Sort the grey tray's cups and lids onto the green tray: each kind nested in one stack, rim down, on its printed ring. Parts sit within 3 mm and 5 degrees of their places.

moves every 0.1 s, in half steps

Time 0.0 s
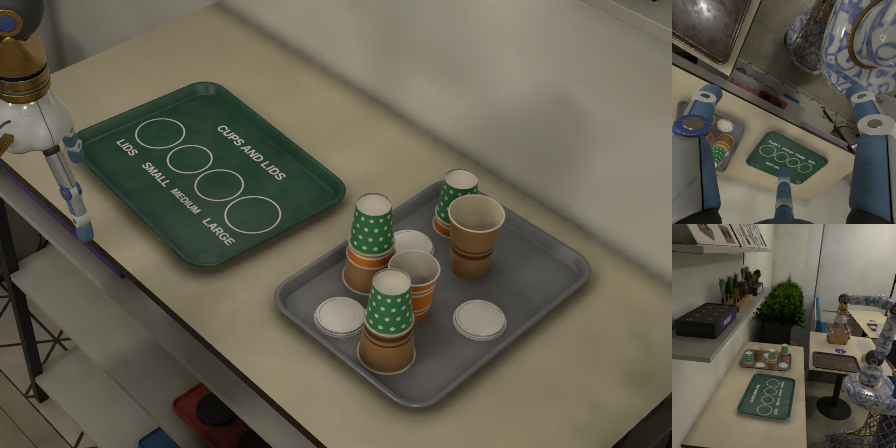C542 R418715493500600500432500573142t500418647i571541647m429541647e338651477

hold
R500494500
R500480500e500482500
R500464500e500464500
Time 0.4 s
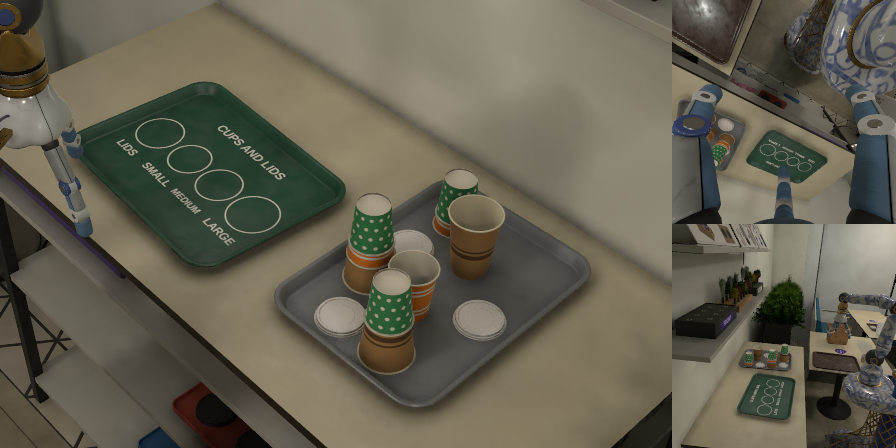C542 R418713493500600500432500573142t500418647i571541647m429541647e338650477

R500454500e500454500
R500454500e500456500
R500462500e500456500
R500478500e500470500
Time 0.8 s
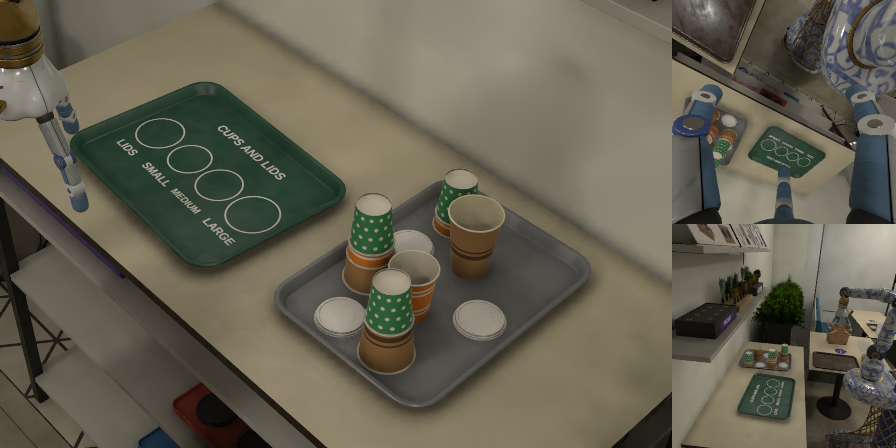C542 R418703493500600500432500573142t500418647i571541647m429541647e338641477

hold
hold
hold
hold
hold
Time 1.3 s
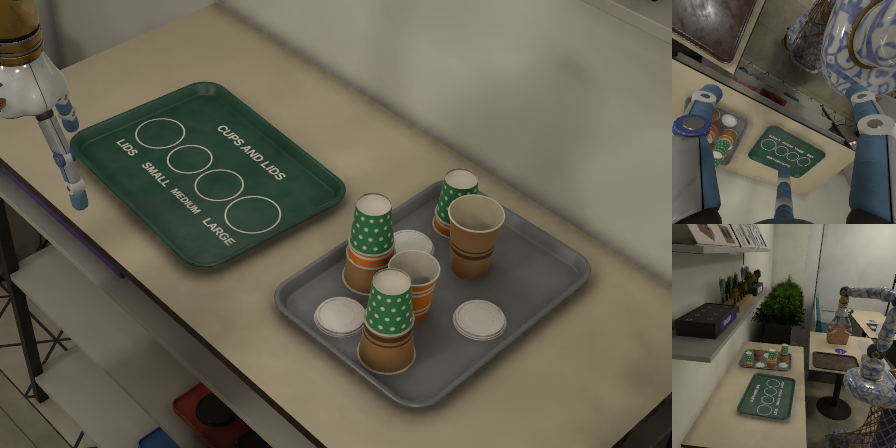C542 R418703493500600500432500573142t500418647i571541647m429541647e338639477

B502499500
B508495500
B516491500
B523486500
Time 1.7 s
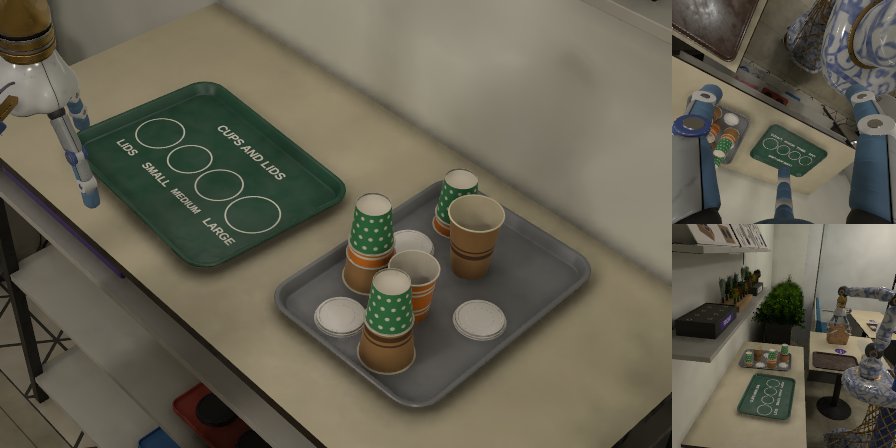C542 R422703494500600500432500573142t500418647i571541647m429541647e342639478

B530483500
B536479501
B541477501
B544474501
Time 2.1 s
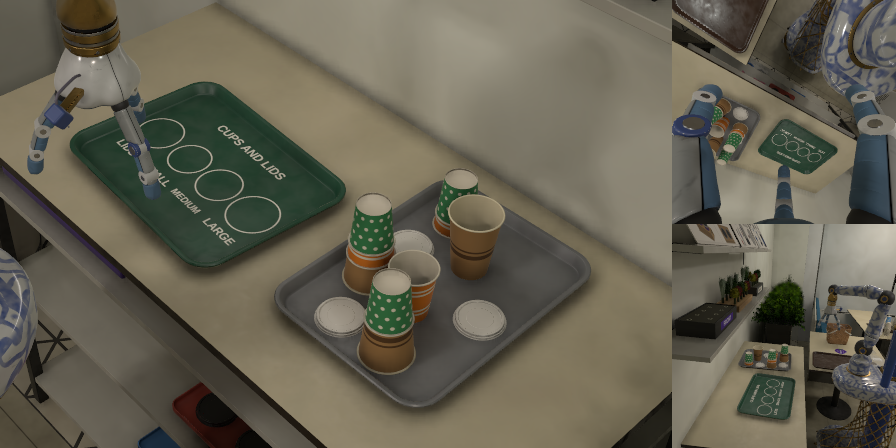C542 R440703499500600500432500573142t500418647i571541647m429541647e358639482

R502500499 B547472500
B549471500
B549472500
B548472501
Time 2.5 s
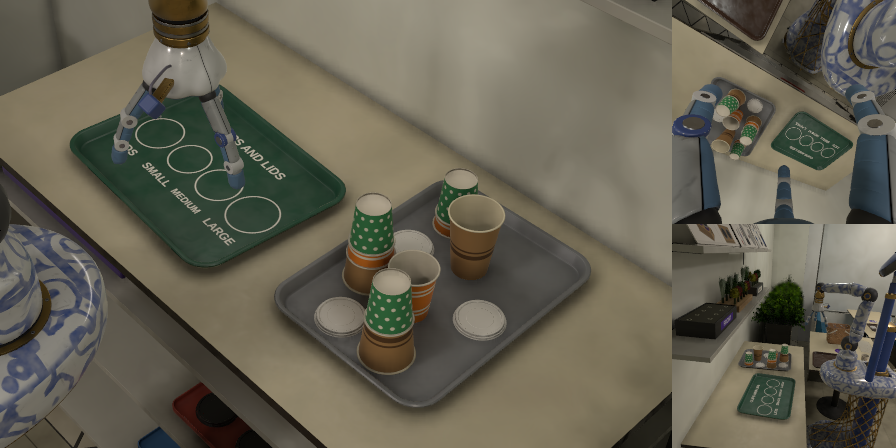C542 R463703504500600500432500573142t500418647i571541647m429541647e380639487

B546473501
B543475501
B539478500
B534480500
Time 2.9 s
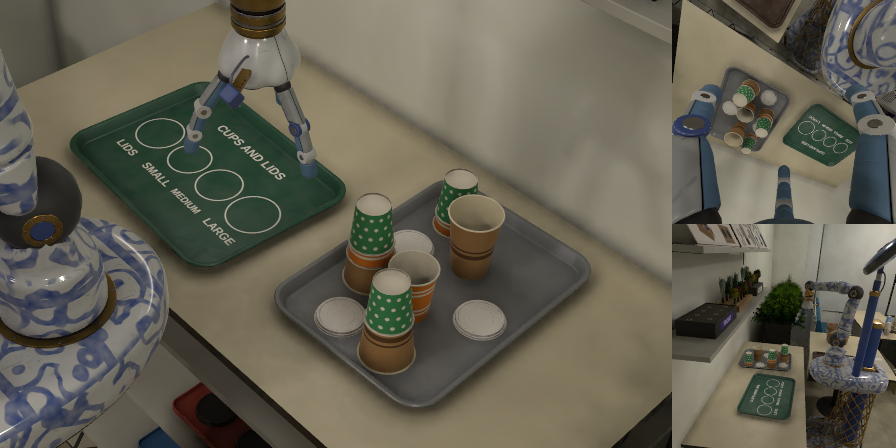C542 R482703509500600500431500573142t500418647i571541647m429541647e400639492

B527484500
B520488500
B513493500
hold
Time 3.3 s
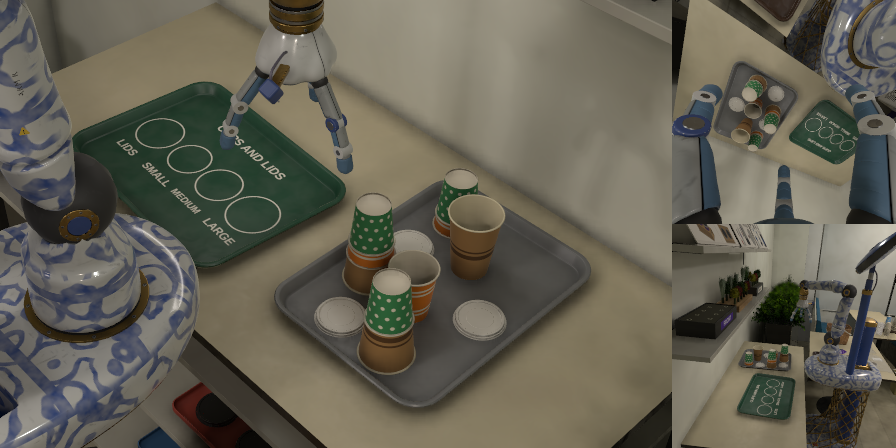C542 R491703511500600500431500573142t500418647i571541647m429541647e411639495

hold
hold
hold
hold
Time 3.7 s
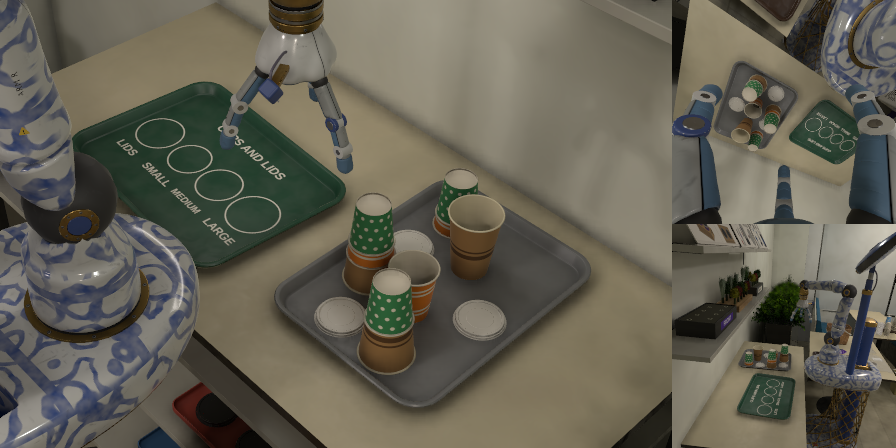C542 R490703511500600500431500573142t500418647i571541647m429541647e411639495

hold
hold
R503500501500502500500
R511502504499506503500
R525508513496516506500
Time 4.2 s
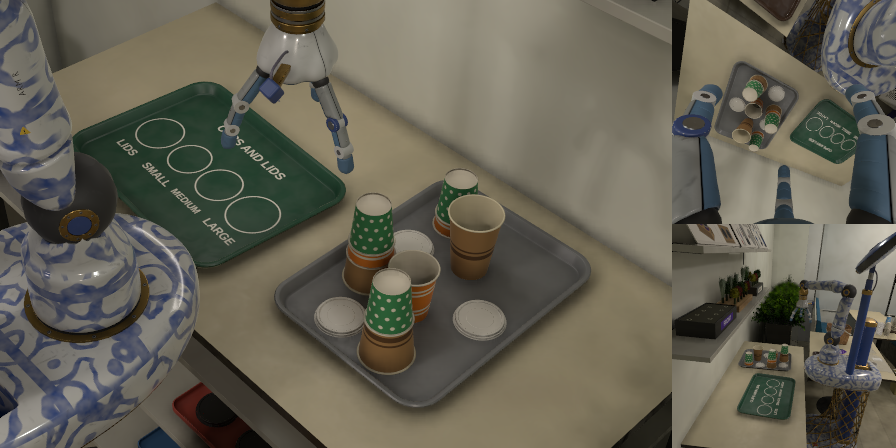C542 R491703511499600500433500574142t500418647i571541647m429541647e412639495

R545518521493528510500
R562530529492540510500
R574542532492548512500
R579556534494552516500
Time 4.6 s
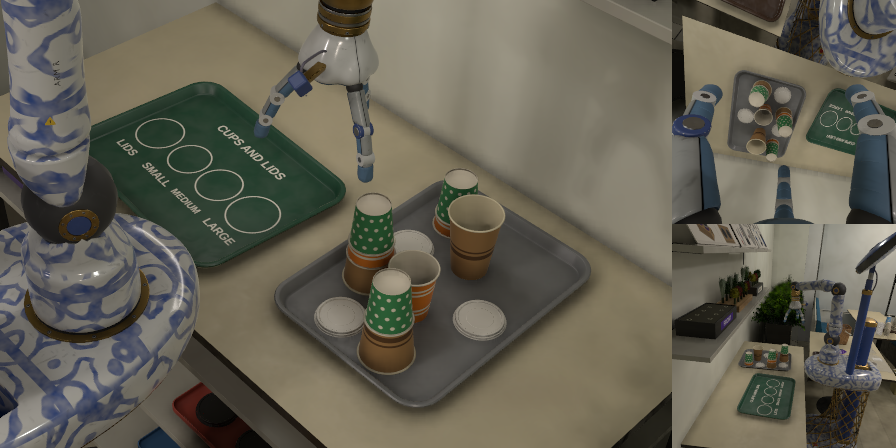C542 R502709517491599496454500589142t500418647i571541647m429541647e429638503

R581568533495554518500e628524530
R575576530495554518500e625534514
R565576523497550517500e613538502
R553570520498544514500e594538499
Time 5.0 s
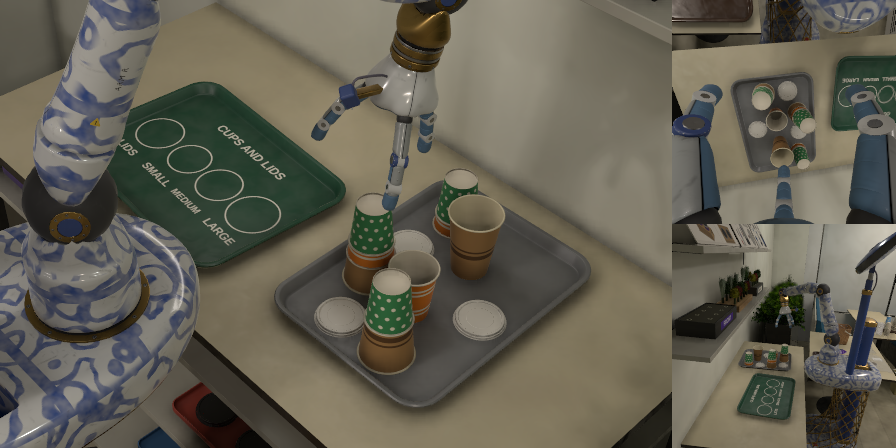C542 R517724523476597498490500600142t500418647i571541647m429541647e455645507

R539556518500534511500e571534496
R524536509501522506500e542522496
R511516504501510502500
hold
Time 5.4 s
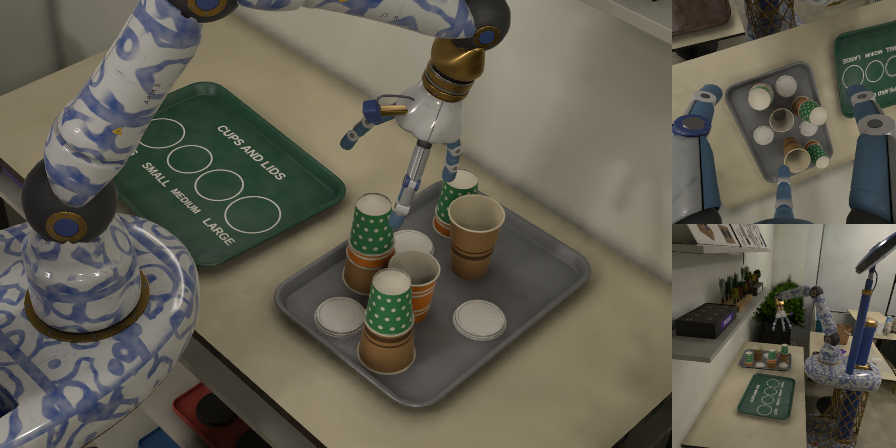C542 R523732525470595502508501600142t500418647i571541647m429541647e466650507

hold
hold
R518510510502508504500
R536524521503518507500
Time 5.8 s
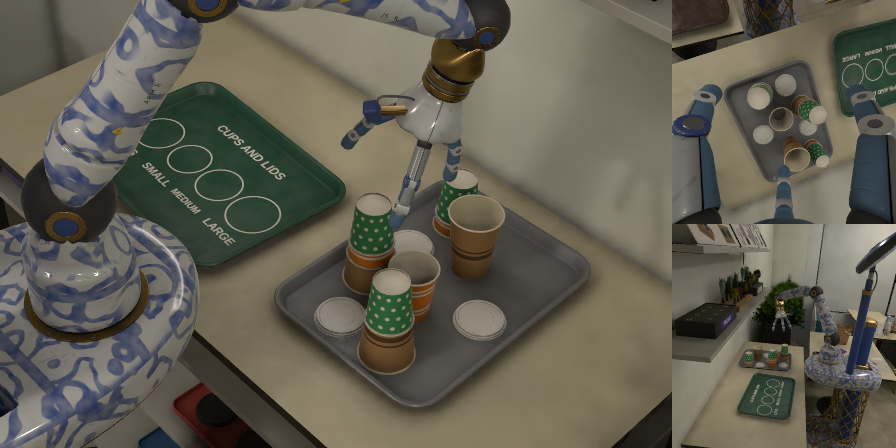C542 R524733526469595503510500599142t500418647i571541647m429541647e467651507

R554536528502526510500
R560540530502530510500
R561540527503534512500
R559540524505536511500
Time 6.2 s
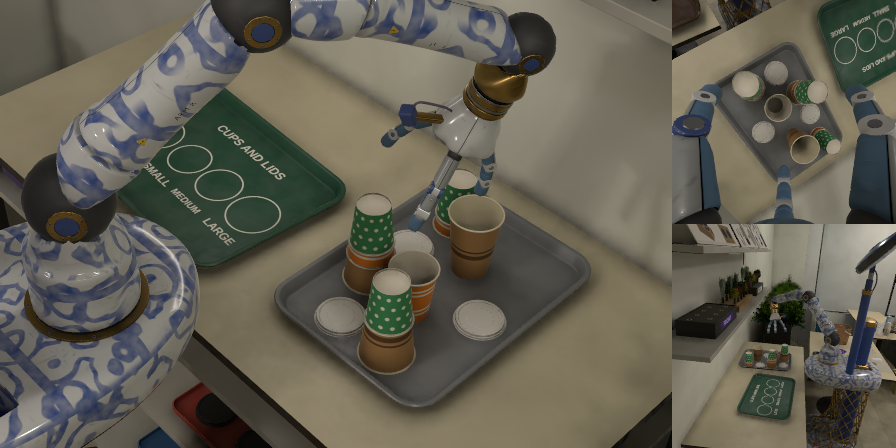C542 R534739532464593510527500596142t500418647i571541647m429541647e482662509

R557540520505536511500
R553540520507534510500
R549538517507534510500
R548538513507536510500
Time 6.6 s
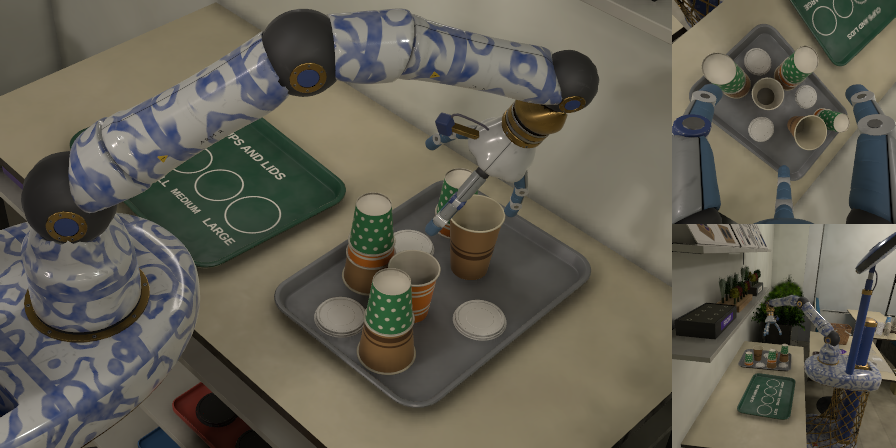C542 R546747536460589523550500587142t500418647i571541647m429541647e493676509

R547538512509536509500
R544538511510536508500
R542538510510534508500
R540538510510534507500
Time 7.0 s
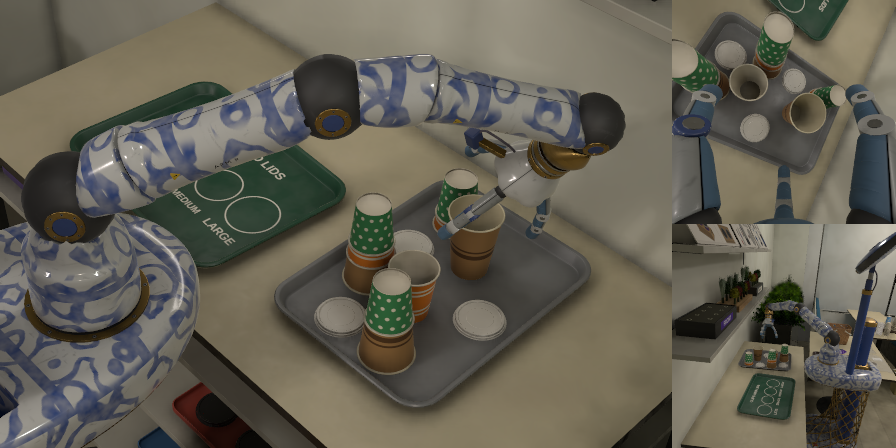C542 R556756540462583540572500569142t500418647i571541647m429541647e501689506

R538538511510536507500
R535538510511536506500
R534540511511534506500
R534542513511534506500
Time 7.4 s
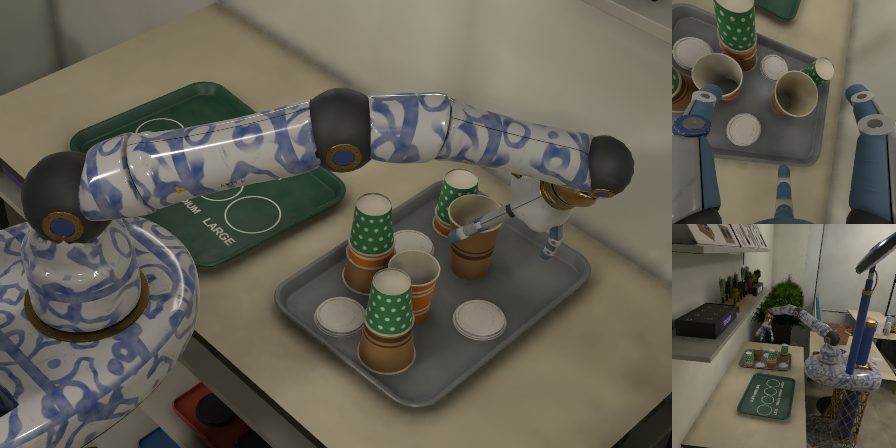C542 R564764542469578554587500549142t500418647i571541647m429541647e504698503

R533544516511534506500
R532544516511534504500
R525536517510528502500
R520526515507520501500
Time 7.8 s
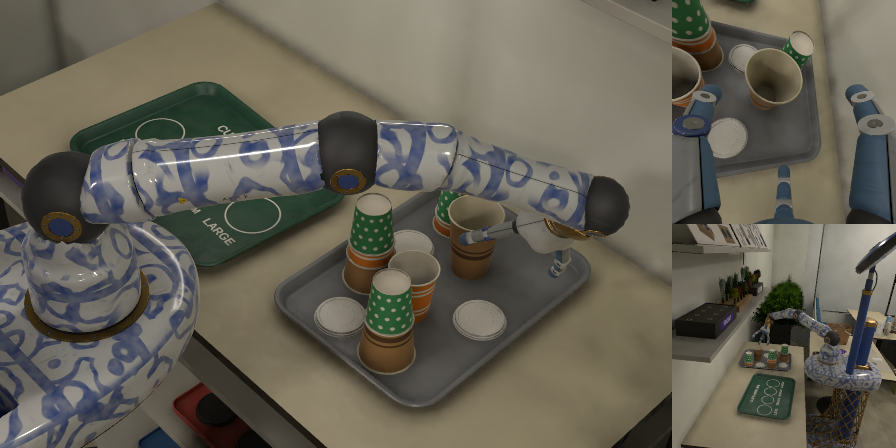C542 R571773546480573565596501528142t500418647i571541647m429541647e505703501

R510514508504510500500
R503506503502504499500
hold
hold
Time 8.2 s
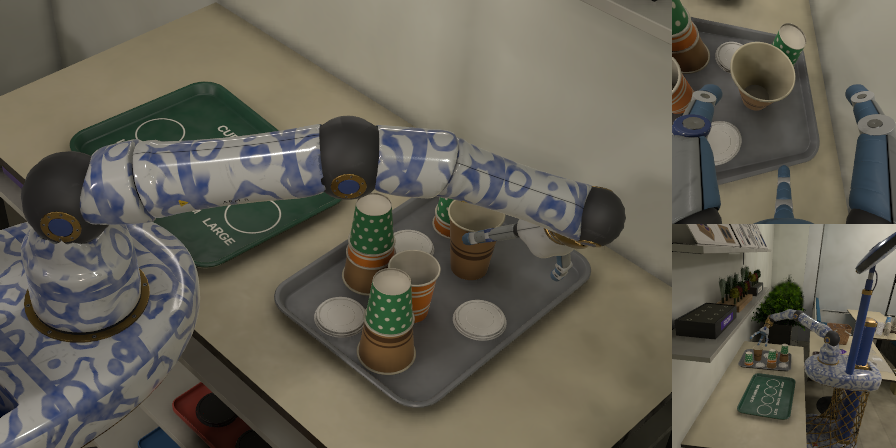C542 R572775547483572568597500524142t500418647i571541647m429541647e506704500

Ri499499499m501499499
Ri490494503m510494503
Ri483490505m517490505
Ri483490504m517490504
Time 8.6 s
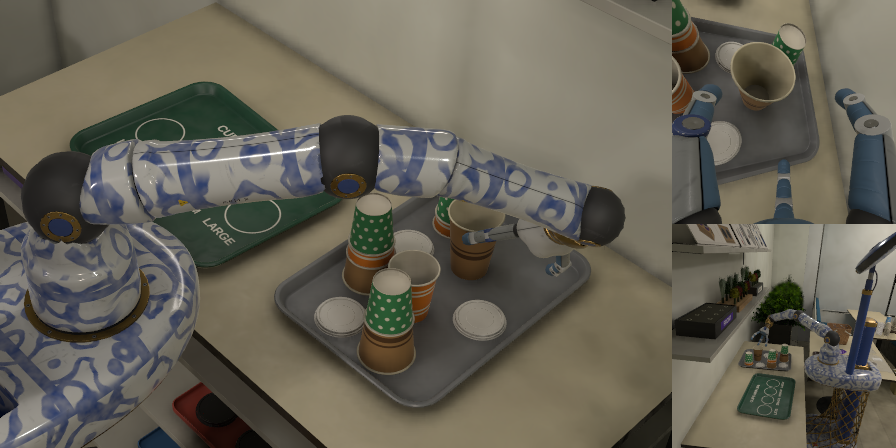C542 R572775547483572568597500524129t500418647i559534650m441534650e506704500

Ri483490503m517490503
Ri483490501m517490501
Ri483490500m517490500
Ri483491499m517491499
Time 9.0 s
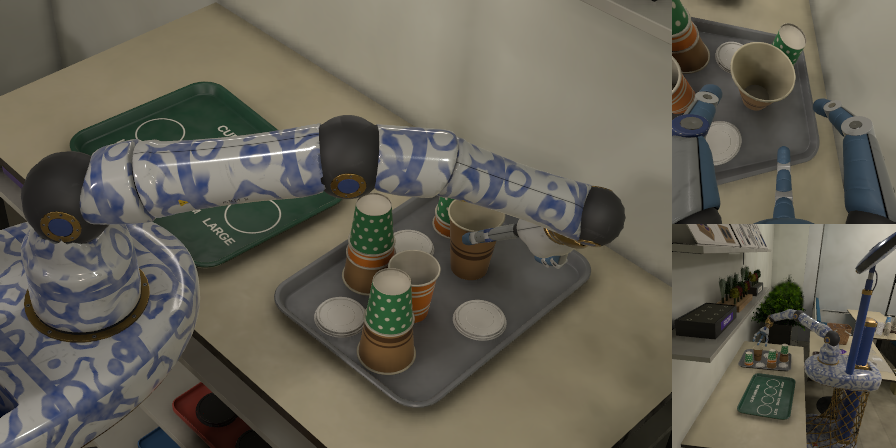C542 R572775547483572568597500524097t500418647i538522652m462522652e506704500

Ri487493498m513493498
Rt500499499i491495497m509495497
Rt500498499i494496497m506496497
Rt500497500i494497497m506497497
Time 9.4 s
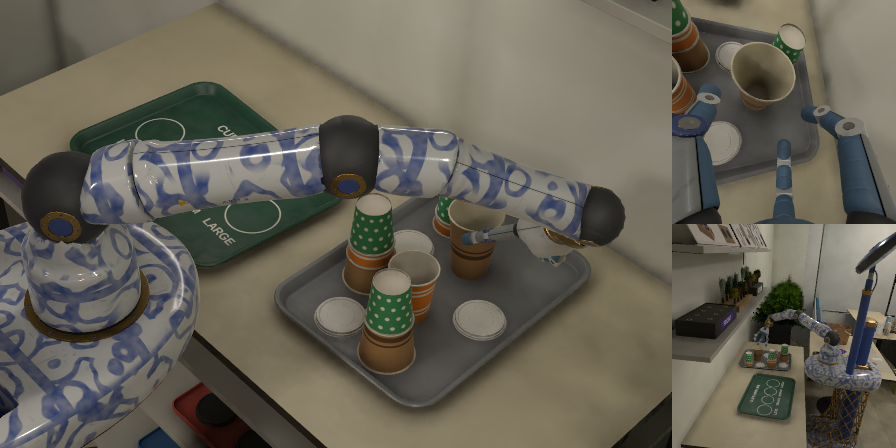C542 R572775547483572568597500524080t500417646i526515648m474515648e506704500

R498502501t500497500
R490516511
R481530526
R474542538
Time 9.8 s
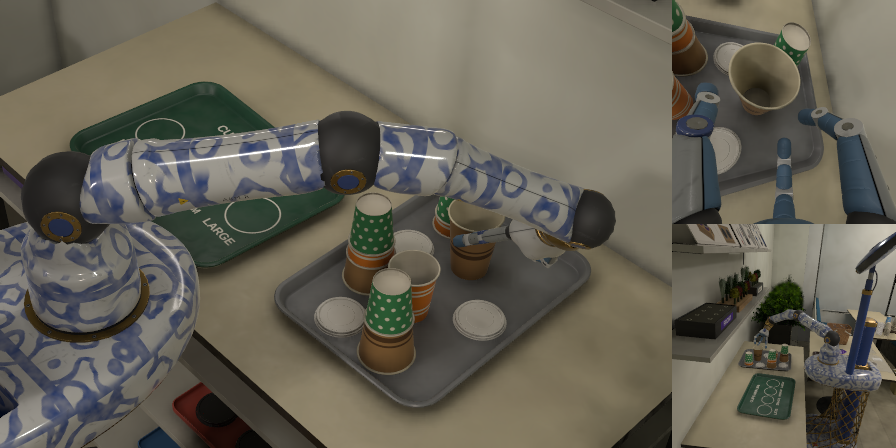C542 R570779551483571568597500524077t500414646i523514647m477514647e505703501

R472548544
R474544540
R480538533
R485528524
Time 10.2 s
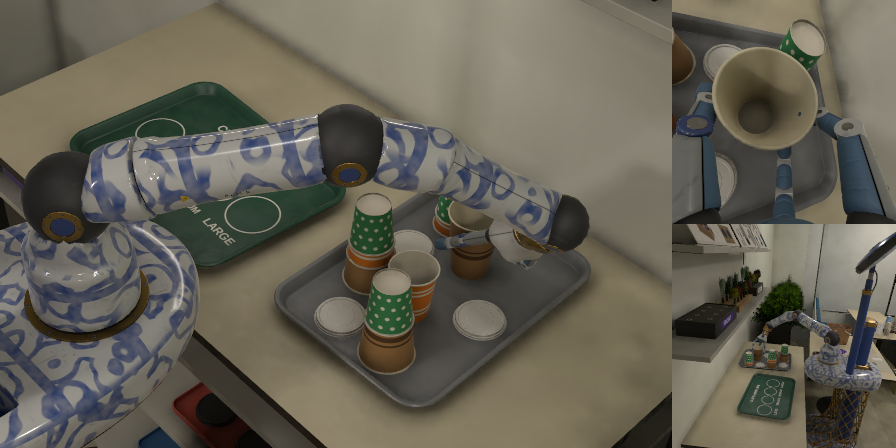C542 R565788559483571568597500524077t500414646i523514647m477514647e505703504

R490520518
R495510509
hold
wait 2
Rt500509501i499499500m501499500
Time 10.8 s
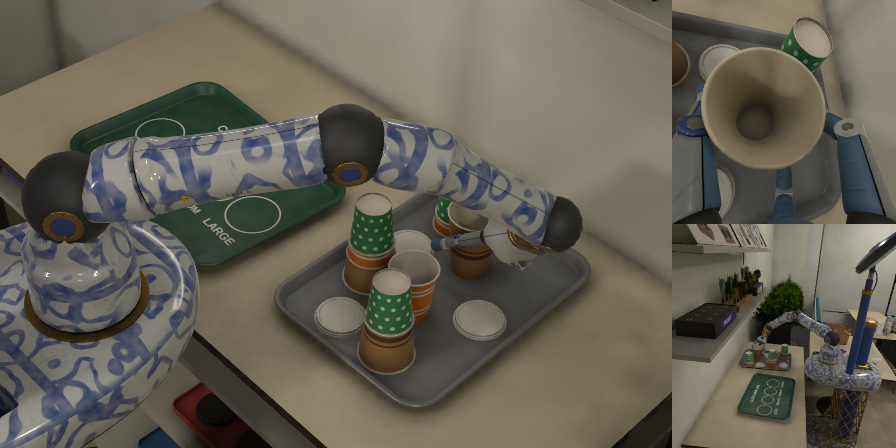C542 R564790560483572568597500524076t500415646i523514647m477514647e505704505

Rt500515501
Rt500514500
Rt500513499
Rt500511500
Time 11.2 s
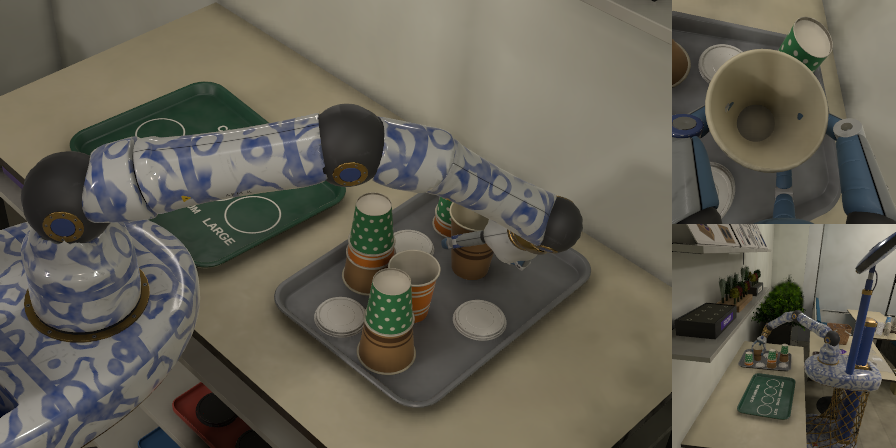C542 R564790560483572568597500524063t500433647i522514647m478513647e505704505

Rt500509500i495496498m504497498
R498484501497500499500m505497498
R495458504492500497500m505498498
R485436511485498496500m504498499
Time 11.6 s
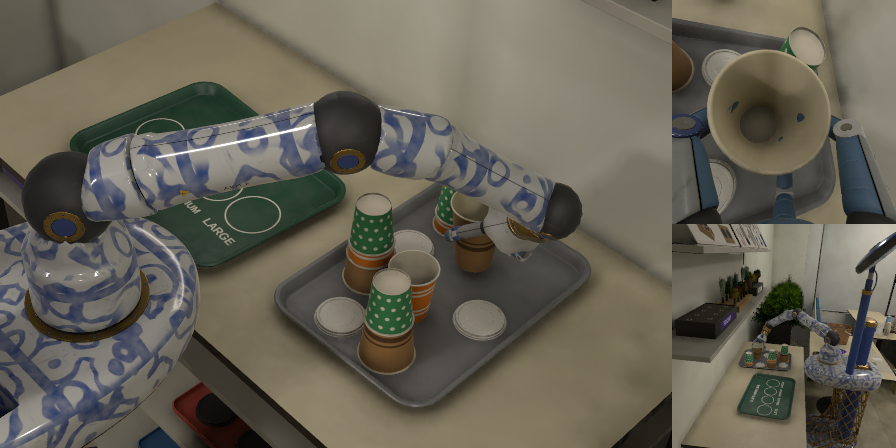C542 R563784561485574565597500524059t500436646i521514647m480513646e504699506

R466430522478496495500
R444442536470494492500
R425462547465492492500
R415482554463492491500
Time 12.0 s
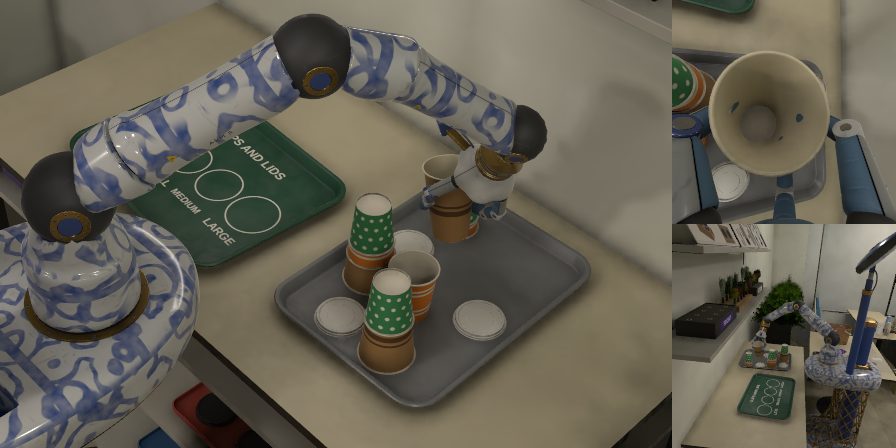C542 R551775568487587547596500528058t500436646i520513646m481513646e495680516

R413496555462492489500
R415504554462492489500
R416510551462492489500
R419512550462494489500
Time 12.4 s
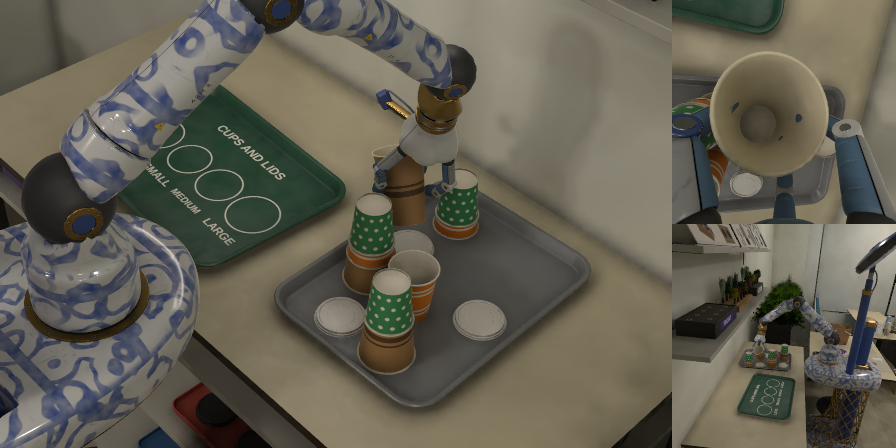C542 R534776578493597522594499533057t500436646i520513646m482512646e481669532

R419512550464494488500
R420512552463494486500
R420512552463492486500
R419512550463492486500
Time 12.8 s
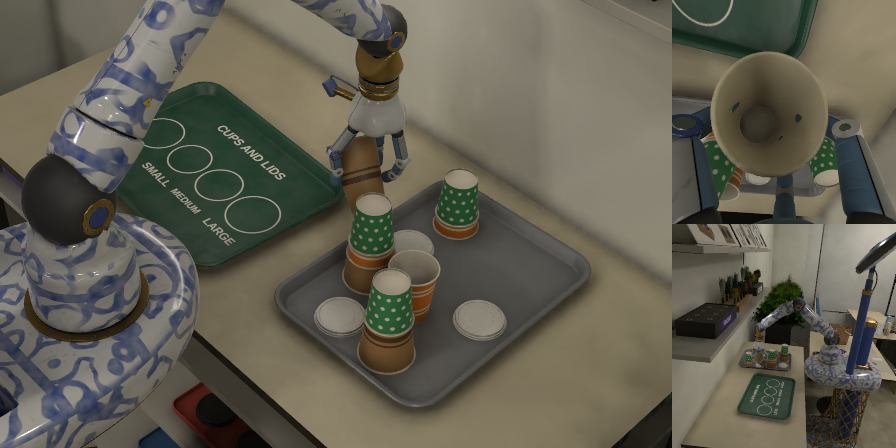C542 R518779588502600497593499537056t500437646i519513646m482512646e466667549

R418514551463494486500
R416514551463494486500
R416516551464492483500
R414516552464492483500
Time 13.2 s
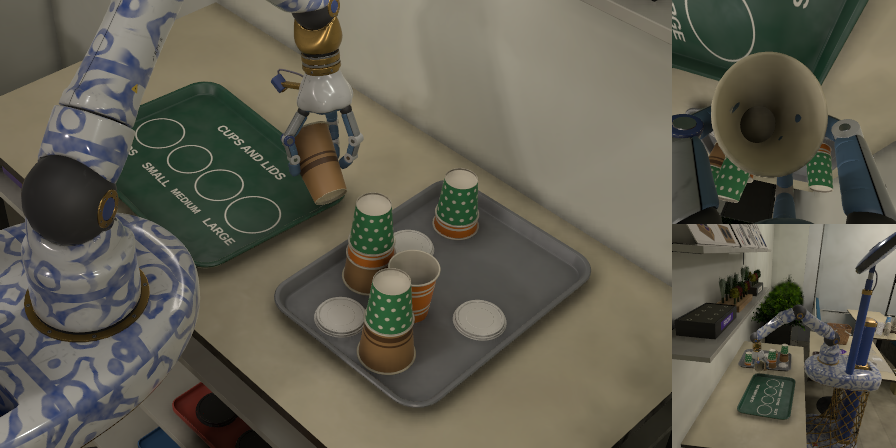C542 R501782598514595472591500542056t500437646i519512646m482512646e450673565

R410520554464494483500
R412524553467494484500
R417532549469494485500i497498499m501500500
R430538540474494486500
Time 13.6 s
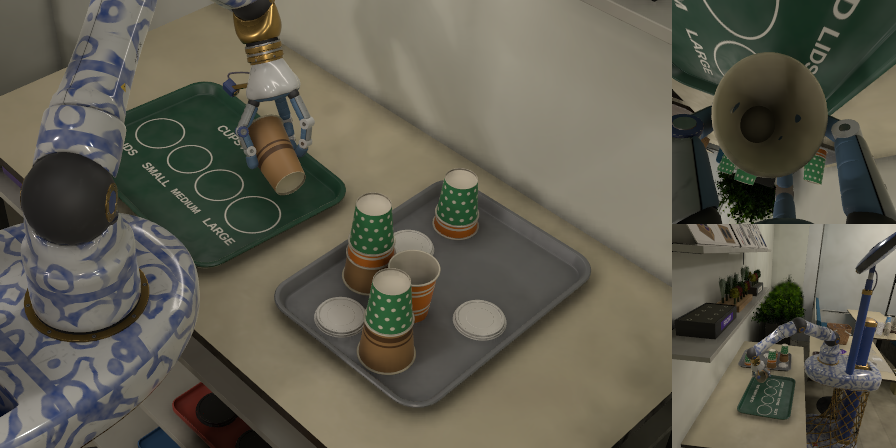C542 R483787608525584451589500546055t500437646i519513646m482512646e436687578

R450544529479496488500
R470542516486498493500
R487536506i498497499
R498522501
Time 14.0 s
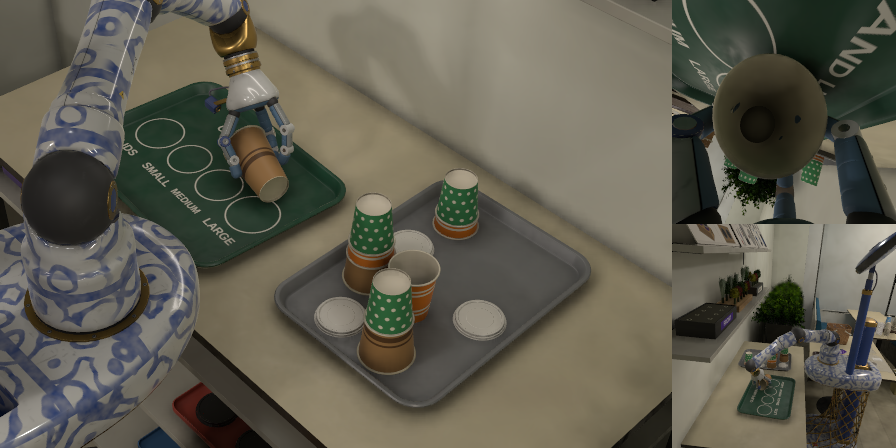C542 R478794611530578445588500547055t500437646i518513646m482513646e431701583

R500510500500498500500m501499499
R500502500
hold
hold
Rt500502501i501501500m499501500
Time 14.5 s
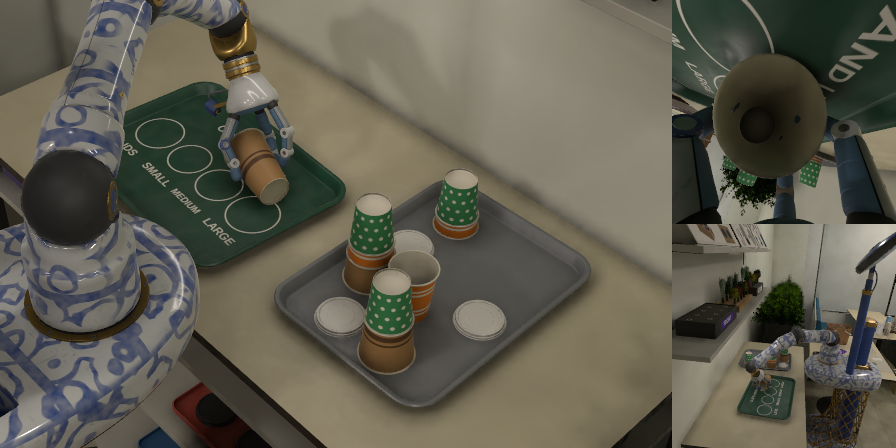C542 R478795611530578445588500548054t500437646i518513646m483512645e431702583

hold
hold
Ri502500500m499500500
Rt500502501i502499500m498500500
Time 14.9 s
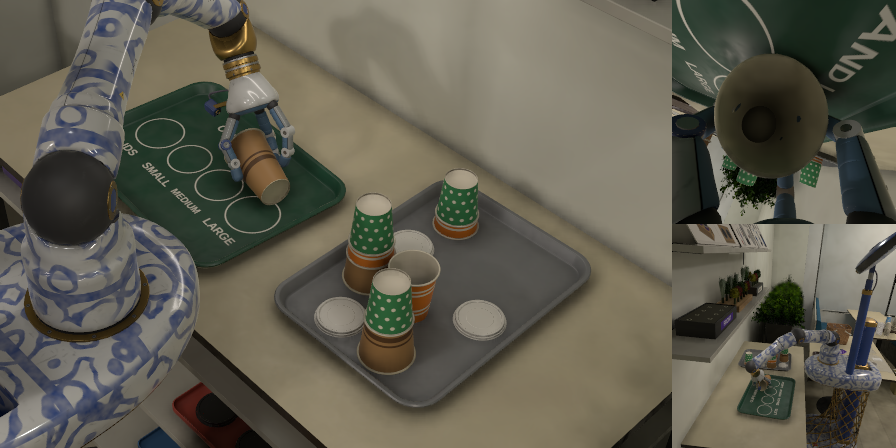C542 R478795611530578445588500548057t500438647i520514646m481514646e431702583

Ri502499500m498499500
Ri502499500
hold
hold
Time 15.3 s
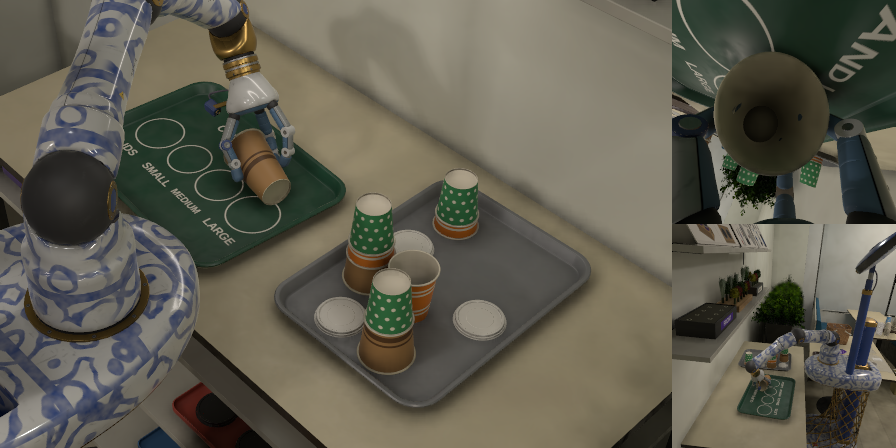C542 R478795611530578445588500548058t500439648i522514646m480513646e431702583

Rt500494501i499500499m496503500
R502498499t500495501i498500498m494505499
R505498502509500505500t500494500i497500498m496503499
R510496502518500510500t500493500i499500500m500501500
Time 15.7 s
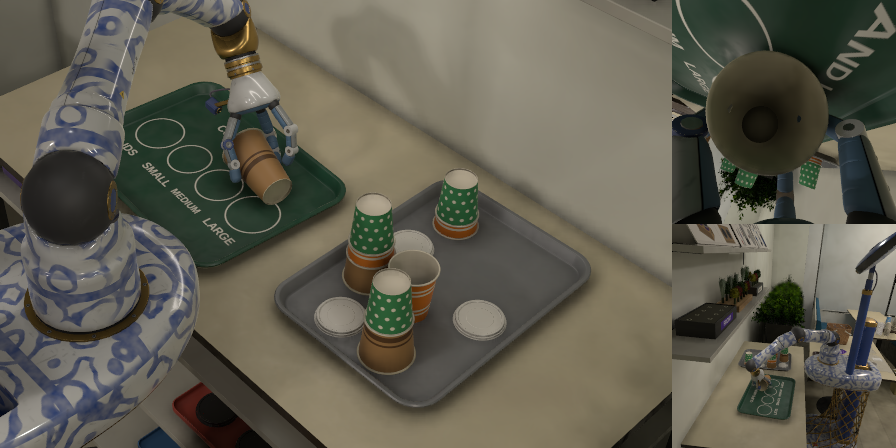C542 R479795611529580448588500548066t500432649i520515645m475517645e431701583

R508496499524502513500t500492499i501500501m502498500
R505496496530500517500t500493499
R503496497532500518500t500493499i501499501m501498501
R504494494534500517500i502499501m500498501
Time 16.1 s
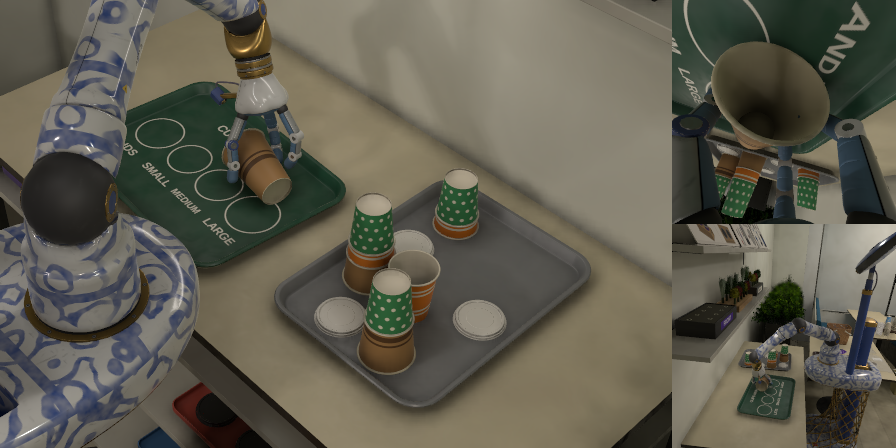C542 R479795611519592466588500548071t500422648i521514646m477515646e436688578

R502496495535500519500t500495499
R502498495533500520500t500494498
R503498497532500518500t500494498
R503498497532500518500t500496499
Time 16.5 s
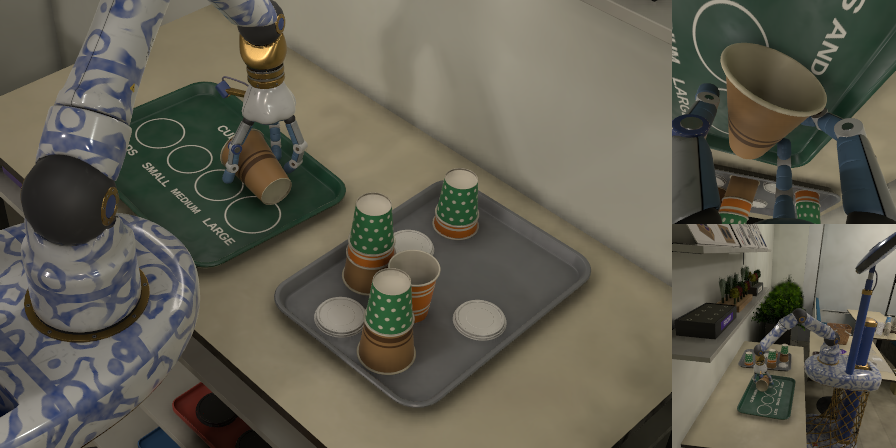C542 R479795611506599489588500548076t500414645i522514647m477514646e444677570

R504498494535500519500
R504498494535500519500
R504498494533500520500
R504500494532500518500
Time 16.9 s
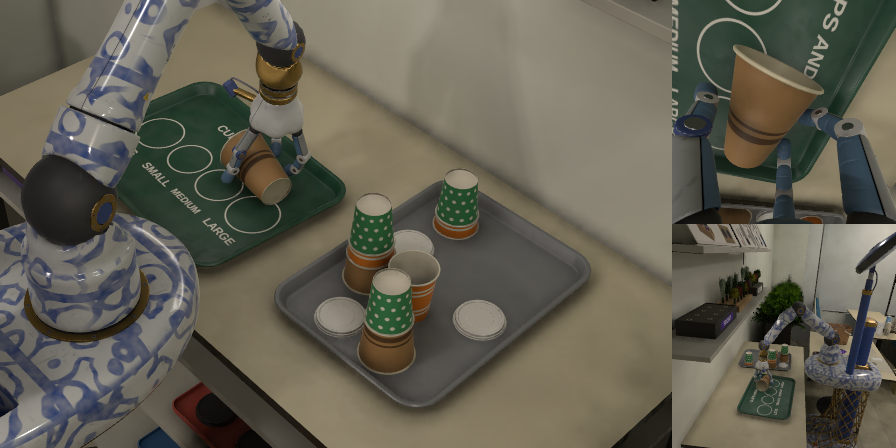C542 R480795610493599513588500548077t500414646i522514647m477514646e456670559

R504500494533500520500m500500501
R504500494533500520500
R504502494533500520500
R504502494535500519500
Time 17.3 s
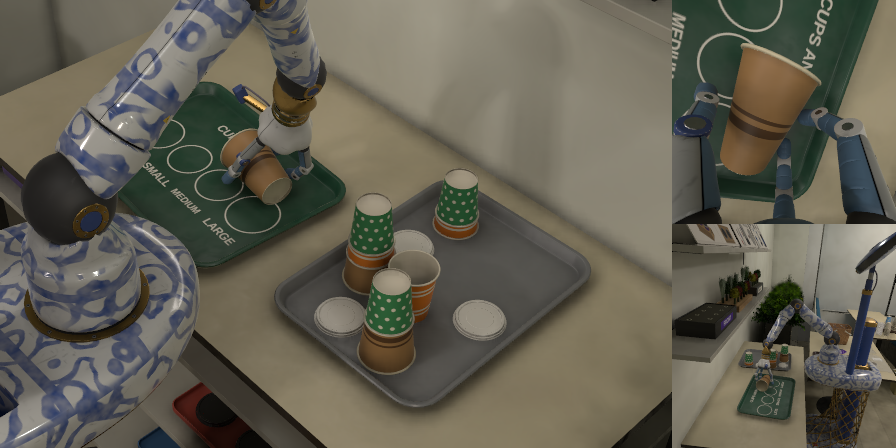C542 R480795610481592535588500548077t500414646i522514647m477514647e474671545

R505502496535500519500
R505502496535500519500
R500504496533500520500
R500502496532500518500
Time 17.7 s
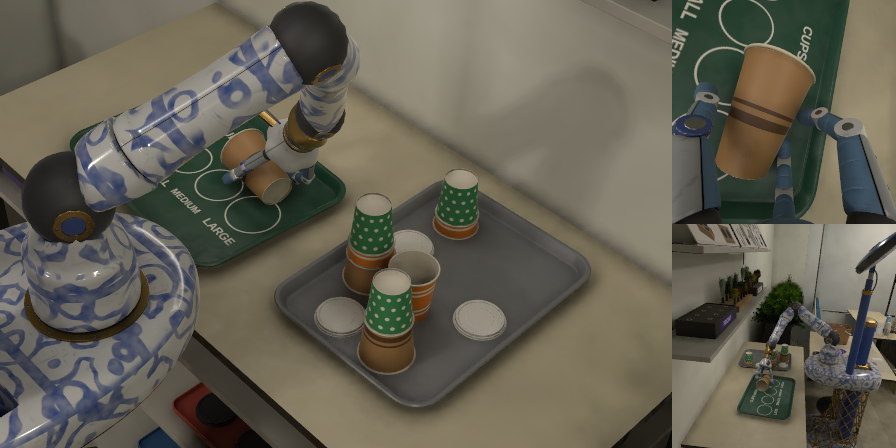C542 R480795609471578555588500548077t500414646i522514647m477514647e493682525

R500502496527500516500
R501502497521500512500
R500500500512500508500
hold
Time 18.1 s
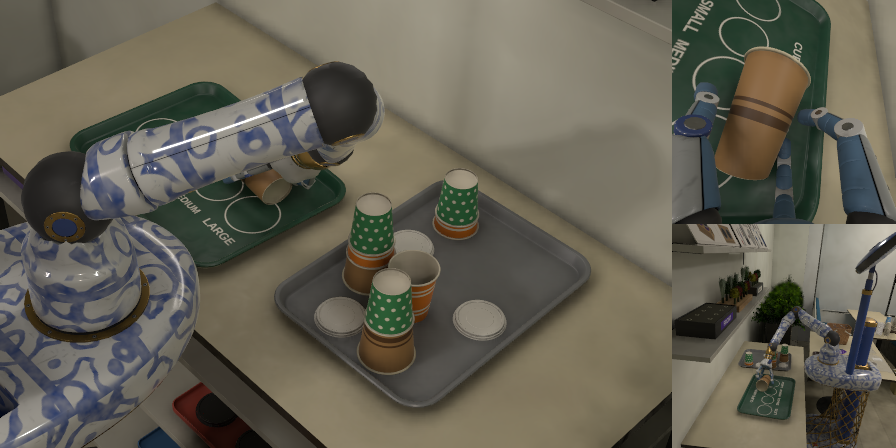C542 R480795609466569564588500547077t500414646i522514647m477514647e502694512

hold
Rt500507501i498498500m503498500
Rt500513501
Rt500515501
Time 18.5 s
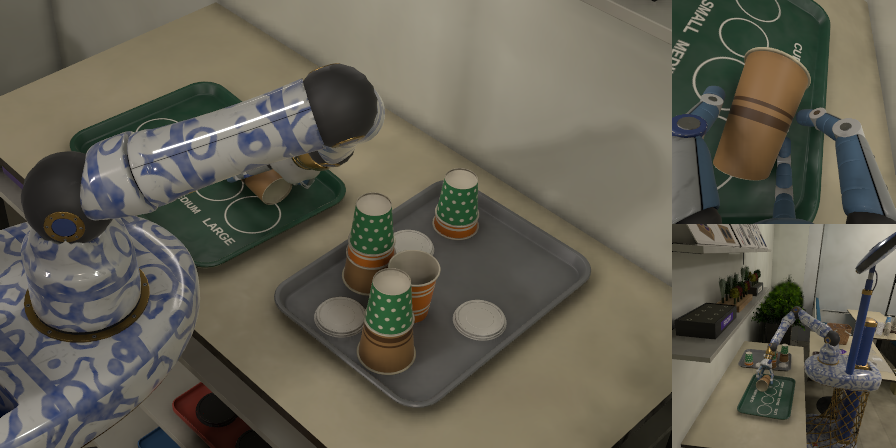C542 R480795609465568564588500547067t500424647i521512647m479512647e502694512

Rt500516500
Rt500516500
Rt500513500
Rt500507500i495497498m506495497
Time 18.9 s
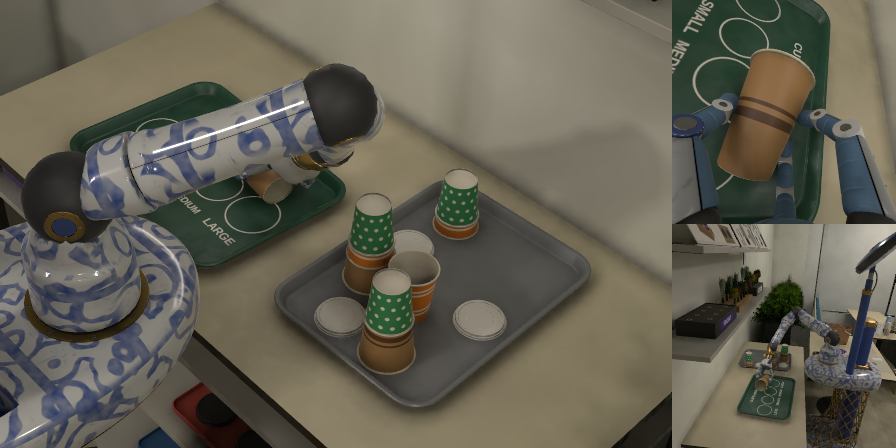C542 R480795609465568564588500547059t500437647i520514647m480514647e502694512

R499500498m505495498
R499498498
R500486500497498497500
R498472501491498495500
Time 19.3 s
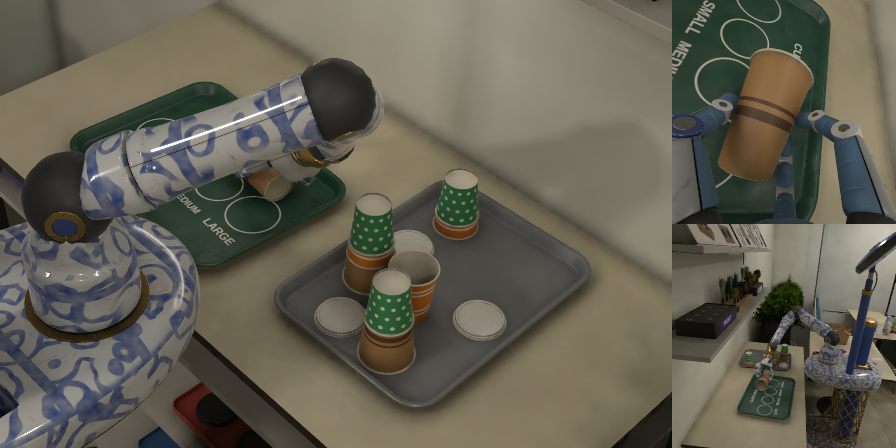C542 R480793609466570563588500548056t500437646i518512646m482513647e501693513

R496470502482498490500
R495472502474498486500
R495474504468498482500
R495474502465498481500
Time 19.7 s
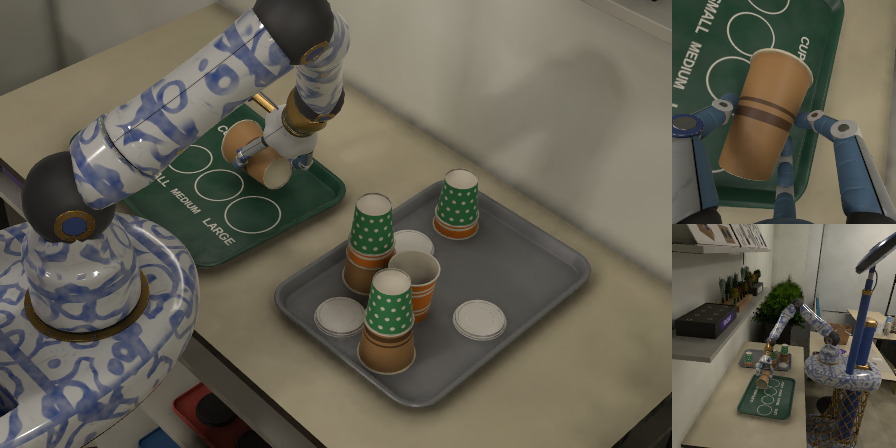C542 R479788609473583548587500549054t500437646i517512646m482513647e489675526

R496476502465498481500
R496476500467498480500
R497478497467498480500
R496482495465498481500
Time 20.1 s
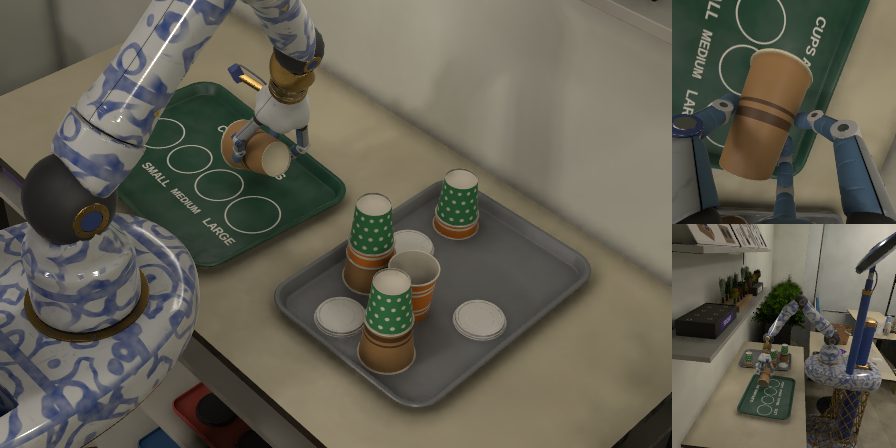C542 R479784608484595527586500550054t500437646i517512645m482513646e468663541

R496484495464498479500
R495488494464498479500
R493490490466498478500
R495494489466498478500i499499500m503496498
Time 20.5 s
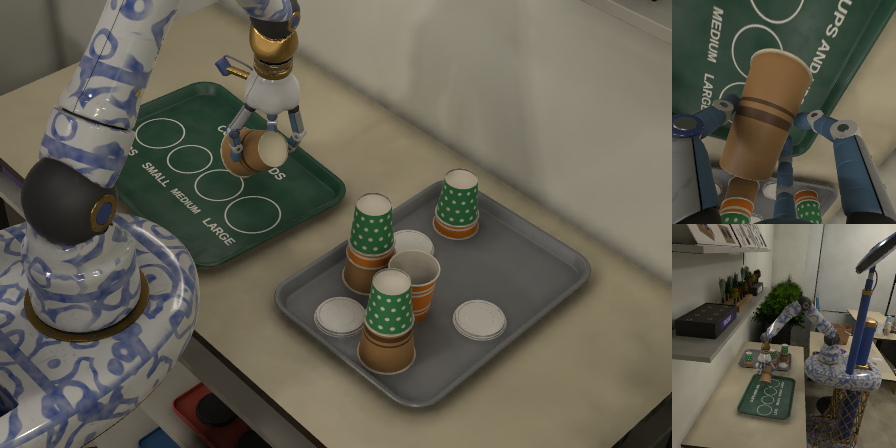C542 R478781606496600506586500551053t500438646i517511645m482512646e453661552

R494498487466498478500
R494502487464498479500
R492504488464498479500
R494506487466498478500
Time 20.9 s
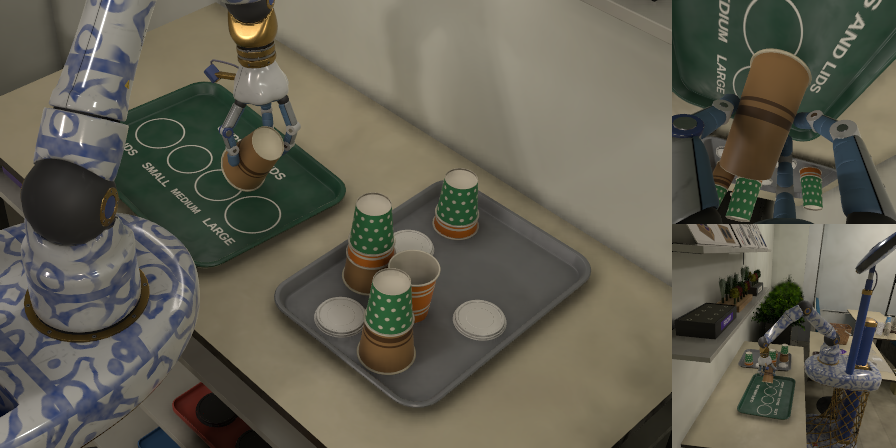C542 R478781603510598483585500553053t500438646i517511646m483512646e442665561

R493508485466498478500
R493508485466498478500
R493508485469498479500
R493508485469498479500
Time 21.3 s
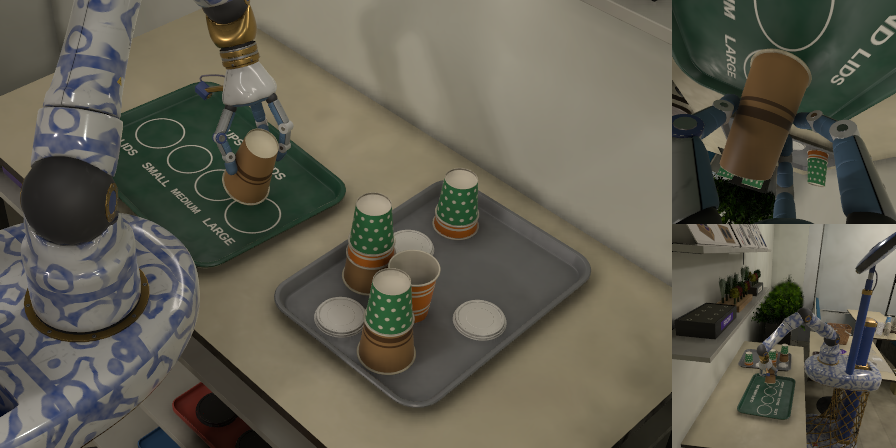C542 R477782599526587459584500554052t500438646i517511646m483512646e434673569

R493508485469498479500
R493508485469498479500
R493508485475498483500
R494506487482498489500
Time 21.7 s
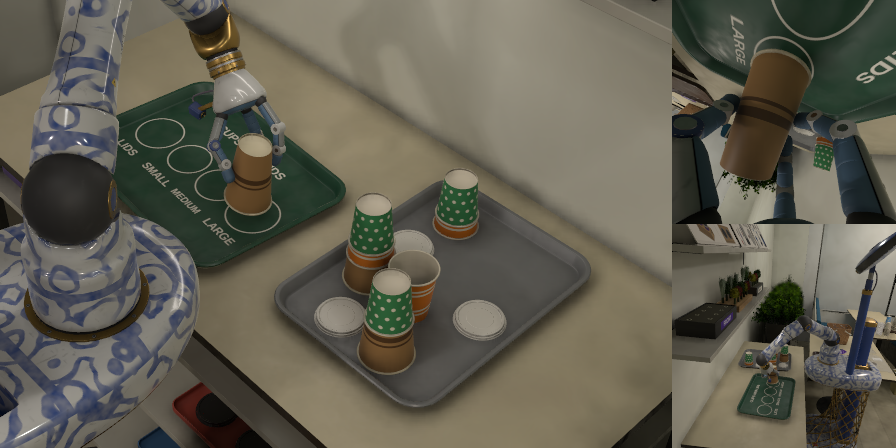C542 R475783596538573443584500555052t500438646i517511646m483512646e428682576

R499504492488498492500
hold
hold
R499500498499500498500
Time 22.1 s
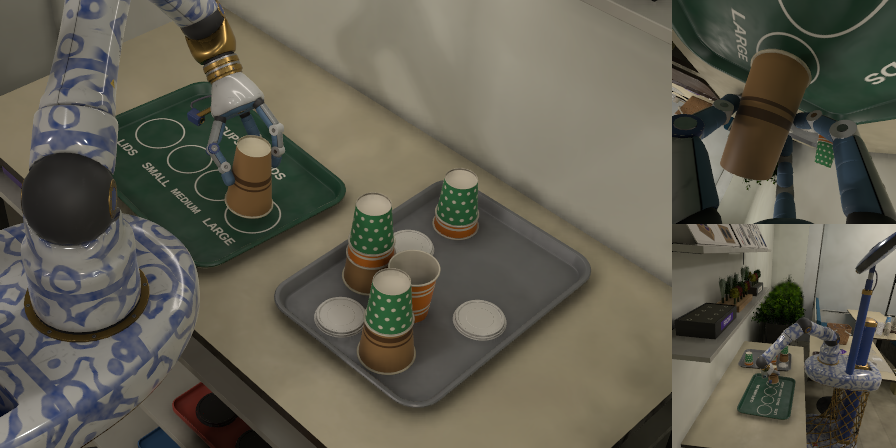C542 R476784595540570441583500556052t500438646i517511646m483512646e426685578

hold
hold
hold
R504514498
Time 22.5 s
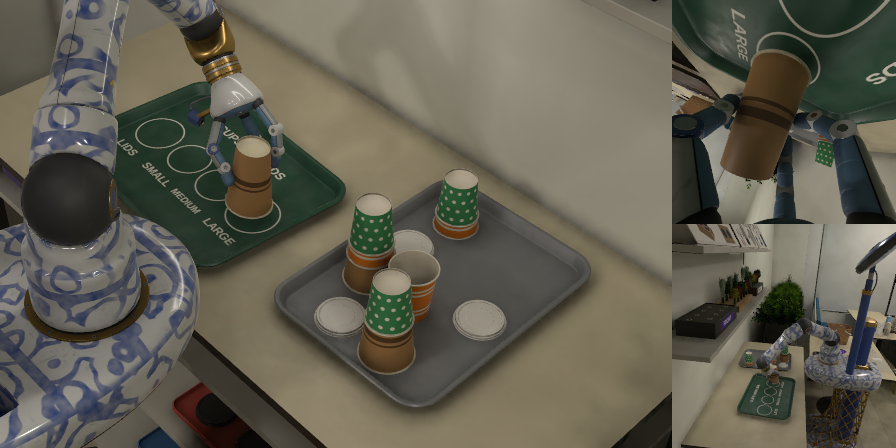C542 R475784595540569440583499556052t500438646i517511646m483512646e426685578

R505530498
R504532498m501497499
R502522499
hold
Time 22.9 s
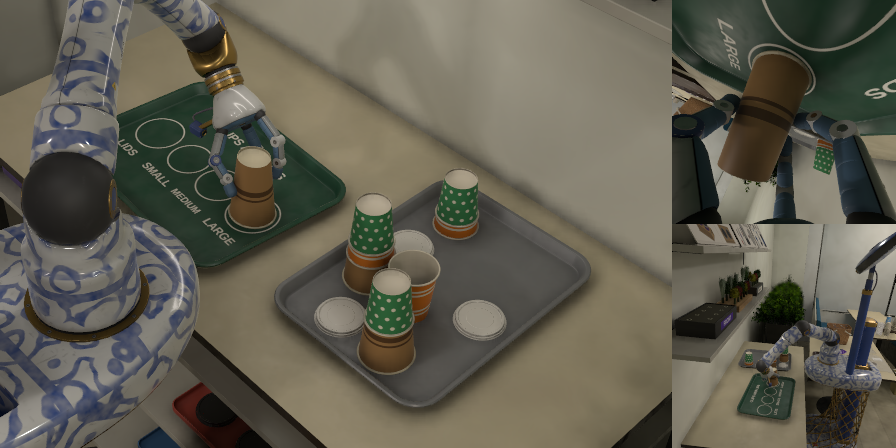C542 R476790595540569440583500556052t500438646i516512646m483511645e426689579

R500504500501500502500
R500500500
hold
Rt500503500m501499500
Rt500501500i500499500
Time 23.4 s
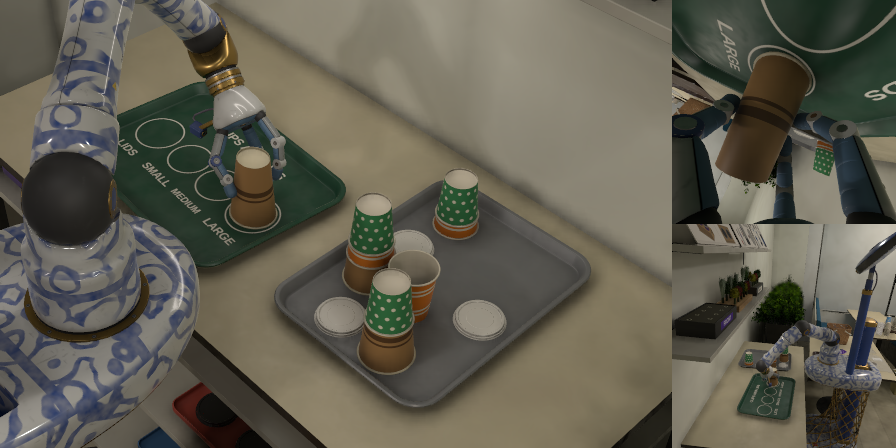C542 R476790595540570440583500556052t500438646i516512646m483511646e427689579

R500498500t500499500i501500500m499500500
Rt500498500i501501500m499500500
R500498500t500498500i502501500m498501500
Rt500497500i503502500m497501500
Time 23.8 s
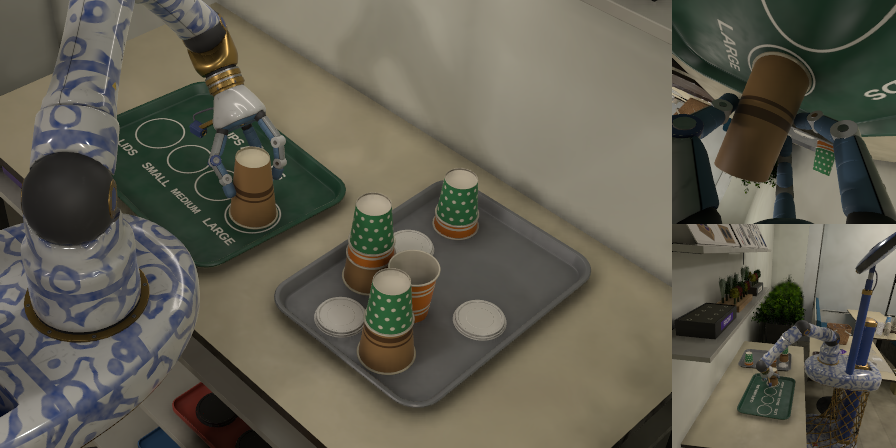C542 R476790595540570440583500556055t500436646i517512646m482512646e427689579

Rt500496500i507504500m493504500
Rt500493500i517509501m483509501
R498496501t500489500i526513501m474514501
R493478514t500487500i530516501m470516501
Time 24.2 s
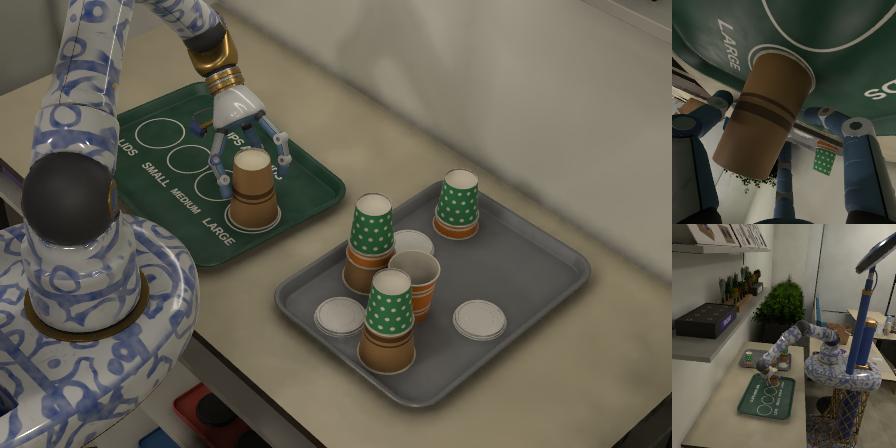C542 R476789595540570440583500556084t500428646i533521647m466520647e427689579

R485456529t500492501i527514500m474514500
R474438545t500495500i522512499m479512499
R471430546t500497500i516508499m485509499
R479452531i509505499
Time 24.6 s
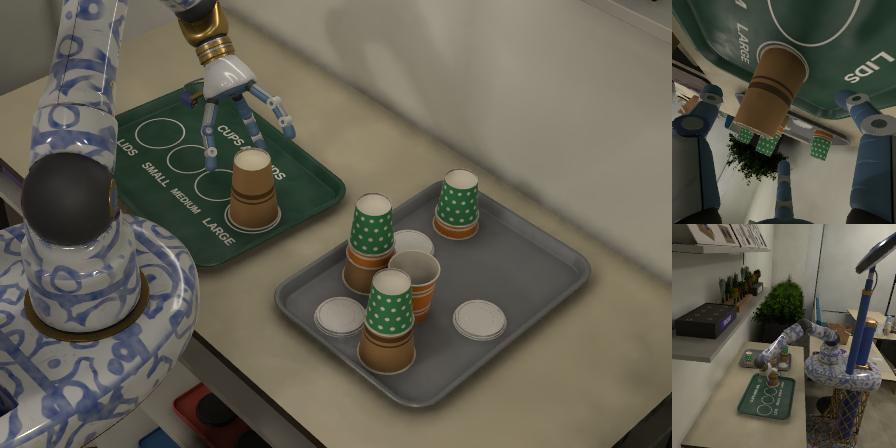C542 R471778603540570441583500556136t500418647i563537647m437537647e425686578

R492480512
Rt500501500
hold
R502498495t500504500i497498500m502499500
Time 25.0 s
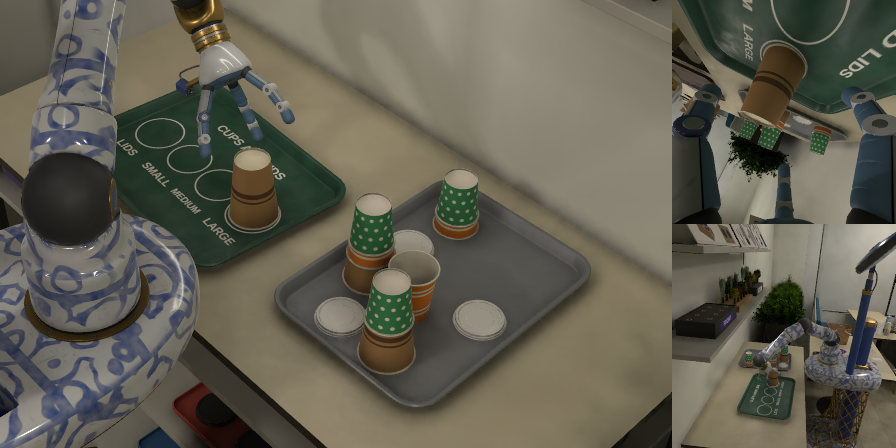C542 R470775604540570440583500556142t500417647i567539647m433539647e424686578

R513488481503500501500t500509500i492496500m507496500
R527476463506498504500t500512500i490494500m510494500
R546472442510496507500t500511500i490494500m509494500
R558476425510496508500t500508500i490494500m509494500
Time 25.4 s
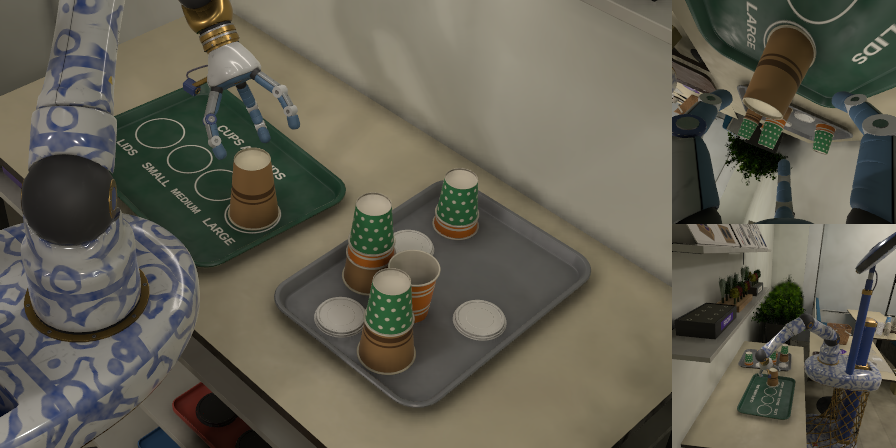C542 R476772597539573444582500557118t500431647i557533647m442533647e426677573

R565482416513496509500t500506500i490494500m510494500
R566486413514494511500t500506500i491495500m510495500
R569488414516494510500t500507500i496497500m504498500
R570490418516494510500t500508500i497498500m504498500
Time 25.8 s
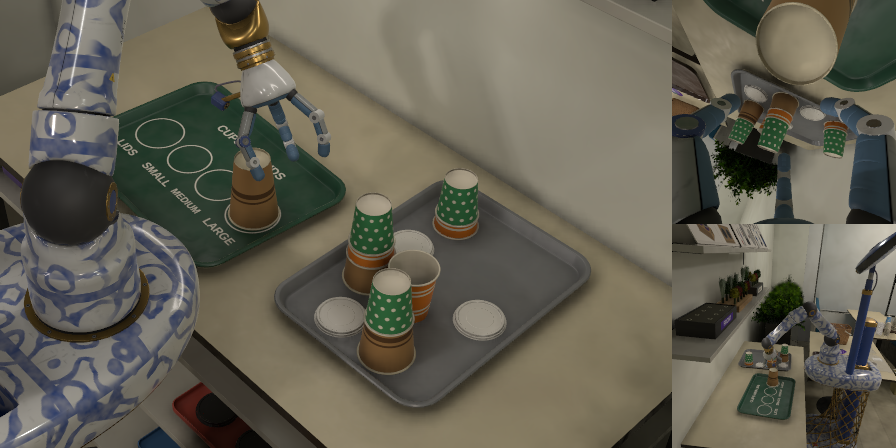C542 R489769580535581453580500560096t500439647i546527647m453527647e433663561

R574490420514494511500t500509500i498499500m503498500
R577488423515494513500t500500499i495497500m504497500
R581488426515494513500t500509500i483490498m516490498
R581490428517494512500t500502500i500501500m501500500
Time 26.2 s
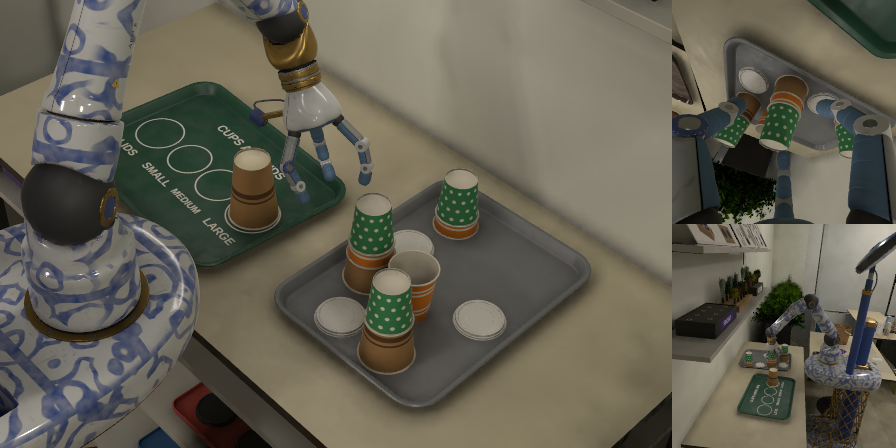C542 R505767564529588464577500563081t500446647i539523646m459523647e443655549

R585490431517494512500t500503500i505503500
R586488432515492513500
R589490435515492513500
R592490441515494513500
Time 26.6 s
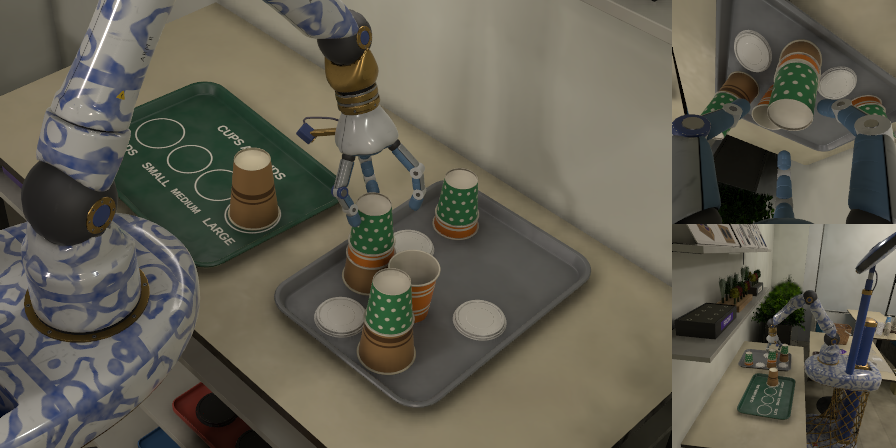C542 R522766550522594475574500567085t500449647i544525646m457525647e455653537

R593492443515494513500m499500500
R593492444515494513500
R594502446515492513500
R593514449514492511500
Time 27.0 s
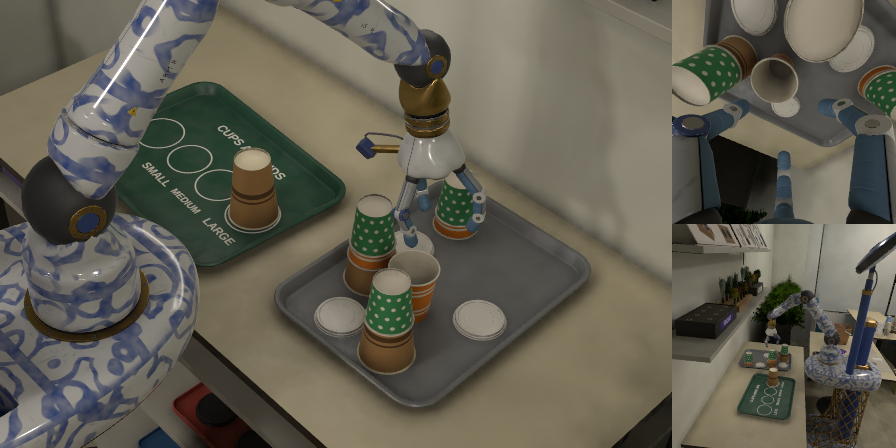C542 R541765539513598486571501570085t500449647i544525646m456525647e470657528

R583538456514494511500
R568560465512494512500
R546582475511494510500
R526592486510496508500
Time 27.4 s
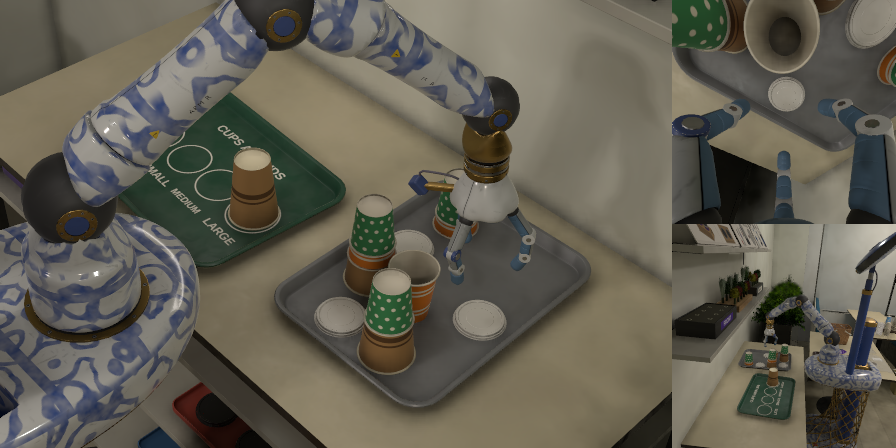C542 R556776531504600495568501573085t500449647i544525646m456525647e486669521

R511580495510496507500
R504562498507496506500
R500536500
R498518501
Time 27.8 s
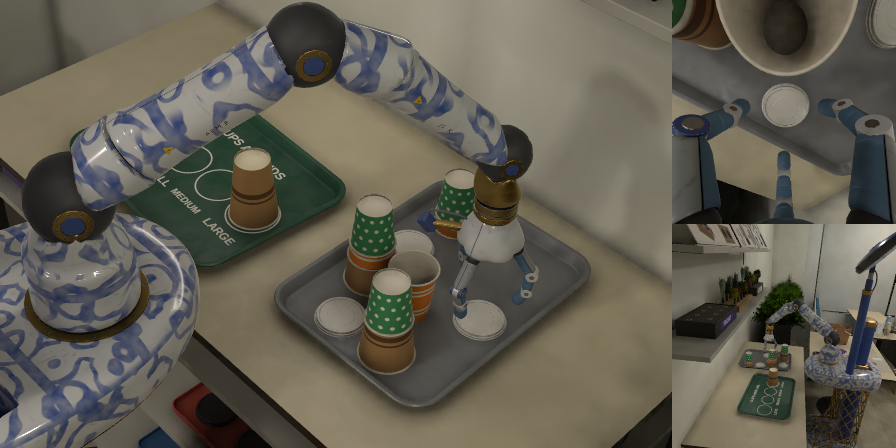C542 R557790531500600500566500575085t500449647i544525646m456525647e493678519

R498506501
hold
R500502500
hold
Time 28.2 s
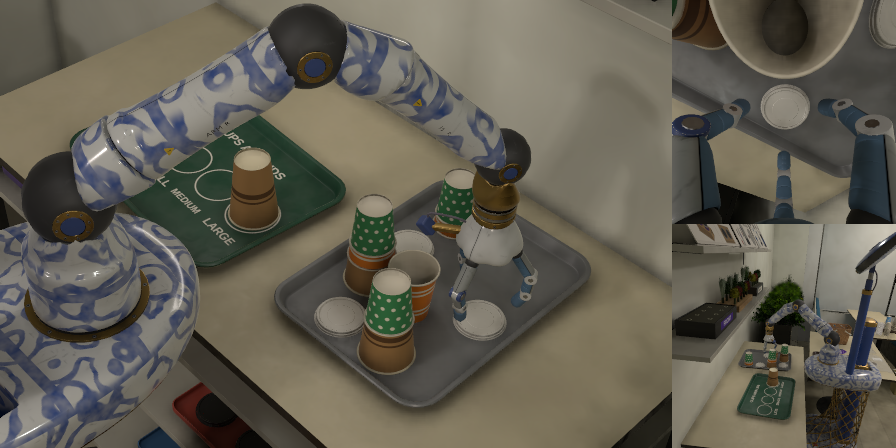C542 R557790531500600500566500575085t500449647i544525646m456525647e493679519

hold
hold
R502520499
R504540500501500502500
R505550502
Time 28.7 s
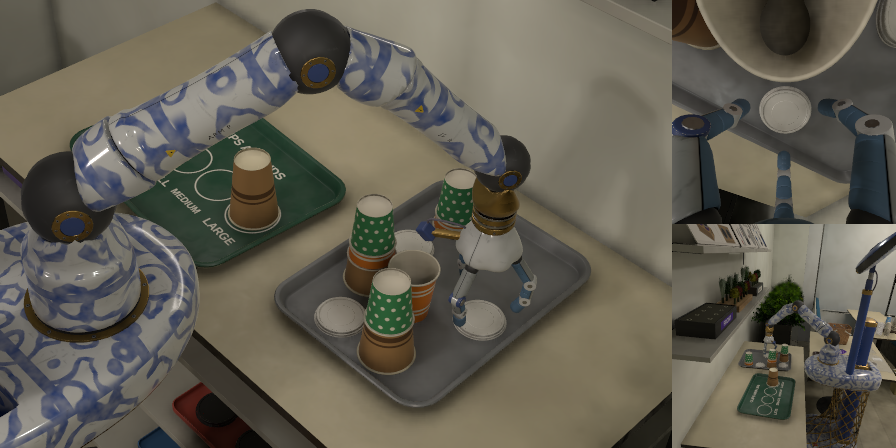C542 R557795531500600500566500575085t500449647i544525646m456525647e495682519

R503544501
R500532500
R500522500
hold
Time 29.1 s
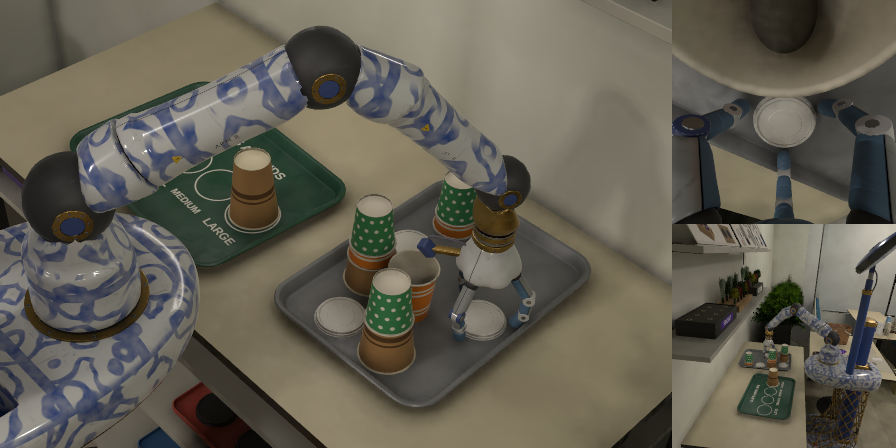C542 R558802531500600500566500575085t500449647i544525646m456525647e497686519

R498504501
hold
hold
Rt500505500i495497500m505498500
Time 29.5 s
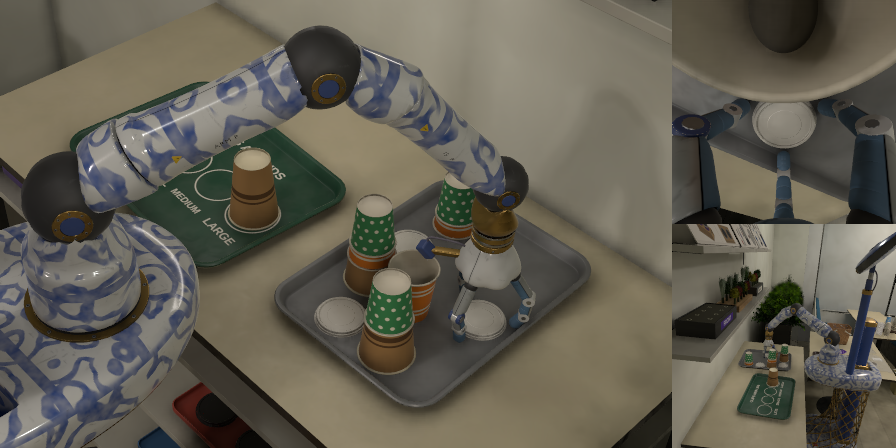C542 R558802531500600500566500575085t500449647i544525646m456525646e497686519

R500500500
Rt500505500
Rt500505500i496498500m504498500
Rt500505500i496498500m504497500
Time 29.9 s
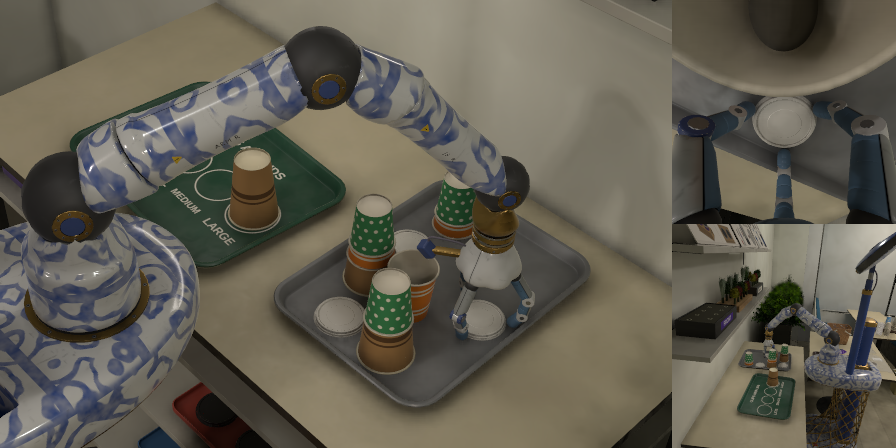C542 R558802531500600500566500575075t500455647i539523646m460523646e497686519

Rt500505500i496498500m504497500
Rt500500499i501500500m504498500
Rt500501500i500499500m501500500
Rt500502500i498499500m501500500
Ri498499500
Rm501499500
hold
hold
R500500500
hold
R500498500
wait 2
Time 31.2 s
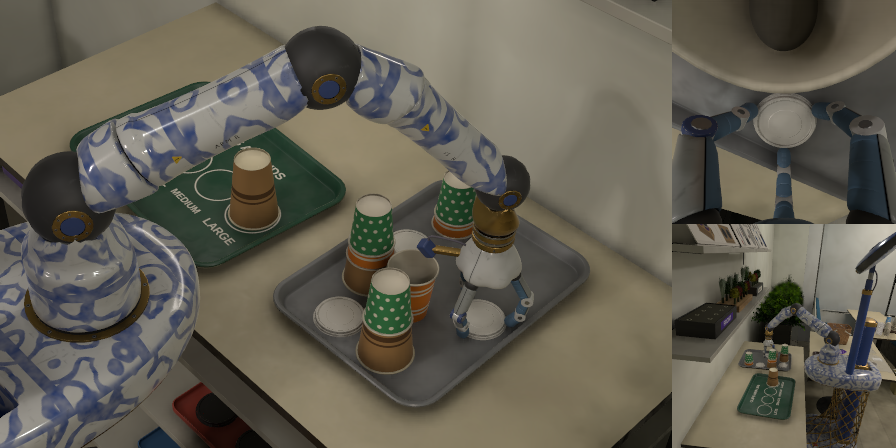C542 R558802531500600500566500575070t500458647i538522646m462522646e497686519

hold
R500498500m502500500
hold
R500496500
R500494500m501499500
R500490500t500502500i498499500
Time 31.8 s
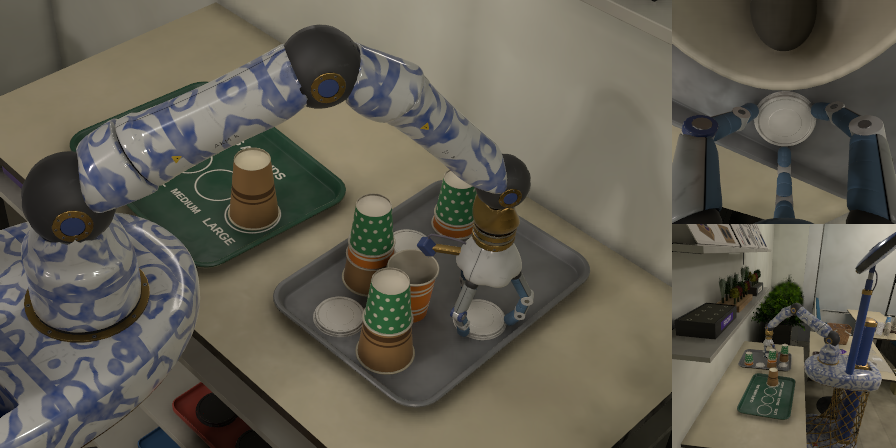C542 R558801531500600500566500575068t500459647i537522646m463522647e497686519

R500484500i498499500m501499500
R500478500i498499500
R500470500t500505500i496498500m504497500
R499466498t500505500i496497500m504497500
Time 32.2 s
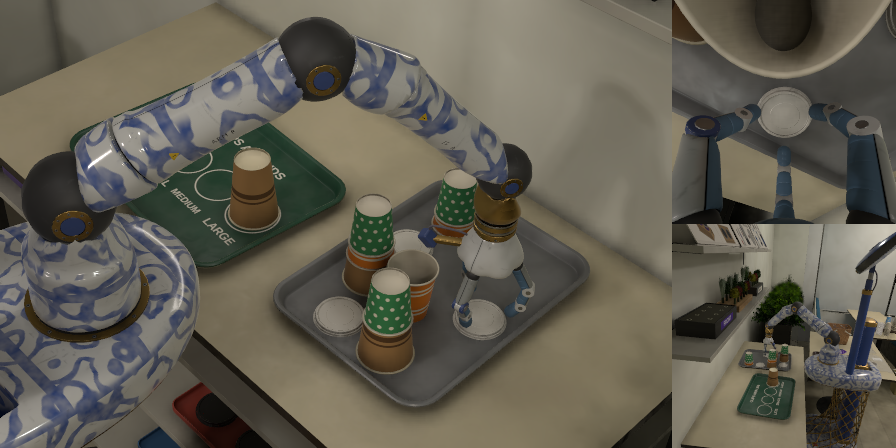C542 R558796531500600500566500575061t500463647i534520647m466520647e496683519

R499474498t500506500i496497500m504497500
Rt500506500i496497500m504498500
Rt500506500i496498500m505498500
Rt500506500i496498500m504498500
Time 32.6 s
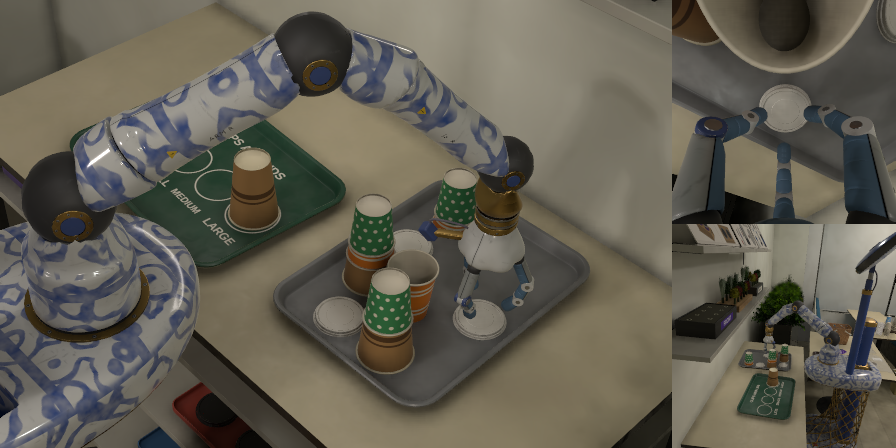C542 R558793531500600500566500575048t500471647i529517647m471517647e495681519

Rt500506500i496498500m504497500
R500498500t500495500i501500500m500499500
R500492500t500488500i506504500m494503500
R498486501t500483500i511507500m489507500
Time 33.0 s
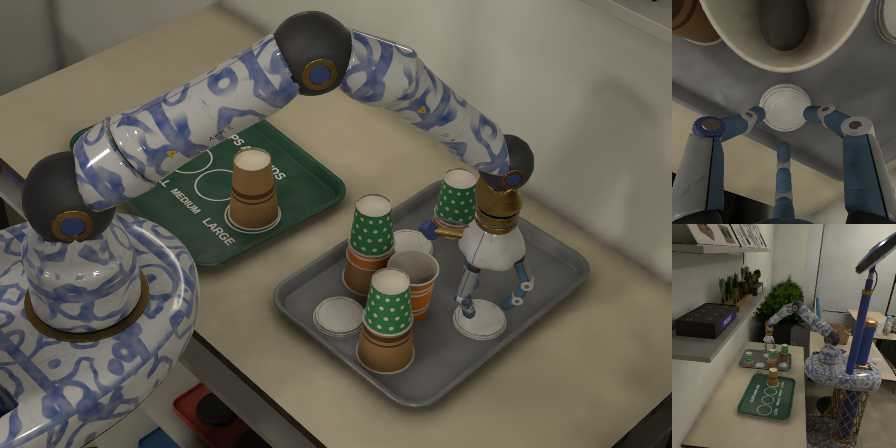C542 R558792531500600500566500575055t500465647i531518647m469517647e495681519

R498488501t500483500i514508500m486509500
Rt500487500i511506500m489507500
Ri507504500m493504500
hold
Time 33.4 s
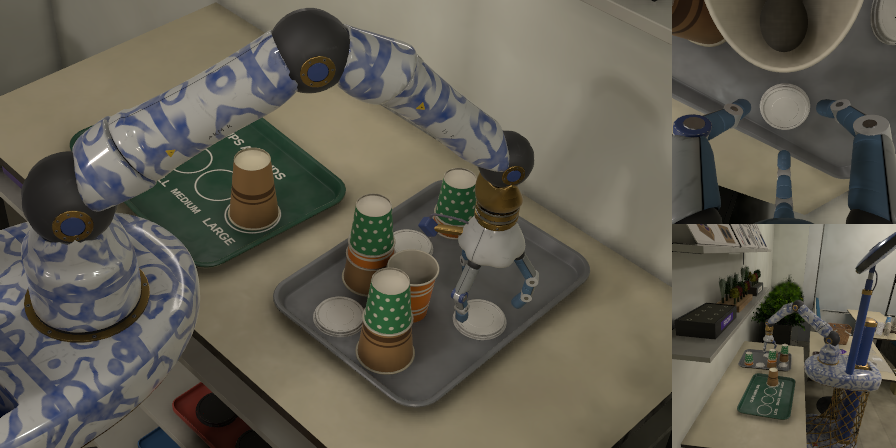C542 R558791531500600500566500575083t500450647i543525647m457525647e494680518

hold
hold
R501518502
R501538502499500498500
R501546502
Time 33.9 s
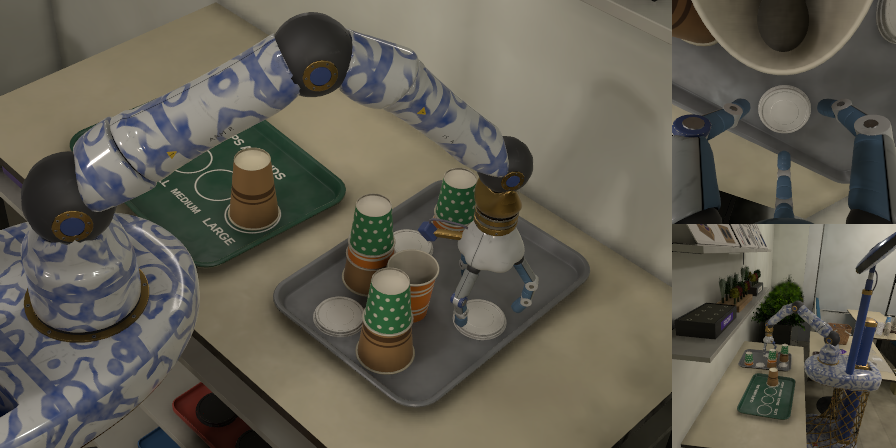C542 R558795531500600500566500575085t500449647i544525647m456525647e495682519

R500542500
R500530500
R500520500
R500510500
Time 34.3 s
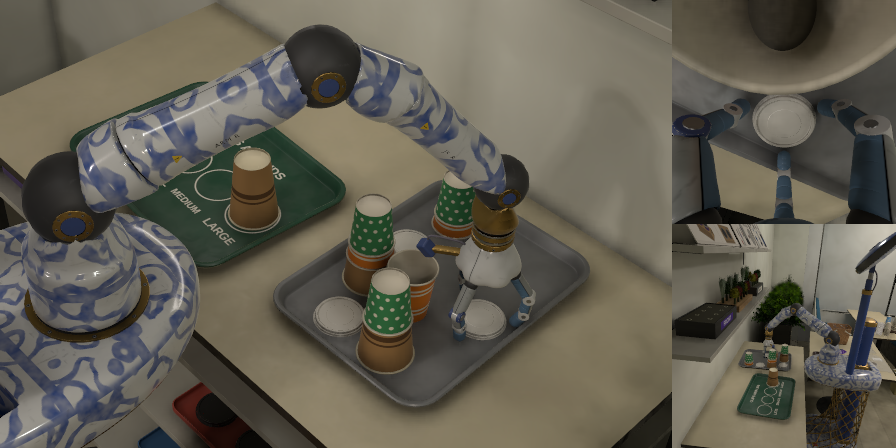C542 R558802531500600500566500575085t500449647i544525647m456525647e497686520

hold
hold
R500502500t500505500i496497500m504497500
R500500500
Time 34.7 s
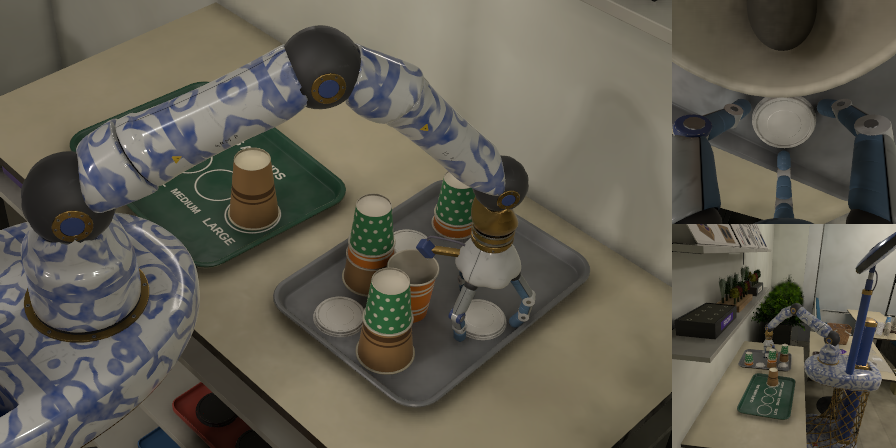C542 R558802531501600500566500575082t500451647i543524646m457524647e497686519

Rt500505500
Rt500505500i496498500m504498500
Rt500505500i496498500m505498500
Rt500505500i496498500
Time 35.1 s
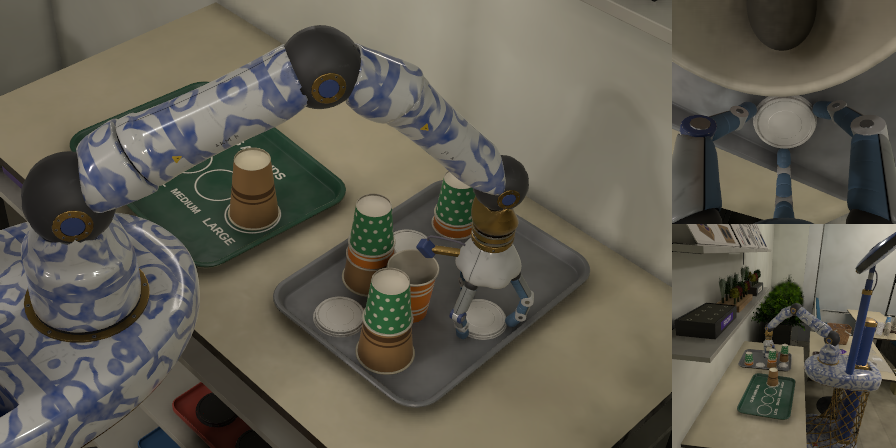C542 R558802531500600500566500575071t500458647i539522647m462522647e497686520

Rt500506500i496498500m504498500
Rt500501499i499499500m501499500
R500500500
hold
Ri499500500
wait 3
R500498500
hold
Rt500501500
hold
R500498500i499499500m502499500
Rt500501500
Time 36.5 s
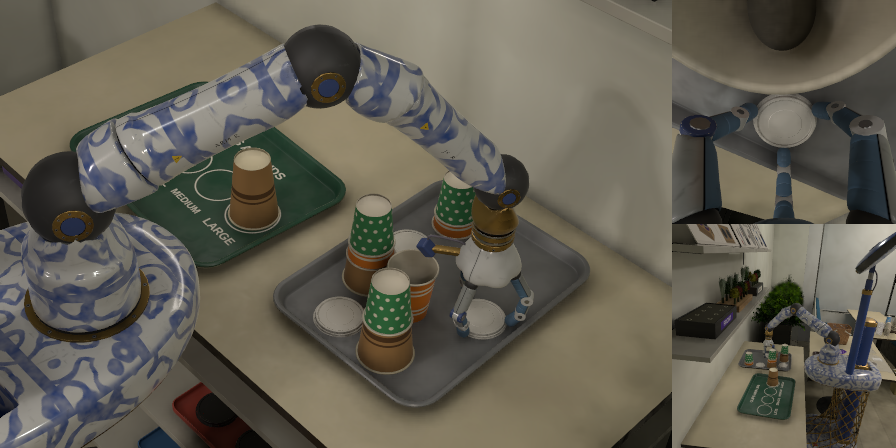C542 R558801531500600500566500575069t500458646i538522647m463521647e497686520

R498496501
hold
R500494500t500501500i499499500
R500492500t500501500i498499500
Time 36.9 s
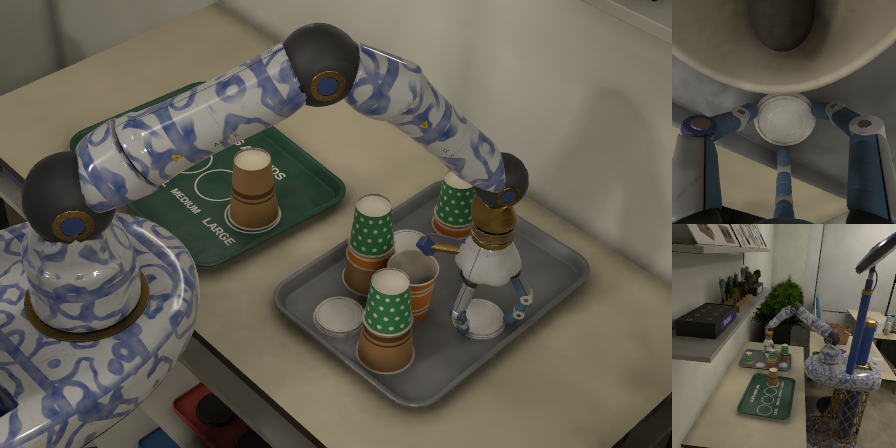C542 R558801532500600500566500575068t500459646i537521647m464521647e497685520

R500484500t500502500m502499500
R500476500t500504500i495498500m505497500
R500468500t500505500
R499466498t500504500i496497500m505497500
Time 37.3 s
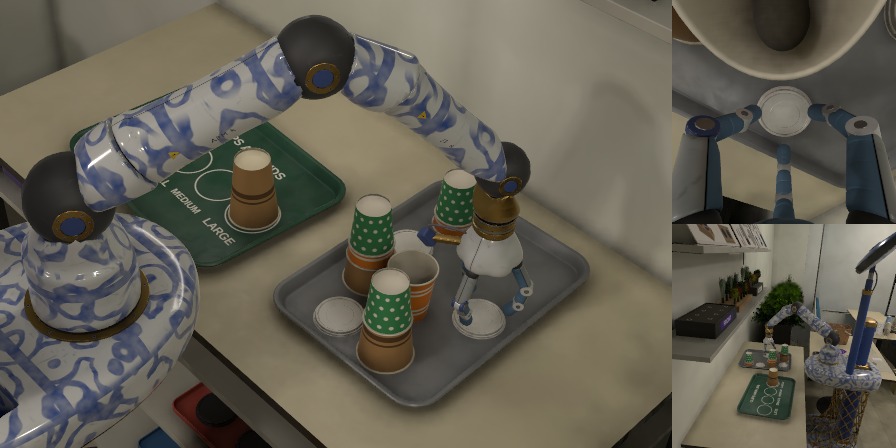C542 R558795532501600500566500575058t500464646i533519647m468518647e495683519

R499476498t500504500i496497500m505497500
Rt500504500i496497500m505497500
Rt500504500i495498500m505497500
Rt500504500i495498500m505497500
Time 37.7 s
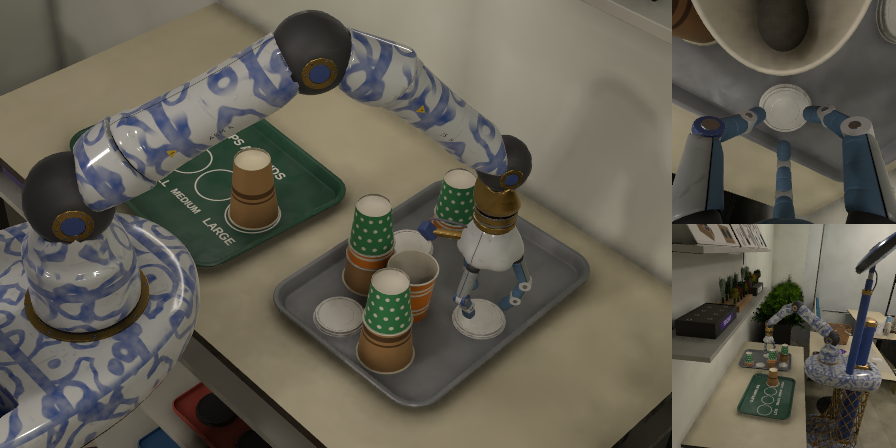C542 R558793531500600500566500575048t500468646i529516647m473515647e495681519

Rt500504500i495498500m505497500
R500494500t500493500i505503500m493504500
R500488500t500486500i512506500m487508500
R500486500t500482500i516509500m483510500
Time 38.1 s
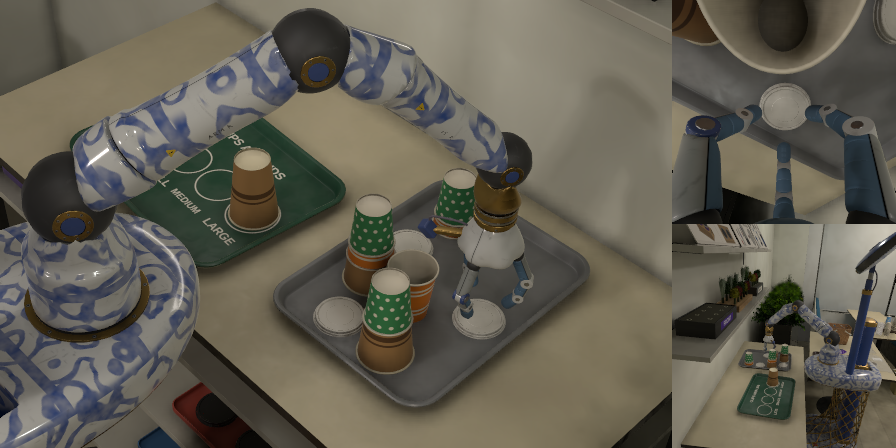C542 R558792531500600500566500575062t500460646i534519647m467519647e494680519

Rt500486500i513507500m486508500
hold
hold
Rm498501499
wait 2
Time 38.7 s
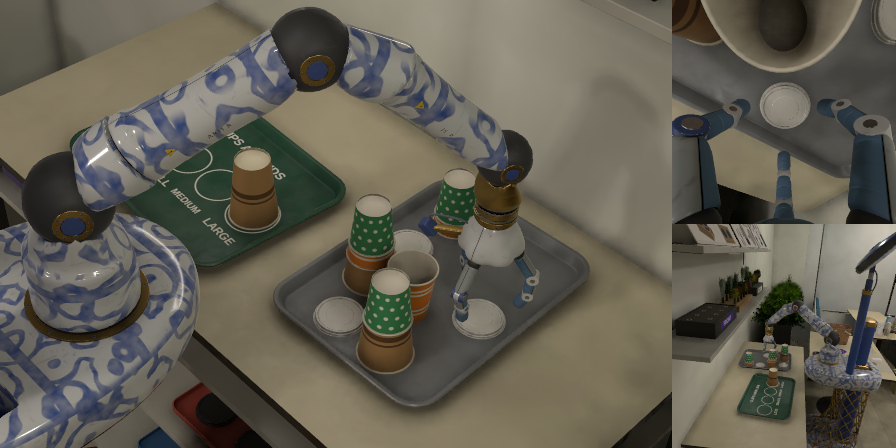C542 R558791531500600500566500575085t500449647i543525647m456525647e494680519

R498518501501500502500
R497538503
R499546503
R498540501
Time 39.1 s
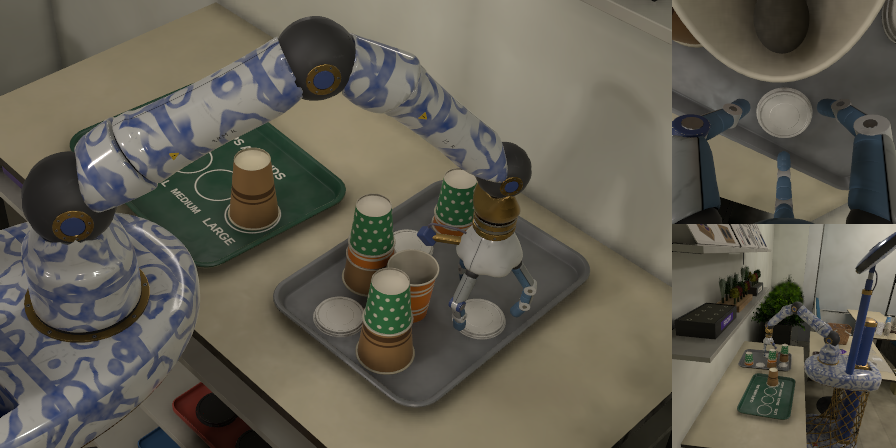C542 R558798532499600500566500575085t500449647i544525647m456525646e496684519

R500530500
R500520500
R500510500
hold
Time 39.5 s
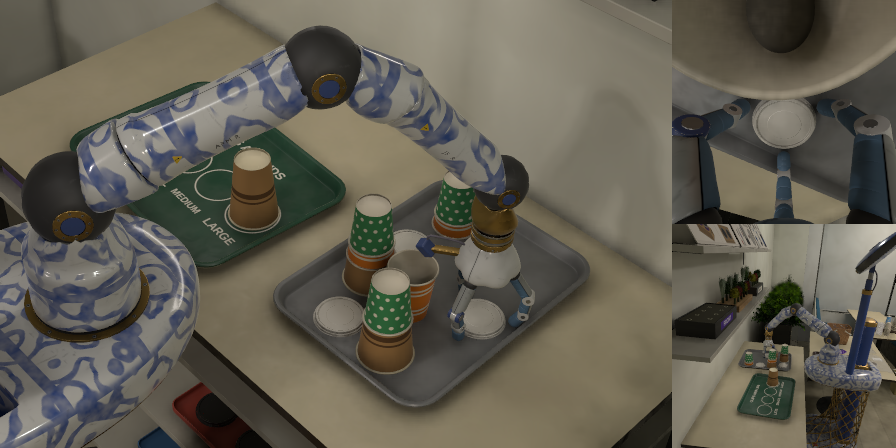C542 R558802532500600500566500575085t500449647i544525647m456525646e497686519

Ri501501500
hold
Rt500503500i498499500m503498501
R500500500t500505500i496498500m505497500
Rt500505500
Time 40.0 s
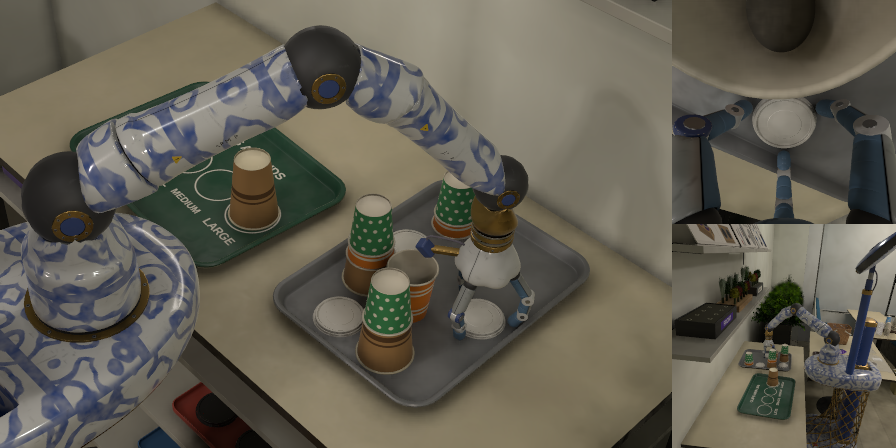C542 R558802532500600500566500575079t500453647i542524647m458524646e497686519

Rt500505500i496498500
Rt500505500i496497500m504498500
Rt500505500i496497500m504498500
Rt500505500i496497500m504498500
Rt500501500i499499500m501499500
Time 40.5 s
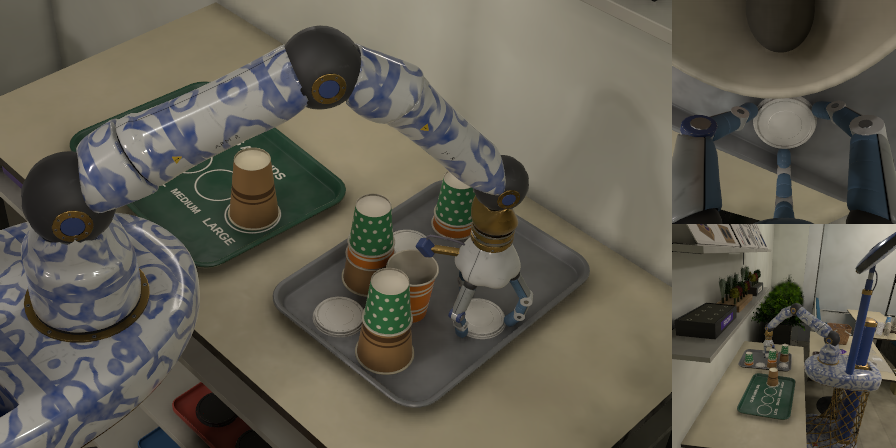C542 R558802532500600500566500575070t500458647i538522647m462522646e497686519

R500500500i499500500
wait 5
R500498500m501500500
hold
Rt500501500i498499500m502499500
R500498500
hold
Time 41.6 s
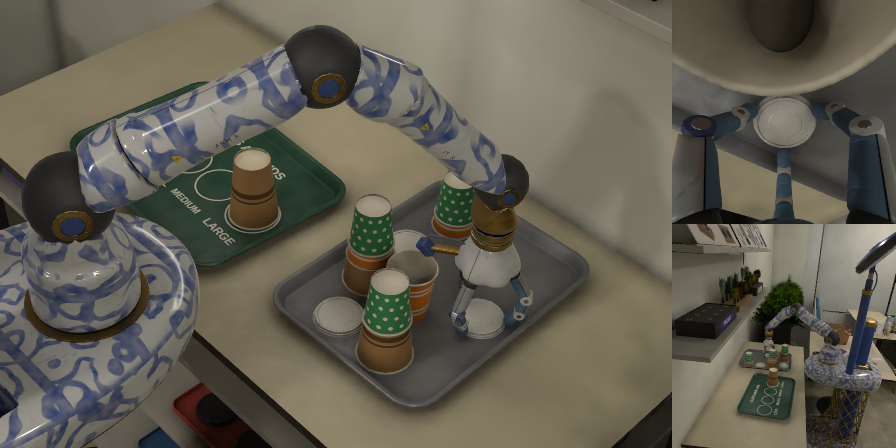C542 R558801532500600500566500575069t500458647i537522647m462522646e497686519

Rt500501500
R500498500
hold
R500496500
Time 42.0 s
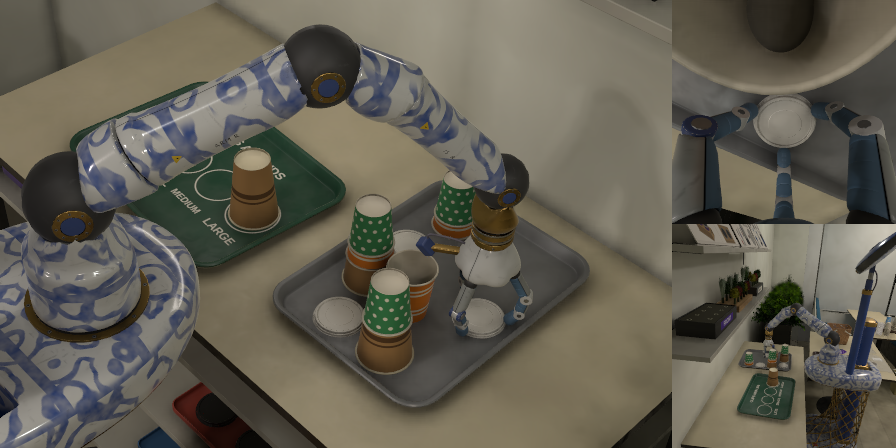C542 R558801532500600500566500575069t500459647i537522647m462522646e497686519

R500494500
R500490500t500502500
R500484500i499499500m501499500
R500478500t500502500i498499500m502499500
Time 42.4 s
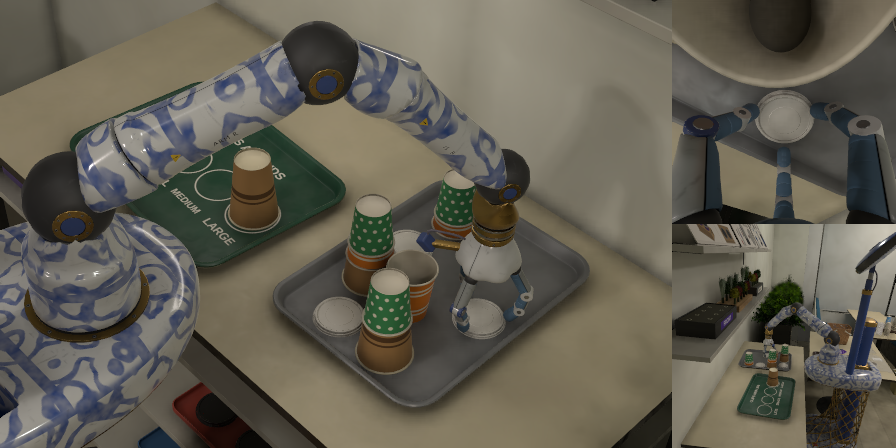C542 R558799532500600500566500575066t500460647i536521647m464521646e497685519

R500470500t500505500i495497500m504498500
R500466500t500505500m504498500
R500476500t500505500i495497500m504498500
R500490500t500505500i495497500m504498500
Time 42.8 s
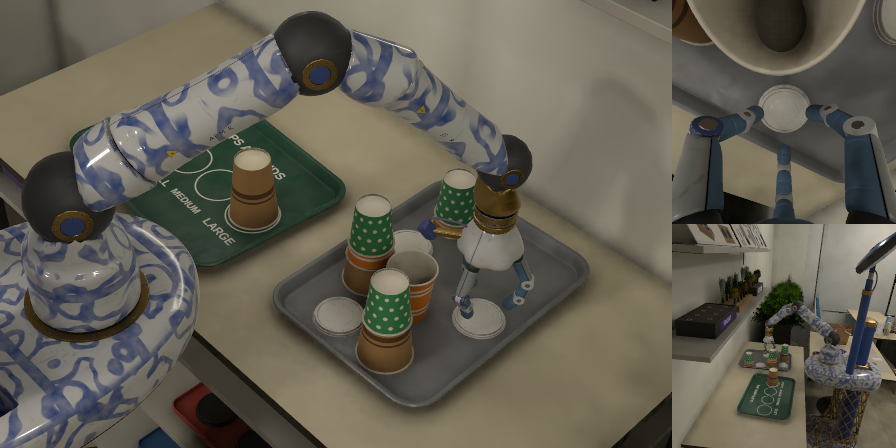C542 R558793532500600500566500575055t500466647i531518647m468519646e495681519

Rt500505500i495497500m504498500
Rt500505500i495497500m504498500
Rt500505500i495497500m504498500
R500496500t500492500i506503500m496502500
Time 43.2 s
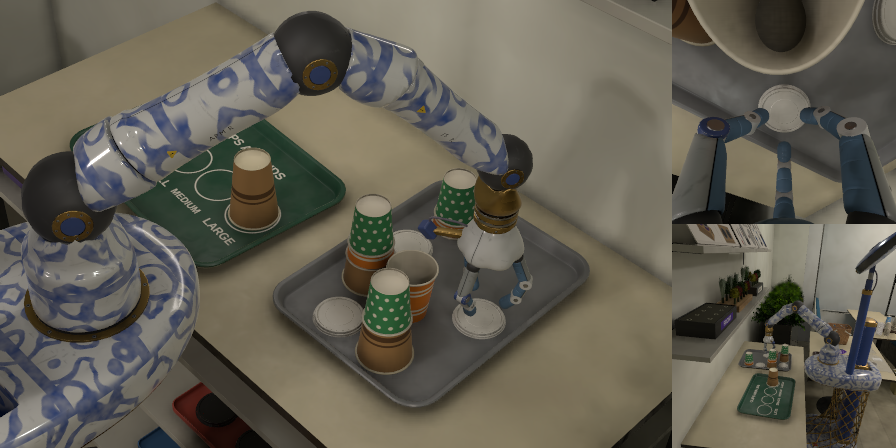C542 R558793532500600500566500575043t500472647i525515647m472516646e495681519

R500488500t500485500i512507500m490505500
R498486501t500481500i516509500m486508500
Rt500485500i513508500m488507500
R500498500
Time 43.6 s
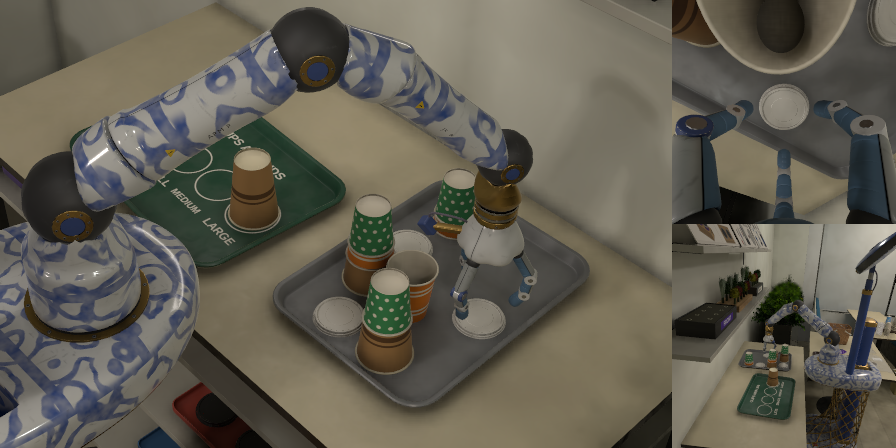C542 R557791532500600500566500575081t500451647i542524647m458524647e494680519

hold
hold
hold
R500518500
R500538500499500498500
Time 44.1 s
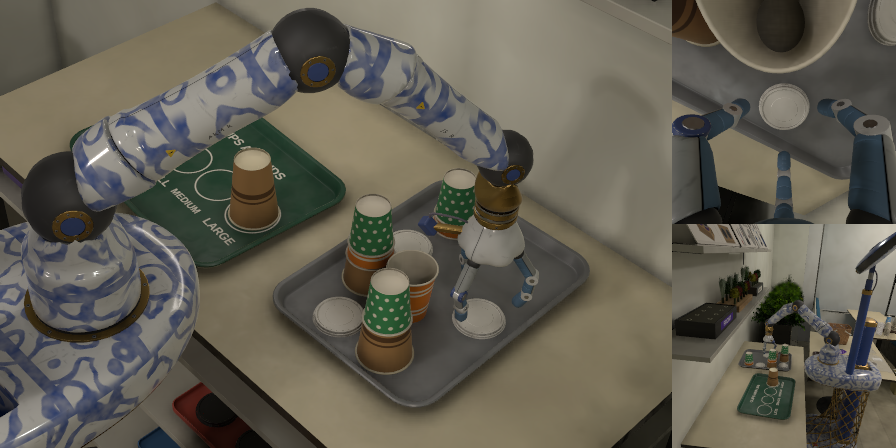C542 R558793532500600500566500575085t500449647i544525647m456525647e494681519

R502546499
R500540500
R500530500
R500520500
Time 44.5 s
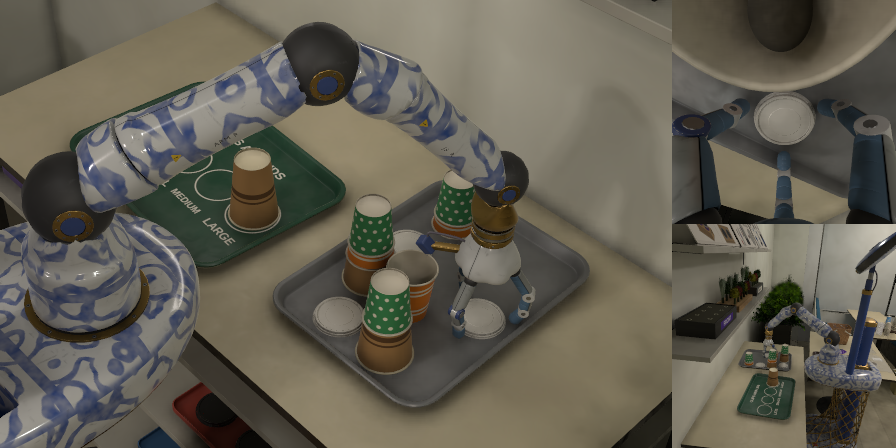C542 R558801532500600500566500575085t500449647i544525647m456525647e497686520

R500510500
hold
hold
R500500500t500505500i496497500m504497500
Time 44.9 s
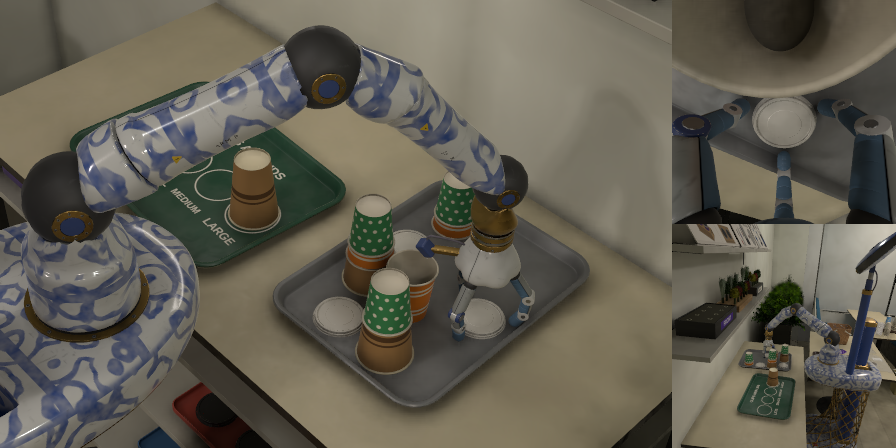C542 R558802532500600500566500575085t500449647i544526647m456525647e497686519

hold
R500498500t500505500m504498500
R499498498500500500500t500505500i496498500m504498500
Rt500505500i496498500m504498500
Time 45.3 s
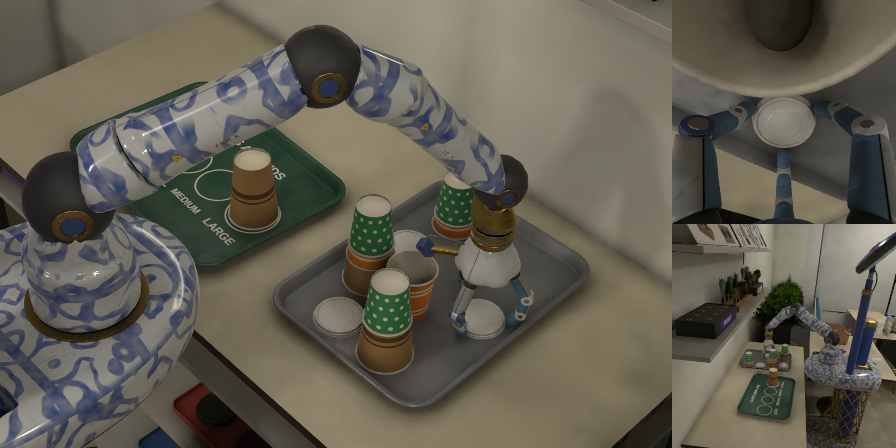C542 R558802532500600500566500575073t500456647i539523647m461522647e497686519

Rt500505500i496498500m504498500
Rt500506500i496498500m504498500
Rt500501500i499499500m501499500
hold
Rt500500499
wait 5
R500498500m502500500
Ri498500500
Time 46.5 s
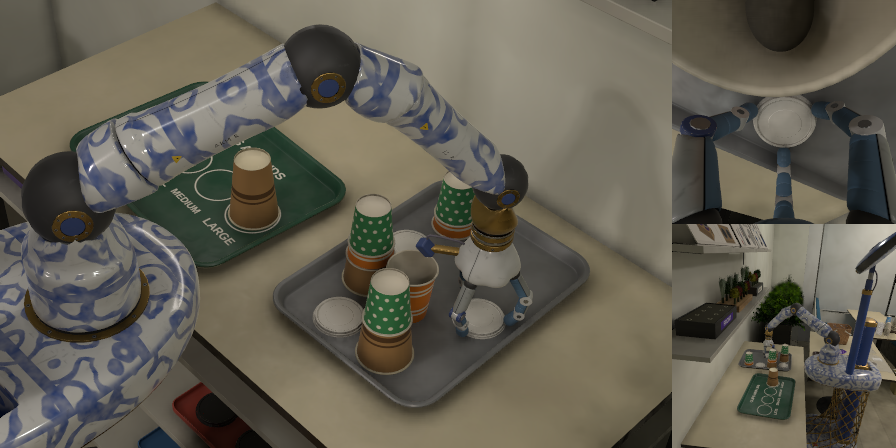C542 R558801532500600500566500575070t500458646i538522647m463521647e497686519

hold
R500498500i499500500m501499500
hold
R500498500
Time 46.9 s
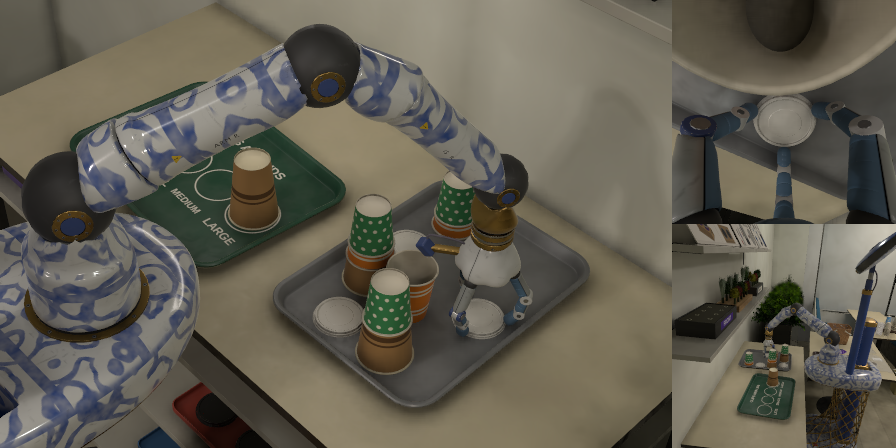C542 R558801532500600500566500575069t500458646i538522647m463521647e497686519

R500496500t500501500i499499500
R500494500
R500490500t500501500
R500484500t500501500i499499499m501499499
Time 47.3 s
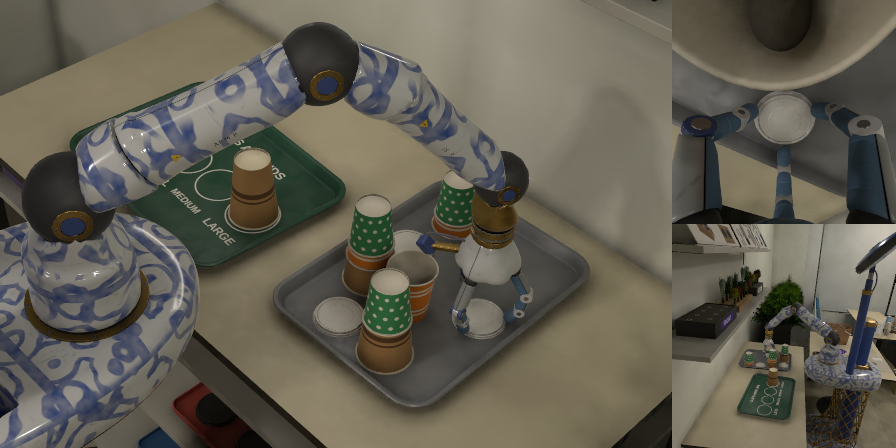C542 R558800532500600500566500575067t500459646i537521647m464521647e497685519

R500478500t500505500i495497500m505497500
R500470500
R500466500t500505500i496498500m504498500
R500474500t500505500i495498500m504498500
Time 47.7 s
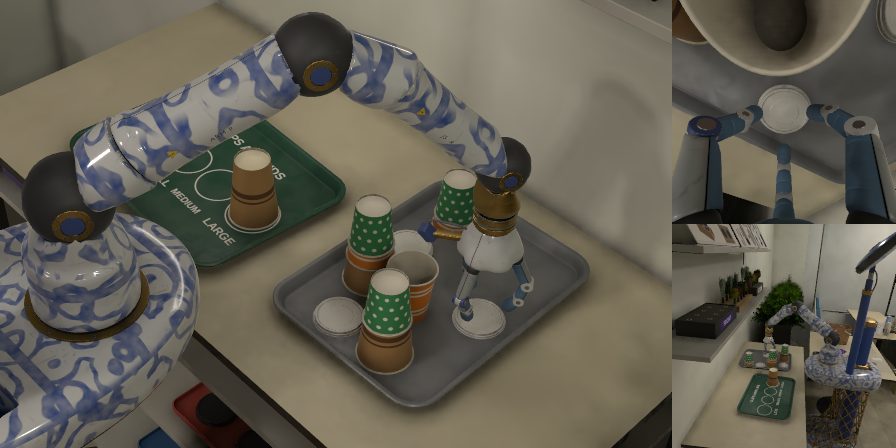C542 R558794532501600500566500575057t500464646i533519647m468518647e495681519

Rt500505500i495497500m504497500
Rt500505500m504497500
Rt500505500i496497500m504498500
Rt500504500i495497500m505498500
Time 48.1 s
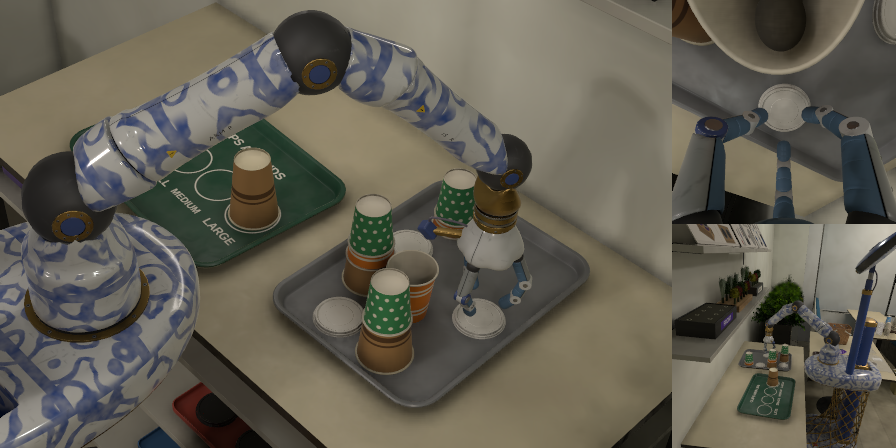C542 R558793532500600500566500575044t500471646i527515647m473515647e495681519

R500496500t500493500i504502500m496503500
R500490500t500486500i510506500m490506500
R498486501t500482500i515509500m485508500
Rt500485500i514508500m486508500
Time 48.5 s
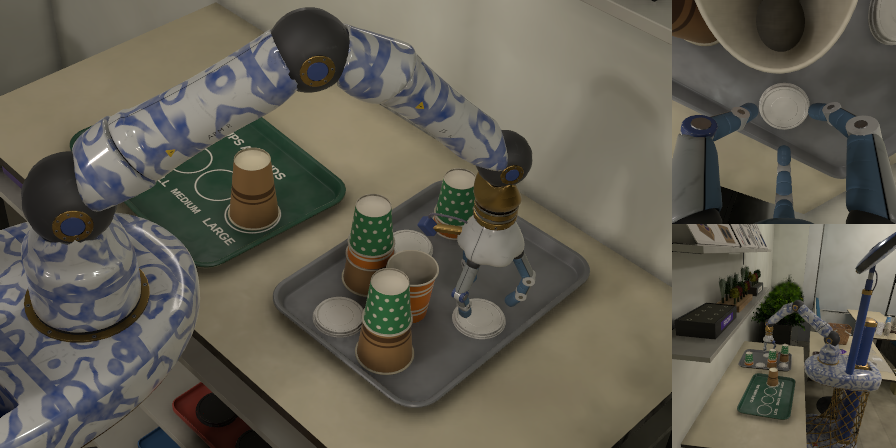C542 R558791532500600500566500575070t500456647i537521647m463521647e494680519

hold
Rt500495500
Rt500498500
hold
hold
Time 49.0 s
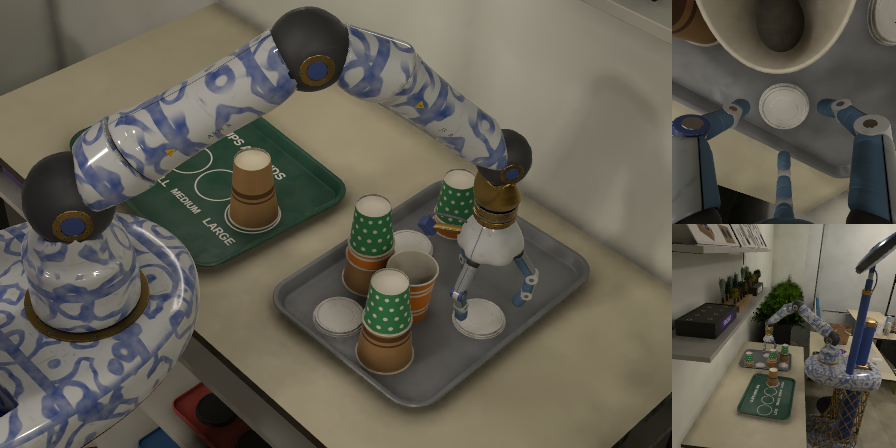C542 R558791532500600500566500575085t500449647i544525647m456525647e494680519

R500518500
R500538500
R500546500
R500540500
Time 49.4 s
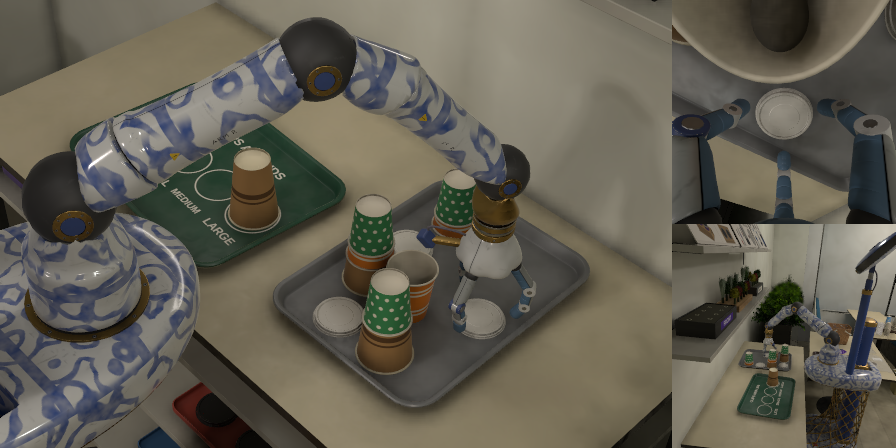C542 R558798532500600500566500575085t500449647i544525647m456525647e496683519

R500530500500500500500
R500522500
R500510500
hold
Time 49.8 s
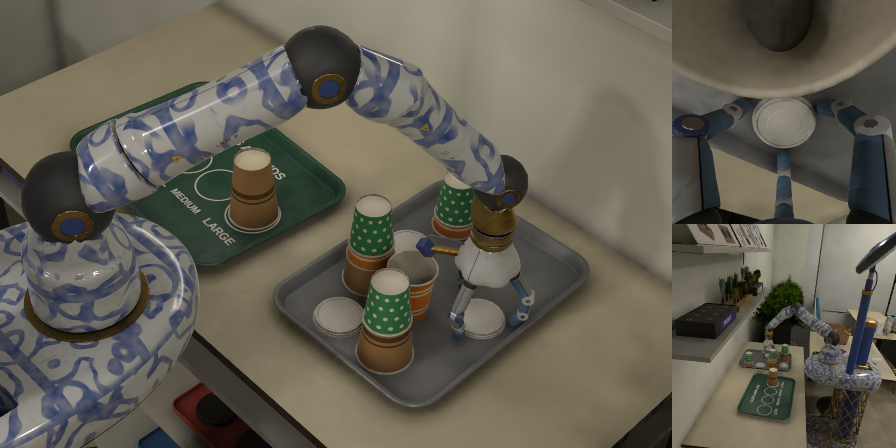C542 R558802532500600500566500575085t500449647i544525647m456525647e497686519

hold
Rt500503500i498499500m502499500
R499500498t500505500i496498500m504498500
Rt500505500
Rt500505500i496498500m504497500
Rt500505500i496498500m504497500
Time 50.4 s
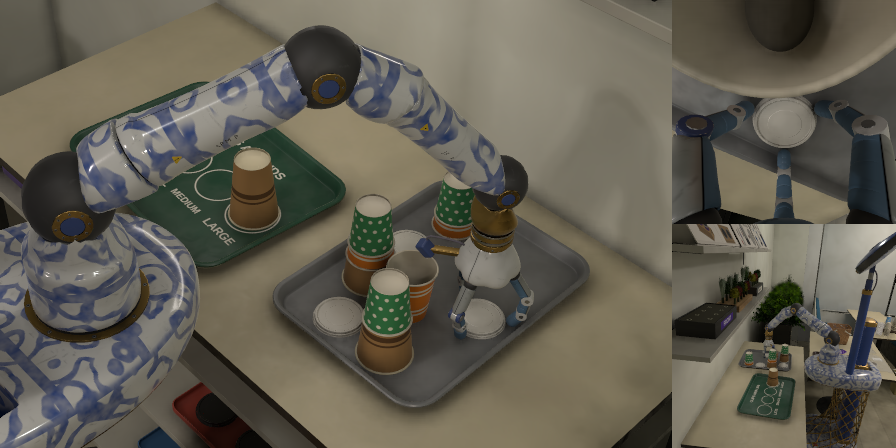C542 R558802532500600500566500575078t500454647i541524647m459524647e497686519

Rt500505500i496498500m504497500
Rt500505500i496497500m504498500
Rt500501500i499500500m501500500
Ri499499500m501500500
Rm501499500
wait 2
R500500500
hold
R500498500
Ri499500500
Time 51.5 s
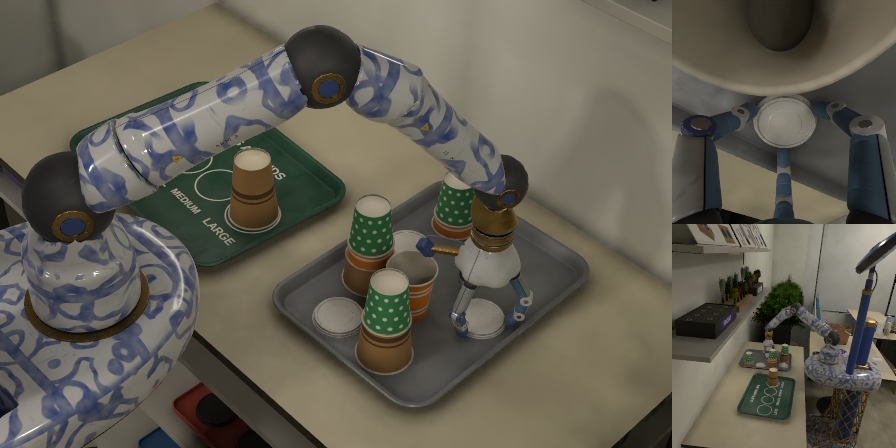C542 R558802532500600500566500575070t500458647i538522647m462522647e497686519

Rt500502500i498499500m502499500
R500498500
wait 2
R500498500
R500496500
R500494500
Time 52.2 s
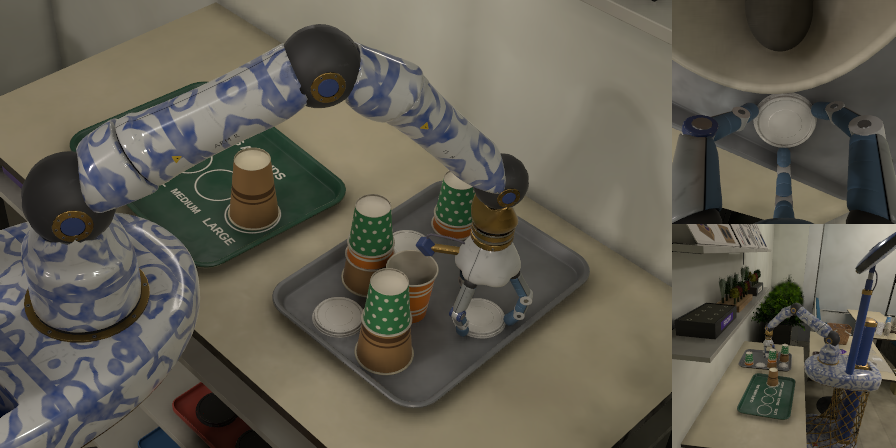C542 R558801532500600500566500575068t500459647i537522647m463521647e497686519

R500490500t500502500i498499500m502499500
R500484500
R500478500t500503500i498499500m502499500
R500470500t500506500i495497500m505498500
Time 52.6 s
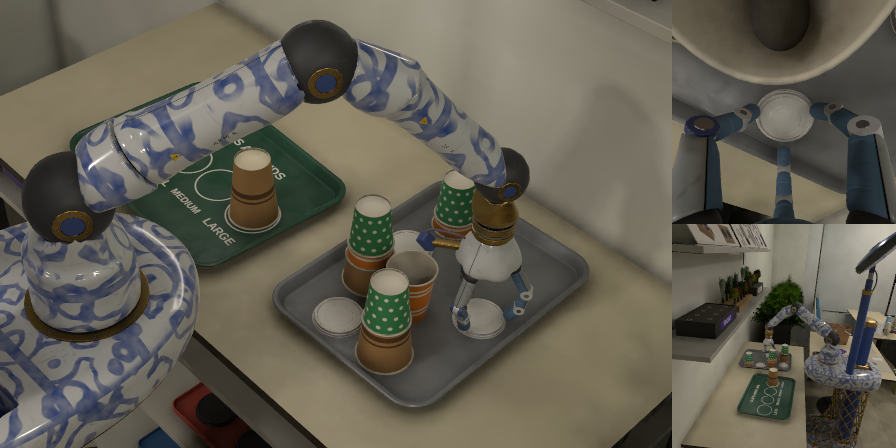C542 R558798532500600500566500575064t500461647i536521647m464520647e496684519

R500466500m505498500
R500474500t500506500i495497500m505497500
Rt500506500i495497500m505497500
Rt500506500i495497500m505497500
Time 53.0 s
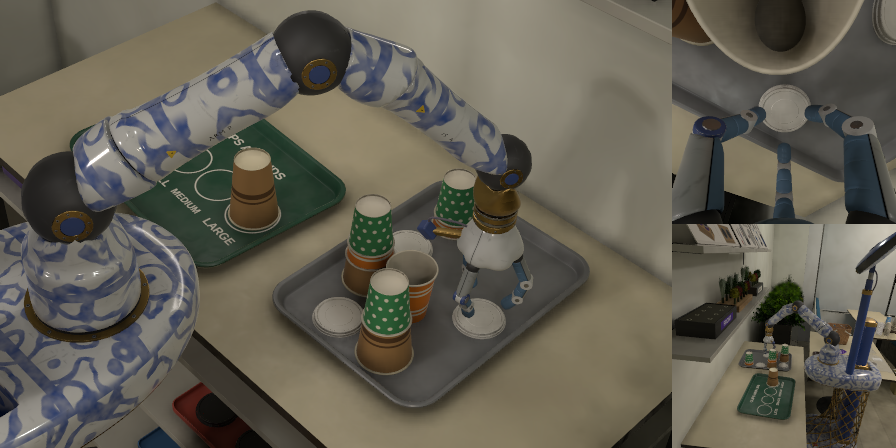C542 R558793532500600500566500575050t500469647i530517647m470517647e495681519

Rt500506500i495497500m505497500
Rt500506500i495497500m505497500
R500496500t500492500i503502500m497502500
R498488501t500485500i510506500m490505500
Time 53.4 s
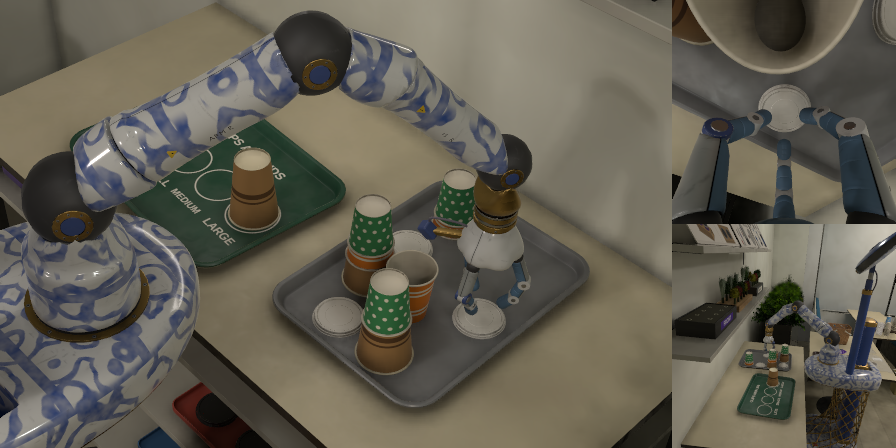C542 R558793532500600500566500575039t500475647i525514647m475515647e495681519

R498486501t500481500i514508500m485508500
Rt500483500i515509500m485509500
hold
hold
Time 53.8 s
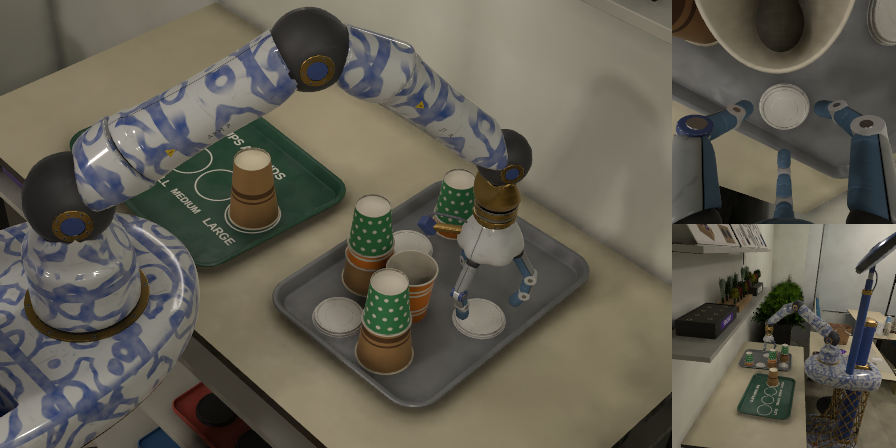C542 R558791532500600500566500575077t500453647i540523647m460523647e494680519

R500498500
hold
hold
hold
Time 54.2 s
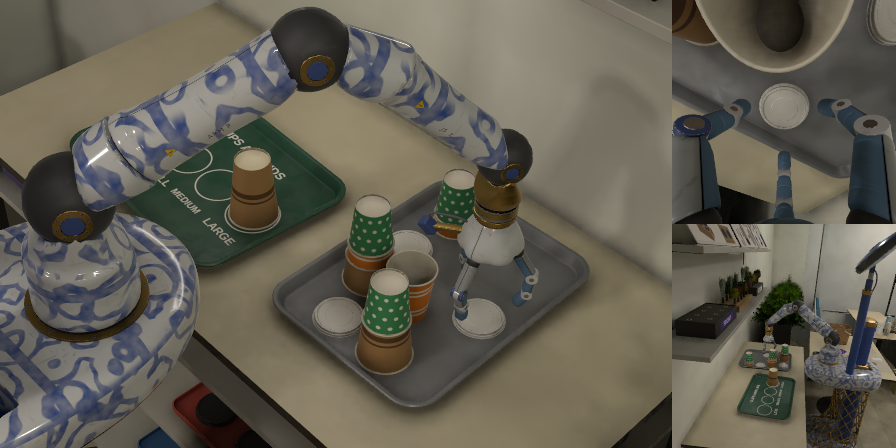C542 R558791532500600500566500575085t500450647i544526647m456526647e494680519

R500520500
R500540500
R500546500
R500540500
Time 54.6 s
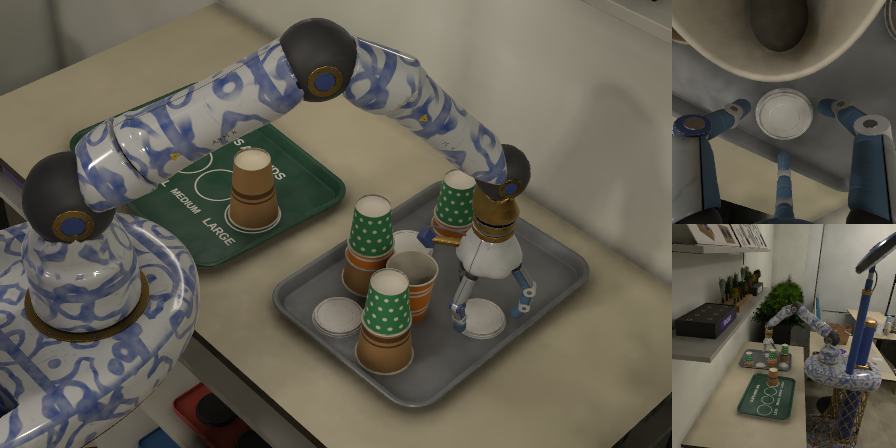C542 R558798532500600500566500575085t500450647i544526647m456526647e496683519

R500530500
R500522500
R500510500
hold
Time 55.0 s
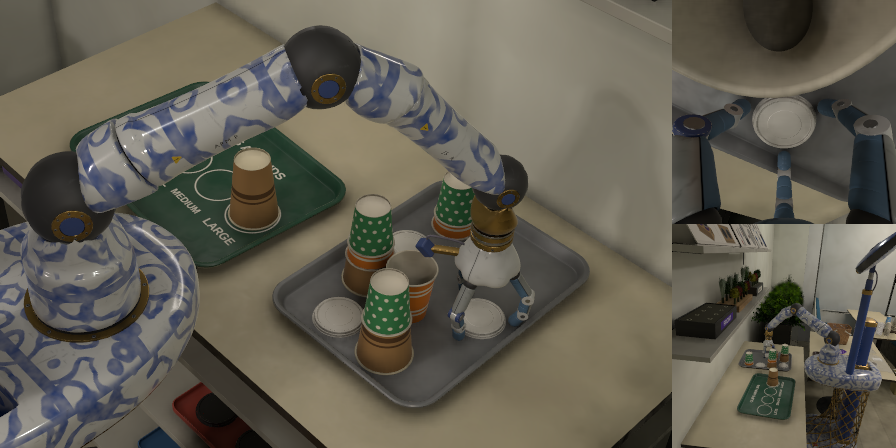C542 R558802532500600500566500575085t500450647i544526647m456526647e497686519

R500504500
Rm499500500
Rt500502500i498499500m502498500
R500502500t500505500i496498500m504497500
R500500500
Rt500505500i496498500m504498500
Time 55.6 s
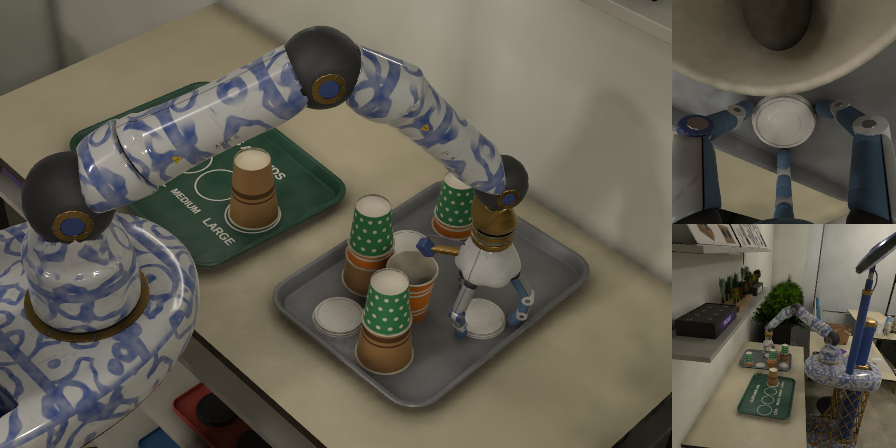C542 R558802532500600500566500575078t500454647i541524647m459523647e497686519

Rt500505500i496497500m504498500
Rt500505500i496497500m504498500
Rt500506500i496497500m504498500
Rt500502500i499500500m501500500
Ri499499500m501499500
hold
Rt500501499
hold
Ri498500500
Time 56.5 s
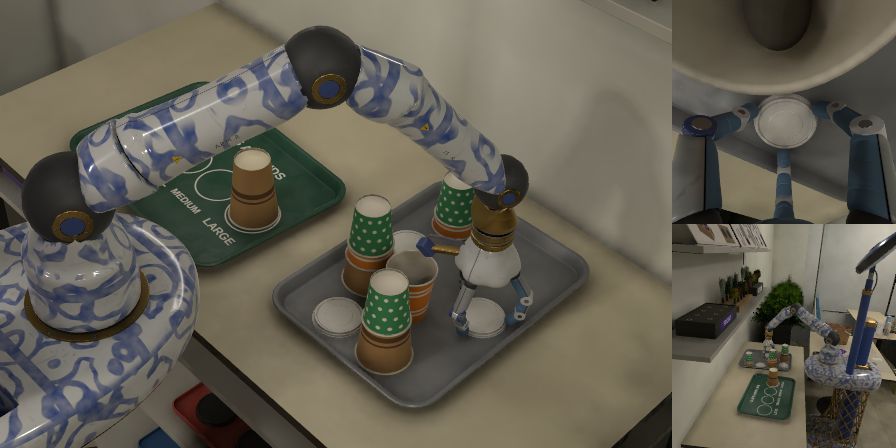C542 R558802532500600500566500575070t500459647i539522647m461522647e497686519

hold
R499500498
hold
R500498500
hold
Rm502500499
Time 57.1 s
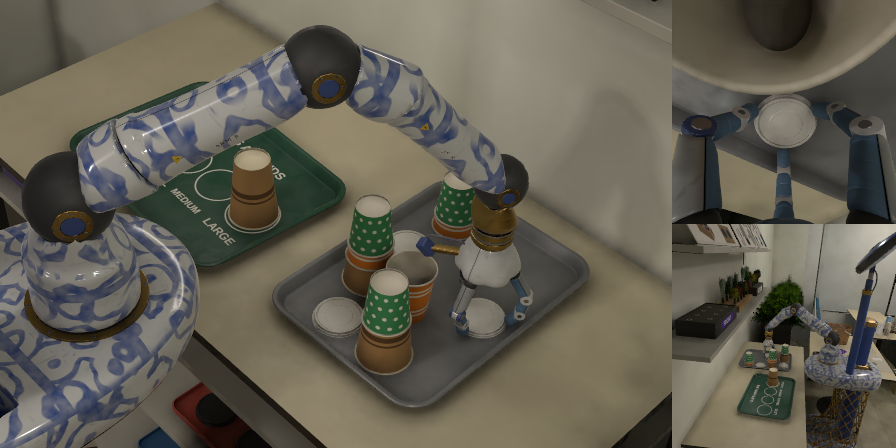C542 R558802532500600500566500575070t500459646i538523647m461522647e497686519

R500498500t500501500i499499500m502499500
hold
R500498500
R500496500
R500494500
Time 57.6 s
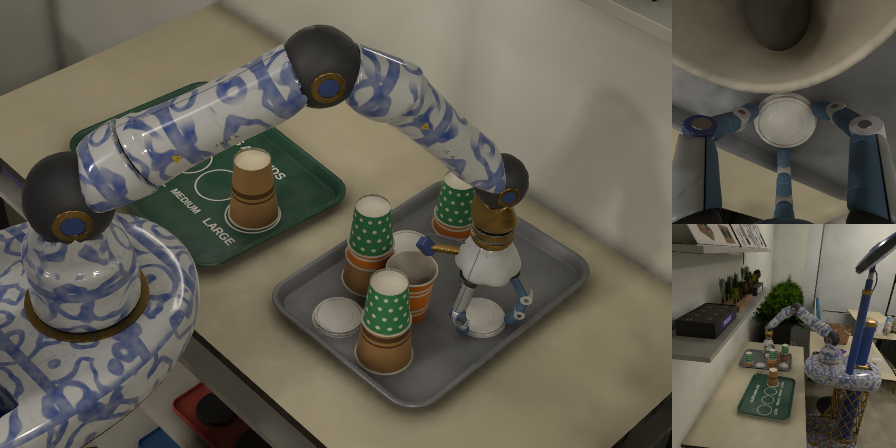C542 R558801532500600500566500575069t500460646i538522647m462522647e497686519

R500490500t500501500
R500484500t500502500i499499500m501499500
R500478500i498498500m502499500
R500470500t500505500i495497500m505497500
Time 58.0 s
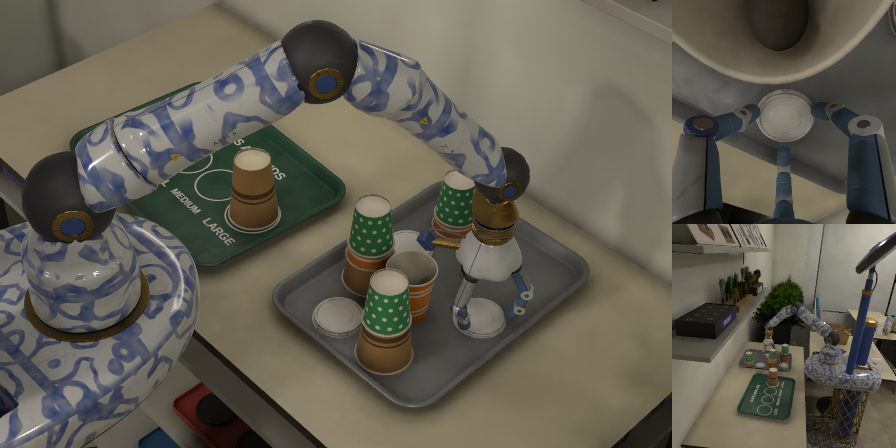C542 R558798532500600500566500575066t500461646i537521647m464521647e496684519

R500466500
R500474500t500505500i495497500m505497500
Rt500505500i495497500m505497500
Rt500505500i495497500m505497500
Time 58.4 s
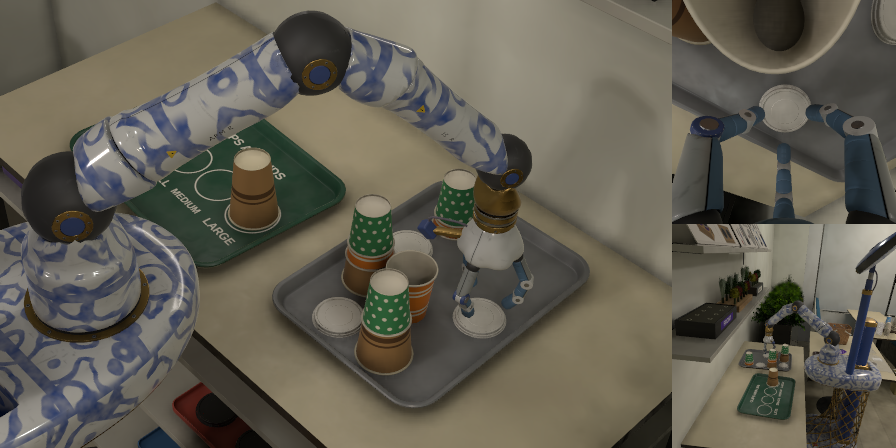C542 R558793532500600500566500575054t500467646i532518647m469518647e495681519

Rt500505500i495497500m505497500
Rt500505500i495497500m505497500
R500498500t500495500i502501500m498502500
R500490500t500487500i508505500m491505500
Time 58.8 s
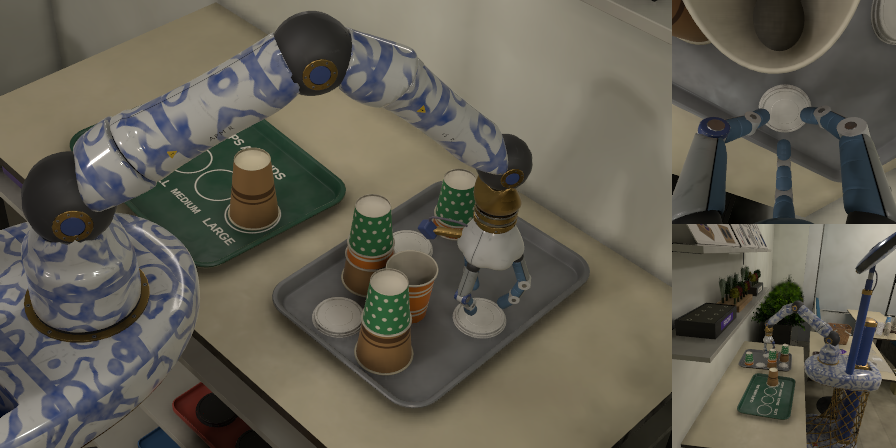C542 R558793532500600500566500575043t500472646i526515647m474515647e495681519

R498484501t500483500i513508500m486508500
R497488499t500483500i515509500m485509500
hold
hold
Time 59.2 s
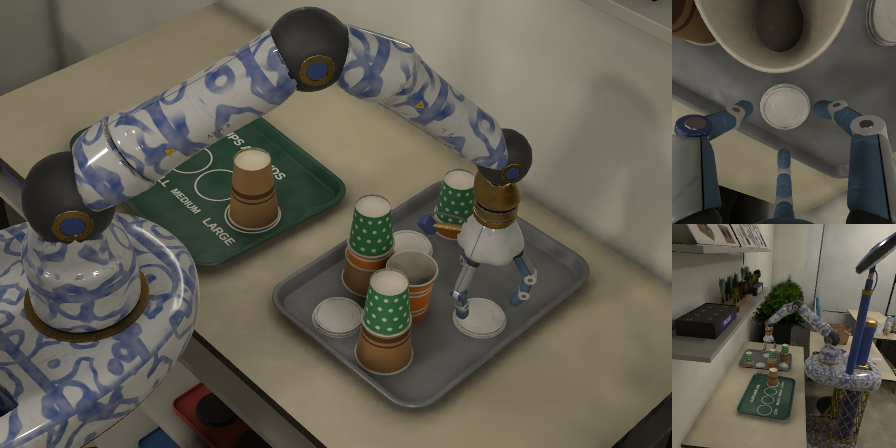C542 R558791532500600500566500575081t500451647i542524647m458524647e494680519

hold
hold
R500502500
R501520502
R502538504
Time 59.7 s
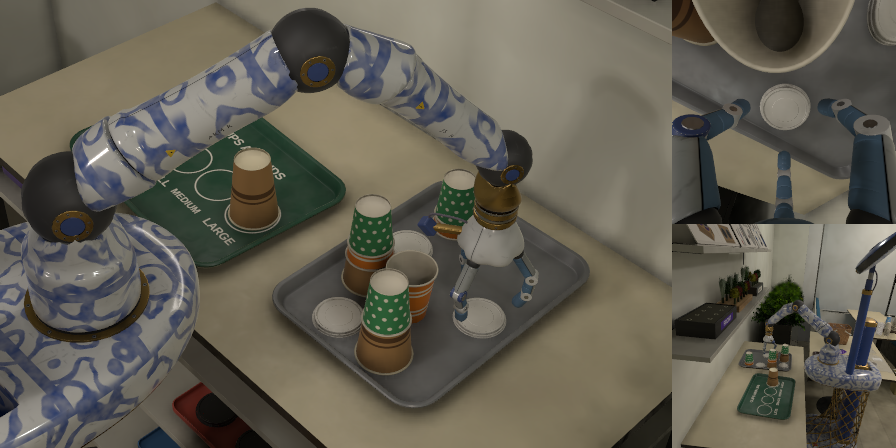C542 R558792532500600500566500575085t500449647i544526647m456526647e494681519

R501546502
R500542500
R500530500
R500520500
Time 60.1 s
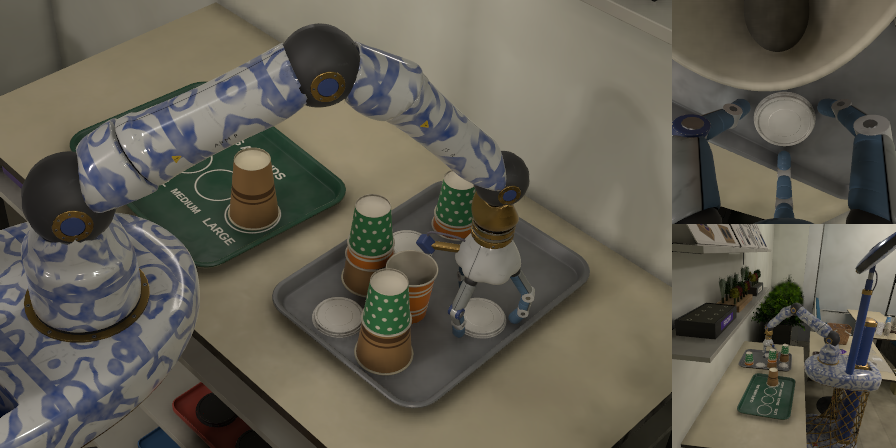C542 R558801532500600500566500575085t500449647i544526647m456526647e497686519

R500510500
hold
hold
R500502500t500505500i496498500m504497500
R500500500
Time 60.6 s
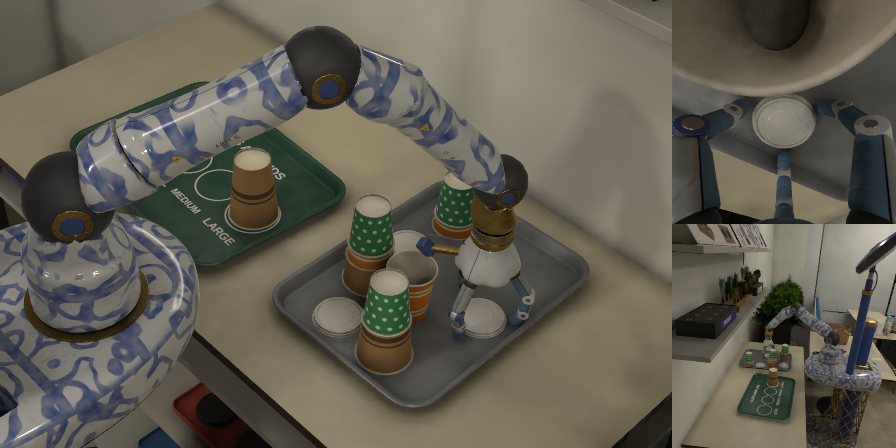C542 R558802532500600500566499575084t500450647i544525647m456525647e497686519

Rt500505500i496498500
Rt500505500i496497500m504498500
Rt500505500i496497500m504498500
Rt500505500i496497500m504498500
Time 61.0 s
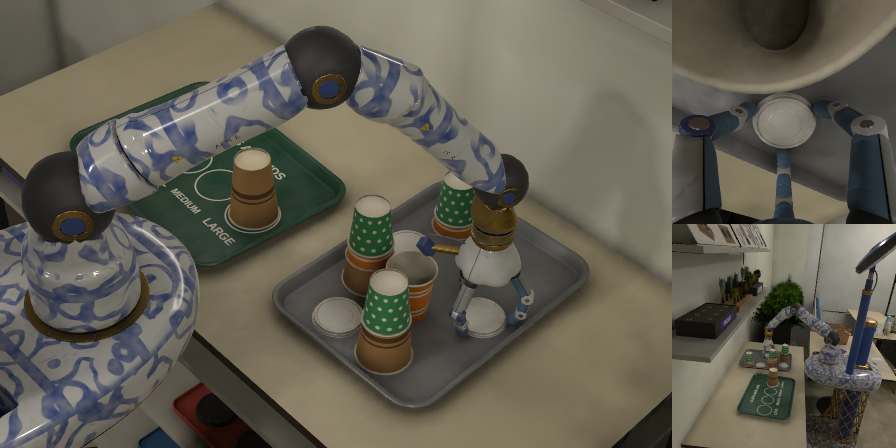C542 R558802532500600500566500575073t500457647i539523647m461523647e497686519

Rt500505500i495498500m504498500
Rt500501500i498499500m502499500
hold
hold
R500498500
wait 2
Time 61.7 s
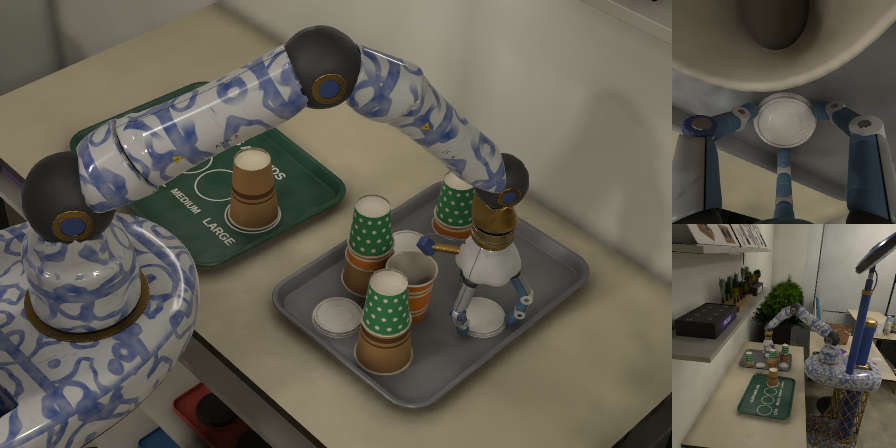C542 R558801532500600500566500575070t500459647i538522647m462522647e497686520

hold
R500498500
hold
R499498498
R499498498
R500496500
hold
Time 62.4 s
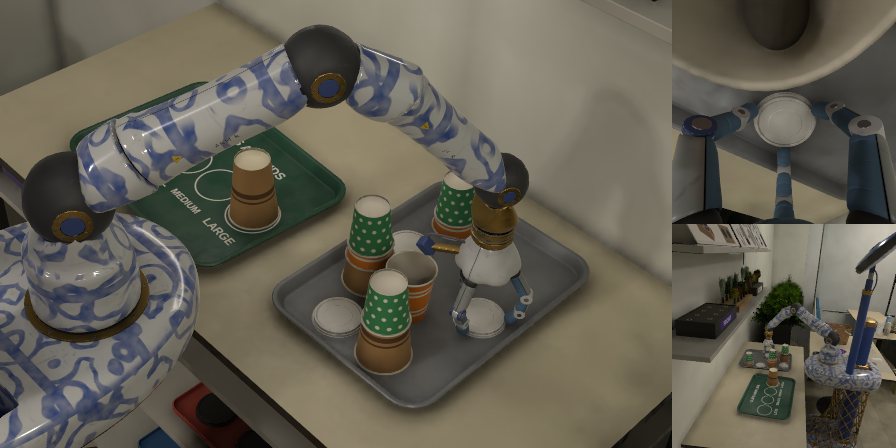C542 R558801532500600500566500575069t500459647i538522647m463522647e497686519

Rt500502500i498499500m502499500
hold
Rt500505500i495498500m504497500
Rt500501500i498499500m501499500
hold
R500500500t500499500i501500500
R500498500t500499500i502501500m499501500
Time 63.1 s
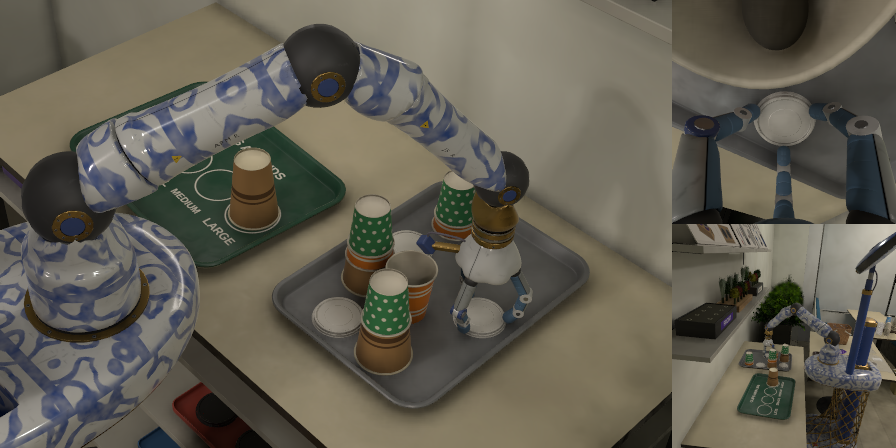C542 R558801532500600500566500575064t500461647i535520647m464520647e497686519

Rt500498500i502501500m498502500
Rt500497500i503502500m497502500
R500502500t500492500i506504500m494504500
R500504500t500492500
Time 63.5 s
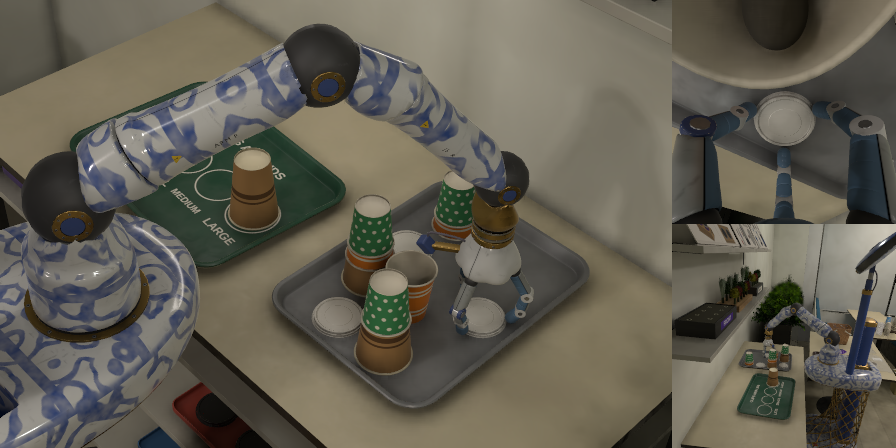C542 R558801532500600500566500575075t500455647i540523647m460523647e497686519

R500504500
R500504500
R500504500
R500504500
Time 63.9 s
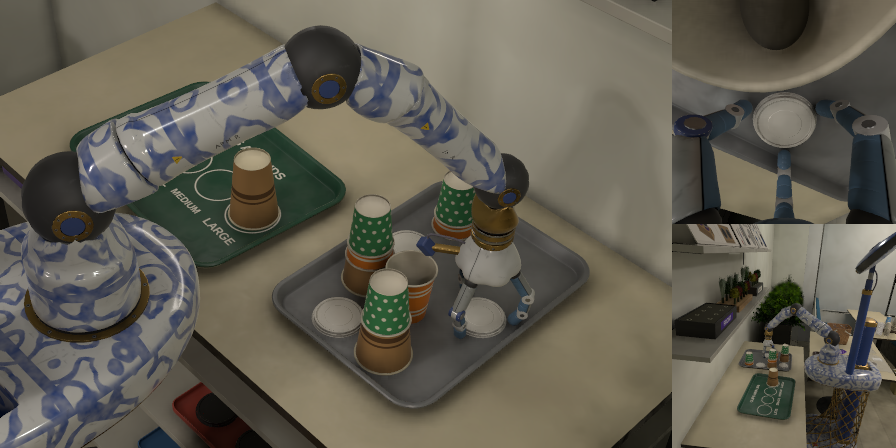C542 R558802532500600500566500575081t500451647i542525647m458525647e497686520

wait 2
Ri500499500m500499500
Rt500508499i491494499m509494499
Rt500518497i478487495m522487495
Rt500528493i466481488m534481488
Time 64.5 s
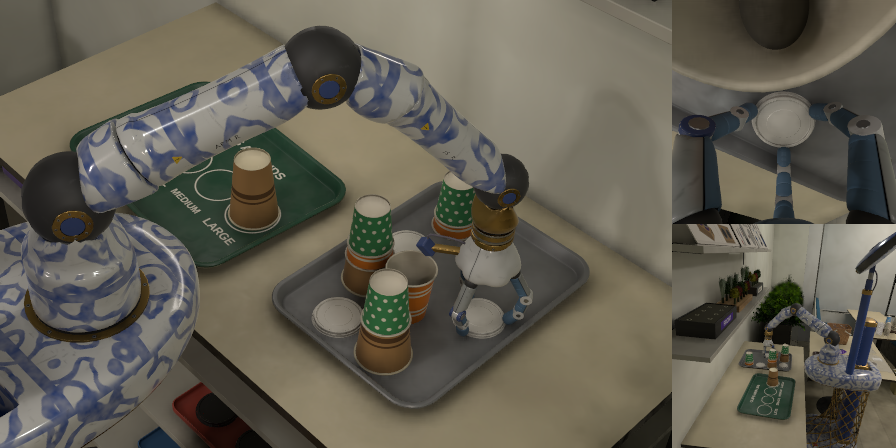C542 R558801532500600500566500575064t500459646i535520646m466519646e497686519

Rt500497501i504502501m497502501
R497506499500500500500i508505501m491506502
Rt500491501i510506501m489506502
Rt500490502i506504501m494504501
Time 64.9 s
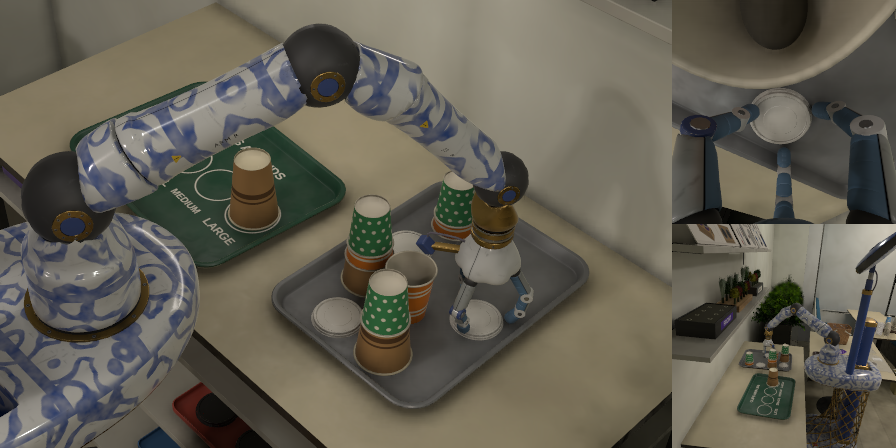C542 R558801532500600500566500575069t500460646i538522646m462522647e497686520

Rt500490502i501501500m499500500
Ri499499500
Rt500495501
Ri499499500
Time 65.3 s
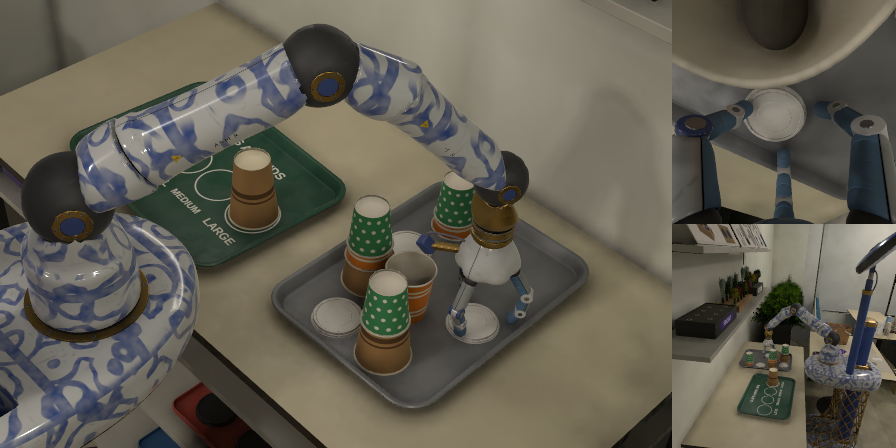C542 R558801532500600499566501575076t500452647i539523647m461522647e497686520

Rt500498501m501500500
Rt500499501
Rt500500501
Rt500501500
hold
Rt500501500
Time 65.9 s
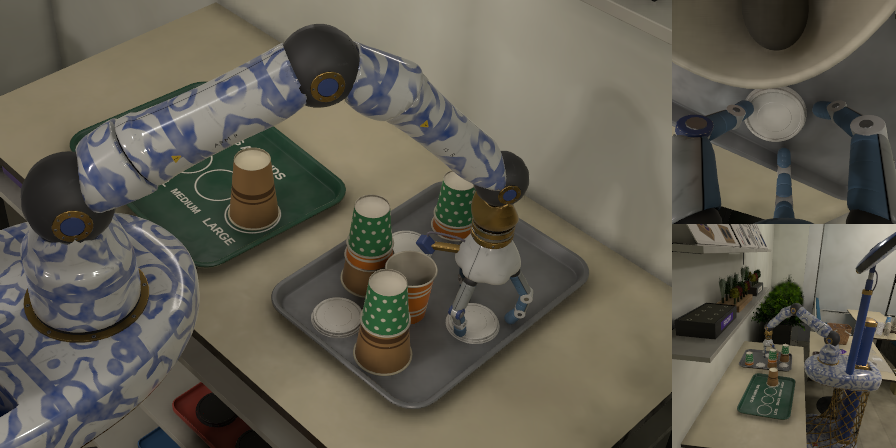C542 R558801532500600499566501575075t500453647i539522647m461523647e497686520

Rt500501501
hold
Rt500501501
Rt500501500
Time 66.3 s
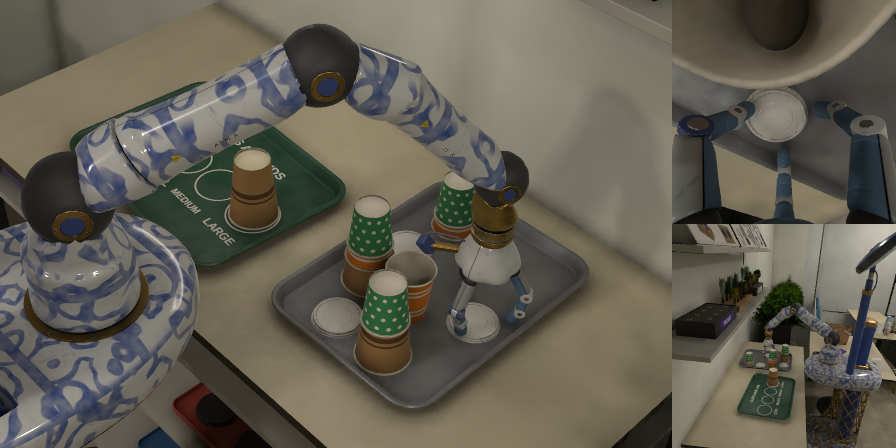C542 R558801532500600499566501575074t500455647i539522647m461523647e497686520

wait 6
Rt500499501
hold
hold
hold
hold
Rt500498501
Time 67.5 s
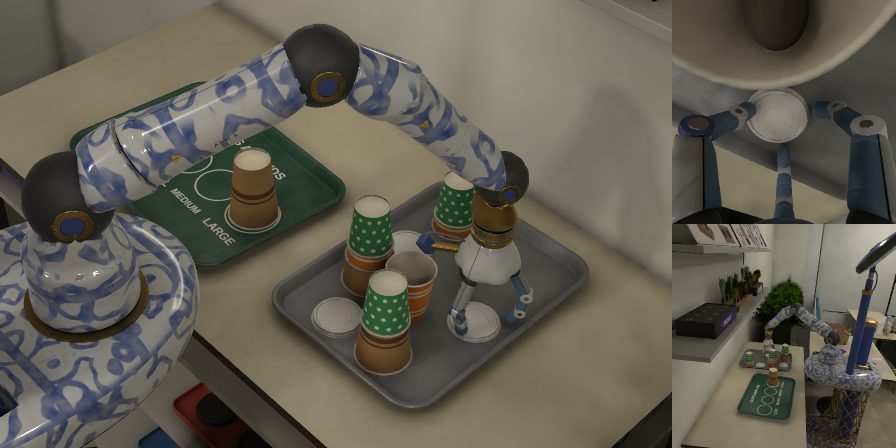C542 R558801532500600499566501575073t500456647i539522647m461523647e497686520

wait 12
Rt500498501
hold
hold
Rt500498500
hold
hold
R500502500t500495501i502501500m498501500
R500494500t500490501i505503500m495503500
R500488500t500490500m495503500
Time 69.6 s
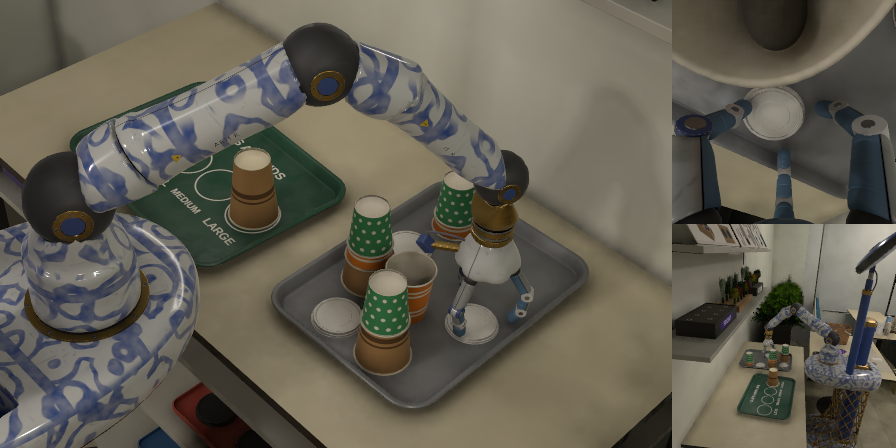C542 R558800532500600500566500575082t500449647i542524647m458524647e497685520

R502482499t500493500
R502478499t500500499
R500480500t500503500
R498484501t500504500
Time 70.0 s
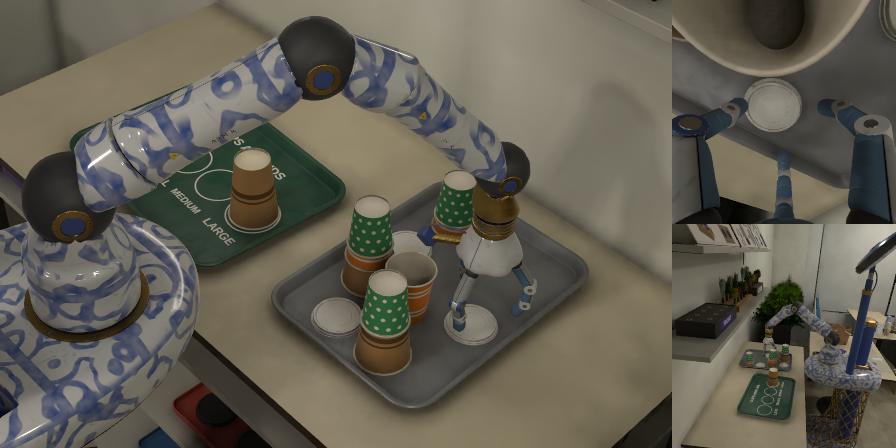C542 R558796532500600500566500575086t500447647i544525647m456525647e496683519

R500490500
hold
hold
hold
R486502489
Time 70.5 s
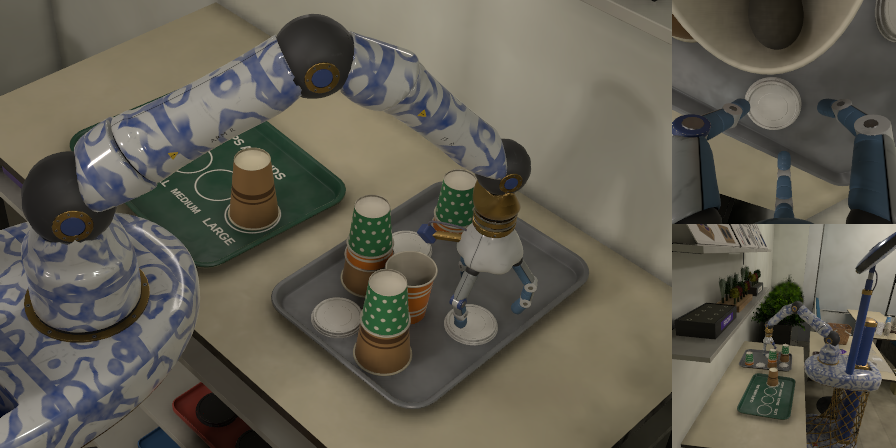C542 R558795532500600500566500575085t500449647i544525647m456525647e495682519

R476506476
R479518479
R491532491
R500532500
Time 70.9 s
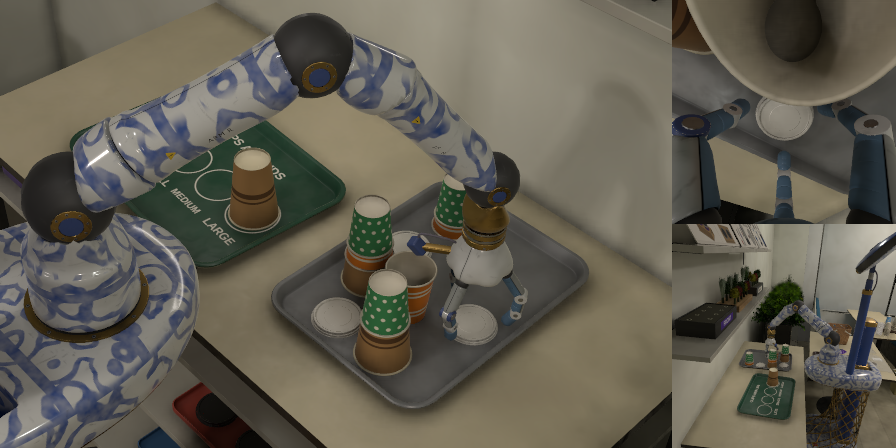C542 R554799529500600500566500575085t500449647i544525647m456525647e495681517

R500524500
R500512500
hold
hold
R500500500t500505500i496498500m504497500
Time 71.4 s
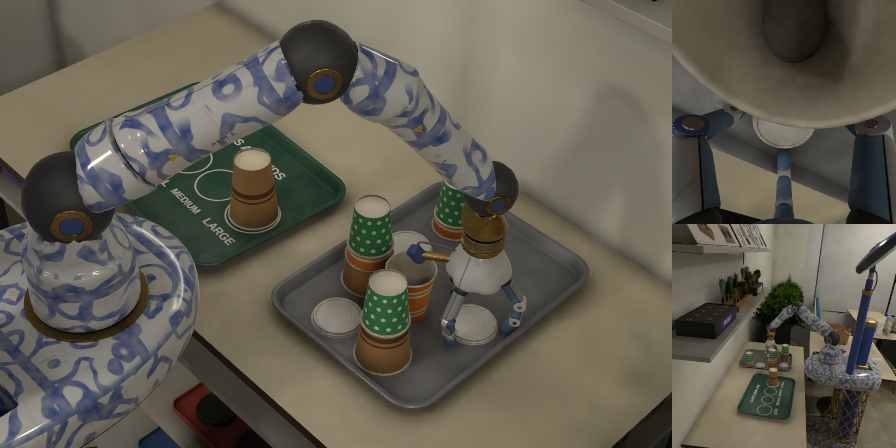C542 R554802529501600500566499575085t500449647i544525647m456525647e496683518

hold
Rt500505500i496498500
Rt500501500m502499500
Rt500501500i498499500m502499500
Rt500501500
Ri498499500m502499500
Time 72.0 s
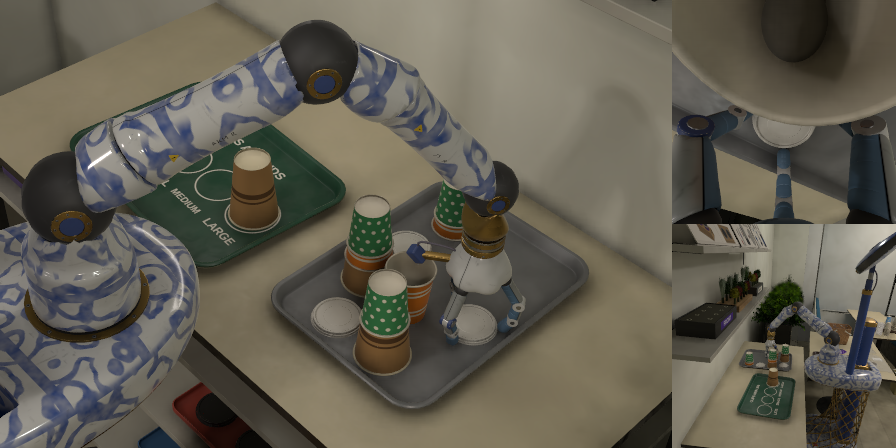C542 R554802529501600500566500575074t500455647i539523647m460522647e496683518

Rt500501500
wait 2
R500498500
hold
R500498500m501500500
R500496500
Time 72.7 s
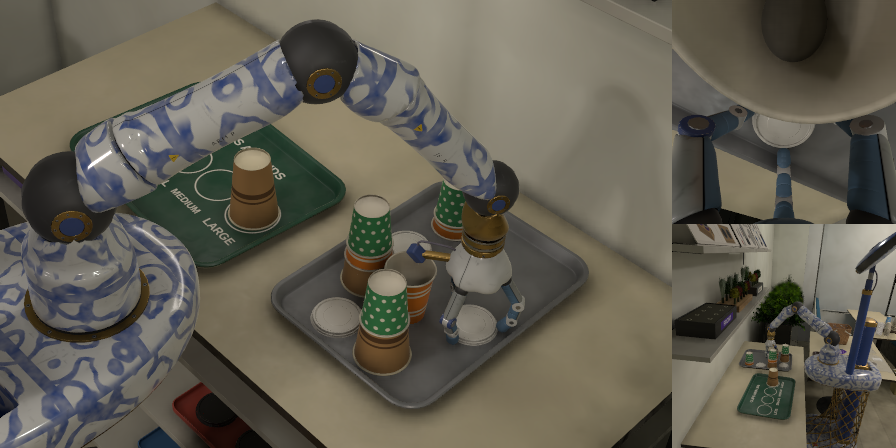C542 R554802529500600500566500575073t500455647i539522647m461522647e496683518

hold
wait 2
R500498500
R500496500
R500494500
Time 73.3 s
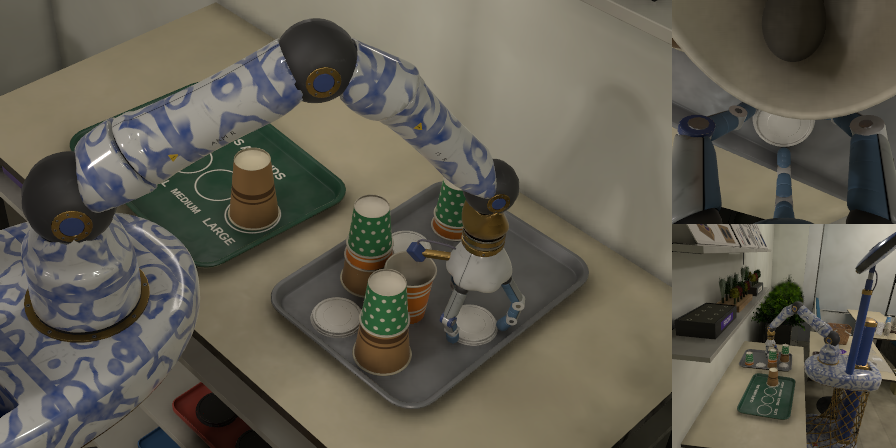C542 R554801529500600500566500575073t500455647i538522647m461522647e496683518

R500494500
R500494500
R500494500
R500492500
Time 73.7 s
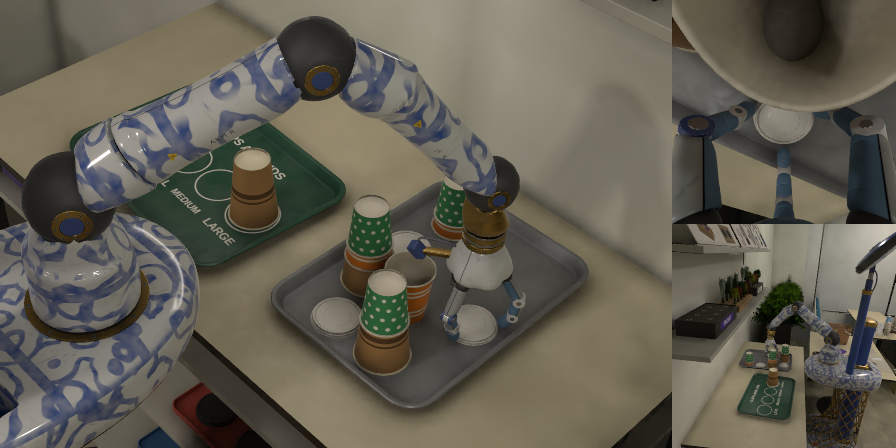C542 R554800529500600500566500575073t500455647i538522647m461522647e495682517

hold
R500496500
hold
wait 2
R499502498t500496500i504502500m496502500
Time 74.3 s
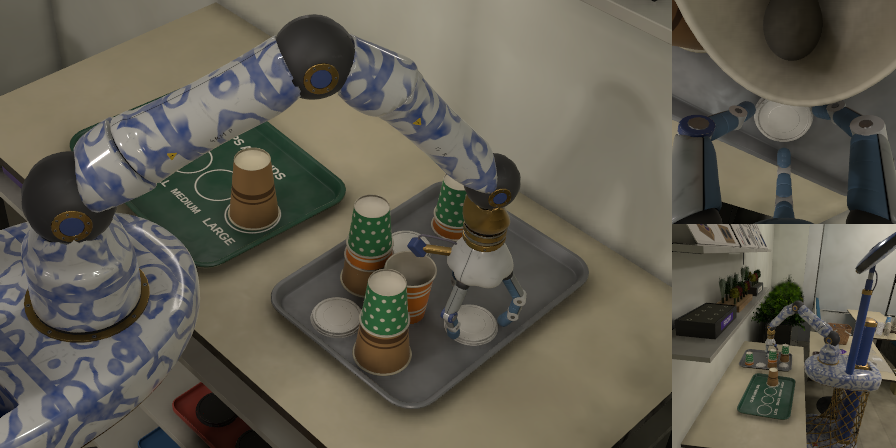C542 R554799529500600500566500575073t500455647i539522647m461522647e495681517

R499506498
R500510500
R500510500
R500508500
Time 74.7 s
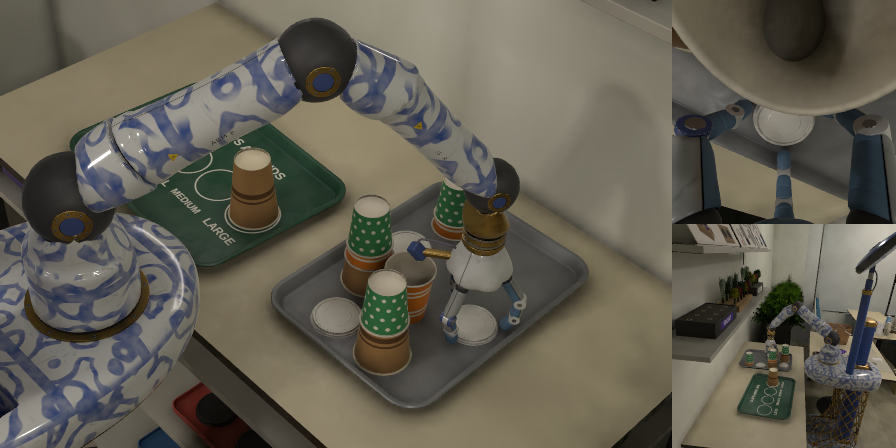C542 R554801529500600500566500575081t500452647i542524647m458524647e496682517

R500506500
R500506500
R500506500
hold
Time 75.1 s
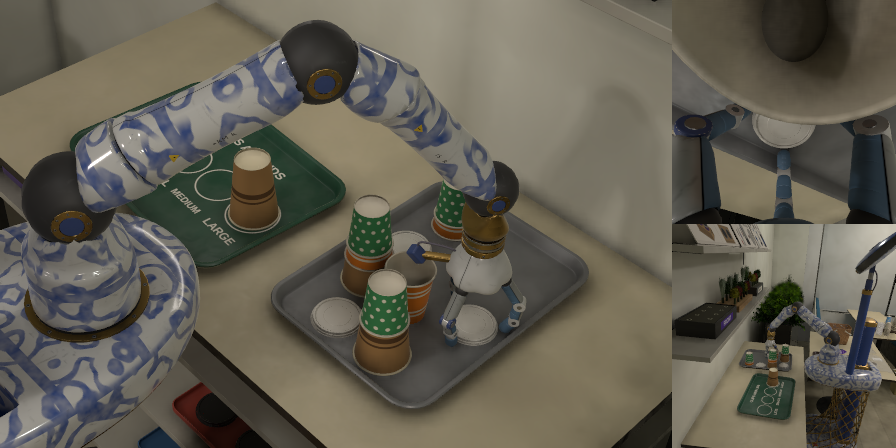C542 R554802529501600500566500575081t500452647i542524647m458524647e496683518

hold
Rt500505500i496498500m504498500
R500500500t500501500i498499500m502499500
Rt500501500
Rt500501500i498499500m502499500
hold
hold
Rt500501500i498499500m502499500
Rt500502500
hold
Ri498499500m502499500
hold
Rt500502500
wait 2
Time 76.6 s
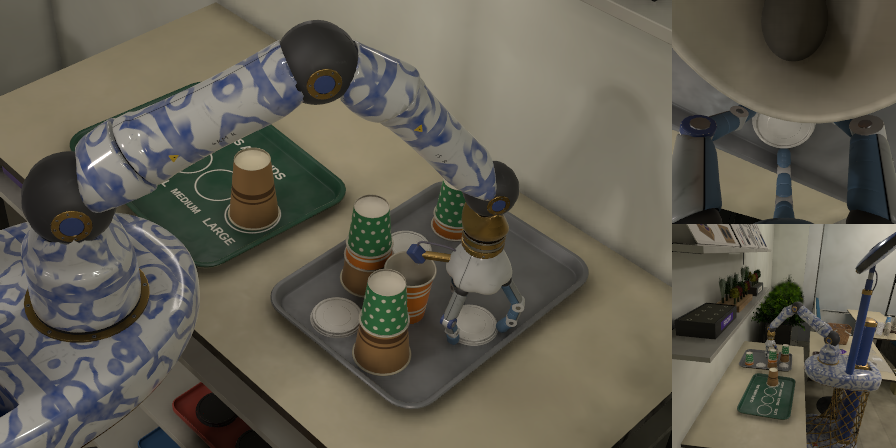C542 R554802529500600500566500575071t500457647i538522647m462522647e496683518

R500500500
R500498500t500500499
hold
R500496500
hold
R500496500
Ri501501500m499500500
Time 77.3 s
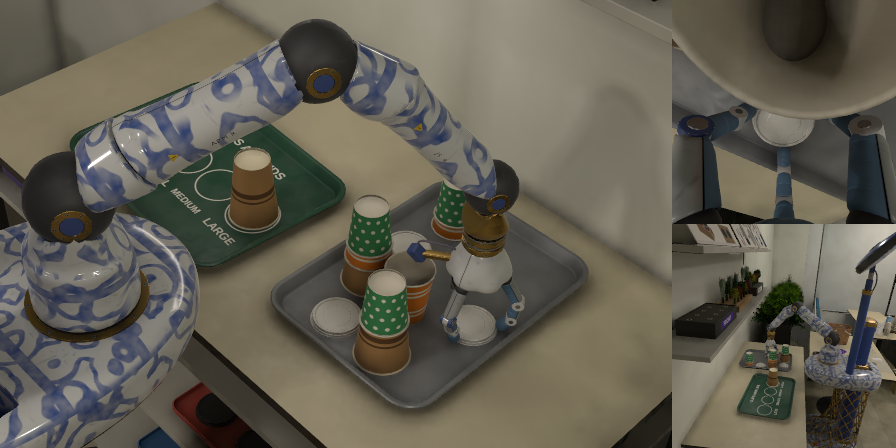C542 R554801529500600500566500575070t500457646i537521647m463522647e496683517

hold
hold
Rt500494501i505503500m495503500
R500502500
Rt500496500
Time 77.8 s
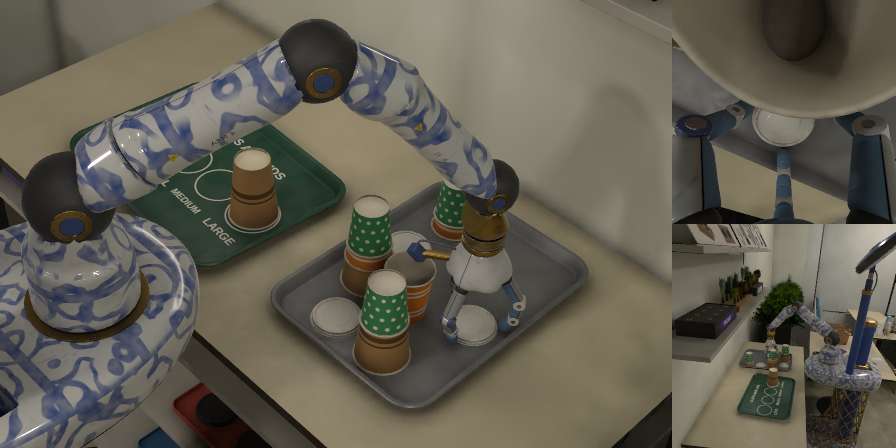C542 R554801529500600500566500575079t500452647i541524647m459523647e496683517

R500504500
hold
R500502500
R503500501
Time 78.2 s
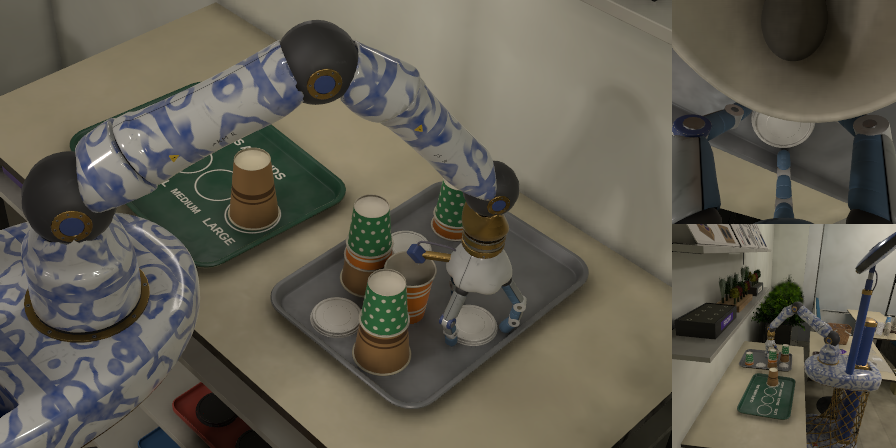C542 R554802529500600500566500575081t500451646i542525647m458524647e496683518

R503500503
R504500505
hold
R501500502
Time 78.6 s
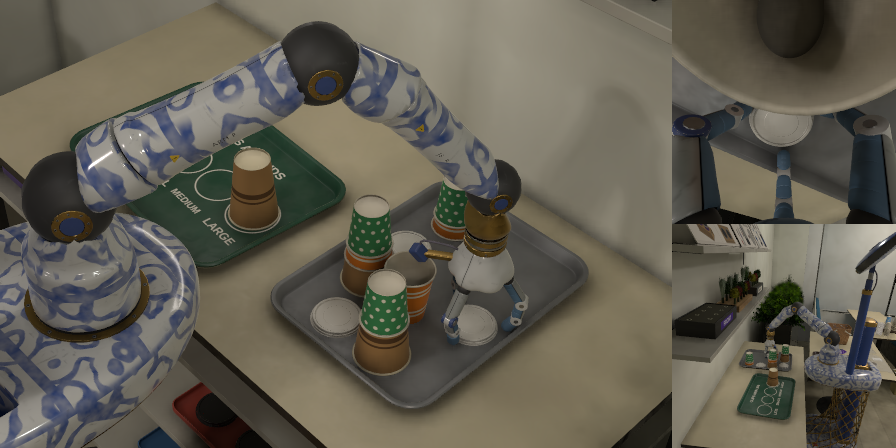C542 R555802529500600500566500575081t500451646i542525647m458524647e496684518

hold
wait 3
R500492500
R499484498
R497474497
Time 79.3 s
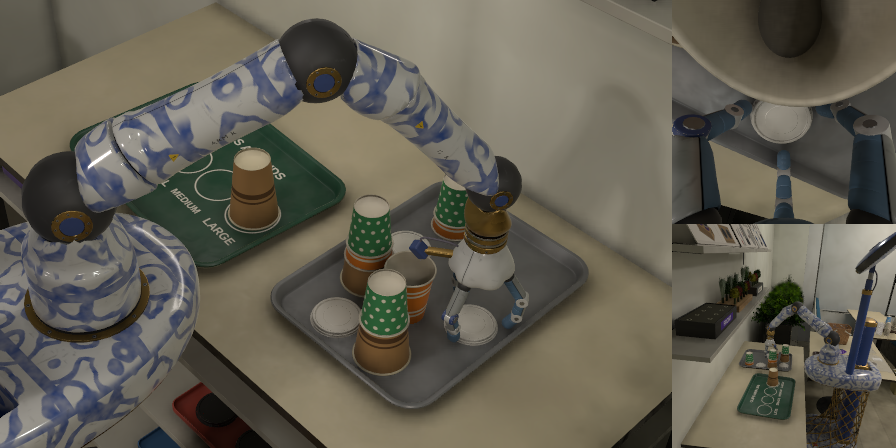C542 R555800529500600500566500575081t500451646i542525647m458524647e496683518

R497468497
R497470497
R497476497
R499486498
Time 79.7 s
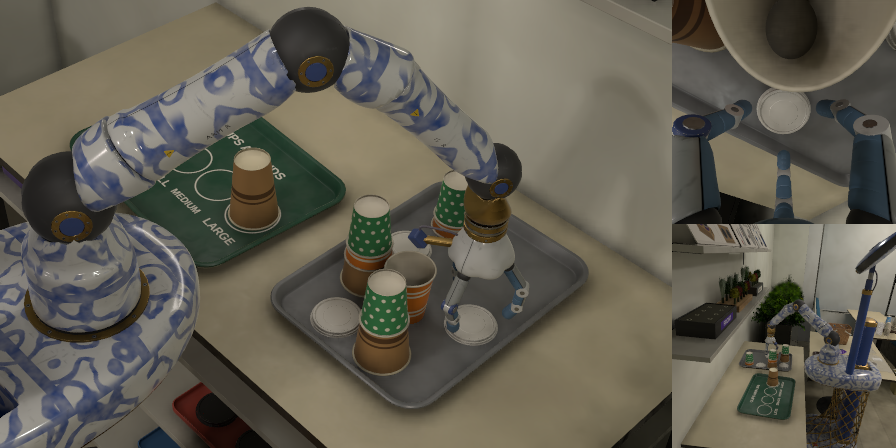C542 R554794529501600500566499575081t500451646i542525647m458524647e494679517

R499494498
hold
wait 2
Rt500495501i504502501m496503501
Rt500488502i514508502m487508502
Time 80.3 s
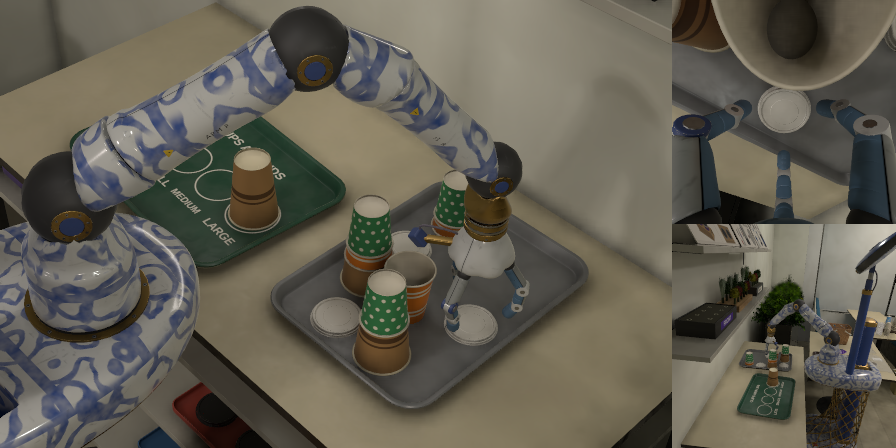C542 R554794529500600500566500575084t500450647i543525647m457525647e493678517

Rt500477502i522512501m478513501
Rt500476500i522513499m478513499
Rt500481498i516509498m484509498
Rt500490498
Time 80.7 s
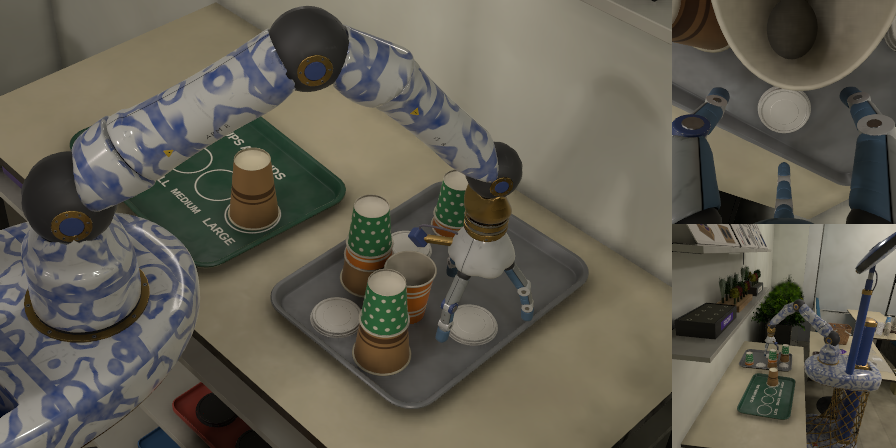C542 R554794529500600500566500575135t500425648i566538648m434538648e493678517

Rt500495499
hold
Rt500505500i497499500m503499500
Rt500513500i492496500m508496500
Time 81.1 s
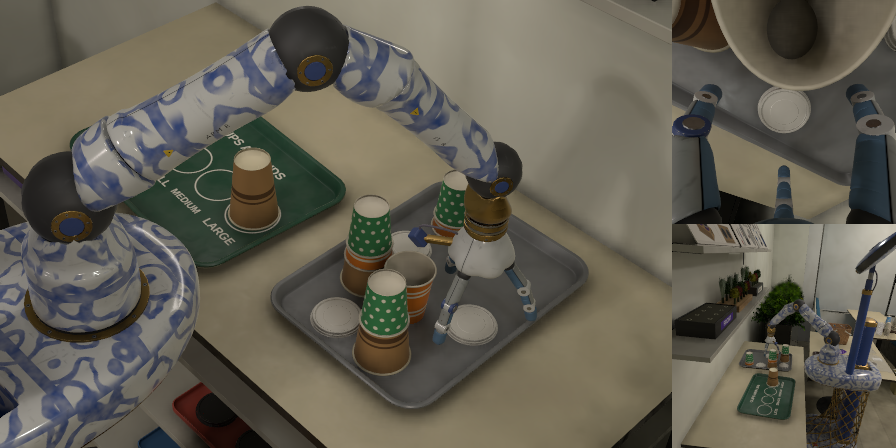C542 R554794529500600500566500575142t500418647i571541647m429541647e493678517

Ri490494500m510494500
Rt500509499i491495499m509495499
Rt500506499i491495499m509495499
Rt500505500i491494500m509494500
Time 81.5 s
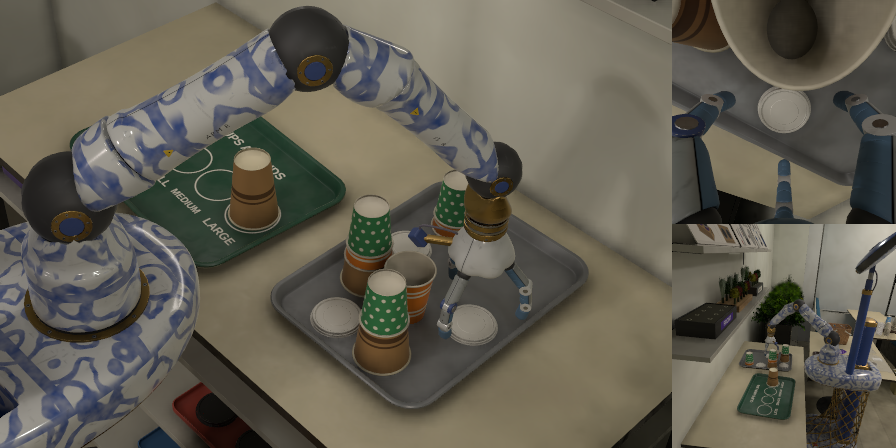C542 R554794529500600500566500575117t500434646i558534647m442534647e493678517

Rt500505500i490494500m510494500
Rt500506500i490494500m510494500
Rt500507500i496498500m504498500
Rt500508500i496498500m504498500
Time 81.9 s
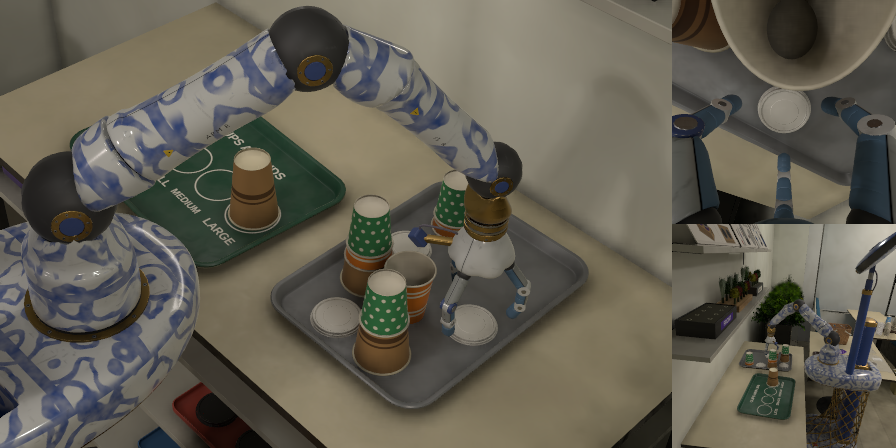C542 R554794529500600500566500575096t500441646i547527647m453527647e493678517

Rt500499500i498499500m502499500
Rt500503500i488493499m512493499
Rt500499500i499499500m501499500
Rt500505500i502501500m498501500
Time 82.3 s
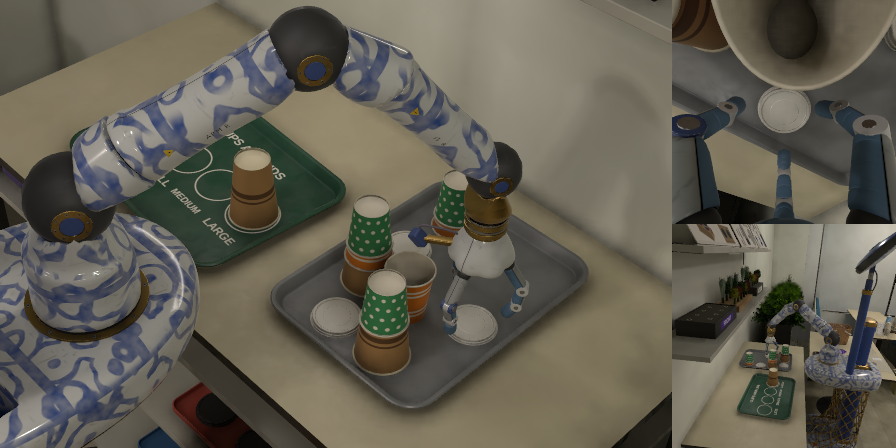C542 R554794529500600500566500575084t500444647i541524646m459524646e493678517

hold
hold
hold
hold
R498514501i499499500m501499500
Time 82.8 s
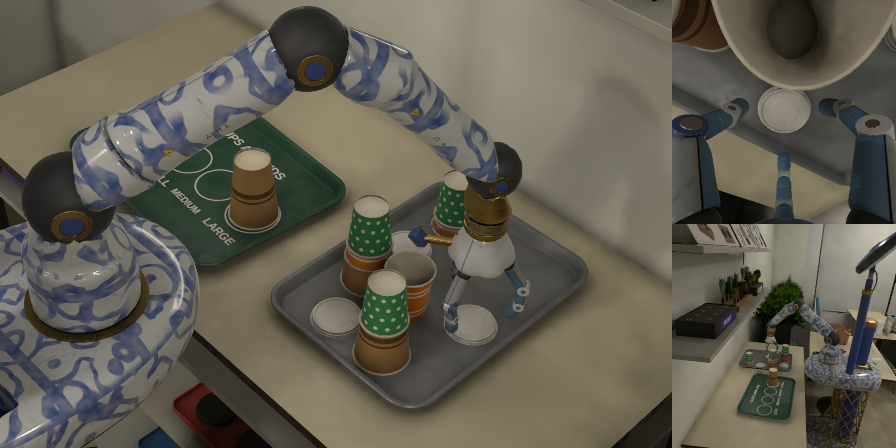C542 R554794529500600500566500575088t500448647i545526646m455526646e493678517

R498528501499500503500t500507500i491495500m509495500
R501534502t500502500i498499500m502499500
R503530501500500500500t500506499i493496499m507496499
R500522500t500499500i502501500m498501500
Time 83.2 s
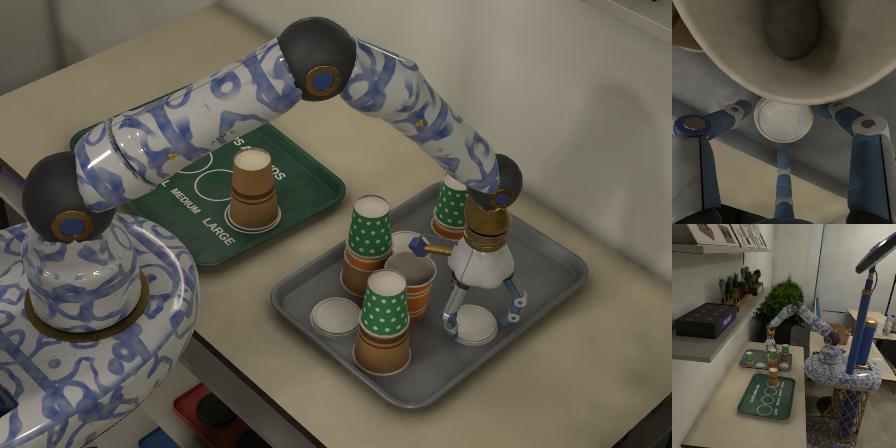C542 R554800529499600500566501575077t500452646i540523646m460523646e496683518

R497516499t500499500
hold
R500502500m498501500
hold
hold
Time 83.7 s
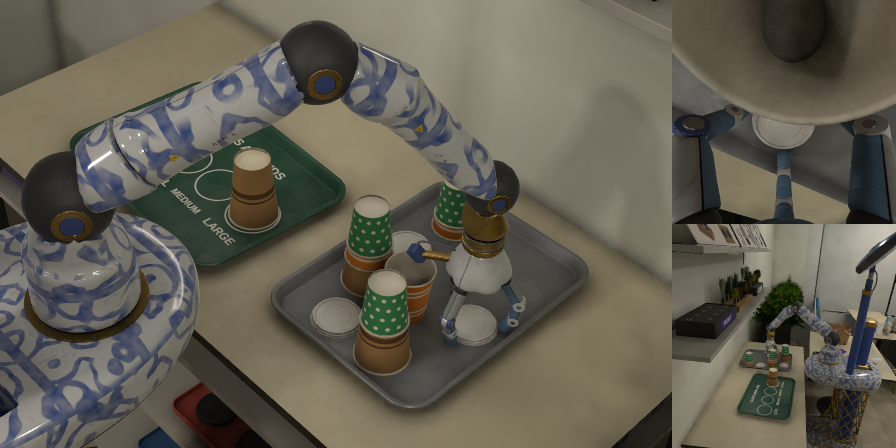C542 R554802529500600500566500575080t500451646i542524646m459524646e496683518

Ri501501500m498501500
hold
Rt500503500i498499500m502499500
Rt500505500i496498499m504498499
R500500500t500505499
Rt500505497i496498498m504498498
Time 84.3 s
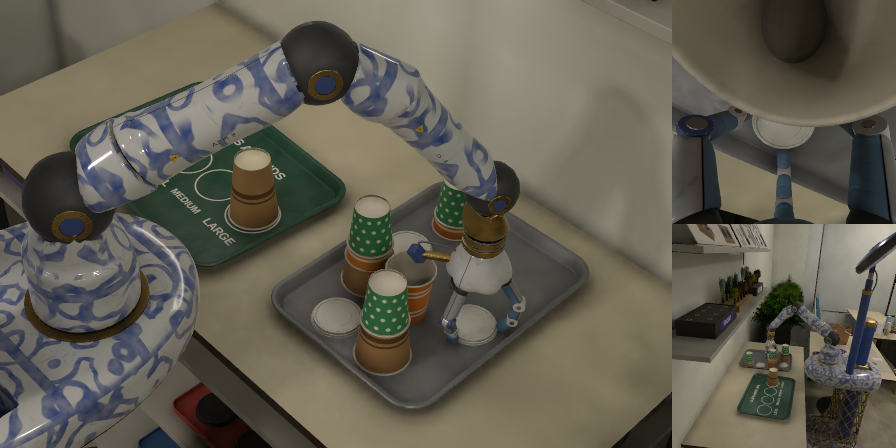C542 R554802529500600500566500575072t500456646i539522646m462522645e496684518

Rt500506495i494496494m506497494
Rt500505494m505497494
Rt500501500i499499501m501499501
Rt500501500i499499500m501499500
Rt500501500
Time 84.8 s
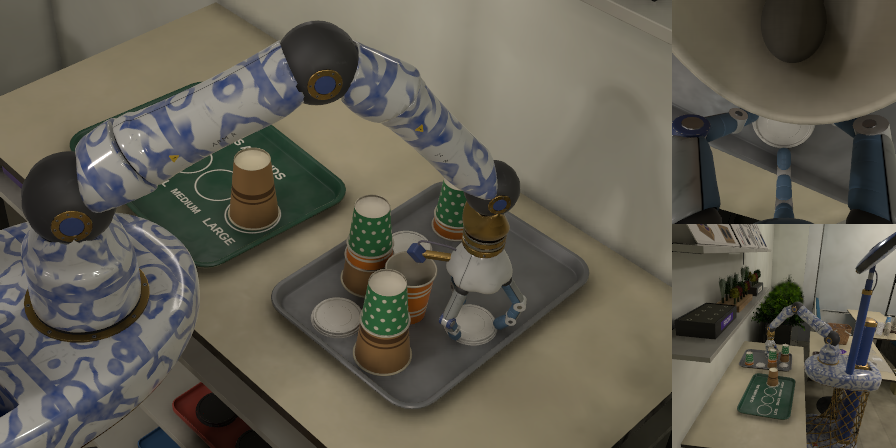C542 R554802529500600500566500575063t500461642i535520643m466520642e496683518

Ri498499498m502499498
hold
hold
R500498500i500500501m500500501
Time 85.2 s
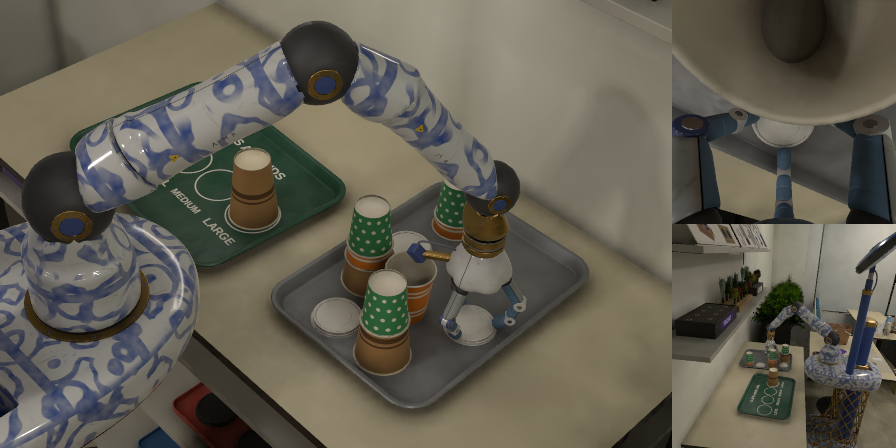C542 R554802529500600500566500575060t500462641i533519641m467519640e496684518

Rt500497503i503502503m497502503
Rt500493505i505503505m495503505
Rt500493505i505503505m494503505
Rt500495503
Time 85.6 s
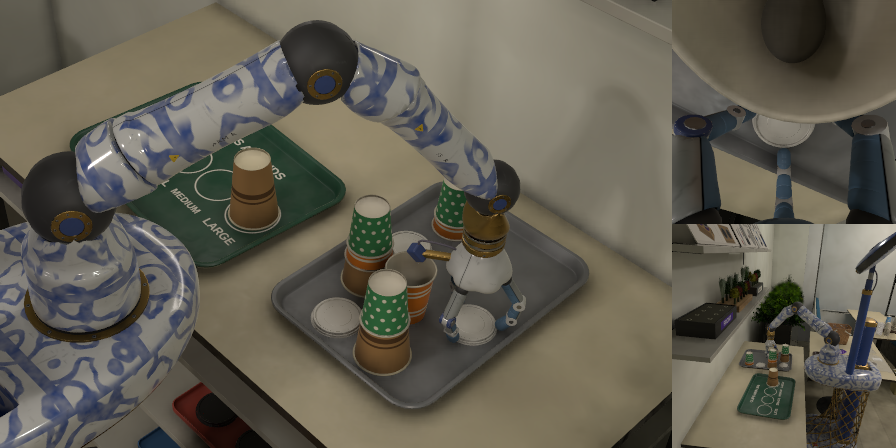C542 R554802529500600500566500575072t500456646i538522646m462522645e496683518

hold
hold
Rt500501500
Rt500501500
hold
hold
R500502500
R500504500
hold
Ri500501500
Rm501500500
Ri501501500
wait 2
R497498499t500495500i505504500m496503501
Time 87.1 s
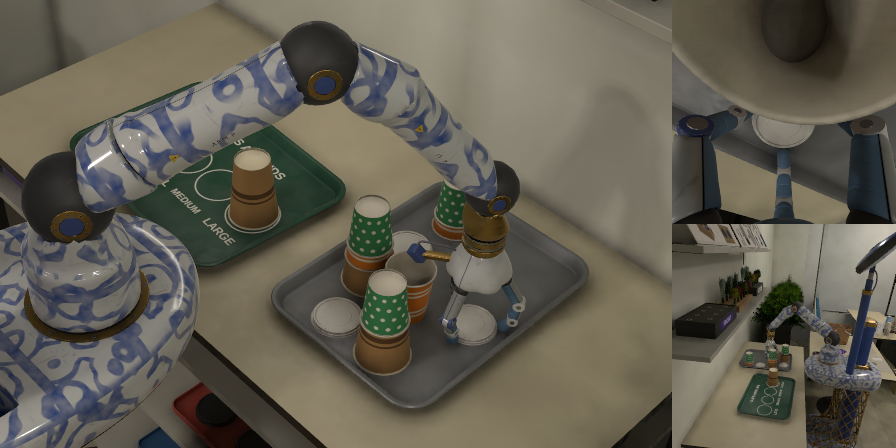C542 R554802529500600500566500575075t500454647i540523647m460523646e496683518

R497492499
R500482500m495503500
R502472499t500499500i501500500m498501500
R500464500m500500499
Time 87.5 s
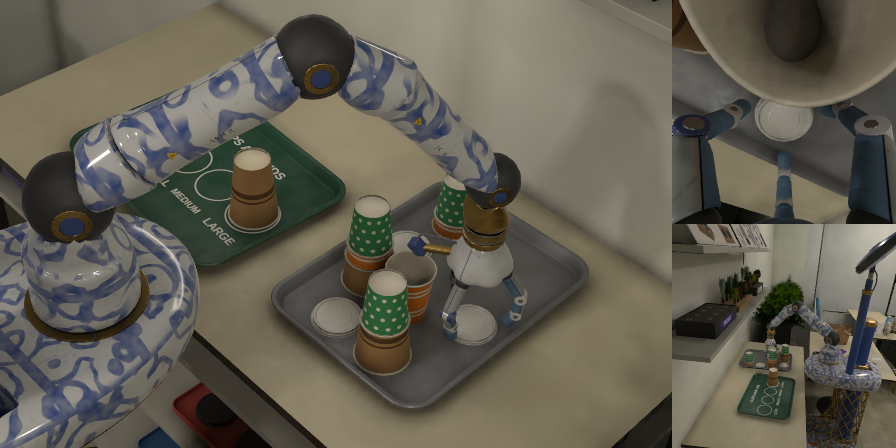C542 R554798529500600500566500575085t500450647i544526647m456526647e495681517

R500464500
R500472500
R500484500
hold
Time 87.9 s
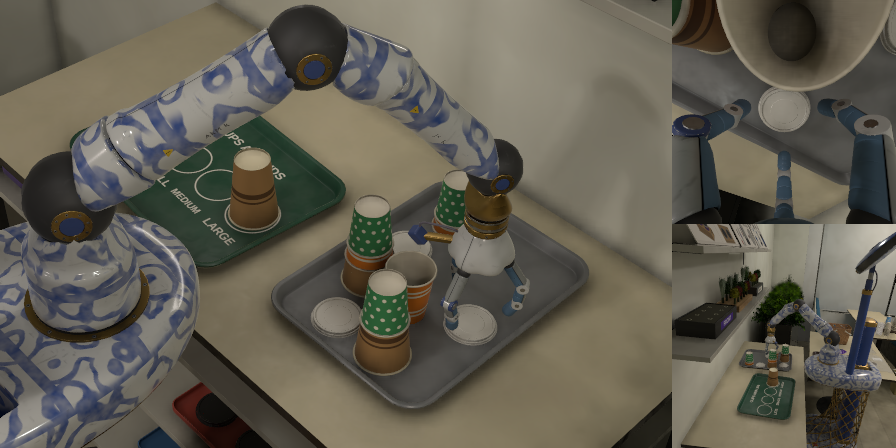C542 R554793529500600500566500575084t500450647i544525647m457525646e493678517

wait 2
Rt500498500i501501500m498501500
Rt500491502i508504502m492504502
Rt500480502i517510502m482510502
Rt500476501i523513500m479512501
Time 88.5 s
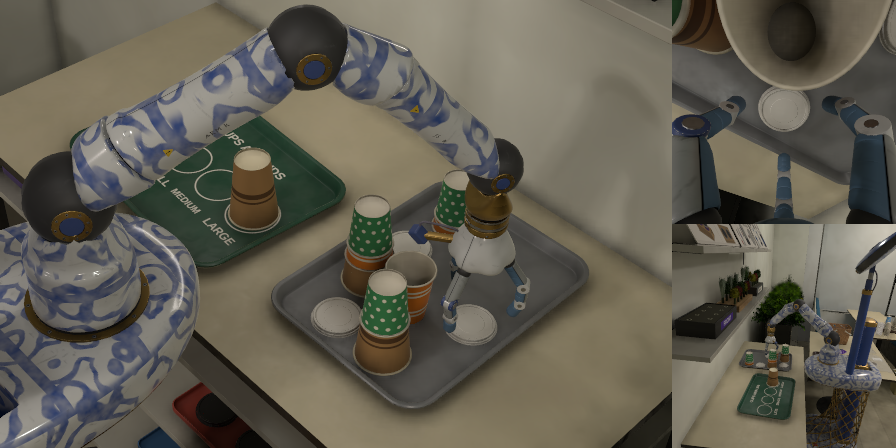C542 R554793529500600500566500575104t500439649i552530649m448530648e493678517

Rt500482499i519511498m481511498
Rt500489498
Rt500492498
hold
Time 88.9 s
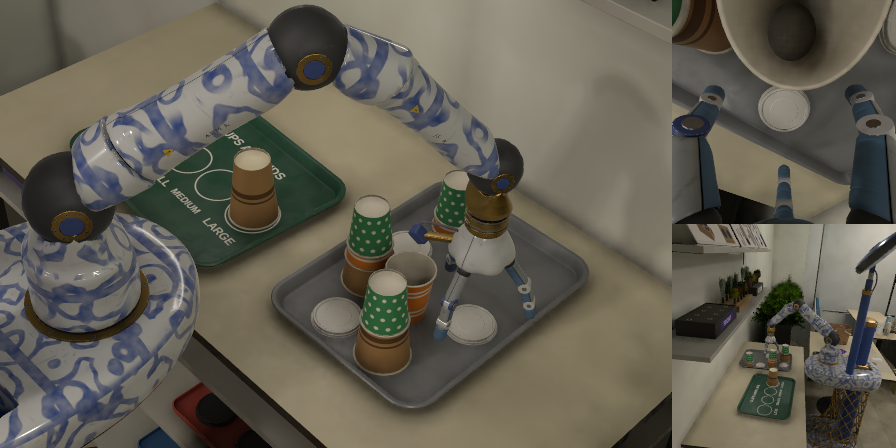C542 R554793529500600500566500575142t500419647i571541647m430541647e493678517

Rt500499500
Rt500512500i495497500m505497500
Rt500513500i490495500m510494500
Rt500510499i491495499m510494500
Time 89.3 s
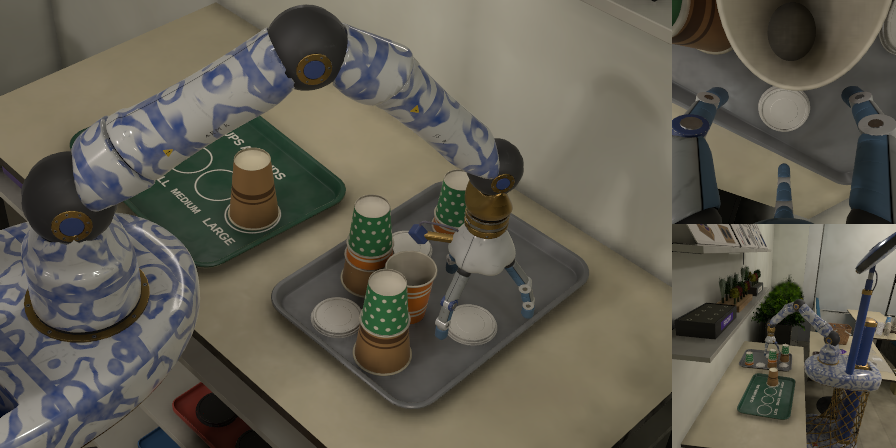C542 R554793529500600500566500575132t500427647i565538647m435537647e493678517

Rt500507499i491495499m510494499
Rt500506500i491495500m510494500
Rt500505500i490494500m510494500
Rt500506500i490494500m511494500
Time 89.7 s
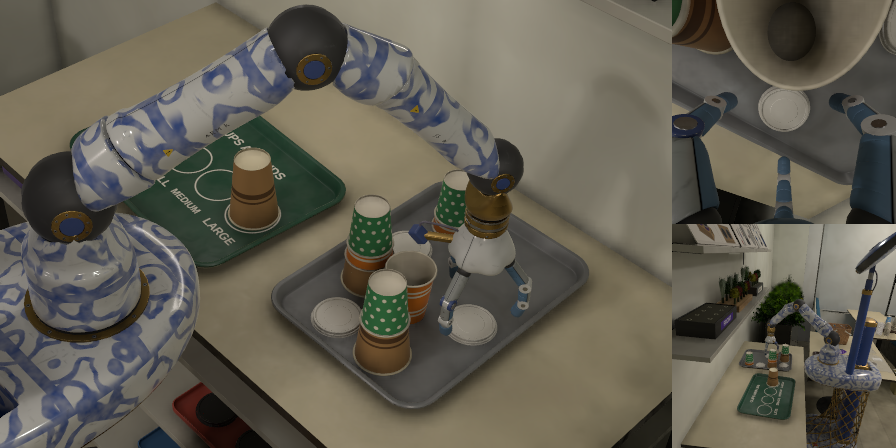C542 R554793529500600500566500575108t500435647i553531647m448530647e493678517

Rt500507500i491494500m504498500
Rt500508500i496498500m504498500
Rt500508500i497498500m503498500
Rt500499500i496498500m504497500
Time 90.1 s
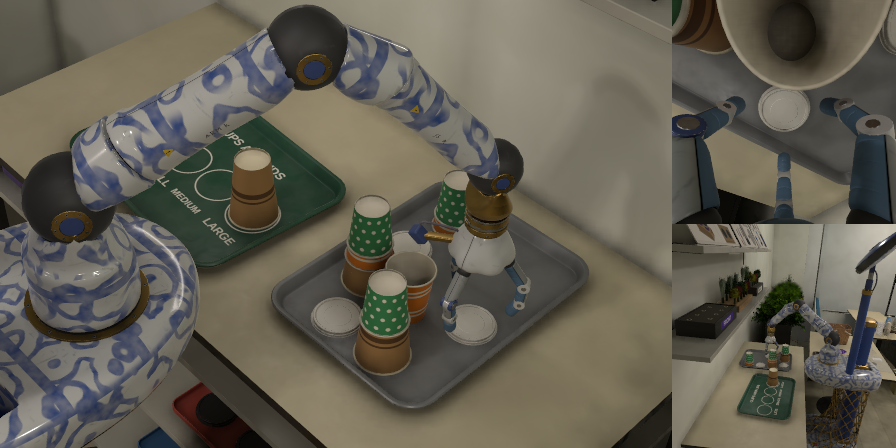C542 R554793529500600500566500575091t500445647i546526647m454526647e493678517

Rt500508500i483490498m516491498
Rt500502500i499500500m501500500
Rt500504500i504502500m496502500
R500500500500496500500
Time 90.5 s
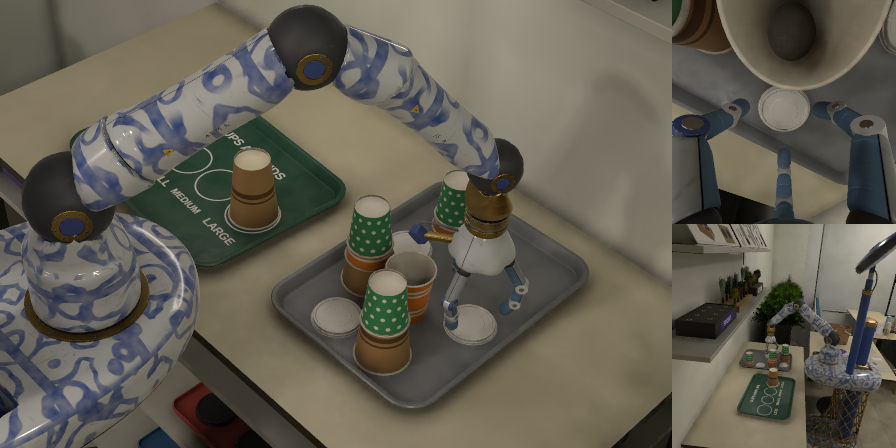C542 R554793529500600500566500575078t500449647i539522646m461523646e493678517

R500500500500488500500
R500500500500482500500
R500500500500478500500
R500498500500478500500
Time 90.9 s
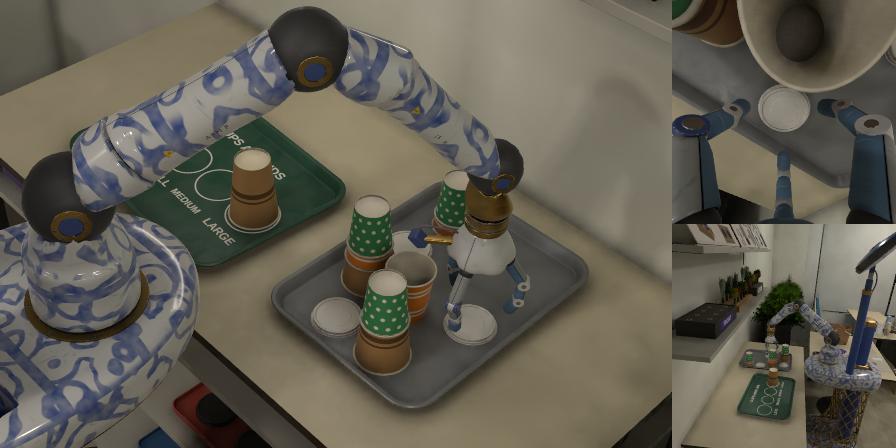C542 R554793529500600500557500582085t500449647i544525646m456525646e493678516

R500498500500480500500
R500500500500484500500
hold
R500500500
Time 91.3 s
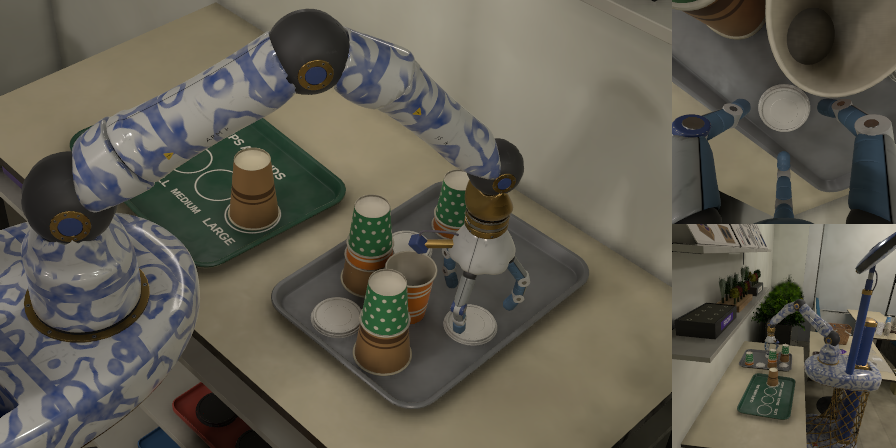C542 R554793529500600500548500588085t500449647i544525646m456525646e494678515

hold
hold
R500516500
R498532501
R498540501
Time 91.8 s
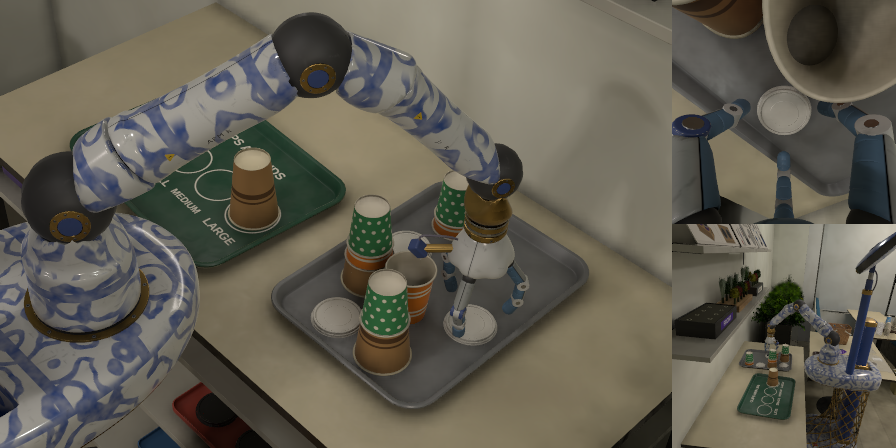C542 R554796529500600500548500588085t500449647i544525646m456525646e495680515

R499536498
R500526500
R500518500
hold
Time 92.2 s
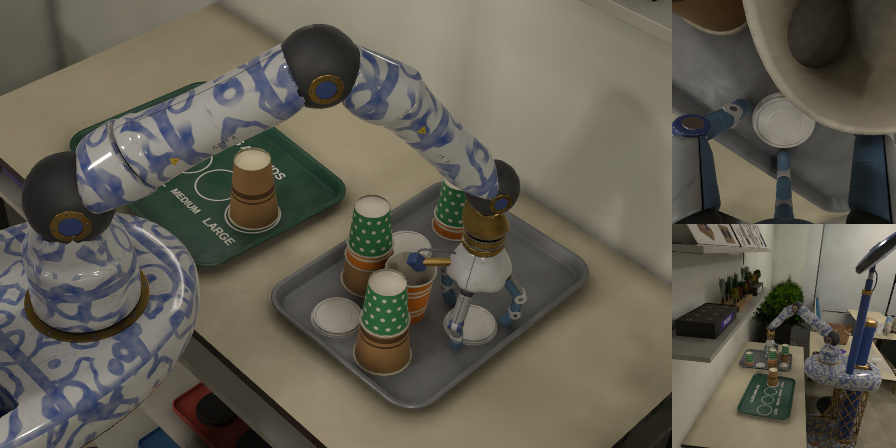C542 R554802529500600500548500588085t500449647i544525646m456525646e497684516

hold
Rt500503500i497499501m503499501
R499500498t500505500i495498500m505498500
R499500498500500500500t500505500
R500500500t500505500i496497500m504497500
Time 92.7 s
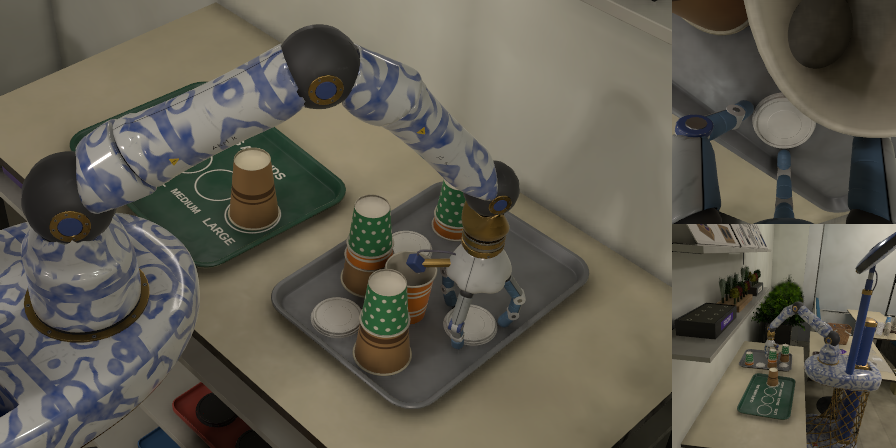C542 R554802529500600500548500588078t500454647i541524647m459524646e497683516

Rt500505500i496497500m504497500
Rt500505500i496497500m504497500
Rt500505500i496498500m504498500
Rt500501500i499499500m501499500
hold
hold
Ri499500500
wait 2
Rm501500500
R500498500
hold
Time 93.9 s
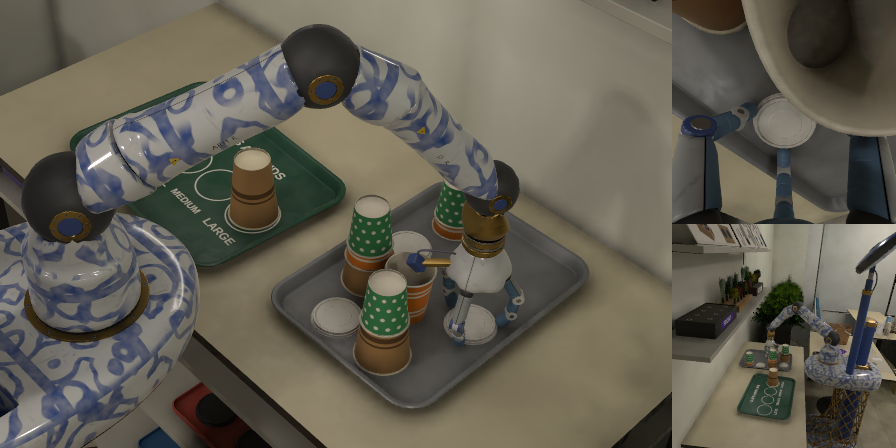C542 R554802529500600500548500588070t500458647i538522647m462522647e497683516

hold
Rt500502500i498499500m502499500
R500498500
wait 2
R500498500
R500496500
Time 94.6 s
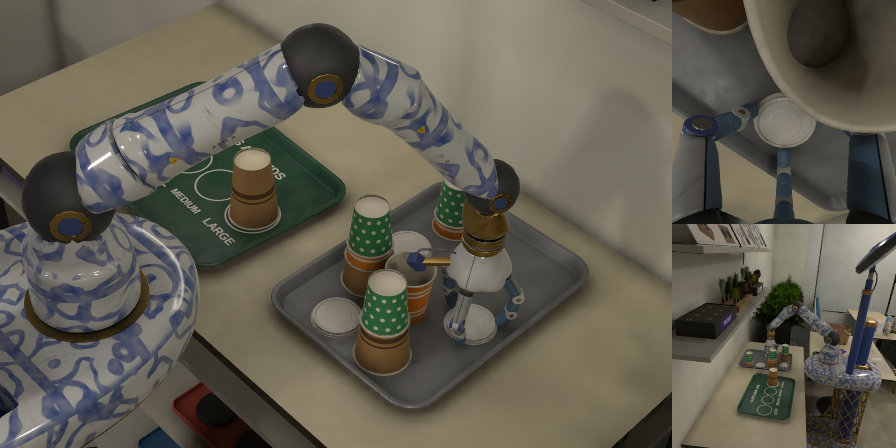C542 R554801529500600500548500588069t500459647i537522647m462522647e496683516

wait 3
Rt500502500i498499500m502499500
hold
Rm502499500
hold
Rt500501499
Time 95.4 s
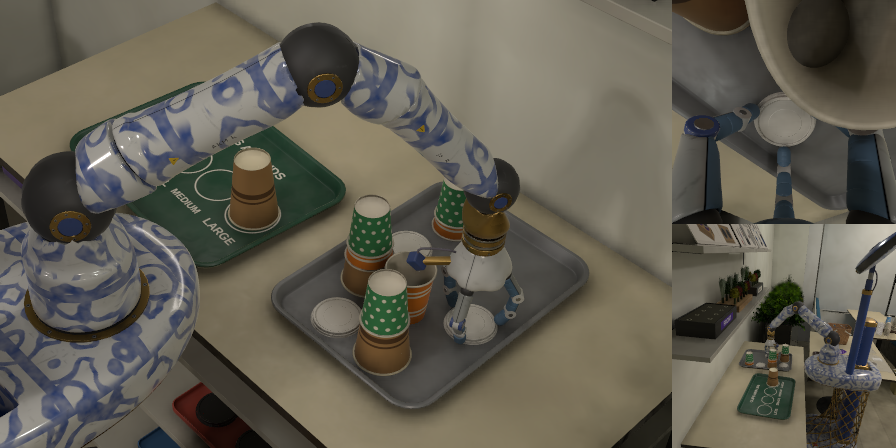C542 R554801529500600500548500588066t500460647i536521647m464521647e496683516

R500496500
R500476500t500501500i499500500m501500500
R498452501t500499501i501500500m499500500
R497426499t500497501i501500500
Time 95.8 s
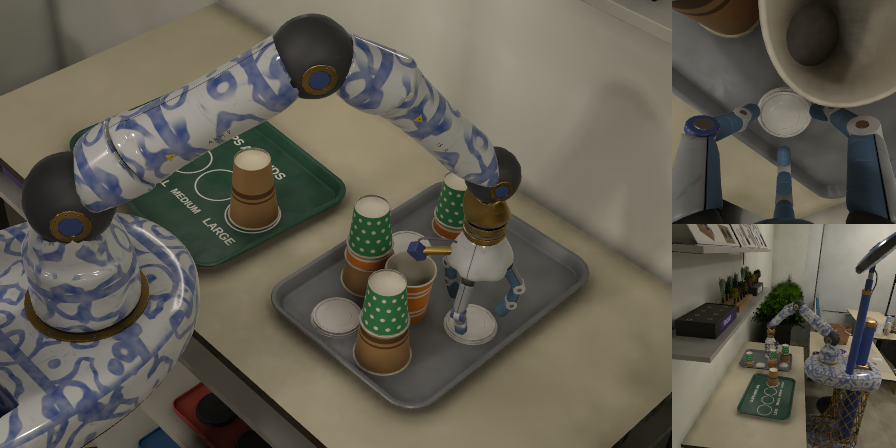C542 R554794529500600500548500588065t500460647i536521647m464521647e495680515

R498408501t500497500m499500500
R494400505
R485402511
R470410520
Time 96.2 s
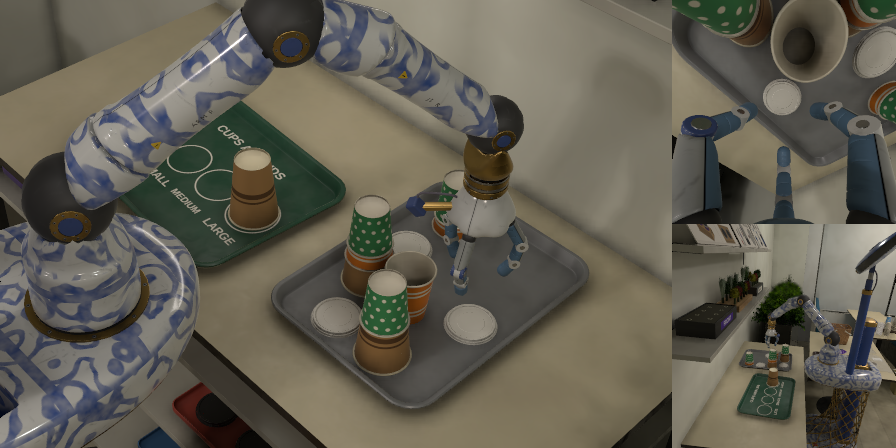C542 R552774530500600500548500588067t500458647i536521647m464521647e487668514

R454420530
R438438542t500501500
R427454548
R421470553
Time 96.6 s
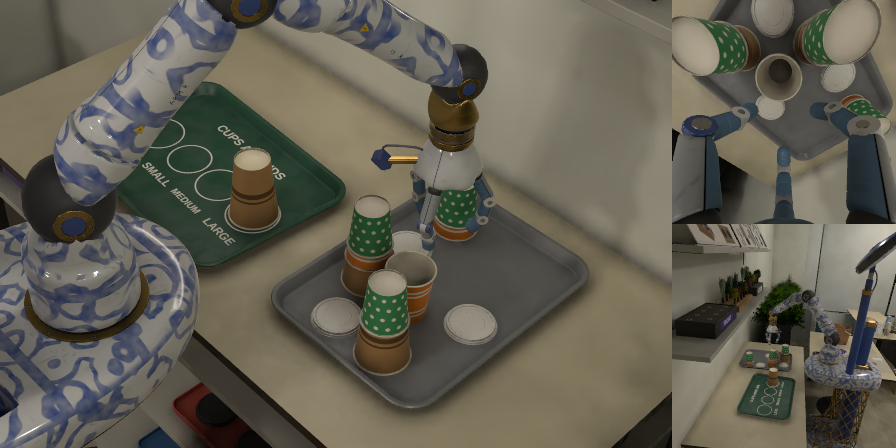C542 R539762539501600500548500588067t500458647i536521647m464521647e475657516

R419482554
R419488554
R423490553
R436492542
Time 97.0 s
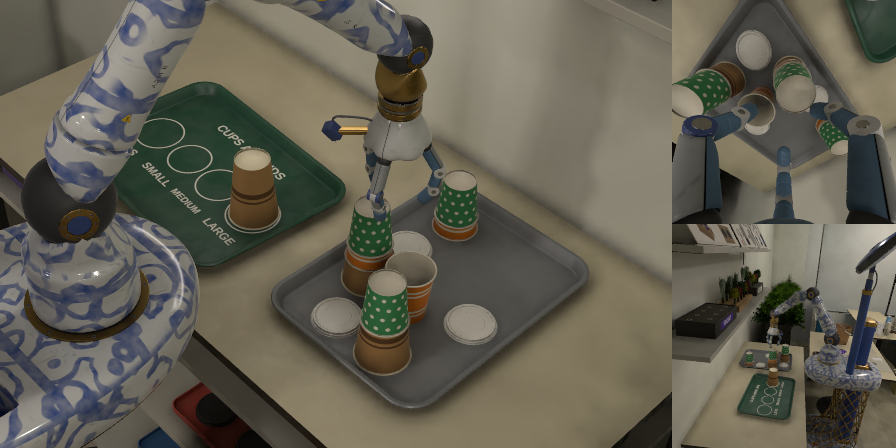C542 R522760550501600500548500588067t500459647i536521647m464521647e464651519

R452496530
R473496519
R487498510
hold
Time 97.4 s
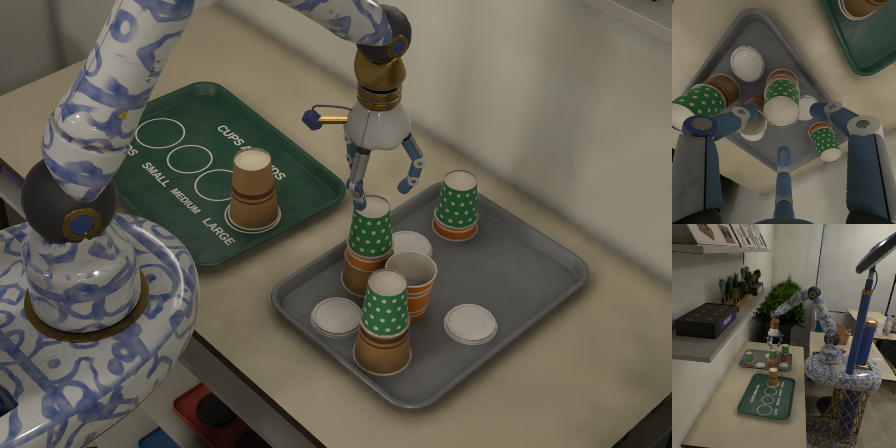C542 R517759554500600500548500588067t500459647i536521647m464521647e460649520

R498500501
hold
R498500501
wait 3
R500520496
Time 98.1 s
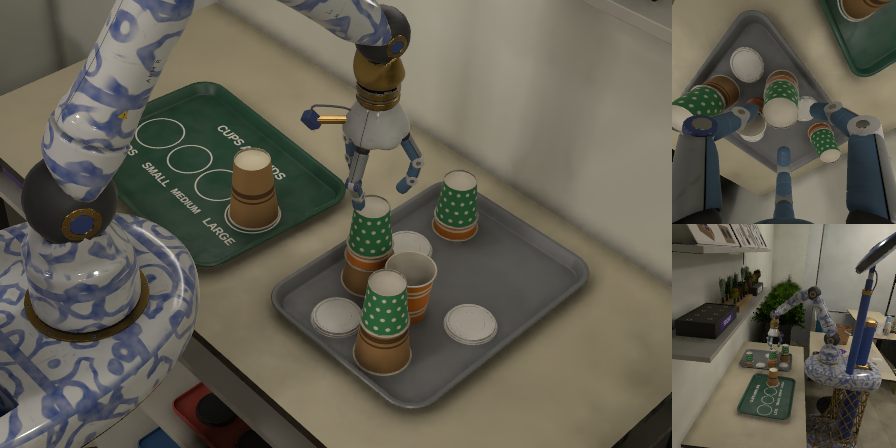C542 R517759554500600500548500588067t500459647i536521647m464521647e460649520

R500540491
R500546491
R500538496
R499522498
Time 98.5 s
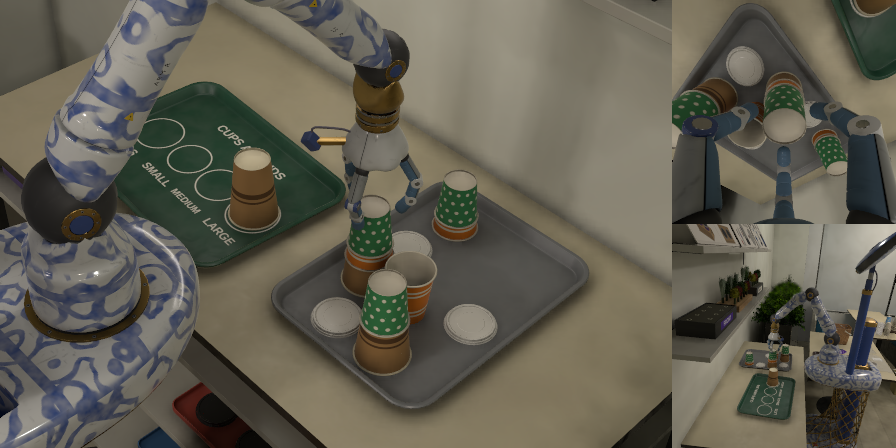C542 R517768552500600500548500588067t500459647i536521647m464521647e464651522

hold
R500500500
hold
Rt500503500i497499500m503499500
Rt500506500i495497500m505498500
R502498499
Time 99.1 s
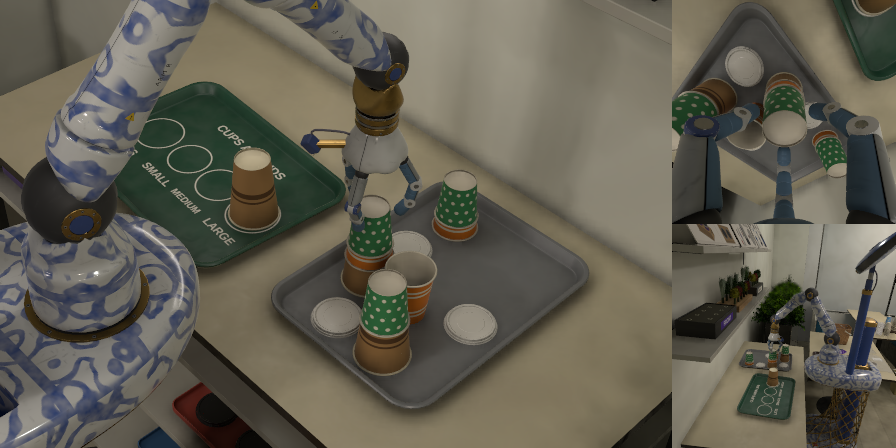C542 R517768552500600500548500588064t500460647i535520647m465520647e465652522

R502496499t500506500i495497500m504497500
R500496500t500506500i495497500m504497500
R500496500t500506500i495497500m504497500
R500496500t500506500i495497500m505497500
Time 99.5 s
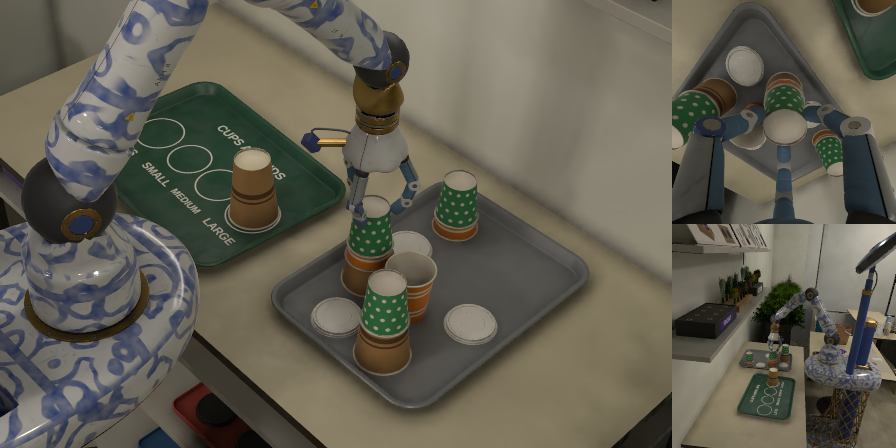C542 R517768552500600500548500588051t500468647i529517647m470517647e464651522

Rt500503499i497498499m503499499
R500490500t500503498i495497498m504498498
R500454500
R500418500
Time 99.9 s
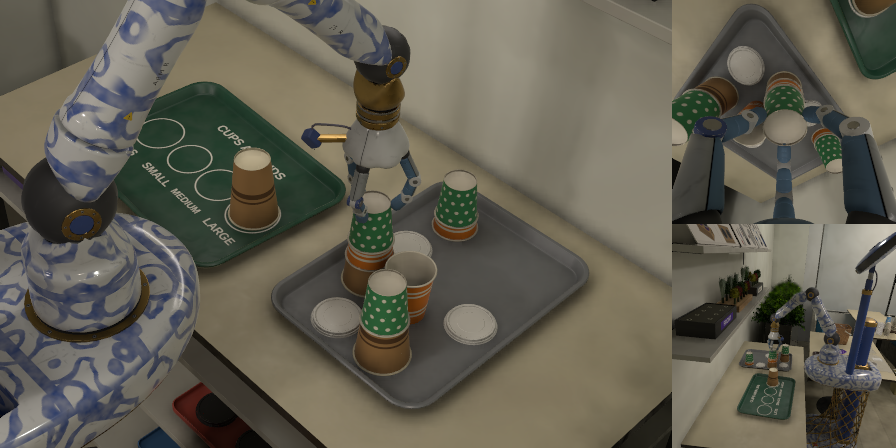C542 R517764552500600500548500588048t500469647i528516647m471517646e462650521

R500410500
R500426500
R500458500
R500484500
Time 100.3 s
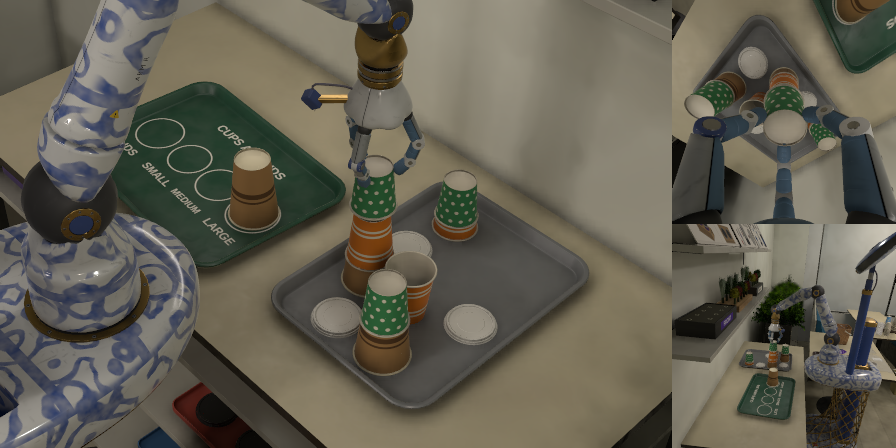C542 R517749552500600500548500588048t500469646i528516647m471517646e456646517

hold
hold
R481492517
R460484538
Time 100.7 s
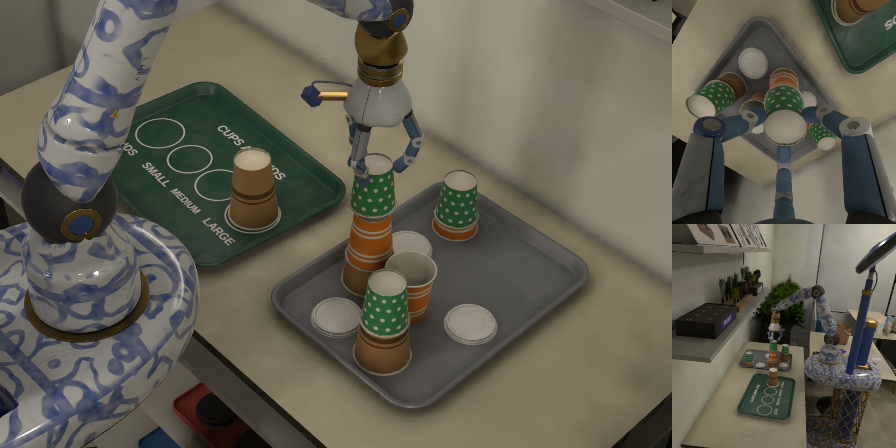C542 R517749553500600500548500588048t500469646i528516647m471517646e455646518

R437486559
R425496571
R417506579
R417510579
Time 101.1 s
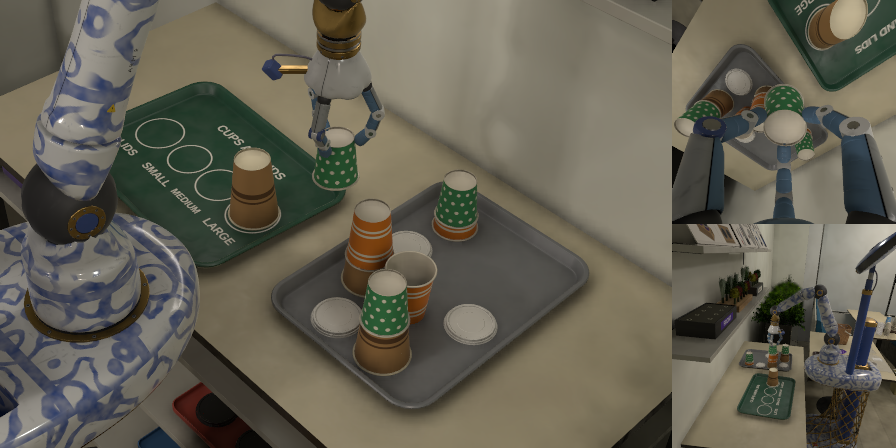C542 R502747568500600500548500588048t500469646i528516647m471517646e449644520

R416512580
R417512579
R417510579
R417510579
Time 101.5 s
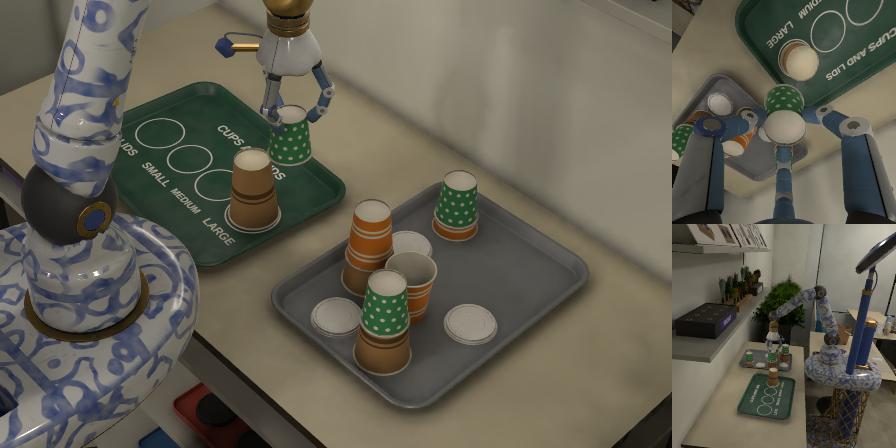C542 R486749582500600500548500588048t500469646i528516647m471517646e446645526

R417510579
R417512579
R417512579
R417512577
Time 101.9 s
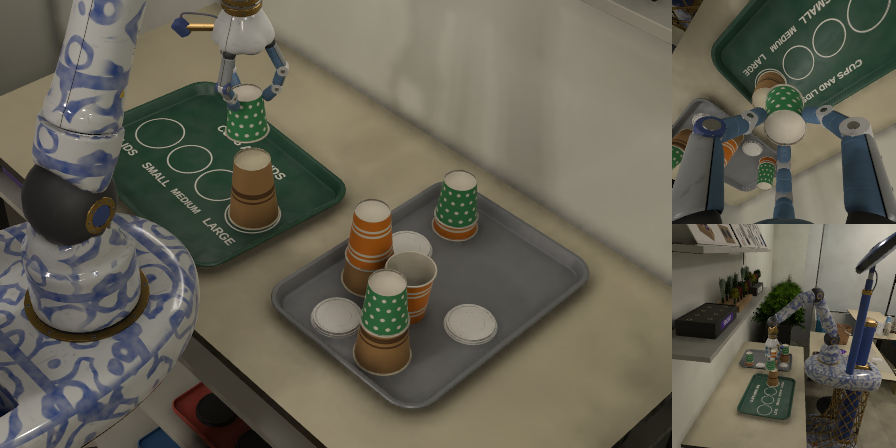C542 R467752601500600499548500588047t500469646i527516647m471517646e444648535

R417514577
R418520577
R423536572
R433556566
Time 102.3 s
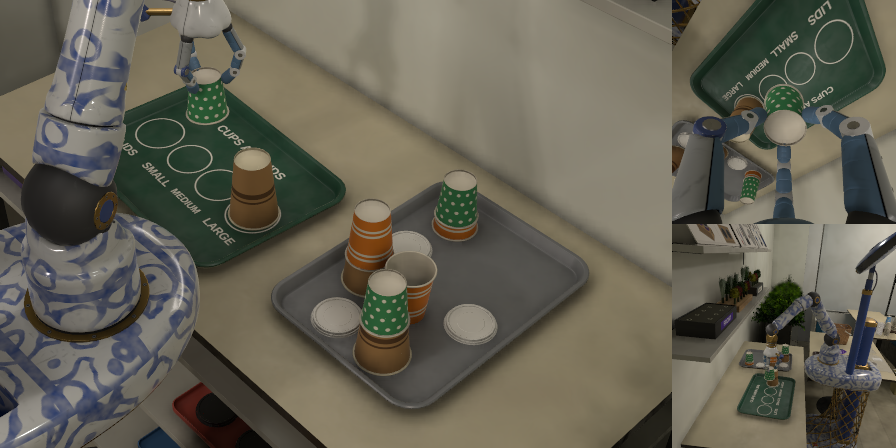C542 R452755615500600499548500588047t500469646i527516647m471517646e441653547

R448578550
R463590534
R480584518
R493566508
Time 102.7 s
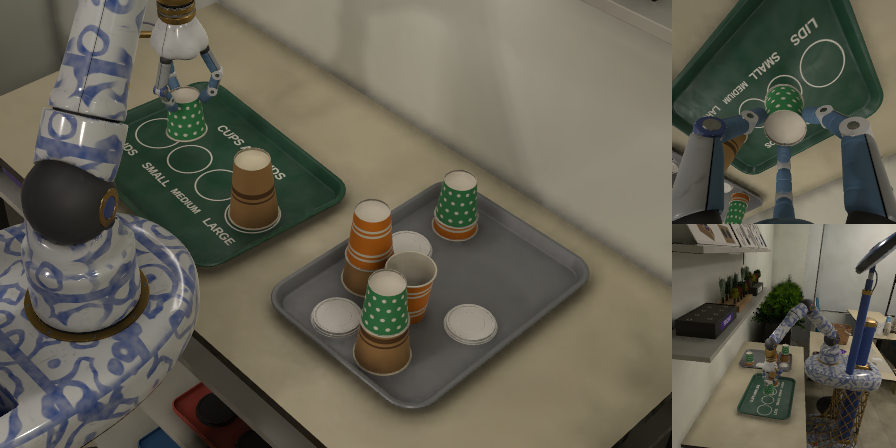C542 R442772625500600499548501588047t500469646i527516647m471517646e440663559

R500540500
R502518499
R502506499
hold
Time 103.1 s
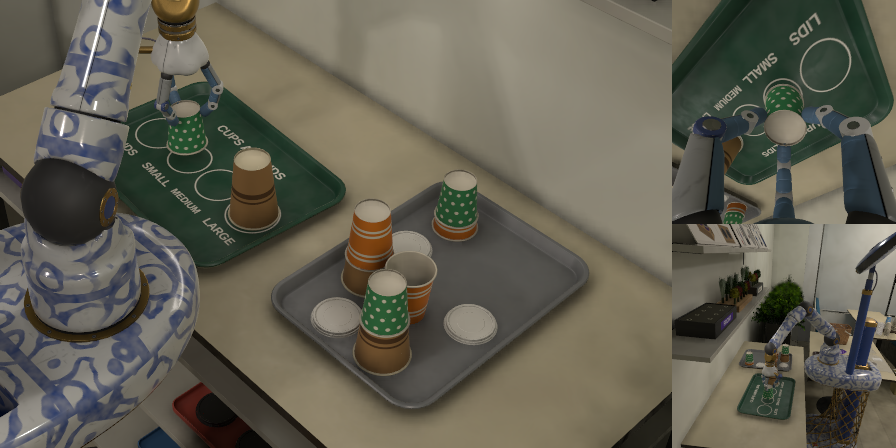C542 R442779625500600500548500588047t500469646i527516646m471516646e440666562

hold
R500500500i497498499m502498500
hold
hold
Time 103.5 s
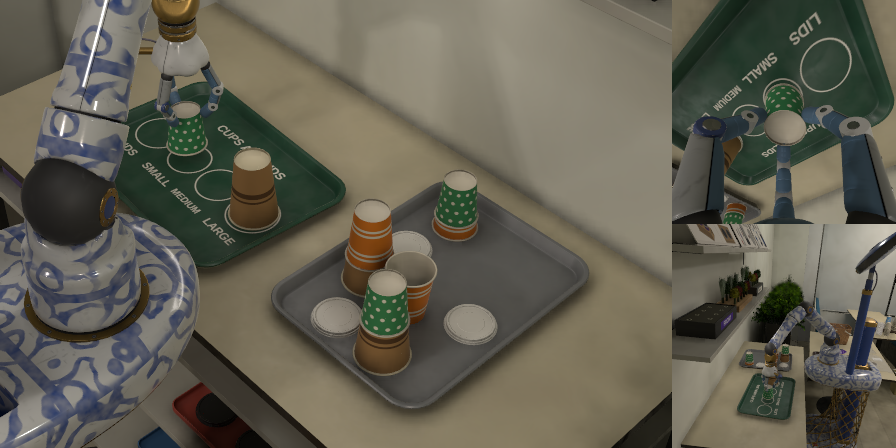C542 R442779625500600500548500588047t500469646i527516646m471516646e440666562

hold
R498514496
R499528494
R500532496
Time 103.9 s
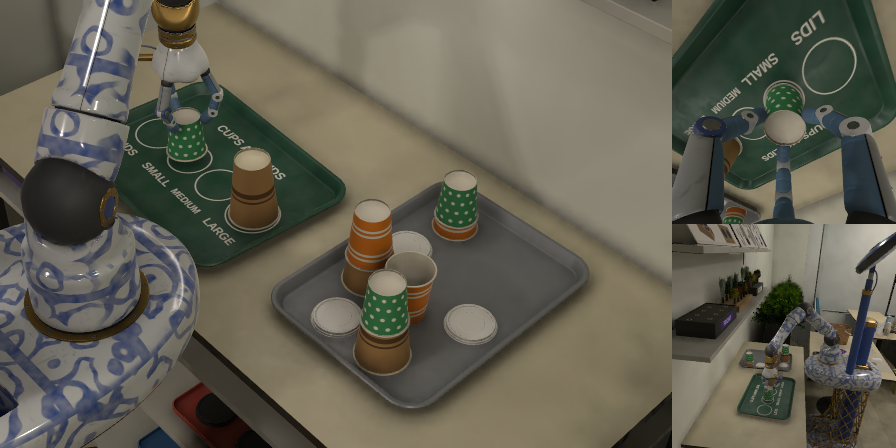C542 R442782625500600500548500588047t500469646i527516646m471516646e440667563

R501528497
R499520498
R499514498
R500508500
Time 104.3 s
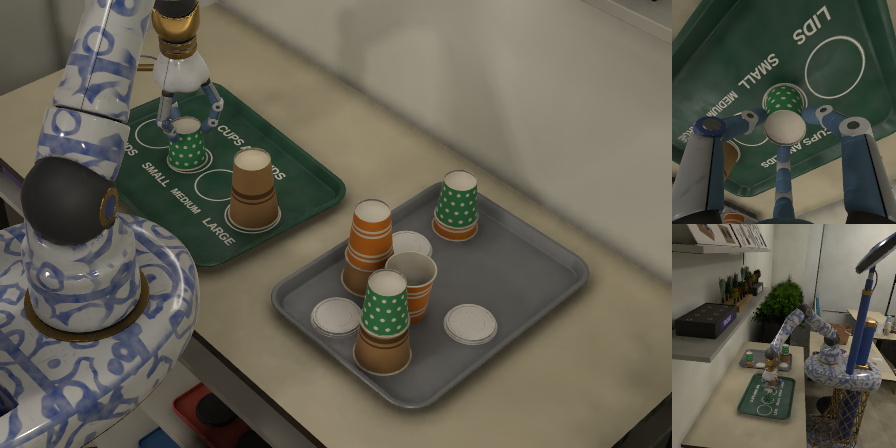C542 R442787624500600500548500588047t500469646i527516646m471516646e440669565

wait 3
R500498500t500501500i499499500m502499500
Rt500499500i499500500m501500500
Ri501500500m499500500
R502494499t500498500i502501500m498501500
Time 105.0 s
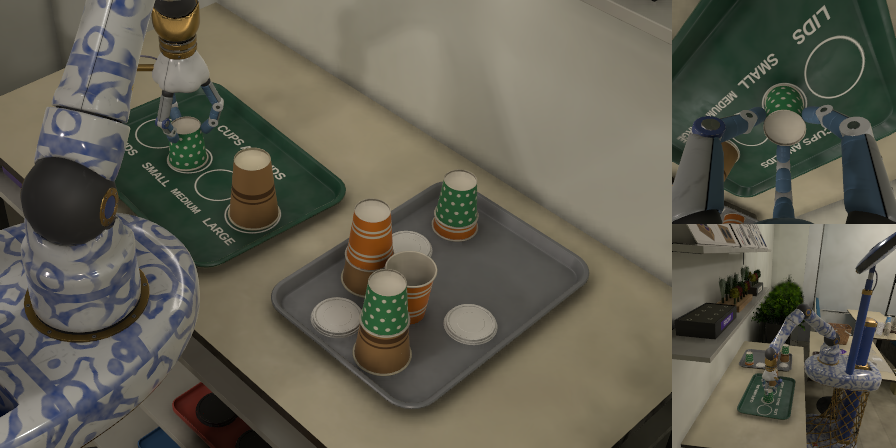C542 R442787624500600500548500588049t500468646i528516647m470516647e440669565

R502472499t500498500i502501500m498501500
R503450497t500497500i503502500m497502500
R511442482t500492500i507504500m494504500
R525446464m496503500
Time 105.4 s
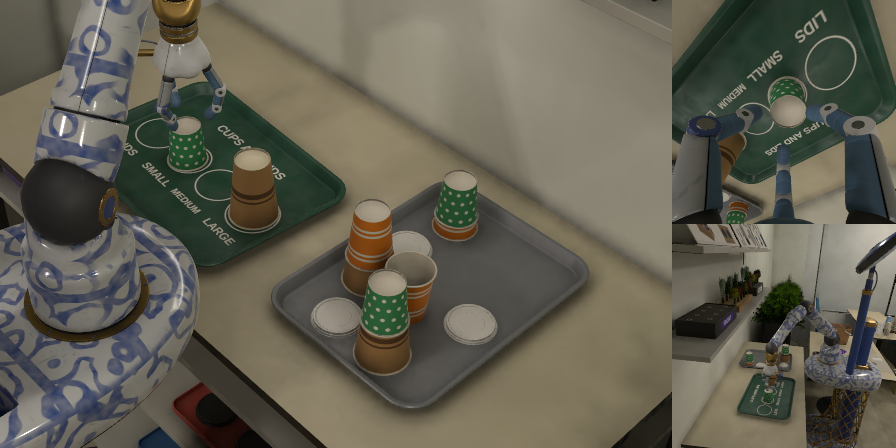C542 R443777622500600500548500588061t500462646i533519647m466519647e440664560

R544456443t500495500
R556466424m499501500
R562478415
R563484412
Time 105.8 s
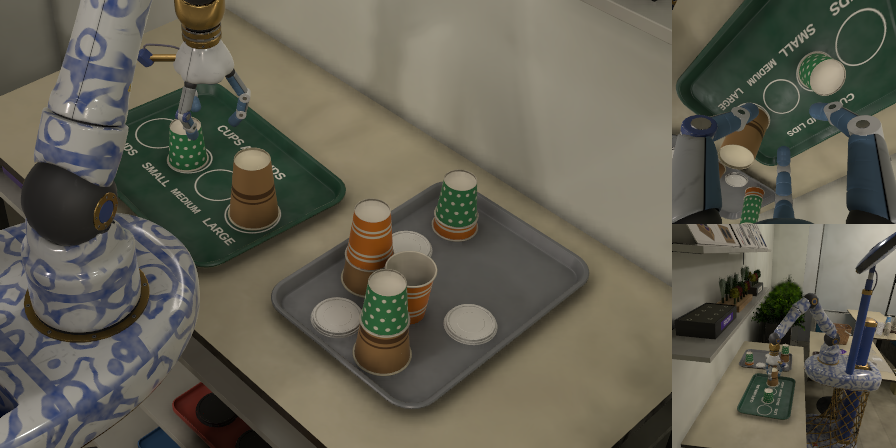C542 R455771606500600501548499588066t500459646i536521647m464520647e444655548

R566488413
R566488413
R566490413
R563490412
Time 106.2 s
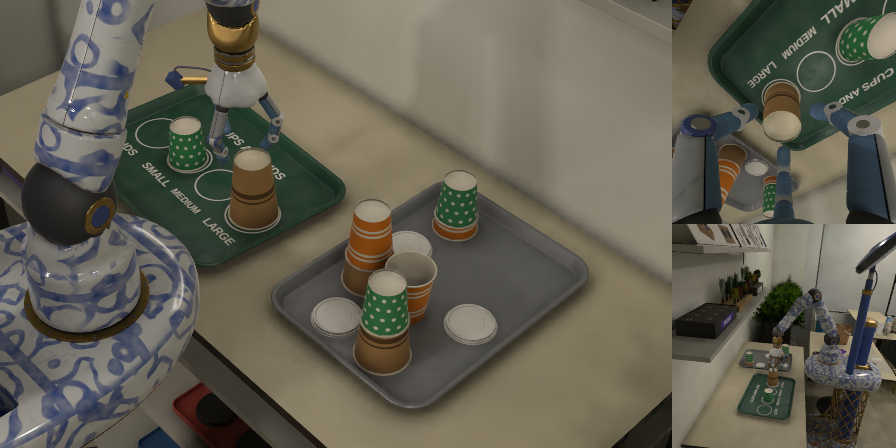C542 R468769588500600501548499588066t500459646i536521647m464520647e447649536

R563490412
R563488412
R564488414
R566488413
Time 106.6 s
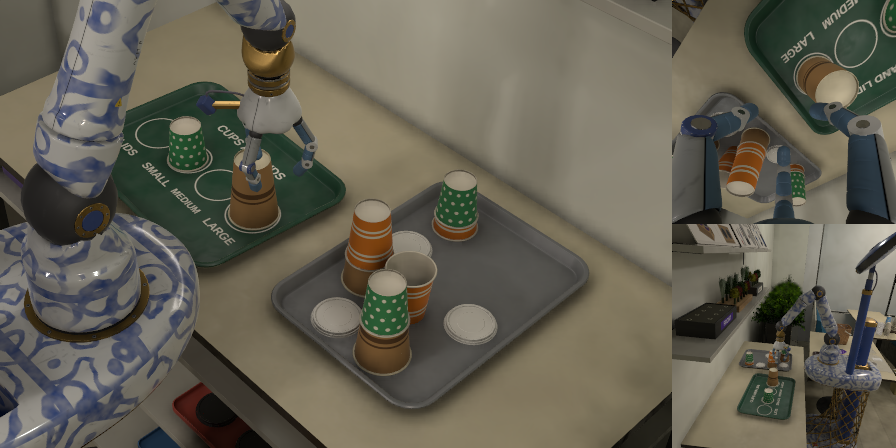C542 R480767572500600501548500588066t500459646i536521647m464520647e448645525

R566490413
R566490413
R564490414
R563488412
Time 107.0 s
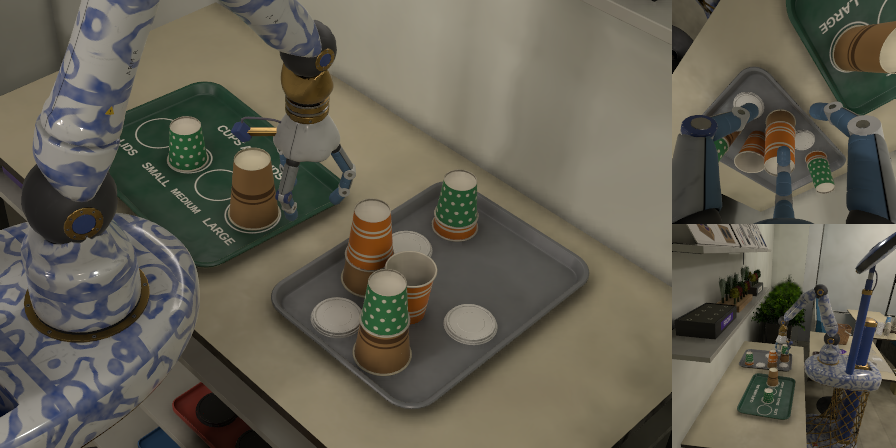C542 R495764552499600501548500588066t500459646i536521647m464520647e450644518

R565490411
R566490413
R566490413
R564488414
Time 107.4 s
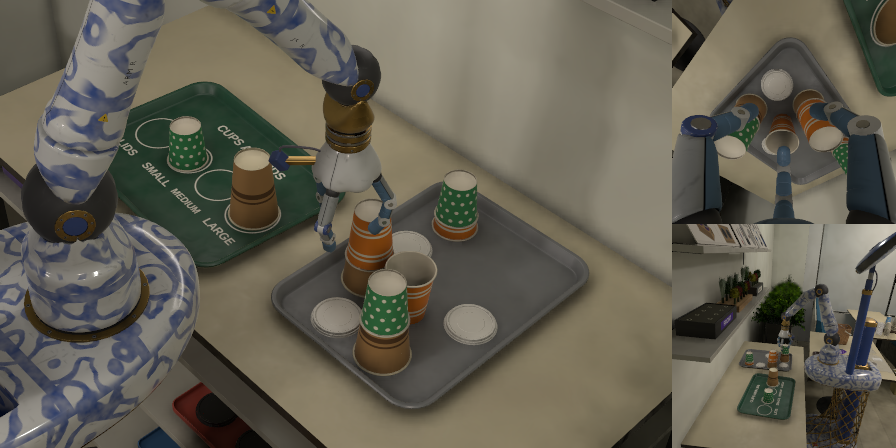C542 R508762533499600501548500588066t500459646i536521647m464520647e453644512

R562490415
R559490418
R550492431
R537494450
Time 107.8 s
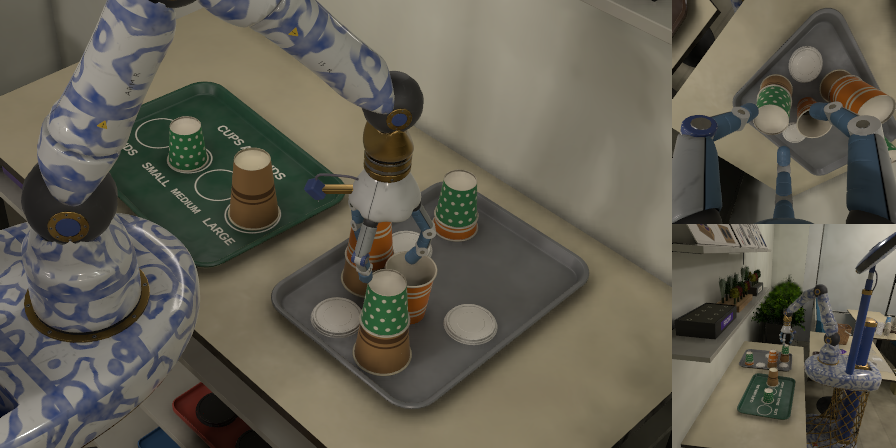C542 R518761519499600501548500588066t500459646i536521647m464520647e458645507

R522496470
R511498486
R505498496
hold
R500500500
hold
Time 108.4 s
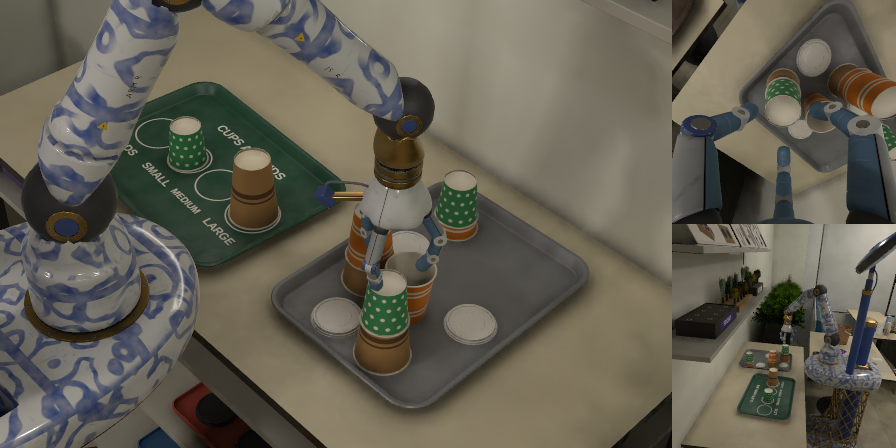C542 R522760515500600500548500588066t500459646i536521647m464520647e459646506

hold
R497520497
R494540496
R497546497
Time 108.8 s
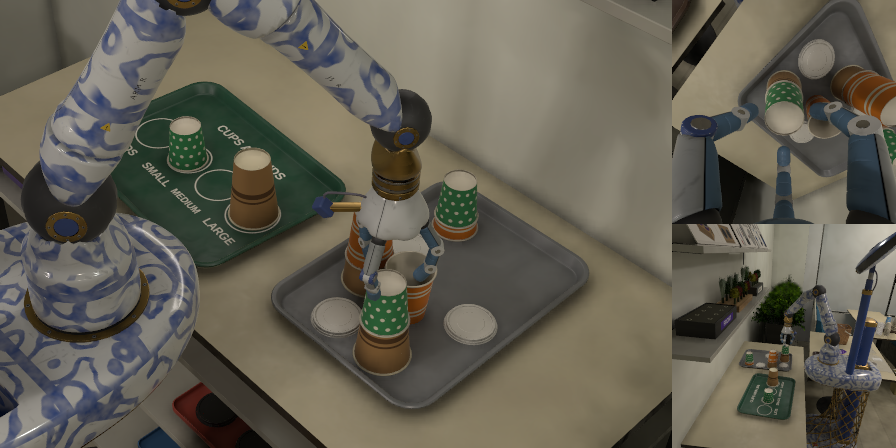C542 R521765514500600500548500588066t500459646i536521647m464520647e461647506

R497538499
R500522500
R500508500
hold
hold
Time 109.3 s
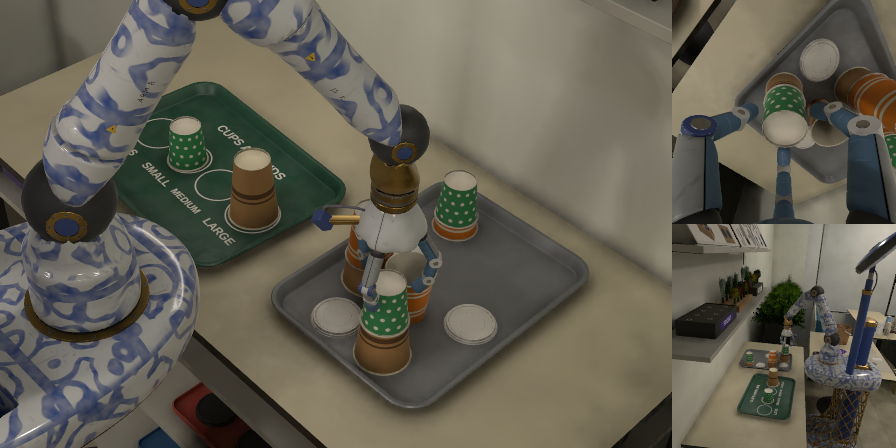C542 R521769514500600500548500588066t500459646i536521647m464520647e465649506

R500498500t500505500i496498500m505498500
hold
R500496500t500505500i496498500m505498500
R500496500500498500500t500505500i496497500m504497500
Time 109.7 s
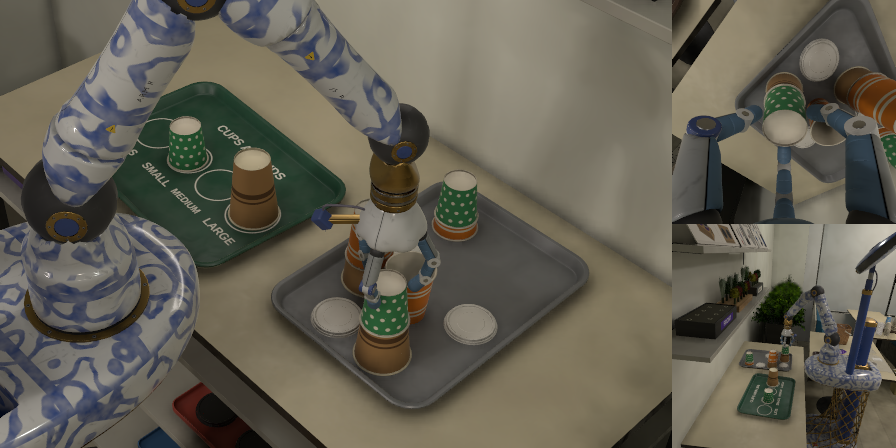C542 R521769514500600500548500588056t500464646i532519647m469518647e464649506

R500496500t500505500i496497500m504497500
R500496500t500505500i496497500m504497500
Rt500505500i495498500m505497500
R500492500t500502499i497498499m503498499
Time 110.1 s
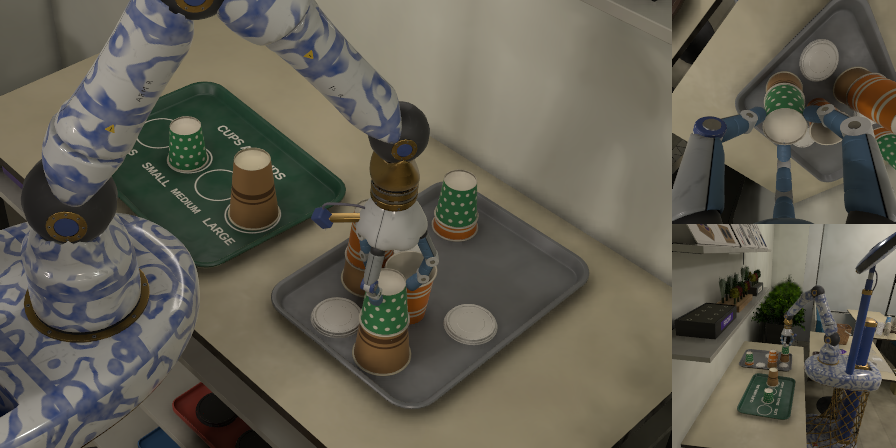C542 R521768514500600500547500588049t500469647i529517647m472516647e464648506

R500468500t500502499i496498498m504498498
R500442500
R500438500i497498499
R499450498
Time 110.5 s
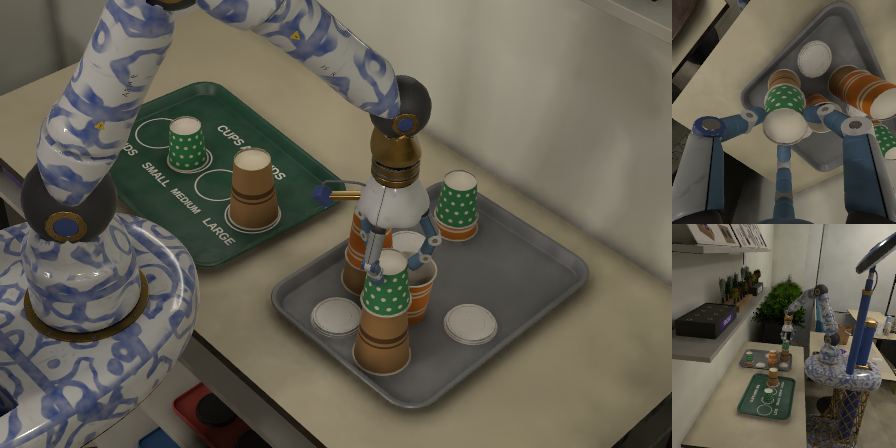C542 R521759514500600500547500588048t500468646i529516646m472516646e458646505

R500472500
R500488500
hold
hold
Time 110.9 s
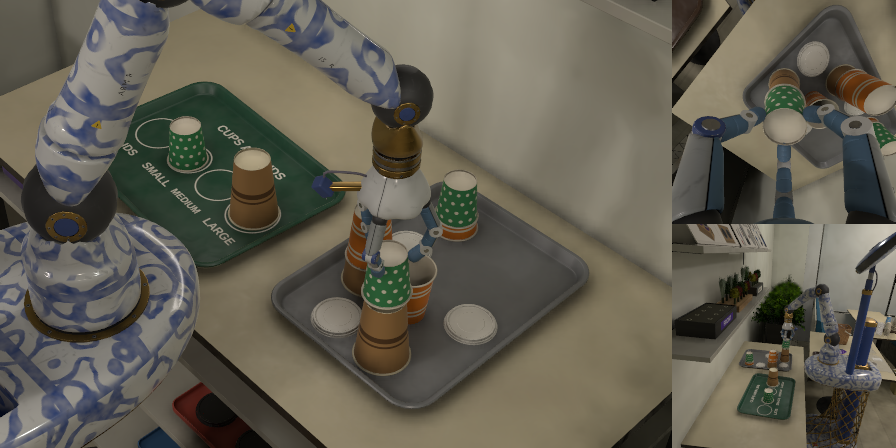C542 R521755514500600500547500588048t500468646i529516646m472516646e456645505

R491482513
R480464529
R459462556
R444474576
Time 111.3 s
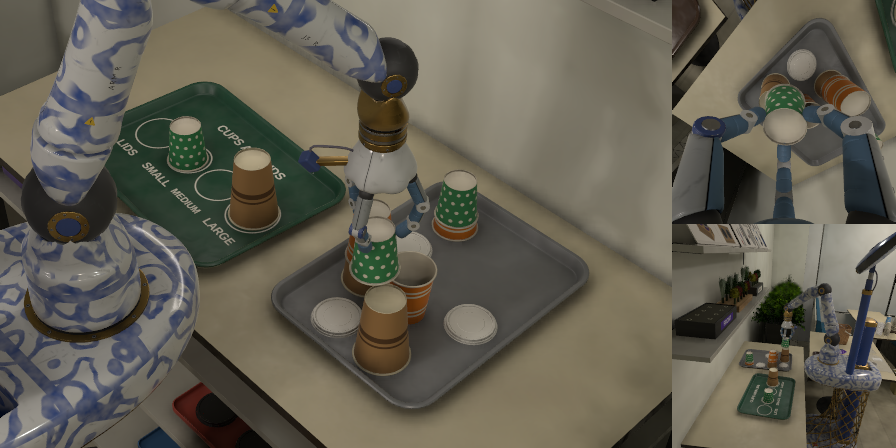C542 R515749522500600500547500588048t500468646i529516646m472516646e450642506

R437488588
R434498592
R432504592m502498499
R431504595
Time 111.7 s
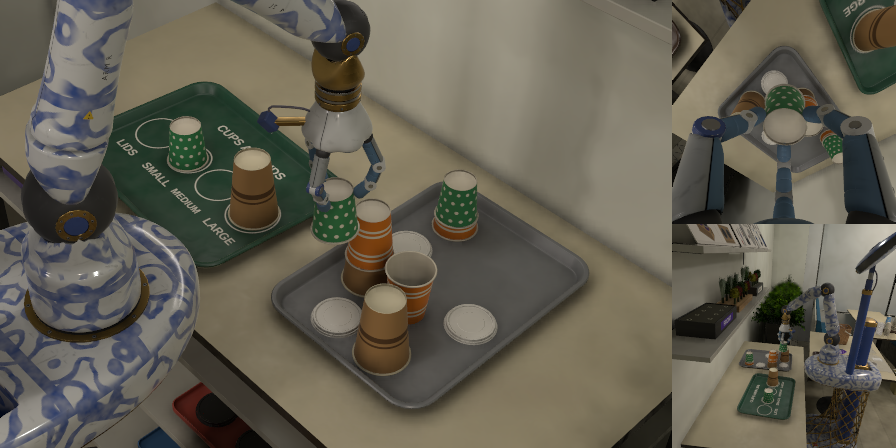C542 R501749541500600499547500588048t500468646i529516646m472516646e443641509

R433504594
R432506592
R434506592
R433504594
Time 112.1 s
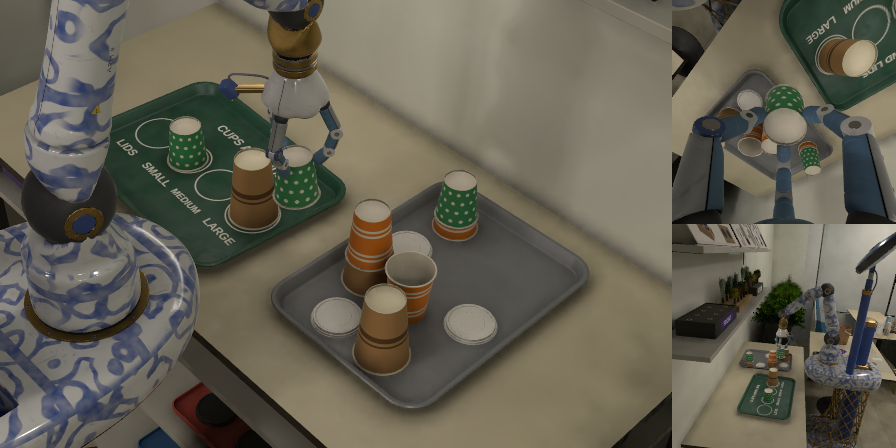C542 R488750561500600499547500588048t500468646i529516646m472515646e440640513

R433504594
R433504594
R432504592
R432504592e516512539
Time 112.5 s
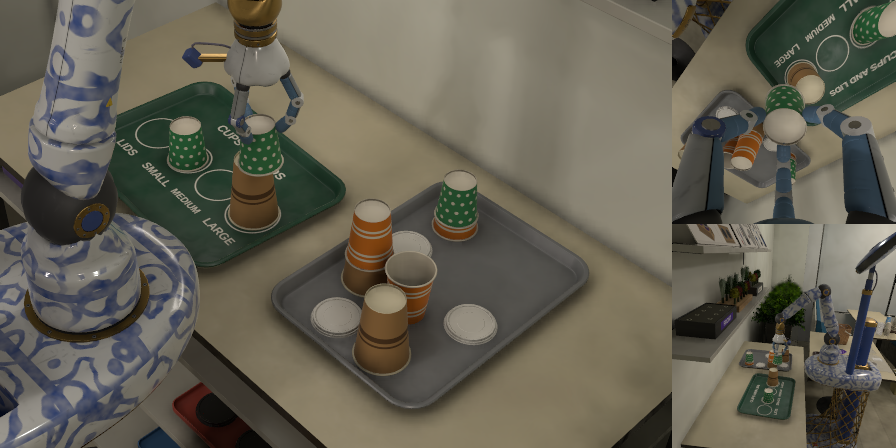C542 R473751580500600499547501588048t500468646i529516646m472515646e441642520

R433506594e517516543
R435506593
R435504593
R432504592
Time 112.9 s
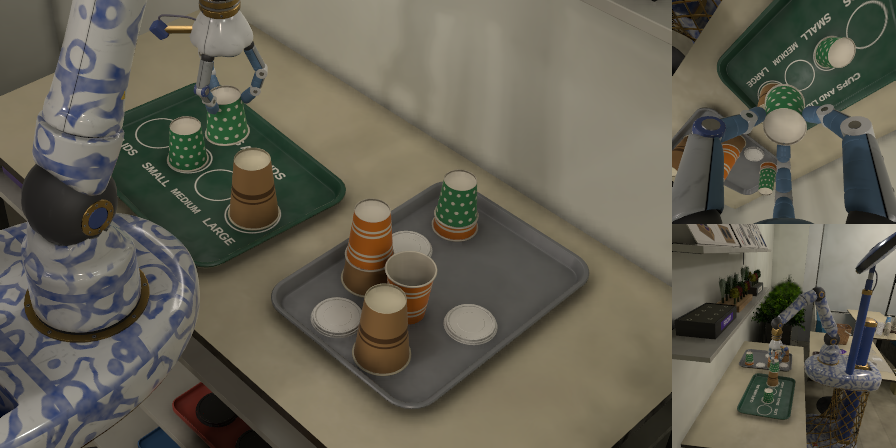C542 R460752600500600499547501588048t500468646i529516646m472515646e444646531

R432508592
R434514592
R439526587
R445540578
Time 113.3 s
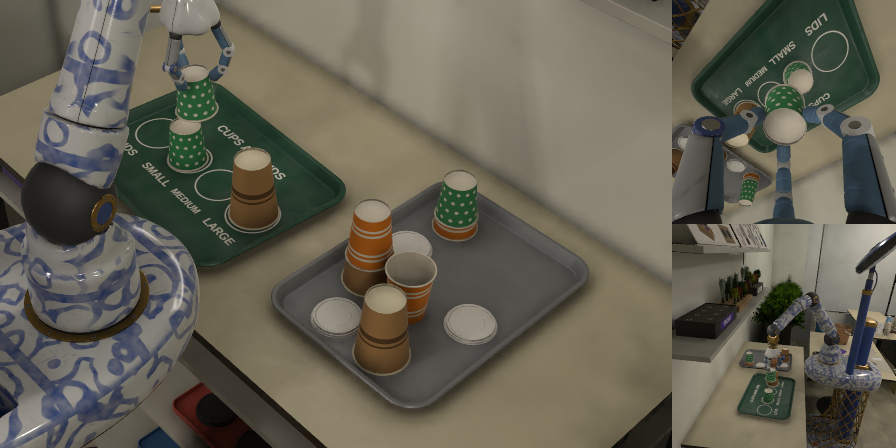C542 R446756618500600499547501588048t500468646i529516646m472515646e444653546

R460550553
R478550530
R492534512
R498518505
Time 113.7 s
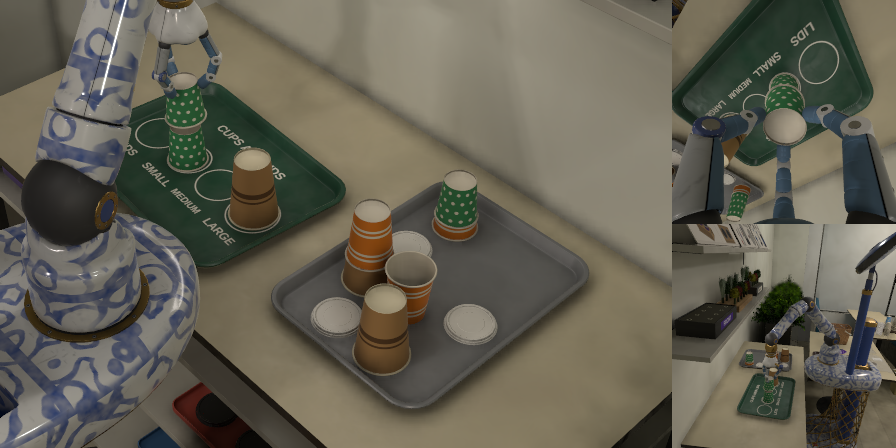C542 R442765624500600500547500588048t500468646i529516646m472515646e443660555

R500506500
hold
R502500499
R500502500
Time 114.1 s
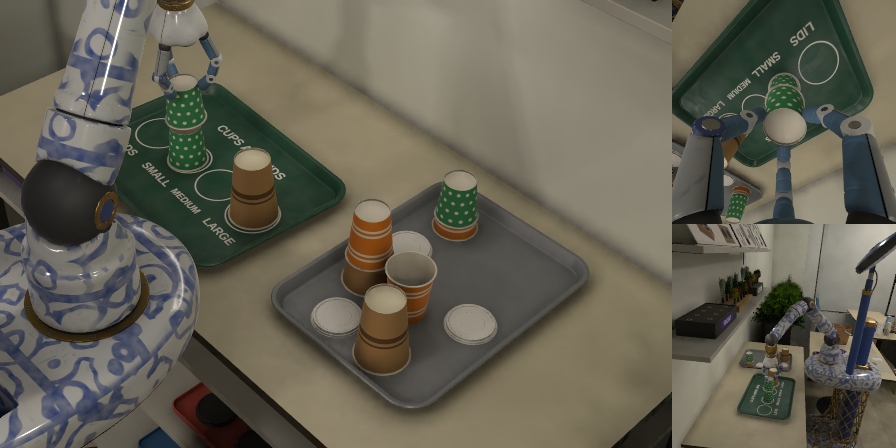C542 R442765624500600500547500588048t500468646i529516646m472515646e444660555

hold
hold
hold
R500526500
R500552500
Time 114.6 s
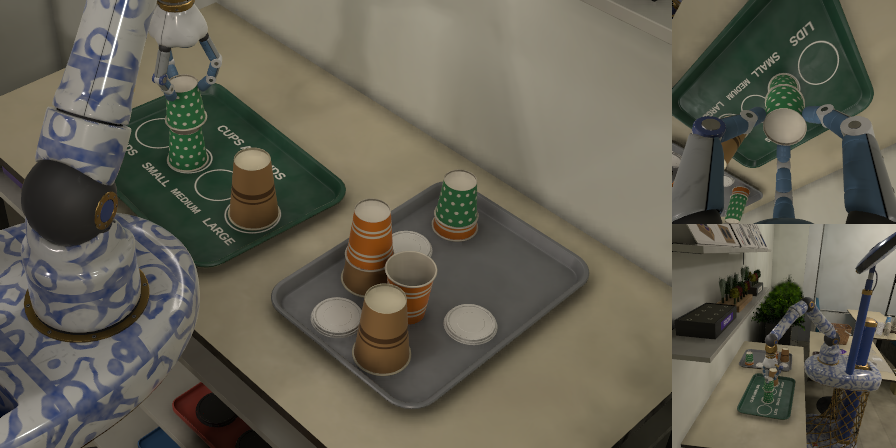C542 R442767624500600500547500588048t500468646i529516646m472515646e444661556

R500568500
R500566500
R499558498t500503499m502499500
R499548498
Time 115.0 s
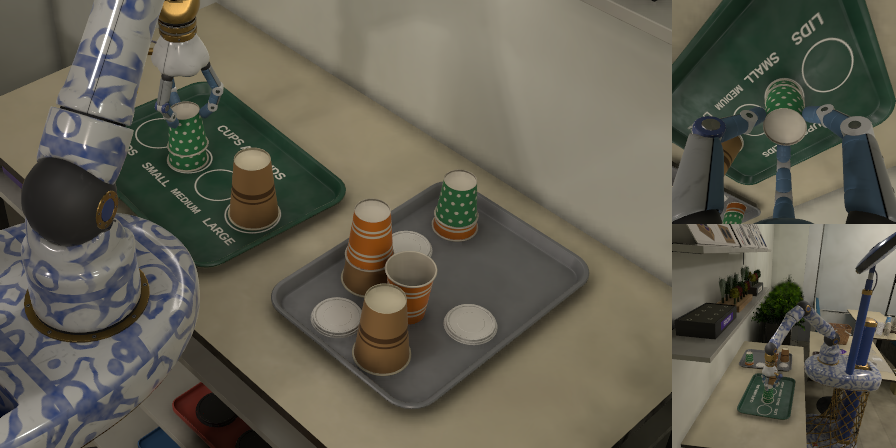C542 R442781624500600500547500588048t500468646i529516646m472516646e445667562

R500534500
R502522499500502500500
R500512500
R500506500
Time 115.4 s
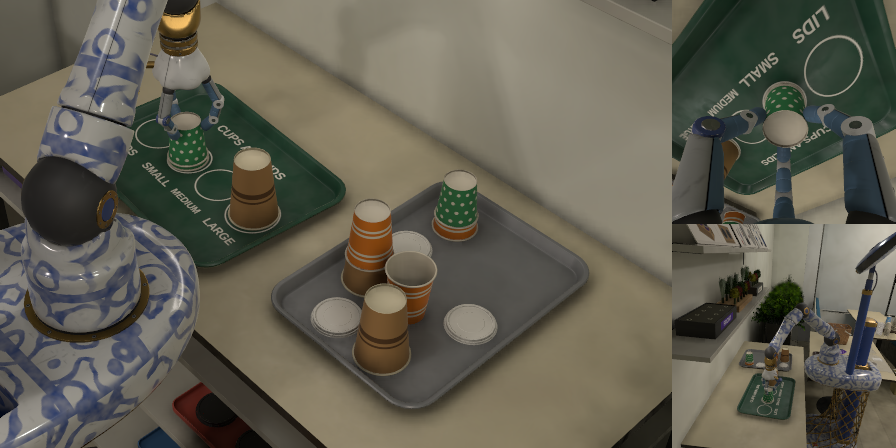C542 R442786624500600500548500588049t500469646i529516646m471516646e445669564

hold
hold
R500498500t500501500i498498500m503499500
R500496500i499499500m501500500
Rt500499500i501500500m499500500
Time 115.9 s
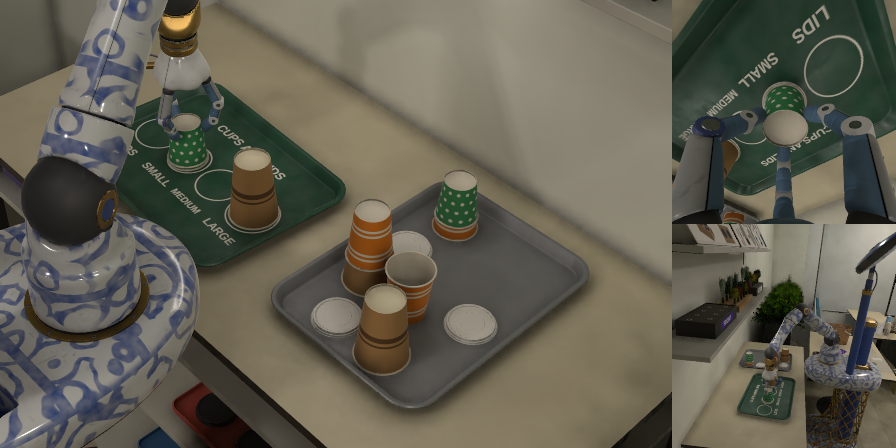C542 R442786624500600500548500588050t500468646i530516647m471516647e445669564

R500494500t500499500i501501500m499501500
R500472500t500498500i502501500m498501500
R504450498t500497500i502501500m498501500
R522442490t500494500i504503500m495503500
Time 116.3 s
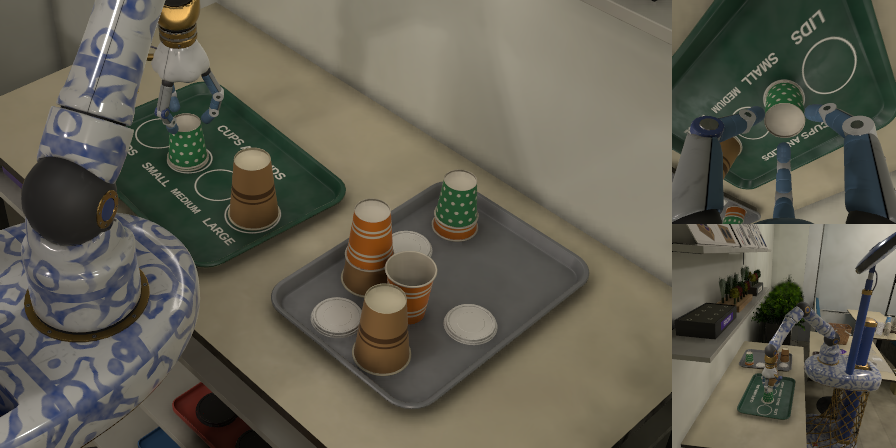C542 R442781624500600500548500588054t500466646i532517647m469517647e444667561

R545448482t500493500i504503500m495503500
R573462473e535478462
R594478466t500497500m498502500e545486464
R606490463e548492465
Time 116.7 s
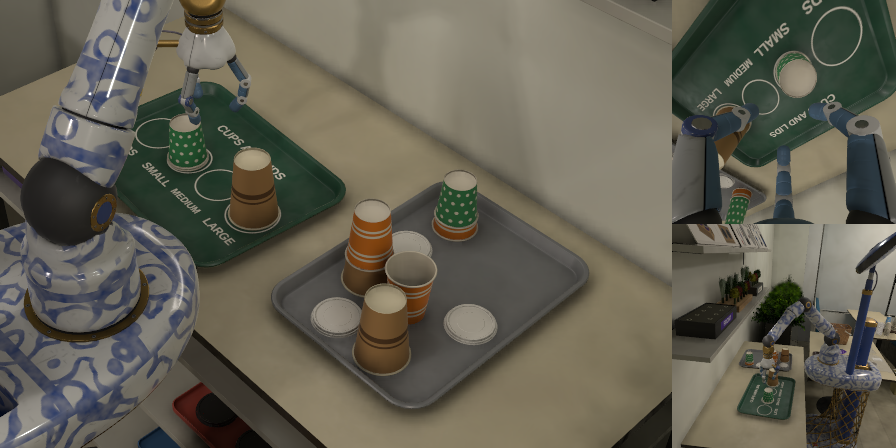C542 R456772619500600500548500588065t500459646i535520647m465520647e451662554

R605496461
R605498461
R605498461
R605500461
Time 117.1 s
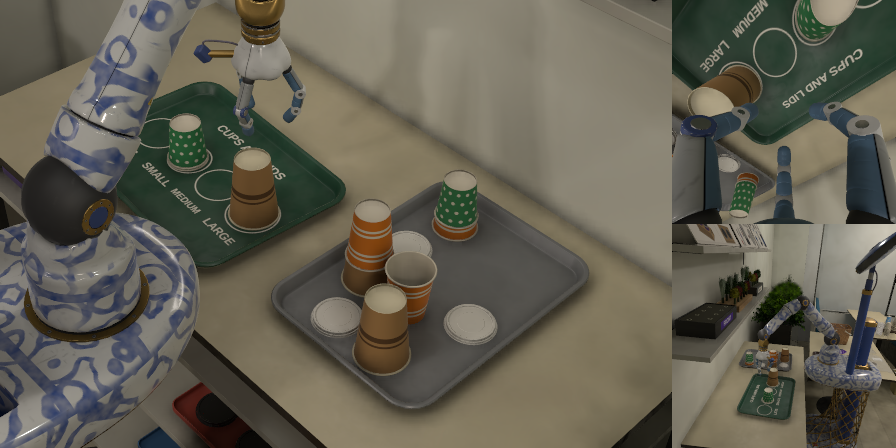C542 R478772611500600500548500588066t500459646i536520647m465521647e460662548

R607500460
R607500460
R608500462
R605500461
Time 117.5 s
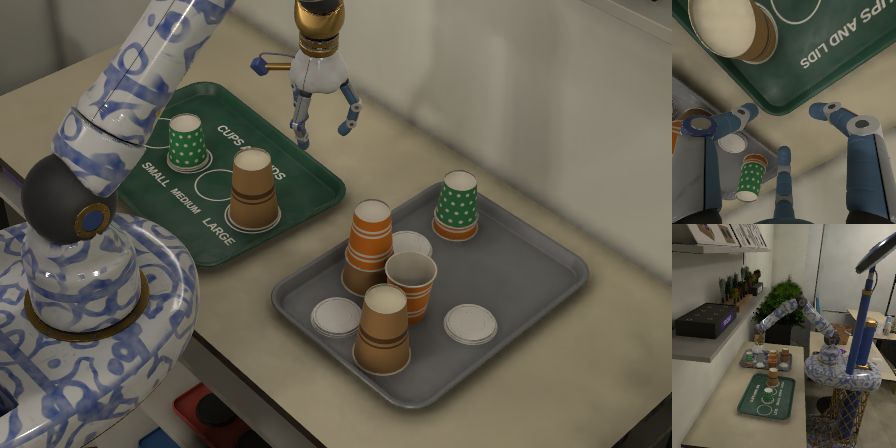C542 R500772603499600500548500588066t500459646i536520647m464521647e469665543

R605500461
R605498461
R605498461
R605500461
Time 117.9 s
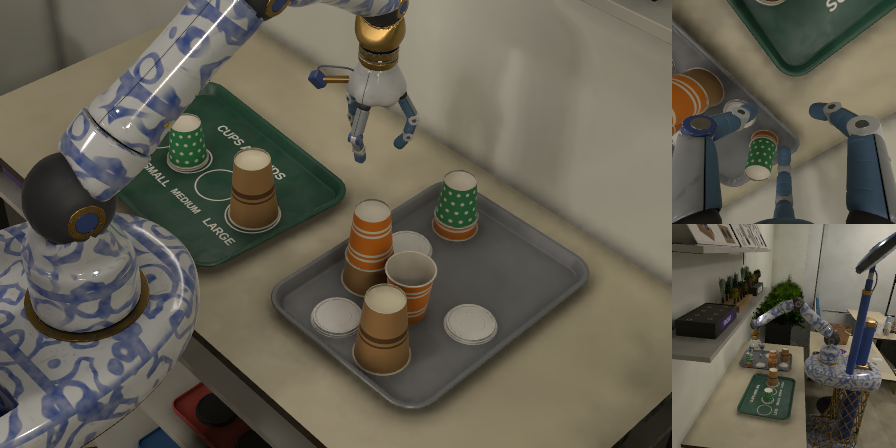C542 R519772596499600500548501588066t500459646i536520647m464521647e478670539

R605500461
R605500461
R600500463501500497500
R581500470
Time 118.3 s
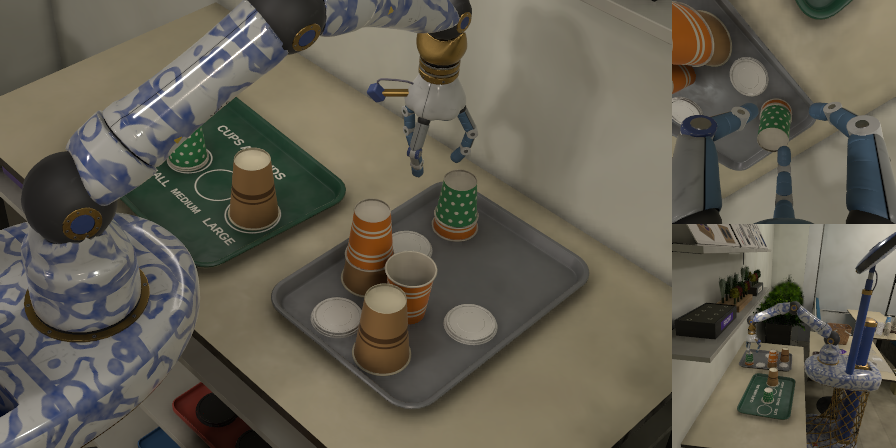C542 R543772587499600500548500588066t500459646i536520647m464521647e487680536

R560500477
R535500486
R519500494
hold
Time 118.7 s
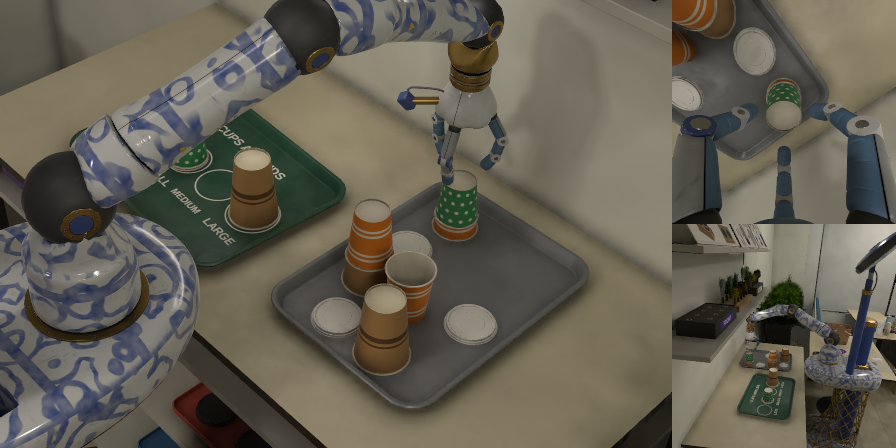C542 R552772583500600500548500588066t500459646i536520647m464521647e491685535

R502498499
hold
R502500499
hold
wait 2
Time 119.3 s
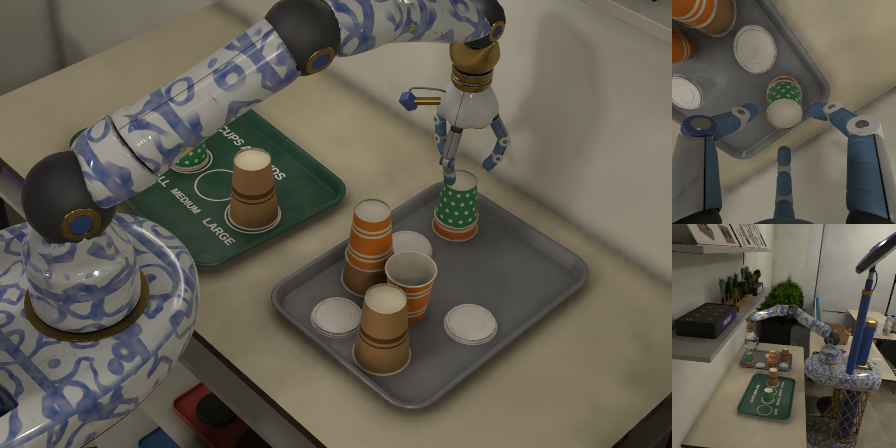C542 R553772583500600500548500588066t500459646i536520647m464521647e491685535

R502520499
R504540500
R504548500
R502540499
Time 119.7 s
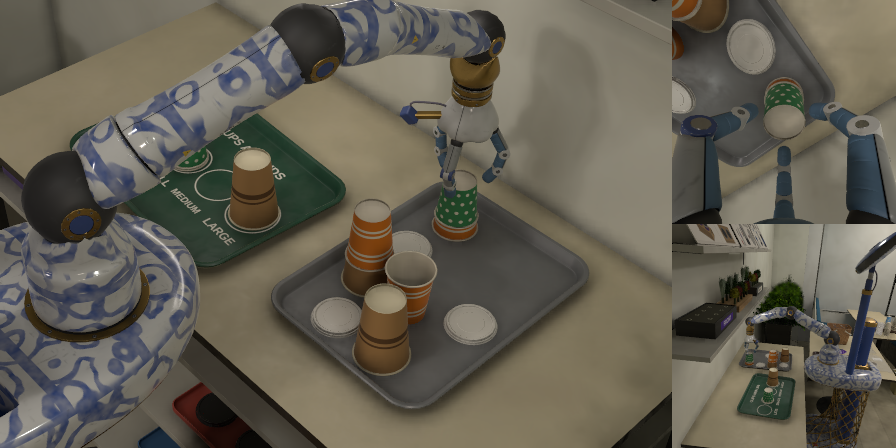C542 R553778583500600500548500588066t500459646i536520647m464521647e493689536

R499524498
hold
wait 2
R500498500t500505500i495498500m505497500
R500496500
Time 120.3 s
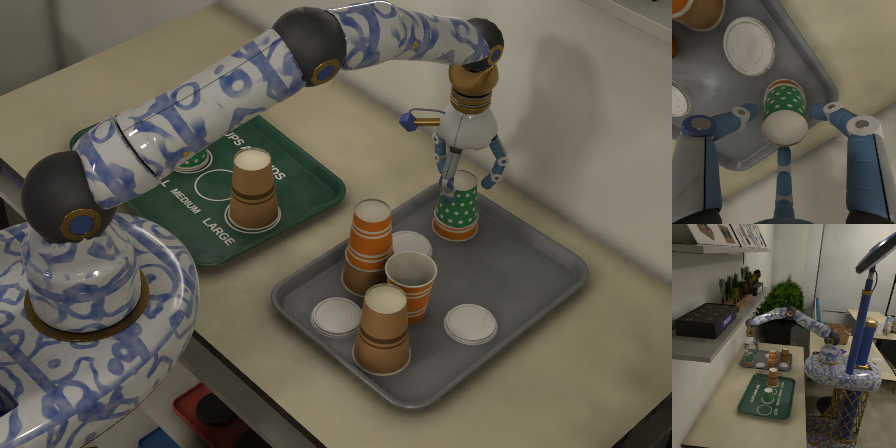C542 R553781583500600500548500588064t500460646i535520647m465520647e493690536

Rt500505500i495497500m505497500
R500496500t500505500i495497500m505497500
Rt500505500i495497500m505497500
R500496500t500505500i495497500m505497500
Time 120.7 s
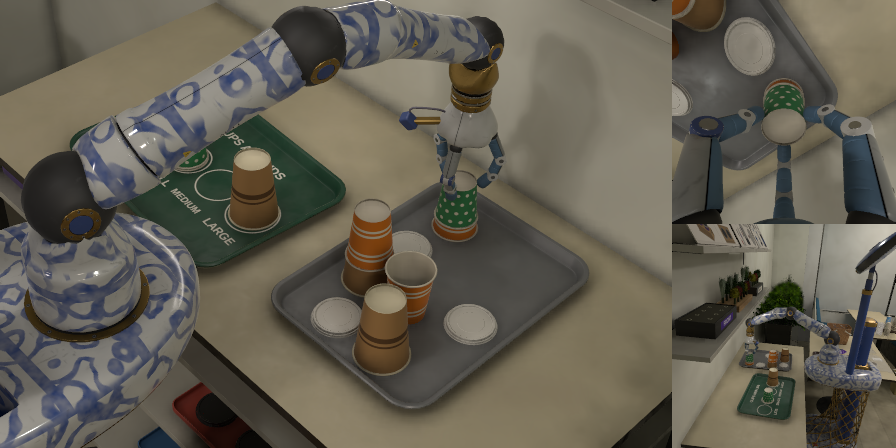C542 R553781583500600500548500588050t500466647i529517647m471517647e493690536

Rt500501500i498499499m502499499
R500490500t500502499i496497498m504497498
R500454500
R500418500t500503499i496498499m504498499e492470486
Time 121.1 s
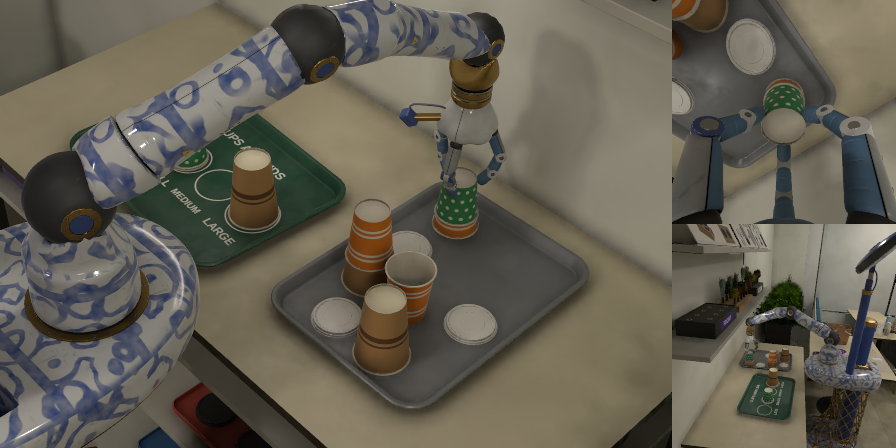C542 R553777583500600500548500588049t500466647i528516646m472516647e492688536

R497410499e490468487
R499426498
R500456500
hold
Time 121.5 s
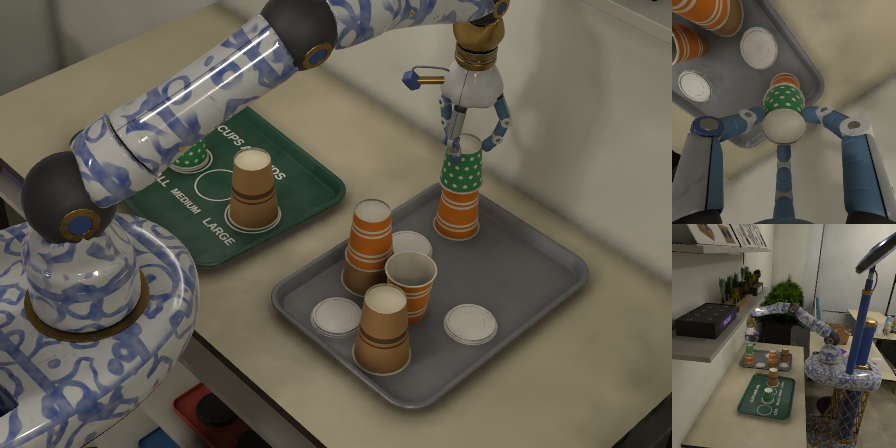C542 R553762583501600500548500588049t500467646i528516647m472516647e490683534

hold
hold
R476492509
R449484519
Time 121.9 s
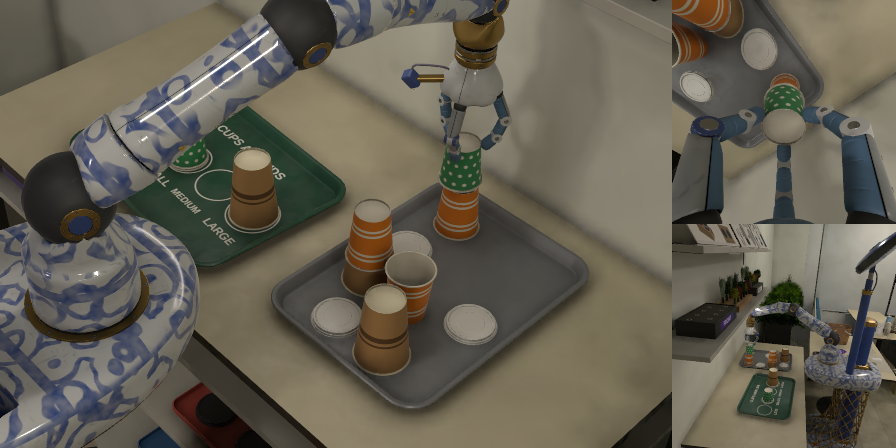C542 R552761584500600500548500588049t500467646i528516647m472516647e489681534

R421484529
R405492537
R396500541
R393502540
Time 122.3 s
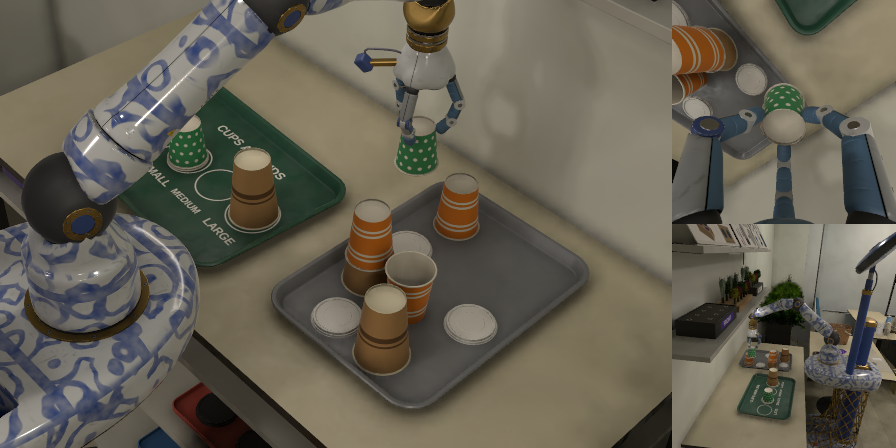C542 R533760591501600500548499588048t500467646i528516647m472516647e480670535

R395502539
R395502539
R393502540
R392500538
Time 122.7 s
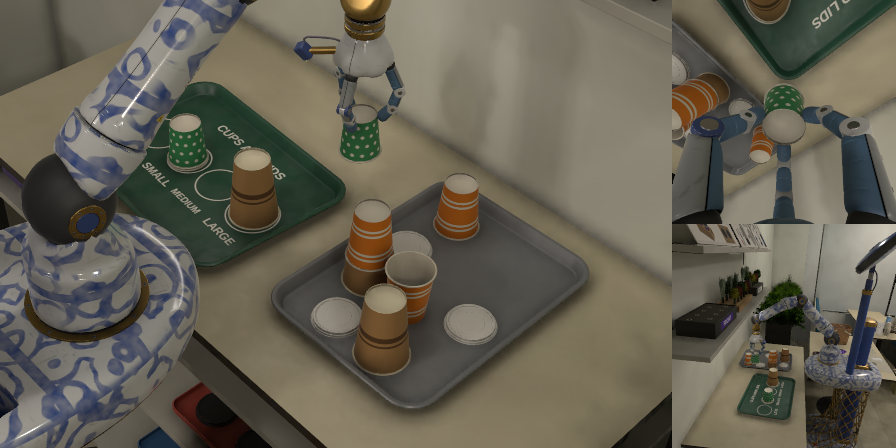C542 R511760599501600500548500588048t500467646i528516647m472516647e471663538

R394500537
R394500537
R395500539
R394500537
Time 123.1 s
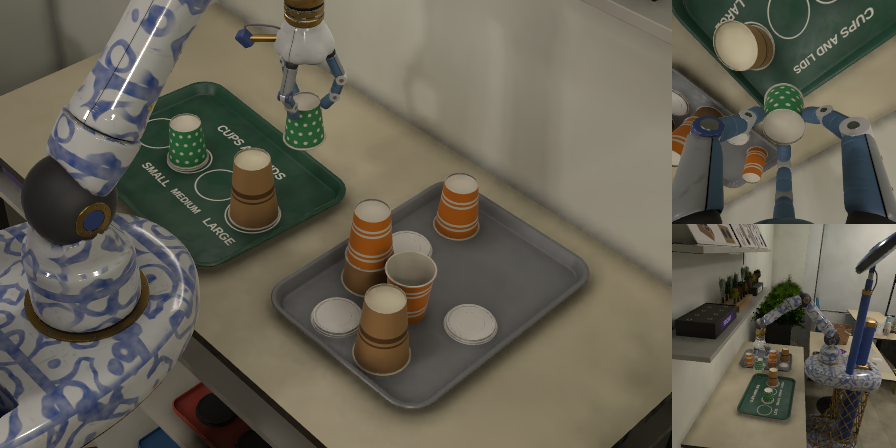C542 R489760607501600500548500588048t500467646i527516647m473516647e461658541

R394500537
R394500537
R395506539e472502526
R395512539e474508529
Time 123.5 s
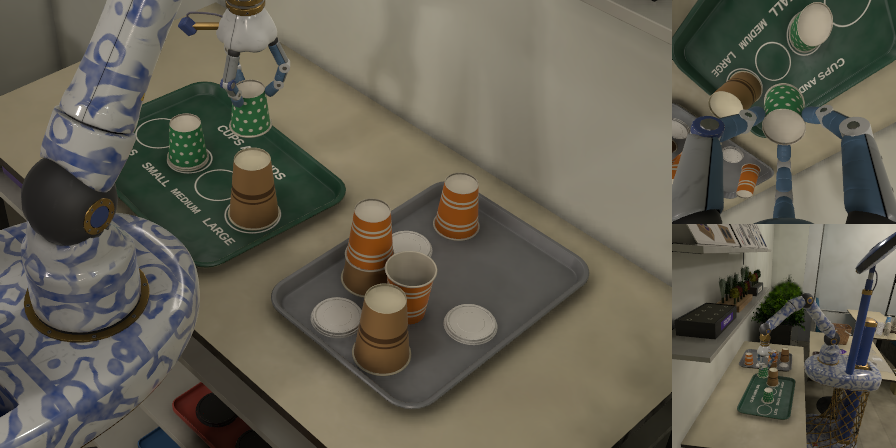C542 R467761615501600500548500588048t500467646i527516647m473516647e453657546

R398514537e468510532
R402512536
R417510529
R437506522
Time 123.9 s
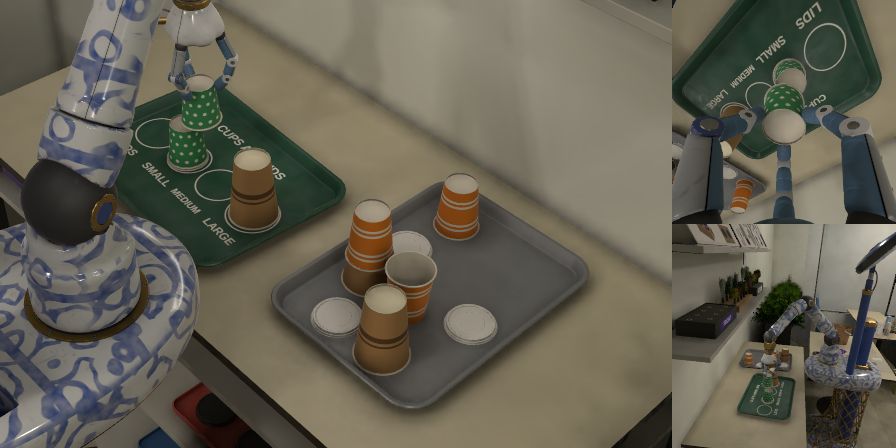C542 R447764622501600500548500588048t500467646i527516647m473516647e446659553

R465502514501500502500i498498499m502498499
R483500506
hold
R498500501
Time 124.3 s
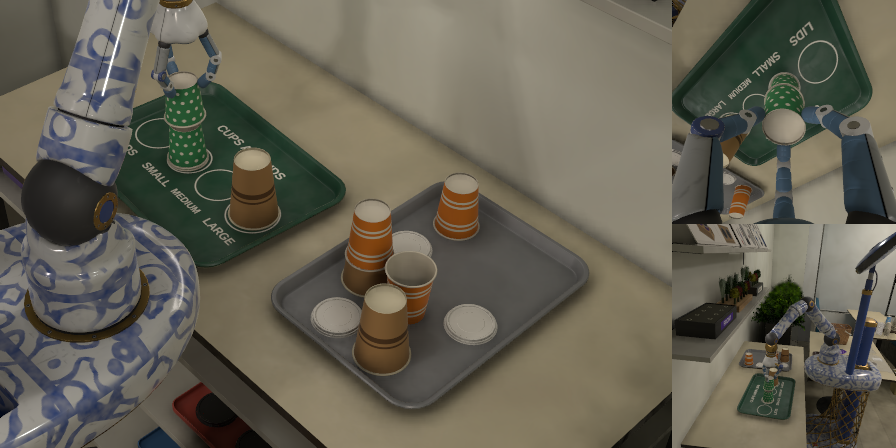C542 R442764624500600500548500588048t500467646i528515646m472516646e445660554

hold
R500500500
hold
hold
R500526500
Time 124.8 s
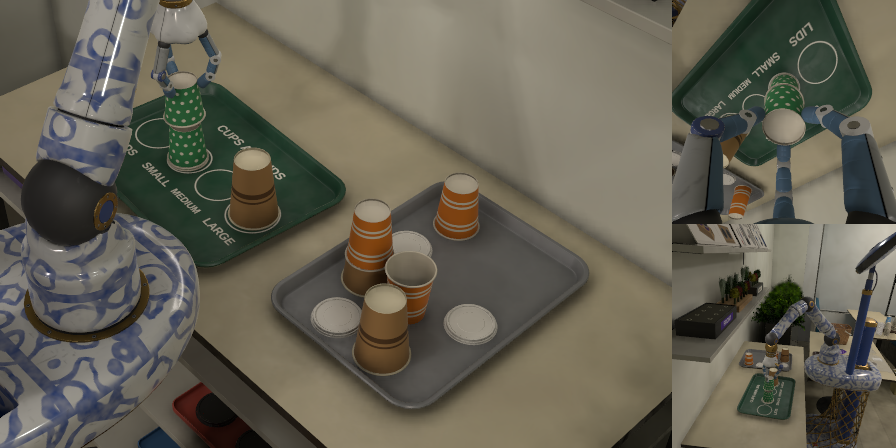C542 R442764624500600500548500588048t500467646i528515646m472516646e445660554

R501554502
R501570502
R501568502
R500558500
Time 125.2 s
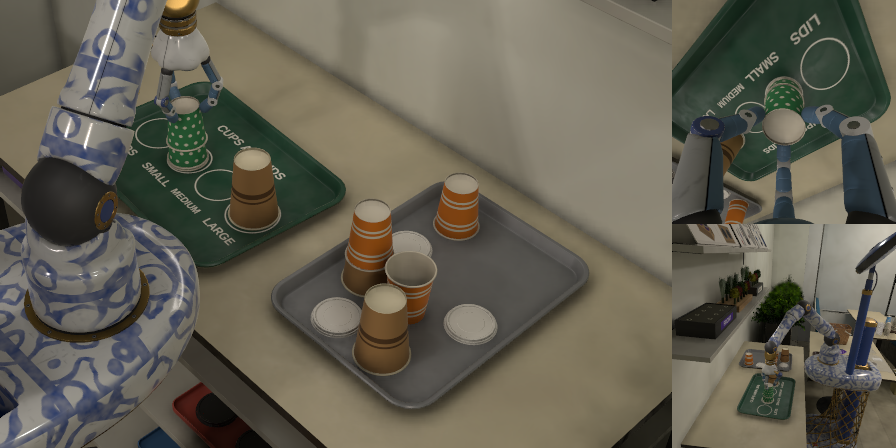C542 R442777625500600500548500588048t500467646i528515646m472516646e446665560

R500546500
R500534500
R502522499
R502512499
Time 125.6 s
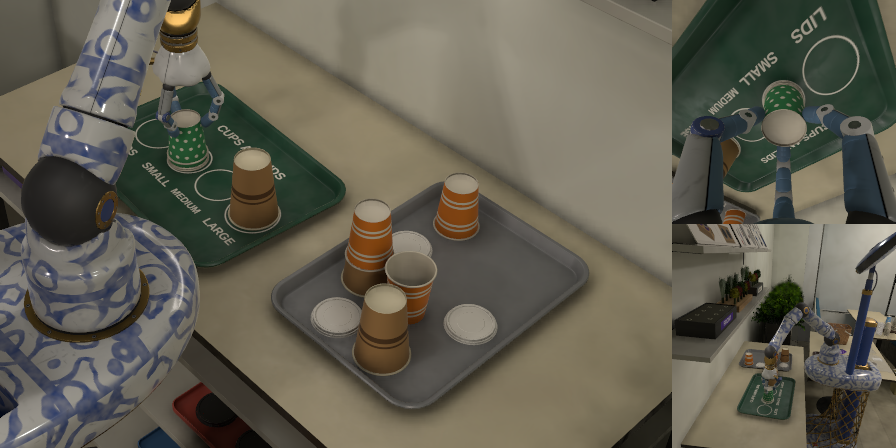C542 R442784625500600500548500588049t500467646i528516646m472515646e446669563

hold
R499502498
hold
hold
hold
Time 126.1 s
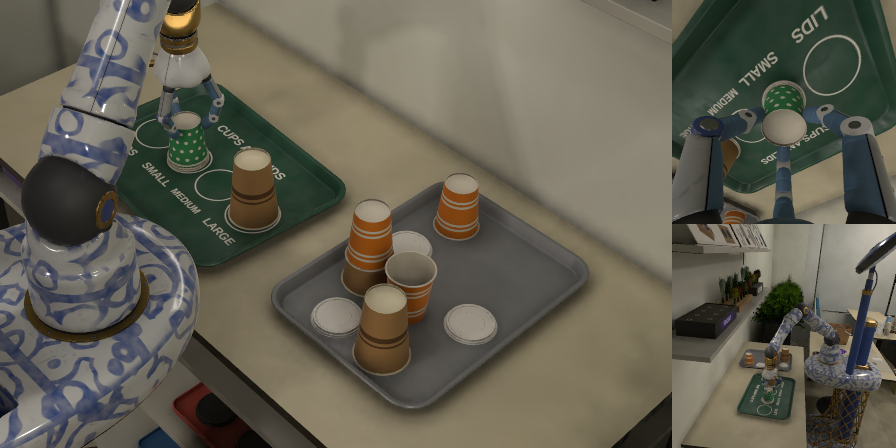C542 R442785625500600500548500588049t500467646i528516646m472515646e446669563

hold
R500498500t500501500i498499500m501500500
R500496500t500499500i501500500m499500500
hold
R500494500t500498500i502501500m499501500
R500474500t500498500i502501500m498501500
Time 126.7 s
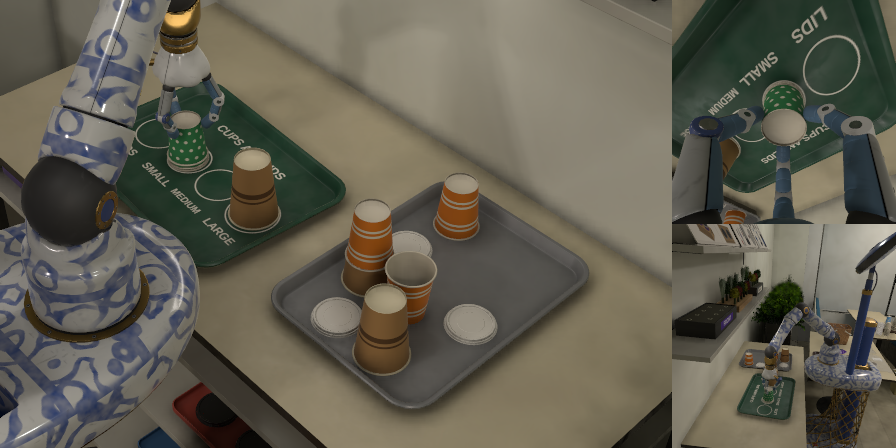C542 R442784625500600500548500588052t500465647i530517647m471516646e446669563

R503450497t500497500i503502500m497502500
R511442480t500492500i507505500m492505500
R519448460t500492500
R529462434i505503500m495504500
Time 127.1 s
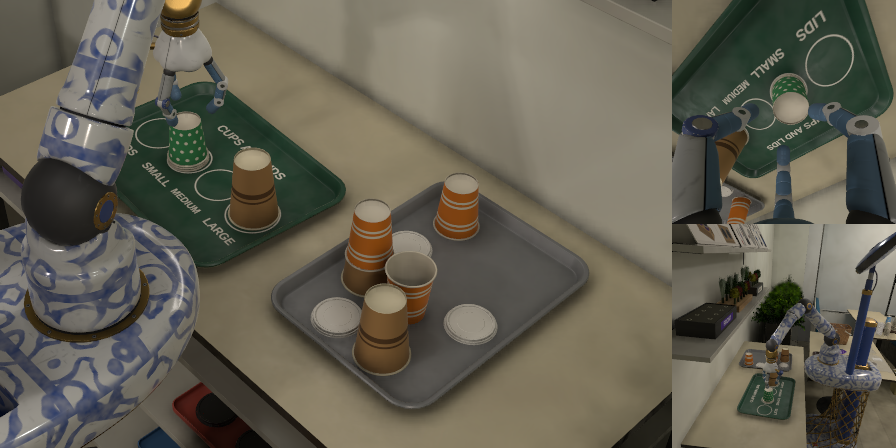C542 R444774621500600501548499588066t500458647i536520647m464520647e446662556

R542474413
R548486403
R548492402
R548496402
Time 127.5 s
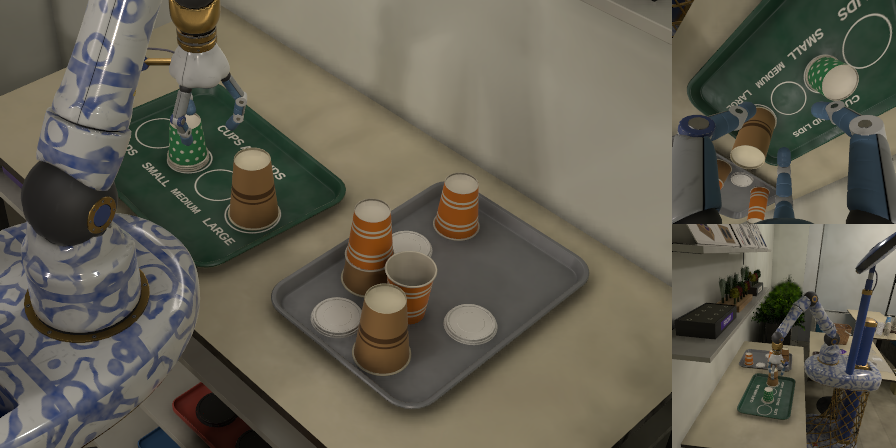C542 R453770602500600501548499588071t500456647i538522647m463522647e448652542

R549496401m499500500
R550498403
R553498404
R555496405
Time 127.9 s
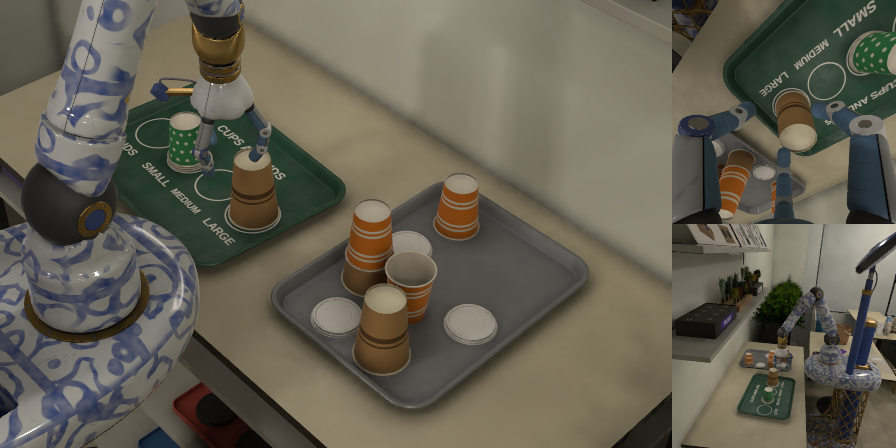C542 R463770581500600501548499588071t500456647i538522647m462522646e448646529

R558496406
R560498409
R563498412
R566496413
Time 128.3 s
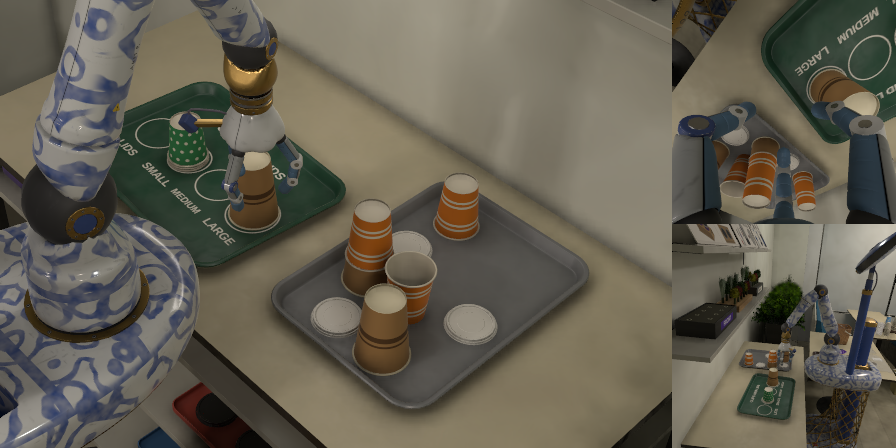C542 R476769562500600501548499588071t500456647i538522647m462522646e448643519

R568496412
R571496415
R575498418
R576498421e527506468
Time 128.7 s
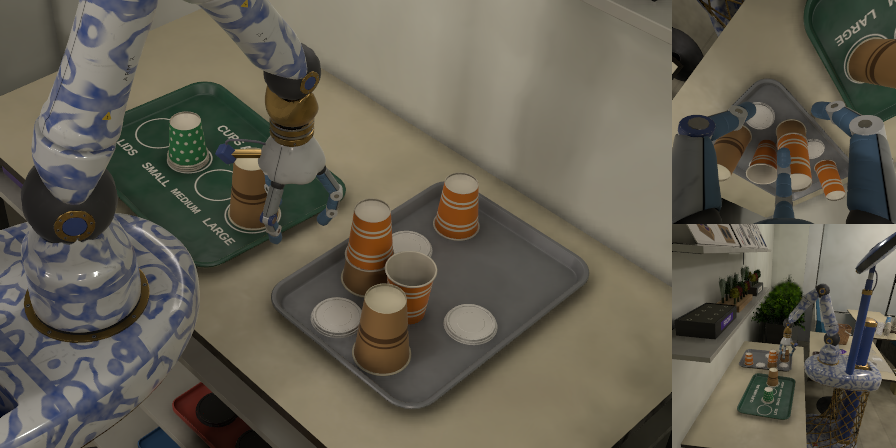C542 R490769545499600501548500588071t500456647i538522647m462522646e450643512

R577496423
R579496422
R578498425
R578498425
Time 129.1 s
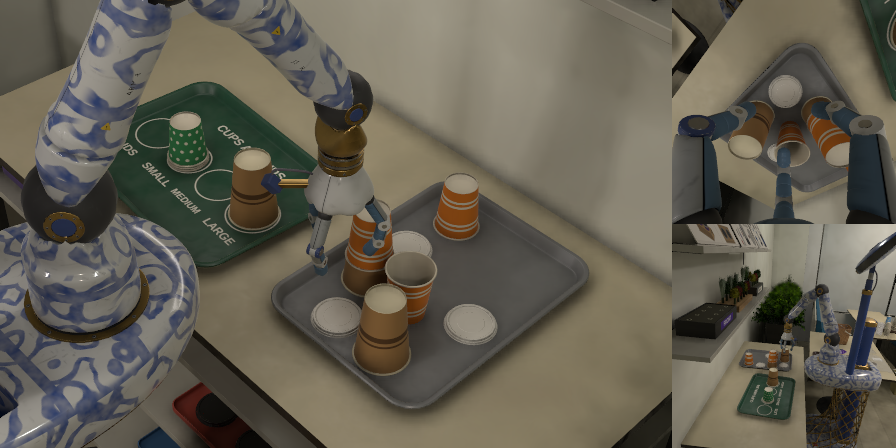C542 R506768528499600501548500588071t500456647i538522647m462522646e457645505

R573498429
R561498441
R546498457
R528498474
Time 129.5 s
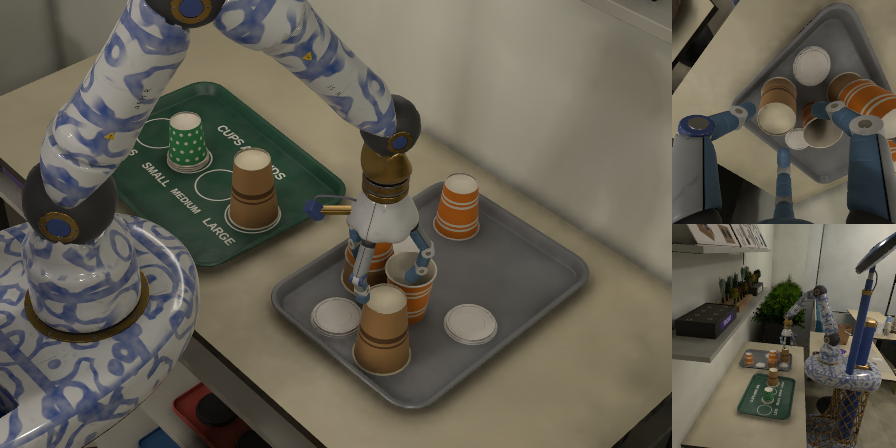C542 R519768516499600500548500588071t500456647i538522647m462522646e463648501

R512498488
R505498496
hold
R502500499
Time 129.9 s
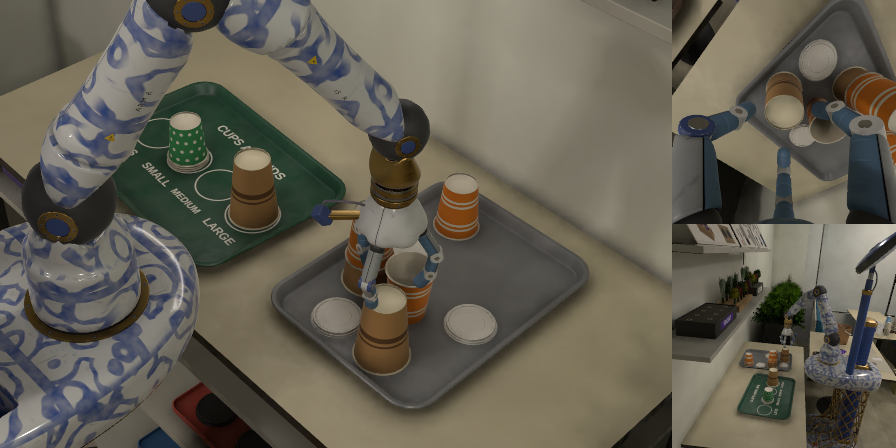C542 R521767514500600500548500588071t500456647i538522647m462522646e464649500

hold
hold
hold
R497520499
R497540499
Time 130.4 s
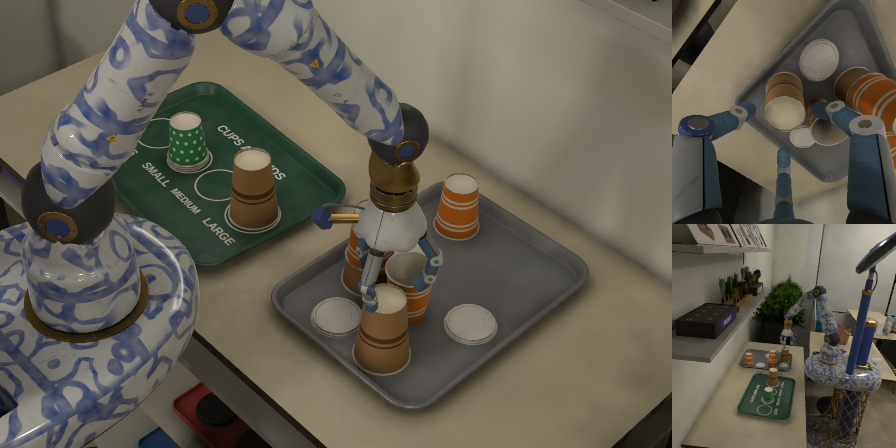C542 R521770514500600500548500588071t500456647i538522647m462522646e465649500

R500548500
R500540500
R498522501
hold
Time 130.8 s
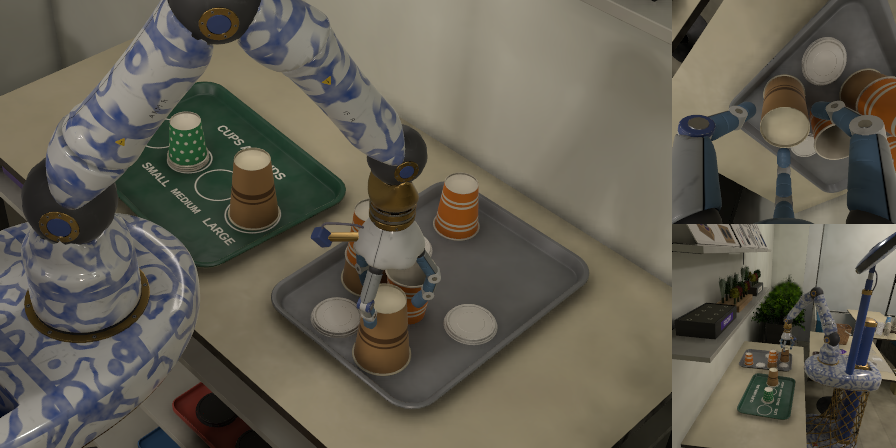C542 R521777514500600500548500588071t500456647i538522647m462522646e470652500

hold
R499500498
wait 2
R500498500t500505500i496498500m504498500
hold
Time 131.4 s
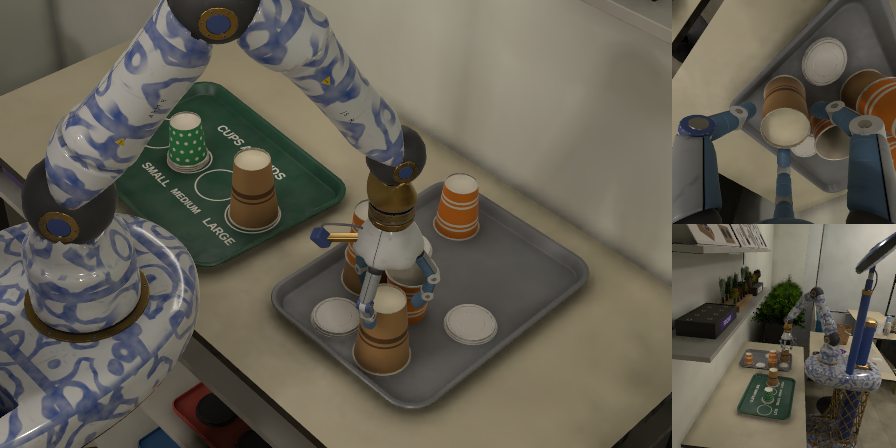C542 R520777514500600500548500588070t500457647i537521647m462521646e470652500

R500496500t500505500i496498500m504498500
Rt500505500i496498500m504498500
R500496500t500505500i496497500m504498500
Rt500505500i496497500m504498500
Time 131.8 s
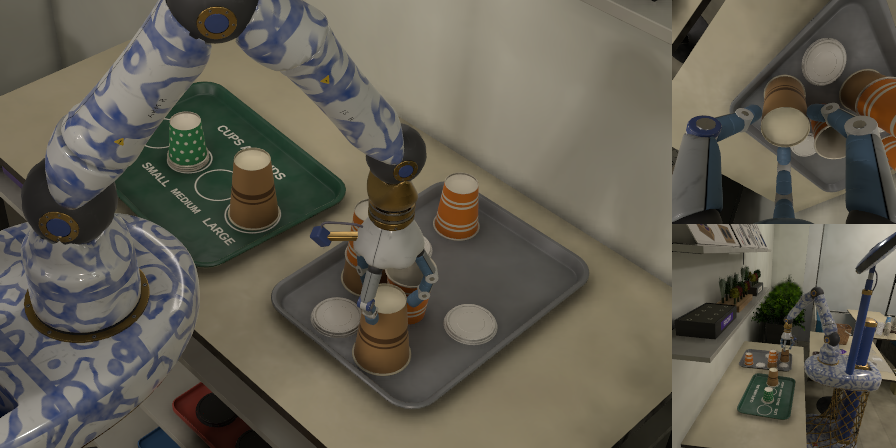C542 R520776514500600500548500588058t500464647i532519647m467519647e469652500

R500496500t500505500i495497500m504498500
R500492500t500501500i499500500m501499500
R498470501t500503499i496498499m504498499
R495444504
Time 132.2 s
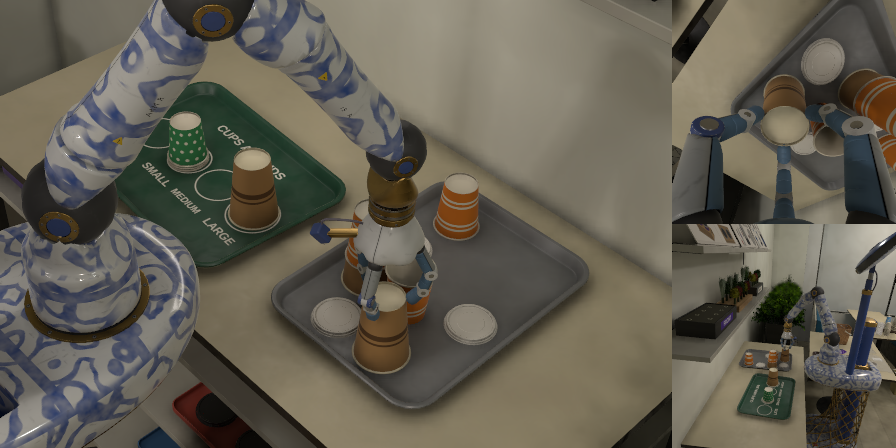C542 R521774514500600500548500588054t500466647i531518647m469518647e468651500

R481422515
R465416529t500502499
R445428547
R431446560
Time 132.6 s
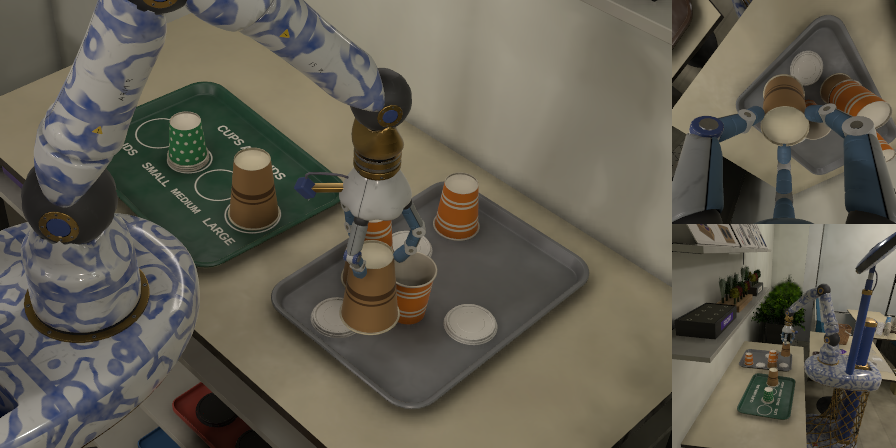C542 R514758520500600500548500588054t500466646i531518647m469518647e453644502

R422464570
R419474574
R422480579
R426480584
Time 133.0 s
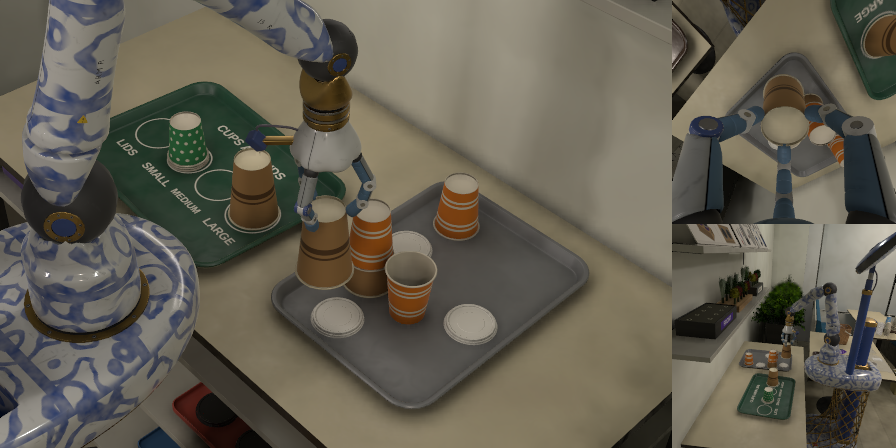C542 R498751535501600500548500588054t500466646i531518647m469518647e439640506

R430480589
R436480591
R442480594
R446480599
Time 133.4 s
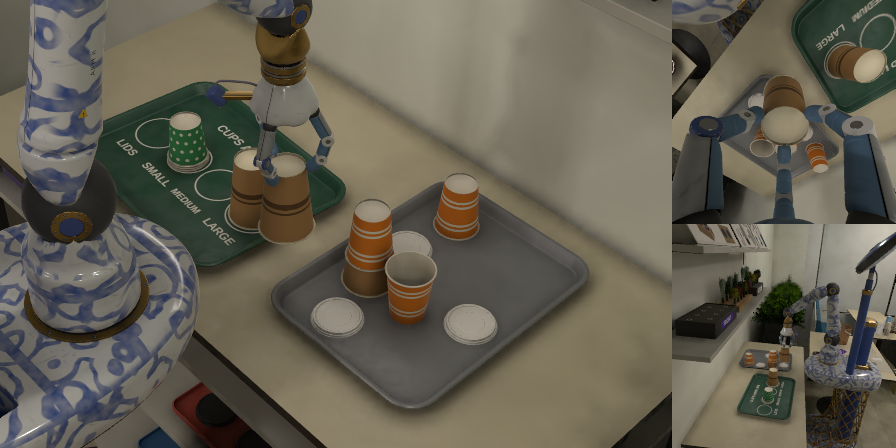C542 R486748551501600499548500588053t500466646i530517647m469518647e434639509

R450482604
R458482605
R461484603
R466488599e546514534
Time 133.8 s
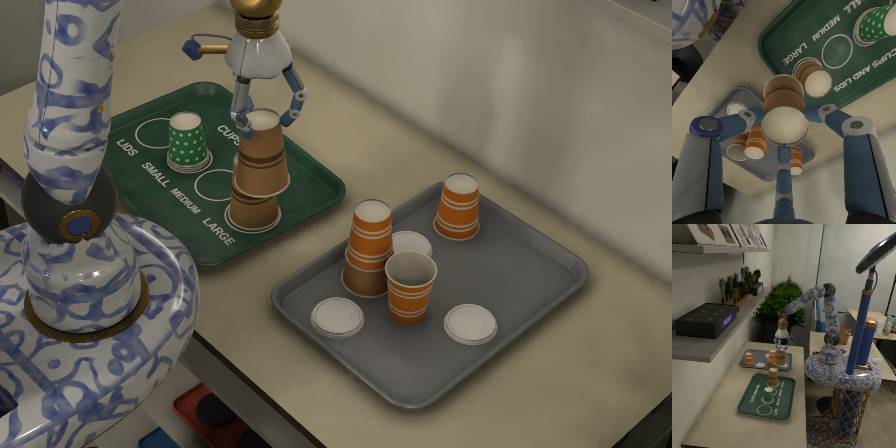C542 R475743574500600499548500588053t500466646i530517647m469518647e439640514

R472498583
R481506559
R489510534
R494508516
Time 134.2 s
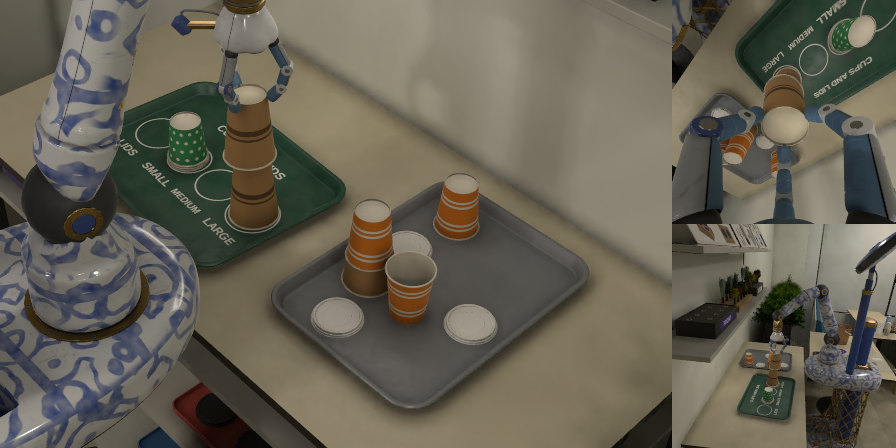C542 R471744588500600499548501588053t500466646i530517647m469518646e446643520

hold
R501500502
R501500502
hold
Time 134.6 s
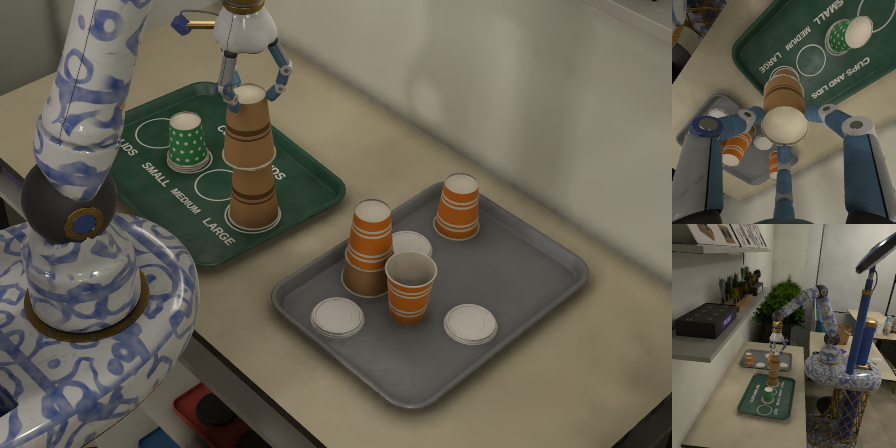C542 R471745589500600500548500588053t500466646i530517647m469518646e447644521

hold
hold
R500528500
R502558499
R503580501
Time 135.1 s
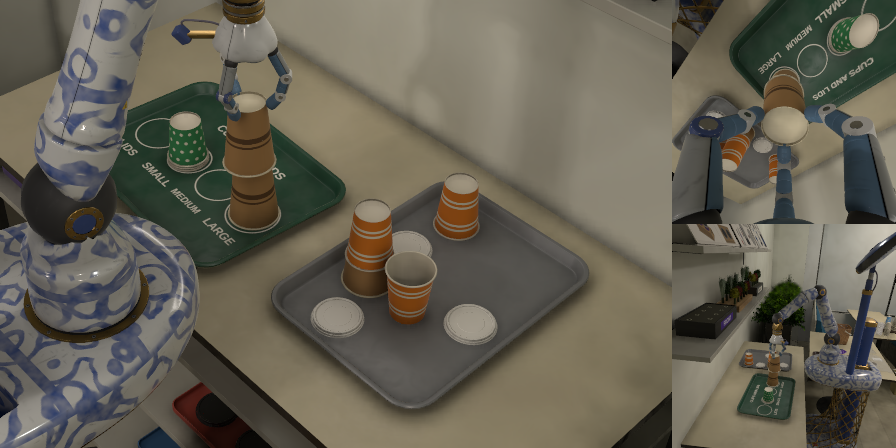C542 R471748589500600500548500588053t500466646i530517647m469518646e449645523

R500586500
R497582499
R499574498
R500558500
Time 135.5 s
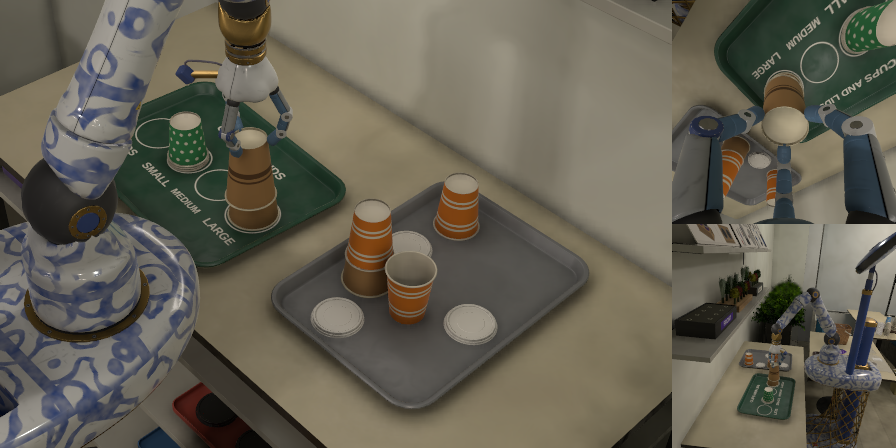C542 R471767589500600500548500588053t500466646i530517647m469518646e456650530

R500546500
R500532500
R500522500
R500514500
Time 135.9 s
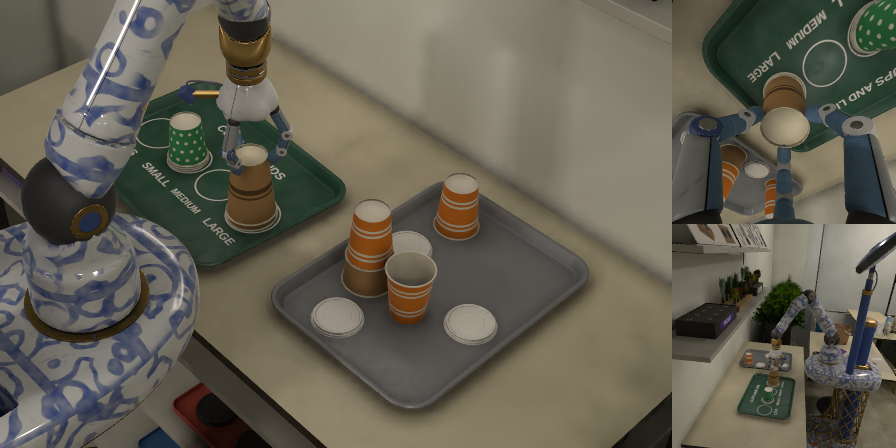C542 R471775589500600500548500588054t500466646i531517647m469518646e459653534

hold
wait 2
R500498500t500502500i497498499m502498499
Rt500501500i499499500m501499500
R500498500t500499500i501500500m500501500
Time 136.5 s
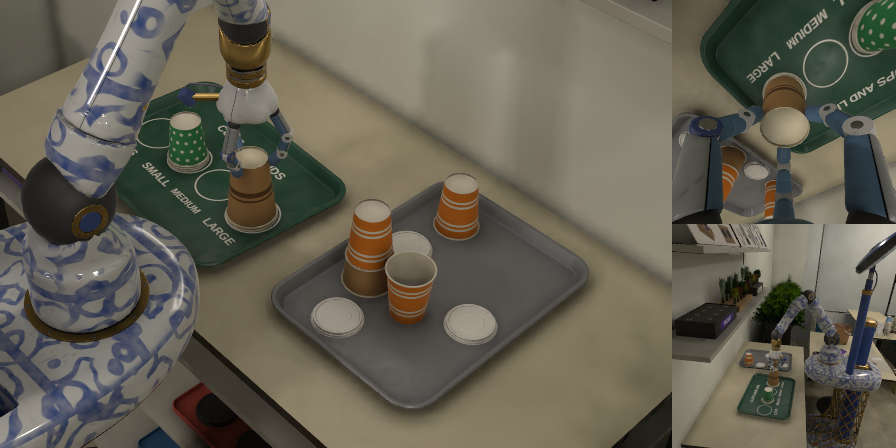C542 R471775589500600500548500588054t500465647i531518647m469518646e459653534

R500494500t500499500i501501500m499501500
R500472500t500498500i502501500m498501500
R503448497t500497500i502501500m498501500
R519440485t500494500i505503500m495503500
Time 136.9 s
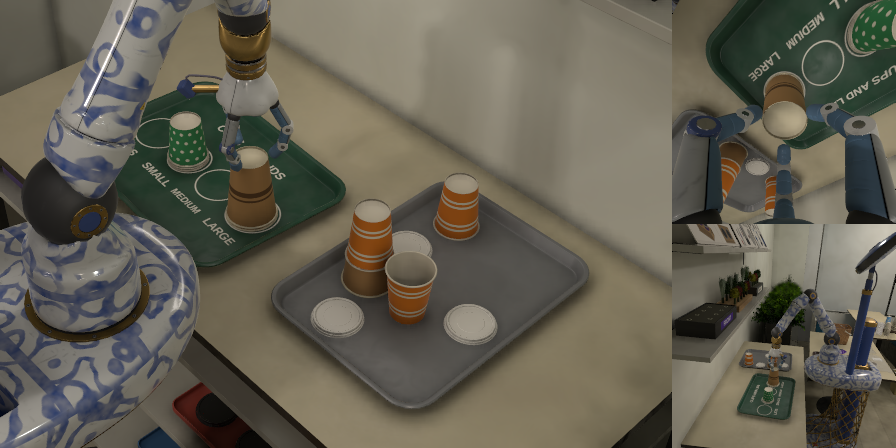C542 R471772589500600500548500588058t500464647i533518647m467519647e457651531

R538448472t500494500
R563464454
R577478438
R586488432
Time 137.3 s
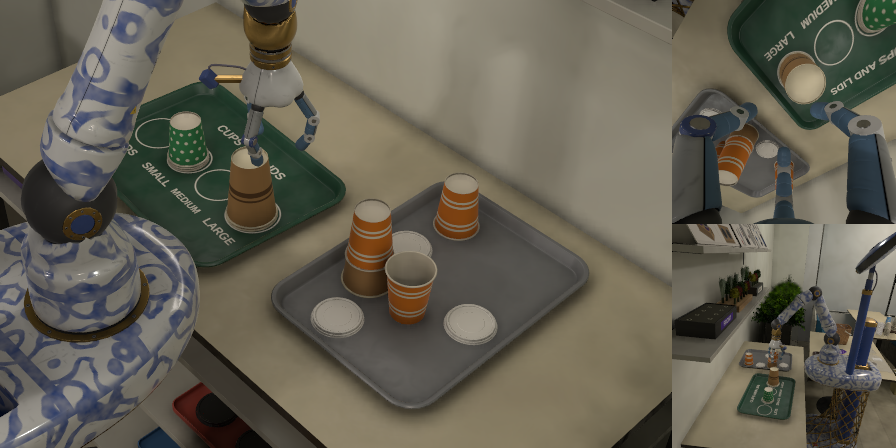C542 R482762580500600500548500588069t500457647i537521647m463521647e456647522

R588496432e525502462
R589498431
R589500429
R586498432
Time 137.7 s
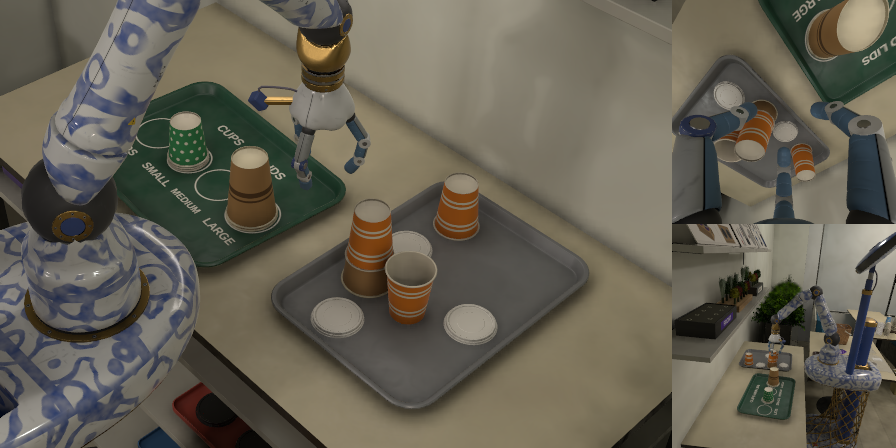C542 R501761565499600500548500588069t500457647i537521647m463521647e461648515

R581498437
R570500446
R552500459
R530500475
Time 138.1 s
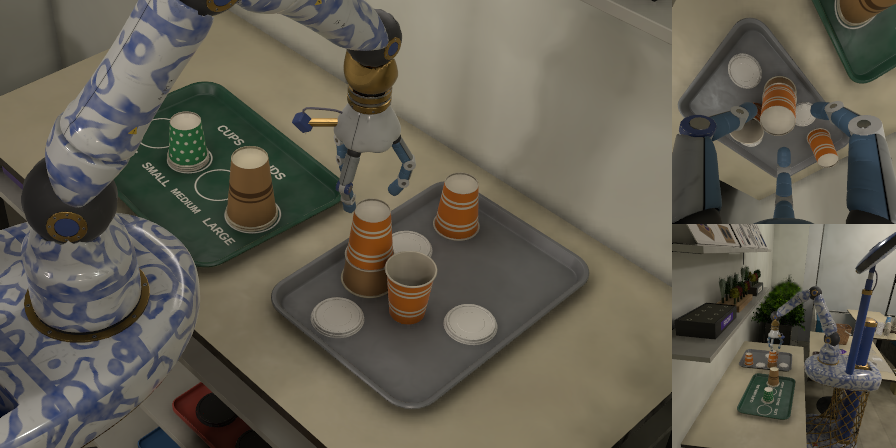C542 R515761554499600500548500588069t500457647i537521647m463521647e466650510

R515500489
R505500496
hold
hold
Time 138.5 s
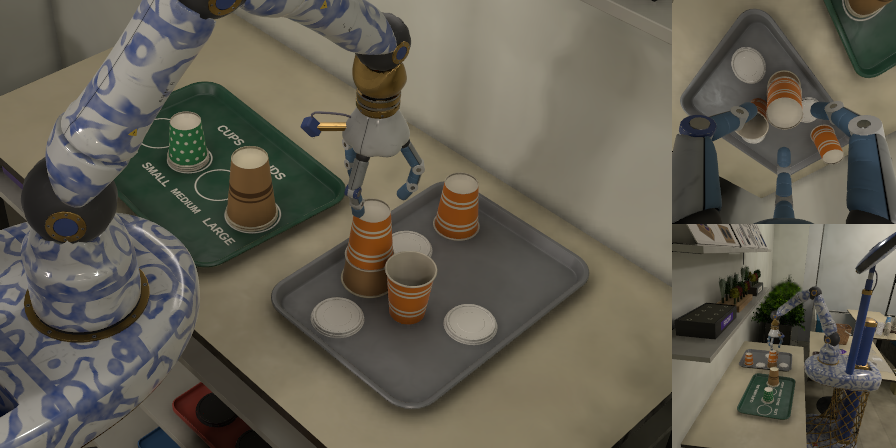C542 R517761552500600500548500588069t500457647i537521647m463521647e467651510

R500500500
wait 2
R500520500t500501500i499500500m501500500
R502540499
R502546499
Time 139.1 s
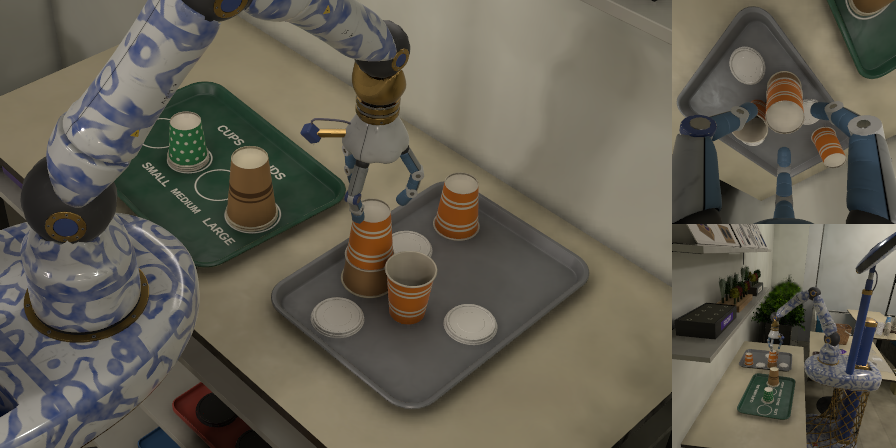C542 R517765552500600500548500588068t500458647i537521647m463522647e469652510

R500538500
R498522501
hold
hold
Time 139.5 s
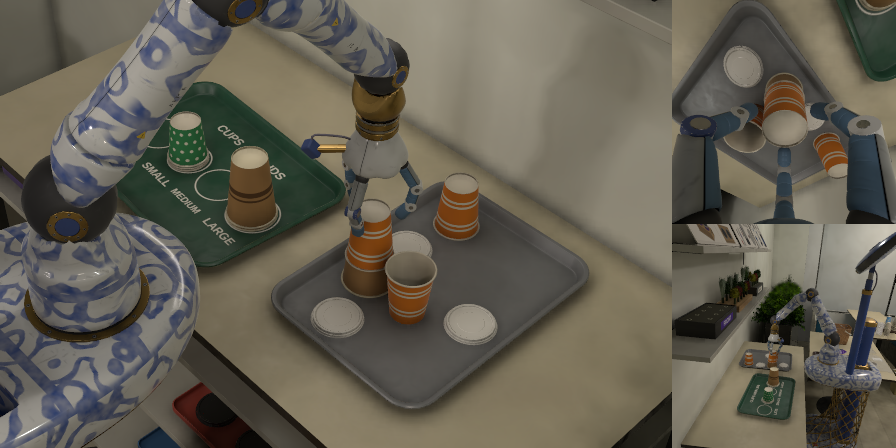C542 R517770552500600500548500588068t500458647i536521647m464521647e472654512

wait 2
Rt500503500i497498500m502498500
R500498500t500505500i495497500m504497500
Rt500505500m504497500
R500496500t500505500i495497500m504498500
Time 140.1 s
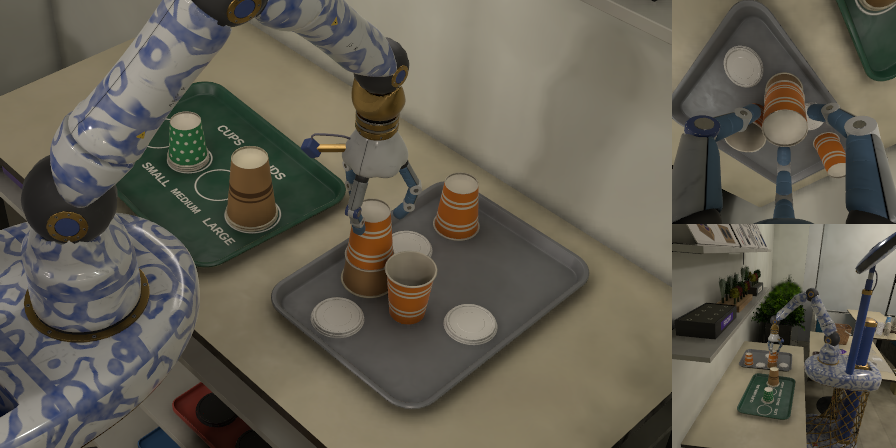C542 R517770552500600500548500588061t500462647i533519647m466520647e472654512

Rt500505500i495497500m504498500
R500496500t500505500i495497500m504498500
R500496500t500505500i495497500m504497500
R500490500t500502500i499500500m501500500
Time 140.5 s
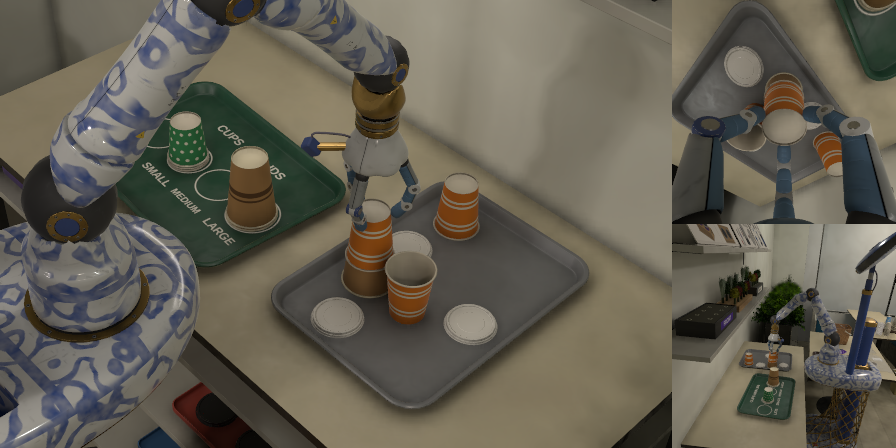C542 R517769552500600500548500588050t500468647i528516647m470517647e471654511

R500456500t500503499i496497498m504498499
R500420500
R499410498t500502499
R499426498i496498499
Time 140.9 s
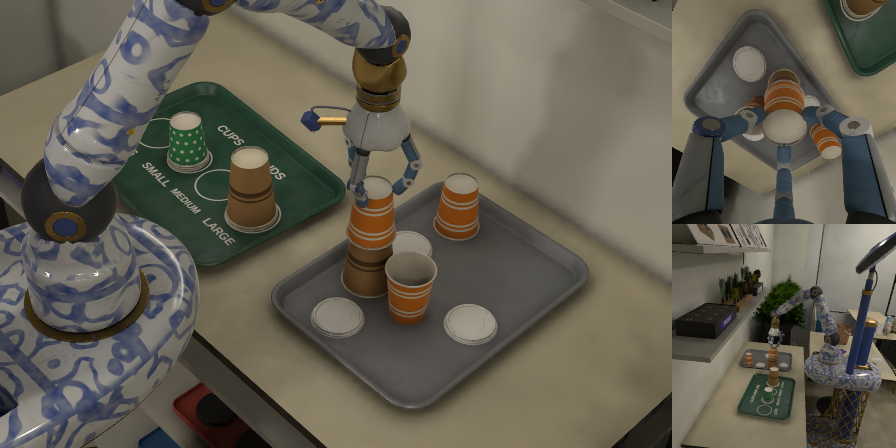C542 R517759552500600500548500588050t500468647i528516647m470517647e464649509

R500458500
R500484500i496499499
hold
hold
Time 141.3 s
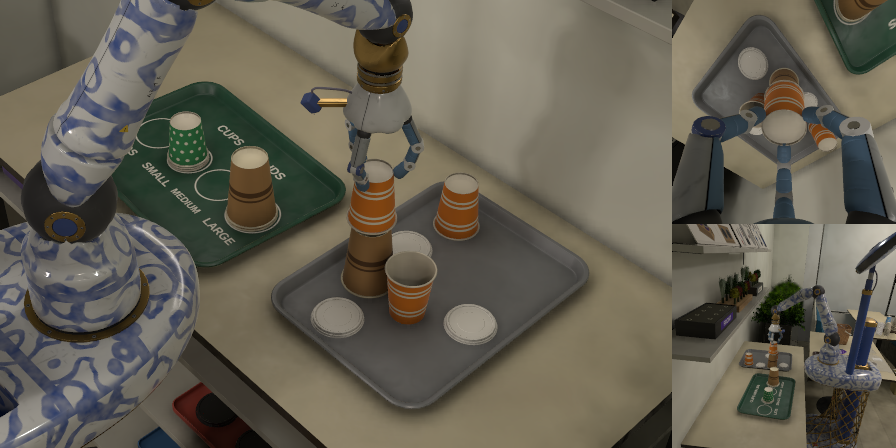C542 R517751552500600500548500588049t500468646i528516646m470517647e462648509

R490482511500496500500
R474462525500494500500
R450460545500492500500e468486506
R430470563500490500500e467488510
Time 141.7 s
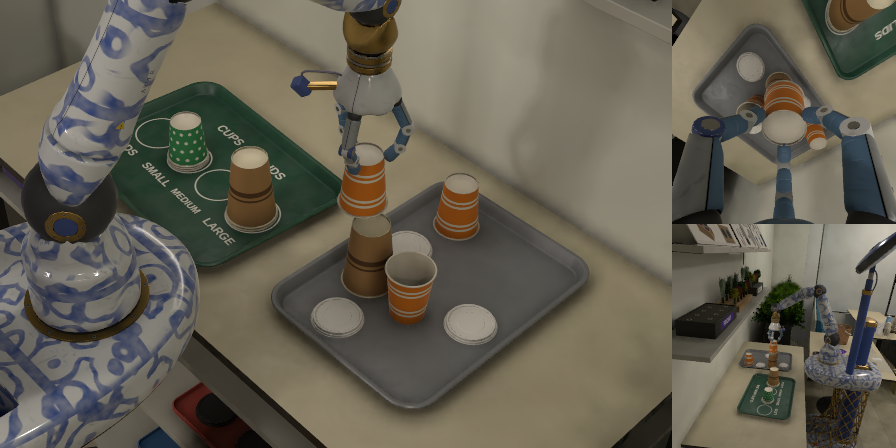C542 R512745557500600500545500589049t500468646i527516646m470517647e457646509

R419484572500488500500e471490518
R414494576500488500500
R414498576500488500500
R414500576501486502500
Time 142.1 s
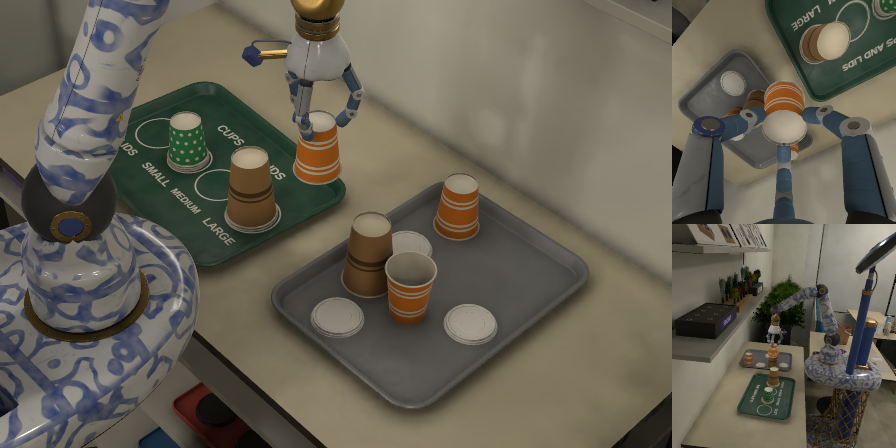C542 R495743573501600500537500593049t500468646i527516646m470517647e452644514

R414500576501486502500
R414500576501486502500
R414500576501486502500
R414504576501486502500
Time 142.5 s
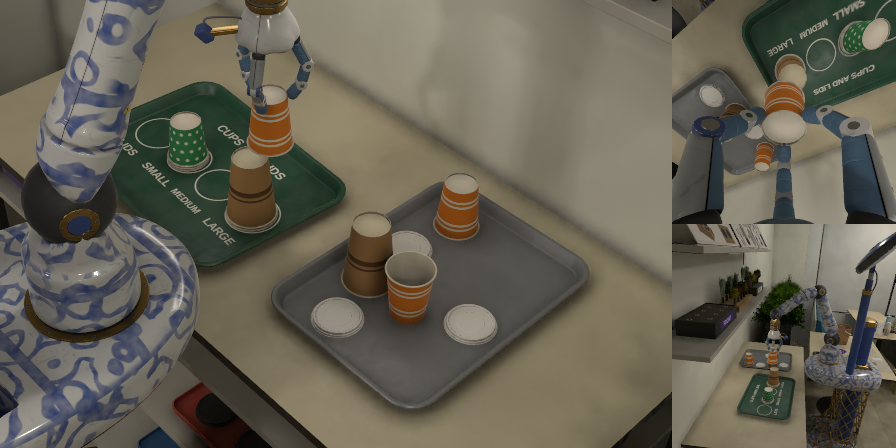C542 R477743588500600499527500596049t500468646i527516646m470517647e451645521

R417514573501486502500
R421530569500486500500
R433556561500486500500i498498500m503498499e524530557
R447580548503486501500e529538559
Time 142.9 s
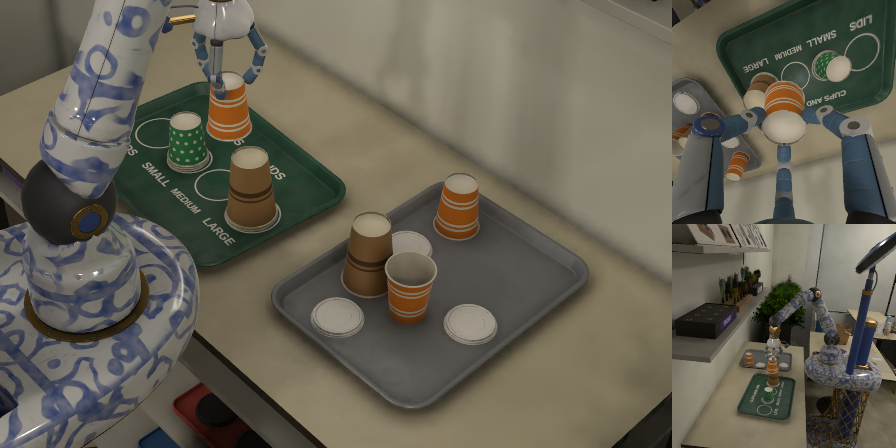C542 R461750603501600499517501598049t500468646i527516646m471517647e453650532

R468596530503488501500e529540555
R482600515503488501500
R493588503
R499568498500494500500
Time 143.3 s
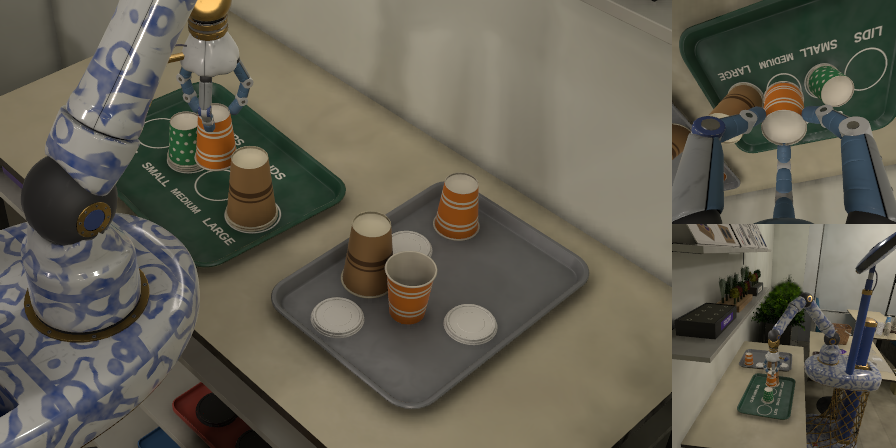C542 R456769607500600500509500600049t500468646i528516647m471517646e459658543

R501540497
R502518499502498499500
R502506499
R502502499
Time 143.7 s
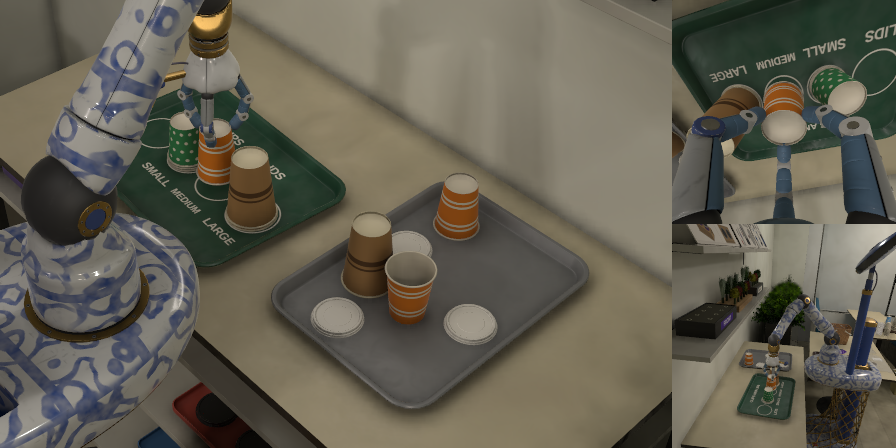C542 R456775607500600500508500600049t500468646i528516647m471517646e460660545

hold
R500500500
hold
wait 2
R501514497
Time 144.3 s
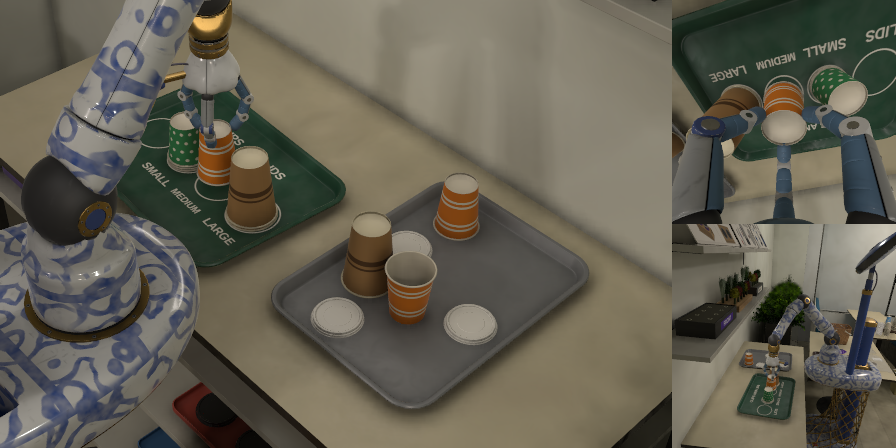C542 R456775607500600500508500600049t500468646i528516647m471517646e460660545

R501528497
R500532500
R500528500
R500520500
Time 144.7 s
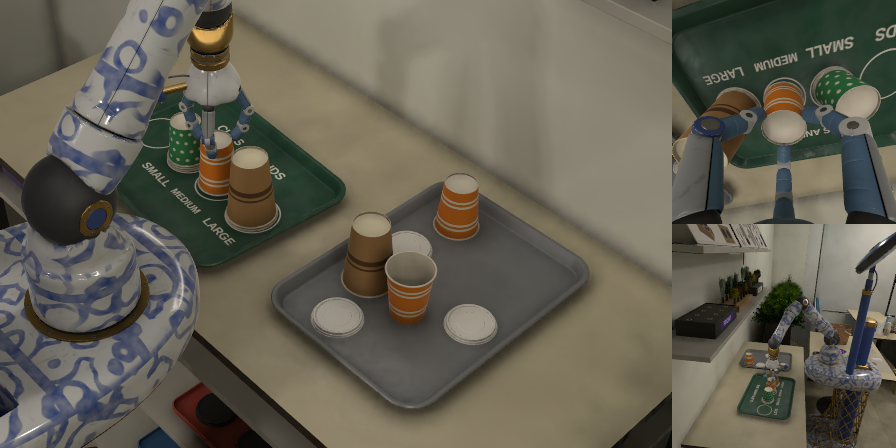C542 R456781607500600500508500600049t500468646i528516647m471517646e461663548

R499514498
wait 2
Ri496499499
hold
Ri497499499m502498499
Rt500501500i499499500m501499500
R501498502t500499500i501500500m499500500
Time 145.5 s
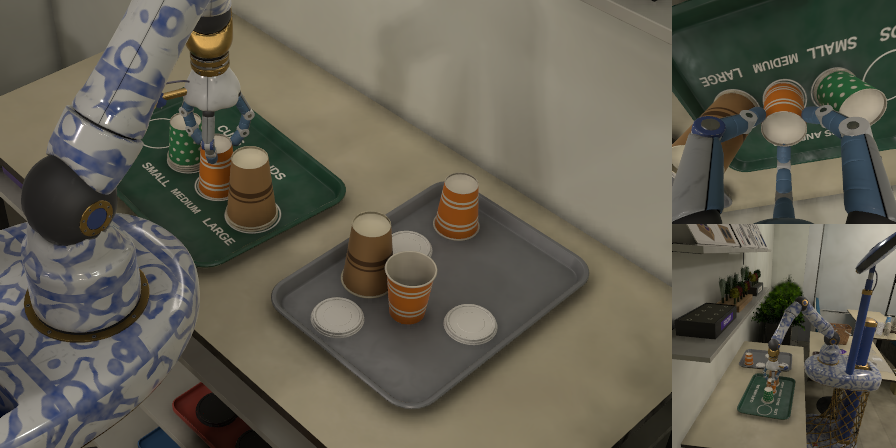C542 R456783607500600500508500600049t500468646i528516647m471517646e461663549

Rt500498500i502501500m499501500
R500494500t500498500i502501500m498501500
R502474499t500497500i503502500m498502500
R504448498t500494500i506504500m495503500
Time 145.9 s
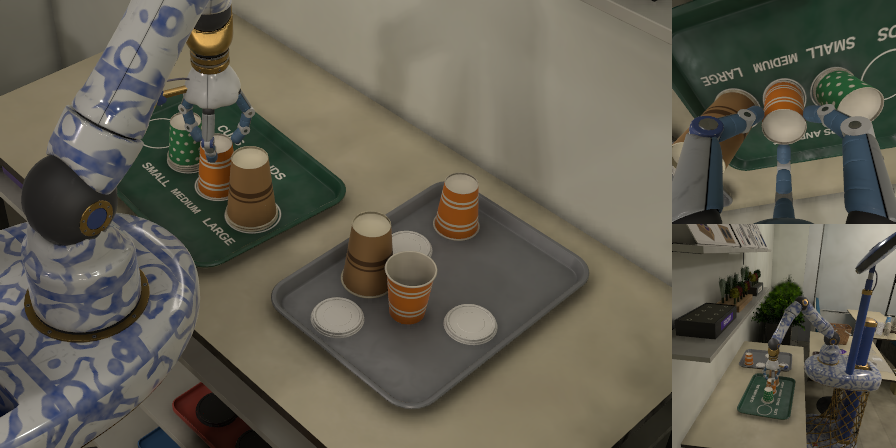C542 R456782607500600500508500600053t500466646i529517647m469518646e461662548

R515434495t500493500i507504500m495503500
R533436491
R561452485
R588472480t500499500i501501500
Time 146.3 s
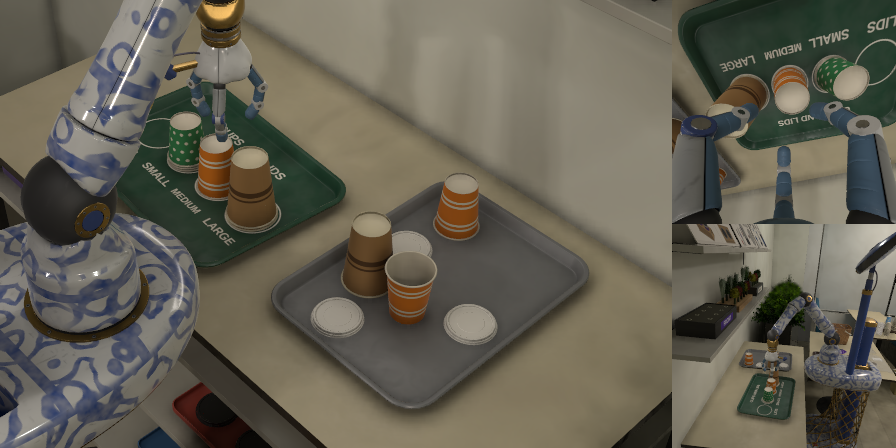C542 R463768605500600500508500600067t500459646i536521647m464521646e461657540

R601490476
R605500474e546516475
R605506474
R607510475
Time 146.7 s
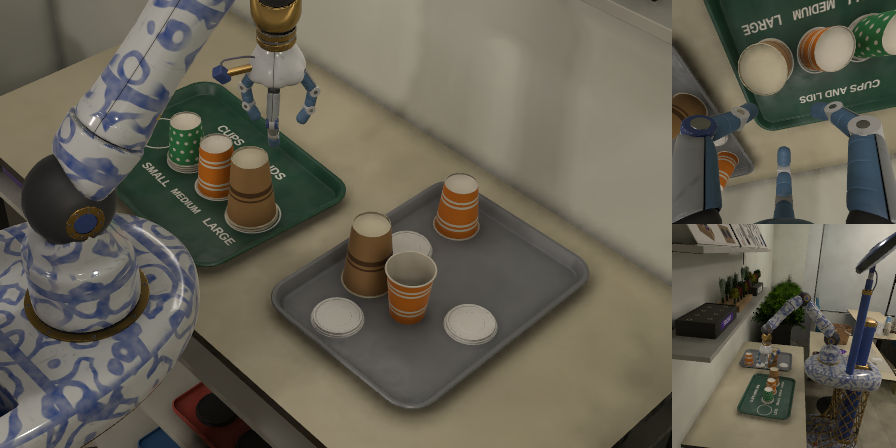C542 R484768600500600500508500600067t500458646i536521647m464521646e469660534

R607510475
R605510474
R604510473
R605510474
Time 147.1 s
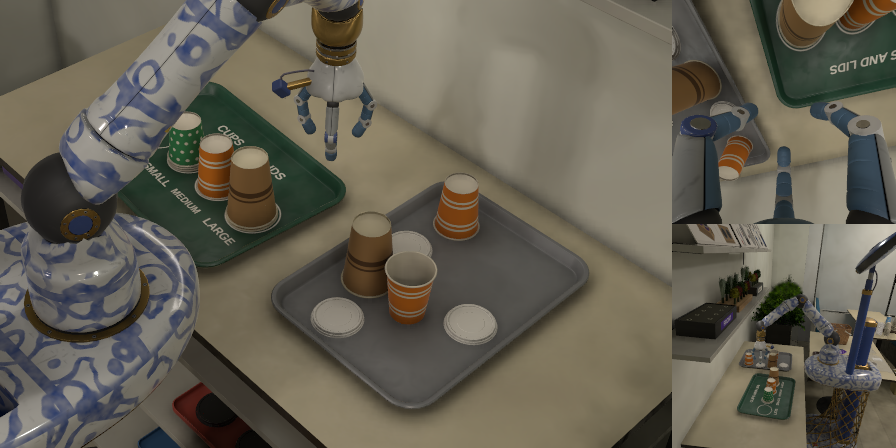C542 R503769595499600500508500600067t500458646i536521647m464521646e478665531

R606508476
R607510475
R607510474
R605510474
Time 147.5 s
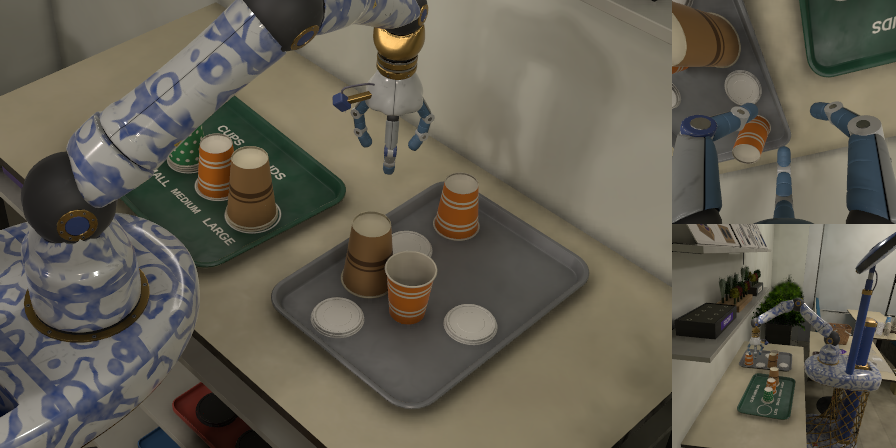C542 R525771590499600500508500600067t500458646i536521647m464521646e487674529

R603508475
R597508476e539560498
R580508479
R561506483
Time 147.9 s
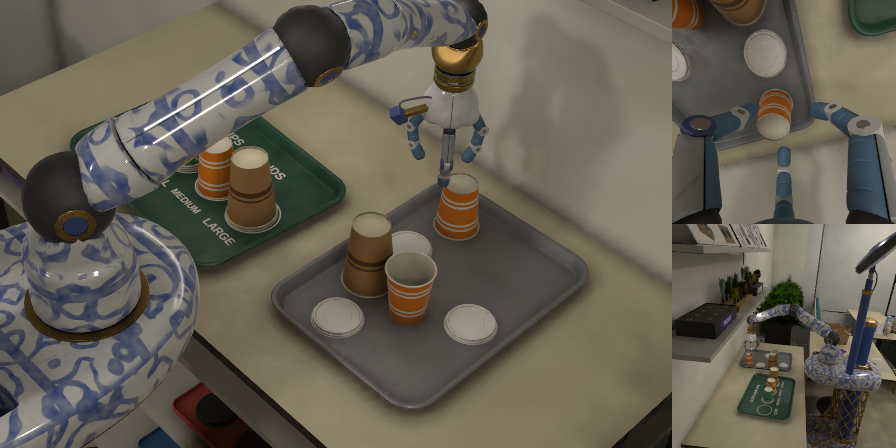C542 R548773584499600500508500600067t500458646i536521647m464521646e494686529

R536502492
R517502499
hold
R502500499
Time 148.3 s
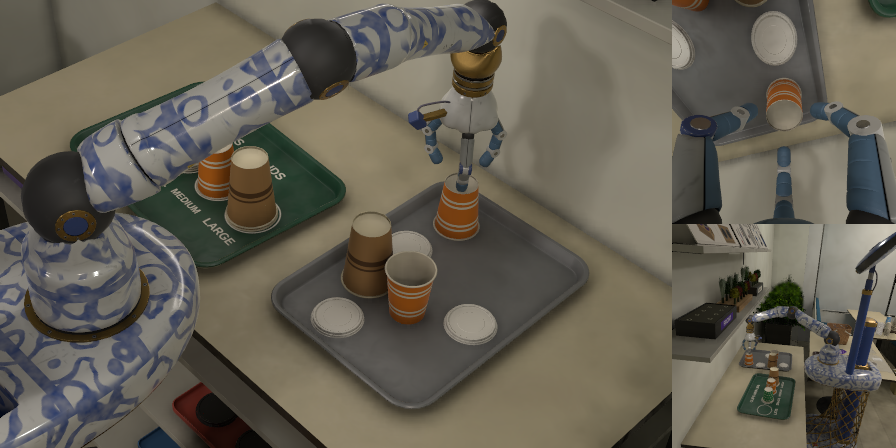C542 R553774583500600500508500600067t500458646i536521647m464521646e496690530

hold
R502500499
hold
hold
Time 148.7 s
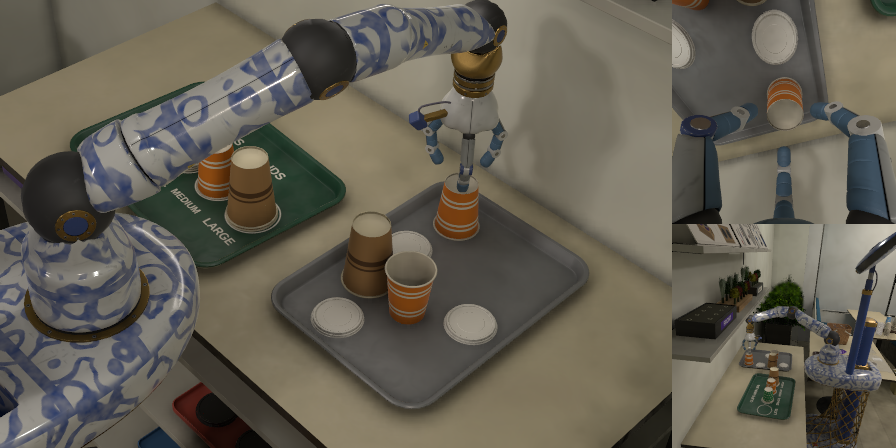C542 R553774583500600500508500600067t500458646i536521647m464521646e496690530

hold
R503520501
R504540505
R504546505
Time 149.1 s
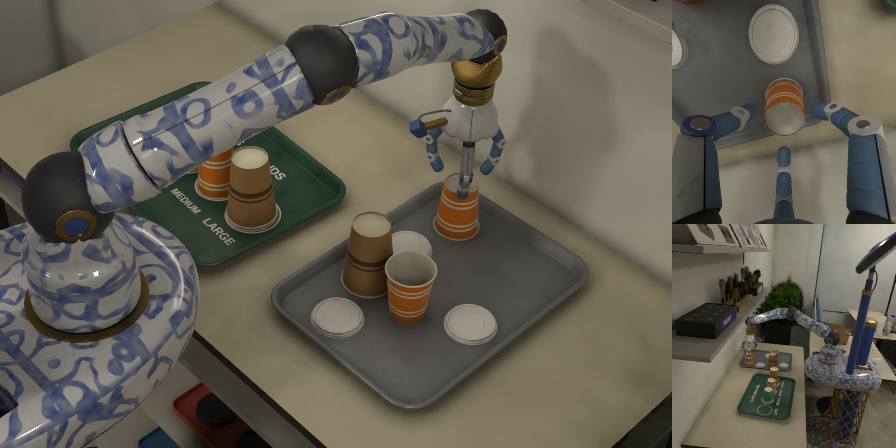C542 R554779584500600500508500600067t500458646i536521647m464521646e497693531

R501538502
R499520498
R500508500
hold
hold
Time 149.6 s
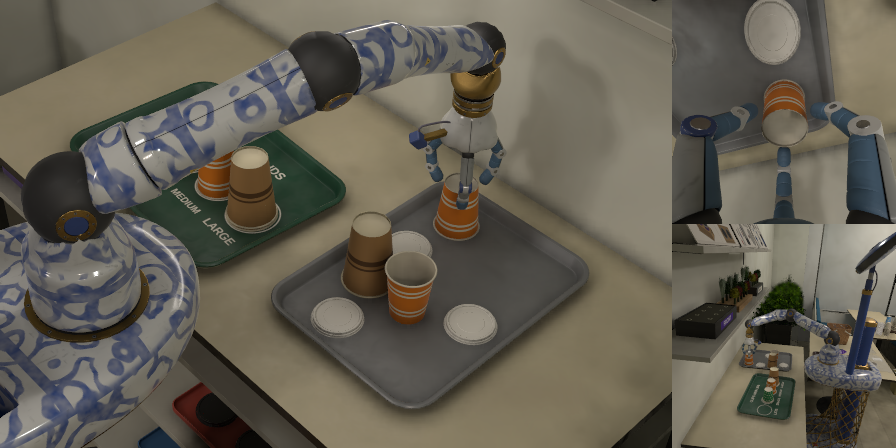C542 R554783584500600500508500600067t500458646i536521647m464521646e497695531

Rt500502500i497498500m502499500
R497496499t500505500i495497500m504498500
hold
R500496500t500505500i495497500m504498500
R500496500t500505500i495497500m504498500
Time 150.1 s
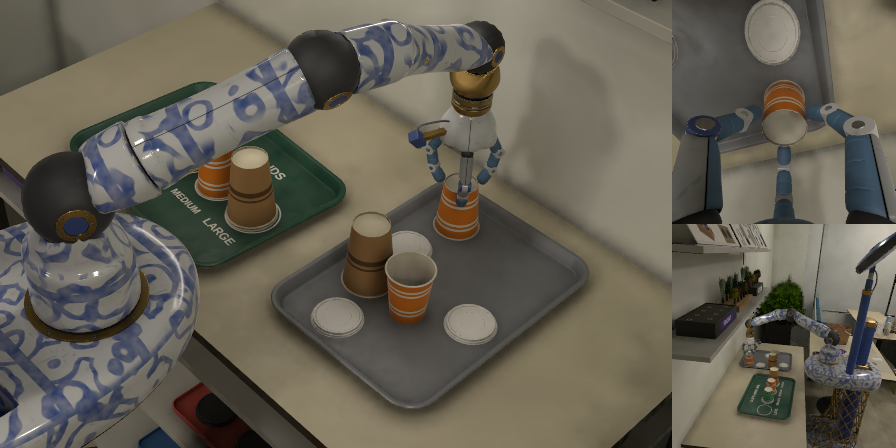C542 R554783584500600500508500600057t500464646i532518647m468519646e497695531

R500496500t500505500i495497500m504498500
R500496500t500505500i495497500m504498500
R500492500t500501500i498499499m500499500
R496472502t500502499i496498498m503498499
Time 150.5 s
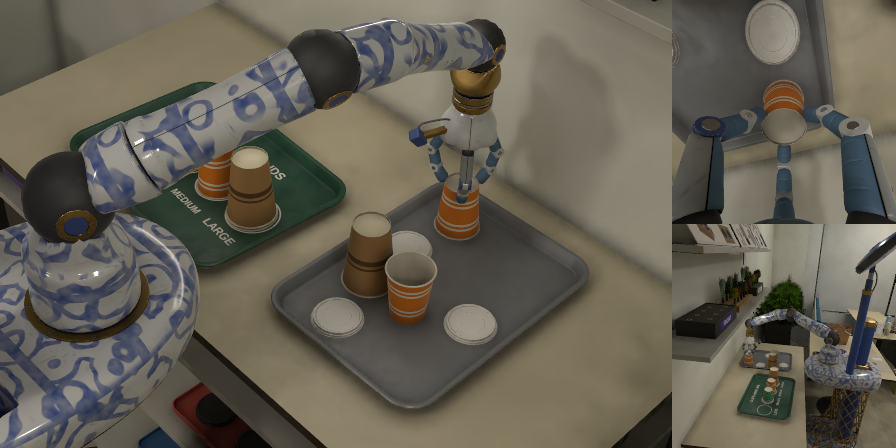C542 R554782584500600500508500600050t500467647i528516647m470518647e497694531

R487450506
R463440519m504498499
R437442531
R418452542
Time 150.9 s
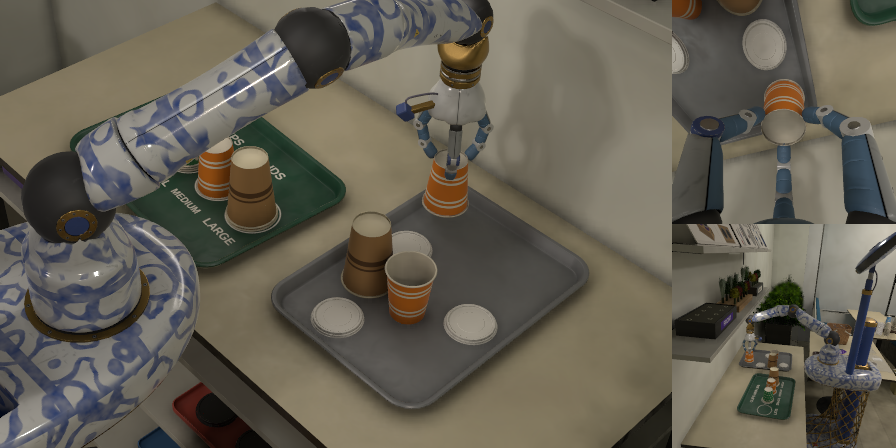C542 R547771587500600500508500600050t500467646i528516646m470517646e493685531

R407460547
R401468547e465452509
R398470546
R398470542
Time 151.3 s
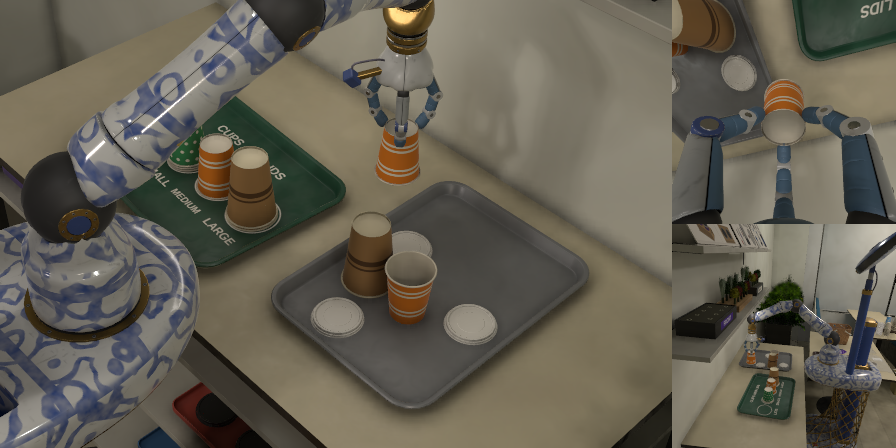C542 R527764597501600500508500600050t500467646i527516646m470517646e485674533

R397470538
R396470532
R393470526
R391470521
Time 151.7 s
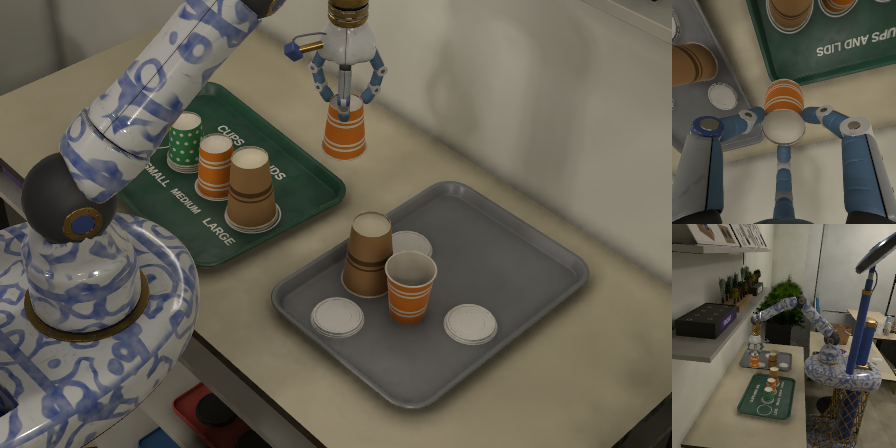C542 R505758604501600500508500600050t500467646i527516646m470517646e475665535

R391470517
R391470512
R391470508
R390472504e457470493
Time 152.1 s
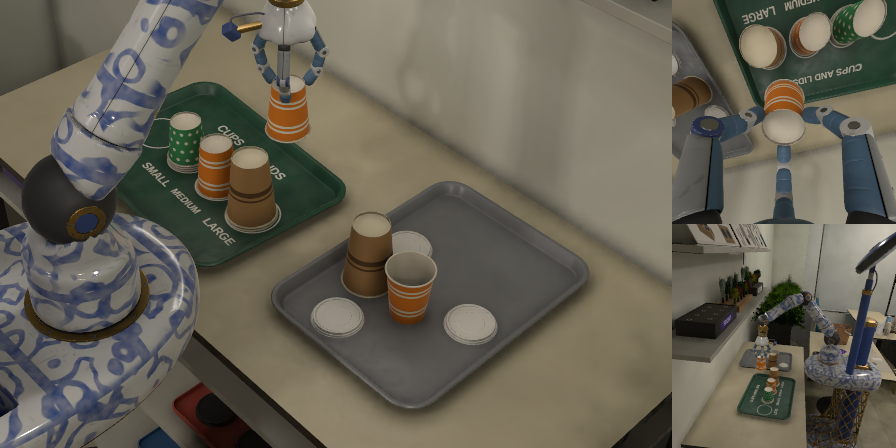C542 R482752607501600500508500600049t500467646i527516646m470517646e464656534

R391478501i498498500
R399492500
R410510499
R434530499
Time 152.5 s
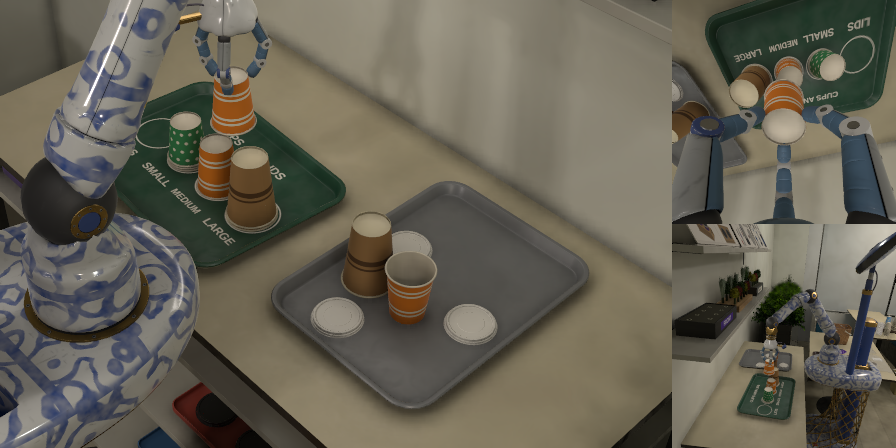C542 R461750607501600500508500600049t500467646i528516647m471517646e456652534

R462540499
R485532500
R496516500
R500506500
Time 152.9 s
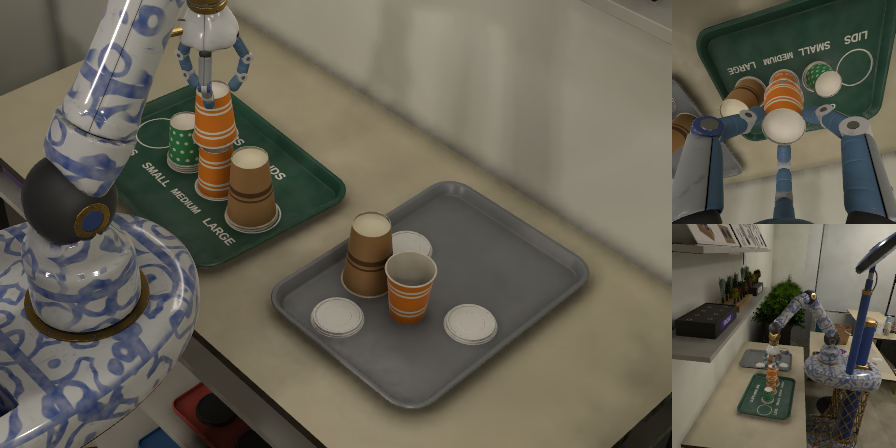C542 R456756607500600500508500600049t500467646i528515647m471517646e456653537

hold
R500502500
hold
hold
hold
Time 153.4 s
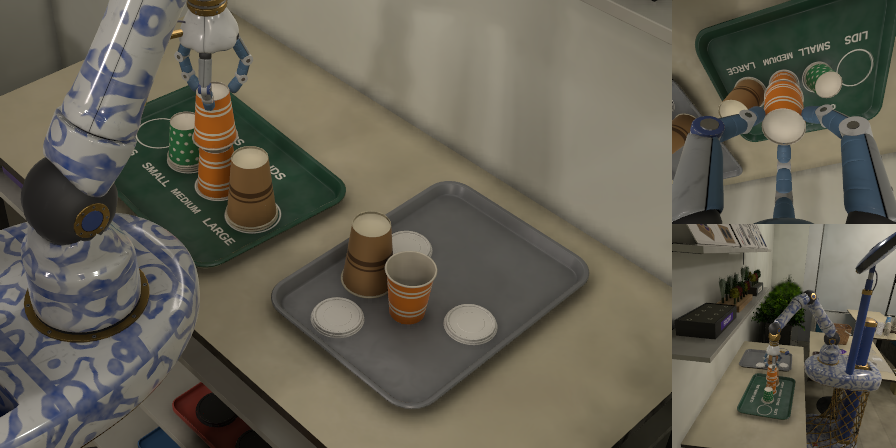C542 R456757607500600500508500600049t500467646i528515647m471517646e456653537

R500522500
R499548498
R498566501
R500570500
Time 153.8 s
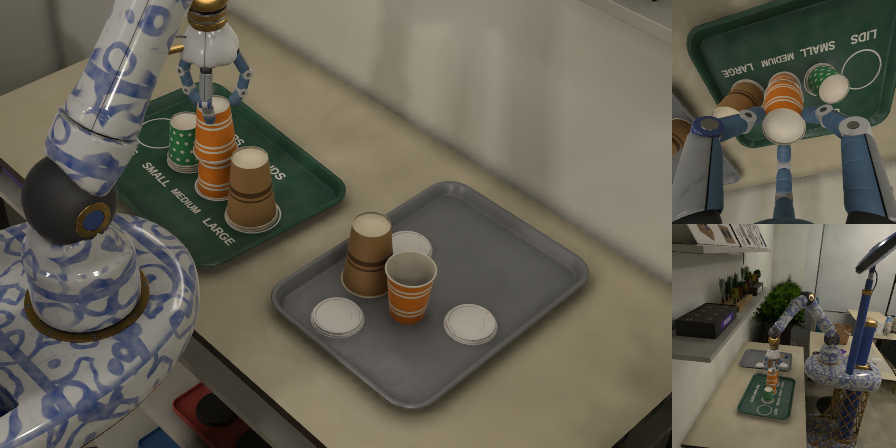C542 R456763607500600500508500600049t500467646i528515647m471517646e458656541

R500566500
R499558498
R499546498
R499538498
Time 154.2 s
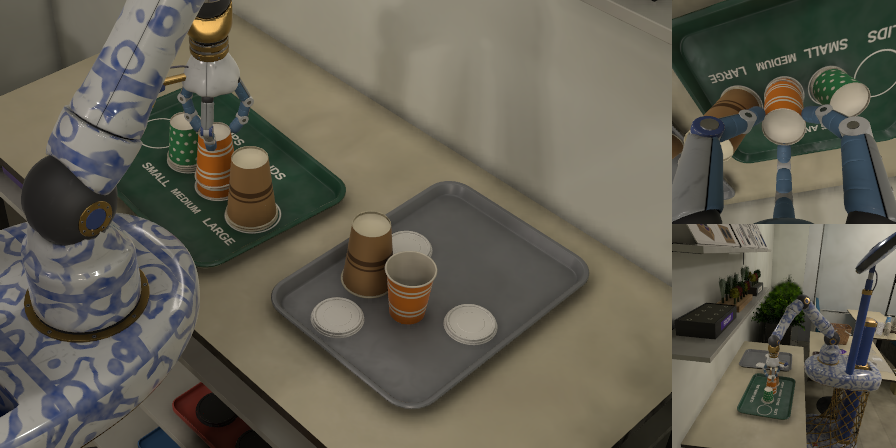C542 R456777607500600500508500600049t500467646i528515647m471517646e460661546

R500526500
R500518500
R500510500
hold
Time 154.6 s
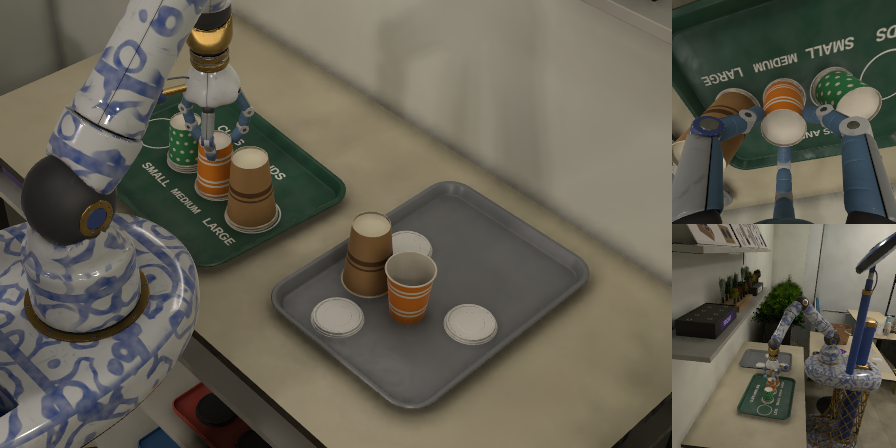C542 R456781607500600500508500600050t500467646i528516647m471517646e461663548

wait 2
Ri497499499m502499499
R500498500t500501500i499500500m501500500
Rt500499500i501500500m499500500
R500494500t500498500i501500500m499501500
R502472499t500498500i502501500m498501500
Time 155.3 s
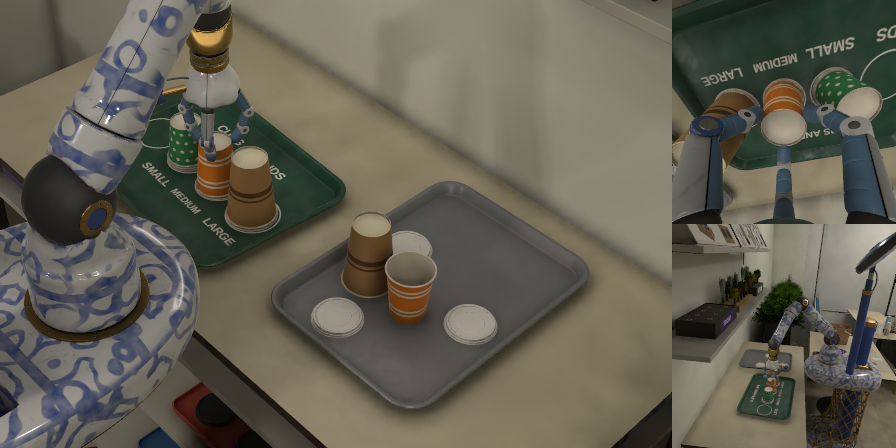C542 R456781607500600500508500600052t500466646i529516647m470518646e460663548

R505448498t500497500i502501500m498501500
R525440487501508506500t500494500i506504500m495503500
R549446473501516513500m496502500e529482443
R575460457501522517500
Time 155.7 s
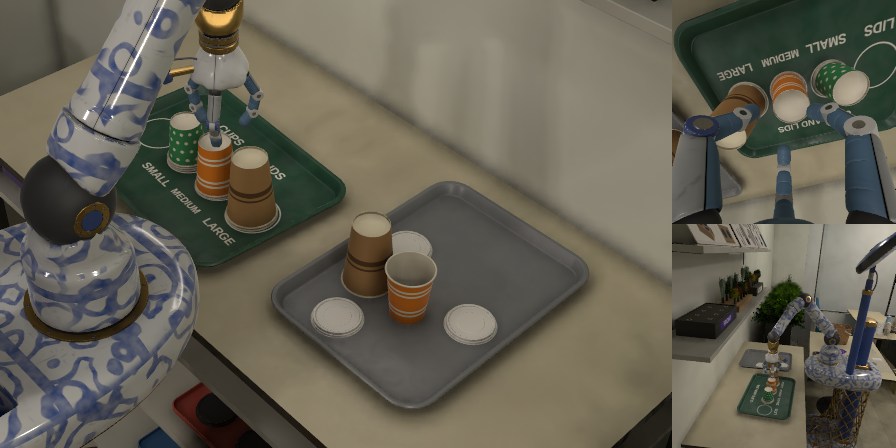C542 R460771604496600501513500599063t500460646i534519647m466520646e462658540

R590472446502526519500
R596484436504530518500
R597490434506530519500
R597494432506530519500
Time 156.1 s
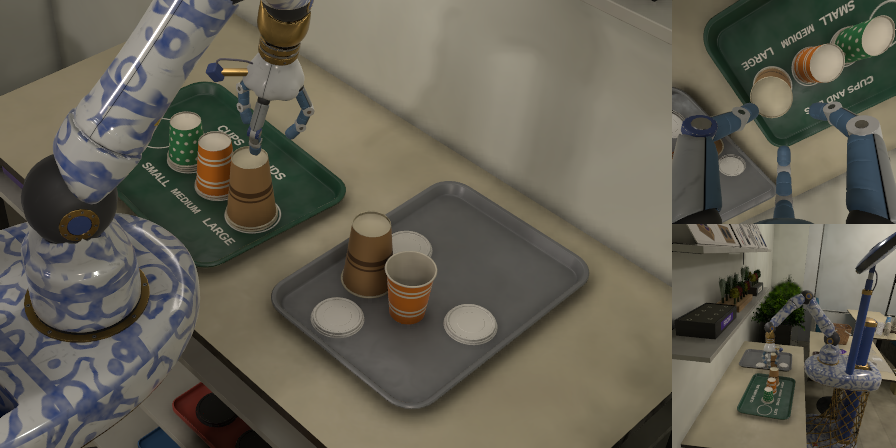C542 R479766592484598506533500594065t500459646i536520647m465520646e471657525

R596496430506530519500
R592498427508532518500e544518427
R591500426510532517500
R588500423513532518500
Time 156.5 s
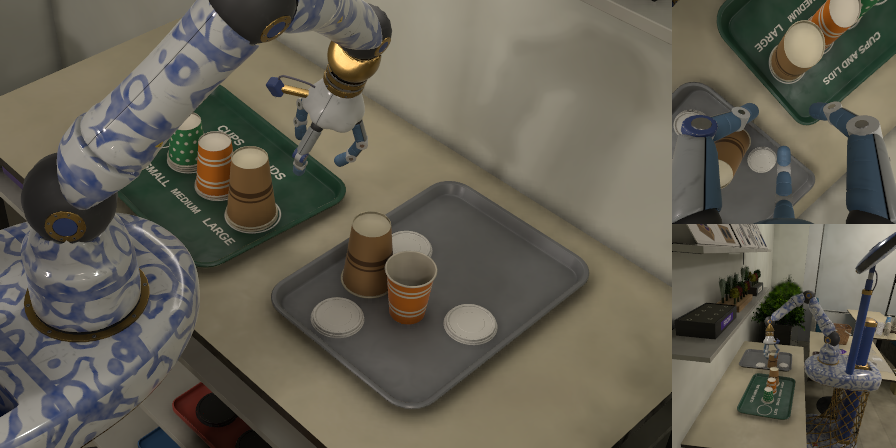C542 R498766577473595517553500585065t500459646i536520647m465520646e479660510

R585500422513532518500
R584500418512532517500
R584502418514534516500
R582502414516534515500
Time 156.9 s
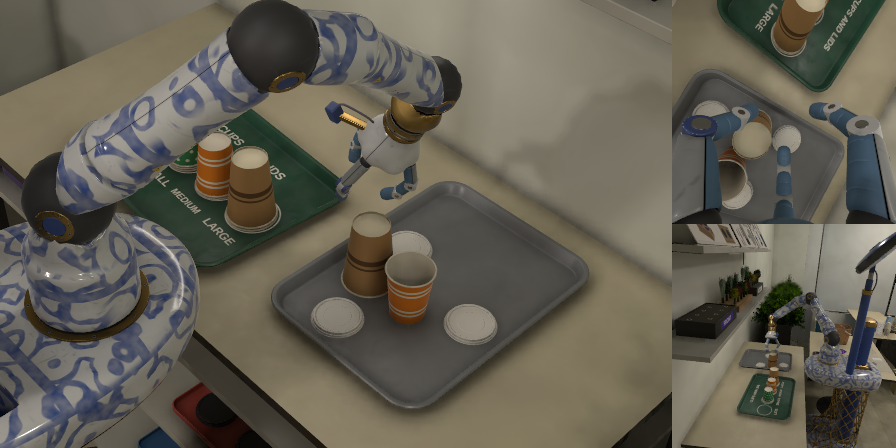C542 R516765561468589533572500570065t500459646i536520647m465520646e485665495

R578504412517534514500
R576504411518532511500
R574506411518532511500e514546424
R571510410518532511500e513552426
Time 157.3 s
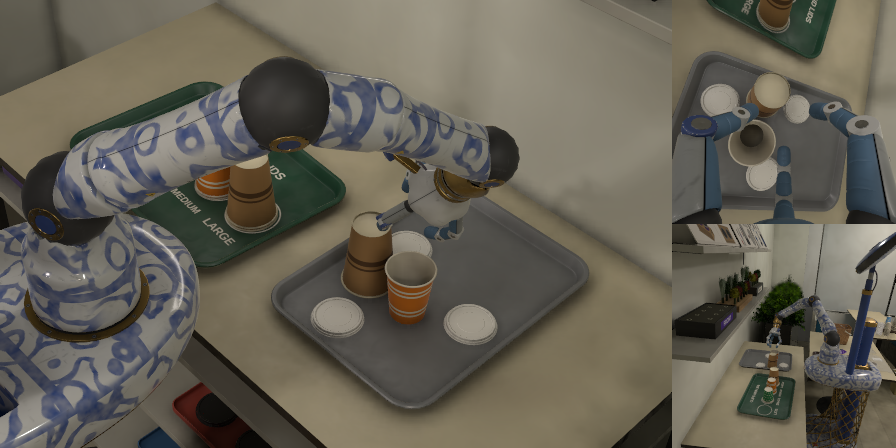C542 R532766543470580552586500551065t500459646i536520647m465520646e489674480

R570518411518532510500e511556431
R563532416519530507500e509560439
R553548428518528505500e510566445
R533556448513524505500
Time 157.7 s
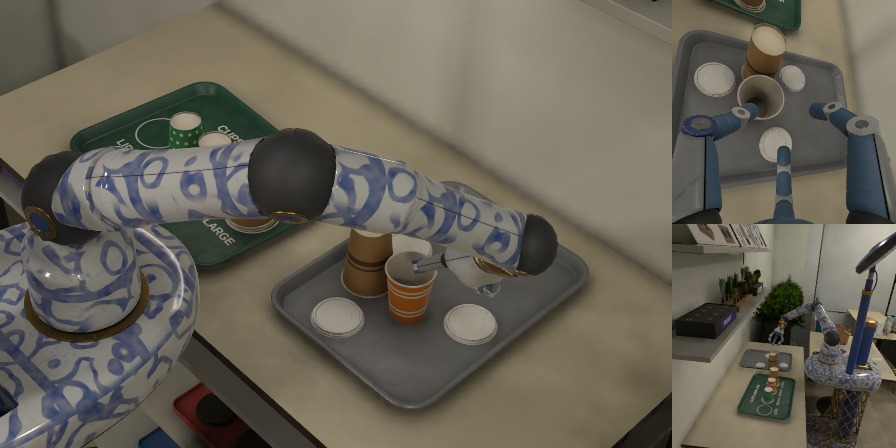C542 R545772527478570567595500531065t500459646i536520647m465520646e491687467

R516552468510518502500
R505532487
hold
hold
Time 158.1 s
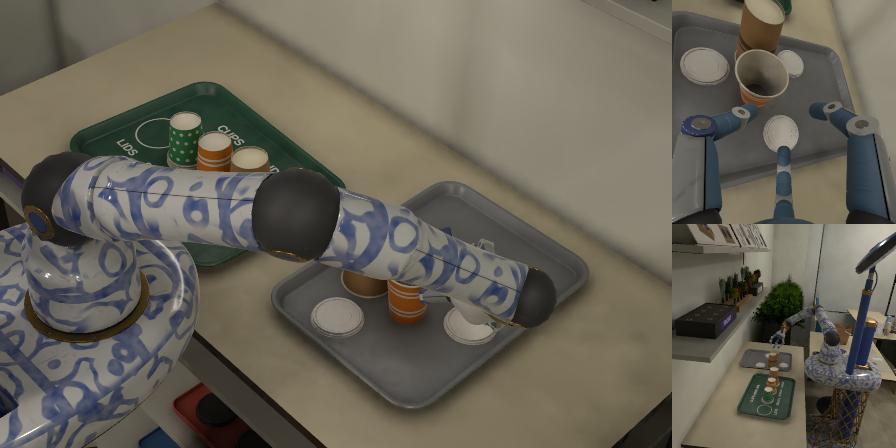C542 R547779522482567572597500524065t500459646i536520647m465520646e492693462

hold
hold
Rt500488500i491495499m509495500
Rt500481500i490494500m509495501
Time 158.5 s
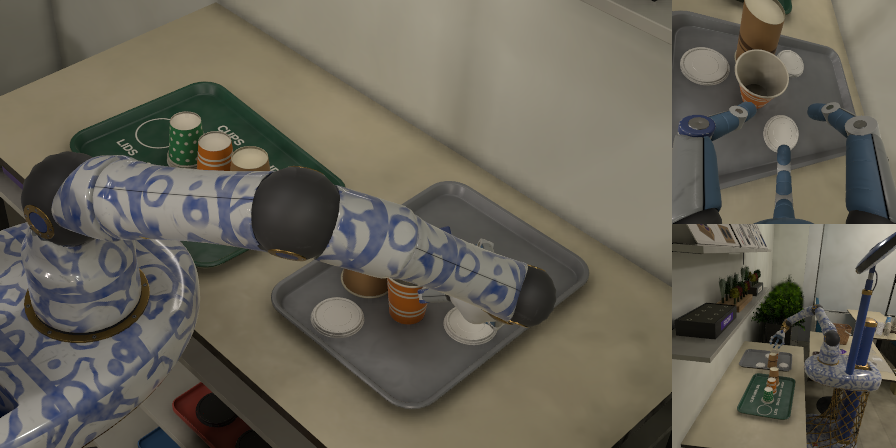C542 R547779522482567572597500524065t500456647i534519647m467519646e492693462

Rt500489502i490495501m509495501
Rt500494502i490495500m510495500
Rt500496501
Rt500493501m505497499
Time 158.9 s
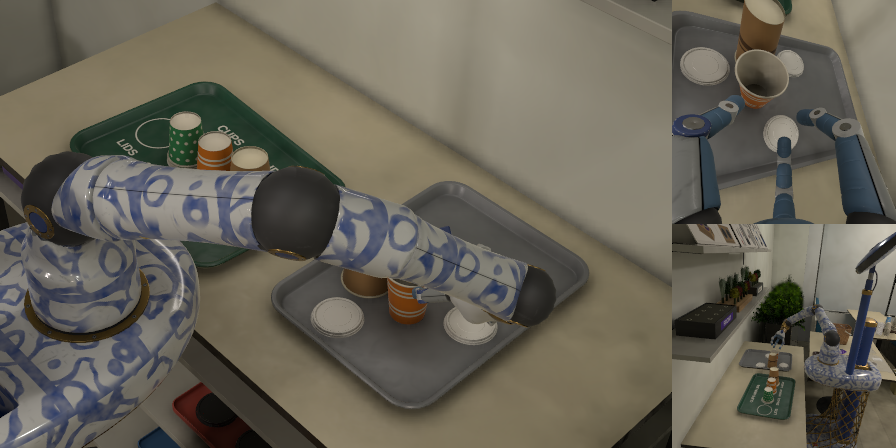C542 R547779522482567572597500524055t500441648i521512647m479512647e492693463

Rt500493501
Rt500494501
Rt500493500
Rt500492499
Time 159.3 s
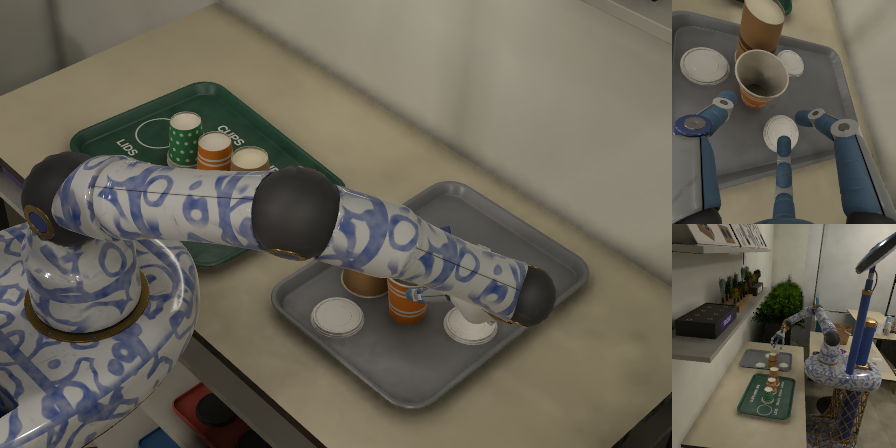C542 R547779522482567572597500524059t500433649i520512647m480512646e492693463

Rt500492499
Rt500493499
R498502501t500493499
R488514512t500493499
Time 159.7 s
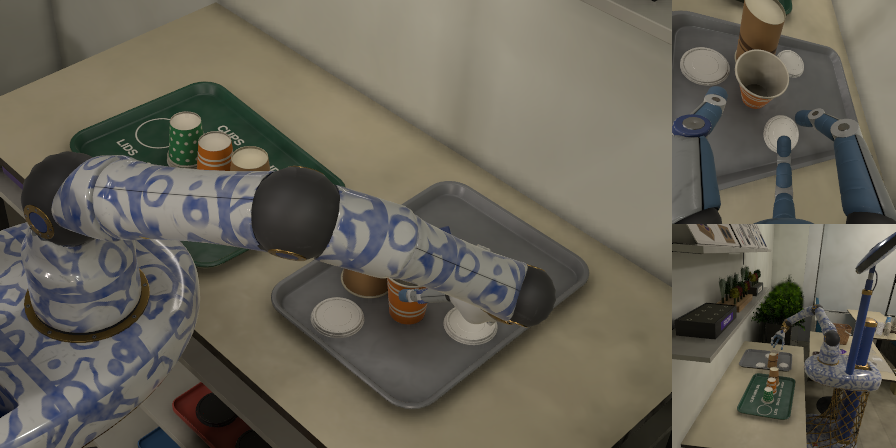C542 R547780523482567572597500524067t500422648i520512647m480512646e492693463

R477528526t500493498
R471540537t500494498
R470544545
R473542543
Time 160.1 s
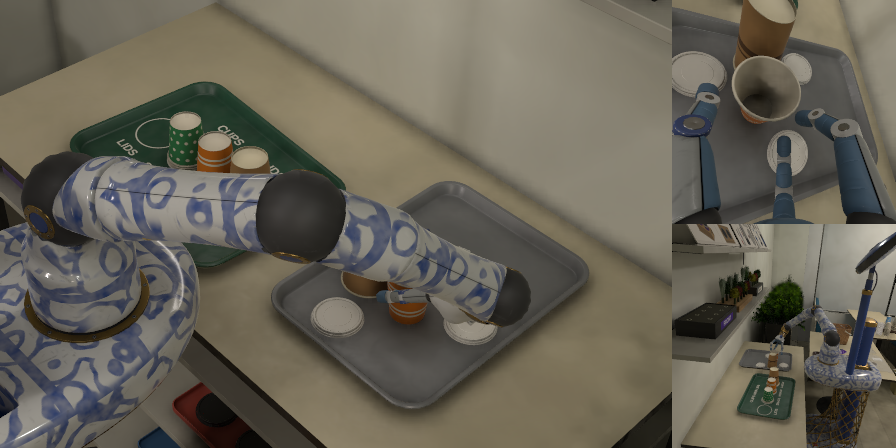C542 R542787530482567572597500524071t500415646i520512647m480512646e493694463

R479536536
R486526526
R489518518
hold
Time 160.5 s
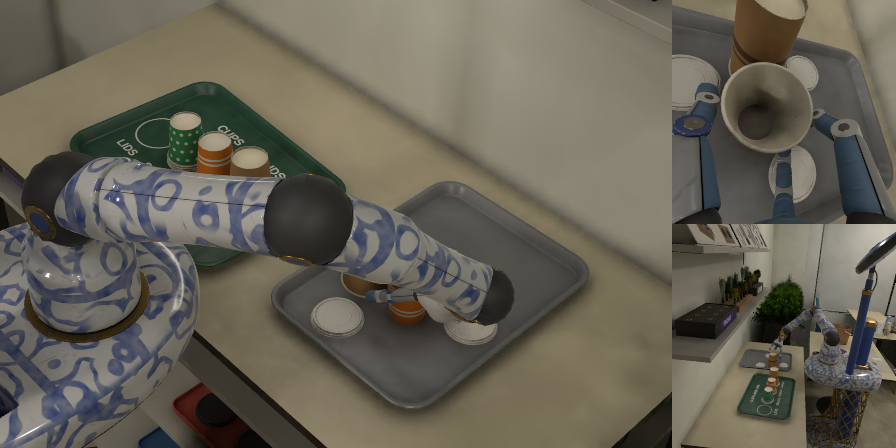C542 R538793536482567572597500524071t500414646i520512647m480512646e494697464

R499502503
R500500500
hold
Rt500506501i499499500
Rt500512501
Rt500516500
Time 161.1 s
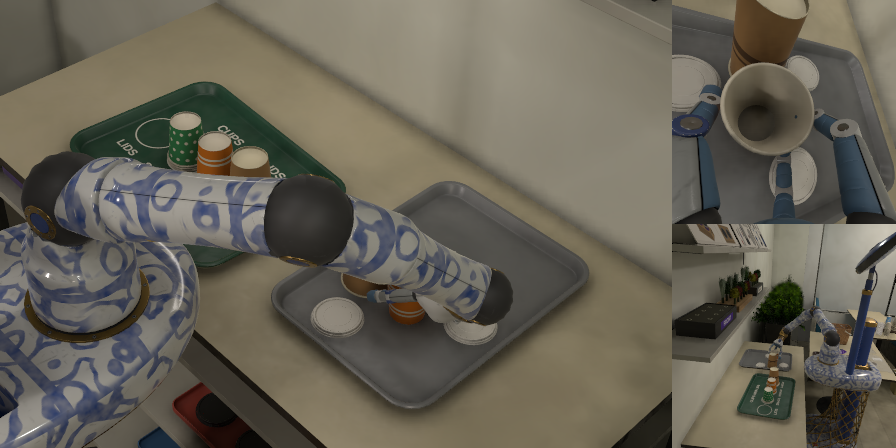C542 R538793536482567572597500524066t500421647i519511647m480512646e494697465

Rt500516500
Rt500516500
Rt500516500
Rt500506500i497498499m502499500
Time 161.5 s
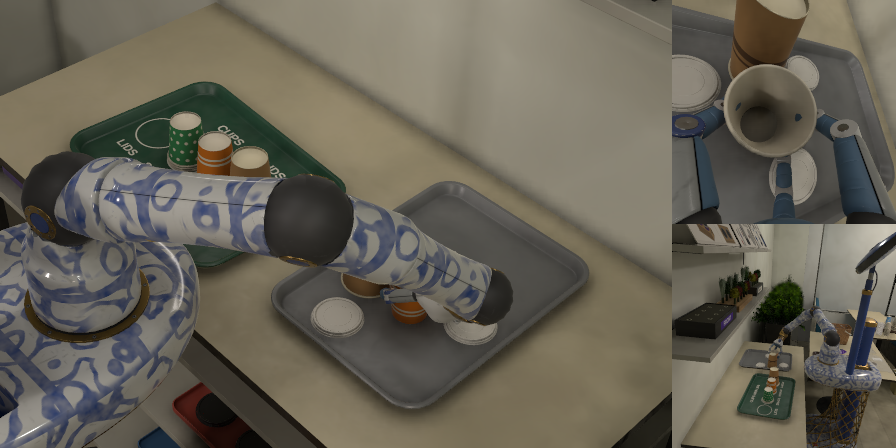C542 R538793536482567572597500524055t500440647i520513647m480512646e494697465

Rt500504500i495495498m504498499
R500496500m504498498
R501482502496500500500t500503500
R502468504490500498500m502499499
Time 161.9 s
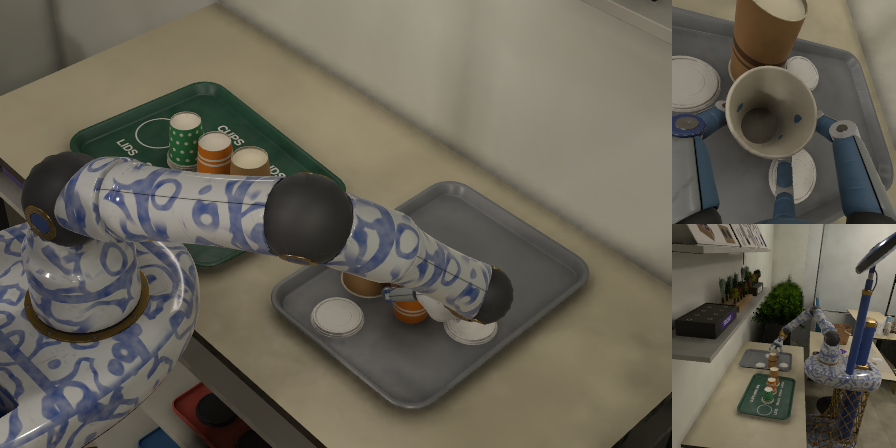C542 R538792536482568571597500524051t500440647i517512647m483511645e494695465

R509464509480500496500
R516466515471500494500
R521474521464500492500
R522482523463500491500
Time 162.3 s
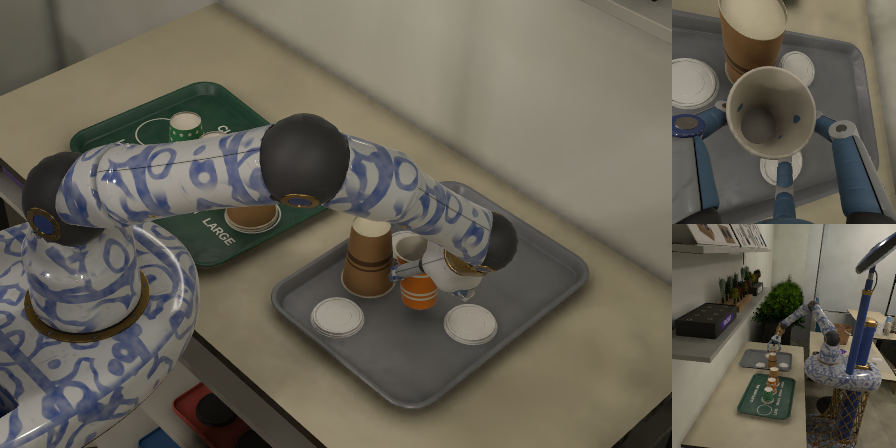C542 R541786538486581557597500524050t500441647i517512647m484511645e493683476

R524490524463500491500
R526494523463500491500i498496498m500501500
R527496525463500491500
R524496524463500491500t500504500m500498500
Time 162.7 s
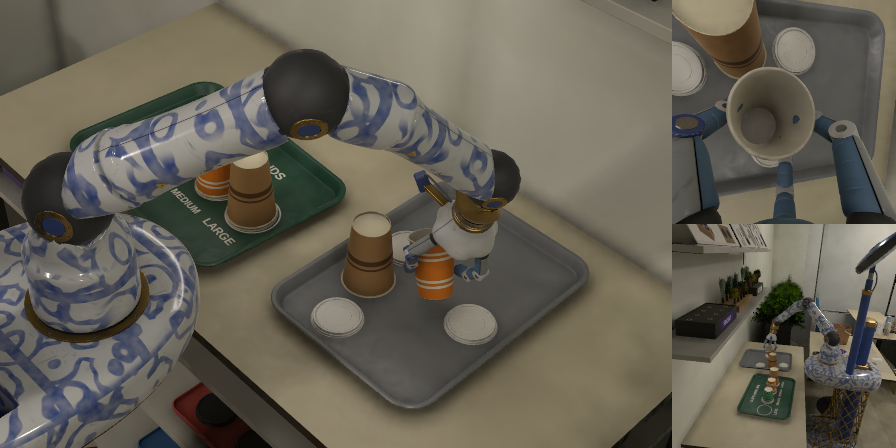C542 R546784542491593534597500524049t500441646i516511646m484511645e493676495

R522500523463500491500
R522502525463500491500
R524504524463500491500
R523504522463500491500t500503500m500501500
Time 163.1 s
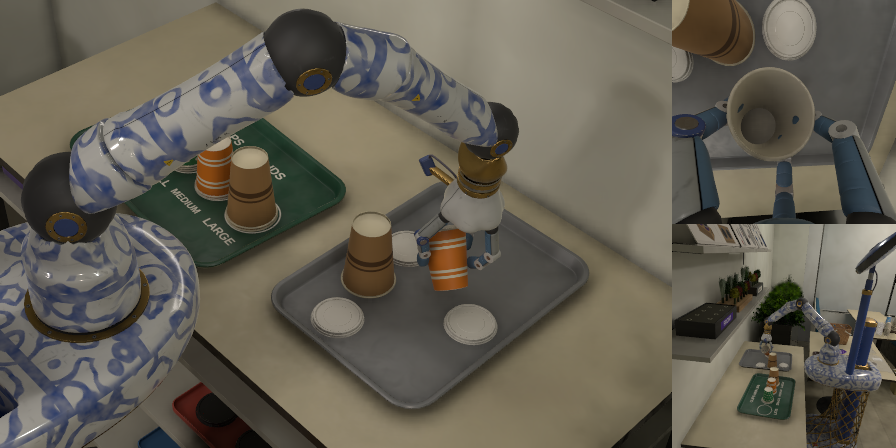C542 R551785546496599513597501524049t500441646i516511646m484510645e493676513

R522506523460500490500
R522508523460500490500
R523510522463500491500m500499500
R523512522463500491500
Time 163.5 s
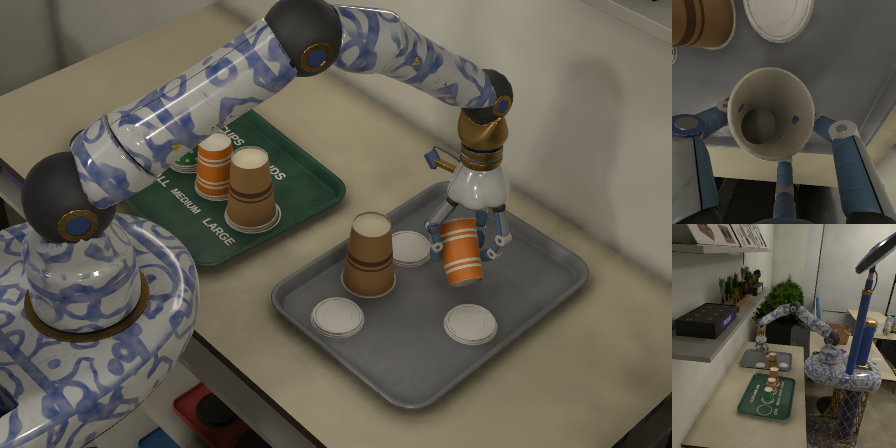C542 R557786550504598483597500523049t500442646i516511646m484511645e492682530

R523516522463500491500
R522520523463500491500
R519524518465500492500
R516526515467500491500
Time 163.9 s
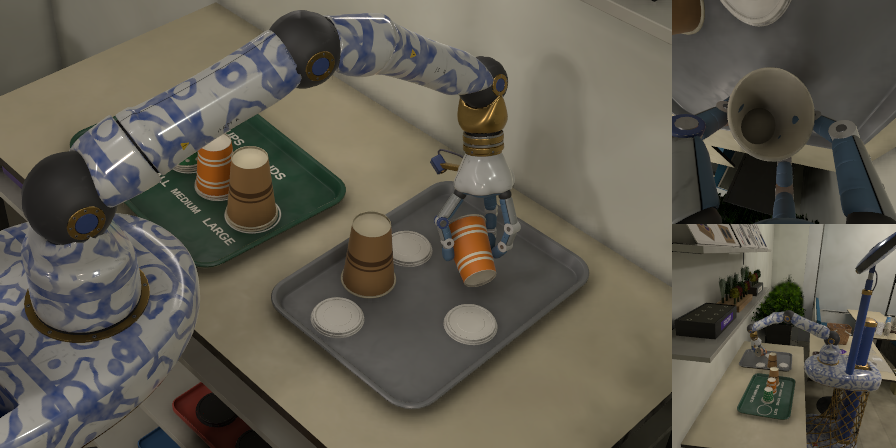C542 R561789554509590458597501523048t500442646i516511646m483510646e492698544

R509528511473500493500
R503526507480498494500
R502524504488498497500
R500520500495500498500
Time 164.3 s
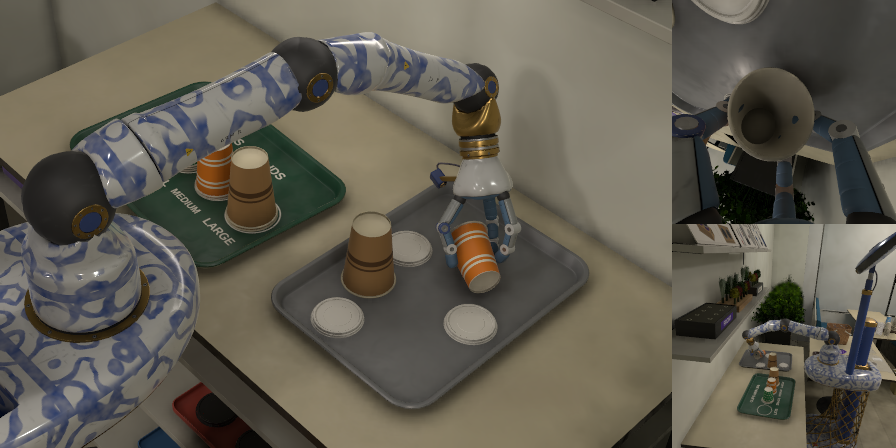C542 R563794555513582445597500524048t500442646i516511646m484510645e491711551

R500514500
hold
hold
hold
Rt500498500i501501500m497501501
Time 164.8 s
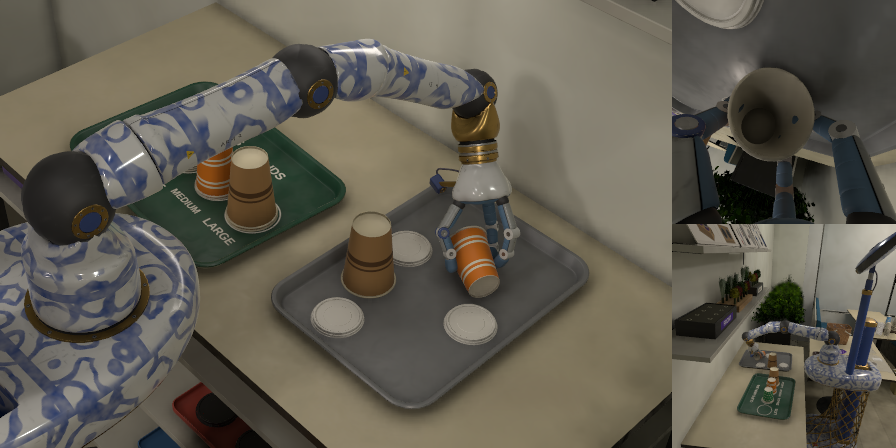C542 R563796555513582444597500523048t500442646i516511646m484510645e491713551

Rt500502501
Rt500502501
Rt500502501i501500500
Rt500502501i502499500
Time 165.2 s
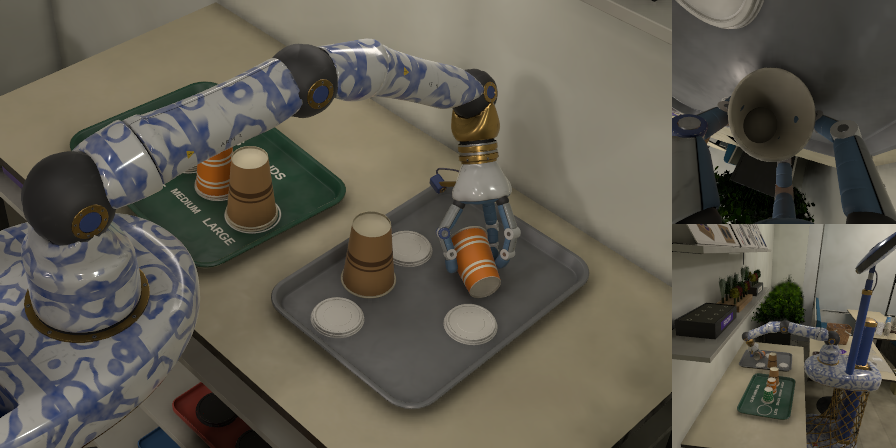C542 R563796555513582445597500523051t500442647i517512646m481511646e491713551

Rt500501501
hold
Rt500499500i502500500
Rt500497500
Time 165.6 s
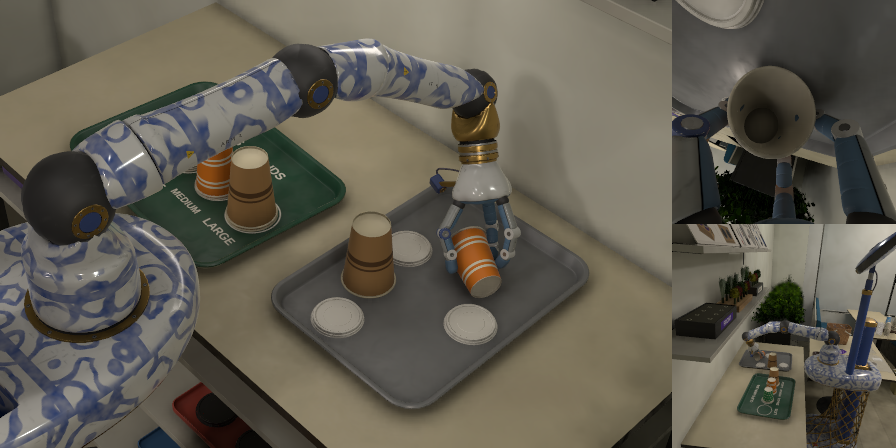C542 R563796555513582445597500523053t500442648i519512646m481511646e491713551

Rt500496499
Ri499500499
Rt500499500
Rt500501501i499500500
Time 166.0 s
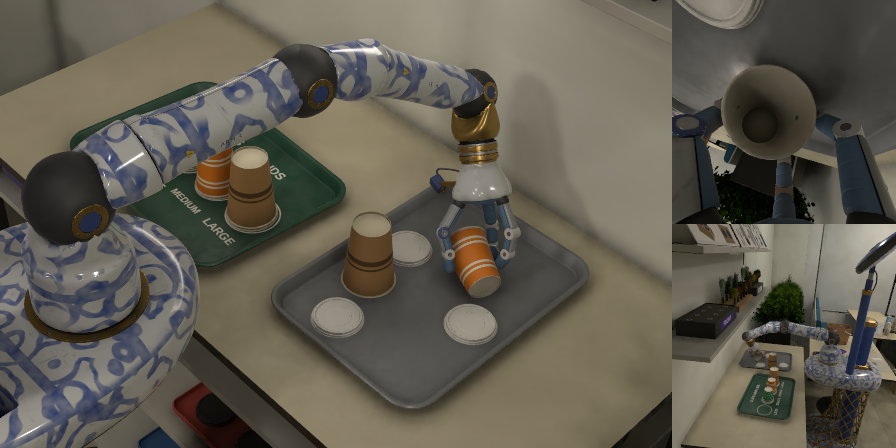C542 R563796555513582445597500523055t500438647i519512645m481511646e491713551

Rt500495501
hold
R502498499503500501500t500494500
R506498499512500501500t500495500
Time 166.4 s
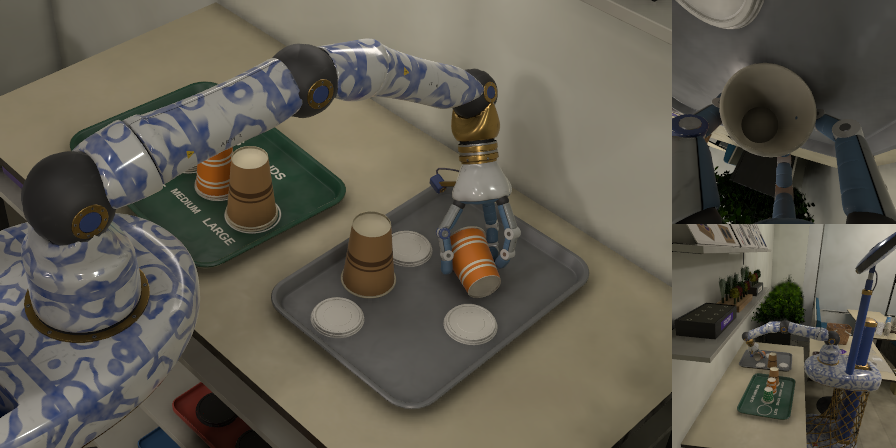C542 R563796555513583445597500523059t500433648i519512646m481511646e491712551

R508498499521500503500t500495500
R507496497530500508500t500496500
R505496496535500510500t500496500i501499501
R503496492539500509500t500495500
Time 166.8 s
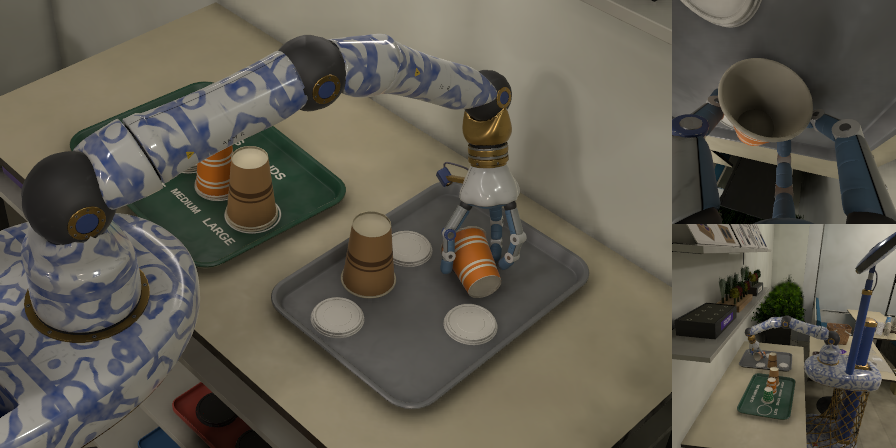C542 R564796556509592462597500524063t500426648i519512646m481511646e494704544

R501496493539500509500t500495500
R501496493540500510500t500494499
R502498495540500510500t500493498
R503498492539500509500t500493498e522480422
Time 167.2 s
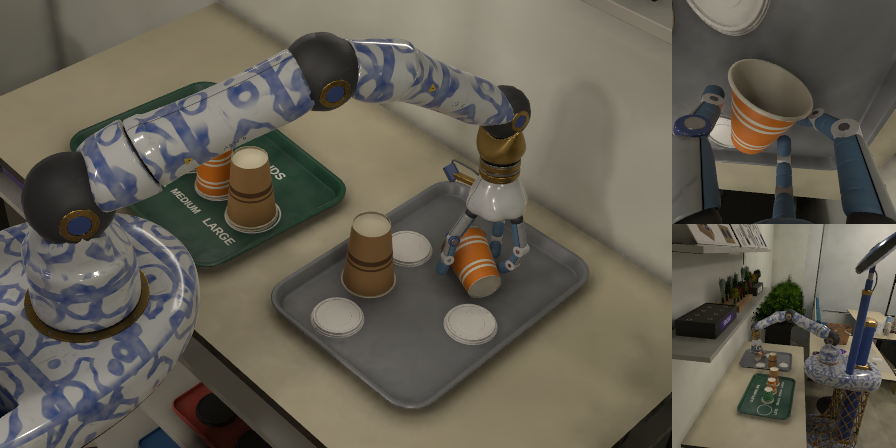C542 R564796555503599489597500524068t500419647i520511647m481511646e498696531

R501498493539500509500
R503498492540500510500
R501500493540500510500
R501502493540500510500
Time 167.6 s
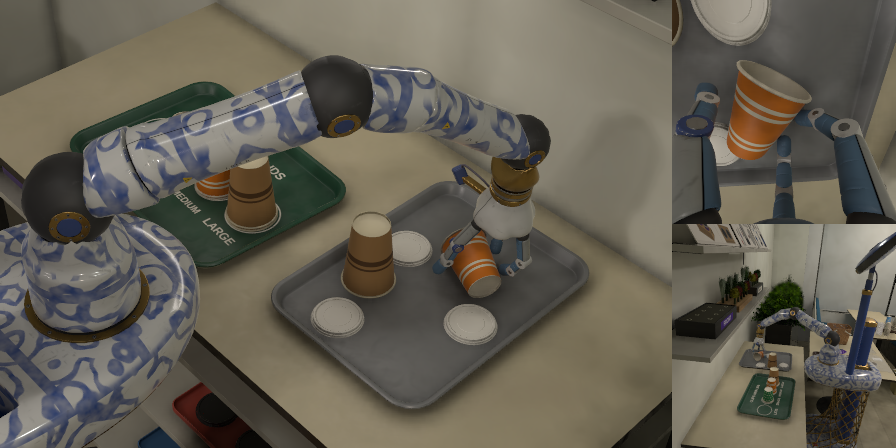C542 R564796555497599513597500524072t500414646i520511647m481511646e502695515

R501502493540500510500
R503502492540500510500
R503502492539500509500
R501502493539500509500
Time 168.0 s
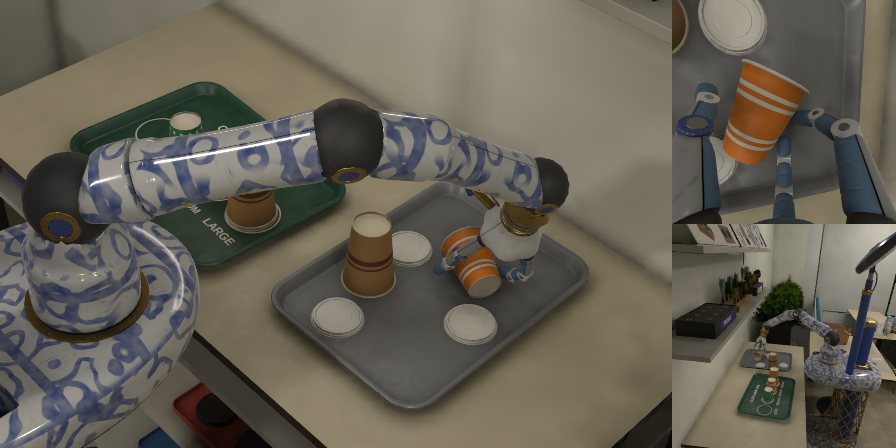C542 R565796554490592539597500524072t500414646i520511647m481511646e505701501

R500504496540500510500
R500504496538500511500
R499504494535500508500
R499504494529500506500
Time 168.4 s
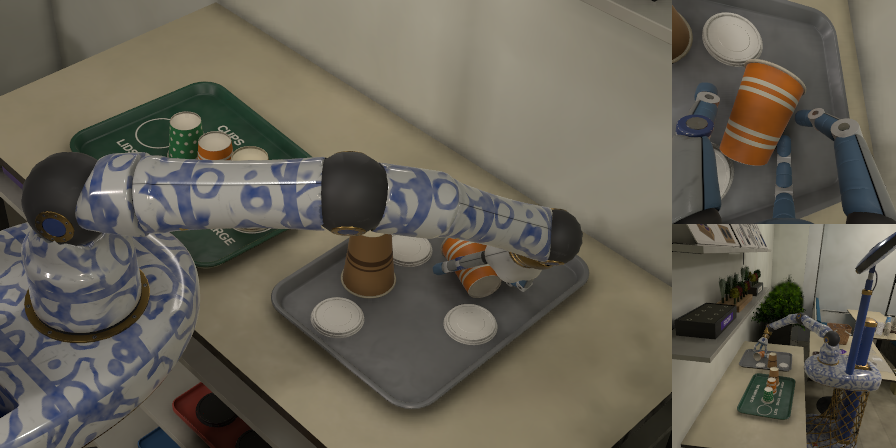C542 R565796554484575564597500524072t500414646i520511647m481511646e506711490

R498502496522500505500
hold
hold
hold
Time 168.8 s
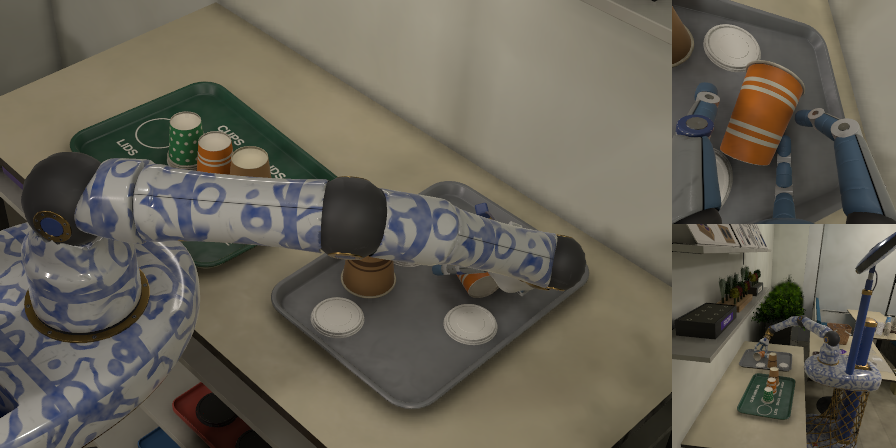C542 R564796554482568571597500524072t500414646i520511647m481511646e506716488

Rt500503500i499499500
Rt500511501i497499500m502499500
R499500498t500515501
Rt500516500
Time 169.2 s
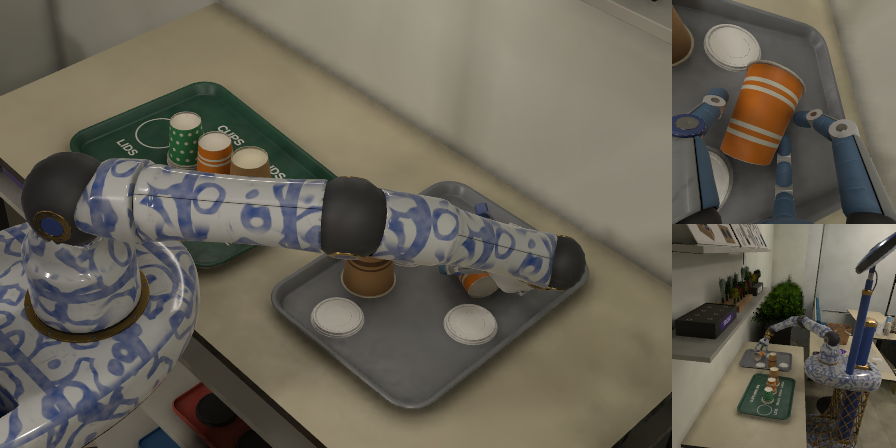C542 R564796553483568571597500524060t500427647i518511647m482511646e506716488

R500500500t500516500
Rt500516499
Rt500516500
Rt500505500i496497498m504497498
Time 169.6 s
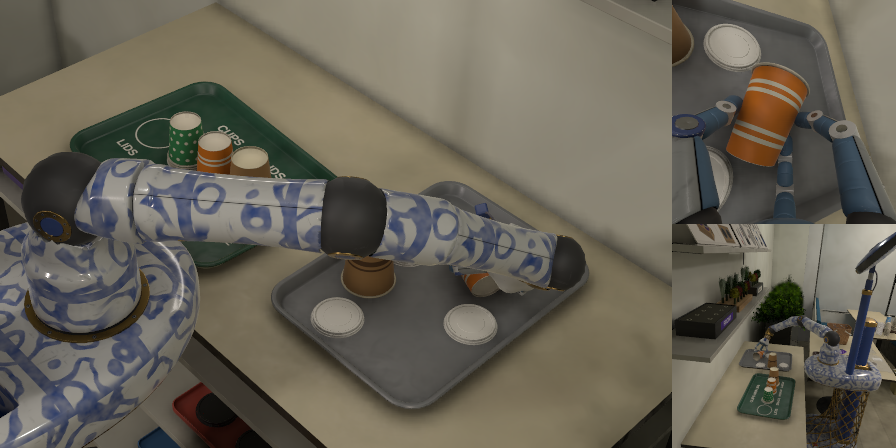C542 R564796553482568571597500524051t500442647i517513647m483513647e506716488

Rt500503500
R500490500497500499500i496495498
R498476501493498499500
R498468505482494495500
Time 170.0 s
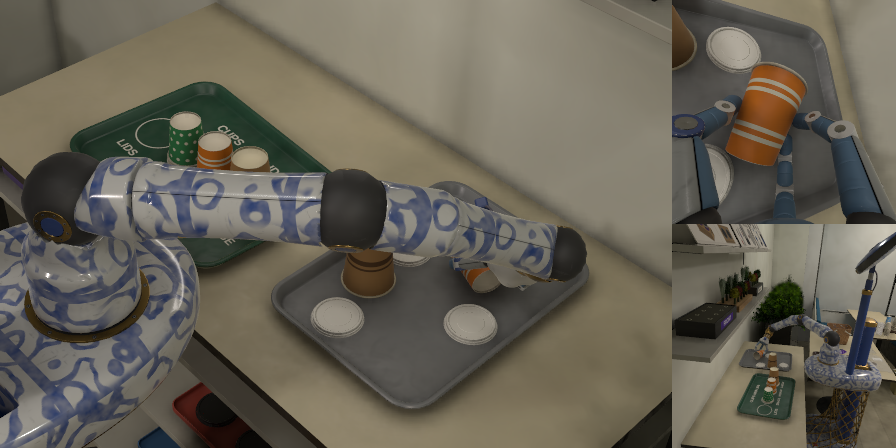C542 R564793553482571568597500525048t500440646i515510646m484511646e506714488

R498472510473490493500
R499476512467488491500
R497478512465488490500
R496478515464488488500
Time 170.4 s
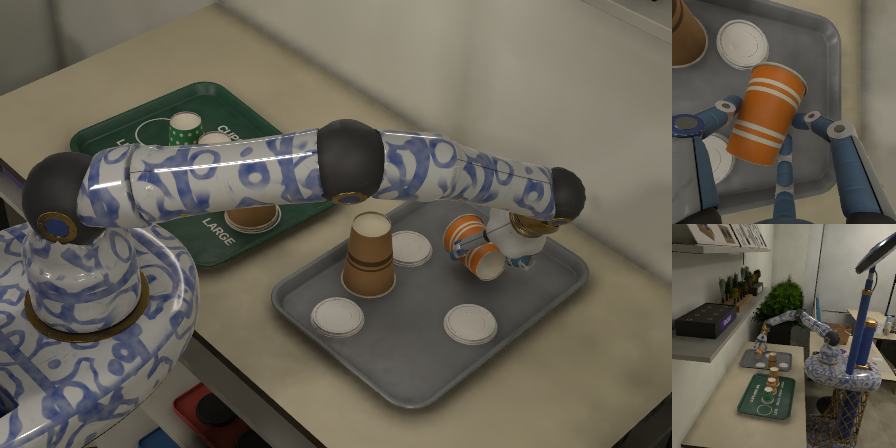C542 R564789555483586549595500532048t500441646i515510646m485511646e505703497

R497480517463488486500
R496484520463488486500
R494486520463488486500
R494486520464488483500
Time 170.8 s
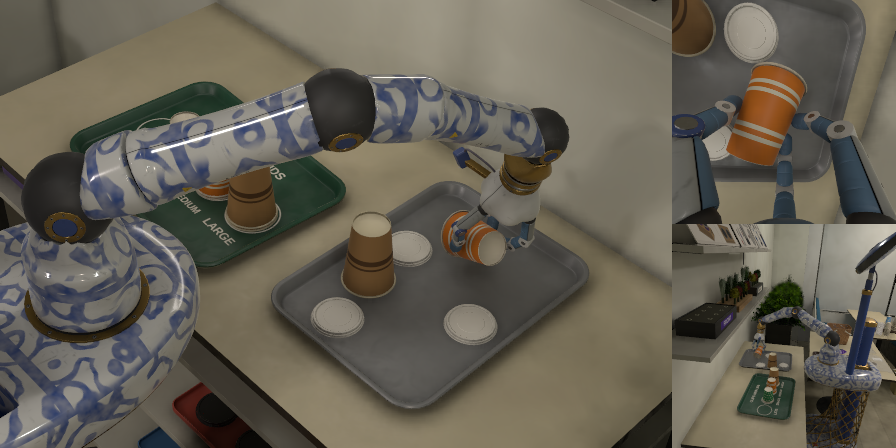C542 R563786558489597524591500540047t500441646i515510646m485510646e502695510

R494488520466488483500
R492492521466488483500
R491494524464488483500i498499499
R491496524465488481500
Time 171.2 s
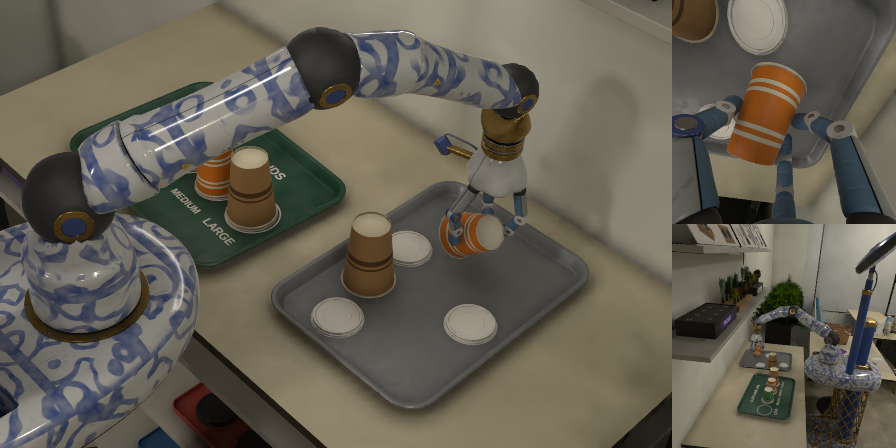C542 R562784562501600499588500548047t500441646i514510646m485510645e498689524

R491496524467488480500
R490498522467488480500
R491498524467488480500
R491500524467488480500
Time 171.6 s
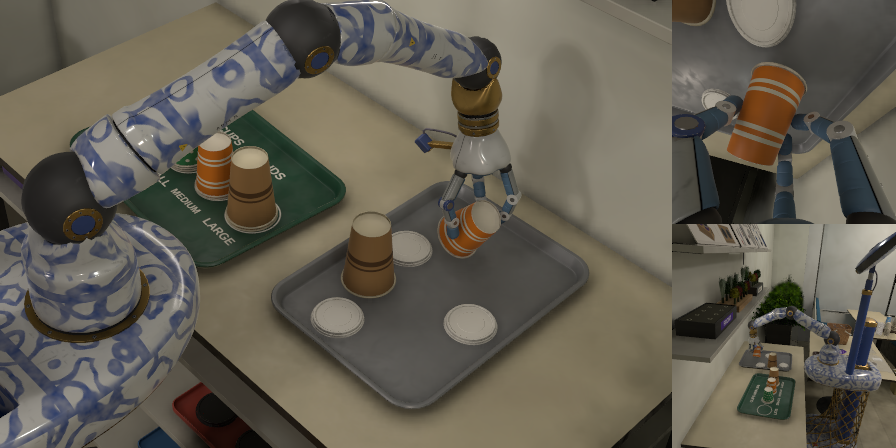C542 R561784566516596477583500556046t500441646i514510645m485510645e491688538

R490502522468488477500e470508560
R490504522470488476500
R488506523470488476500
R488510523470488476500
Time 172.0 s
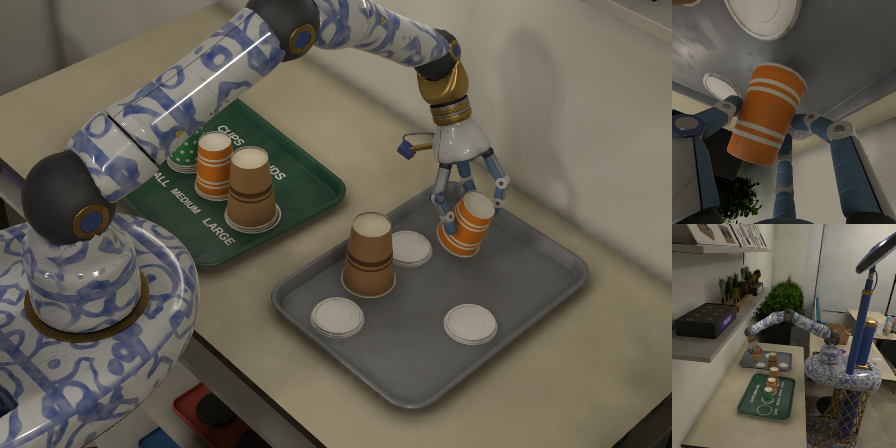C542 R559784570533585459578500563046t500441646i514510645m485510645e485690550

R489514520471488476500
R492516512475490478500
R495514509481492482500
R495510504488494488500
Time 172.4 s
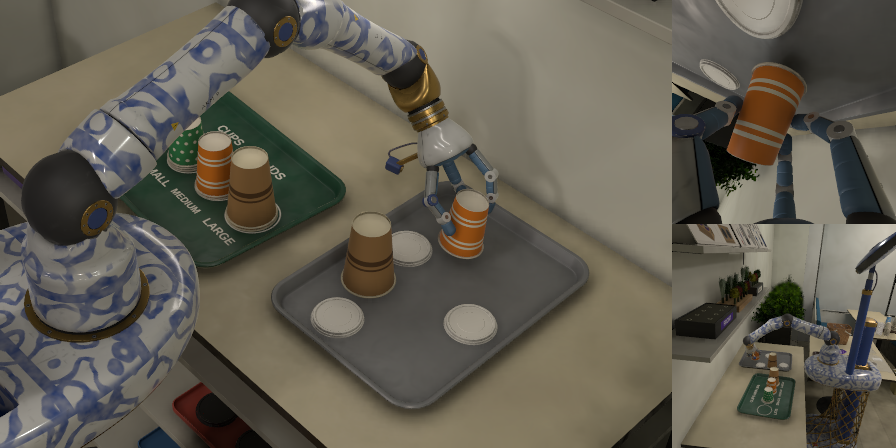C542 R558787573548572449573500568046t500441646i514510645m485510645e478696560

R496504502493496494500
R499502498
Ri500499500m502497499
R500500500499500498500
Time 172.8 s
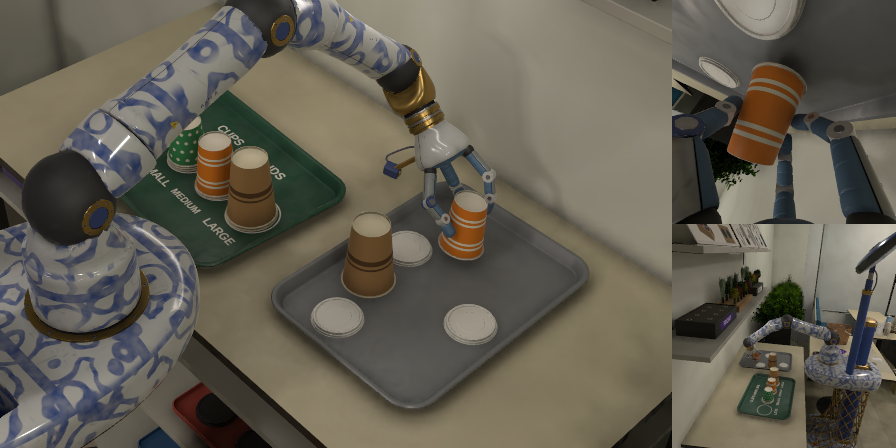C542 R558787572549570448572500569046t500441646i514510646m485510645e477697562

hold
hold
R500500500
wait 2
R503516501
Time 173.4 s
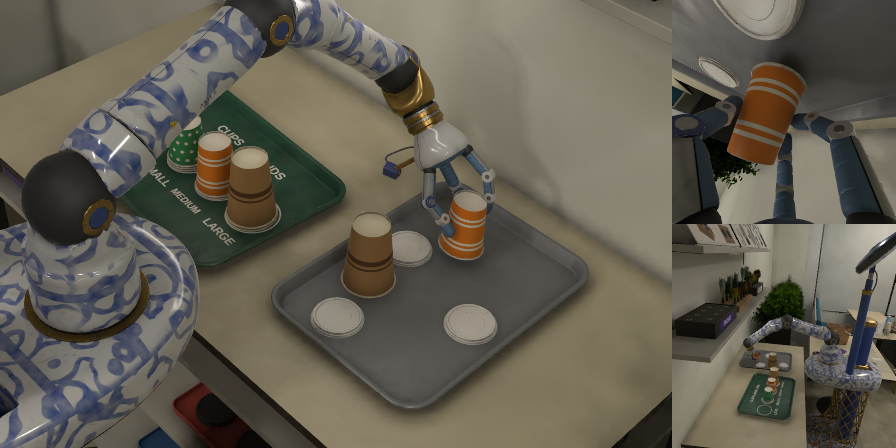C542 R558787573550569448572500569046t500441646i514510646m486510645e477697562

R503530503
R503532503
R501522502
hold
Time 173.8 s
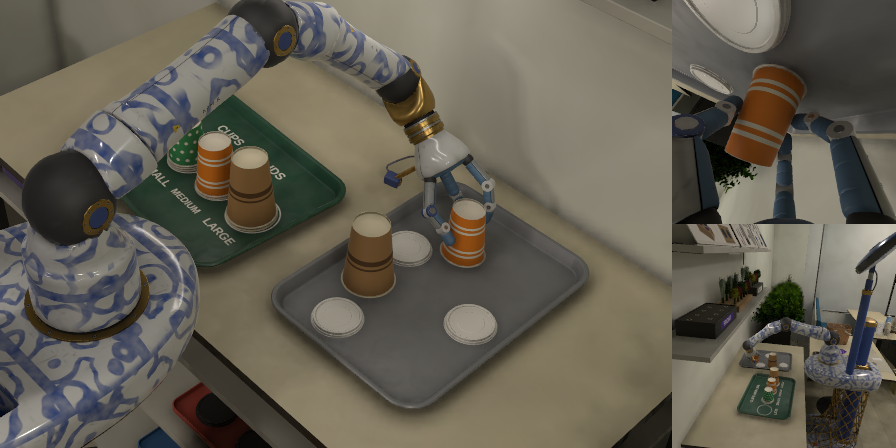C542 R559793573550569448572500569045t500441646i514510646m486509645e478702563

Rm500499500
R500502500
hold
Rt500502500
R500498500t500501500i500499500m501500500
Rt500499500i501500500m499500500
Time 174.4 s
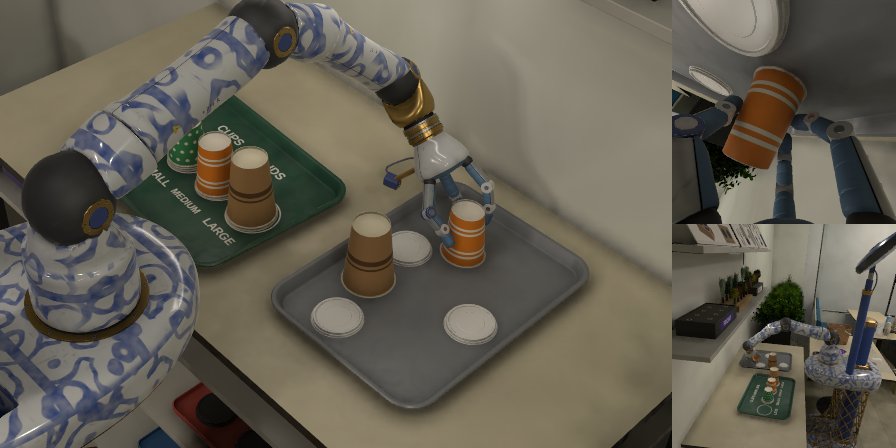C542 R559793573550569448572500569046t500441646i514510646m486510646e478702563

Rt500499500i502501500m499501500
Rt500498500i502501500m498501500
Rt500497500i503502500m497501500
Rt500495500i507504500m493504500
R499498498t500491500i517509501m483509501
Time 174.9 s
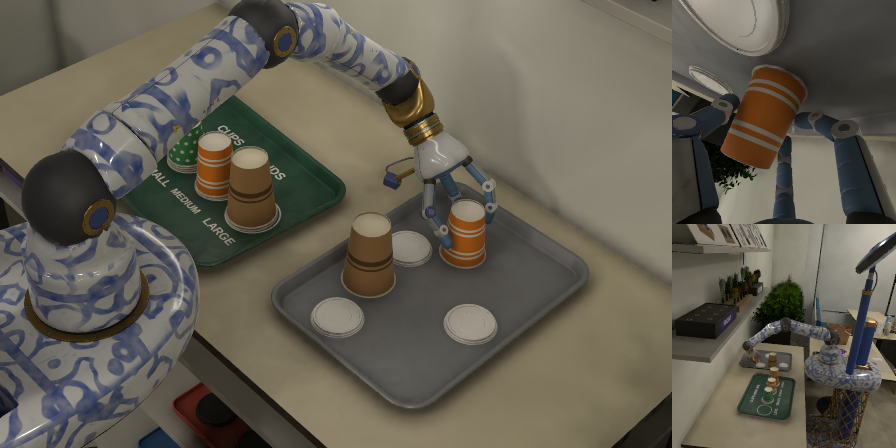C542 R559793573550569448572500569058t500436646i519513646m480512646e478702563

R498494501t500488500i526513501m474514501
R491478513t500485500i531516501m470517501
R479458527t500490501i527515500m473515500
R467438539i522512499m478513499
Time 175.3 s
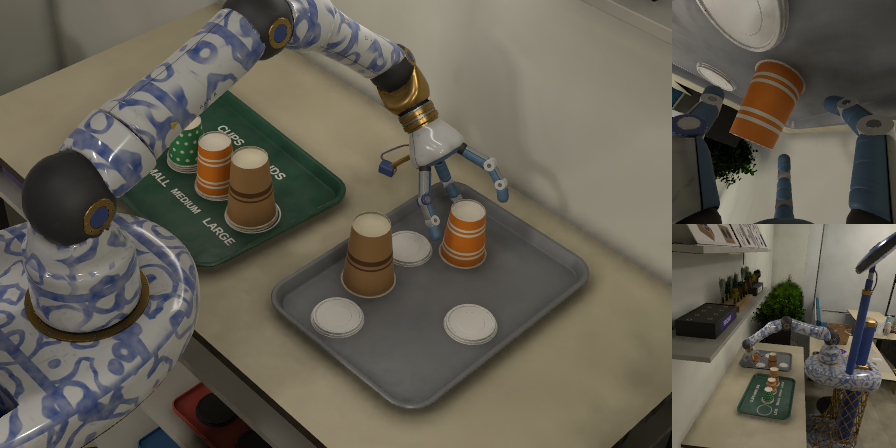C542 R556787577550569448572500569120t500420647i553531647m447531647e476699563

R462428542t500496500i518510499m482510499
R473450528
R489482509
Rt500501500
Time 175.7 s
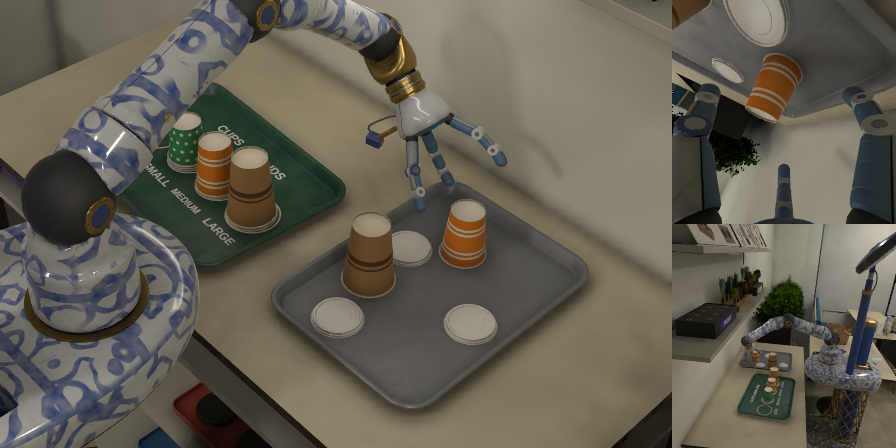C542 R551779581550569448572500569142t500416647i568539647m433539646e472693564

hold
R499498498501500502500t500504500i497498500m503498500
R501496493507500506500t500509500i493495500m508496500
R505492487512500512500t500512500i490494500m511494500
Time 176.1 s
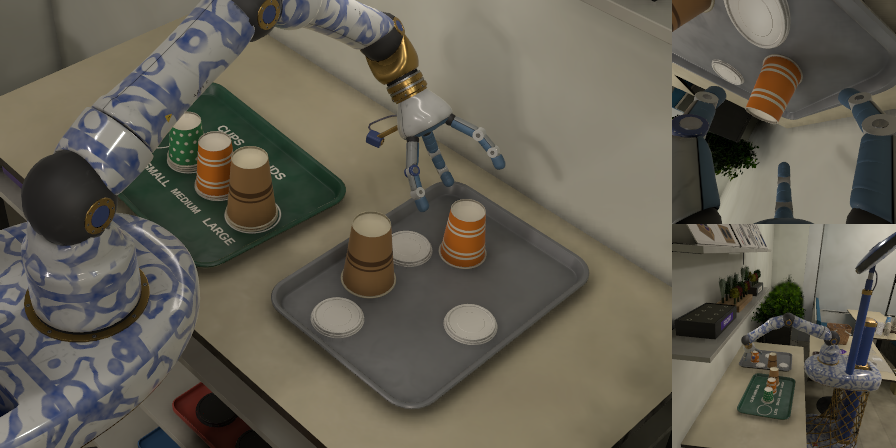C542 R551779581548572450572500569130t500424647i562536647m438536647e472692563

R506490480520500520500t500511500i490494500m510494500
R507490477524502524500t500508500i490494500m510494500
R508488474527502525500t500506500i490494500m510494500
R508488474527500525500t500506499i490494500m510494500
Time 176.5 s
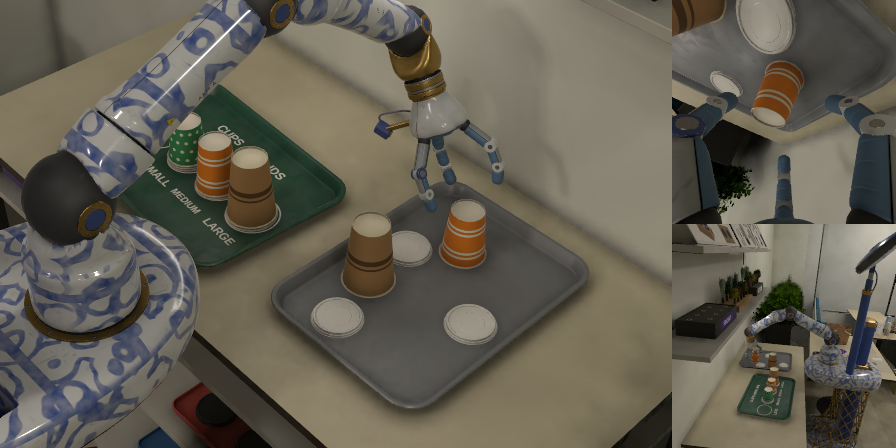C542 R552777576535586463573500569103t500436647i550529647m451528647e478684554

R507488477527500525500t500507499i490494500m510494500
R507490477527500525500t500508500i490494500m510494500
R507490477527500525500t500509500i491495500m504497500
R509490476528500527500t500510500i496498500m504498500
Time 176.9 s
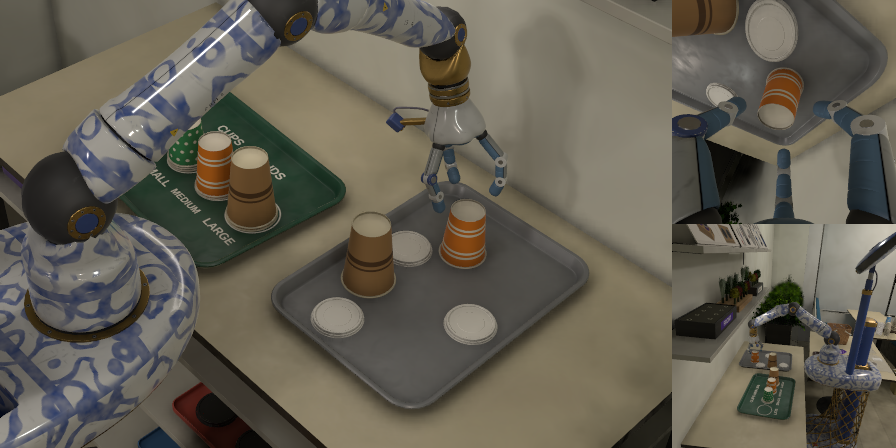C542 R553776572519596481573500569080t500446647i539522647m460523647e484679541

R507490477527500525500t500509500i497498500m504498500
R507490477524500524500t500510500i498499500
R506492480520500520500t500503500i493497499m505497499
R505494482516500515500t500511498i483491496m516490496
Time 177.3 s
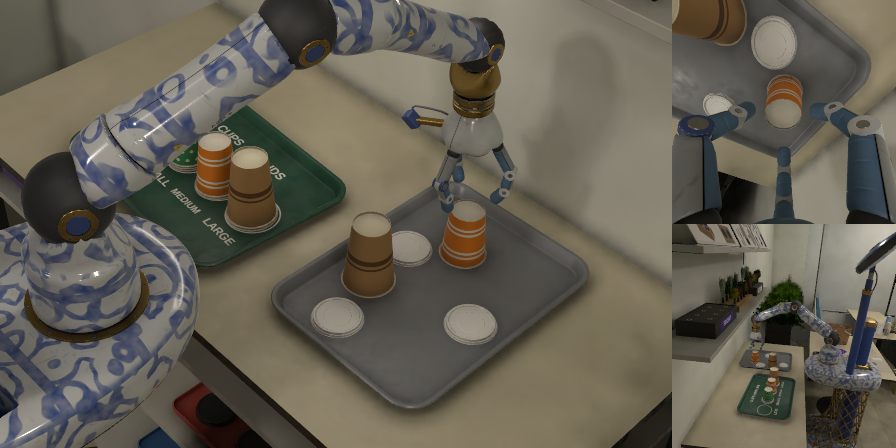C542 R554774568503600496573500569066t500456647i534520646m465520646e490679529

R504498489510500508500t500502500i498499500m502499500
R502498495504500505500i506503501m495503501
R499498498502500504500
hold
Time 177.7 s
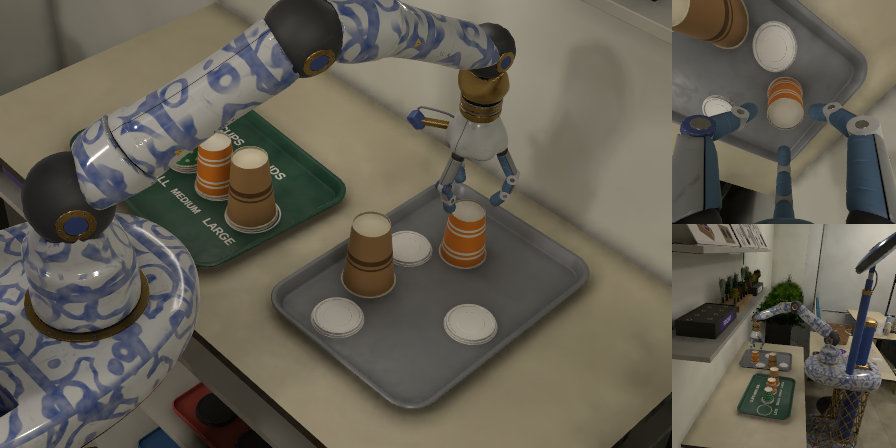C542 R554774567500600500572500569066t500458647i535520646m465520646e492680526

hold
hold
hold
R502522499
R503540501
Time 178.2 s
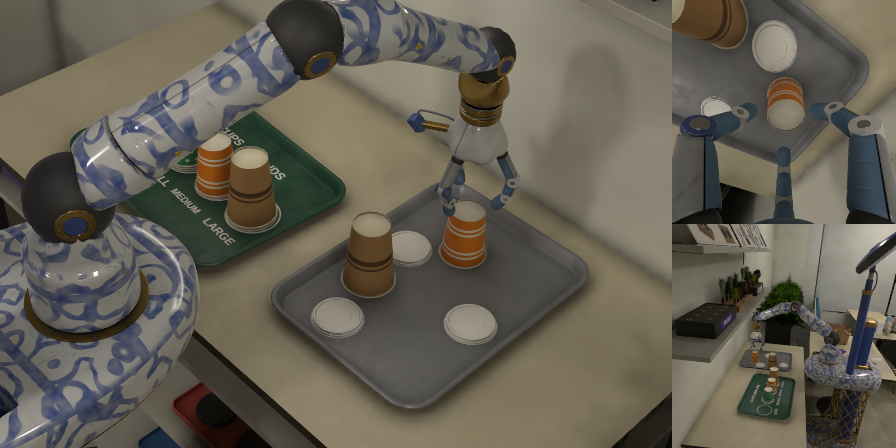C542 R554776567500600500573500569068t500458647i536521646m464521646e492681526

R501546502
R501538502e512520497
R500522500
hold
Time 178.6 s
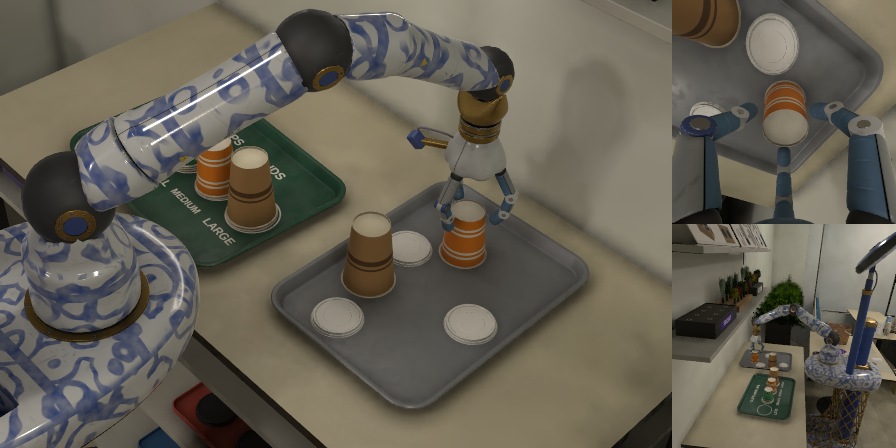C542 R555783568499600500573501569068t500458647i536521646m464521646e495685526

hold
hold
Rt500503500i498499500m502499500
R501498502t500505500i496498500m504498500
R501496502t500505500
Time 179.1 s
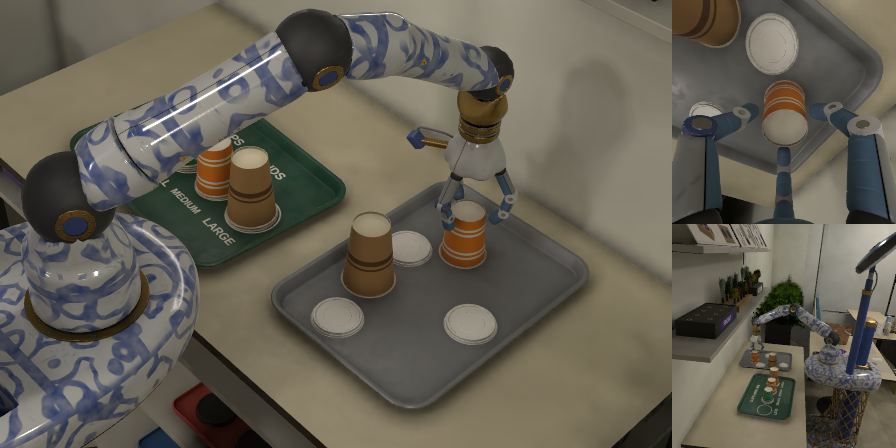C542 R555783568500600500573500569064t500460647i535520647m465520646e495685526

R500496500t500505500i496498500m504498500
Rt500505500i496497500m504498500
R500496500t500505500i496497500m504498500
R500496500t500505500i496498500m504498500
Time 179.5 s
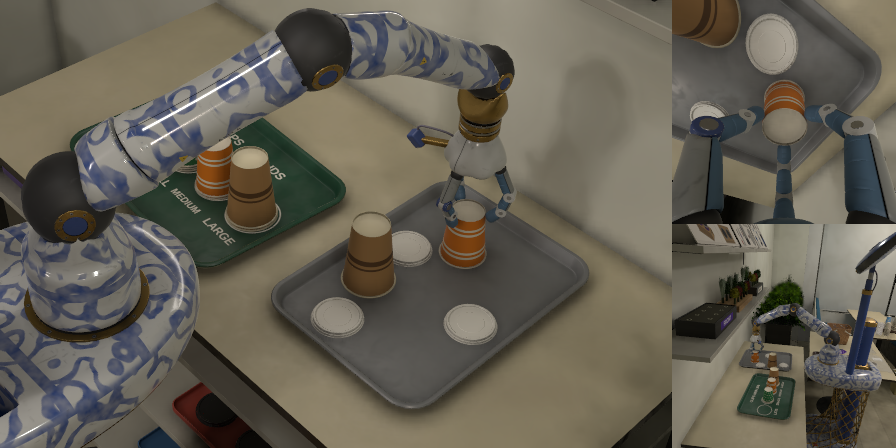C542 R555782568500600500573500569054t500466647i531518647m469518646e494685526

R500492500t500505500i496498500m504498500
R497472499t500502499i497499499m502498499
R490446502t500502499i496498499m503498499
R470430511
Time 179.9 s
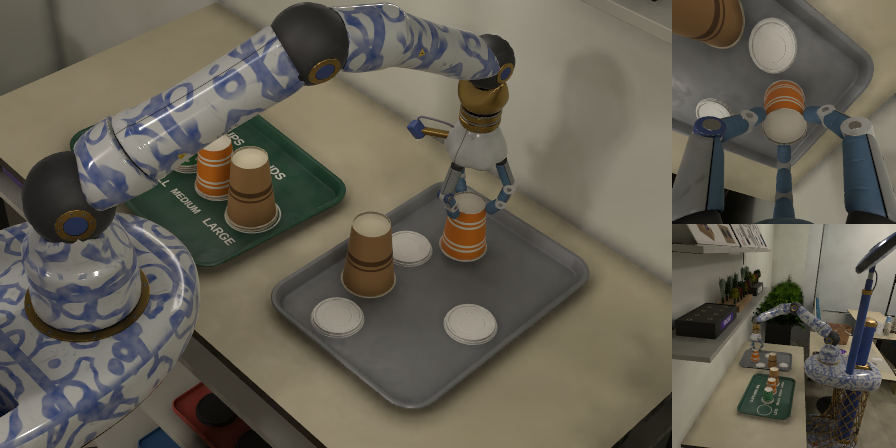C542 R554777568500600500573500569050t500468647i529517647m470517647e493681526

R446428522i497498499
R424438530500500500500
R410448534
R404460539
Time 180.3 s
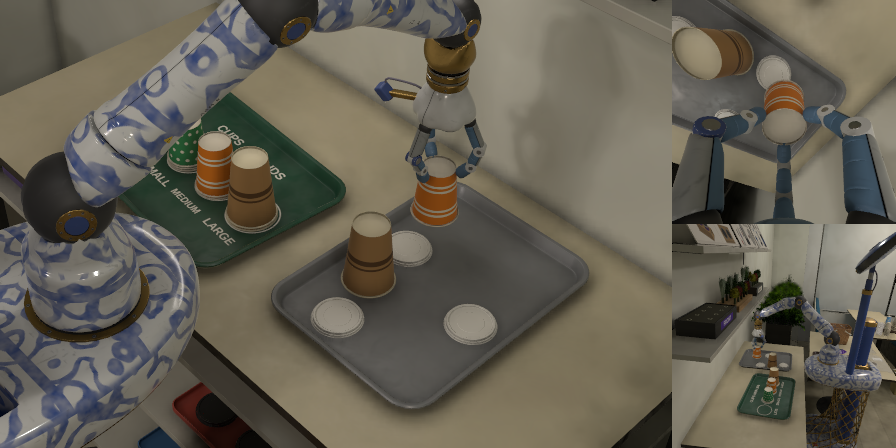C542 R540764574501600500573499569050t500468647i528517646m470517647e483668526

R400468541
R400472541
R399470539
R399470539
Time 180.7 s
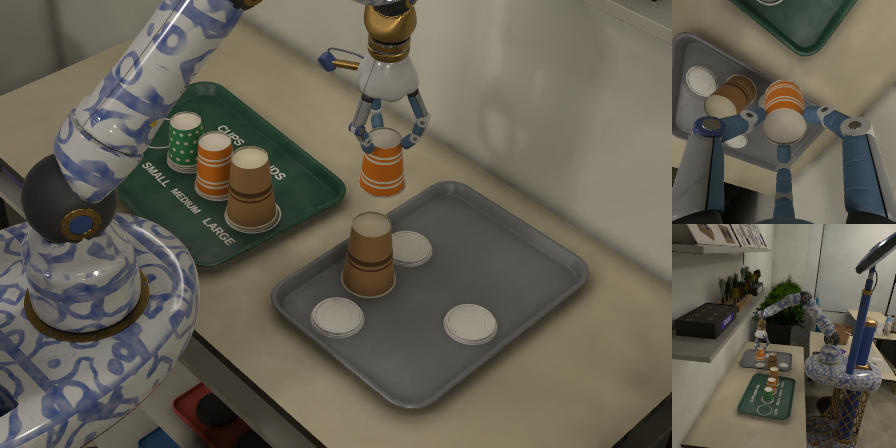C542 R519757582501600500573499569050t500468647i528517646m470517647e471658528

R399472539
R399472539
R399470539
R399470539
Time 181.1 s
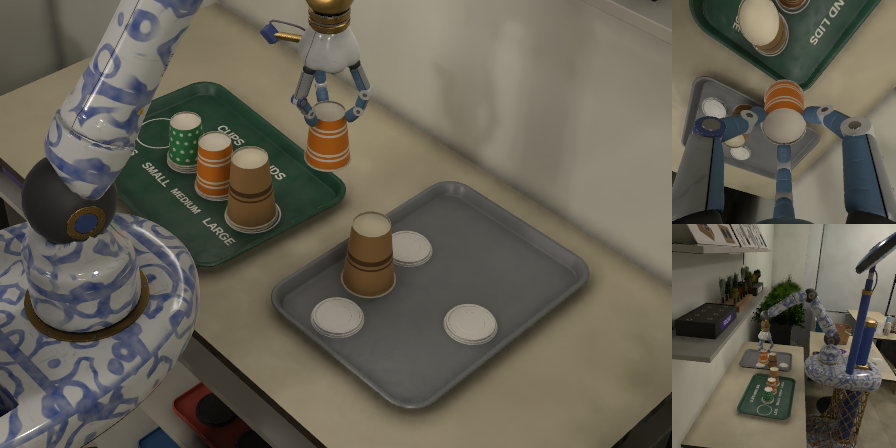C542 R498751590501600500573499569049t500468647i528517646m470517647e460651529

R401472538
R402472540
R399472539
R399478539e471494509
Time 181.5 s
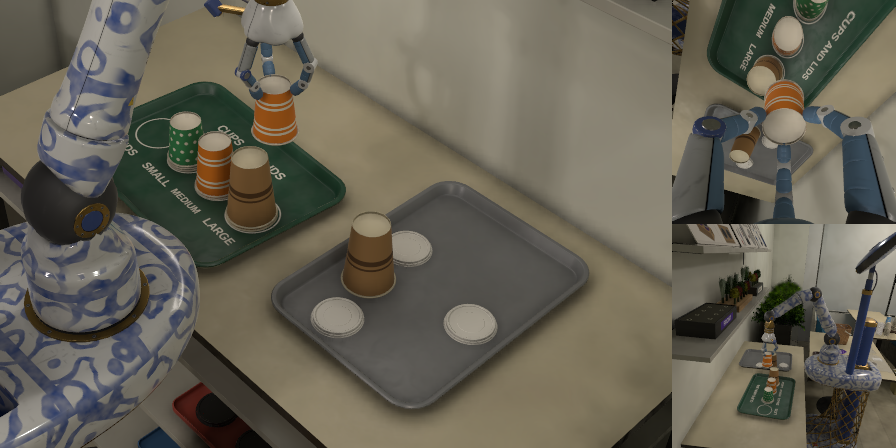C542 R478745598501600500573499569049t500468647i528517646m470517647e450648530

R399490539
R413512535
R427532529
R454548519
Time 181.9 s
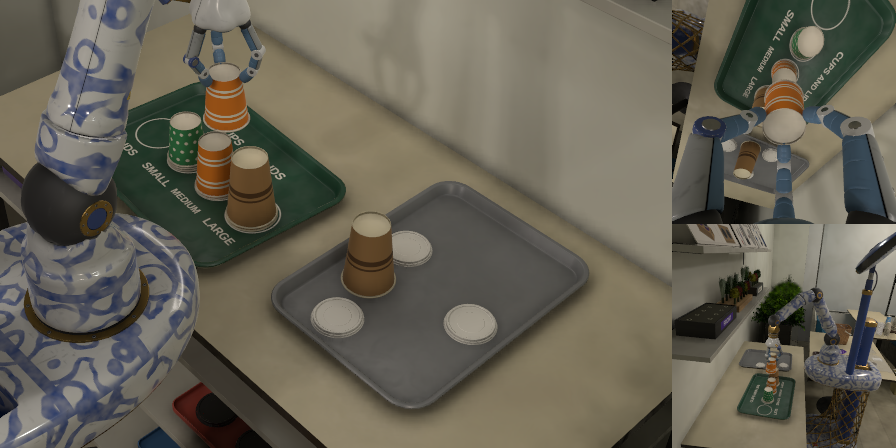C542 R459747606501600500573500569049t500468647i528517646m471517646e446648534

R476550509i498497499m504499499
R491534504
R498518501
hold
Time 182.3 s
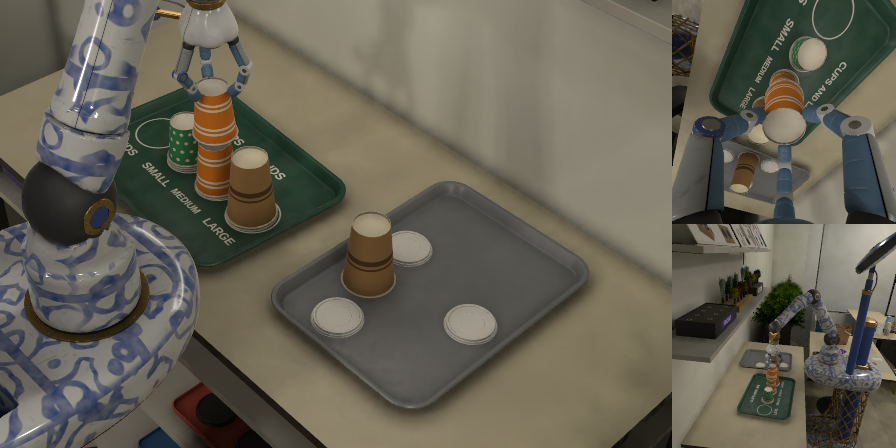C542 R456755607500600500573500569049t500468647i529515646m471517646e447650538

R502502499
R500502500i497499499m502498499
hold
hold
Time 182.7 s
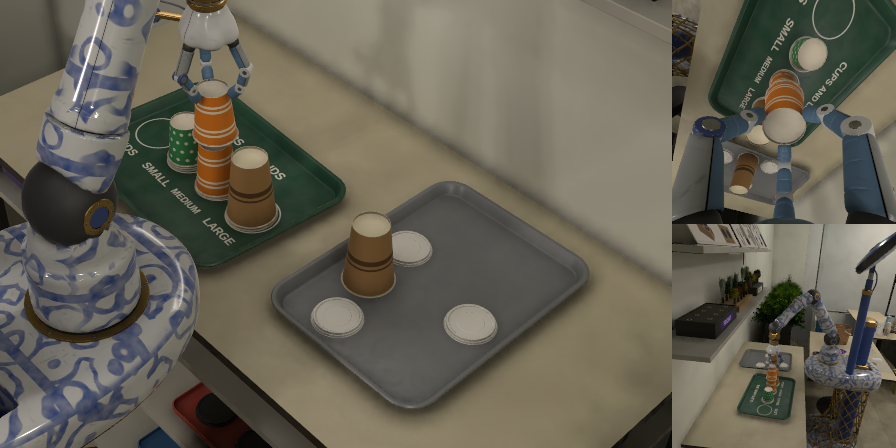C542 R456755607500600500573500569049t500468647i529516646m471517646e448650538

hold
R502522499
R503548501
R501566502
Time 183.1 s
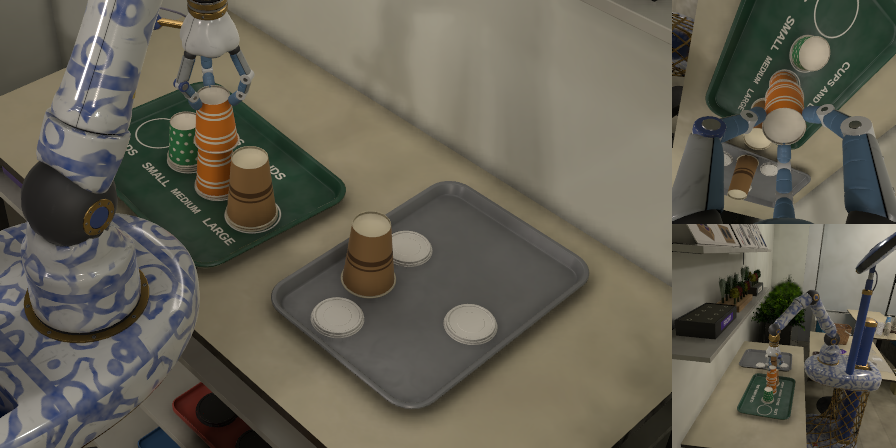C542 R456760607500600500573500569049t500468647i529516646m471517646e449652540

R498570501
R499566498
R500558500
R500546500
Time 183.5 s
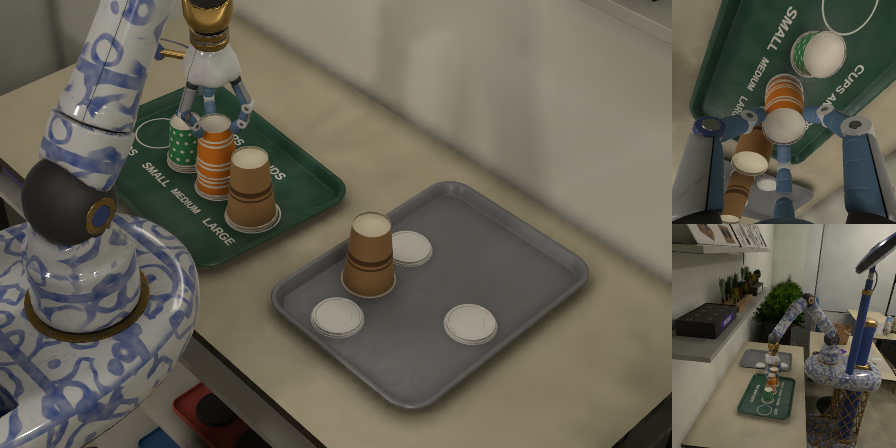C542 R456772607500600500573500569049t500468647i529516646m471517646e451657547

R500538500
R500526500
R499520498
R502510499
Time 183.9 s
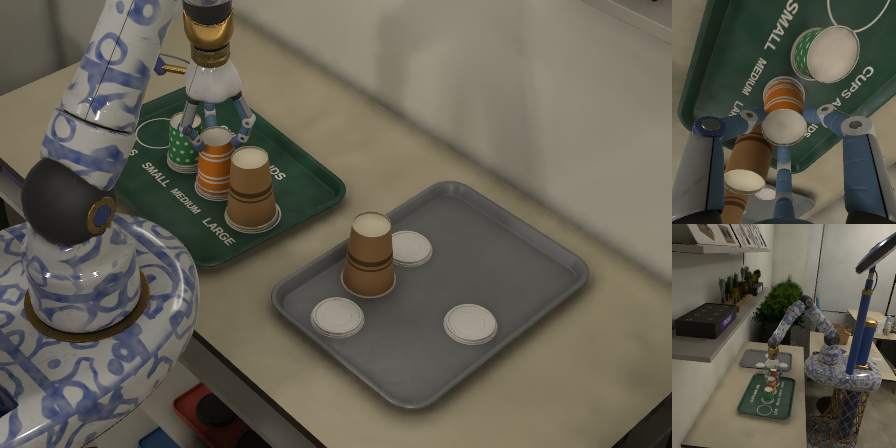C542 R456779608500600500573500569049t500468647i529516646m471517646e452660550

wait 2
R500500500
Ri498499500m502498500
R500498500t500501500i499500500m501499500
Rt500499500i501500500m499500500
R500498500t500498500i501500500m499501500
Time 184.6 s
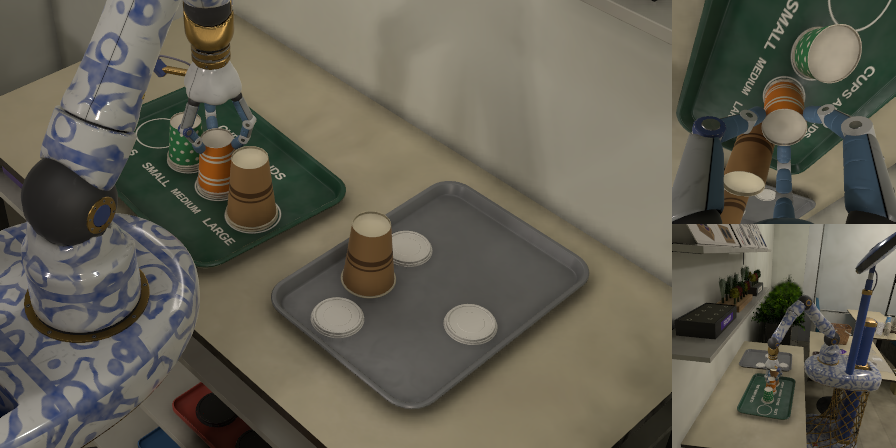C542 R456780607500600500573500569051t500468647i529517646m470517646e453660550

R500494500t500498500i502501500m498501500
R499472498t500497500i502501500m498501500
R503450497t500493500i505503500m495503500
R517442484t500491500i507505500m493504500
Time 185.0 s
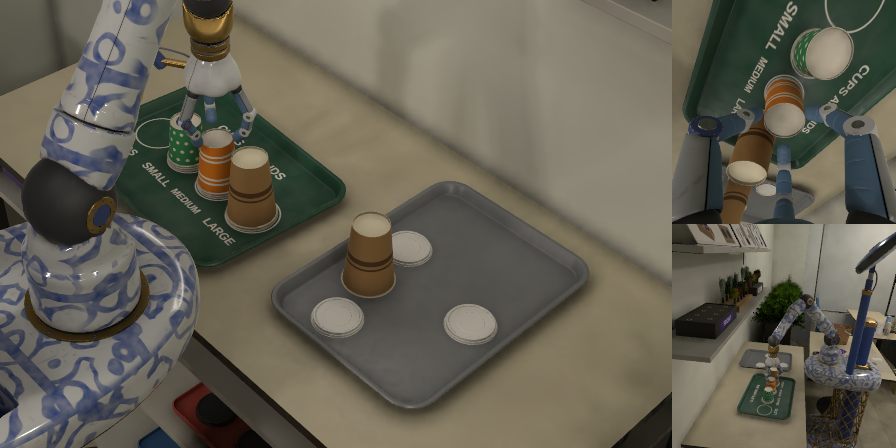C542 R456775607500600500573500569058t500463647i532518646m467519646e452657547

R534450469t500493500i506504500m495503500
R556466448m497502500e516476449
R573480434
R581490426
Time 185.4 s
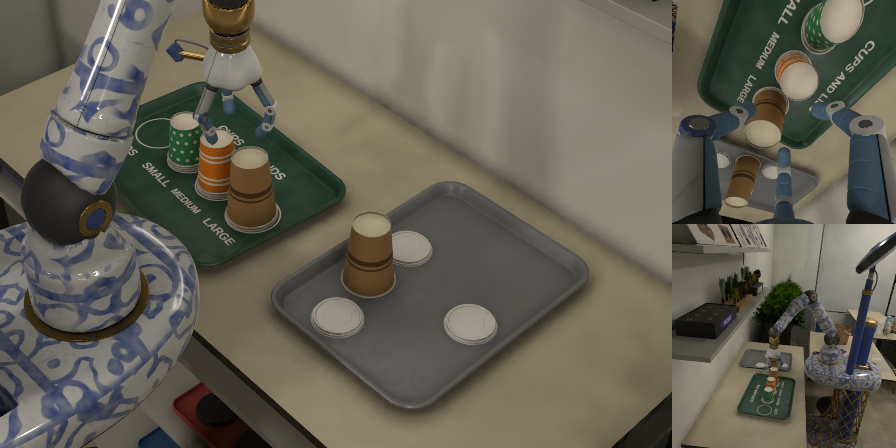C542 R464767599500600500572500569070t500456647i538522646m463522646e454652537

R582496423
R582500423
R582502425
R582502425
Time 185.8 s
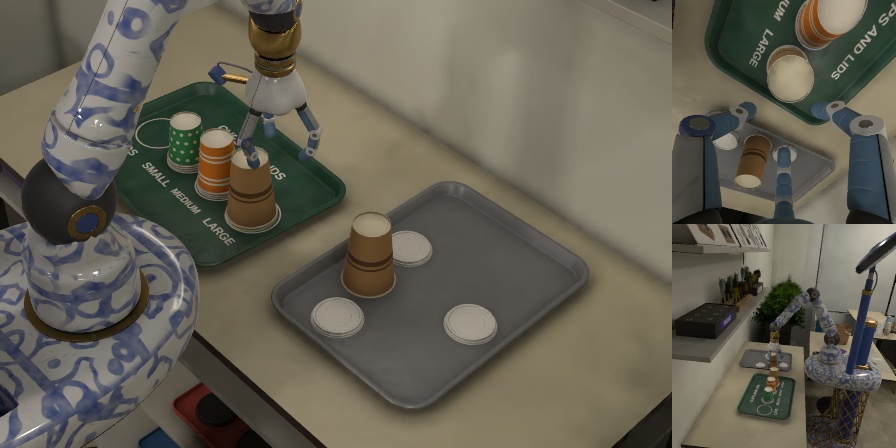C542 R484767582500600501573500569071t500456647i538522646m462522646e458650527

R582502423
R582502423
R582502425
R581502426
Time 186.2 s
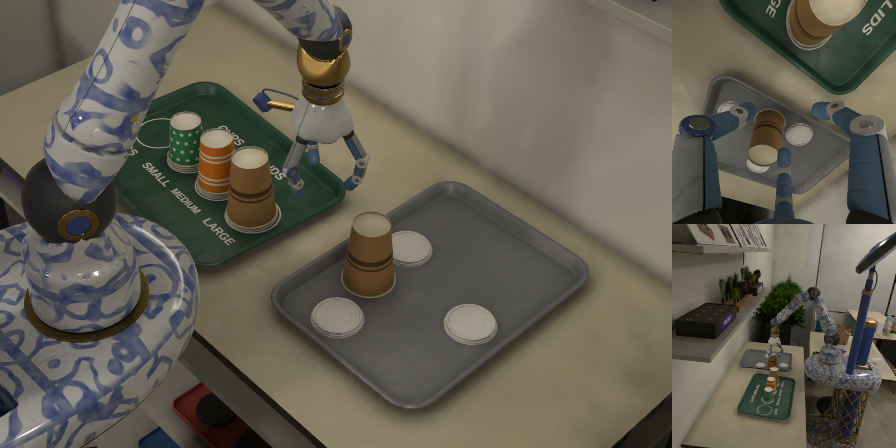C542 R501767566500600501573500569071t500456647i538522646m462522646e462650520

R576500430
R563500441
R548502456
R528502474
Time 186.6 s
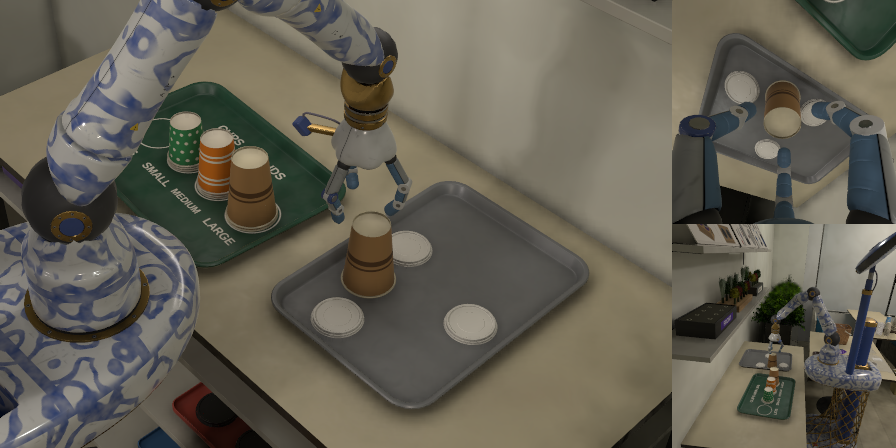C542 R514768553499600500573500569071t500456647i538522646m462522646e467651514

R514500487
R505498496
hold
hold
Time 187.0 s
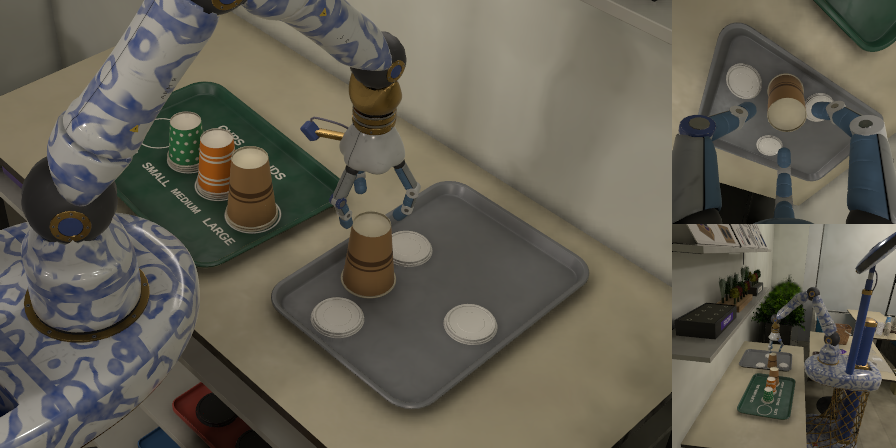C542 R516768552500600500573500569071t500456647i538522646m462522646e468652514

R500500500
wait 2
R503520503e517512499
R507540506
R508546503
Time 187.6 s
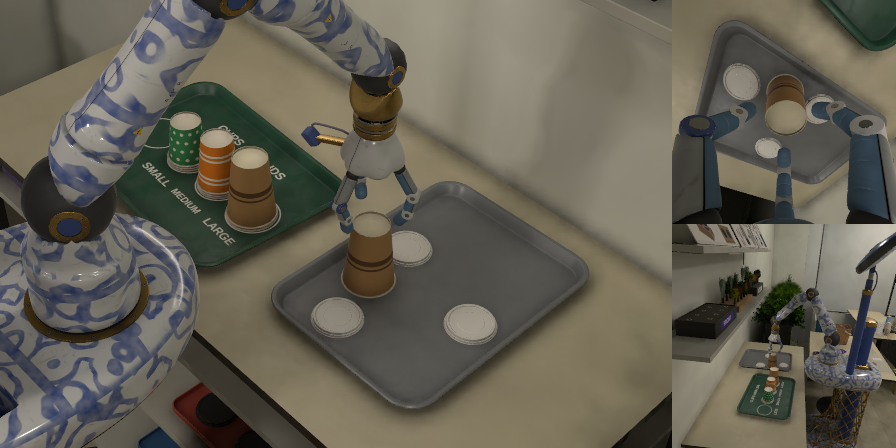C542 R517772552500600500573500569071t500456647i538522646m462522646e471654514

R503538501
R498522501
hold
R500500500
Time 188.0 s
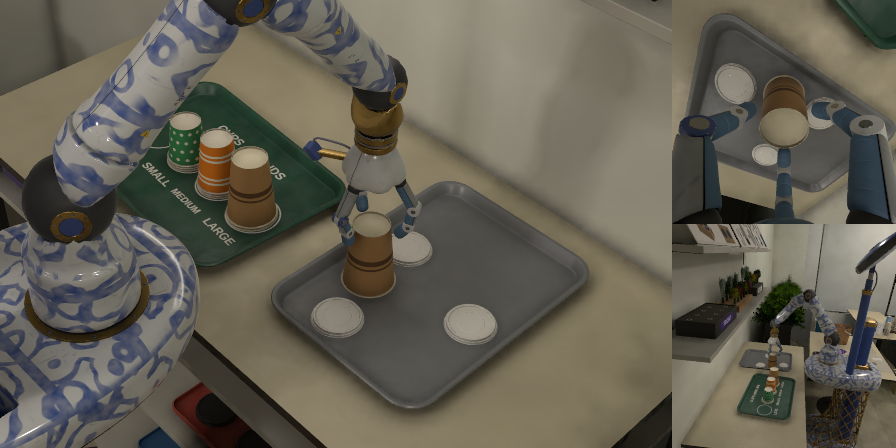C542 R517777553500600500573500569071t500456647i538522646m462522646e474656515

hold
Rt500503500i498499500m502499500
Rt500505500i496498500m504498500
R500498500t500505500
R500496500t500505500i496498500m504497500
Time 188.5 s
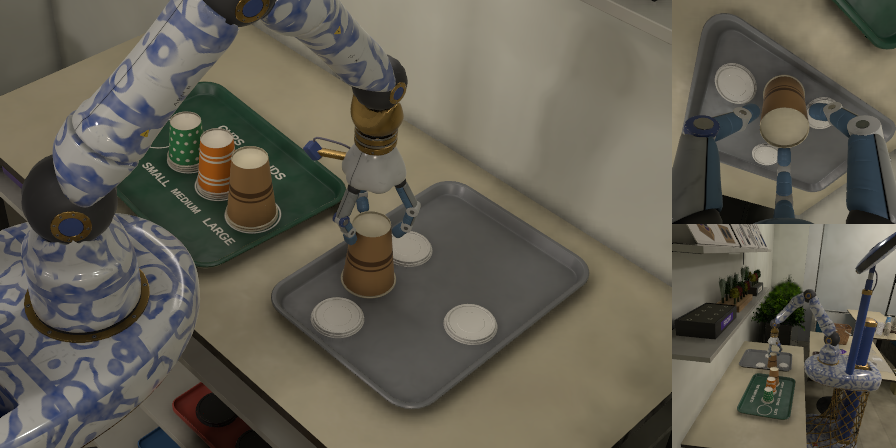C542 R517777552500600500573500569063t500461647i535520646m466520646e474656515

Rt500505500i496498500m504497500
R500496500t500506500i496498500m504498500
Rt500506500i496498500m504498500
R500496500t500501500i499499500m501500500
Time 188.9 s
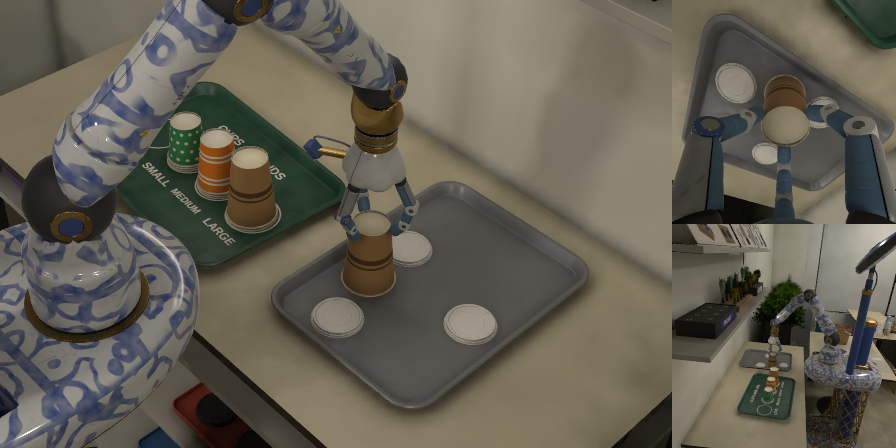C542 R517776553500600500573500569055t500467647i532519647m469518647e473656515

R500492500t500503499i496497499m504497499
R498472501
R496448502t500504499
R492422506
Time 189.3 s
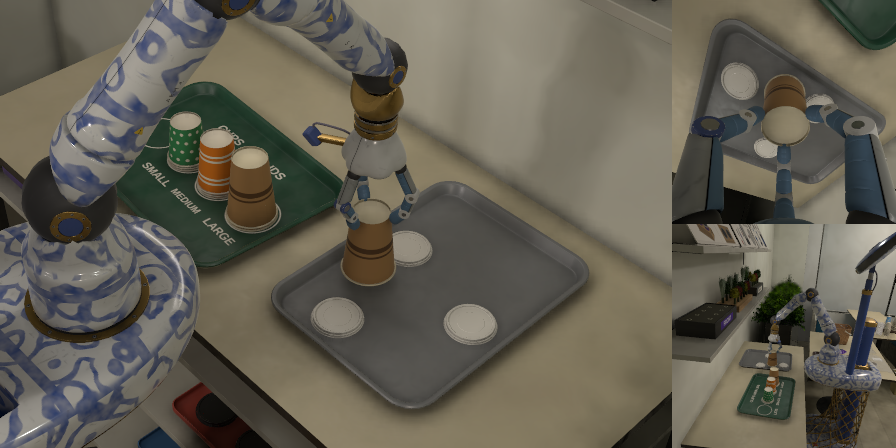C542 R516769553500600500573500569054t500467647i531518646m469518646e470653514

R482406513i496498499
R468406526
R452418539
R439436550
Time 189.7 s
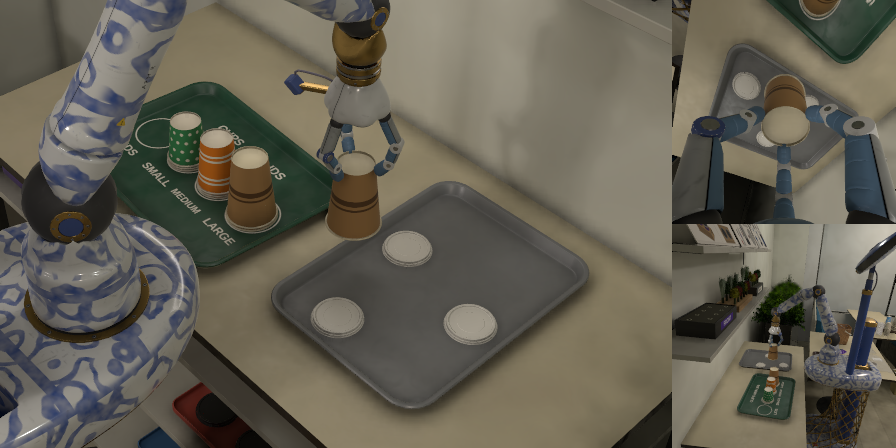C542 R509750559501600500573499569054t500467647i531518646m469518646e458646513

R427452557
R421466562
R418476566
R418482566
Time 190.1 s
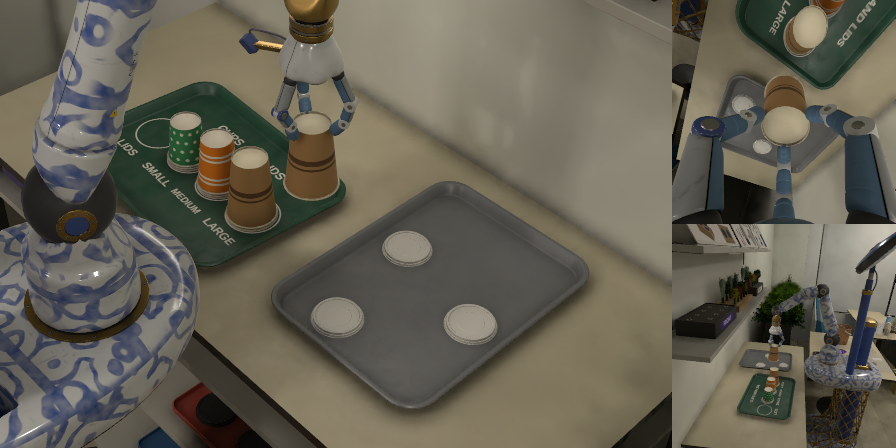C542 R495744570501600500573500569053t500467647i531518646m469518646e449643515

R417484564
R419486563
R424490561
R438500548
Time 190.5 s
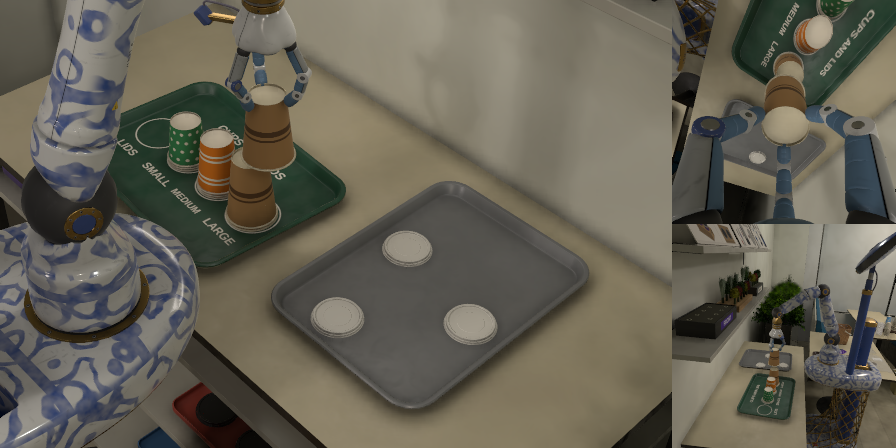C542 R476741585501600500573500569053t500467647i531518646m469518646e444643519

R455506536
R474508521
R487506510
hold
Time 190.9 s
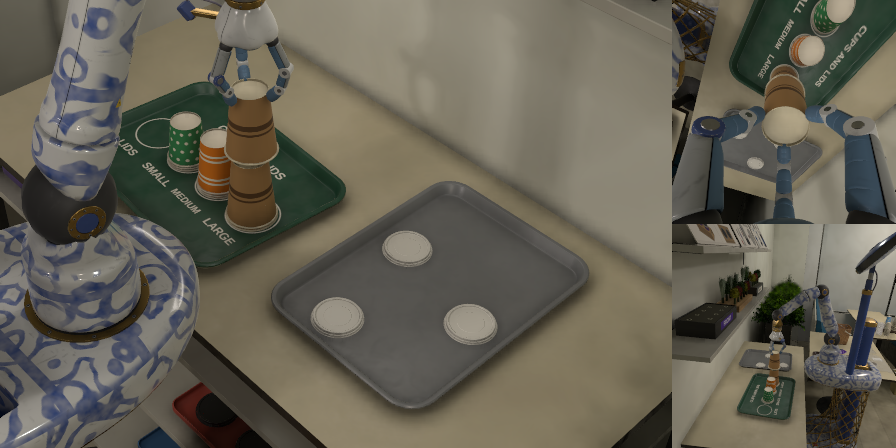C542 R471743589500600500573500569053t500467647i531518646m469518646e445643521

R498502501
hold
hold
Rm505499499
hold
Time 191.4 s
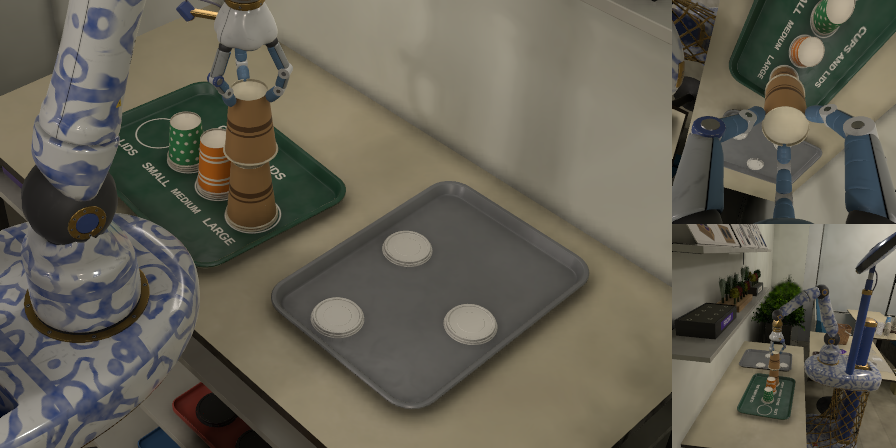C542 R471743589500600500573500569053t500467647i531518646m469518646e445643521

hold
R500528500e519506507
R499558498m503497499
R501580497
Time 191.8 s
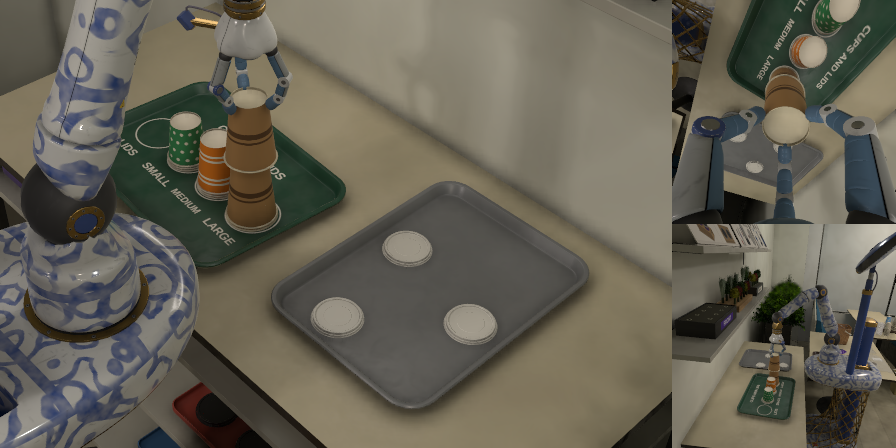C542 R471749589500600500573500569053t500467647i531518646m470518646e448644523

R500586500
R500582500
R500574500
R499558498
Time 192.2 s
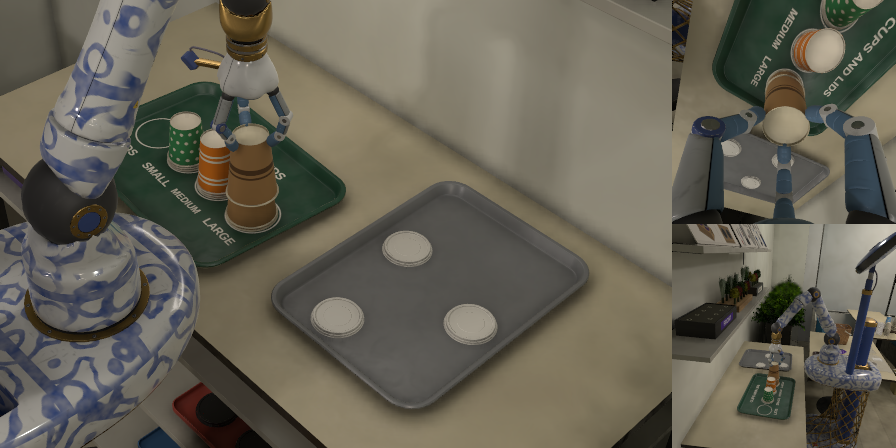C542 R471766589500600500573500569053t500467647i531518646m470518646e455649530

R497546499
R499534498
R500522500
R500512500
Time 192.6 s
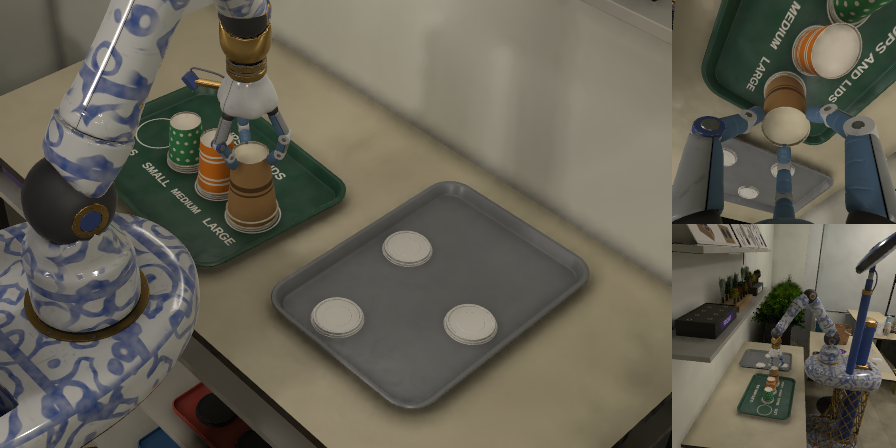C542 R471773589500600500573500569053t500467647i531518646m469518646e457652534

hold
hold
hold
Rt500502500i497498500m503499500
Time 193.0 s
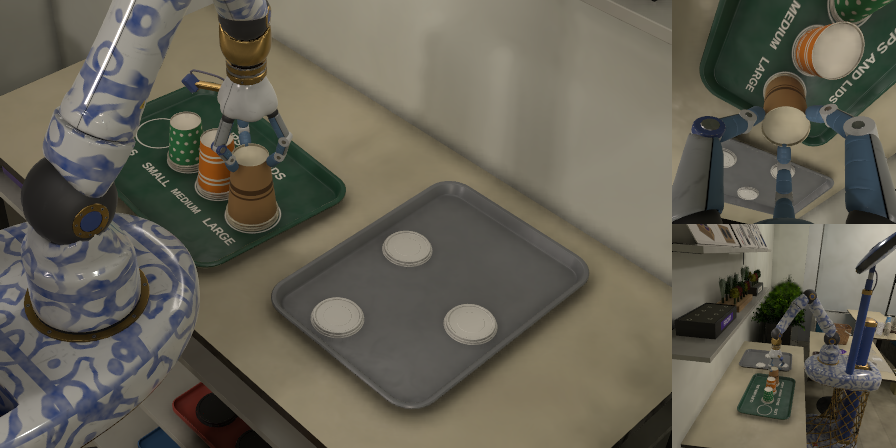C542 R471774589500600500573500569054t500467647i531519646m469518646e458652534

R502498499t500501500i499499500m501500500
Rt500499500i501500500m499500500
R500494500t500499500i501501500m499500500
R500472500t500498500i502501500m498501500
R504452498t500497500i502501500m498501500
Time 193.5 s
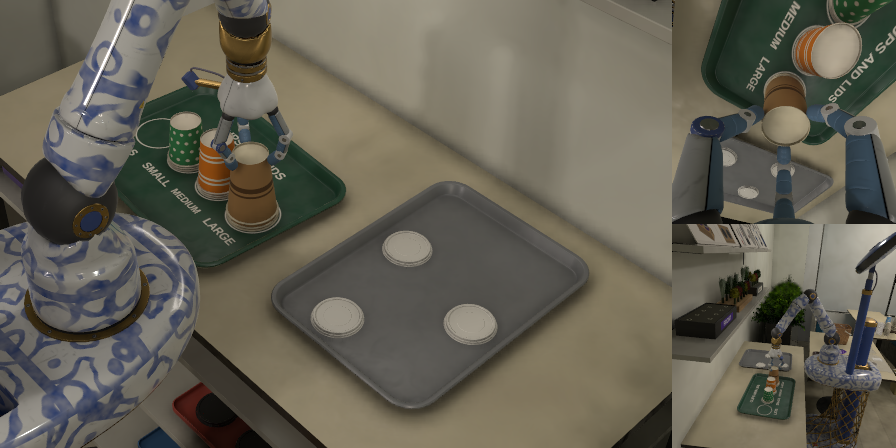C542 R471772589500600500573500569057t500465647i533519647m468519647e457651533

R519452494500502500500t500493500i505503500m495503500
R539468489t500488500i509505500m491505500
R566498481500506500500t500487499i511506500m489506500
R587522474500508500500i507504500m493504500
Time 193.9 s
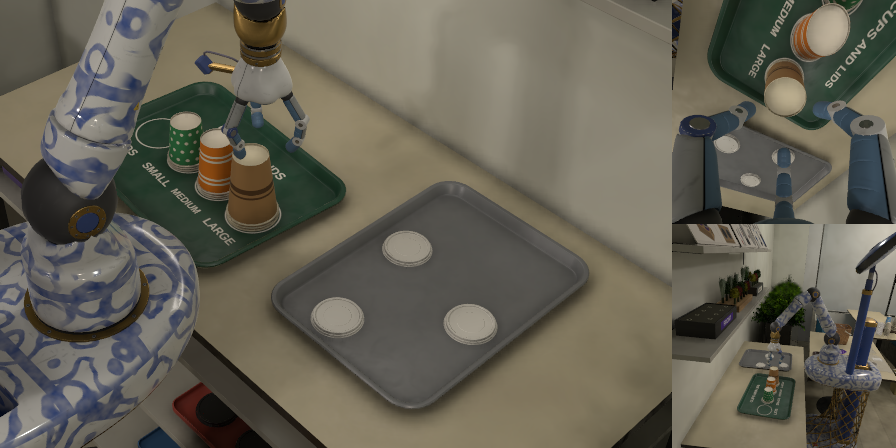C542 R479765586500600500574500567077t500453647i541524647m460523647e457650528

R597538471500510500500m496502500
R600546470500510500500e564536500
R599550471499510498500e565542499
R599550471499510498500
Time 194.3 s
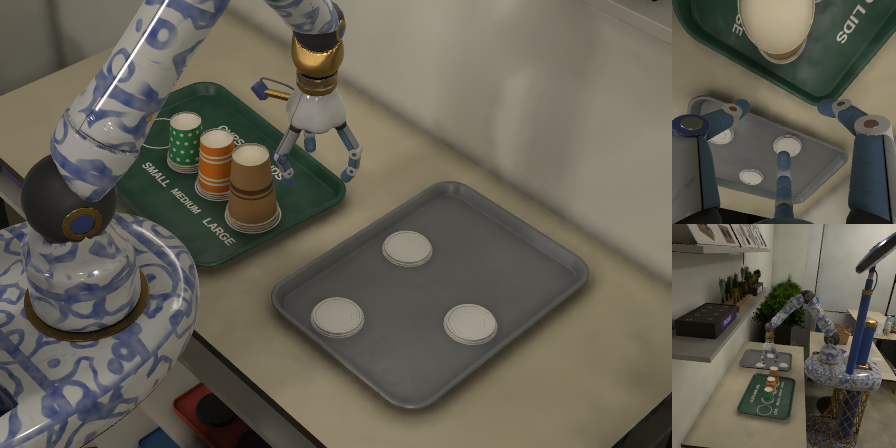C542 R499774580499600500578500562085t500449646i544526647m456525647e469657528

R597550471499512498500
R597550471502512499500
R597548471502510499500
R592546471501508497500
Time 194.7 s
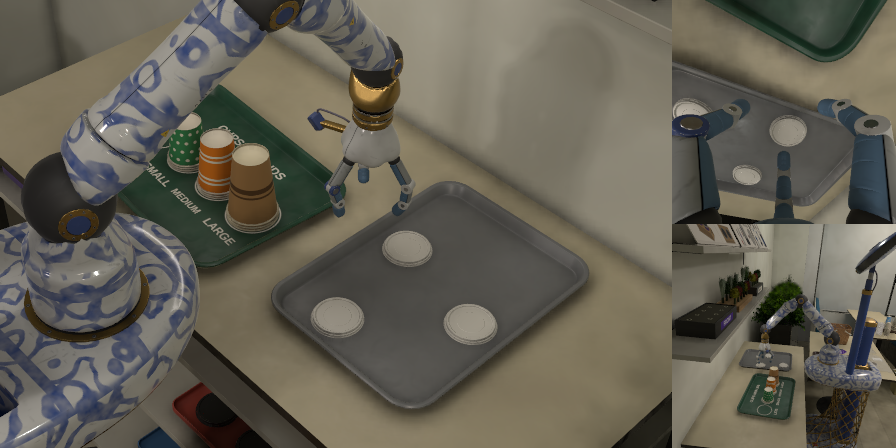C542 R519784574499600500583501556085t500449646i544526647m456525647e482667527

R577538476499506498500
R556528483499504498500
R535518491
R516508497501502497500
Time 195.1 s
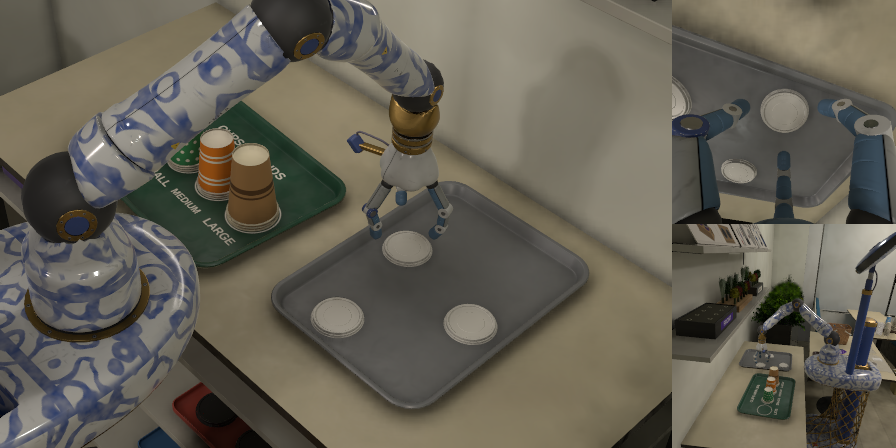C542 R531791570499600500585501553085t500449646i544526647m456525647e489675527

R506502499
hold
hold
hold
R500500500
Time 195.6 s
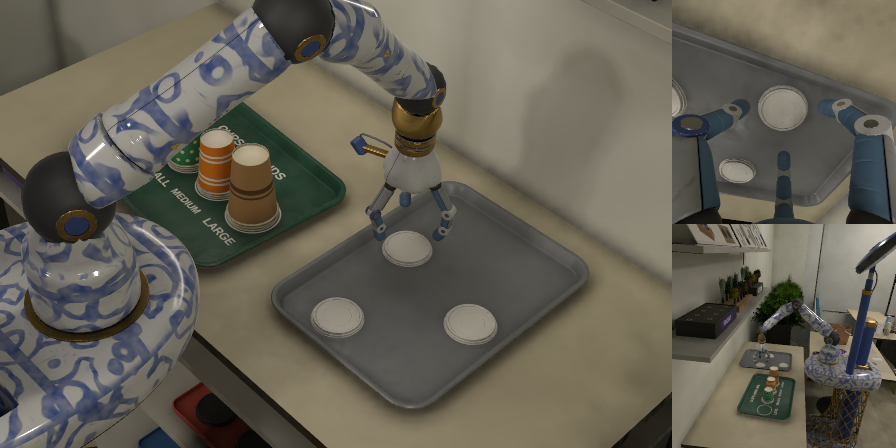C542 R533791570500600500585500552085t500449646i544526647m456525647e489676527

hold
hold
R501518497
R502538495
R502546495
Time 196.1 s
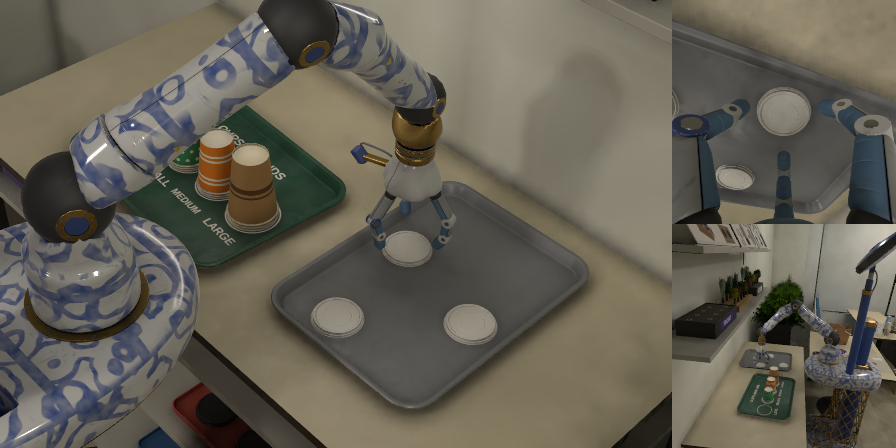C542 R533795570500600500585500552085t500449646i544526647m456525647e490678527

R501540497
R499532498
R500522500
R500510500
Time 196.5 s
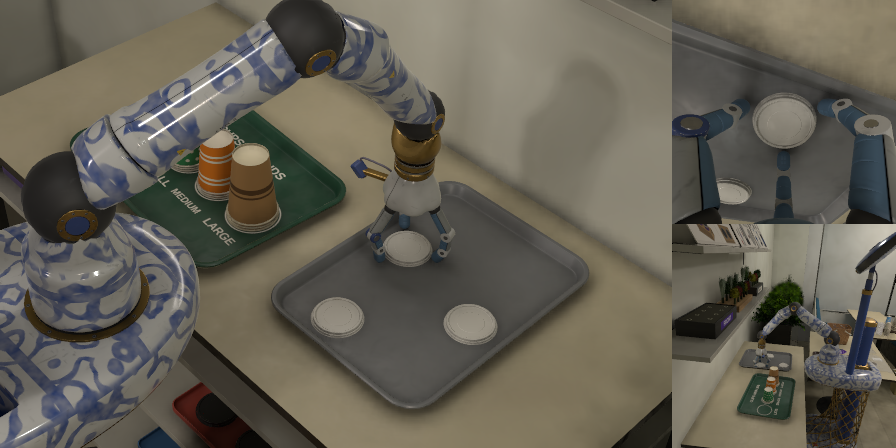C542 R533802569500600500585500552085t500449646i544525647m456525646e492682529

hold
Rm500501500
hold
Rt500503500i498498500m503499500
R500502500t500505500i496497500m505498500
R500500500t500505500
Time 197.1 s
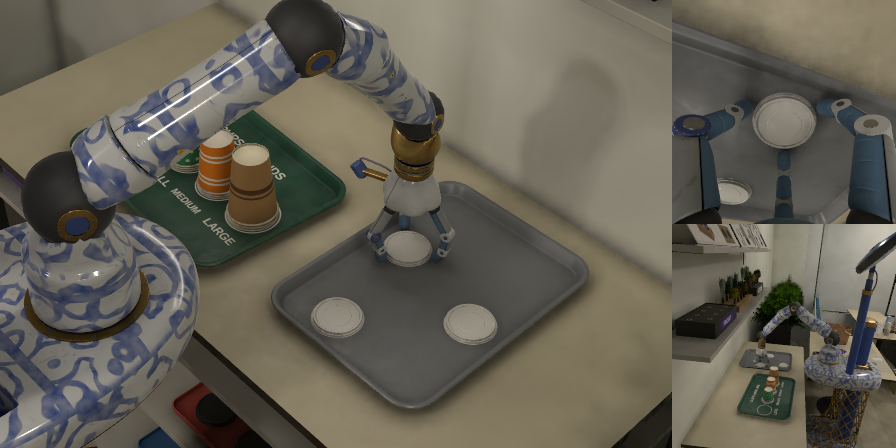C542 R533802569501600500585499552080t500453646i543524646m458524646e492682529

Rt500505500i496498500m505498500
Ri496498500m504498500
Rt500504500i495497500m505497500
Rt500511498i485492497m514492497
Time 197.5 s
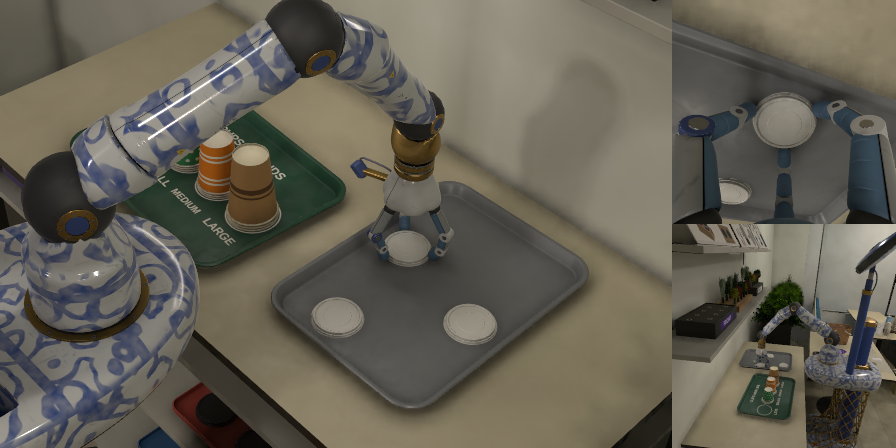C542 R533802569500600500585500552070t500458646i538522646m463522646e492682529

Rt500512498i484491497m516491497
Rt500508499i490494498m510494498
Rt500504500i495497500m505497500
Rt500503500i495497499m505497499
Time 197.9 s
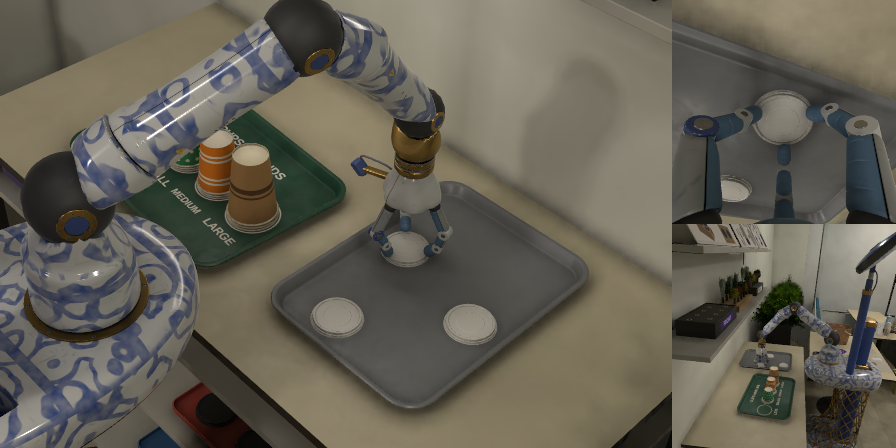C542 R533801569500600500585500552057t500464645i532518645m469518645e492681529

Rt500502500i497499500m503498500
Rt500501501i499500501m501499501
Rt500500501i500500501m500500501
Rt500499501i501501501m499501501
R500514500i502501501m498501501
R500516500
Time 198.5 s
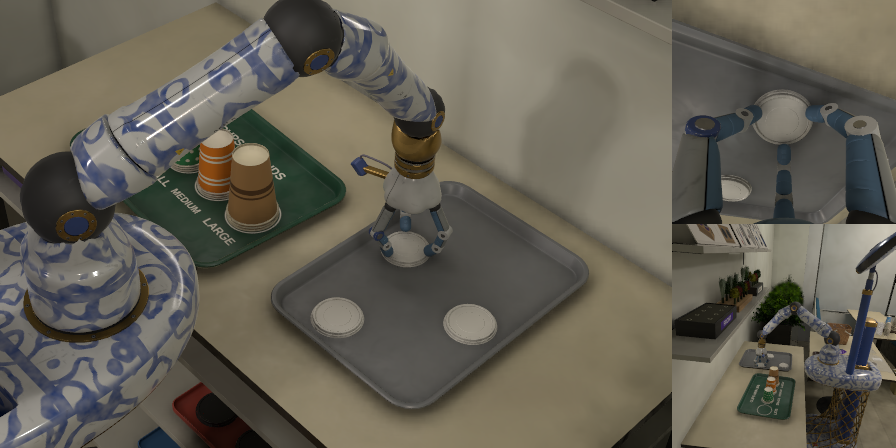C542 R533801569500600500585500552056t500463646i532518646m469518645e492681529

R499520498t500498500
R499522498i503502501m497502501
hold
R499522498t500498501
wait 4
R497518499
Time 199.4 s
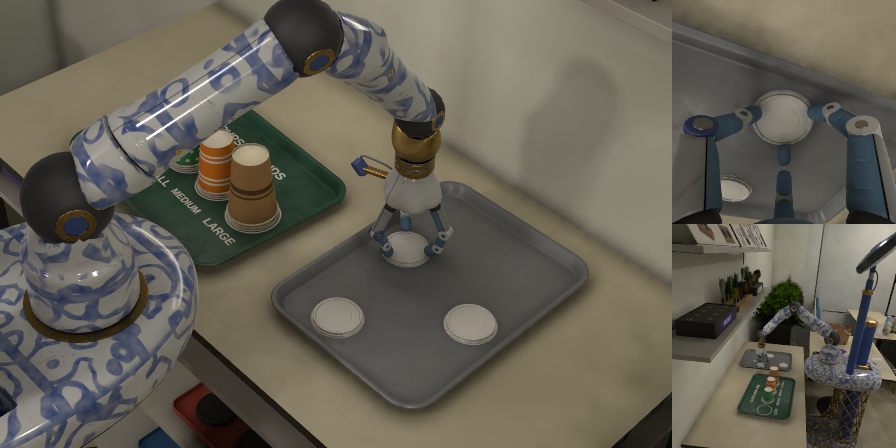C542 R533801569500600500585500552058t500463645i534519646m469518645e492682529

R497512499501500502500
R500508500
R500506500501500502500
hold
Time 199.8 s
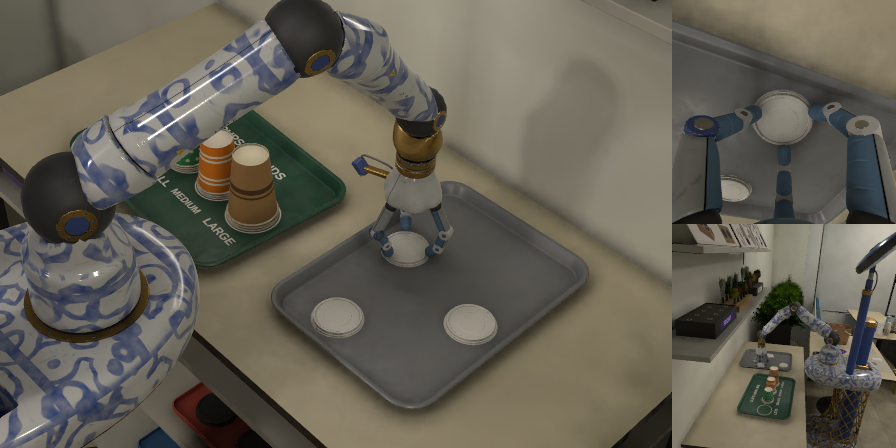C542 R533801569499600499585501552060t500463646i534520646m467519646e492682529

Rt500499501i499500500m499500501
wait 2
Rt500497501i501500500
Rt500493501i504502500m496502500
Rt500488501i508504500m492505500
Rt500487501i508505500m491505500
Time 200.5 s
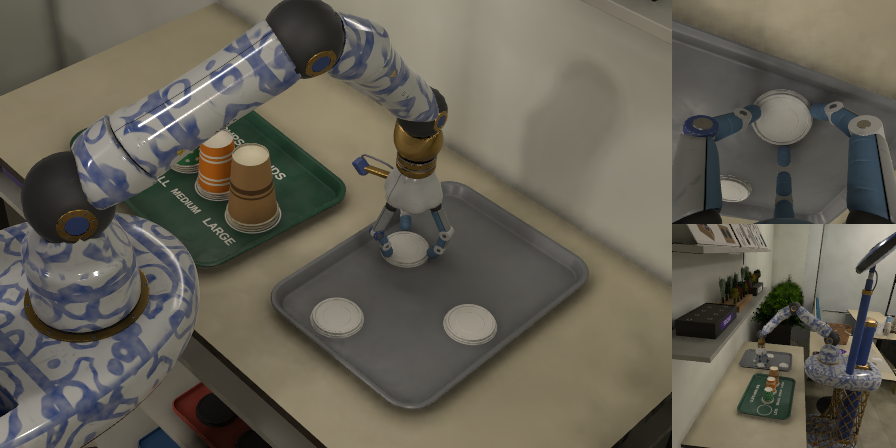C542 R533801569499600499585501552068t500460646i538522647m463521647e492682529

R497504499t500487501
Rt500490501
Rt500492500
R500504500
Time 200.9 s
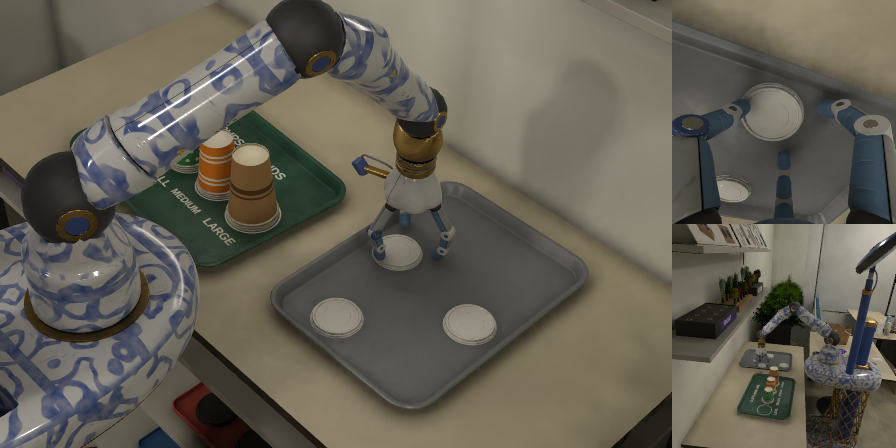C542 R533801569499600499585501552084t500449646i543525646m457525647e492682529

Rt500497500
hold
Rt500500501
Rt500501501
Rt500502501
Rt500503500
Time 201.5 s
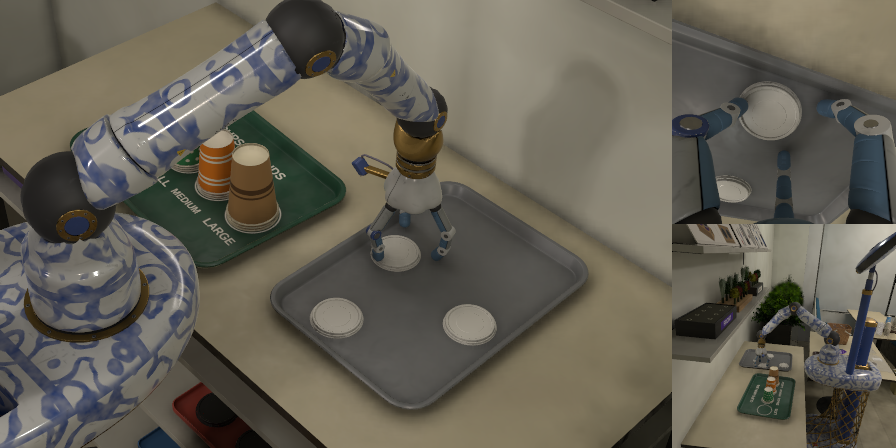C542 R533801569499600499585501552085t500447647i543525646m457525647e492682529

Rt500503500
hold
Rt500502501
Rt500502501
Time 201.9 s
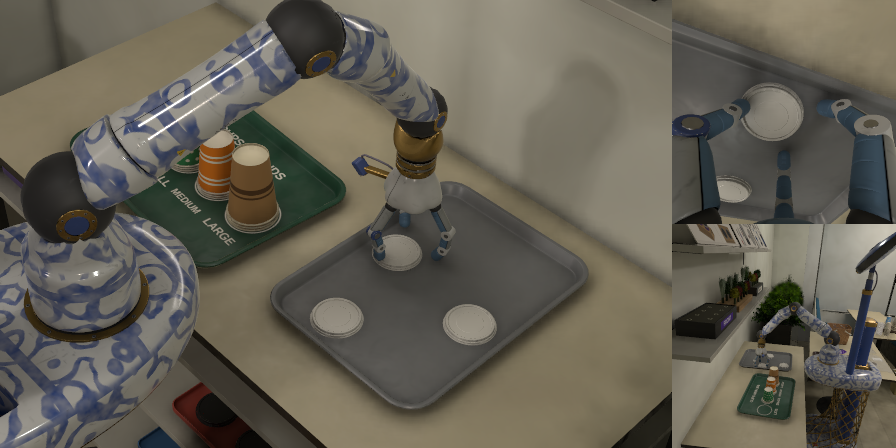C542 R533801569499600499585501552084t500449647i543525646m457525647e492682529

hold
hold
Rt500501500
hold
hold
hold
hold
hold
hold
Rt500499500
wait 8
Rt500499500
hold
hold
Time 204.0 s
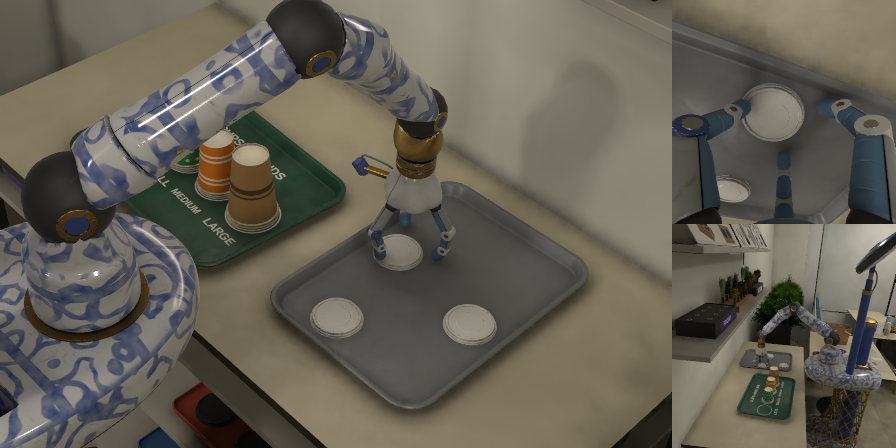C542 R533801569499600499585501552083t500450646i543525646m457525647e492682529

hold
Rt500499501
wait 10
R500500500
R500496500501500497500t500501500
R499490498
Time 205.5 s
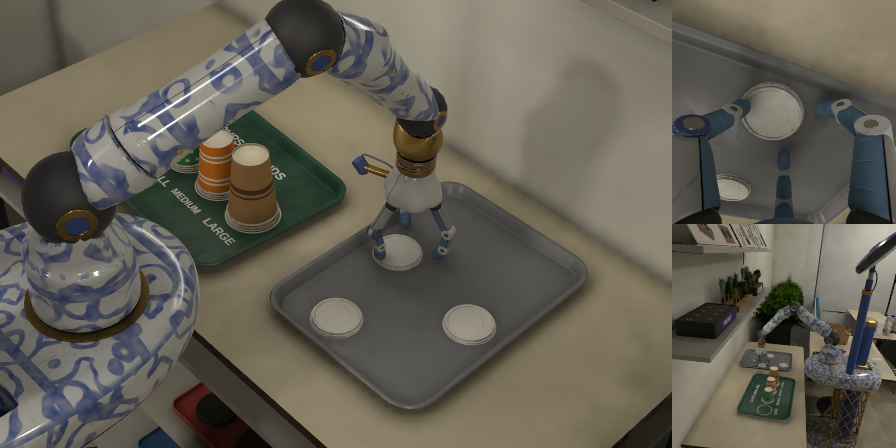C542 R533800569499600499585501552084t500450647i543525646m457525647e492682529

R497484497
R491480495
R488482492
R489490494
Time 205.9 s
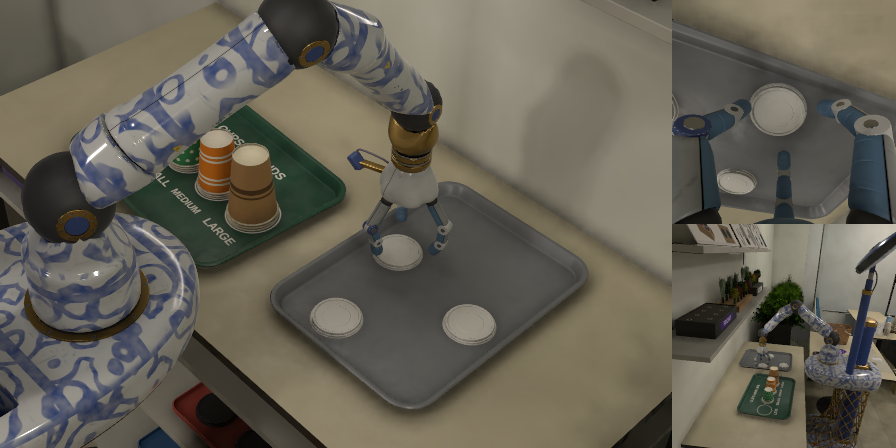C542 R531797568500600500585500552083t500450647i543525646m457525647e490678528

hold
hold
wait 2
R492510497
R486522493
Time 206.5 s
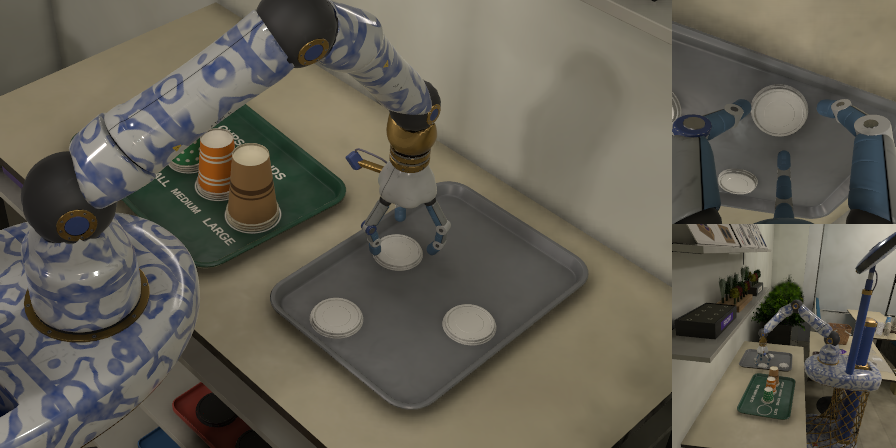C542 R530798568500600500585500552083t500450647i543525646m457525647e490677528

R488526492
R497522497
R499514498
hold
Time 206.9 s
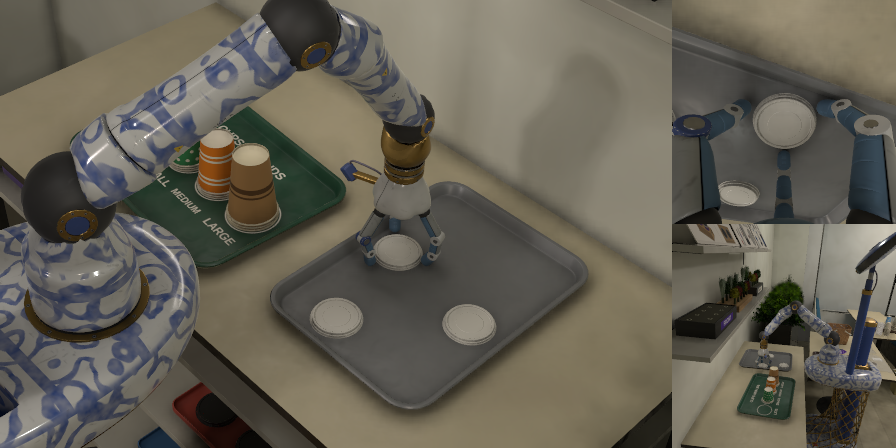C542 R529802567500600500585500552083t500450647i543525646m457525646e491679528

hold
hold
R500500500
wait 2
Rt500504500i498498500m502499500
hold
Rt500504500
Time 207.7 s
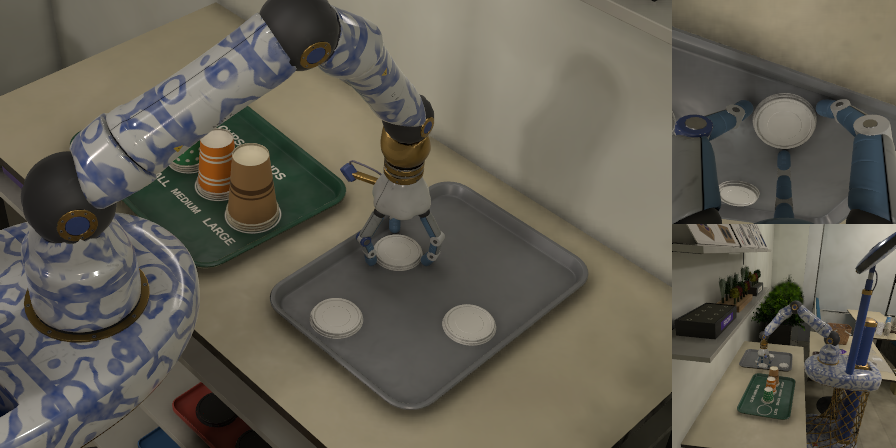C542 R529802567500600500585500552080t500453647i542524646m458524646e490679528

Rt500503500i498499500m502499500
Rt500503500i498499500
Ri498499500
Ri498499500m502499500
Ri498499500
hold
Ri498499500
Rm502499500
hold
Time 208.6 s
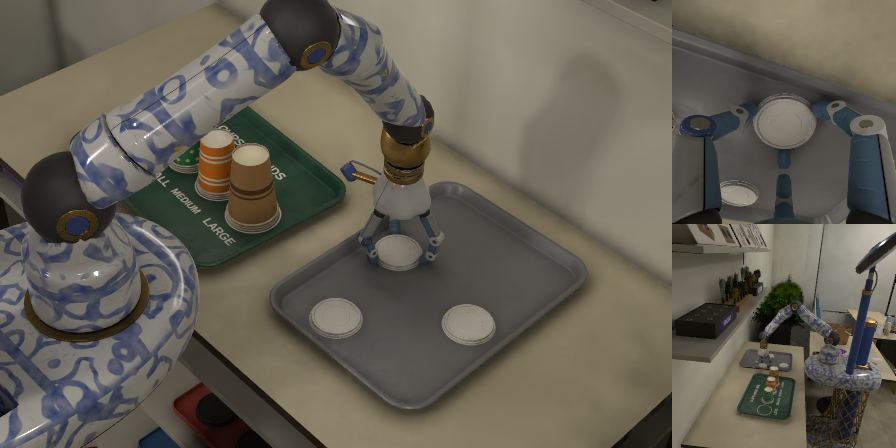C542 R529802567500600500585500552073t500457647i538522646m460523646e490679528

Ri498500500
R500498500
Rm502499500
hold
Ri500499500
R500498500
hold
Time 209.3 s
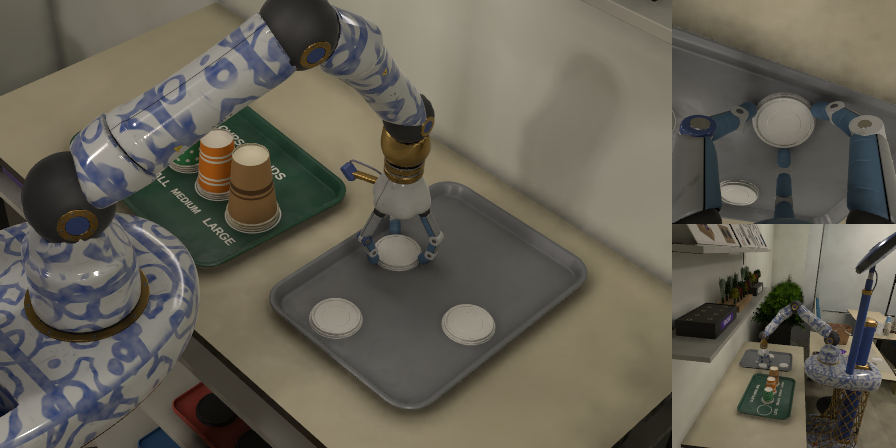C542 R529802567500600500585500552071t500457647i537521647m462522646e490679528

R500498500
R500498500
hold
R500498500
R500496500
hold
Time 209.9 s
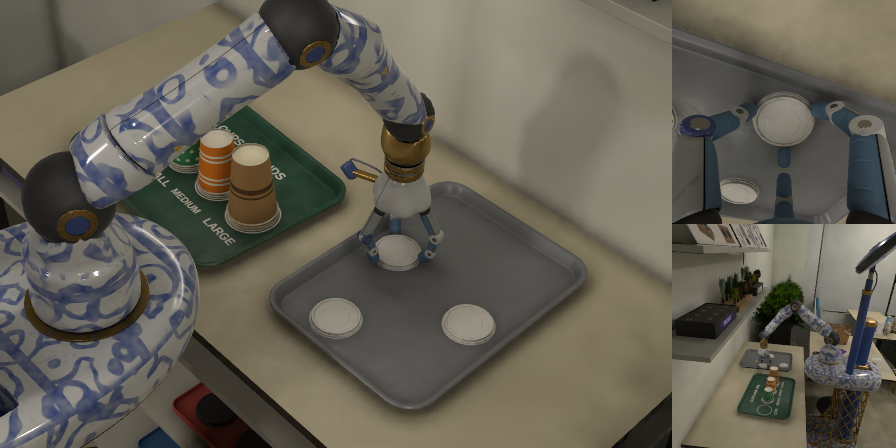C542 R529801567500600500585500552070t500457647i537521647m462522646e490679528

hold
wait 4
R503484501500504500500
R505470502500510500500e495486489
R510464502500520500500
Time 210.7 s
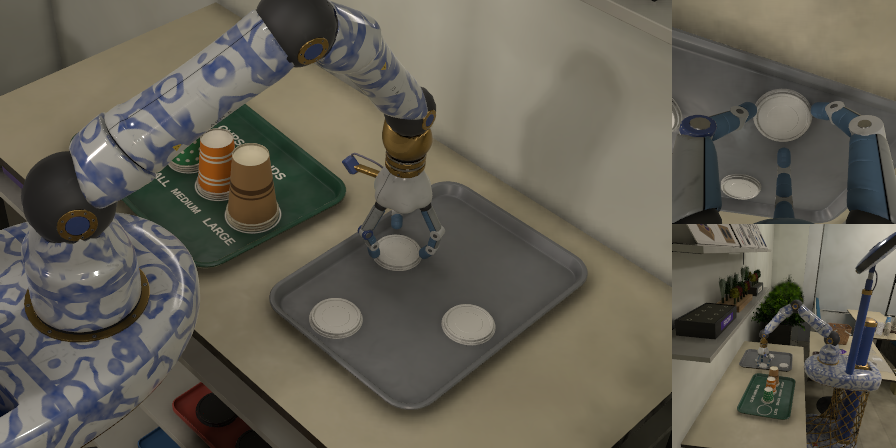C542 R529798567500600500587500550070t500457647i537521647m462522646e489677527

R517470503500528500500
R516478506500526500500
R513482505500520500500
R507490501500512500500
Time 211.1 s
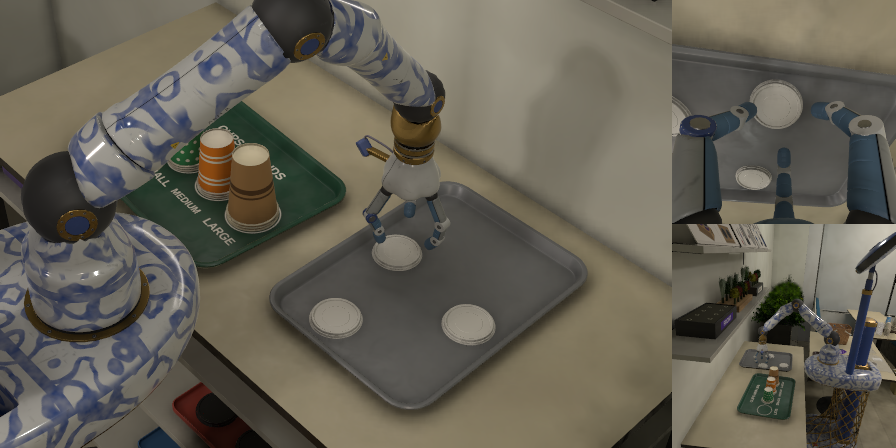C542 R532793568500600500594500534070t500457647i537521647m462522646e488675527

hold
R500500500
hold
hold
Rt500494501i505503501m495503501
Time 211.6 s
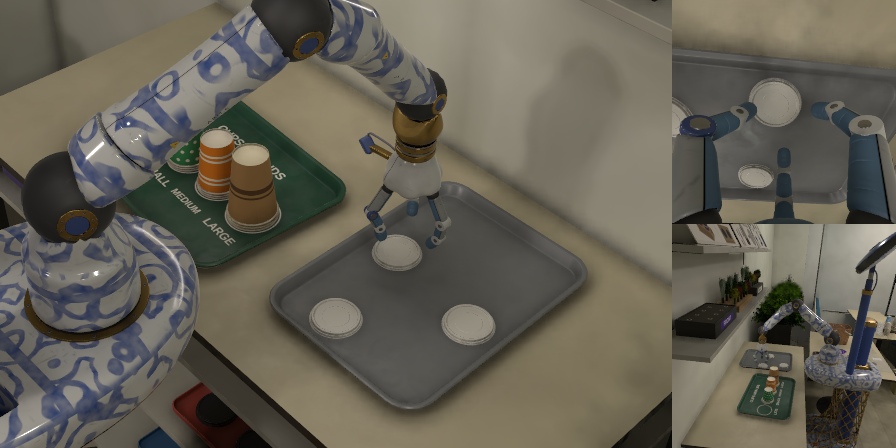C542 R533792568500600500595500532071t500457647i537521647m462522646e488675528

Rt500485503i516509503m485509503
Rt500472502i524514502m476514502
Rt500471499i525515499m475514499
Rt500478497i519511497m481511497
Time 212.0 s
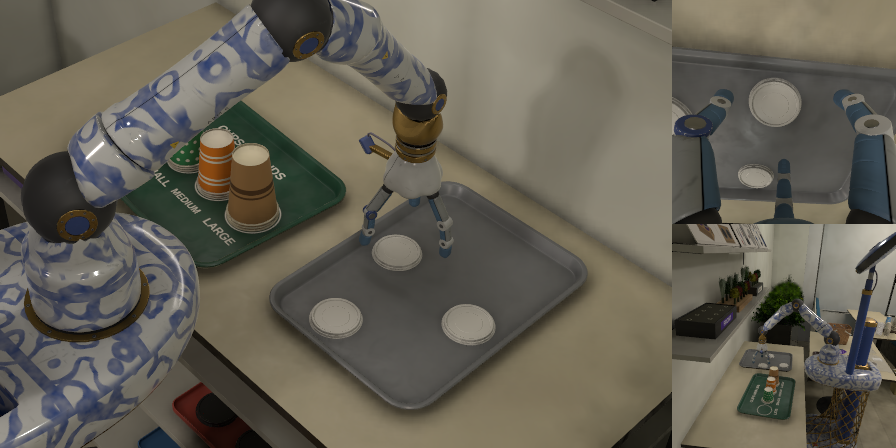C542 R533792568500600500595500532124t500429649i560535649m439535649e488675528

hold
Rt500495499
Rt500498499
Rt500505500i498499500m502499500
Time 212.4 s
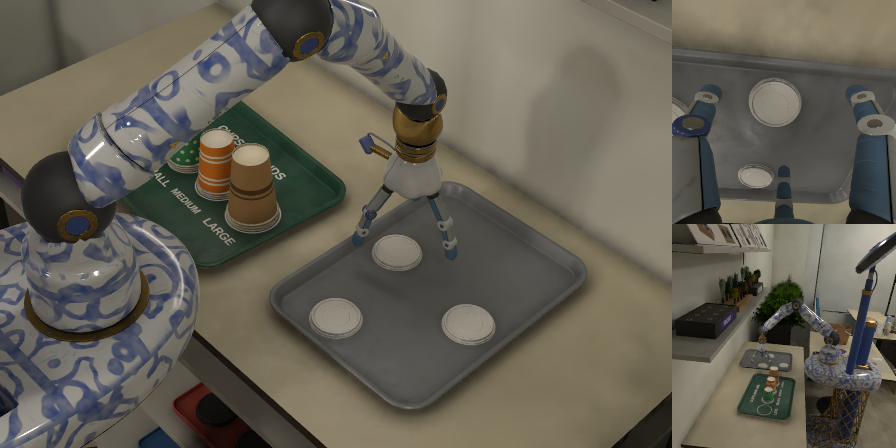C542 R533792568500600500595500532142t500418647i571541647m429541647e488675528

Rt500513500i493496500m507496500
Rt500512500i490494500m510494500
Rt500509499i491495499m509495499
Rt500506499i491495499m509495499
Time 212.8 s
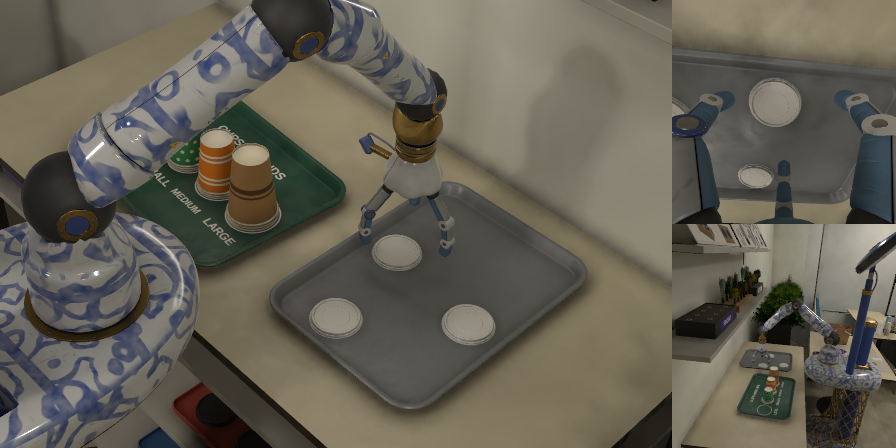C542 R533792568500600500595500532122t500432647i560535647m439535647e488675528

Rt500504500i491495500m510494500
Rt500504500i490494500m511494500
Rt500506500i489494500m511494500
Rt500507500i490494500m510494500
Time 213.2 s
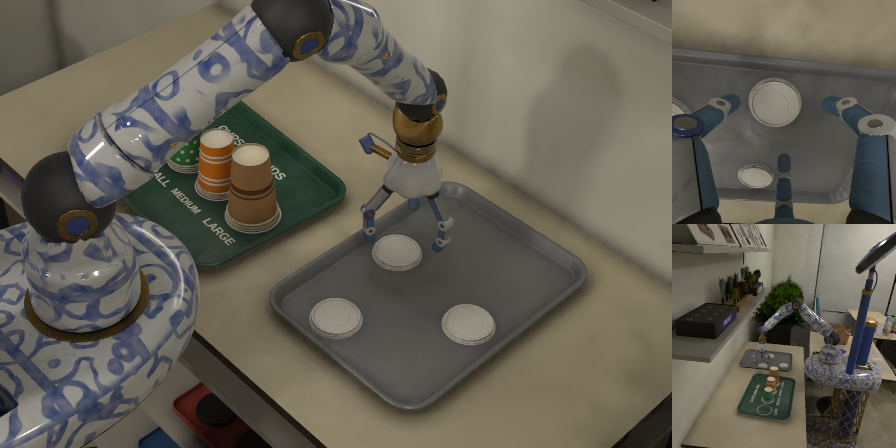C542 R533792568500600500595500532096t500439646i547527647m453527646e488675528

Rt500508500i490494500m510494500
Rt500508500i490494496m510494496
Rt500509500i490494492m510494492
Rt500509500i489494488m511494488
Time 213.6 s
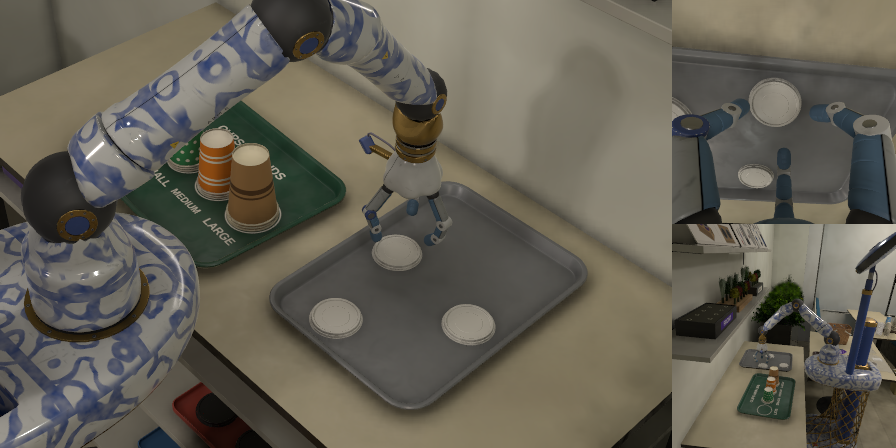C542 R533792568500600500595500532068t500450647i533519641m467519641e488675528

Rt500510497i496498494m504498494
Rt500511492i496498494m504498494
Rt500512489i497498497m503498497
Rt500511492i498499499m502498499
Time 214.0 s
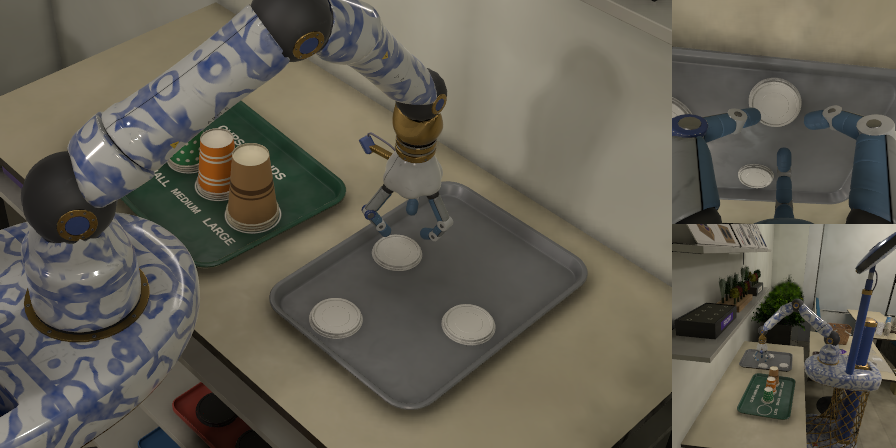C542 R533792568500600500595500532049t500465637i528516633m473516633e488675528

Rt500511498i490494495m510494495
Rt500498500i499500499m500500499
Rt500499497
Rt500498497
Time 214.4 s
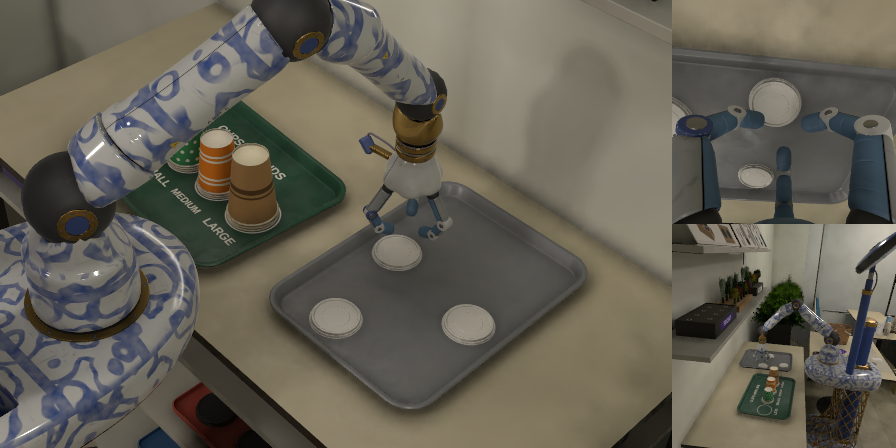C542 R533792568500600500595500532044t500468634i525515632m474515632e488675528

Ri502501501m498501501
Rt500501499
Ri501500500
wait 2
Rt500478508
Rt500482508
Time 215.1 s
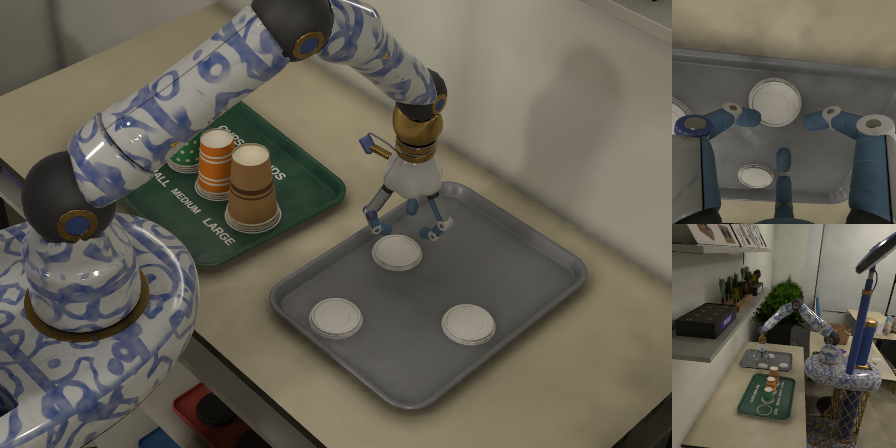C542 R533792568500600500595500532053t500458638i527516633m473515633e488675528

Rt500483507
Rt500486505
Rt500486505
Rt500487504
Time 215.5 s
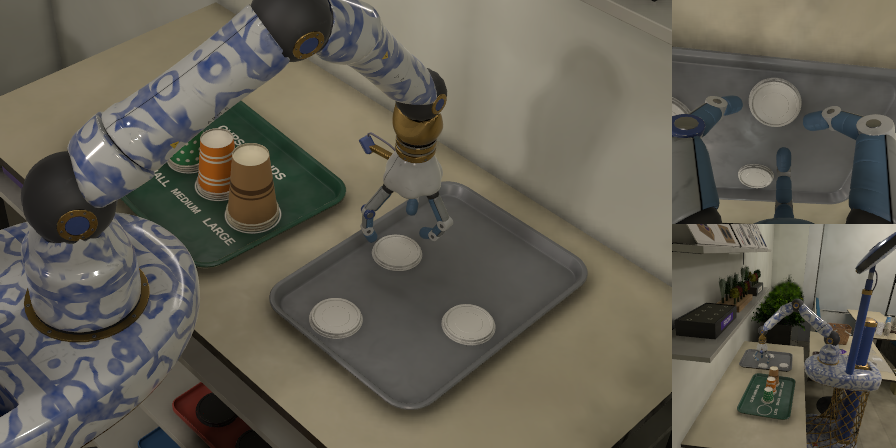C542 R533792568500600500595500532066t500439646i527516633m473515633e488675528

Rt500488502
Rt500489501
Rt500492500
Rt500494500
Rt500496500
Rt500495500
R500502500t500495499
R505516502497500508500
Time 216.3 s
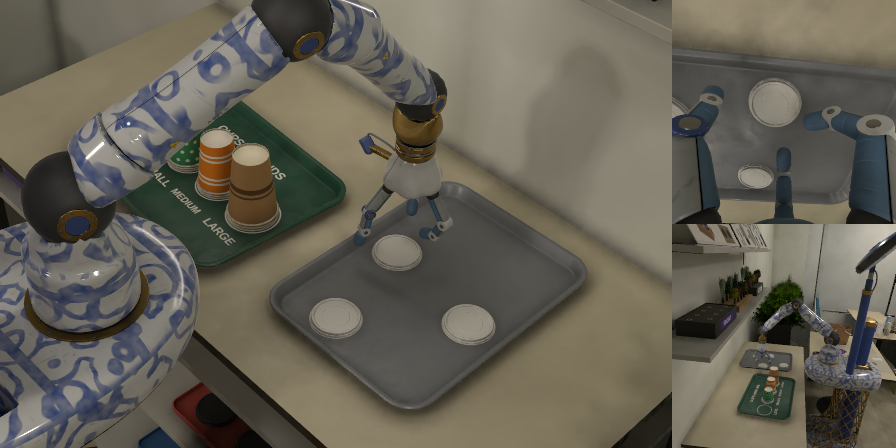C542 R533793568500600500595500532079t500419647i527516633m473515633e488675528

R510532502495500518500
R511540504494500520500t500499500
R511534504495500518500
R506522504497500512500
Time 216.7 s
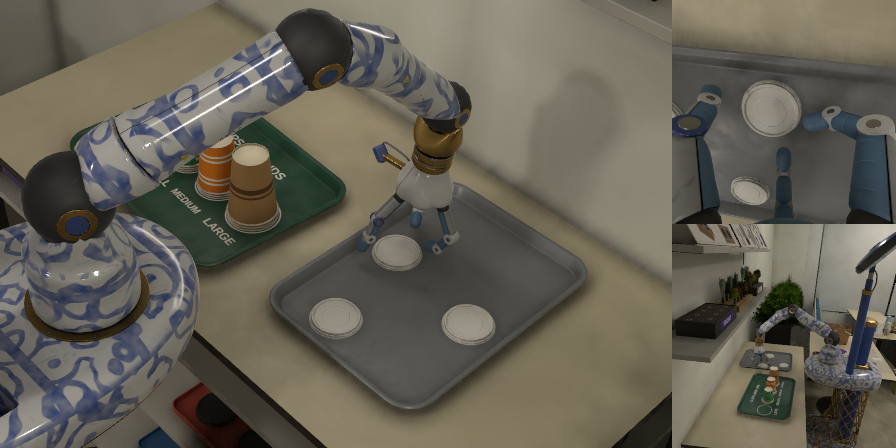C542 R535800569486599496594515531080t500418646i527516633m473515633e494687529

R503512501
R502504499498500501500
R500500500498500501500
hold
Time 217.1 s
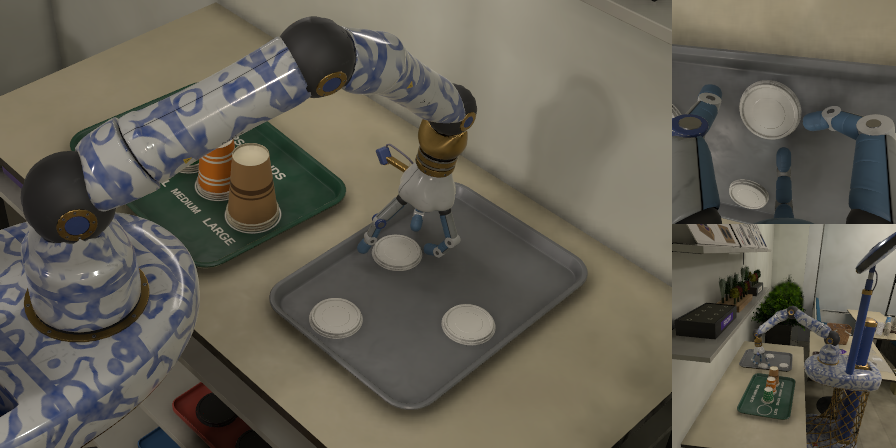C542 R535801569484599495594517531080t500418646i527516633m473515633e496690530

R500500500
hold
hold
R501510502
R501520502
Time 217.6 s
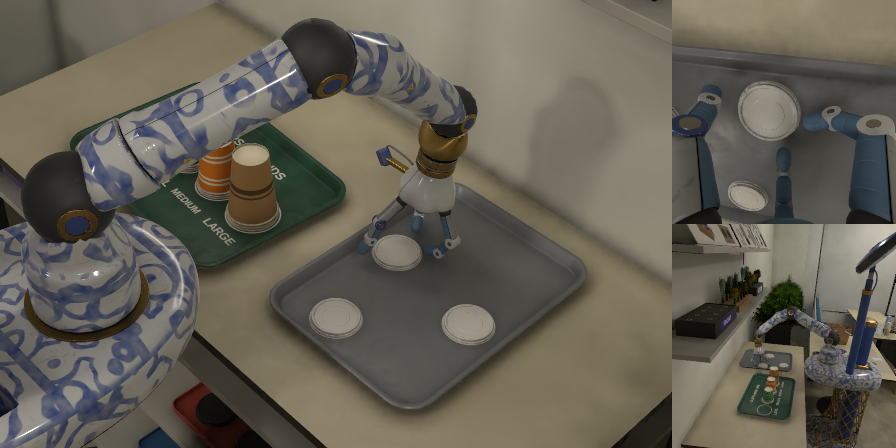C542 R535802569484599495594517531080t500418646i527516633m473515633e496690530

R500522500
R500514500
R500506500
hold
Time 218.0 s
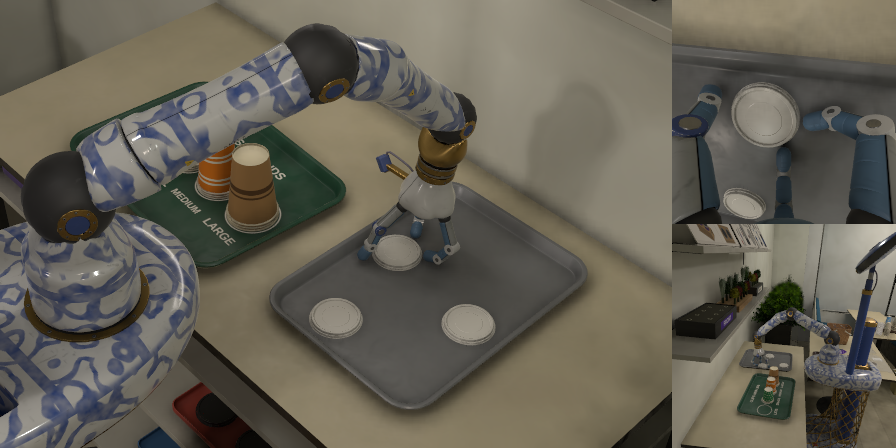C542 R535805569484599495594517531080t500418646i527515632m473515632e497693531

hold
R500502500
hold
R500504500
hold
hold
R500502500t500498499
R500500500499500503500
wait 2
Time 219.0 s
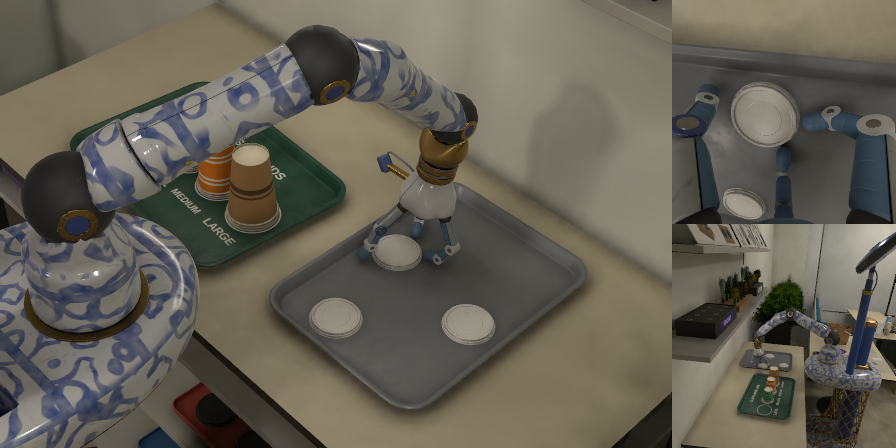C542 R535805569484598494593517531081t500416645i527515632m473515632e497693531

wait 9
Rt500512501
hold
Rt500513501
hold
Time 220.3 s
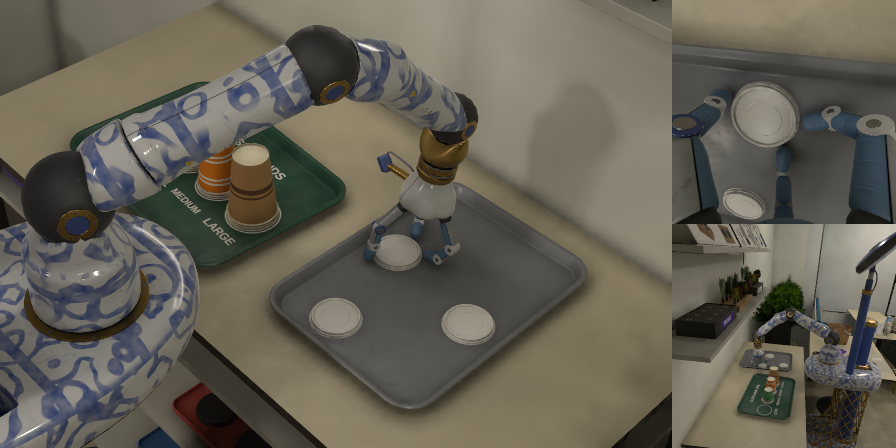C542 R535805569483598494593518531072t500429647i527515632m473515632e497693531

hold
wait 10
Rt500506500
hold
Rt500507499
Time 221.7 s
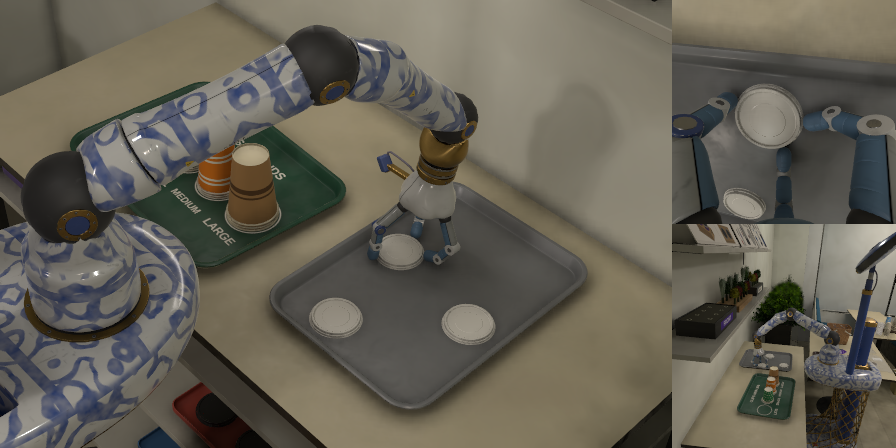C542 R535805569483598494593518531068t500435647i527516632m473515632e497693531

Rt500509499
Rt500511499
Rt500512500
hold
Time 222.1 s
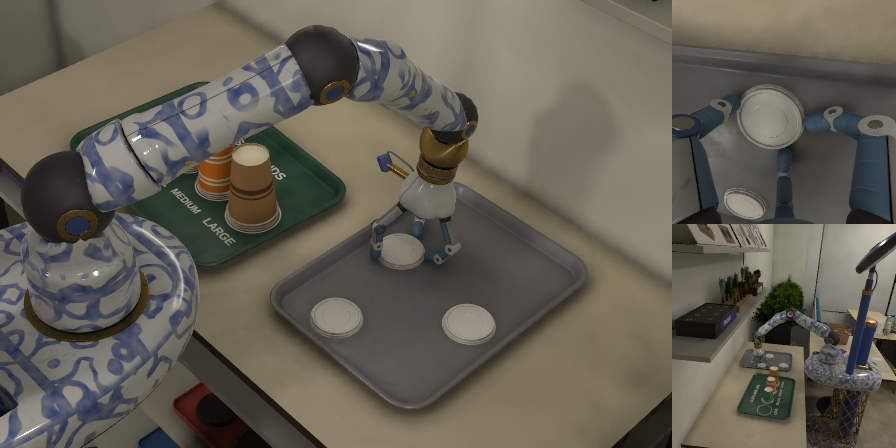C542 R535805569483598494593518531067t500439646i527518633m473517633e497693531

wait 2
R500502500
R500500500
hold
R500500500
R500498500
hold
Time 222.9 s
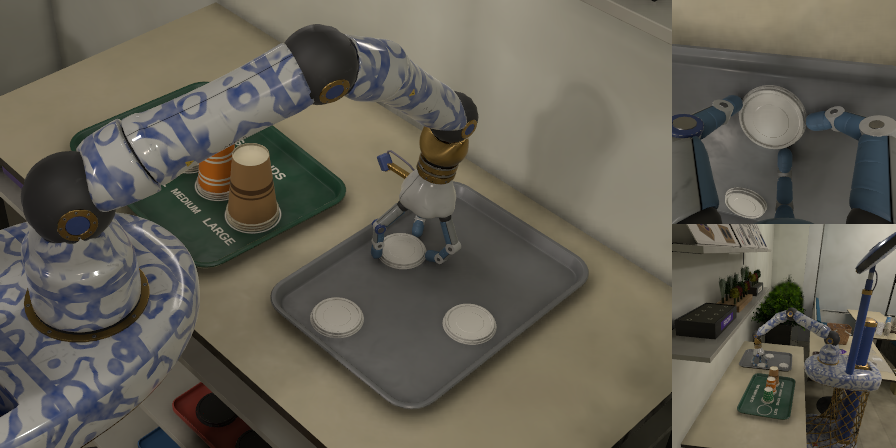C542 R535805569483598494593518531068t500441646i528518633m472518633e497693531

R500498500
R500498500
R500496500
R500496500
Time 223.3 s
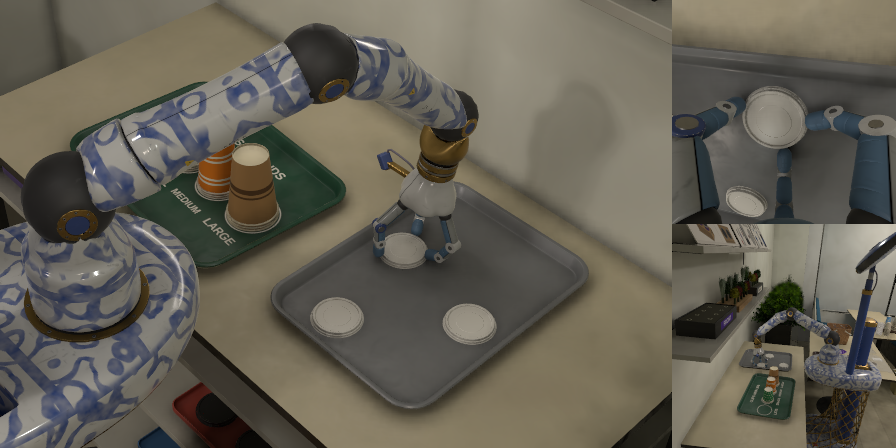C542 R535804569483598494593518531064t500445646i528517633m472517633e496693531

R500496500t500492501
R500496500t500486501
Rt500484500
R500498500t500497500
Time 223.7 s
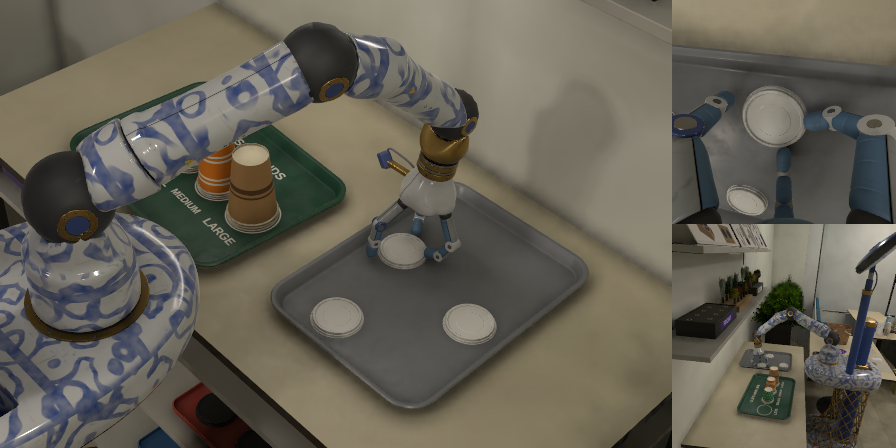C542 R535803569483598494593518531072t500430647i527516633m473516633e496692531

Rt500505500
Rt500507500
hold
Rt500502500
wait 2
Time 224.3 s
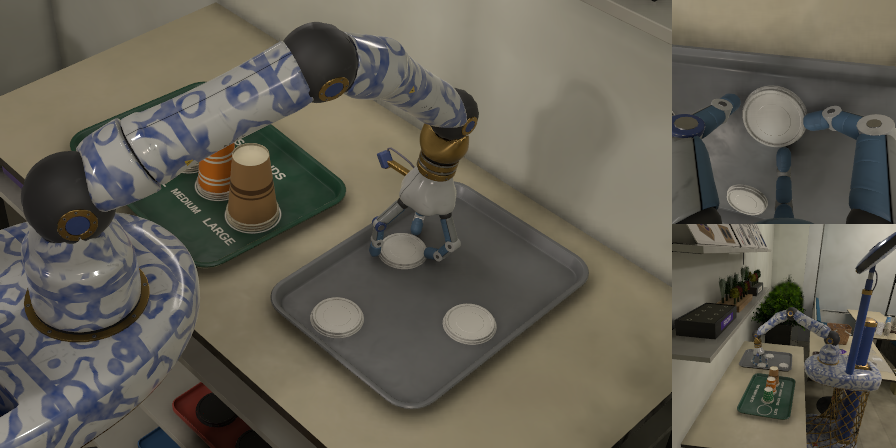C542 R535803569483598494593518531067t500438647i527516633m473516633e496692531

R497484499501500497500
R495468498502500495500
R487458495505500487500
R482460495507500481500
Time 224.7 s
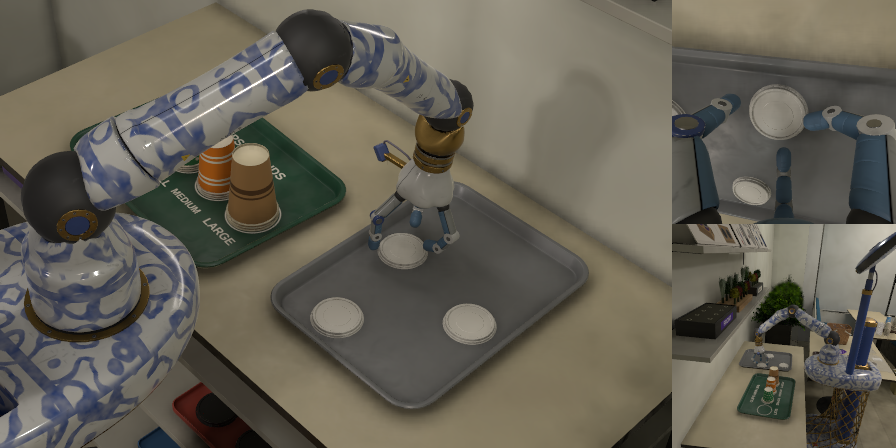C542 R534798569488599496594513532067t500438647i527516633m473516633e494685530

R482464495507500481500
R485472496505500487500
R492484497503500492500
R496492500500500496500
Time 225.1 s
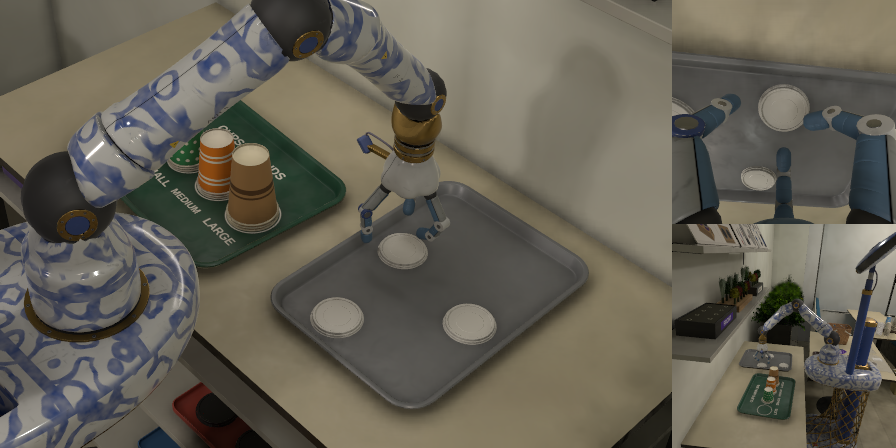C542 R531793568498600500595502532067t500438647i527516633m473516633e488675528

R498496501
hold
hold
R500500500502500499500
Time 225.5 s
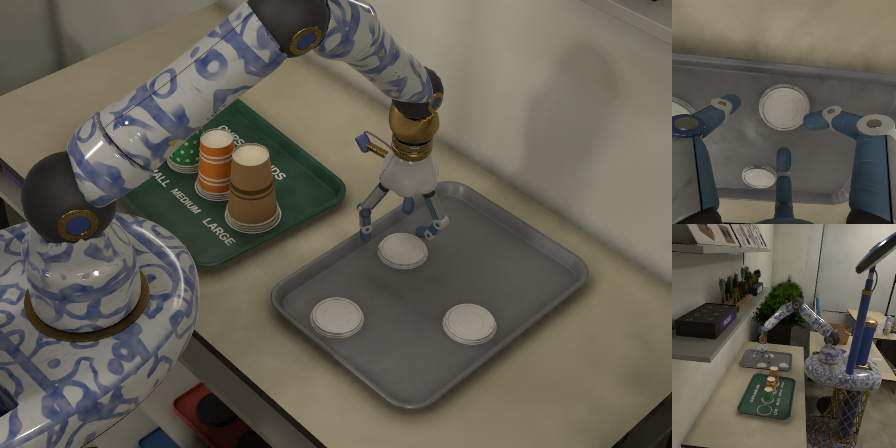C542 R531792568499600500595501532067t500438647i527516633m473516633e487674528

hold
R499498498
hold
hold
Rt500493500i494496503m506496503
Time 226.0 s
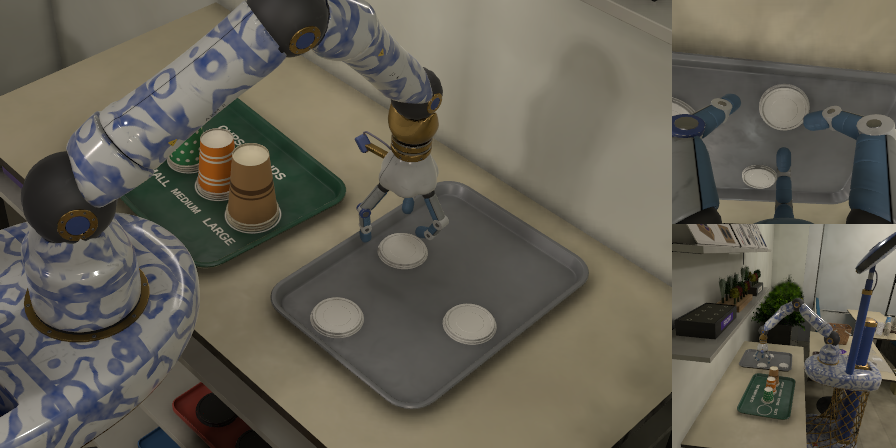C542 R531792568500600500595500532067t500438647i527516633m473515633e487674528

Rt500492500i505503504m494504504
Rt500482495i508504504m493504504
Rt500482495i514508504m486509504
Rt500485496i515509503m485509503
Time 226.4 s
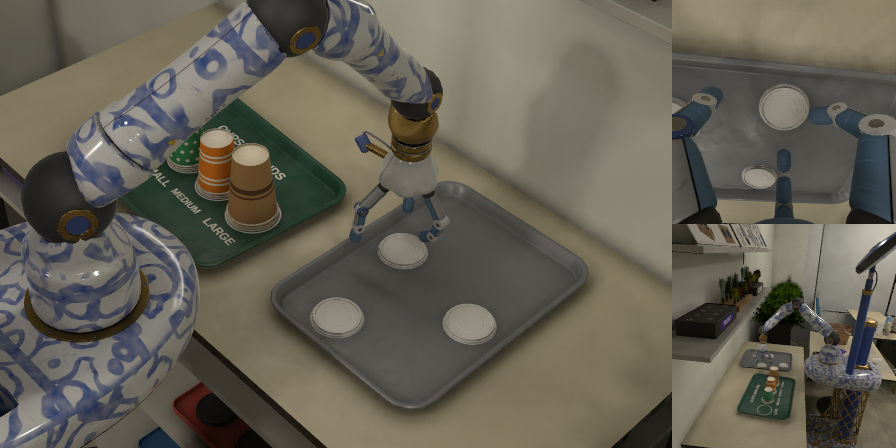C542 R531792568500600500595500532094t500418643i536521639m464521639e487674528

Rt500491498i515509502m485509502
Rt500492497i515509500m485509500
Rt500491497i514508500m486508500
Rt500492497i511506500m489506500
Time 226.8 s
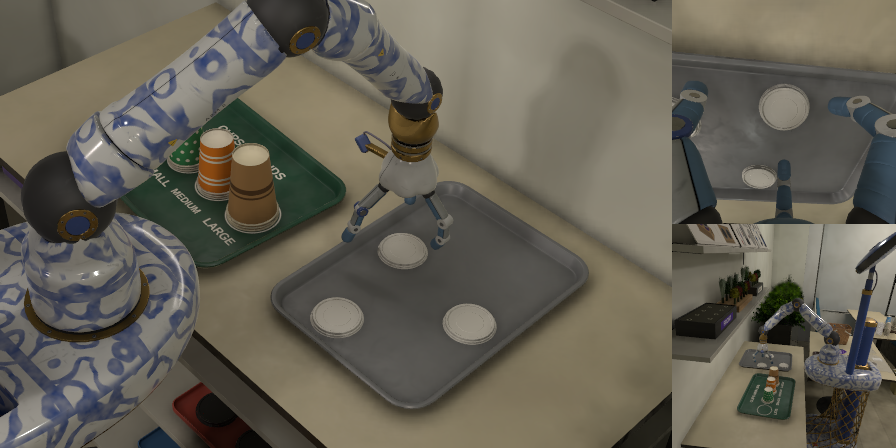C542 R531792568500600500595500532130t500406639i554531640m446532640e487674528

Rt500493497i508505501m492505501
Rt500492496i506504501m493504501
Rt500493495i506503500m494504500
Rt500493495i506503501m493504500
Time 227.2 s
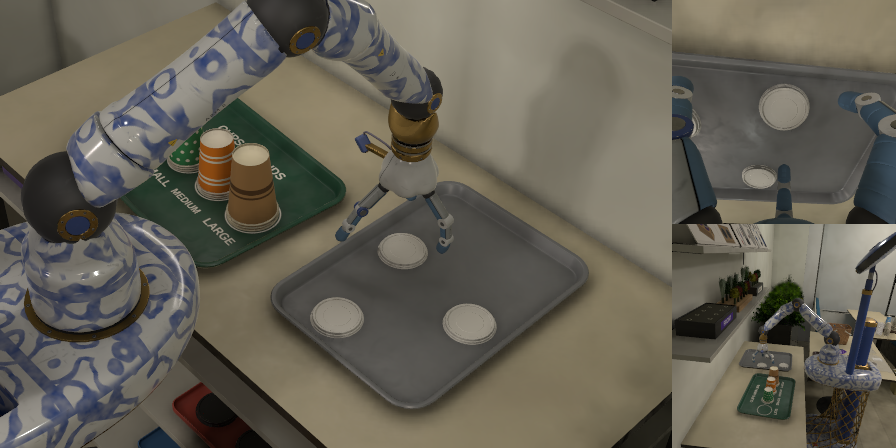C542 R531792568500600500595500532142t500397634i562536641m437537641e487674528

Rt500495496i506503501m494503500
Rt500497498i505503500m494503500
Rt500500499i506504499m494503499
Rt500501500i506504499m494503499
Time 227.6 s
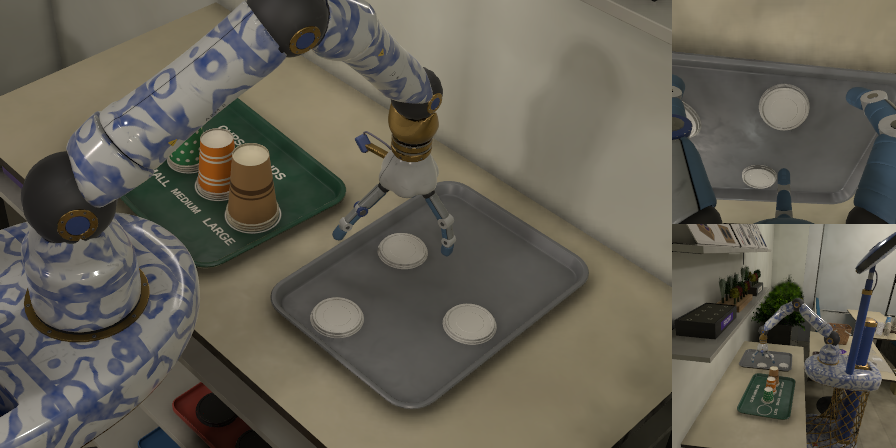C542 R531792568500600500595500532142t500393631i570540641m429541641e487674528

Rt500502501
Rt500516512i497498504m502499504
Rt500550524i476488513m523487513
Rt500581521i455477515m544474516
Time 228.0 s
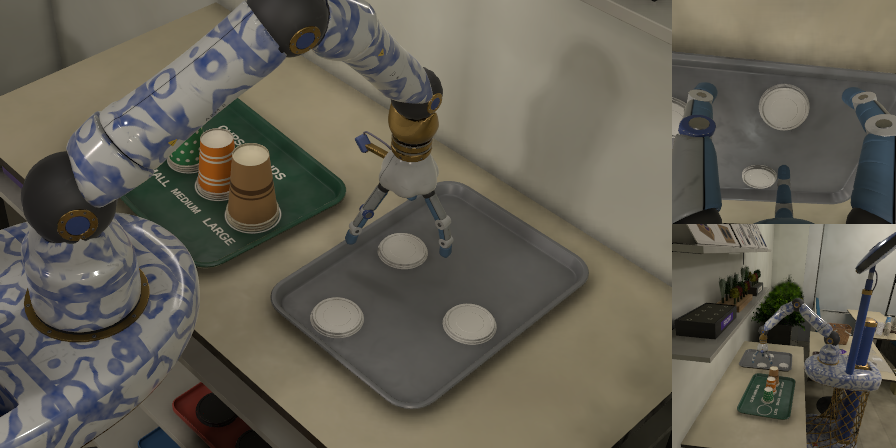C542 R531792568500600500595500532127t500427651i561536649m438536649e487674528

Rt500599499i448474510m552470510
Rt500587478i461481503m541476502
Rt500556474i478489499m521487499
Ri491496499
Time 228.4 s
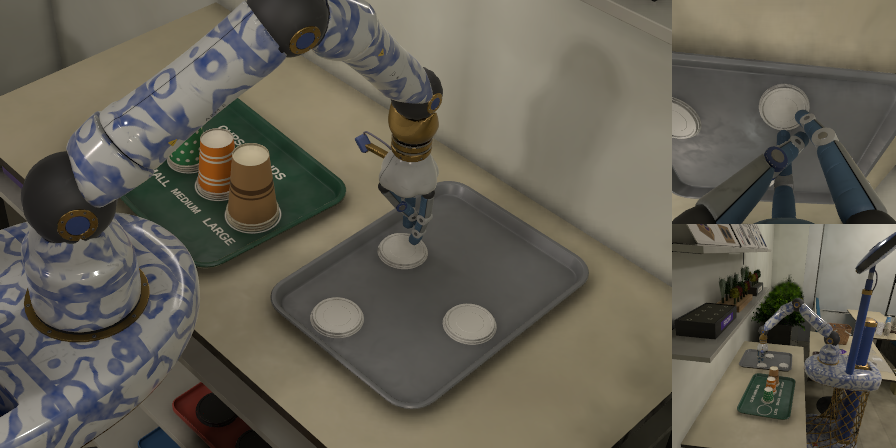C542 R531792568500600500595500532030t500528634i516514656m482509656e487674528

Ri496498499m503498500
Rt500503497
Rt500501499
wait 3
Rt500496503i506500501m493505501
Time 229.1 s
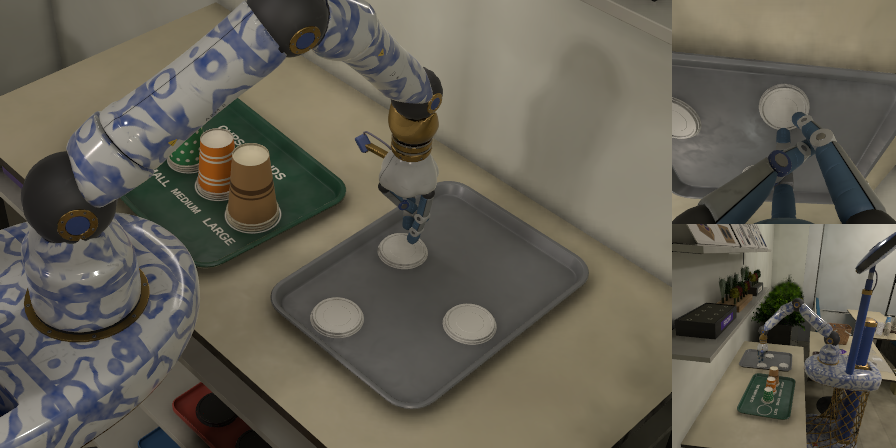C542 R531792568500600500595500532030t500533630i513512655m485508656e487674528

Rt500490507i509500500
Rt500490507i509501500m493505500
Rt500490506i508503500m493504500
Rt500489506i507504499m493504500
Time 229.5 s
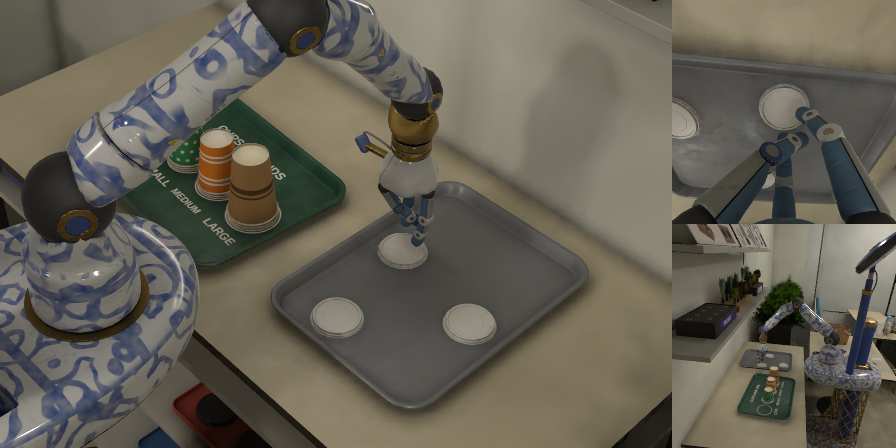C542 R531792568500600500595500532034t500522637i522513655m477513656e487674528

Rt500489506i507504499m493504499
Rt500489505i507504499m493504499
Rt500488505i507504499m493504499
Rt500488504i507504498m493504498
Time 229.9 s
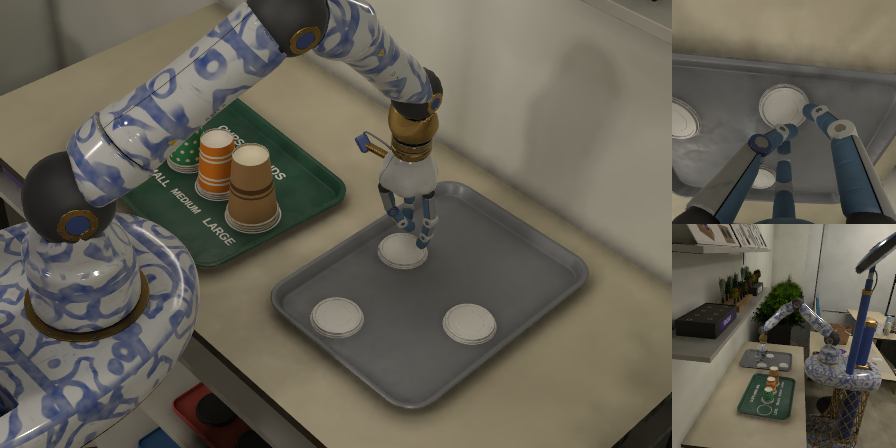C542 R531792568500600500595500532036t500510644i529517654m470517655e487674528

Rt500488504i507504498m493504498
Rt500488503i507504498m493504498
Rt500488503i507504497m497502498
R502502499t500488502i507504497m500500498
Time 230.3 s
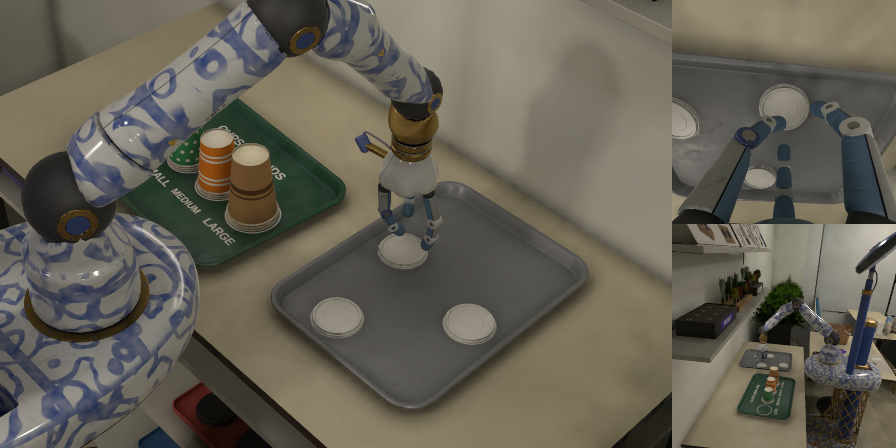C542 R531792568500600500595500532047t500492649i538522651m462522653e487674528

R506510495500504500500t500488502i507504497m503498498
R510516489500510500500t500488501i509505497m504498498
R513520485500512500500t500491498i510505498m505497498
R513518485500512500500t500492498m504498498
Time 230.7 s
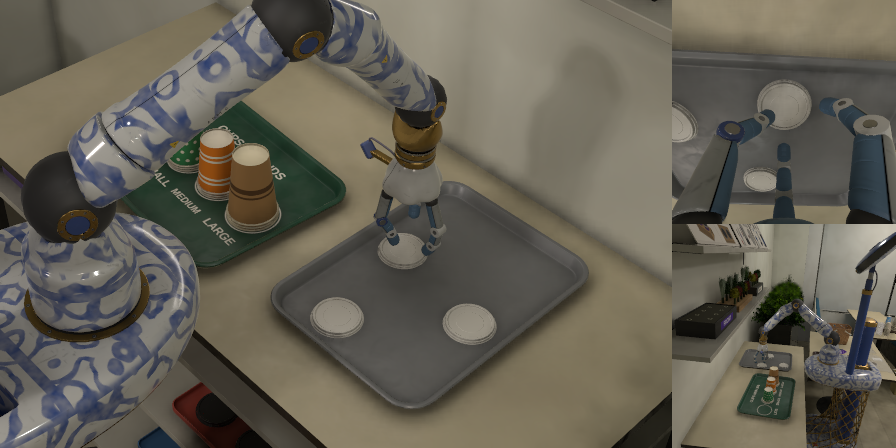C542 R533795566500600500596500527061t500478650i548528648m467519650e489676528

R508514490500510500500t500489498m504498497
R504508494t500485500m504498497
Rt500483500
R502500499t500482499
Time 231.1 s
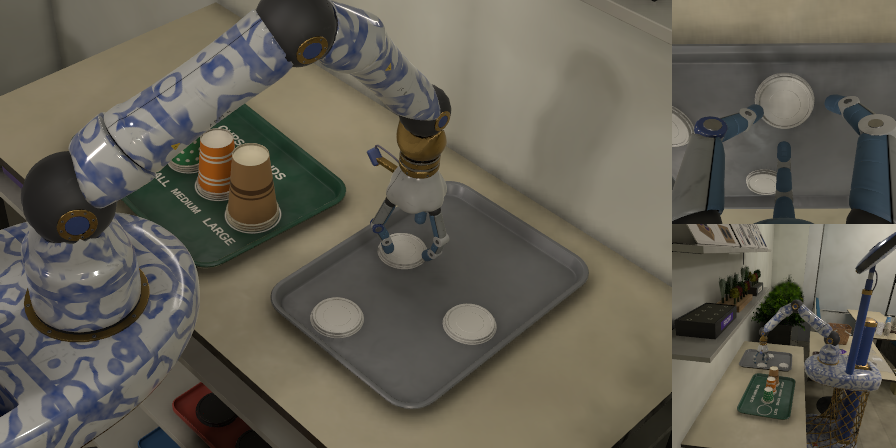C542 R534797565500600500597500522071t500462649i551529647m472516647e490677528

R502500499500502500500t500482498
Rt500484498
hold
R500500500
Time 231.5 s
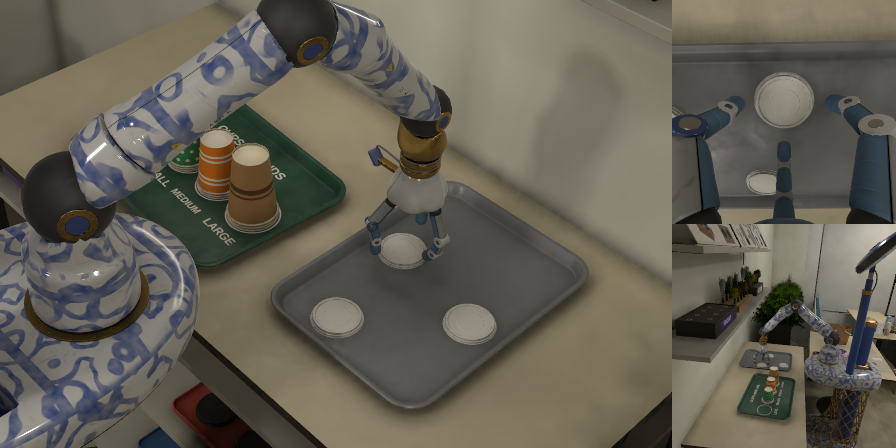C542 R534797565500600500598500521084t500442647i552529647m472516647e490677528

hold
hold
R498512501
R498524501
R500526500
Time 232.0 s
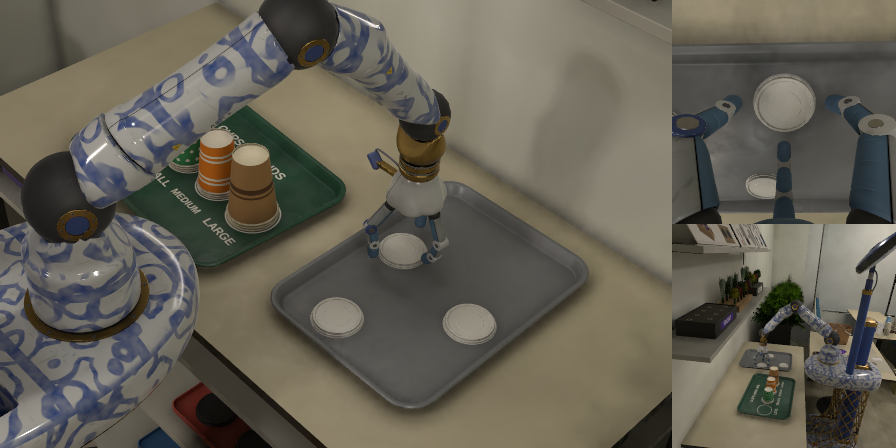C542 R534799565500600500598500522085t500440647i552529647m472516647e490679528

R500518500
R496510502
R494504505
R493500508
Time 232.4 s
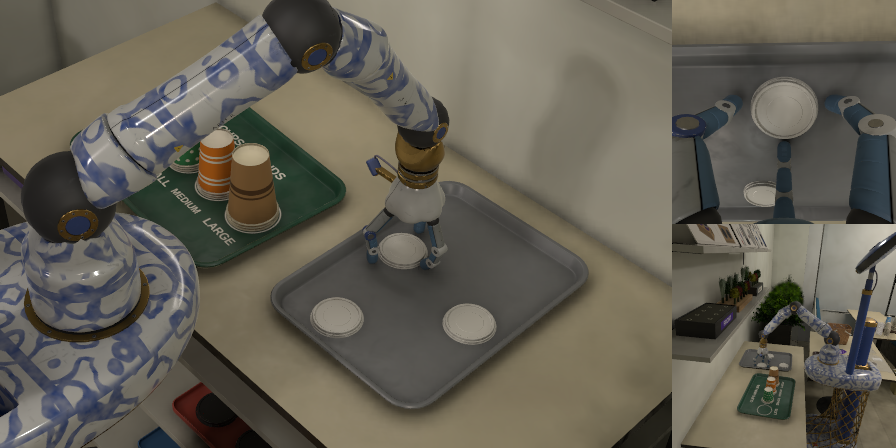C542 R534802565500600500598500521085t500440647i552529647m472517646e491680529

R491500509m501499500
R491500509
R493500508m502498501
R494500507
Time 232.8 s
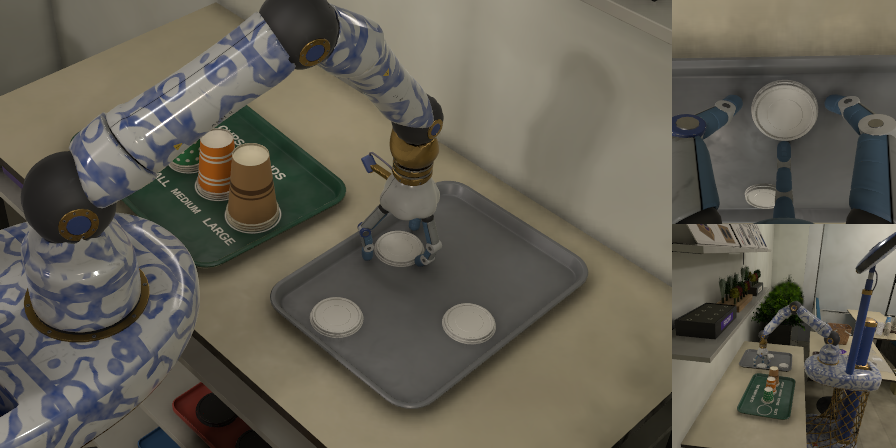C542 R532802567500600500598500522084t500440647i552529647m472516647e490680530

R494500507
R494500507m501499500
R496502506500500500500m500500499
R497502503m499501498
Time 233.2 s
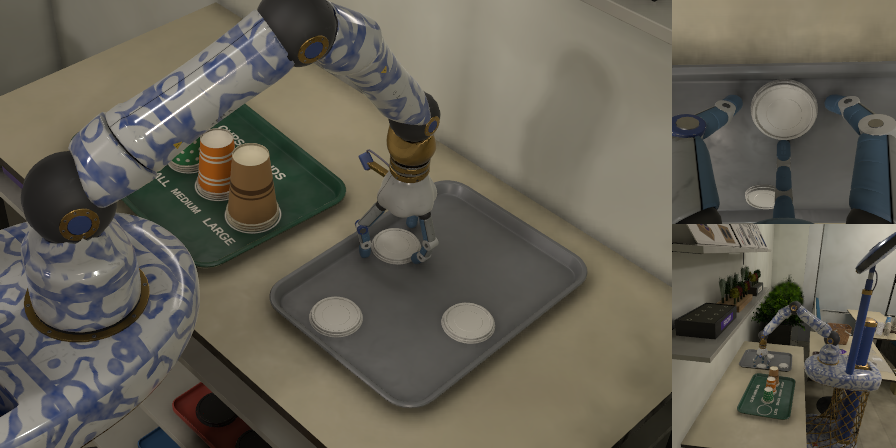C542 R531802568500600500598500521084t500440647i552529647m473515647e490680531

Rm498502498
R498500501i500501499m498502499
Ri501501499m499501501
Rm500500501
Rm501499501
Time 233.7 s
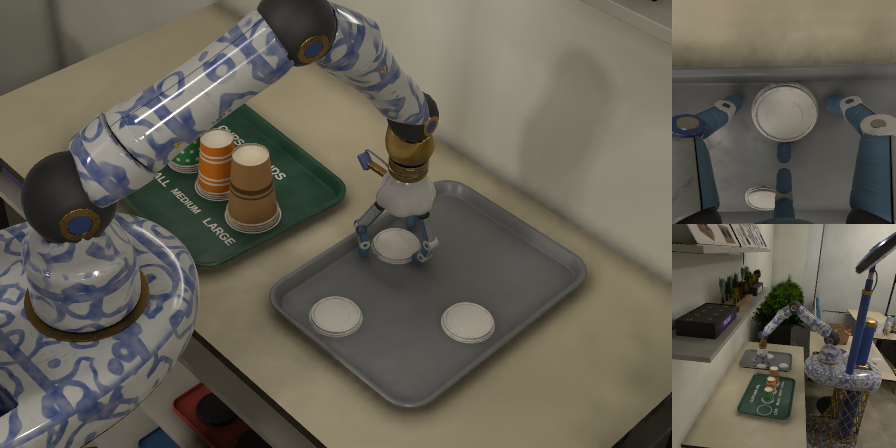C542 R531802568500600500598500521086t500440647i552530646m472516646e490680532

hold
Ri500499500m502499501
Rm502498501
Rm503498501
R498500501
Rm501500500
Rm500501499
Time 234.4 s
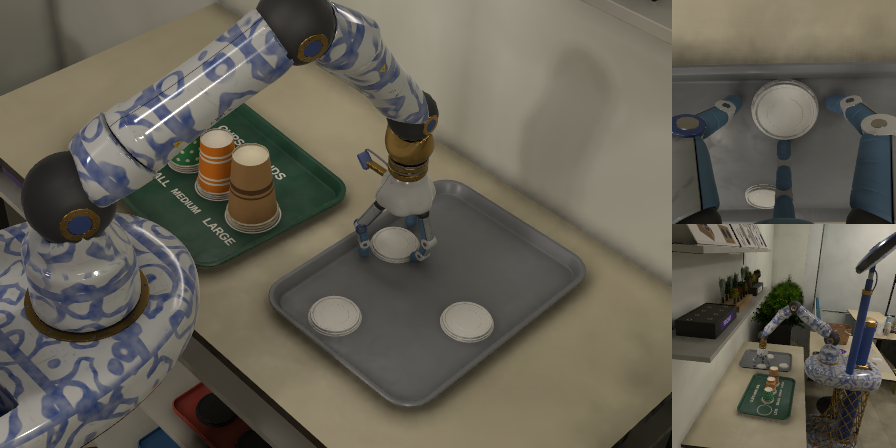C542 R531802569500600500598500521084t500440647i553530646m474515647e489679532

R498500501m498502498
Rm497502497
R499498503m498501499
R498496501m499500501
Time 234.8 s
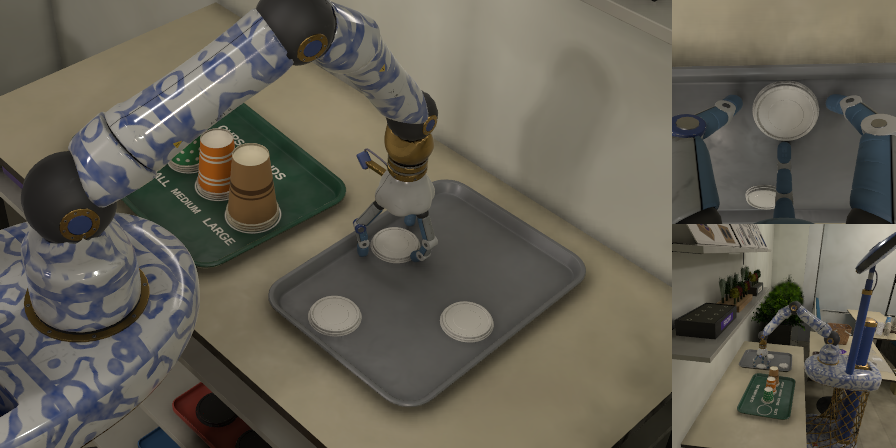C542 R530802569500600500598500521086t500440647i553530646m472517645e489679532

Rm500499502
R500496500
hold
R500496500
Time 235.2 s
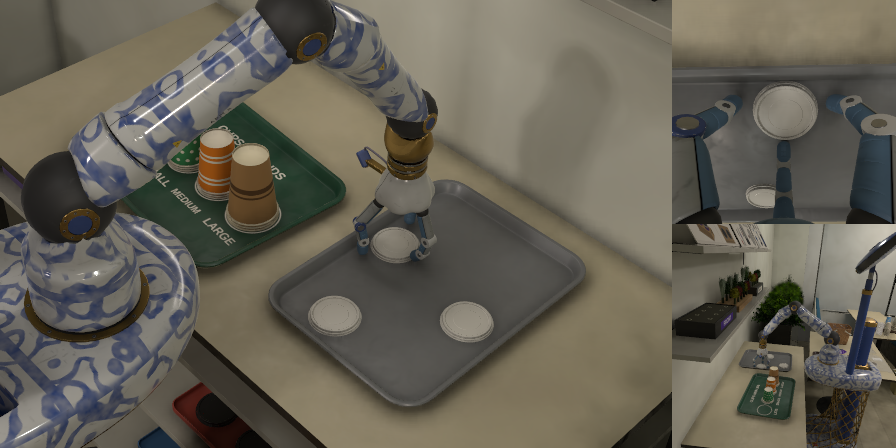C542 R530801569500600500598500521086t500440647i553530646m472516647e489679532

R498496501e502500495
R498496501
R498496501
hold
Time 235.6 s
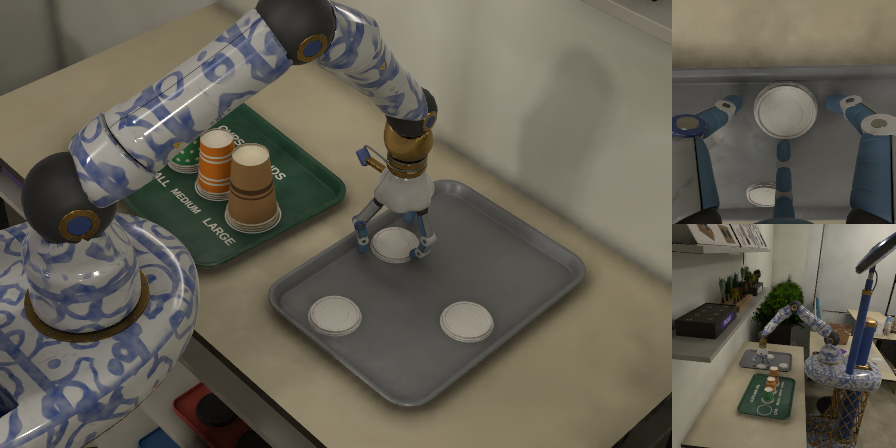C542 R530800569500600500598500521085t500440647i553530646m472516647e489679531

R500496500
R500498500
hold
hold
hold
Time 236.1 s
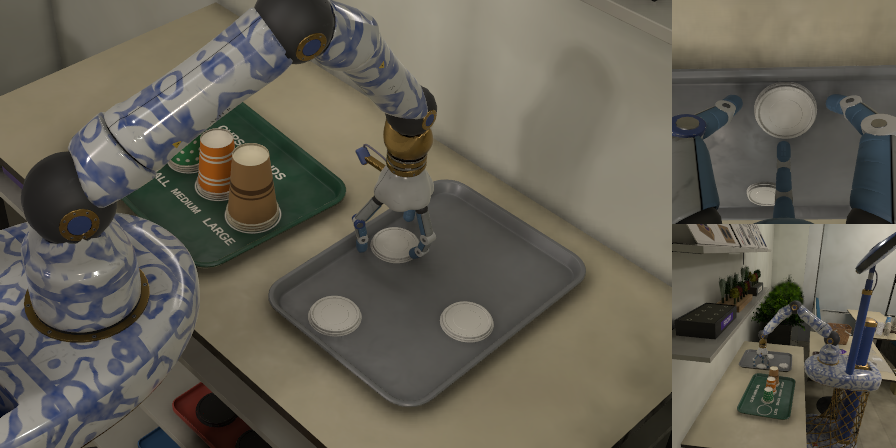C542 R530800569500600500598500521085t500440647i553530646m472516647e489678531

R504502498
R507504497
R505508498
R502510499
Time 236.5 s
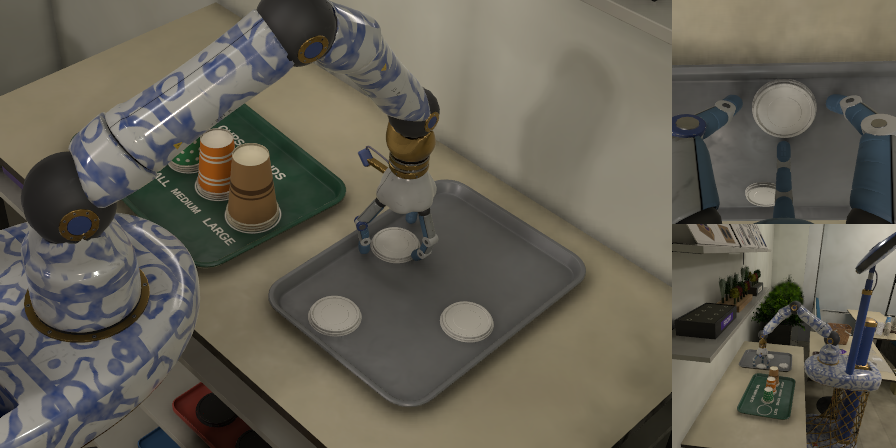C542 R531801569500600500598500521085t500440647i553530646m472516647e490679531

R500508500
R500504500
R500502500
R500504500m501501500
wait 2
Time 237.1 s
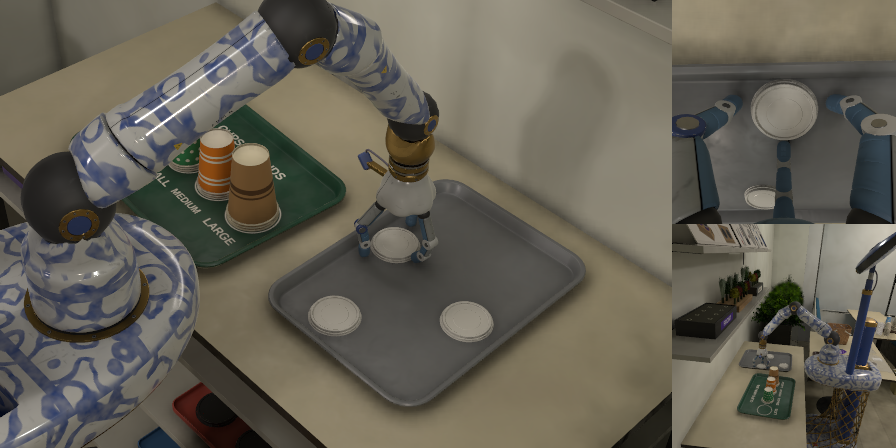C542 R531802569500600500598500521085t500440647i553530646m473516646e490680531

R499502503m500502501
Rm499502501
R499502503500500500500m499503501
R499502503
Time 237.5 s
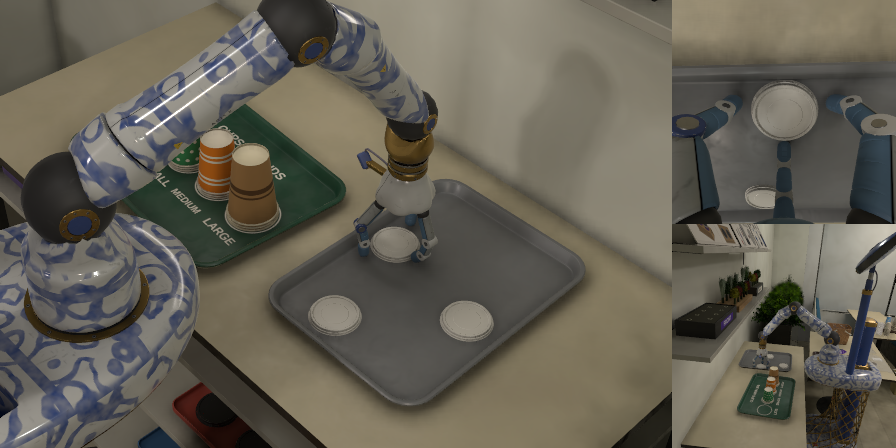C542 R531802569500600499598500522085t500440647i553530646m472516647e490680532

R499502503499500498500m499502501
hold
R498502501497500499500m500501501
R498500501497500497500m501500501
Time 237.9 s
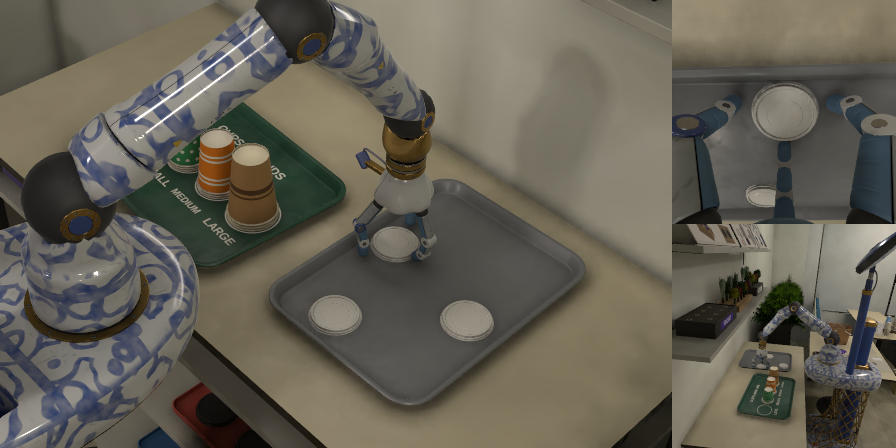C542 R530802569502600498598499521086t500440647i553530646m472517647e489680533

R499500503496500495500i499500501
R499500503494500496500i498500501m501499499
R498500501493500494500m500499499
R496500502490500492500i498501501
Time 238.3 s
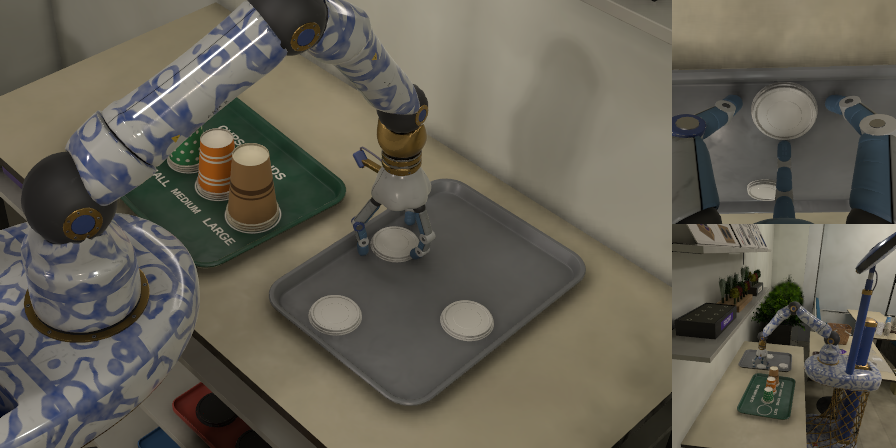C542 R530801570506600495598495522085t500440647i552530647m473516647e487679536

R496498502487500491500
R496498502487500491500
R498500501486500489500
R496498502483500488500i500499501
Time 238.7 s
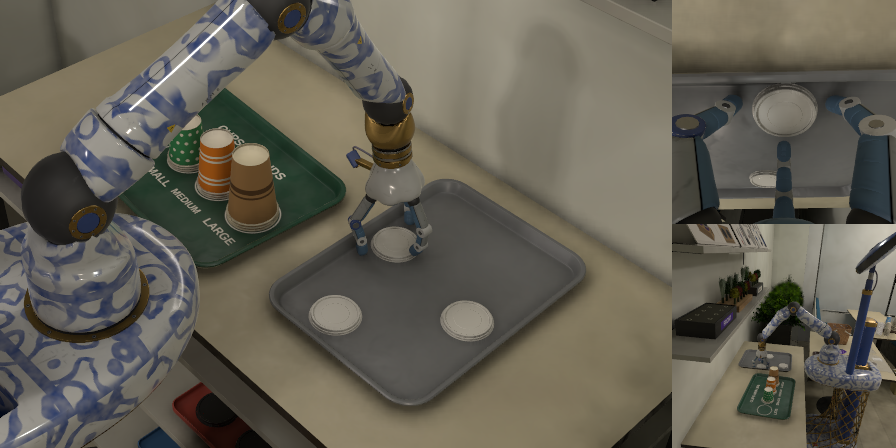C542 R530800570514598487597490522085t500440647i551531647m472516647e482678542

R495498504483500486500i500498500
R495500504483500486500i501497500
R496500502483500488500i502497499
R496500502486500489500i502496499
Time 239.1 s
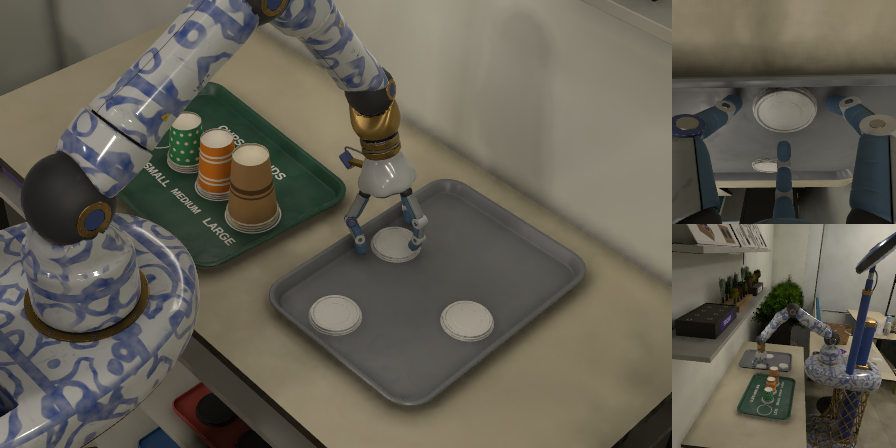C542 R529799571522595476596483524085t500440647i552530646m472516647e476678551

R496500502487500491500t500499500i503496499
R496500502490500492500t500497500
R498502501490500493500t500496500i501499500
R498502501493500494500t500495500i501501501
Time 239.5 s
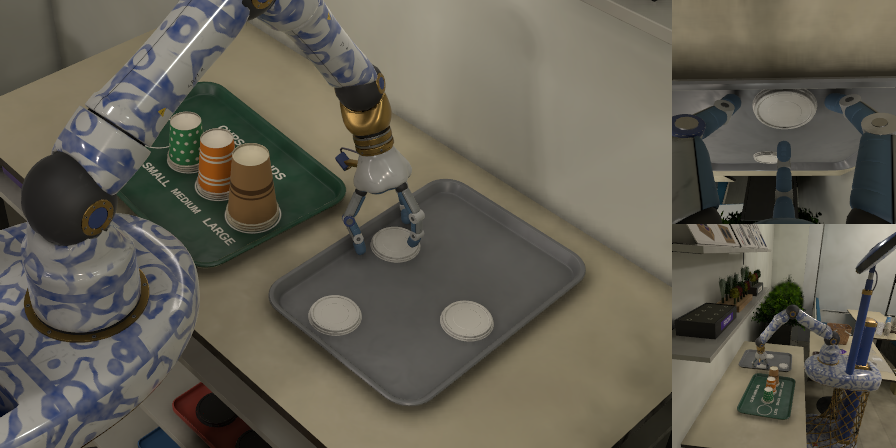C542 R529799571527592471595480525086t500438647i553528646m472516647e472679555

Ri500504502
R500504500497500497500t500503500i499503501
Rt500507499i499503501
Rt500508499i499502500
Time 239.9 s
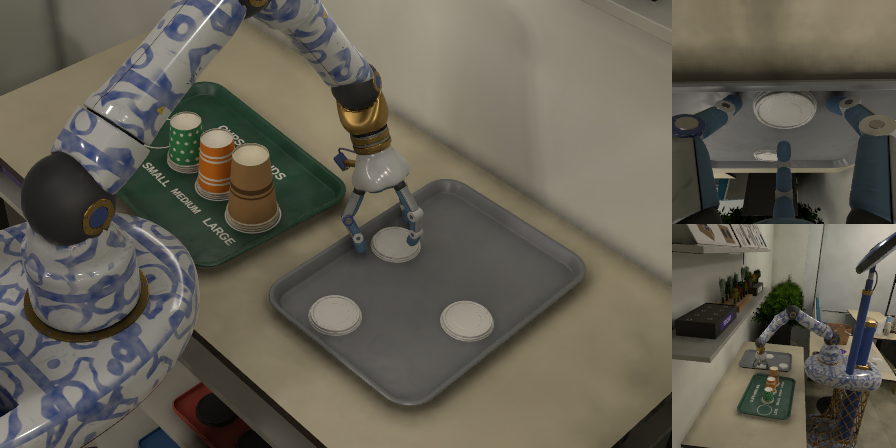C542 R529799571528591470594479525085t500440647i551531647m472516647e471680557

Ri500501500
Rt500499500i501499499
Rt500496501i503497499
Ri504495499
Rt500494501i505495500
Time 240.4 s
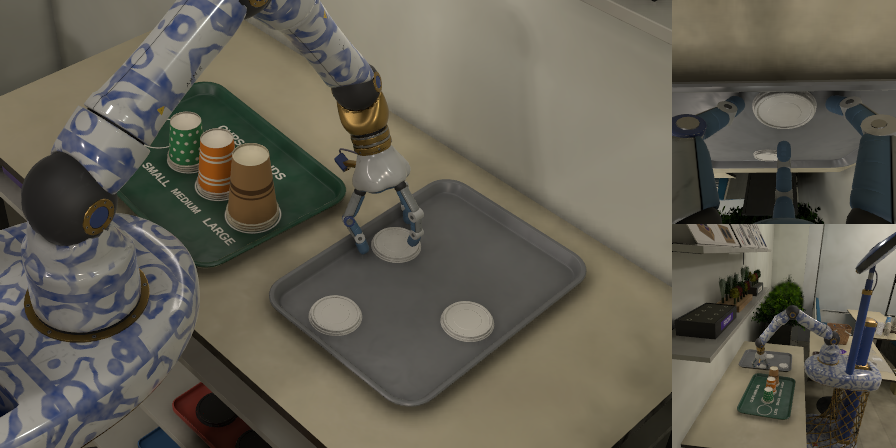C542 R529799571529591469594479525083t500443647i552530646m472516647e471680557

Rt500492500i504496501
R497504499t500490499
R497502499t500490499i502499502
R499500498501500502500t500494499i501501502
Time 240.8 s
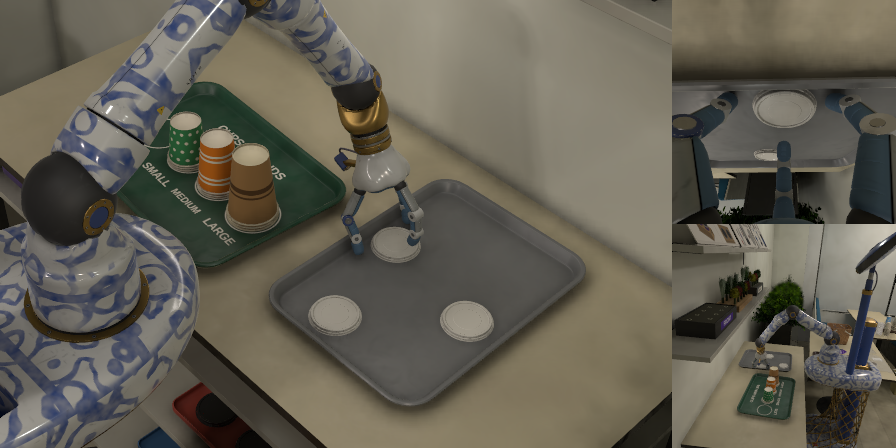C542 R529798571529591469594479525090t500433646i553528647m472516647e470679557

R501502497506500508500t500501500i499502501
R505506496515500518500t500508500i498503500
R507508492522500523500t500508500i498503498
R509508491526500523500i499502497
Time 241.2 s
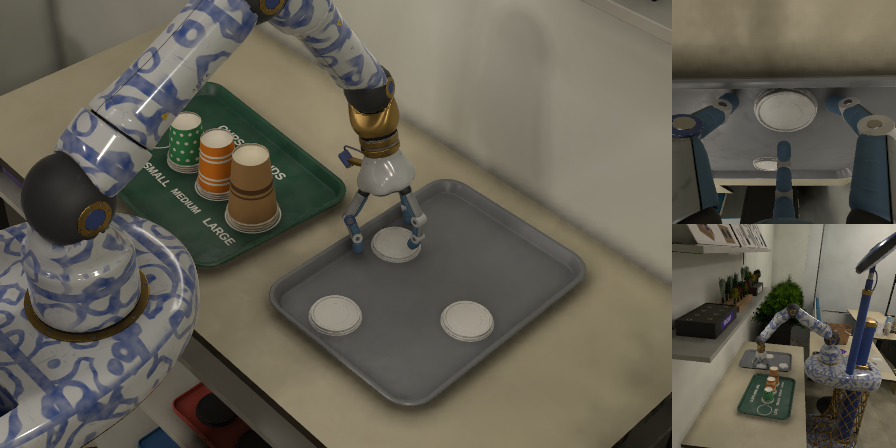C542 R529799571519596478596486523086t500438646i551531647m472516647e476678550

R509506491526500523500i501501497
R509506491526500523500t500501501i501499499
R509506491523500521500i501498501
R507506492518500516500t500501500
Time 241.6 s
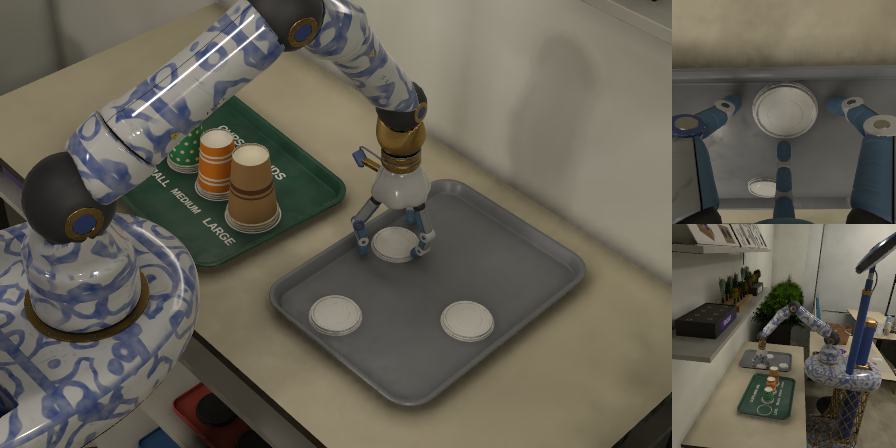C542 R531801569504600495598497522085t500440647i551531645m472516647e487679536

R503506497511500510500
R500506500
R500504500
hold
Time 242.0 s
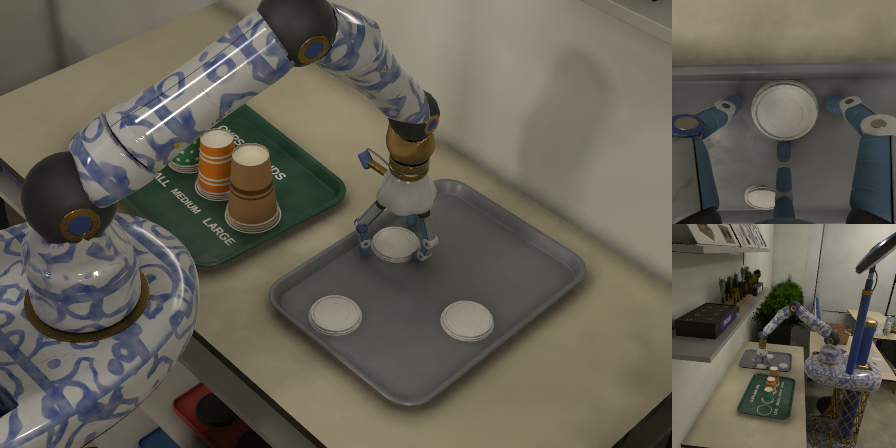C542 R531802569500600500598500522084t500441646i551530646m472516646e490680532

hold
R500502500m505498501
Rm507496501
Rm508496501
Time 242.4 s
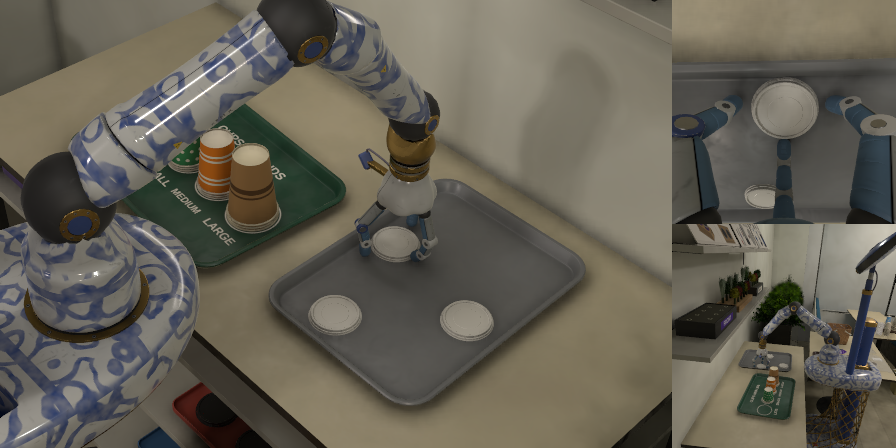C542 R531802569500600500598500522081t500441646i551530646m476514647e490680532

Rm508496500
R498504501
Rm501500499
Rm494503499
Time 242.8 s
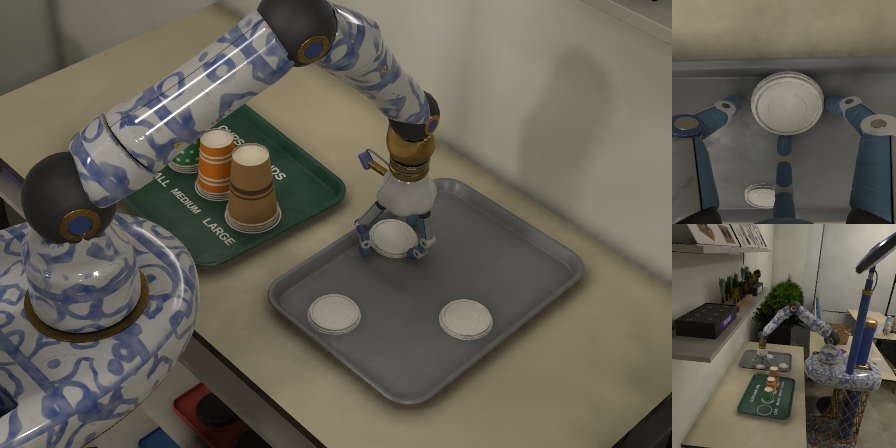C542 R531802569500600500598500522077t500441646i551530646m481511646e490680532

Rm493504499
Rm492504499
Ri501500501m490505500
Ri502499501m496502501
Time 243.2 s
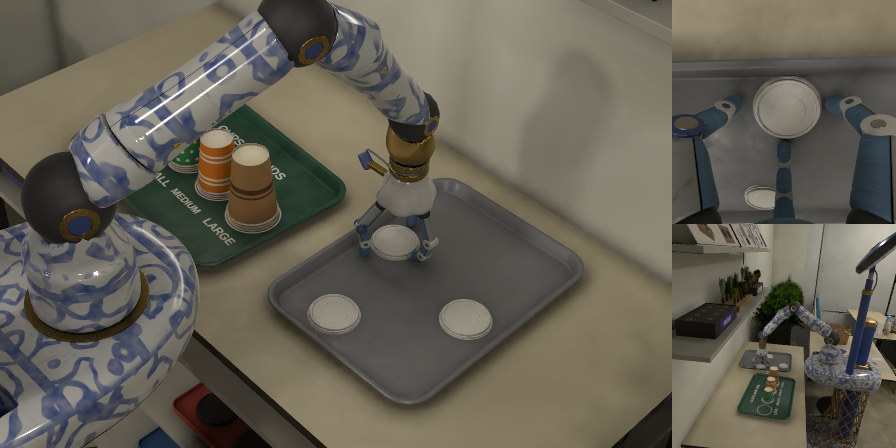C542 R531802569500600500598500522085t500441646i552530646m472516645e490680532

Ri502499502m501499501
Rm505497501
R500502500497500499500m508496501
R498502501497500497500i501500500m505498501
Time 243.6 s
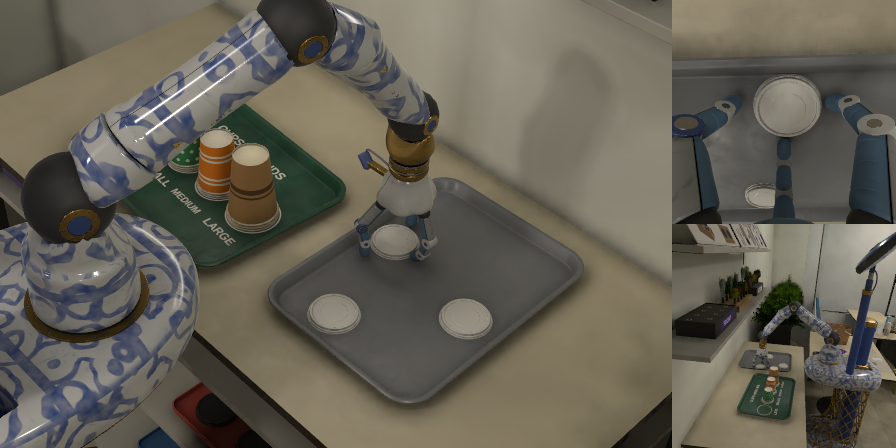C542 R531802569501600500598499522082t500441646i553529648m477514647e489680532

R499502503494500496500i499500498m504498501
Ri499501497m501500500
R498502501494500496500i499502497m498501499
R498500501494500496500i499501499m496502499
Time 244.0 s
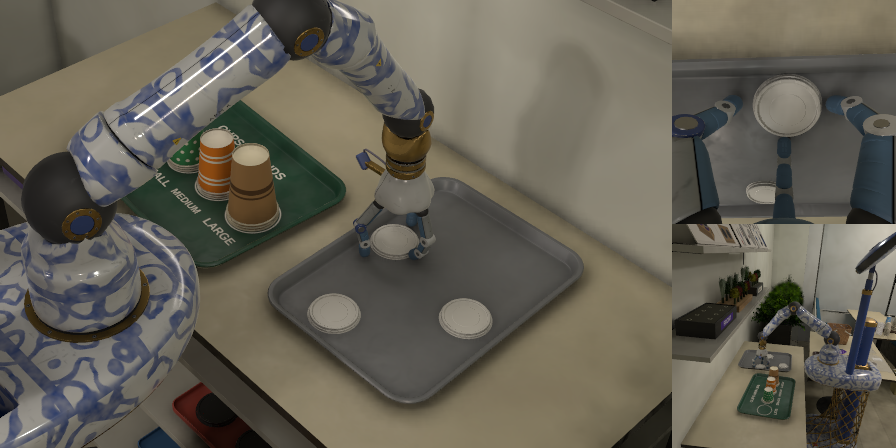C542 R531802569503600497598498522081t500441646i552530645m478513647e488679534

R496498502493500494500i500500501m494503499
R498498501493500494500m498501500
R498498501493500494500i500499502
R499500503493500494500i500498503m501499501
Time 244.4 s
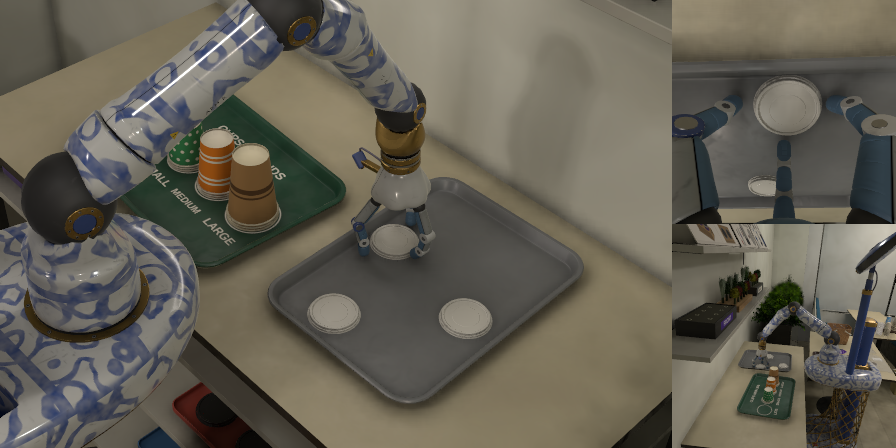C542 R531801569507599492597495522083t500441646i552530646m474515646e485679538

R499500503493500494500i499497503
R498502501494500496500
R498504501495500498500i500498501m501500500
Ri501499500
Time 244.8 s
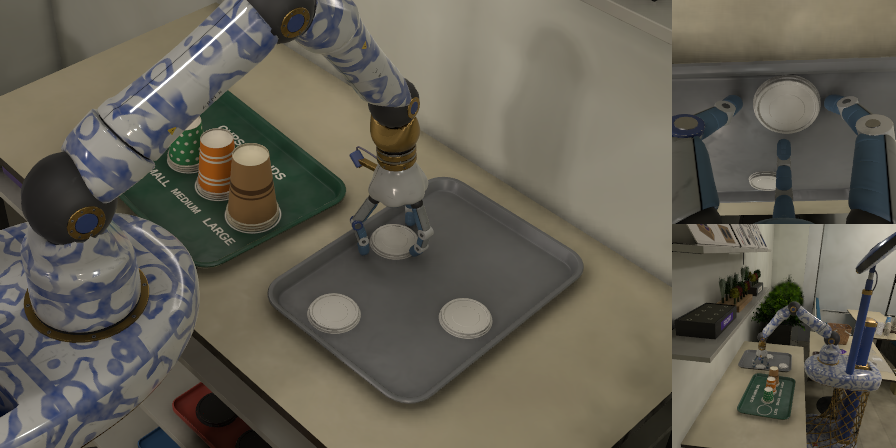C542 R531801570510599491597492522082t500441646i551529648m475514647e483678541

R497504499496500500500i501500498
Ri502500497
R500504500i503501497
Ri502500498
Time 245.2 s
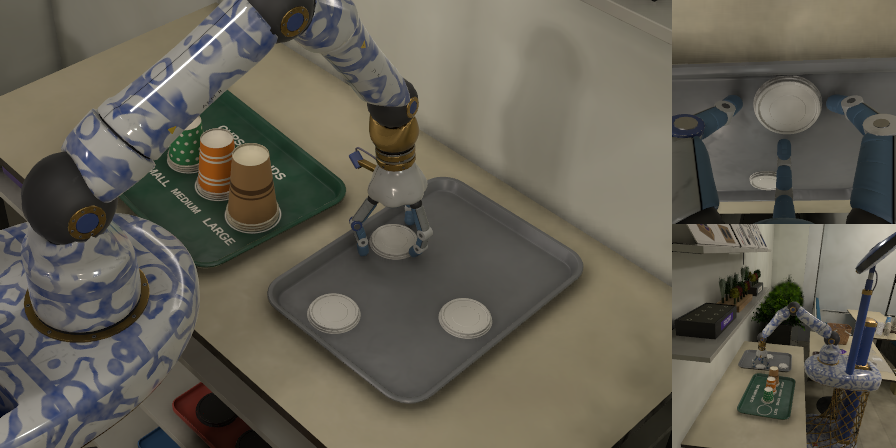C542 R530801570510599489597492522083t500440646i553530645m475515647e483678541

Ri501500499
Rt500498501i499500501
R500498500t500496501i498500502
R500496500503498501500t500495501i497500503
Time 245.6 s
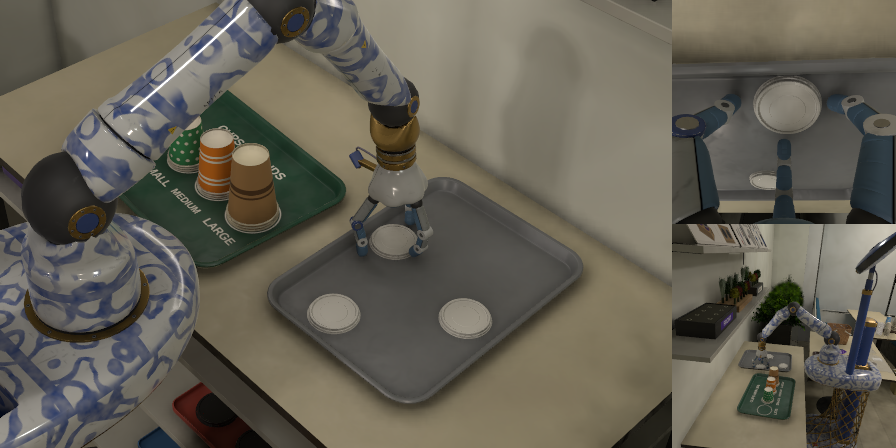C542 R530801570510599489597493522085t500438647i553530646m475515647e483678541

R503496501510498507500i496499503
R507498501514498511500t500502500i497499503
R508500499515496513500t500504499i499500500
R506502499512496512500t500504499i501500499
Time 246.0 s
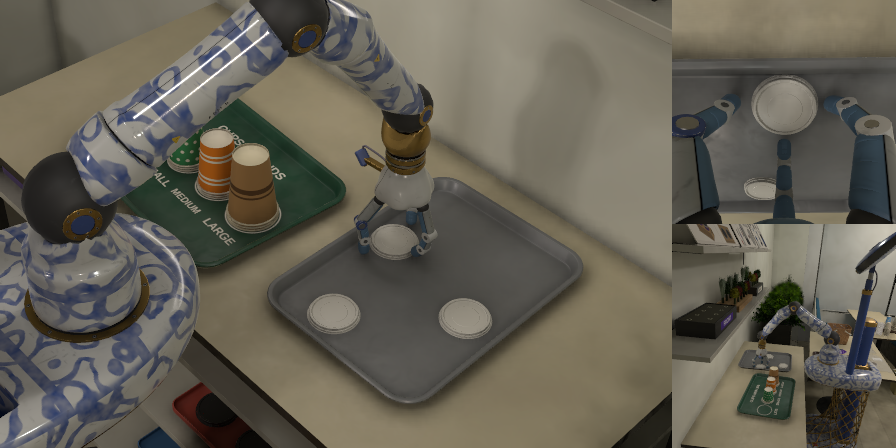C542 R531801570503600497597497523083t500438647i550530648m475515647e487679535

R503504501508498507500
R500506500
R498506501i501500499
hold
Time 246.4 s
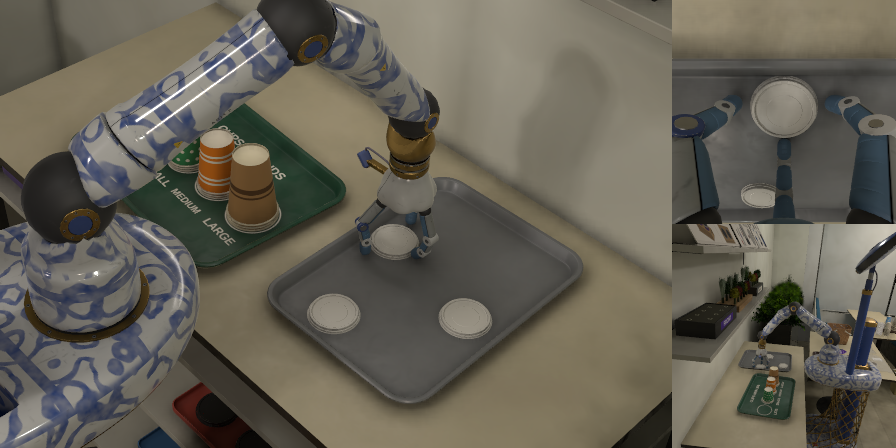C542 R531802570500600500597500524082t500440646i551530647m475514647e489680533

R498500501e504502494
R497500503
R497500503
R497500503
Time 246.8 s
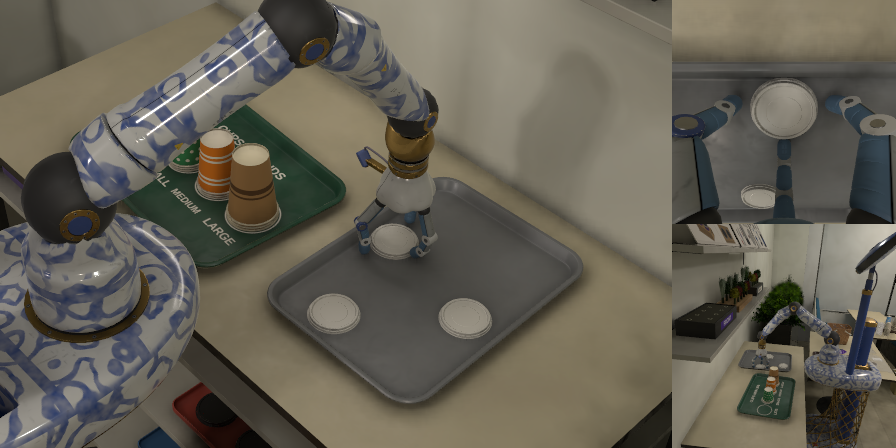C542 R531802571500600500597500524082t500440646i552530646m476514647e490680532

Rm500499500
R498500501m500499499
R498500501
R498500501497500499500
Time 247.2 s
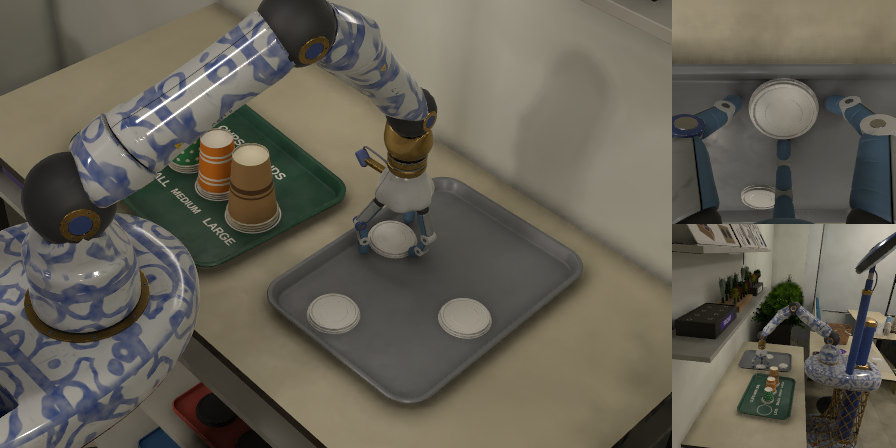C542 R530802571500600500597500524082t500440646i552530646m476514646e490680532

R498498501497500497500
R499498503497500497500m500500501
R499498503496500495500
R499498503496500495500
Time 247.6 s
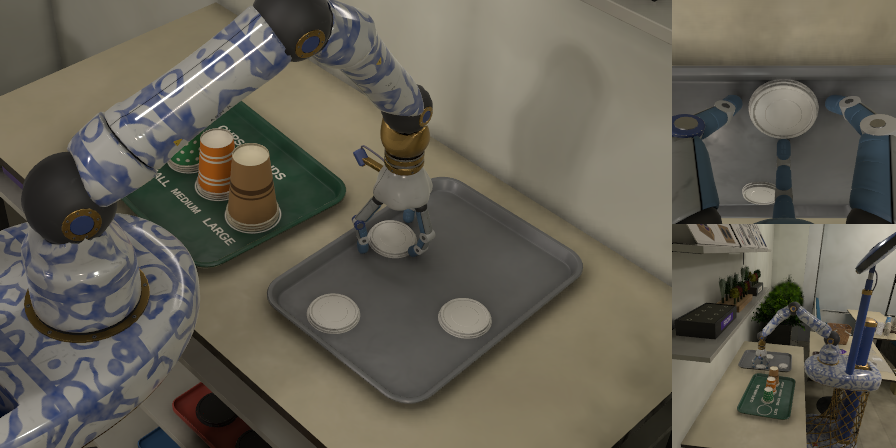C542 R530802571503600497597498524082t500440646i552530646m475514647e488680535

R496498502495500494500
R496498502492500493500
R496498502489500490500
R497498503486500489500
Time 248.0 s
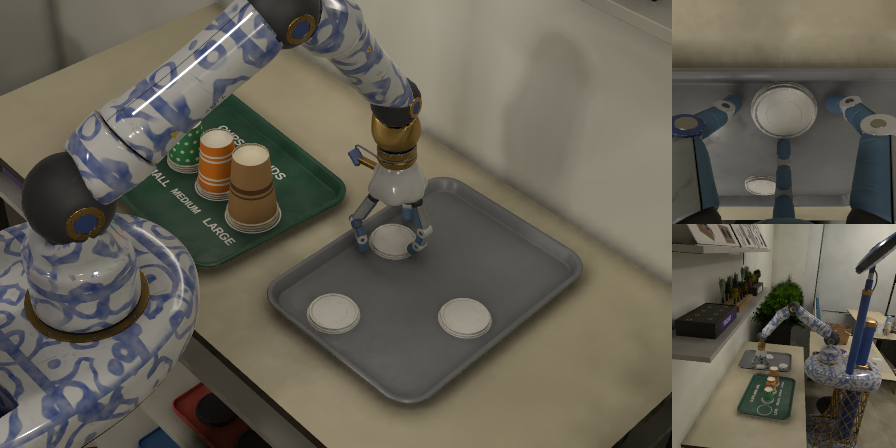C542 R530801572509599491597494525082t500440646i552530646m476514647e485679539

R495498504485500487500
R495498504485500487500i500500501
R497498503484500485500
R497498503484500485500i500500502
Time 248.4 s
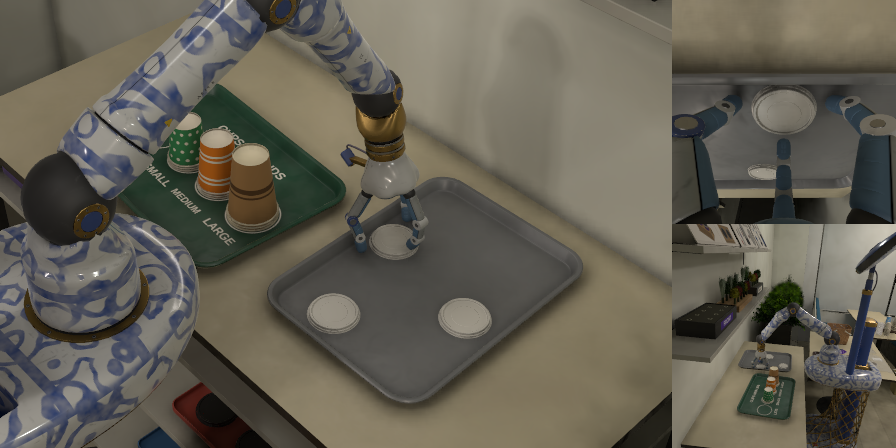C542 R529800572519597482596486525082t500440646i552530647m476514647e479678547

R495498504483500486500
R496498502483500488500i501500501
R496500502483500488500
R496500502486500489500i502499499
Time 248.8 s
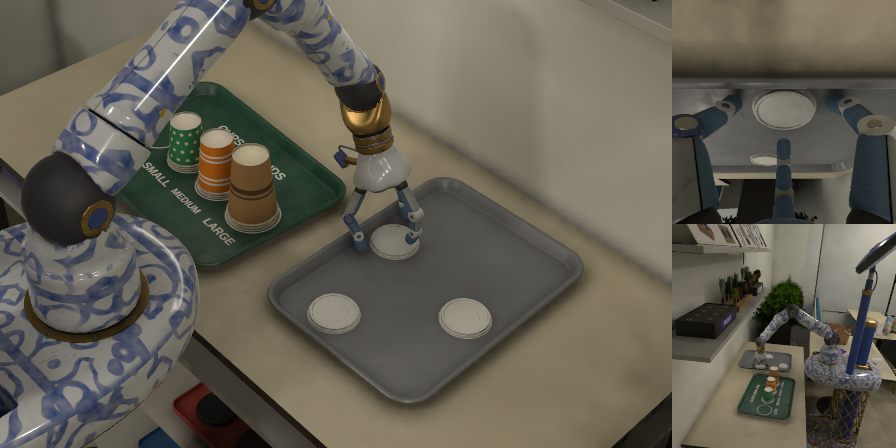C542 R529799573527593474594481527082t500440646i551530648m476514647e472679555

R496502502490500492500i502499498
R498502501490500493500i503498497
hold
R498502501495500498500t500500501
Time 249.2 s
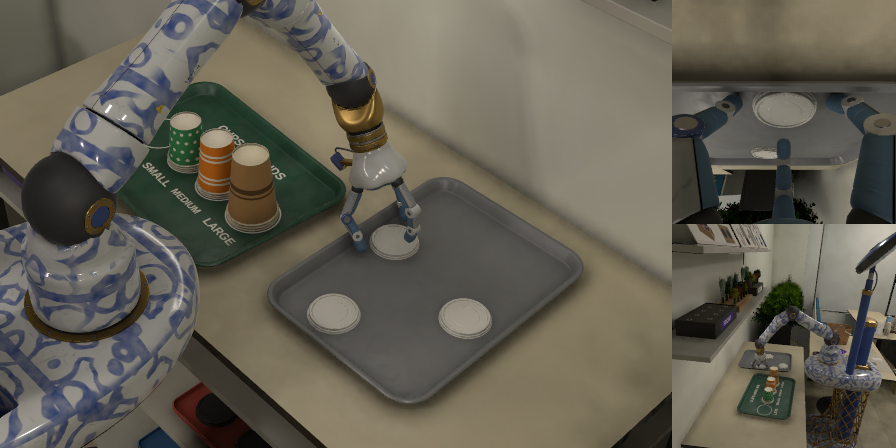C542 R529799573531590468593478528083t500440646i553529645m476514647e469680559

Rt500498501i501500501
R500502500499500498500t500496501i499500503
Rt500494500i495500504
Rt500493500i494500504
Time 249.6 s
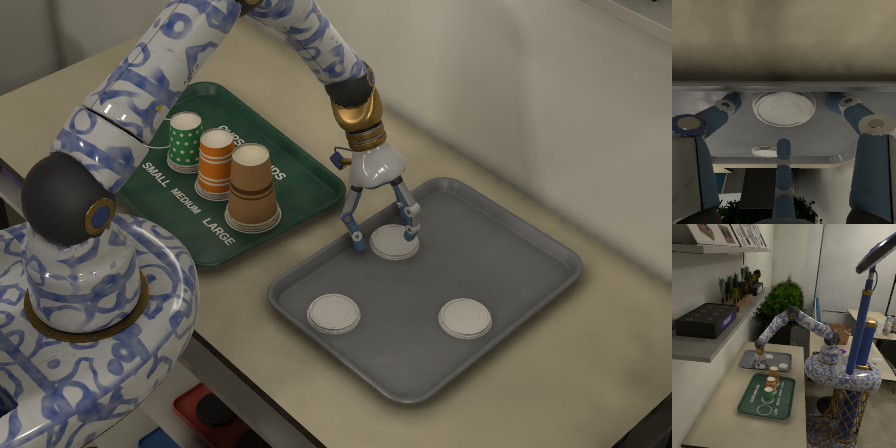C542 R529798573532589468593477528083t500438647i551530648m476514647e468680559

hold
Rt500503499i503500498
Rt500514498i502497497
Rt500518499i504497497
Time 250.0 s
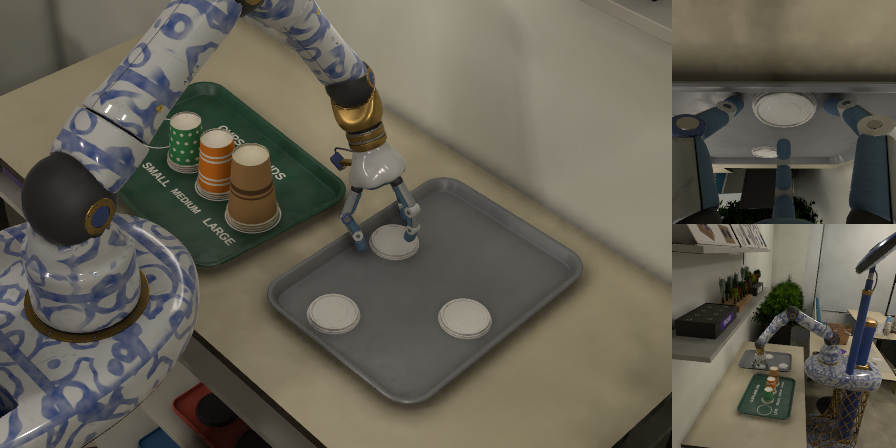C542 R529798573531589468593477528079t500442647i549530647m476514647e469681559

Rt500517498i501494498
Rt500503500i498491498
Rt500495501i494490499
Rt500492501i491493500
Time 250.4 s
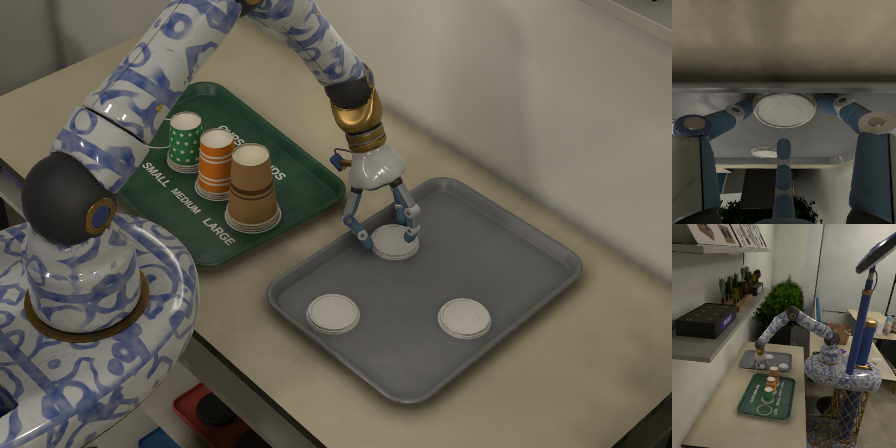C542 R529799573532589468593477528068t500451647i546521645m476514647e468681559

Ri491498503
Rt500497500i498504502
Rt500497500i503506501
Rt500496500i505505500
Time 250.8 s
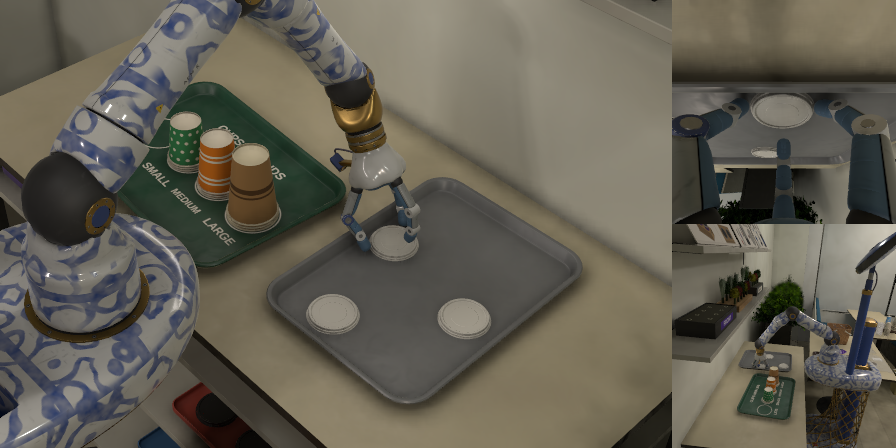C542 R529799573532589467593477528069t500448647i541523647m476514647e468681559

hold
hold
R500484500t500500501i503502500
R501472497501496502500t500502501i503503500
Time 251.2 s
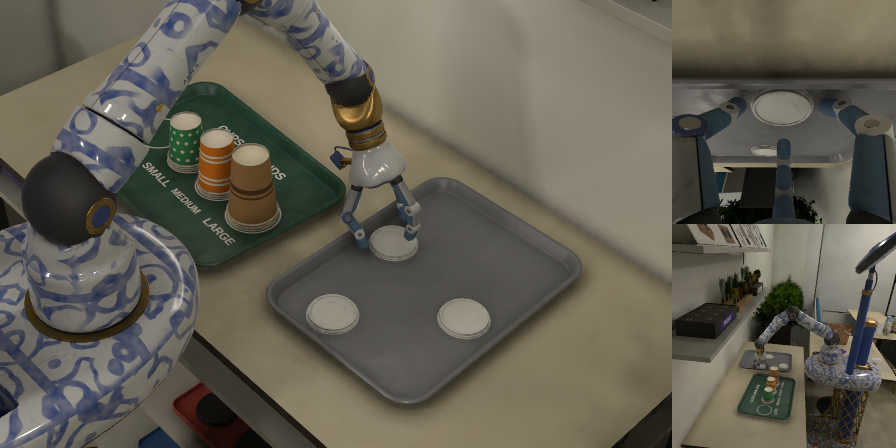C542 R529797573532589468593477529074t500445647i546526647m476514647e468680559

R501474493508488507500i501501500
R502490486512480512500t500502500
R505498482515474518500i499499500
R505498482513474518500t500500499
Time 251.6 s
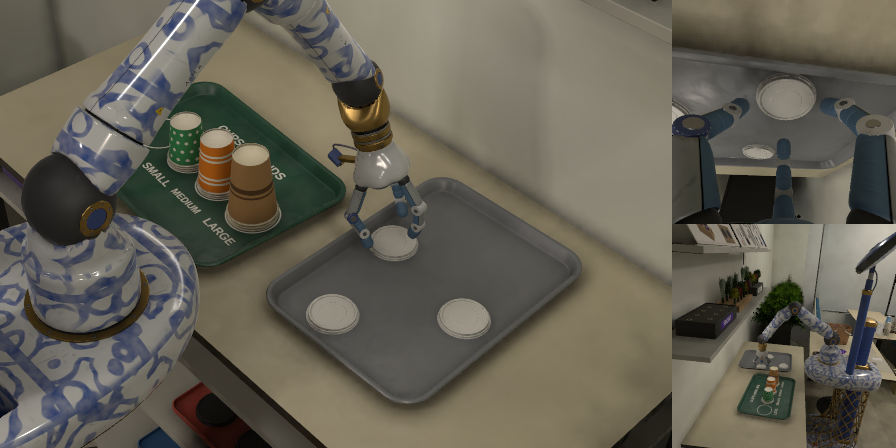C542 R529795570527594479590483541073t500448647i546527647m476514647e471674551

R503498488508484512500
R500498496504494505500
hold
R500500500
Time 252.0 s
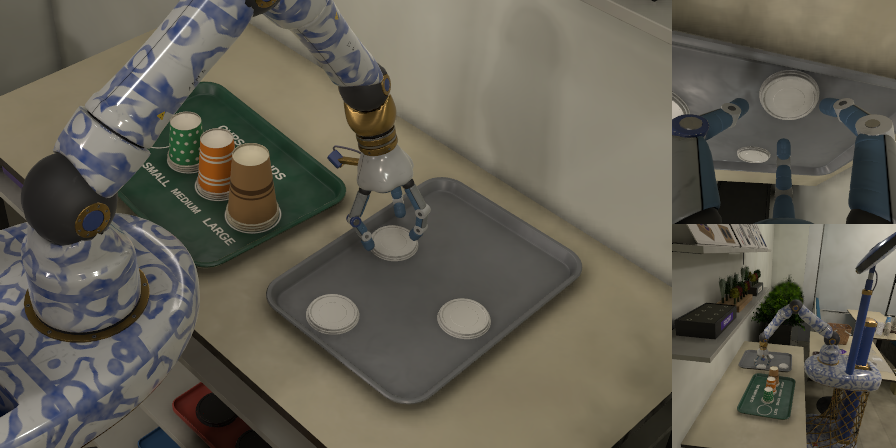C542 R529795570525596483588485545072t500448646i546526647m476514647e474672546

Rt500511500i511506500m506497500
Rt500516502i510505500
Rt500516502i517510497
Rt500516500i516510496
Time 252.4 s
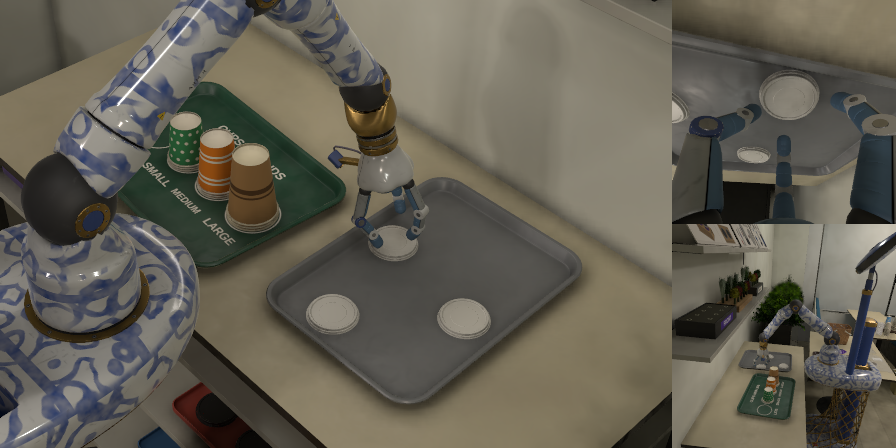C542 R529795570524596483588485545068t500464648i560534646m481511647e474672546

Rt500517499i516510495
Ri516509493
Ri515508493
Ri512506494
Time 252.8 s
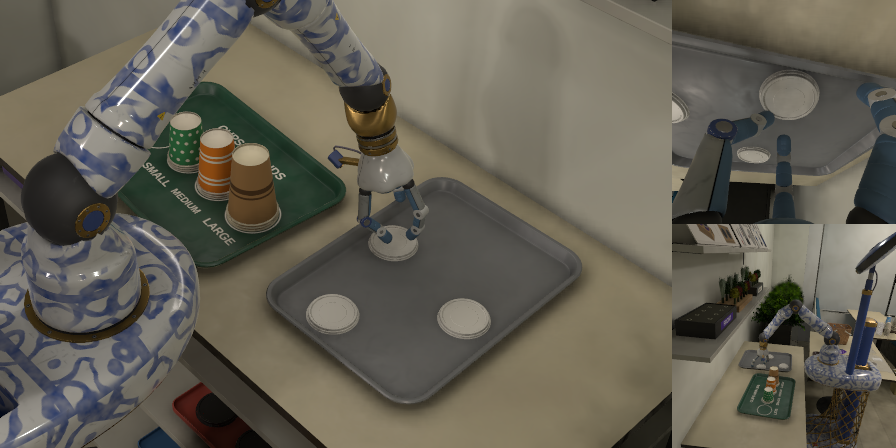C542 R529795570524596483588485545072t500479647i577545639m481511647e474672546

Ri508505496
Ri506504497
Ri505503497
Ri505503497
Ri505503497
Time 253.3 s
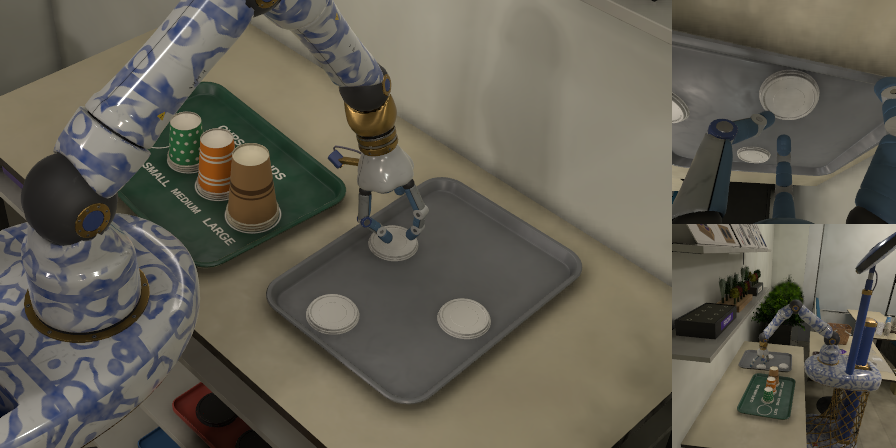C542 R529795570524596483588485545080t500479647i589551633m481511647e474672546

R500500500501498502500i505503497
R501500493504488509500i504502497
R504498485509478516500i505503496
R507498481512472521500
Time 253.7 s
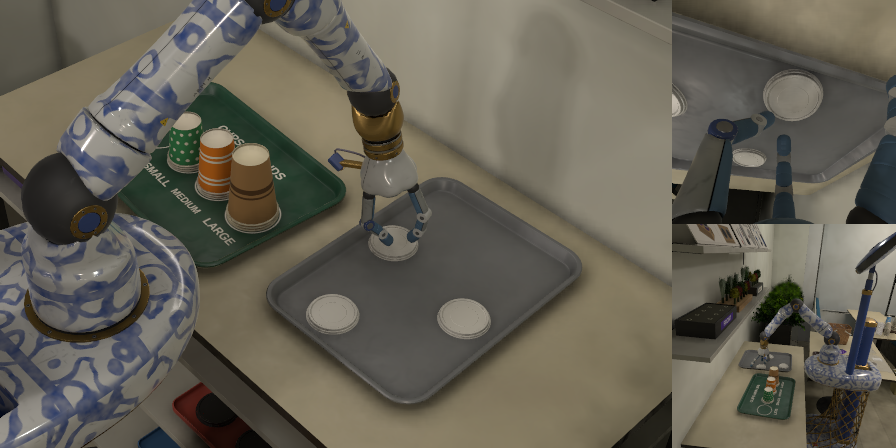C542 R529795568519598489584490553085t500479647i595555629m481511647e478671541

R505496482512472521500
R506498484510472522500
R506498484508474523500
R505500487506478519500
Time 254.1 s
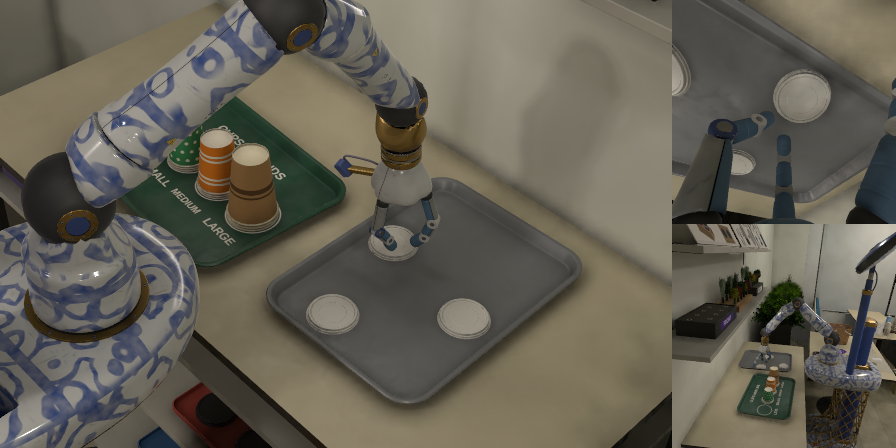C542 R530794565504600498573498568086t500479647i597556628m481511647e486673528

R504500489506484513500
R502498495503492507500
hold
hold
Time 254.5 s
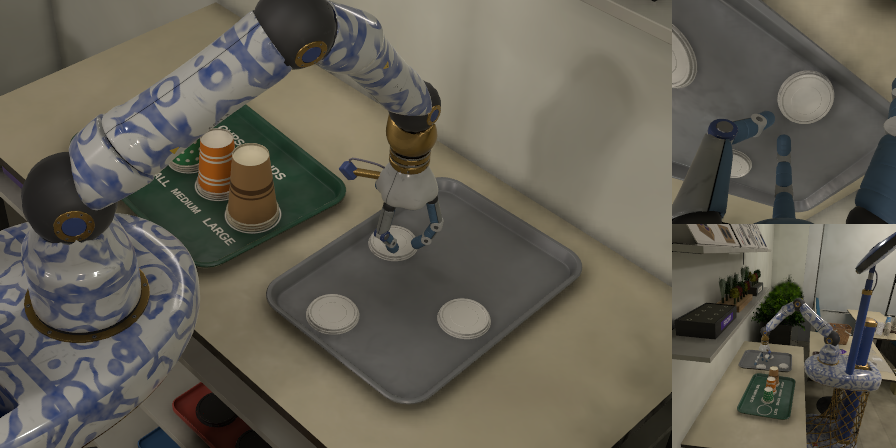C542 R530794564500600500569500572086t500479647i597556628m481511647e489675523

hold
hold
R498520501
R496538502
R496538502
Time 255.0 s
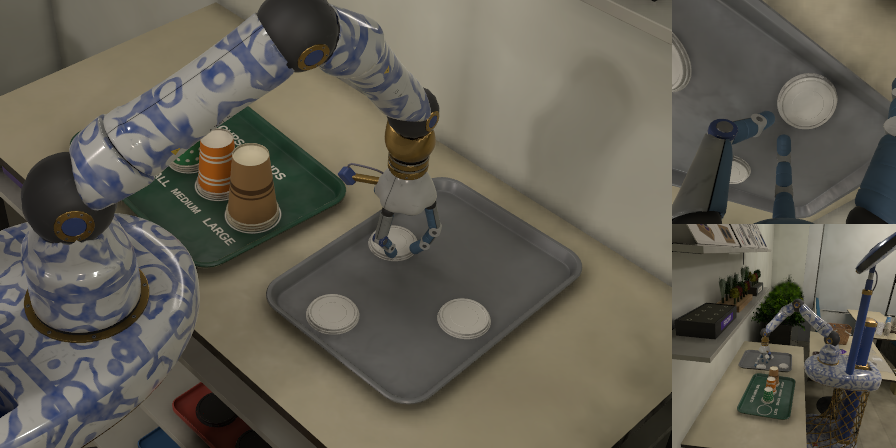C542 R530798564500600500570500572086t500479647i597556628m481511647e491677524

R498526501
R499512503
R498506505
R497500508
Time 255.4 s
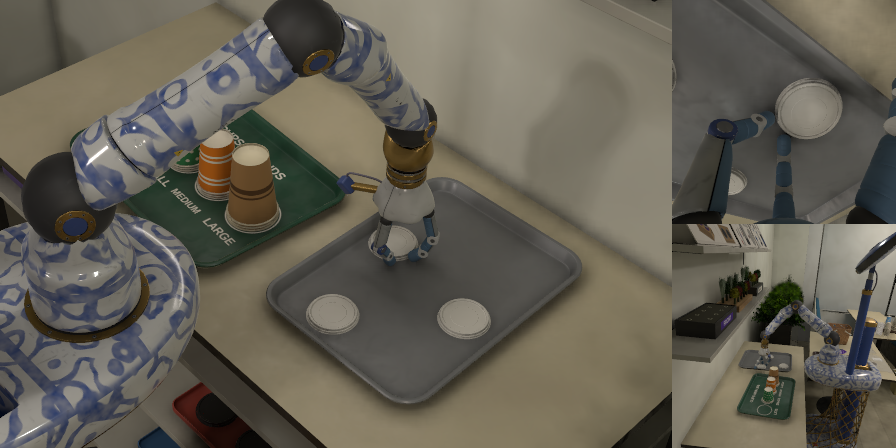C542 R530802565500600500570500572086t500479647i597556628m481511647e491679525

R497498508
R500500509t500500499
R501500506
R503500507m501500500
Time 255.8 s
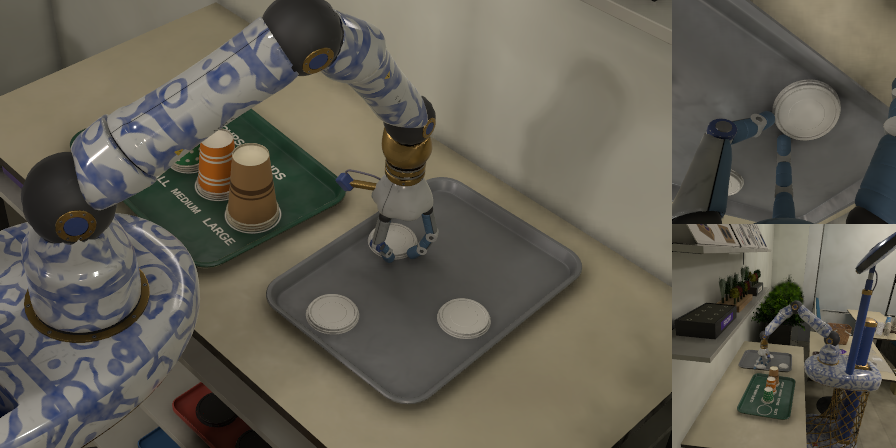C542 R529802566500600500570500572086t500479646i597556628m481511647e491679526

R503500507
R504500509
R504498509t500500501
R502498510m501500499
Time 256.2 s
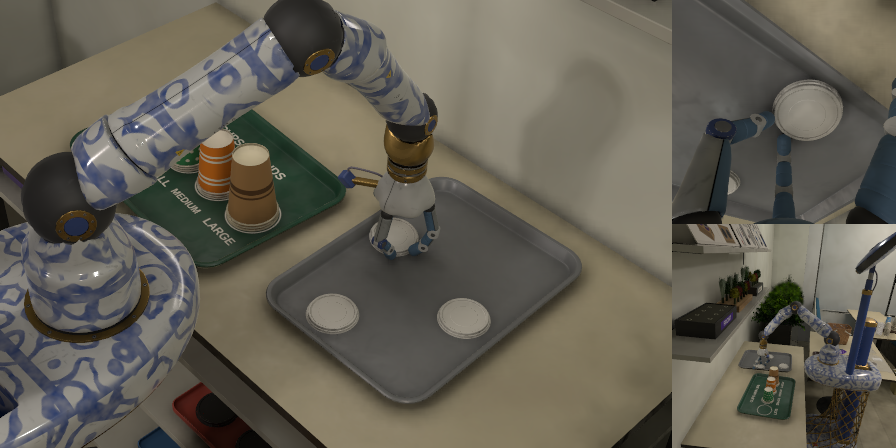C542 R530802568500600500570500572086t500479646i597556628m482510647e492680527

R502500510m500500499
R502500510
R504500509m499500500
R504498509
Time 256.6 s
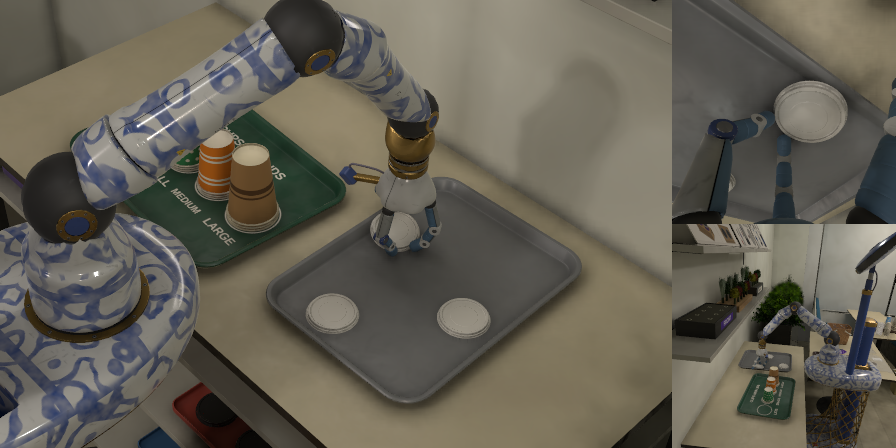C542 R531802570500600500570500572086t500479647i597556628m482510646e492681528

R503500507
R502500505
R502500504
R502498504
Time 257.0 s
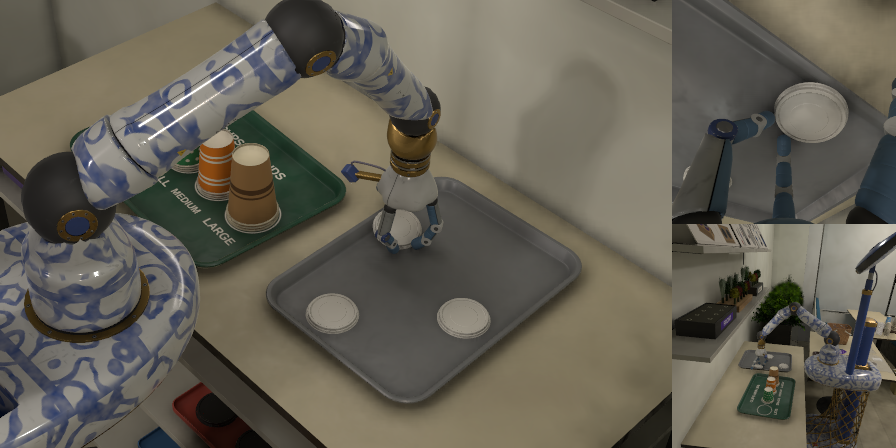C542 R531802571500600500570500572086t500479647i597556628m482510646e492682529

hold
hold
hold
R501500502
R502500504
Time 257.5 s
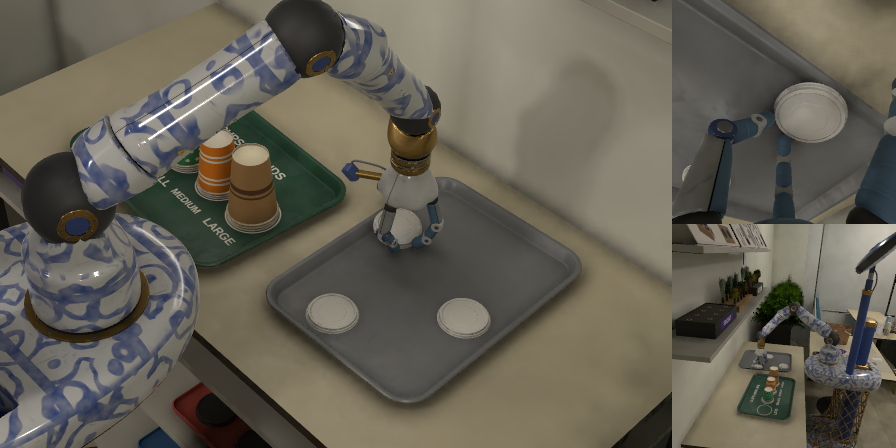C542 R532802572500600500570500572086t500479647i597556628m482510646e492682529

R501500506
R501500506
R499500507
R497500508
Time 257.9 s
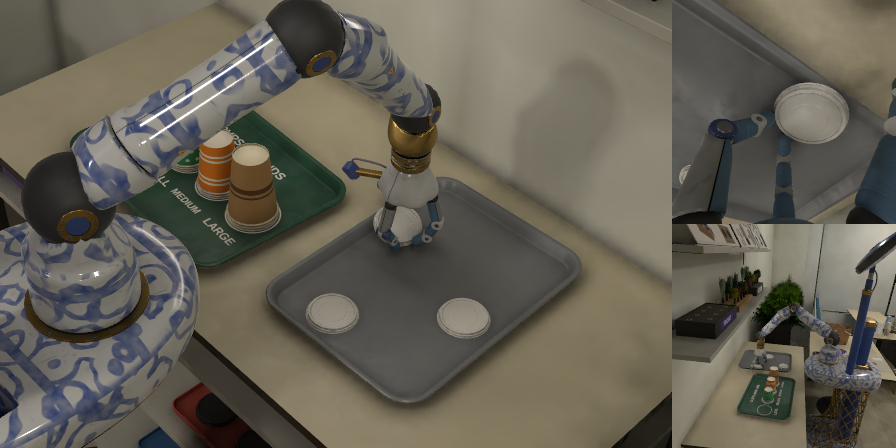C542 R532802573500600500570500572086t500479647i597556628m482510646e492683530

R495500509
R493500510
R493500510
R493500508
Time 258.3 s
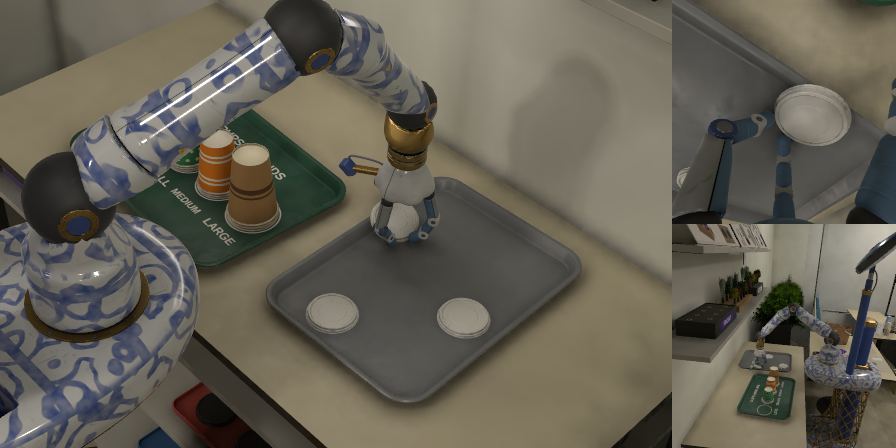C542 R530802575500600500570500572086t500479647i597556628m482510646e491683531

R494500505
R495500504
R497500503
hold
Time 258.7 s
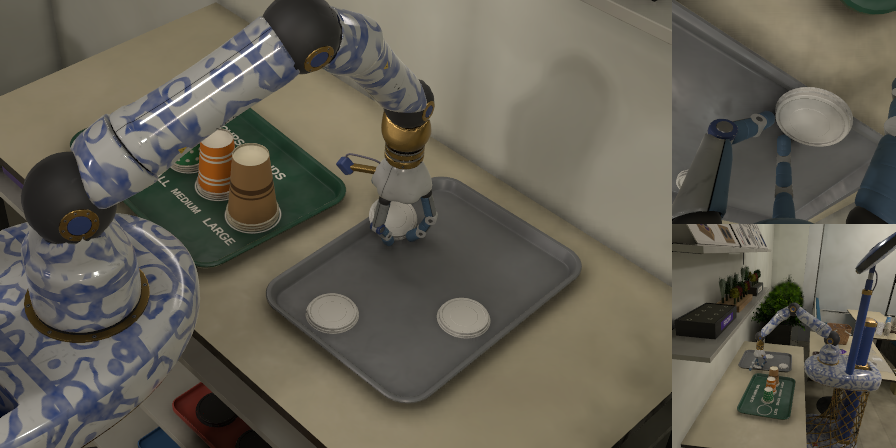C542 R530802576500600500570500572086t500479647i597556628m482510646e491683532

R501498497t500500499
R501498493
R503496492
R502496495
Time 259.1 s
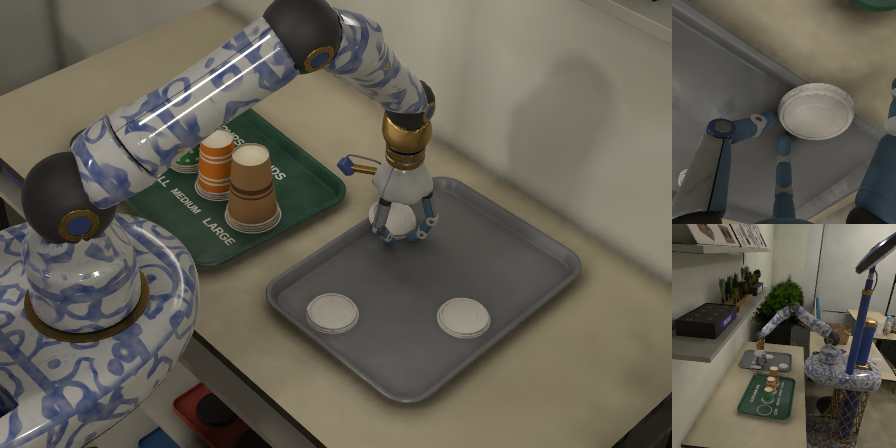C542 R530801575500600500570500572086t500479646i597556628m482510646e491682532

R501498497
hold
hold
R501488497
R501476497e499488487
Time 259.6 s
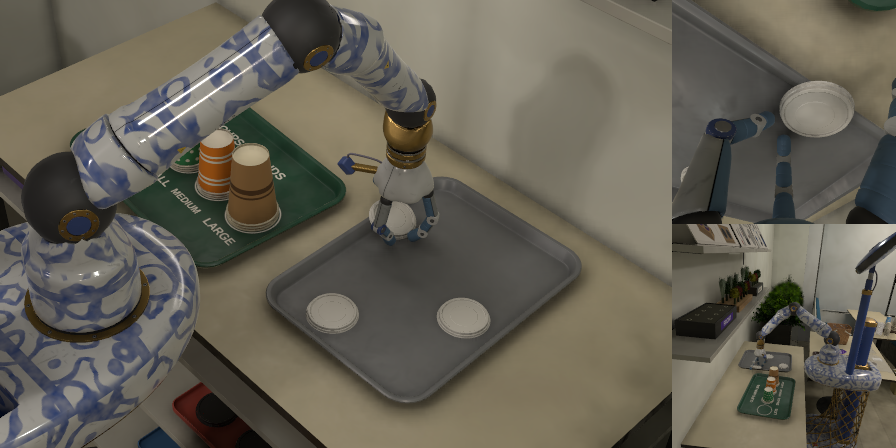C542 R530800575500600500570500572086t500479646i597556628m482510646e491682531

R503466497
R503466497
R502476499
hold
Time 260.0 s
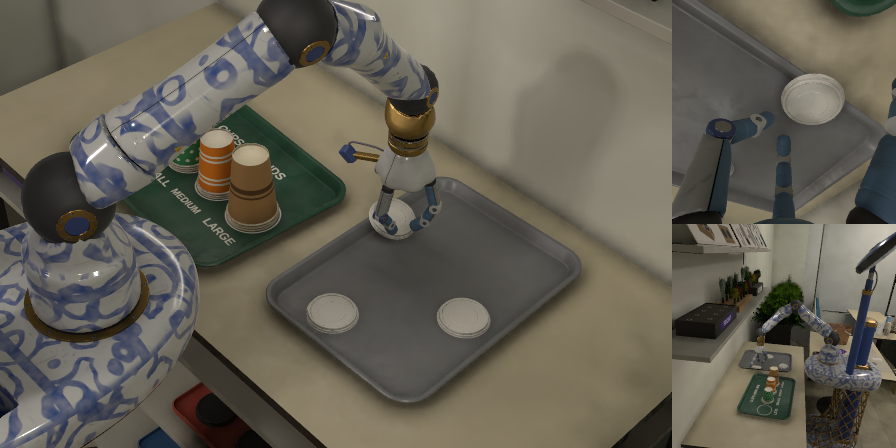C542 R530794574500600500570500572086t500479646i597556628m482510646e490678529

hold
hold
Rt500484501i490494509m490506501
Rt500479503i486492512m486508503
Rt500479502i485491512m486508503
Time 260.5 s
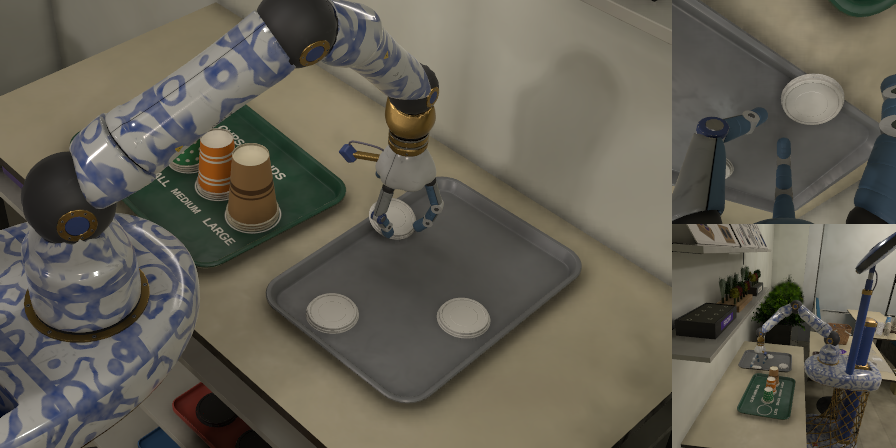C542 R530794574500600500570500572095t500466648i589552635m474515647e490678529

Rt500479500i485491510m486508501
Rt500482498i484491509m488507500
Rt500487498i484491508m488507499
Ri483490506m488507498
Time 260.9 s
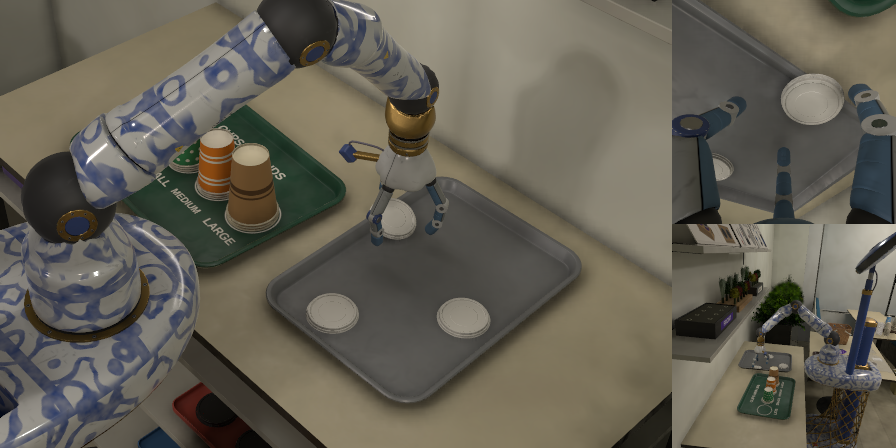C542 R530794574500600500570500572108t500443647i570541647m459524649e490678529

Ri483490505m489506498
Ri487492503
Ri489494501
Ri492496500
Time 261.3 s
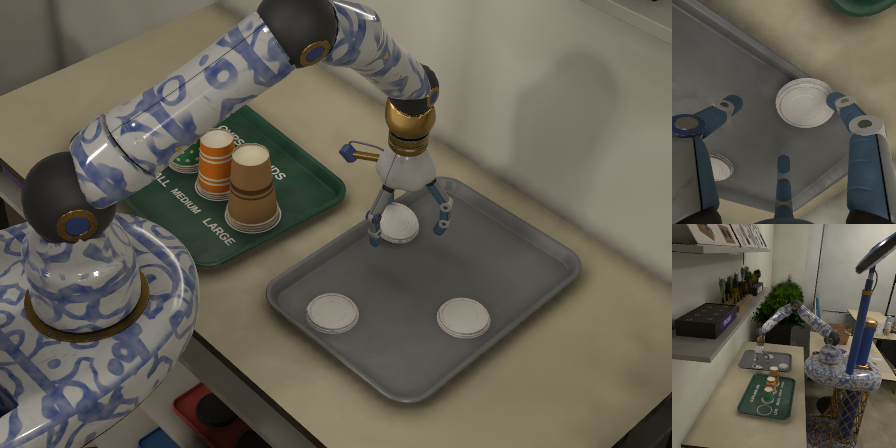C542 R530794574500600500570500572104t500441647i554531651m449529647e490678529

Ri493496499
Ri494496499
R500500500500496500500i494496499
R498498505505490502500i494497498
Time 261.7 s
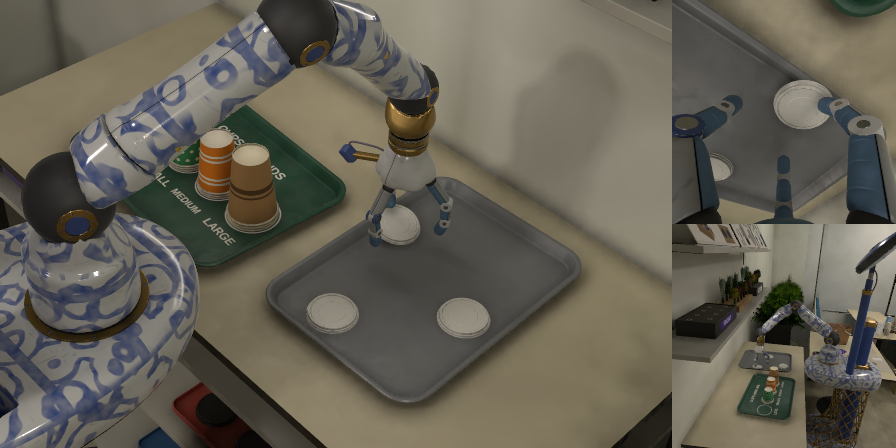C542 R530794574500600500569500572097t500440647i544525650m448529647e490678529

R497498512511482504500i495497498
R494498516516474506500i495497498
R494498520519470509500i496497498
R493496523520468511500
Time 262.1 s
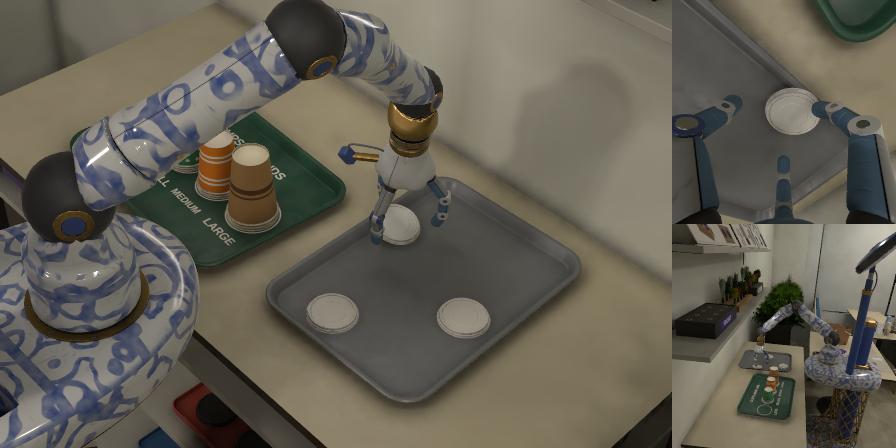C542 R529794578495599509556495583092t500440647i538522647m448529647e493680523

R495496522520468511500i498499499
R494498520518468511500
R496498520517472512500
R496500515514478511500
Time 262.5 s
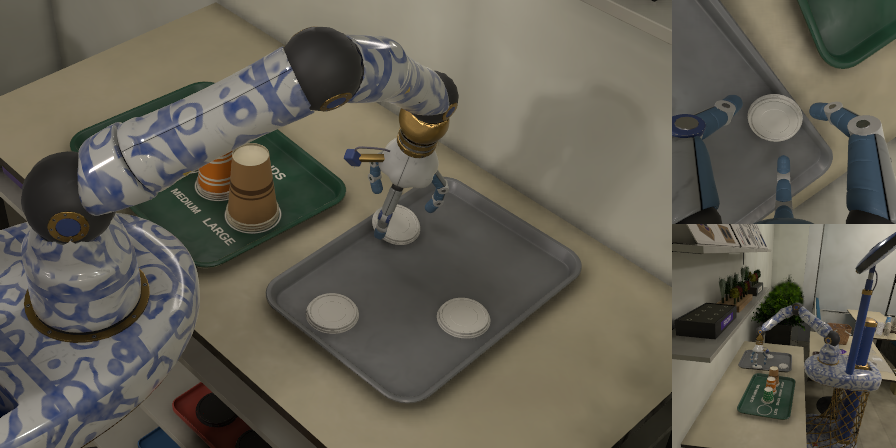C542 R528793582484597520537488592091t500440647i536521647m448529647e498686517

R496500511510484508500
R498500505506490504500
R499500503503494501500
R501500502
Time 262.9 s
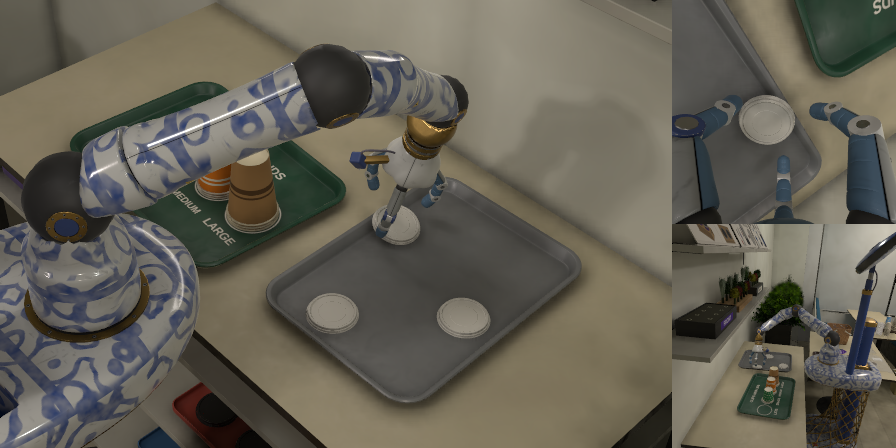C542 R527793584478595523529484594091t500440647i536521647m448529647e500690515

hold
hold
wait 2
R497510497497498497500
R495520494493496494500
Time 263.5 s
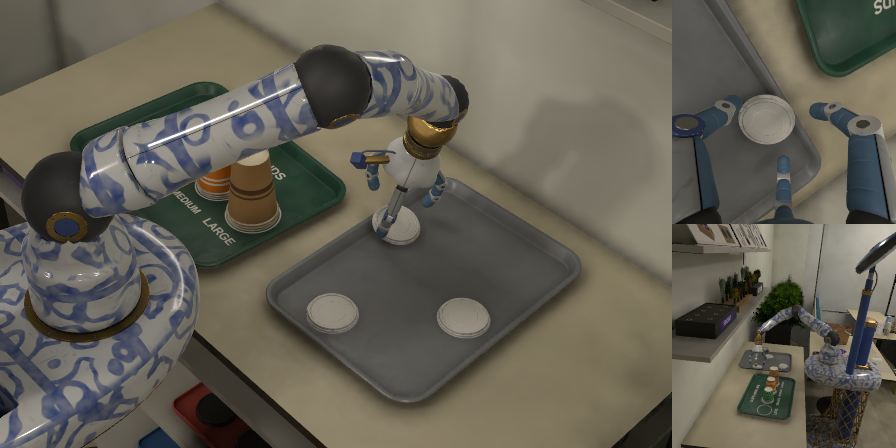C542 R527794584479595522529485595091t500440647i536521647m448529647e500690516

R494524496493498494500
R496524500
R495522502499500498500
R496516502
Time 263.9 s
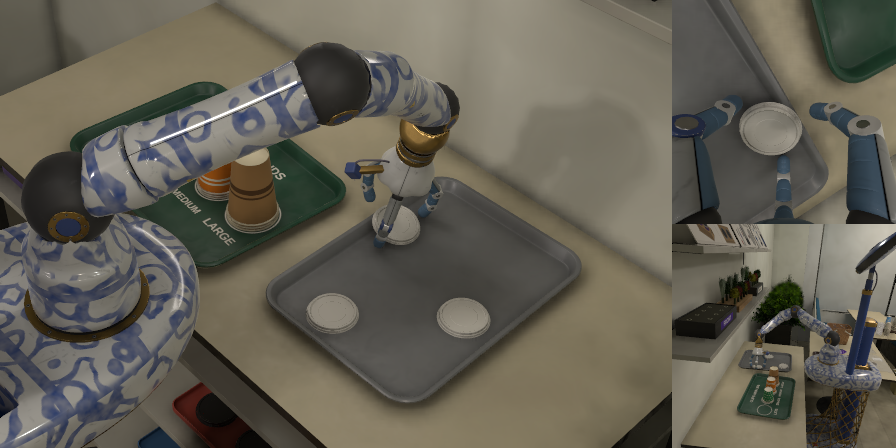C542 R526799584481596519527487595091t500440647i536521647m448529647e500691518

R498508501
hold
Rm500501500
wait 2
Rt500509500i490494500m508496500
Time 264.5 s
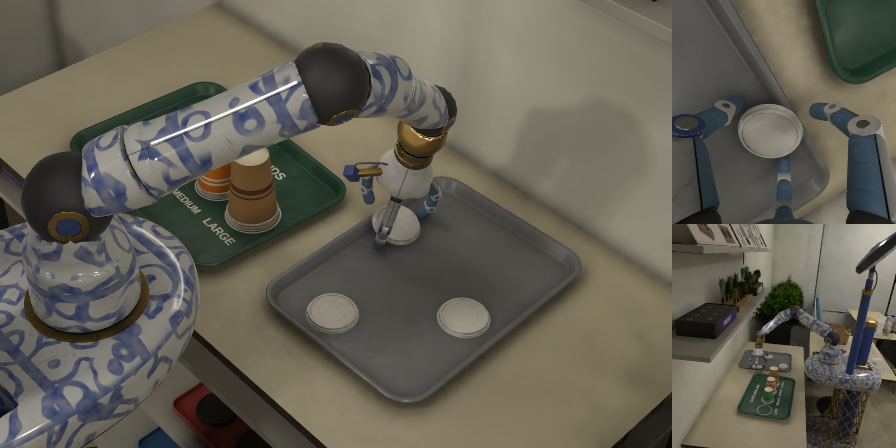C542 R526800584482596519527486595091t500440647i536521647m448530646e500691519

Rt500514499m512494500
Rt500516499i490494500m514492499
Rt500511499i494497500m511492499
Rt500506500i496498500m508490500
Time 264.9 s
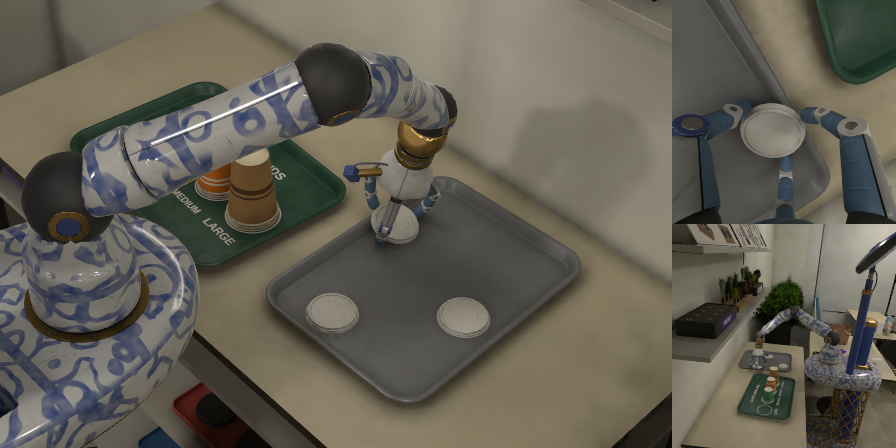C542 R526800584481596519527487595072t500450646i526515647m456529646e500692519

Rt500502500i494497499m505488500
Rt500499500i491495498m502486500
Rt500496500i489495498m501486500
Rt500496501i490495497m501489500
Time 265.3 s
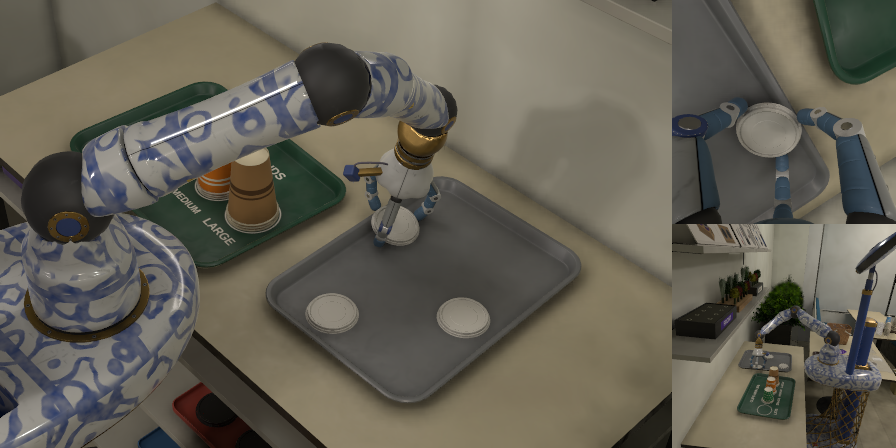C542 R526800584481596519527486595072t500445646i522512647m452523647e500691519

Ri492497497m503495500
hold
Rt500506499i505503501m503510500
Rt500510498i509506501m503513500
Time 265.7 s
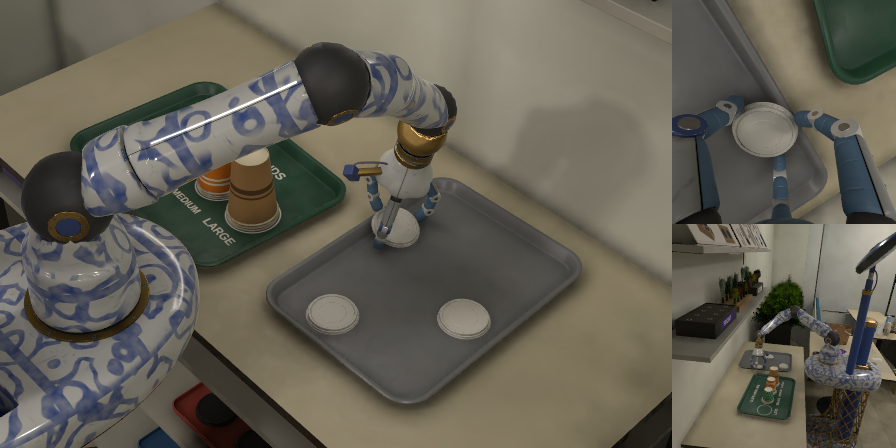C542 R526800584482596519527486595073t500442647i519511646m451521647e500691519

Rt500512498i511507501m502514499
R500498500t500509498i507504501m502511499
R500494500t500503500i499499500m500503499
R500492500t500495502i495497500m499494500
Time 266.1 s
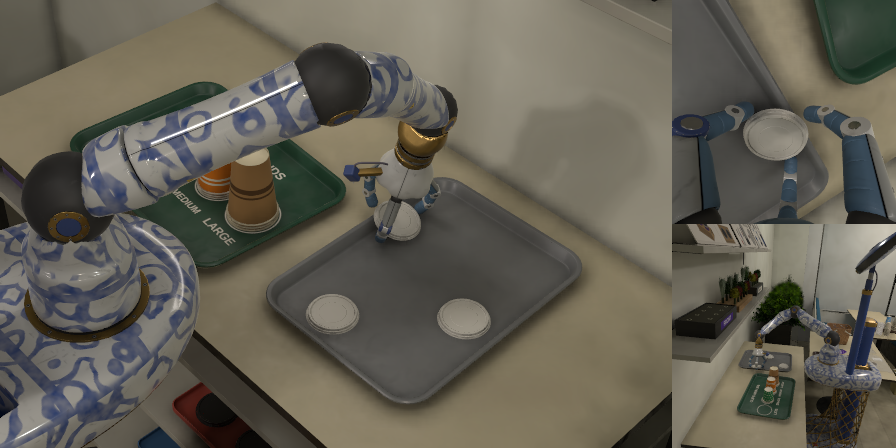C542 R526800584481596519527487595076t500454645i529517647m455538646e500691519

R500490500t500493502i494496499m498491501
R500488500t500494501m499492501
R500486500
R500484500
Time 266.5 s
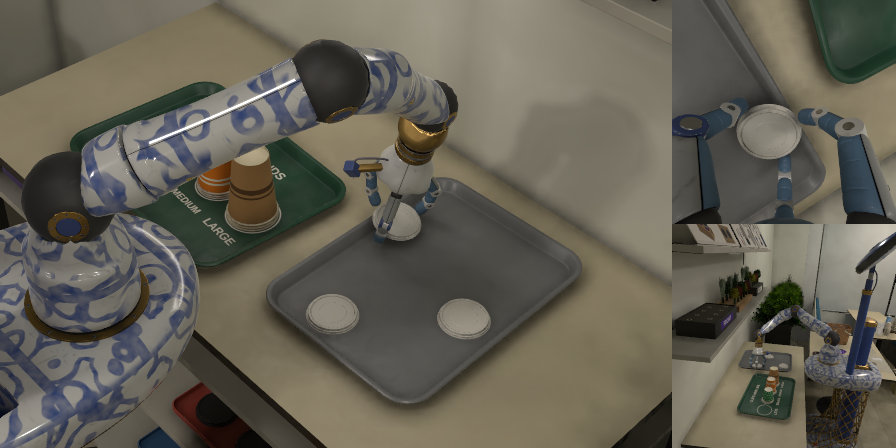C542 R526798584481596519527487595074t500446647i523513646m453528647e499690518

R500484500
R500488500
R500492500
R500494500
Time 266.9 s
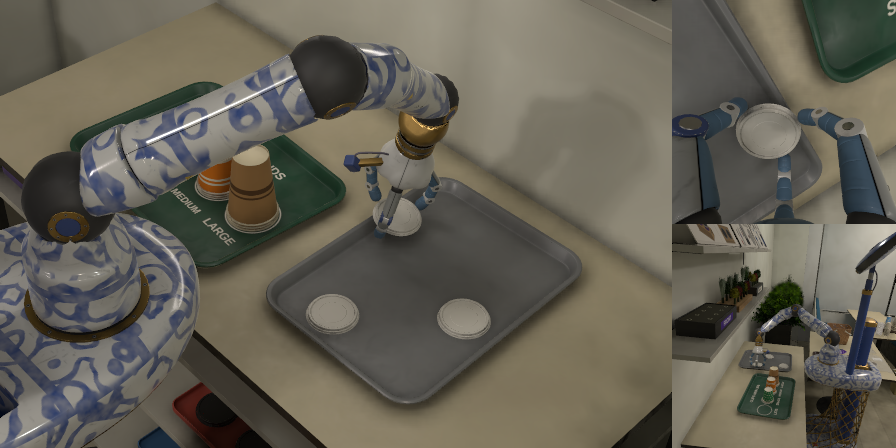C542 R526795584481596519527487595074t500446647i523513646m453528647e499688518

hold
hold
hold
R500484500
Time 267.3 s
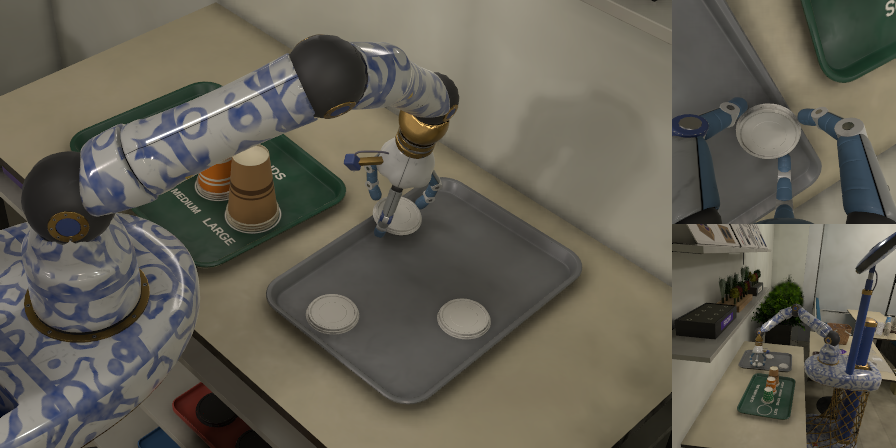C542 R526795584481596519527487595074t500446647i523513646m453528647e499688518

R498466501
R487450510497496497500
R474446525496492495500
R450454545493490494500e472464530
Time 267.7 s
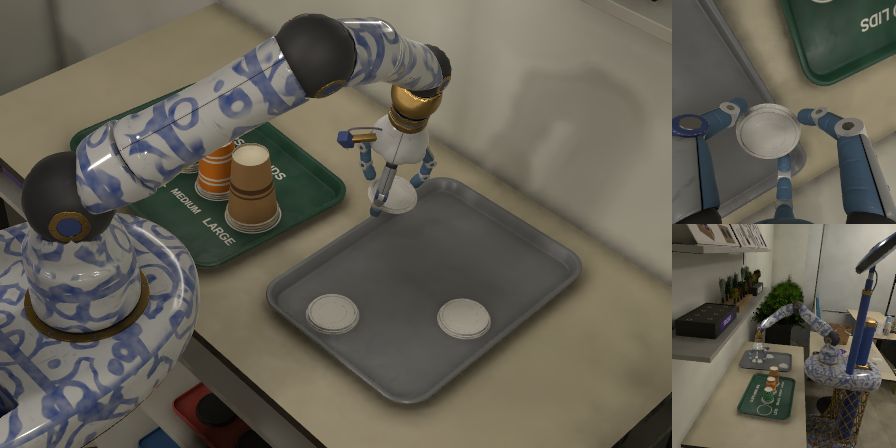C542 R522785587483597516524488596074t500446647i523513646m453528647e495682519

R432466559491488491500e467468548
R420478571490486487500e459470565
R414486576489484485500e455476575
R411490575487484486500
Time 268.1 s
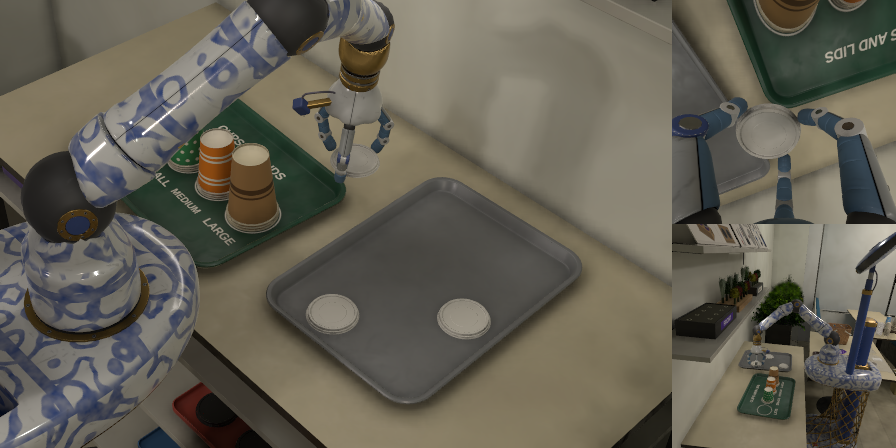C542 R508781600490599509514493599074t500446647i523513646m453528647e487676531

R411490571489482485500
R409490570492482486500
R407490566493482490500
R405490563495482494500
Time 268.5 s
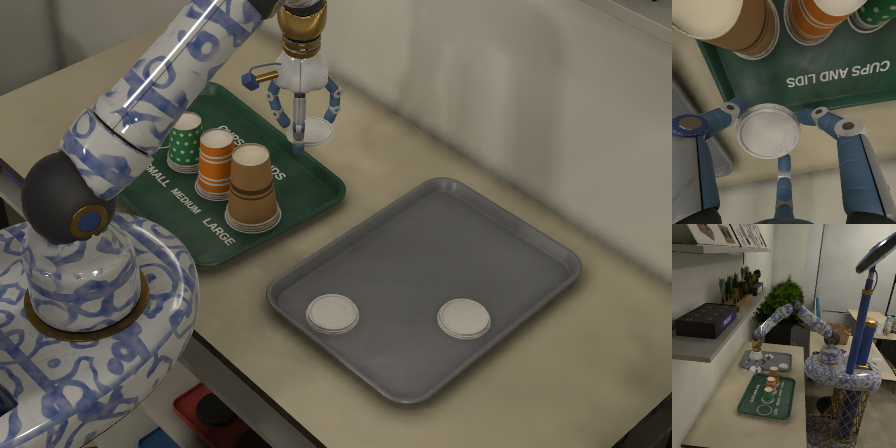C542 R487778616499600500500500600074t500446647i523513646m453528647e476674546

R404490559498482496500
R402488555499480498500
R401488552500480500500e465508538
R399488548501482502500
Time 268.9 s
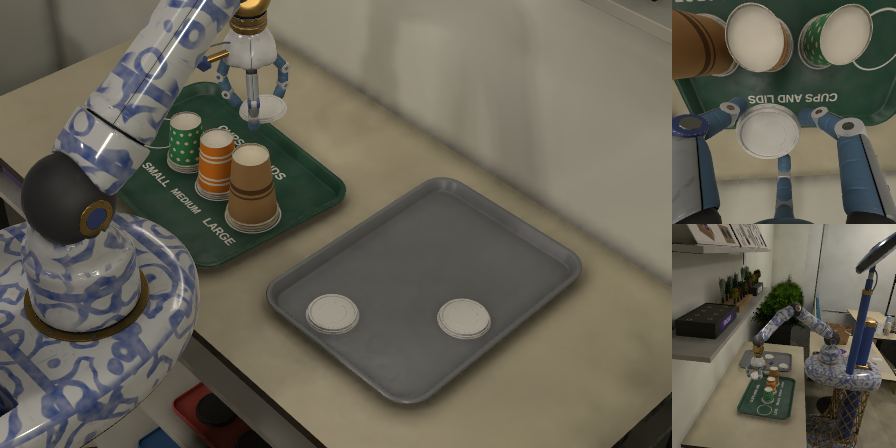C542 R467776627500600499486501599074t500446647i523513646m453528647e467674555

R398488546501482502500
R396488543500482500500
R395490539500482500500
R393492535501482502500
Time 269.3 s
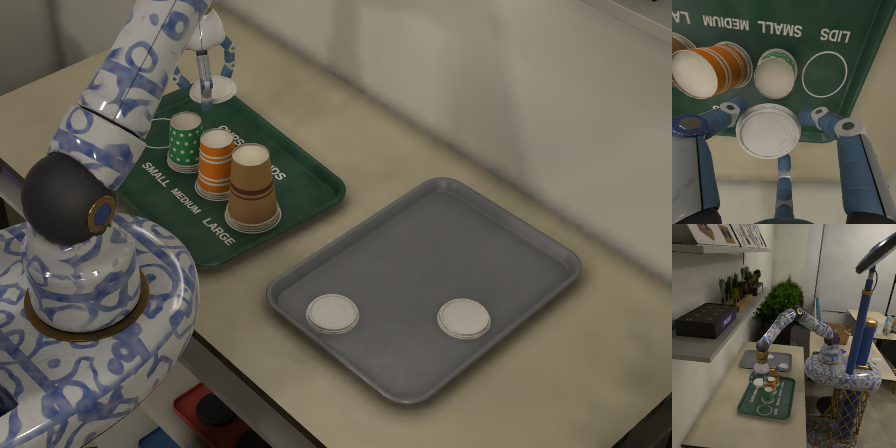C542 R445774636500600499473501596074t500446647i523513646m453528647e458676563

R395500535501482502500
R402522531502482499500
R414546528502484499500
R437566520501486502500e475550538
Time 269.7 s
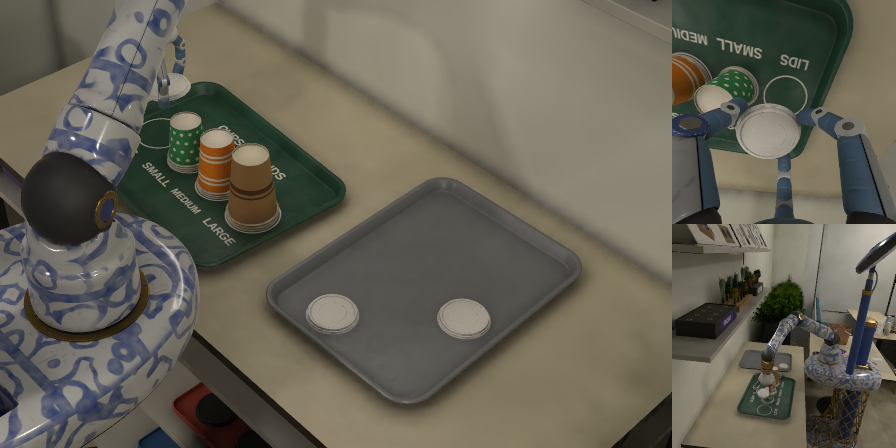C542 R428778642501600500463501593074t500446647i523513646m453528647e448681571

R457578513501488502500e488554532
R477572504500490500500
R492556501502494499500
R497534499503496501500
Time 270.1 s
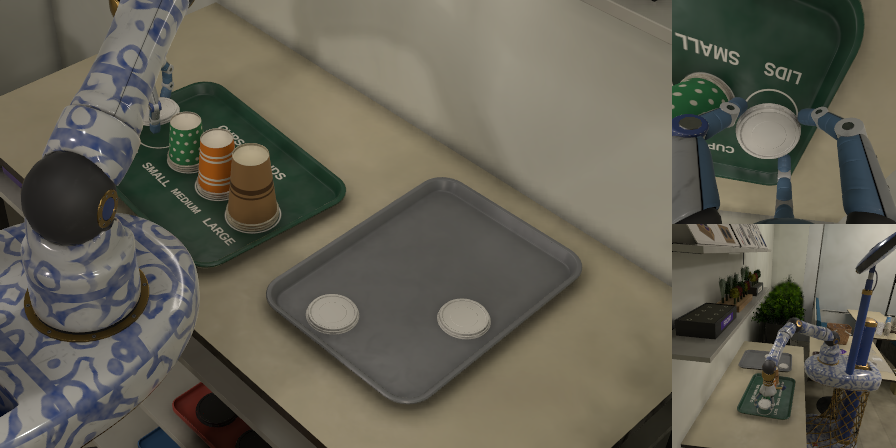C542 R422794643500600500456501590074t500446647i523513646m453528647e445691577

R499516498
R502506499
hold
hold
R500500500
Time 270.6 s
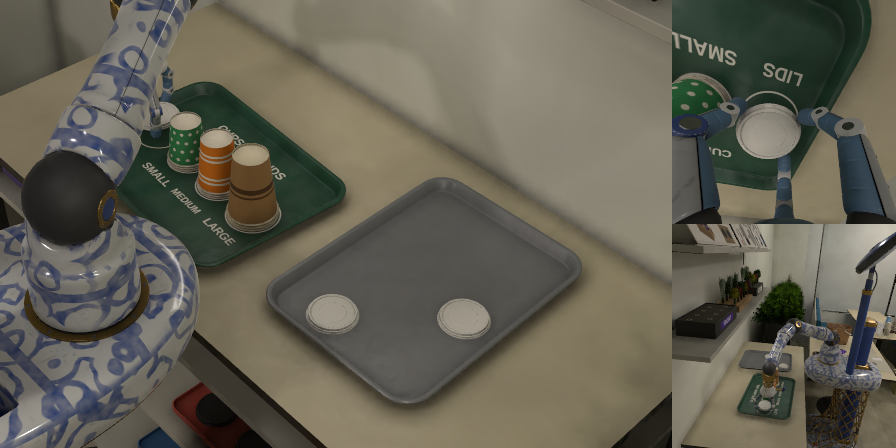C542 R422795643500600500456500590074t500446647i523513646m453528647e446692577

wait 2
R499502498
R503512497
R505522496
R503524497
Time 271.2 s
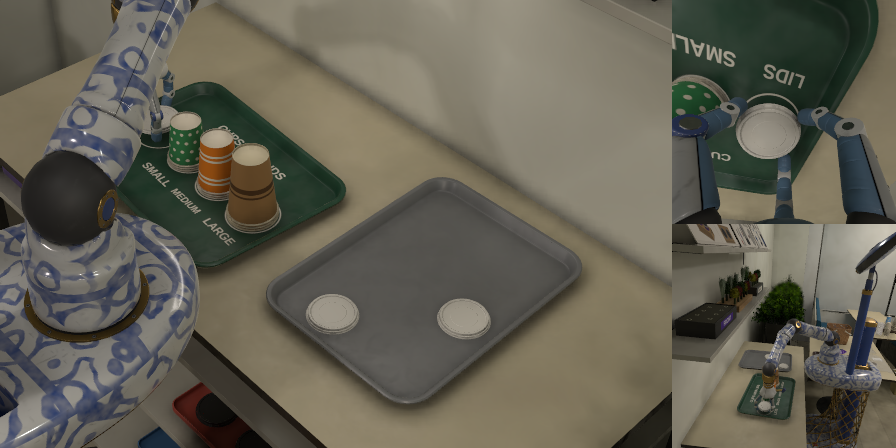C542 R422798643500600500456500590074t500446647i523513646m453528647e446693577

R501522497
R500516500
R500512500
R500506500
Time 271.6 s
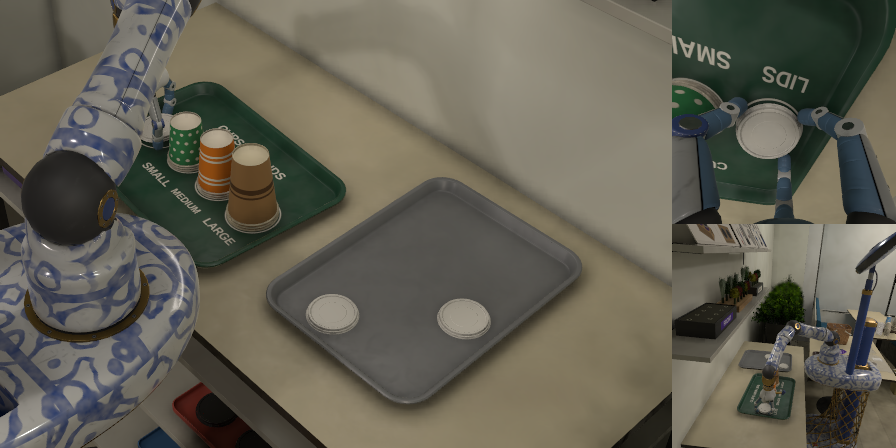C542 R422802643500600500456500590074t500446647i523513646m453528647e446695578

hold
hold
Rt500496500i503502500m497501500
hold
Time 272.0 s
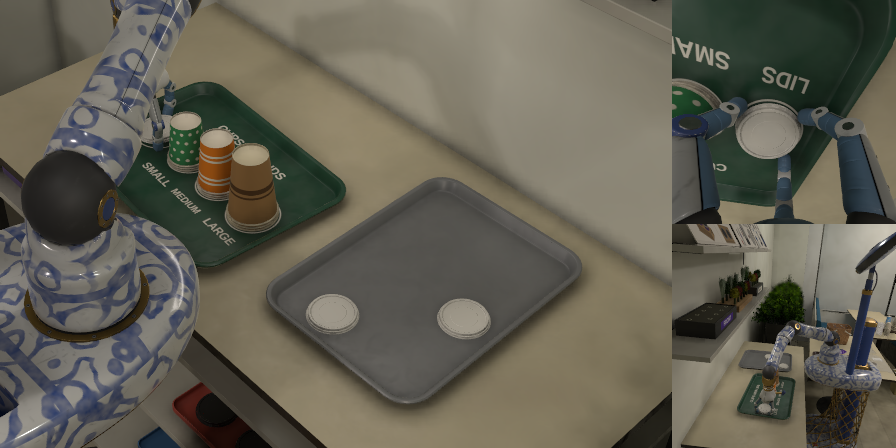C542 R422802643500600500456500590074t500446647i523513646m453528647e446695578

hold
hold
hold
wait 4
R500472500
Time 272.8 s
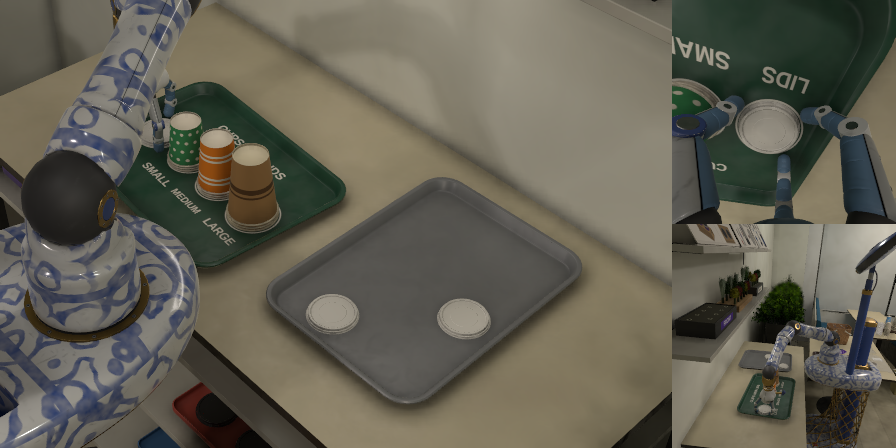C542 R422802643500600500456500590081t500442647i526515646m450529647e446695578

R500440500500502500500
R501410497500506500500
R504396494497512499500
R512392483497514499500
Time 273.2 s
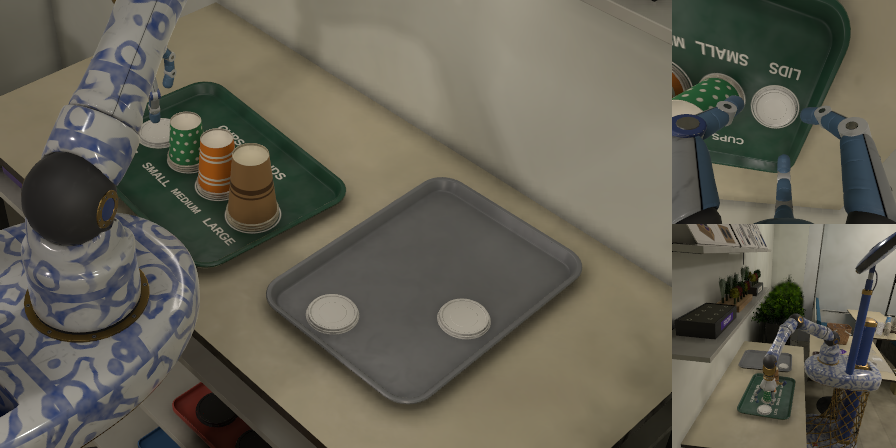C542 R423783642500600500461500592081t500442647i526515646m450529647e446685574

R523398468500516500500
R540416447500516500500e530428440
R554438430498518501500
R563464416498518501500
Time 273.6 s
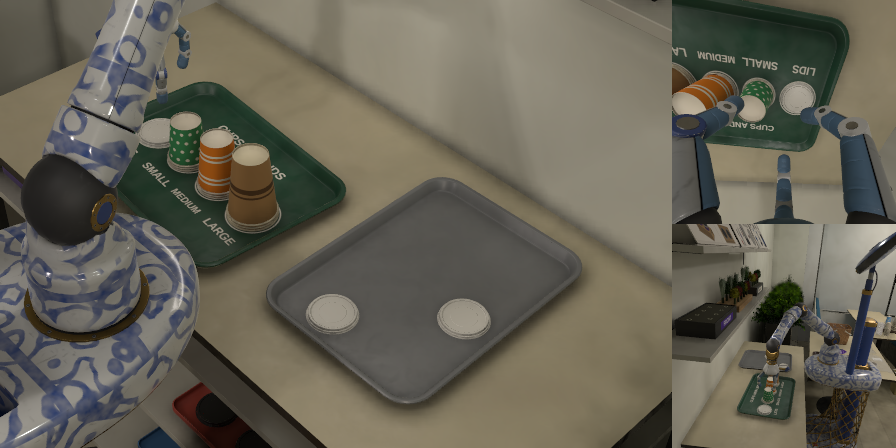C542 R432767630500600501472499596081t500442647i526515646m450529647e451670562

R567482410498518501500
R568494408498518501500
R568500408498520501500
R568500408497520499500
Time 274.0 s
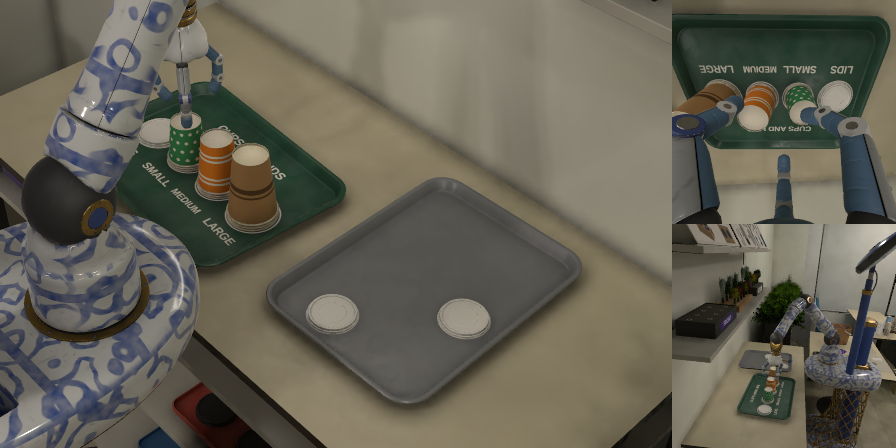C542 R444766614500600501484499599081t500442647i526515646m450529647e455658546

R568498408497520499500
R568500408498518501500
R568500408498520501500
R568500408498520501500e502474436
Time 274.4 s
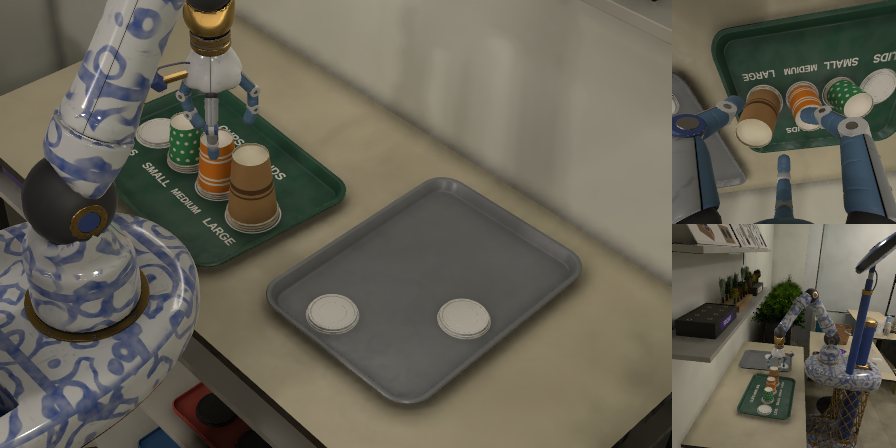C542 R459766592500600500500500600081t500442647i526515646m450529647e456651532

R569498409497520499500e500478436
R569498409497520499500
R568500408499520498500
R568500408500520500500
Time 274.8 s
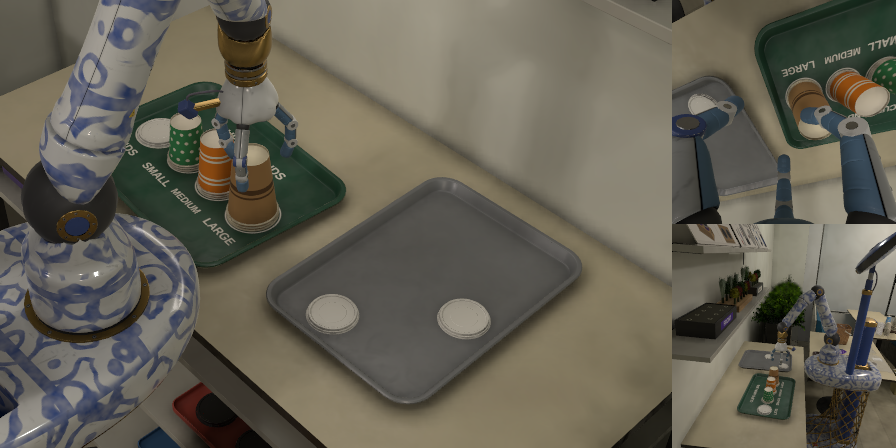C542 R473766573500600501514499599081t500442647i526515646m450529647e455646519

R568500408498520501500
R569498409497520499500
R567498410499518498500
R566498408499518498500
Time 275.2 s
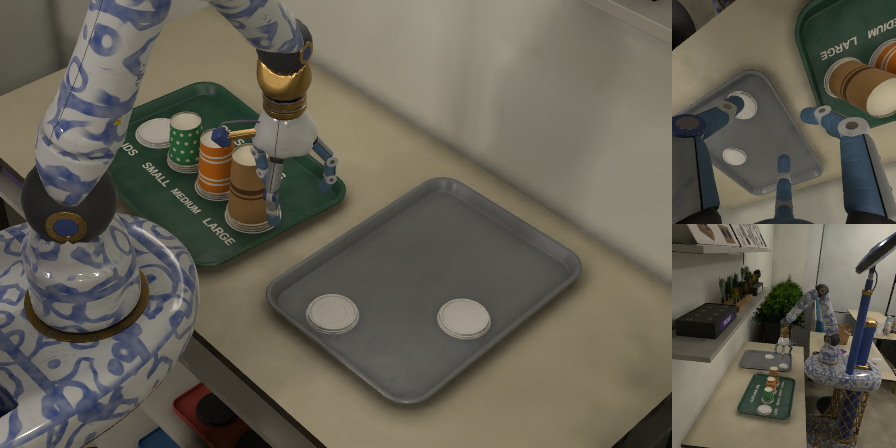C542 R487765554500600501527499596081t500442647i526515646m450529647e453644510

R568502408498518501500
R567510410498518501500
R566522413497518499500
R557544422499518498500
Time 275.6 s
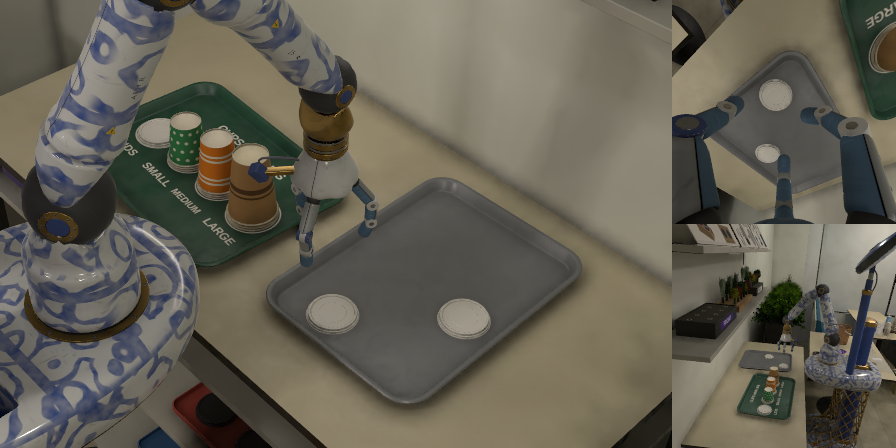C542 R501768535499600500540500592081t500442647i526515646m450529647e456645504

R547568435499516498500e567532478
R533588456499516498500
R520598476499514498500
R507586492497512499500
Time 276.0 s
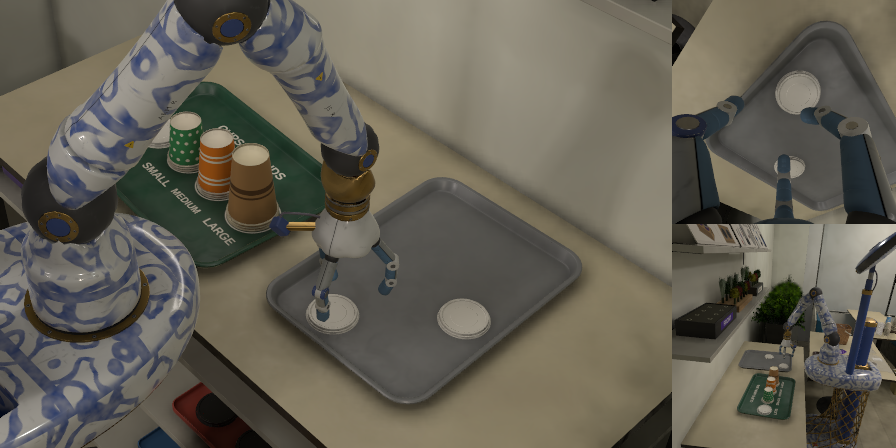C542 R507787527499600500549500587081t500442647i526515646m450529647e471653501

R502566499499508498500
R498536501499504498500
hold
hold
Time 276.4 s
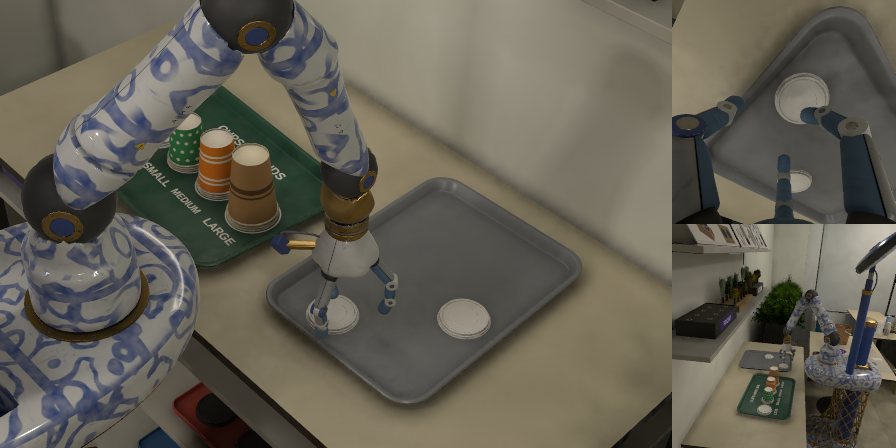C542 R507793527500600500552500585081t500442647i526515646m450529647e478658505

hold
R501500502
hold
Rt500522500i513507501m515491500
Rt500519501i516509502m512493501
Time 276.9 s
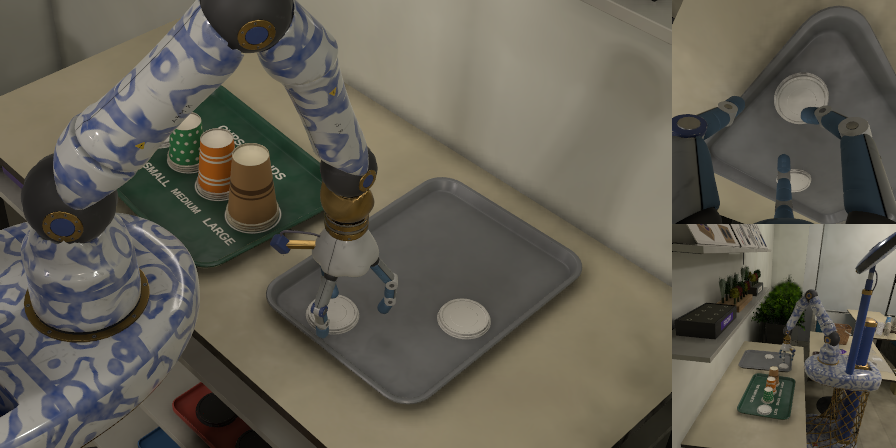C542 R507793527500600500552500586077t500448647i529517647m453527647e478658505

Rt500518501i516509502m512493501
Rt500516500i517510500m510494501
Rt500517499i517510499m511494501
Rt500513499i517510498m511494500
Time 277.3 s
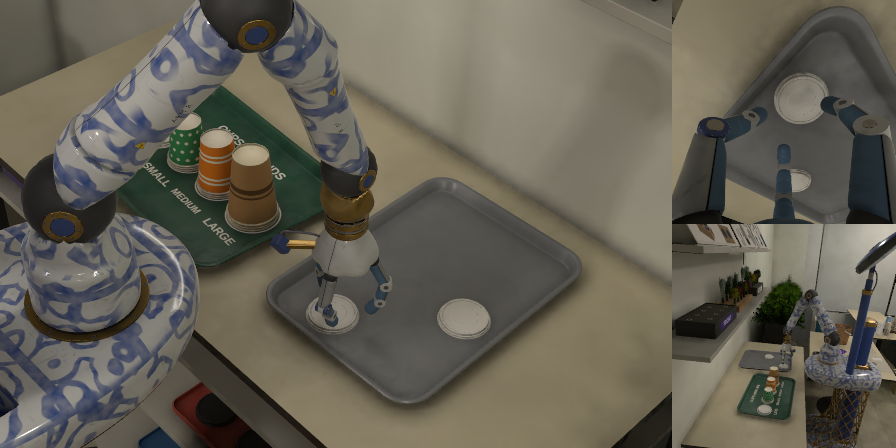C542 R507793527500600500552500586065t500473647i550529648m468518648e478658505

Ri517510496m511493499
Ri517510495m510494498
Ri516509494
Ri516509492
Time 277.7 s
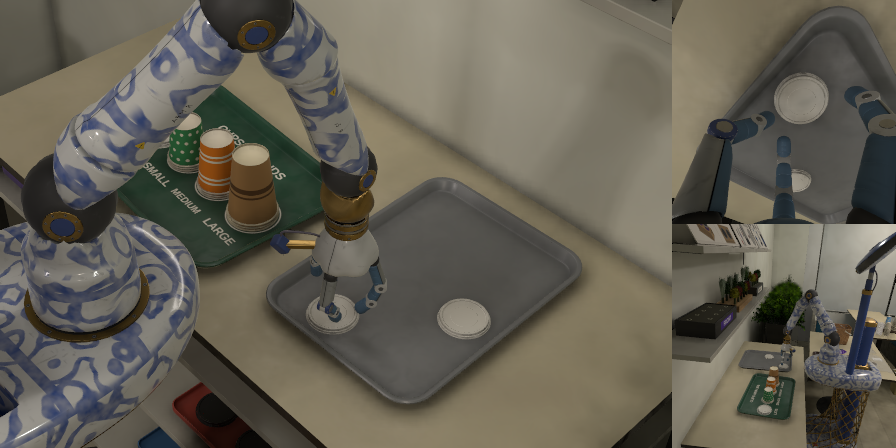C542 R507793527500600500552500586068t500479647i571541643m480511647e478658505

Ri515509491
Ri512507493
Ri508505495
R501510497i506503496
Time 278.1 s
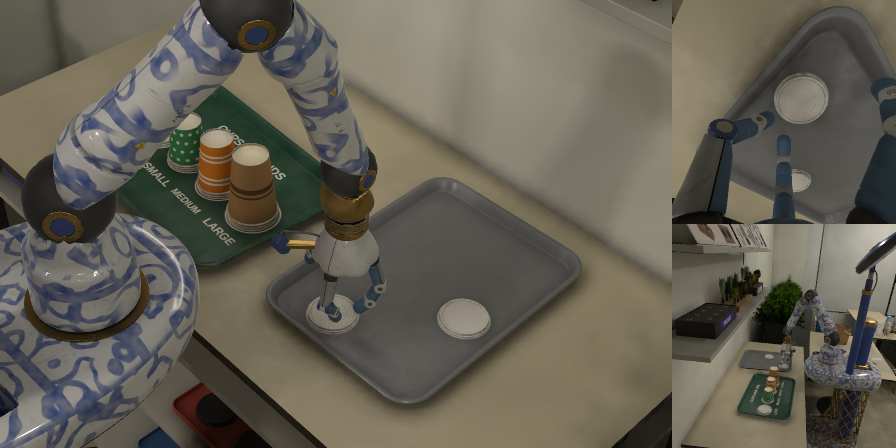C542 R507793527500600500552500586079t500479647i587550635m481511646e478658505

R503526492i505503497
R503536492i505503497
R502536495i504502497
R499526498i504503496
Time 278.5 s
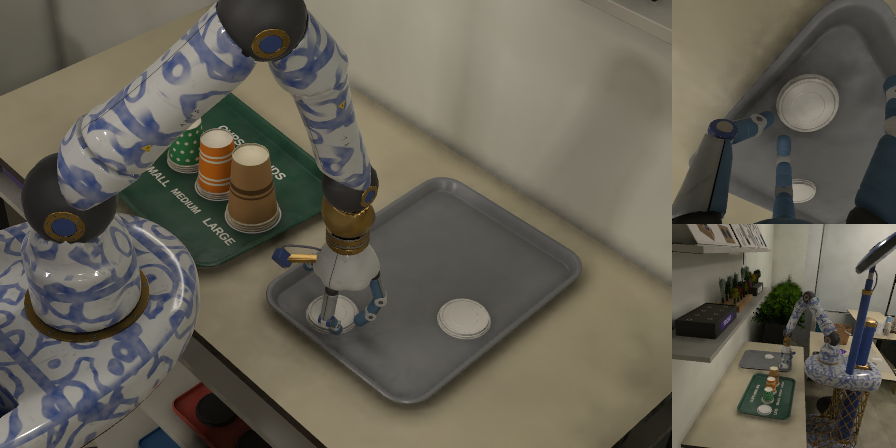C542 R507799526500600500552500586084t500479647i593554631m481511646e482662507

R500516500
R500508500
hold
hold
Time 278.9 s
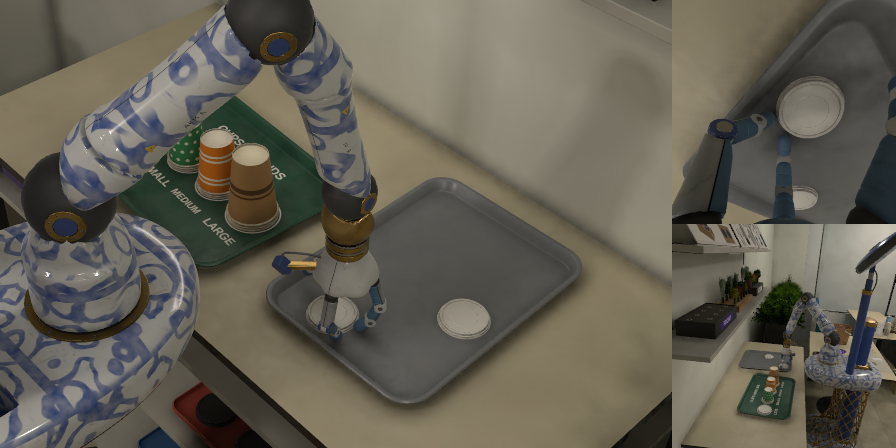C542 R507802526500600500552500586085t500479647i595555629m481511646e483663508

hold
R497498508500502500500
R493498514500504500500
R489500518500508500500
R488500521500512500500
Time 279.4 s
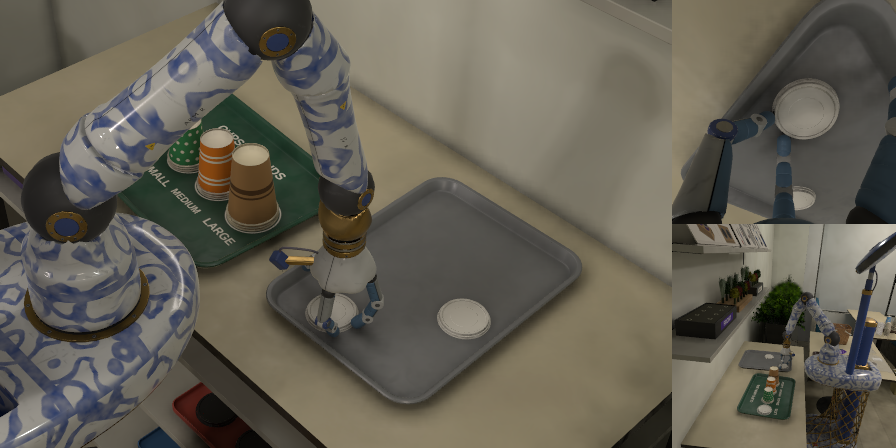C542 R506802528500600500554500584085t500479647i595555629m481511646e483663511

R488500521500512500500
R488500521500512500500
R486500522500512500500
R487500524500512500500
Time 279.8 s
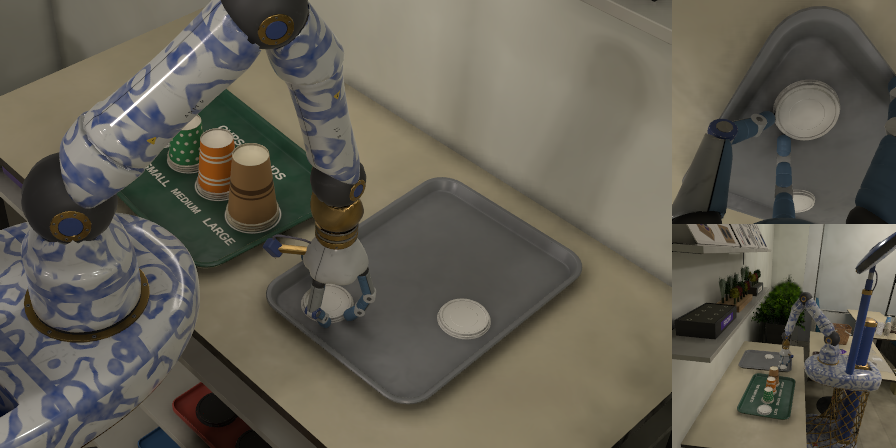C542 R504802533500600500562500579085t500479647i595555629m481511646e481663515

R488500523500512500500
R489500520500512500500
R490498516500510500500
R491498515500508500500
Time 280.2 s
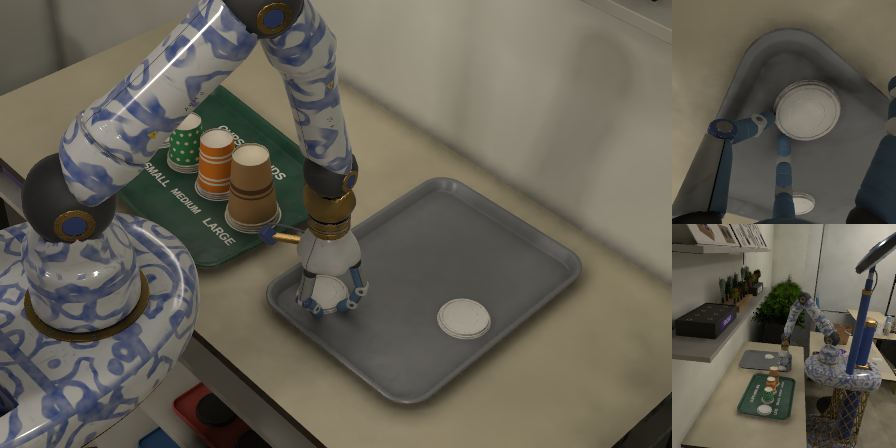C542 R501802537500600500568500573085t500479647i595555629m481511646e480662520

R496500511
R500500509
R501500508
R501500508
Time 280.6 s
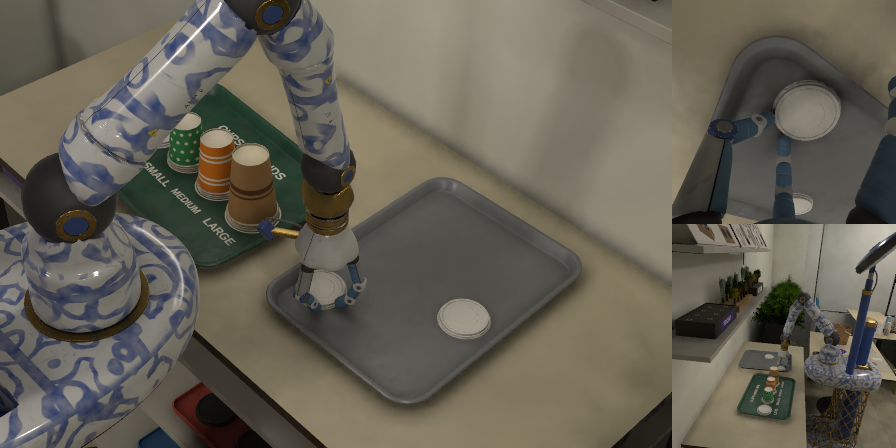C542 R501802539500600499569500572085t500479647i595555629m481511646e479662521

R504500509
R504500509t500499499m501500500
R504500509m502500501
R503498512
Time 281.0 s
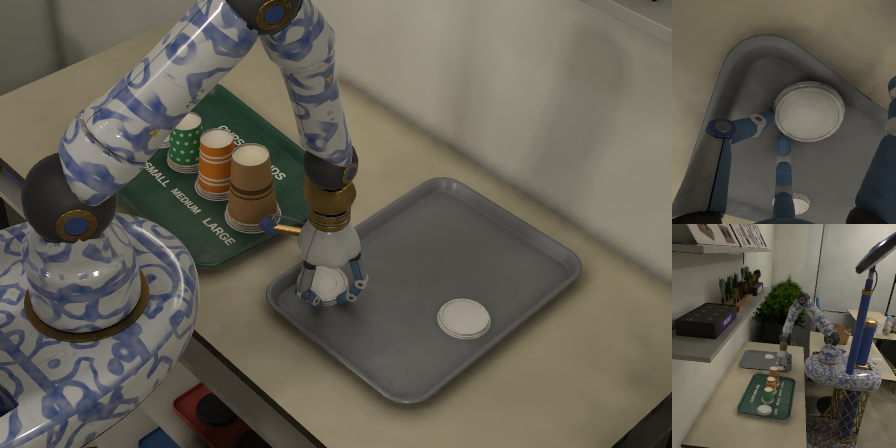C542 R502802541500600499569500572085t500479646i595555629m482511647e480663522

R503498512m501500500
R504500509
R504500509t500501501m499500499
R503498507
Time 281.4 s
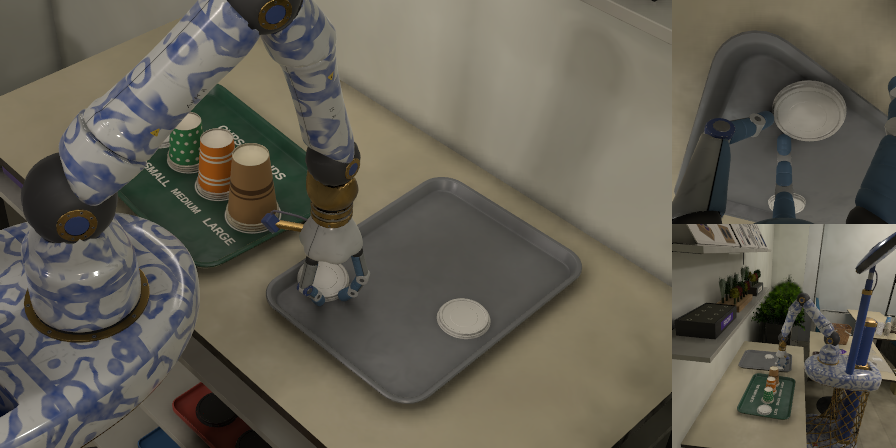C542 R502802543500600500569500572085t500478646i595555629m482510647e480663523

R502498505
R502500505
hold
R501500502
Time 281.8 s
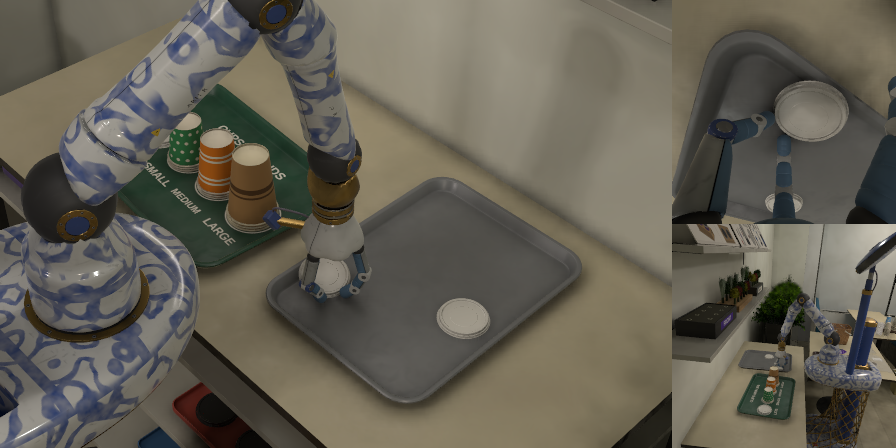C542 R503802544500600499569500572085t500479647i595555629m482511646e480664523

hold
hold
R501500502
R502500505
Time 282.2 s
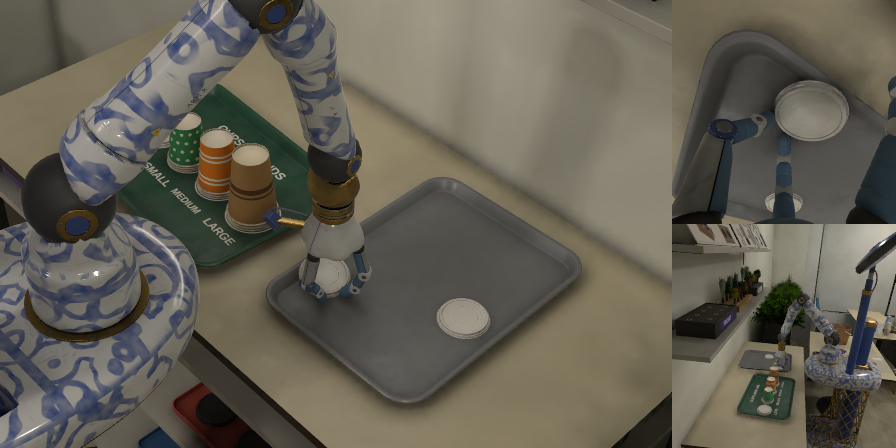C542 R503802544500600500569500572085t500479647i595555629m482511646e480664523

R501500506
R501500506
R499500507
R498500510
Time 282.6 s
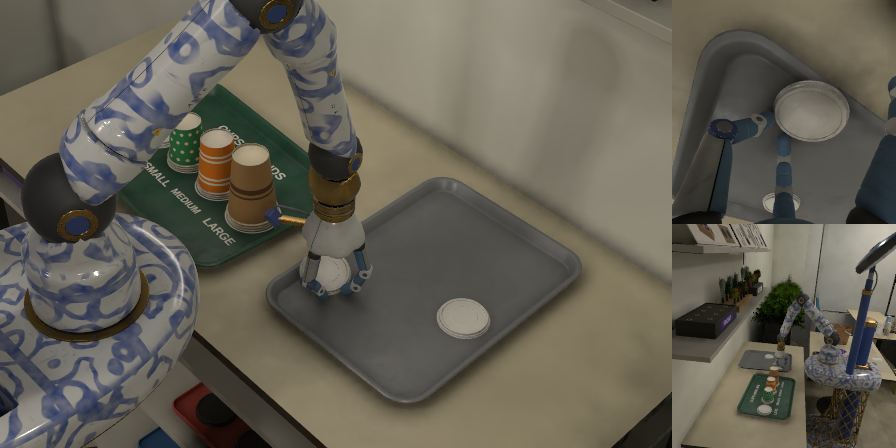C542 R503802546500600500569500572085t500479647i595555629m482511646e480664524

R495500509
R494500507
hold
hold
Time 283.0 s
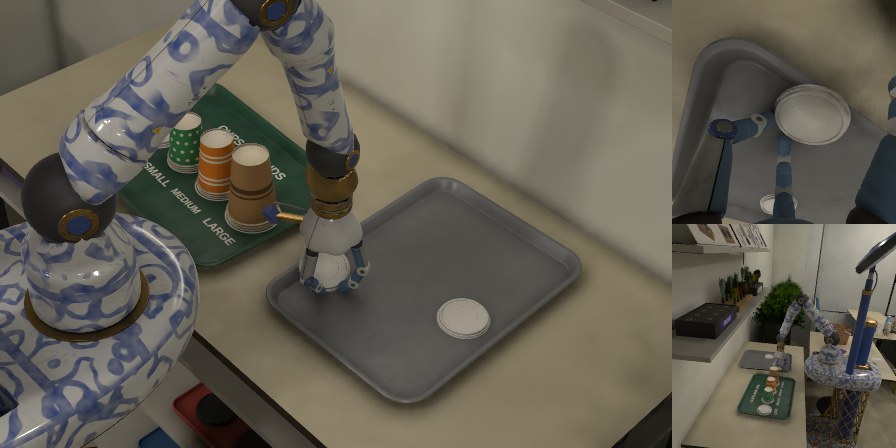C542 R502802547500600499569500572085t500479647i595555629m482511646e479664525

R501498497
R502498495
R505498491
R506496489
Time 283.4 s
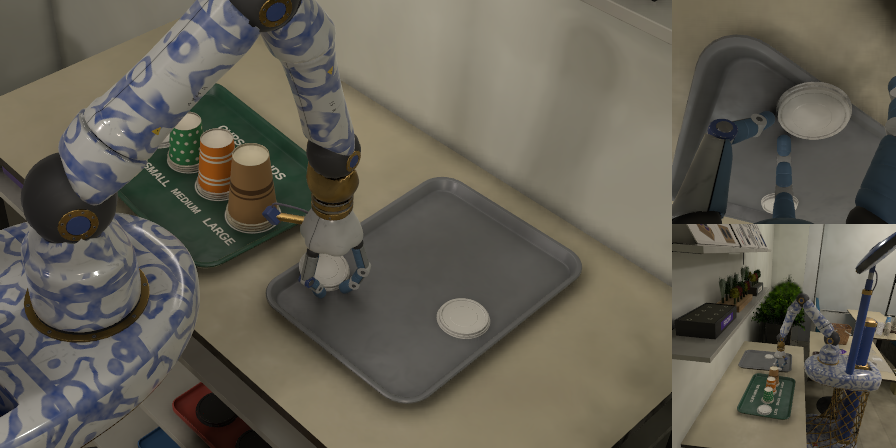C542 R503801546500600500569500572085t500479647i595555629m482511646e480664525

R505492491
R503486492
R502476495
R503470497
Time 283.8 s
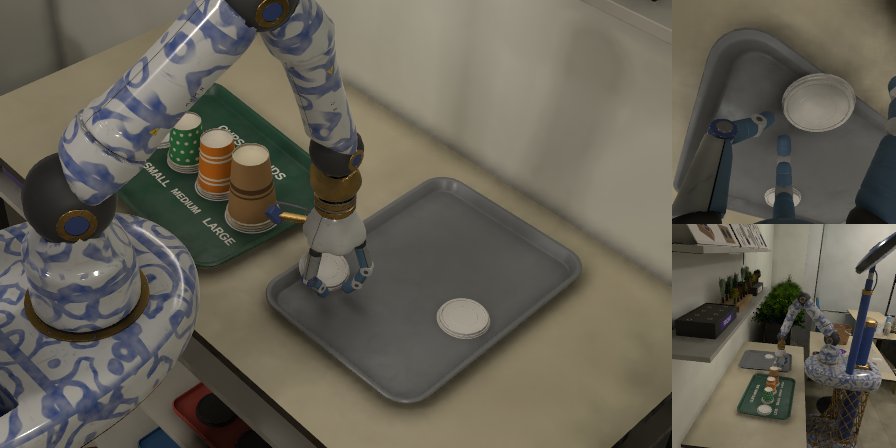C542 R504798544500600500569500572085t500479647i595555629m482511646e478662522

R502476499
R502486499
R502494499
hold
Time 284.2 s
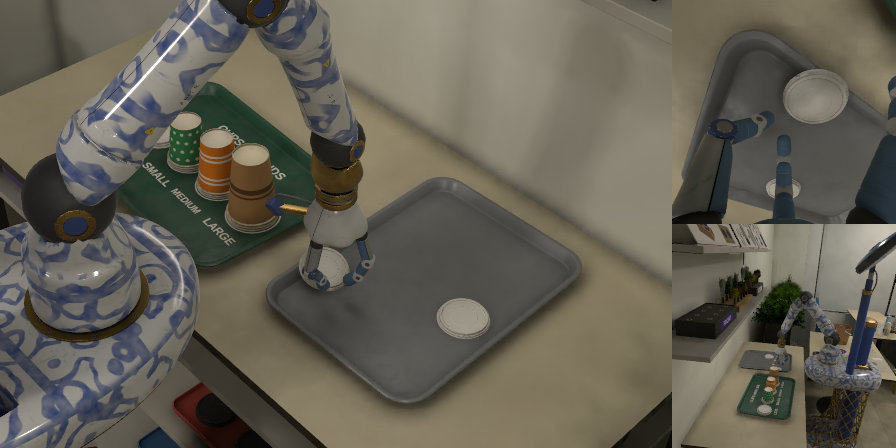C542 R504795544500600500569500572085t500479647i595555629m482511646e477660520

R500498500
hold
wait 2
R497498508505494502500
R493494514511484504500
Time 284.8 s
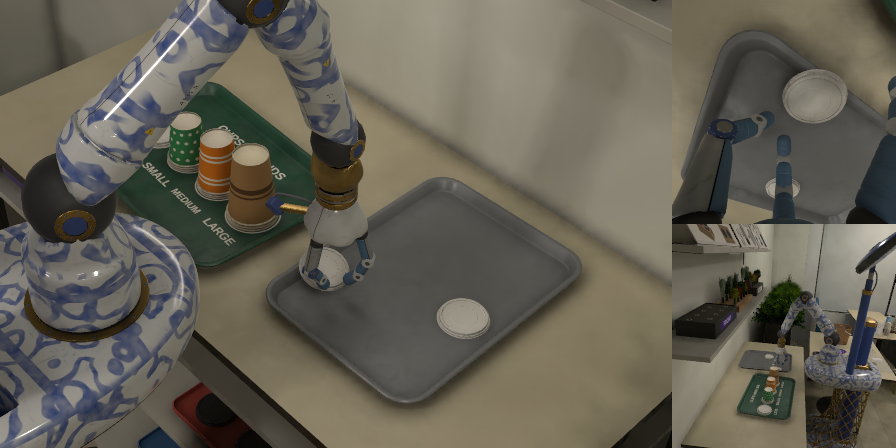C542 R504795545500600501568500573085t500479647i595555629m482511646e477660519

R489494520514476507500
R489494525517470508500
R488494527519468509500
R487496525518468510500
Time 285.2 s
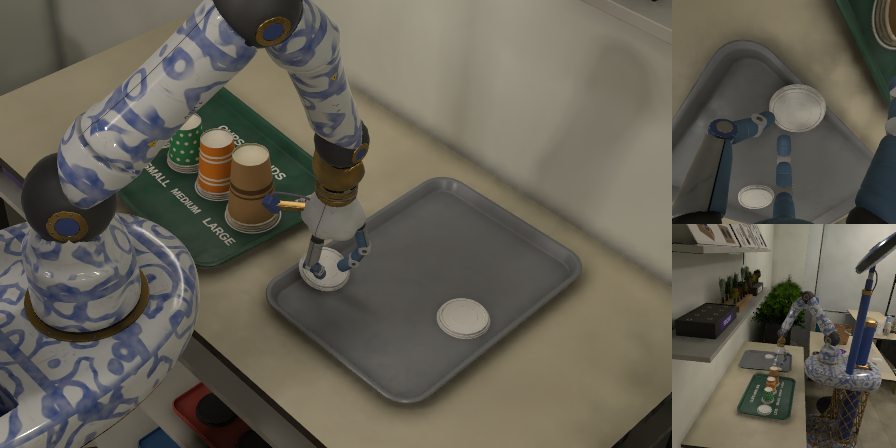C542 R501793550494599511552494585085t500479647i595555629m482511646e481661510

R490498526518468510500
R492500526516470510500e535532451
R494500520513476509500
R493500514510482508500
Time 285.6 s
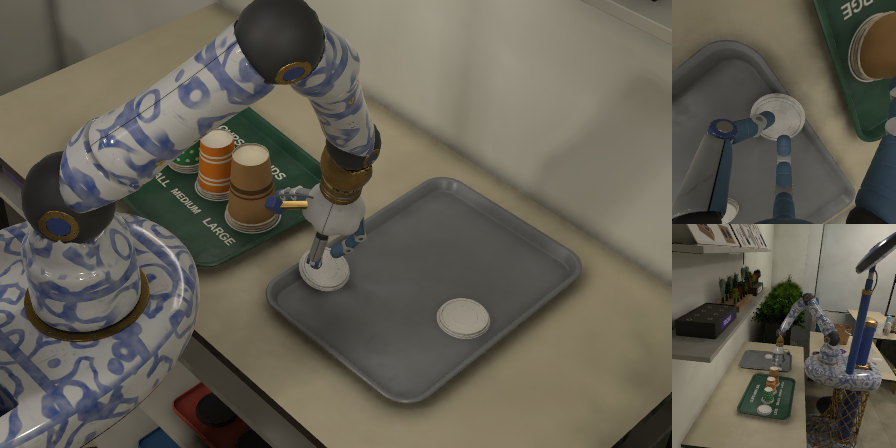C542 R499793555484597519534488593085t500479647i595555629m482511646e487666502

R496500511507488506500
hold
hold
R500500500500500500500
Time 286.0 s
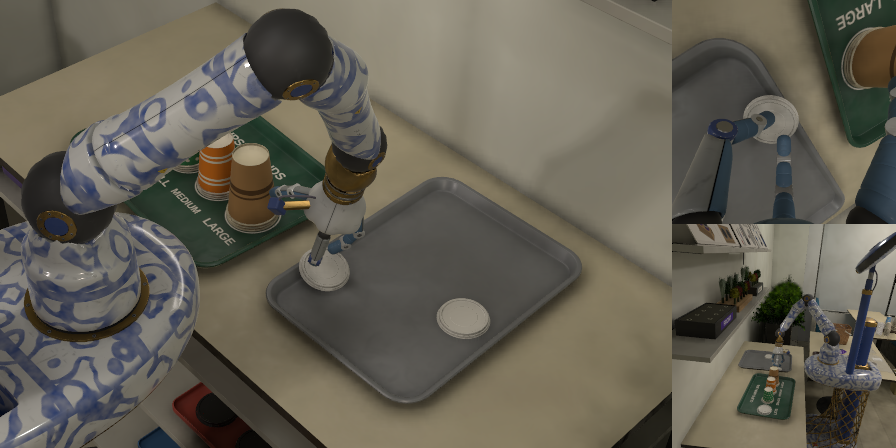C542 R498793557480596521529486594085t500479647i595555629m482511646e488669499

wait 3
Rt500486500i490493510m490506500
Rt500481502i487492511m486508503
Rt500480502i485491511m486508503
Rt500479500i484491510m486508502
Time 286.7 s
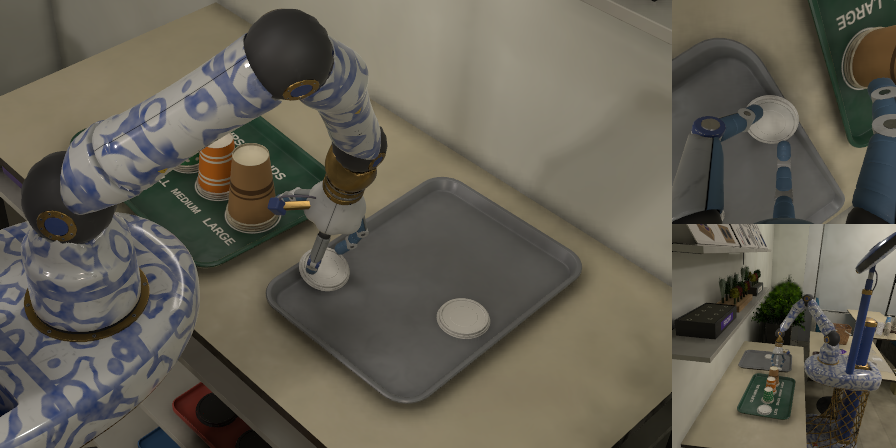C542 R498793557480596521529486594097t500461649i583548639m469517649e488669499

Rt500481498i484491508m488507500
Rt500485498i483490507m489507499
Ri483490506m489506498
Ri483490504m489506498
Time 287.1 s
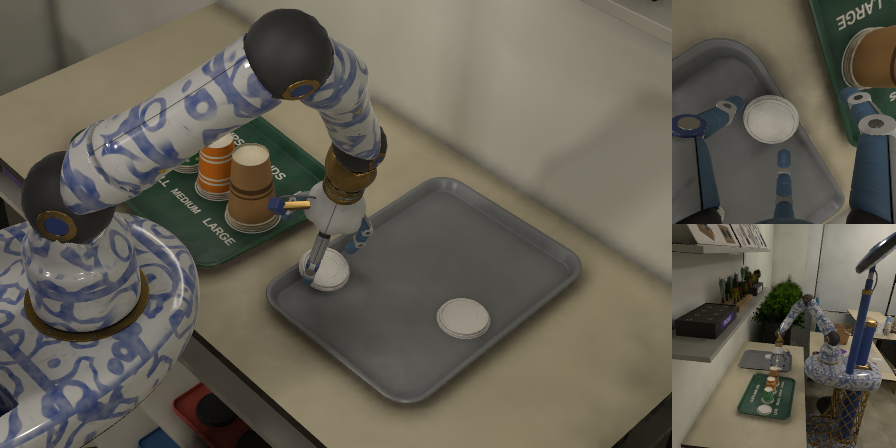C542 R498793557480596521529486594106t500441647i563536649m456526648e488669499

Ri484491503
Ri488493501
Ri491495500
Ri493496499
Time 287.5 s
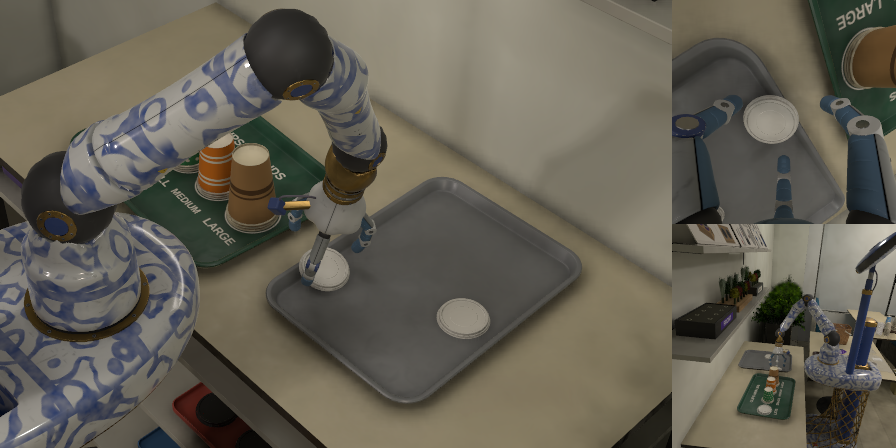C542 R498793557480596521529486594100t500440647i548527651m448530647e488669499

R498502501500498500500i494496499
R498510501i494497498
R498518501500498500500i495497498
R496522502i495497498
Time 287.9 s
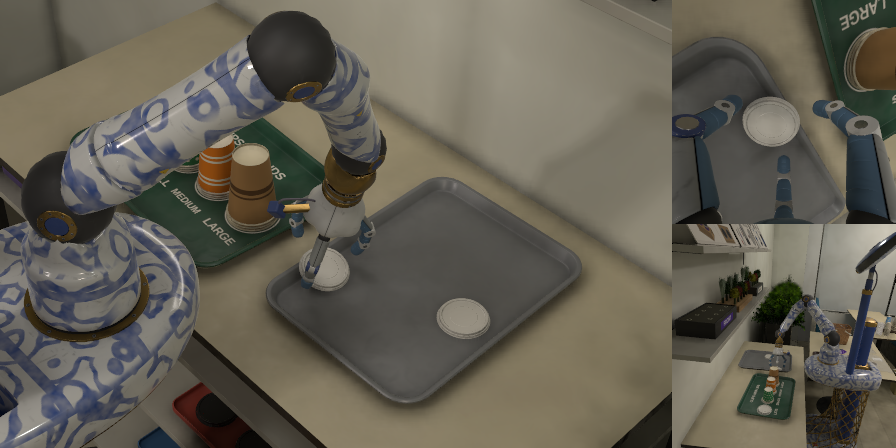C542 R498795557480596521528486595093t500440647i539522649m448530647e490670500

R495522502i496497498
R495520504i497498498
R497516503
hold
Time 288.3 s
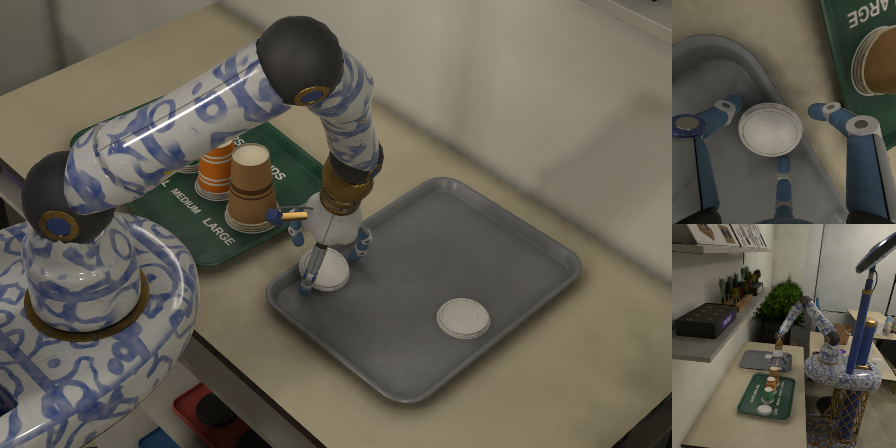C542 R497799557480596521528486595090t500440647i534520647m448530647e492673502

R500502500
hold
hold
Rt500506500i490495500m506497500
Rm510495499
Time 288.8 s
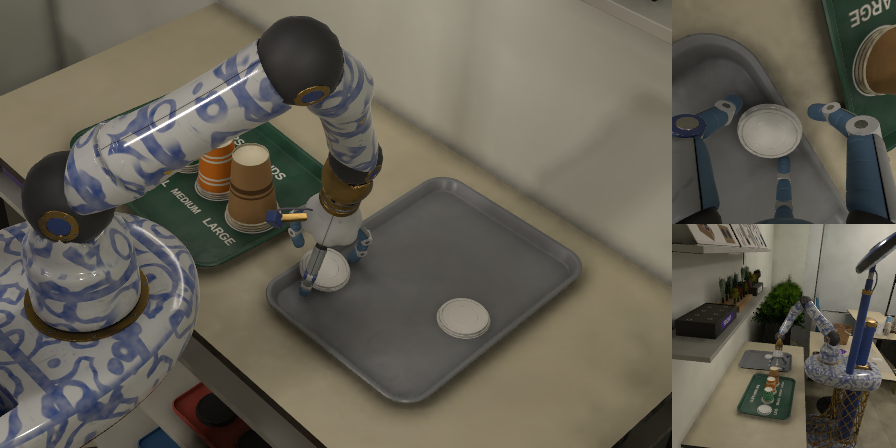C542 R497800557480596521528485595087t500442647i532518646m449529647e492673502

Ri491495500m510495499
Rm502499500
Rt500502500m498500501
Rt500503499i498499500m495500501
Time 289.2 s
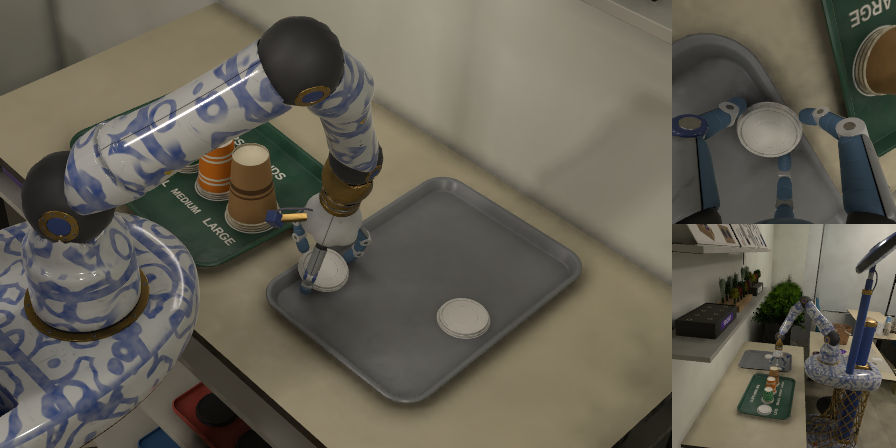C542 R497800557480596521528486595074t500445647i524514647m455527647e492673502

Rt500504499m494500501
hold
Ri499499500m497499499
Rt500500501i499498500m500499499
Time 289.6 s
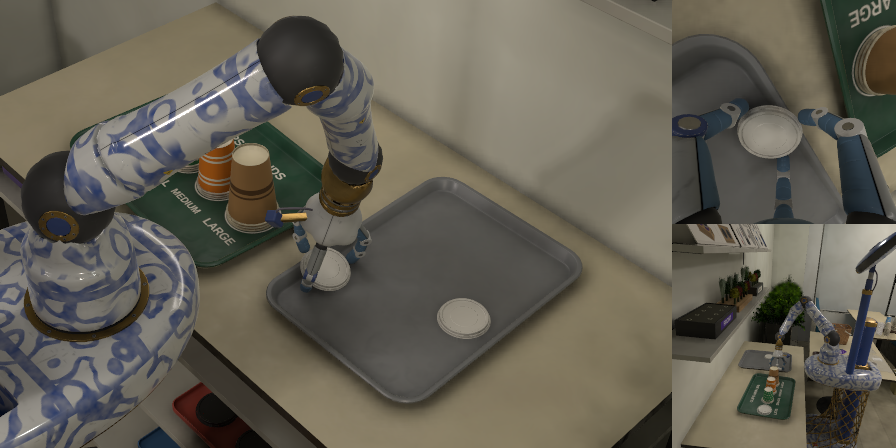C542 R497800557480596521528485595074t500448646i523514647m450527647e492673502

Rt500498502m503498498
Rt500497502i500499500m506499498
Rt500497501m508499499
Rt500498500i500501500m508500500
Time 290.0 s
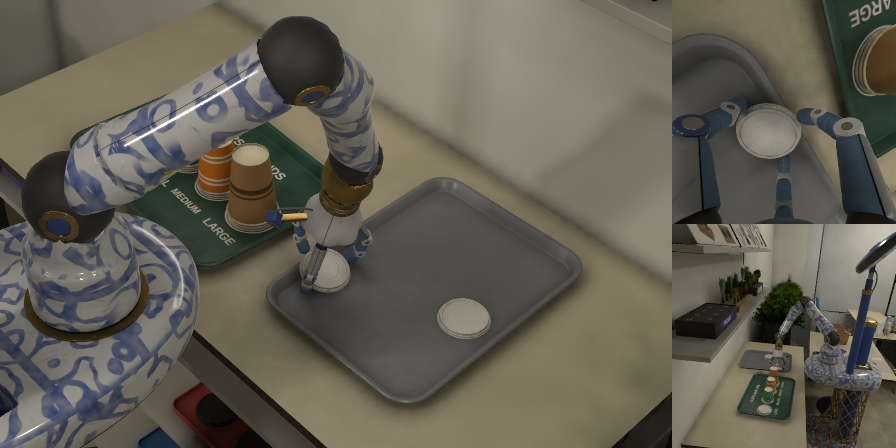C542 R497800557480596521528486595073t500444648i523512647m454527645e492673502

R500498500t500500498i500502499m506500502
R500496500t500502497m501500503
R500494500t500504497m498498503
R500490500t500505498m493498502
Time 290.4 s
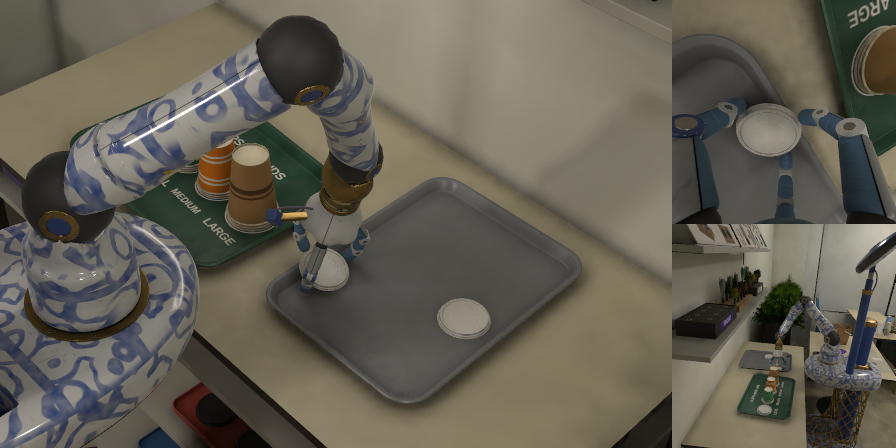C542 R497799557480596521528486595073t500445645i523514646m456528648e491672502

R500488500t500505500i500499501m490497500
R500486500t500504502m491498497
R500484500t500501504m493500496
R499484498t500501504m497503496
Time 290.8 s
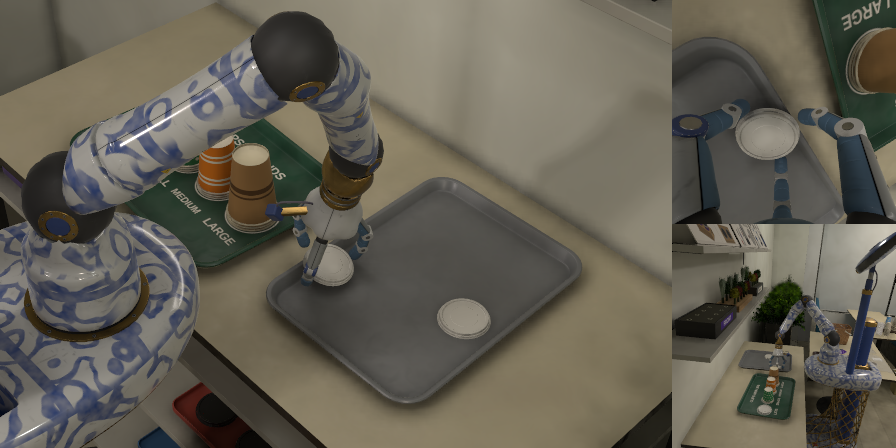C542 R497797557480596521528486595075t500449646i523514647m446526647e490670501

R500488500t500497503m505504498
R500492500t500497500m508501501
Rt500497498
Rm504498502
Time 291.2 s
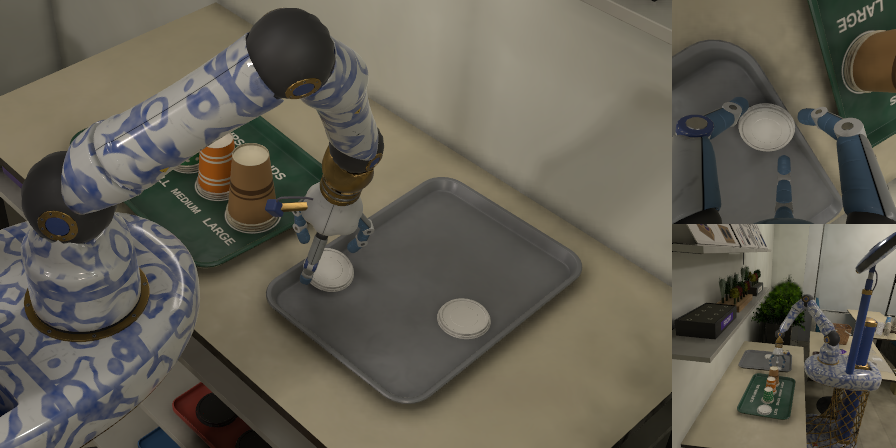C542 R497794557480596521528486595075t500446648i523513647m451528645e489669501

hold
Rt500500499
R500498500
hold
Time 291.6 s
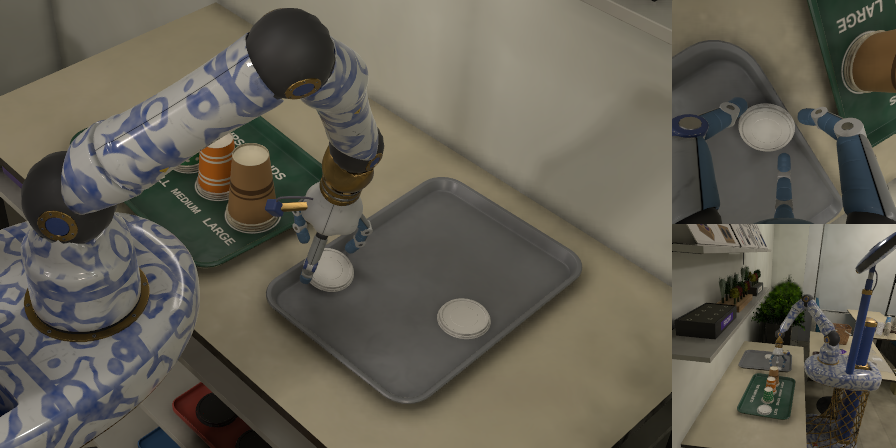C542 R497794557480596521528486595074t500446647i523513647m453527647e489669501

hold
Rt500494500i505503500m495503500
hold
Rm496502500
hold
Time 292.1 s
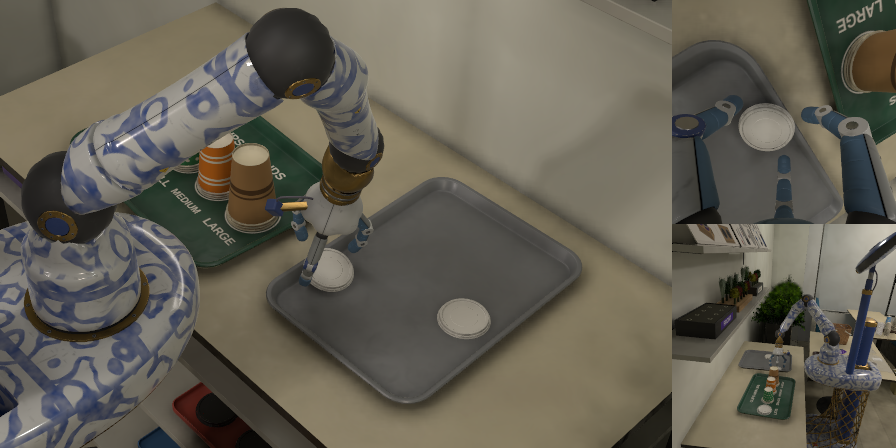C542 R497794557480596521528486595084t500440647i528516647m449530647e489669501

hold
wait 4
R504506500t500499500
R510510502497500499500
R506516504
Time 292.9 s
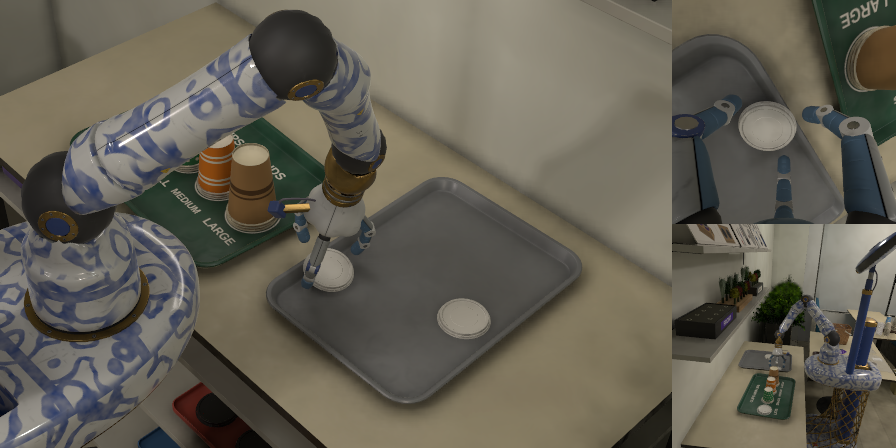C542 R499796558480596520528486595085t500439647i528516647m448530647e490670501

R499520503
R495520502
R497516503
R499510503
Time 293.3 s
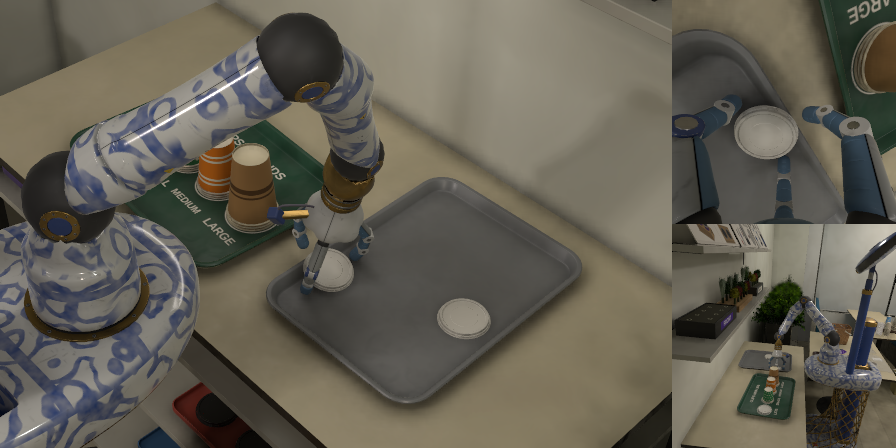C542 R498799558480596520528486595085t500439647i528516647m448530647e491672504

R498506501
R498504501
hold
hold
hold
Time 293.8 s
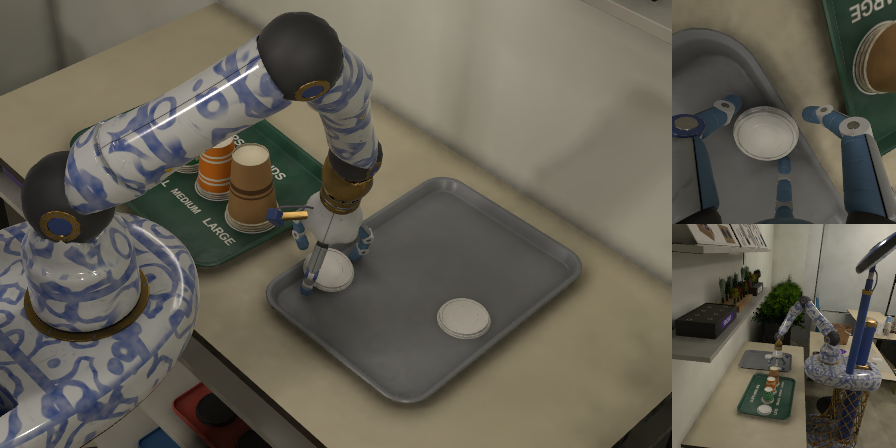C542 R498800558481596520528486595086t500439647i528516647m449530646e491672504

hold
R500500500
hold
R498498501
R496500502
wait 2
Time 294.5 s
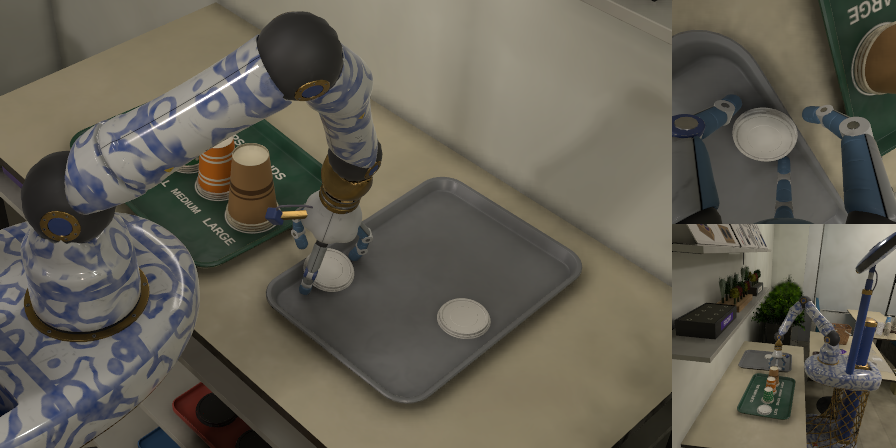C542 R497800559481596520528486595086t500439647i528516647m448530646e491672504

hold
Rt500505500i499499500m502499500
hold
Rt500505500
Rt500505500i499499500
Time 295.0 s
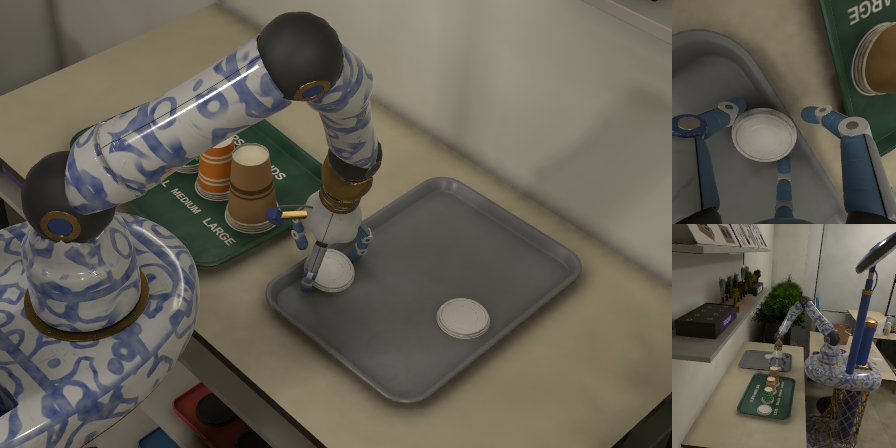C542 R497800559481596520528486595081t500444647i527515647m449530646e491673504

hold
Rt500502500i499500500
Ri499500500m501499500
hold
Ri499499500m501499500
Rm501499500
Ri499499500
Rm501499500
Rt500502500i499500500
Ri499500500m501499500
hold
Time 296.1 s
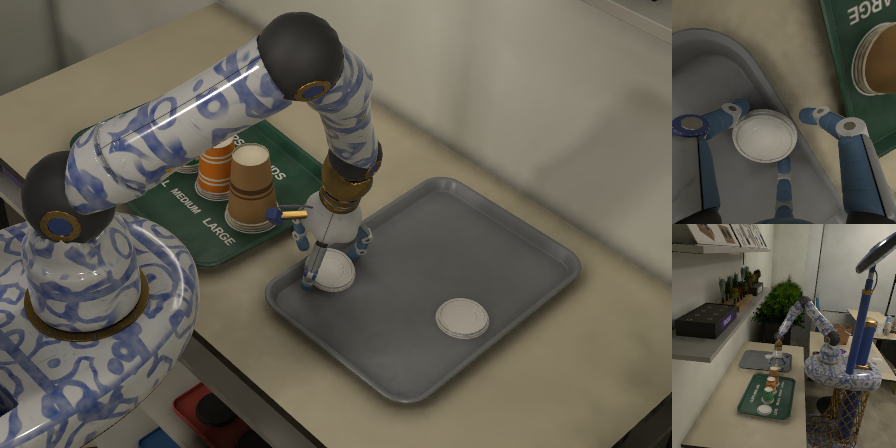C542 R497800559480596520528486595075t500449647i524514647m450529646e491673504

Rt500502500i499499500
Rt500503500m502499500
Rt500504500i499499500
Rt500503500
Ri499499500
Rt500501500
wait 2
R500498500t500499500i497499501
Rt500498500
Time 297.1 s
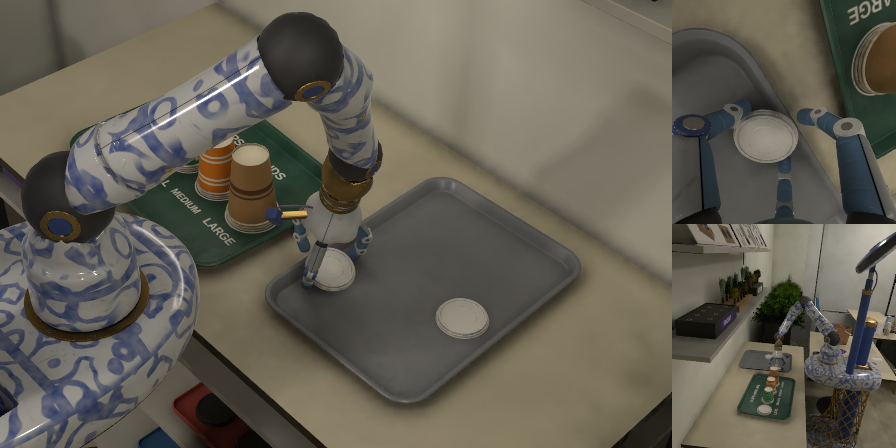C542 R497800559480596519528487595073t500450647i522512647m450530646e491673504

R500496500i497499500
Ri496498499
R500496500t500501499i496498499
Rt500503499
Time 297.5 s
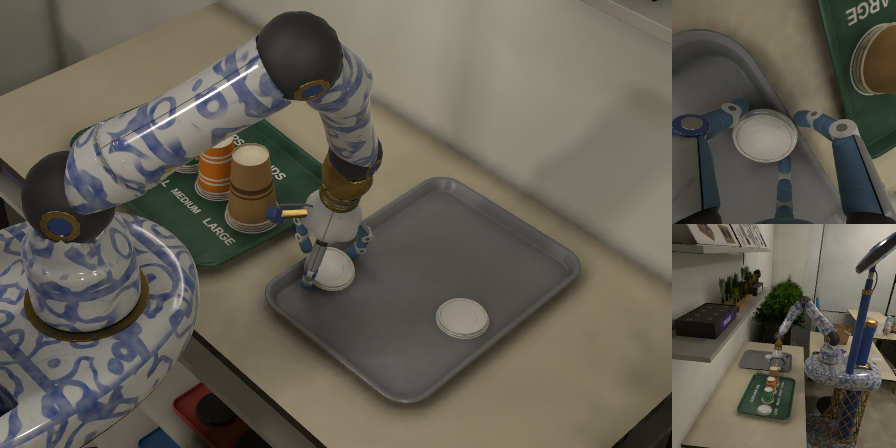C542 R497799559480596520528486595070t500448647i518511647m451529646e491672504

R500496500t500504499
R500494500t500505500m502499500
R500494500t500505501i499499500
R500494500i498498500
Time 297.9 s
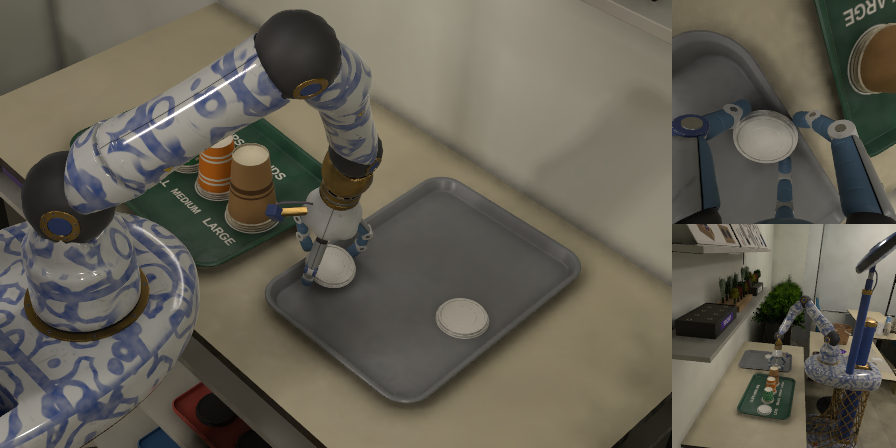C542 R497798559480596520528486595068t500451646i517510647m451530646e491672504

Rt500503501i498497499
Rt500501501i497496499
hold
hold
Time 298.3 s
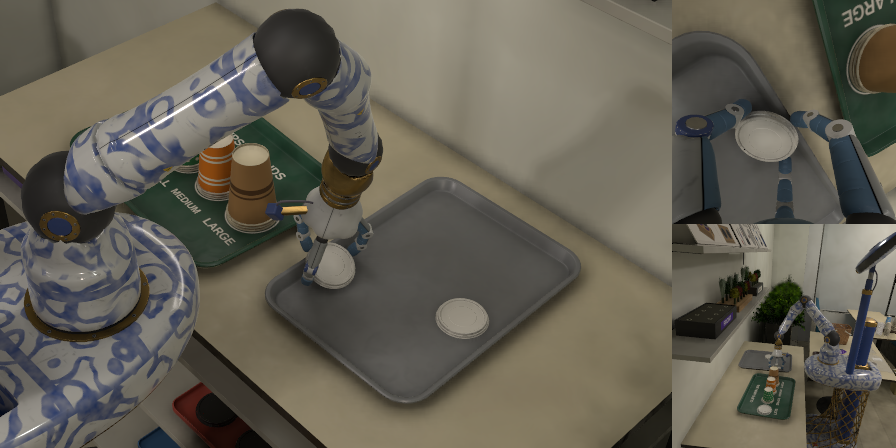C542 R498798559480596519528487595067t500450648i515507647m451530646e490671504

R498482501t500499498i501502500
R498462501t500498498
R497440499498496496500t500498498
R498422501496492495500
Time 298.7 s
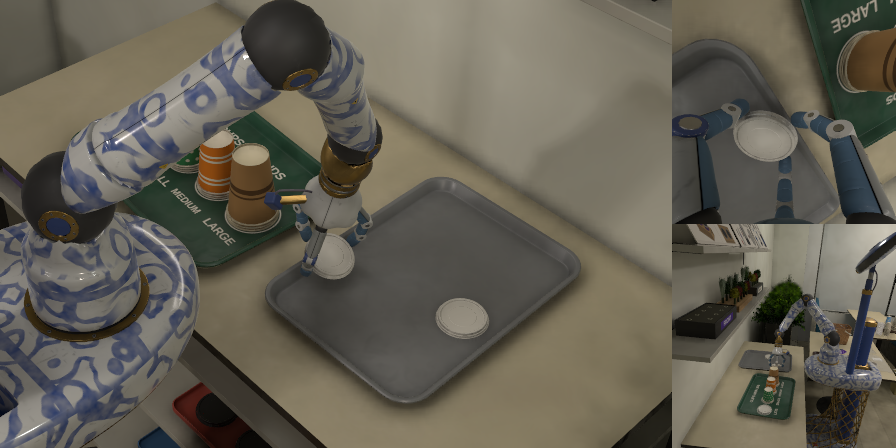C542 R497791559481596519527487595068t500448646i516509647m452530646e487666502

R494406505495490494500t500501500m501499500
R484398514491488491500t500503501
R469406529489486490500t500504502m501499500
R454422549488484488500
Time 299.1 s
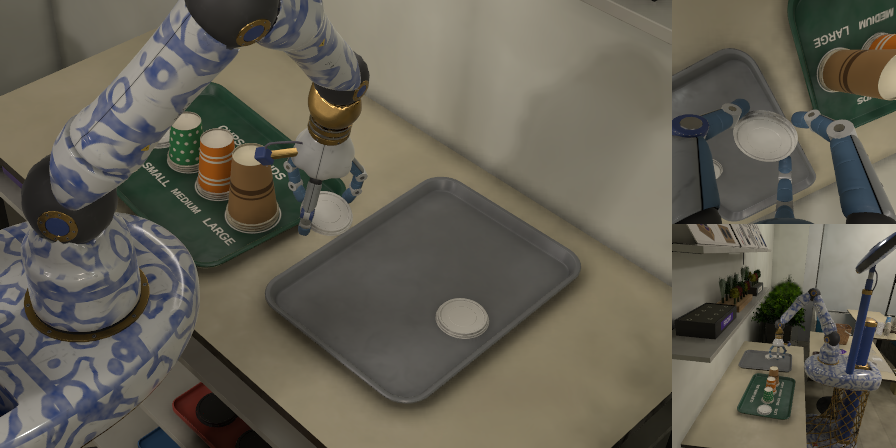C542 R495773560486598513520490597068t500449646i516509647m452530646e472653504

R440450567490484487500t500504501e447472548
R429474576490484487500m502499500e462486557
R424492583490484487500e477498565
R424504583492484488500t500501499
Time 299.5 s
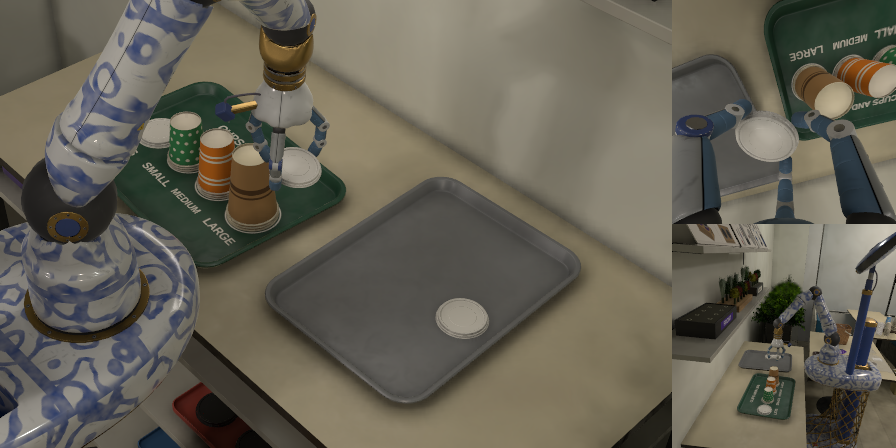C542 R481764576495600503507497600067t500451648i516509647m452531646e463649516

R423510581494482492500
R423510581498482495500
R424508583499484498500
R425506582502484499500
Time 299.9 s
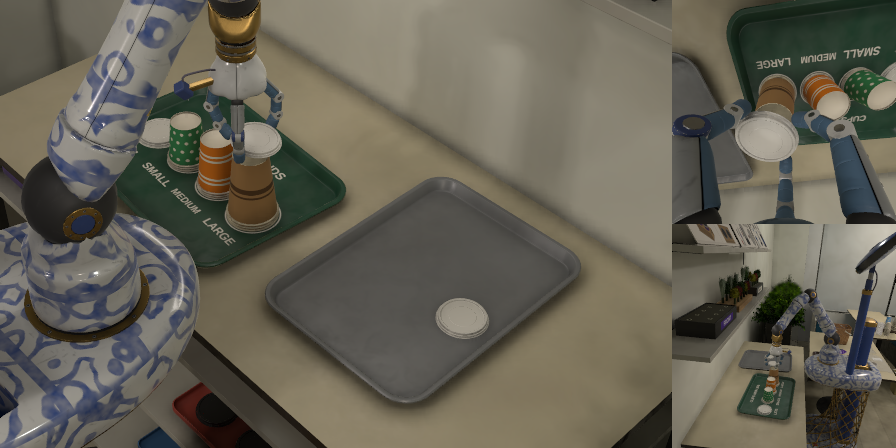C542 R465766593500600499494501600067t500450647i516509647m452531646e462653530

R425508580502482499500
R425508580500482500500
R425506582501482502500e493538567
R425506582503482501500e490540566
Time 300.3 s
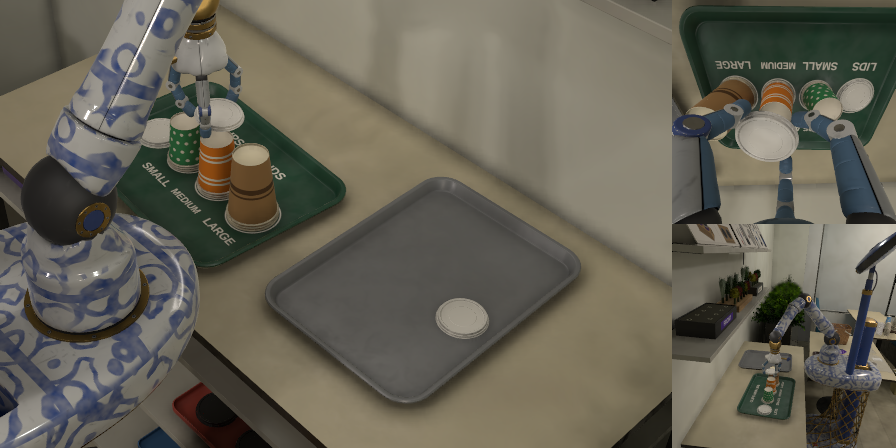C542 R450768610500600499482501598067t500450647i516509647m452531646e460659544

R425508580503484501500
R425508580502484499500
R427514581502484499500
R428522579503484501500
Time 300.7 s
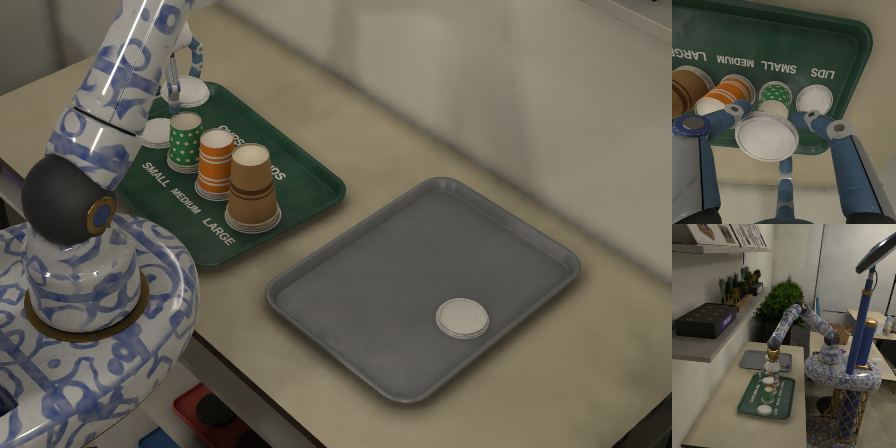C542 R434770627501600499470501595067t500450647i516509647m452531646e454669559

R434542572501484502500
R445562562503486501500
R461578544502488499500
R475582527502488499500
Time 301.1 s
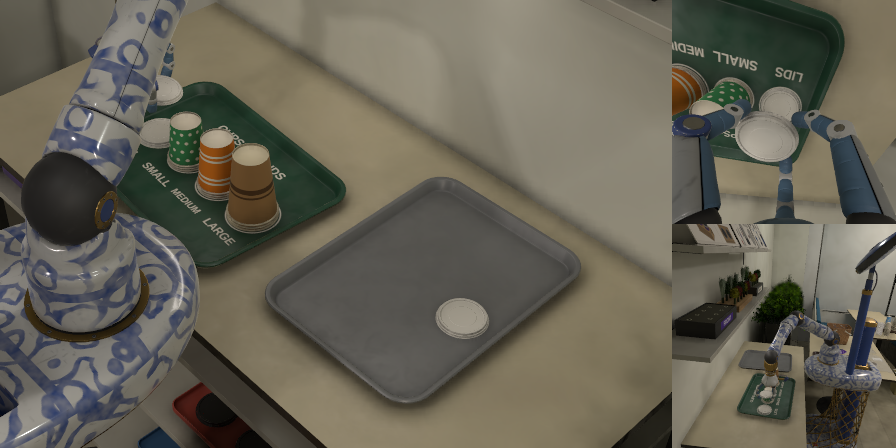C542 R423779639500600499461501592067t500450647i516509647m452531646e447683572

R488574512503490501500e498548525
R495556504503494501500e505536515
R500532500
R500516500502498499500
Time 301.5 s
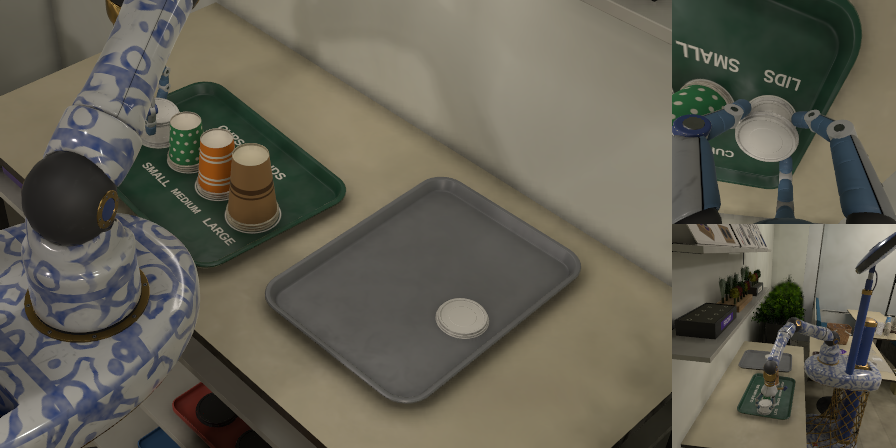C542 R420794642500600500456500590067t500450647i516509647m452531646e447691577

R502506499
R502504499
hold
hold
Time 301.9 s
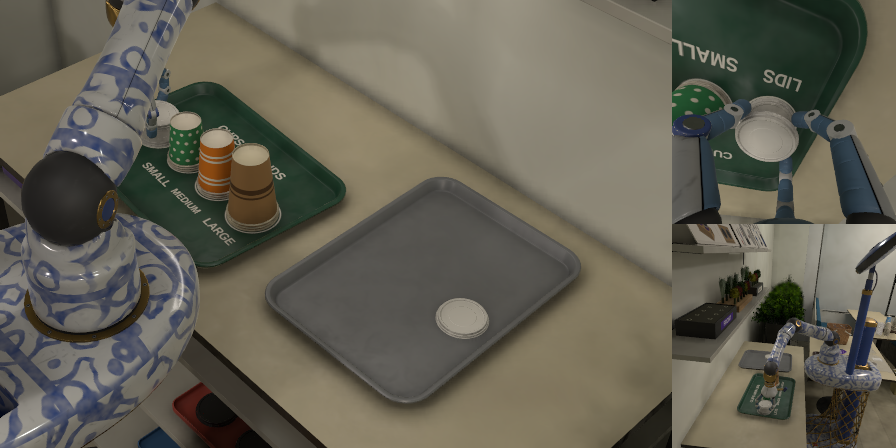C542 R421795642500600500455500589067t500450647i516509647m452531646e446691577

hold
R502510499
R502522499
R500526500
R500522500
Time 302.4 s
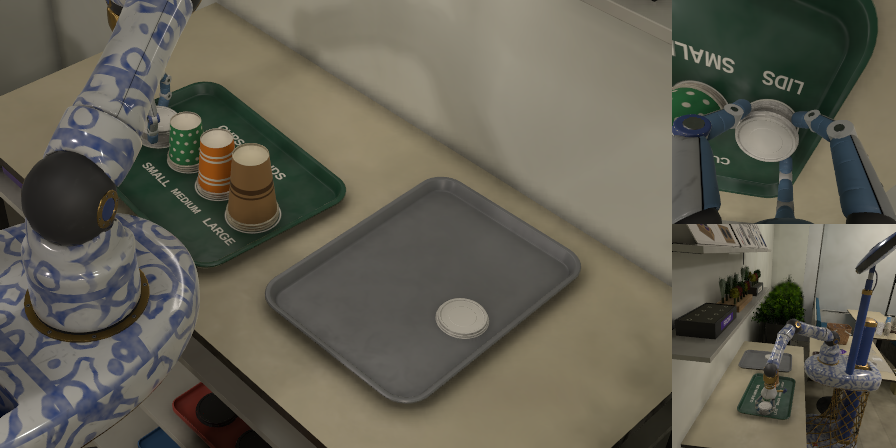C542 R421798642500600500455500589067t500450647i516509647m452531646e446693578

R500516500
R500512500
R500508500
R500504500
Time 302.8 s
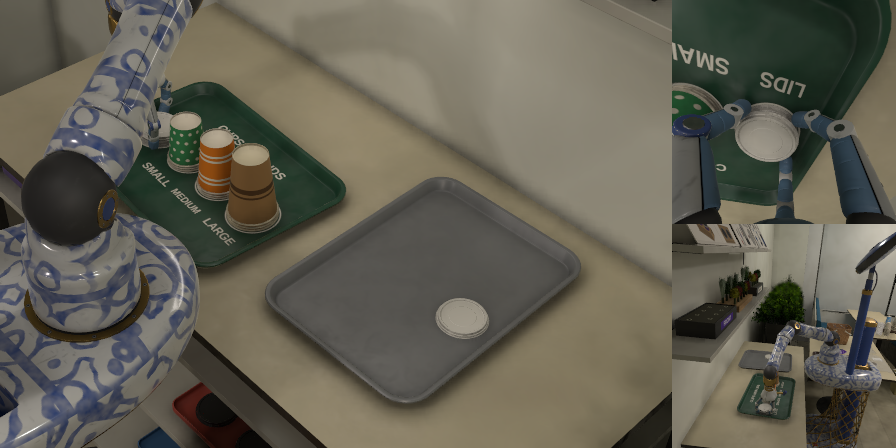C542 R421801642500600500455500589067t500450647i516509647m452531646e446695578

hold
R501500502
hold
R503500501
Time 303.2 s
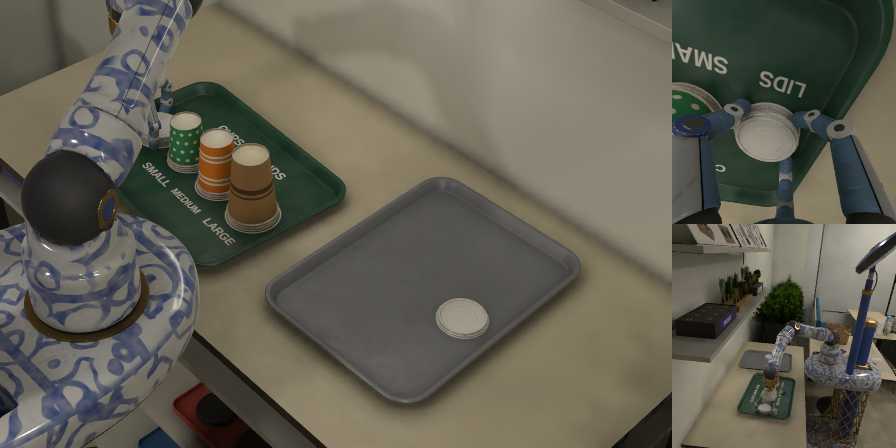C542 R421802642500600500455500589067t500450647i516509647m452531646e446696578

hold
hold
hold
R501500502
hold
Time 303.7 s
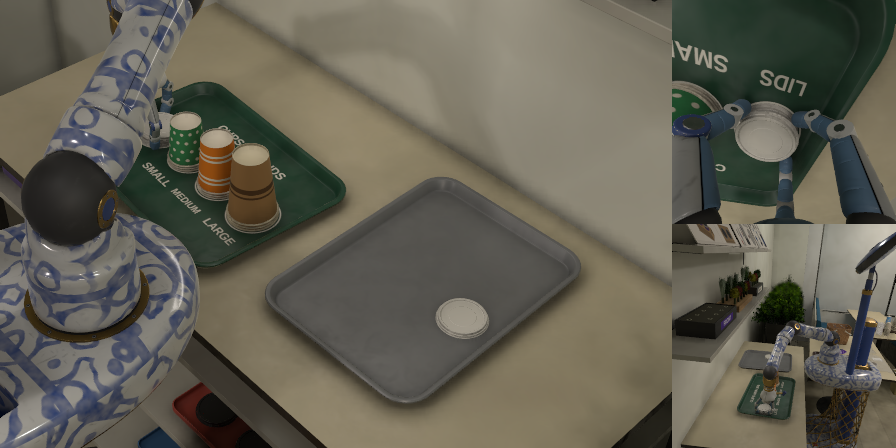C542 R421802643500600500455500589067t500450647i516509647m452531646e446696578

R501500502
hold
R503498501
hold
R499500498
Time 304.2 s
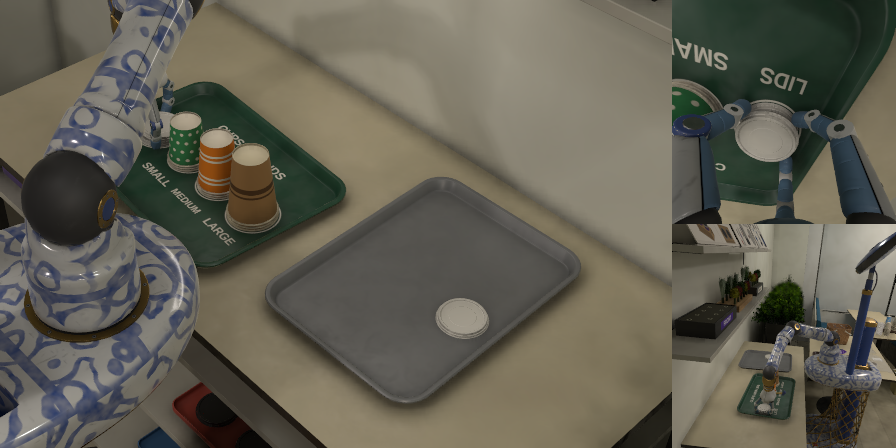C542 R422802643500600500455500589067t500450647i516509647m452531646e446696578

R497500497
R497500497
hold
hold
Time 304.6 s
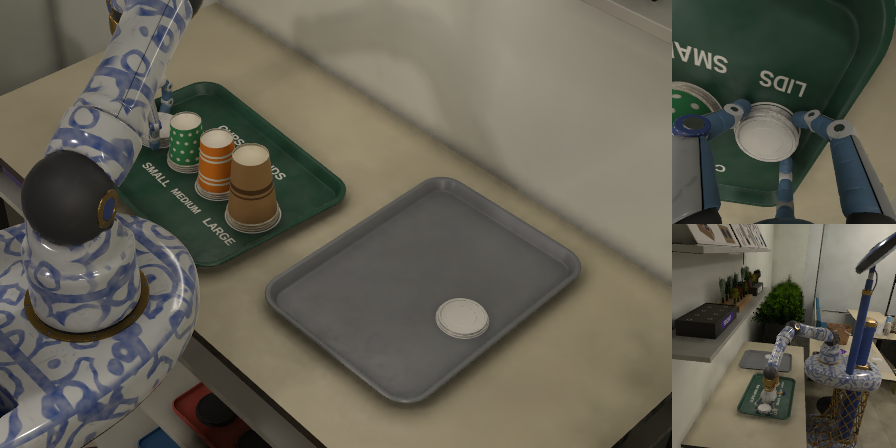C542 R421802642500600500455500589067t500450647i516509647m452531646e446696578

hold
R499498498
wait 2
R501500497
hold
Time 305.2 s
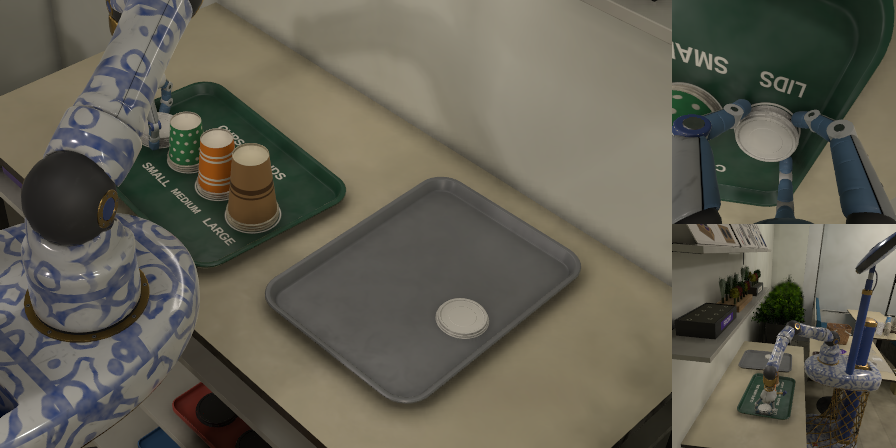C542 R421802642500600500455500589067t500450647i516509647m452531646e446695578

hold
hold
Rt500491500i503502500m495503500
Rm494504499
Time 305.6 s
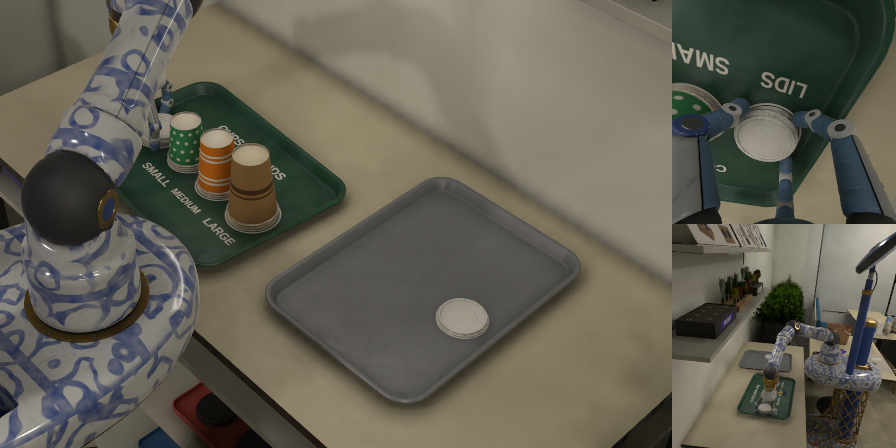C542 R421802642500600500455500589073t500446647i518510647m450532646e446695578

Rt500491499m494503499
Rt500498500i503502500m497500500
Rt500502500m499498501
hold
Rm499499501
Rt500501500
hold
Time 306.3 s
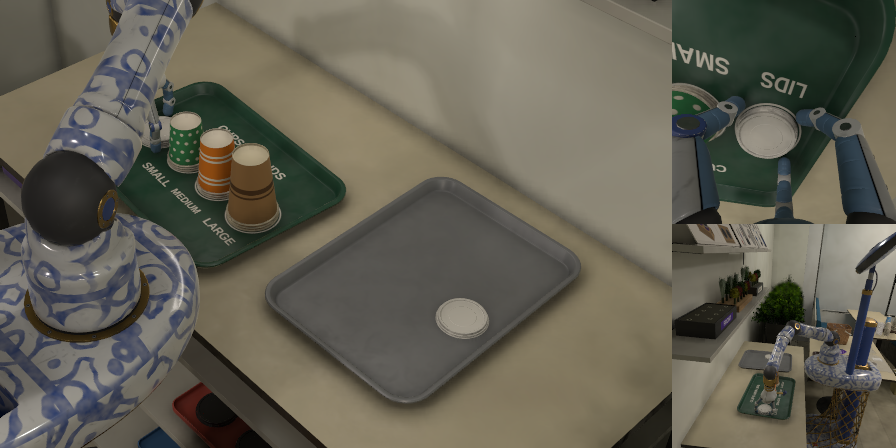C542 R421802642500600500455500589080t500443646i521512647m445532646e446695578

hold
R500472500
R500440500498502501500
R499410498498508501500
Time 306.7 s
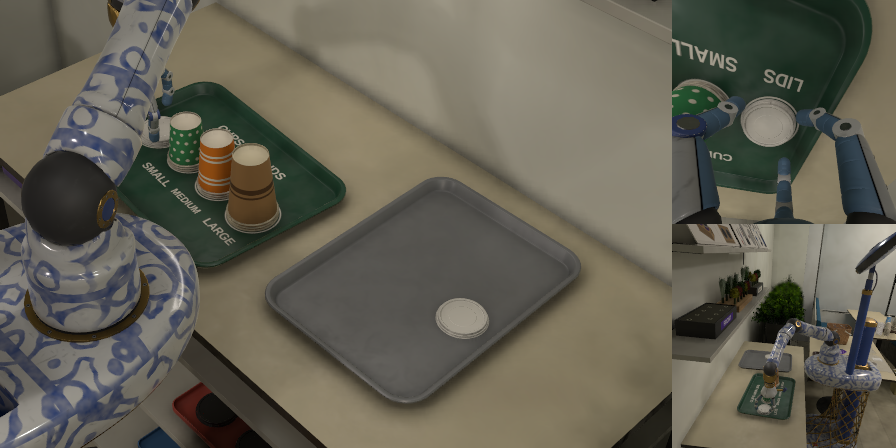C542 R421794642500600500456500590080t500444647i521512647m445532647e446692577

R504396498500514500500
R516394493500518500500
R533402485500518500500e520444462
R557424476498518501500
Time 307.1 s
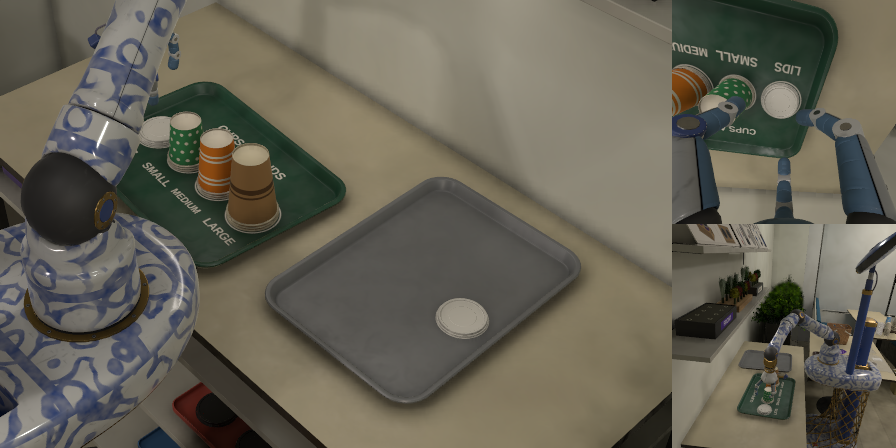C542 R425773640500600501468499595080t500444647i521512647m445532647e448679570

R578448469498520501500
R593478462498520501500
R600498459500520500500
R604512457500522500500
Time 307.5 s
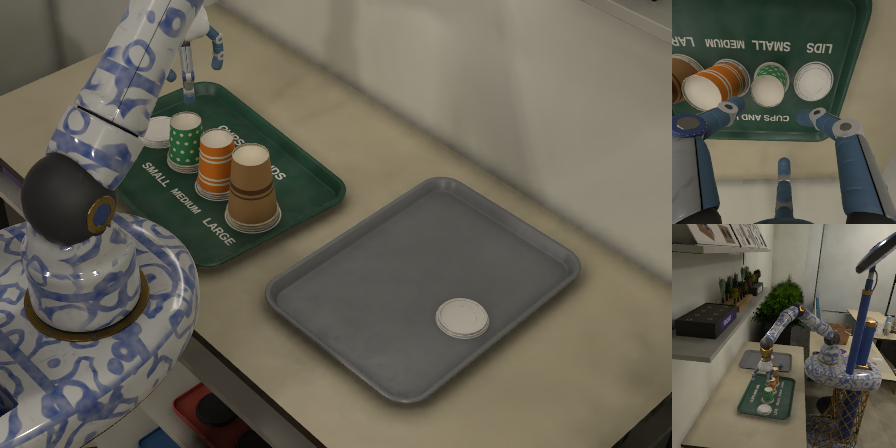C542 R445769632500600501482499598080t500444647i521512647m445532647e457672561

R604516457499524498500
R604518457497524499500
R603518455498524501500e545500464
R603518455500524500500e544502462
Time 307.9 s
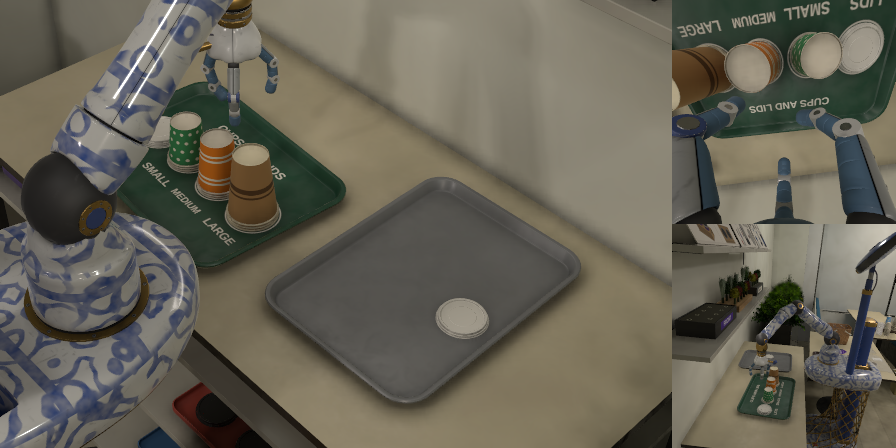C542 R466773623499600500499500600080t500444647i521512647m445532647e465670553

R601518452500524500500
R598518449499524498500
R596518445499524498500
R593518438500524500500
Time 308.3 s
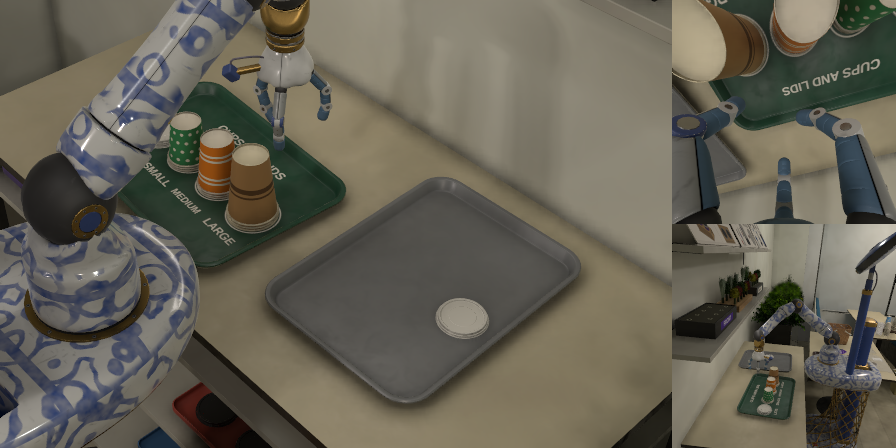C542 R487777612500600500517500599080t500444647i521512647m445532647e473670546

R590520433500524500500
R586518428500524500500
R581518426499524498500
R576518421499524498500e529500454
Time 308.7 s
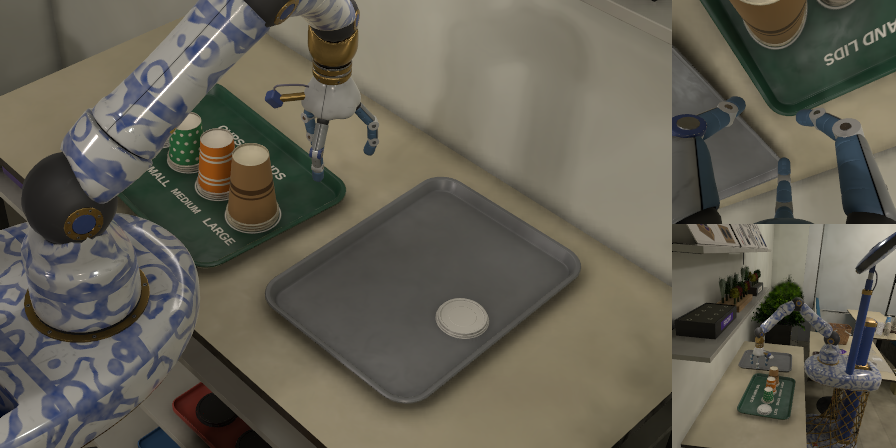C542 R502780599500600500532500595080t500444647i521512647m445532647e479670537

R572518417500524500500
R570518411500524500500
R564518409500524500500
R561518406499522498500
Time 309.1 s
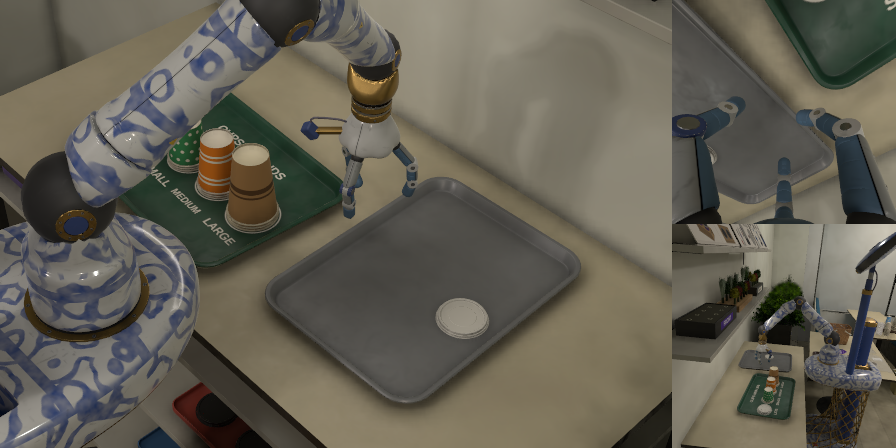C542 R516784581500600500548500588080t500444647i521512647m445532647e485670527

R558518406499522498500
R555518405500522500500
R555518405498522501500
R557518404498520501500
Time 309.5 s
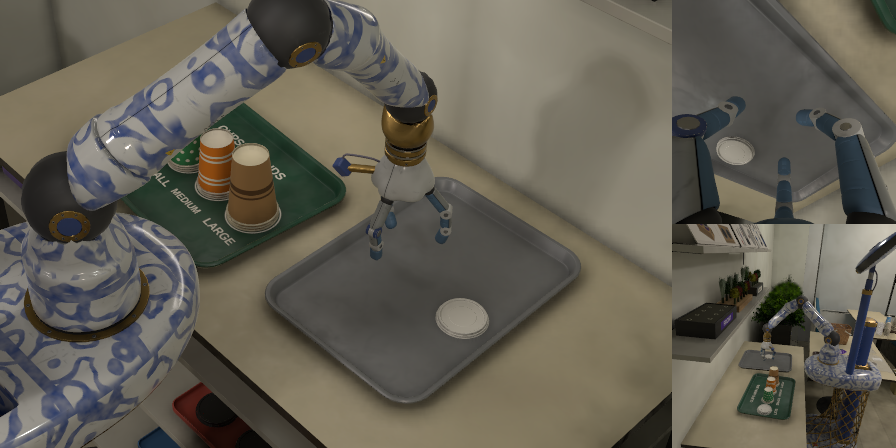C542 R530789558500600500562500578080t500444647i521512647m445532647e488670517

R555518405500520500500e520514447
R554518405499520498500e519516445
R551518409499518498500e518518452
R543514426500514500500
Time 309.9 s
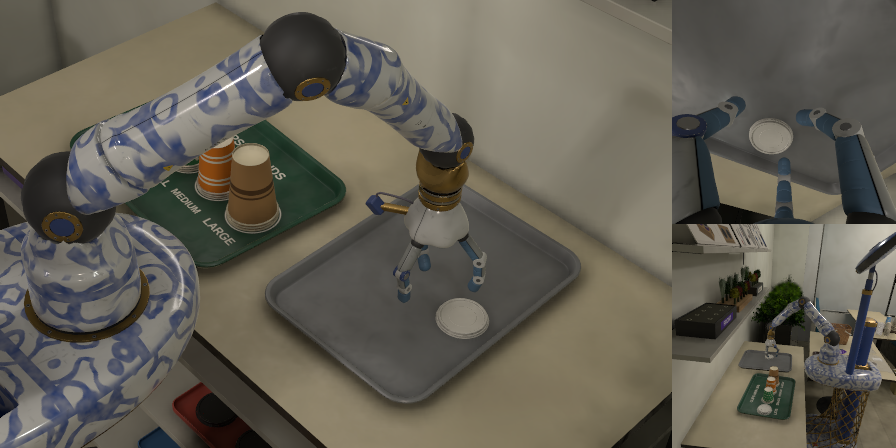C542 R539792541500600500571500570080t500444647i521512647m445532647e492674506

R534510445500510500500
R519504469
hold
hold
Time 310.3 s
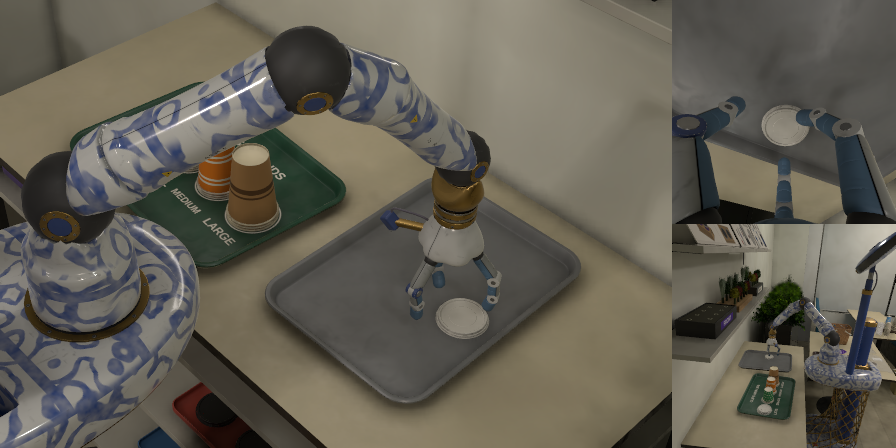C542 R544793534500600500574500567080t500444647i521512647m445532647e493675502

R498500501
Rt500513500i497498500m494503500
Rt500518502m491505499
Rt500517501m483509495
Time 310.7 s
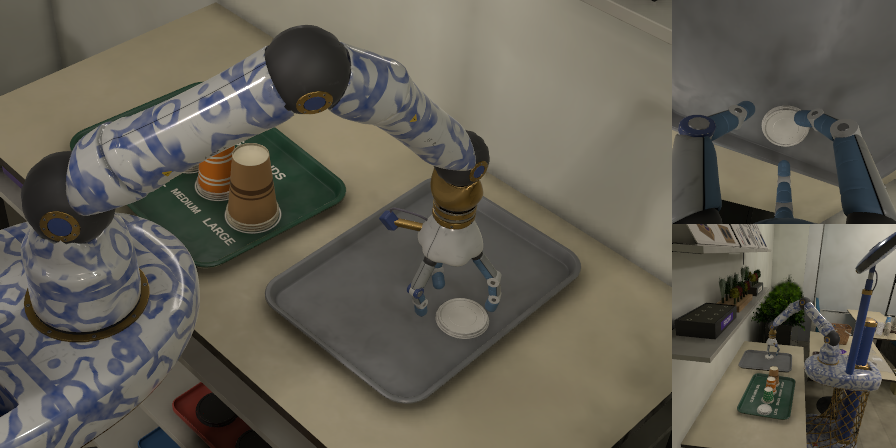C542 R544793534500600500574500567075t500455647i519511647m440535647e493675502

Rt500516500m484509494
Rt500517499m484509493
Rt500515499m486508492
Rm489507494
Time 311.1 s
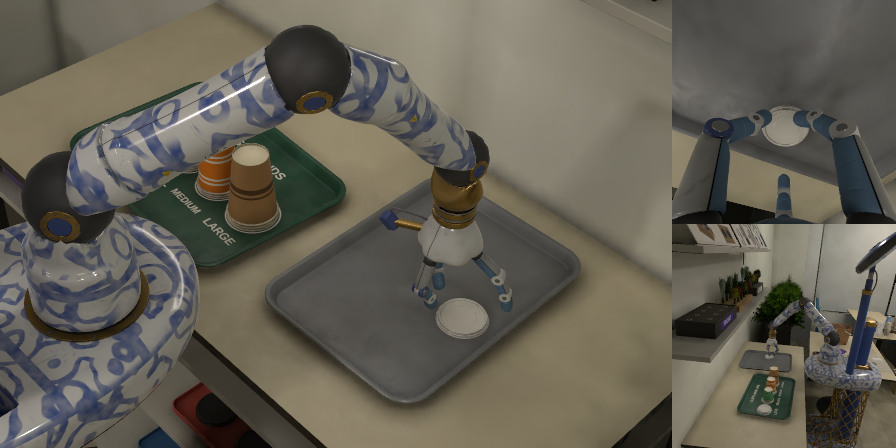C542 R544793534500600500574500567076t500477647i518510647m419547638e493675502

Rm492505495
Rm494504496
Rm494503496
hold
Rm496502497
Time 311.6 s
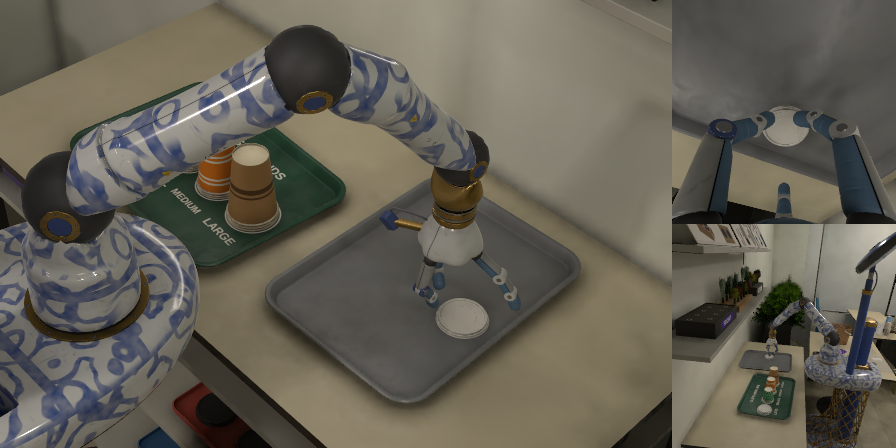C542 R544793534500600500574500567081t500479647i518510647m409552632e493675502

Rm496502497
R500502500m496502497
R497518503m496502497
R496534506m496502497
R495538504
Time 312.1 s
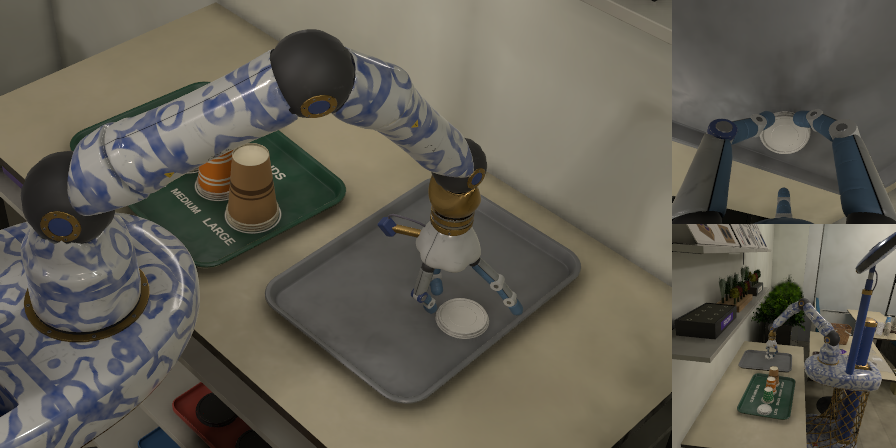C542 R543798534500600500574500567085t500479647i518510647m404555628e495677503

R499532503
R498520501
R500512500
hold
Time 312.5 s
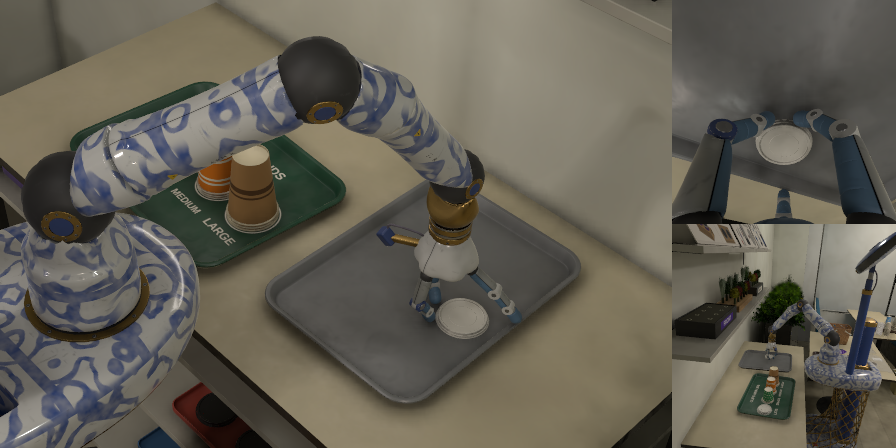C542 R543802535500600500574500567086t500479647i518510647m403555628e496680504

hold
hold
R505500498
R514500496
R517500494
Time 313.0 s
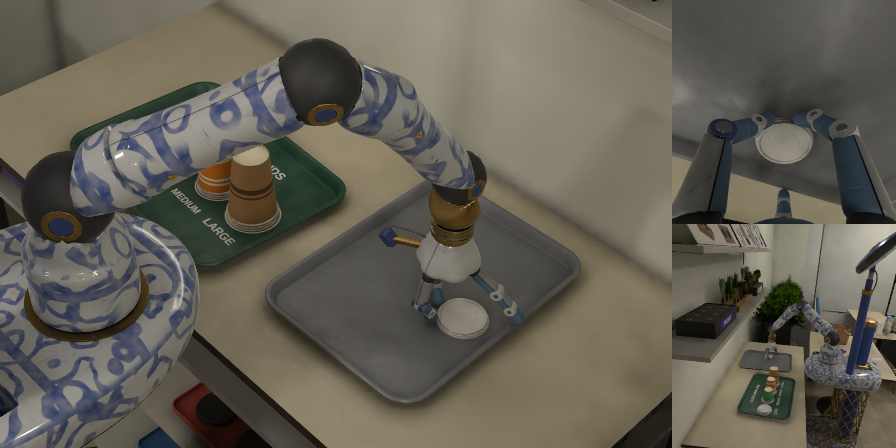C542 R544802534500600500574500567086t500479647i518510647m403555628e497681504

R519498494
R517498494
R515500495
R512500497
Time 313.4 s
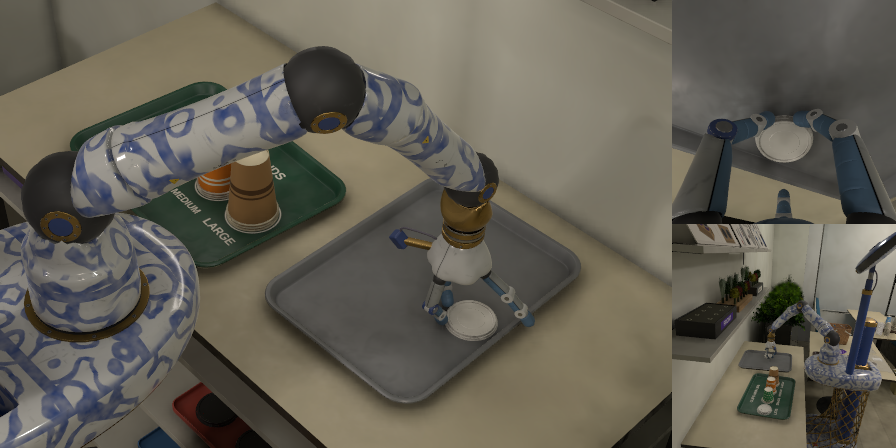C542 R548802533500600500574500567086t500479647i518510647m403555628e498683503

R509500500
R508500503
R508500503
R510498502
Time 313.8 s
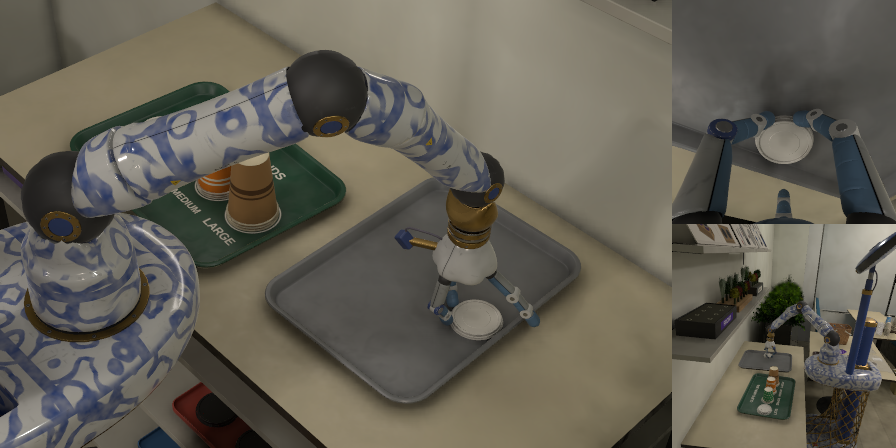C542 R550802533500600500574500567086t500479647i518510647m403555628e498684503

R511498504t500499500
R509500505
R509500505
R510500502
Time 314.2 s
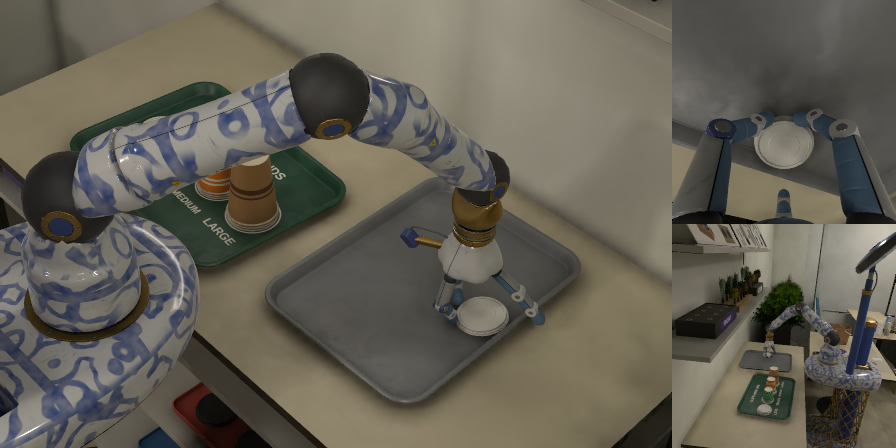C542 R552802534500600500574500567086t500478647i518510647m403555628e499685504

R510500502t500501500
R511498504
R509498505
R506500504
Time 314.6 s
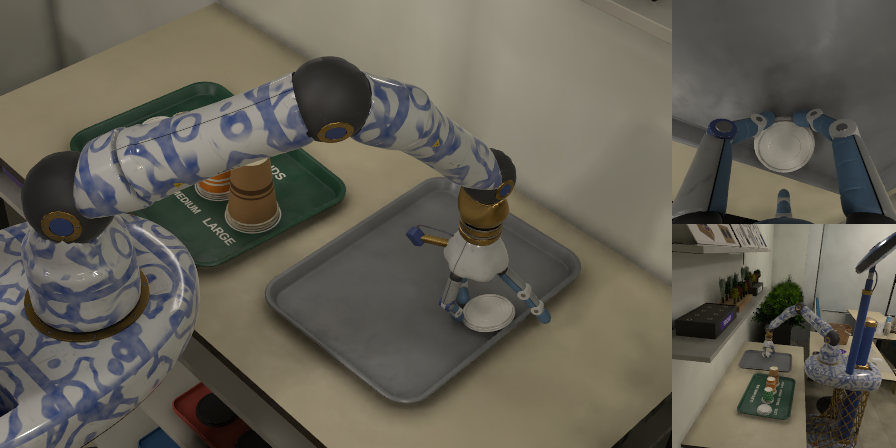C542 R554802535500600500574500567086t500479647i518510647m403555628e500687504

R505500502
hold
hold
hold
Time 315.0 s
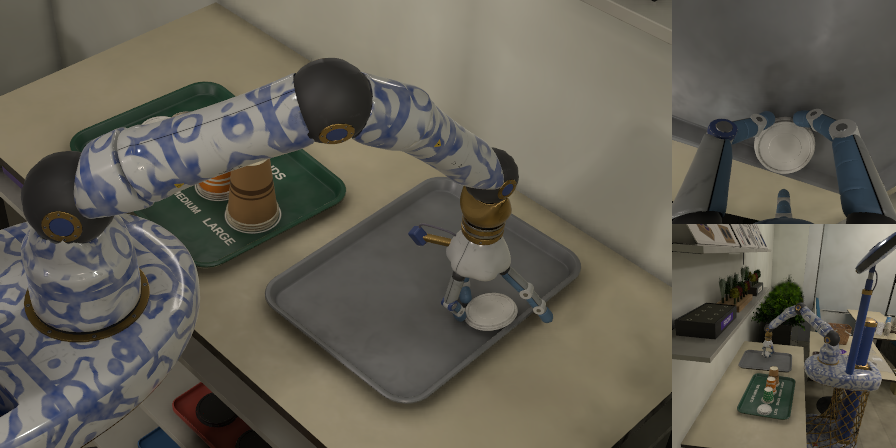C542 R555802535500600500574500567086t500479647i518510647m403555628e500687505

R503498501
R507498501
R508500503
R508500503
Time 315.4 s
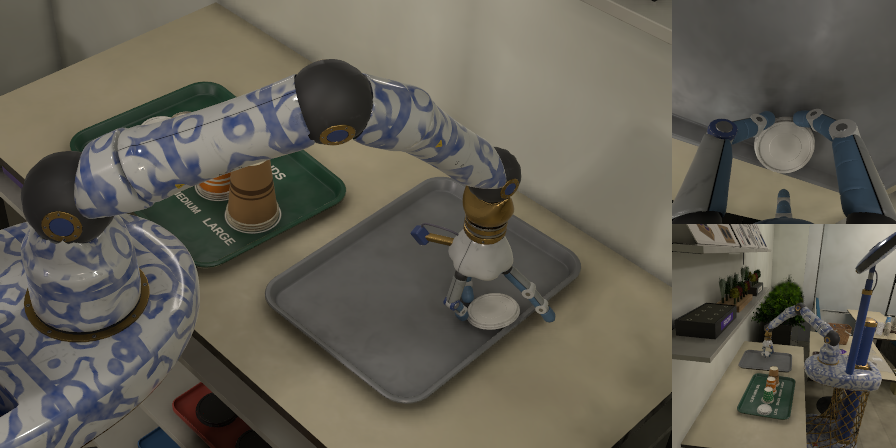C542 R555801535500600500574500567086t500479647i518510647m403555628e500688505

R508500503
R510500502
R510500502
R510500502
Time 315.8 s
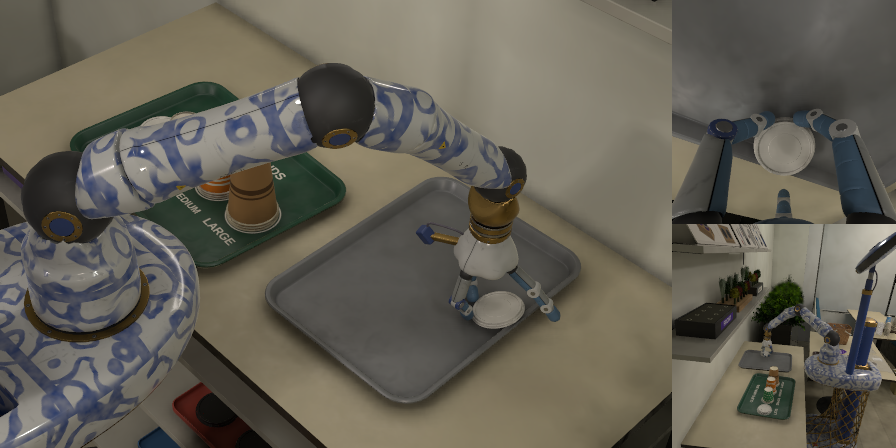C542 R558802536500600500574500567086t500479647i518510647m403555628e501690505

R506500499
R507500497
R507500497
R507500497
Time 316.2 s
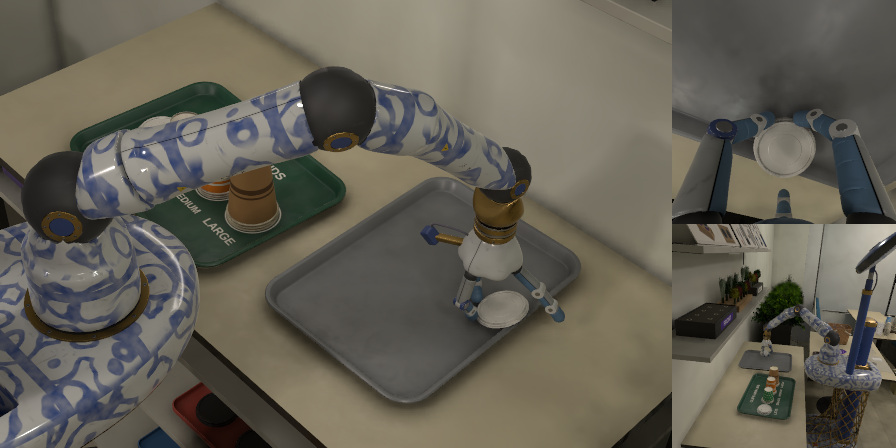C542 R559802535500600500574500567086t500479647i518510647m403555628e501691505

R505500496
hold
R498498501
R493498503
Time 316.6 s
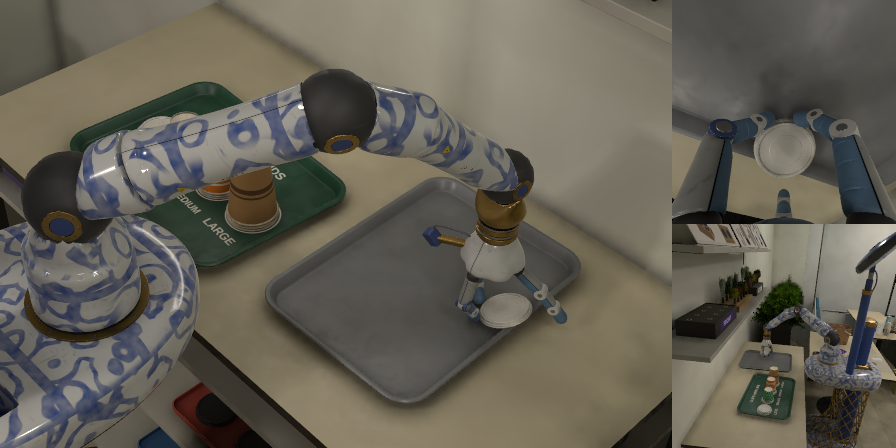C542 R560802535500600500574500567086t500479647i518510647m403555628e501691505

R491498504
R489496505
R492492506
R494484505
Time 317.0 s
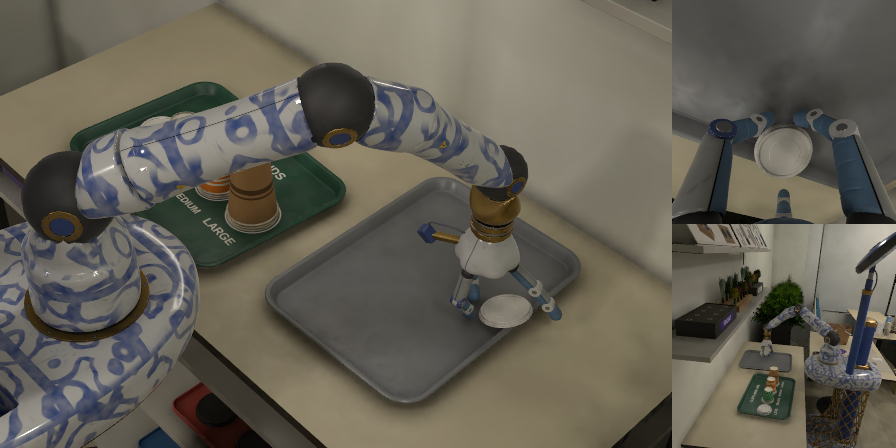C542 R558801536500600500574500567086t500479647i518510647m403555628e501689506

R495476504
R496470502
R498476501
R498484501
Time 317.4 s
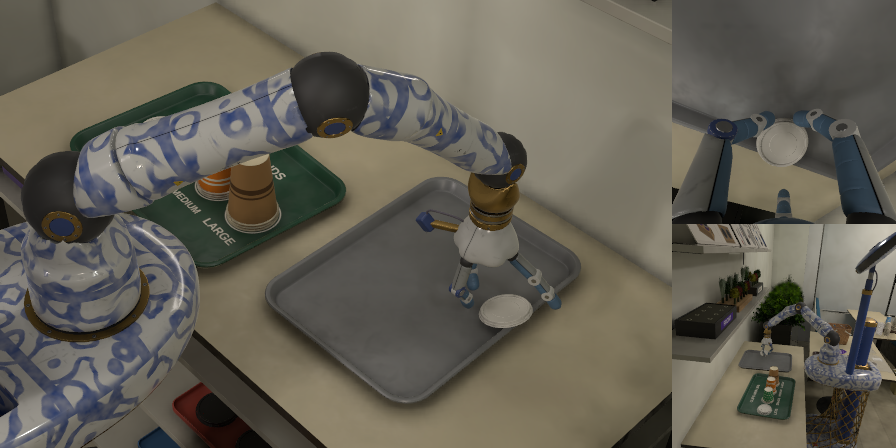C542 R557796537500600500574500567086t500479647i518510647m403555628e499686505

hold
R500498500
hold
hold
hold
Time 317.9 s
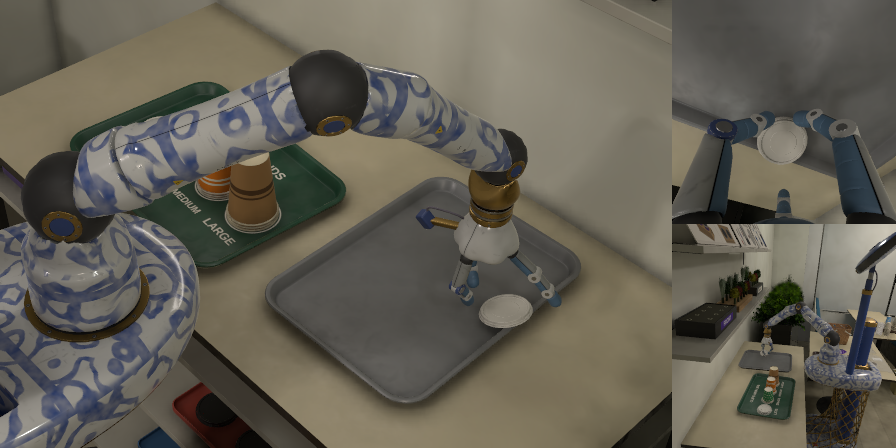C542 R557795537500600500574500567086t500479647i518510647m403555628e499685505

R507496497498508495500
R516494491495518489500
R521492488493526485500
R526492486493532484500
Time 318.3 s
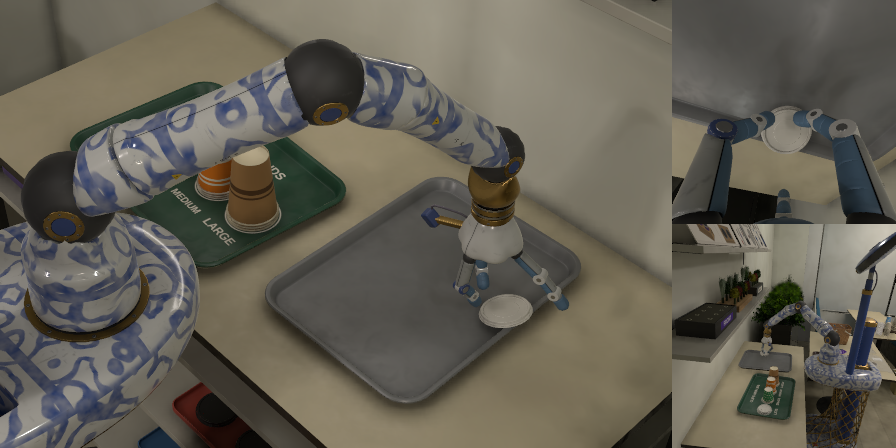C542 R561794535507600496583496556086t500479647i518510647m403555628e498683508

R529494487492534482500
R529494487490534483500
R527496488488534483500e496502535
R525498488486532484500
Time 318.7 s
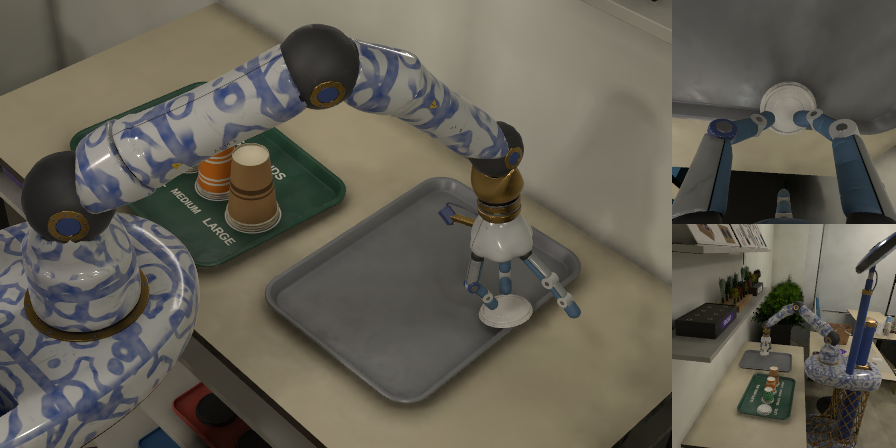C542 R566793532516598487592490537086t500479647i518510647m403555628e496683514

R522500490488526488500
R517500494491520491500
R509500496495512494500
hold
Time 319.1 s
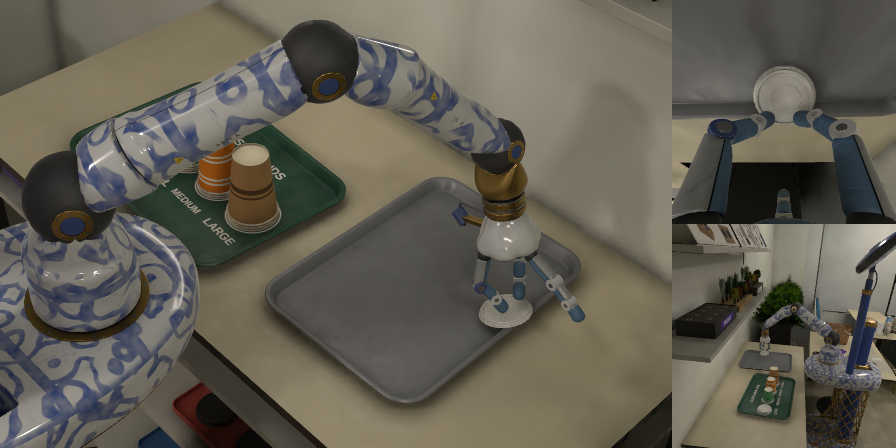C542 R570793530520596479596485524086t500479647i518510647m403555628e496685520

R500500500497502499500
hold
hold
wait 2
Rt500486500i509506500m511494510
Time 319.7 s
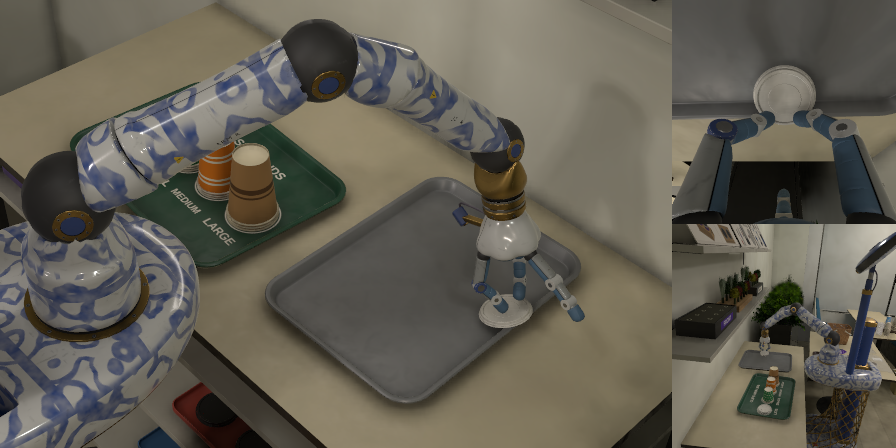C542 R570793530520595477596485523086t500479647i518510647m403555628e496685521

Rt500481502i513508503m515492512
Rt500480502i514508502m515492512
Rt500479500i514508501m516491510
Rt500481499i512507500m516491509
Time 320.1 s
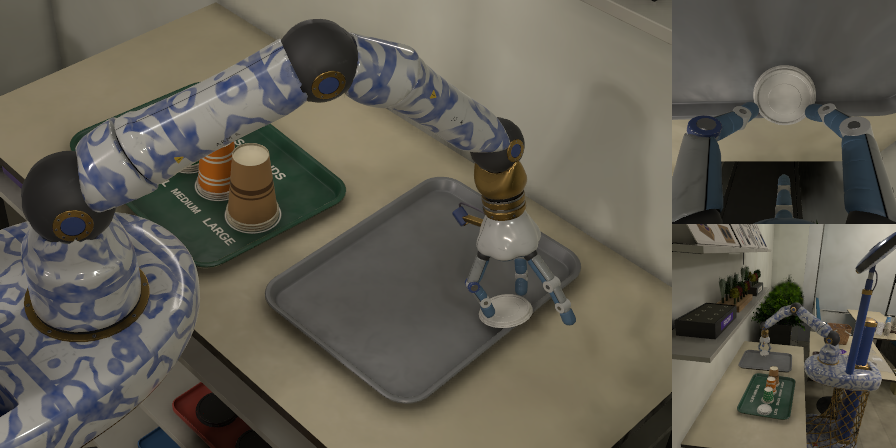C542 R570793530520595477596485523101t500455649i533519649m420546642e496685521

Rt500485498i512507499m516490508
Ri512507499m517490506
Ri511506498m517490505
Rm517490504
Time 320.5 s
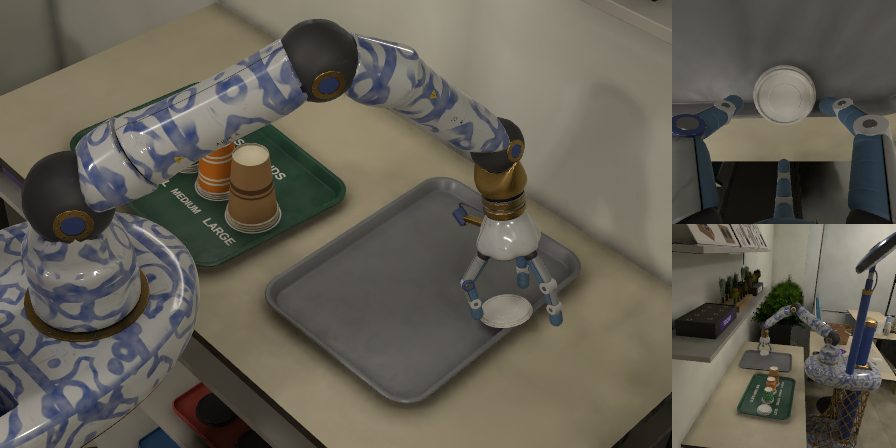C542 R570793530520595477596485523105t500441647i548527648m441534650e496685521

Rm517490502
Rm514492501
Rm510494500
Rm505498500
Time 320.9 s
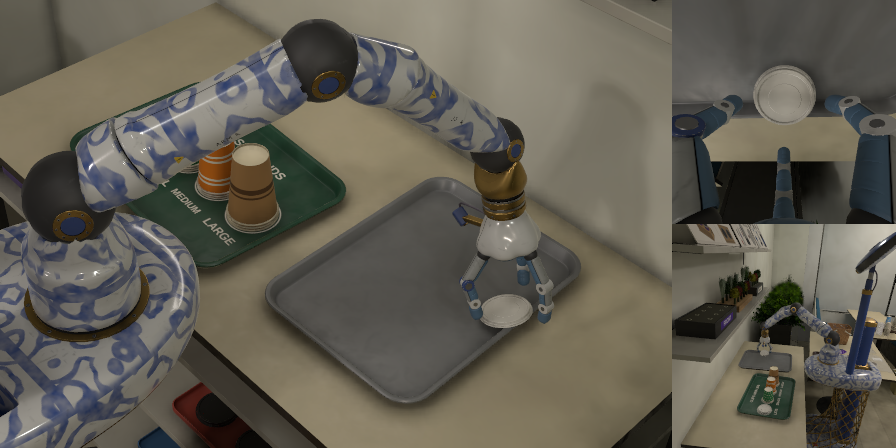C542 R570793530520595477596485523095t500440647i551529647m459524653e496685521

R502508499m503499499
R502518499500502500500m502499499
R503524497m502499499
R504524494m502499499
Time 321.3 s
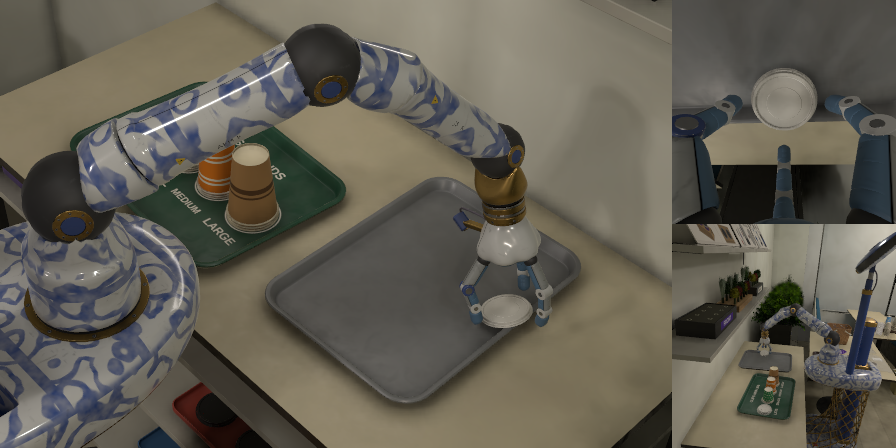C542 R570796530520595477596485522092t500440647i551529647m462522652e497687521

R504520494m502498499
R503514497m502498499
R502508499m502498499
R500504500m503499499
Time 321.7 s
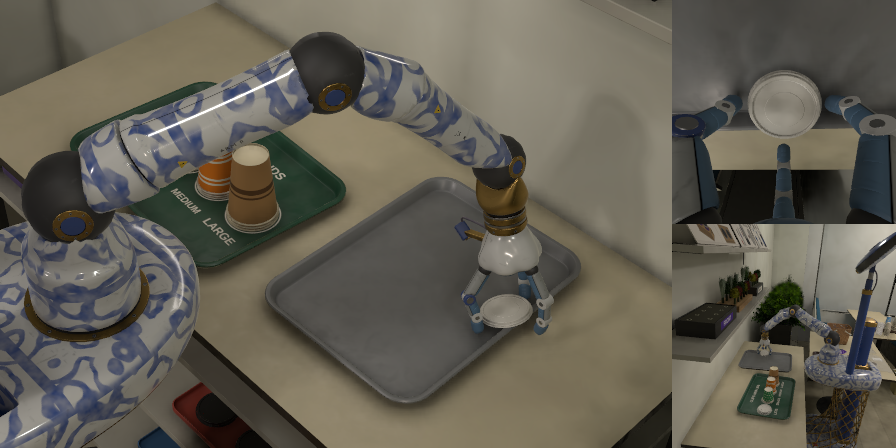C542 R571799529520595477596485522090t500440647i551529647m465520650e498689521

Rm503499499
Ri501501500
Rm502499499
Ri502501500m502499499
Rm502499499
Rm502499499
Ri502500501m502499499
Ri501499501m502499499
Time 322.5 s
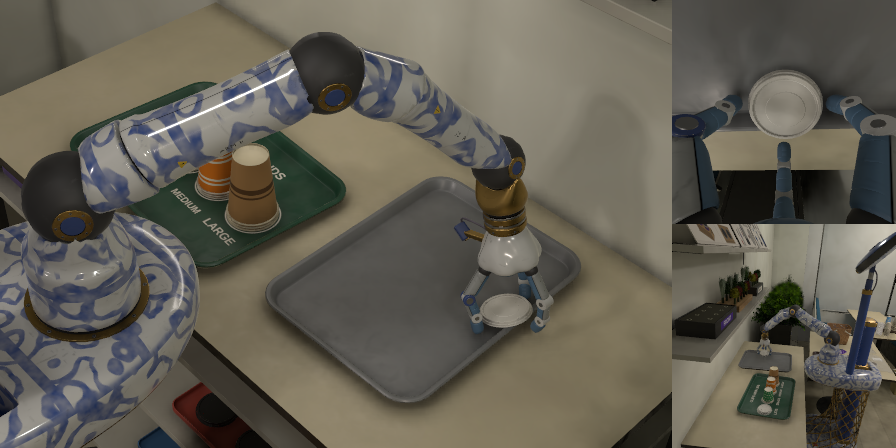C542 R571799529520595477596485522087t500440647i552531647m470517648e498689521

Rm502499499
R500502500500500500500i500498500
hold
R499500498i500498499
Ri500499499
hold
Ri500501500
hold
Rt500506500i495498500m503498500
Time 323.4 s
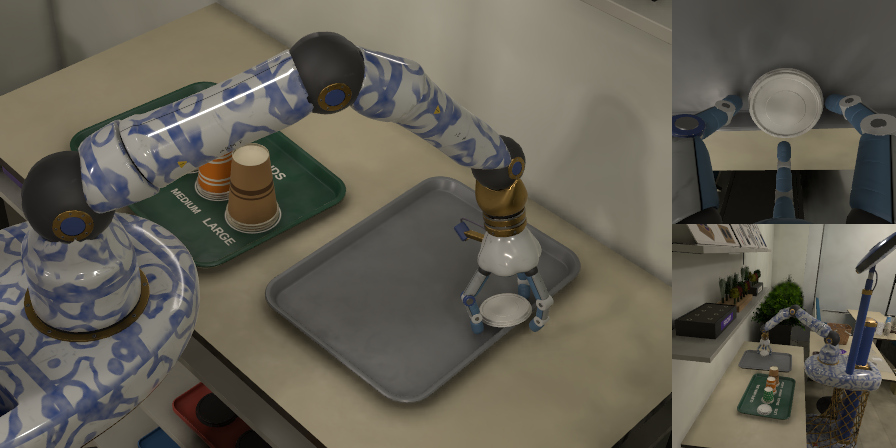C542 R571799529520595477596485522085t500440647i552529646m472516647e498689521

hold
Rt500504500m503498500
Rm503498500
Rm503498500
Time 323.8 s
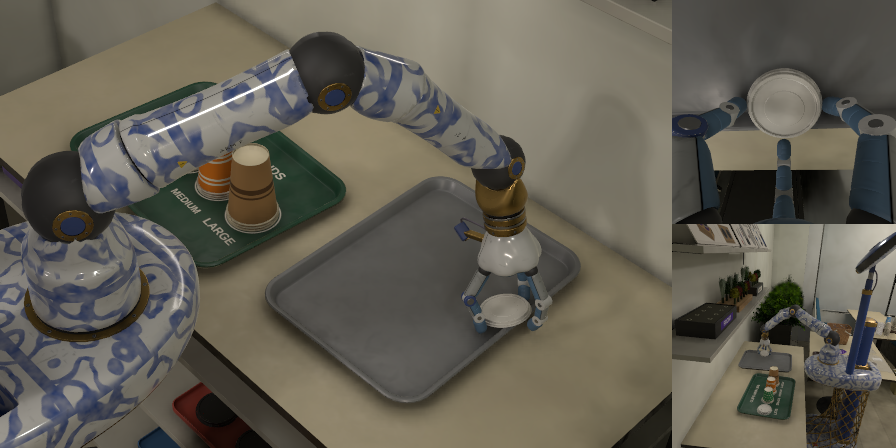C542 R571799529520595477596485522076t500445647i548527646m475514647e498689521

Rt500501500i497499501m504498500
Rt500502500m504498500
hold
Rt500503500
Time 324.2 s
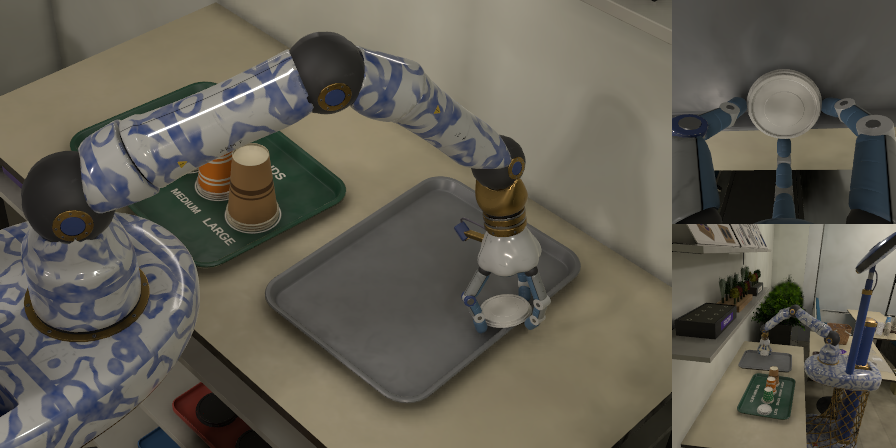C542 R571799529520595477596485522071t500446647i546528647m480512647e498689521

Ri499498500
Ri499497500
Ri500497500
Rt500501500i500497499
Ri501497499
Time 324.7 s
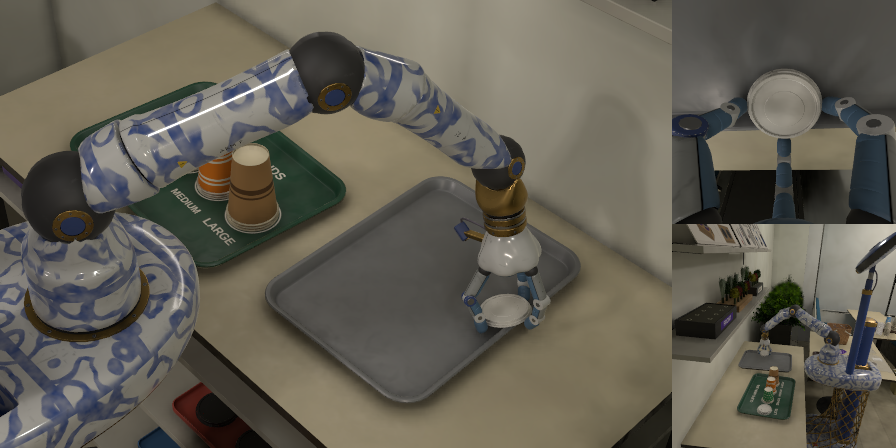C542 R571799529520595477596485522072t500446647i548527647m480512647e498689521

R500498500
R500496500
hold
R500496500
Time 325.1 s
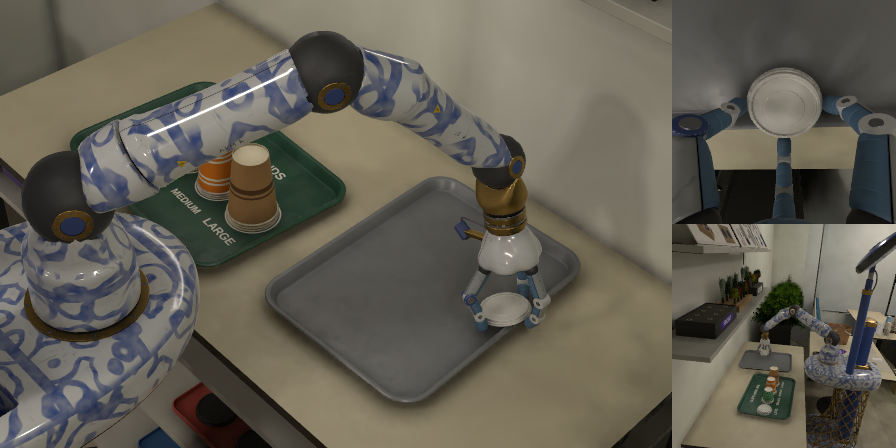C542 R571799529520595477596485522072t500446647i549526646m480512647e498689521

R500494500
R500494500
R500494500
R500492500
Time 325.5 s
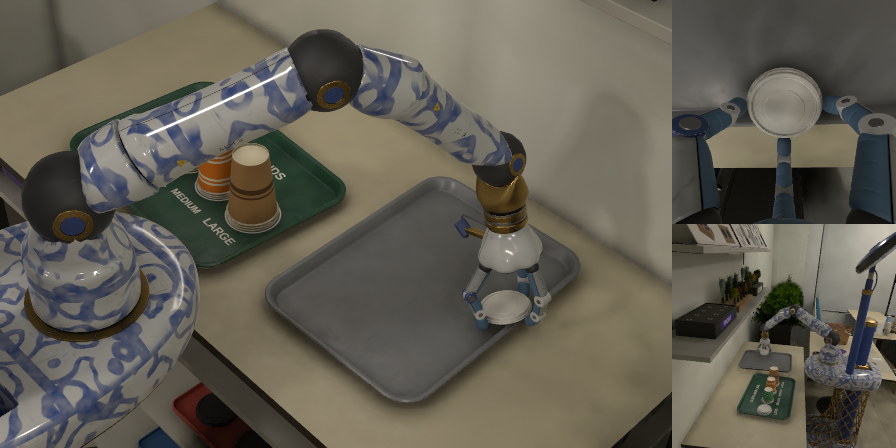C542 R571798529520595477596485522072t500446647i549526646m480512647e498688521

R500492500
R500494500
R500496500
R500496500
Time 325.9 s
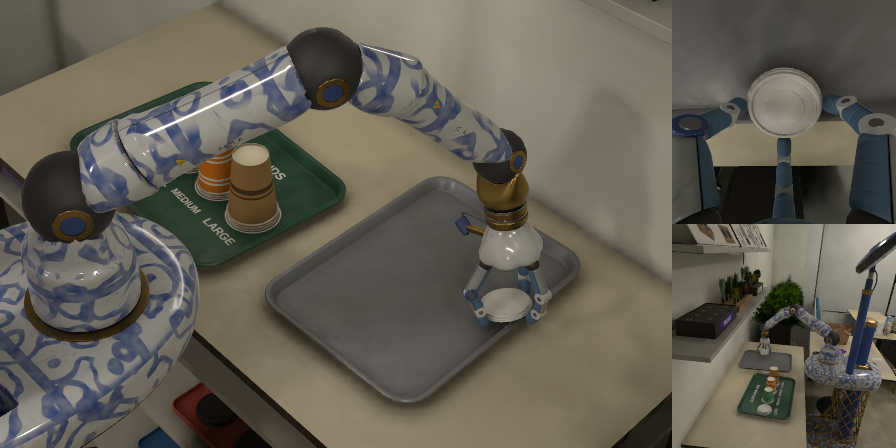C542 R571797529520595477596485522072t500446647i549526646m480512647e498688521

hold
hold
R490494511503498503500
R476486524508494507500
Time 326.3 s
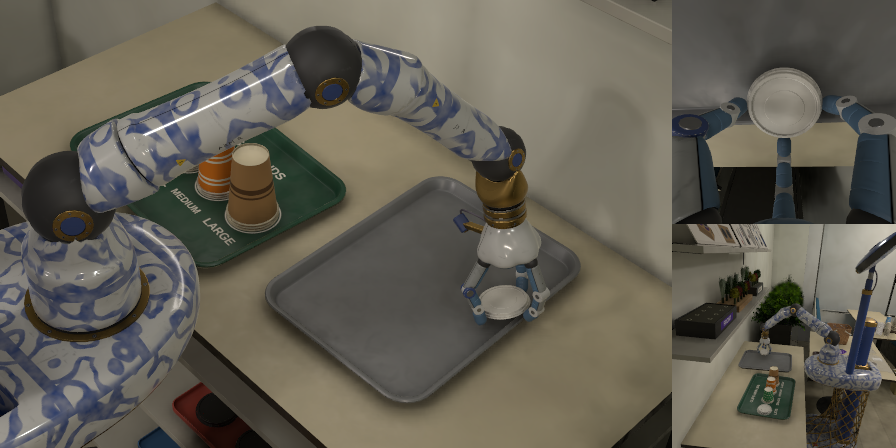C542 R570796531519596479596486523072t500446647i549526646m480512647e497687521

R458482539512488512500
R444484552516484517500
R438488561518482520500
R437494564519482522500
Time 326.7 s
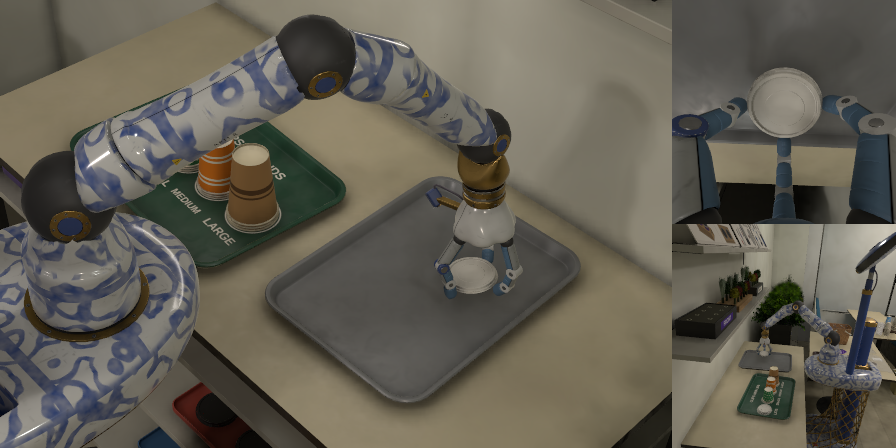C542 R558793542509599491594494533072t500446647i549526646m480512647e495681518

R446498555517484519500
R457502541511488515500
R475502527507492510500
R487502515
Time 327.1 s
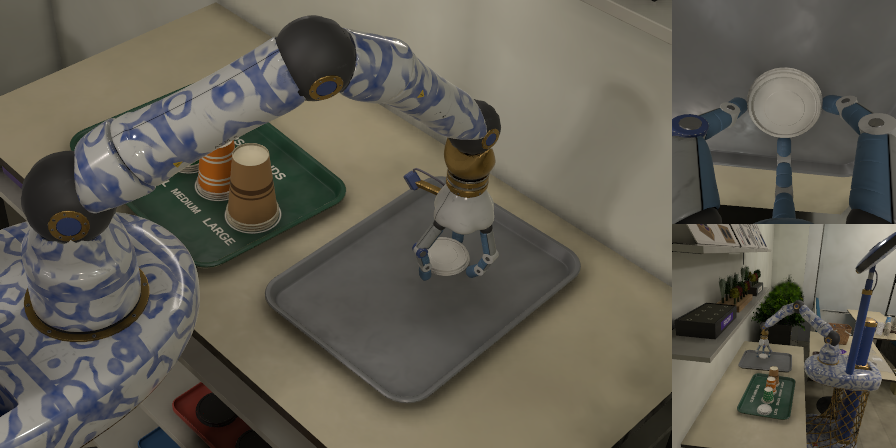C542 R550793550501600499592499540072t500446647i549526646m480512647e495681516

R495500504503500503500
R496500502
hold
hold
hold
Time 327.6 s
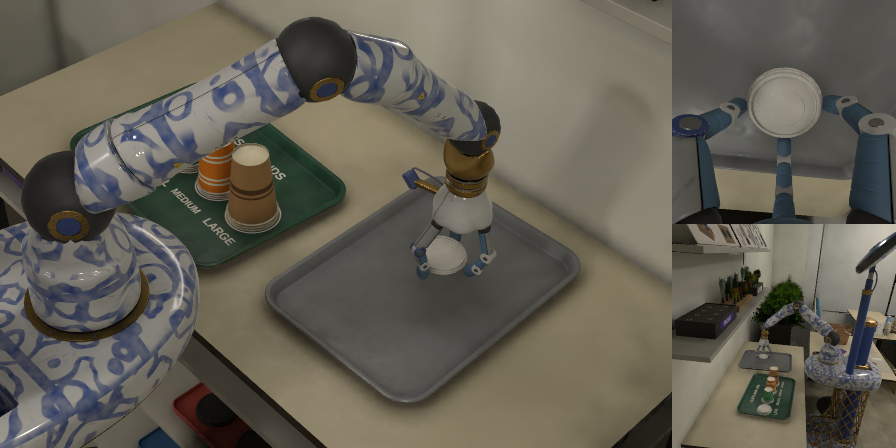C542 R550793550500600500592500540072t500446647i549526646m480512647e495681515

R492488512500498500500
R484478527500496500500
R471474546500496500500e488484517
R461478564500494500500e484486527
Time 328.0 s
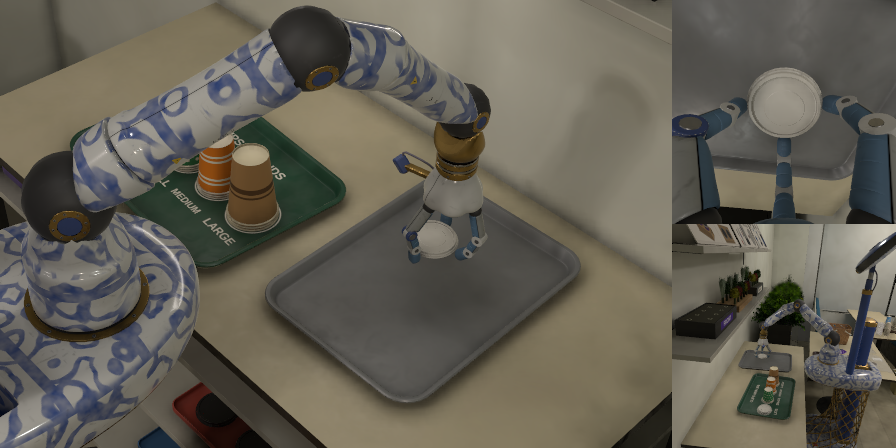C542 R545789557500600500591500542072t500446647i549526646m480512647e494678517

R450482580500494500500e481488540
R445484591500492500500
R444486594500492500500
R444490594501492502500
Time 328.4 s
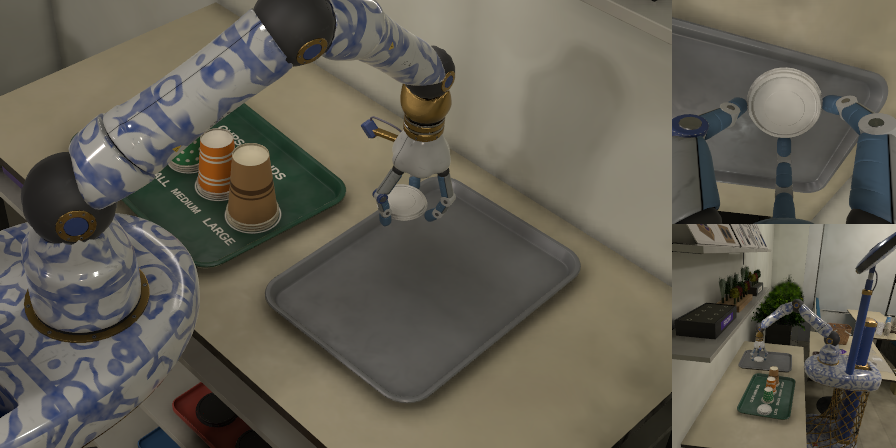C542 R534786576501600500588500547072t500446647i549526646m480512647e489676527

R443490592501492502500
R440490591500490500500
R438488590500490500500
R434488587500490500500
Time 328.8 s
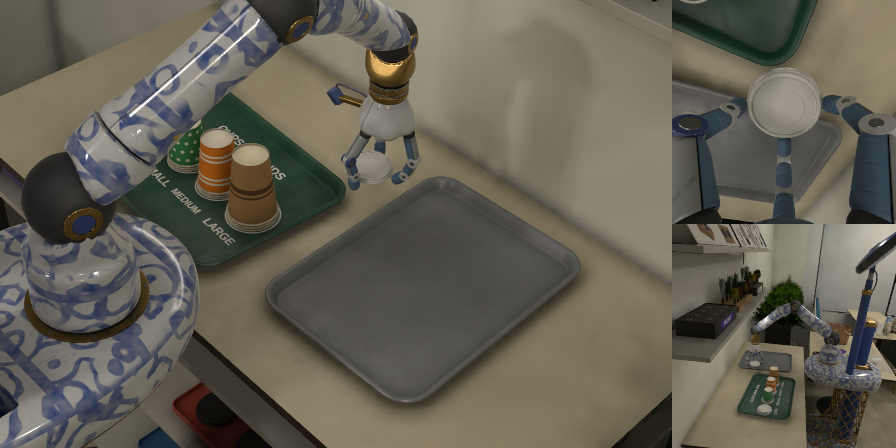C542 R524784592500600500585500552072t500446647i549526646m480512647e484677538

R430488582501490502500e476504544
R426488580501490502500e474504540
R422488575500490500500e470502540
R416488571502490499500e465498540
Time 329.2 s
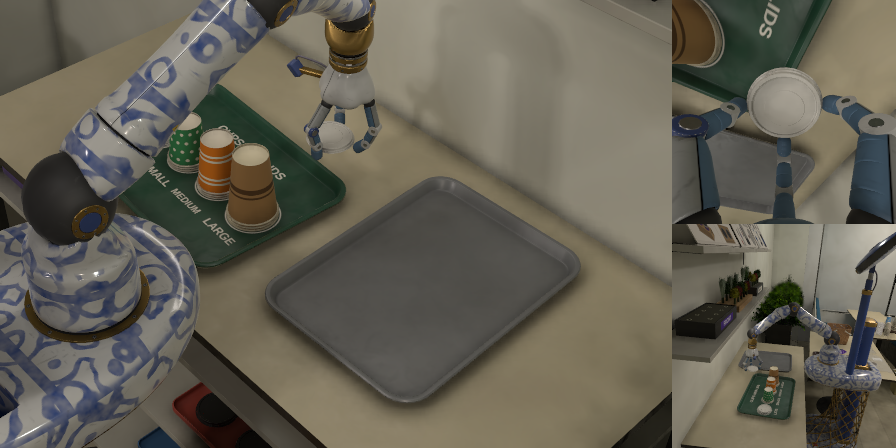C542 R506782611500600500581500559072t500446647i549526646m480512647e478677547

R413488564502490499500e465496538
R408488559500490500500e464496536
R406488554500490500500
R402488549501490502500
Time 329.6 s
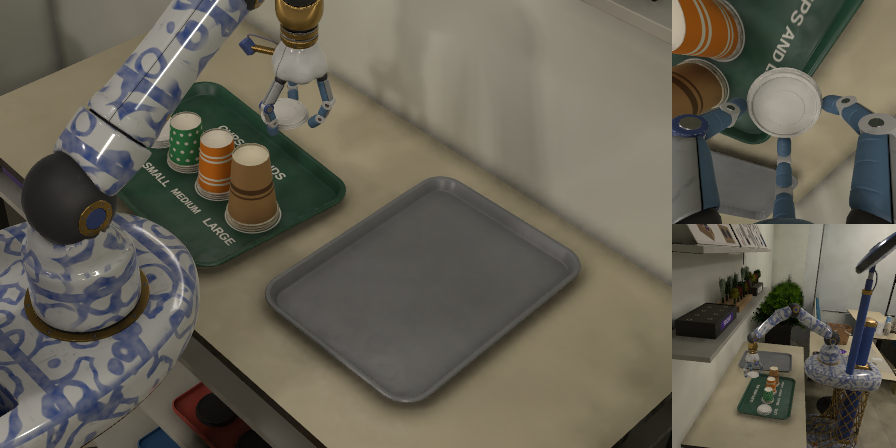C542 R487779623500600500577500564072t500446647i549526646m480512647e470676554

R401488543501490502500
R398490537500490500500
R397490534500490500500
R396488532500490500500
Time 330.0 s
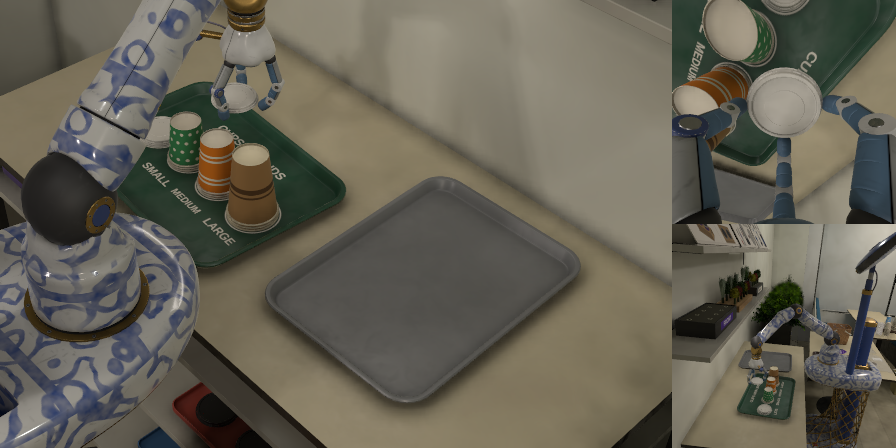C542 R466777631500600500572500570072t500446647i549526646m480512647e461674560

R396490532501492502500
R397496534501492502500
R400512532501492502500
R406528530500492500500
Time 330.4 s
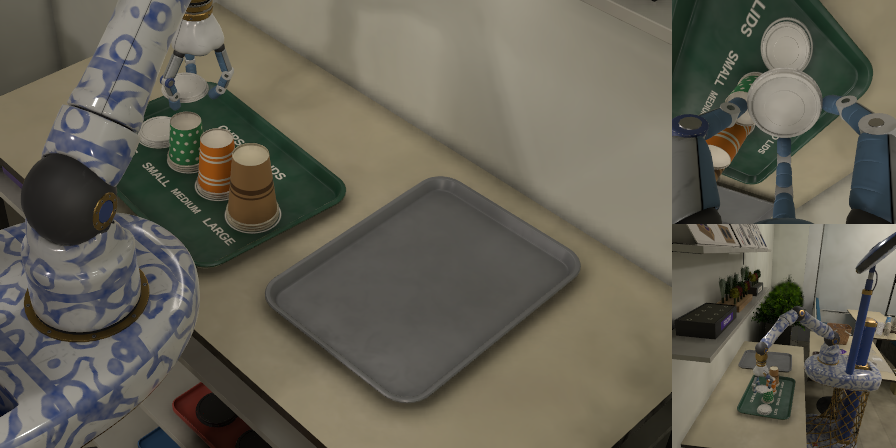C542 R445778638500600500568500574072t500446647i549526646m480512647e451675566

R427550522500492500500e472536535
R448564515500492500500e484544533
R473564508
R486552504500496500500
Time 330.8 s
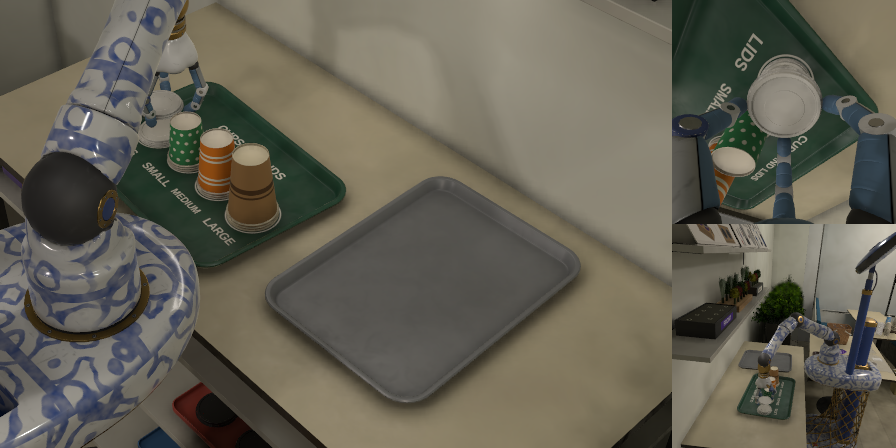C542 R436789641500600499564500577072t500446647i549526646m480512647e446683573

R496532502
R500516500
R502506499
hold
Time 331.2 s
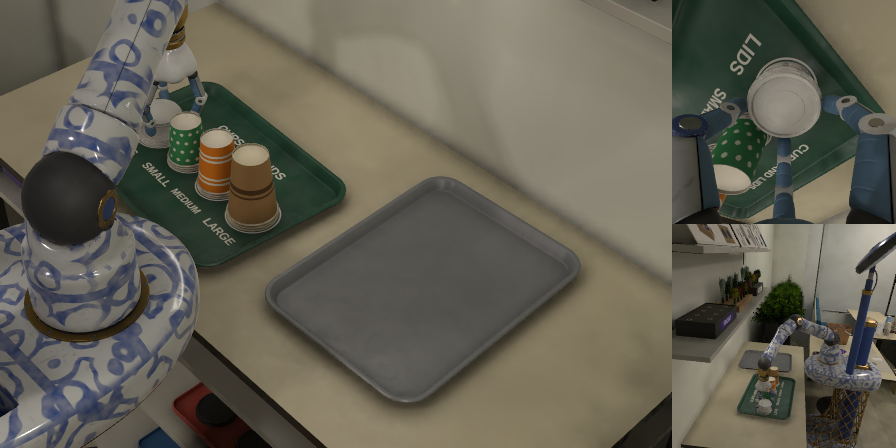C542 R435794641500600499563500577072t500446647i549526646m480512647e446686575

R500500500
R500500500
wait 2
R498510501
R498522501
R498528501
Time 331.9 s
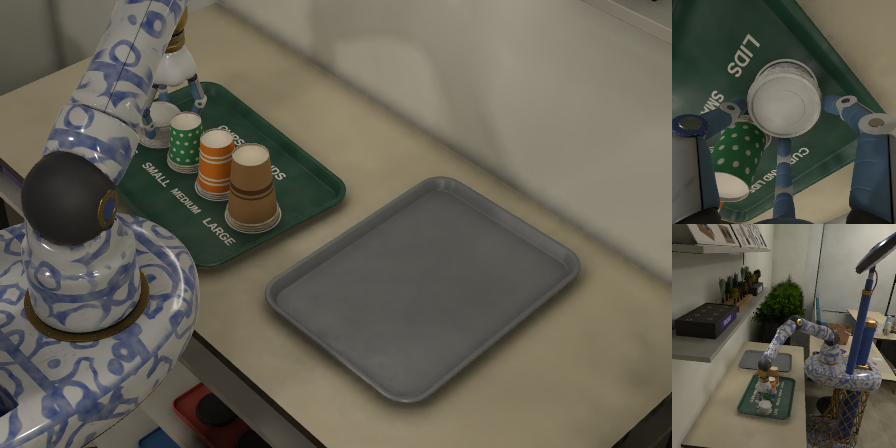C542 R435796641500600500563500577072t500446647i549526646m480512647e446688575

R500526500
R500518500
R498510501
hold
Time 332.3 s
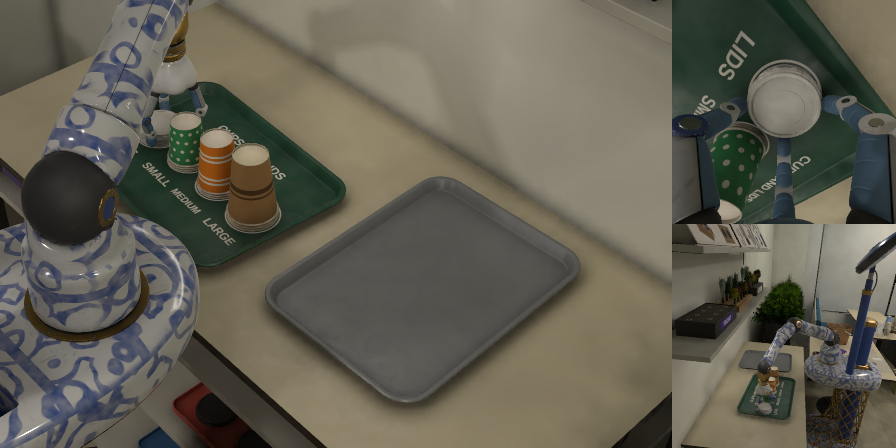C542 R435800641500600499563500577072t500446647i549526646m480512647e445690577

R499502498
hold
R500500500
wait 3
R500502500
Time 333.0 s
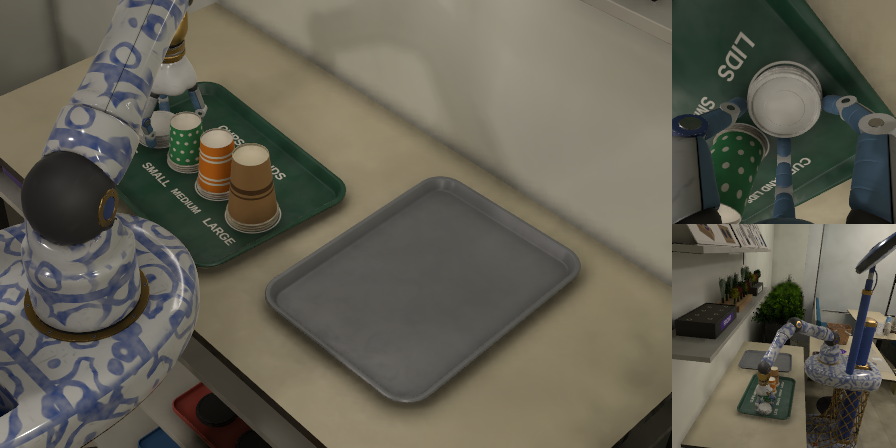C542 R434801641500600500563500577072t500446647i549526646m480512647e445690577

R500506500
R500506500
R500504500
hold
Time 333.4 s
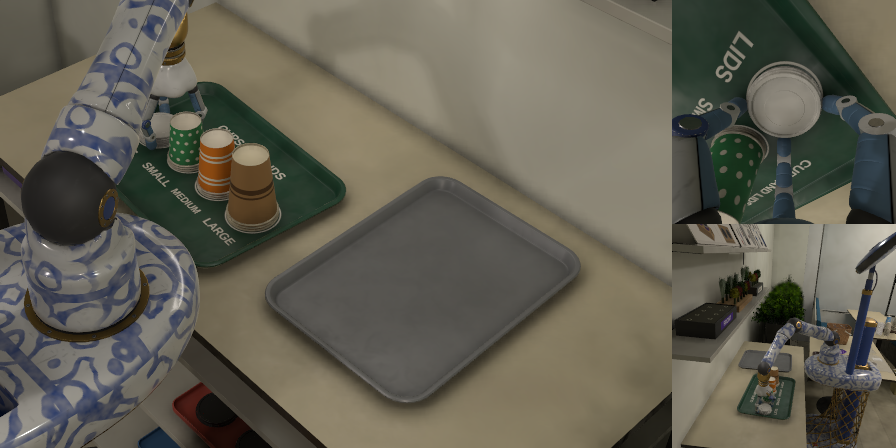C542 R434802641500600500563500577072t500446647i549526646m480512647e445691577

hold
R500500500
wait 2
Rt500491499i506503499m497502500
hold
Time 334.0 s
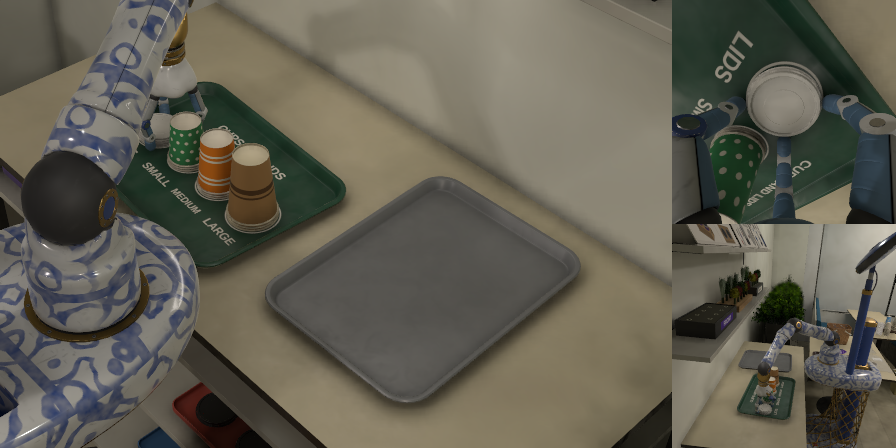C542 R434802641500600500563500577078t500441646i552527646m479512647e445691577

Rt500492499i506504499
Rt500498500i502502500m497502500
Rt500500501i500500501m496502500
hold
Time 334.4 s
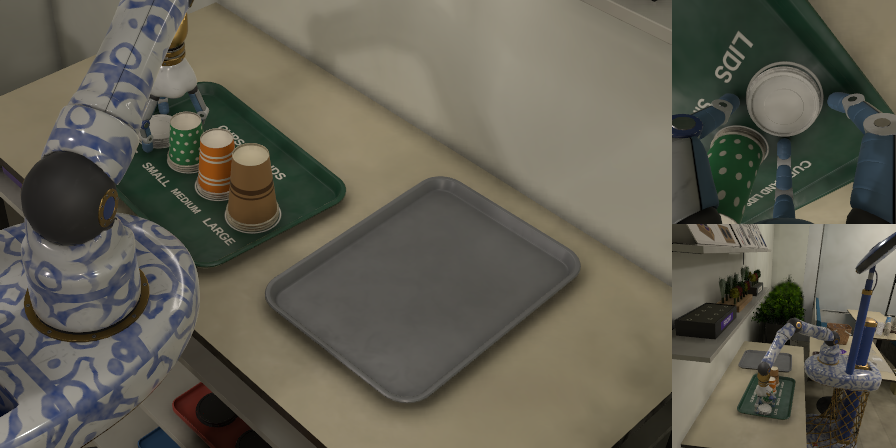C542 R434802641500600500563500577086t500437646i555529646m476514647e445691577

Rm499500500
Rm502499500
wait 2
R500470500
R500440500500498500500
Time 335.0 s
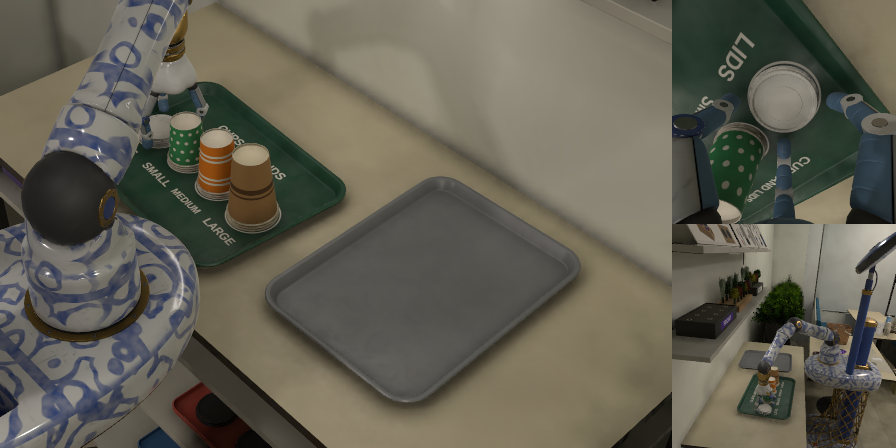C542 R434798642500600500563500577084t500437647i554529646m477514647e445690577

R499410498500486500500i499501500m499500500
R501396497500474500500
R504388494500466500500
R502388486500462500500i499501500m499501500
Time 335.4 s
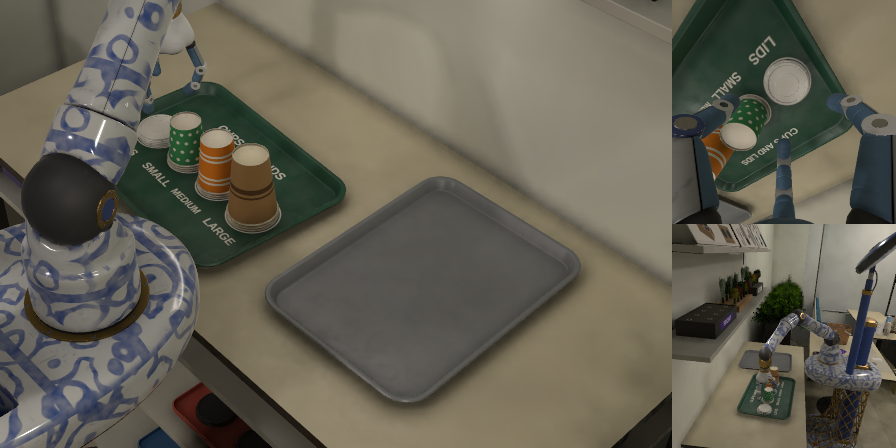C542 R435777641500600500548500588085t500437647i554530646m476514647e446678570

R502392475500460500500e516444453
R503398463498460501500
R507408448498462501500
R508416439498464501500
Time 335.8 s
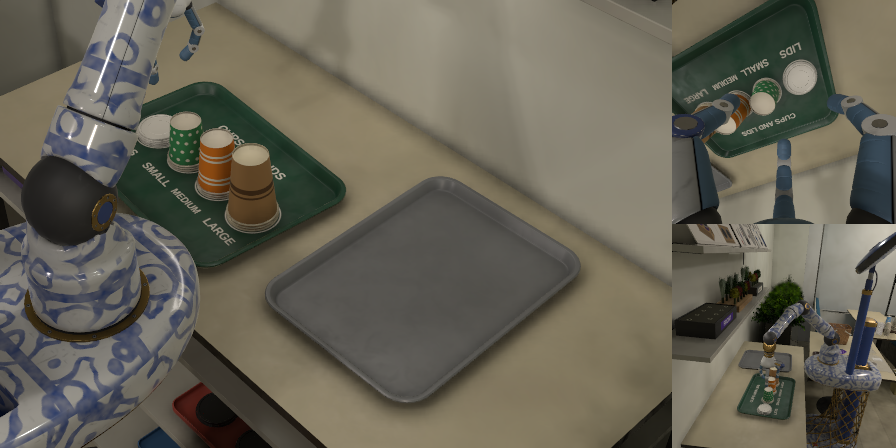C542 R435756632500600501522499598085t500437647i553531646m476514647e449666559

R507432442498470501500
R505452454497480499500
R503472472497488499500
R500486487
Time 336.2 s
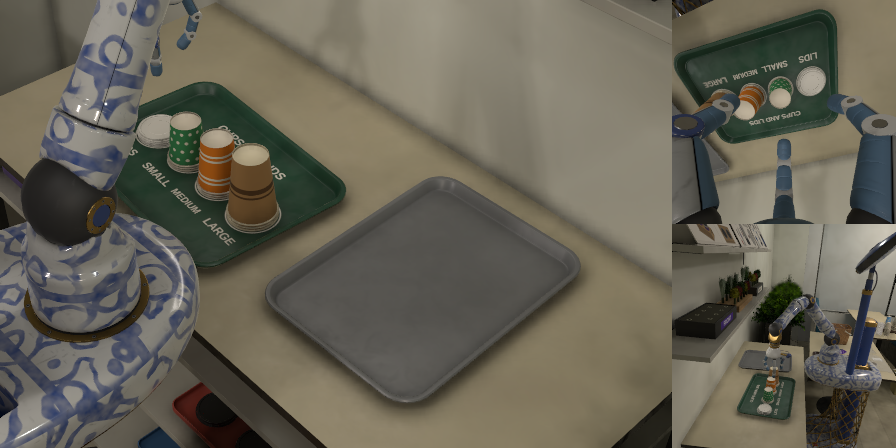C542 R436748624500600500509500600085t500437647i553531646m476514647e449657549

R502496495
R501498497
hold
R500498500
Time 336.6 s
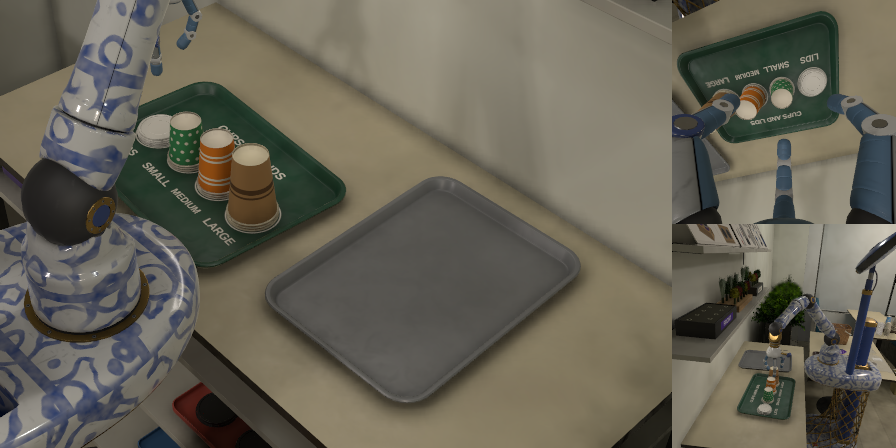C542 R436747623500600500508500600085t500437647i553531646m476514647e449657548

hold
hold
hold
hold
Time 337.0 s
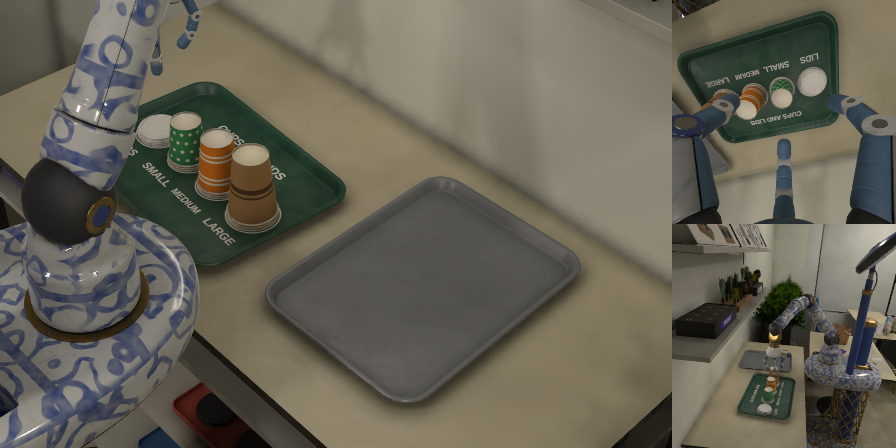C542 R436747623500600500508500600085t500437647i553531646m476514647e449657548

hold
hold
hold
hold
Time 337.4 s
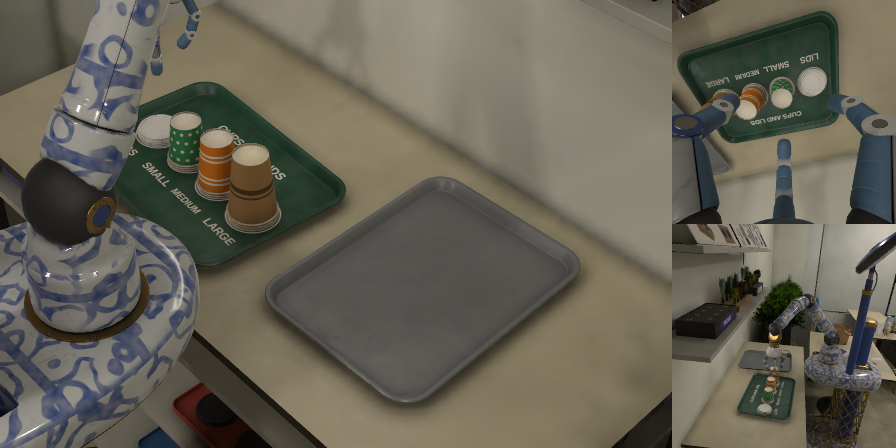C542 R436747623500600500508500600085t500437647i553531646m476514647e449657548

done
